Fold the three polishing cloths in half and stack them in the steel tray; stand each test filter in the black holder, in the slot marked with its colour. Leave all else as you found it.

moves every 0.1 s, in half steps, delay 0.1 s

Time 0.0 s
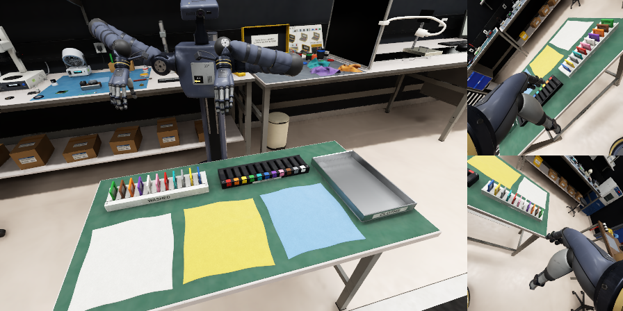C536 R384588488500600500496500400096t515488623i521606624m504606625r487607622l472604602e333526574 L486587467500600500504500600096t515512623i521394624m504394625r487393622l472396602e564561506

hold
B503500504
B511500513
B522501527
R503502492 L503504492 B533501540
B543502551
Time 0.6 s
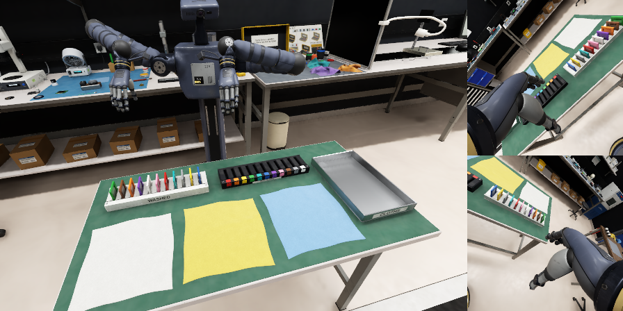C536 R389588478500600499502499400096t515488623i521606624m504606625r487607622l472604602e334526564 L493586463500600500498500600096t515512623i521394624m504394625r487393622l472396602e567561506

L505504493 B551503560
B556503567
R504500499 L504500502 B559504570
B561504574
B562504573
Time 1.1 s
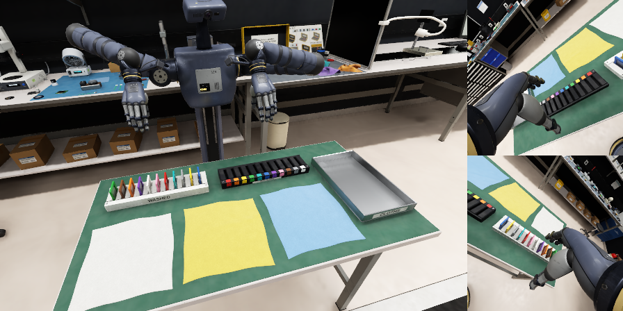C536 R427589430500600500529500404096t515488623i521606624m504606625r487607622l472604602e351526494 L531587443500600500471500596096t515512623i521394624m504394625r487393622l472396602e591561506

B560504570
B555504566
B548503557
B540502546
L496496504 B530502535
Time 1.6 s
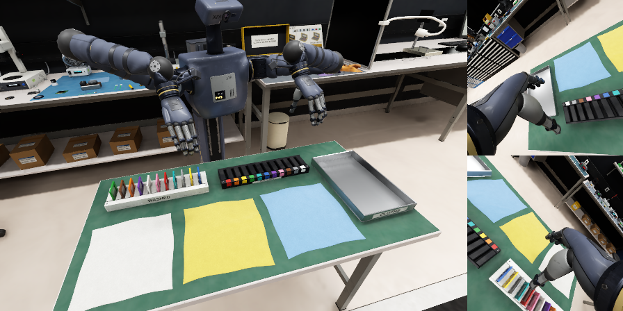C536 R466589399500600500549500413096t515488623i521606624m504606625r487607622l472604602e375526450 L564587435500600500451500587096t515512623i521394624m504394625r487393622l472396602e607561510

B520501524
R493498504 L494498503 B509501510
hold
L493496504
hold
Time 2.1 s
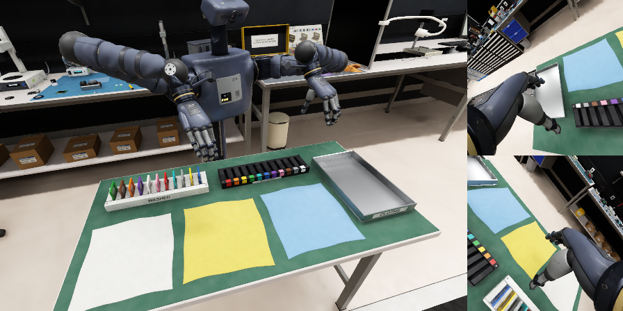C536 R476589393500600500554500416096t515488623i521606624m504606625r487607622l472604602e385526434 L572587435500600500446500584096t515512623i521394624m504394625r487393622l472396602e613561512

hold
hold
hold
hold
B500500500
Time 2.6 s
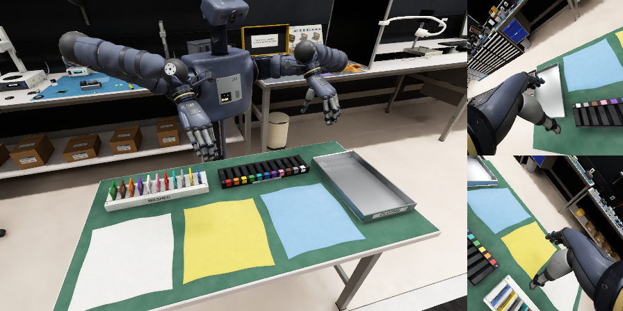C536 R476588393500600500555500416096t515488623i521606624m504606625r487607622l472604602e385526434 L572587435500600500445500584096t515512623i521394624m504394625r487393622l472396602e613561512

R499500499
R495498491500504497500
R488496484499508496500
R479496473499510493500
R472498466500514492500
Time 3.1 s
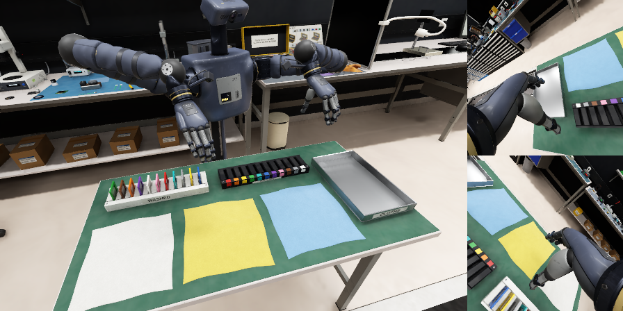C536 R474588390503600499550498414096t515488623i521606624m504606625r487607622l472604602e383530435 L572587435500600500445500584096t515512623i521394624m504394625r487393622l472396602e613561512

R465502458501518489500e469552498
R461506454502520487500e466566495
R460512450504520486500e468574494
R460522450505522485500e474580491
R466532450506522486500e480588486
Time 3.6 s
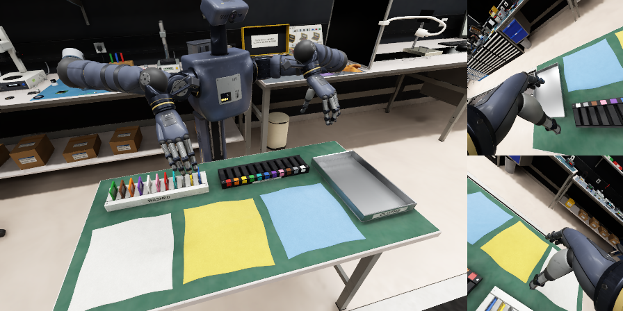C536 R465590379515599501535495406096t515488623i521606624m504606625r487607622l472604602e376543434 L572587435500600500445500584096t515512623i521394624m504394625r487393622l472396602e613561512

R476542452509520486500e491596478
R490554456512518487500e503600470
R508562458512514489500e515606463
R526566463513510491500e529604458
R548570470513506494500e548596452
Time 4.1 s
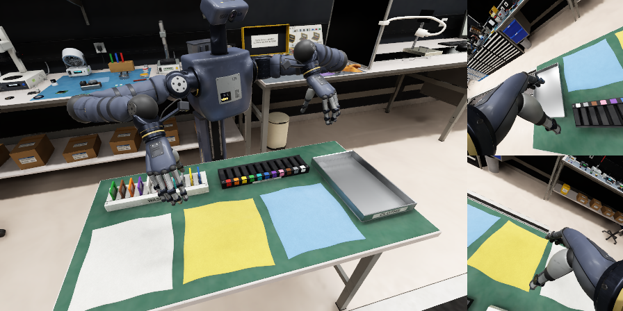C536 R463603366528596508519502402096t515488623i521606624m504606625r487607622l472604602e375570427 L572587435500600500445500584096t515512623i521394624m504394625r487393622l472396602e613561512

R569564478511500498500e564586445
R587558486511498501500e580574442
R602550494507494505500e588560443
R612540502504490507500e595544444
R614528508500488508500e599530449
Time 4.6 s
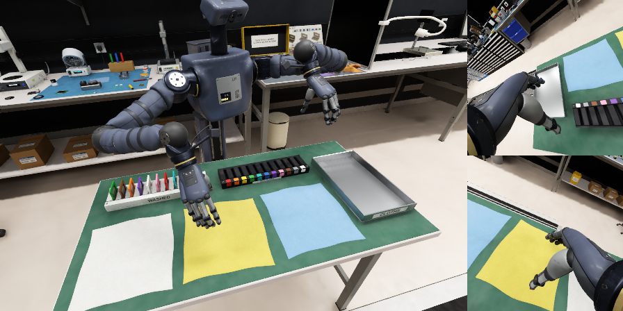C536 R489621363526595519522513403096t515488623i521606624m504606625r487607622l472604602e399594409 L572587435500600500445500584096t515512623i521394624m504394625r487393622l472396602e613561512

R614516513495488512500e605516452
R612504518492488515500e604502458
R605496521489486515500e600492464
R594490521486488515500e591486472
R582486520485490513500e583480479
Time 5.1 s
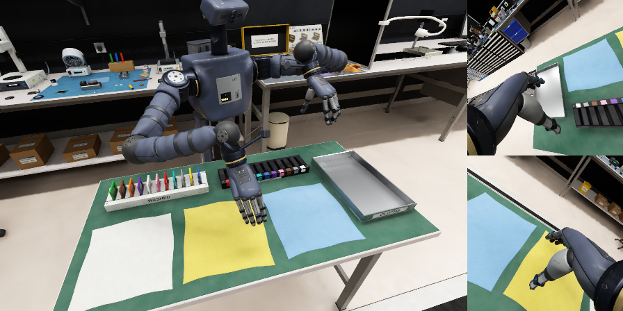C536 R515622367512598515531510406096t515488623i521606624m504606625r487607622l472604602e422595400 L572587435500600500445500584096t515512623i521394624m504394625r487393622l472396602e613561512

R571484520485490511500e573478486
R559484517485492511500e563476489
R546486515487494509500e550480493
R535486512490496507500e537484496
R521492508494496505500
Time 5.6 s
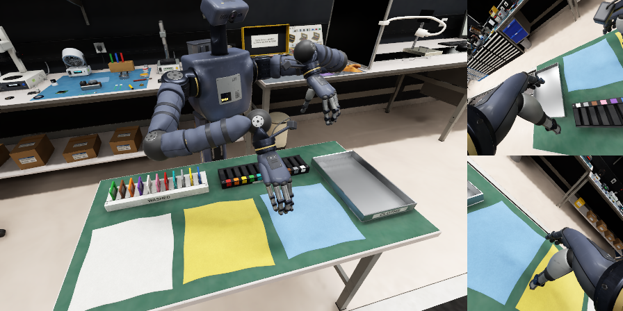C536 R532618371501600502538501407096t515488623i521606624m504606625r487607622l472604602e441589396 L572587435500600500445500584096t515512623i521394624m504394625r487393622l472396602e613561512

R511494503
hold
hold
hold
R499502501t500506501i500494501m500493500r500493500l500495503 L502508490500502500500t500494501i500506501m500507500r500507500l500505503
R500504500t500512501i500488501m500488500r500488500l500491505 L504518478500506500500t500489501i500512501m500512500r500512500l500509505
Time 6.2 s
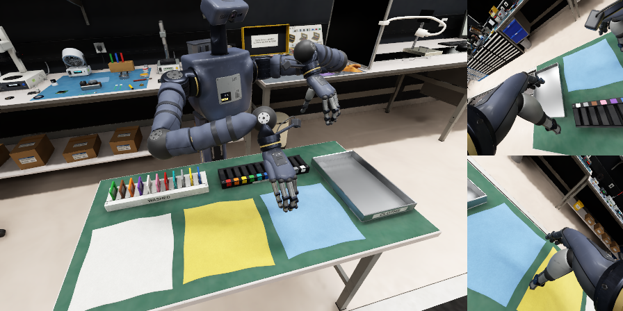C536 R534617371500600500539500408096t515488623i521606624m504606625r487607622l472604602e445588396 L572587435500600500445500584096t515512623i521394624m504394625r487393622l472396602e613561512

R500508500t500512501i500487501m500488500r500488500l500491504 L505524469500510500500t500488501i500513501m500512500r500512500l500509504
R500508500t500513500i500488500m500488500r500488500l501490504 L508528464500510500500t500487500i500512500m500512500r500512500l501510504
R499508499t500512500i500489500m500488500r500488500l501492503 L508532461500510500500t500488500i500511500m500512500r500512500l501508503
R500508497t500512500i500489500m500488500r500488500l500489502 L509534457500512500500t500488500i500511500m500512500r500512500l500511502
R499510499t500501500i500499500m500497500r500494500l500494501 L510538451500514500500t500498500i500501500m500503500r500506500l500506501
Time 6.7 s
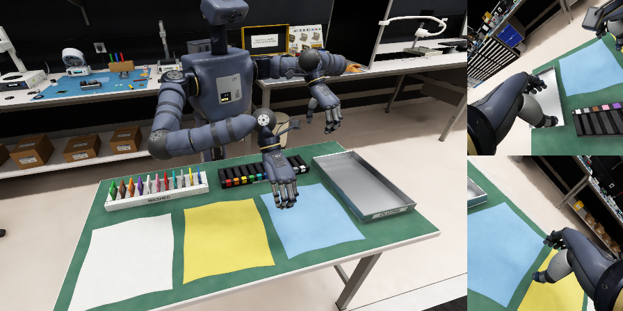C536 R534619371500600500539500408063t515508624i521585626m504586625r488586622l473590609e445589396 L574595425500600501453499588063t515493624i521415626m504414625r488414622l473410609e612566508

R500510500t500510500i500497500m500498500r500495500l500494500 L510542448499514499500t500490500i500503500m500501500r500505500l500506500
R500510500t500502500i500497500m500497500r500497500l500499500 L510544445497514500500t500498500i500503500m500503500l500501500
R501510499499500499500t500504500m500495500r500497500l500497500 L509544444499516501500t500497500m500505500r500504500l500503500
R501510499t500501500i500499500m500499500r500498500 L510544442500516500500t500499500i500504500m500505500r500502500
R499512499t501514498i500493499m500497499 L512546441499516499500t500489498i500505499m500502499e485520471
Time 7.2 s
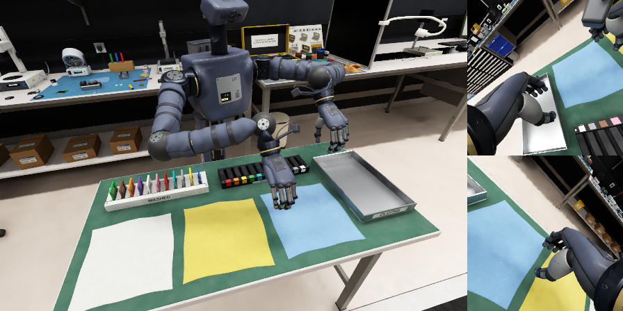C536 R534622371500600500539500408050t515514625i521580626m504580625r488579622l472582610e444591396 L577606410500600501467499594051t515486625i521420626m504420625r488421622l473418610e609573501

R499512499t500501500i500498500m500498500 L510548440497516500500t500498500i500502500m500501500e483518469
R499512499t500507499i500495499m500496499 L510546440499516501500
R501510499t499494500i500502500m500499500 L510544442500516500500
R501510499t500496500 L512544444499516499500i500499500
R500512500 L510544445497516500500t500501500
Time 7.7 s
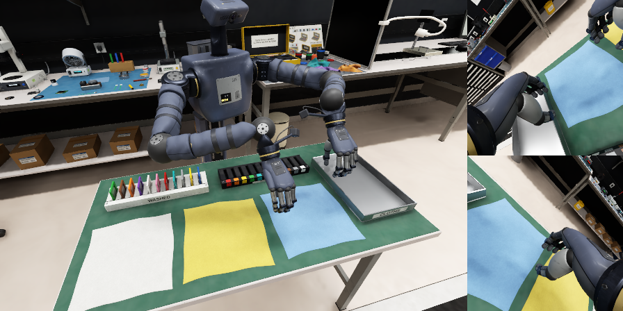C536 R534625371500600500539500408040t515521624i521575625m504577625r488578622l472581610e444592397 L580618395500600501480499598046t515483624i521423626m504422625r488421622l472419610e605577494

R499516499e496500501 L508542449499514501500
R500524497 L508544461500510500500
R500532497 L504546472499506499500
R500540497 L504548480
R502542496 L505544488
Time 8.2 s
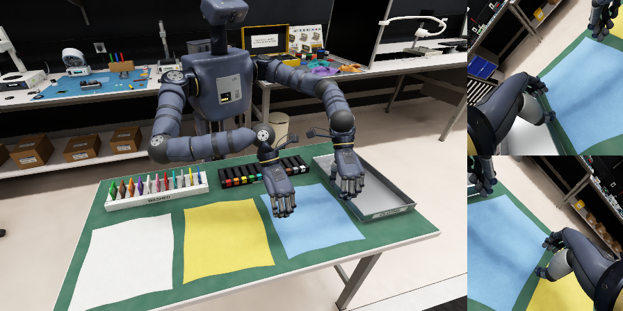C536 R534632370500600500539500408046t515517624i521578625m504577625r488578622l472581610e443595398 L582632383500600501492499600047t515484624i521422626m504422625r488421622l472419610e597585485

R502538496 L502540493
R501530499 L500532494
R500518500 L500518497
hold
hold
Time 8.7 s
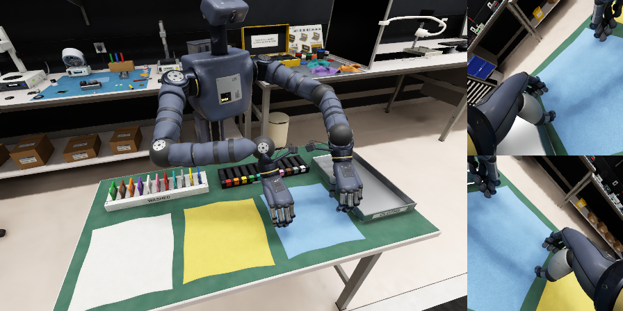C536 R534640369500600500539500408046t515517624i521578625m504577625r488578622l472581610e443598399 L583640381500600500492500600047t515484624i521422626m504422625r488421622l472419610e595588484

hold
hold
R500504500 L500504500
R500508500 L497508500
R500512500 L497512500
R500512500 L497514500499502501500
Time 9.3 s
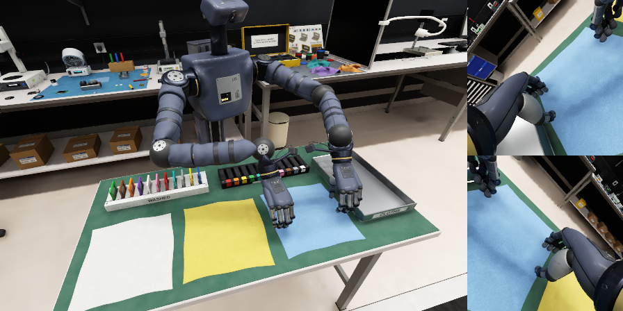C536 R534641369500600500539500408046t515517624i521578625m504577625r488578622l472581610e443599399 L582641381500600500492500600047t515484624i521422626m504422625r488421622l472419610e595589484

R501514501500502500500 L497516500
R501514501 L497514500
R501512501 L497510500
R500510500 L497508500
L499506501
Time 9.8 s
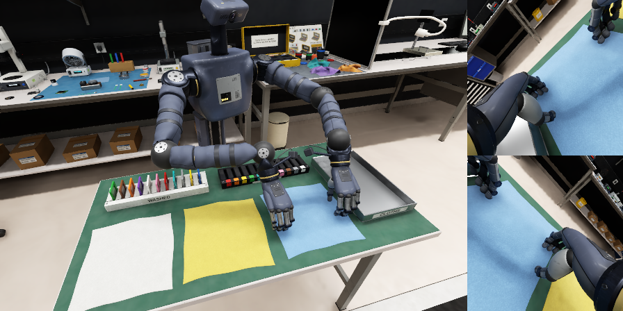C536 R534645369500600500538500407046t515517624i521578625m504577625r488578622l472581610e444600399 L582645381500600499492501600047t515484624i521422626m504422625r488421622l472419610e595591484

hold
hold
R500502500t500504500i500496500m500497500r500496500l500497500 Lt500496500i500505500m500504500r500504500l500503500
Rm500496500r500495500 L500504500497500500500t500495500m500505500r500505500
Rt500505500i500496500r500495500l500497500 Li500505500m500505500r500505500l500503500
Ri500496500m500496500r500495500l500497500 Lt500495500i500506500m500505500r500505500l500503500
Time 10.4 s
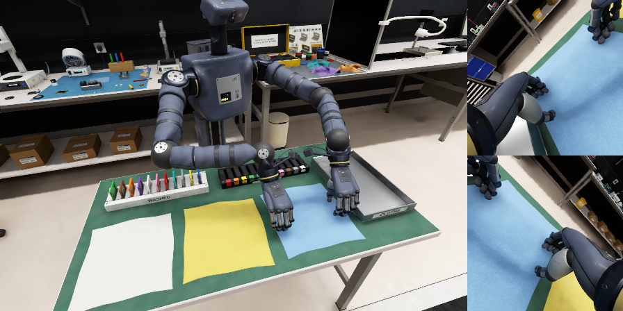C536 R534645369500600500538500407043t515517624i521575625m504575625r488575622l472578610e444600400 L582645381500600499492501600043t515483624i521425626m504424625r488424622l472422610e595591484

Rt500504500i500496500m500496500r500495500l500497500 Lt500495500i500505500m500505500r500505500l500503500
Rt500504500i500496500m500496500r500495500l500496500 Li500506500m500505500r500505500l500504500
Rt500505500i500496500m500496500r500495500l500496500 Lt500494500i500506500m500505500r500505500l500504500
Rt500505500i500496500m500496500r500495500l500496500 Lt500493500i500506500m500505500r500505500l500504500
Rt500506500i500496500m500496500r500495500l500496500 Lt500498500i500506500m500505500r500505500l500504500
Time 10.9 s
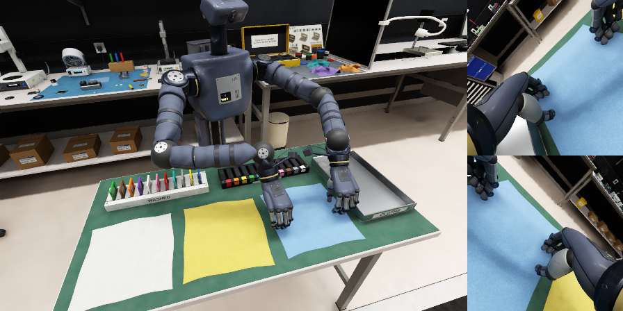C536 R534645370500600500538500407034t515520625i521569625m504569625r488567622l472573610e444601400 L582645381500600498492502600032t515481625i521435626m504433625r488433622l472427610e595591484

Rt500506500i500496500m500496500r500495500l500495500 Lt500498499i500506500m500505500r500505500l500505500
Rt500507499i500496500m500496500r500495500l500495500 Li500506500m500505500r500505500l500505500
Rt500503499i500496500m500496500r500495500l500494500 Li500506500m500505500r500505500l500506500
Ri500496500m500496500r500494500l500494500 Li500506500m500505500r500505500l500506500
Rt500501500i500495500m500496500r500494500l500494500 Li500507499m500506500r500505500l500506500
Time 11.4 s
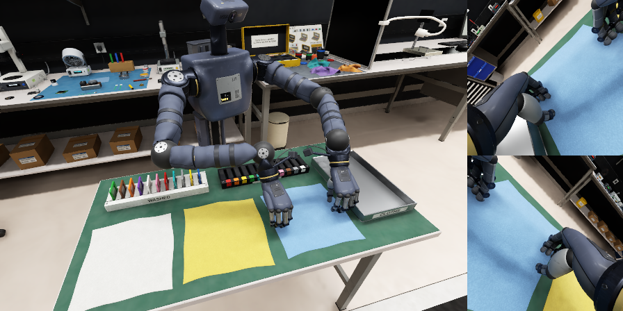C536 R534645370500600500538500407025t515523624i521563625m504563625r488560622l472566610e444600400 L582645381500600498492502600025t515480624i521442626m504439626r488440622l472434610e595591484

Rt500501500i500495500m500496500r500494500l500494500 Li500508499m500506500r500505500l500506500
Ri500494500m500496500r500494500l501494500 Li500508498m500506499r500505500l500506500
R500504500i500494500m500496501r500494500l501494500 Li500508498m500506500r500506500l500506500
Ri500493499m500496500r500494500l500494500 Lm500506499r500506500l501506500
Ri500492499m500495500l500494499 Lm500505500r500505500l501506500
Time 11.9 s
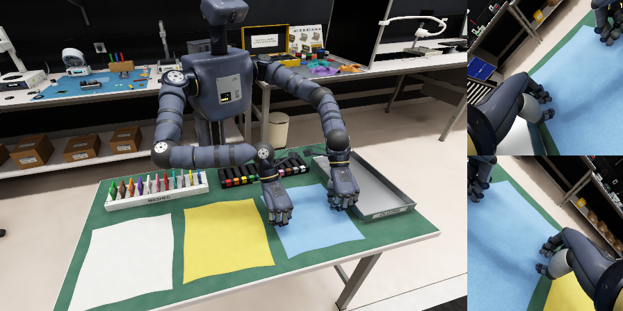C536 R534645369501600499538499407019t515523624i521558627m504556626r488550622l473555610e444600400 L582645381500600498492502600013t515479624i521452625m504449626r488449622l472445610e595591484

R500504503500500500500i500496499m500494500l500494499 Lt501489499i499503499m500502499l501506499
R500504503m500495500 Lt502475495i499509496m500505497
Rm500495500 Lt503465488i498516492m501509495
Rt500510499i500495499m500497499 Lt503470487i498515492m501510495
Rt502523495i499488496m500494497 Lm501510496
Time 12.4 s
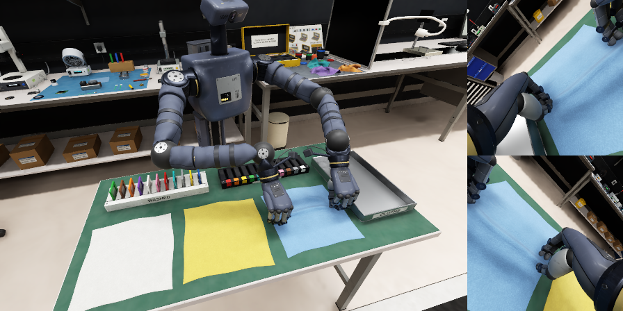C536 R534645369501600499538499407014t515523624i521553625m504551626r488547622l472549609e443601400 L582645381500600498492502600000t515465622i521457623m504453624r488453622l473451609e595592484

Rt503534488i498482492m501491494 Lt504474488
Rt503531487i498483492m501490495
Lt504474489
Rt503529487m500490496
Rt503530486i498482491m500489495 Lt504474488
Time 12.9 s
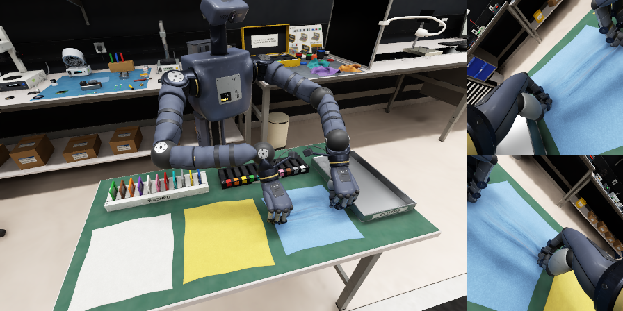C536 R534645369501600499538499407000t516535623i521548625m505548625r488547622l472548609e443601400 L582645381500600498492502600000t515462622i521455624m504453625r488453622l473451609e595591484

R500500500t503531486i498481491 L500500500
R500496500 L500496500t504473488
R500490500t503531486 L500490500e504488502
R500484500t503532485m501493496 L500484500
R500480500 L500480500
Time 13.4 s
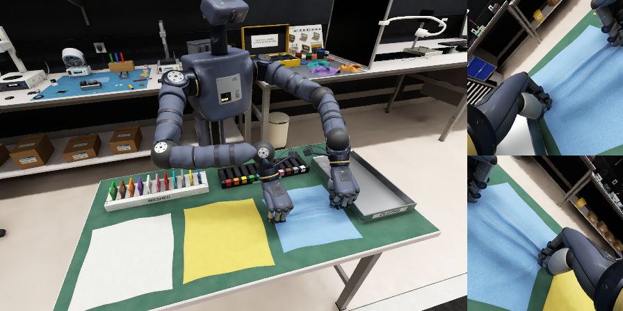C536 R534643369501600500538499407000t516536623i521548625m504544624r488547622l472548609e444600399 L582644381500600498492502600000t515462622i521455624m504452626r488453622l473451609e595590484

R500482500 L500480500
R500484500 L500482500
R500486500e499488496 L500486500
L500492500
R500496500
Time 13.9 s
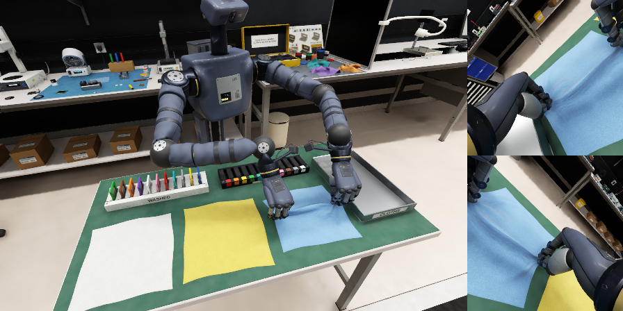C536 R534639369501600499538499407000t516536624i521548625m507545624r488547622l472548609e444598399 L582639381500600498492502600000t515461622i521455624m504452626r488453622l473451609e596588484

hold
hold
R500490500 L500488500
R500480500 L500478500
R499470501 L501470501
R499466501 L500466503
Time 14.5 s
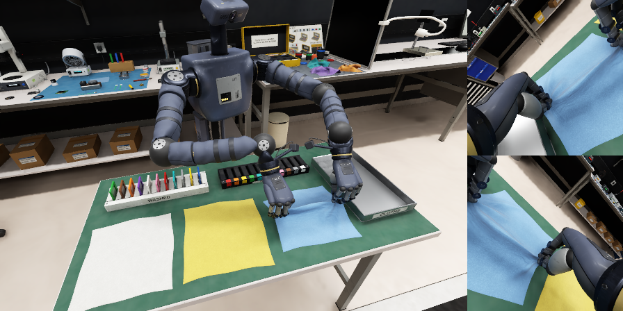C536 R534637369501600499538499407000t516536624i521548625m507545624r488547622l472548609e444597398 L582637380500600498492502600000t515461622i521455624m504452626r488453622l473451609e596587484

R500460500 L500460500
R501458501500498500500 L500456500
R501454501 L500454500
R500450500 L500452503
R500450500 L500448500e503468497
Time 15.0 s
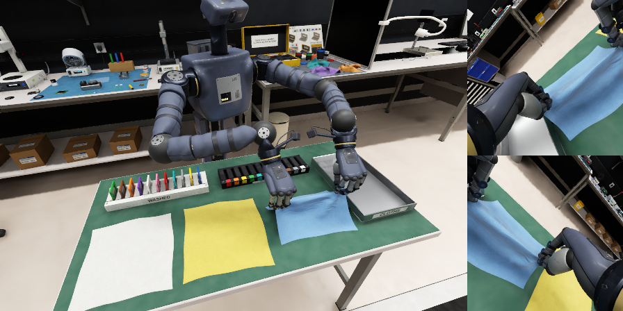C536 R534625369501600499538499408000t516536624i521548625m507545624r488547622l472548609e445591397 L582625381500600498492502600000t515461622i521455624m504452626r488453622l473451609e597581484

R500448500e505470493 L500448500
R500450503 L500450500
R499450501 L499452501
R500454500 L500452500
R500456500 L500454500
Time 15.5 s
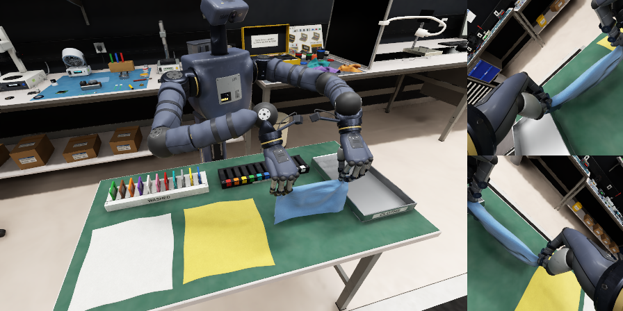C536 R534611369501600499538499408000t516536624i521548625m507545624r488547622l472548609e446584395 L582611381500600498492502600000t515461622i521455624m504452626r488453622l473451609e598573484

R500458500 L500460500
R500464500 L500464500
R500470500 L500468500
R500476500 L500476500
R500486500499500501500 L500486500
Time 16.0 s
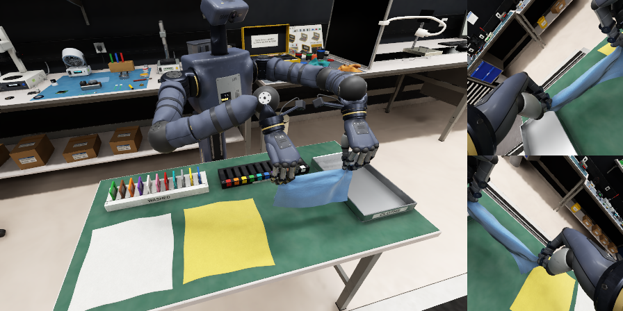C536 R534602369501600499539499408000t516536624i521548625m507545624r488547622l472548609e448581395 L582601381500600498492502600000t515461622i521455624m504452626r488453622l473451609e597570483

hold
hold
hold
hold
hold
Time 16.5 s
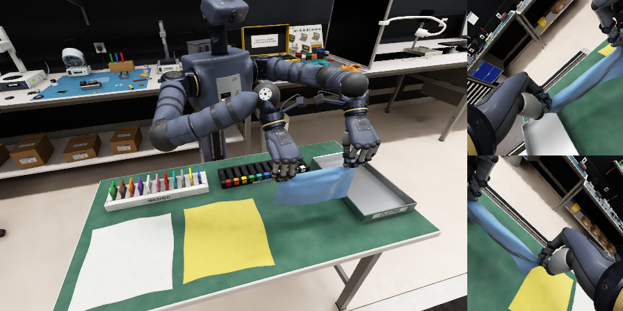C536 R534600369500600499539499408000t516536624i521548625m507545624r488547622l472548609e448580395 L582600381500600498492502600000t515461622i521455624m504452626r488453622l473451609e597569483

hold
hold
hold
hold
hold
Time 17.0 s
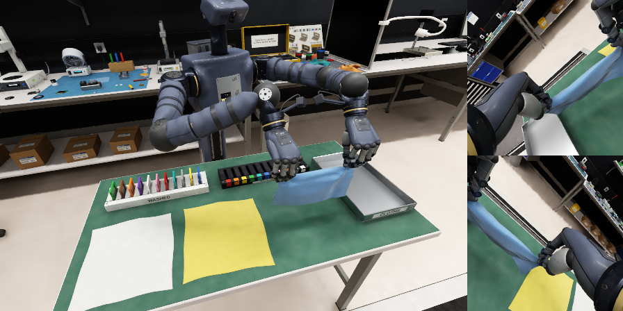C536 R534600369500600499539499408000t516536624i521548625m507545624r488547622l472548609e448580395 L582600381500600498492502600000t515461622i521455624m504452626r488453622l473451609e597569483

hold
hold
hold
hold
hold
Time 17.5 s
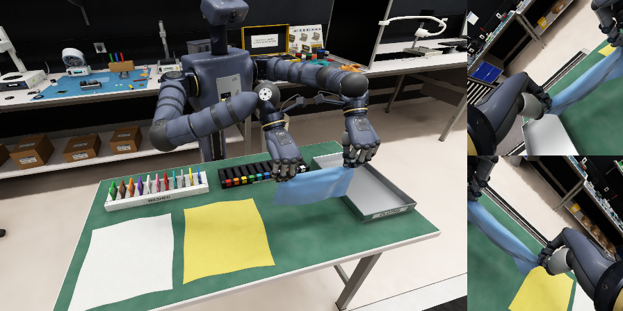C536 R534600369500600499539499408000t517536624i521548625m507545624r488547622l472548609e448580395 L582600381500600498492502600000t515461622i521455624m504452626r488453622l473451609e597569483

hold
hold
hold
hold
hold
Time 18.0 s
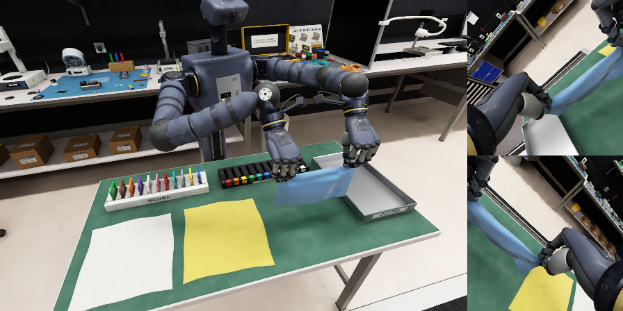C536 R534600369500600499539499408000t517536624i521548625m507545624r488547622l472548609e448580395 L582600381500600498492502600000t515461622i521455624m504452626r488453622l473451609e597569483

hold
hold
hold
hold
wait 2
B500500502
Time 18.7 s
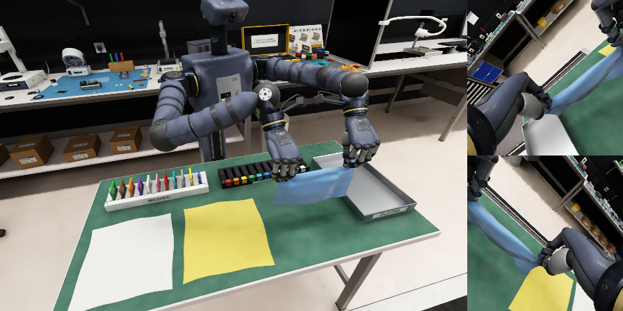C536 R534600369500600499539499408000t517536624i521548625m507545624r488547622l472548609e448580395 L582600381500600498492502600000t515461622i521455624m504452626r488453622l473451609e597569483

B500500510
B500500523
R503498503 L503500503500498500500 B500500538
R505498503500498500500 L507500505 B500500550
R505498503 B500500559
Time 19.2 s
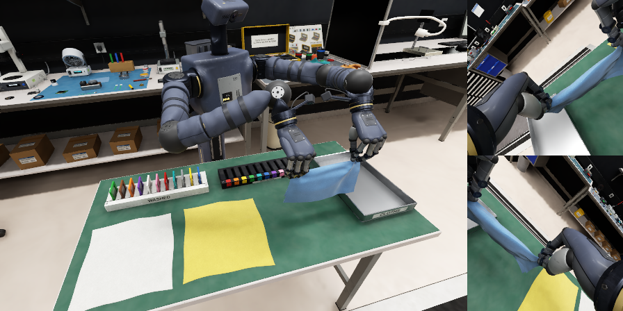C536 R547600374500600499546499411000t517536623i521548625m507545624r488547622l472548609e456580393 L593600390500600498483502599000t515461622i521455624m504452626r488453622l473451609e599569490

R503500503 L503498503 B500500566
L500498503 B500500571
B500500574
B500500573
B500500570
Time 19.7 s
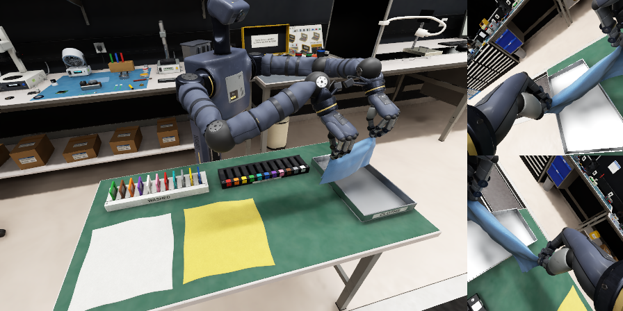C536 R583600398501600499568499427000t517536623i521548625m507545624r488547622l472548609e490580392 L624600425501600498458502591000t515461622i521455624m504452626r488453622l473451609e603569522

B500500565
B500500557
B500500546
L497500497 B500500534
R497500497 B500500521
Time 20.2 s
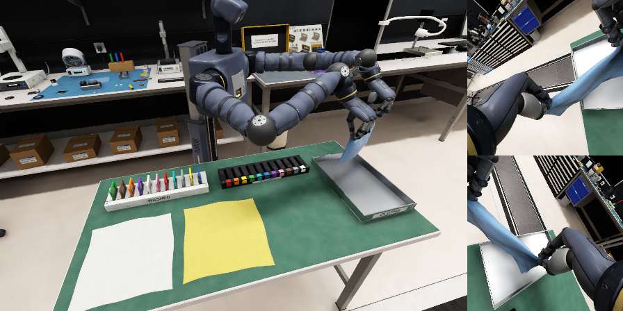C536 R608600423501600499582499443000t517536623i521548625m507545624r488547622l472548609e520580398 L642600459501600498440502580000t515461622i521455624m504452626r488453622l473451609e600569551

hold
R496500496 L497500494
hold
hold
hold
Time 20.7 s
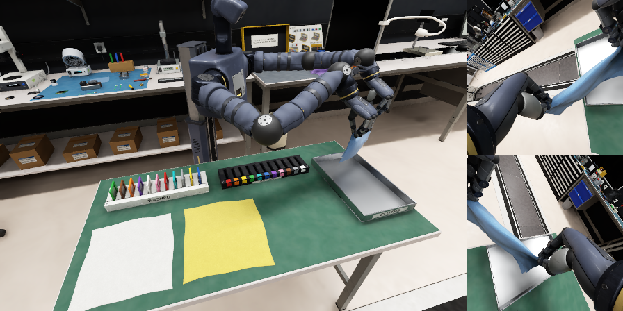C536 R610600426501600499584499445000t517536623i521548625m507545624r488547622l472548609e524580399 L643600461501600498438502578000t515461622i521455624m504452626r488453622l473451609e599569555

hold
hold
hold
hold
hold
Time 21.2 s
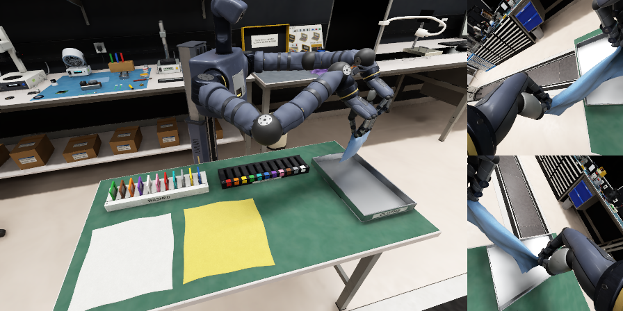C536 R610600426501600499584499445000t517536623i521548625m507545624r488547622l472548609e524580399 L643600462501600498438502578000t515461622i521455624m504452626r488453622l473451609e599569555

hold
hold
hold
hold
hold
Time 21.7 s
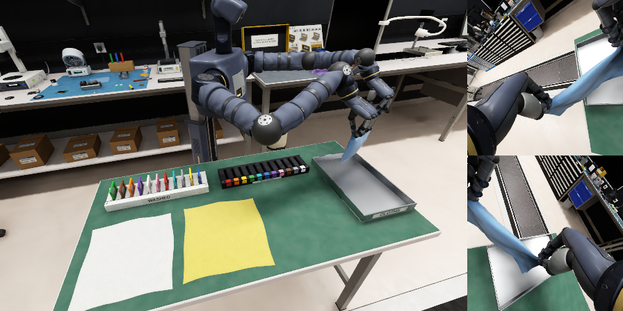C536 R610600426501600499584499445000t517536623i521548625m507545624r488547622l472548609e524580399 L643600462501600498438502578000t515461622i521455624m504452626r488453622l473451609e599569555

hold
hold
hold
hold
hold
hold
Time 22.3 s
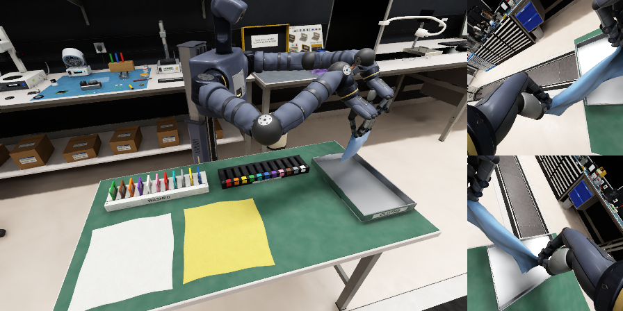C536 R610600426501600499584499445000t517536623i521548625m507545624r488547622l472548609e524580399 L643600462501600498438502578000t515461622i521455624m504452626r488453622l473451609e599569555

hold
hold
R502500493499496499500 L496500498500496500500
R506500486496492498500 L495502497497492500500
R508500479496490498500 L493502495496488498500
R510500478497486497500 L490502495496486498500
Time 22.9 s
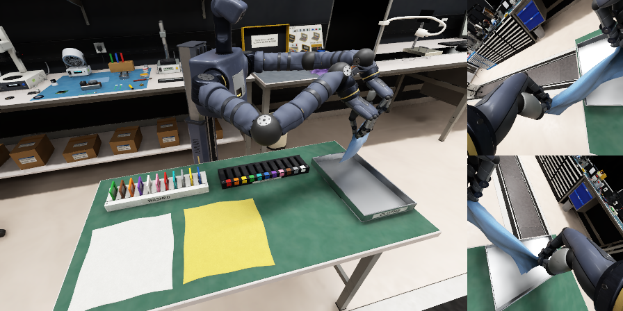C536 R611600424502600498586497449000t517536623i521548625m507545624r488547622l472548609e523580398 L642600461501600497435503576000t515461622i521455624m504452626r488453622l473451609e599569555

R511500477497482497500 L489500494496482498500
R513502475496480498500 L488500492496480498500
R514502471495480497500 L486500491495480497500
R516502470496478496500 L484502491493478498500
R519500470496478496500 L482502489493476498500
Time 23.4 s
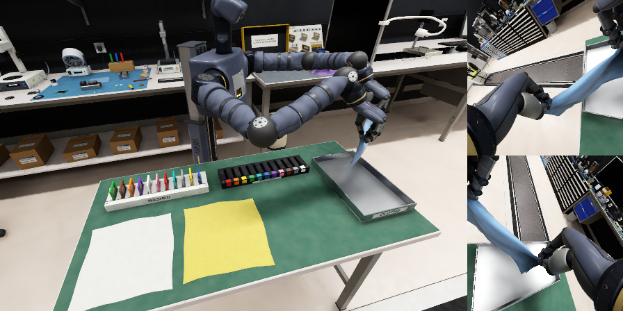C536 R614600417505600494593494465000t517536623i521548625m507545624r488547622l472548609e519581396 L639600459504600493422508563000t515461622i521455624m504452626r488453622l473451609e599569555

R519500470496476496500 L482502486495476497500
R519502470495474494500 L481502485493476495500
R520504469495474494500 L481502485493474495500
R521502470495474494500 L480502483495474494500
R521500470496474493500 L478502482496474496500e493492468
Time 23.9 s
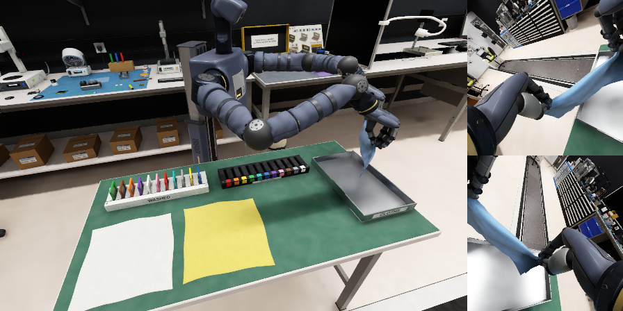C536 R620601408511599492599488488000t517536623i521548625m507545624r488547622l472548609e517582395 L634601455510599488410514542000t515461622i521455624m504452626r488453622l473451609e598570550

R523502472497474494500 L478502482496474496500e492490467
R521502473497474494500 L479500479495474494500
R521500476496474493500 L479502479495474494500
R521500476496474493500 L480502480495474494500
R520502477497476494500 L480502480496476496500
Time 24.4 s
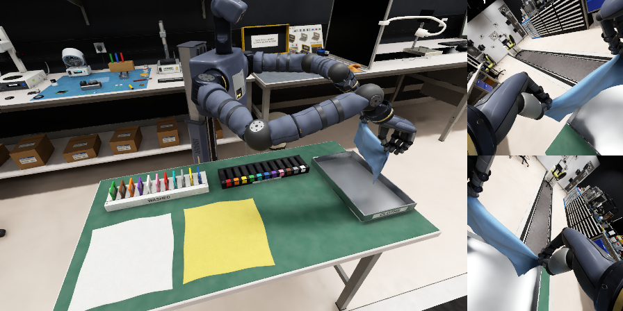C536 R626601401517598492598483511000t517536623i521548625m507545624r488547622l472548609e519582396 L629601450517598487404520520000t515461622i521455624m504452626r488453622l473451609e596569542

R520502480497478494500 L480502478497478494500
R518500481497478494500 L483502478497478494500
R515502484497480494500 L484502479497480494500
R515502487497482494500 L485502481499482496500
R513502488499484496500 L485502484497484497500
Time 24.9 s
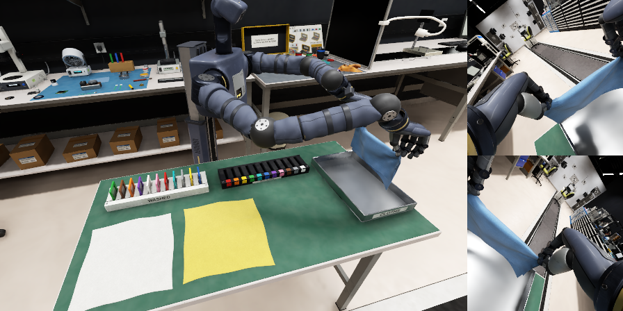C536 R631602396524597495593479531000t517536623i521548625m507545624r488547622l472548609e523582399 L625602444525596488403525498000t515461622i521455624m504452626r488453622l473451609e591569530

R512500489500486497500 L488502487497486497500
R509500492499488499500 L491502490499490496500
L495500494500494497500
R500498500499498499500
hold
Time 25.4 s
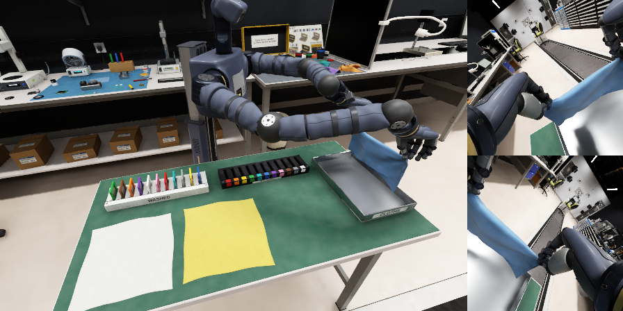C536 R634602393527596497588477542000t517536623i521548625m507545624r488547622l472548609e528580403 L622602441529595490405528487000t515461622i521455624m504452626r488453622l473451609e587570523

R500500500
hold
hold
hold
hold
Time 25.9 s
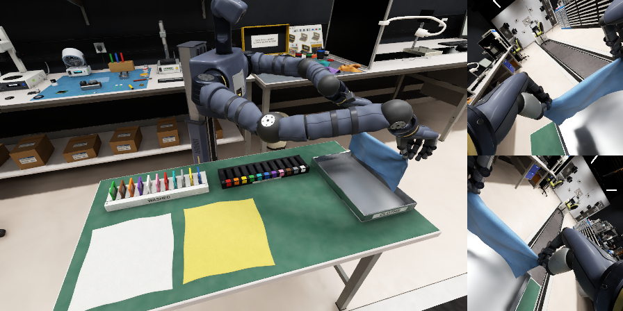C536 R634602393527596497588476542000t517536623i521548625m507545624r488547622l472548609e528580403 L622602441529595490405528487000t515461622i521455624m504452626r488453622l473451609e587570523

hold
R501506499 L503504497
R504514499 L506512497499500501500
R507520496 L507518496
R509522495501502501500 L510520496
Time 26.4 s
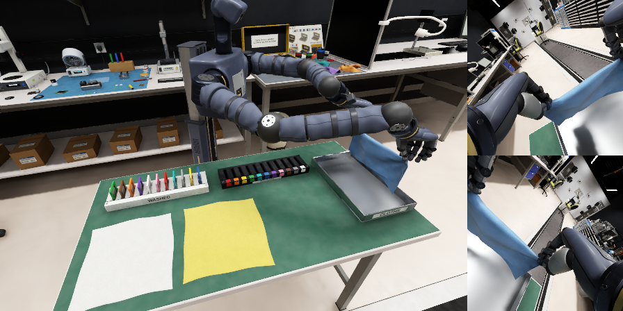C536 R635604393527596497587476542000t517536623i521548625m507545624r488547622l472548609e528581403 L623604440529595489405527487000t515461622i521455624m504452626r488453622l473451609e587570523

R509524495 L512524495499502499500
R510526493 L512526495e499508496
R512528495 L513528494e497508500
R512530495 L513530494500502500500e497510497
R507532493500502500500 L507532493
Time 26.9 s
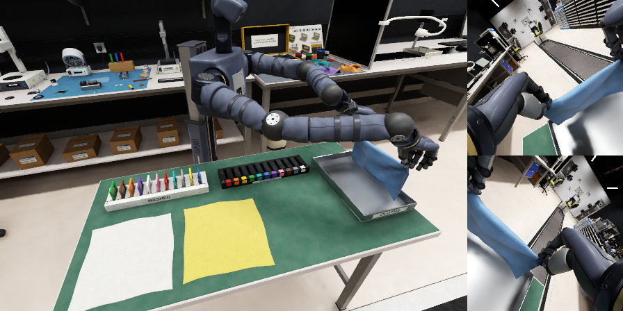C536 R638611391527596497588477541000t517536623i521548625m507545624r488547622l472548609e532581407 L626611438529595489405528488000t515461622i521454624m504452626r488453622l473451609e587573522

R500530492 L502530493
R491528492 L491526492501500501500
R479524492503500500500 L481524493
R474522491 L474522491503500500500
R471522491501500501500 L471524491504500502500
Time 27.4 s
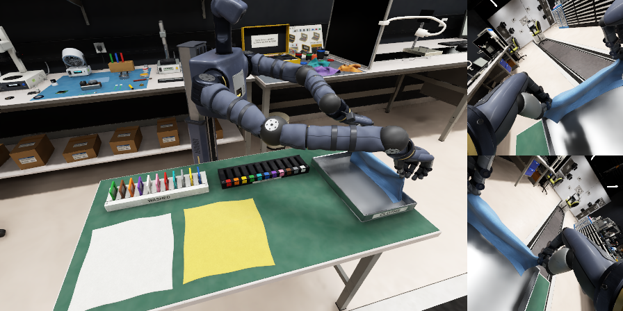C536 R635620389526596498588477540000t517536623i521548625m507545624r488547622l472548609e529587405 L623620436528595490404527489000t515461622i521454624m504452626r488453622l473451609e584578519

R471522494501500501500e466518474 L471522494
R472522496504500502500 L473520494501500501500
R473520494 L473520494503500500500
R476518494501500501500 L476520494504500502500
R478516493501500501500 L479516495
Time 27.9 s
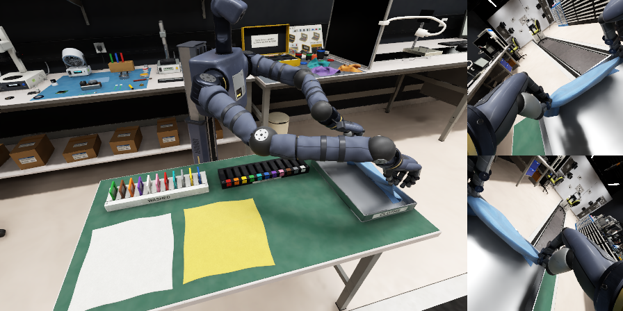C536 R628625387525597500589477540000t517536623i521548625m507545624r488547622l472548609e522591401 L617625435527596492404526489000t515461622i521454624m504452626r488453622l473451609e582581517

R480514496 L479514495
R483512496501500501500 L482512498501500501500
R487508498 L487510498
R492506500 L493506498
R497502500
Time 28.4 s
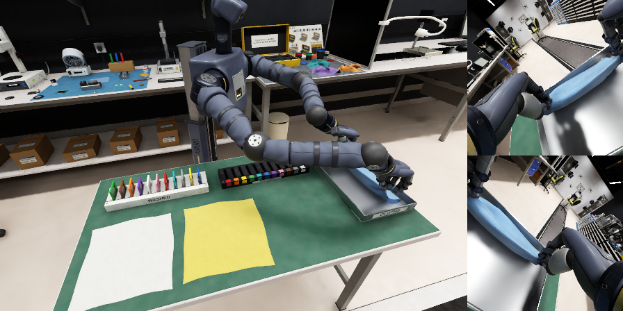C536 R623629386524597501589477539000t517536623i521548625m507545624r488547622l472548609e517594398 L612629433526596493404525490000t515461622i521454624m504452626r488453622l473451609e580583515

hold
hold
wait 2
R494504500 L494502500
R489508497501500501500 L489508499501500501500
R485510495 L483512496503500503500
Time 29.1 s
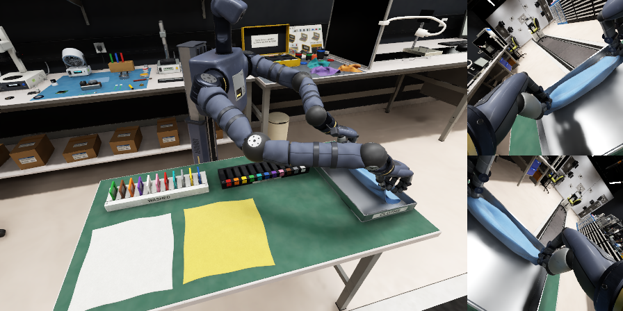C536 R623629386524597501589478539000t517536623i521548625m507545624r488547622l472548609e516595397 L611629433526596494404525490000t515461622i521454624m504452626r488453622l473451609e580583514

R480514496501500504500 L480514496503500503500
R478518496 L478516496501502504500
R476518494501500504500 L478518496501502504500
R476518494501500504500 L476520494501500504500
R475520493501500504500 L475520493503500506500
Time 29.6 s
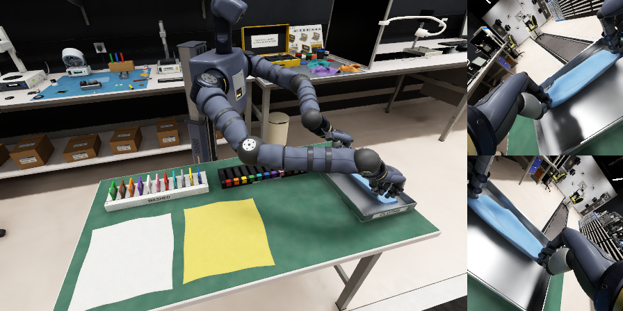C536 R617634385521598502590480539000t517536623i521548625m507545624r488547622l472548609e511597395 L605634432522597495403522491000t515461622i521454624m504452626r488453622l473451609e577586512

R475520493501500504500 L476518494e491500490
R476518494501500504500 L478518496503500503500e489502488
R478518496501500504500 L479518495503500506500
R482516498501500504500 L480518496
R485514498 L485514498501500504500
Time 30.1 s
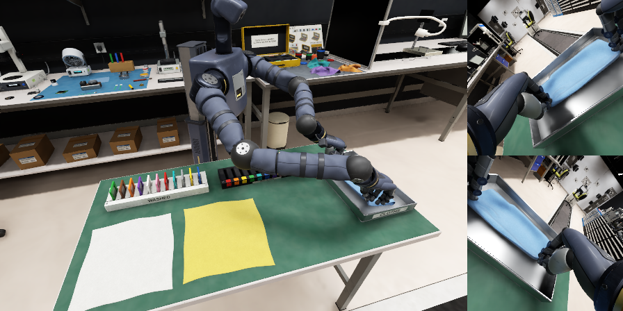C536 R611638383517598503591483539000t517536623i521548625m507545624r488547622l472548609e507599394 L600638431518598497402518491000t515461622i521454624m504452626r488453622l473451609e575587510

R489512497500500503500 L487510498
R493506498
hold
hold
L500500500
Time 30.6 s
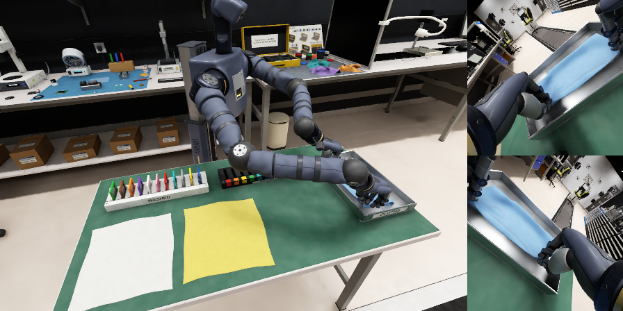C536 R608641383515599503591485539000t517536623i521548625m507545624r488547622l472548609e505600393 L597641430517599498402516491000t515461622i521454624m504452626r488453622l473451609e573589509

R501498501
R504490502 L504492502
R508482503499500499500 L508484503500500497500
R511476503497500497500 L511476503499500496500
R514472504499498496500 L514472504499500496500
R515468505500498494500 L515468505499500496500
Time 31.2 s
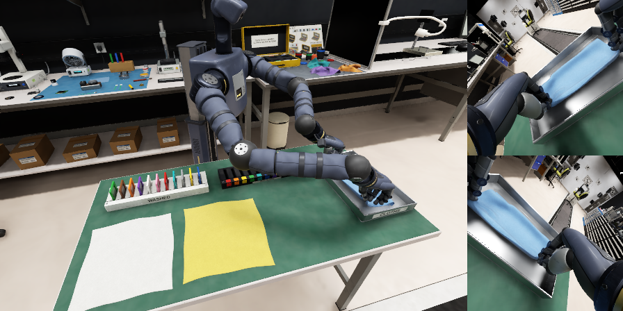C536 R610637383517599502591484539000t517536623i521548625m507544624r488547622l472548609e506599393 L599637430519598497402518491000t515461622i521454624m504452626r488453622l473451609e574587510

R517466504500500494500 L517468504497500494500
R518464505497500494500 L518464505497500494500
R519460507497500494500 L518460505497498494500
R519456507499500493500 L519458507496498493500
R521456505499500493500 L522456507498500491500e514472509
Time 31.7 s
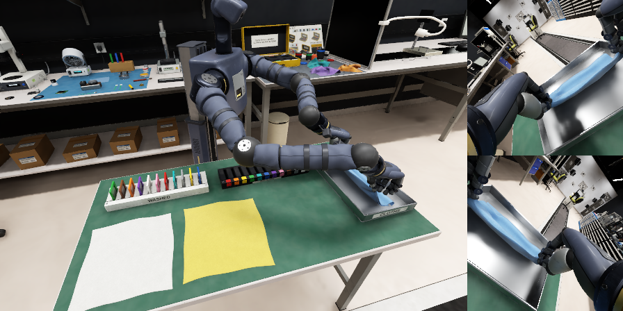C536 R616626385523597501589478539000t517536623i521548625m507545624r488547622l472548609e510595394 L604626432525597495403524490000t515461622i521454624m504452626r488453622l473451609e578582512

R524456506499498493500e515478502 L522454507498500491500e514470509
R525452507499498493500 L524452506496500493500e512474511
R526454509500500492500 L528454507496500493500e512476511
R529456509500500492500 L529458509498498491500
R534460508499500493500 L533460510498498491500
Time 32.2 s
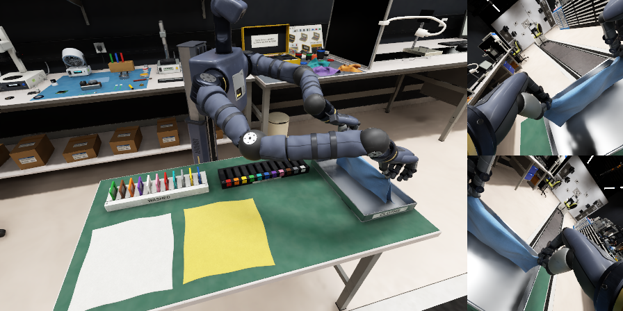C536 R624613386530595501587472540000t517536623i521548625m507545624r488547622l472548609e515589395 L612613434532594493406531489000t515461622i521454624m504452626r488453622l473451609e581575515

R538462509499498493500 L538462509496500493500
R540464512498498491500 L541464509496500493500
R542464514498500491500 L540466512496498493500
R540470512498500491500 L542472514496498490500
R541478509498500491500 L542478511496500490500
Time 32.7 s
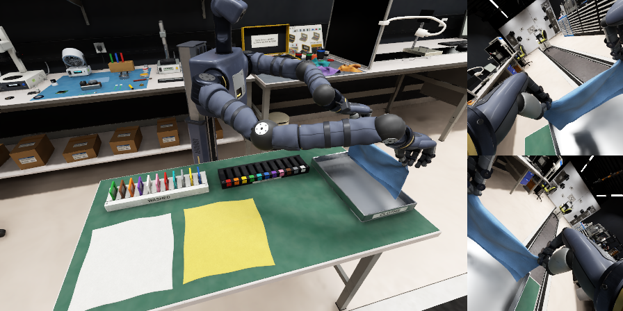C536 R635604389537593500585467541000t517537623i521549625m507545624r488547622l472548609e525584401 L623604436539591490408538487000t515461622i521454624m504452626r488453622l473451609e585571519

R543488509499498490500 L542488511496500490500
R545498511499498490500 L543498512496498490500
R542506511500498492500 L542508511498498491500e508500509
R538512509499500493500 L538512509498498491500
R528518507499500493500 L528516507498498491500
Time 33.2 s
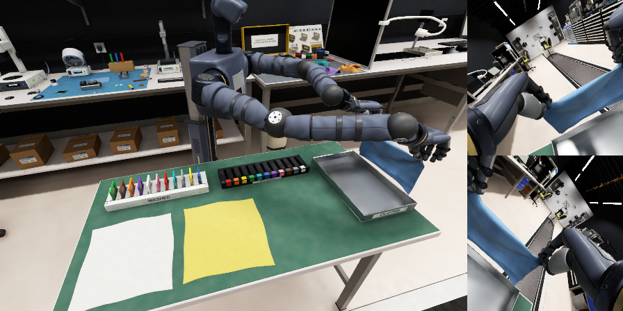C536 R645603392543590501581460543000t517537623i521549625m507545624r488547622l472548609e534580409 L634603439546588488412545485000t515461622i521454624m504452626r488453622l473451609e586571522

R518524505 L517524507
R508528500 L508528503
R504528502 L503530500
R500526500 L500528500
R499522501 L497522500
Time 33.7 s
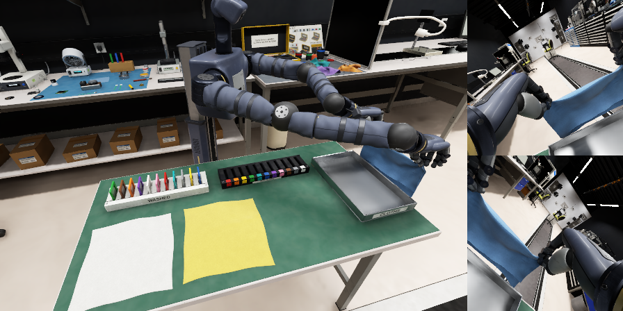C536 R649611393545589501580459543000t517537623i521549625m507545624r488547622l472548609e540578416 L638611440549586488413547484000t515461622i521454624m504452626r488453622l473451609e587575523

R499512499 L497512500
hold
hold
hold
hold
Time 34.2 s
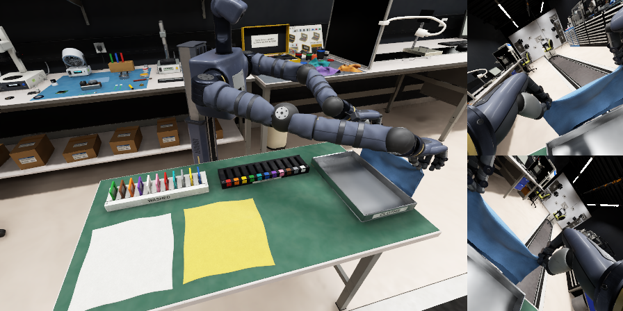C536 R649612393545589501580459543000t517537623i521549625m507545624r488547622l472548609e540579416 L637613440549586488413547484000t515461622i521454624m504452626r488453622l473451609e587576522

hold
hold
hold
hold
hold
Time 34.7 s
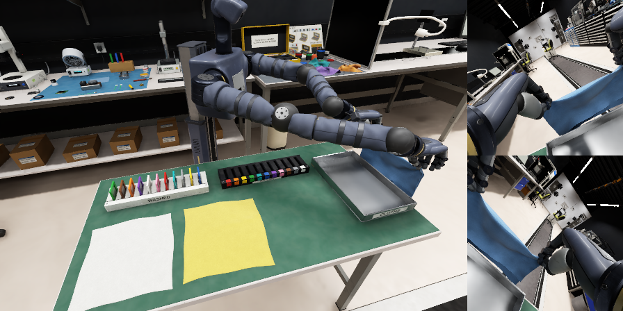C536 R649612393545589501580459543000t517537623i521549625m507545624r488547622l472548609e540579416 L637613440549586488413547484000t515461622i521454624m504452626r488453622l473451609e587576522

hold
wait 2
R496506501 L497506500
R493512498501498501500 L494512500
R488516495 L489516497501502501500
R487514498501500501500 L486516496501502504500
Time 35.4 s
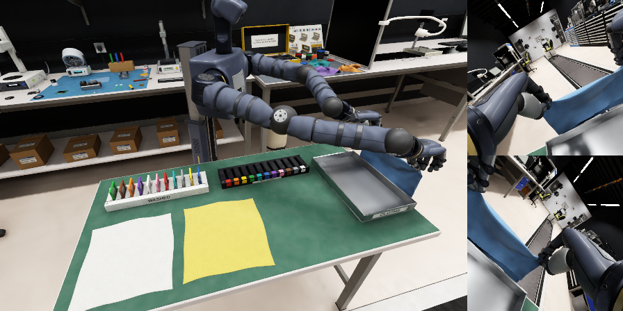C536 R648614392545589501580459543000t517537623i521549625m507545624r488547622l472548609e539580416 L637614440549586488413547484000t515461622i521454624m504452626r488453622l473451609e586577522

R480520496501502504500 L482518498503500506500e495524497
R478516496501502507500 L478516496503500506500
R473518494500502508500 L476516494502502509500
R473516494500500508500 L475516493502502509500
R472516493500500508500 L472516493502502509500
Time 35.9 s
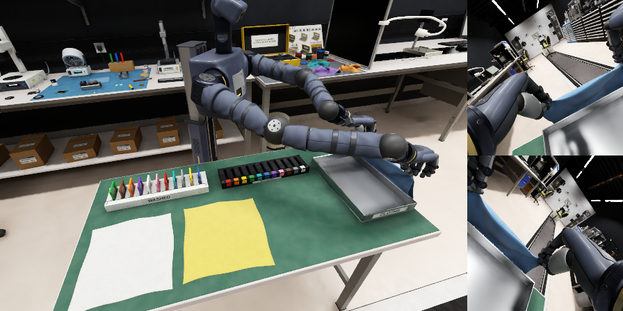C536 R643619391541591501583463542000t517537623i521549625m507545624r488547622l472548609e533587409 L631619438544589489410542486000t515461622i521454624m504452626r488453622l473451609e585581521

R471518494500502508500 L469518493501502510500
R469520493501502507500 L469518493502500511500
R469518493501500507500 L469518493502500509500
R469518493501500507500e473508479 L469518493503500506500
R469518493501500507500 L469520493503502506500
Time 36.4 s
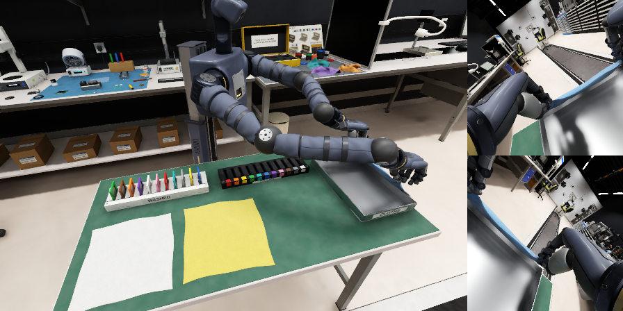C536 R635624389534594501586469541000t517537623i521549625m507545624r488547622l472548609e526592404 L623624436536593490407535488000t515461622i521454624m504452626r488453622l473451609e583584519

R471518494501500507500 L472518493504502507500
R473516494501500507500 L472516493504500507500
R473516494 L473516494503500506500
R475516493501500504500 L476516494501500504500
R478514493501502504500 L478514496501500504500
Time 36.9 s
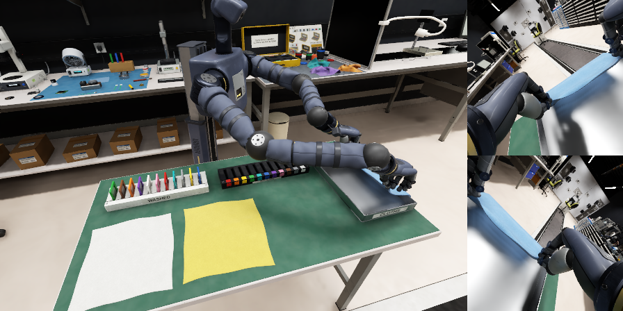C536 R626629387528596501588474541000t517537623i521549625m507544624r488547622l472548609e518595399 L614629434530595493405529490000t515461622i521454624m504452626r488453622l473451609e580587516

R480512496501500504500 L480512496501500504500
R483510496498500504500 L483510496501500504500e495498494
R487506498500500503500 L486508496501500504500
R492504500
R497502500
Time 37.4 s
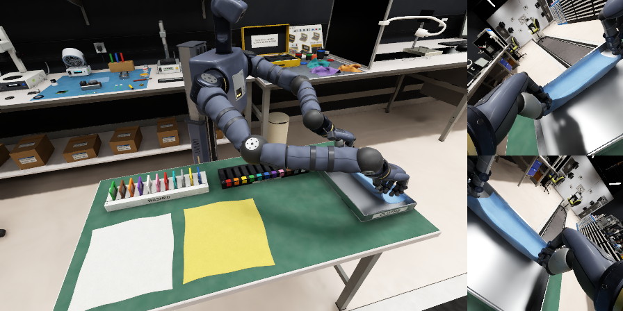C536 R621632386525597501589477540000t517537623i521549625m507544624r488547622l472548609e515596397 L610632433526596494404526490000t515461622i521454624m504452626r488453622l473451609e579587514

hold
hold
hold
hold
R494502500499502501500 L493504498
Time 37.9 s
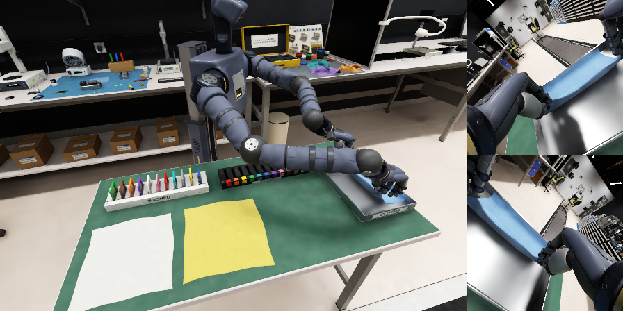C536 R621632386524597502589477540000t517537623i521549625m507544624r488547622l472548609e515597397 L610632433526596494404525490000t515461622i521454624m504452626r488453622l473451609e579587514

R489506499500502503500 L487508498501502501500
R483510496501502504500 L483512496501502504500
R479512495 L479514495501500504500
R476516494501500504500 L476516494501500504500
R476518494501500504500 L473516494504500504500
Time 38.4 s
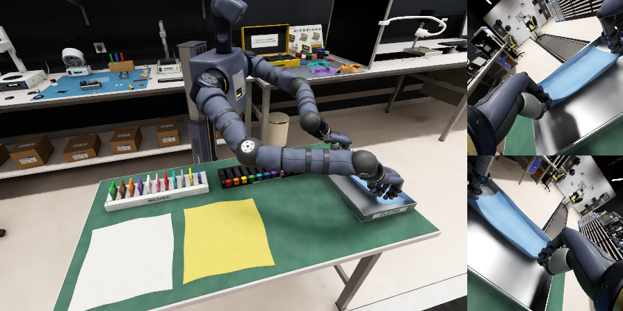C536 R617635385522598501590479539000t517537623i521549625m507544624r488547622l472548609e511598396 L605635432524597494403523491000t515461622i521454624m504452626r488453622l473451609e577589513

R475516496501500504500 L473516494503500506500
R475516496501500507500 L476516494503500506500
R478516496 L478516496503500506500
R480516496501500504500 L479516497503500506500
R483512496501500504500 L483514496501500504500
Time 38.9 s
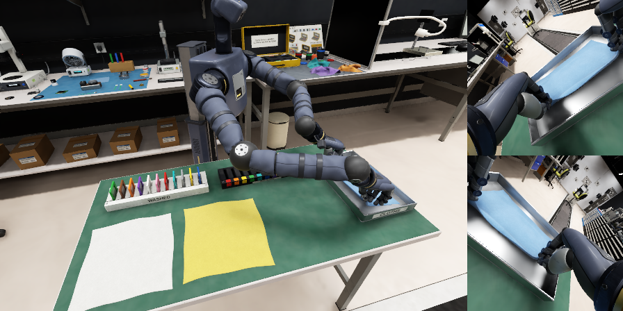C536 R610640383517598502591483539000t517537623i521549625m507544624r488547622l472548609e507600394 L599640431518598497402518491000t515461622i521454624m504452626r488453622l473451609e574591511

R487508498 L487510498
R492506500 L492504500
L497500500501500501500
hold
hold
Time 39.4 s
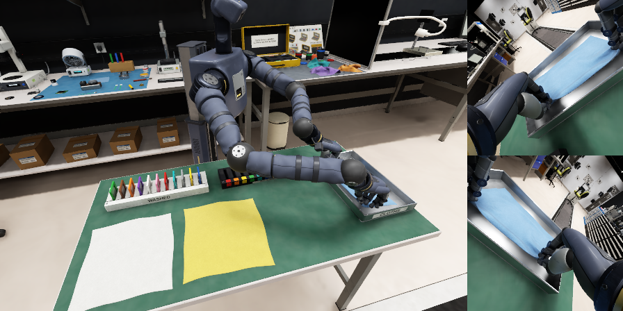C536 R608641383516599503591485538000t517537623i521549625m507544624r488547622l472548609e504600393 L596642430516599498402516491000t515460622i521454624m504452626r488453622l473451609e572592509

Rt502529487r500501500l500501500 Lt504476489i498516492l500499500
R501500501500500503500t501521492i499489495m498500498r499505500l499505501 L501498501t503483493i499508496m500503496r499495500l499495501
Rt499503499i500505500m498511501r500512500l499513501 Lt501500500i501491502m500489501r500490500l498489501
R503498500t498491501i500516501m498520501r499519500l500517501 L503498500t500513502i500482501m500484499r499479502l499483501
R503498500t498487501i499517500m499517501r500515500 L503498500t500516503i501482501r500484501l500487500
Rt498487501i500515499m499514500r500510500l501507499 L503498500t500512502i499486500m500489499r500490499
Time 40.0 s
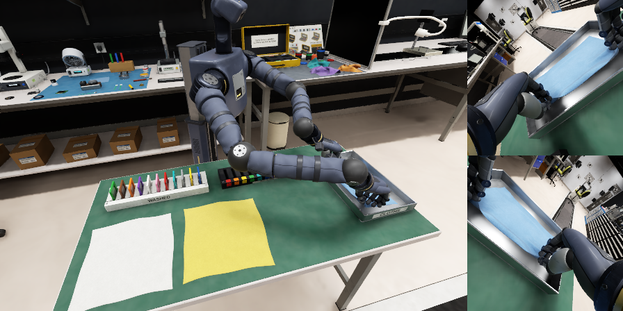C536 R608641383514599503591486538002t516537623i521555626m505554625r487558622l471560610e505600394 L597641430516599498402516491002t515462622i522446626m504443626r487442622l471441610e573592510

R501498501t500494500i500506499m500506500l501505499 Ll501495499
Rt500499500 L503498503
R501498501
R503498500 L501498501
R503488500 L500488500499500501500
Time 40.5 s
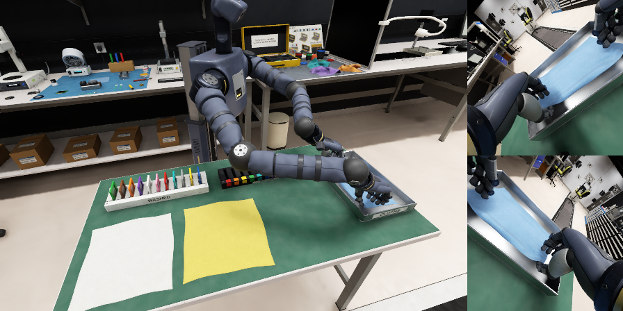C536 R609641383514599503591486538027t515526624i521568625m504567625r487568622l473570609e506600394 L597641431516599498402516491026t515474624i521432626m504433625r487432621l472431609e573592510

R501478501 L501476501
R503466500497500500500 L503468503499500501500
R503460500 L503462503e511476503
R503456500497500503500 L503456503499500501500e513470502
R503454500 L503454503499500501500e514462504
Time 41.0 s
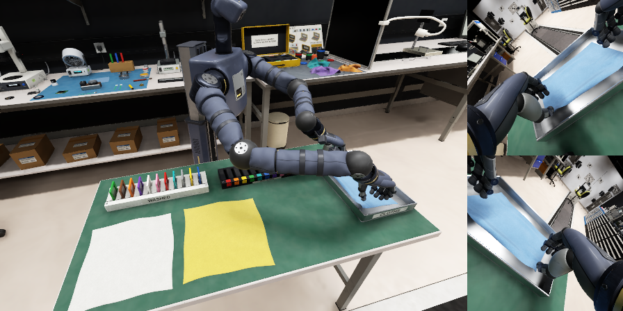C536 R609633383514599501591487539026t515526624i521568625m504567625r487568622l473570609e507596393 L598633431516599497402515491026t515474624i521432626m504433625r487432621l472431609e576587511

R504454502499500501500 L503454503500500503500e512458505
R506458500499500501500 L503458503500500503500e510466505
R503464500 L503464503499500501500e508472503
R503474500499500501500 L504474502499500501500e507476505
R500484500 L501486501
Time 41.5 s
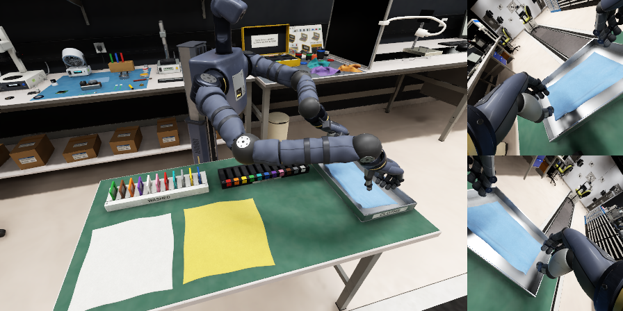C536 R610623383513599500591488539026t515526624i521568625m504567625r487568622l473570609e509592392 L598623431514599496401513491026t515474624i521432626m504433625r487432621l472431609e578579512

L500494500
R500500500
hold
hold
B500500495
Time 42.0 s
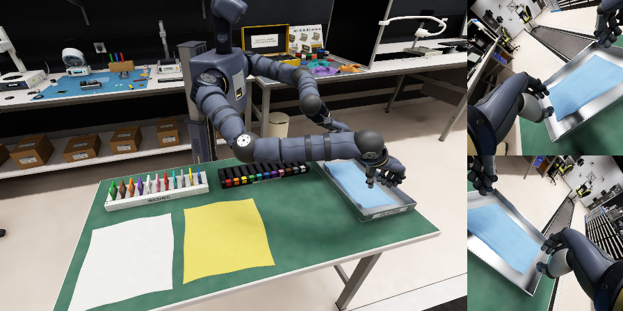C536 R611621383512599499591489539026t515526624i521568625m504567625r487568622l473570609e509591392 L599621431513599496401513491026t515474624i521432626m504433625r487432621l472431609e578578512

B500500485
B500500473
R496500496 L497500497 B500500463
B500500454
L496500498 B500500446
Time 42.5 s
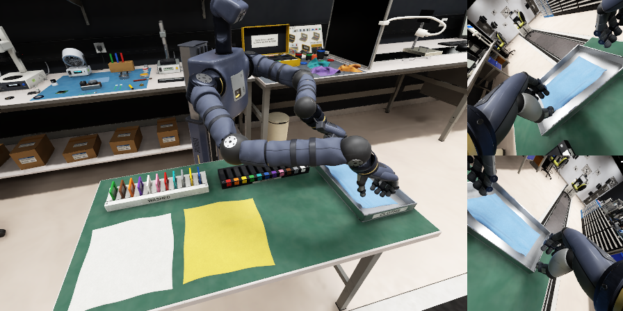C536 R598621372512599498595489531026t515526624i521568625m504567625r487568622l473570609e500591390 L590621421513599494401513500026t515474624i521432626m504433625r487432621l472431609e577578505

R497498500 B500500439
B500500433
R497500500 B500500428
B500500424
B500500422
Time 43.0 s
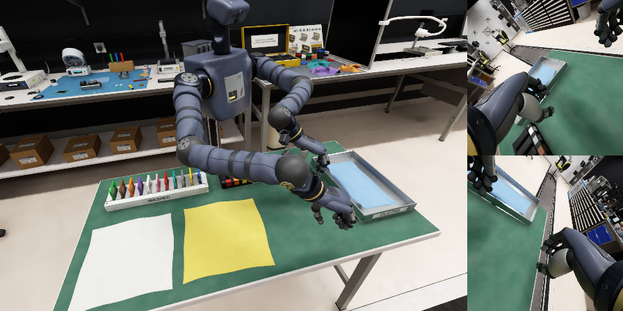C536 R556621347511599495599489506026t515526624i521568625m504567625r487568622l473570609e468591389 L561621396511599491404513525026t515474624i521432626m504433625r487432621l472431609e570578482

R499498501 B500500421
B500500422
B500500424
B500500428
B500500433
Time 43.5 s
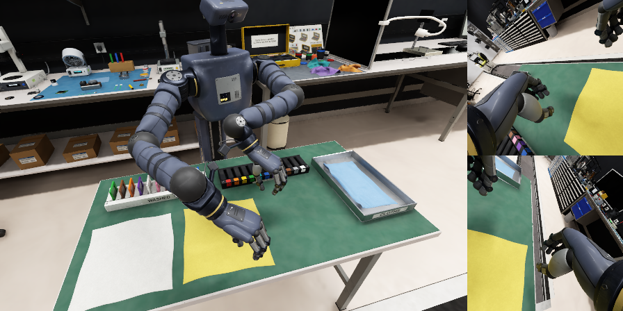C536 R496621331509599492596489474026t515526624i521568625m504567625r487568622l473570609e422591401 L517621377508599488417513554026t515474624i521432626m504433625r487432621l472431609e550578452

B500500440
R503500500 B500500448
B500500456
R506498500 B500500465
L503500500 B500500475
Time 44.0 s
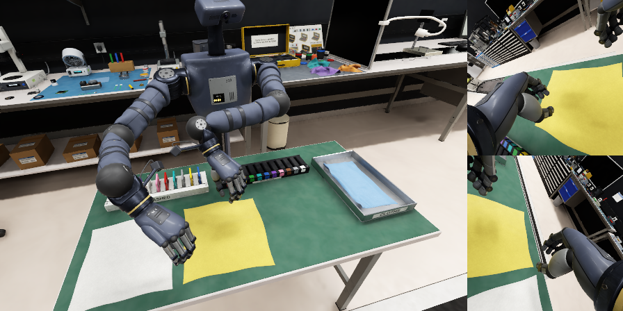C536 R462621331508599490590489458026t515526624i521568625m504567625r487568622l473570609e403591412 L490621372506599487428513568026t515474624i521432626m504433625r487432621l472431609e538578441

B500500487
R506500500 L506500500
hold
hold
hold
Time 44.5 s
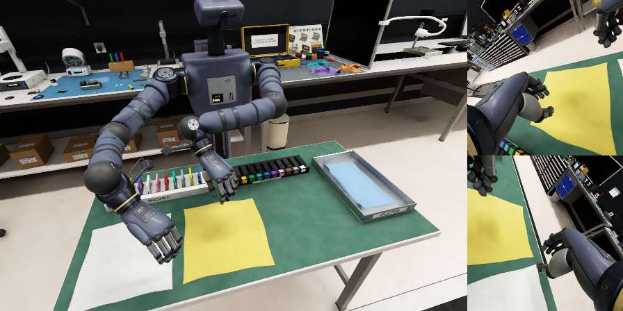C536 R457621332507599490588489455026t515526624i521568625m504567625r487568622l473570609e399591415 L486621372505599487430513570026t515474624i521432626m504433625r487432621l472431609e535578439

hold
R501502504500504500500t500492500i500507500m500508500r500508500l500508500 L507504499500504500500t500506500i500494500m500494500r500493500l500493500
R502506509501510499500t500490500i500510500m500511500r500510500l500510500 L519506497503510500500t500510500i500490500m500490500r500490500l500490500
R504510513503514500500 L524510494503514500500
R505512514503518503500l500504500 L529512493503518500500l500495500
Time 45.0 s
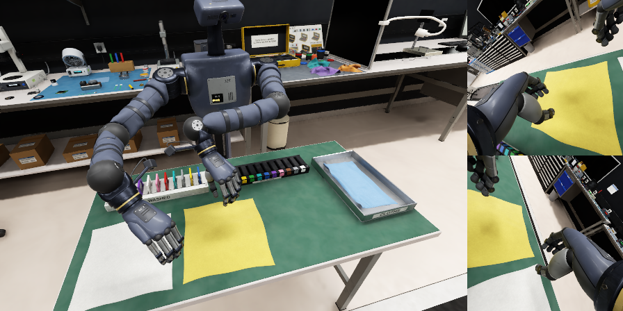C536 R457622333507599491586489450042t515519624i521575625m504576625r487576622l473578609e397591416 L488622371505599488433512574040t515480624i521425626m504425625r487425622l472423609e537578439

R506514516501520501500 L530514492503522500500
R507516520503522500500 L533514489504524502500
R509516522504524502500 L535516488504524502500
R509516522504526502500 L536516489504526502500
R511518525504528502500 L537518488506528500500
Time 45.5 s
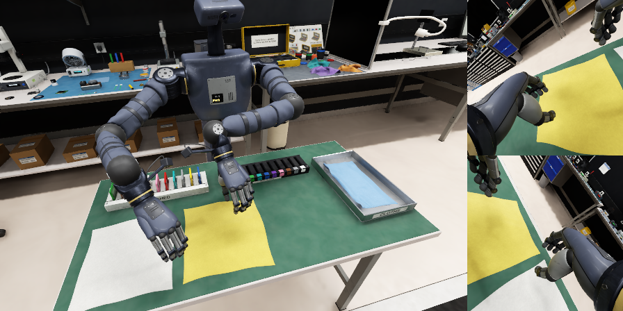C536 R459627338504600492572492431047t515516624i521578625m504578625r487578622l473580609e391594420 L498627368501600491453509588046t515484624i521422626m504423625r487422622l472420609e553581440

R511518528504528502500 L538518485504528499500
R511518528504528502500 L536518484503528500500
R513520526503528500500 L533518483504528502500e539500511
R516518526504528499500 L531518483504526499500
R516518526506528500500 L531516483504526499500
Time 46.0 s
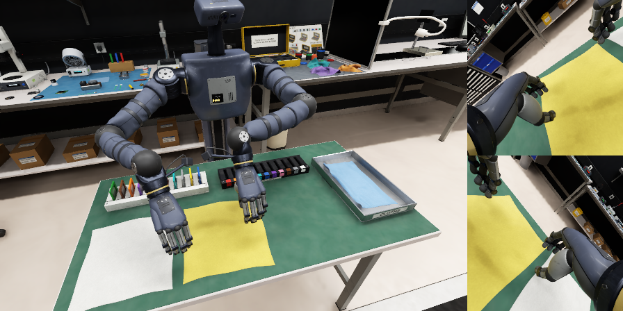C536 R461631345501600495554495416047t515516624i521578625m504578625r487578622l473580609e389596422 L507631365500600495475505597046t515484624i521422626m504423625r487422622l472420609e563582443

R516516526506526500500 L528516483503526500500
R516516524503522500500 L526516484503522500500
R515516519503518500500 L519518488503518500500
R510518518503516500500 L515518489501516499500
R505524509 L509522495501510499500
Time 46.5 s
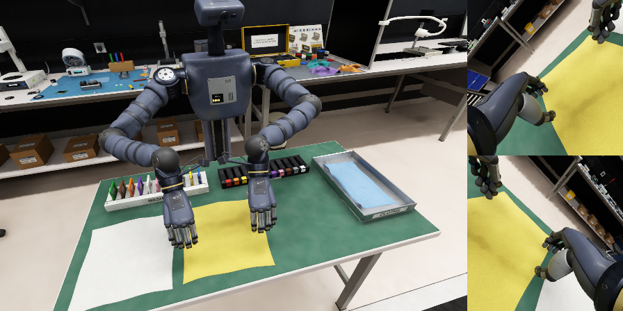C536 R465636351501600498534498406047t515516624i521578625m504578625r487578622l473580609e391600422 L513636361500600498496502600046t515484624i521422626m504423625r487422622l472420609e568584445

R503526503e501504501 L503526500
R501516501 L500518500
R500506500500502500500
hold
hold
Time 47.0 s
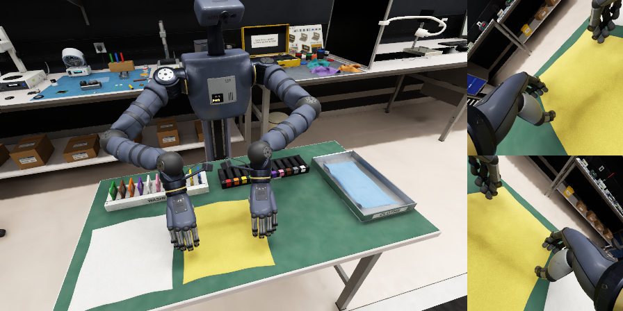C536 R466640352500600498531498405047t515516624i521578625m504578625r487578622l473580609e392601422 L514640360500600499499501600046t515484624i521422626m504423625r487422622l472420609e568586446

R500504500 L500504500
R500510500 L500510500
R500516500 L500516500
R500516500 L500518500
R500514503 L500516500
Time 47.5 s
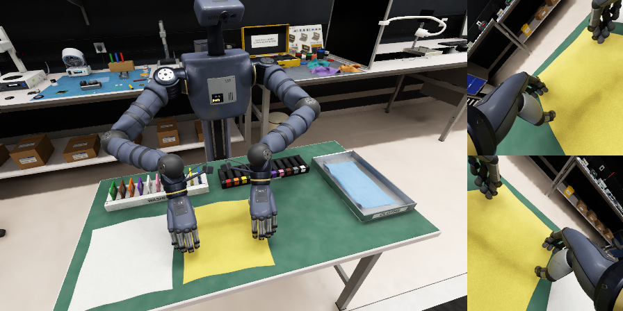C536 R466643352500600499531498405047t515516624i521578625m504578625r487578622l473580609e392602423 L514643360500600499499501600046t515484624i521422626m504423625r487422622l472420609e567587446

R500512503501498499500 L501512501
R500508500 L501506501
R499502499500500500500 L500502500
R500502500 Lt500501500
L500502500
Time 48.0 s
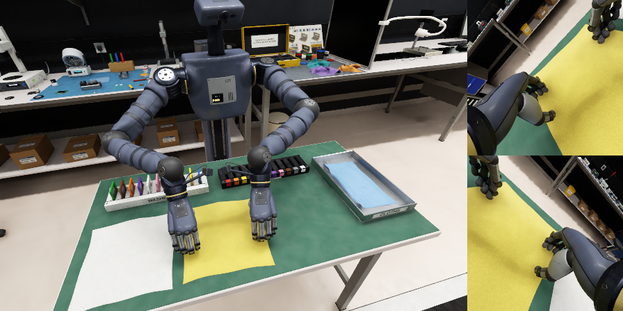C536 R466645352501600499532499405047t515516624i521578625m504578625r487578622l473580609e392603423 L514645360500600499499501600046t515483624i521422626m504423625r487422622l472420609e567588446

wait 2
Rt500506500i500496500m500496500r500494500l500495500 Lt500495500i500505500m500505500r500505500l500505500
hold
Rm500496500r500494500l500495500 Li500506500r500505500l500505500
Rt500505500i500496500m500496500r500494500l500495500 Lt500495500i500506500m500504500r500505500l500505500
Rm500496500r500494500l500495500 Li500506500m500504500r500505500l500505500
Rt500505500i500496500m500496500r500494500l500495500 Lt500495500i500506500m500504500r500505500l500505500
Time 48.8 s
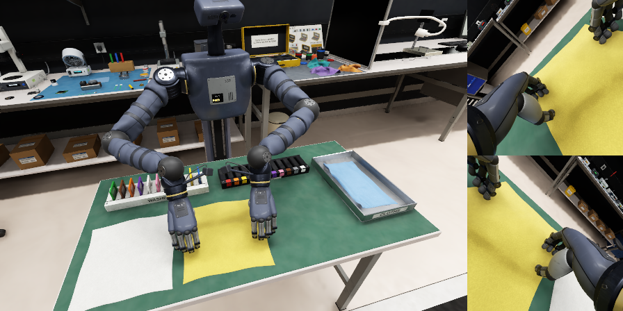C536 R466645353501600499532499405039t515519624i521573625m504573625r487570622l472574609e392603423 L514645360500600499499501600038t515481624i521429626m504428625r487428622l472426609e567588446

Rt500505500i500497501m500496501r500494500l500495500 Lt500494500i500506500m500504500r500505500l500505500
Rt500506500i500497501m500496501r500494500l500495500 L500502497497500500500i500506500m500504501r500505500l500505500
Rt500507499i500496500m500495500r500494500l500495500 Lt500493500i500506500m500504501r500505500l500505500
Rt500502500i500494500m500494500r500494499l500495500 Lt501497500i500506500m500505500r500505500l501505500
Ri500494500m500494500r500494499l500495500 Li500506499m500506499r500505500l501505500
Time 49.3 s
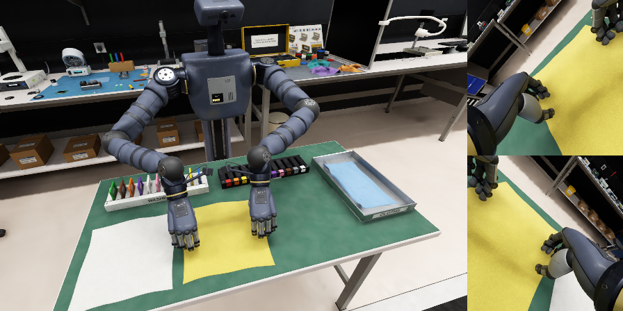C536 R466645353501600499532499405030t515522625i521568626m504567626r487561622l472566609e392603423 L514645360500600498499502600027t514478625i521438626m504434626r487436622l472434609e567588446

Ri500495500m500495500r500494500l500495500 Li500507499m500506499r500505500l500505500
Ri500494500m500494500r500495500l500495500 L501504499500500500500i500506500m500505500r500505500l500505500
Ri500494500m500494500r501495500l500495500 Lt500497499m500505500r500505500l500505500
Ri500494500m500494500r501494500l500495500 Li500505500m500505500r500505500l500505500
Ri500493499m500494499r500495500l501495500 Li500506499m500505500r500506500l500505500
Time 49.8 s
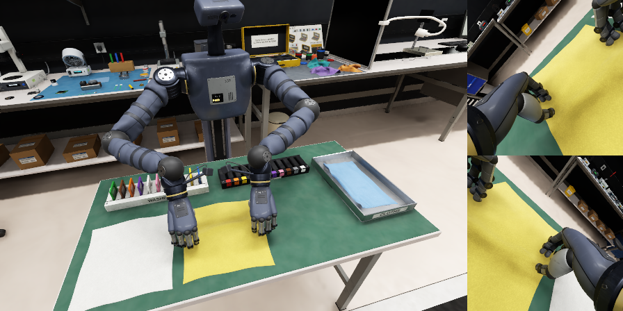C536 R466645352501600499532499405020t515522625i521558626m504557626r487551622l472557609e392603423 L514645360500600498499502600017t515478625i521447626m504444625r487445622l472443609e568588446

Ri500493499m500494499l501495500 Lm500505500r501506500l500505500
Ri500494500m500494500l500495500 Lm500505500r501506500l500505500
Ri500496500m500495500l500495500 Lm500505500l500505500
Ri500496499m500496500 Lt500493499m500500499
Rt501519496i499494497m500497498 Lt501480496i500506497m500503498
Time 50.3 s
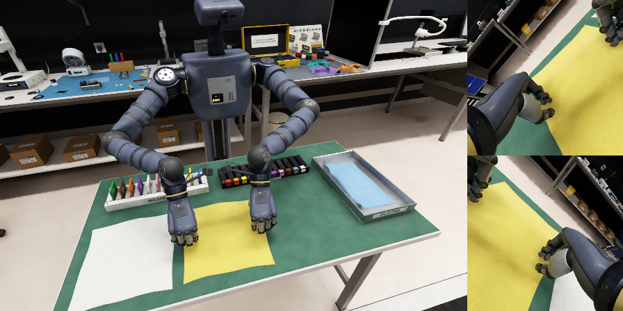C536 R466645352501600499532499405012t515522625i521550625m504549626r487547622l472550609e392603423 L514645360500600498499502600011t515478625i521453625m504450626r488453622l472450609e568588446

Rt502532491i499488495m500494497 Lt503469491i499513494m501506496
Rt504540485i499485493m501493495 Lt504466486i498516492m501508496
Rt503528487i498486493m501494496 Lt504473488m501508497
Rt504526488i497483491m501493497 Lt505475488
Ri498482491 Lt505475489m500506498
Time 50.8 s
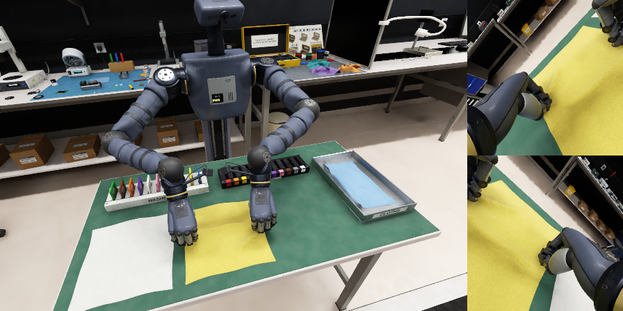C536 R466645352501600499532499405000t515541622i521547625m506545623r487547622l472549609e392603423 L514645360500600498499502600000t513461622i521455624m505455623r488453622l472452609e568589446

Lt505474488m500507497
Rt504525488
Lt505474488
Rt505525488
hold
R500498500 L500498500t506474488
R500492500t505525487 L500492500
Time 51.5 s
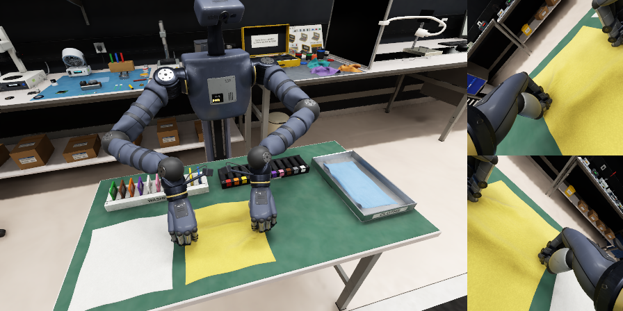C536 R466645352501600499532499405000t514542622i521547625m503543624r487547622l472549609e392603423 L514645360500600498499502600000t513459622i521455624m503456624r488453622l472452609e568589446

R500486500 L500488500
R500484500 L500484500t506474487
R501484501 L500482500
R500482500 L500482500
R500484500t504518492i498489494m501500498r500504500l500504500 L500486500
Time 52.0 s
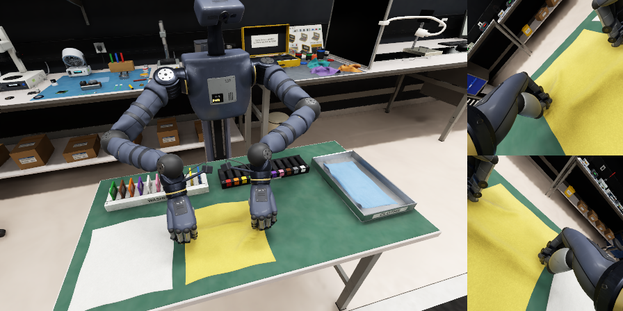C536 R466642352501600499532499405000t514542622i521547625m503543624r487547622l472549609e392602423 L514642360500600498499502600000t513459622i521454624m503456624r488453622l472452609e568587446

R501486499t502509496i499495497m501503499 L500488500
R501492499t501500499i501499499m500505500 L500490500
Rt501495500i504500500m500504501
R499500501501502501500
Rt500497501m500501501
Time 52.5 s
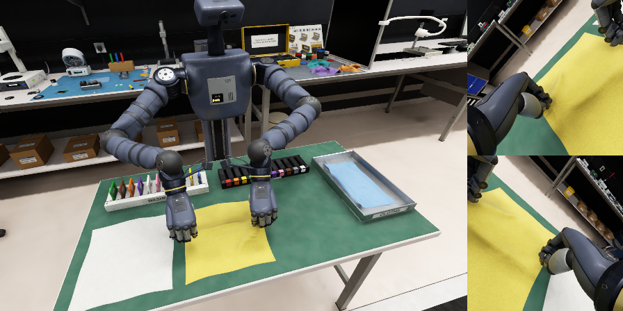C536 R466639352501600499532499405000t514540622i521550625m504549624r487551622l472552609e392601422 L514639360500600498499502600000t513459622i521454624m503456624r488453622l472452609e568586446

Rt501506499i500496499m500498500
Rt500498502i500503501m500503501r500502500l500502500
Rt500489502i500516502m500515501r500513500l500514500
R503500500t500480502i501525502m500525501r500525501l500521500
R503502500499498501500t500475501i500531501m500526501r500526500l501523501
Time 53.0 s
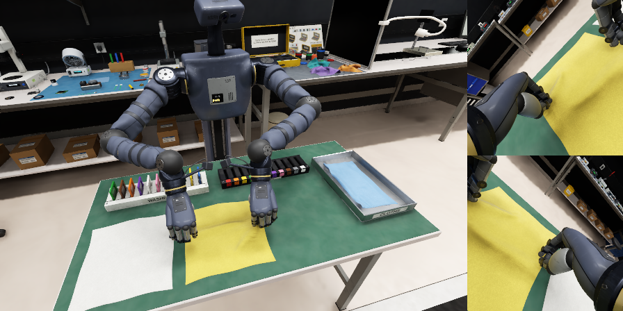C536 R466639352500600500531499405003t514536623i522554626m503554625r487555622l472556609e392601422 L514639360500600498499502600000t513459622i521454624m503456624r488453622l472452609e568586446

Rt500479500i499519499m500523500r501517500l498521500
R500502500500498500500t501487500i499512498r501511499l500515499
R500502500r500507500
R500502500r500505500l501504499
R500504500499498499500
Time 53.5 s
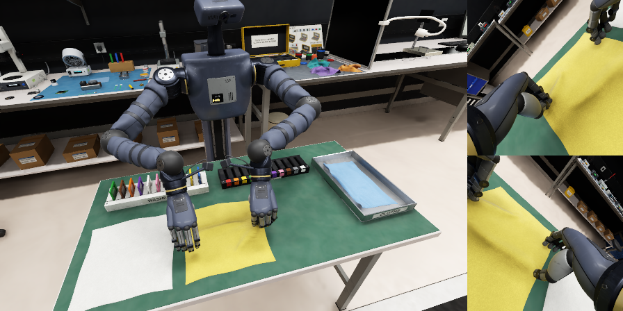C536 R466640352500600499532499405061t515508624i521585626m503585626r488583622l472587609e392601422 L514639360500600498499502600000t513459622i521454624m503456624r488453622l472452609e568586446

hold
R501502499500498500500
R501502499
R501502499500498500500
R500502500
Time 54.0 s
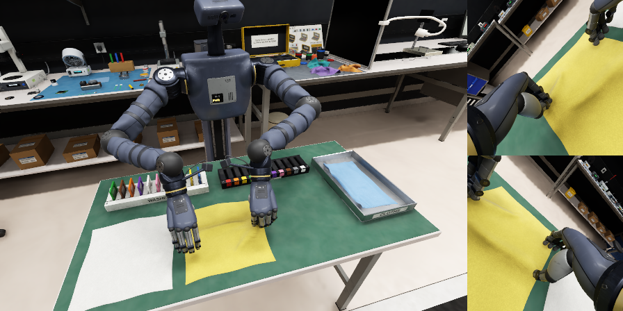C536 R466640352500600499534499406063t515508625i521585625m503586626r488586622l472588609e392601422 L514639360500600498499502600000t513459622i521454624m503456624r488453622l472452609e568586446

R500502500
R501502501500498500500
hold
hold
R500502500
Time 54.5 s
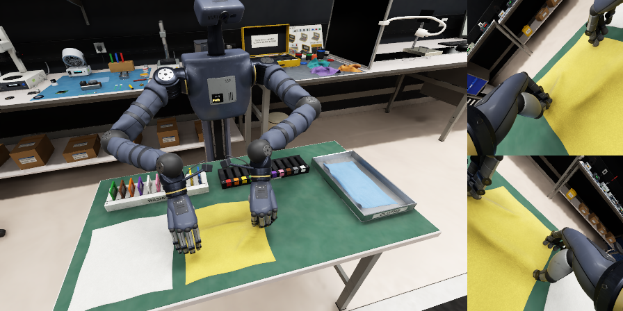C536 R467641352500600499535499406063t515508625i521585625m503586626r488586622l472588609e392601422 L514639360500600498499502600000t513459622i521454624m503456624r488453622l472452609e568586446

R500506500
R500510500
R500514500
R500516500
R500514500
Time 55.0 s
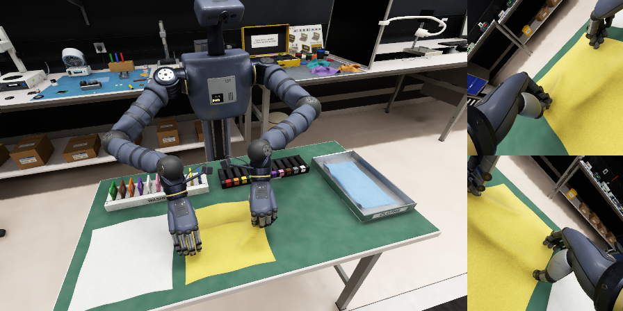C536 R467644352500600499535499406063t515508625i521585625m503586626r488586622l472588609e392602423 L514639360500600498499502600000t513459622i521454624m503456624r488453622l472452609e568586446

R500512500
R500508500500502500500
Rt500501500m501500500
hold
Rm501500499
R499506501t500505500i500496500m500496500r500496500l500495500
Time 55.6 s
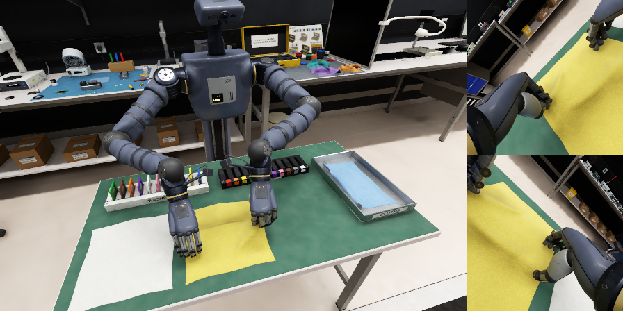C536 R467645352500600499534499406063t515507624i521585625m504586625r488586622l472588609e393603423 L514639360500600498499502600000t513459622i521454624m503456624r488453622l472452609e568586446

Ri500495500m500495500r500495500l500494500
Rt500505500i500495500m500495500l500494500
Rt500505500i500495500m500495500r500495500l500494500
Ri500495500m500495500r500495500l500494500
Rt500505500i500495500m500495500r500495500l500494500
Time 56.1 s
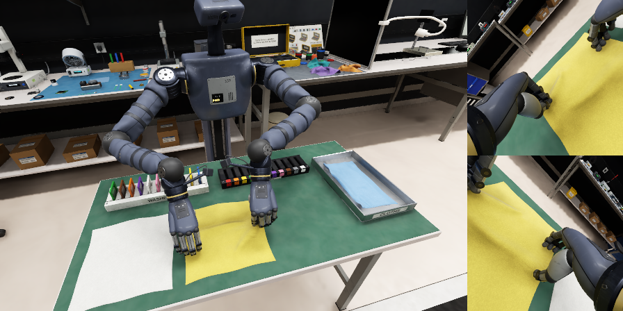C536 R467645352500600499535499406055t515508624i521578626m504579625r488578622l472578609e393603423 L514639360500600498499502600000t513459622i521454624m503456624r488453622l472452609e568586446

Rt500501500i500495500m500495500r500495500l500494500
Ri500495500m500495500r500495500l500494500
Ri500495500m500495500r500494500l500494500
Ri500495500m500495500r500494500l501495500
Ri500495500m500494500r500494500l501495500
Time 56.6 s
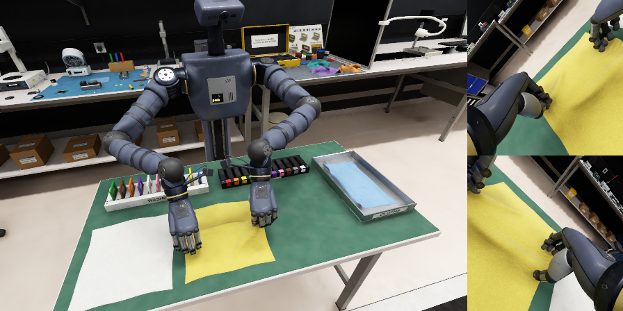C536 R467645352500600499535499406051t515507624i521571626m504575626r488571622l472570609e393603423 L514639360500600498499502600000t513459622i521454624m503456624r488453622l472452609e568586446

Ri500494500m500494500r500494500l500495500
Ri500494500m500494499r500494500l500495500
Ri500494500m500493499r500494500l500495500
Ri500494500m500499499r500494500l500495500
Ri500493499r500494500l500495500
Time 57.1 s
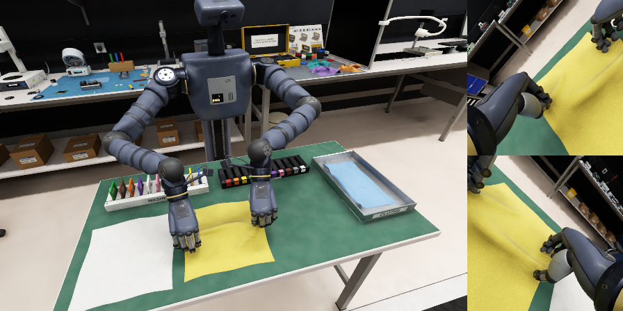C536 R467645352501600498535498406043t515508624i521564626m504568625r488561622l472562609e393603423 L514639360500600498499502600000t513459622i521454624m503456624r488453622l472452609e568586446

Ri500492499r500494500l500495500
Rt501511500i499494498m500497500r500500499l500502500
Rt501525497i499488496m500493499l500503500
Rt503537492i499483493m500489497r500502500l500502500
Rt503539490i499484494m500489497r500498500l500498500
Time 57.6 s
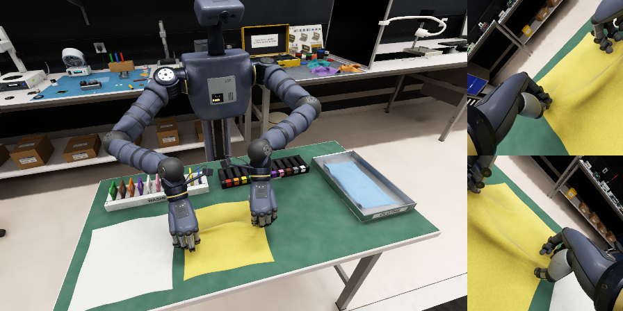C536 R466645352500600499535499406025t515520624i521553623m504566624r488558621l472560609e393603423 L514639360500600498499502600000t513459622i521454624m503456624r488453622l472452609e568586446

Rt502525491i499487495m500489497r500494500l500494500
Rt502519493i499487496m500491499r500494500l500494500
Rt503521492i499485495m500492499r500494500l500494500
Rt503522491i500483494m500494500r500494500l501494500
Rt504524490i498482492m501493499r500495500l501495500
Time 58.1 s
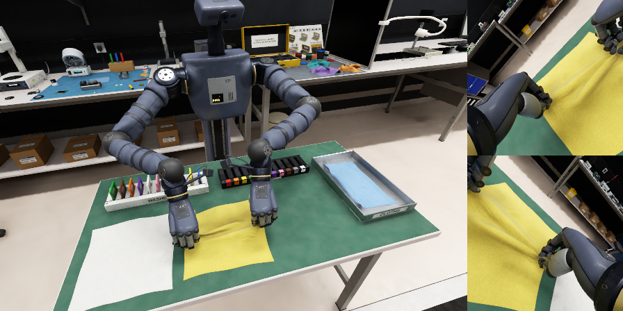C536 R466645352500600499534499406000t515535622i521548624m504553622r488551622l472553609e393603423 L514639360500600498499502600000t513459622i521454624m503456624r488453622l472452609e568586446

Rt504525489i497482491m501493498
Rt504527489m501493498
hold
Rm500493497
Rt504527488
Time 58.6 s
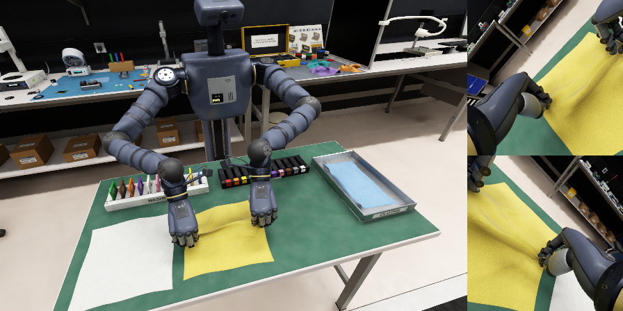C536 R466645352500600499534499406000t514536622i522547624m505550624r488547622l473549609e392603423 L514639360500600498499502600000t513459622i521454624m503456624r488453622l472452609e568586446

Rm500492497
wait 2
R500494500t504528488 L501494499
R500484500 L501490499
R500472500 L500484500
R500466500m500492496 L500480503
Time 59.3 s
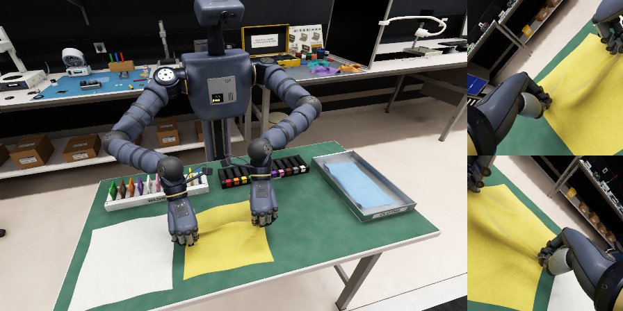C536 R466643352500600499534499406000t514537623i522548625m505549624r488547622l473549609e392603423 L514638360500600498499502600000t513459622i521454624m503456624r488453622l472452609e568585446

R500460500500502500500 L501476501
R500456500t504528487 L501476501500498500500
R500454500 L500470500
R500452500 L500464500
R500450500 L500456500
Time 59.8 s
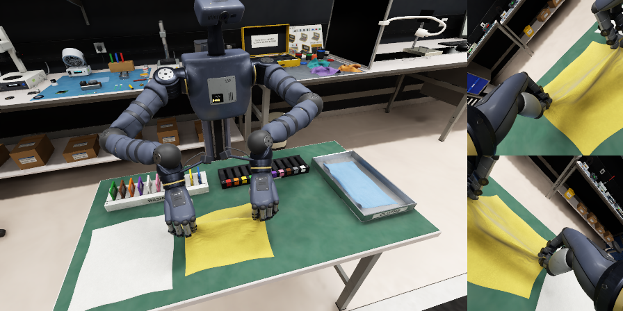C536 R466632351500600499533499406000t514537623i522548625m505549625r488547622l473549609e392599421 L514630360500600498498502600000t513459622i521454624m503456624r488453622l472452609e569582446

R501448501e501474489 L501452501e500470497
R501448501 L503450500e503466497
R500448500 L500450500
R500448500 L500450500
R500450500 L500450500
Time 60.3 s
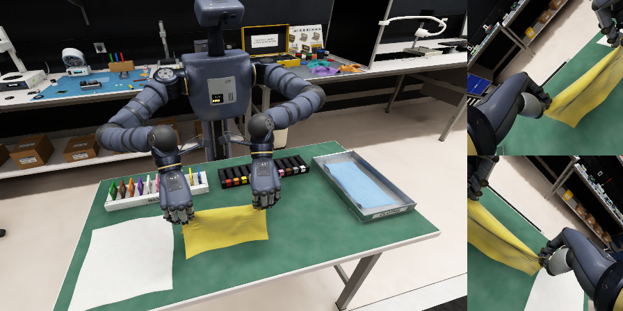C536 R466618352500600499534499406000t514537623i522548625m505549625r488547622l473549609e393593418 L514617360500600498498502600000t513459622i521454624m503456624r488453622l472452609e569575445

R500454500 L500454500
R500456500 L500456500
R500460500 L500460500
R500464500 L500464500
R500470500 L500472500
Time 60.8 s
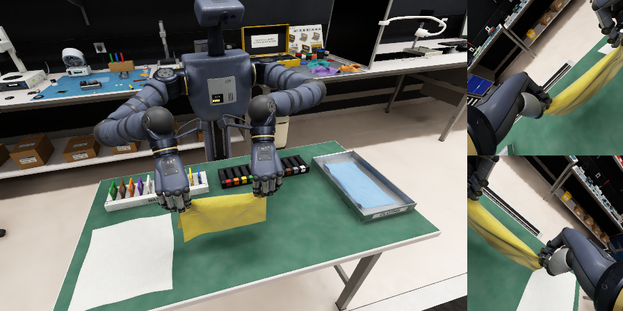C536 R466606352500600499534499406000t514537623i522548625m505549625r488547622l473549609e395588416 L514605360500600498498502600000t513459622i521454624m503456624r488453622l472452609e569569445

R500478500 L500476500
R500488500500502500500
L500496500
hold
R501500501
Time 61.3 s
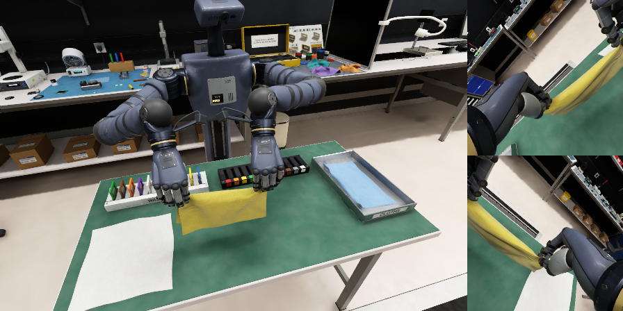C536 R466602351500600499533499406000t514537623i522548625m505549625r488547622l473549609e396586415 L514601360500600498498502600000t513459622i521454624m503456624r488453622l472452609e568567444

hold
hold
hold
hold
hold
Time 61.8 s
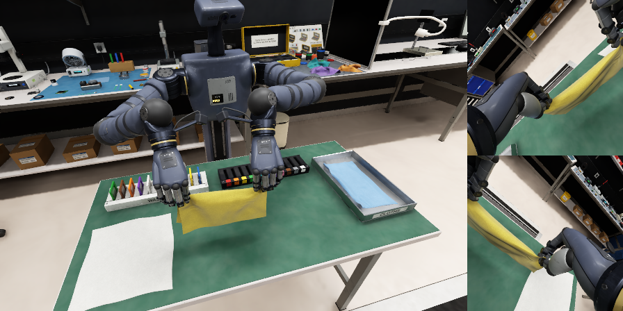C536 R466602352500600499533499406000t514537623i522548625m505549625r488547622l473549609e396586415 L514601360500600498498502600000t513459622i521454624m503456624r488453622l472452609e568567444

hold
hold
hold
hold
hold
B500500505
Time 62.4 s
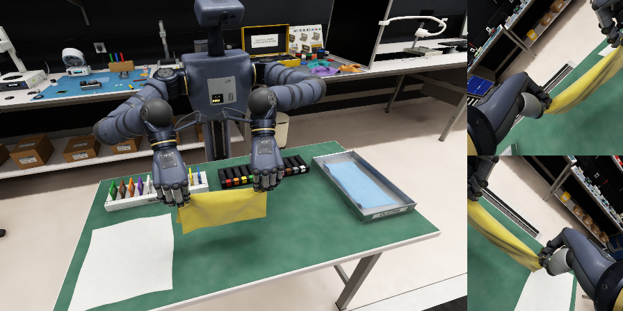C536 R466602352500600499533499406000t514537623i522548625m505549625r488547622l473549609e396586415 L514601360500600498498502600000t513459622i521454624m503456624r488453622l472452609e568567444

B500500515
B500500527
R506498500 L504500502501500501500 B500500537
L505500503 B500500546
L504500502 B500500554
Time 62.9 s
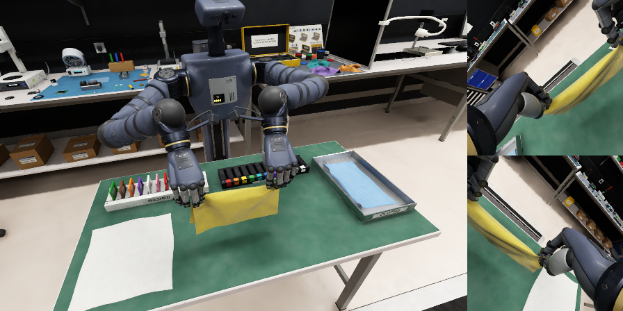C536 R482602351501600499541499409000t514537623i522548625m505549625r488547622l473549609e408586407 L529601364500600498489502599000t513459622i521454624m503456624r488453622l472452609e576567455

R501500501 B500500561
L501498501 B500500568
R503500500500498500500 B500500573
B500500576
R503498503 B500500578
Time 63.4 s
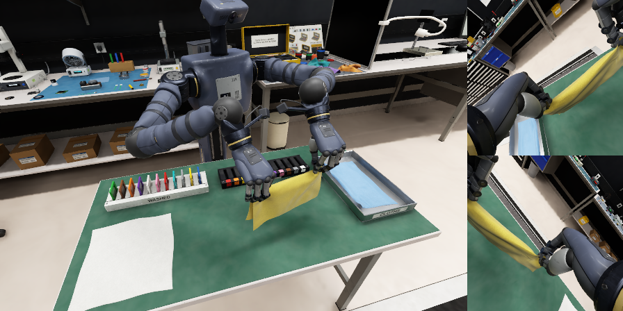C536 R520602356501600499561499421000t514537623i522548625m505549625r488547622l473549609e433586395 L563601379500600499468501595000t513459622i521454624m503456624r488453622l472452609e588567476

R500498503 B500500579
B500500578
B500500576
B500500572
L499500501 B500500567
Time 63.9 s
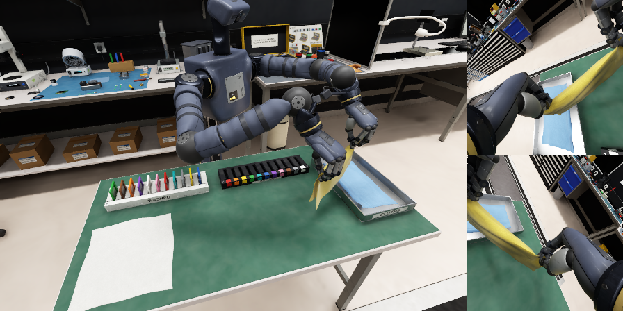C536 R571602378501600500583499444000t514537623i522547625m505549625r488547622l473549609e480586387 L604601414500600499439501579000t513459622i521454624m503456624r488453622l472452609e597567517

B500500560
B500500552
R496500498 L499500499 B500500544
L497500497 B500500535
B500500525
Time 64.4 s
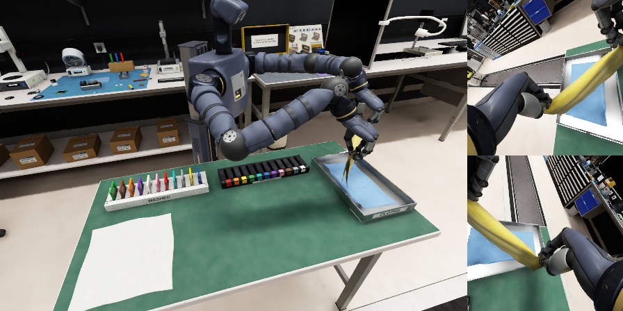C536 R598602400501600500593499463000t513537623i522547625m505549625r488547622l473549609e505586389 L624601442501600499424502565000t513459622i521454624m503456624r488453622l472452609e596567539

B500500514
R497500497500502500500 L497498497
hold
hold
hold
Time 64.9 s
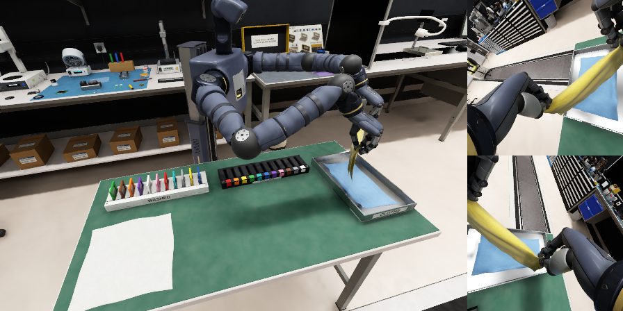C536 R602602404501600500594499465000t513537623i522547625m505549625r488547622l473549609e508586390 L626601446501600499422502562000t513459622i521454624m503456624r488453622l472452609e595567542

L501500501
hold
hold
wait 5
R506498497499496499500 L501500501499496499500
R514498495496492496500 L504502502497492497500
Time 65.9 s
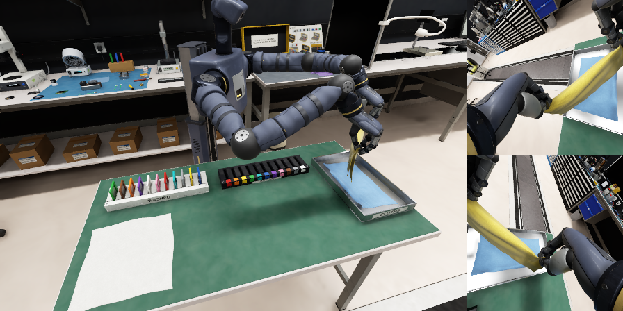C536 R602602404501600500594499465000t513537623i522547625m505549625r488547622l473549609e508586390 L626601446501600499422502562000t513459622i521454624m503456624r488453622l472452609e595567541

R520498493495490494500 L504502502495490497500
R523500493495488494500 L504500502493488495500
R527500492496486493500 L507500502492486494500
R529500490496486493500 L506500500492484494500
R530500489495484491500 L506500500492484494500
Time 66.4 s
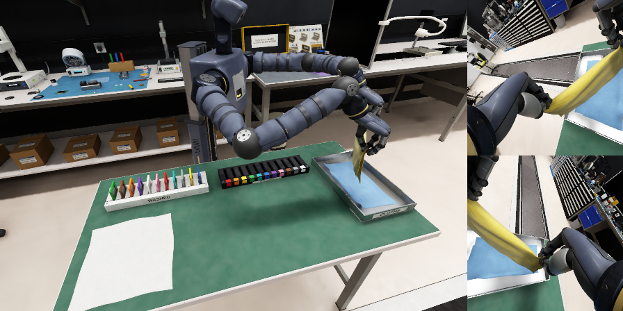C536 R608601402506600496597493475000t513537623i522547625m505549625r488547622l473549609e510586391 L628601446505600494416508554000t513458622i521454624m503456624r488453622l472452609e596568543

R533500489493482490500 L506500500492482494500
R536500489493480490500 L506500500491480492500
R539500489495480491500 L507500499492480491500
R540500491493480490500 L506502497492480491500
R542500490495478488500 L506502497492478491500
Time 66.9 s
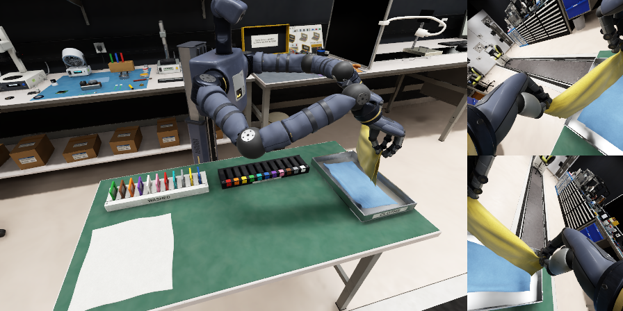C536 R618602399515599493599485493000t513537623i522547625m505549625r488547622l473549609e513587393 L630601446514598487409518538000t513458622i521454624m503456624r488453622l472452609e596569542

R542500490495478488500 L504500496492478488500
R542498490495478488500 L506500495492478488500
R543500491496478487500 L506502495492476488500e491498475
R543502491496478487500 L506502495492476488500
R541502492496478487500 L506500492494478487500
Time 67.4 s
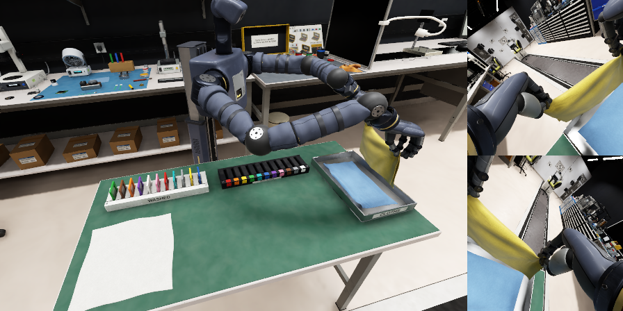C536 R631602396528596493595473516000t513537622i522547624m505549625r488547622l473549609e521587398 L632602445528595484406530513000t513458622i521454624m503456624r488453622l472452609e594570536

R540500494496476487500 L506500492495478488500
R540500494498476489500 L506500492495478488500
R540500494498480489500 L506502492495478488500
R534508496498482489500 L505508490496480490500
R527516494499484490500 L503514492498484491500
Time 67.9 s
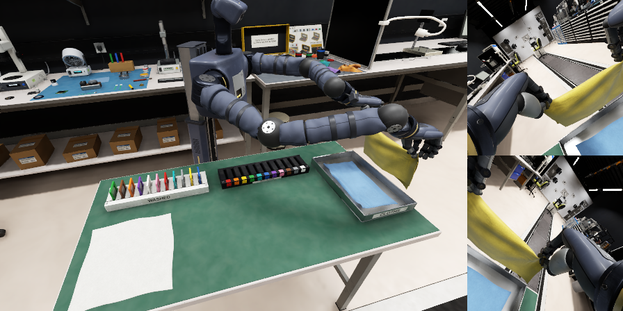C536 R642602394538592498587465534000t513537622i522547624m505550625r488547622l473549609e530585405 L634602442540590486409540494000t513458622i521454624m503456624r488453622l472452609e590571529

R519528494499490493500 L502522493498490491500
R511538498497494494500 L502528493496494493500
R506546497497496494500 L500534494497496494500
R502546496 L500534497e495512491
R499542496500500497500 L500530497500500497500
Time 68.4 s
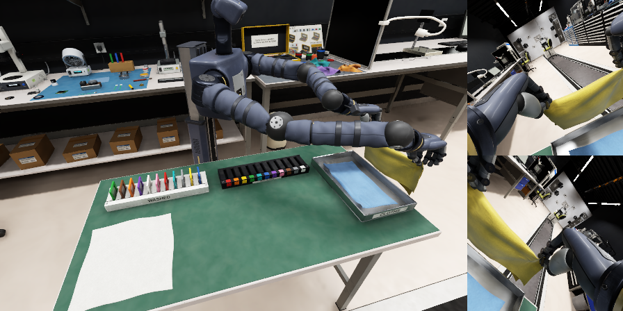C536 R647610393545589501581459542000t512537622i522546624m505550625r488547622l473549609e536585412 L635608440548587488413546484000t513458622i521454624m503456624r488453622l472452609e587576524

R500532497 L499524499
R500518500499500499500 L499516499499500499500
L500504500
R499500499
hold
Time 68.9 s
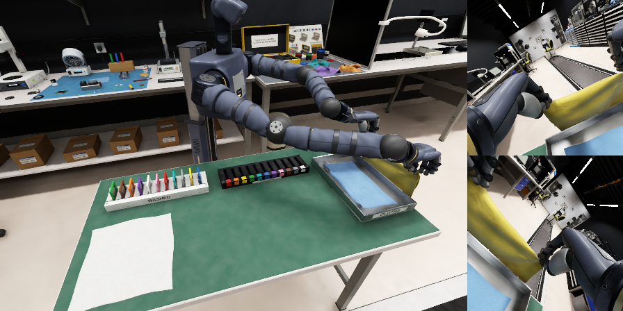C536 R647617393546589501580458543000t512537622i522546624m505550625r488547622l473549609e536588413 L635614440549586487413547484000t513458622i521454624m503456624r488453622l472452609e586578523

hold
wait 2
R496502501501500501500 L496504501501500501500
R493508501 L493510501
R489512499503500503500 L489514499501502504500
R486514499 L487516498
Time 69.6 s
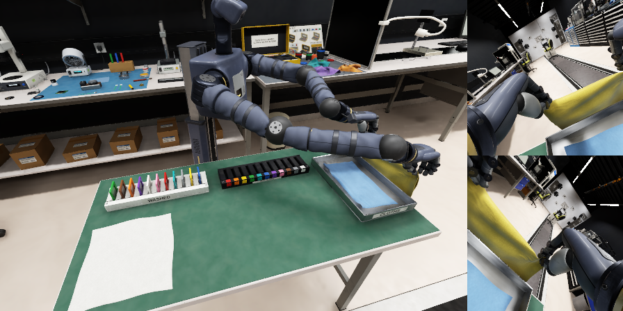C536 R646618393545589501580458543000t512537622i522546624m505550625r488547622l473549609e535589412 L635615440549586488413547484000t513458622i521454624m503456624r488453622l472452609e586578523

R485512498501500504500 L485516498503500503500
R482512498501500504500 L480514496504500504500
R479512497501498504500 L479514497503500506500
R478514496500498506500 L476514497501498507500
R479512495500500506500 L473514494501498507500
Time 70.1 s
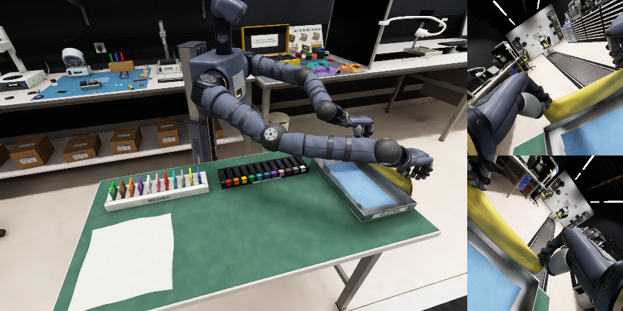C536 R641622392542591503582461542000t512537622i522546624m505550625r488547622l473549609e530594408 L629619439544589489411543486000t513458622i521454624m503456624r488453622l472452609e585581521

R476514494501500507500 L472516493503500506500
R473514494501498507500e480506483 L472516493504500507500
R473514494503498506500e478506482 L472516493504498507500
R473516494503498506500 L471518494503498506500
R473518494500498506500 L469518493503500506500
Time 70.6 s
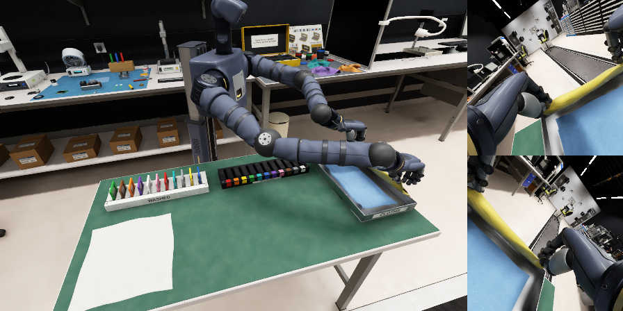C536 R634626390536593504584466543000t512537622i522546624m505550625r488547622l473549609e524596404 L621624437539592492408537485000t513458622i521454624m503456624r488453622l472452609e582583518

R473516494500500506500 L469518493503500506500e489502488
R473516494503498506500 L469518493503498506500
R472516493503498506500 L469518493503498506500
R473516494500498506500 L471520494503498506500
R473516494500498506500 L471518494503498506500
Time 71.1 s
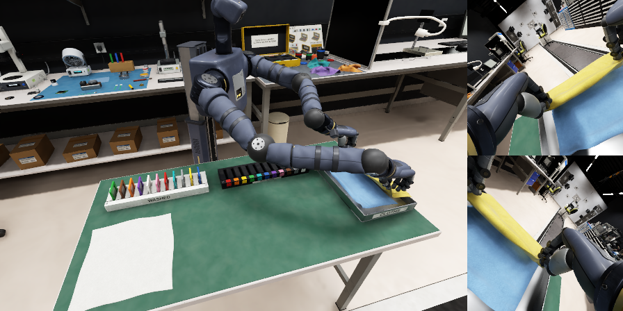C536 R626631388531595505585470544000t512537622i522546624m505550625r488547622l473549609e519599401 L613629435534594495407533485000t513458622i521454624m503456624r488453622l472452609e579585514

R475516496501498504500 L471518494503498506500
R476516494503498506500 L472518493503498506500
R476516494 L472518493503498506500
R476514494501498504500 L475516493
R479512495501498504500 L476516494503500503500
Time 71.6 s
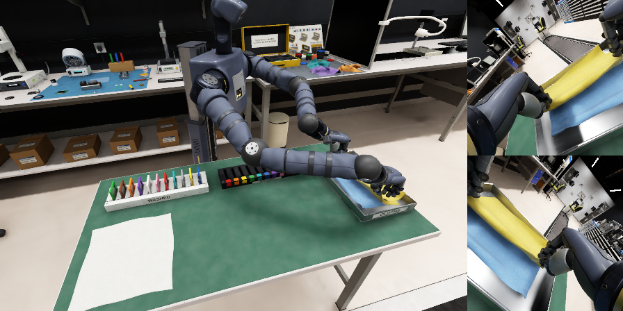C536 R620635387527596506585473545000t512537622i522546624m505550625r488547622l473549609e515601399 L606634434529596497405528484000t513458622i521454624m503456624r488453622l472452609e576588511

R480512496503498503500 L478514496504498504500
R482512498503498503500 L479514495
R485510495 L481514493501498504500
R486508496500498503500 L483512496
R487508498 L487508498501500501500
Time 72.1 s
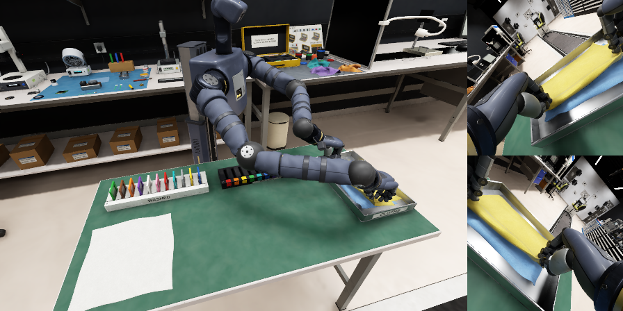C536 R615639386524597508585475546000t512537622i522546624m505550625r488547622l473549609e511603397 L599639432525597500405525483000t513458622i521454624m503456624r488453622l472452609e571590508

R490506498 L490506498501500501500
R494502500501500501500
hold
hold
hold
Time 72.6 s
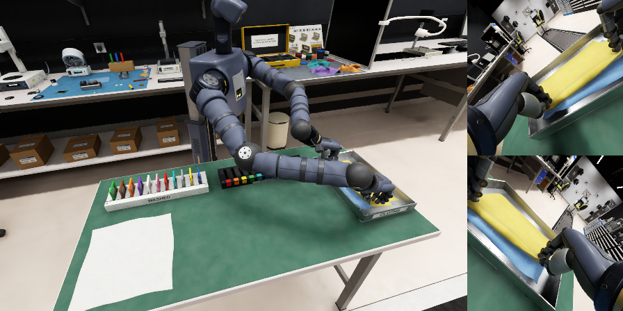C536 R613640385522597508586476546000t512537622i522546624m505550625r488547622l473549609e510603397 L597640432525597501404524483000t513458622i521454624m503456624r488453622l472452609e570591507

R500500500
Rt506526488i497483491 Lt506476488l500499500
Rt505518493i498492496m499498497r499506501l498505501 Lt505484493i499505497m501501498r499496500l499495501
Rt503501500i500509501m499510500r499514501l498512501 Lt503502500i500492501m500487501r498486501l498485501
Rt503489502i500518502m499517501r500517500l499520500 Lt502515503i501481501m500482502r499483501l499483501
Rt504485502i500521500m500513500r500516499l501517499 Lt501517503i501485501m500484502r500482501l501483500
Rt502486502i500516500m500511500r501511499l501510499 Lt500513502i500487500m501487501r501490499l502492499
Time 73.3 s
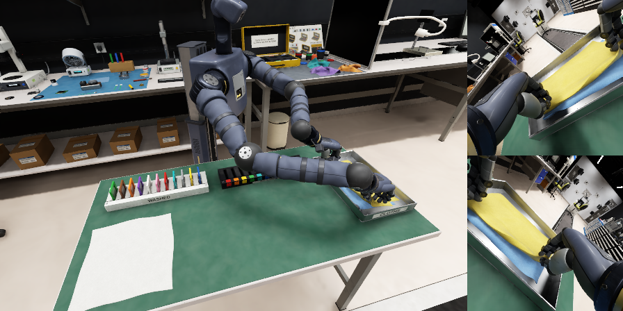C536 R613640385522597509586476546004t514537623i521554625m504559625r487559622l471560610e510603397 L597640432525597501404524483000t515461622i521446625m503445625r486442622l470439610e570591507

Rt500494501i500507500m500505500l501504500 Ll502496499
Rt500499500r500502500
hold
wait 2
R500498500 L501498501
hold
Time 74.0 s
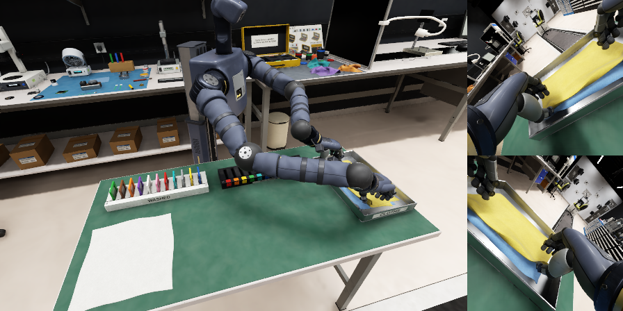C536 R613640385522597509585476546029t515525624i521569626m504569625r487569621l472571610e510603397 L597640432525597501404524483026t515474624i521433625m504432626r487432622l473430610e570591507

R499498501 L501498501
R497498500 L503498500
L504498502
hold
hold
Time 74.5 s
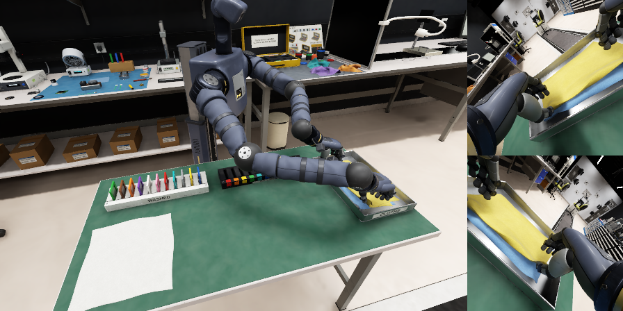C536 R612640385522597509585476546029t515525624i521569626m504569625r487569621l472571610e510603397 L598639432525597501404524483026t515474624i521433625m504432626r487432622l473430610e571591508

R499498501 L501498501
R493494498 L501494501
R487488498 L501488501
R483484496 L500482500
R480480496 L503478500
R483476496 L503474500e506480497
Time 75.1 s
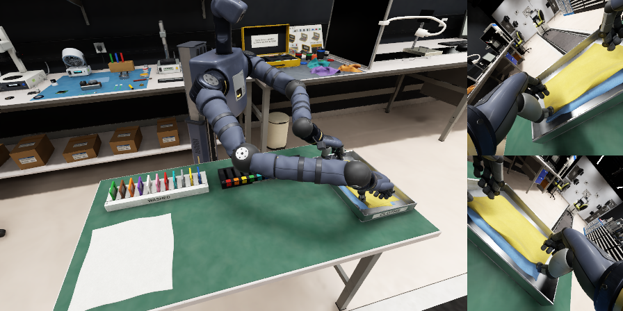C536 R610637385522597508586476546029t515525624i521569626m504569625r487569621l472571610e507603395 L599637432525597501404524483026t515474624i521433625m504432626r487432622l473430610e572590508

R486472496 L501470501
R493468498 L503468503
R496464498 L503466503
R499464499 L503466503
R500464500 L503468503
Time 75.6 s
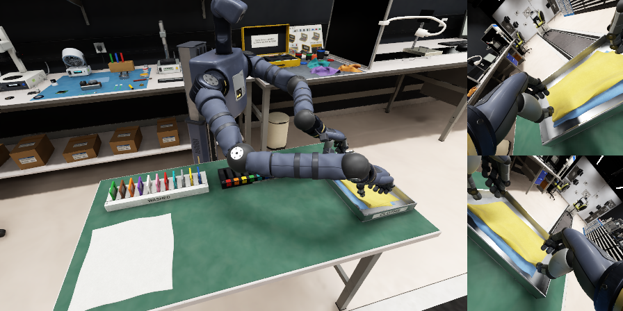C536 R607630384522597508586476546029t515525624i521569626m504569625r487569621l472571610e504601393 L599629432525597501404524483026t515474624i521433625m504432626r487432622l473430610e573585508

R500468500 L503470503
R500472500 L503472503
R500476500 L501478501
R500482500 L501482501
R500490500
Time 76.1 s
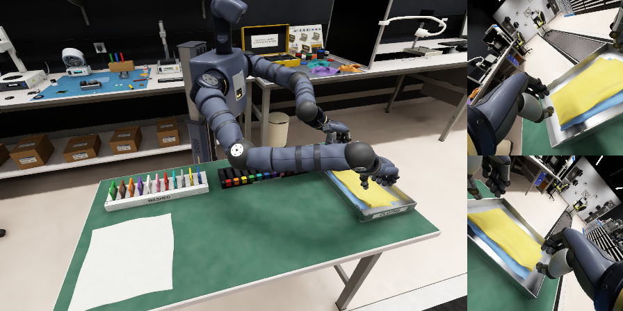C536 R607621383522597508585476546029t515525624i521569626m504569625r487569621l472571610e505597392 L600621433525597501404524483026t515474624i521433625m504432626r487432622l473430610e575581509

R500496500 L500496500
hold
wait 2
Rt499496501i499505501m500496498r500499500
Rt499485502i498517502m501483486r501489495l502495498
Rt500474501i496526500m502477470r502473475l505479488
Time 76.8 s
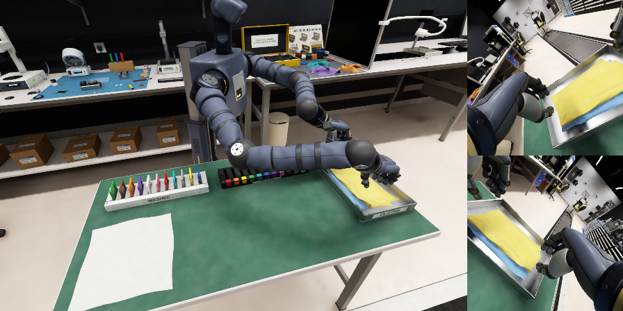C536 R607620383522597508586476546032t515523625i521572626m504567624r487569621l472571610e505597392 L600620433525597501404524483026t515474624i521433625m504432626r487432622l473430610e575580509

Rt501472499i495529497m502481459r502473458l507468470
Rt501477497i496520496m502491466r502485455l504476461
Rt500487497m501497483r501496473l502490467
Rm500499494r500500490l500499480
Rm500500496r500500498
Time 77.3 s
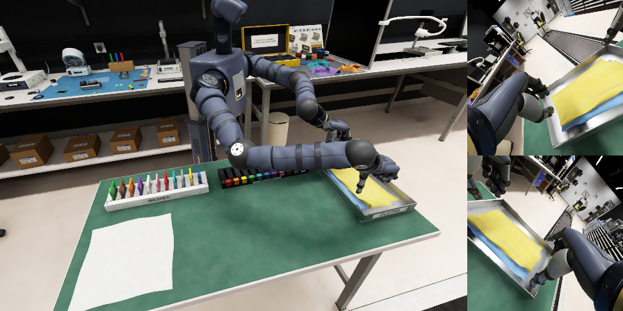C536 R607620383522597509586476546069t515490624i515604624m506543578r490540571l479538569e505597392 L600620433525597501404524483026t515474624i521433625m504432626r487432622l473430610e575580509

Rr500500498l500500496
Rr500500498
Rr500500498
hold
Rr500501499
Rr500501499
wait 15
R503498500500504500500t500510501i500495501 L498496507500502500500e508492506
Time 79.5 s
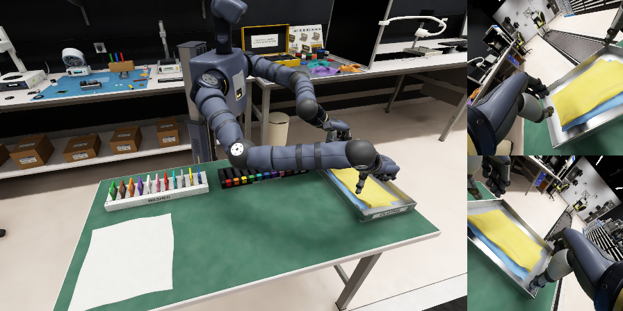C536 R607620383522597509586476546070t515488623i515604624m506543574r490540566l478539560e505597392 L600620433525597501404524483026t515474624i521433625m504432626r487432622l473430610e575580509

R506498500501508501500t500517501i500488501 L495494515500506503500e519484515
R506498500503510500500i500488501 L495492521501508504500e524484524
R507496502503510500500t500513500 L494492524501510504500e525484525
R507498502503512500500t500514500i500492499 L493490525501512504500e528484531
R508498500503514500500t500515500i500491499e493496495 L490490525501512507500e527480533
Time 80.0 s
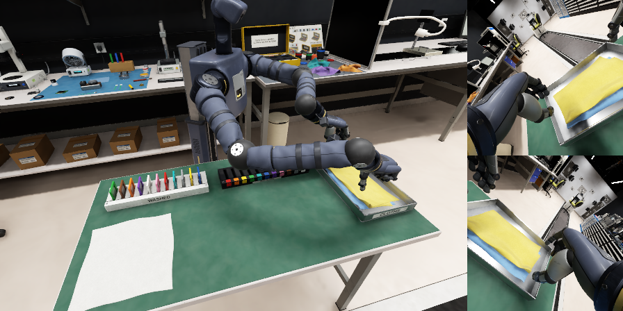C536 R609620383522597509589476539044t515507624i515590626m506543574r490540566l478539560e505597392 L598618437522597500403522490026t515474624i521433625m504432626r487432622l473430610e581576515

R508498500504516502500i500490499 L490488528501512507500e527472533
R510496502504516502500t500503500i500488500 L490488531503512506500
R510498502504516502500t500501500i500495500 L490488533503514506500
R510498502503518500500t500501500i500495500e500498500 L490486533502516509500e525480540
R510498502504520502500i500497500l500501499e497498500 L488486535502516509500e525466542
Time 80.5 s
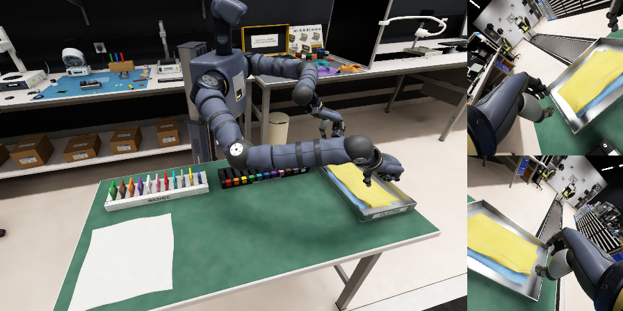C536 R611619383523597509594476524025t515519624i515575625m506543574r490540566l478539560e504597391 L595615445516599498401516503026t515474624i521433625m504432626r487432622l473430610e588571525

R510498502504520502500t501510498i501488498m500500498r500500498l501501498e499496499 L488486535501516507500e523474541
R511498501506520500500t500503500i500498500m500501500r500500499l501500500 L489486536502516509500e522486545
R513498502506520500500t501510499i501491499m500500498r500500498l500500499 L490486533502516509500
R514502504504522502500t499495501i499505501m500500501r500500501l500500501 L491490526503512506500
R514502504504522502500m500500501 L493494517501508504500
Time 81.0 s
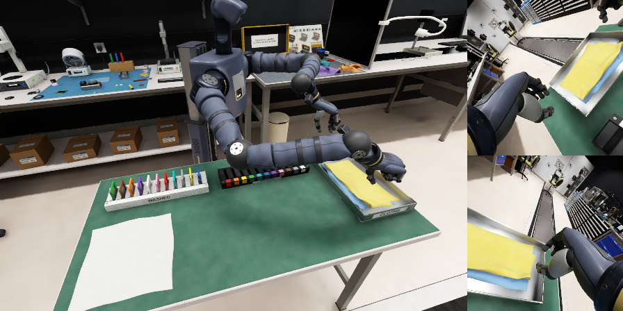C536 R614619384523597509597476506016t516525624i516569625m506544573r490540565l479539559e504597391 L592612454509600498402510517026t515474624i521433625m504432626r487432622l473430610e593567535

R513504502506522500500 L494496511
R513506502506524500500 L497498508501502501500
R514508504505524503500 L498498507501504501500
R514506504505524503500 L497498508
R514506504504526502500 L497498508499502501500
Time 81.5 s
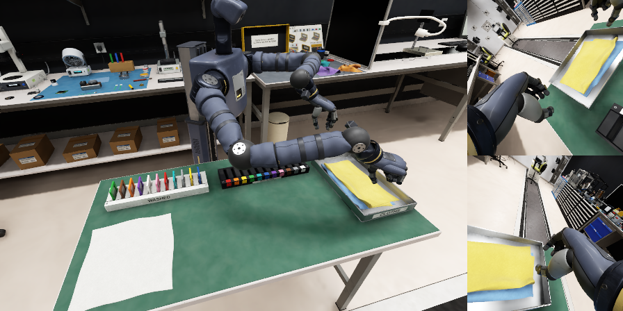C536 R618620385523597509596479481023t515520624i515573625m506544574r490540566l479539560e507597393 L591611457507600499403507522026t515474624i521433625m504432626r487432622l473430610e594566539

R514506506504526502500 L497498508500504503500
R512506505507524502500 L497498508501504501500
R514506504506522500500 L497498508
R510504502503514500500 L498498504500502500500
hold
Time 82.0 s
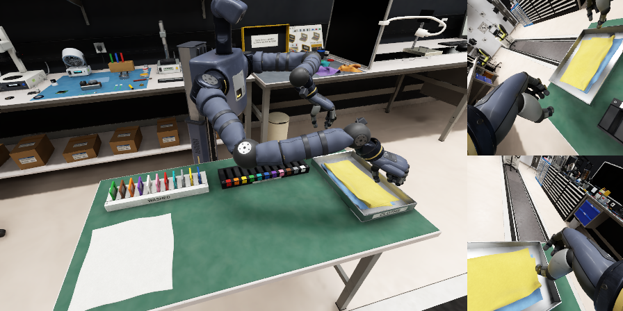C536 R622622386524597509590481461023t515520624i515573625m506544574r490540566l479539560e510598395 L590610460506600499403506525026t515474624i521433625m504432626r487432622l473430610e595566541

L500500500
hold
R500500500500502500500
R504504502501512501500 L498500504501502501500
R511506503505520503500 L497498508
R515506505507524502500 L497498508500502503500
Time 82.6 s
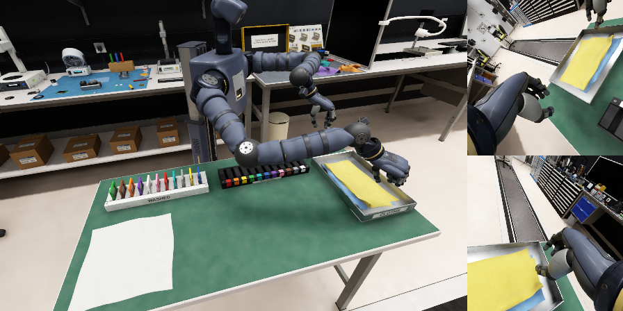C536 R622622386524597508588482455023t515520624i515573625m506544574r490540566l479539560e511598395 L590610460505600499404506526026t515474624i521433625m504432626r487432622l473430610e595566541

R515506505507526502500 L497498508500504503500
R515506505504526502500 L495498507
R514506504504526502500 L497498508500504500500
R514506504505524503500 L497498508501504501500
R514506504505524503500 L497498508
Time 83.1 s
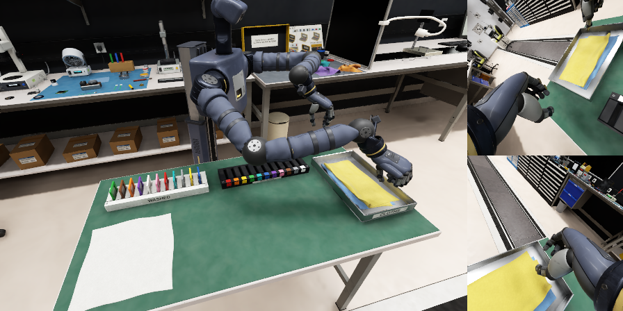C536 R627624387524597508575487435023t515520624i515573625m506544574r490540566l479539560e517599400 L589610462504600499404504529026t515474624i521433625m504432626r487432622l473430610e596566544

R512506505506524500500 L497498508501502501500
R512508505506524500500 L497498508500504503500
R513506502504524502500 L495498507
R514504504504522502500 L497498508501504501500
R512504505504520502500 L497498508
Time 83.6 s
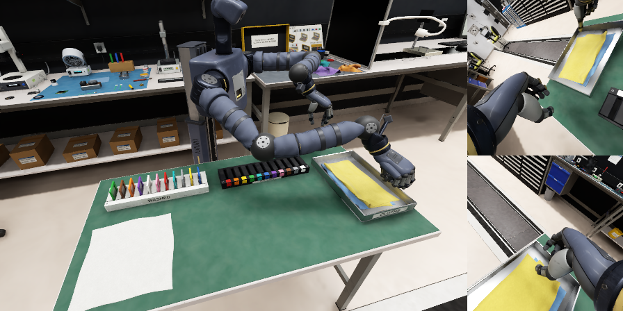C536 R631626388525597508556492418023t515520624i515573625m506544574r490540566l479539560e526598406 L588609464502600499405502532026t515474624i521433625m504432626r487432622l473430610e597566547

R511506503505522503500 L497498505500502500500
R511506503505522503500 L497498505499502501500
R511504503504520502500 L497498505500504503500
R511506503503518500500 L498498507
R511508503504518502500 L497498505500502500500
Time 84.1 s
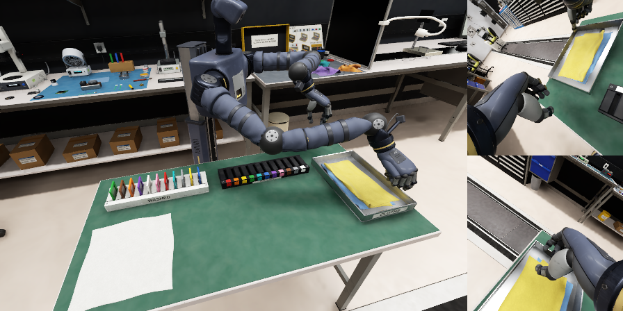C536 R634628389524597508541497409023t515520624i515573625m506544574r490540566l479539560e531596411 L587609466501600500406501534026t515474624i521433625m504432626r487432622l473430610e597567548

R510512502504516502500 L497500505500502500500
R507516502503512500500 L498500504501502501500
R505526503
R504532502500502500500 L500498500
R503534500e501504504
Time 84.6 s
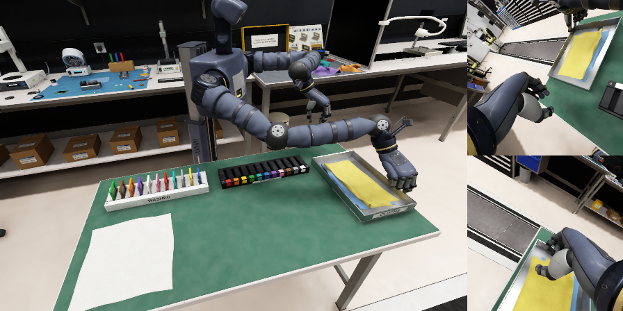C536 R636633389525597508529500404023t515520624i515573625m506544574r490540566l479539560e536596417 L586609467500600500407500536026t515474624i521433625m504432626r487432622l473430610e597567549

R503532500
R503528500
R503526503
R501514501
hold
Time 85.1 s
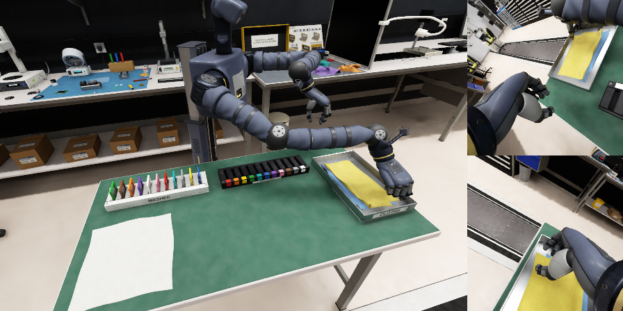C536 R637641390525597507529500404023t515520624i515573625m506544574r490540566l479539560e537597418 L587608467500600500407500536026t515474624i521433625m504432626r487432622l473430610e597566549

hold
R500504500
R500510500
R500514500
R499514499
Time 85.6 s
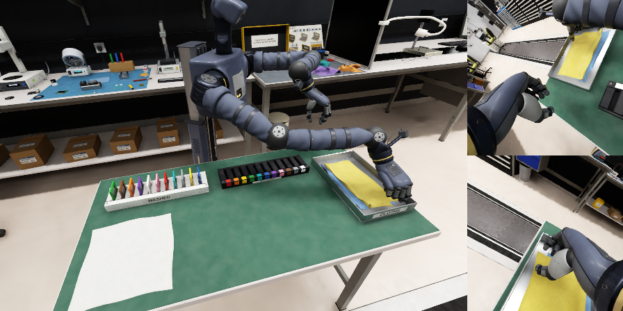C536 R637642389525597507529500404023t515520624i515573625m506544574r490540566l479539560e537598419 L587608467500600500407500536026t515474624i521433625m504432626r487432622l473430610e597566549

R499512499
R500510500
R499508501
R500508500500500500500 L500500500
hold
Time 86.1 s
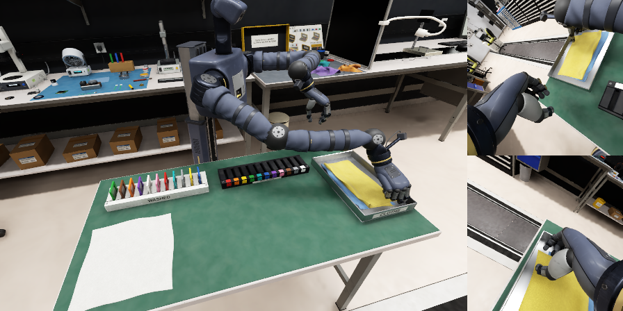C536 R637644390525597508529500404022t515521624i515573625m506544574r490540566l479539560e537599419 L586608467500600500407500536026t515474624i521433625m504432626r487432622l473430610e597566549

hold
Rt500504500i500496500
Rt500505500 L501500499
Ri500496500
R499508499t500505500i500495500
hold
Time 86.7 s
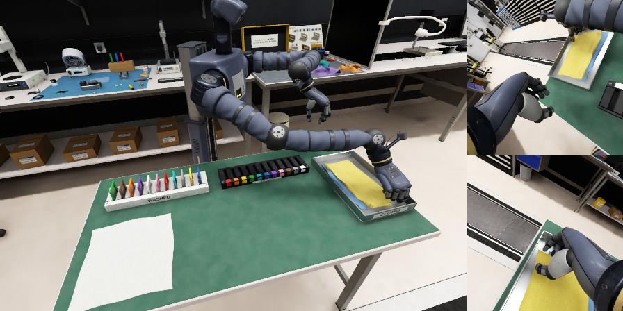C536 R637644390525596508529500404019t515523624i515569625m506544574r490540566l479539560e537599419 L586608467500600500407500536026t515474624i521433625m504432626r487432622l473430610e597566549

Rt500504500i500495500
Rt499505500i500495500
Ri500495500
Rt499505500i500495500
Rt500506500i501495500
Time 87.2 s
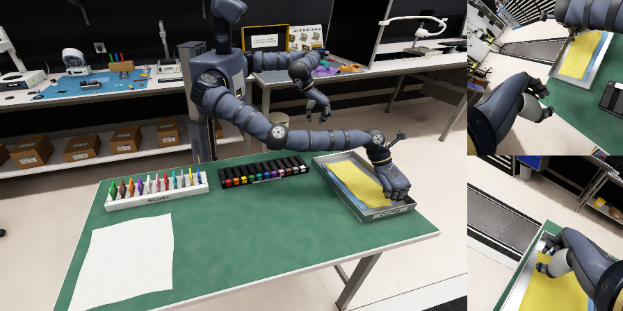C536 R637644390525596508529500404012t515526625i515562625m506544574r490540566l479539560e537599419 L586608467500600500407500536026t515474624i521433625m504432626r487432622l473430610e597566549

Rt500507500i501495500
Rt500507499i501495500
Rt499508499i500495500
Rt499507499i500494500
Ri501494499
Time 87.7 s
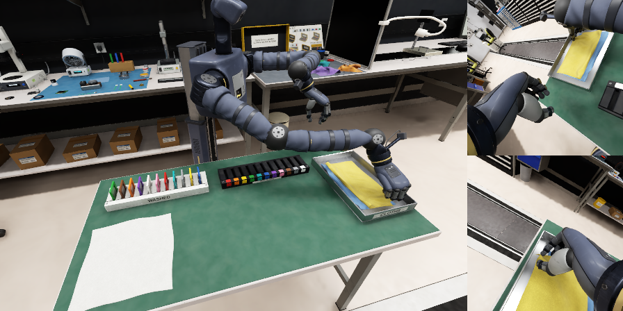C536 R637644390525596508529500404004t516531625i516556626m506544574r490540566l479539560e537599419 L586608467500600500407500536026t515474624i521433625m504432626r487432622l473430610e597566549

Rt499506499i501493498
Rt499506500
Rt499506500
Rt499507499
Rt499509499
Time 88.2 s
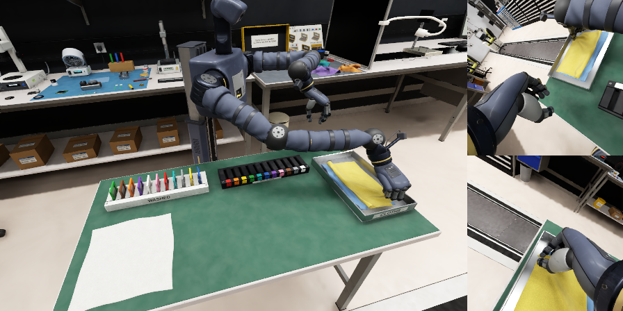C536 R637644390525596508529500404000t516535626i517551625m506544574r490540566l479539560e537599419 L586608467500600500407500536026t515474624i521433625m504432626r487432622l473430610e597566549

Rt499506499
Rt500510497i501494498
Rt501523491i503481492m500500498r500500497l500500498
Rt503534484i506470484m500500497
Rt503538481i506466481m500500497r500500497l501500497
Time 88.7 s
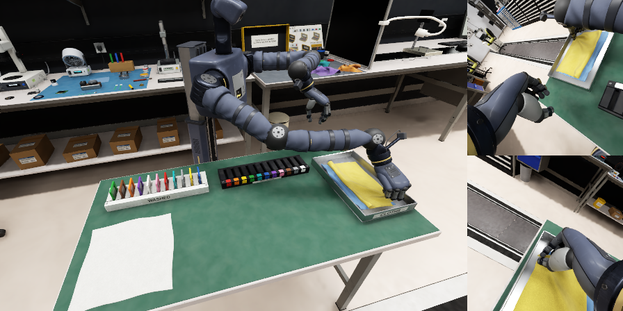C536 R637644390525596508529500404000t516537626i517552626m506544574r490540566l479539559e537599419 L586608467500600500407500536026t515474624i521433625m504432626r487432622l473430610e597566549

Rt503537481m500500497r500500497l501501497
Rm500500497r500500497
Rm500500497r500500497l500500498
Rt504538481m500500497r500500497l500500498
Rm500500497l500500498
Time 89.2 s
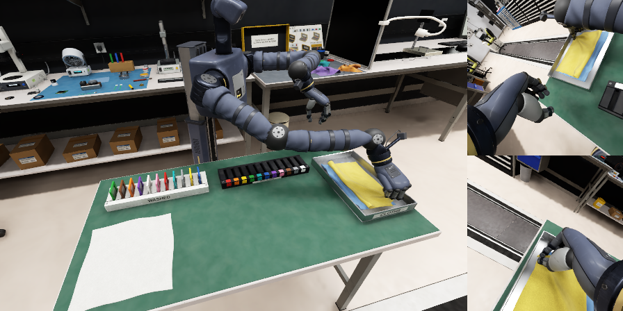C536 R637644390525596508529500404000t516537625i517551625m506544568r490540561l479540555e537599419 L586608467500600500407500536026t515474624i521433625m504432626r487432622l473430610e597566549

Rm500500497r500501497l500501498
Rm500500497l500501498
Rl500501498
Rm500501498r500501499
Rl500501499
Rr499501499
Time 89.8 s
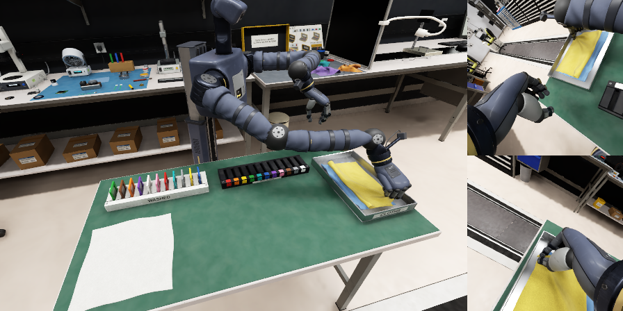C536 R637644390525596508529500404000t516537625i517551625m506545563r490542556l478542551e537599419 L586608467500600500407500536026t515474624i521433625m504432626r487432622l473430610e597566549

Rr499501499
hold
R497506497
R496502496
R496498496r500501500
R496492496
R497488497t503535483i506469483
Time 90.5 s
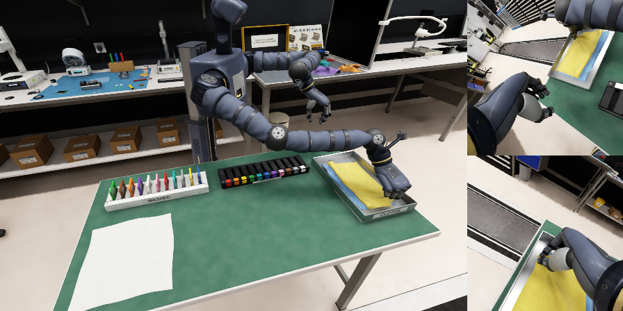C536 R636643389525597508529500404000t516537625i517551626m506545563r490543556l478542551e536599418 L586608467500600500407500536026t515474624i521433625m504432626r487432622l473430610e597566549

R497486497t502527489i504477489m500501499r500500499
R499488499t501521493i503483493
R499492499
R499496499
hold
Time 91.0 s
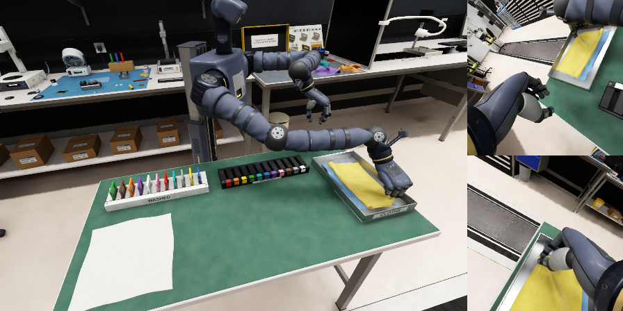C536 R636641388525597507529500404000t515537626i517552626m506546562r490543555l478542551e536598417 L586608467500600500407500536026t515474624i521433625m504432626r487432622l473430610e597566549

Rm500499501
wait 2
R499498499500502503500
R496494496
R496492496500500503500
R493494493498500504500
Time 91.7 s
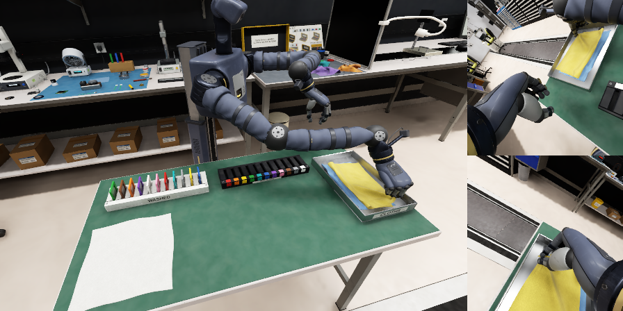C536 R635640388524597507528500404000t515537626i517552626m506545563r490543555l478542551e536598417 L586608467500600500407500536026t515474624i521433625m504432626r487432622l473430610e597566549

R492492491498500504500
R493492490498500504500
R493490490498500504500
R491492490498500504500
R489492488500500506500
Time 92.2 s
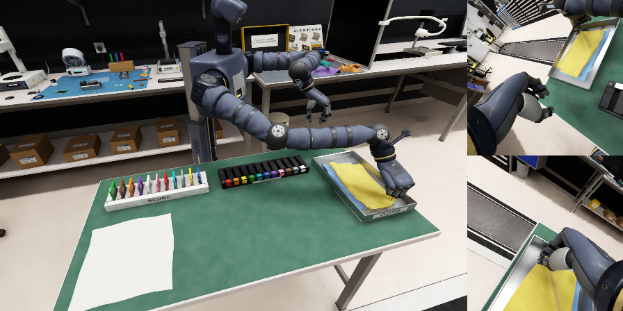C536 R633638385520598506528500404000t515537626i517552626m506545563r490543555l478542551e536596417 L586608467500600500407500536026t515474624i521433625m504432626r487432622l473430610e597566549

R488494489500500506500
R486496491498500504500
R485500492498500504500
R485500492498500507500
R485498492
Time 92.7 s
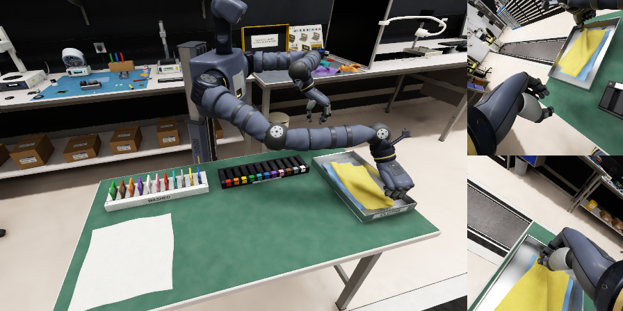C536 R629637382514599504528500404000t515537626i517552626m506545563r490543555l478542551e535595414 L586608467500600500407500536026t515474624i521433625m504432626r487432622l473430610e597566549

R488500492498500504500
R489504494498500504500
R495504497
R499506499
R503508500
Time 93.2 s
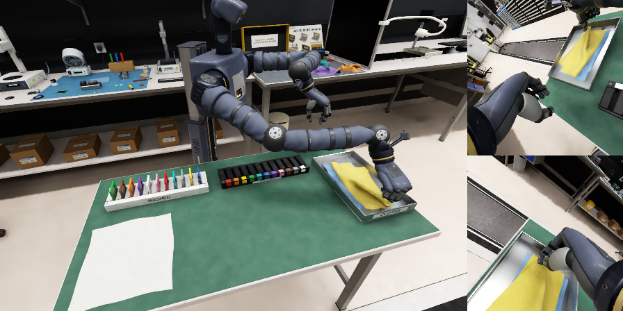C536 R627638380512599504528500404000t515537626i517552626m506545563r490543555l478542551e533596413 L586608467500600500407500536026t515474624i521433625m504432626r487432622l473430610e597566549

R504510502
R504510502
R503508500
hold
hold
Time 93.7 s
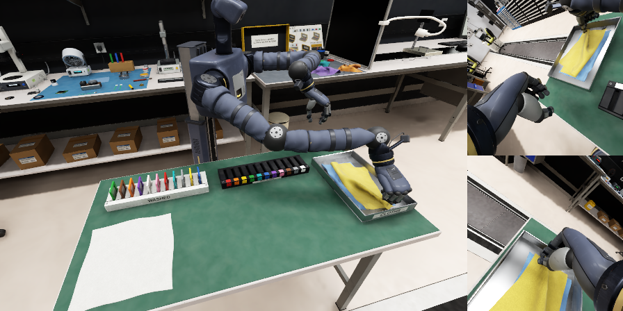C536 R628640381512599504528500404000t515537626i517552626m506545563r490543555l478542551e534596414 L586608467500600500407500536026t515474624i521433625m504432626r487432622l473430610e597566549

hold
R500500500 Lt500501500i500498501m500501499
Lt500509502i499489503m500508494r500505498l500501499
Lt500522502i497475502m501519478r501521485l503514495
Lt500531499i495469498m502520463r502527467l506528480
Lt500529497i495474496m501512461r503520457l506529462
Lm501505473r502508464l503515458
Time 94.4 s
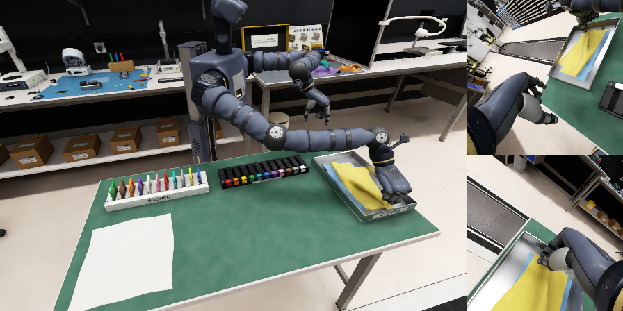C536 R628640381512599504528500404000t515537626i517552626m506545563r490543555l478542551e534596415 L586608467500600500407500536055t515499626i517404626m505454595r489457597l478453597e597566549

Lm501502489r501501479l500503473
Lm500501495r500500491l500499489
Lr500499496l500500496
Lt501494501i500506501m500500498
L503502497500502500500t501485501i500516501
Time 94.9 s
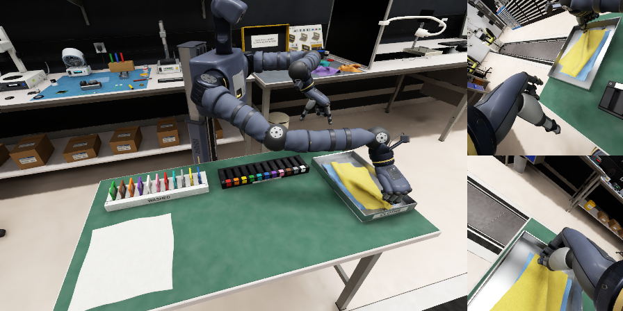C536 R628640381512599504528500404000t515537626i517552626m506545563r490543555l478542551e534596415 L586608467500600500407500536069t515511623i515396624m506456575r490460567l479461560e597566549

L507504493501506499500t500485501i500516501
L510504491501508499500t500487500i500513500
L510504491501508499500t500487500i500514500
L513506488502508496500t500486500i500513500
L515506487502510496500t500487500i500513500
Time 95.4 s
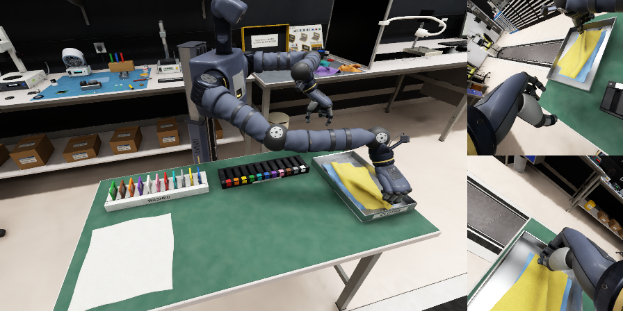C536 R628640381512599504528500404000t515537626i517552626m506545563r490543555l478542551e534596415 L589609465501600502409500541037t515490624i515419625m506456575r490460567l479461559e597567549

L515506487503512497500t500490500i500510500
L518508487503512497500t500492500i500504500
L518508484503514497500t500501500i500501500
L519508483504514496500t501492498i501511498m500500498r500500498l500499499e499496496
L519510483504514496500t500500499i500501500m500500499r499500500l500499500e499496496
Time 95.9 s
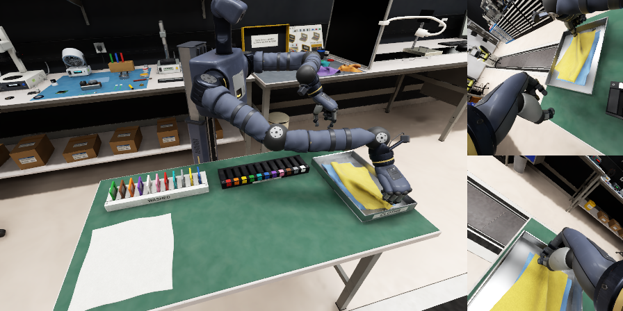C536 R628640381512599503528500404000t515537626i517552626m506545563r490543555l478542551e534596415 L594611461504600504415501552021t515479624i515429625m506456574r490460566l479461559e597567549

L521508481503514497500t501489498i501509498m500500499r500500498l500500499e499498496
L521508481502516496500t499502501i499496501m500500501r500500501l500500501
L521510481503516495500t500498500i500502500r500501500
L522512480504516496500t499504501i499495501r500500501
L524510479504518496500
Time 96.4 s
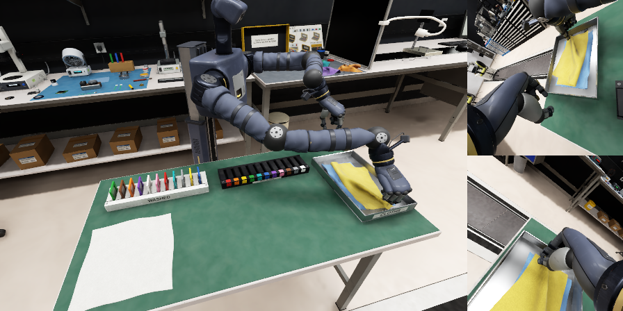C536 R628640381512599503528500404000t515537626i517552626m506545563r490543555l478542551e534596415 L600615455509599508424502565013t515474624i516434625m506457574r490460566l478461560e597567547

L524510479504518496500
L524510481503518495500
L524512481503518495500
L524512479504518496500
L524510479504518496500
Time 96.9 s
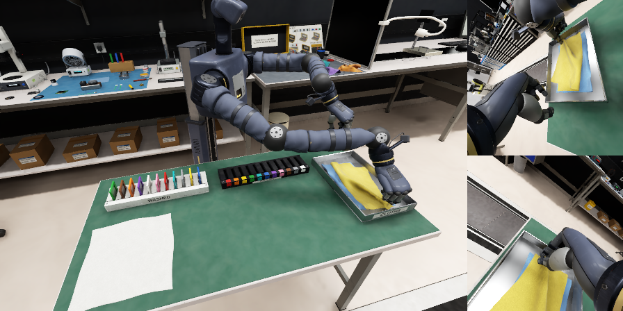C536 R628640381512599503528500404000t515537626i517552626m506545563r490543555l478542551e534596415 L607617450514598510435502576017t515475624i515431625m506456574r490460566l478461560e597569545

L524510479503518495500
L524512479503516495500
L524512479504516496500
L523514477504518496500
L524516476503518495500
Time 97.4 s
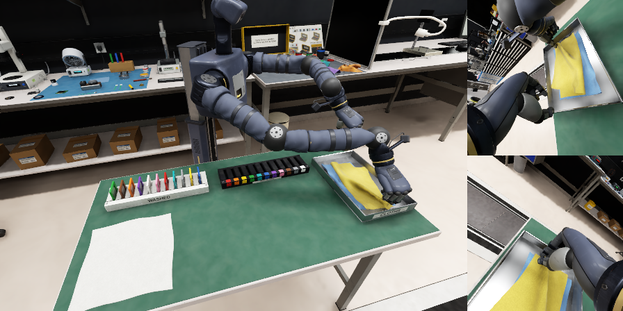C536 R628640381512599503528500404000t515537626i517552626m506545563r490543555l478542551e534596415 L614621444521597512450500587017t515476624i515431625m506456574r490460566l478461560e595571540

L523520474502516496500
L521524473500516494500e493506480
L523524474502516493500e491508481
L521522473502516493500e490516477
L521524473500514494500e489516475
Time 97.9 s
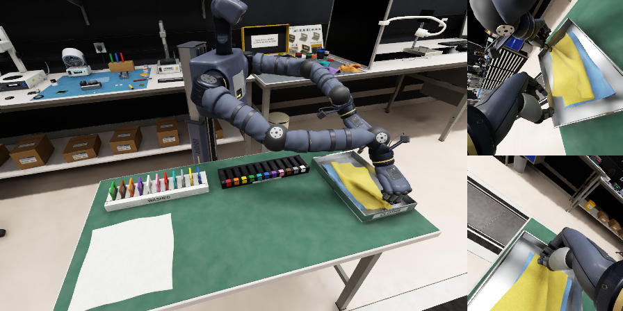C536 R628640380512599503528500404000t515537626i517552626m506545563r490543555l478542551e534596414 L621627436528596510464500593017t515476624i515431625m506456574r490460566l478461560e593574534

L520524474500514494500
L518522478502514493500
L515524481503512495500
L514522485500508497500
L512524489499504499500
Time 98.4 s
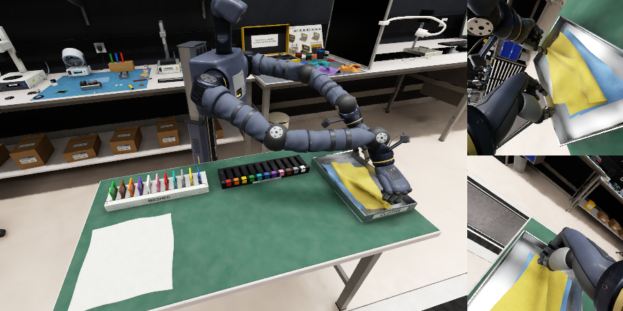C536 R628640381512599503528500404000t515537626i517552626m506545563r490543555l478542551e534596415 L626633430533594508475500597017t515476624i515431625m506456574r490460566l478461560e590578528

L509526495
L506524497
L504522499
L504520499
L503512500501502499500
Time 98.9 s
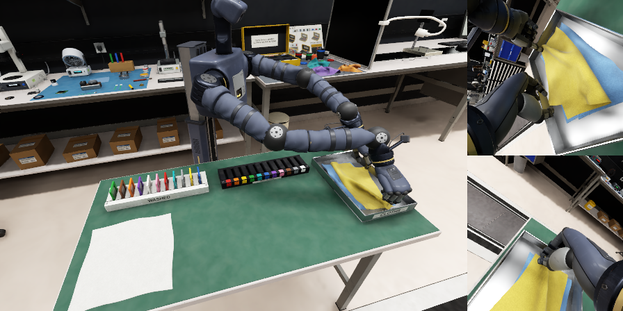C536 R628640381512599504528500404000t515537626i517552626m506545563r490543555l478542551e534596415 L628640429533594508476500597017t515476624i515431625m506456574r490460566l478461560e588582526

hold
L500500500500500500500
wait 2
L501502501
L501506501
L503510503
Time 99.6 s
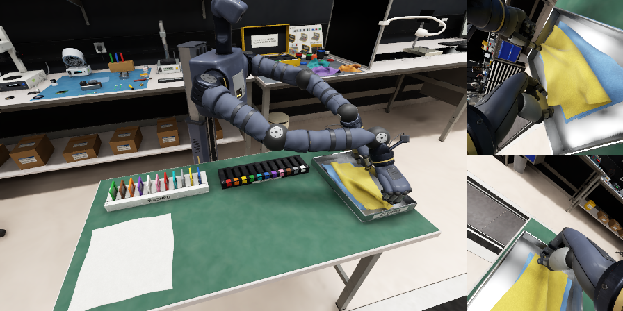C536 R628640380512599504528500404000t515537626i517552626m506545563r490543555l478542551e534596415 L628641429533594508477500597017t515476624i515431625m506456574r490460566l478461560e587583525

Rt501521492 L501514504
L501512504
L501510501
L501506501500498500500
L500502500
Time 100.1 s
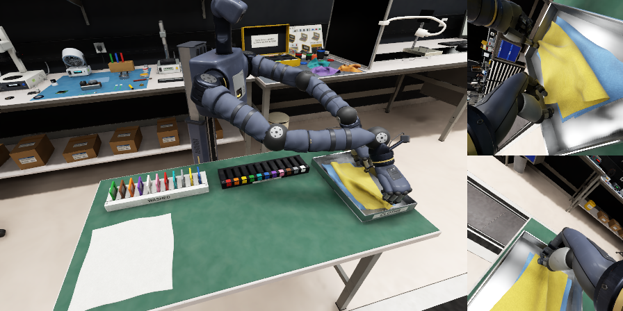C536 R628640381512599503528500404000t515537626i517552626m506545563r490543555l478542551e534596415 L629644430533594508476500597017t515476624i515431625m506456574r490460566l478461560e587585526

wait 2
Lt501498500i500501500
Lt500495500i500504500
hold
Lt500496500i500504500
Lt500496500i500505500
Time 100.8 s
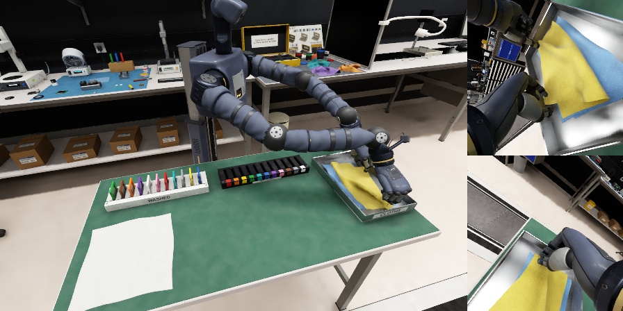C536 R628640381512599504528500404000t515537626i517552626m506545563r490543555l478542551e534596415 L629644430533594508476500597012t515472624i515434625m506457574r490460566l478461560e587585525

hold
Lt501496500i501505500
Li501506500
Lt500497500i501506500
Lt500497500i501507499
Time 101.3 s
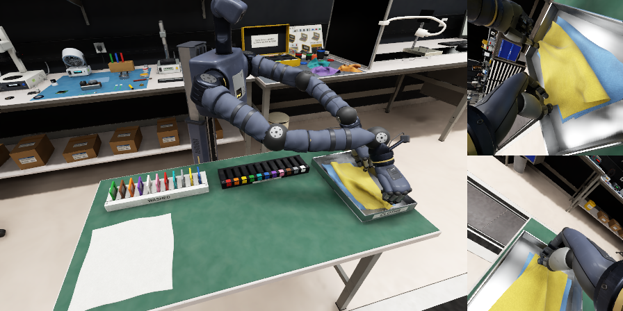C536 R628640381512599504528500404000t515537626i517552626m506545563r490543555l478542551e534596415 L629644430533594508476500597004t515467624i515439626m506457574r490460566l478461560e587585525

Lt500496500i501507499
Lt500496500i501507499
Lt500496500i501505500
Lt500496500i501505500
Lt500496500i501506499
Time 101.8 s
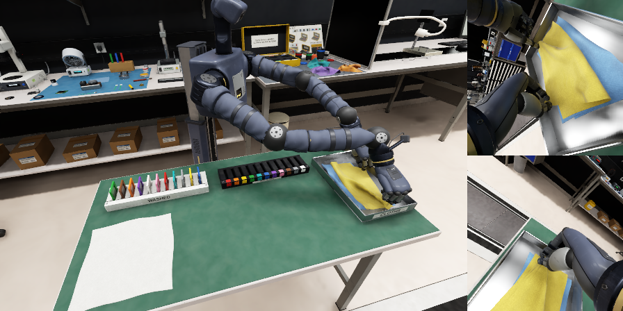C536 R628640381512599504528500404000t515537626i517552626m506545563r490543555l478542551e534596415 L629644430533594508476500597000t515462624i516445626m506457574r490460566l478461560e587585525

Lt500496500i501507498
Lt500495500i501507498
Lt500495500
Lt500494500
Lt501494498
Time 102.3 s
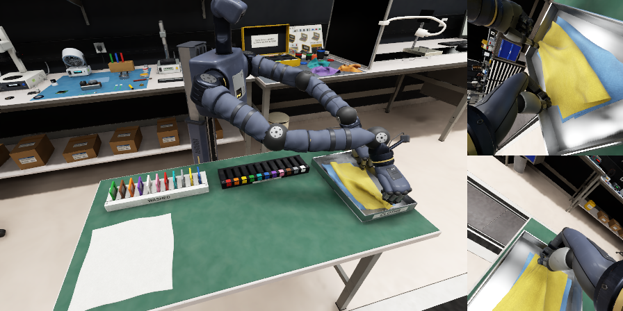C536 R628640381512599504528500404000t515537626i517552626m506545563r490543555l478542551e534596415 L629644430533594508476500597000t514458626i517448626m506457574r490460566l478461560e587585525

Lt502482492i503518492m500500498r500500498l501500498
Lt504468485i506531483m500500497r500500497
Lt505463482i507536479m500500497l501500497
Lt506464482m500500497r500500497
Lm500500497r500500497l500500498
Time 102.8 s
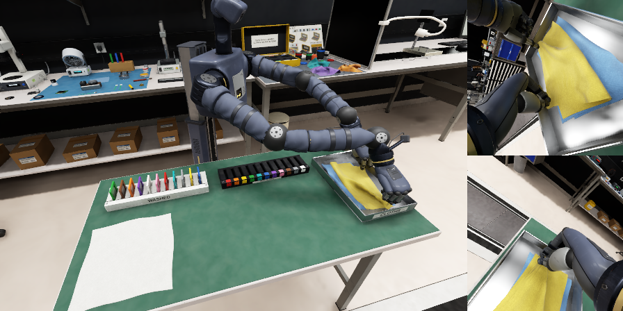C536 R628640381512599504528500404000t515537626i517552626m506545563r490543555l478542551e534596415 L629644430533594508476500597000t508451623i518456623m506456571r490460563l479461557e587585525

Li506527482m500500497r500500497l500500498
Lt510474486i504521486m500500497r500500497l500500498
Lm500500497r500500497l500499498
Lm500500497l500499498
Li505521485m500500497r500499498l500499498
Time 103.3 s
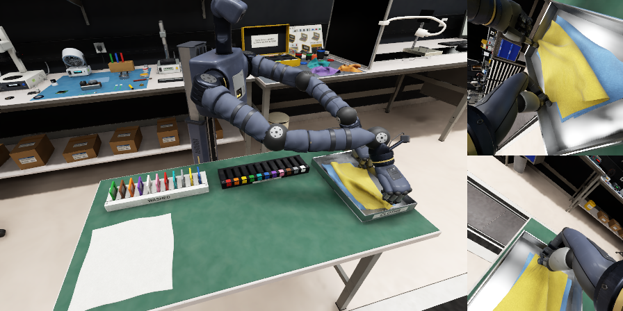C536 R628640380512599504528500404000t515537626i517552626m506545563r490543555l478542551e534596415 L629644430533594508476500597000t508446621i519463620m506453568r491459558l479459553e587585525

Lm500500497l500499498
Lm500500497r499499498l500499498
Li504518487r499499499
Lt511476488r499499499
Lr500498499
Lt509489494i502507497m500500498r500499498l500499499
Lt508496497i500499501m500500497r500499498l500499498
Lt508495498i501503499r500499498
Lt509483492i504516490m500501498r500499500l501500500
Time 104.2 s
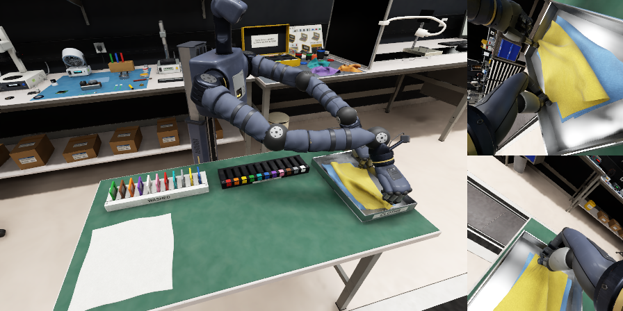C536 R628640381512599504528500404000t515537626i517552626m506545563r490543555l478542551e534596415 L629644430533594508476500597000t508447620i519460622m506452565r490457555l478457550e587585525

L497498500t510475488i505523484m500502499l500501501
L497494500
L494488500i504517488
L493484498t507512504i497483507m501503500r500501502l501500502
L493484498t507513504i498482508m501504503r500502505l501501504
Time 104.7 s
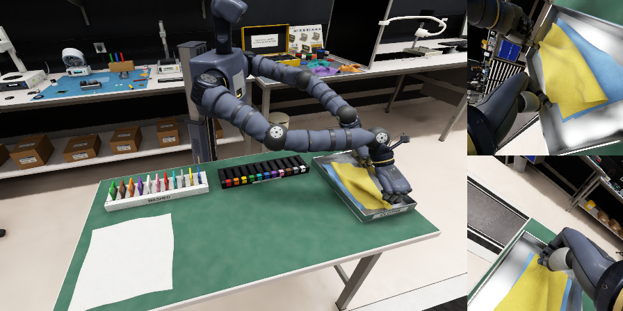C536 R628640381512599504528500404000t515537626i517552626m506545563r490543555l478542551e534596415 L628643430533594508476500597000t507445620i520465619m506452565r490457555l478458550e587584526

L492486500t508495496i501501500m500504502r500501504l501501503
L492486500t507499499i501498501m500500498r500499498l500499499
L493488498t505509503i499489504m500500497r500499498l500499498
L496492498t503509504i497490504m500500502r500501501l501501501
Lt504506502i499492503m500501505r500502505l501502504
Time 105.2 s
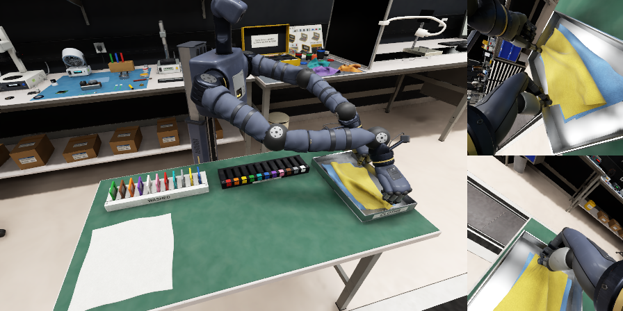C536 R628640381512599504528500404000t515537626i517552626m506545563r490543555l478542551e534596415 L626639429533594508476500597000t509452621i519456623m506456564r490458558l478459552e588582526

Li500493502m500501506r500502505l501502504
Lt504504501i501494502m500501504r500501504l500501503
hold
Lt503503501i501495502r500500501
Lm500499499r500499499l500499500
Lr500499498l501499499
Li501495502m500500498
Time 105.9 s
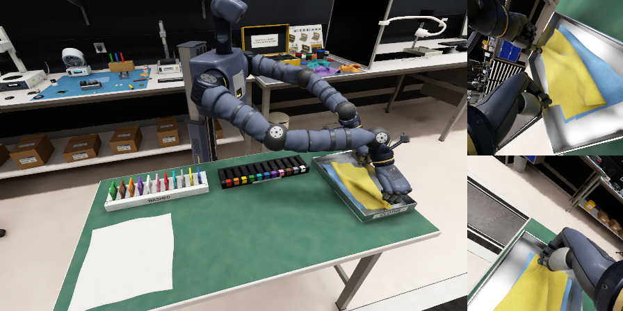C536 R628640381512599504528500404000t515537626i517552626m506545563r490543555l478542551e534596415 L626639429533594508476500597000t509452620i520456623m506456570r490459562l478460556e588582526

Ll500500499
Lt502503501m500500499l500500499
Li501495502r500500499
Lt502506501i502494502
R501500504 Lt502515503i501486504m500500502r500500502l500500502
R501500507 L501500501499500501500t501525503i500476504m500500505r499500503l501502503
R500500508 Lt502524502i498474503m500500505r499499503
R499500511 L503502500500500503500i498480501r500500502l500501502
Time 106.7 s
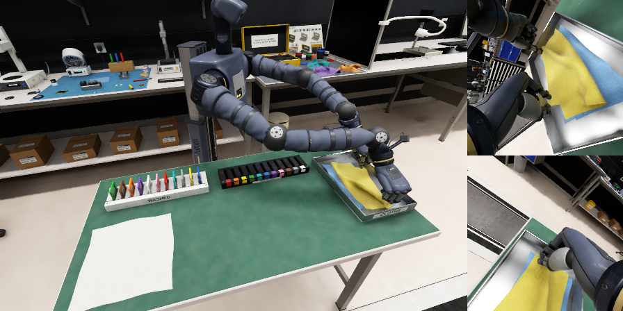C536 R628640381512599504528500404000t515537626i517552626m506545563r490543555l478542551e534596415 L626639429533594508476500597008t511471623i521440628m506456572r490459563l479461557e588582526

R499500511 L503502500500502503500t502506500i496488498r500500502
R499500511 L503502500500502503500i498493498
R499500511 L504500502500500503500t502500500i498497497r500501501l500499501
R501500513501498501500 L503502500498500504500t501499501i498500498r500501501
R501500513 L501502501t501499501
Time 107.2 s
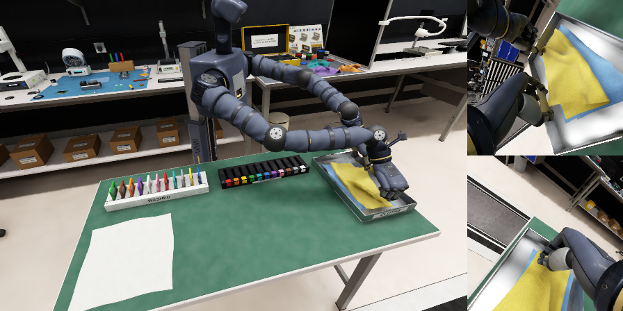C536 R628640384512599504528500404000t515537626i517552626m506545563r490543555l478542551e534597415 L627639429530595507476500597025t513481623i517425627m506456574r490459566l478461559e588583526

R501500513 L501502501500500503500t501499501
R501500513 L504502502
R499500511 L503502500500500503500t501499500i499501499
R499500511 L503500500
R500500508 L503500500499500501500
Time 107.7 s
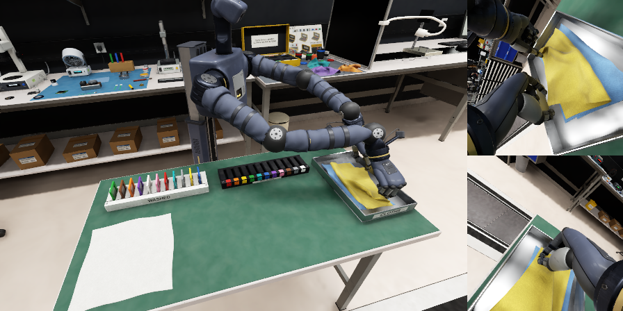C536 R628640388511599504529501404000t515537626i517552626m506545563r490543555l478542551e534598415 L627640429528596507477500597023t514480624i515427625m506456574r490460566l478461560e587583526

R501500507 L501500501499500501500
hold
L500500500
hold
hold
hold
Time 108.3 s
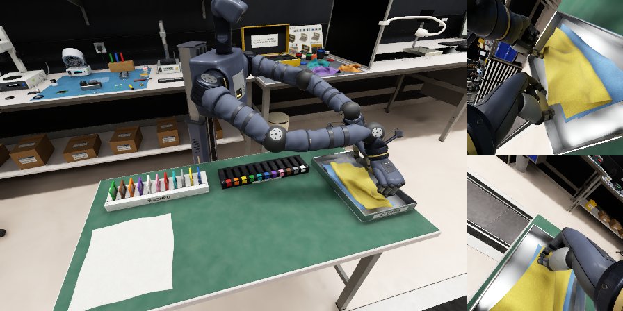C536 R628641389511599504529501404000t515537626i517552626m506545563r490543555l478542551e534599416 L628640430527596506477500597022t515479624i515427625m506456574r490460566l478461560e587584526

L500504500
L501510501
L501514501
L503516500
L503516500
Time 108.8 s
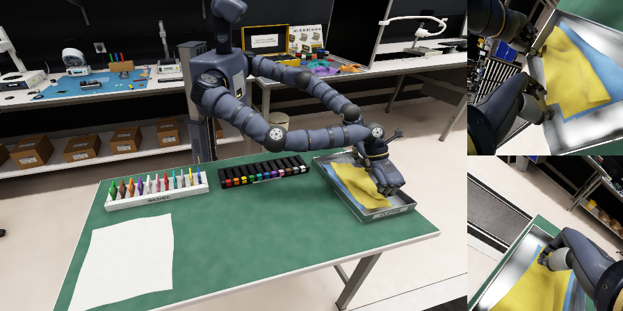C536 R628641389511599504529501404000t515537626i517552626m506545563r490543555l478542551e534598416 L628642430527596506477500597022t515479624i515427625m506456574r490460566l478461560e587585526

L501512501
L501506501
Lt501497500i500502500
Lt501493499i501506499m500500498r500500497l501500498
Lt501492499i501507499m500500497
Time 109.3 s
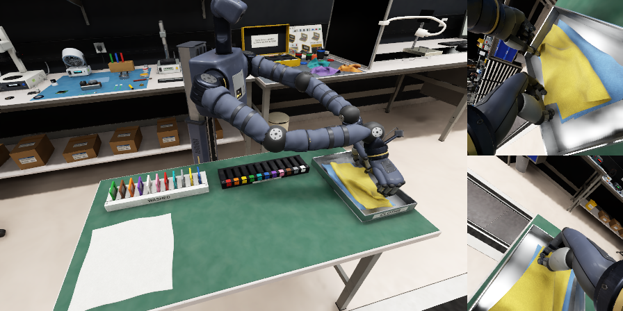C536 R628640389511599504529501404000t515537626i517552626m506545563r490543555l478542551e534598416 L628644430527596506477500597022t514479624i515428625m506456574r490460566l478461560e587586525

Lm500500497r500500497l501500497
Lm500500497r500500497
Lt501499500i500500501m500500497r500500497l500500498
Lt501497500i500503500m500500497l500500498
Lt502491498i501509498m500500497r500499498l500499498
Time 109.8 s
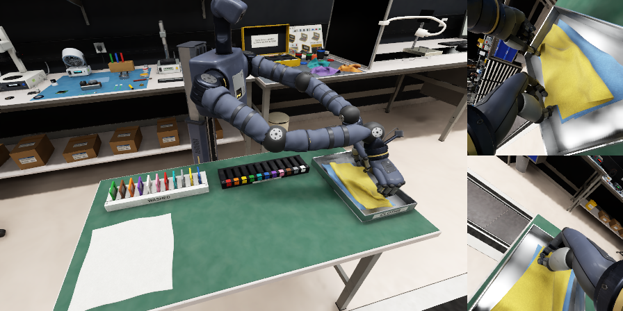C536 R628640389511599504529501404000t515537626i517552626m506545563r490543555l478542551e534598416 L628644430527596506477500597012t515472623i516434624m507456568r490460561l479461555e587586525

Lt501486497i501513497m500500497r500499498l500499498
Lt501487497i501512497m500500497r500499497l501499498
Lt501491498i501508498l500499498
Lt501494499i501506499m500499498r500499498l500499498
Lt500498500i500502500r500499498
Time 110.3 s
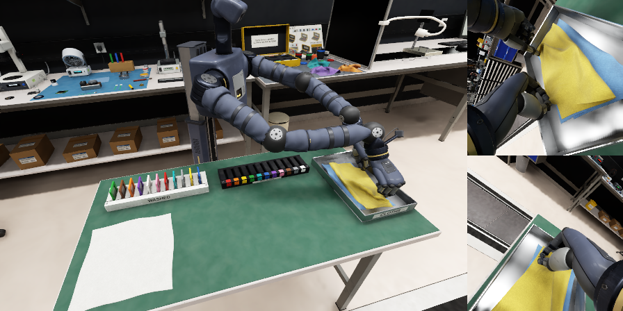C536 R628640389511599504529501404000t515537626i517552626m506545563r490543555l478542551e534598416 L628644430527596506477500597000t516459621i517446622m507456564r490459558l478459552e587586525

Lt500500501i499500501l500499499
L500502500t500500501i500500501m500499499r499499499
hold
Lt500497500i500502500
Lt501494499i501505499
Lt501492498i501507498
Lt501491497i501508497
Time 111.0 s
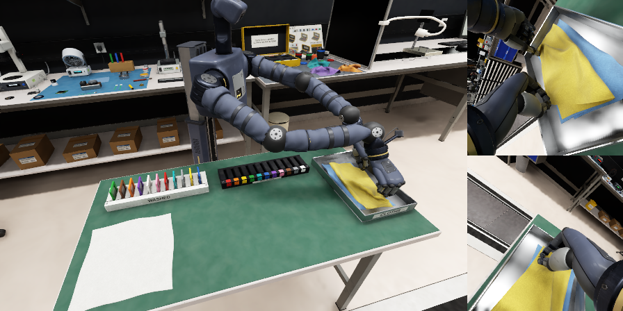C536 R628640389511599504529501404000t515537626i517552626m506545563r490543555l478542551e534598416 L628644430527596506477500597000t515458622i517448623m507455562r490458556l478458551e587586525

Lt502489496i502510496
hold
L499498501e503494500
L497494500i501511496e503488500
L495488497
L492484497t500502502i498497502m499502512r501502510l501503508
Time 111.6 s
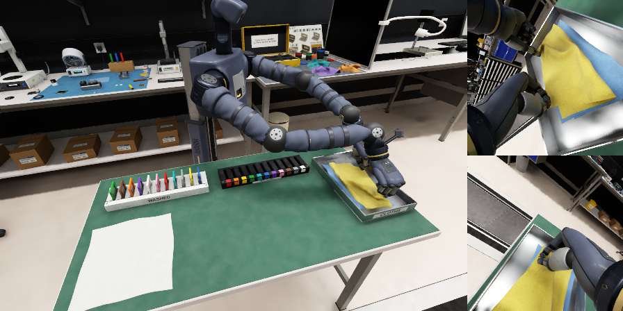C536 R628641389511599504529501404000t515537626i517552626m506545563r490543555l478542551e534599416 L628643430527596506476500597000t515457622i517448624m507455562r490458556l478458551e587585525

L492482500t501500502i500500502
L494482500t501499501i500501501r500501508
L494484500t501499500
L494490500t501491497i502510497m500500499r500500499l500500499
L497494500t501494498i501505498m501500497r500500497l500500497
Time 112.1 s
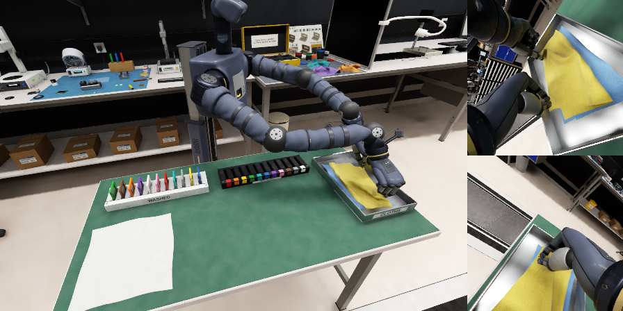C536 R628641389511599504529501404000t515537626i517552626m506545563r490543555l478542551e534598416 L626639429527596506477500597000t515459624i517447626m506457574r490460566l479461559e588582526

hold
Lm500500497r500500497l501500498
Lm500500497
L500500500500502500500t500502500i499499500m500500499r500500499
R500500503 L500500497t500516501i499485501m500500502r500500502l500500502
L500502497499504501500t500524500i498477500m500500505l500500503
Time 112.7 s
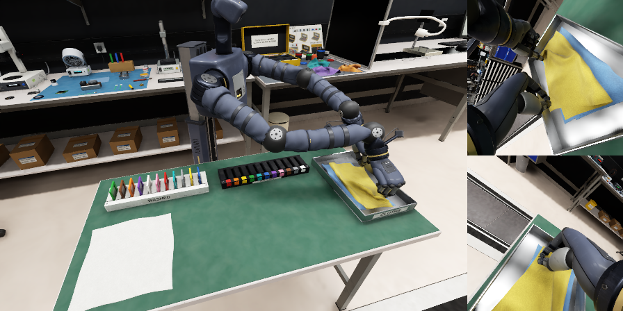C536 R628641389511599504529501404000t515537626i517552626m506545563r490543555l478542551e534598416 L626639429527596506477500597000t515458624i517447626m506457569r490460562l479461556e588582526

R498500504 L502502496499506501500t500523500i499479500m500500502r500500502
R500500506 L503502497500506500500i499487499m500500502r500500502l500500502
L499500496499506501500r500500502
R500500506 L502502496499506501500
R500500506 L502502496499506501500i500499500
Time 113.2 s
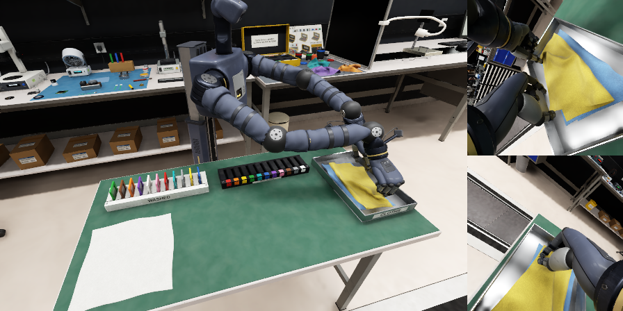C536 R628641390511599504529501404000t515537626i517552626m506545563r490543555l478542551e534599416 L626639428526596504482501598029t515484624i515422625m506457574r490460565l479461559e587583525

R500500506 L500502494499506501500
R500500506 L503502495499508501500
R500500506 L503502495499508501500
R500500506499500499500 L502502496500506500500
R500500506 L500500494500506500500
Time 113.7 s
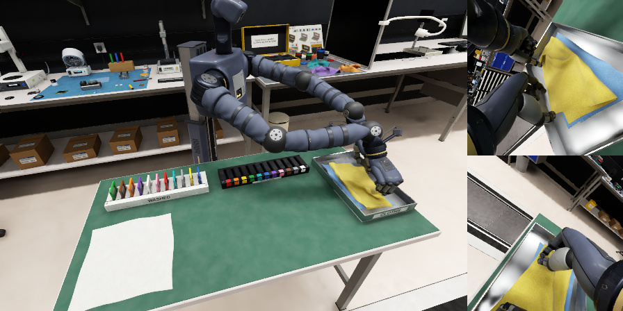C536 R628641391511599504529501404000t515537626i517552626m506545563r490543555l478542551e534600416 L627640426525597501489502599031t515485624i515422625m506457574r490460566l479461560e586585523

R500500506 L502500496499506501500
L502502496499506501500
R501500504 L503502497499506501500
L502502496
R500500503 L500500497500504500500
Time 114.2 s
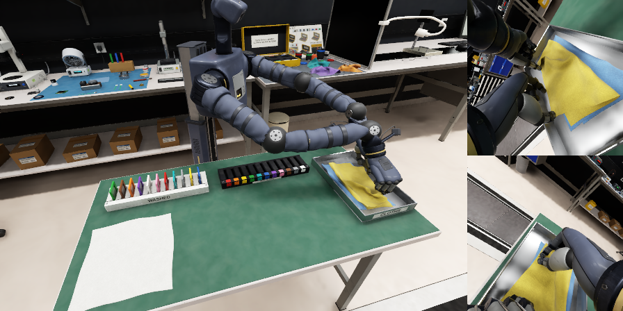C536 R628641393512599504529500404000t515537626i517552626m506545563r490543555l478542551e534600416 L628640425524597499494503600031t515485624i515422625m506457574r490460566l479461560e585586522

hold
R499500501
hold
hold
L500506500
L503510500
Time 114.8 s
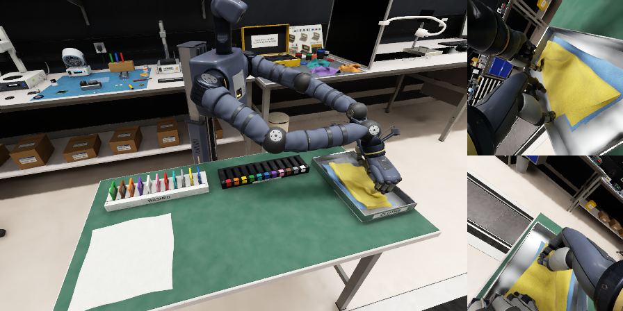C536 R628641393512599504529500404000t515537626i517552626m506545563r490543555l478542551e534600416 L628640425524597499496503600031t515485624i515422625m506457574r490460566l479461560e584586521

L503514500
L501516501
L501516501
L501512501
hold
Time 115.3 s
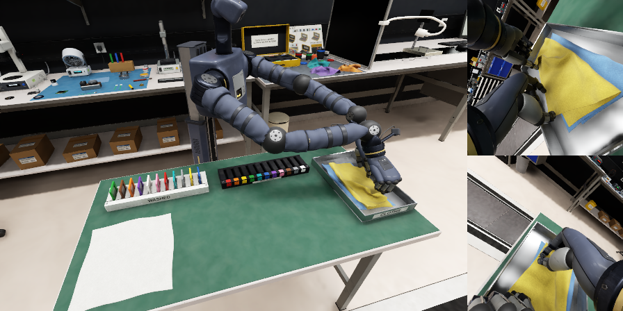C536 R628641393512599504529500404000t515537626i517552626m506545563r490543555l478542551e534600416 L628644425524597498496503600031t514485624i515422625m506457574r490460566l479461560e583588520

Lt501500500
hold
hold
L501508504t501496500i500504500
L501508507t501495500i500505500
L501508507i500505500
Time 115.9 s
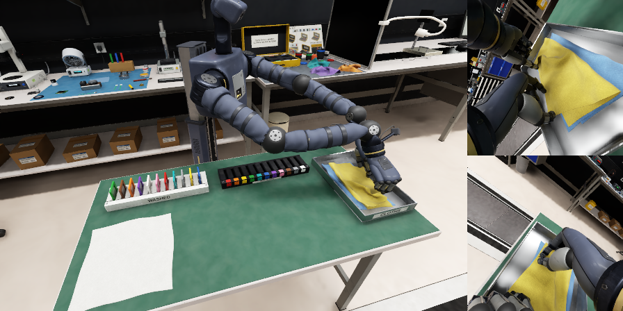C536 R628641393512599504529500404000t515537626i517552626m506545563r490543555l478542551e534600416 L628644425525597499496502600028t514483624i515424625m506457574r490460566l479461560e583588521

L501508507t501496500i500505500
L501508507t501496500i500505500
L501508507i500505500
L502508509t501497500i500505500
L502508509t501497501i500506500
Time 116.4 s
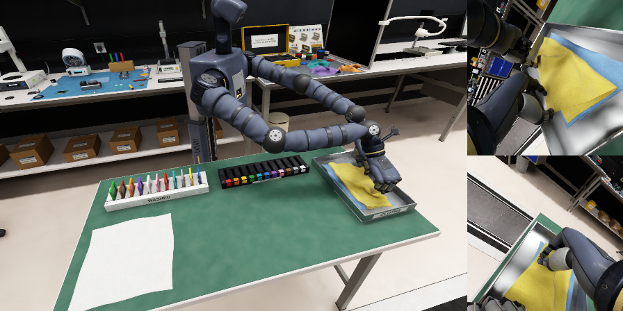C536 R628641393512599504529500404000t515537626i517552626m506545563r490543555l478542551e534600416 L628644427525597499496502600020t514478624i515430625m506457574r490460566l479461560e584588523

L501508510t500497501i500506500
L500508508t500497501i500506500
L501508507t501496500i501506500
L502508509t501496500i501506500
L502508509t501495500i501506500
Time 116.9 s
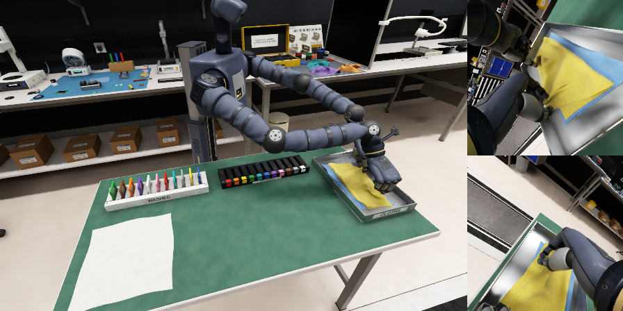C536 R628641393512599504529500404000t515537626i517552626m506545563r490543555l478542551e534600416 L628644428525597498496503600009t514472624i515439626m506457574r490460566l479461560e586588525

L501508510i501506500
L501508510t501496500i501507499
L501510510t501496500i501507499
Lt500496500i501507499
Lt500496500
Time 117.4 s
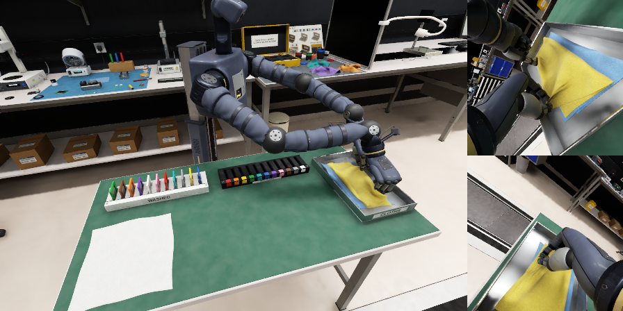C536 R628641393512599504529500404000t515537626i517552626m506545563r490543555l478542551e534600416 L628644430525597498496503600000t515465624i516447626m506457574r490460566l479461560e588589528

Lt500496500i501506498
Lt501495500
Lt501495500
Lt501495498
Lt502486495i502515495m500500498r500500498l500500498
Lt503478491i504523490m500500497r500500497
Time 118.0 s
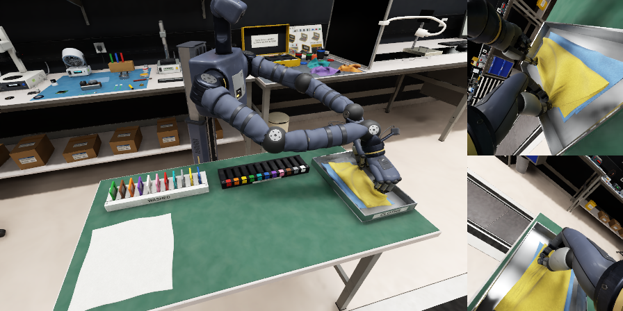C536 R628641393512599503529500404000t515537626i517552626m506545563r490543555l478542551e534600416 L628644430525597498496503600000t514462625i517447626m506457574r490460566l479461560e588589528

Lt504476490i505524489m500500497l501500497
Li505524489m500500497r500500497
Lt503475490m500500497r500500497l501499497
Lm500500497r500500497
Lm500500497r500500497l500500498
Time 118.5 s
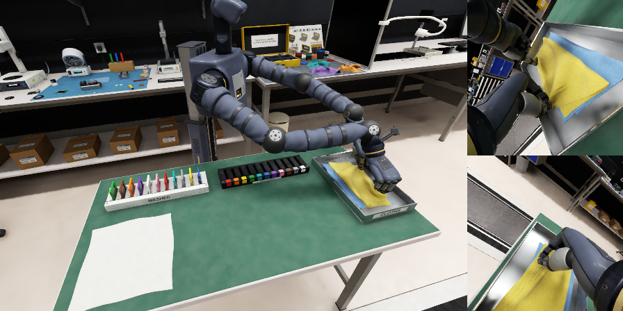C536 R628641393512599504529500404000t515537626i517552626m506545563r490543555l478542551e534600416 L628644430525597498496503600000t514463625i517449625m506457568r490460561l479460555e588589528

R501500499 L503508503i505524488m500500497r500500497l500500498
R500496497 L500504503m500500497l500500498
R499492496 L499498501501498501500m500500497r500499498l500499498
R499490496 L494490500501496501500m500499498
R497486494 L492484497501496501500t503478491i504522490m500499498l500499499
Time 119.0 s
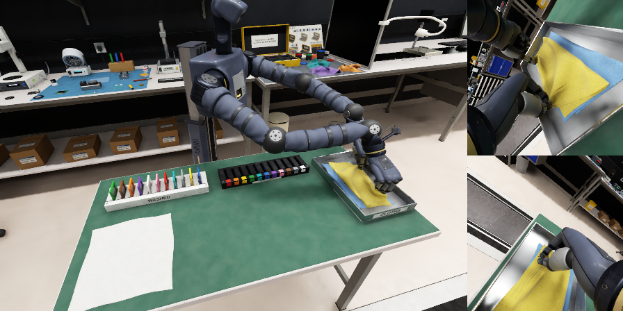C536 R628640392512599504529500404000t515537626i517552626m506545563r490543555l478542551e534600416 L628644430524597499495502600000t514463625i517449626m506456564r491459558l479460552e588588528

R496484493 L492480497501496501500t502485495i503515494r499499499l500499499
R496482493 L492478497501494501500t502487496i502513495m500499499e503480500
R495482491 L490476498501494501500r499499499l500499499e506476500
R495480491 L489476497501496501500r500498499
R492480491 L486476496501496501500
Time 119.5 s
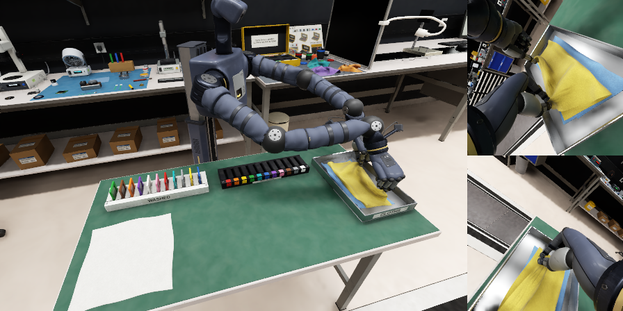C536 R627635390512599504529500404000t515537626i517552626m506545563r490543555l478542551e533598414 L625637430523597502490501599000t514463625i517449626m506455563r490458556l478458551e589583528

R489478491 L482478495501496501500
R486478491 L480478496500494503500
R484480491500498500500 L479476495500496503500
R482480492 L479478495500496503500
R481480490500498500500 L475480493500496503500
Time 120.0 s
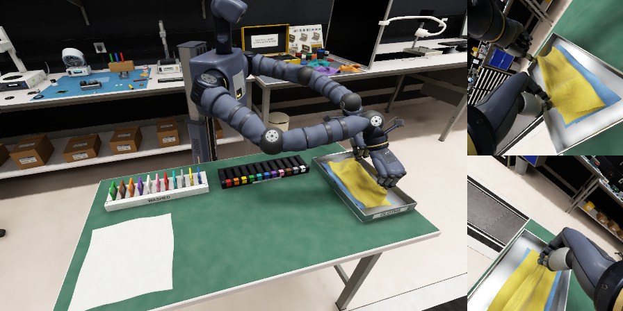C536 R623629387512599504530500405000t515537626i517552626m506545563r490543555l478542551e530597410 L619631428520598503485500599000t514463625i517449626m506455563r490457556l478458551e589580528

R479478492 L473480494500494503500
R478480490500498500500 L473478494
R478480490500496500500 L473480494501496501500
R478482490 L473482494500496503500
R476484492501498501500 L471486494499496501500
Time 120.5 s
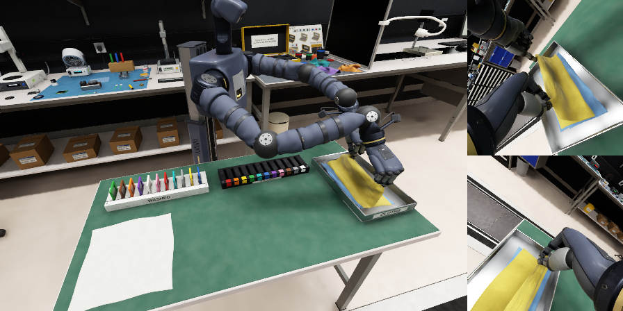C536 R618624385512599504532500405000t515537626i517551626m506545563r490543555l478542551e526597406 L613626426518598504481500598000t514463625i517448626m506455563r490457556l478458551e589577528

R474488491501498501500 L471486494500496500500
R474488491500496500500 L471488494501496501500
R474488489 L471490494500496503500
R475490490500498500500 L472492493499496501500
R475492493499498501500t502525491i504479491e476496482 L473492494500496500500
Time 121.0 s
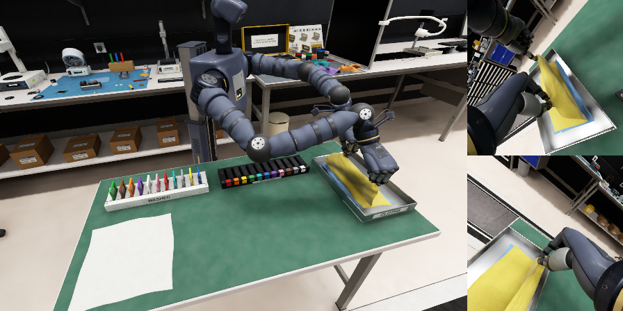C536 R610620382512599504534500406000t516537626i517551626m506545563r490543555l478542551e519598400 L604623424517598504477500597000t514463625i517448626m506455563r490457556l478458551e589574526

R476494494499498501500t502528489i504476489 L475494496
R478494493500498500500t503531486i506473486 L473496494
R478498493t503535484i506470484 L475498493
R479498495500498500500t504538482i507467482 L478498496e497490494
R481498493t504539480i507466480 L479498497
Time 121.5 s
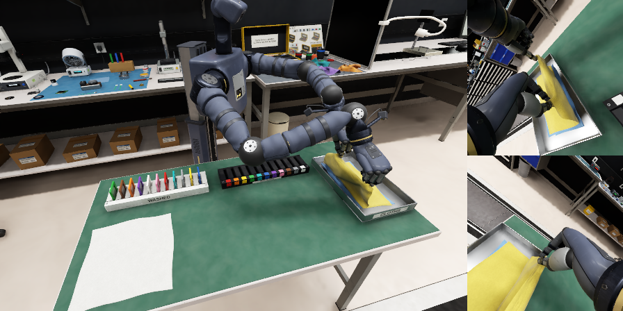C536 R604619381511599504536500407000t516537626i517551626m506545563r490543555l478542551e514598397 L598622423517598504476500597000t514463625i517448626m506455563r490457556l478458551e588574525

R482498495 L482500498
R485500498 L485502498
R487502498 L487500498
R493500498500498500500 L492500500
L497500500
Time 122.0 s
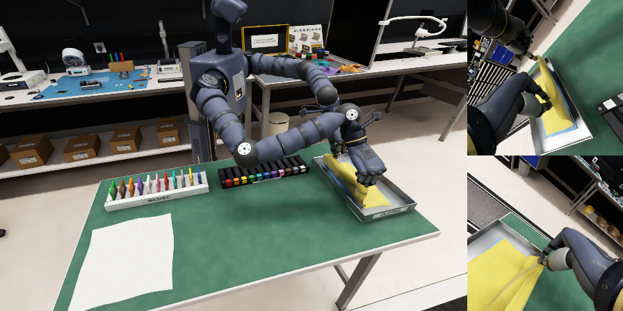C536 R600619380511599504536500407000t516538626i517551626m506545563r490543555l478542551e510599395 L594622422517598504476500597000t514463625i516448626m506455563r490457556l478458551e587572524

Rt502532486i505472486m500500499
Rt501524491i503480491m500501499
Rt501521493i503482493
Rt501522492
hold
Rt501522492m500499501
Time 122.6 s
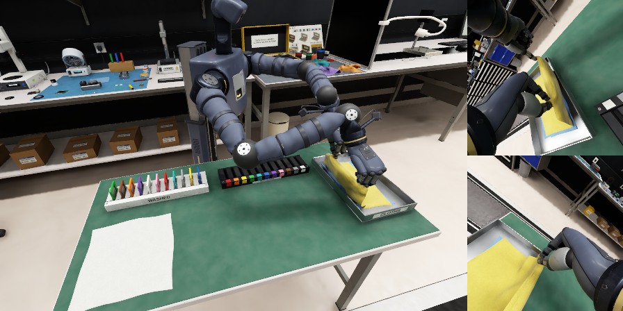C536 R600619380511599504537500407000t516537626i517551625m506546562r490543555l478542551e509599394 L593622422517598504476500597000t514463625i517448626m506455563r490457556l478458551e587572523

hold
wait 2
R504502502 L504500502
R510504502501502499500 L508500503
R515504502 L512502505
R518502505 L515502505
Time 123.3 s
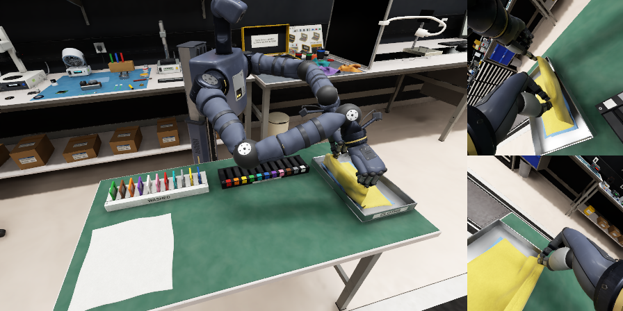C536 R601620380512599505536500407000t516538626i517551625m506545563r490543555l478542551e510599395 L594622422517598504476500597000t514463625i517448626m506455563r490457556l478458551e587572524

R518504505501502499500 L517502507500500497500
R520506504 L518504508
R522508504500502497500 L519504507
R524508506500502497500 L521506505501500499500
R524510506500502497500 L522508507500500497500
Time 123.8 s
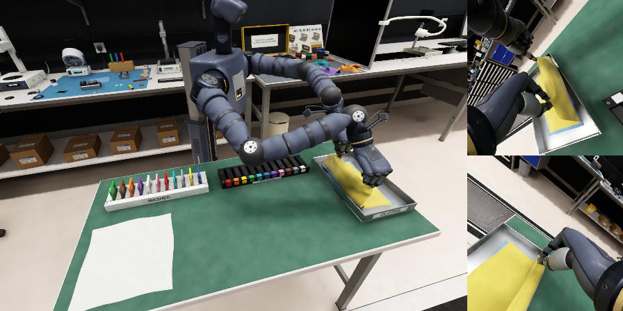C536 R607621381513599505535500406000t516538626i517551625m506545563r490543555l478542551e514599398 L599623423518598504476500597000t514463625i517448626m506455563r490457556l478458551e588573525

R524510506500502497500 L521510508502500496500
R524512506500502497500 L521512508
R524514506500502497500 L522512507500500497500
R525516504 L524514508500500497500
R525518504500502497500 L524516508502500496500
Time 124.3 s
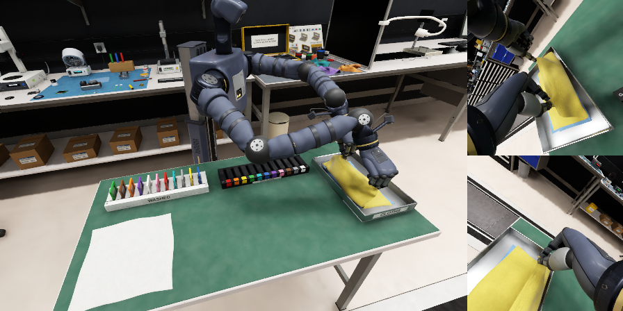C536 R614625383515599506533500406000t516538626i517551625m506545563r490543555l478542551e521600402 L606626425521598505476500597000t514463625i517448626m506455563r490457556l478458551e589575527

R524518506 L524518508502500496500
R524518506500500497500 L522518507t502485495i503515494
R522518504500502497500 L521518508500500497500t502483494i503518493
R522520504 L519518507500500494500t503481493i504520492
R522518504501502499500 L519518507t502479492i502522490
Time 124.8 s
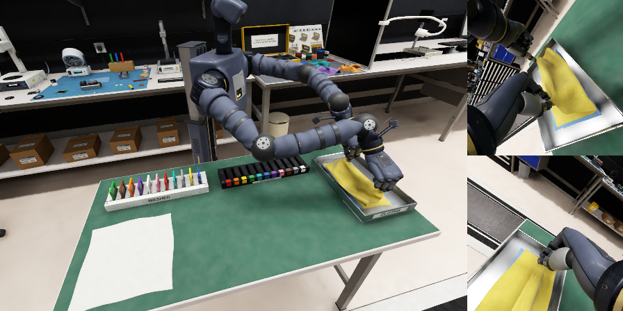C536 R620630384517598506532500405000t516537626i517551625m506545563r490543555l478542551e524600406 L611630427524597506476500597000t515462625i519448626m506455563r490457556l478458551e589577528

R520518504500502497500 L518518508500500497500t502476490i503524489
R518518502500504497500 L517518507500500497500t504475489i505525488
R517520504t502524491i504481491 L515516505
R515516502t502528489i504478489 L514516506501500499500e500500500
R514516504499502499500t501522492i503482492 L511516506t503475490
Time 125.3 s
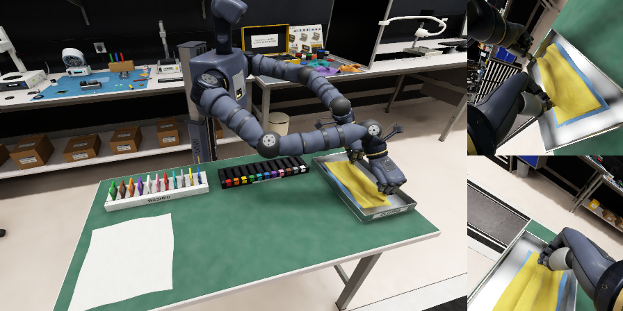C536 R626635385519598507530501404000t515538626i517551625m506545563r490543555l478542551e530600411 L617636429527596506476500597000t514463625i517449625m506455563r490457556l478458551e589580528

R510516502 L508514503500500497500
R507516502t502526490i503479490 L505514503
R504514502t502524491i502481491 L505514503
R503512500t502527489i503478489 L503512503
Rt503531487i504474487 L501506501
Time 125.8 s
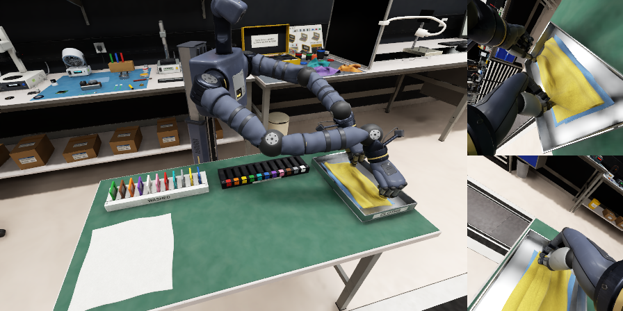C536 R628639386519598506529500404000t515537626i518550625m506545563r490543555l478542551e531601413 L619639430528596507476500597000t514463625i517449626m506455563r490457556l478458551e589581528

Rt503528490i504478490
R499500499t504531487i505475487
Rt502523492i503482492
Rt503525490i504480491
R500500500t504527489i504478489
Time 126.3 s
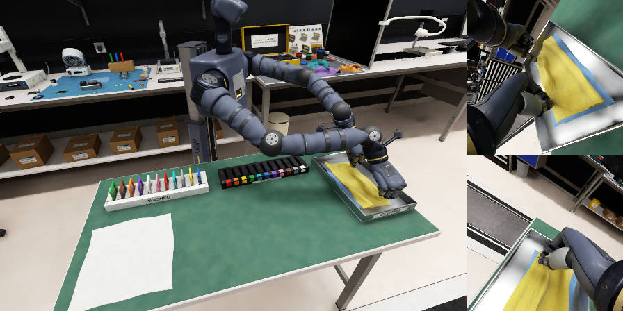C536 R629640386520598506529500404000t513538626i517550625m506545563r490543555l478542551e531601413 L619640430528596507476500597000t514463625i517449626m506455563r490457556l478458551e589582528

Rt505521493i502484493 Lt503478491i504521490
Rt505524491i503481491 Lt503476490i505524489
Rt506528489i504478489
R503500500t505524491i503481491 L501500501t502482494i503518493
R506500500t504522492i502484492 L503500503t501487496i502513495
R507500502t505521493i503484493 L504500504t502484495i503515494
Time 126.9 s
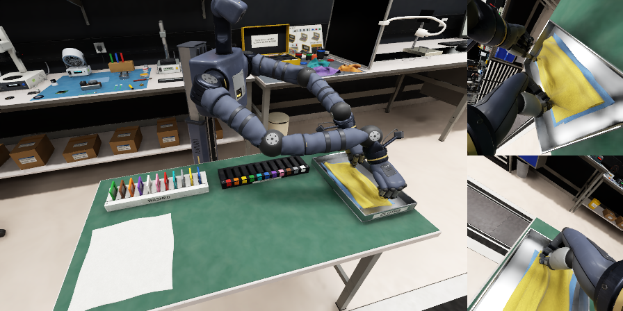C536 R629640386519598506529500404000t512539625i517549625m506545563r490543555l478542551e531601414 L619640430528596507476500597000t515463625i517449625m506455563r490457556l478458551e589582528

R508500500 L504500504t502480493i503518492
R508500500t505521492 L507502505t502477492i502521491
R508500500t506525490i504480490 L507502505t501476491i498521490
R508500500t506529488i505477488 L505500503t503474489i503526487
R508500500t506525491i504481491 L504500504
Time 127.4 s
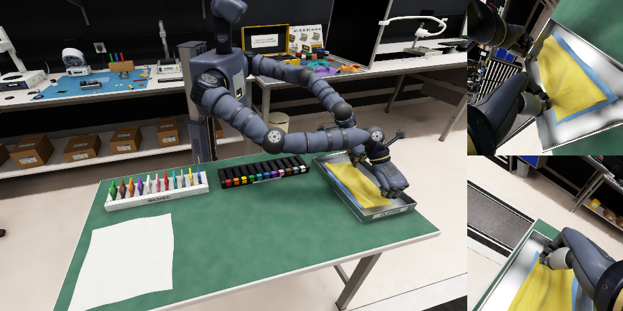C536 R631641386519598506529500404000t511539625i517549625m506545563r490543555l478542551e534600416 L621640431528596507476500597000t513462625i517449626m506455563r490457556l478458551e590582529

Rt505523492i503482492 L503500503
Rt506527489i504479489 Lt504474489
Rt506530487i505475487
Rt506534485i505472484
Rt507538482i506469481
Rt507535484i506472483r500500501 L500500503t503477491i504524489m500500501r500500501l500500501
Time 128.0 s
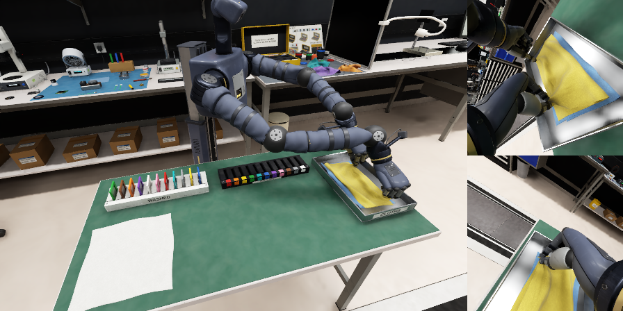C536 R632641387519598506529500404000t512540625i517549625m506545563r490543555l478542551e535599417 L621640431528596507476500597000t514462625i517448626m506455563r490457556l478458551e590582529

R500500497t505518492i502487493m500499504r500499504l500500502 L500500506t502490496i501509496m500501505r500502504
R500500494t503496499i498510501m500499506r500498508l501497505 L498500507t501507499i498488501m500502508r500503508l501501504
R502498493t503488499i498517501m500498508r500498506l501497507 L498500507t501514499i498481500m500503509r500502505l501504506
Rt502487499i495520501m500499507 L498500507t500517500i498480500m500501505l501502507
R502498496t501490500i496512500m500500506r500500502l500500504 L498498504t500511501i500489499m500500502r500500502l500501504
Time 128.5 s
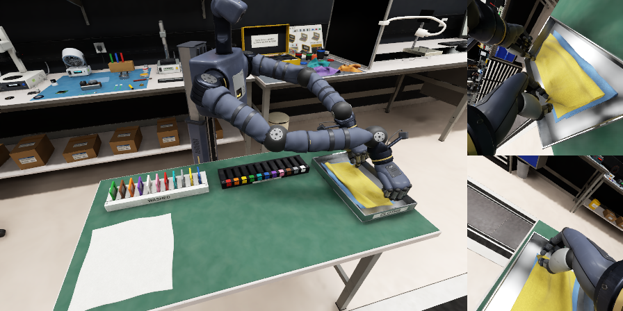C536 R632640385519598506529500404002t515534624i517559625m506543570r490541563l479539557e535599417 L621641432528596507476500597009t515470624i515435626m506458572r490460562l479461556e590582530

Rt500496500i498504500m500500502r500500502l500500502 L498498504t500504500i500498499m500499502l500500502
R502498496i500499500m500501501r500500502 L498500507r500500502l500500501
R502500496t500501500r500500502 L498500507t500499500i500502500r500500502
R502498496i500499500 L498500507r500500502
R502498496 L497500505
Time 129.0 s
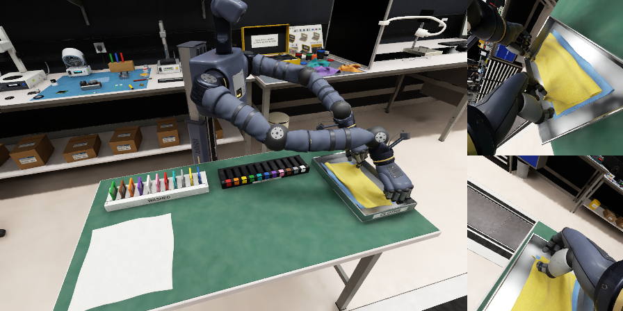C536 R633640384519598506529500404012t515528624i515566625m507543574r490541566l478539559e536598417 L621641434528596507476500597018t515477624i515430625m507457574r490460565l478461559e591582533

R500498494 L498498504
R499496496 L498496504
R499488496 L497490505
R499480496 L494482508
R497474497 L494476511
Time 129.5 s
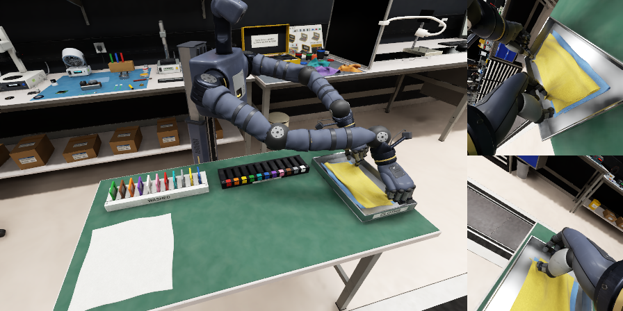C536 R633638383519598506529500404012t515528624i515566625m507544574r490541566l478539559e536597417 L620639435528596507476500597018t515476624i515430625m507457574r490460566l478461559e592582534

R497470497 L492472509
R495466497 L493468507
R493466498e494486484 L493464504
R493466501 L493464501e503472497
R493468501 L492464500e501476499
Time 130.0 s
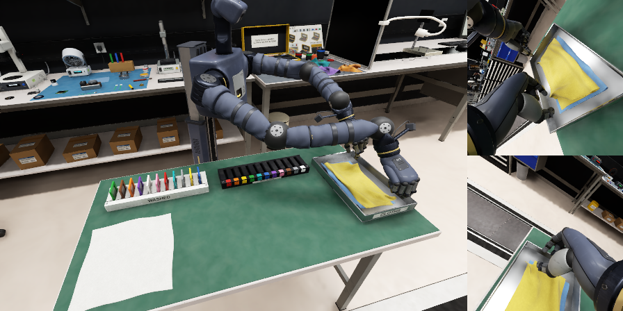C536 R632630382520598506529500404012t515528624i515566625m507544574r490541566l478539559e535594414 L618631437528596507476500597018t515476624i515430625m507457574r490460566l478461559e594578537

R493470501 L493466501e501480499
R496474501 L494472503
R496478501 L496476501
R497484500 L497484503
L499492501
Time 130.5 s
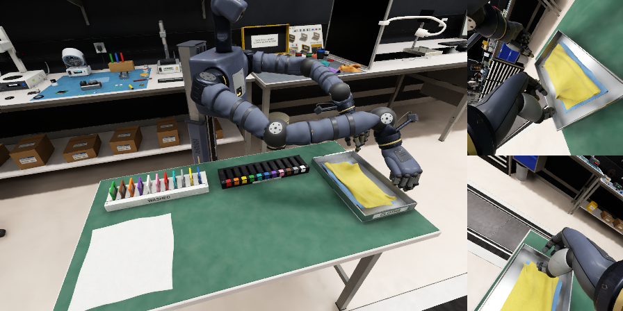C536 R630623382520598506529500404012t515528624i515566625m507544574r490541566l478539559e534591412 L617623437528596507476500597018t515476624i515430625m507457574r490460566l478461559e594572537

hold
hold
hold
B498500494
B493500482
B488500468
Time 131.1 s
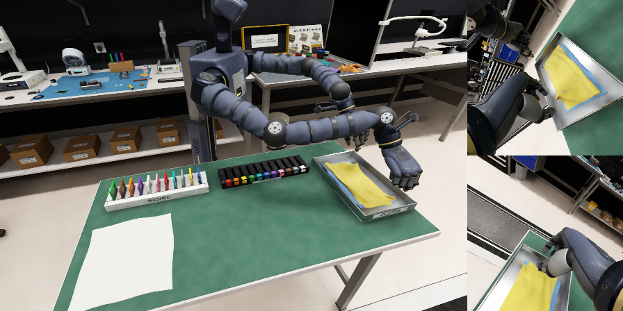C536 R627623380519598505527500404012t515528624i515566625m507544574r490541566l478539559e530590411 L614623435528596506478500598018t515476624i515430625m507457574r490460566l478461559e593572536

R492496497501500499500 L492496497501500499500 B484501456
R492496497 B480501445
R495500497 B476501437
R497500500 L500500500 B474502431
L499498501 B473502426
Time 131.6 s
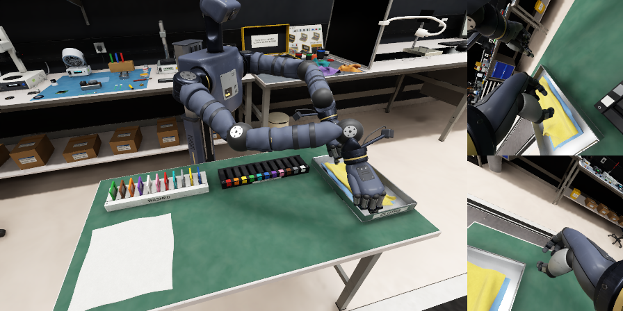C536 R588623359520598502509501400012t515528624i515566625m507544574r490541566l478539559e504591408 L586622416529596502497499600018t515476624i515430625m507457574r490460566l478461559e586571521

B472502426
B472502428
R500498503 B474502431
B476502438
B479501447
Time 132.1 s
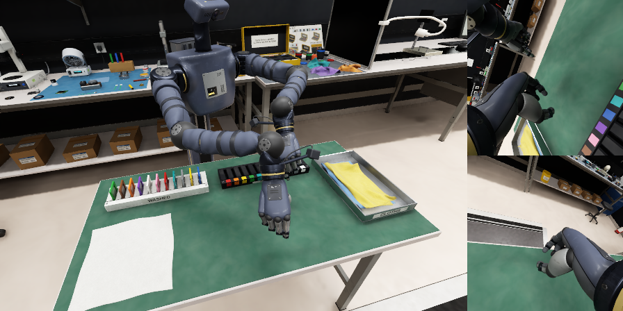C536 R520622342520598496479501402012t515528624i515566625m507544574r490541566l478539559e451591415 L536622397528596493527499596018t515476624i515430625m507457574r490460566l478461559e565571495

R504500502 B484501457
R507500502 L504502502 B488501468
L506502500 B493500480
L506502500 B498500492
R506500500 L506500500 B503500490
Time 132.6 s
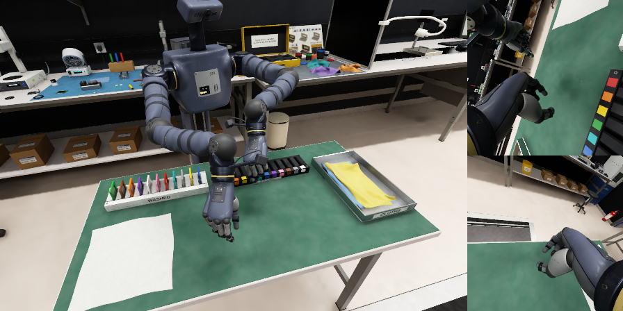C536 R497622342520598494468501405012t515528624i515566625m507544574r490541566l478539559e435591421 L517622395528596490536499593018t515476624i515430625m507457574r490460566l478461559e557572489

B508500479
R497502497 B512500463
L493502495 B516500451
R492502497 B519499441
L496500498 B522499433
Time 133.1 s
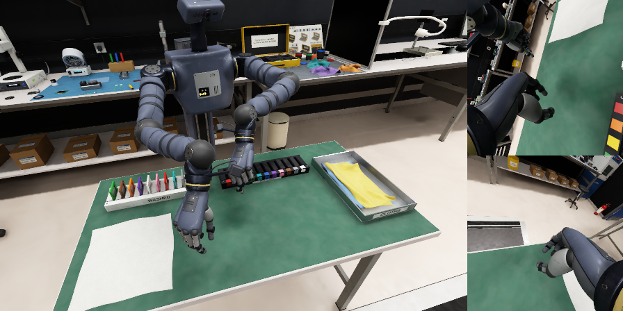C536 R471622331519598491455500411012t515528624i515566625m507544574r490541566l478539559e421591419 L499622381525596486549500587018t515476624i515430625m507457574r490460566l478461559e552572469

B524499428
R500500500 B525499425
B525498423
B524498425
B522498431
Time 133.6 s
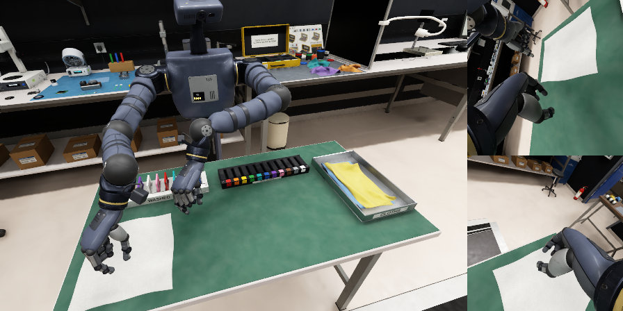C536 R423623323516598487434500425012t515528624i515566625m507544574r490541566l478539559e399591419 L462622363521596480569500572018t515476624i515430625m507457574r490460566l478461559e537572439

B520499440
B517499450
B513499461
R504498502 L504500502 B509500473
R504498502 B505500487
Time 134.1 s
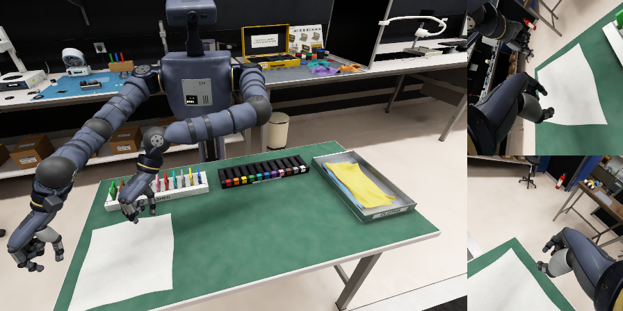C536 R383623325513598484421501439012t515528624i515566625m507544574r490541566l478539559e377591426 L430622357517596476583499556018t515476624i515430625m507457574r490460566l478461559e516572413

R507498499 L506498500
L506498500
hold
hold
hold
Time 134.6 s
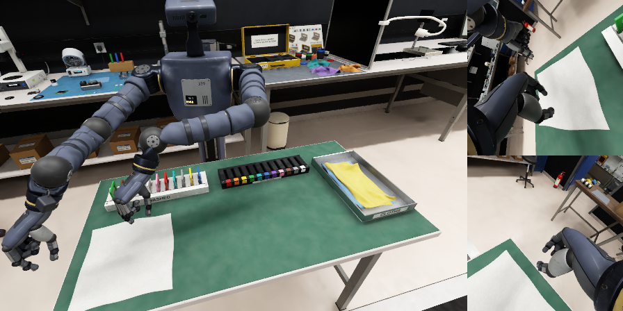C536 R383622325513598484420500440012t515528624i515566625m507544574r490541566l478539559e377590425 L430622357517596476583500556018t515476624i515430625m507457574r490460566l478461559e516572412

R500500500 Li500499500
Lt500505501i500493502m499500507r500501502
Lt499517502i501481502m498494526r499501518l501503508
Lt500527500i502475500m497469545r498486543l500497531
Lt500528498i505476498m496445542r497449552l496470547
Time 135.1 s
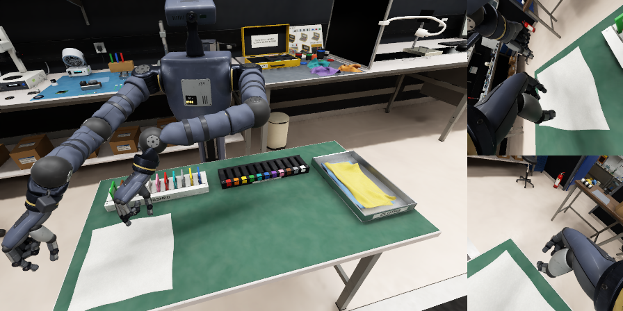C536 R383622325513598484420500440012t515528624i515566625m507544574r490541566l478539559e377590425 L430622356517596476583500556036t515487626i516417628m507455592r490462577l479463564e516572412

Lt501521497i505483497m498447524r496439536l493438535
Li504490498m502470507r499454512l491440512
Lt500504499m502485499r501480499l497467496
Lr501489498l500489495
Ll501494497
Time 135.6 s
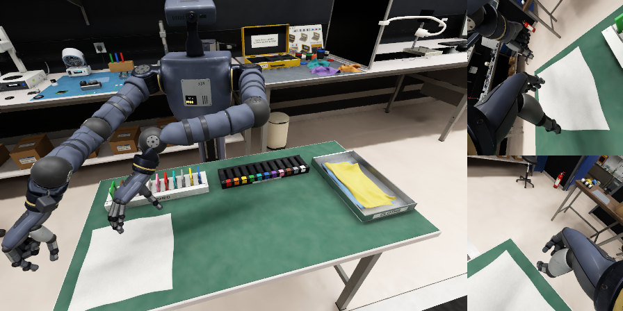C536 R383623325513598484420500440012t515528624i515566625m507544574r490541566l478539559e377590425 L430622356517596476583500556096t515512623i521394624m504395626r488398622l472400605e516572412

Rt500496501i500505501m499500504r500499501
Rt500485502i500515502m499502518r500496510l501499504
Rt500471501i502529501m498520540r499505534l501499523
Rt500469499i505531498m497553545r496537553l498521545
Rt500474497i503523497m498553531r498564543l491555541
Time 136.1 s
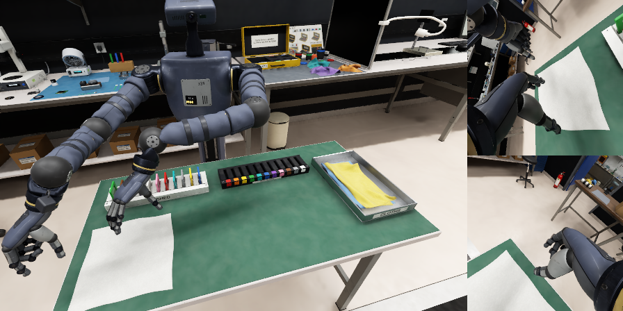C536 R383623325513598484420500440048t515507626i516589628m505552605r489539590l480536574e377590425 L430622356517596476583500556096t515512623i521394624m504393625r487394621l472397603e516572412

Ri504512497m500537510l492560520
Rm501518500l496539500
Rm501510500r500513498l500517494
Rm500506500r500508499l501507497
R500500500500498500500t500510502i500494501m500492500r500496499l501488504 Lt500495501i500510501m500506500r500506500l500505503
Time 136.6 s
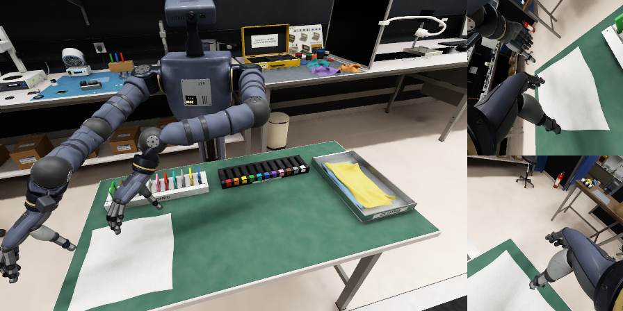C536 R383623325513598484420500440096t515488623i521604625m504605626r487604622l472600604e377590425 L430622356517596476583500556096t515512623i521394624m504393625r487394621l472397603e516572412

R501500501500496500500t500517502i500488501m500489500r500489500l500493503 L501500499500496500500t500489501i500516501m500512500r500512500l500510505
R503502503501492501500t500515501m500489500l500494503 L504502496501492501500t500486501i500514501m500512500r500512500l500510505
R504504502500488503500t500510500i500494499m500488500r500489500l500494501 L506504497500492503500t500487500i500512500m500512500r500512500l500510504
R505504503500486503500t500507500i500494499m500488500r500489500 L507504496500490503500t500488500i500505500m500512500r500512500l500505502
R507502505500486503500t500504500i500492500m500495500 L507504496501488504500t500495500i500505500m500505500r500505500l500504501
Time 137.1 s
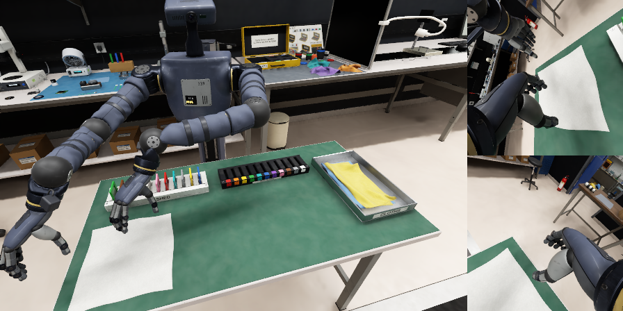C536 R384623325512598485425499434070t515506625i521591626m504590626r488591622l473589609e376591426 L431623356516596477580501560070t515496624i521413625m504409625r487409622l472410609e516572412

R505502503501486501500t500503500i500497500m500496500 L506504495503488503500t500495500m500505500r500505500l500504500
R505506503501484501500i500497500 L507504493503486503500t500496500i500503500m500501500r500502500
R505506503500482503500t500502500i500500499 L507504493501486504500t499500500i500501500r500501500l500500499
R507506505500480503500t500498500i500501500 L510504493501484504500t500497500i500502500m500501500r500501500l500499500
R508504503500480503500t500503500i500499500m500499500 L510504493501484504500t500501500i499500500m500502500
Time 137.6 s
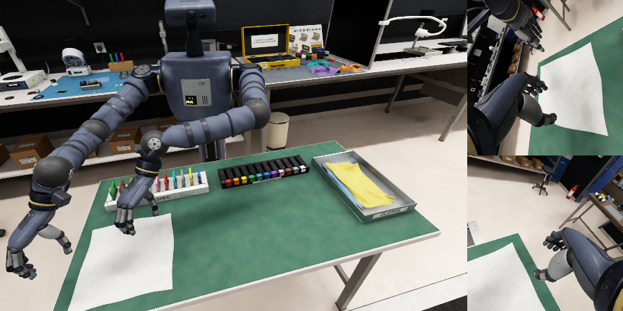C536 R385625326512598487436498423059t515510625i521585625m504584626r488585622l473586609e373593428 L433624354516597481571502570059t515490624i521417625m504415625r487416622l472414609e516573412

R508504503500480503500t500511499i500494500m500497499 L510506493501484504500l500501500
R508506506501478504500t500499500i500501500m500500499 L510508493501482504500t500501500i500499500
R508506506501476504500t500497500i501500500m500501500 L510506493503482506500
R508506503501476504500 L510506493503482506500
R508506503500476503500i500499500 L512506492501480504500
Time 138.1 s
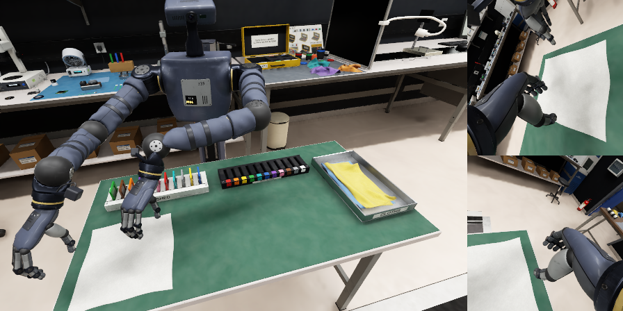C536 R388626327511599491456497410058t515510625i521584626m504583625r488585622l473586609e370595430 L436626352514598486557504582058t515490624i521417625m504416625r487416622l472414609e517575412

R510506505500476503500 L512506492501480504500
R508506506501476504500 L510506491503482506500
R508508506501476504500 L510508491503482506500e497502500
R510508505501476504500 L512508492501480504500e497498500
R510506505501476504500 L512506492501480504500
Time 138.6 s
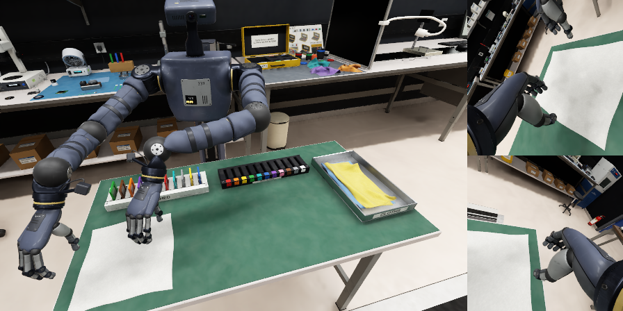C536 R390628329509599494475496403058t515510625i521583626m504584625r488585622l473586609e368596431 L438628350511599490542505590058t515490624i521417625m504416625r487416622l472414609e517576413

R510506505501476504500 L512506492503480506500
R510506505500474503500 L512508492503480506500
R508506506500474503500 L512508492503480506500
R508506506501476504500 L510506493501480504500
R510506505501478504500 L510506493501482504500
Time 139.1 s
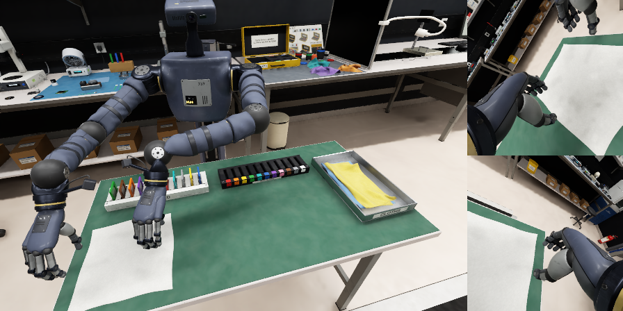C536 R392630330506600496499496400058t515510625i521583626m504584625r488585622l473586609e367597432 L442630348507600493524505597058t515490624i521417625m504416625r487416622l472414609e516577413

R510506505501478504500 L510506493503482506500
R510506505500478503500 L512506492503482506500
R510506505500478503500 L510506493501482504500
R507506505503478503500 L510506493501484504500
R507506505503480503500e500490497 L509506495501484504500
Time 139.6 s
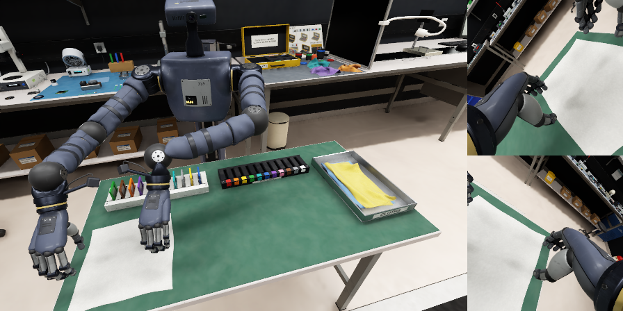C536 R395632332503600498522498403058t515510625i521583626m504584625r488585622l473586609e367597432 L444632346503600496505504600058t515490624i521417625m504416625r487416622l472414609e515579413

R508504503500482503500 L510506493503484503500
R507504505500482503500 L509506495503486503500
R507510505500484503500 L506508495501488504500
R505514503500486503500 L503514497500490503500
R507522502 L500520497
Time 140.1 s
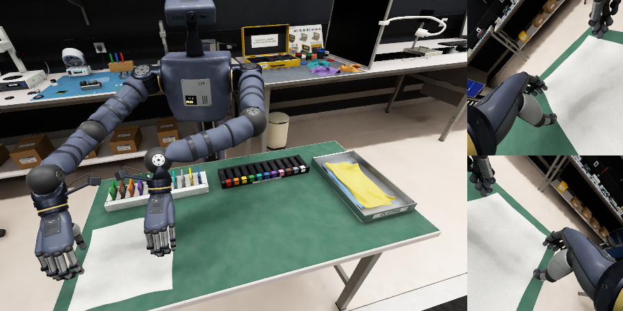C536 R396634332500600498537498407058t515510625i521583626m504584625r488585622l473586609e368596432 L446634345500600498493502600058t515490624i521417625m504416625r487416622l472414609e514581413

R507526502 L497526497
R505528503 L496528498500500500500
R504522502 L494524500e490506501
R504512502
hold
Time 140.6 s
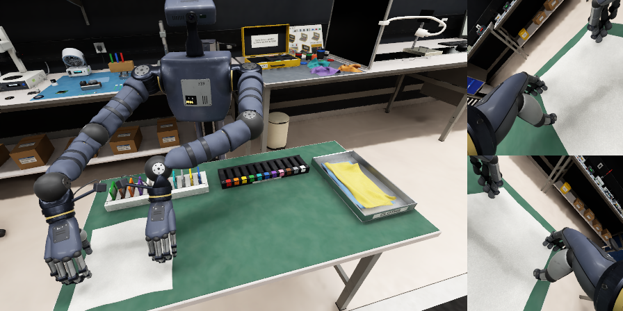C536 R398641333500600499539499408058t515510625i521583626m504584625r488585622l473586609e369599432 L445641344500600498492502600058t515490624i521417625m504416625r487416622l472414609e511583414

L501498501
R500500500
L500502500
R500506500 L500506500
R500512500501500499500 L500512500
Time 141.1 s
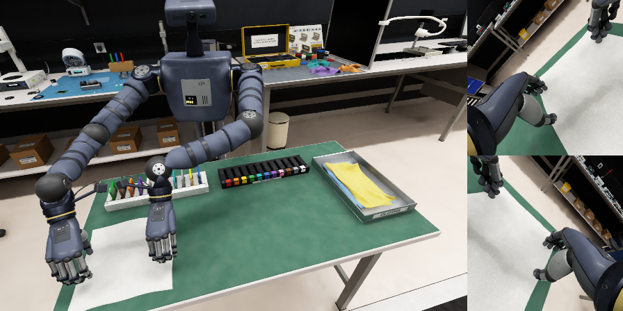C536 R398641333500600499539499408058t515510625i521583626m504584625r488585622l473586609e369599432 L445641344500600498492502600058t515490624i521417625m504416625r487416622l472414609e512583414

R500516500 L500516500
R500516500 L500518503
R500516500 L500518503
R500512500 L500512500
R500508500 L500506500
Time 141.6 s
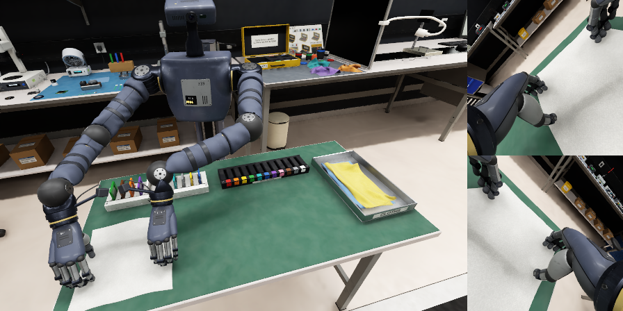C536 R398645333501600499539499408058t515510625i521583626m504584625r488585622l473586609e370601432 L445645345500600498492502600059t515490624i521417625m504416625r487416622l472414609e511586414

hold
hold
Rt500501500i500499500m500498500r500498500l500497500 Lt500498500i500502500m500502500r500502500l500503500
Rt500504500i500495500m500495500r500495500l500494500 Lt500495500i500505500m500505500r500505500l500506500
Rl500494500 Lr500505500l500506500
Rt500505500i500495500m500495500r500495500l500494500 Lt500495500i500505500m500505500r500505500l500506500
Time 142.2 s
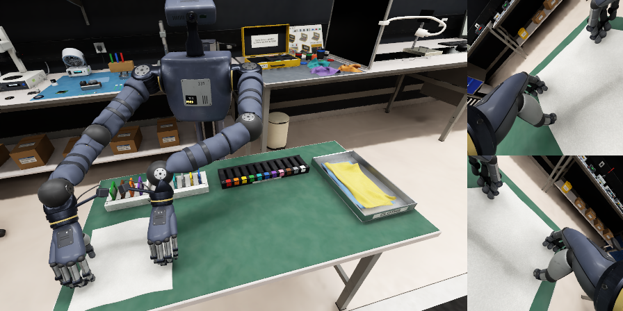C536 R398645333501600499539499408056t515510625i521582626m504582625r488582622l473582609e370601432 L445645345500600498492502600056t515489624i521419625m504418625r487418622l472418609e511586414

Ri500495500m500495500r500495500l500494500 Lt500495500i500505500m500505500r500505500l500506500
Ri500494500m500495500r500495500l500494500 Li500505500m500505500r500505500l500506500
Ri500494500m500495500r500494500l500494500 Lt501500500i500505500m500505500r500505500l500506500
Rt500505500i500494500m500495500r500494500l500494500 Li500505500m500505500r500505500l500506500
Rt500506500i500494500m500495500r500494500l500495500 Li500505500m500505500r500505500l501505500
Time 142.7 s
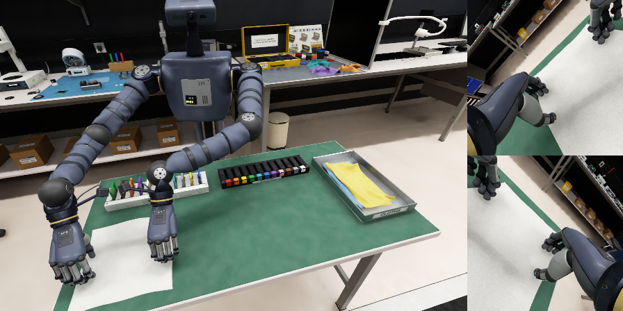C536 R398645333501600499539499408047t515511625i521572626m504574625r488573622l472572609e370601432 L445645345500600498492502600046t515489624i521427625m504427625r488427622l472428609e511586414

Ri500494500m500495500r500494500l500495500 Li500505500m500505500r500505500l501505500
Ri500494500m500495500r500494500l500495500 Lt500499500i500506500m500505500r500505500l500505500
Rt500507500i500494500m500495500r500494500l500495500 Li500506500m500505500r500505500l500504500
Rt500508500i500493500m500495500r500494500l500495500 Li500506500m500505500r500505500l500504500
Rt501509500i500492500m500495500r500494500l500495500 Li500506500m500505500r500505500l500505500
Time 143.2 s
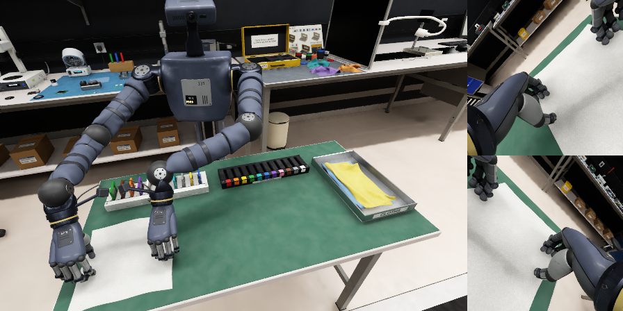C536 R398645333501600499539499408039t514513625i521566626m504567626r488565622l472565609e370601432 L445645345500600498492502600040t515489624i521434626m504434625r488434622l472435609e511586414

Rt501509500i500491499m500495500r500494500l500495500 Li500507500m500505500r500505500
R499506501t500509500i500490499m500495500r500494499l500495500 Li500508499m500505500r500505500l500505500
Rt500509500i500496499m500495500r500494499l500495500 Li500504499m500505500r500505500l500505500
R496506501t500510499i500500499m500494500r500494500l501495500 L499506501m500505500r500505500l500505500
R499506499t500506499m500494500l501495500 L500506500m500506500r500505500l500505500
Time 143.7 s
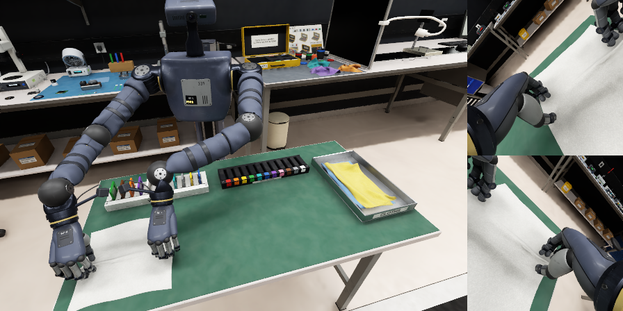C536 R398645333501600499539499408021t515521625i521555626m504559626r488555621l472557609e370601432 L445645344500600497492503600033t515489624i521439626m504441626r488442622l472442609e511586414

Rm500494500r500495500l500495500 Lm500506499r500505500l500505500
Rm500494499r500495500l500495500 Lt500492500i500502500m500502499l501501500
Rm500494499 Lt501478497i499509497m500505497l501500500
Rm500494499 Lt503465492i499515494m500507496r500502500
Rt500508499i500499500m499500500r500501500l500502500 Lt504461489i499518493m500510496r500503500l500502500
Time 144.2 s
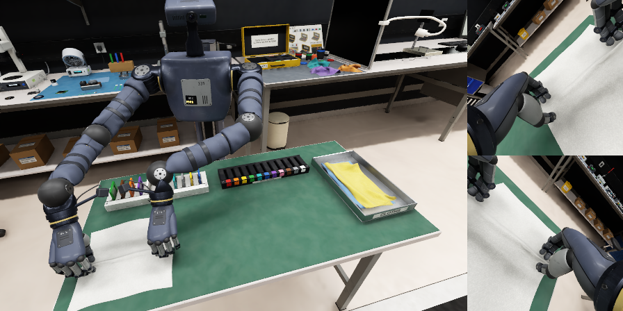C536 R398645333501600499539499408014t515525625i521558625m504549625r487548622l472549609e370601432 L445645345500600498492502600016t515478624i521447624m504447624r488448622l473447609e511586414

Rt502521495i499492497m500498498l500502500 Lt503474491i499514495m500508498r500504500l500504500
Rt503534488i499485494m500495496r500501500l500501500 Lt502479492i499513495m501507498
Rt504534486i499484493m501492496r500499500 Lt502477490i499516494m501507498r500502500
R500502500t503526488l500499500 Lt504476490i501517494m501508498
Ri499487495l500499500 Lt504475489i501517493
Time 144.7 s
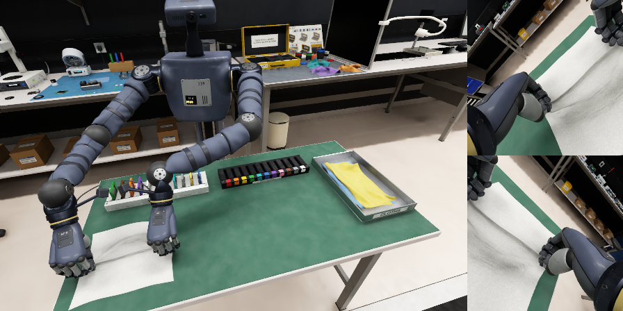C536 R398645333501600499539499408000t516539622i520552623m504548624r487548622l472550609e370601432 L445645344500600498492502600000t515465622i518452623m505454623r487452622l473451609e511586414

Rt503526487i499485494m501491496 Lt503472489i498518492
Lt503472488
Ri502484493m500490495
Rt504528487 Lt503471487
Rm499490495 Lt504471487
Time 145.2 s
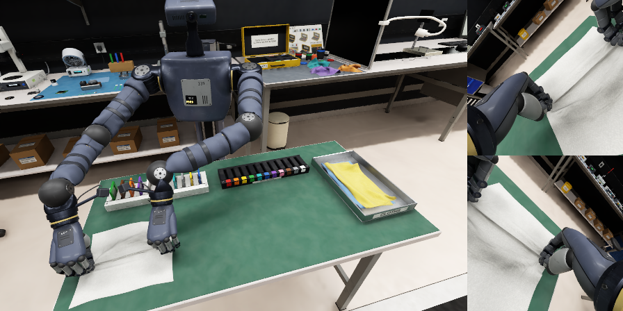C536 R398645333501600499539499408000t515539623i517551624m506547625r487547622l472549609e370601432 L445645345500600498492502600000t515464623i521455624m504457624r487453622l473451609e511586414

hold
Ri502484493
hold
Rt503529486
Rt502529486
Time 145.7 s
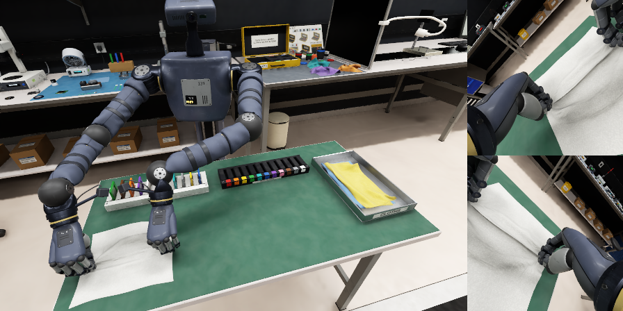C536 R398645333501600499538499408000t518539623i523550624m507547625r487547622l472549609e370601432 L445645345500600498492502600000t515464623i521455624m504456624r487453622l473451609e511586414

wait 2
R500496500 L501498499
R500484500 L503488500
R500472500 L500476500
R500464500 L500464500t504472487
R500460500 L500460503
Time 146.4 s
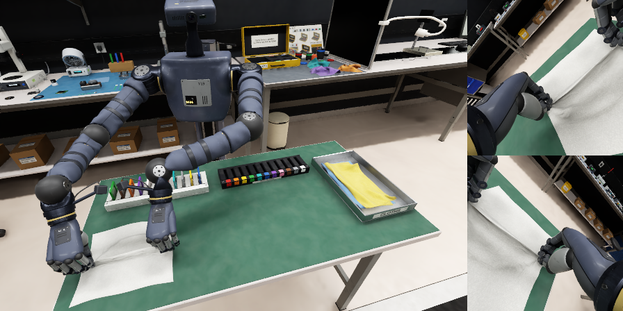C536 R398641333501600499539499408000t518539623i523550624m507547625r487547622l472549609e369600432 L445641344500600498492502600000t515463623i521455624m504456624r487453622l473451609e511585414

R501456501 L501458501
R501454501 L500456500i497515492e504472496
R500452500 L499452501e502472496
R499450501 L500450503e502470496
R499448501 L501450501i498512493m501503496r500496500l500496500
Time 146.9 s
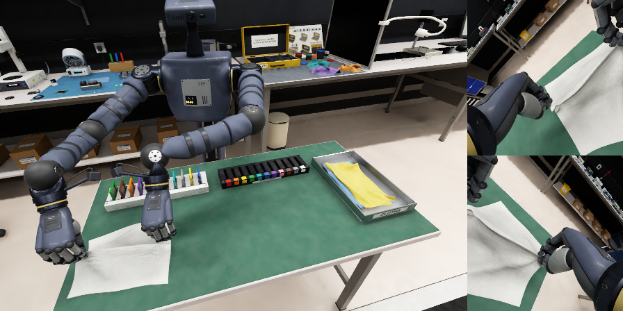C536 R398629333501600499539499408000t518539623i523550624m507547625r487547622l472549609e368595431 L445629345500600498492502600000t513458621i521455624m504456624r487453622l473451609e513578413

R500448500 L500448500
R500450500 L500448500i498513493
R501450501 L499450501t505486494i499511495m501503498r500499500
R500450503 L499452501t503495498i500506498m501501500
R500452500 L499454501500498500500t502504501i500501500m500498501
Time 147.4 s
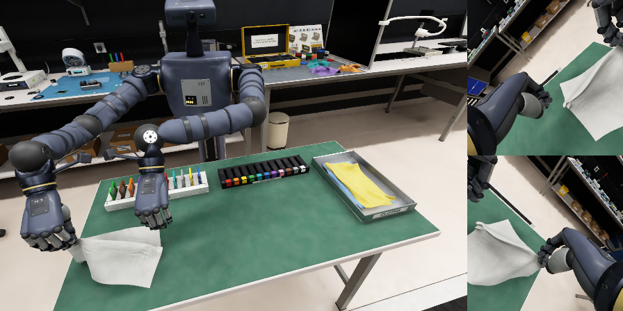C536 R398615333501600499539499408000t518539623i523550624m507547625r487547622l472549609e367589429 L445615345500600498492502600000t514456621i522452625m504453624r487449622l473447609e513571412

R500458500 L501458501t500509502i499498501m500497501
R500462500 L501462501
R501464501 L500466500i500499500
R501470501 L500470500t501496499i500503499m500501500
R500476500 L500476500t503483494i499509496m500505498
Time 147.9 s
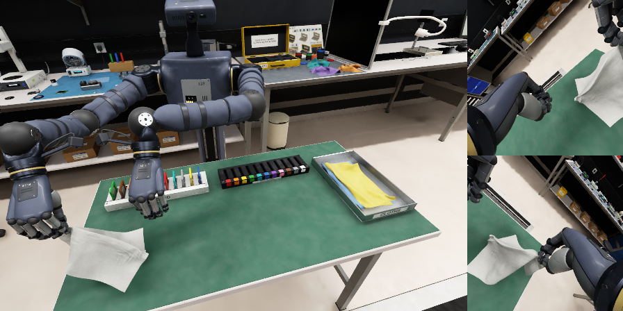C536 R398604334501600499538499408000t518539623i523550624m507547625r487547622l472549609e368584428 L445604345500600498491502600000t514465623i521452625m504450625r487449622l473447609e512566412

R500486500 L500488500t504472487i498513493m501508496
Lt504478490i498512494
Lt503489495i499507496m500503498
Lt502499499i501504498m499500499
Lt501507502i503499501m499498501
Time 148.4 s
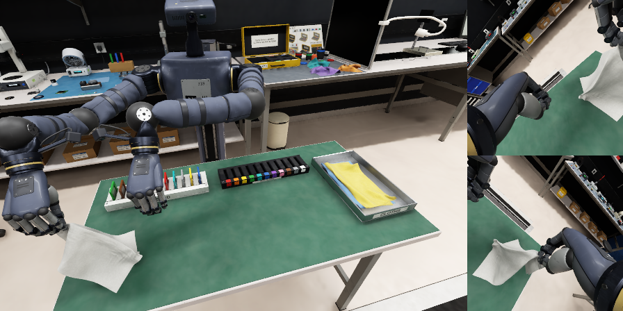C536 R398602333501600499539499408000t518539623i523550624m507547625r487547622l472549609e368582427 L445602345500600498491502600000t514457620i521451625m504452624r487449622l473447609e512565413

Lt500508502m500498501
hold
Lt501499500i500502499m500501500
Lt503485495i499509496m501504498
Lt504477490i498511495m501506496
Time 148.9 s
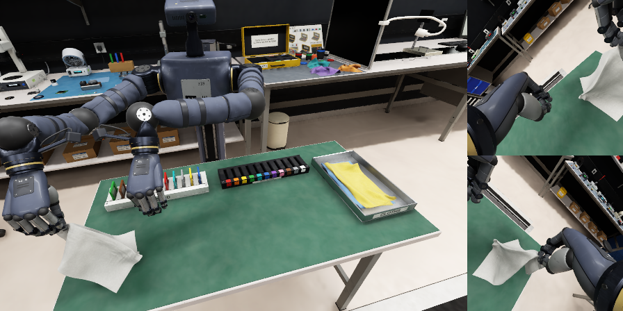C536 R398602333501600499539499408000t518539623i523550624m507547625r487547622l472549609e368582427 L445602345500600498491502600000t514462622i522454624m504452625r487449622l473447609e512565413

R496504498 L499504501t502486494i500503498m500499498r500495501l499495501
R490510498 L496512498t501507500i501484503m499484501r500489500l498485502
R485516498e491502505 L492520497t501524503i501473503m500470504r500478501l500476500
R480518496e490498504 L490522495501502499500t500528504i501474502m500478502r500477500l501480499
R476520494e493504507 L490526495i499484500m501486500r500485499
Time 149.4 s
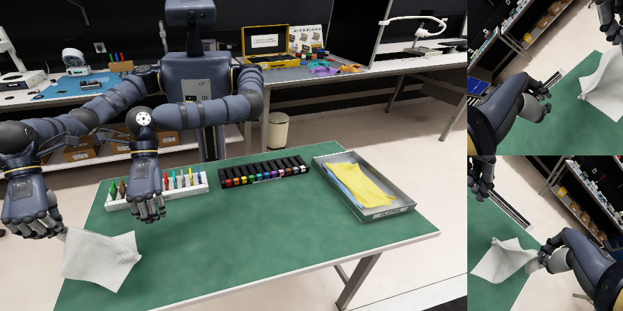C536 R395604333501600499539499408000t518539623i523550624m507547625r487547622l472549609e368582428 L444605345500600498491502600024t514472623i523435627m503431626r487433623l471428610e511566413

R476522494 L489528497t500508501i499490499m500495499r500493499l501494499
R476524494499500501500 L486530494i499495499
R478524493 L485532492t501500500i499497499m500498500e483510502
R479524495 L481534493501502501500
R483522496 L479532492t501499500i499501499
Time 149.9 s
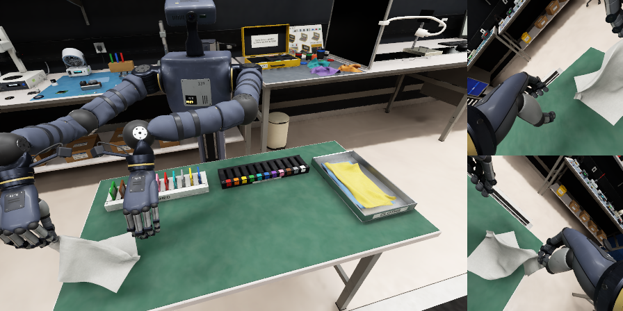C536 R389611331500600499538499408000t518539623i523550624m507547625r487547622l472549609e366584428 L440613343501600499492501600048t514485624i522422626m504422626r487422622l473419609e507569413

R487522498 L478532490499500501500
R490520498 L476532492
R492518497 L475532490
R492516497 L477530489
R493516498 L478530490
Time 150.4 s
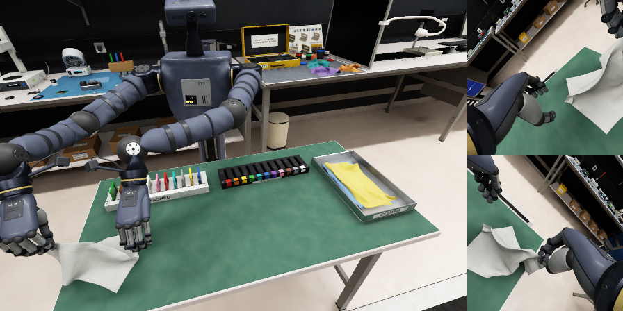C536 R385616330500600499539499408000t518539623i523550624m507547625r487547622l472549609e366586429 L434622340500600499493501600047t515484624i521423625m504422626r487422622l473419609e498574415

R493516498 L479526492
R494516500 L481524493
R494514500 L482522495
R494512500 L485520495
R496508498 L488514495
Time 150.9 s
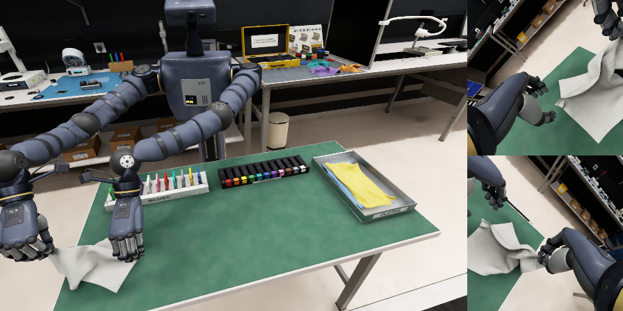C536 R383621330500600499539499408000t518539623i523550624m507547625r487547622l472549609e366587429 L428629338500600499493501600047t515484624i521423625m504422626r487422622l473419609e487577418

R499504499 L493508495
hold
hold
hold
hold
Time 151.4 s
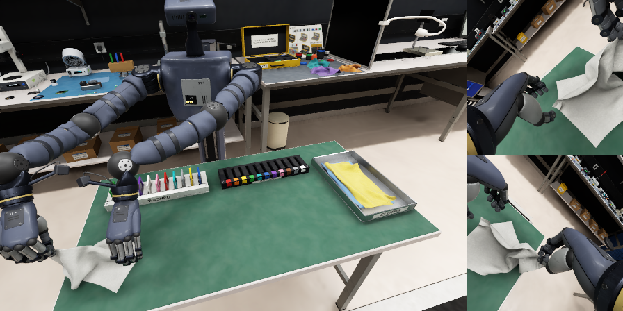C536 R383622330500600499539499408000t518539623i523550624m507547625r487547622l472549609e367588429 L427631337500600499493501600047t515484624i521423625m504422626r487422622l473419609e482578420

L499502501500502500500
R499500501 L499504501500504500500
R497500500 L499504501500506503500
R497500500 L499506499500508503500
R499500499 L499506499500508503500
R497500500 L497506500500508503500
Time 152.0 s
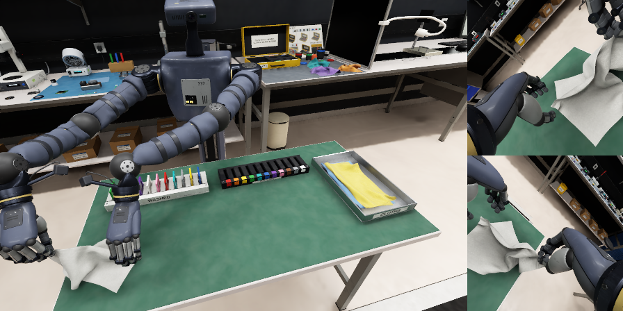C536 R383622330500600499539499408000t518539623i523550624m507547625r487547622l472549609e367587429 L427632337499600499498501600047t515484624i521423625m504422626r487422622l473419609e485579419

R497500500 L497508500500510503500
R496500501 L497508500500510503500
R496502498499502499500 L497508500500510503500
R496502498 L497510500501510504500
R496502501 L497510500501512504500
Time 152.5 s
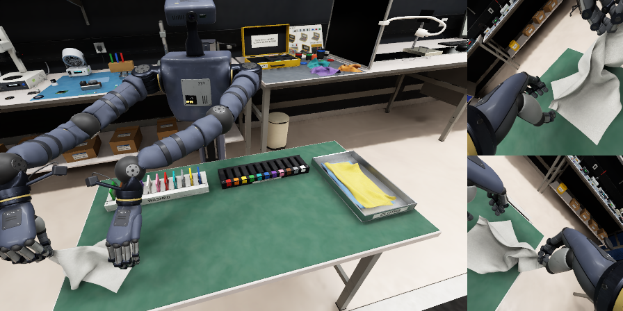C536 R382622329501600498538498408000t518539623i523550624m507547625r487547622l472549609e367587429 L426634337496600499506502600047t515484624i521423625m504422626r487422622l473419609e487581418

R496500501 L497510500498512504500
R497500500 L497514500500508503500
R499500499 L497518500501504501500
L494522500
R497502500 L496524501
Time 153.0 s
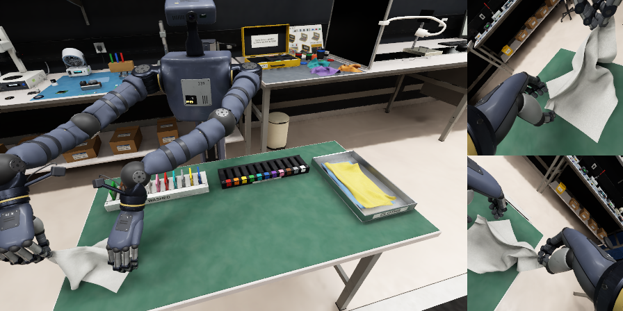C536 R381622329501600498538498407000t518539623i523550624m507547625r487547622l472549609e367587429 L425638337493600500514501599047t515484624i521423625m504422626r487422622l473419609e489583418

L496522501
L497520500
L499518501
L499514501
R500500500
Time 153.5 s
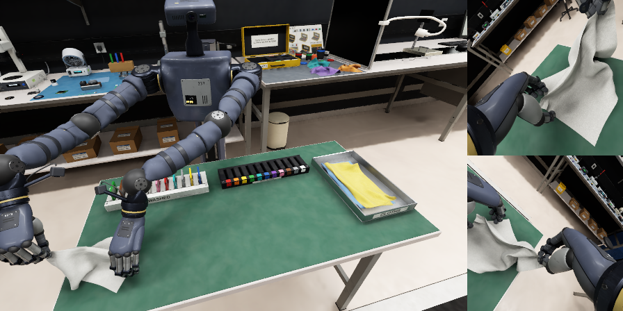C536 R380623329501600498538498407000t518539623i523550624m507547625r487547622l472549609e367587429 L424644337493600500514501599047t515484624i521423625m504422626r487422622l473419609e485586420

L500502500
R500500500
hold
Lt500496500i500503500m500504500r500504500l500505500
Lt500495500i500504500m500505500r500505500l500506500
Li500504500r500505500
Lt500496500i500504500m500505500r500506500l500505500
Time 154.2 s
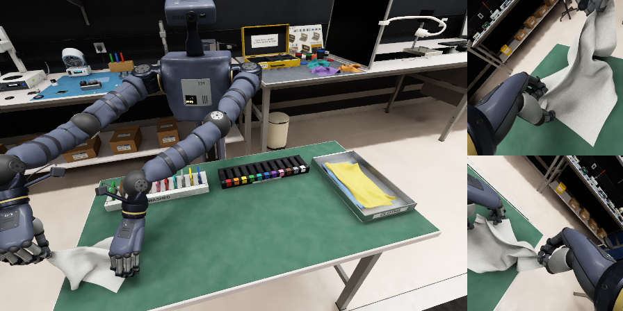C536 R380623329501600498538498407000t518539623i523550624m507547625r487547622l472549609e367587429 L423645337493600499514502599041t515481624i521426625m504424626r487426622l473424609e485586421

Lt500496500i500504500m500506500r500505500l500505500
L501502501500500500500t500496500i500504500r500506500l500505500
Lt500496500i500504500m500506499r500506500l500505500
Lt500496500i500504500m500506499r500506500l500505500
Lt500496500i500504500r500506500l500505500
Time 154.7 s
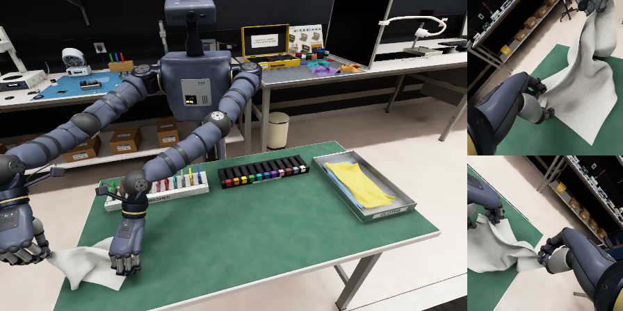C536 R380623329501600498538498407000t518539623i523550624m507547625r487547622l472549609e367588429 L423645337493600499514502599032t515477624i521431625m504429626r487434622l472431609e485586420

Lt500495500i500504500m500505500r500506500l500505500
Lt500495500i500504500m500504500r500506500l500505500
Lt500494500i500504501m500504501r500506500l500505500
L499502499t500493499i500504500m500505500r500506500l500505500
Lt500492499i500505500m500505500r500506500l500505500
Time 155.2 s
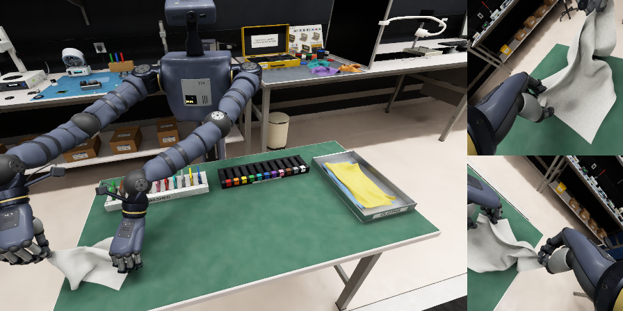C536 R380623329501600498538498407000t518539623i523550624m507547625r487547622l472549609e367587429 L424645337493600500514501599023t515475625i521437625m504436625r487443622l472439609e485586420

Lt500493500i500506500m500506500r500506500l500505500
Li500505500m500506500r500506499l500505500
Lt500495500i500506500m500501499l500505500
Lt500494500i500506500l501505500
Lt500494500i500506500r500501500l501504500
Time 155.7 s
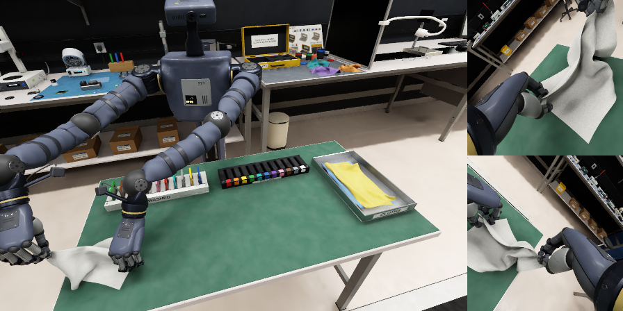C536 R380623329501600498538498407000t518539623i523550624m507547625r487547622l472549609e367587429 L423645337493600499514502599007t515465625i521445626m503441626r487452621l472447609e485586421

Lt500493499i500507498
Lt500492499
Lt501490497m501501500r500498500l500498500
Lt502478492i499511496m501504499
Lt504467484i498518492m501508497l500499500
Lt505464481i497522490m500508496
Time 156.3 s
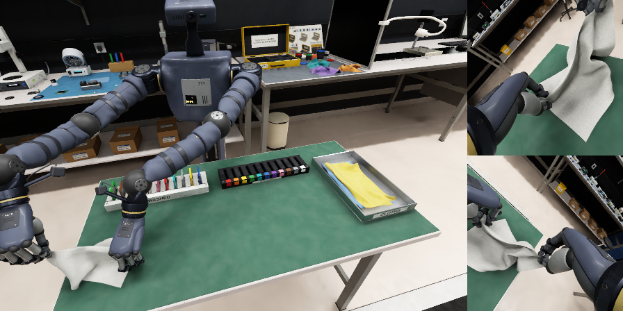C536 R380623329501600498538498407000t518539623i523550624m507547625r487547622l472549609e367588429 L423645337493600500514501599001t514461625i522448626m504441625r487451621l473449609e485586421

Lm500506497r500501500
Lt507467483
hold
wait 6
R501496501 L504494502
R504494502 L508488503499498499500
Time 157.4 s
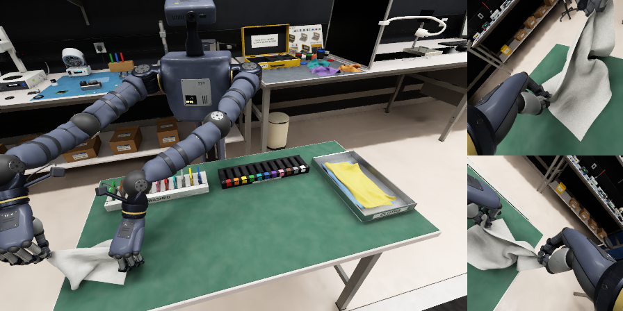C536 R380623329501600498538498407000t518539623i523550624m507547625r487547622l472549609e366587429 L423645337493600500514501599000t512456624i522448626m504444624r487452621l473449609e486586420

R507492502 L511482503
R507488502 L511480503500496500500e525486489
R507486502 L512476505501496499500
R507486502 L514474506501496499500
R508486503 L515472505499494499500
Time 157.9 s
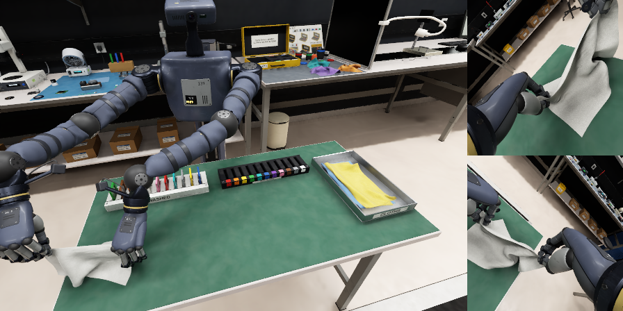C536 R382620329501600498538498407000t518539623i523550624m507547625r487547622l472549609e366587429 L426639338494600499512502599000t512456623i522448626m504443624r487452621l473449609e493583417

R511484503 L518472505500494497500
R511484503 L519470507500494497500
R511484503503498500500 L518468508501494499500
R512482505 L521468508501494499500
R515480505500500500500 L521466508500496497500
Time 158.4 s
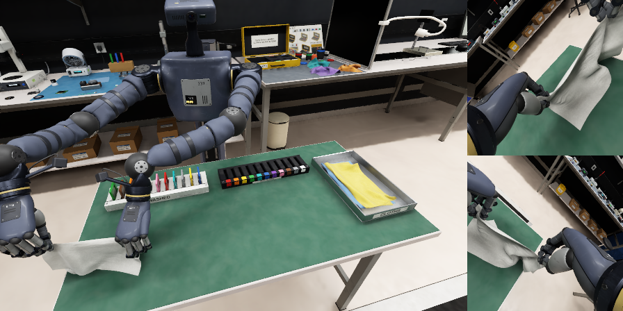C536 R384616330501600499538499408000t518539623i523550624m507547625r487547622l472549609e366586429 L431632340496600499506502600000t512456623i522448626m504443624r487452621l473449609e499580415

R515480505 L521466508499496499500
R518480505 L519466510500494500500
R519478507 L521468508501494499500
R519478507 L524468508500494497500e523478496
R519480507 L522468510500496497500e523478496
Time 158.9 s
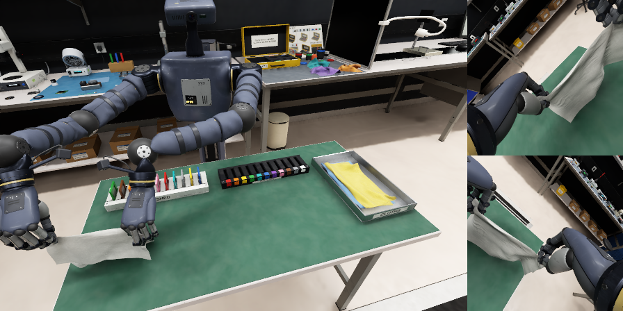C536 R389611332501600499538499408000t518539623i523550624m507547625r487547622l472549609e366585429 L437623342497600498501502600000t512456623i522448626m504443624r487452621l473449609e506576413

R519480507 L521468508501496499500e521478497
R518482505 L518470508501496499500
R517482504 L519472507501494499500
R515482505 L518474508
R514482506 L517474507499496499500
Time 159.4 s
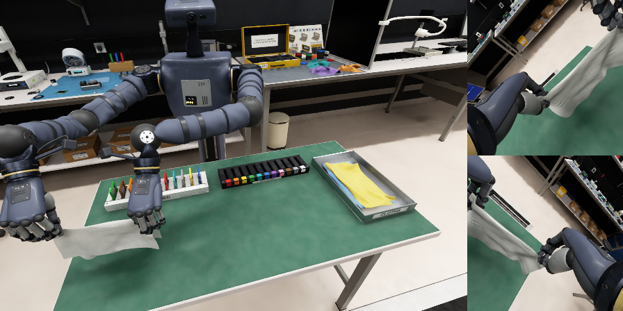C536 R394606333501600499538499408000t518539623i523550624m507547625r487547622l472549609e367584428 L442615344499600499497501600000t512456623i522448626m504443624r487452621l473449609e511571412

R512484505 L515476505499496499500
R512486505 L512480505501496499500
R511490503 L512484505
R507492502 L508486503
R504496502 L505492503
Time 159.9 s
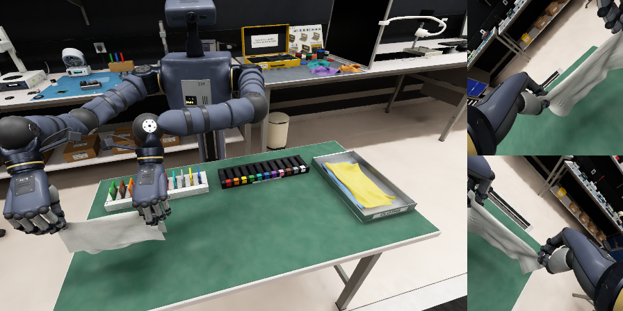C536 R397602334501600499538499408000t518539623i523550624m507547625r487547622l472549609e367582428 L446609346500600499493501600000t512456623i522448626m504443624r487452621l473449609e515568412

hold
hold
hold
hold
L500500500
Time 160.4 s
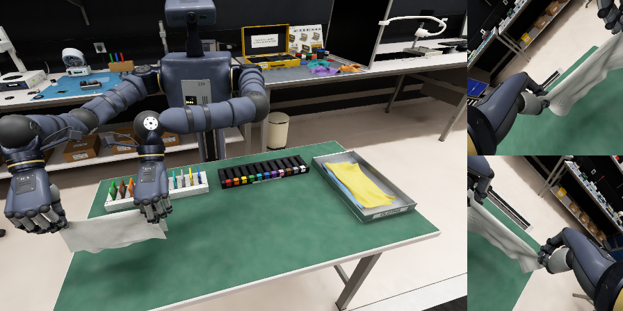C536 R398601334501600499538499408000t518539623i523550624m507547625r487547622l472549609e367582428 L447608346500600499493501600000t512456623i522448626m504443624r487452621l473449609e515567412

hold
R499498501
hold
hold
R500500500
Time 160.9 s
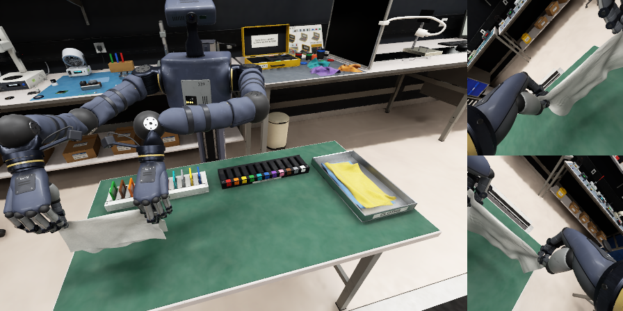C536 R398601335501600499538499408000t518539623i523550624m507547625r487547622l472549609e367582428 L447608346500600499493501600000t512456623i522448626m504443624r487452621l473449609e515567412

hold
hold
hold
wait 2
B498500503
B494500513
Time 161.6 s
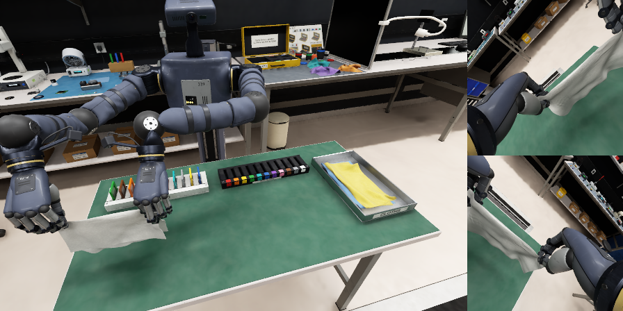C536 R398601335501600499538499408000t518539623i523550624m507547625r487547622l472549609e367582428 L447608346500600499493501600000t512456623i522448626m504443624r487452621l473449609e515567412

B489500527
R505496503 L505498503499498501500 B484499541
L508496503 B479499553
R507496502 B476499562
L503498503 B473498568
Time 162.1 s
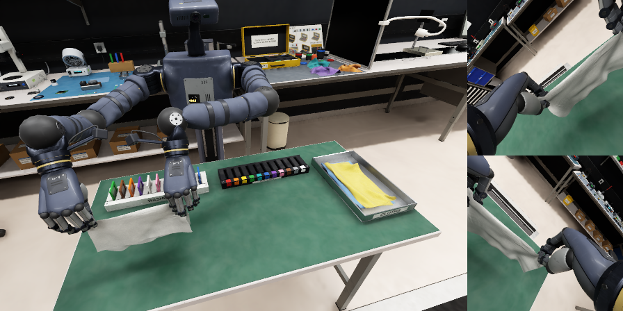C536 R419601335501600499548499413000t518539623i523550624m507547625r487547622l472549609e378582424 L466608352500600499481501598000t512456623i522448626m504443624r487452621l473449609e527567426

B470498573
R501500501 B469498575
B470498575
L501498501 B471498573
B472498567
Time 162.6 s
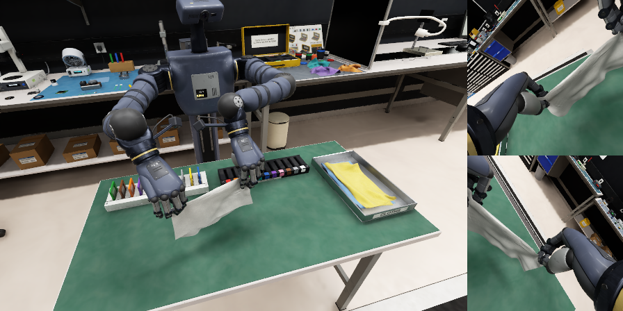C536 R473601348501600499572499431000t517539623i523550624m507547625r487547622l472549609e410582421 L513608379500600498453502588000t512456623i522448626m504443624r487452621l473449609e550567471

R497500500 L499500499 B475498559
B480499549
R496500498 L496500498501500499500 B485499537
R495502494 B490499525
B495499512
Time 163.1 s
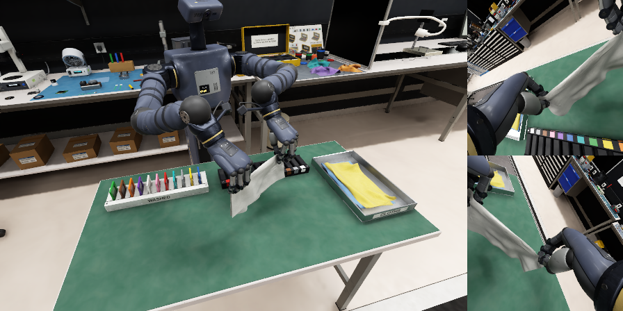C536 R503601365501600499584499445000t517539623i523550624m507547625r487547622l472549609e425582424 L537608402501600499438502578000t512456623i522448626m504443624r487452621l473449609e556567495

R496502496 L496500496 B500499507
Re492494500 B506499514
B513500528
R507500502 L508504500 B519500543
R513502502 L513506502 B523501554
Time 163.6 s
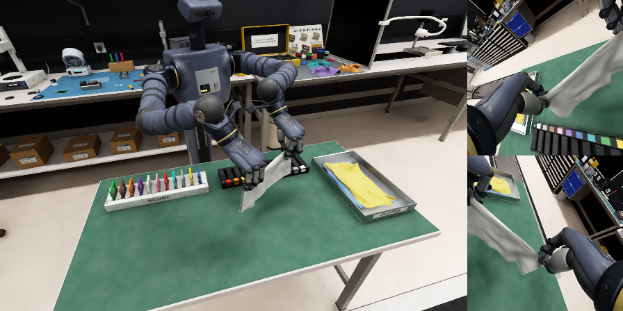C536 R513601366502600500587498450000t517539623i523550624m507547625r487547622l472549609e432581421 L545607405502600499433502574000t512456623i522448626m504443624r487452621l473449609e559567499

B526501563
R504498502 B530501570
B532502575
L501500501 B533502578
B532502577
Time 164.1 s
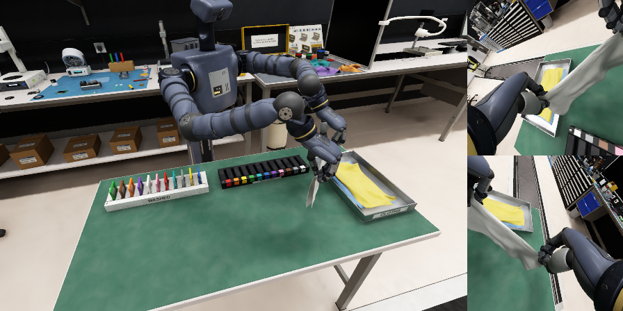C536 R565601374501600500596499472000t517540623i523550624m507547625r487547622l472549609e473581408 L587608420501600499418501557000t511456623i522448626m504443624r487452621l473449609e578567514

B531502574
B529502569
L496496501 B525502560
B521501549
R496498498 B516501536
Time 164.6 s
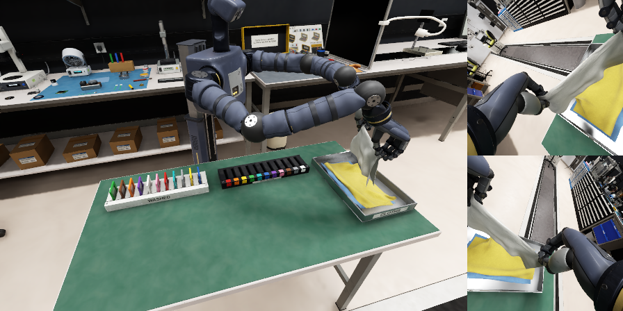C536 R618601398501600500600499498000t516540623i523550624m507548625r487547622l472549609e520581406 L627608447501600500406501533000t511456623i522448626m504443624r487452621l473449609e593567536

L496498498 B510501524
R493498498 L495498497
R492498497 L493496498
L493496498
hold
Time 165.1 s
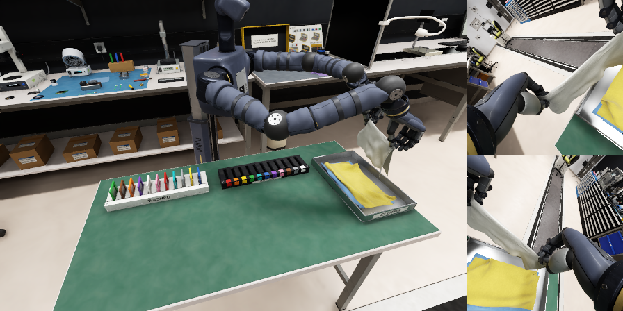C536 R631601407501600500600499506000t516540623i523550624m507548625r487547622l472549609e533581408 L637608457501600500403501526000t511456623i522448626m504443624r487452621l473449609e596567543

hold
hold
L501500501
hold
hold
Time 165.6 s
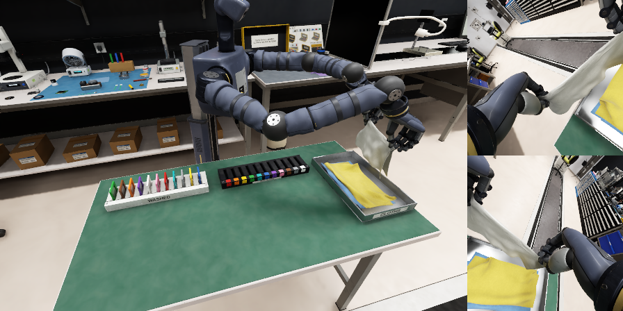C536 R631601406501600500600499506000t516540623i523550624m507548625r487547622l472549609e532582407 L636608456501600500403501526000t511456623i522448626m504443624r487452621l473449609e596567542

hold
hold
hold
hold
hold
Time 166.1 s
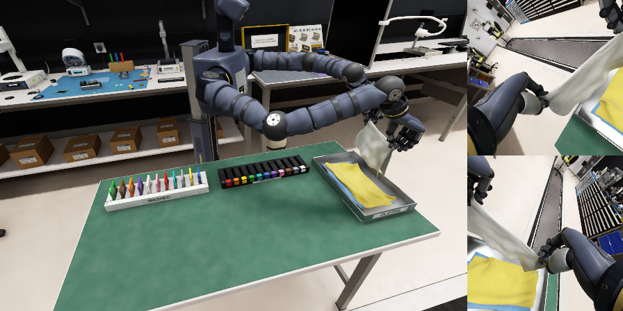C536 R631601406501600500600499506000t516540623i523550624m507548625r487547622l472549609e532582408 L636608456501600500403501526000t511456623i522448626m504443624r487452621l473449609e596567542

hold
hold
hold
hold
hold
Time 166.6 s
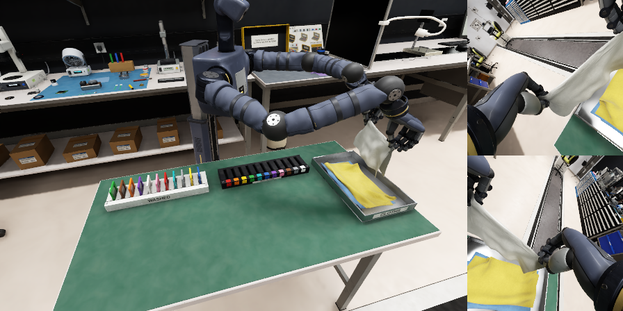C536 R631601406501600500600499506000t516540623i523550624m507548625r487547622l472549609e532582408 L636608456501600500403501526000t511456623i522448626m504443624r487452621l473449609e596567542

hold
hold
hold
hold
hold
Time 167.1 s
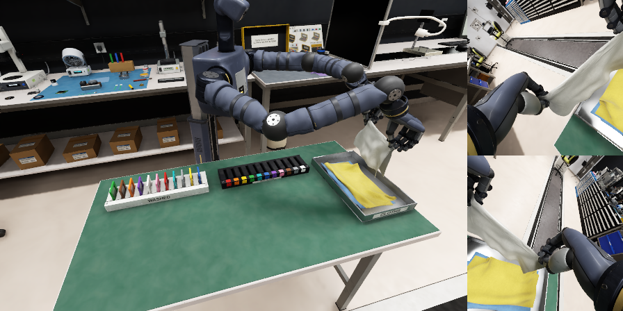C536 R631601406501600500600499506000t516540623i523550624m507548625r487547622l472549609e532582408 L636608456501600500403501526000t511456623i522448626m504443624r487452621l473449609e596567542

hold
hold
hold
hold
hold
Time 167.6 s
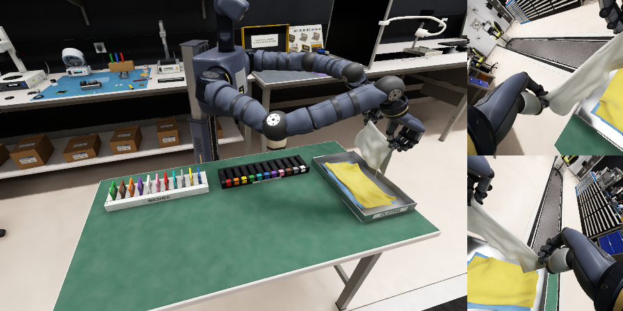C536 R631601406501600500600499506000t516540623i523550624m507548625r487547622l472549609e532582408 L636608456501600500403501526000t511456623i522448626m504443624r487452621l473449609e596567542

hold
hold
hold
hold
hold
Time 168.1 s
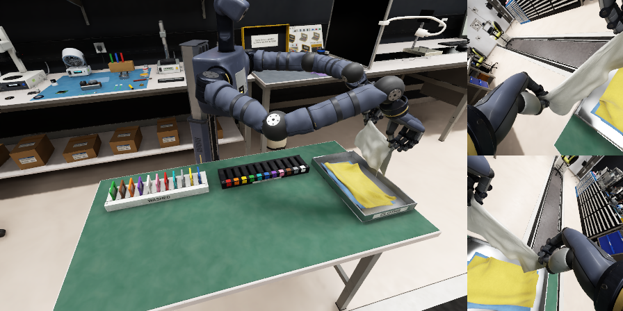C536 R631601406501600500600499506000t516540623i523550624m507548625r487547622l472549609e532582408 L636608456501600500403501526000t511456623i522448626m504443624r487452621l473449609e596567542

hold
R503500497499498499500 L500500497499498499500
R506500495497496494500 L500500494497496494500
R509500492498494491500 L499502493496494493500
R509502489498494491500 L498502491495494491500
R513502488498492491500 L499502490493492490500
R515502487499492490500 L501502489493492490500
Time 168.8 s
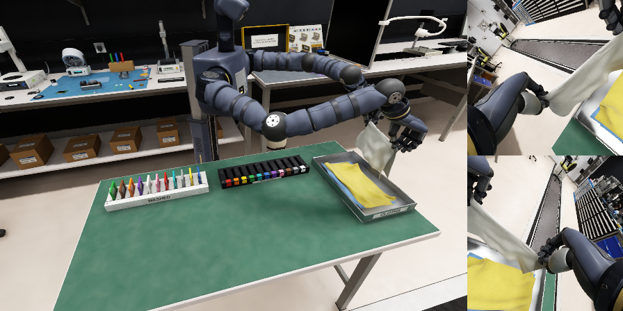C536 R633601404506600499599494509000t516540623i523550624m507548625r487547622l472549609e532582407 L636608454506600497403507522000t511456623i522448626m504443624r487452621l473449609e596568542

R515500487498490489500 L499502487493490490500
R515502484496490487500 L498502486494490487500
R516500485496490487500 L498502486494490487500
R518500484496490487500 L501504486492488488500
R518500484495488486500 L501504486491488487500
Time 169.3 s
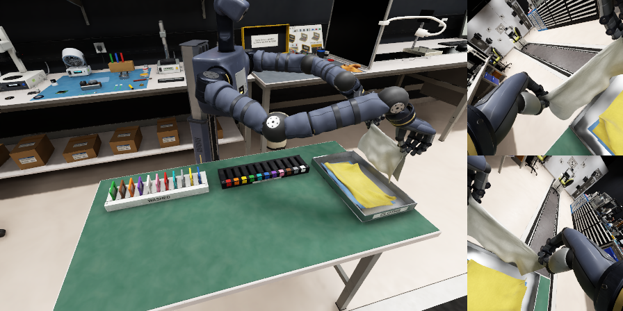C536 R638602401517599498597484519000t516539623i523549624m507548625r487547622l472549609e533583408 L637609451518598492403519512000t511456623i522448626m504443624r487452621l473449609e594569538

R518502484497488484500 L498504486492490485500
R516504485497488484500 L498504486494488484500
R515506487497490484500 L498506486494488484500
R513506488498490483500 L498508489492488485500
R513506491498488483500 L498508491492488485500
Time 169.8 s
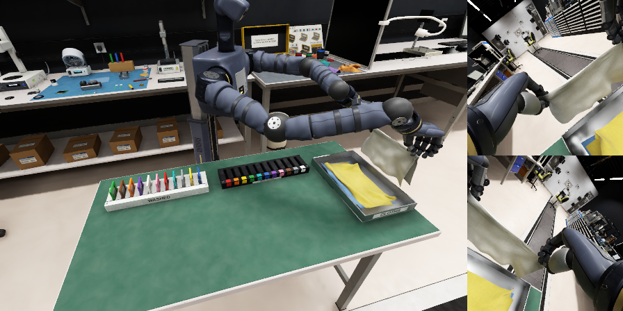C536 R643602396531595497591471529000t516539623i523549624m507548625r487547622l472549609e534584410 L637610446532594488405532500000t511456623i522448626m504442624r487452621l473449609e592571533

R512506492498488486500 L498506491494490484500
R512506492498490486500 L496508490494490484500
R510510493498490486500 L496512493494490487500
R507518493499492487500 L497518494495492488500e488530484
R504526496499494493500 L497526497
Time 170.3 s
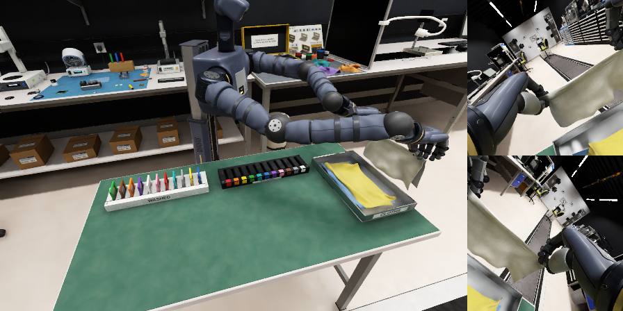C536 R647605394546589500582458540000t516539623i523549624m507548625r487547622l472549609e536587412 L637613443547587486412546487000t511456623i522448626m504442624r487452621l473449609e588577527

R503530497 L499532499
R500530500 L500532500
R497530500 L497532500
R499528499 L496528501e496528501
R499522499 L499522501e496528501
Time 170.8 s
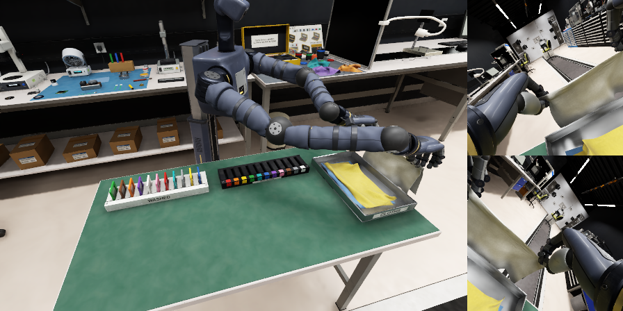C536 R647613394547588501580457541000t516539623i523549624m507548625r487547622l472549609e536590413 L637621443549586486413547486000t511456623i522448626m504442624r487452621l473449609e586583526

R500512500 L501514501
hold
hold
L499498501
hold
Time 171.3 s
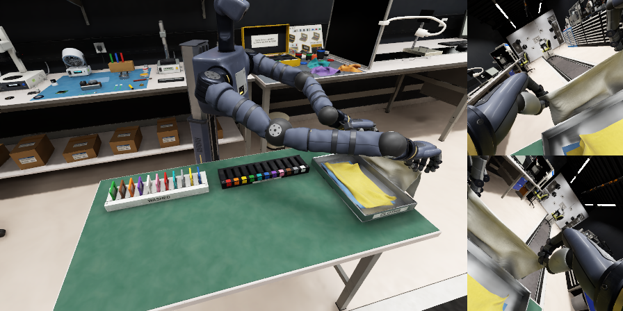C536 R648616394547588501580457541000t516539623i523549624m507548625r487547622l472549609e536591414 L637624443549586486413547486000t511456623i522448626m504442624r487452621l473449609e586585526

hold
hold
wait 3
R494502500500502500500 L496502501
R490504498500502503500 L490504498
R486508496 L486504496501500499500
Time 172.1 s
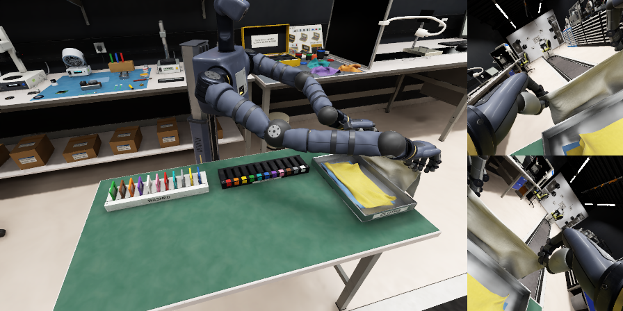C536 R646616393546589500581458541000t516539623i523549624m507548625r487547622l472549609e534592413 L636624442549586486413547486000t511456623i522448626m504442624r487452621l473449609e586586526

R483508496500502503500 L485504498503500500500
R480512496501502504500 L482506498
R479512495501502504500 L480508496503502500500
R479512495501502504500 L480510496
R476514494501502507500 L478510496503502500500
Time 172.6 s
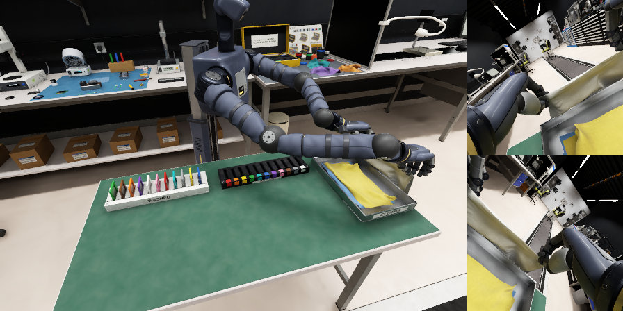C536 R642619392544590500583460539000t516539623i523549624m507548625r487547622l472549609e530595410 L632626442549587488413547488000t511456623i522448626m504442624r487452621l473449609e585587525

R475514496503502506500 L476510494
R473516494503502506500 L478508496504502502500
R475518493503502506500 L478510496504502502500
R475516493503502506500 L476510494504502502500
R473518494503502506500 L476512494504502502500
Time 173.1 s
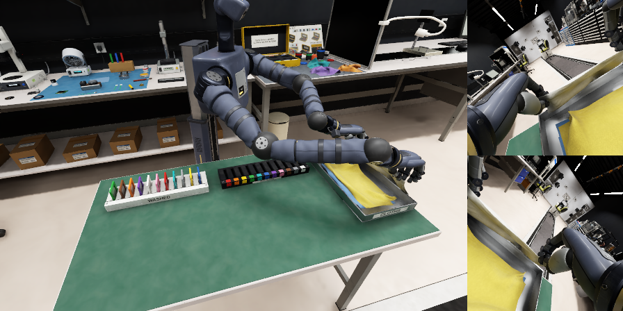C536 R635623391538592501586464536000t516539623i523549624m507548625r487547622l472549609e525599407 L625629440548587490412547491000t511456623i522448626m504442624r487452621l473449609e583588523

R473518494503502506500 L476512494504502502500
R473518494503504506500e475506484 L478512496504502502500
R475516493503504506500 L478510496504502502500
R475518493503502506500 L476510494504502502500e489516494
R473518494503502506500 L476510494504502502500e489520497
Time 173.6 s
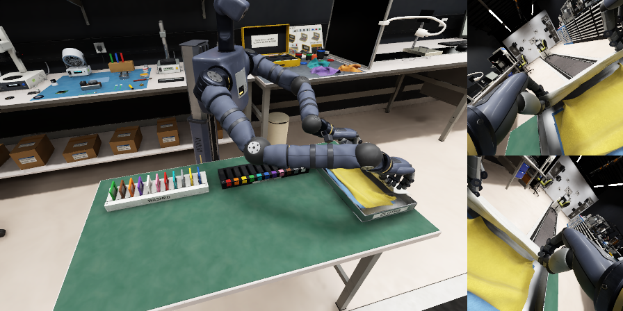C536 R627629389533594502589468533000t516539623i523549624m507548626r487547622l472549609e517602403 L618632438546589493411546495000t511456623i522448626m504442624r487452621l473449609e580591521

R475516493503502506500 L479510495504502504500
R476514494503500506500 L479508495503502503500
R479512495501500504500 L480508496504502502500
R480512496501502504500 L480508496
R483512496501502504500 L483508496503500500500
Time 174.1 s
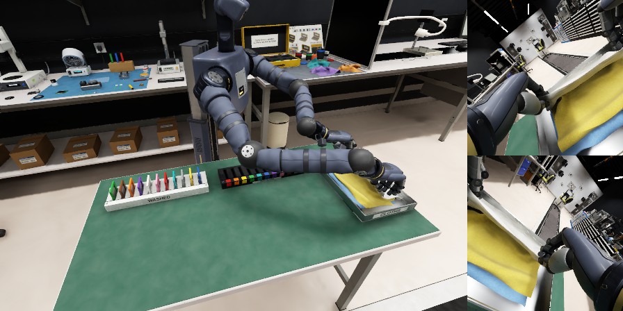C536 R621632387529596503591472531000t516539623i523549624m507548626r487547622l472549609e513604401 L613635437544590495410544498000t511456623i522448626m504442624r487452621l473449609e578593519

R483510496501500504500 L486506496503500500500
R486508496501500504500 L487504498501500501500
R489508497 L487504498501502501500
hold
hold
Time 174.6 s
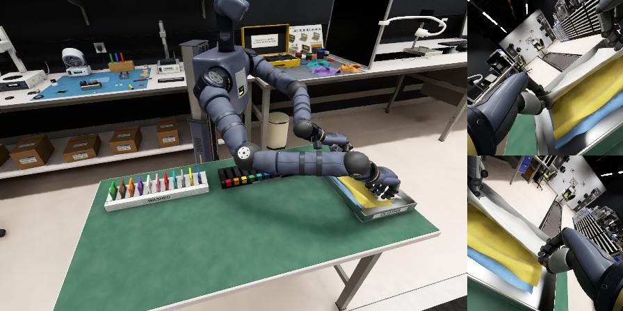C536 R617635386526597504592474530000t516539623i523549624m507548626r487547622l472549609e510605400 L609636436543590497410543499000t511455623i522448626m504442624r487452621l473449609e576594518

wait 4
R500500503
hold
R500500500
hold
hold
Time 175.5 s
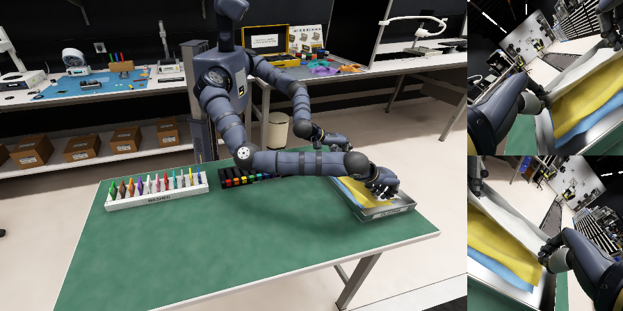C536 R617635386526597504592474530000t516539623i523549624m507548626r487547622l472549609e510605400 L609636436543590496410543499000t511455623i522448626m504442624r487452621l473449609e576594518

R497500500 L497502500
R493502498501500501500 L493502498
R489506497 L490504498501500499500
R488508495503502500500 L489504497
R485508495 L489506497501502499500
R486506496 L486506496
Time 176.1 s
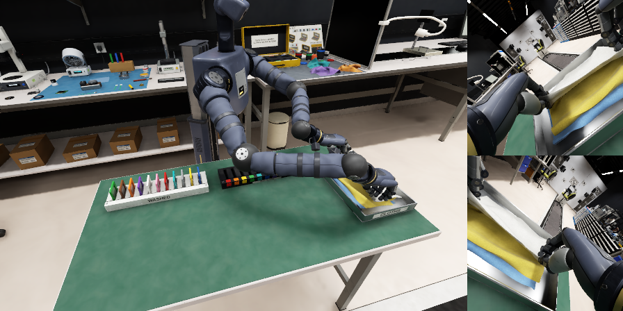C536 R615636386525597505592475529000t516539623i523549624m507548626r487547622l472549609e508606400 L608637436544590497410544499000t511455623i522448626m504442624r487452621l473449609e575595517

R486506496 L486506496501502499500
R488508495501502501500 L487506498
R489508497 L490506498e492516500
R490504498 L493504498e491520502
L497502500500500497500
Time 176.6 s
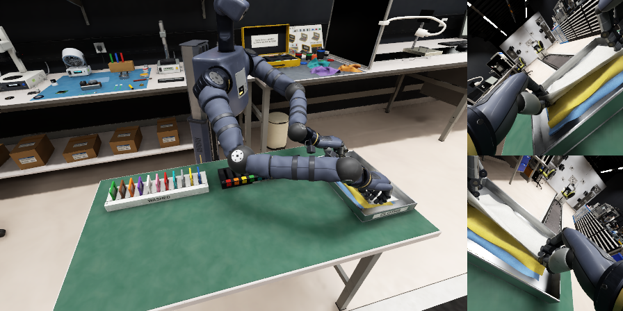C536 R611638385525597506593475528000t516539623i523549624m507548626r487547622l472549609e504607399 L604639434545589497411545501000t511455623i522448626m504442624r487452621l473449609e573597516

R500500500 L499500501
hold
hold
Rt503528486 L501498501501500501500t508470484
Rt501518492i497493497m497497497r499505500l499505501 L500498500504502502500t507481491i498512495m500503499r500494501l499495501
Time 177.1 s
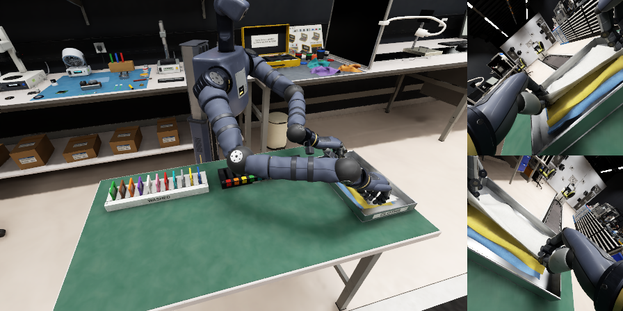C536 R611639384525597506593475528000t516539623i523549624m507548626r487547622l472549609e504607399 L604639434546589498411546501000t511455623i522448626m504442624r487452621l473449609e572598515

Rt500499499i499507501m498510500r500513501l499513501 Lt505503499i499494500m500494501r500489501l498486501
Rt499486501i499518501m498522501r499521500l500521500 L497500500t504519501i499484499m500489501r499477502l499483500
Rt499482502i499518501m499519501r500517500 L494500500t505522502i499483500m500488501r500483500l501485499
R499498501i499515500m499513500r501510499l501509499 L492498500500502500500t502520502i500485499m500493501r501490499
Rt500494501i499506500r501504500l501504500 L490498498500504500500t500508500i500494499l501495500
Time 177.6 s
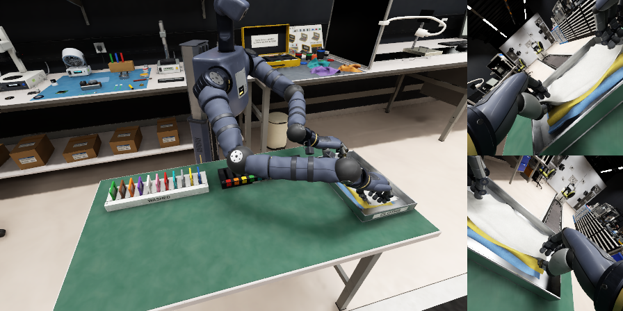C536 R611639384525597506593475528026t515526624i521567626m504567626r487568622l472570609e504607399 L603639434545589499411545503026t515473624i521433626m504431625r487431623l472431609e572598515

R500498500t500499500i500501500 L489498499500506500500t500501500i500499500
R500496500r500501500 L485498498500508500500
R500494500 L482496498500508500500t500499500
R499490501 L479494495500508500500
R497488500 L478492496500508500500
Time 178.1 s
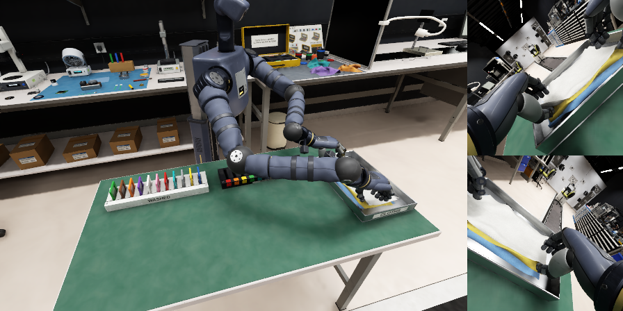C536 R611638384525597506593475528032t515523624i521570626m504570626r488570622l472572610e504607398 L599638433545589496411545509031t515476624i521430626m504430626r488430622l472428610e573598516

R496484498 L477488499500508500500
R497480497 L479482500500508500500
R497474497 L483474502499506501500
R496470498 L487470504499506501500
R496464498 L493466507500506500500e515480505
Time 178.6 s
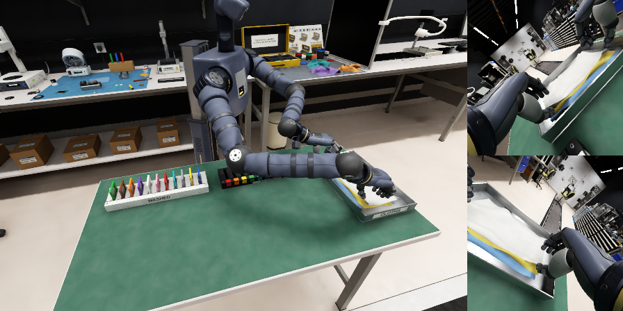C536 R610633384525597506593475528031t515523624i521570626m504570626r488570622l472572610e503605397 L594634433544589493412545514031t515476624i521430626m504430626r488430622l472428610e575597517

R496460498 L495460507e515476505
R496458498 L498456507500502500500e513476502
R496458498 L501456507500502500500
R496462498 L503458506500502500500
R497468500 L504462507
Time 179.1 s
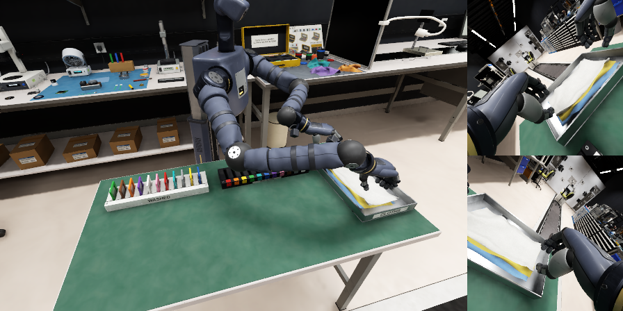C536 R609621383525597506593475528031t515523624i521570626m504570626r488570622l472572610e503600395 L593622435544589491412545518031t515476624i521430626m504430626r488430622l472428610e579591519

R500472500 L501470504
R500478500 L500480503
R500488500 L499488501
hold
hold
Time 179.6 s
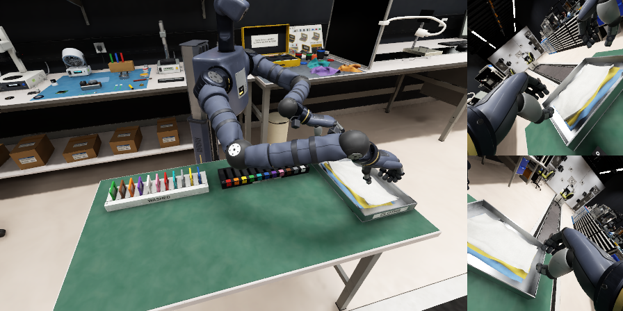C536 R609616383525597506593475528031t515523624i521570626m504570626r488570622l472572610e504599395 L593616436544589491412545518031t515476624i521430626m504430626r488430622l472428610e580589520

hold
Rt500499500i500502500
Rt500492502i501510502m500506501r500495498l500499499
Rt500479502i502521502m501518502r501478485l503486495
Rt500470499i502530499m502528501r502472467l506471480
Rt501473497m502528499r502477453l506470463
Ri501514497m502519498r501492463l503483459
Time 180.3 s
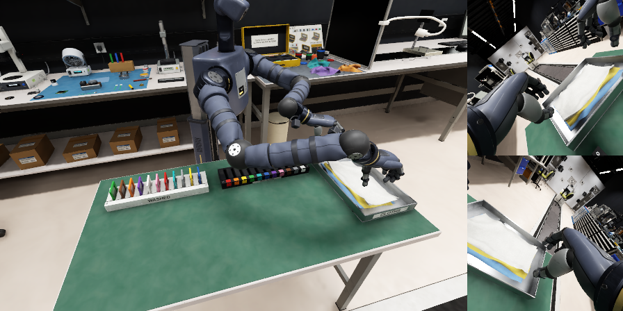C536 R609616383525597506593475528081t515499626i523597627m505593628r489544597l477549597e504599395 L593616435544589491412545518031t515476624i521430626m504430626r488430622l472428610e580589520

R499500501t500493498r501499479l501496472
hold
Rr500500498l500500496
R497498500t500512501i500492500m500492499r500500499l500500498 L503498503500504500500
R491498502500498500500t500516501i500488500m500488499 L504496504501508501500
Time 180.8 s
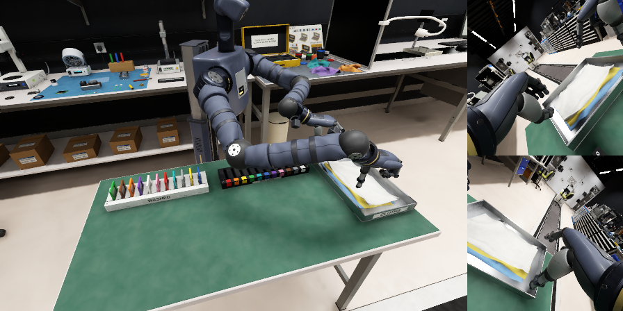C536 R608616383525597506593475528096t515488623i524604625m506606626r490540567l479539561e504599395 L593616435544589491412545518031t515476624i521430626m504430626r488430622l472428610e580589520

R484496506500496500500t500514501i500488500m500489500 L507496507503514503500
R480496507500496503500t500512500i500488500m500487500 L509494508504518504500
R477498507500496503500t500513500i500487500m500487500 L511494509504518504500e527482530
R475498509500496503500t500513500i500488500m500488500 L509494510504520504500e531468534
R473496508500494503500t500511500i500488500m500488500 L511492512505524506500e531470537
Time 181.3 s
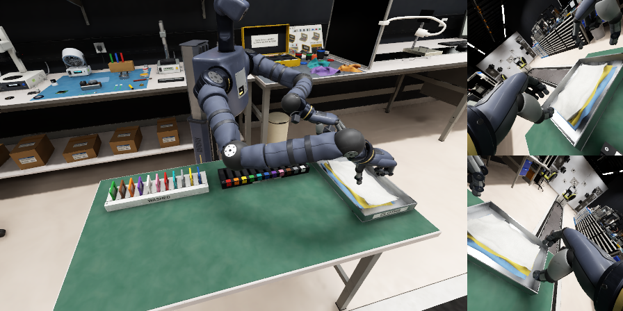C536 R604615384523597506592476531062t515509625i523585625m506587625r490540567l479539560e500599393 L595615437540591488414542530031t515476624i521430626m504430626r488430622l472428610e585587525

R470494511500494503500t500509500i500488500m500488500 L513492512505526506500e529478541
R468496512500494503500t500509500i500488500m500488500 L513492512505526506500e526488544
R467494511499494501500t500509500i500488500m500488500 L515492514505528506500
R465496512500492503500t500510500i500495500m500489500 L515492514507530507500
R465496512500492503500t500504500i500495500m500495500 L515492514507532507500
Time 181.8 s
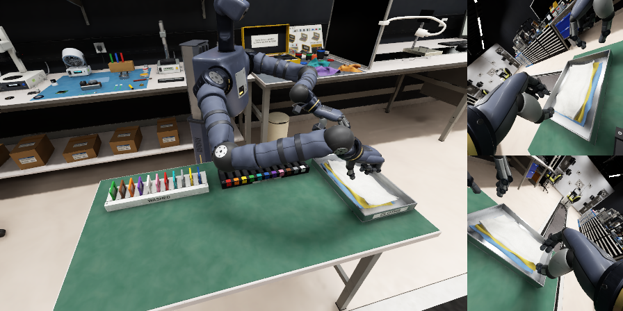C536 R596614387521598507591478536027t515525625i523566626m506568625r490540567l479539560e493599391 L598613440532593484423535552031t515476624i521430626m504430626r488430622l472428610e593581537

R464496514498492504500t500504500m500496500 L516490512507532507500
R461494513498492504500t500502499r500500499 L518490514507532507500
R461494513500492503500t501509497i500495498m500495498r500500498l500500498e465488491 L516490515507534507500
R461496513500492503500t500502500i500499500m500499500r499500500l501500500 L516490515507536507500e514482546
R461494516500492506500i500501500m500501500 L518490514507534507500
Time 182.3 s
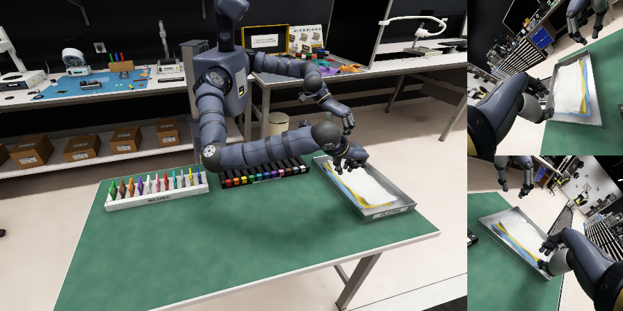C536 R584613391518598507588481543009t516535623i524559625m506559624r490540565l479539559e482596389 L602611444519597482443525578031t515476624i521430626m504430626r488430622l472428610e598578552

R461494519500492506500m500502501r500500501l500500501 L518490514507534507500
R462496523500492503500 L518490514507536507500
R462496529500492503500 L518490514507536507500
R463494536498490504500 L513492512508536506500
R465494542498488504500 L511492512507536505500
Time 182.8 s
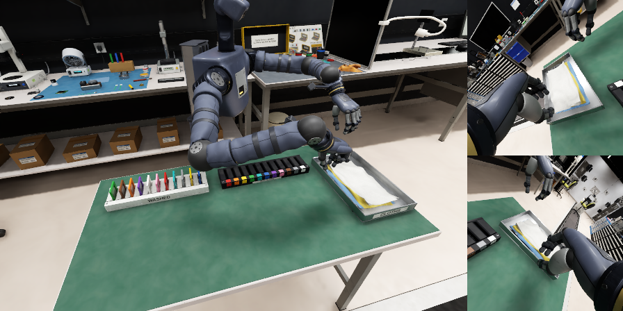C536 R575612396514599507586484549013t515533625i524561625m506561625r490540566l478539560e475594388 L606608447507598484468517593031t515476624i521430626m504430626r488430622l472428610e600575557

R468496548498484504500 L511492512507534502500
R470494554497480505500 L511494512508534500500
R473496557497480505500 L507492510506536500500
R474496561497480505500 L505494509506534500500
R474496564496480504500 L505494509507532499500
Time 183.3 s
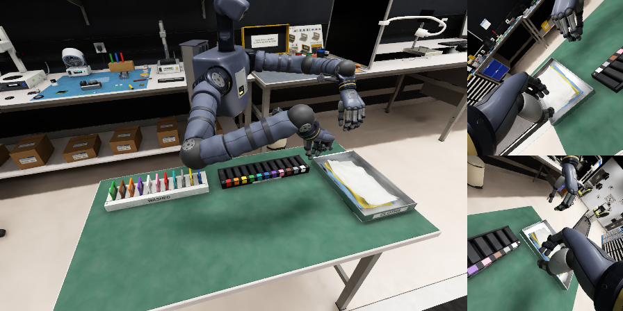C536 R566610410509599506578489562013t515533625i524561625m506561625r490540566l478539560e470592388 L609606451501599490500510599031t515476624i521430626m504430626r488430622l472428610e600575557

R478496565496480504500 L504494507506532497500
R479496564497480505500 L503494506504530499500
R481496563498482504500 L504496507504528499500
R481496560497484503500 L504496507506526497500
R481496554497484503500 L504496507506524497500
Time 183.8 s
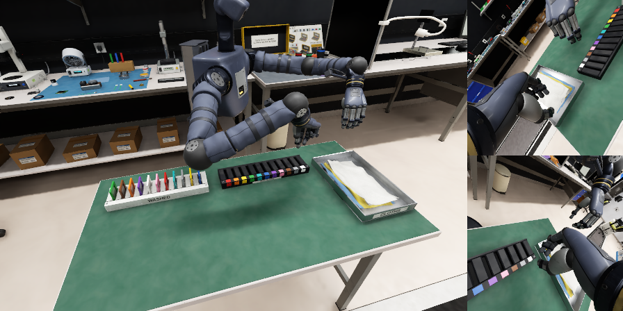C536 R559609429504600503564495577013t515533625i524561625m506561625r490540566l478539560e474593388 L610605453500600495531505595031t515476624i521430626m504430626r488430622l472428610e598575550

R483496550498484504500 L501494504504522499500
R486498547498486504500 L501496504506520500500
R488498540497488503500 L501498504504518499500
R488498535499490501500 L503498506503516500500e497488484
R493498525499494501500 L501496504501512501500
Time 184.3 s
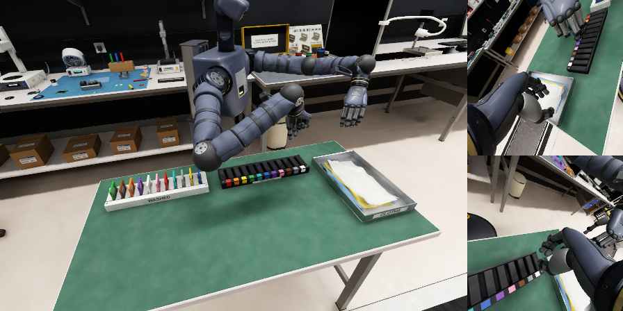C536 R555609441501600500554499584013t515533625i524561625m506561625r490540566l478539560e480595388 L611604454500600499548501588031t515476624i521430626m504430626r488430622l472428610e597573546

R497498511
R500500503 L500500500
hold
hold
L501500501
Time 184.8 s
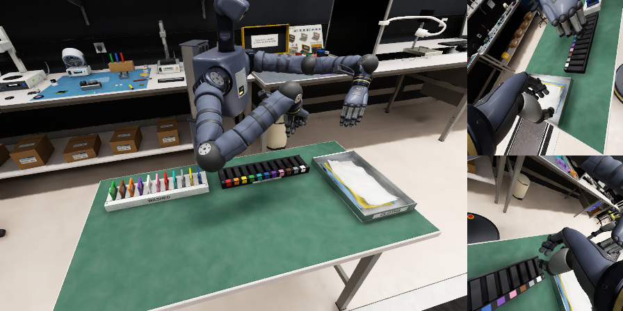C536 R554609444500600500552500586013t515533625i524561625m506561625r490540566l478539560e482596389 L611603455499600500552500585031t515476624i521430626m504430626r488430622l472428610e597572544

B500500499
R499500499 L501500501 B500500498
R497500497 L503500503 B500500496
R495498497 L501500504501498499500 B500500494
R495498497500502500500 L503500506 B500500493
L504498507 B500500493
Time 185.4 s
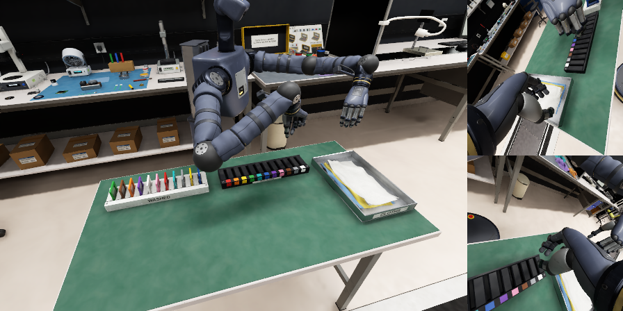C536 R552608442500600500553500585013t515533625i524561625m506561625r490540566l478539560e479595388 L610604454500600500553500585031t515476624i521430626m504430626r488430622l472428610e597572544

R499500499 L505500512500498500500 B500500492
R499500499 L508500515500496500500 B500500491
R496500498 L508500515 B500500490
R496500498500502500500 L509500516500496500500 B500500489
R496500498 L509500519500496500500 B500500487
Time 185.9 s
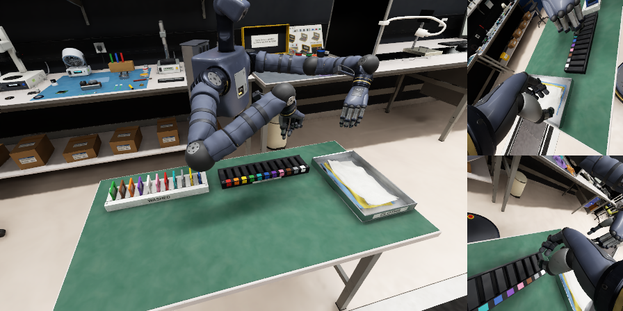C536 R548608440500600500557500582013t515533625i524561625m506561625r490540566l478539560e473595388 L610604453500600500554500584031t515476624i521430626m504430626r488430622l472428610e599572543

R497500497 L510500520500496500500 B500500486
R497500497 L512500522500496500500 B500500486
L513498523500494500500 B500500485
R497500500500502500500 L516498526500494500500 B500500484
R496500498 L514500528500494500500 B500500483
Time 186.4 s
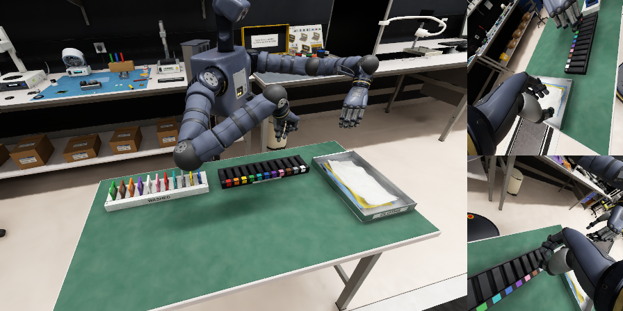C536 R542609435500600500563500578013t515533625i524561625m506561625r490540566l478539560e463594389 L609603452500600500554500584031t515476624i521430626m504430626r488430622l472428610e602574543

L515500529500494500500 B500500482
R497498500 L515500529500494500500e508500536 B500500481
R497498500 L517500531500494500500e510496532 B500500480
R496500498 L519500534500492500500e509500537 B501500479
R497500497500502500500 L521500535500492500500e509500537 B501500479
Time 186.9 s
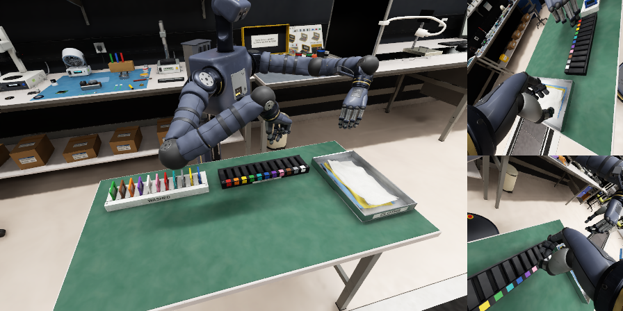C536 R535608431500600500568500573013t515533625i524561625m506561625r490540566l478539560e454594391 L608604451500600500555500583031t515476624i521430626m504430626r488430622l472428610e605574543

R499500499 L522500537500492500500 B500500478
L521500538500492500500 B500500478
L521498538500492500500 B500500478
L522500539500492500500 B500500477
R499500499 L523502541501490501500 B500500476
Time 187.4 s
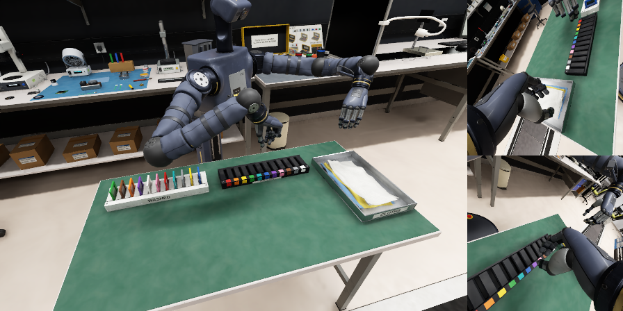C536 R526608426500600500574500567013t515533625i524561625m506561625r490540566l478539560e442593393 L608603450500600500556500583031t515476624i521430626m504430626r488430622l472428610e609575543

L523500541501490501500 B501500476
R497500500 L523498541500492500500 B501500476
L525498542500490500500 B500500476
L525500542500490500500 B500500475
L523500544500490500500 B500500475
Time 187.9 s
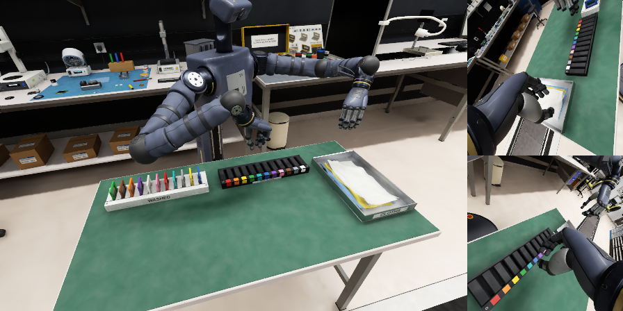C536 R517609422500600500580500560013t515533625i524561625m506561625r490540566l478539560e429593398 L608603450500600500555500583031t515476624i521430626m504430626r488430622l472428610e613576543

L525500542500490500500e506494548 B500500475
L526500544500490500500 B500500476
L526498544500492500500 B500500476
L526500544500492500500 B500500475
L526500544500490500500 B501500475
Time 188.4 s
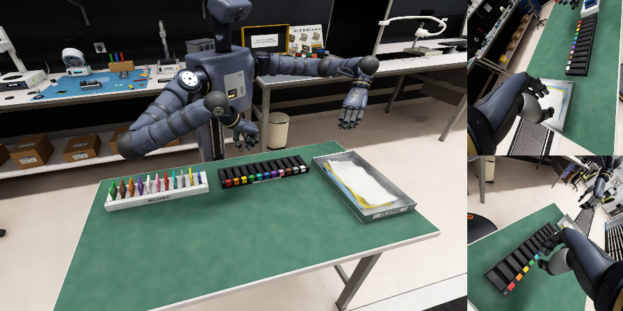C536 R507608420500600500586500552013t515533625i524561625m506561625r490540566l478539560e417593403 L608603450500600500556500583031t515476624i521430626m504430626r488430622l472428610e616576544

L525500542500490500500 B501500476
L525500542501490501500 B500500476
L525500542501490501500 B500500476
L523500544500490500500 B500500477
L525500542500490500500 B500500477
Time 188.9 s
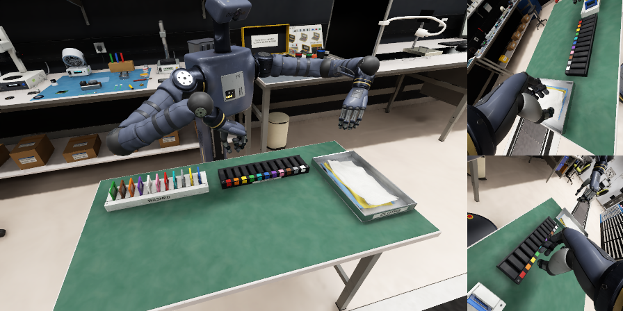C536 R496608417500600500590500543013t515533625i524561625m506561625r490540566l478539560e404593411 L608604449500600500555500583031t515476624i521430626m504430626r488430622l472428610e619576544

R503500500 L525500542500492500500 B500500477
L523500541500492500500 B500500478
L522500539501492499500 B500500479
R501500501 L522498539501490499500 B501500480
L522500539500492500500 B501500480
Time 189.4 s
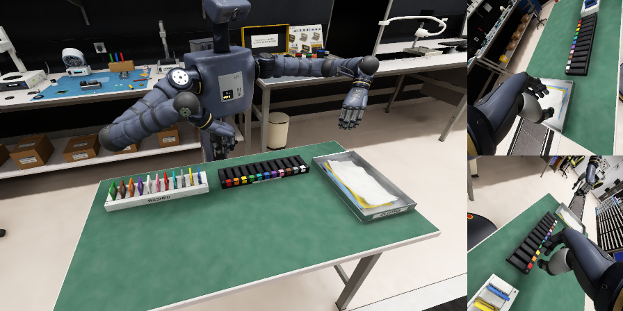C536 R487608417500600500594500535013t515533625i524561625m506561625r490540566l478539560e395593418 L608603450501600500555500583031t515476624i521430626m504430626r488430622l472428610e620576544

R503500500 L522500537501492501500 B500500480
L519500534501492501500 B500500481
R503498500500498500500 L519500534500492500500 B500500483
L519500534500492500500 B500500484
R503500500 L518500532500494500500 B500500484
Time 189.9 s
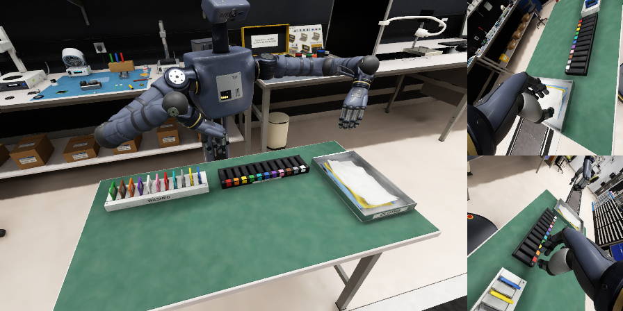C536 R481608416500600500595500530013t515533625i524561625m506561625r490540566l478539560e390594422 L608604451500600500555500584031t515476624i521430626m504430626r488430622l472428610e621575545

R503500500 L517500531500494500500 B500500485
R503500500 L515500529500494500500 B500500486
R503500500 L516498526500494500500 B500500487
R503500500500498500500 L514500525500494500500 B500500488
R504500499 L513500523500494500500 B500500489
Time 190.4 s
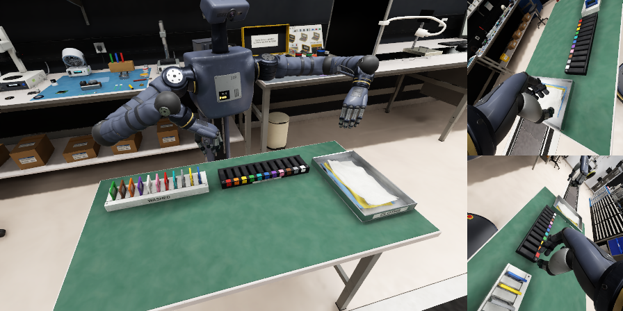C536 R476608417500600500597500525013t515533625i524561625m506561625r490540566l478539560e385594427 L609603451500600500554500584031t515476624i521430626m504430626r488430622l472428610e621573547

R506500500 L512500522500496500500 B500500490
L512500519500496500500 B500500491
R503500500 L510500518500496500500 B500500492
R503500500500498500500 L509500516500496500500 B500500494
R504500499 L508500515 B500500495
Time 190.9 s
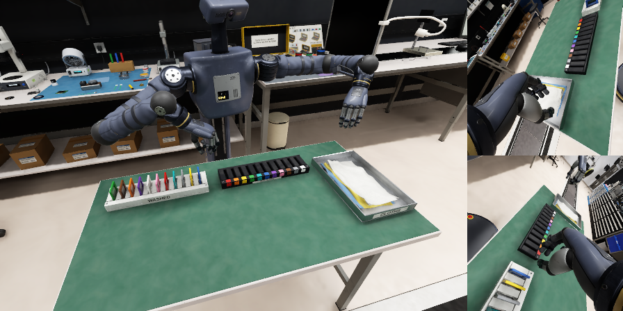C536 R473608417500600500597500522013t515533625i524561625m506561625r490540566l478539560e383595430 L609603453500600500554500584031t515476624i521430626m504430626r488430622l472428610e621572548

R504500499 L508500512500498500500 B500500496
R503500500 L507500510 B500500497
R503500500500498500500 L504500507500498500500
R504498502 L503500506
R506498500 L503500506
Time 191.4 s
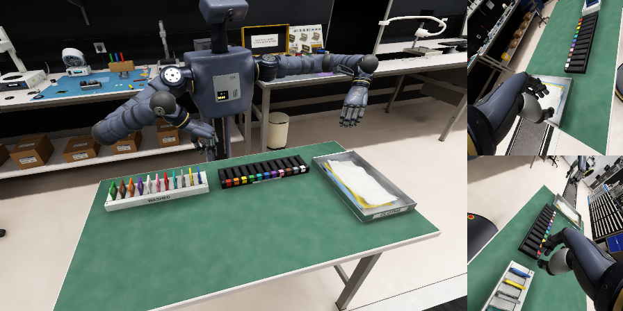C536 R473609417500600500597500523013t515533625i524561625m506561625r490540566l478539560e383595430 L610604454500600500553500585031t515476624i521430626m504430626r488430622l472428610e620571550

hold
L501500501500498500500
hold
hold
R500502500
R494510500
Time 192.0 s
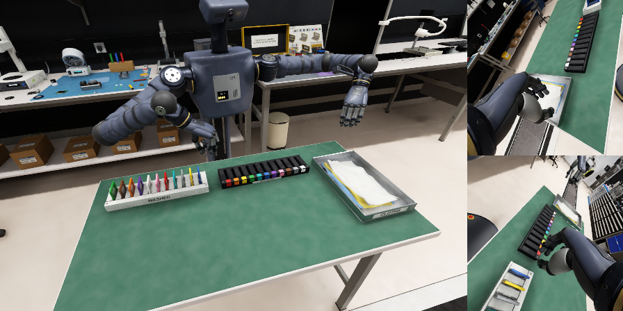C536 R473608417500600500597500523013t515533625i524561625m506561625r490540566l478539560e384596429 L611604455500600500552500585031t515476624i521430626m504430626r488430622l472428610e620571551

R489520499
R483528499500500497500
R480536496502500496500
R478540496502500496500
R478540496
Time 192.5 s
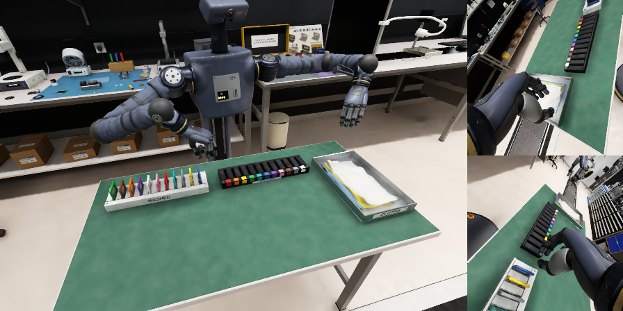C536 R470614416502600501597498523013t515533625i524561625m506561625r490540566l478539560e379596434 L611604455500600500552500585031t515476624i521430626m504430626r488430622l472428610e620571551

R479540497500498497500
R479538497500498497500
R482532498500500497500
R486524499
R492512500
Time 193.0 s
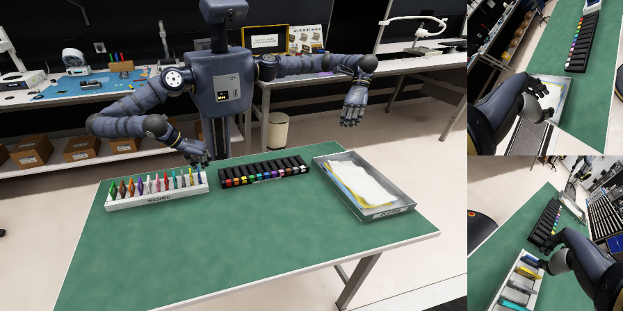C536 R464626415505600501597495524013t515533625i524561625m506561625r490540566l478539560e371593443 L611604455500600500552500585031t515476624i521430626m504430626r488430622l472428610e620571551

R497504500
hold
hold
R501506501
R501512501
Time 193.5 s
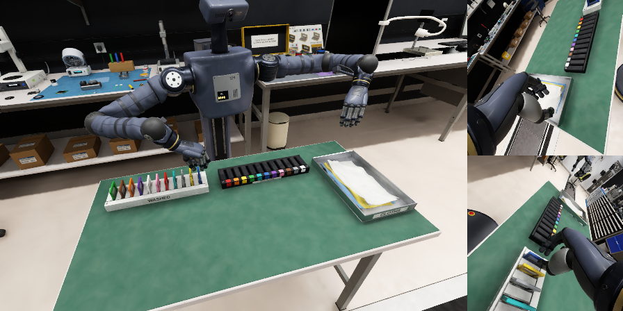C536 R464627415505600501597495524013t515533625i524561625m506561625r490540566l478539560e370593443 L611604455500600500552500585031t515476624i521430626m504430626r488430622l472428610e620571551

R500516500
R500518500
R500516500
R500512500
R500508500
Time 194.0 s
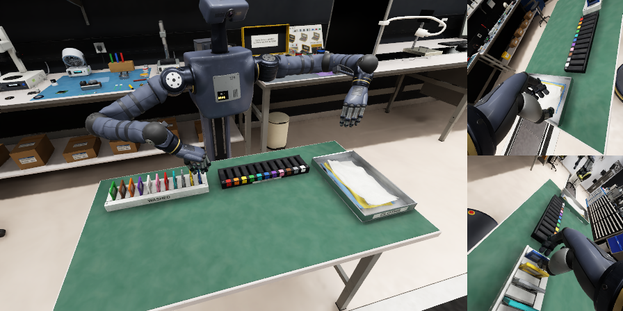C536 R464631415505600501597495524013t515533625i524561625m506561625r490540566l478539560e370594444 L611604455500600500552500585031t515476624i521430626m504430626r488430622l472428610e620571551

hold
R500500500
hold
Rt500505500i500497500m500496500
Rt500506500i500496500m500495500
Rt500506500i500496500m500495500
Rt500505500i500496500m500495500
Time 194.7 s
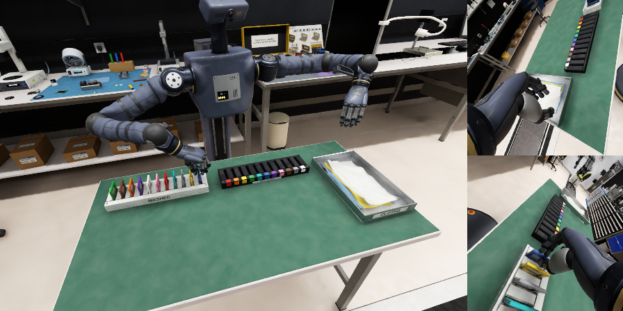C536 R464632415505600501597495524007t515536625i524559625m506558625r490540566l478539560e370594444 L611604455500600500552500585031t515476624i521430626m504430626r488430622l472428610e620571551

Rt500501500i500496500m500499500
hold
Rt500507497i500499499m500497498r500500499
Rt501512496i499498499m499495498r500500497l501500498
Rt501515495i499496498m499494497
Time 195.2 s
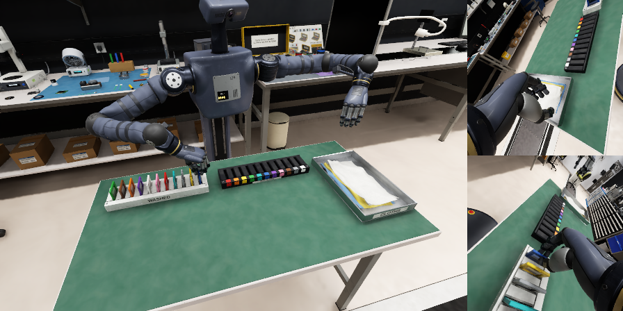C536 R464632415505600501597495524003t515538625i524556625m507556625r490540566l478539560e371594444 L611604455500600500552500585031t515476624i521430626m504430626r488430622l472428610e620571551

Rt501513496r500500497l501500497
Ri499494498m500493497r500500497
Rr500500497l501500497
Rr500500497
R500498500
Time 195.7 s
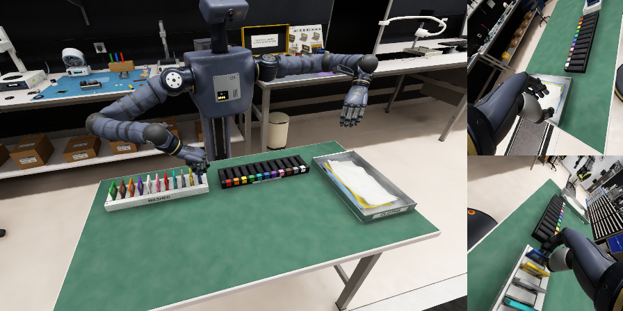C536 R464632415505600501597495524001t515539624i524556625m507556625r490540561l479539555e370594444 L611604455500600500552500585031t515476624i521430626m504430626r488430622l472428610e620571551

R500492500r500501497l500500498
R500482500
R500474500
R501468499r499501498l500501498
R507462502
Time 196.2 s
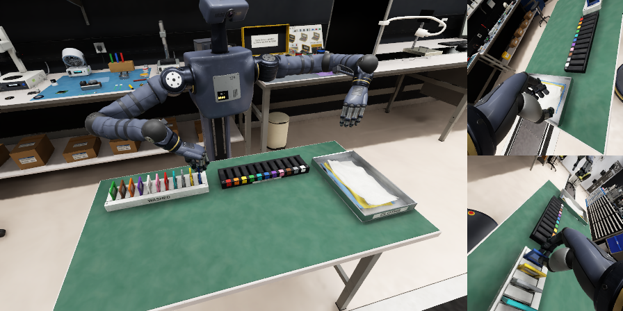C536 R464626415505600501597495524001t515539624i524556625m507556626r490540558l479539553e371593443 L611604455500600500552500585031t515476624i521430626m504430626r488430622l472428610e620571551

R519460507
R539472511r500502499l500501499
R557484513
R570494515
R577500517
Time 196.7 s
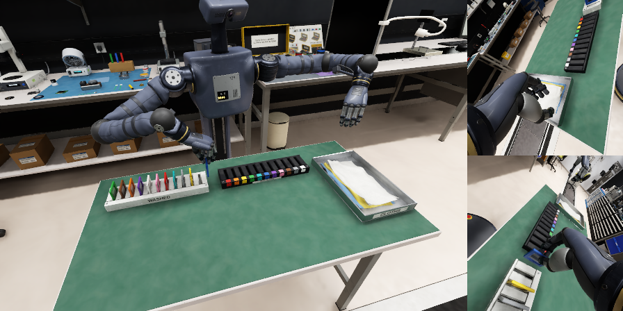C536 R474620418505600501597495524001t515539624i524556625m507556626r490542556l478541551e378598436 L611604455500600500552500585031t515476624i521430626m504430626r488430622l472428610e620571551

R582502520
R587502522
R589502522
R589502522
R585502520
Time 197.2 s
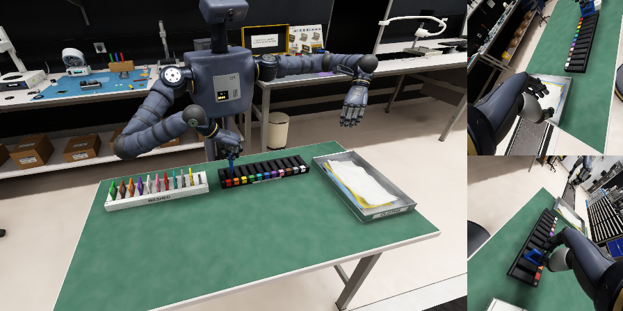C536 R497621423504600501597495524001t515539624i524556625m507556626r490543556l478541551e400608424 L611604455500600500552500585031t515476624i521430626m504430626r488430622l472428610e620571551

R577502520
R568502517
R562502515
R555502513
R546502512
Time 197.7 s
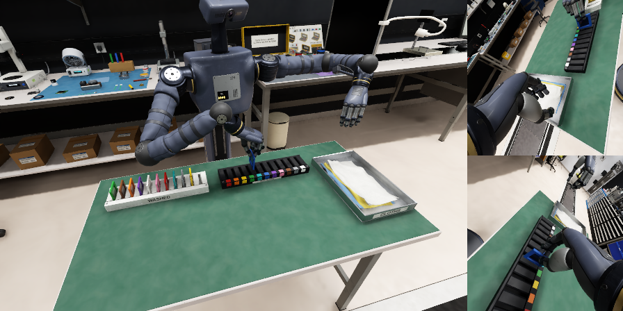C536 R518621429504600501597495524001t515539624i524556625m507556626r490543556l478541551e424612418 L611604455500600500552500585031t515476624i521430626m504430626r488430622l472428610e620571551

R539502511
R532500509
R524500506
R517500504
R510500502
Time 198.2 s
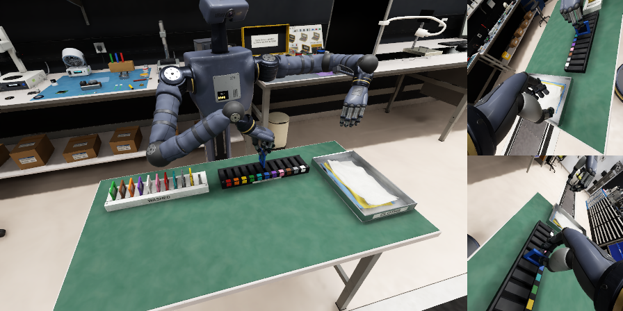C536 R526622431505600501597495524001t515539624i524556625m507556626r490543556l478541551e431612417 L611604455500600500552500585031t515476624i521430626m504430626r488430622l472428610e620571551

hold
hold
hold
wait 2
L500496500
Re496496504 L500490500e500490500
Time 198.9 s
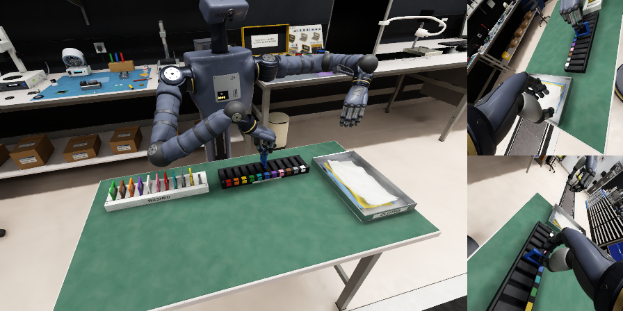C536 R527622431505600501597495524001t515539624i524556625m507556626r490543556l478541551e432612417 L611603455500600500552500585031t515476624i521430626m504430626r488430622l472428610e620571551

Re493490507 L500482500e500480500
Re491486508 L499476501e500474500
R499502501e490486509 L499472501e500470500
R500502500e488482511 L500466500e500466500
Re488480513 L500462500e500462500
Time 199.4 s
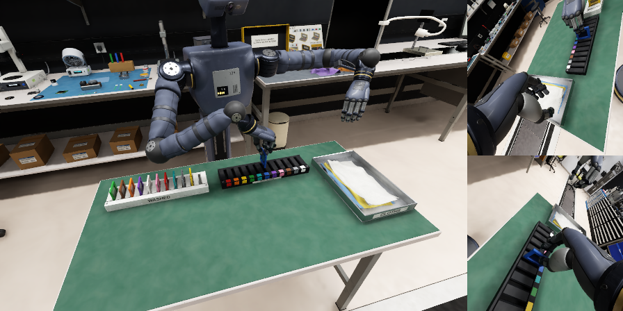C536 R527622431505600501597495524001t515539624i524556625m507556626r490543556l478541551e430608420 L611596455500600500552500585031t515476624i521430626m504430626r488430622l472428610e620563551

Re488478513 L500462500e500460500
Re488478513 L500460500e500460500
Re488478513 L500460500e500460500
Re489476512 L499462501e500462500
Re489478512 L499464501e500464500
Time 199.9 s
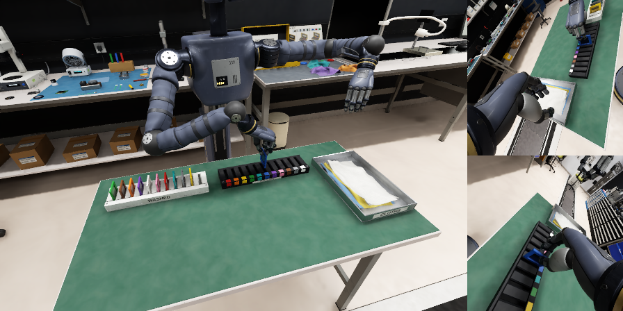C536 R527622431505600501597495524001t515539624i524556625m507556626r490543556l478541551e428603422 L611586455500600500552500585031t515476624i521430626m504430626r488430622l472428610e620555551

Re491480511 L500468500e500468500
R500498500e494484508 L500474500e500472500
Re495488507 L499480499e500480500
L500484500e500486500
hold
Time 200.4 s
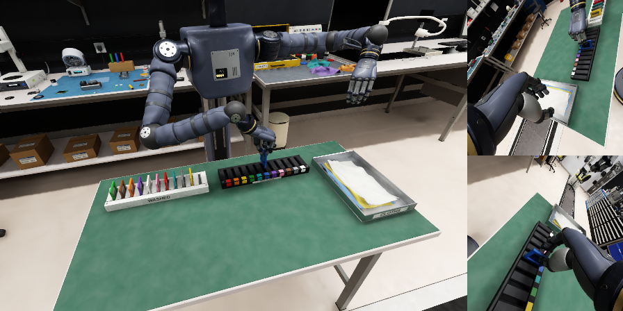C536 R527622431505600501597495524001t515539624i524556625m507556626r490543556l478541551e426598425 L611579455500600500552500585031t515476624i521430626m504430626r488430622l472428610e620546551

Rt502512496l500501500
hold
hold
R499502499
R499508499
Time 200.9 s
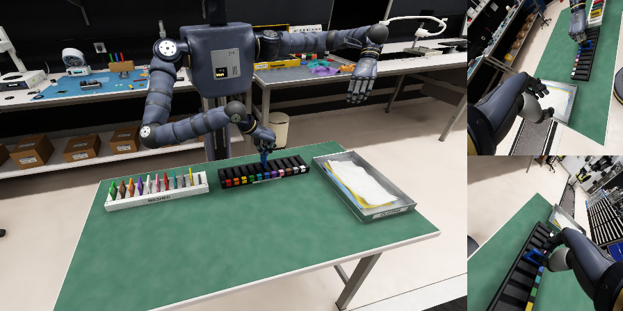C536 R527622431505600501597495524001t516539625i524556625m507555625r490543556l478542551e426597425 L611579455500600500552500585031t515476624i521430626m504430626r488430622l472428610e620546551

R500514500
R500516500
R500516500
R499516499
R499518499
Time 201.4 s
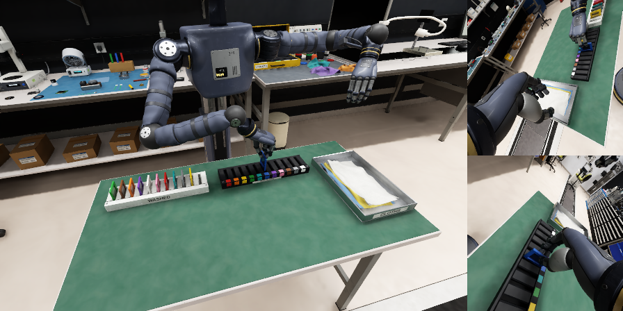C536 R527626431505600501597495524001t516539625i524556625m507555625r490543556l478542551e426599426 L611579455500600500552500585031t515476624i521430626m504430626r488430622l472428610e620546551

R500518500
R500516500
R500514500
R500512500
R500508500
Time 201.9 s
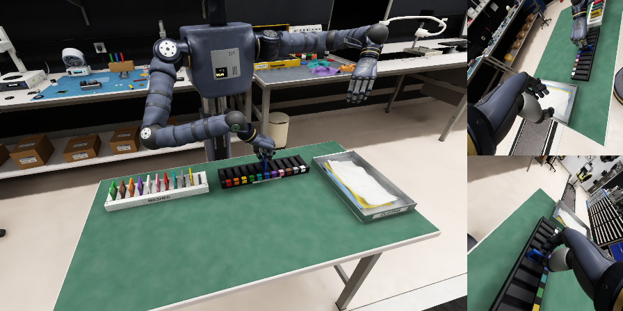C536 R527631430505600501597495524001t515539625i524556625m507555626r490543556l478542551e425600428 L611579455500600500552500585031t515476624i521430626m504430626r488430622l472428610e620546551

R500504500
hold
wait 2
Rt500506499i499497499m500497499
Rt501500500i500499500m500499500
Rt500499500i500502500m500502500
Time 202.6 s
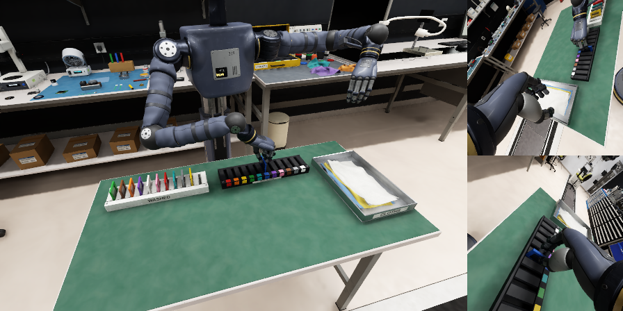C536 R527632430505600501597495524002t515539625i524556625m507556626r490543556l478542551e425600428 L611579455500600500552500585031t515476624i521430626m504430626r488430622l472428610e620546551

Rt500498500i500503500m500503500
Rt500497500i500504500m500504500
Rt500495500i500504500m500504500r500499502l500499501
Rt500496499i500502500r500497503l501498505
Rr500498506l500499503
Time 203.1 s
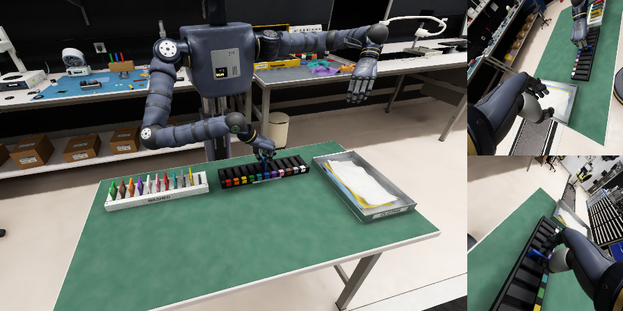C536 R527631430505600501597495524012t515534625i524561625m507561626r490542557l478541552e425600428 L611579455500600500552500585031t515476624i521430626m504430626r488430622l472428610e620546551

Rr500499504l501499505
Rr500500503l501499504
Rr500500502
Rr500500502l500499502
Rr500500502l500500502
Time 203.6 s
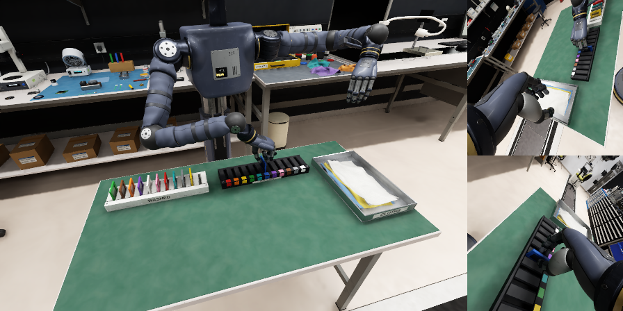C536 R527631430505600501597495524014t515533624i524561625m507561626r490540563l479539558e425600428 L611579455500600500552500585031t515476624i521430626m504430626r488430622l472428610e620546551

Rr500500502
Rr500500502
R500496500
R500488500r500500501
R500480500
R500472500
R493468498
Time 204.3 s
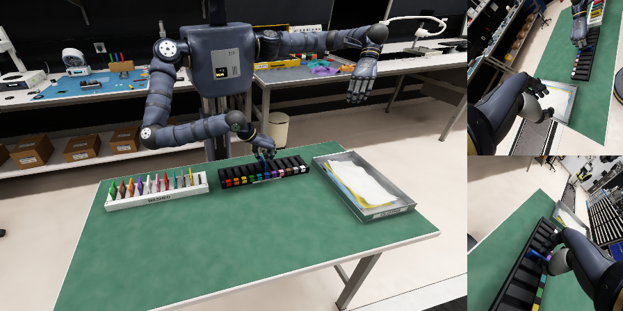C536 R527629430505600501597495524014t515533624i524561625m507561626r490540566l479539560e425600428 L611579455500600500552500585031t515476624i521430626m504430626r488430622l472428610e620546551

R480468496
R466472492
R452480489
R440488487
R430496485
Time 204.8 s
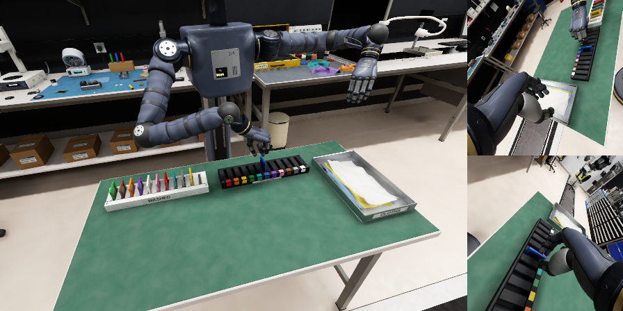C536 R520622429505600501597495523014t515533624i524561625m507561626r490540566l479539560e419596426 L611579455500600500552500585031t515476624i521430626m504430626r488430622l472428610e620546551

R425500482
R419500481
R415500480
R412500480
R412500480
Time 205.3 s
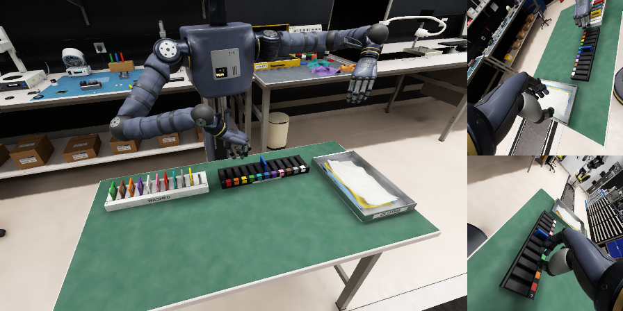C536 R499621424505600501597495524014t515533624i524561625m507561626r490540566l479539560e398590430 L611579455500600500552500585031t515476624i521430626m504430626r488430622l472428610e620546551

R412500480
R415502480
R416502481
R419500481
R425502482
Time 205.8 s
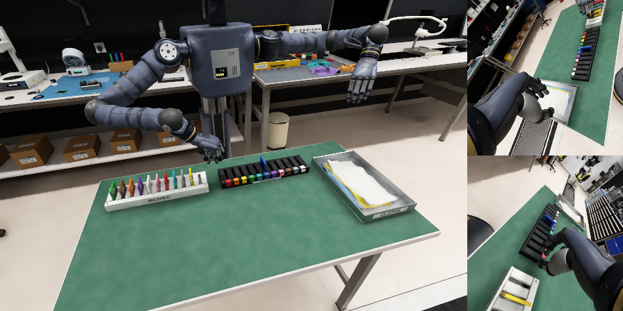C536 R475621418505600501597495524014t515533624i524561625m507561626r490540566l479539560e378577439 L611579455500600500552500585031t515476624i521430626m504430626r488430622l472428610e620546551

R434506484
R443510487
R455518489
R472530493
R486534496
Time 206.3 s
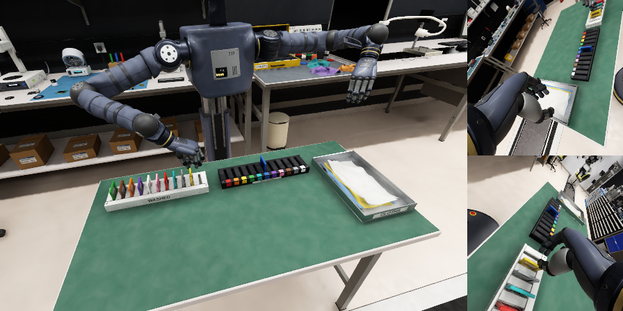C536 R458623414505600501597495524014t515533624i524561625m507561626r490540566l479539560e367565446 L611579455500600500552500585031t515476624i521430626m504430626r488430622l472428610e620546551

R496532498
R500526500
R500518500
R500510500
hold
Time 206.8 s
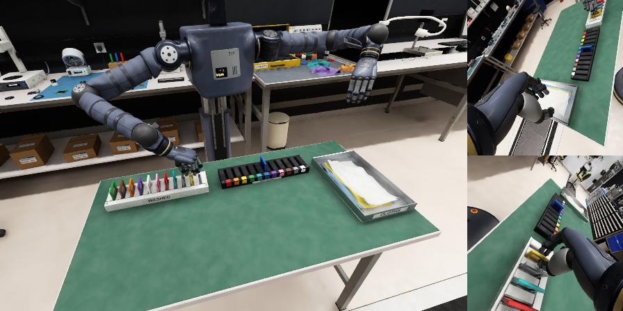C536 R456631413505600501597495524014t515533624i524561625m507561626r490540566l479539560e368568447 L611579455500600500552500585031t515476624i521430626m504430626r488430622l472428610e620546551

R500502500
hold
hold
Rt500504500i500495500m499494499
hold
Ri500494500m500494500
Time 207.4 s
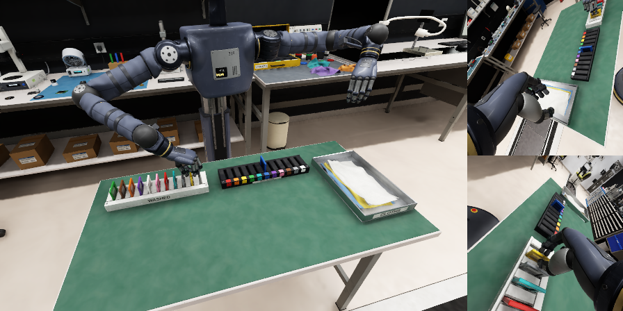C536 R457632413505600501597495524007t515535624i524558626m506557625r490540566l479539560e368568447 L611579455500600500552500585031t515476624i521430626m504430626r488430622l472428610e620546551

Rt500504500i500494500m500495500
Ri500494500m500495500
Rt500502499i499499499m500499499
Rt500507497i499498498m500498498r500500498l500500498
Rt501512495i498497497m500497497r500500497l501500497
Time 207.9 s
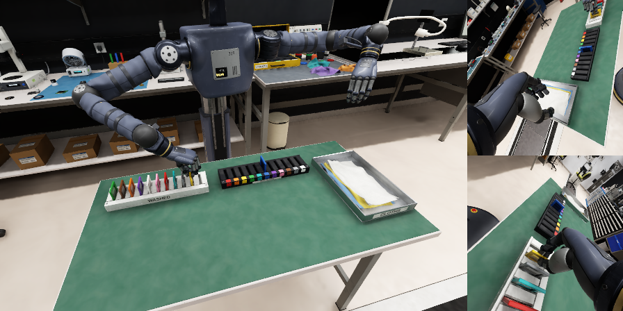C536 R457632413505600501597495524003t515535625i524554626m506554626r490540566l479539560e368568447 L611579455500600500552500585031t515476624i521430626m504430626r488430622l472428610e620546551

Rt501511496i499496498
Rt501510497i499495498m499495498r500500497l501501497
Rr500500497
Rl500500498
Rt501509497i499494498r500500497l500500498
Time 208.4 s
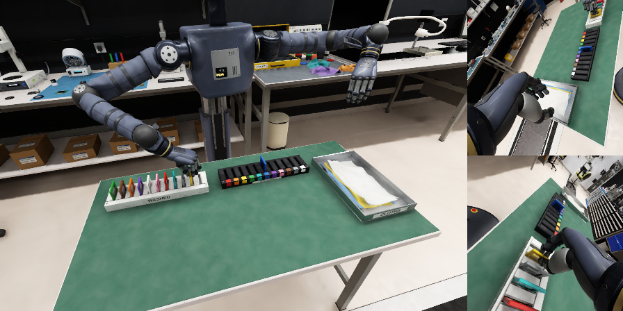C536 R457632413505600501597495524002t515538624i524555625m506554625r490540561l479540555e368568447 L611579455500600500552500585031t515476624i521430626m504430626r488430622l472428610e620546551

R500496500
R500488500r500501497l500501498
R500478500
R500472500
R501466501r499501499l500501498
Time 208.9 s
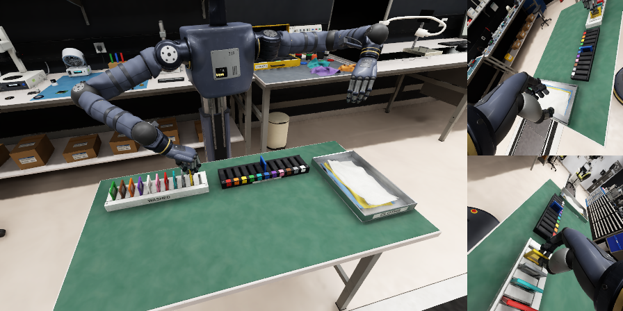C536 R457628413505600501597495524002t515537624i524554625m506554625r490541558l479541553e368567447 L611579455500600500552500585031t515476624i521430626m504430626r488430622l472428610e620546551

R505460503
R521462505
R539472508r500501499
R557484513
R567496515
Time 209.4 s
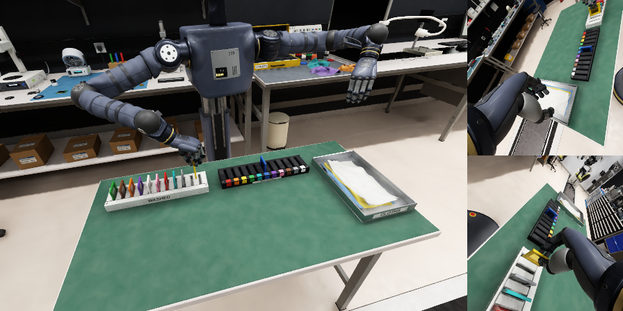C536 R463620415505600501597495524002t515537624i524554625m506554625r490542556l478542551e369566445 L611579455500600500552500585031t515476624i521430626m504430626r488430622l472428610e620546551

R574502517
R578504519
R580506520
R575506518
R568504517
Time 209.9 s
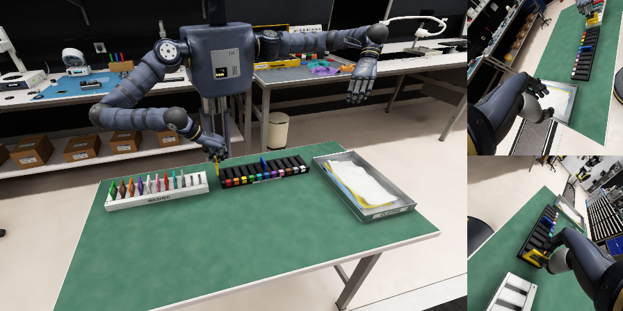C536 R484621420505600501597495524002t515537624i524554625m506554625r490542556l478542551e383582437 L611579455500600500552500585031t515476624i521430626m504430626r488430622l472428610e620546551

R562504515
R553504514
R548502511
R541502509
R534502508
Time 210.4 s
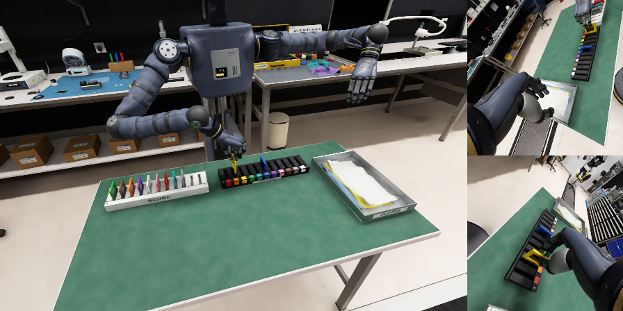C536 R500622424505600501597495524002t515537624i524554625m506554625r490542556l478542551e399591431 L611579455500600500552500585031t515476624i521430626m504430626r488430622l472428610e620546551

R525502507
R518500505
R513500502
hold
R501500501
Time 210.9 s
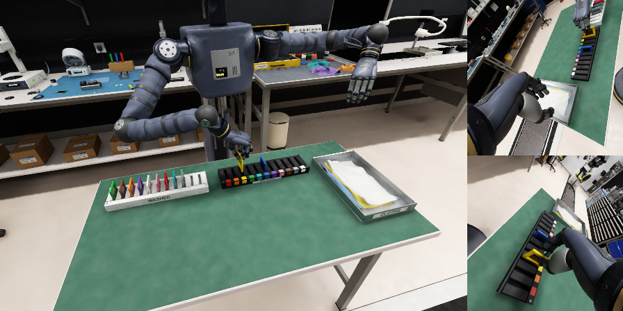C536 R505622425505600501597495524002t515537624i524554625m506554625r490542556l478542551e404593429 L611579455500600500552500585031t515476624i521430626m504430626r488430622l472428610e620546551

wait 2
R500504500
R499510499
R499514499
R499516499
R501516499
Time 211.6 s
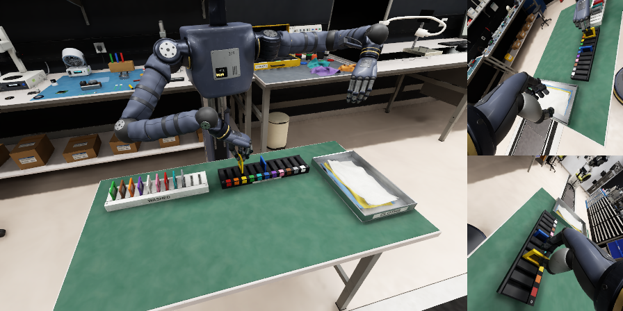C536 R505624425505600501597495524002t515537624i524554625m506554625r490542556l478542551e404594430 L611579455500600500552500585031t515476624i521430626m504430626r488430622l472428610e620546551

R501516499
R500518500
R499518501
R499516501
R500514500
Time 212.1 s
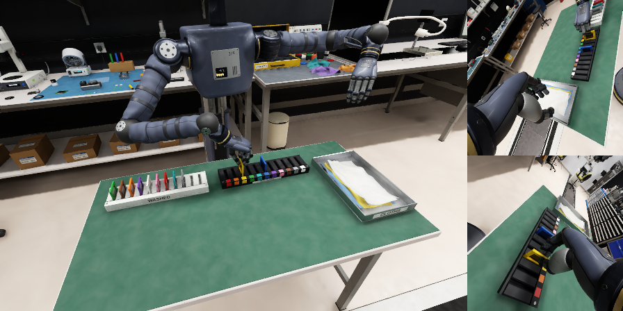C536 R505629425505600501597495524002t515537624i524554625m506554625r490542556l478542551e403595431 L611579455500600500552500585031t515476624i521430626m504430626r488430622l472428610e620546551

R500512500
R500510500
hold
hold
hold
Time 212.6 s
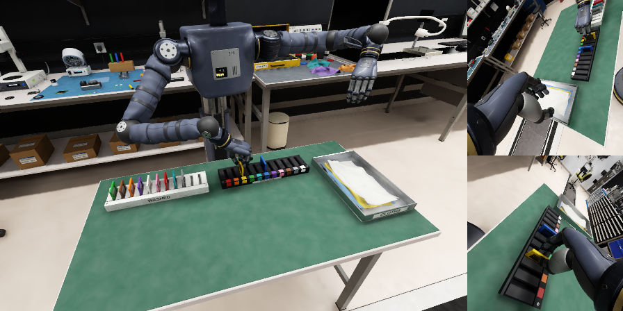C536 R505632425505600501597495524002t515537624i524554625m506554625r490542556l478542551e403596432 L611579455500600500552500585031t515476624i521430626m504430626r488430622l472428610e620546551

Rt500505499i499498500m500497499
Rt500501500i500499500m500499500
Rt500499500i500501500m500502500
Rt500498500i500503500m500503500
Rt500497500i500504500m500504500
hold
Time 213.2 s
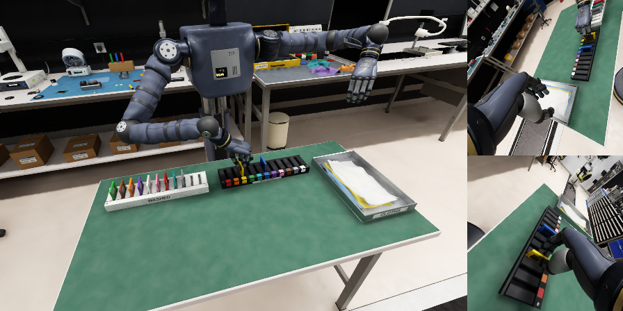C536 R505632425505600501597495524006t515535624i524556625m506557625r490542556l478542551e403596432 L611579455500600500552500585031t515476624i521430626m504430626r488430622l472428610e620546551

Rt500499500i500503500m500504500r500500503l500499503
Rr500499504
Rt500499500i500502500r500497505l501498506
Rr500499505
Rr500500504l500500503
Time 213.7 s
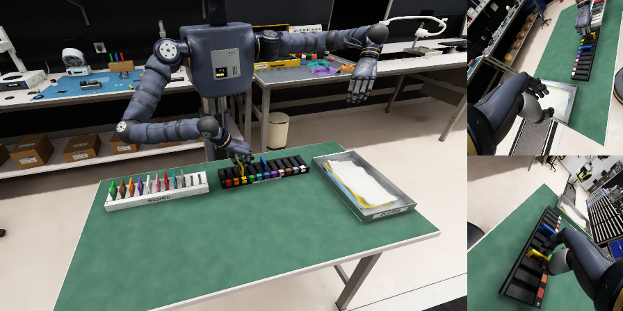C536 R505632425505600501597495524012t515533624i524560625m506561625r490540561l479540556e403596432 L611579455500600500552500585031t515476624i521430626m504430626r488430622l472428610e620546551

Rr500501503l500500502
Rr500500502l500500502
Rr500500502
hold
R500496500r500500501
R500488500
R500478500
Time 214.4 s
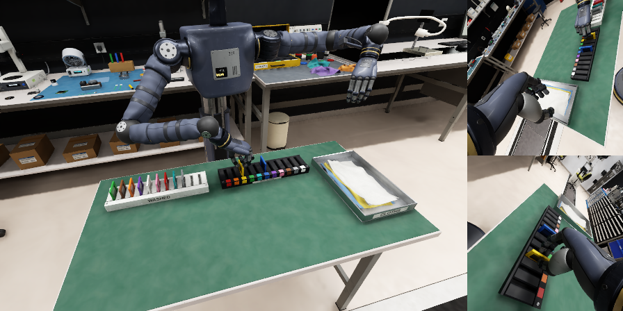C536 R505631425505600501597495524013t515533624i524561625m506561626r490540566l478540559e403596432 L611579455500600500552500585031t515476624i521430626m504430626r488430622l472428610e620546551

R500470500
R493466498
R478466496
R461472492
R445482487
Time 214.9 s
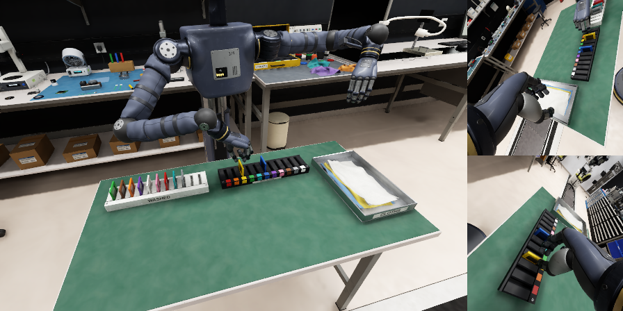C536 R502623424505600501597495524013t515533624i524561625m506561626r490540566l478540559e399591431 L611579455500600500552500585031t515476624i521430626m504430626r488430622l472428610e620546551

R434492484
R427498485
R420498483
R413500481
R409500479
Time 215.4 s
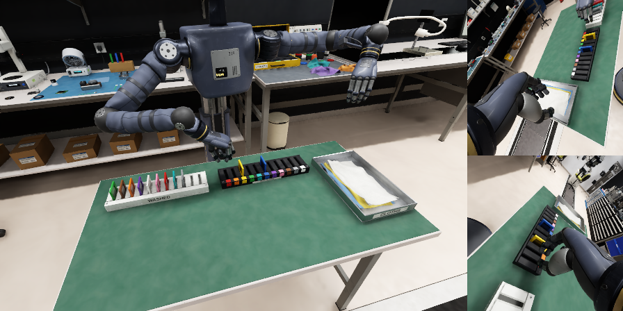C536 R485621420505600501597495524013t515533624i524561625m506561626r490540566l478540559e385584436 L611579455500600500552500585031t515476624i521430626m504430626r488430622l472428610e620546551

R411500478
R415502480
R422502481
R429504483
R436510485
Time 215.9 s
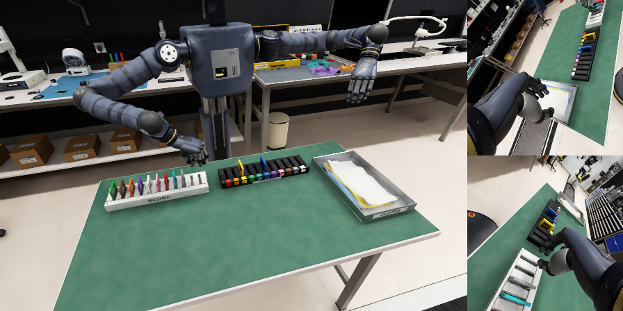C536 R459621414505600501597495524013t515533624i524561625m506561626r490540566l478540559e367564447 L611579455500600500552500585031t515476624i521430626m504430626r488430622l472428610e620546551

R450518489
R466528492
R483534496
R493534498
R500528500
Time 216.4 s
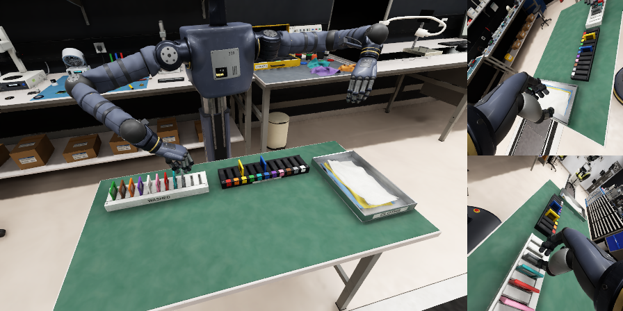C536 R449627412505600501597495524013t515533624i524561625m506561626r490540566l478540559e364560449 L611579455500600500552500585031t515476624i521430626m504430626r488430622l472428610e620546551

R501520501
R501512501
hold
hold
hold
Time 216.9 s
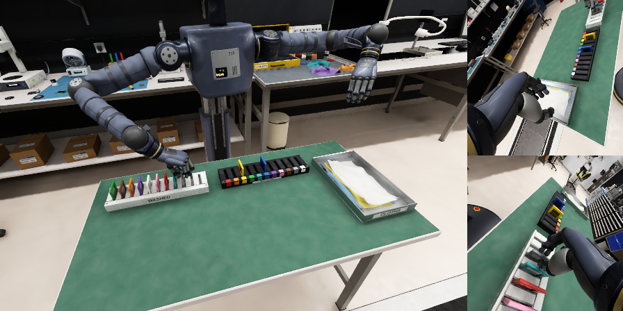C536 R449632412505600501597495524013t515533624i524561625m506561626r490540566l478540559e365563449 L611579455500600500552500585031t515476624i521430626m504430626r488430622l472428610e620546551

Rt500504500i500495500m500495500
hold
Rt500504500i500494500m500495500
Rt500504500i500494500m500494500
Rt500504500i500494500
Rt500502499i499498499m500499499
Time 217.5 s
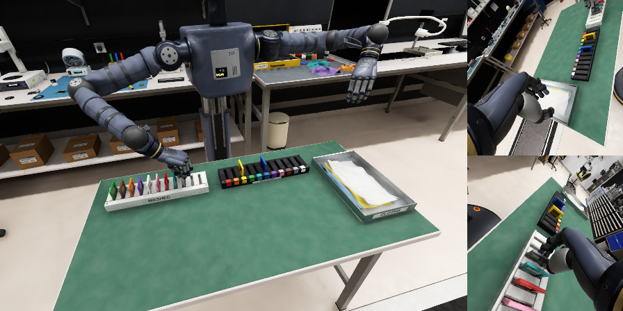C536 R449632412505600501597495524003t515536625i525554626m506555626r490540566l478540559e365563449 L611579455500600500552500585031t515476624i521430626m504430626r488430622l472428610e620546551

Rt501507498i498497498m500499498r500500499l501500499
Rt501512496i498496497m500497497r500500497l500500497
Rt501512496m500495498l501500497
Ri499494498m500494498r500500497
Ri499493498r500500497l501501498
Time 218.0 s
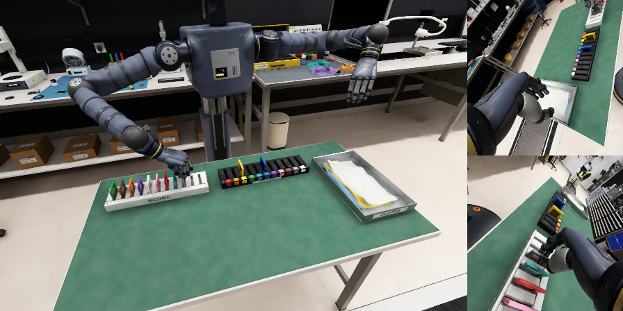C536 R449632412505600501597495524002t515538624i524554625m506555625r490540563l479540556e365563449 L611579455500600500552500585031t515476624i521430626m504430626r488430622l472428610e620546551

Rm499494497l500500498
Rr500500497l500500498
R500496500r500500497l500500498
R500488500
R500478500r500501498l500501498
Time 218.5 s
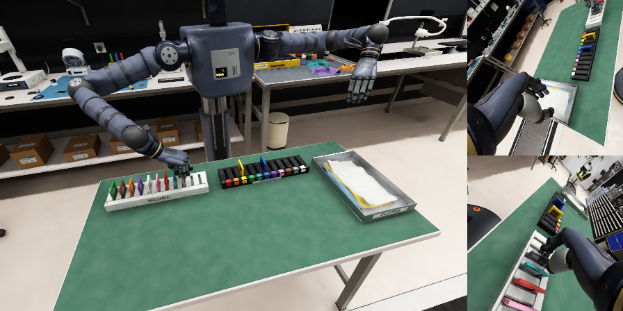C536 R449631412505600501597495524001t515537624i524553626m506554625r490540559l479540553e365563449 L611579455500600500552500585031t515476624i521430626m504430626r488430622l472428610e620546551

R499472501
R500464500
R501458499t502512496r499501499l500501499
R511454503
R525454507
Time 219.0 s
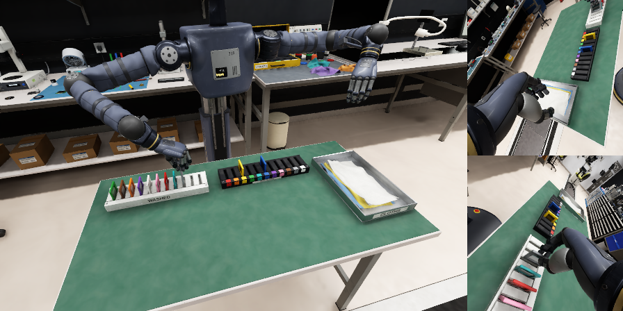C536 R449622412505600501597495524001t515537624i524553626m506554625r490541557l478542551e364558449 L611579455500600500552500585031t515476624i521430626m504430626r488430622l472428610e620546551

R543460509r500501499e512516484
R560470513
R571480517
R581490519
R585496520
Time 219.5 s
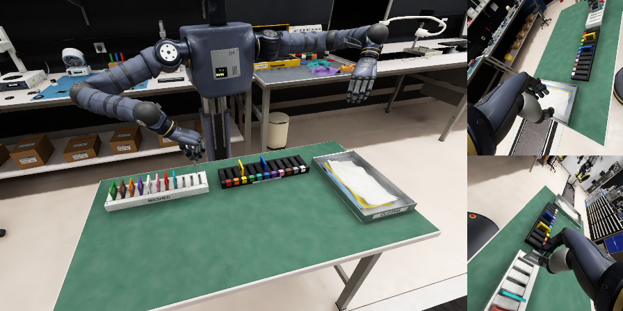C536 R467613416505600501597495524001t515537624i524553626m506554625r490542556l478542551e372569442 L611579455500600500552500585031t515476624i521430626m504430626r488430622l472428610e620546551

R589498522
R589498522
R589500522
R588500520
R588500520
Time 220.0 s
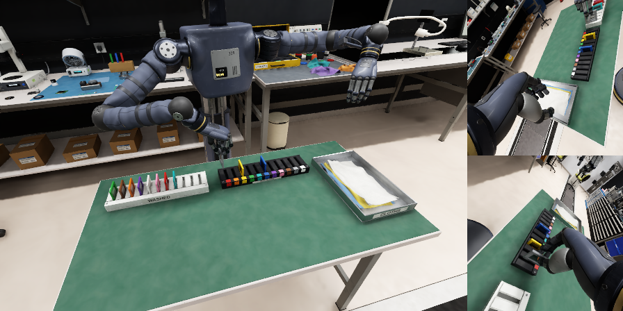C536 R489613421504600501597495524001t515537624i524553626m506554625r490542556l478542551e387582433 L611579455500600500552500585031t515476624i521430626m504430626r488430622l472428610e620546551

R588498520
R588498520
R587500522
R588500523
R589500522
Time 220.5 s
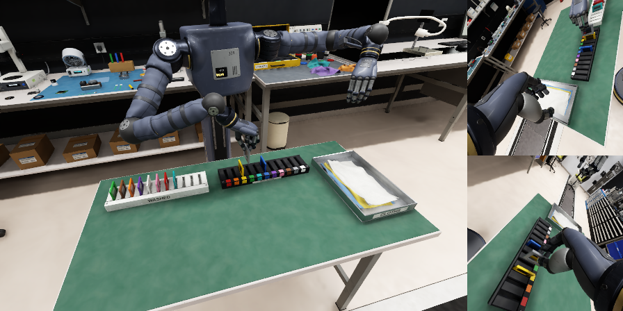C536 R516613428504600501597495524001t515537624i524553626m506554625r490542556l478542551e416592424 L611579455500600500552500585031t515476624i521430626m504430626r488430622l472428610e620546551

R588500520
R587500522
R585498520
R581498519
R575500518
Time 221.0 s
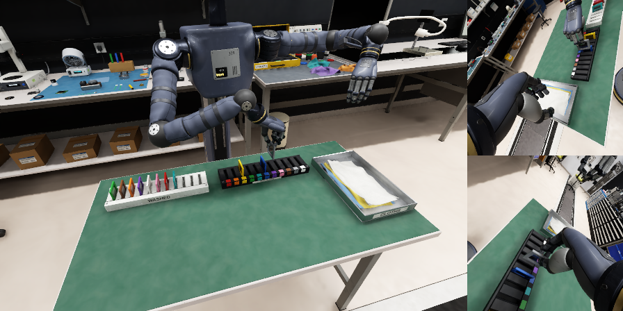C536 R539613433504600501597496524001t515537624i524553626m506554625r490542556l478542551e440594422 L611579455500600500552500585031t515476624i521430626m504430626r488430622l472428610e620546551

R568500517
R560504516
R552512513
R541520509
R527526506m500496498r500501499
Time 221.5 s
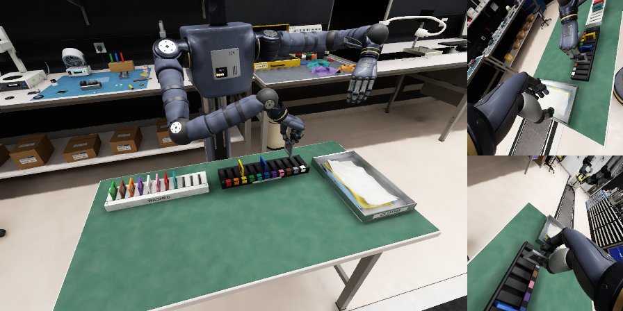C536 R554615437504600501597495524001t515537624i524553626m506554625r490542556l478542551e453593424 L611579455500600500552500585031t515476624i521430626m504430626r488430622l472428610e620546551

R514528504
R505526503
R501520501
R499514501
hold
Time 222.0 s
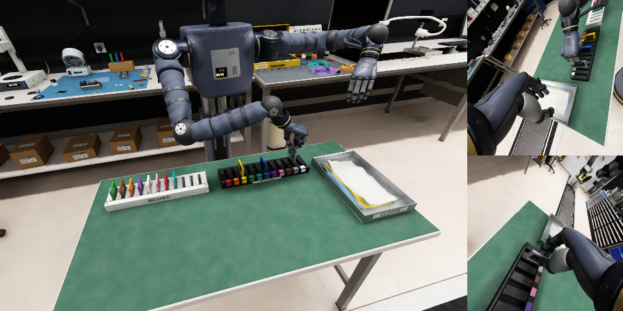C536 R557622438505600501597495524001t515537624i524553626m506555625r490543556l478542551e456596427 L611579455500600500552500585031t515476624i521430626m504430626r488430622l472428610e620546551

R499500499
hold
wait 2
R500504500500502500500
R500510500500504500500
R501514501
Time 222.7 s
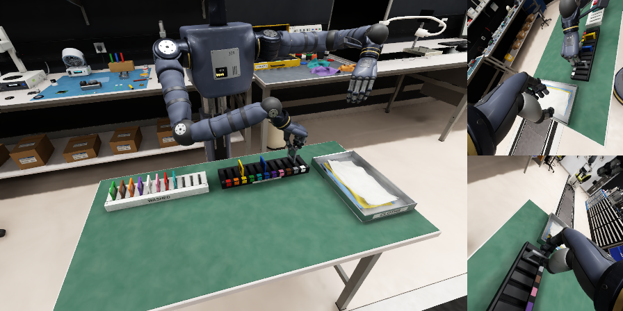C536 R557623438505600501597495523001t515537624i524553626m506555625r490543556l478542551e456596427 L611579455500600500552500585031t515476624i521430626m504430626r488430622l472428610e620546551

R503516500500502500500
R500516500500502500500
R500518500
R500518500
R500516500
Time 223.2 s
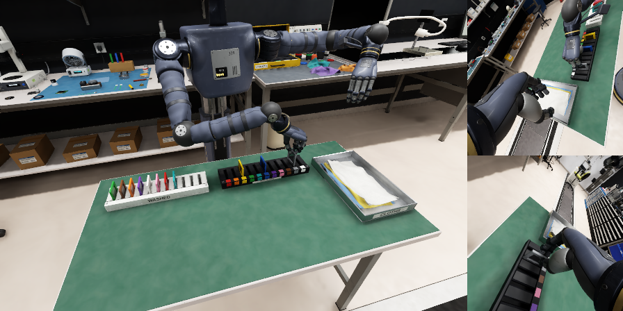C536 R558627438505600501598495521001t515537624i524553626m506555625r490543556l478542551e455598428 L611579455500600500552500585031t515476624i521430626m504430626r488430622l472428610e620546551

R499514501
R499514501
R499514499
R499510499
R500506500
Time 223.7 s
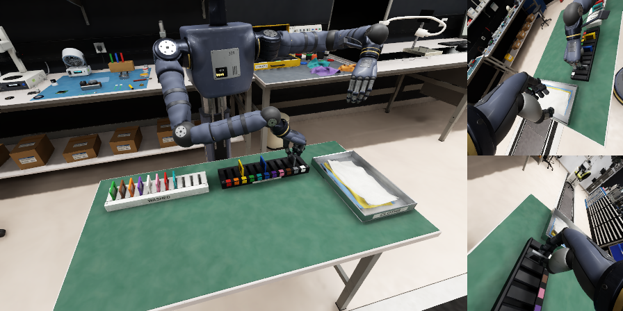C536 R558631438505600501598495521001t515537624i524553626m506554625r490543556l478542551e454599429 L611579455500600500552500585031t515476624i521430626m504430626r488430622l472428610e620546551

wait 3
Rt501506498i499497499m500498499
Rt499500500i500499500m500499500
Rt500498500i500502500m500501500
Rt500497500i500503500m500503500
Rt500497500i500505500m500504500
Rt500497500m500504500
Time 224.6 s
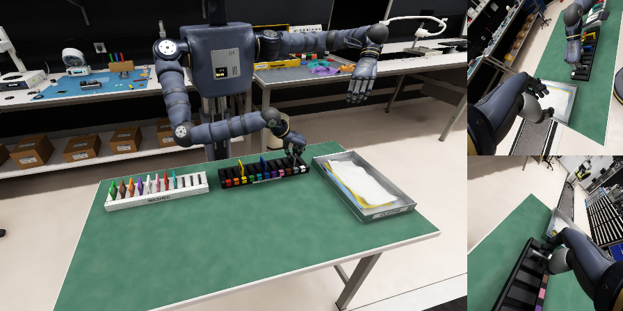C536 R558632438505600501598495521008t515534624i524557626m506557625r490543556l478542551e454599429 L611579455500600500552500585031t515476624i521430626m504430626r488430622l472428610e620546551

Rt500499500i500505500m500504500r500499502l500500502
Rr500498506l501498505
Rr500498504l500498503
Rr500497504l501498505
Rr500499505l500499504
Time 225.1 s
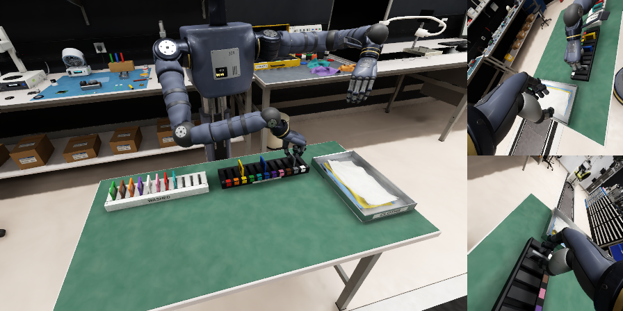C536 R558632438505600501598495521013t515533624i524561626m506561625r490541560l478540555e454599429 L611579455500600500552500585031t515476624i521430626m504430626r488430622l472428610e620546551

Rl501499504
Rr500501503
Rr500500502
Rr500500501
R499494501
R499488501
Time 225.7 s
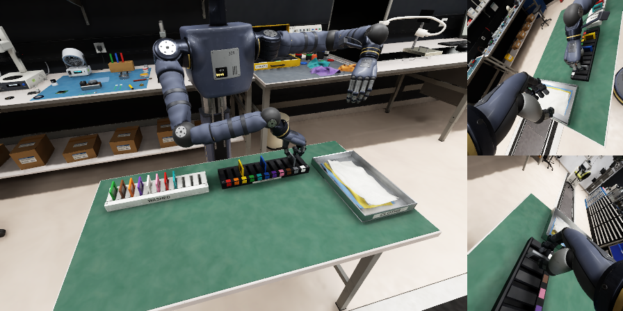C536 R558632438505600501598495521013t515533624i524562626m506561625r490540566l479539559e454599429 L611579455500600500552500585031t515476624i521430626m504430626r488430622l472428610e620546551

R500478500
R500470500
R492466500
R478466496
R462472491
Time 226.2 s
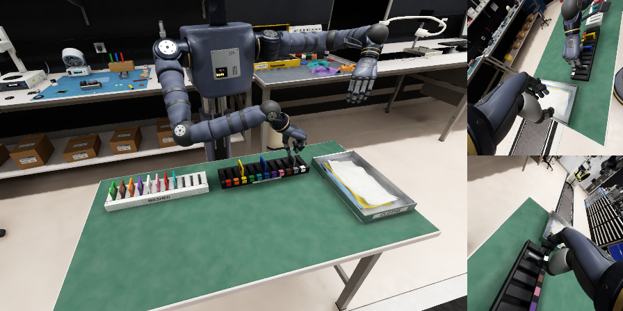C536 R556624437505600501598495521013t515533624i524562626m506561625r490540566l479539559e453597427 L611579455500600500552500585031t515476624i521430626m504430626r488430622l472428610e620546551

R447482486
R434492484
R426496483
R419498481
R413500481
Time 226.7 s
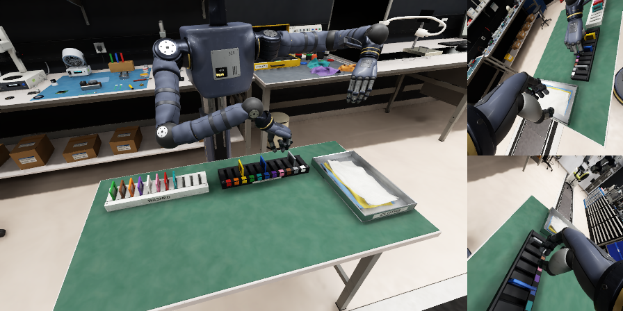C536 R540621433505600501598495521013t515533624i524562626m506561625r490540566l479539559e441597425 L611579455500600500552500585031t515476624i521430626m504430626r488430622l472428610e620546551

R411500478
R408502478
R408500478
R409500479
R409500479500498500500
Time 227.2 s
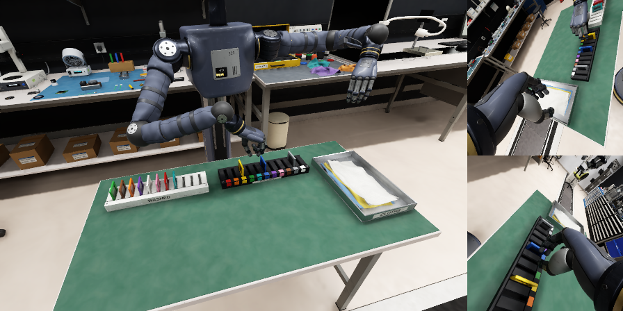C536 R515621427505600501598495521013t515533624i524562626m506561625r490540566l479539559e416595426 L611579455500600500552500585031t515476624i521430626m504430626r488430622l472428610e620546551

R409500479
R408500478
R408500478
R409502479501498501500
R409502479
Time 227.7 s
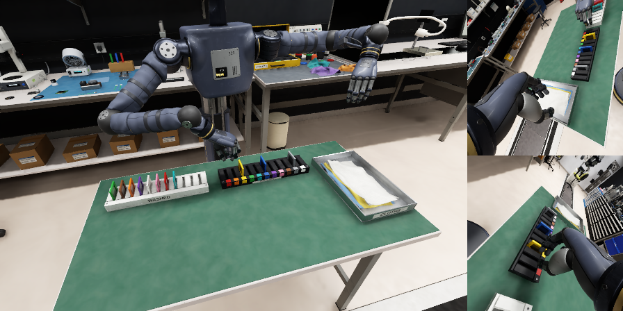C536 R490621421505600501597495522013t515533624i524562626m506561625r490540566l479539559e391586433 L611579455500600500552500585031t515476624i521430626m504430626r488430622l472428610e620546551

R411500478
R409500477
R408500478
R411500478500498500500
R415500480
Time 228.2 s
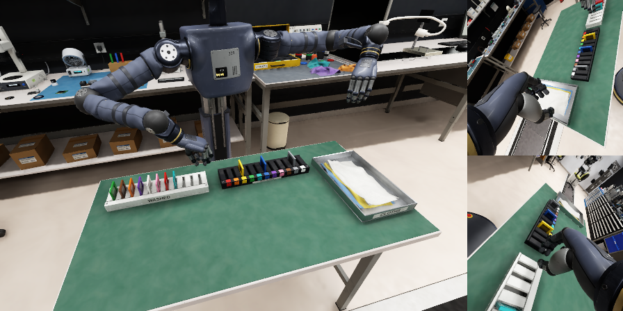C536 R464621415505600501597495523013t515533624i524562626m506561625r490540566l479539559e372570443 L611579455500600500552500585031t515476624i521430626m504430626r488430622l472428610e620546551

R422502481
R429506483
R436510485
R450518489
R466528492
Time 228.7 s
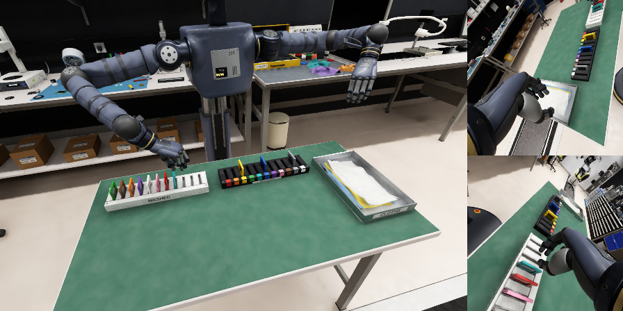C536 R444623410506600501597494523013t515533624i524562626m506561625r490540566l479539559e362552451 L611579455500600500552500585031t515476624i521430626m504430626r488430622l472428610e620546551

R482534495
R495532497
R500528500
R501520501
R499512501
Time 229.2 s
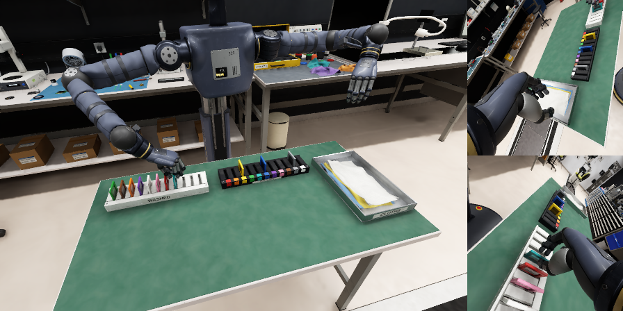C536 R442631410505600501597494523013t515533624i524562626m506561625r490540566l479539559e363555450 L611579455500600500552500585031t515476624i521430626m504430626r488430622l472428610e620546551

hold
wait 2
Rt500505500i499493500m500495500
hold
Ri500493499m500494500
Rt500504500i500493499m500494500
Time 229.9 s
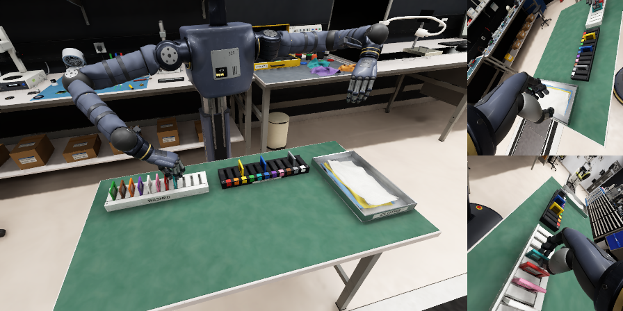C536 R441632410505600501597495523006t515536624i524557626m506558626r490540566l479539559e363556450 L611579455500600500552500585031t515476624i521430626m504430626r488430622l472428610e620546551

Rt500499500i500498500m500494500
Rt501504499i499498499m500499499
Rt501510496i499497498m500498497r500501498l500501499
Rt502515495i499495498m500497497r500500497l501500497
Rt501512496r500500497l501500497
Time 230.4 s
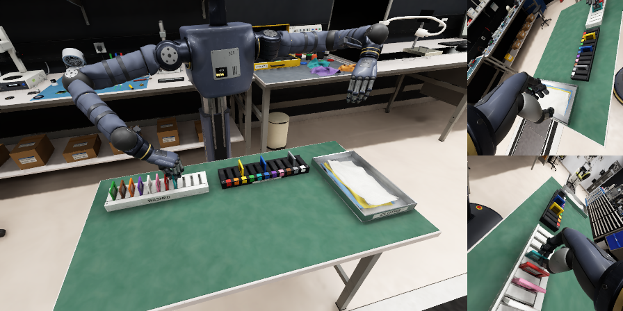C536 R441632410505600501597495523003t515537625i524554626m506555626r490540565l479539559e363556450 L611579455500600500552500585031t515476624i521430626m504430626r488430622l472428610e620546551

Ri498494498m499495498r500500497l501500497
Rr500500497l500500497
Rr500500497
hold
R500496500r500501497l500501498
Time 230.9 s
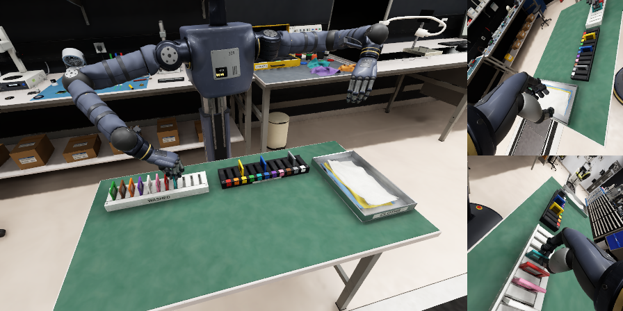C536 R441632410505600501597495523002t515538624i523554626m506555625r490540560l479539554e363556450 L611579455500600500552500585031t515476624i521430626m504430626r488430622l472428610e620546551

R500488500
R500480500
R500472500r499501498l500501499
R501464501
R504458502
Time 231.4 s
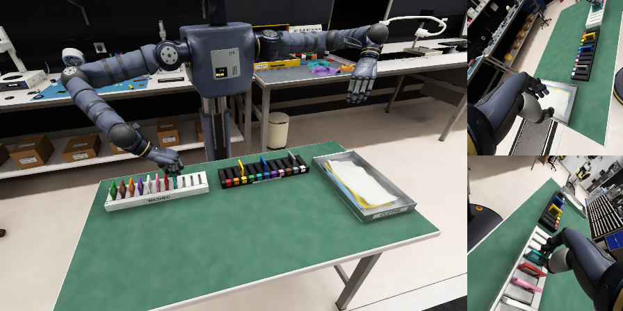C536 R441628410505600501597495523002t515538624i523554626m506555625r490541557l479540552e363553451 L611579455500600500552500585031t515476624i521430626m504430626r488430622l472428610e620546551

R511454503r500502499l500501499
R527452506
R543460509
R560470513
R573482518e524558473
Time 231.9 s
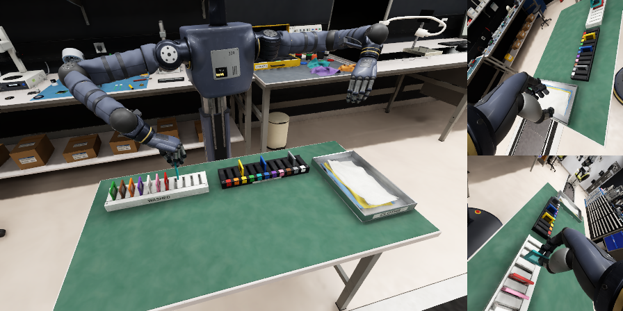C536 R447616411505600501597495523002t515538624i523554626m506555625r490543556l478542551e363551450 L611579455500600500552500585031t515476624i521430626m504430626r488430622l472428610e620546551

R581490519e535564464
R587496519
R589498522
R589500522
R589500522
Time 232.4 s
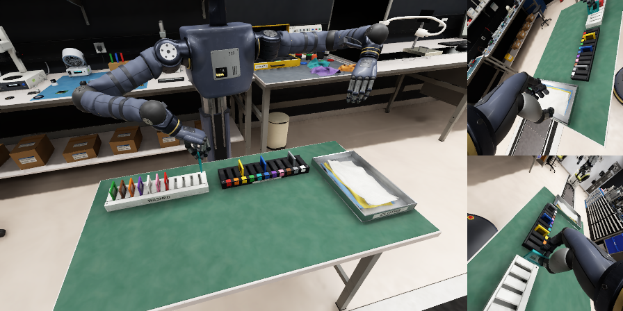C536 R472613417505600501597495524002t515538624i523554626m506555625r490543556l478542551e376573438 L611579455500600500552500585031t515476624i521430626m504430626r488430622l472428610e620546551

R589500522
R589498522
R588500520
R585500520
R582500520
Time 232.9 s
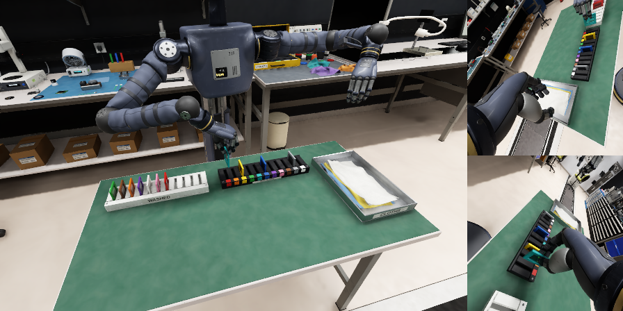C536 R494613422505600501597495523002t515538624i523554626m506555625r490543556l478542551e394584429 L611579455500600500552500585031t515476624i521430626m504430626r488430622l472428610e620546551

R577498520
R568500517
R562500515
R550508511
R538522509
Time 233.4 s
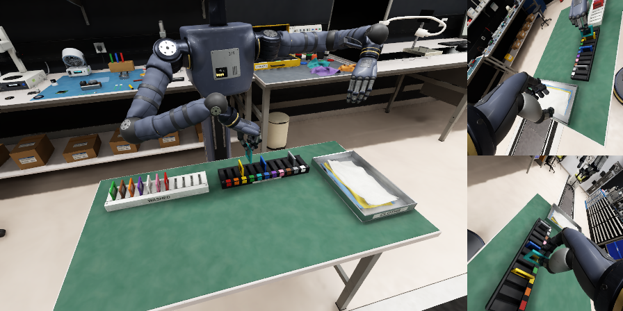C536 R516613428505600501597495523002t515538624i523554626m506555625r490543556l478542551e417592423 L611579455500600500552500585031t515476624i521430626m504430626r488430622l472428610e620546551

R521530505
R507530502
R499528501
R499522501
R500514500
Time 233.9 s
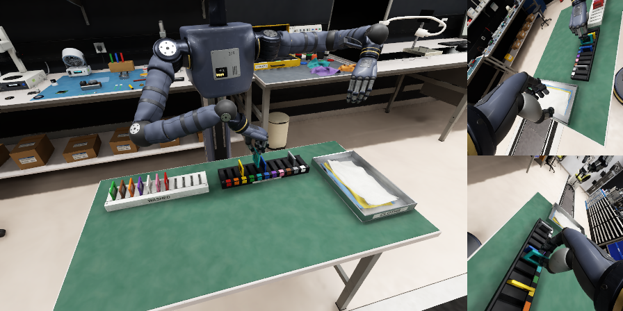C536 R520620429505600501597495523002t515538624i523554626m506555625r490543556l478542551e418594425 L611579455500600500552500585031t515476624i521430626m504430626r488430622l472428610e620546551

hold
hold
hold
R500504500
R500510500500502500500
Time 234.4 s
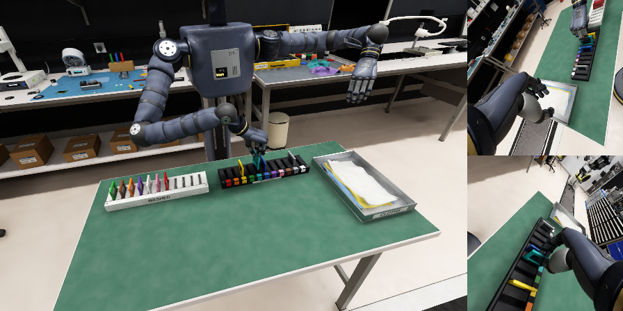C536 R520622429505600501597495523002t515538624i523554626m506555625r490543556l478542551e418595425 L611579455500600500552500585031t515476624i521430626m504430626r488430622l472428610e620546551

R500514500500504500500
R500514500
R499516501t500510497
R499518501
R500518500
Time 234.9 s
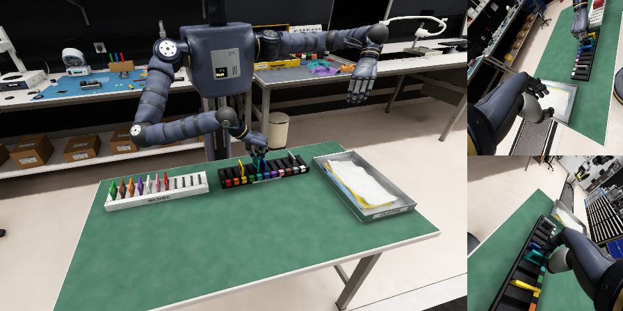C536 R520627429505600501597495522002t514538624i523554626m506555625r490543556l478542551e417597427 L611579455500600500552500585031t515476624i521430626m504430626r488430622l472428610e620546551

R500516500
R500514500
R500514500
R500512500
R500510500
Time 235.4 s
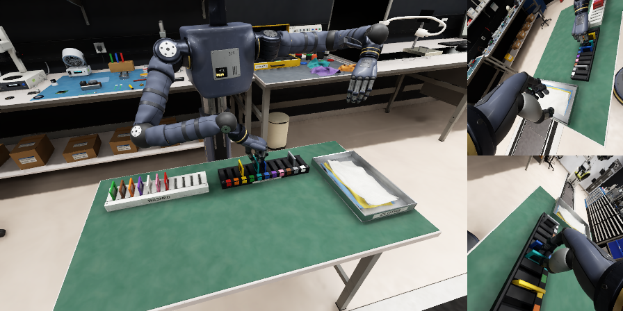C536 R520631429505600501597495522002t514538624i523554626m506555625r490543556l478542551e417598428 L611579455500600500552500585031t515476624i521430626m504430626r488430622l472428610e620546551

hold
hold
hold
Rt500505499i500497499m500498499
Rt499500500i500499500m500499500
Rt500499500i500502500m500502500
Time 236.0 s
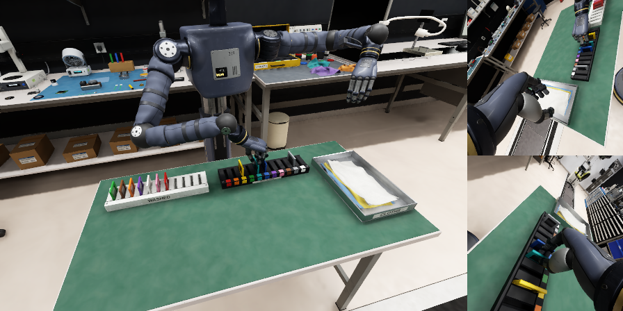C536 R520632429505600501597495522002t514537624i523554626m506555625r490543556l478542551e417598428 L611579455500600500552500585031t515476624i521430626m504430626r488430622l472428610e620546551

Rt500498500i500503500m500503500
Rt500497500i500504500m500504500
Rt500496500i500504500m500504500
Rt500498500i499504500m500504500
hold
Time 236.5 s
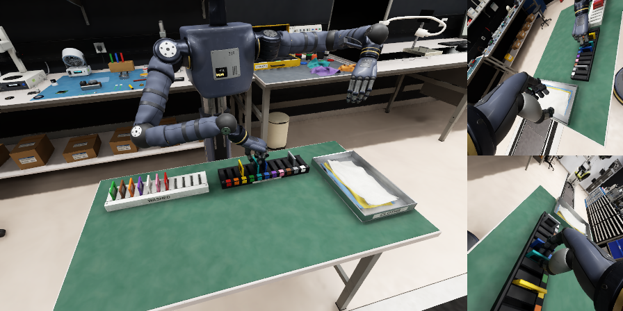C536 R520632429505600501597495522010t514533625i523559626m506558625r490543556l478542551e417598428 L611579455500600500552500585031t515476624i521430626m504430626r488430622l472428610e620546551

R501502501i500501500m500504501
Rm500504501
Rm500505501
hold
Rm500506502
hold
Rm500506503
R501496501m500507503
R503488500m500507502
R503480500
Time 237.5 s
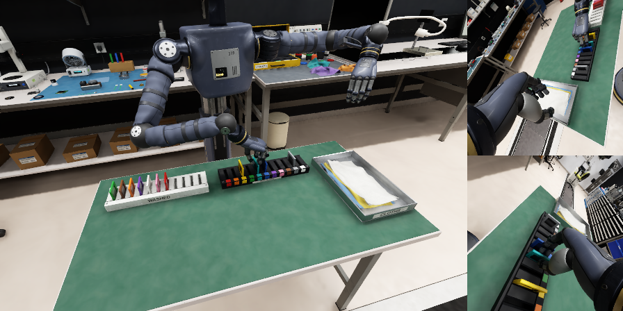C536 R520631429505600501597494522013t514533625i523561626m506561626r490543556l478542551e417598428 L611579455500600500552500585031t515476624i521430626m504430626r488430622l472428610e620546551

R500472500i500501500m500499500r500498502l500499502
R490466498t501500500m500496499r500499504l500499503
R476466494r500497504l501498506
R462472491m501497499r500499505
R448482487r500500504l500500503
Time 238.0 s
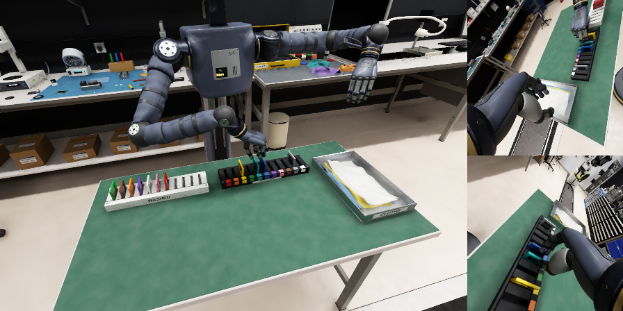C536 R518624428505600501597495522014t514533625i523561626m506563626r490541559l478540554e416595426 L611579455500600500552500585031t515476624i521430626m504430626r488430622l472428610e620546551

R436492485r500500504l500500502
R426496483r500500502l500500502
R419498481r500500502l501499502
R412500480r500500502
R409500479
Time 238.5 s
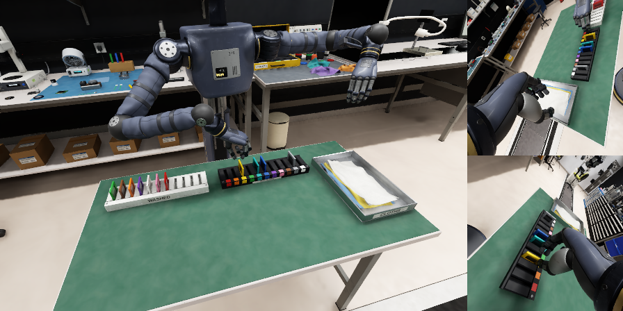C536 R497621423505600501597495522013t515533625i523562626m507561626r490541565l479539559e393587431 L611579455500600500552500585031t515476624i521430626m504430626r488430622l472428610e620546551

R409502479
R409502479
R408500478501498501500
R409500477
R409500477
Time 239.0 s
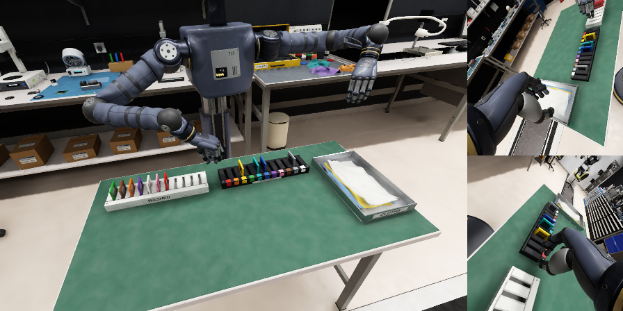C536 R475621418505600501597495522013t515533625i523562626m507561626r490540566l479539559e376575439 L611579455500600500552500585031t515476624i521430626m504430626r488430622l472428610e620546551

R409500479
R410500481500498500500
R415502480
R420502480
R429504483
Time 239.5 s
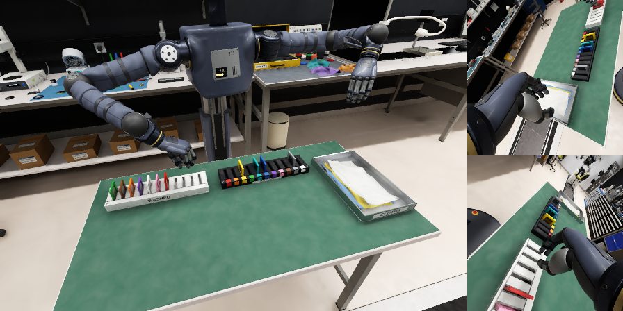C536 R448621411505600501597494523013t515533625i523562626m507561626r490540566l479539559e363553450 L611579455500600500552500585031t515476624i521430626m504430626r488430622l472428610e620546551

R437510484
R450518489
R466528492
R482534495
R494534500
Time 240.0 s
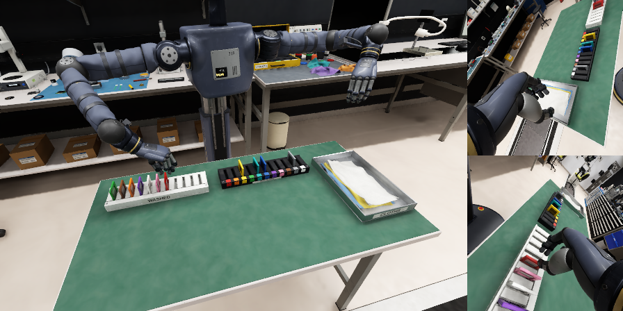C536 R435625408505600501597494523013t515533625i523562626m507561626r490540566l479539559e361547452 L611579455500600500552500585031t515476624i521430626m504430626r488430622l472428610e620546551

R499528501
R500520500
R500512500
hold
hold
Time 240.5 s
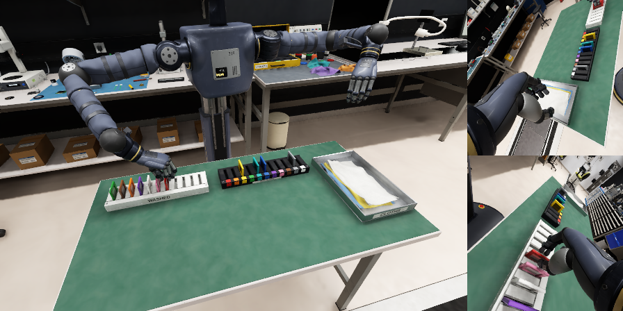C536 R434632408505600501597495523013t515533625i523562626m507561626r490540566l479539559e362551451 L611579455500600500552500585031t515476624i521430626m504430626r488430622l472428610e620546551

hold
Rt500505500i501494500m500494500
hold
Rt500506500i500493500m500494500
Rt500505500i500493500m500494500
Rt500503499i499497499m499498499
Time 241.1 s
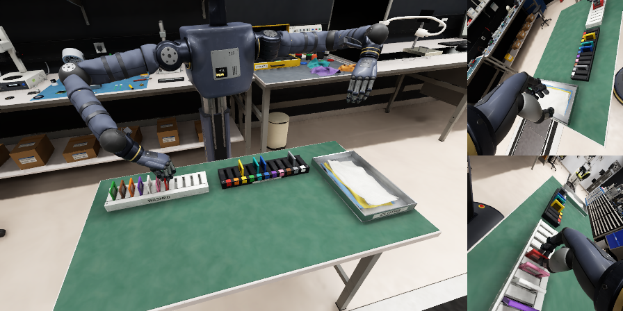C536 R434632408505600501597495523004t515537625i524556626m507556626r490540566l479539559e362551451 L611579455500600500552500585031t515476624i521430626m504430626r488430622l472428610e620546551

Rt501508497i499496498m499497498r500500498l500500499
Rt502513495i498495497m499496497r500500497l501500497
Rt502514495i499498497
Rr500500497l501500497
R500496500t502512496i499496497r500500497l500500497
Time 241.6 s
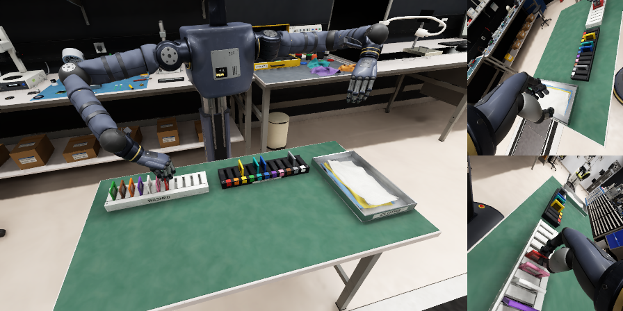C536 R434632408505600501597495523001t515538624i523554626m506555625r490540563l479539557e362551451 L611579455500600500552500585031t515476624i521430626m504430626r488430622l472428610e620546551

R500488500m500495497
R500480500t501510497r500500497l500500498
R500474500l500501498
R503466500r500501497
R507460502
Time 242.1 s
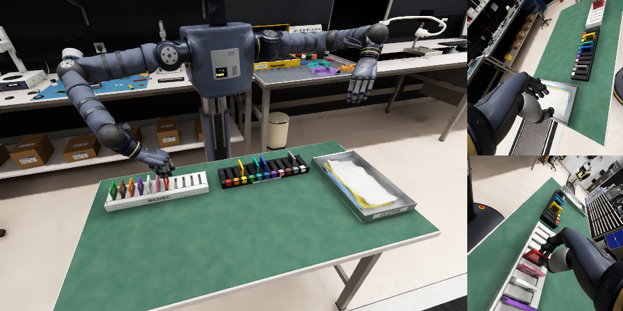C536 R434626408505600501597495523002t515538624i524555626m507555625r490540559l479540553e361547452 L611579455500600500552500585031t515476624i521430626m504430626r488430622l472428610e620546551

R518462505t501510496l500501499
R536472511m499495498r499501498l500501499
R552484513
R564492515
R574500517r500502499l500501499
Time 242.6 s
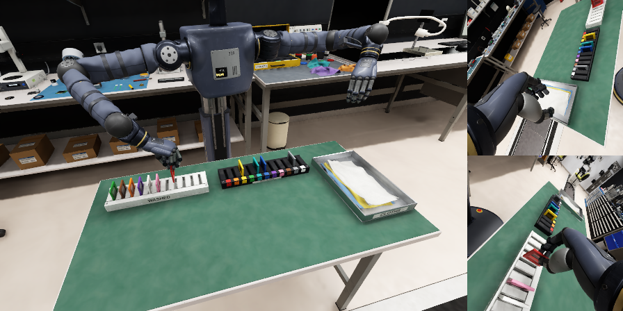C536 R443619410505600501597495523002t515538624i524555626m506555625r490542556l478541552e362548451 L611579455500600500552500585031t515476624i521430626m504430626r488430622l472428610e620546551

R580504517e526564472
R581504519e533564468
R584504519 L500500500
R580506520
R573504518
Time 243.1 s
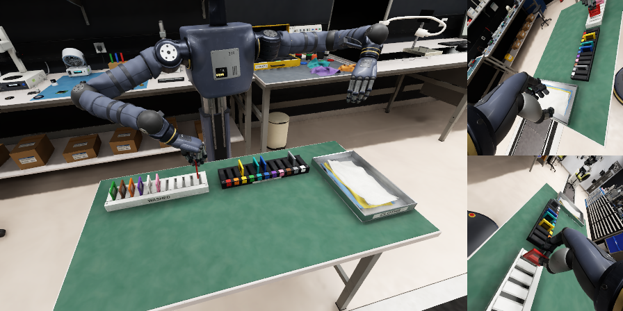C536 R465621415505600501597495523002t515538624i524555626m506555625r490543556l478542551e369566444 L611579455500600500552500585031t515476624i521430626m504430626r488430622l472428610e620546551

R566504516
R560502513
R552502513
R546502512
R539502511
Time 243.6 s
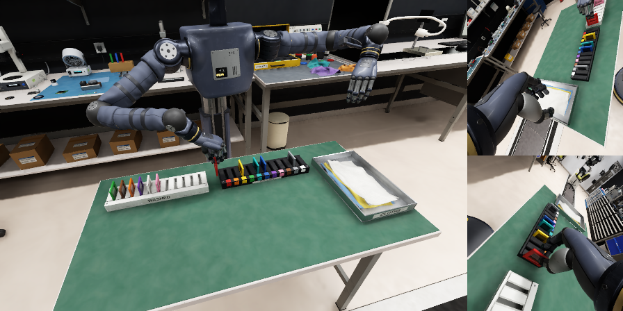C536 R483622420505600501597495523002t515538624i524555626m506555625r490543556l478542551e383581436 L611579455500600500552500585031t515476624i521430626m504430626r488430622l472428610e620546551

R534502508
R527502506
R518502505
R511500503t500510497i499494498
hold
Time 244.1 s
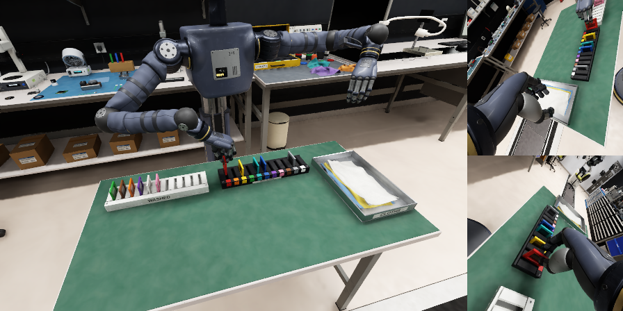C536 R489622421505600501597495523002t515538624i524555626m506555625r490543556l478542551e388585434 L611579455500600500552500585031t515476624i521430626m504430626r488430622l472428610e620546551

hold
hold
R499506499
R500510497
R500514497
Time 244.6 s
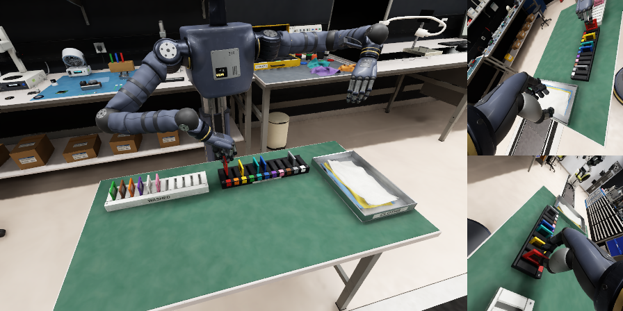C536 R490623421505600501597495523002t514538624i524555626m506555625r490543556l478542551e389585433 L611579455500600500552500585031t515476624i521430626m504430626r488430622l472428610e620546551

R500516497
R499516499
R500516500
R500518500
R500516500
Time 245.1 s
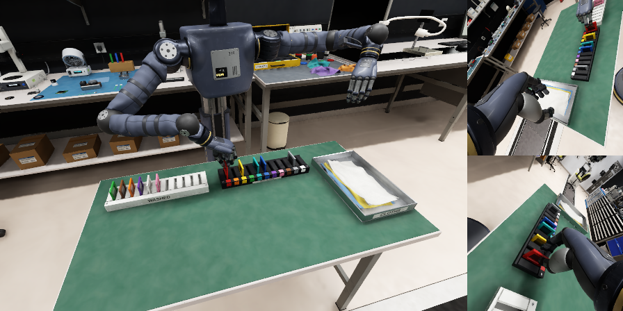C536 R490627421505600501597495523002t514538624i524555626m506555625r490543556l478542551e389586434 L611579455500600500552500585031t515476624i521430626m504430626r488430622l472428610e620546551

R500516500
R500514500
R499512501
R500510500
R500506500
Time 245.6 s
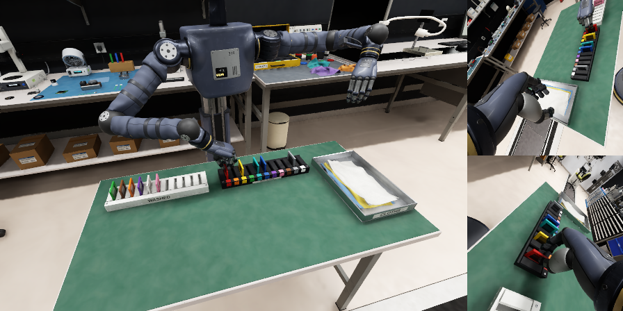C536 R490631421505600501597495523002t514538624i524555626m506555625r490543556l478542551e389588435 L611579455500600500552500585031t515476624i521430626m504430626r488430622l472428610e620546551

hold
hold
Rt500507497i499495498m500496498
Rt500503499i500498499m500499499
Rt500499500i500501500m500501500
Rt500498500i500503500m500503500
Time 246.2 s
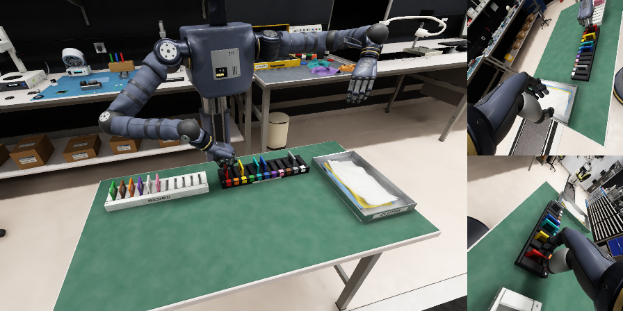C536 R490632421505600501597495523002t514537624i524555625m506555625r490543556l478542551e389588435 L611579455500600500552500585031t515476624i521430626m504430626r488430622l472428610e620546551

Rt500497500i500504500m500503500
Rt500496500i500504500m500504500
Rt500498500i500504500r500499502l500499501
Rt501498500r500496504l501497503
Rm500501500r500499505l500499504
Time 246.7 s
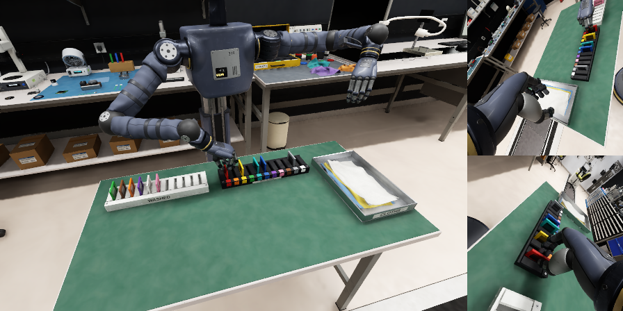C536 R490632421505600501597495523012t514533624i524560625m506560625r490543557l478541551e389588435 L611579455500600500552500585031t515476624i521430626m504430626r488430622l472428610e620546551

Rr500499503l501499503
Rr500500506l501500505
hold
Rr500499504l500500504
R500498500r500500502
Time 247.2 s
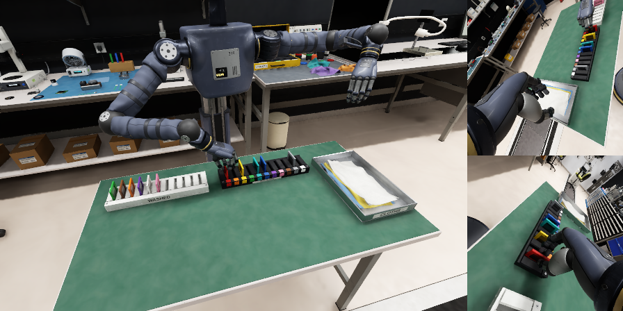C536 R490632421505600501597495523013t515533624i524561625m506561625r490540564l479539558e389588435 L611579455500600500552500585031t515476624i521430626m504430626r488430622l472428610e620546551

R500492500
R500484500
R500476500
R497470500
R486466496
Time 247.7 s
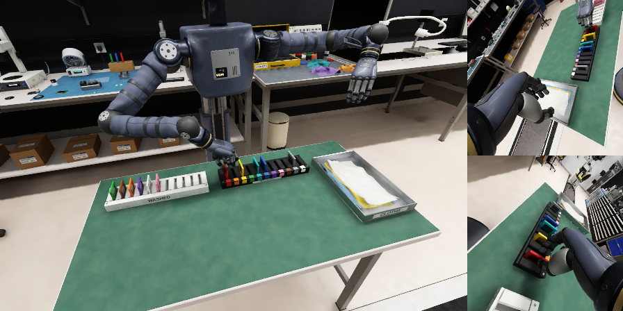C536 R490628421505600501597495523013t515533624i524561625m506561625r490540566l478540560e389586434 L611579455500600500552500585031t515476624i521430626m504430626r488430622l472428610e620546551

R473468494
R457476491
R443486487
R433494485
R424498484
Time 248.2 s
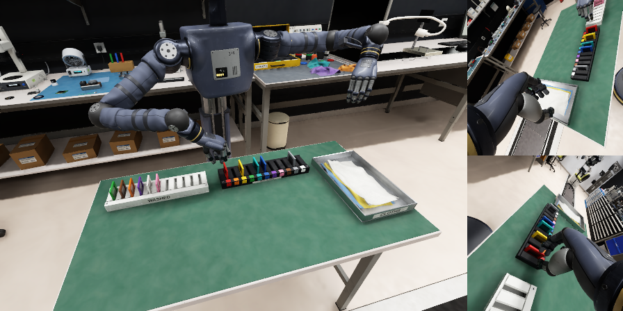C536 R481621418505600501597495523013t515533624i524561625m506561625r490540566l478540560e382580437 L611579455500600500552500585031t515476624i521430626m504430626r488430622l472428610e620546551

R419498481
R413500481
R410502481
R412500480
R412500480
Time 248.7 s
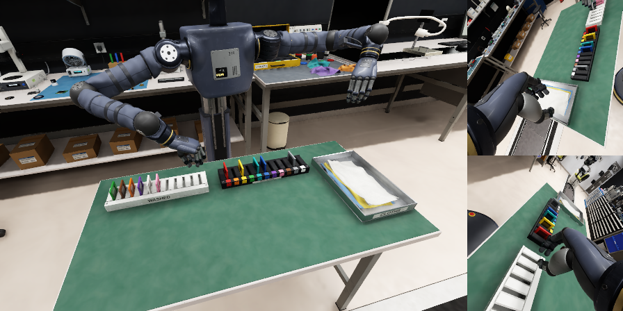C536 R458621414505600501597494523013t515533624i524561625m506561625r490540566l478540560e367563446 L611579455500600500552500585031t515476624i521430626m504430626r488430622l472428610e620546551

R415500480
R422502481
R427504485
R434508486
R444514488
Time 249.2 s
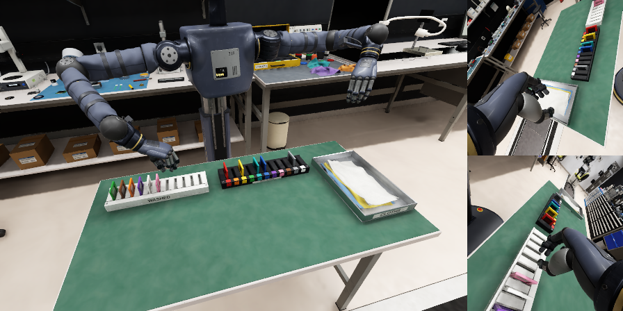C536 R434621408505600501597494523013t515533624i524561625m506561625r490540566l478540560e361543453 L611579455500600500552500585031t515476624i521430626m504430626r488430622l472428610e620546551

R461524492
R476532494
R490534498
R497530500
R501522501
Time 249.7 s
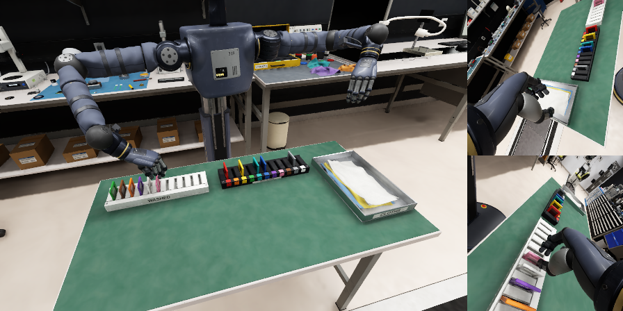C536 R426629406505600501597494523013t515533624i524561625m506561625r490540566l478540560e361545453 L611579455500600500552500585031t515476624i521430626m504430626r488430622l472428610e620546551

R501514501
R500508500
hold
hold
hold
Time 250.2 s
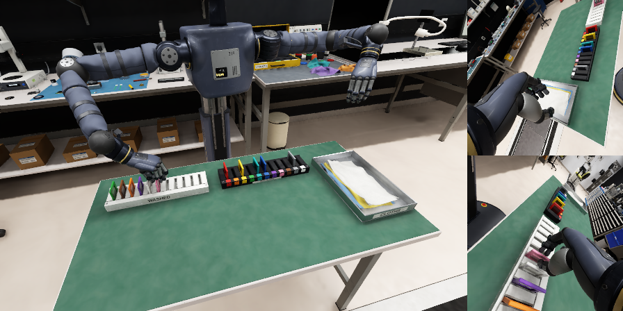C536 R426632406505600501597495523013t515533624i524561625m506561625r490540566l478540560e361547452 L611579455500600500552500585031t515476624i521430626m504430626r488430622l472428610e620546551

Rt500504500i500495500m500495500
hold
Ri500494500m500495500
Rt500503500i500494500m500495500
Rt500503500i500494500m500495500
Rt500501500i499498500m500499500
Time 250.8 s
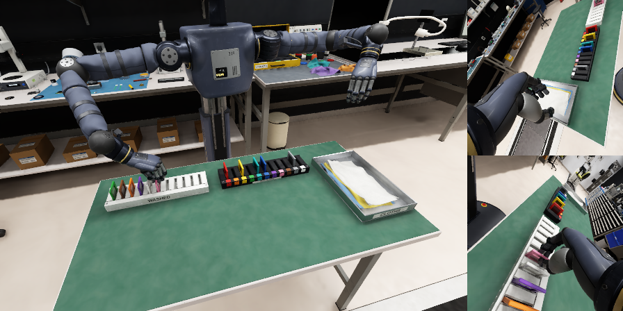C536 R426632406505600501597495523003t515536625i525554626m506554626r490540566l478540560e361547452 L611579455500600500552500585031t515476624i521430626m504430626r488430622l472428610e620546551

Rt501506498i499498498m500499498r500500499l501500499
Rt501511496i498497497m500498497r500500497l501500497
Rt501512496i499495498m500496498
Rt501510497m499495498r500500497
Ri499494498m499494498r500500497l500500498
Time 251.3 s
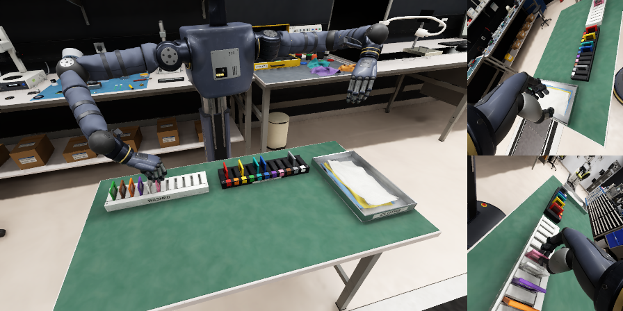C536 R426632406505600501597495523002t515538624i524554626m507555625r490540563l479540557e361547452 L611579455500600500552500585031t515476624i521430626m504430626r488430622l472428610e620546551

Rl500500498
Rr500500497l500500498
Rr500500497l500501498
hold
R500496500r500501497l500501498
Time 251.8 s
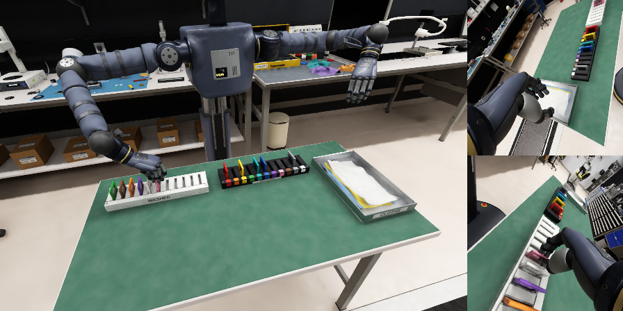C536 R426632406505600501597495523002t515537624i524554625m506554625r490540559l479540554e361547452 L611579455500600500552500585031t515476624i521430626m504430626r488430622l472428610e620546551

R500488500
R500478500
R500472500r499501499l500501498
R501464501
R503458500
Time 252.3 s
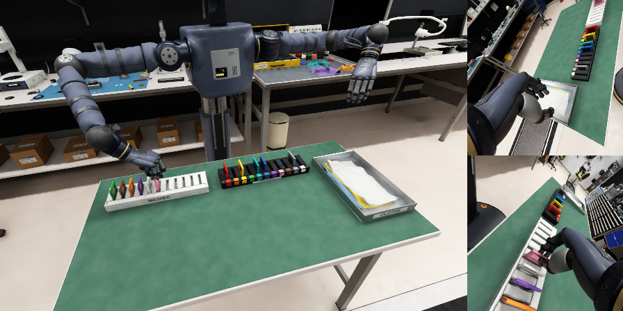C536 R426626406505600501597495523002t515537624i524554625m506554625r490542556l478542551e361542453 L611579455500600500552500585031t515476624i521430626m504430626r488430622l472428610e620546551

R510454502r500502499
R525454507
R542460511
R559470515
R571480517
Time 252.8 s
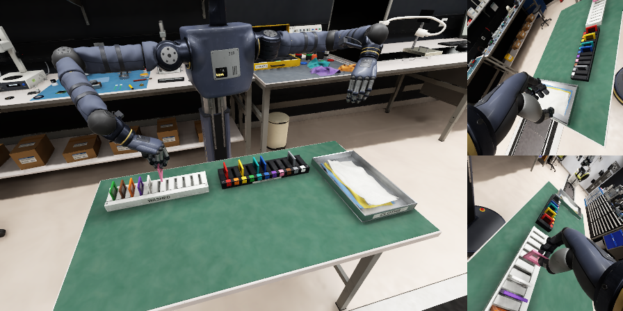C536 R433615408505600501597495523002t515537624i524554625m506554625r490543556l478542550e361539454 L611579455500600500552500585031t515476624i521430626m504430626r488430622l472428610e620546551

R581490519
R587496519
R588498520e526582469
R588498520
R588500520
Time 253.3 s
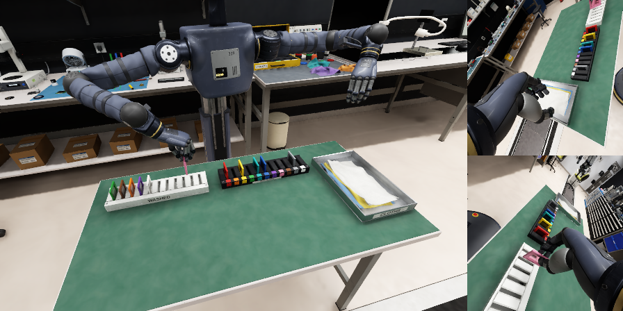C536 R456613413505600501597495523002t515537624i524554625m506554625r490543556l478542550e364557448 L611579455500600500552500585031t515476624i521430626m504430626r488430622l472428610e620546551

R589500522
R588500520
R587500522
R587500522
R589498522
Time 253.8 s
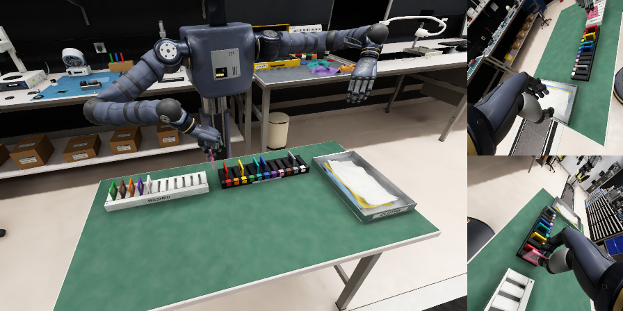C536 R480613419505600501597495523002t515537624i524554625m506554625r490543556l478542550e380577437 L611579455500600500552500585031t515476624i521430626m504430626r488430622l472428610e620546551

R589498522 L500500500
R588500520
R587500522
R587500522
R588500520
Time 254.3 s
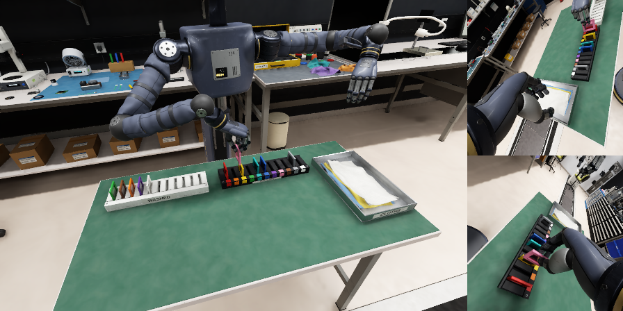C536 R505613425505600501597495523002t515537624i524554625m506554625r490543556l478542550e402589427 L611579455500600500552500585031t515476624i521430626m504430626r488430622l472428610e620546551

R588498520
R585498520
R580500520
R574500520
R568500517
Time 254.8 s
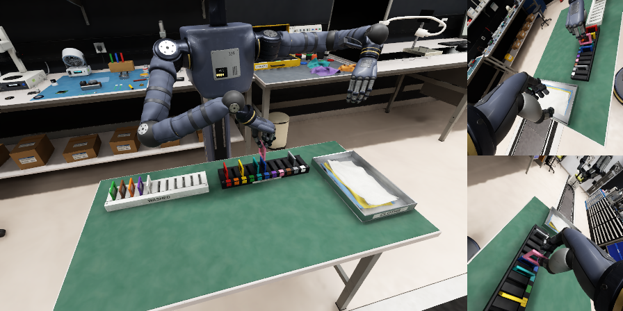C536 R530613431505600501597495523002t515537624i524554625m506554625r490543556l478542550e431594422 L611579455500600500552500585031t515476624i521430626m504430626r488430622l472428610e620546551

R562500515
R549508513
R535522509
R520530504
R507532502
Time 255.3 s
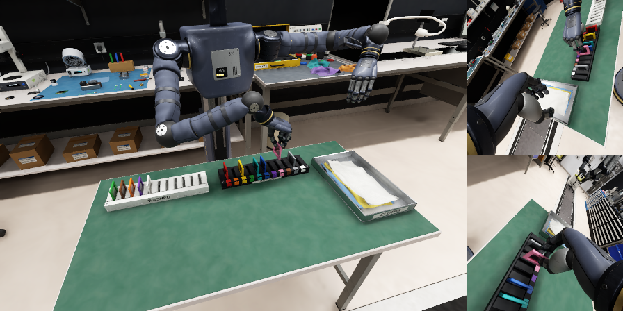C536 R542616434505600501597495523002t515537624i524554625m506554625r490543556l478542550e441595423 L611579455500600500552500585031t515476624i521430626m504430626r488430622l472428610e620546551

R500526500
R499520501
R500512500
R500506500
Rt501511496i499496498
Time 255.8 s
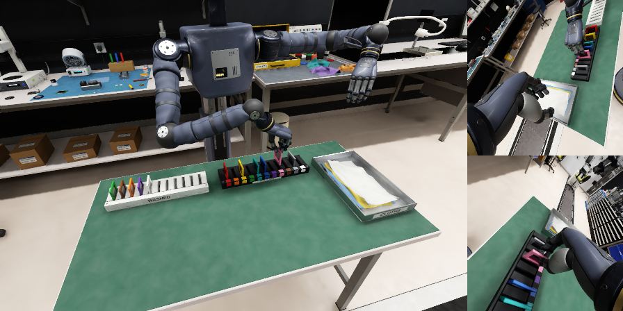C536 R542622434505600501597495523002t515537624i524554625m506554625r490543556l478542550e441597425 L611579455500600500552500585031t515476624i521430626m504430626r488430622l472428610e620546551

hold
hold
R499504499
R499510499
R500514500
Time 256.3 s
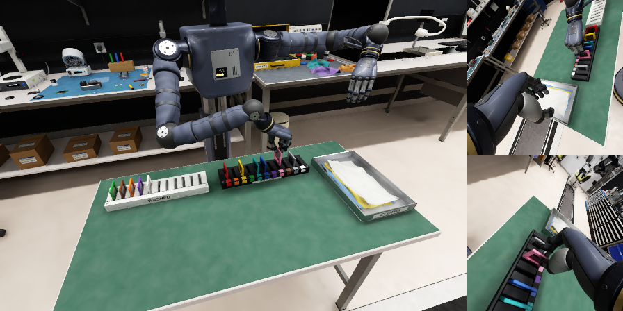C536 R542623434505600501597495523001t515538624i524554625m506554625r490543556l478542550e441598425 L611579455500600500552500585031t515476624i521430626m504430626r488430622l472428610e620546551

R501516499
R501516499
R500516500
R499516501
R499516499
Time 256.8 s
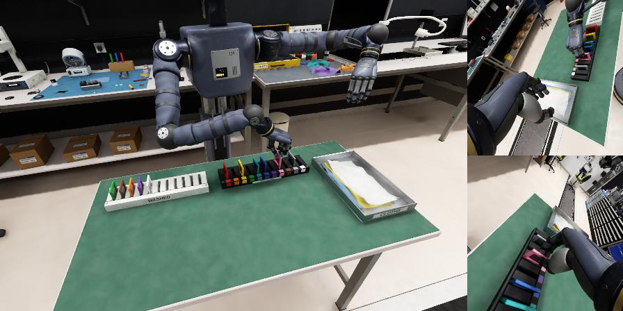C536 R543627434505600501597495523001t515538624i524554625m506554625r490543556l478542550e440599426 L611579455500600500552500585031t515476624i521430626m504430626r488430622l472428610e620546551

R499518501
R498522504
R498518504
R500508500
hold
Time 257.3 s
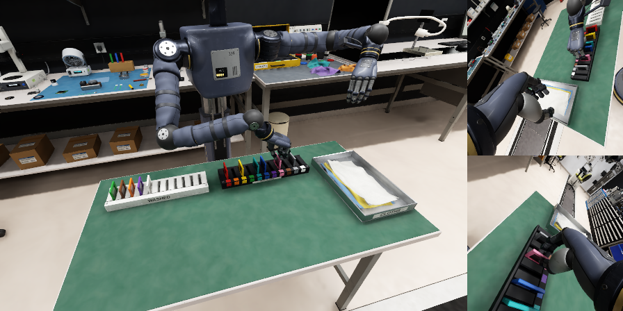C536 R543631434505600501597495523001t515538624i524554625m506554625r490543556l478542550e440600427 L611579455500600500552500585031t515476624i521430626m504430626r488430622l472428610e620546551

R499502501
hold
hold
Rt501508498i499496499m500496498
Rt500503499i500499499m500499499
Rt500499500i500501500m500501500
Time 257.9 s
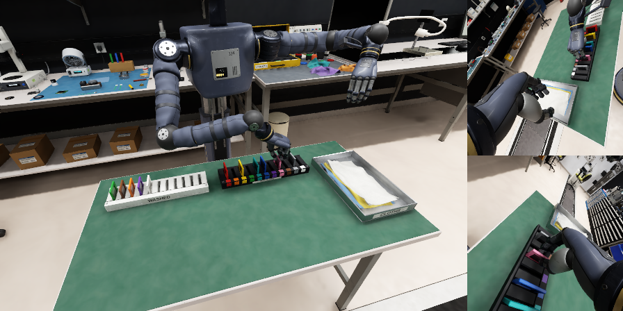C536 R542632434505600501597495523002t515537624i524555625m506554625r490543556l478542550e439601428 L611579455500600500552500585031t515476624i521430626m504430626r488430622l472428610e620546551

Rt500498500i500502500m500502500
Rt500497500i500503500m500503500
Rt500497500i500503500m500503500
Rt500498500i500504500m500504500r500499502l500499501
Rr500498504l500499503
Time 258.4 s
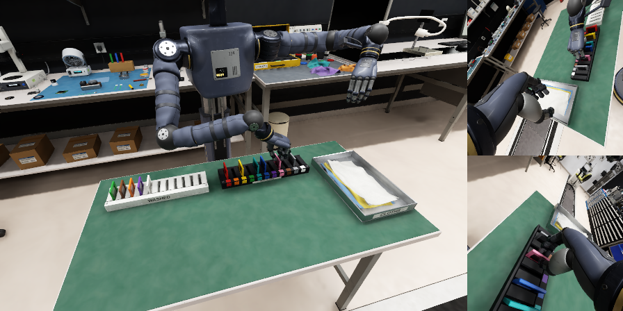C536 R542632434505600501597495523010t514533624i524559625m506559625r490543556l478542551e439601428 L611579455500600500552500585031t515476624i521430626m504430626r488430622l472428610e620546551

Rm500502500r500496505l501498506
Rm500501500r500498506l500499504
Ri499501500r500500504
Rr500501503l500500502
Rr500500502
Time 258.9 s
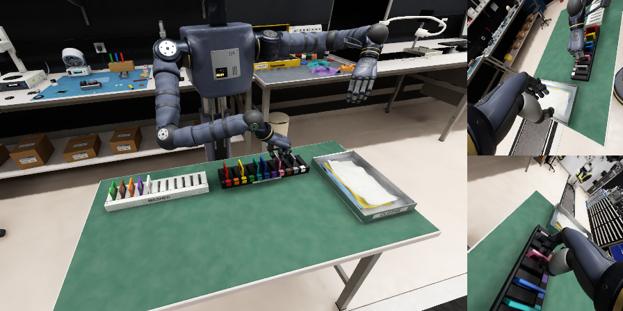C536 R542632434505600501597495523013t514533624i523561625m506561625r490541564l478540557e439601428 L611579455500600500552500585031t515476624i521430626m504430626r488430622l472428610e620546551

R500498500r500500502
R500492500r500500502l501500502
R500484500
R500474500
R497468500l500499501
R486466496
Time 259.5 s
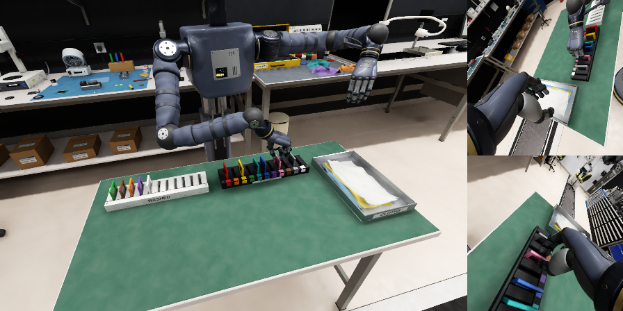C536 R542628434505600501597495523013t514533624i523561625m506561625r490540566l479540559e440600427 L611579455500600500552500585031t515476624i521430626m504430626r488430622l472428610e620546551

R472468493
R455476489
R443486487
R432494483
R424498484
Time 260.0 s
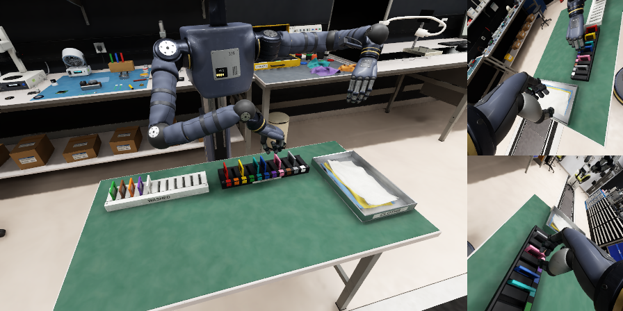C536 R533621431505600501597495523013t514533624i523561625m506561625r490540566l478539560e432597424 L611579455500600500552500585031t515476624i521430626m504430626r488430622l472428610e620546551

R419500481
R415500480
R409500479
R409500479
R409500479
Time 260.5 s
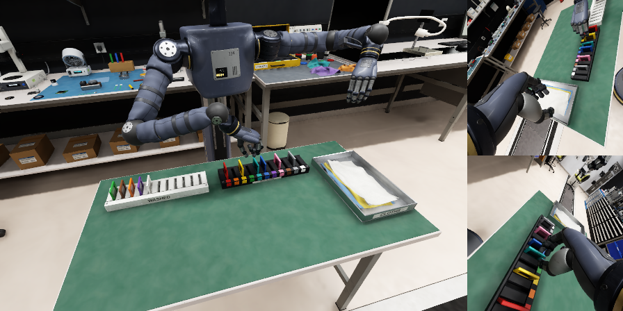C536 R511621426506600501597494523013t514533624i523561625m506561625r490540566l478539560e409593427 L611579455500600500552500585031t515476624i521430626m504430626r488430622l472428610e620546551

R411500478
R411500478
R411500478
R409500479
R409502479
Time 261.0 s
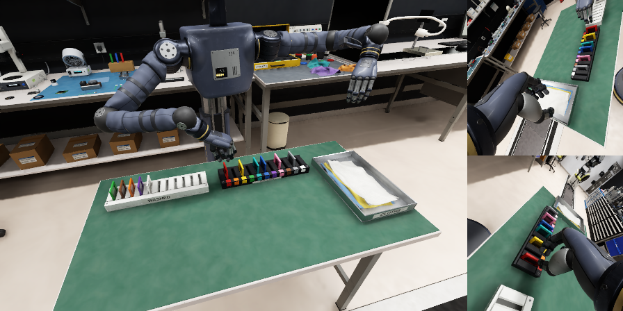C536 R483621420505600501597494523013t514533624i523561625m506561625r490540566l478539560e381580437 L611579455500600500552500585031t515476624i521430626m504430626r488430622l472428610e620546551

R409502479
R411500478
R411500478
R412500480
R411500478
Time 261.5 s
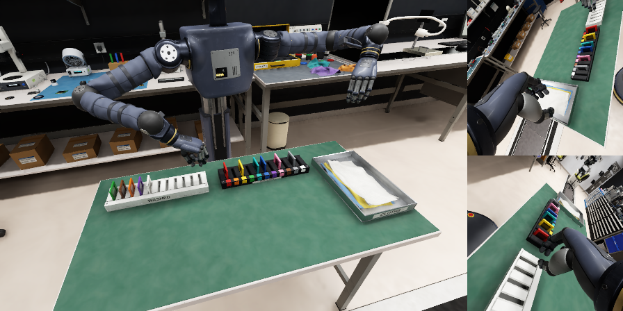C536 R461621414505600501597494523013t514533624i523561625m506561625r490540566l478539560e368566445 L611579455500600500552500585031t515476624i521430626m504430626r488430622l472428610e620546551

R409500479
R412500480
R415502480
R419502481
R426504483
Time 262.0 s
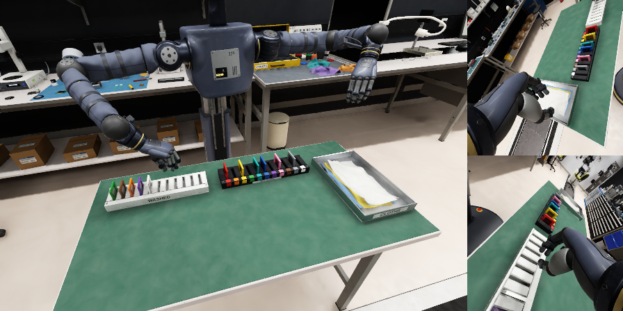C536 R437621409506600501597494523013t514533624i523561625m506561625r490540566l478539560e361546452 L611579455500600500552500585031t515476624i521430626m504430626r488430622l472428610e620546551

R436508485
R444514488
R459524491
R476532494
R490534498
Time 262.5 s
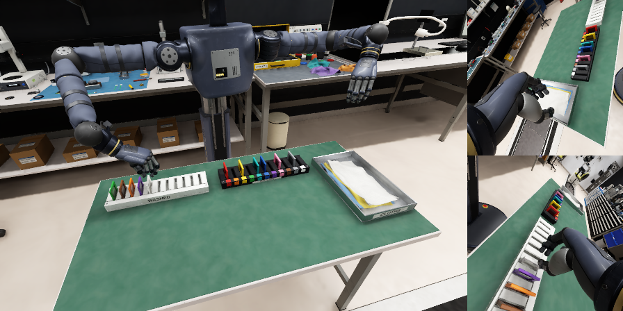C536 R420624405505600501597494523013t514533624i523561625m506561625r490540566l478539560e361539454 L611579455500600500552500585031t515476624i521430626m504430626r488430622l472428610e620546551

R497530500
R500522500
R501514501
R501508501
hold
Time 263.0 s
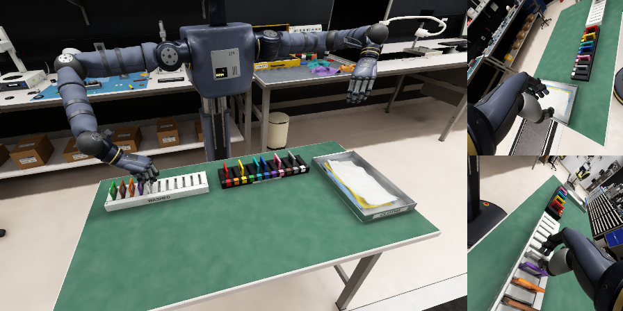C536 R419632404505600501597495523013t514533624i523561625m506561625r490540566l478539560e361544453 L611579455500600500552500585031t515476624i521430626m504430626r488430622l472428610e620546551

hold
hold
R500498500t501503500i500496500m500495500
hold
Rt500503500i500496500m500495500
Rt500503501i500495500m500495500
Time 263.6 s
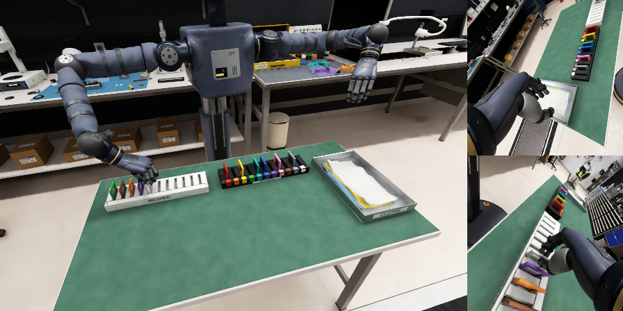C536 R419632404505600501597495523007t515536624i523558625m506557625r490540566l478539560e361544453 L611579455500600500552500585031t515476624i521430626m504430626r488430622l472428610e620546551

Rm500495500
Rt500499500i500495500m500500499
Rt500503499i500499500m500498499
Rt501508497i500498499m500497498r500500499l501500499
Rt501513496i499497498m500494498r500500497l501500497
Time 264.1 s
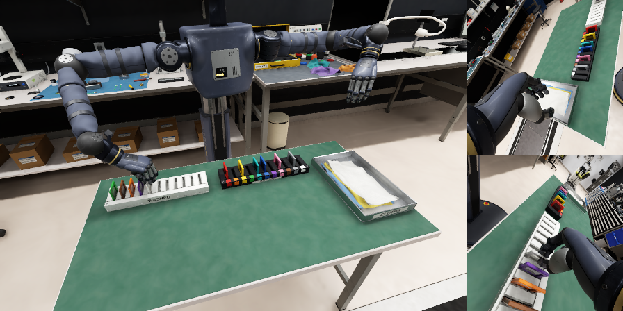C536 R419631404505600501597495523004t515536625i524554626m506554625r490540566l478539559e361544453 L611579455500600500552500585031t515476624i521430626m504430626r488430622l472428610e620546551

Rt501514496i499495498
Rt501512496m499494497r500500497l501500497
Rr500500497l501501497
hold
Rr500500497l500500498
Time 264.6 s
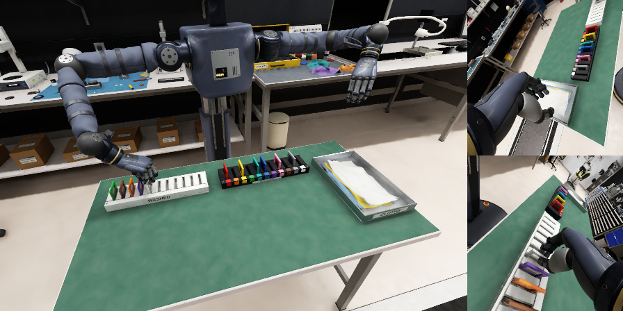C536 R419632404505600501597495523001t515538624i524555625m506554625r490540561l479539555e361544453 L611579455500600500552500585031t515476624i521430626m504430626r488430622l472428610e620546551

Rr500500497l500500498
R500496500
R500488500
R500478500r500501498l500501499
R500470500
R500464500
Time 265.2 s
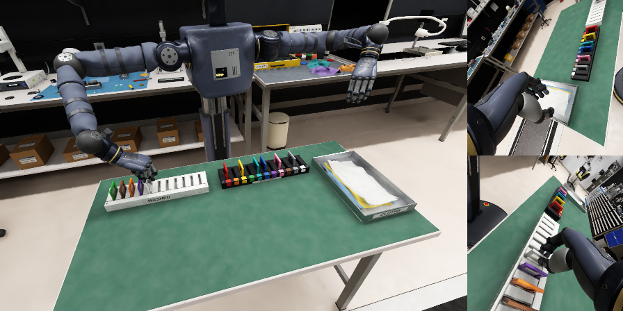C536 R419629404505600501597495523001t515538624i524555625m506554625r490540558l479540552e361542453 L611579455500600500552500585031t515476624i521430626m504430626r488430622l472428610e620546551

R503456500r499501499l500501499
R513452502
R528454507
R548460511m500494497r500502499
R564470515
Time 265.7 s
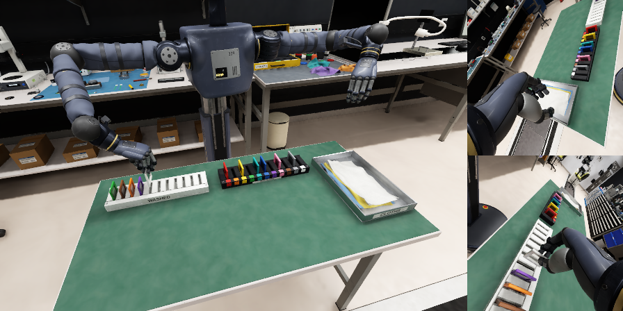C536 R422618405505600501597495523001t515538624i524555625m506554625r490542556l478541551e360535455 L611579455500600500552500585031t515476624i521430626m504430626r488430622l472428610e620546551

R575482518
R585490520
R592496522
R595498522
R598498522e529596466
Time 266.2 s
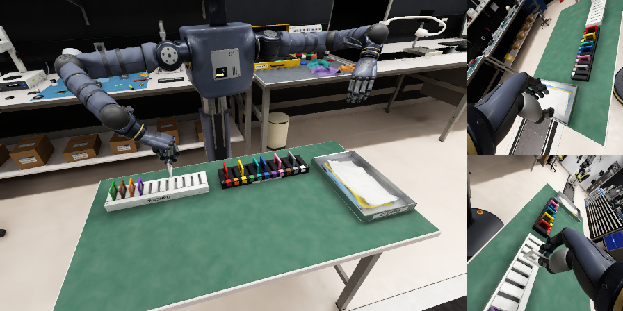C536 R443613410505600501597495523001t515538624i524555625m506554625r490543556l478541551e362547452 L611579455500600500552500585031t515476624i521430626m504430626r488430622l472428610e620546551

R598498522
R598498522
R596500524
R596500524
R596498524
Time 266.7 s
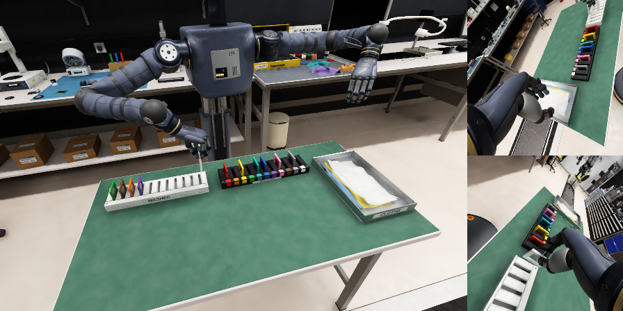C536 R470613417505600501597495523001t515538624i524555625m506554625r490543556l478541551e374572441 L611579455500600500552500585031t515476624i521430626m504430626r488430622l472428610e620546551

R596498524
R596498524
R598498522
R598498522
R596498524
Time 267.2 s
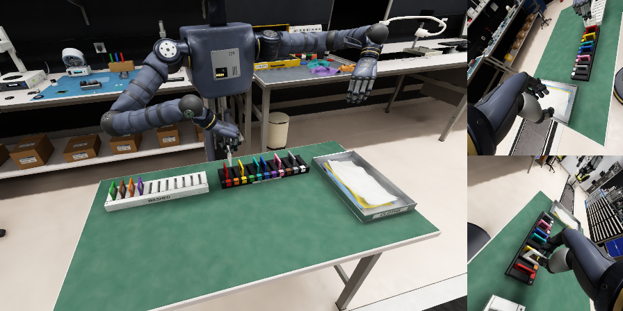C536 R499612424505600501597495523001t515538624i524555625m506554625r490543556l478541551e403589427 L611579455500600500552500585031t515476624i521430626m504430626r488430622l472428610e620546551

R596498524
R596498524
R596500524t500511497i498494498
R596500524
R596498524
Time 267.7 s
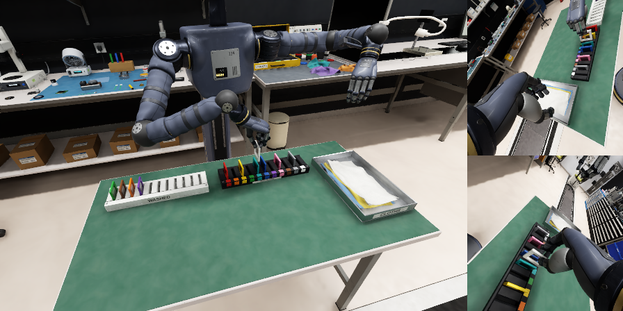C536 R526612430505600501597495523001t515537624i523554625m506553625r490543556l478541551e430594422 L611579455500600500552500585031t515476624i521430626m504430626r488430622l472428610e620546551

R594498524
R591498521
R585498520
R580498520
R571500517
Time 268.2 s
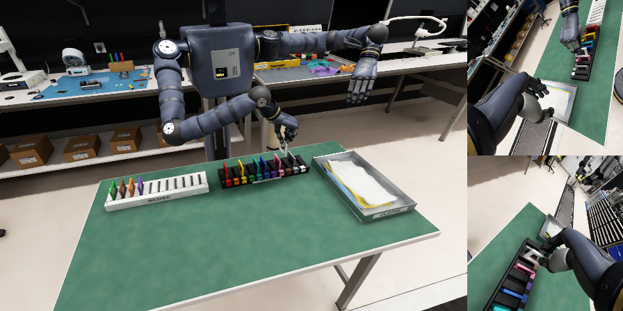C536 R549612436505600502597495523001t515537625i523554626m506553625r490543556l478541551e450593423 L611579455500600500552500585031t515476624i521430626m504430626r488430622l472428610e620546551

R564502515
R549512513
R529526509
R513536502
R503536500
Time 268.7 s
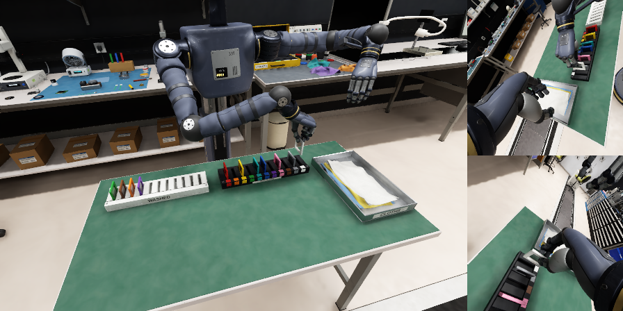C536 R565615439505600501597495523001t515537625i523554626m506553625r490543556l478541551e464592426 L611579455500600500552500585031t515476624i521430626m504430626r488430622l472428610e620546551

R500528500
R497522500
R500514500
R500506500
hold
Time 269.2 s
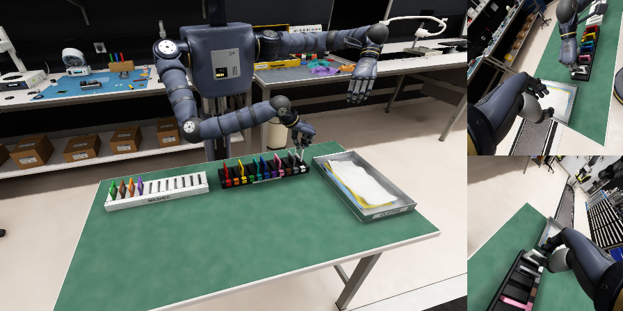C536 R565622439505600501597495523001t515537625i523554626m506553625r490543556l478541551e463595428 L611579455500600500552500585031t515476624i521430626m504430626r488430622l472428610e620546551

hold
R497504500500498500500
R497510500500496500500
R499514499500496500500
R499514499500496500500
R499516501
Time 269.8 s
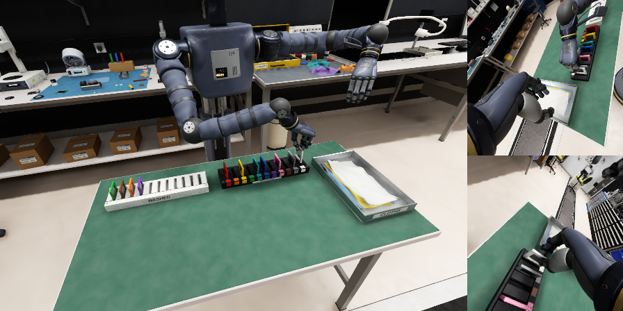C536 R565624439505600501597495525001t515537625i523554626m506553625r490543556l478541551e463595429 L611579455500600500552500585031t515476624i521430626m504430626r488430622l472428610e620546551

R499516501
R500516500
R500516500
R500516500
R500514500
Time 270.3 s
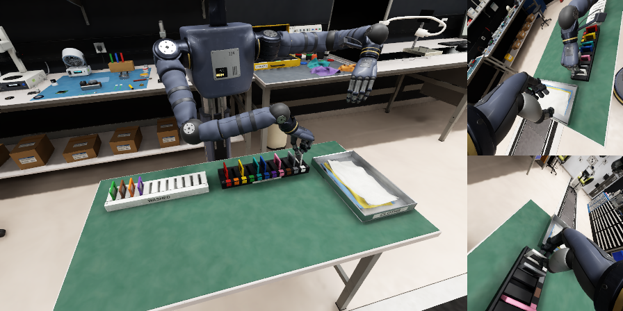C536 R565629439505600501596495526001t515537625i523554625m506553625r490543556l478541551e462597430 L611579455500600500552500585031t515476624i521430626m504430626r488430622l472428610e620546551

R500512500
R499510501
hold
hold
R500502500
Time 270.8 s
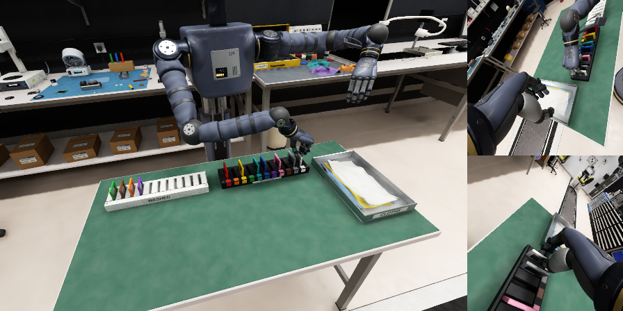C536 R565631439505600501596495526001t514537625i523554625m506553625r490543556l478541551e462598431 L611579455500600500552500585031t515476624i521430626m504430626r488430622l472428610e620546551

hold
Rt501508497i500496498m500495497
Rt500503499i500499499m500498499
Rt500499500i500501500m500501500
Rt500498500i500502500m500503500
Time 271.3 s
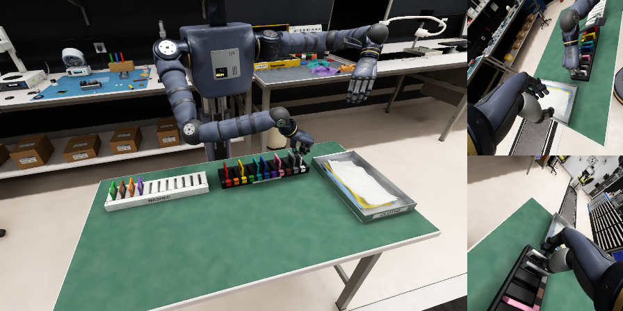C536 R565632439505600501596495526003t515536625i523555625m506554625r490543556l478541551e462598431 L611579455500600500552500585031t515476624i521430626m504430626r488430622l472428610e620546551

Rt500497500i500503500m500504500
Rt500496500i500505500m500504500
Ri500505500m500505500r500498504l500500503
Rt500499500r500499503l500499503
Rr500498507l501498506
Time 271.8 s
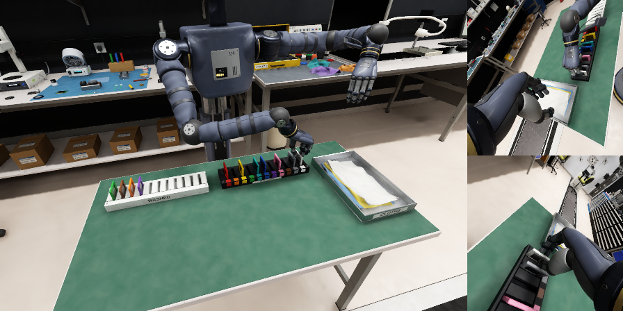C536 R565632439505600501596495526013t514532625i523561625m506560625r490542559l478541553e462598431 L611579455500600500552500585031t515476624i521430626m504430626r488430622l472428610e620546551

Rr500499504l500499503
Rr500500504l500500503
Rr500500502l500500502
Rr500500502
Rr500500502
R500496500r500500502l501500501
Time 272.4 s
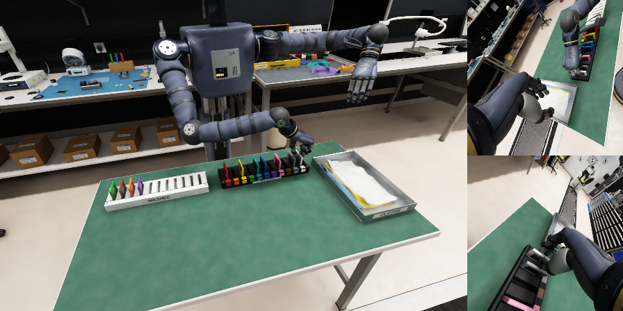C536 R565632439505600501596495526014t514532625i523561625m506561625r490541564l478540558e462598431 L611579455500600500552500585031t515476624i521430626m504430626r488430622l472428610e620546551

R500490500r500499501
R499482501r500499501
R499474501l500499501
R496468498
R483466496
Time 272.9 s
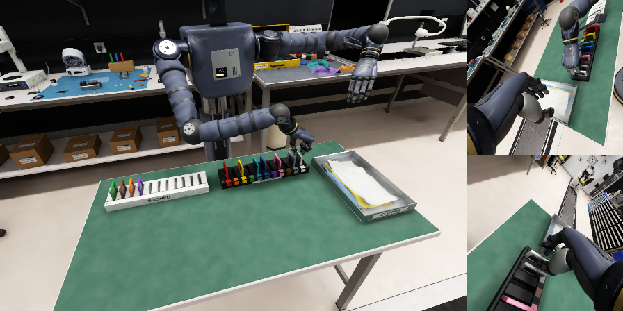C536 R565628439505600501596495526014t514532625i523561625m506561625r490540566l479539559e462597430 L611579455500600500552500585031t515476624i521430626m504430626r488430622l472428610e620546551

R469470493
R452478489
R438486485
R429496483
R423500483
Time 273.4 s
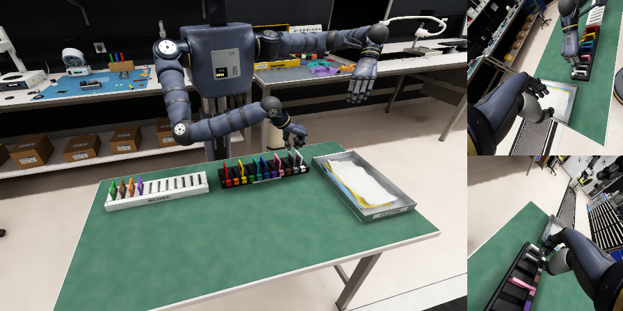C536 R555621437505600501596494526014t514532625i523561625m506561625r490540566l479539560e453596426 L611579455500600500552500585031t515476624i521430626m504430626r488430622l472428610e620546551

R418500480
R412500480
R411500478
R409500479
R409500479
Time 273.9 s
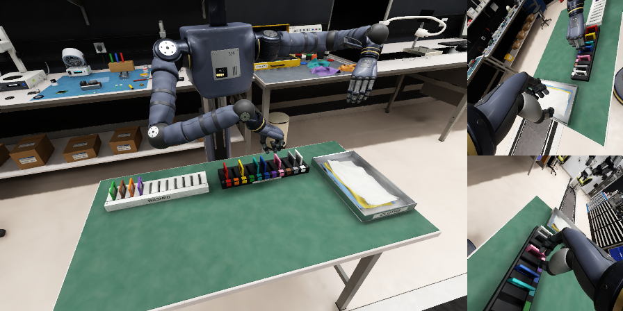C536 R532621431506600501596494526014t514532625i523561625m506561625r490540566l479539560e431597424 L611579455500600500552500585031t515476624i521430626m504430626r488430622l472428610e620546551

R412500480
R411500478
R409500479
R409502479
R411500478501502501500
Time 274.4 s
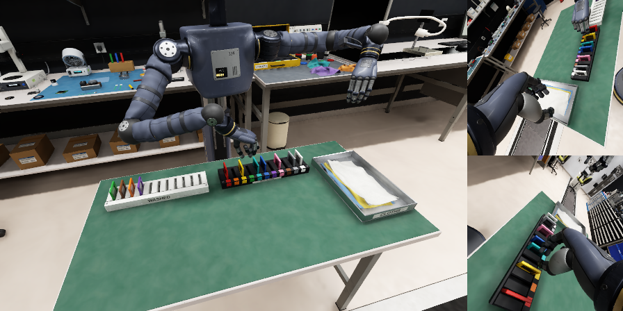C536 R507621426505600501596494526014t514532625i523561625m506561625r490540566l479539560e406592428 L611579455500600500552500585031t515476624i521430626m504430626r488430622l472428610e620546551

R411500478
R411500478
R410500481500500500500
R409500479
R409502479
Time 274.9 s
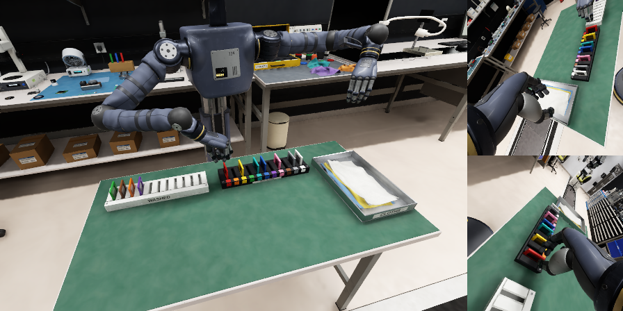C536 R482621420505600501597494525014t514532625i523561625m506561625r490540566l479539560e383581436 L611579455500600500552500585031t515476624i521430626m504430626r488430622l472428610e620546551

R411502478
R411500478501502501500
R411500478
R409500479
R409500479
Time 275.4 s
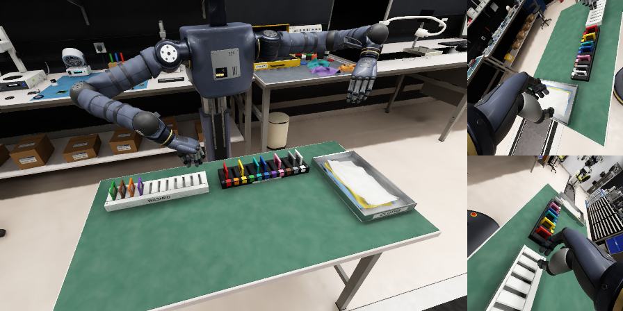C536 R455621413505600502597495524014t514532625i523561625m506561625r490540566l479539560e365559448 L611579455500600500552500585031t515476624i521430626m504430626r488430622l472428610e620546551

R411500478
R411500478
R412500480500502500500
R415502480
R422502481
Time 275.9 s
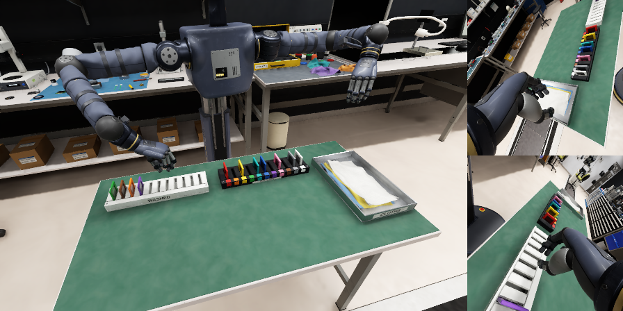C536 R433621408505600502597494524014t514532625i523561625m506561625r490540566l479539560e361543453 L611579455500600500552500585031t515476624i521430626m504430626r488430622l472428610e620546551

R429504483
R436508485
R447516489
R464526492
R480534496
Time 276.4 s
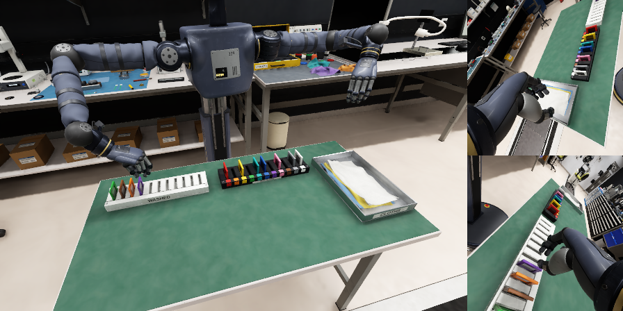C536 R414623403506600501597494523014t514532625i523561625m506561625r490540566l479539560e361537455 L611579455500600500552500585031t515476624i521430626m504430626r488430622l472428610e620546551

R492532500
R497528500499500501500
R500522500
R501514501
hold
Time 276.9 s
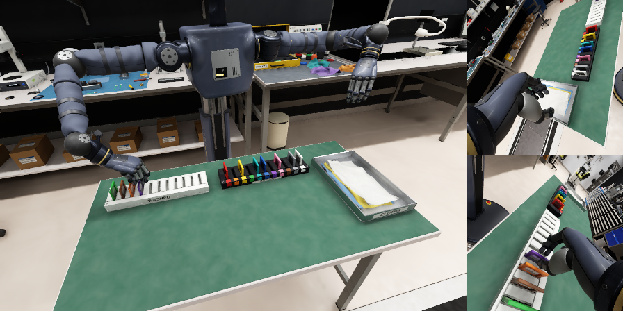C536 R411631403505600501597495524014t514532625i523561625m506561625r490540566l479539560e361542453 L611579455500600500552500585031t515476624i521430626m504430626r488430622l472428610e620546551

R500502500
hold
hold
Rt501506499i500496500m500496500
Rt501506499
Rt500505500i500496500m500496500
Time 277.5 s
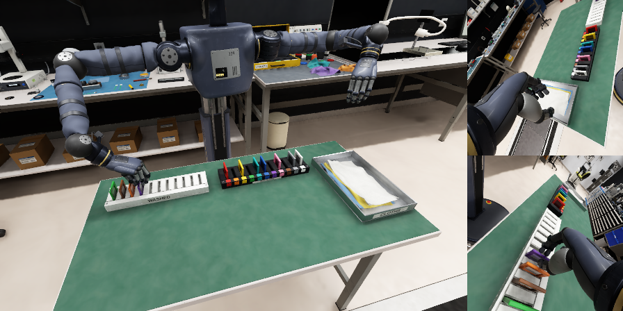C536 R411632403505600501597495524007t515536624i524558625m506558625r490540566l479539560e361542453 L611579455500600500552500585031t515476624i521430626m504430626r488430622l472428610e620546551

Rt500503500i500495500m500495500
Rt500501500
Ri500498500m499500500
Rt501506498m500499499r500500499l500500499
Rt501511496i499498498m500498498r500500497l501501498
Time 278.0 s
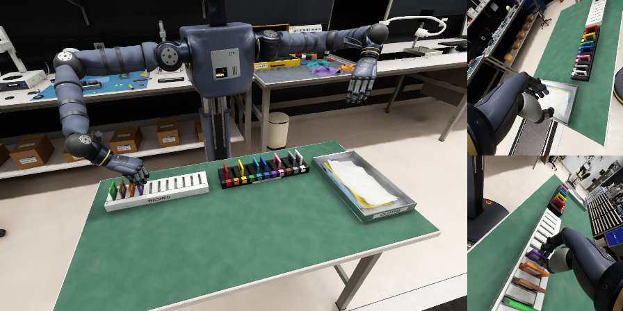C536 R411632403505600501597495524004t515537625i524555626m506556625r490540566l479539560e361542453 L611579455500600500552500585031t515476624i521430626m504430626r488430622l472428610e620546551

Rt501512496i499496498m500495498l501500497
Ri499495498r500500497l501501497
Rm499495498r500500497
Rr500500497l501500498
Rr500500497l500500498
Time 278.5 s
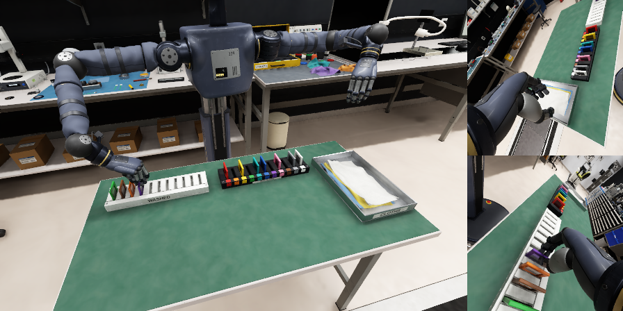C536 R411632403505600501597495524002t515539624i524556625m506556625r490540561l479540556e361542453 L611579455500600500552500585031t515476624i521430626m504430626r488430622l472428610e620546551

R500498500
R500490500r500501497l500500498
R500480500
R500472500r500501498l500501498
R501466501
R504458502t501509497m500495497r499501498
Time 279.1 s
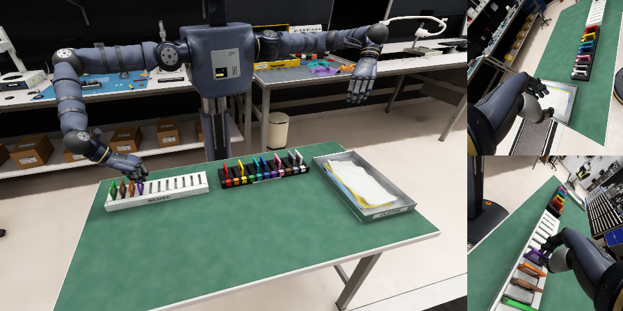C536 R411628403505600501597495523002t515539624i524556625m506556625r490541558l479540553e361539454 L611579455500600500552500585031t515476624i521430626m504430626r488430622l472428610e620546551

R507454502
R521454505r499501499l500501499
R541456509
R557466513
R571478517
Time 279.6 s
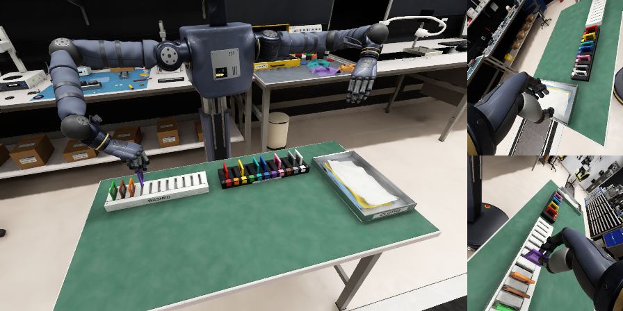C536 R416616404505600501597495524002t515539624i524556625m506556625r490542556l478541551e361532456 L611579455500600500552500585031t515476624i521430626m504430626r488430622l472428610e620546551

R584488519
R589494522
R592498522
R595498522
R598498522
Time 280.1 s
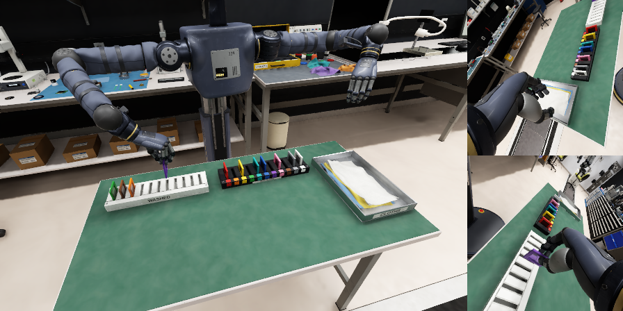C536 R439613409505600501597495524002t515539624i524556625m506556625r490542556l478542551e361542453 L611579455500600500552500585031t515476624i521430626m504430626r488430622l472428610e620546551

R598498522e533600465
R597498521
R597498521
R596498524
R596498524
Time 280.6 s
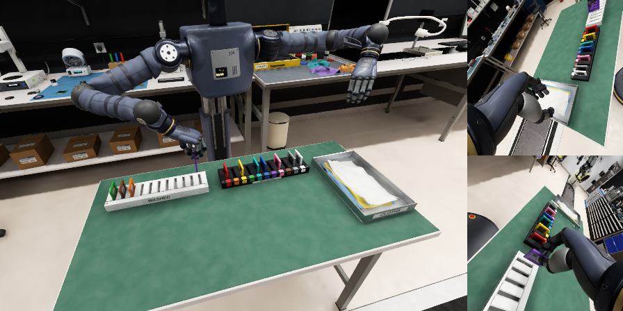C536 R468612416505600501597495524002t515539624i524556625m506556625r490542556l478542551e375573440 L611579455500600500552500585031t515476624i521430626m504430626r488430622l472428610e620546551

R596498524
R596498524
R596498524
R598500522t500509497i499494498r500501499
R597500521
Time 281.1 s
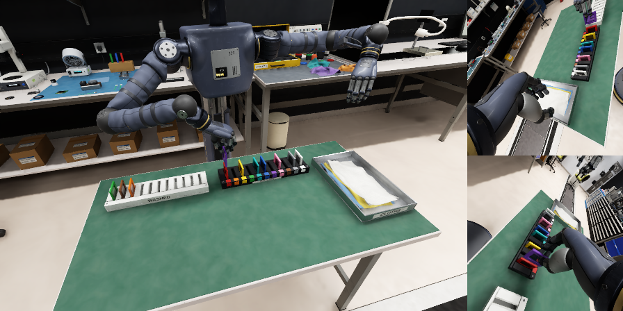C536 R492612422505600501597495524002t515539624i524556625m506556625r490542556l478542551e393586431 L611579455500600500552500585031t515476624i521430626m504430626r488430622l472428610e620546551

R595498522
R591498523
R587498522
R581498519
R574498517
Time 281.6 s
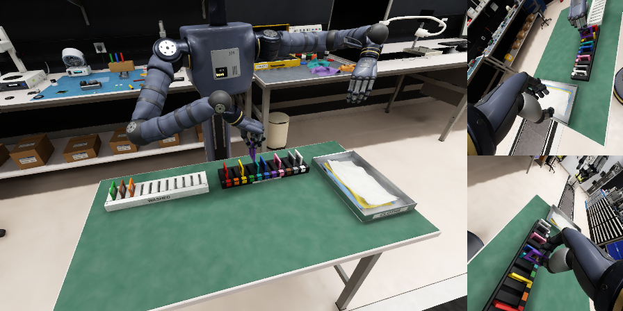C536 R520612428505600501597495523002t515539624i524555625m506556625r490543556l478542551e424594423 L611579455500600500552500585031t515476624i521430626m504430626r488430622l472428610e620546551

R566502516
R553508514
R534522508
R517534504
R504536502
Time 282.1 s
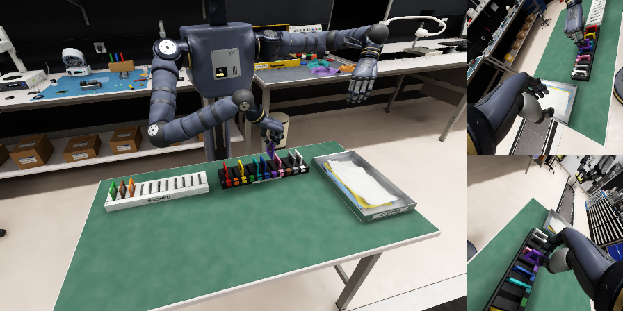C536 R534614432505600501597495523002t515539624i524555625m506556625r490543556l478542551e435595423 L611579455500600500552500585031t515476624i521430626m504430626r488430622l472428610e620546551

R500532500
R500524500
R500516500
hold
R497502500
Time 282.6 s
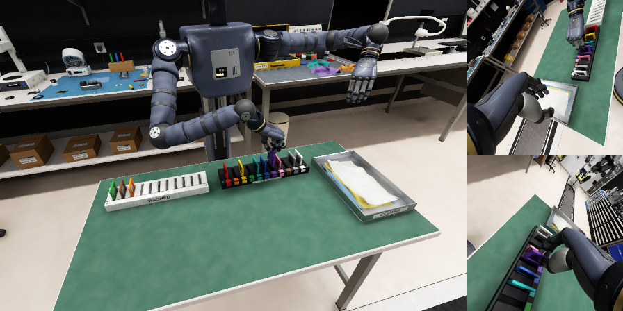C536 R535622432505600501597495524002t515539624i524555625m506556625r490543556l478542551e434598425 L611579455500600500552500585031t515476624i521430626m504430626r488430622l472428610e620546551

hold
hold
R500504500
R500510500
R500514500
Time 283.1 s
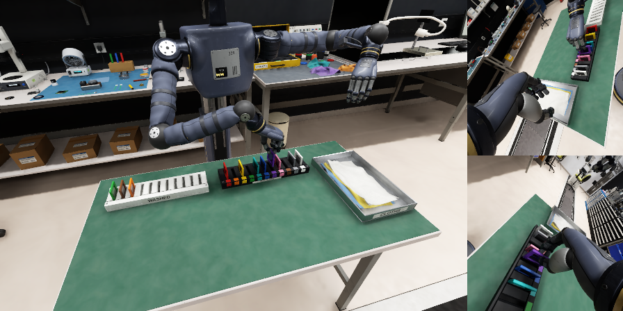C536 R535622432505600501597495523002t515539624i524555625m506556625r490543556l478542551e434598426 L611579455500600500552500585031t515476624i521430626m504430626r488430622l472428610e620546551

R500514500
R500516500
R500518500
R500518500
R500516500
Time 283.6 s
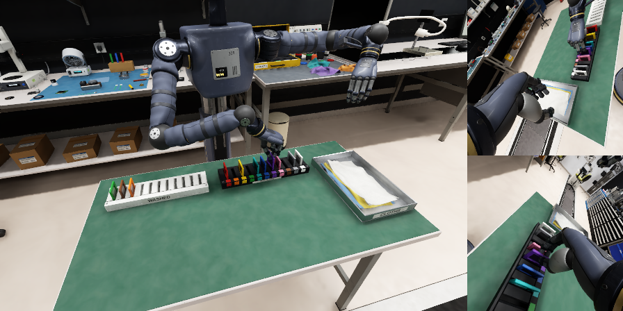C536 R535627432505600501597495523002t515539624i524555625m506556625r490543556l478542551e433600427 L611579455500600500552500585031t515476624i521430626m504430626r488430622l472428610e620546551

R500514500
R499514501
R499514501
R500510500
R500504500t501509497i498494497m500496498
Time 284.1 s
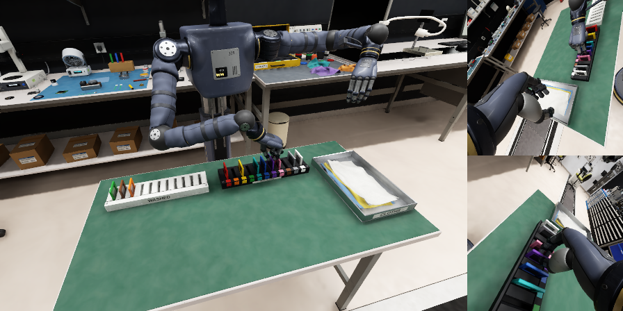C536 R535631432505600501597495523002t515539624i524555625m506556625r490543556l478542551e432601428 L611579455500600500552500585031t515476624i521430626m504430626r488430622l472428610e620546551

hold
hold
R500500500t500505499i500497499m500498499
Rt500500501i501500500m499500500
Rt500499500i500501500m500502500
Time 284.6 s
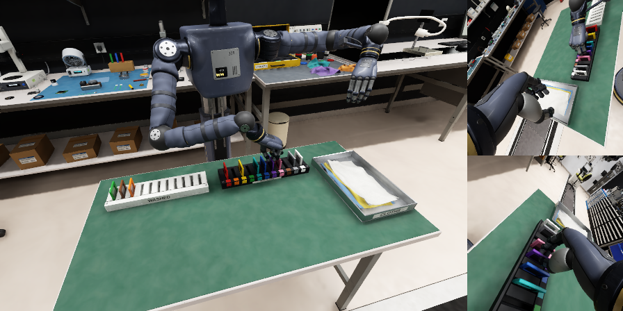C536 R535632432505600501597495523002t515538624i523555625m507556625r490543556l478542551e432601428 L611579455500600500552500585031t515476624i521430626m504430626r488430622l472428610e620546551

Rt500498499i500503500m500503500
Rt500497499i500503500m500503500
Rm500503500
hold
Ri500501500m500503501
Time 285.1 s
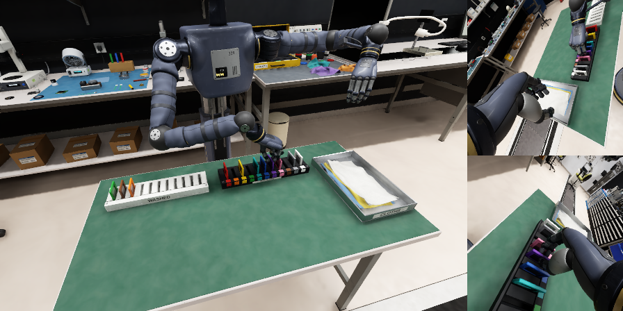C536 R535632432505600501597495523008t515535624i524559625m506558624r490543556l478542551e432601428 L611579455500600500552500585031t515476624i521430626m504430626r488430622l472428610e620546551

Rm500504501
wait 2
R501492501m500504501
R501484501
R501476499r500500501
R499470499t500499500i500501500m500499500r500497503l500499501
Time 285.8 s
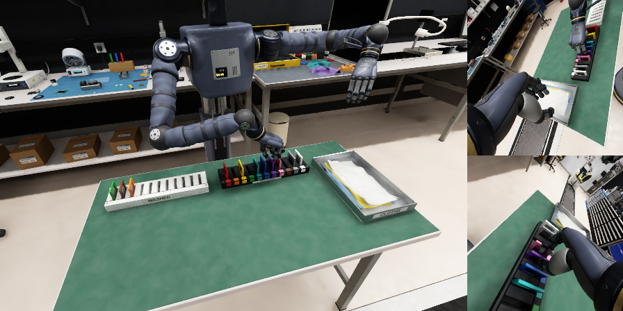C536 R535629432505600501597495523011t515534624i524560625m506562625r490543556l478542551e433601428 L611579455500600500552500585031t515476624i521430626m504430626r488430622l472428610e620546551

R486466496r500498506l501498505
R473468494r500499504l500499504
R457476491t500499501r500500506l500499503
R443484487l501498503
R433494485r500500504l501499503
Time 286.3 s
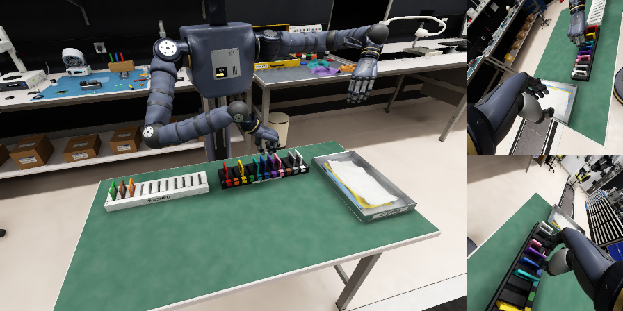C536 R528621430505600501597495523013t514533624i524561625m506561625r490540563l478540556e429598426 L611579455500600500552500585031t515476624i521430626m504430626r488430622l472428610e620546551

R426498483
R419500481l500500502
R415500480r500500501
R412500480l500500501
R412500480
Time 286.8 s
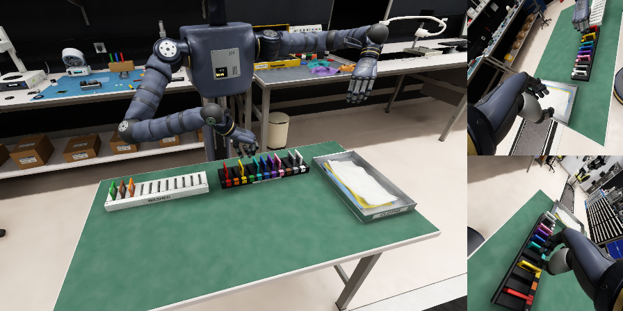C536 R504621425505600501597495523013t514533625i524561625m506561625r490540566l478538559e403592429 L611579455500600500552500585031t515476624i521430626m504430626r488430622l472428610e620546551

R412500480
R411500478
R411500478
R412500480
R410502481
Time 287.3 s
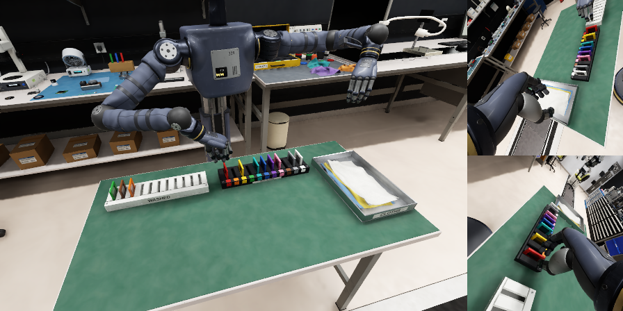C536 R482621419505600501597495523013t514533625i524561625m506561625r490540566l478539559e385583436 L611579455500600500552500585031t515476624i521430626m504430626r488430622l472428610e620546551

R409502479
R411500478
R412500480
R412500480
R411500478
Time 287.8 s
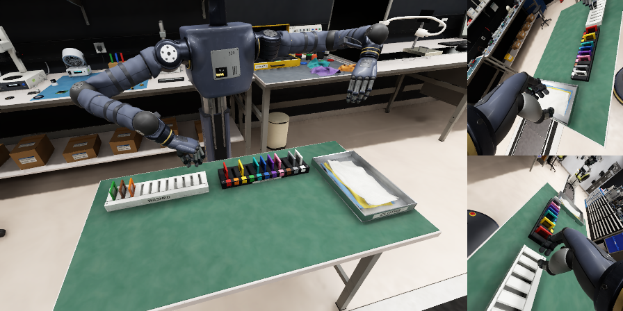C536 R457621414505600501597495523013t514533625i524561625m506561625r490540566l478539559e368565446 L611579455500600500552500585031t515476624i521430626m504430626r488430622l472428610e620546551

R412500480
R412500480
R411500478
R409500479
R413500481
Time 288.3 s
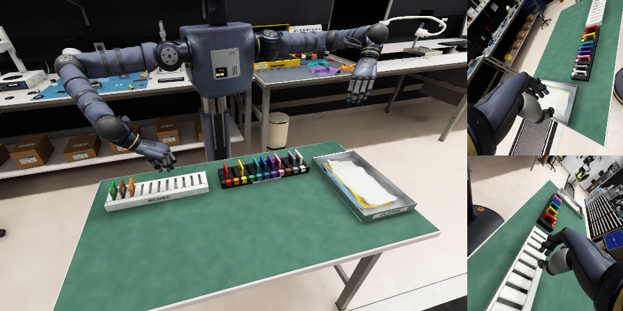C536 R430621407505600501597495523013t514533625i524561625m506561625r490540566l478539559e361541453 L611579455500600500552500585031t515476624i521430626m504430626r488430622l472428610e620546551

R416502481
R422502481
R429504483
R436508485
R444514488
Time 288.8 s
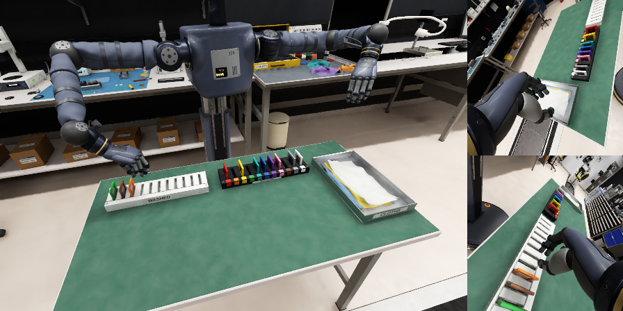C536 R411622403505600501597495523013t514533625i524561625m506561625r490540566l478539559e361534455 L611579455500600500552500585031t515476624i521430626m504430626r488430622l472428610e620546551

R464524492
R479532495
R490534498
R497530500
R500522500
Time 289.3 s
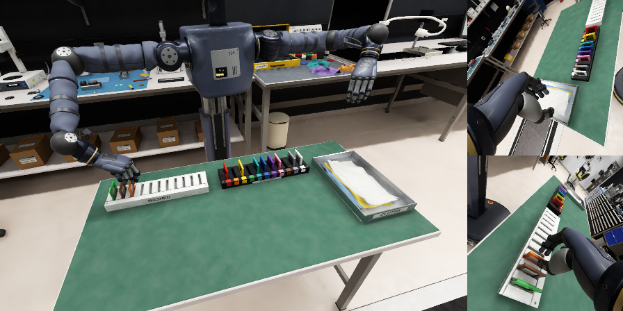C536 R404629401505600501597495523013t514533625i524561625m506561625r490540566l478539559e361539454 L611579455500600500552500585031t515476624i521430626m504430626r488430622l472428610e620546551

R501514501
R500508500
hold
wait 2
Rt501506500i500497501m500496501
hold
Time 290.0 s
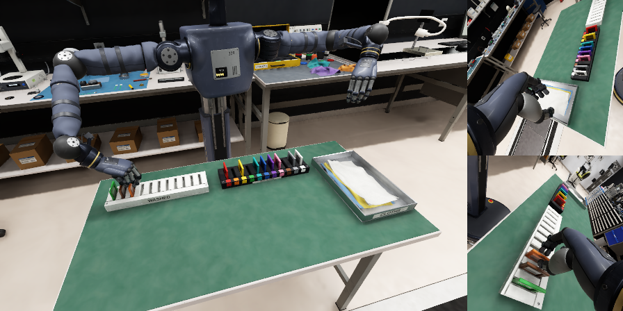C536 R404632401505600501597495524013t514533625i524561625m506561625r490540566l478539559e361542453 L611579455500600500552500585031t515476624i521430626m504430626r488430622l472428610e620546551

Rt500506500i500495500m500495500
Rt500506500i500493500m500494500
Rt500501500m500494500
Rt501506498i499498499m500498499
Rt501511496i498498498m500498497r500500498l501501498
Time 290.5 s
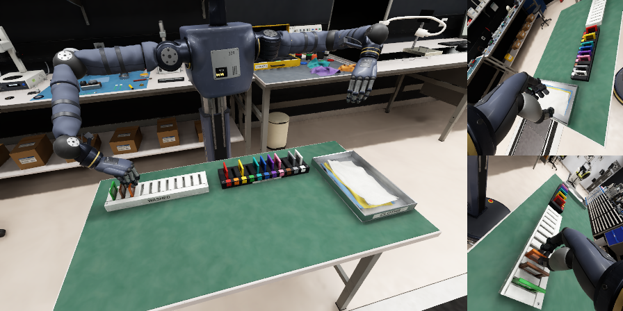C536 R404632401505600501597495523003t515537626i525555627m506555627r490540566l478539559e361541453 L611579455500600500552500585031t515476624i521430626m504430626r488430622l472428610e620546551

Rt501517494i498497498m500497497r500500497
Rt501514495i499495497m500495497l501501497
Ri499493497m499494497r500500497
Rm499493497r500500497l500500498
Rr500500497l500500498
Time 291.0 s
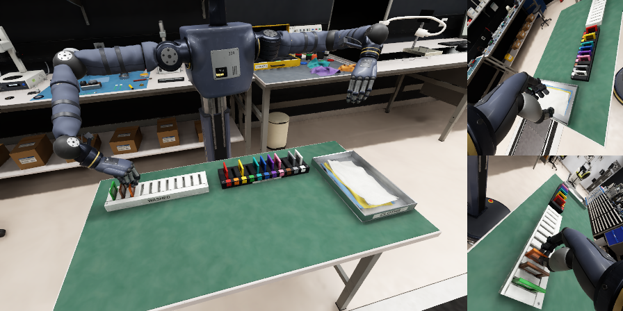C536 R404632401505600501597495524001t515540624i524556625m507556625r490540563l479540556e361542453 L611579455500600500552500585031t515476624i521430626m504430626r488430622l472428610e620546551

hold
R500494500r500501497l500501498
R501488501
R501478501
R500470500r500501498l500501498
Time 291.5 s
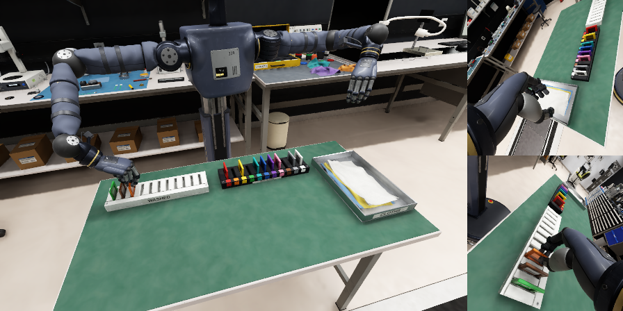C536 R404630401505600501597495524001t515540624i524556625m506556625r490541559l478541553e361541454 L611579455500600500552500585031t515476624i521430626m504430626r488430622l472428610e620546551

R500462500
R503456500
R514452504r500501499
R529452509
R548460511
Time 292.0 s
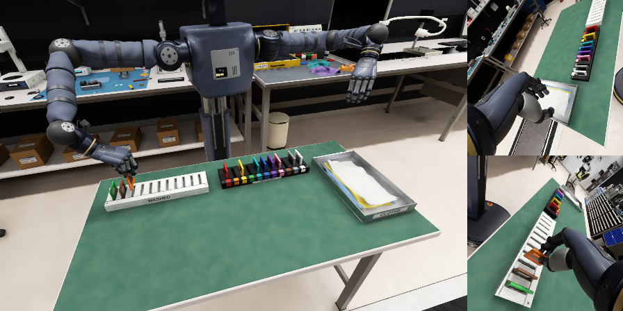C536 R406619401505600501597495524001t515540624i524556625m506556625r490542557l478542551e361533456 L611579455500600500552500585031t515476624i521430626m504430626r488430622l472428610e620546551

R564470515
R577480517
R585490520
R592496522
R595498522
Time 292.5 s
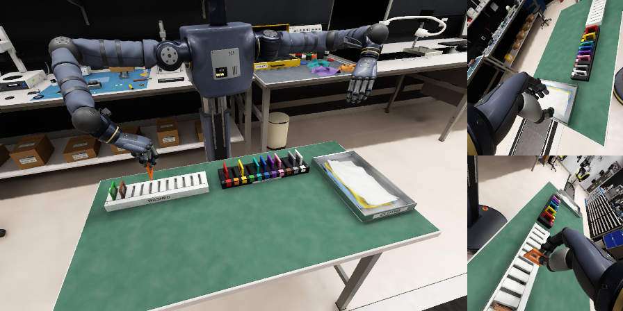C536 R426613406505600501597495524001t515540624i524556625m506556625r490543557l478542551e361532456 L611579455500600500552500585031t515476624i521430626m504430626r488430622l472428610e620546551

R598498522
R598498522
R598498522
R598498522
R598498522
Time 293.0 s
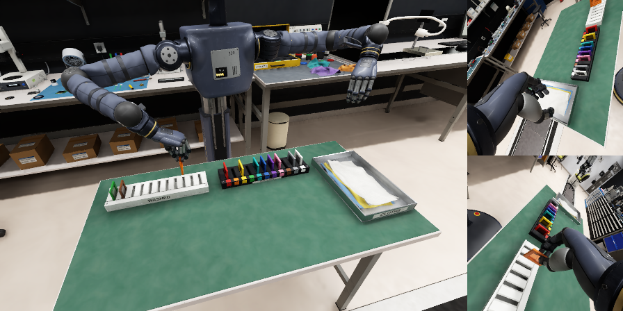C536 R452612413505600501597495524001t515540624i524556625m506556625r490543557l478542551e363554450 L611579455500600500552500585031t515476624i521430626m504430626r488430622l472428610e620546551

R598498522
R597498521
R595498522
R588498520
R580498520
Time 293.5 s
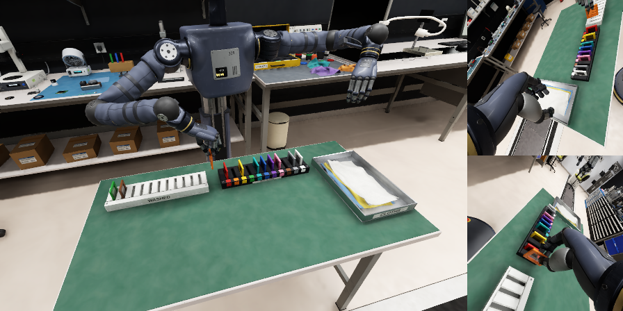C536 R481612419505600501597495524001t515540624i524556625m506556625r490543557l478542551e384582436 L611579455500600500552500585031t515476624i521430626m504430626r488430622l472428610e620546551

R573500518
R566502516
R550512511
R531528507
R514536504
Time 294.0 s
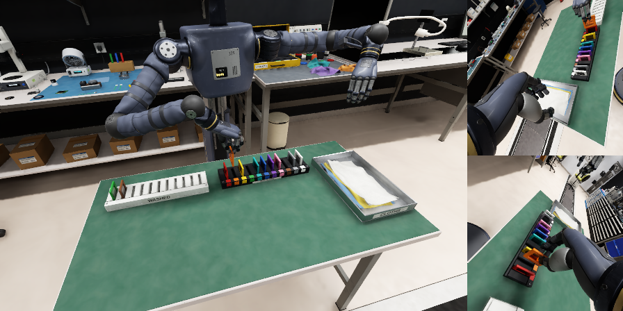C536 R496614423505600501597495523001t515540624i524556625m506556625r490543557l478542551e397589430 L611579455500600500552500585031t515476624i521430626m504430626r488430622l472428610e620546551

R503536503
R497530500
R500522500
R500514500
hold
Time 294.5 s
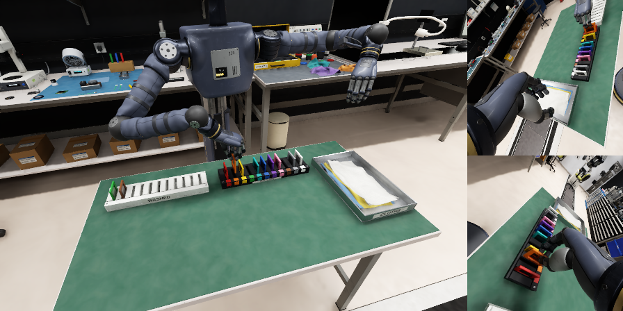C536 R497622423505600501597495523001t515540624i524556625m506556625r490543557l478542551e398592433 L611579455500600500552500585031t515476624i521430626m504430626r488430622l472428610e620546551

hold
hold
R499504499
R499510499
R497514500
R497516500
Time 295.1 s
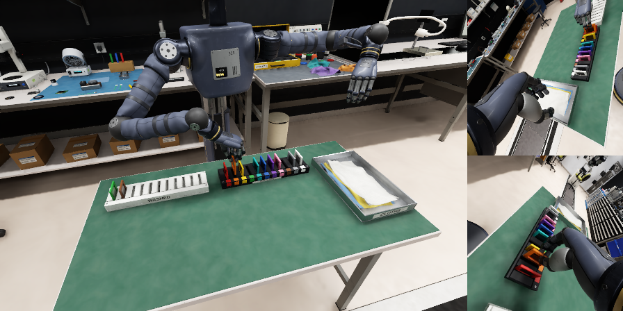C536 R497624423505600501597495523001t515540624i524556625m506556625r490543557l478542551e397593434 L611579455500600500552500585031t515476624i521430626m504430626r488430622l472428610e620546551

R500516500
R500516500
R500516500
R500516500
R500516500
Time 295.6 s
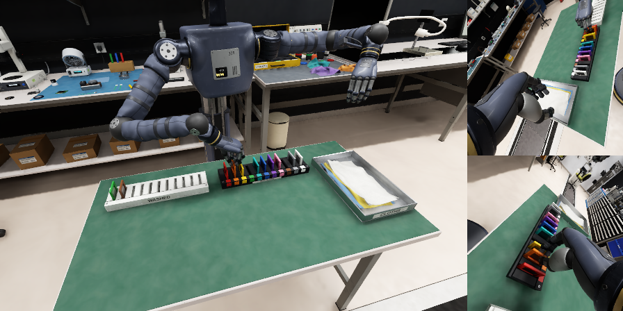C536 R497628423505600501597495524001t515540624i524556625m506556625r490543557l478542551e397594435 L611579455500600500552500585031t515476624i521430626m504430626r488430622l472428610e620546551

R500514500
R500512500
R500510500
hold
hold
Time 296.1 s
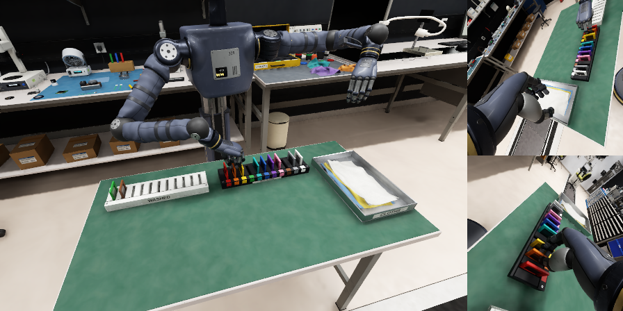C536 R497632423505600501597495523001t515540624i524556625m506556625r490543557l478542551e397595436 L611579455500600500552500585031t515476624i521430626m504430626r488430622l472428610e620546551

hold
Rt501506498i499497499m500496498
Rt501500500i500499500m500499500
Rt500499500i500502500m500502500
R499500501t500498500i500503500m500503500
Rt500497500i500504500m500504500
R500500500t500495500i500504500m500504500r500499502l500499501
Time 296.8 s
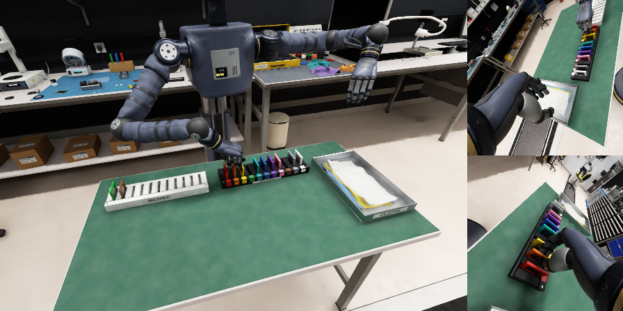C536 R497632423505600501597495523005t515538625i524558625m506558626r490543557l478542551e397595436 L611579455500600500552500585031t515476624i521430626m504430626r488430622l472428610e620546551

Ri500502500m500502500r500499504l500498504
Rl500499503
Rm500502500r500497504l501499506
Rr500498504
Rl501499504
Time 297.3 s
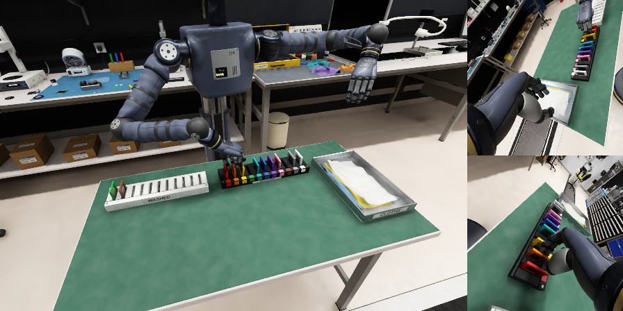C536 R497632423505600501597495523013t515533625i524562625m506560625r490541561l478540555e397595436 L611579455500600500552500585031t515476624i521430626m504430626r488430622l472428610e620546551

Rr500500502
Rm500503501r500500502
hold
Rr500501501
R500496500r500501501
R500490500m501503501
R500480500
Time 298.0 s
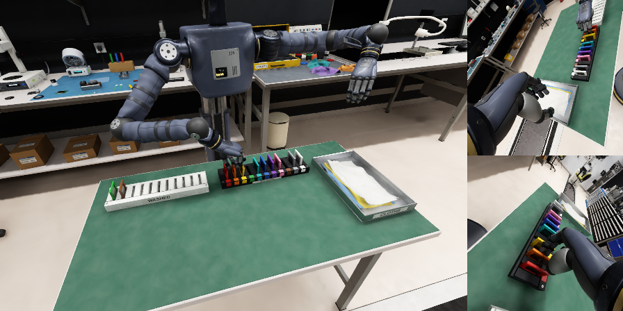C536 R497631423505600501597495523013t515533625i524561625m506561625r490540566l479539559e397595436 L611579455500600500552500585031t515476624i521430626m504430626r488430622l472428610e620546551

R500472500m500499500
R493468498
R480466496
R466470492m500499500
R452480489
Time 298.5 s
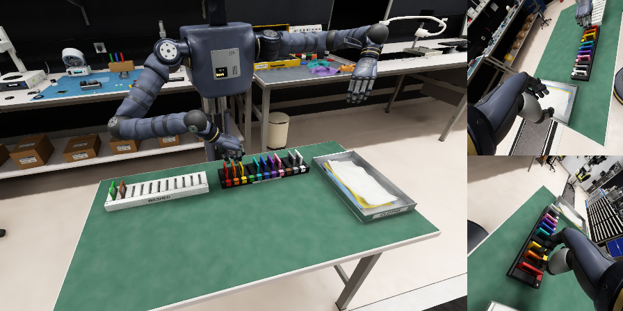C536 R495624422505600501597495523014t515533625i524561625m506562625r490540566l479539559e395592434 L611579455500600500552500585031t515476624i521430626m504430626r488430622l472428610e620546551

R440490487
R430496485
R423500483
R418500480
R415500480
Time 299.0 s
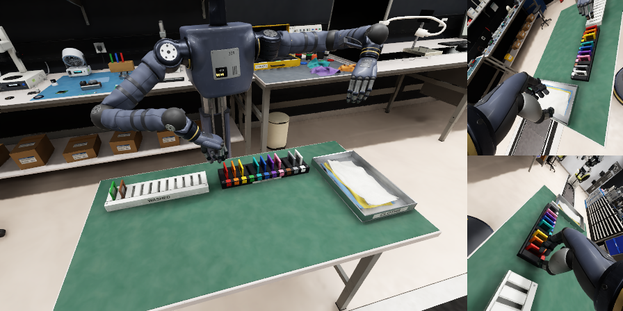C536 R476621418505600501597495523013t515533625i524561625m506561625r490540566l479539559e377579441 L611579455500600500552500585031t515476624i521430626m504430626r488430622l472428610e620546551

R412502480
R410502481
R412500480
R412500480
R412500480
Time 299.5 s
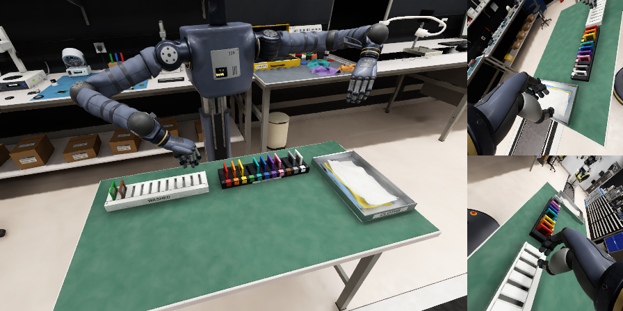C536 R454621413505600501597495523013t515533625i524561625m506561625r490540566l479539559e365563449 L611579455500600500552500585031t515476624i521430626m504430626r488430622l472428610e620546551

R412500480
R412500480
R410500481
R410500481
R412500480
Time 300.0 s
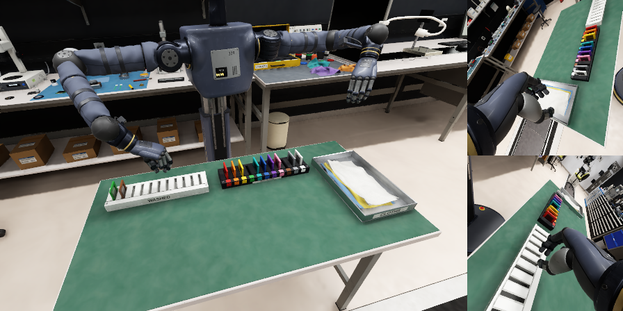C536 R430621407505600501597495523013t515533625i524561625m506561625r490540566l479539559e361539453 L611579455500600500552500585031t515476624i521430626m504430626r488430622l472428610e620546551

R415500480
R419500481
R426502483
R433506485
R441512488
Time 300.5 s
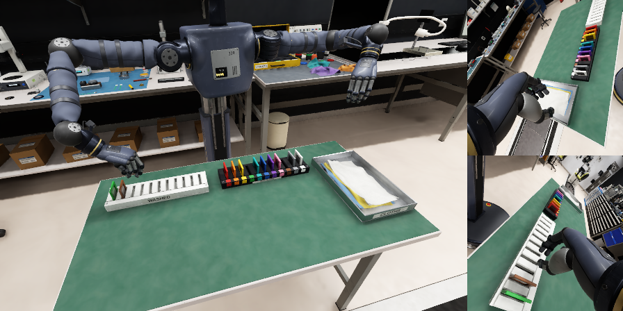C536 R407621402505600501597495523013t515533625i524561625m506561625r490540566l479539559e361532454 L611579455500600500552500585031t515476624i521430626m504430626r488430622l472428610e620546551

R455520492
R472528493
R486534496
R494532500
R500526500
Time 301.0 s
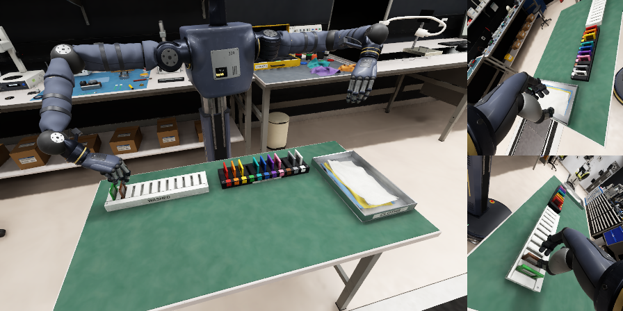C536 R396627399505600501597495523013t515533625i524561625m506561625r490540566l479539559e361538454 L611579455500600500552500585031t515476624i521430626m504430626r488430622l472428610e620546551

R501518501
R500510500
R500504500
hold
hold
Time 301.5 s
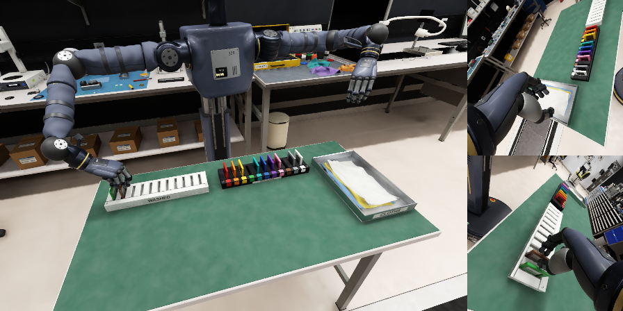C536 R396632399505600501597495524013t515533625i524561625m506561625r490540566l479539559e361541453 L611579455500600500552500585031t515476624i521430626m504430626r488430622l472428610e620546551

hold
Rt500506500i500495500m500495500
hold
Rt500506500i500494500m500494500
Rt500506500i500494500m500494500
Rt500501500m500499500
Rt500507498i499498499m500498499
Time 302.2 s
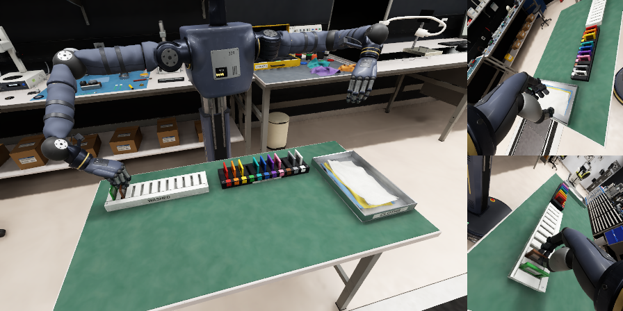C536 R396631399505600501597495523003t515537626i524555626m507555626r490540566l479539559e361541453 L611579455500600500552500585031t515476624i521430626m504430626r488430622l472428610e620546551

Rt501512495i498497498m499497497r500500497l500501498
Rt501516494i498496497m499494496l501500497
Rt501514495l501500497
R500496500t501512496i499494498r500500497l501500498
R500488500l500500498
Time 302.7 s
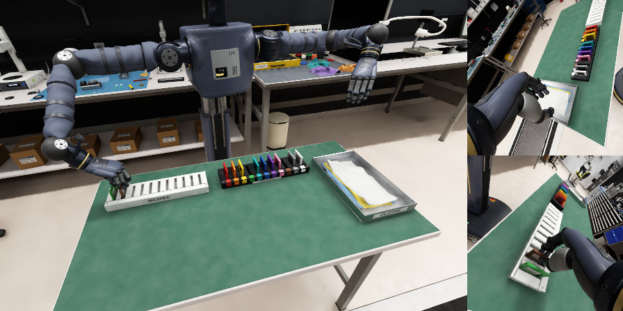C536 R396632399505600501597495524001t515540624i523556625m506556625r491540563l479539557e361541453 L611579455500600500552500585031t515476624i521430626m504430626r488430622l472428610e620546551

R500478500r500500497l500500498
R500470500
R501464501r499500497l500501498
R503458500
R511454503
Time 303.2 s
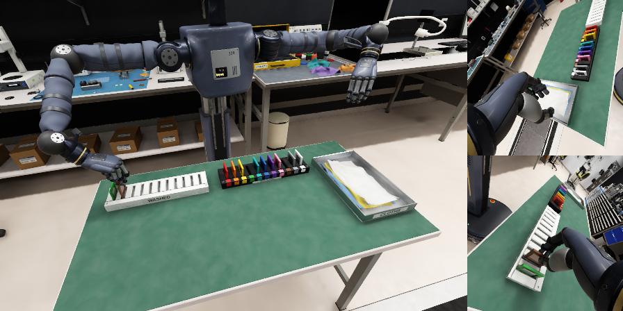C536 R396625399505600501597495524001t515539625i524556626m506556625r491540560l479540554e361536454 L611579455500600500552500585031t515476624i521430626m504430626r488430622l472428610e620546551

R526452509r500501498l500501498
R545458511
R560470513
R574482517m500494498r500502499l500501499
R584490519
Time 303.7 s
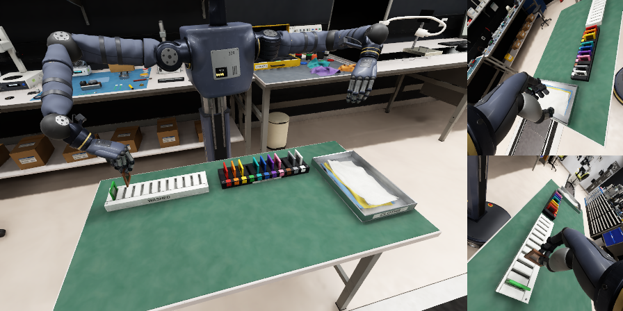C536 R406614402505600501597495524001t515539625i524556626m506556625r490541557l478541551e361528456 L611579455500600500552500585031t515476624i521430626m504430626r488430622l472428610e620546551

R589494522e502506493
R592498522e502516487
R595498522e502536482
R598500522
R596500524501500499500
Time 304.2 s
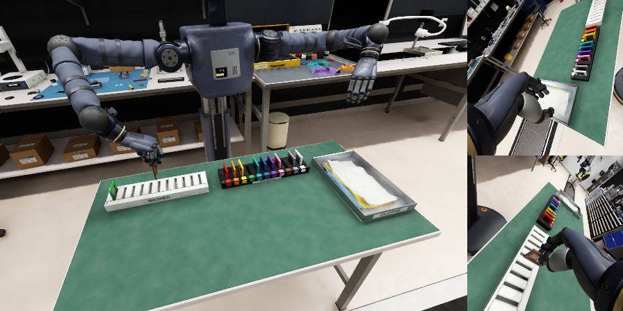C536 R430613407504600501597495524001t515539625i524556626m507556626r490542556l478542551e362532453 L611579455500600500552500585031t515476624i521430626m504430626r488430622l472428610e620546551

R594498524
R594498521
R597498518
R599498521
R598500522499500499500
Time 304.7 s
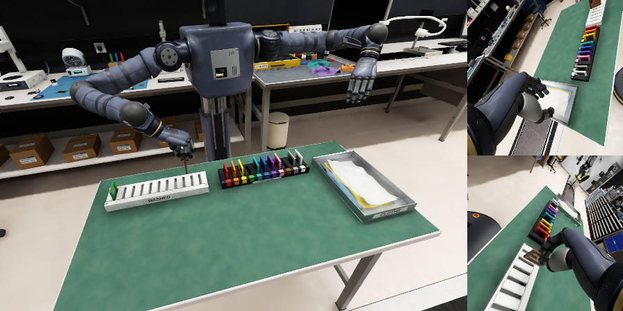C536 R456612414505600502597495524001t515539625i524556626m507556626r490542556l478542551e367568449 L610578455500600500552500585031t515476624i521430626m504430626r488430622l472428610e620546551

R596500524
R595498525
R595498522
R595498522
R595498522
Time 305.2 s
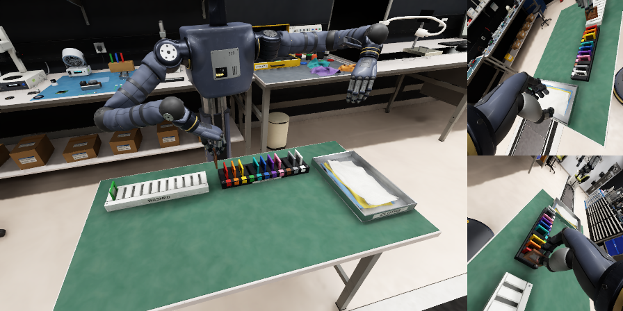C536 R486612420505600501597495524001t515539625i524556626m507556626r490542556l478542551e392590435 L611579455500600500552500585031t515476624i521430626m504430626r488430622l472428610e620546551

R595500522
R595500522
R595498522
R596498524
R596498524
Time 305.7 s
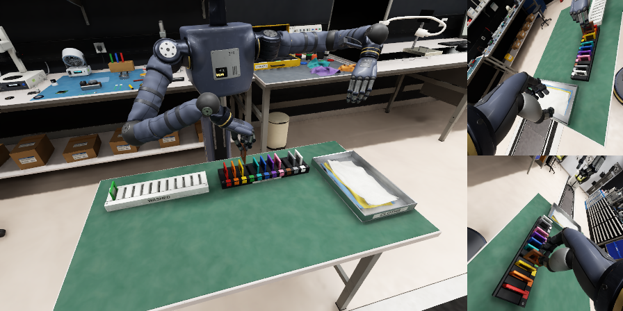C536 R509612426505600501597495524001t515539625i524556626m507556626r490542556l478542551e413596428 L611579455500600500552500585031t515476624i521430626m504430626r488430622l472428610e620546551

R592498522
R589498522
R584498522
R577498520
R568500517
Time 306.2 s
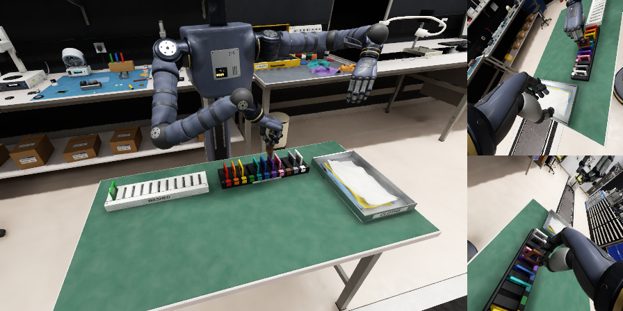C536 R535612432505600501597495524001t515539625i524556626m507556626r490542556l478542551e438598425 L611579455500600500552500585031t515476624i521430626m504430626r488430622l472428610e620546551

R563502513
R548514511
R528528507
R511536503
R503534500
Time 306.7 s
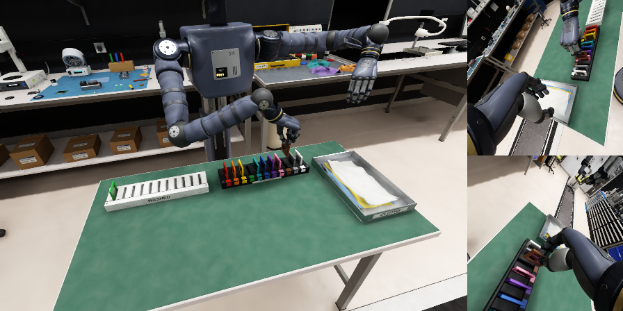C536 R550615436505600501597495524001t515539625i524556626m507556626r490542556l478542551e451598427 L611579455500600500552500585031t515476624i521430626m504430626r488430622l472428610e620546551

R497528500
R497522500
R500514500
hold
hold
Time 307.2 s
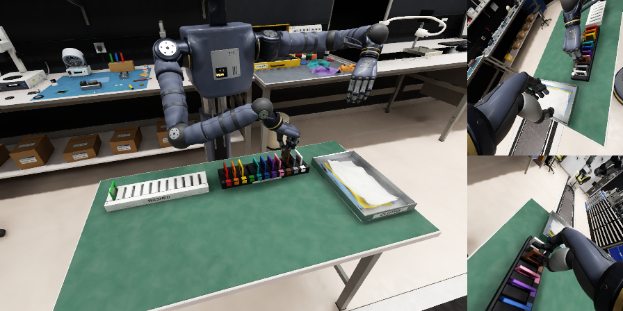C536 R550622436506600501597494524001t515539625i524556626m507556626r490542556l478542551e450601429 L611579455500600500552500585031t515476624i521430626m504430626r488430622l472428610e620546551

hold
R499504501
R497510500
R499514499
R499516499
R500516500t502511496m499493496
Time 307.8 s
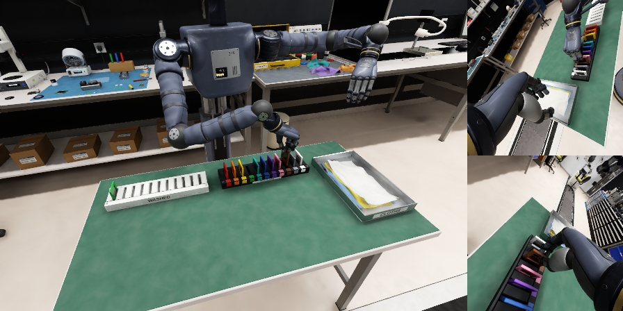C536 R550624436506600501597494524001t515539625i524556626m507556626r490542556l478542551e449601430 L611579455500600500552500585031t515476624i521430626m504430626r488430622l472428610e620546551

R500516500
R500516500
R499518501
R499518499
R500516497m500495498
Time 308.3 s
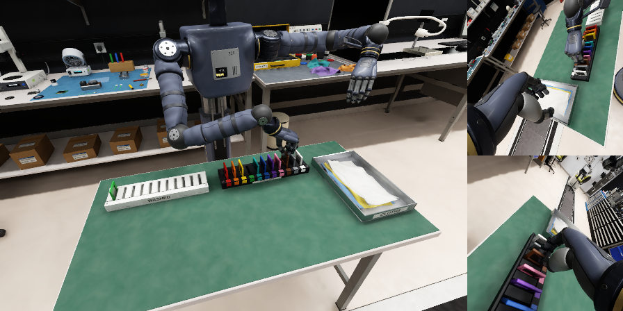C536 R550628436506600501597494524001t515539624i524556626m506555625r490542556l478542551e448603431 L611579455500600500552500585031t515476624i521430626m504430626r488430622l472428610e620546551

R500512500
R499510501
R499506501
R500502500
hold
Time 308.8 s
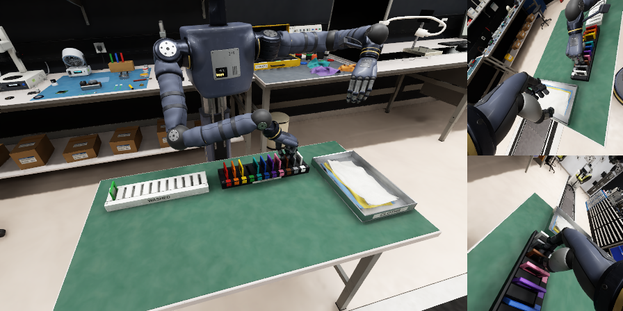C536 R550632436506600501597494524001t515539624i524556626m506555625r490542556l478542551e448604432 L611579455500600500552500585031t515476624i521430626m504430626r488430622l472428610e620546551

hold
Rt501509497i499495498m500496498
Rt500503499i500498499m500499499
Rt500499500i500501500m500501500
Rt500498500i500503500m500502500
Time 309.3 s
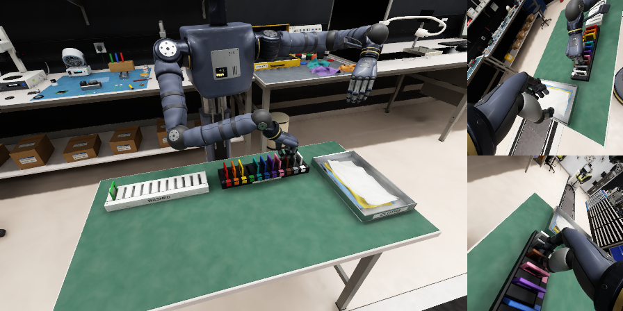C536 R550632436506600501597494524003t515538625i524556625m507556625r490542556l478542551e448604432 L611579455500600500552500585031t515476624i521430626m504430626r488430622l472428610e620546551

Rt500497500i500504500m500503500
Rt500496500i500504500m500504500
Rt500496500r500500503l500498504
Rm500503500r500499504l500499503
Rm500503501r500500505l501498506
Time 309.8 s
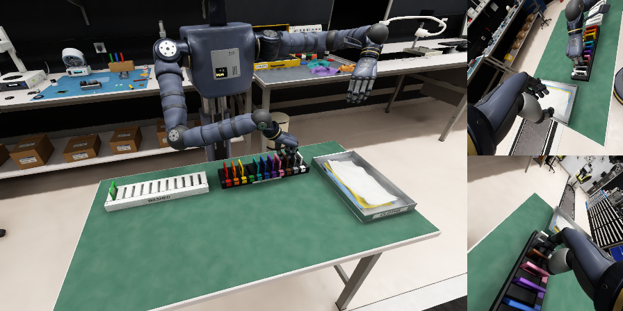C536 R550632436506600501597494524011t515533625i524561625m506559625r490542558l478541553e448604432 L611579455500600500552500585031t515476624i521430626m504430626r488430622l472428610e620546551

Rm500504501r500500504l501500503
Rr500500504l500500503
Rl500500502
Rm500504501
Rr500499501
Rr500499501l500500501
Rm500505502r500499501
R500494500r500499501
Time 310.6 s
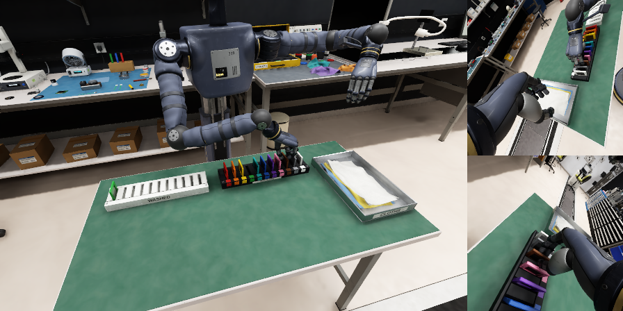C536 R550631436506600501597494524013t515533625i524561626m506560625r490541564l478540558e448604432 L611579455500600500552500585031t515476624i521430626m504430626r488430622l472428610e620546551

R500484500l501499501
R501474499r500500501
R499468499m500498499
R487466498m500497499
R473468494m500497499
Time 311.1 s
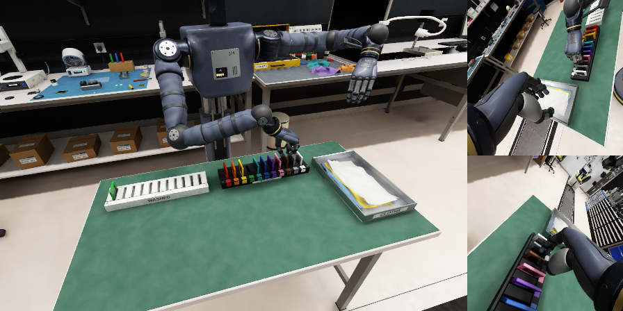C536 R550627435506600501597494524015t515533625i524561626m506564626r490540566l479539560e448602430 L611579455500600500552500585031t515476624i521430626m504430626r488430622l472428610e620546551

R457476491
R443486487
R433494485501500501500
R426498483
R419500481
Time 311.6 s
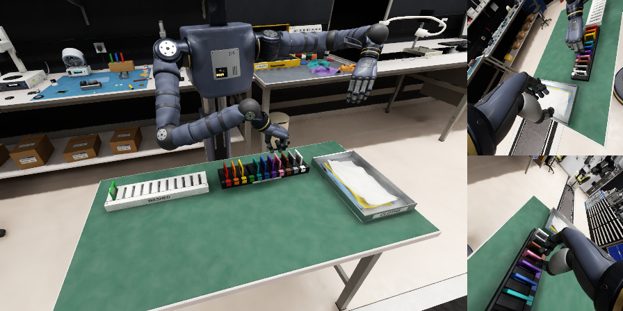C536 R537621433506600501597494524014t515533625i524561626m506562625r490540566l479539560e437601428 L611579455500600500552500585031t515476624i521430626m504430626r488430622l472428610e620546551

R415500480
R412500480
R409500479
R411500478
R412500480
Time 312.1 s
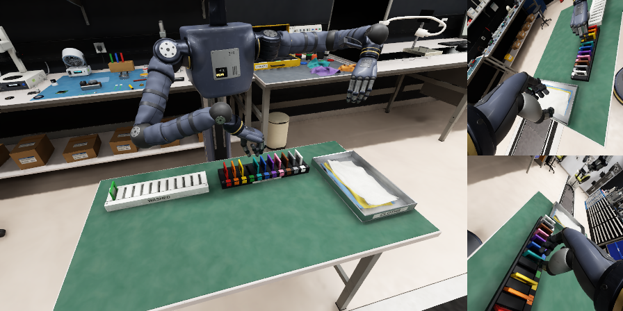C536 R514621427506600501597494524014t515533625i524561626m506561625r490540566l479539560e414599430 L611579455500600500552500585031t515476624i521430626m504430626r488430622l472428610e620546551

R412500480
R411500478
R411500478
R410500481
R410502481
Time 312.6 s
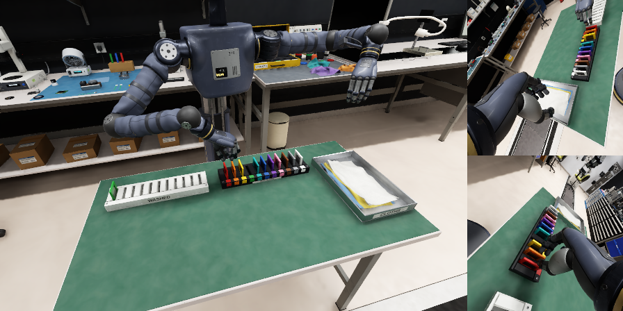C536 R487621421506600501597494524014t515533625i524561626m506561625r490540566l479539560e386587438 L611579455500600500552500585031t515476624i521430626m504430626r488430622l472428610e620546551

R412502480
R411500478
R411500478
R411500478
R412500480
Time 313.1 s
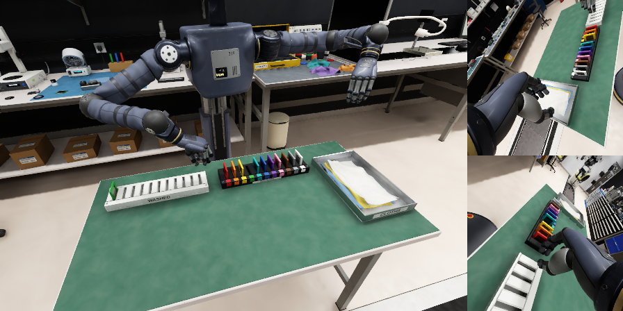C536 R462621415505600501597494524014t515533625i524561626m506561625r490540566l479539560e368569447 L611579455500600500552500585031t515476624i521430626m504430626r488430622l472428610e620546551

R412500480
R409500479
R409500479
R412500480
R412500480
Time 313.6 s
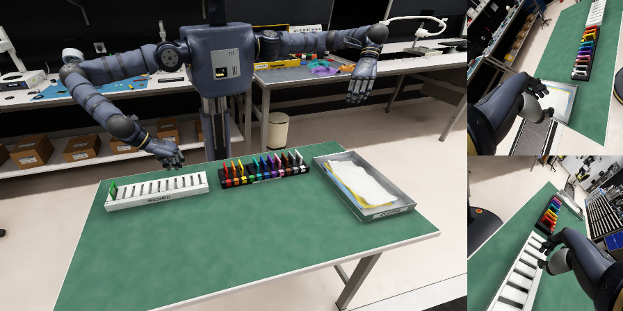C536 R440621410505600501597494523014t515533625i524561626m506561625r490540566l479539560e361549452 L611579455500600500552500585031t515476624i521430626m504430626r488430622l472428610e620546551

R412500480
R411500478
R409500479
R413500481
R416500481
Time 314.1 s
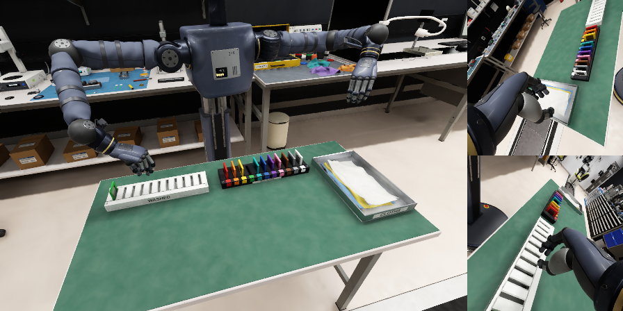C536 R415621404506600501597494523014t515533625i524561626m506561625r490540566l479539560e362532453 L611579455500600500552500585031t515476624i521430626m504430626r488430622l472428610e620546551

R420502483
R427504485
R437510487
R445516487
R462524491
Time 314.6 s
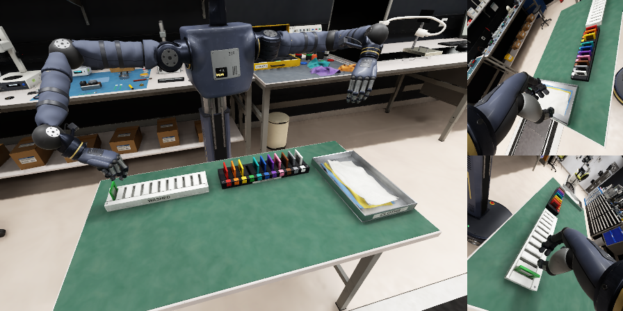C536 R394622399506600501597494524014t515533625i524561626m506561625r490540566l479539560e361534454 L611579455500600500552500585031t515476624i521430626m504430626r488430622l472428610e620546551

R479532495
R490532498
R497528500
R501522501
R501516501
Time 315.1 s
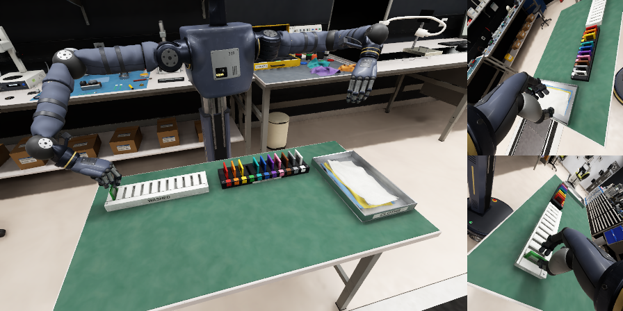C536 R389629398505600502597494524014t515533625i524561626m506561625r490540566l479539560e361541453 L611579455500600500552500585031t515476624i521430626m504430626r488430622l472428610e620546551

R500508500
hold
R500500500
R500500500
Rt500505500i500495500m500496500
Rm500495500
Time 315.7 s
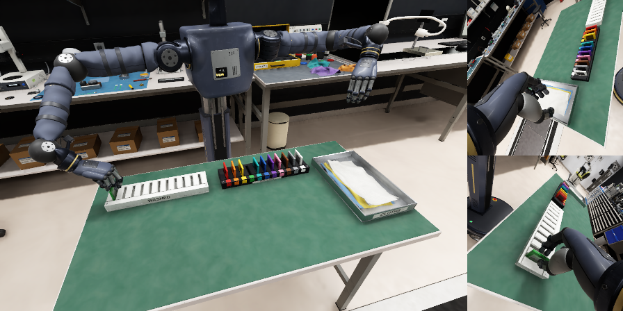C536 R389632398505600502597495524012t515533625i524560626m506561625r490540566l479539560e361543453 L611579455500600500552500585031t515476624i521430626m504430626r488430622l472428610e620546551

Rt500506500i500494500m500495500
Rt500505500i500494500m500495500
Rt500502500i500494500m500495500
Rt500503499i499498499m500499499
Rt501509497i499497498m500498498r500500499l500500499
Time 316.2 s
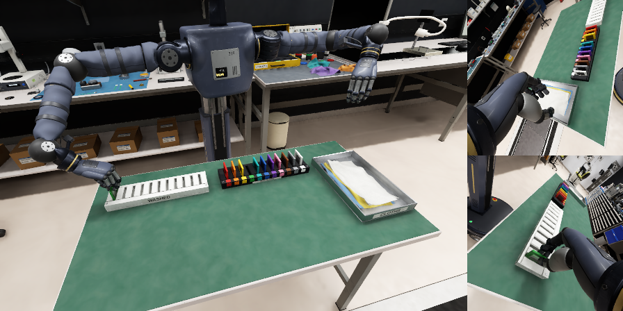C536 R389631398505600502597495524003t515536625i524554626m506555626r490540566l479539560e361543453 L611579455500600500552500585031t515476624i521430626m504430626r488430622l472428610e620546551

Rt501514495i498496497m500497497r500500497l500500497
Rt501514495i499494497m499495497l501500497
Rt501512496r500500497
Rr500500497l501501497
hold
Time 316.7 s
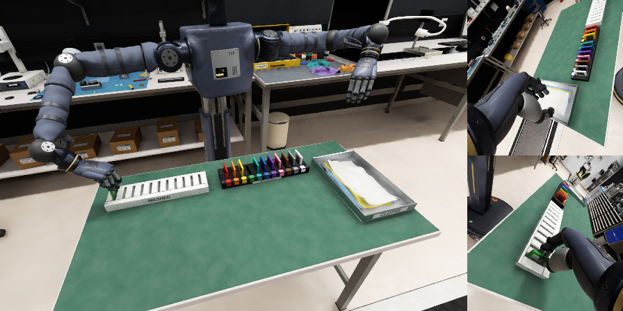C536 R389632398505600502597495524001t515539624i524555625m506556625r490540563l479539557e361543453 L611579455500600500552500585031t515476624i521430626m504430626r488430622l472428610e620546551

Rr500500497l500500498
R500498500r500500497l500500498
R500492500
R500484500
R501474501i498493498r499501498l500501498
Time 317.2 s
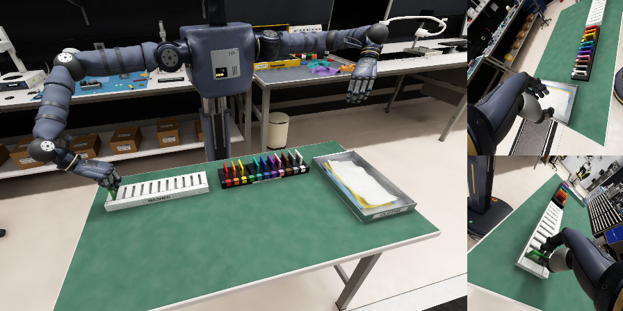C536 R389630397505600502597495524001t515539624i525555625m506556625r491540558l479540553e361542453 L611579455500600500552500585031t515476624i521430626m504430626r488430622l472428610e620546551

R501468501
R501460501
R507454502
R520452504t502512496r500502499l500501499e505452503
R536454508
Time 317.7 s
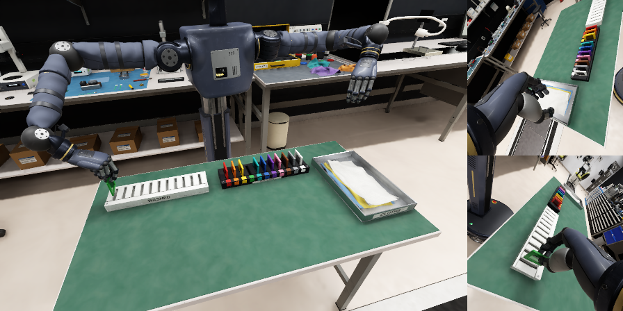C536 R390620398505600501597495524001t515539624i524554626m506556625r490541557l479541551e361535454 L611579455500600500552500585031t515476624i521430626m504430626r488430622l472428610e620546551

R555464513
R568474517e498484513
R581484519
R588494520
R592498522
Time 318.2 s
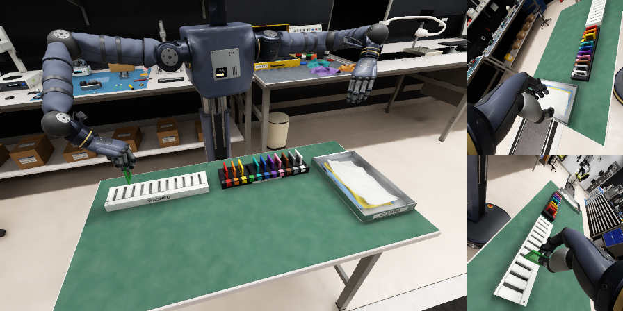C536 R410613403505600502597495524001t515539624i524555626m506556625r490543556l478542551e362527456 L611579455500600500552500585031t515476624i521430626m504430626r488430622l472428610e620546551

R595498522
R597498521
R598498522
R598500522
R596500524
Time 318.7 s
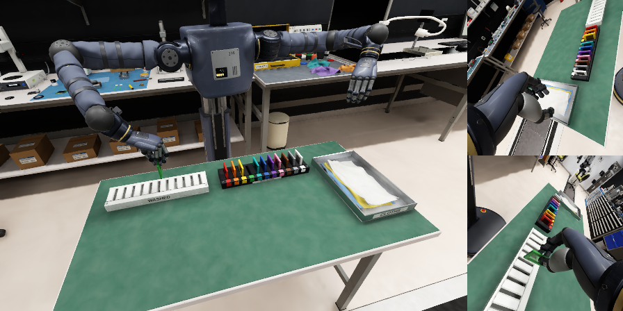C536 R437613409505600502597495524001t515539624i524555626m506556625r490543556l478542551e361539453 L611579455500600500552500585031t515476624i521430626m504430626r488430622l472428610e620546551

R595498522
R595498519
R597498521
R598498522
R598498522
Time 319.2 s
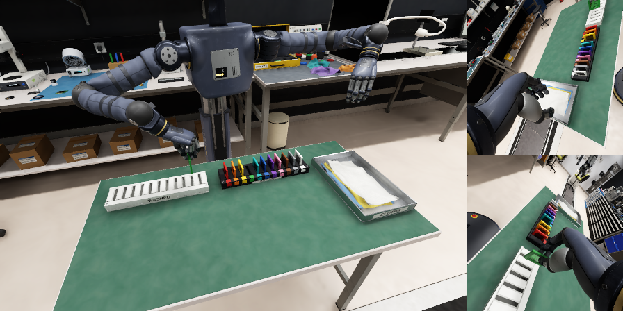C536 R463612415505600501597495524001t515539624i524555626m506556625r490543556l478542551e371573445 L611579455500600500552500585031t515476624i521430626m504430626r488430622l472428610e620546551

R598498522
R596498524
R595498522
R592498522
R589498522
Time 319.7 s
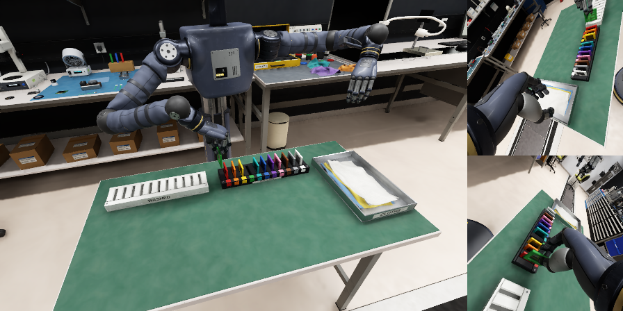C536 R487612421505600502597495524001t515539624i524555626m506556625r490543556l478542551e388587436 L611579455500600500552500585031t515476624i521430626m504430626r488430622l472428610e620546551

R582500520
R575500518
R567500515
R557506513
R538520509
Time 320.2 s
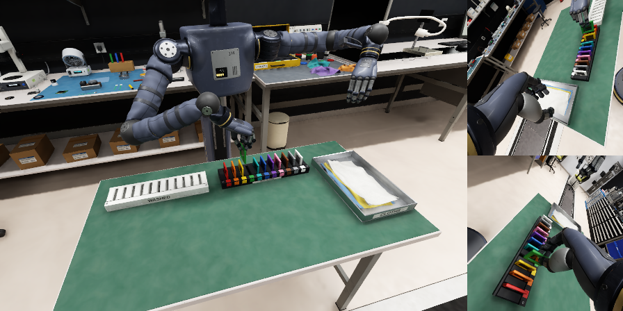C536 R510612426505600502597495524001t515539624i524555626m506556625r490543556l478542551e412595427 L611579455500600500552500585031t515476624i521430626m504430626r488430622l472428610e620546551

R521534505
R505536503
R500532500
R499526501
R500518500i498492497m500495499
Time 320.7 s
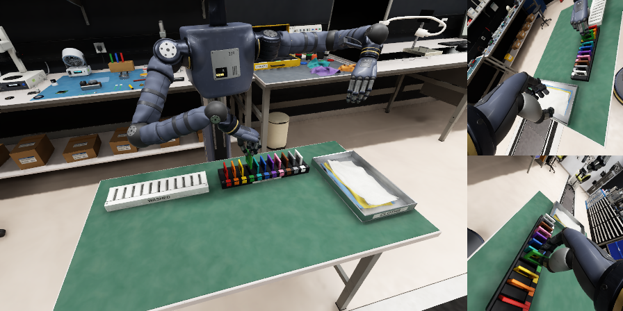C536 R512620427505600502597495524001t515539624i524555626m506556625r490543556l478542551e414598430 L611579455500600500552500585031t515476624i521430626m504430626r488430622l472428610e620546551

R500508500
hold
hold
hold
R499504499500504500500
R500510497500506500500
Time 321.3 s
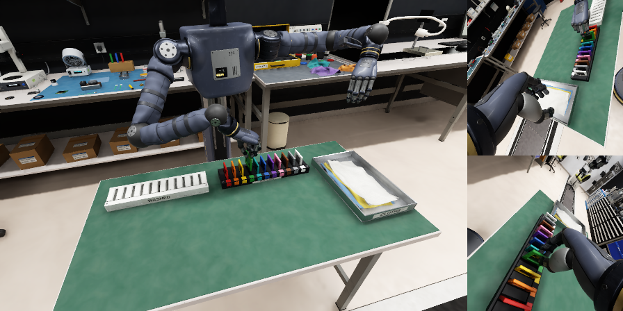C536 R512622427505600501597495524001t515539624i524554626m506556626r490543556l478542551e413599431 L611579455500600500552500585031t515476624i521430626m504430626r488430622l472428610e620546551

R501514499500508500500
R501516499500508500500
R500516500
R499516501
R499516501
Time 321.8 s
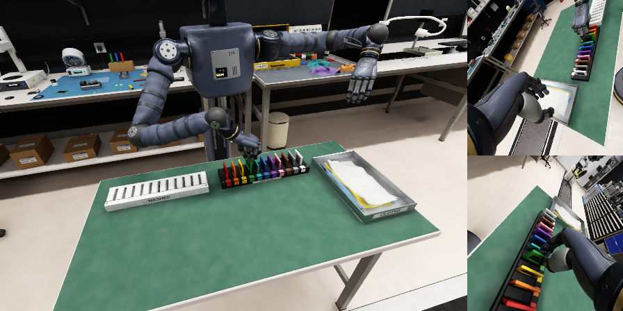C536 R512626426505600501598495518001t515539624i524554626m506556626r490543556l478542551e412601433 L611579455500600500552500585031t515476624i521430626m504430626r488430622l472428610e620546551

R500518500
R499516499
R500514500
R500512500
R500510500
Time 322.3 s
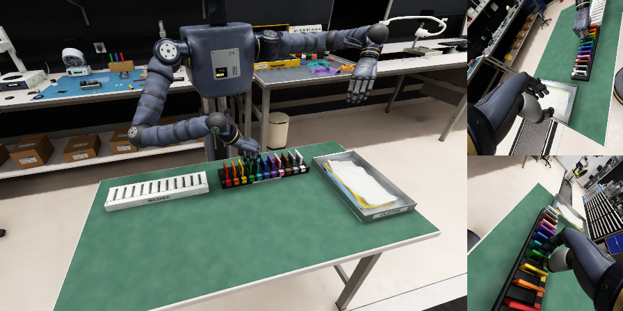C536 R512631426505600501598495518001t515539624i524554626m506556626r490543556l478542551e411602434 L611579455500600500552500585031t515476624i521430626m504430626r488430622l472428610e620546551

hold
Rm500495497
hold
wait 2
Rt502509497i498494498m500496498
Rt501503499i499498499m500499499
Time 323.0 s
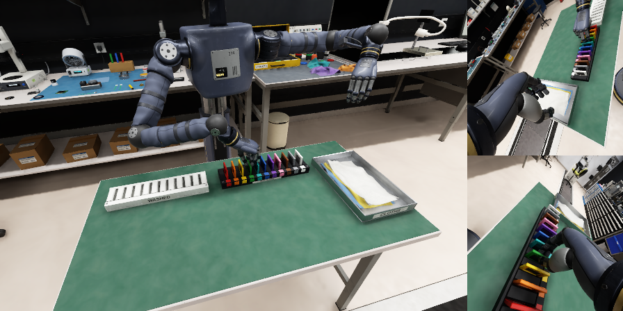C536 R512631426505600501598495518001t515539624i524554626m506556625r490543556l478542551e411602434 L611579455500600500552500585031t515476624i521430626m504430626r488430622l472428610e620546551

Rt500499500i500501500m500501500
Rt500498500i500502500m500502500
Rt500497500i500503500m500503500
Rt500496500i500504500m500504500
Rt500496500i500505500m500504500r500500503l500499503
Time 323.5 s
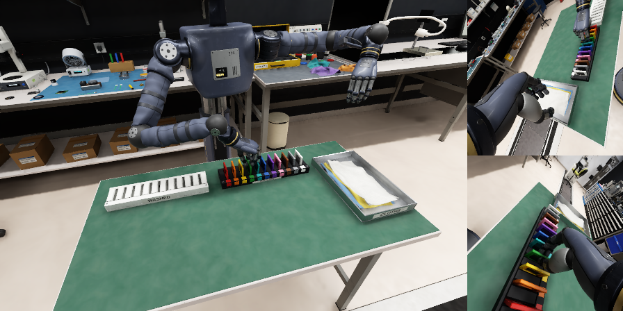C536 R512631426505600501598495518006t515536625i524556626m507558625r490543556l478542551e411602434 L611579455500600500552500585031t515476624i521430626m504430626r488430622l472428610e620546551

Rr500499504
Rt500499500r500498507l501498506
Rr500499504l500499503
Rm500503501r500501504
Rr500500502l500500502
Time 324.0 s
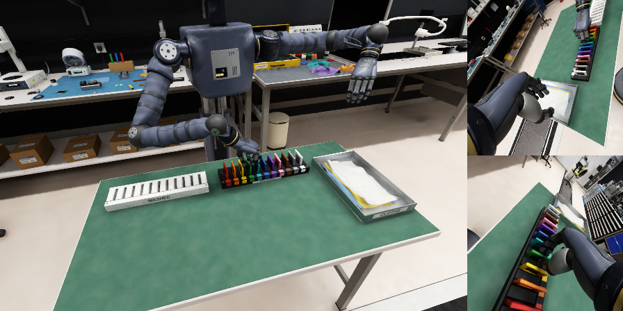C536 R512631426505600501598495518013t515532625i524561626m507560625r490541562l478540556e411602434 L611579455500600500552500585031t515476624i521430626m504430626r488430622l472428610e620546551

Rr500500502
hold
Rm499504502r500499501l501500502
Rr500499501
R500496500r500499501
R501490499m500504501
R501482499
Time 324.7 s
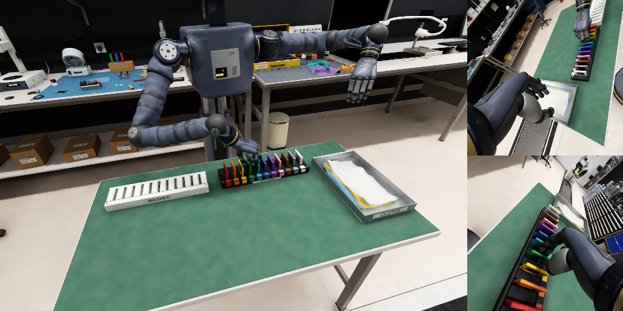C536 R512631426505600501598495518014t515532625i524561626m506562626r490540566l479539559e411602434 L611579455500600500552500585031t515476624i521430626m504430626r488430622l472428610e620546551

R501476501m501499499
R499472501m501497499
R496466501
R490464501
R486468502
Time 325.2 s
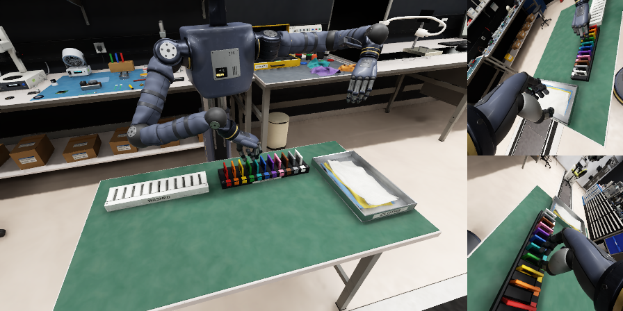C536 R512624426505600501598495518014t515532625i524561626m507562626r490540566l479539559e412600432 L611579455500600500552500585031t515476624i521430626m504430626r488430622l472428610e620546551

R490480501
hold
hold
hold
hold
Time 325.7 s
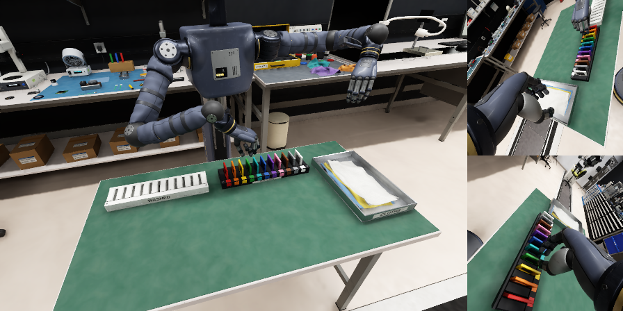C536 R510620426505600501598495518014t515532625i524561626m507561625r490540566l479539559e411598431 L611579455500600500552500585031t515476624i521430626m504430626r488430622l472428610e620546551

hold
hold
hold
hold
R494492500t500497500i500503500m500504500
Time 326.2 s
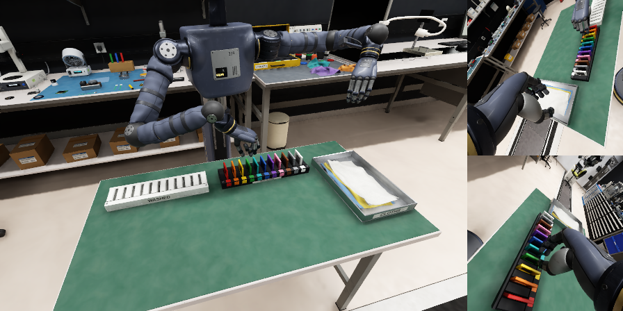C536 R510620426505600501598495518014t515532625i524561626m507561625r490540566l479539559e411598431 L611579455500600500552500585031t515476624i521430626m504430626r488430622l472428610e620546551

R487482498t500488500i500512500m500512500
R482474495t500480500i500518500m500519500
R479468495t500475500i500523500m500524500
R474464491t500481500i500519500m500518500
R468462491e479484497
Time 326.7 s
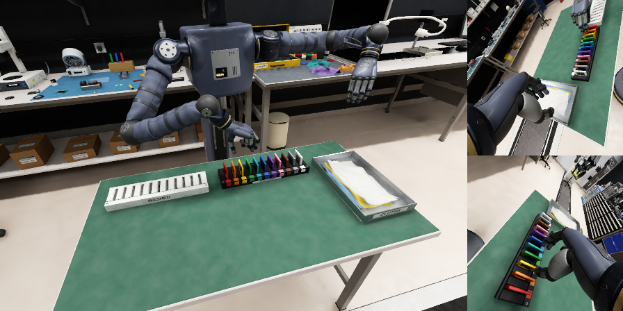C536 R506614425505600501598495518059t515510625i524583626m507584626r490540566l479539559e408596430 L611579455500600500552500585031t515476624i521430626m504430626r488430622l472428610e620546551

R455462489t500496499i500504499
R445466487
R436468485
R427472482500498503500
R420478480
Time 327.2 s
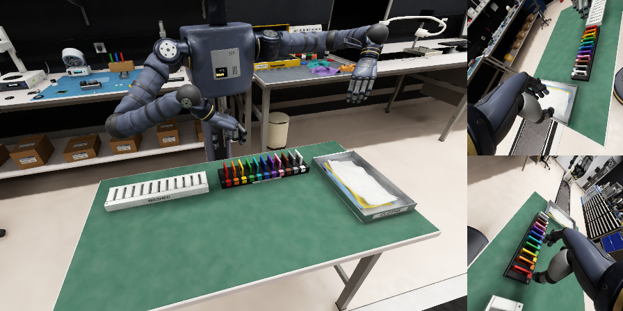C536 R492604422505600501598495518072t515503624i524590625m507590626r490540566l479539559e397589430 L611579455500600500552500585031t515476624i521430626m504430626r488430622l472428610e620546551

R416480481500500503500
R413480481500500503500
R413480478500498503500
R416480478500498503500
R418482480
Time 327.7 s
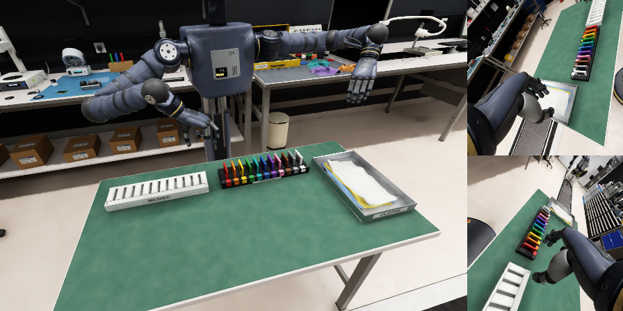C536 R468598416503600500598497519072t515503624i524590625m507590626r490540566l479539559e377576439 L611579455500600500552500585031t515476624i521430626m504430626r488430622l472428610e620546551

R423484483500500503500
R429484483501500504500
R436484485500498503500
R443486487500498503500
R450490489e482378524
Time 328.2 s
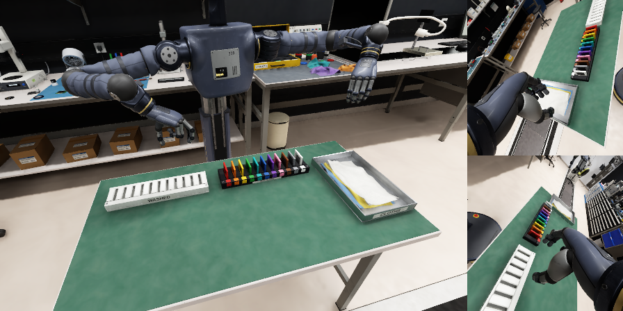C536 R447593411501600500598499520072t515503624i524590625m507590626r490540566l479539559e362549451 L611579455500600500552500585031t515476624i521430626m504430626r488430622l472428610e620546551

R458490489e493384522
R464490489
R469494493
R476494494
R483496496
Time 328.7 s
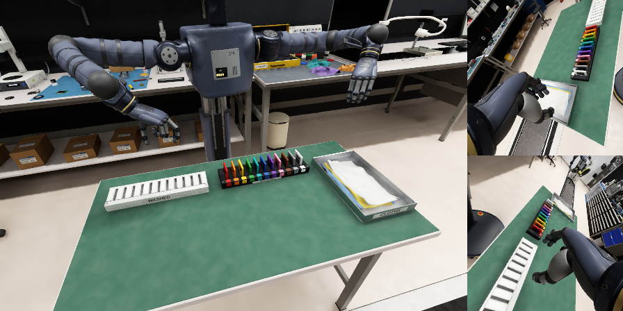C536 R438591409500600500598500520072t515503624i524590625m507590626r490540566l479539559e361531455 L611579455500600500552500585031t515476624i521430626m504430626r488430622l472428610e620546551

R490498498
hold
hold
hold
hold
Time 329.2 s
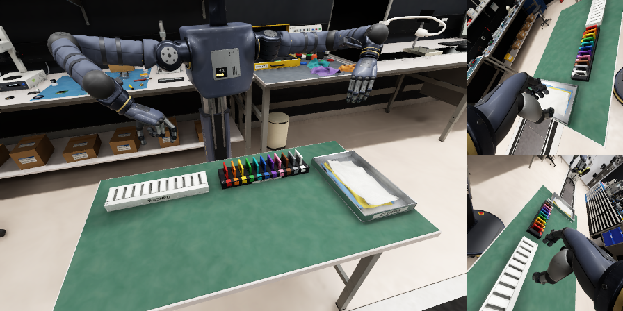C536 R437591408500600500598500520072t515503624i524590625m507590626r490540566l479539559e361528456 L611579455500600500552500585031t515476624i521430626m504430626r488430622l472428610e620546551

hold
hold
hold
hold
hold
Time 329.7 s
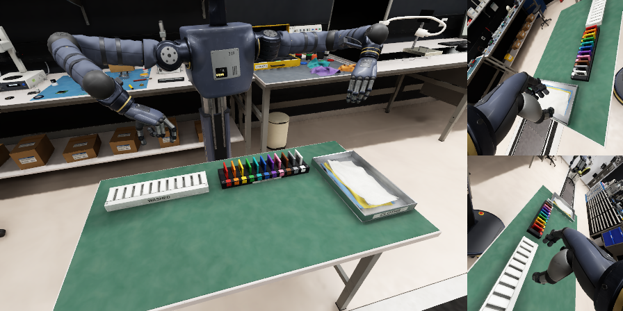C536 R437591408500600500598500520072t515503624i524590625m507590626r490540566l479539559e361529456 L611579455500600500552500585031t515476624i521430626m504430626r488430622l472428610e620546551

done
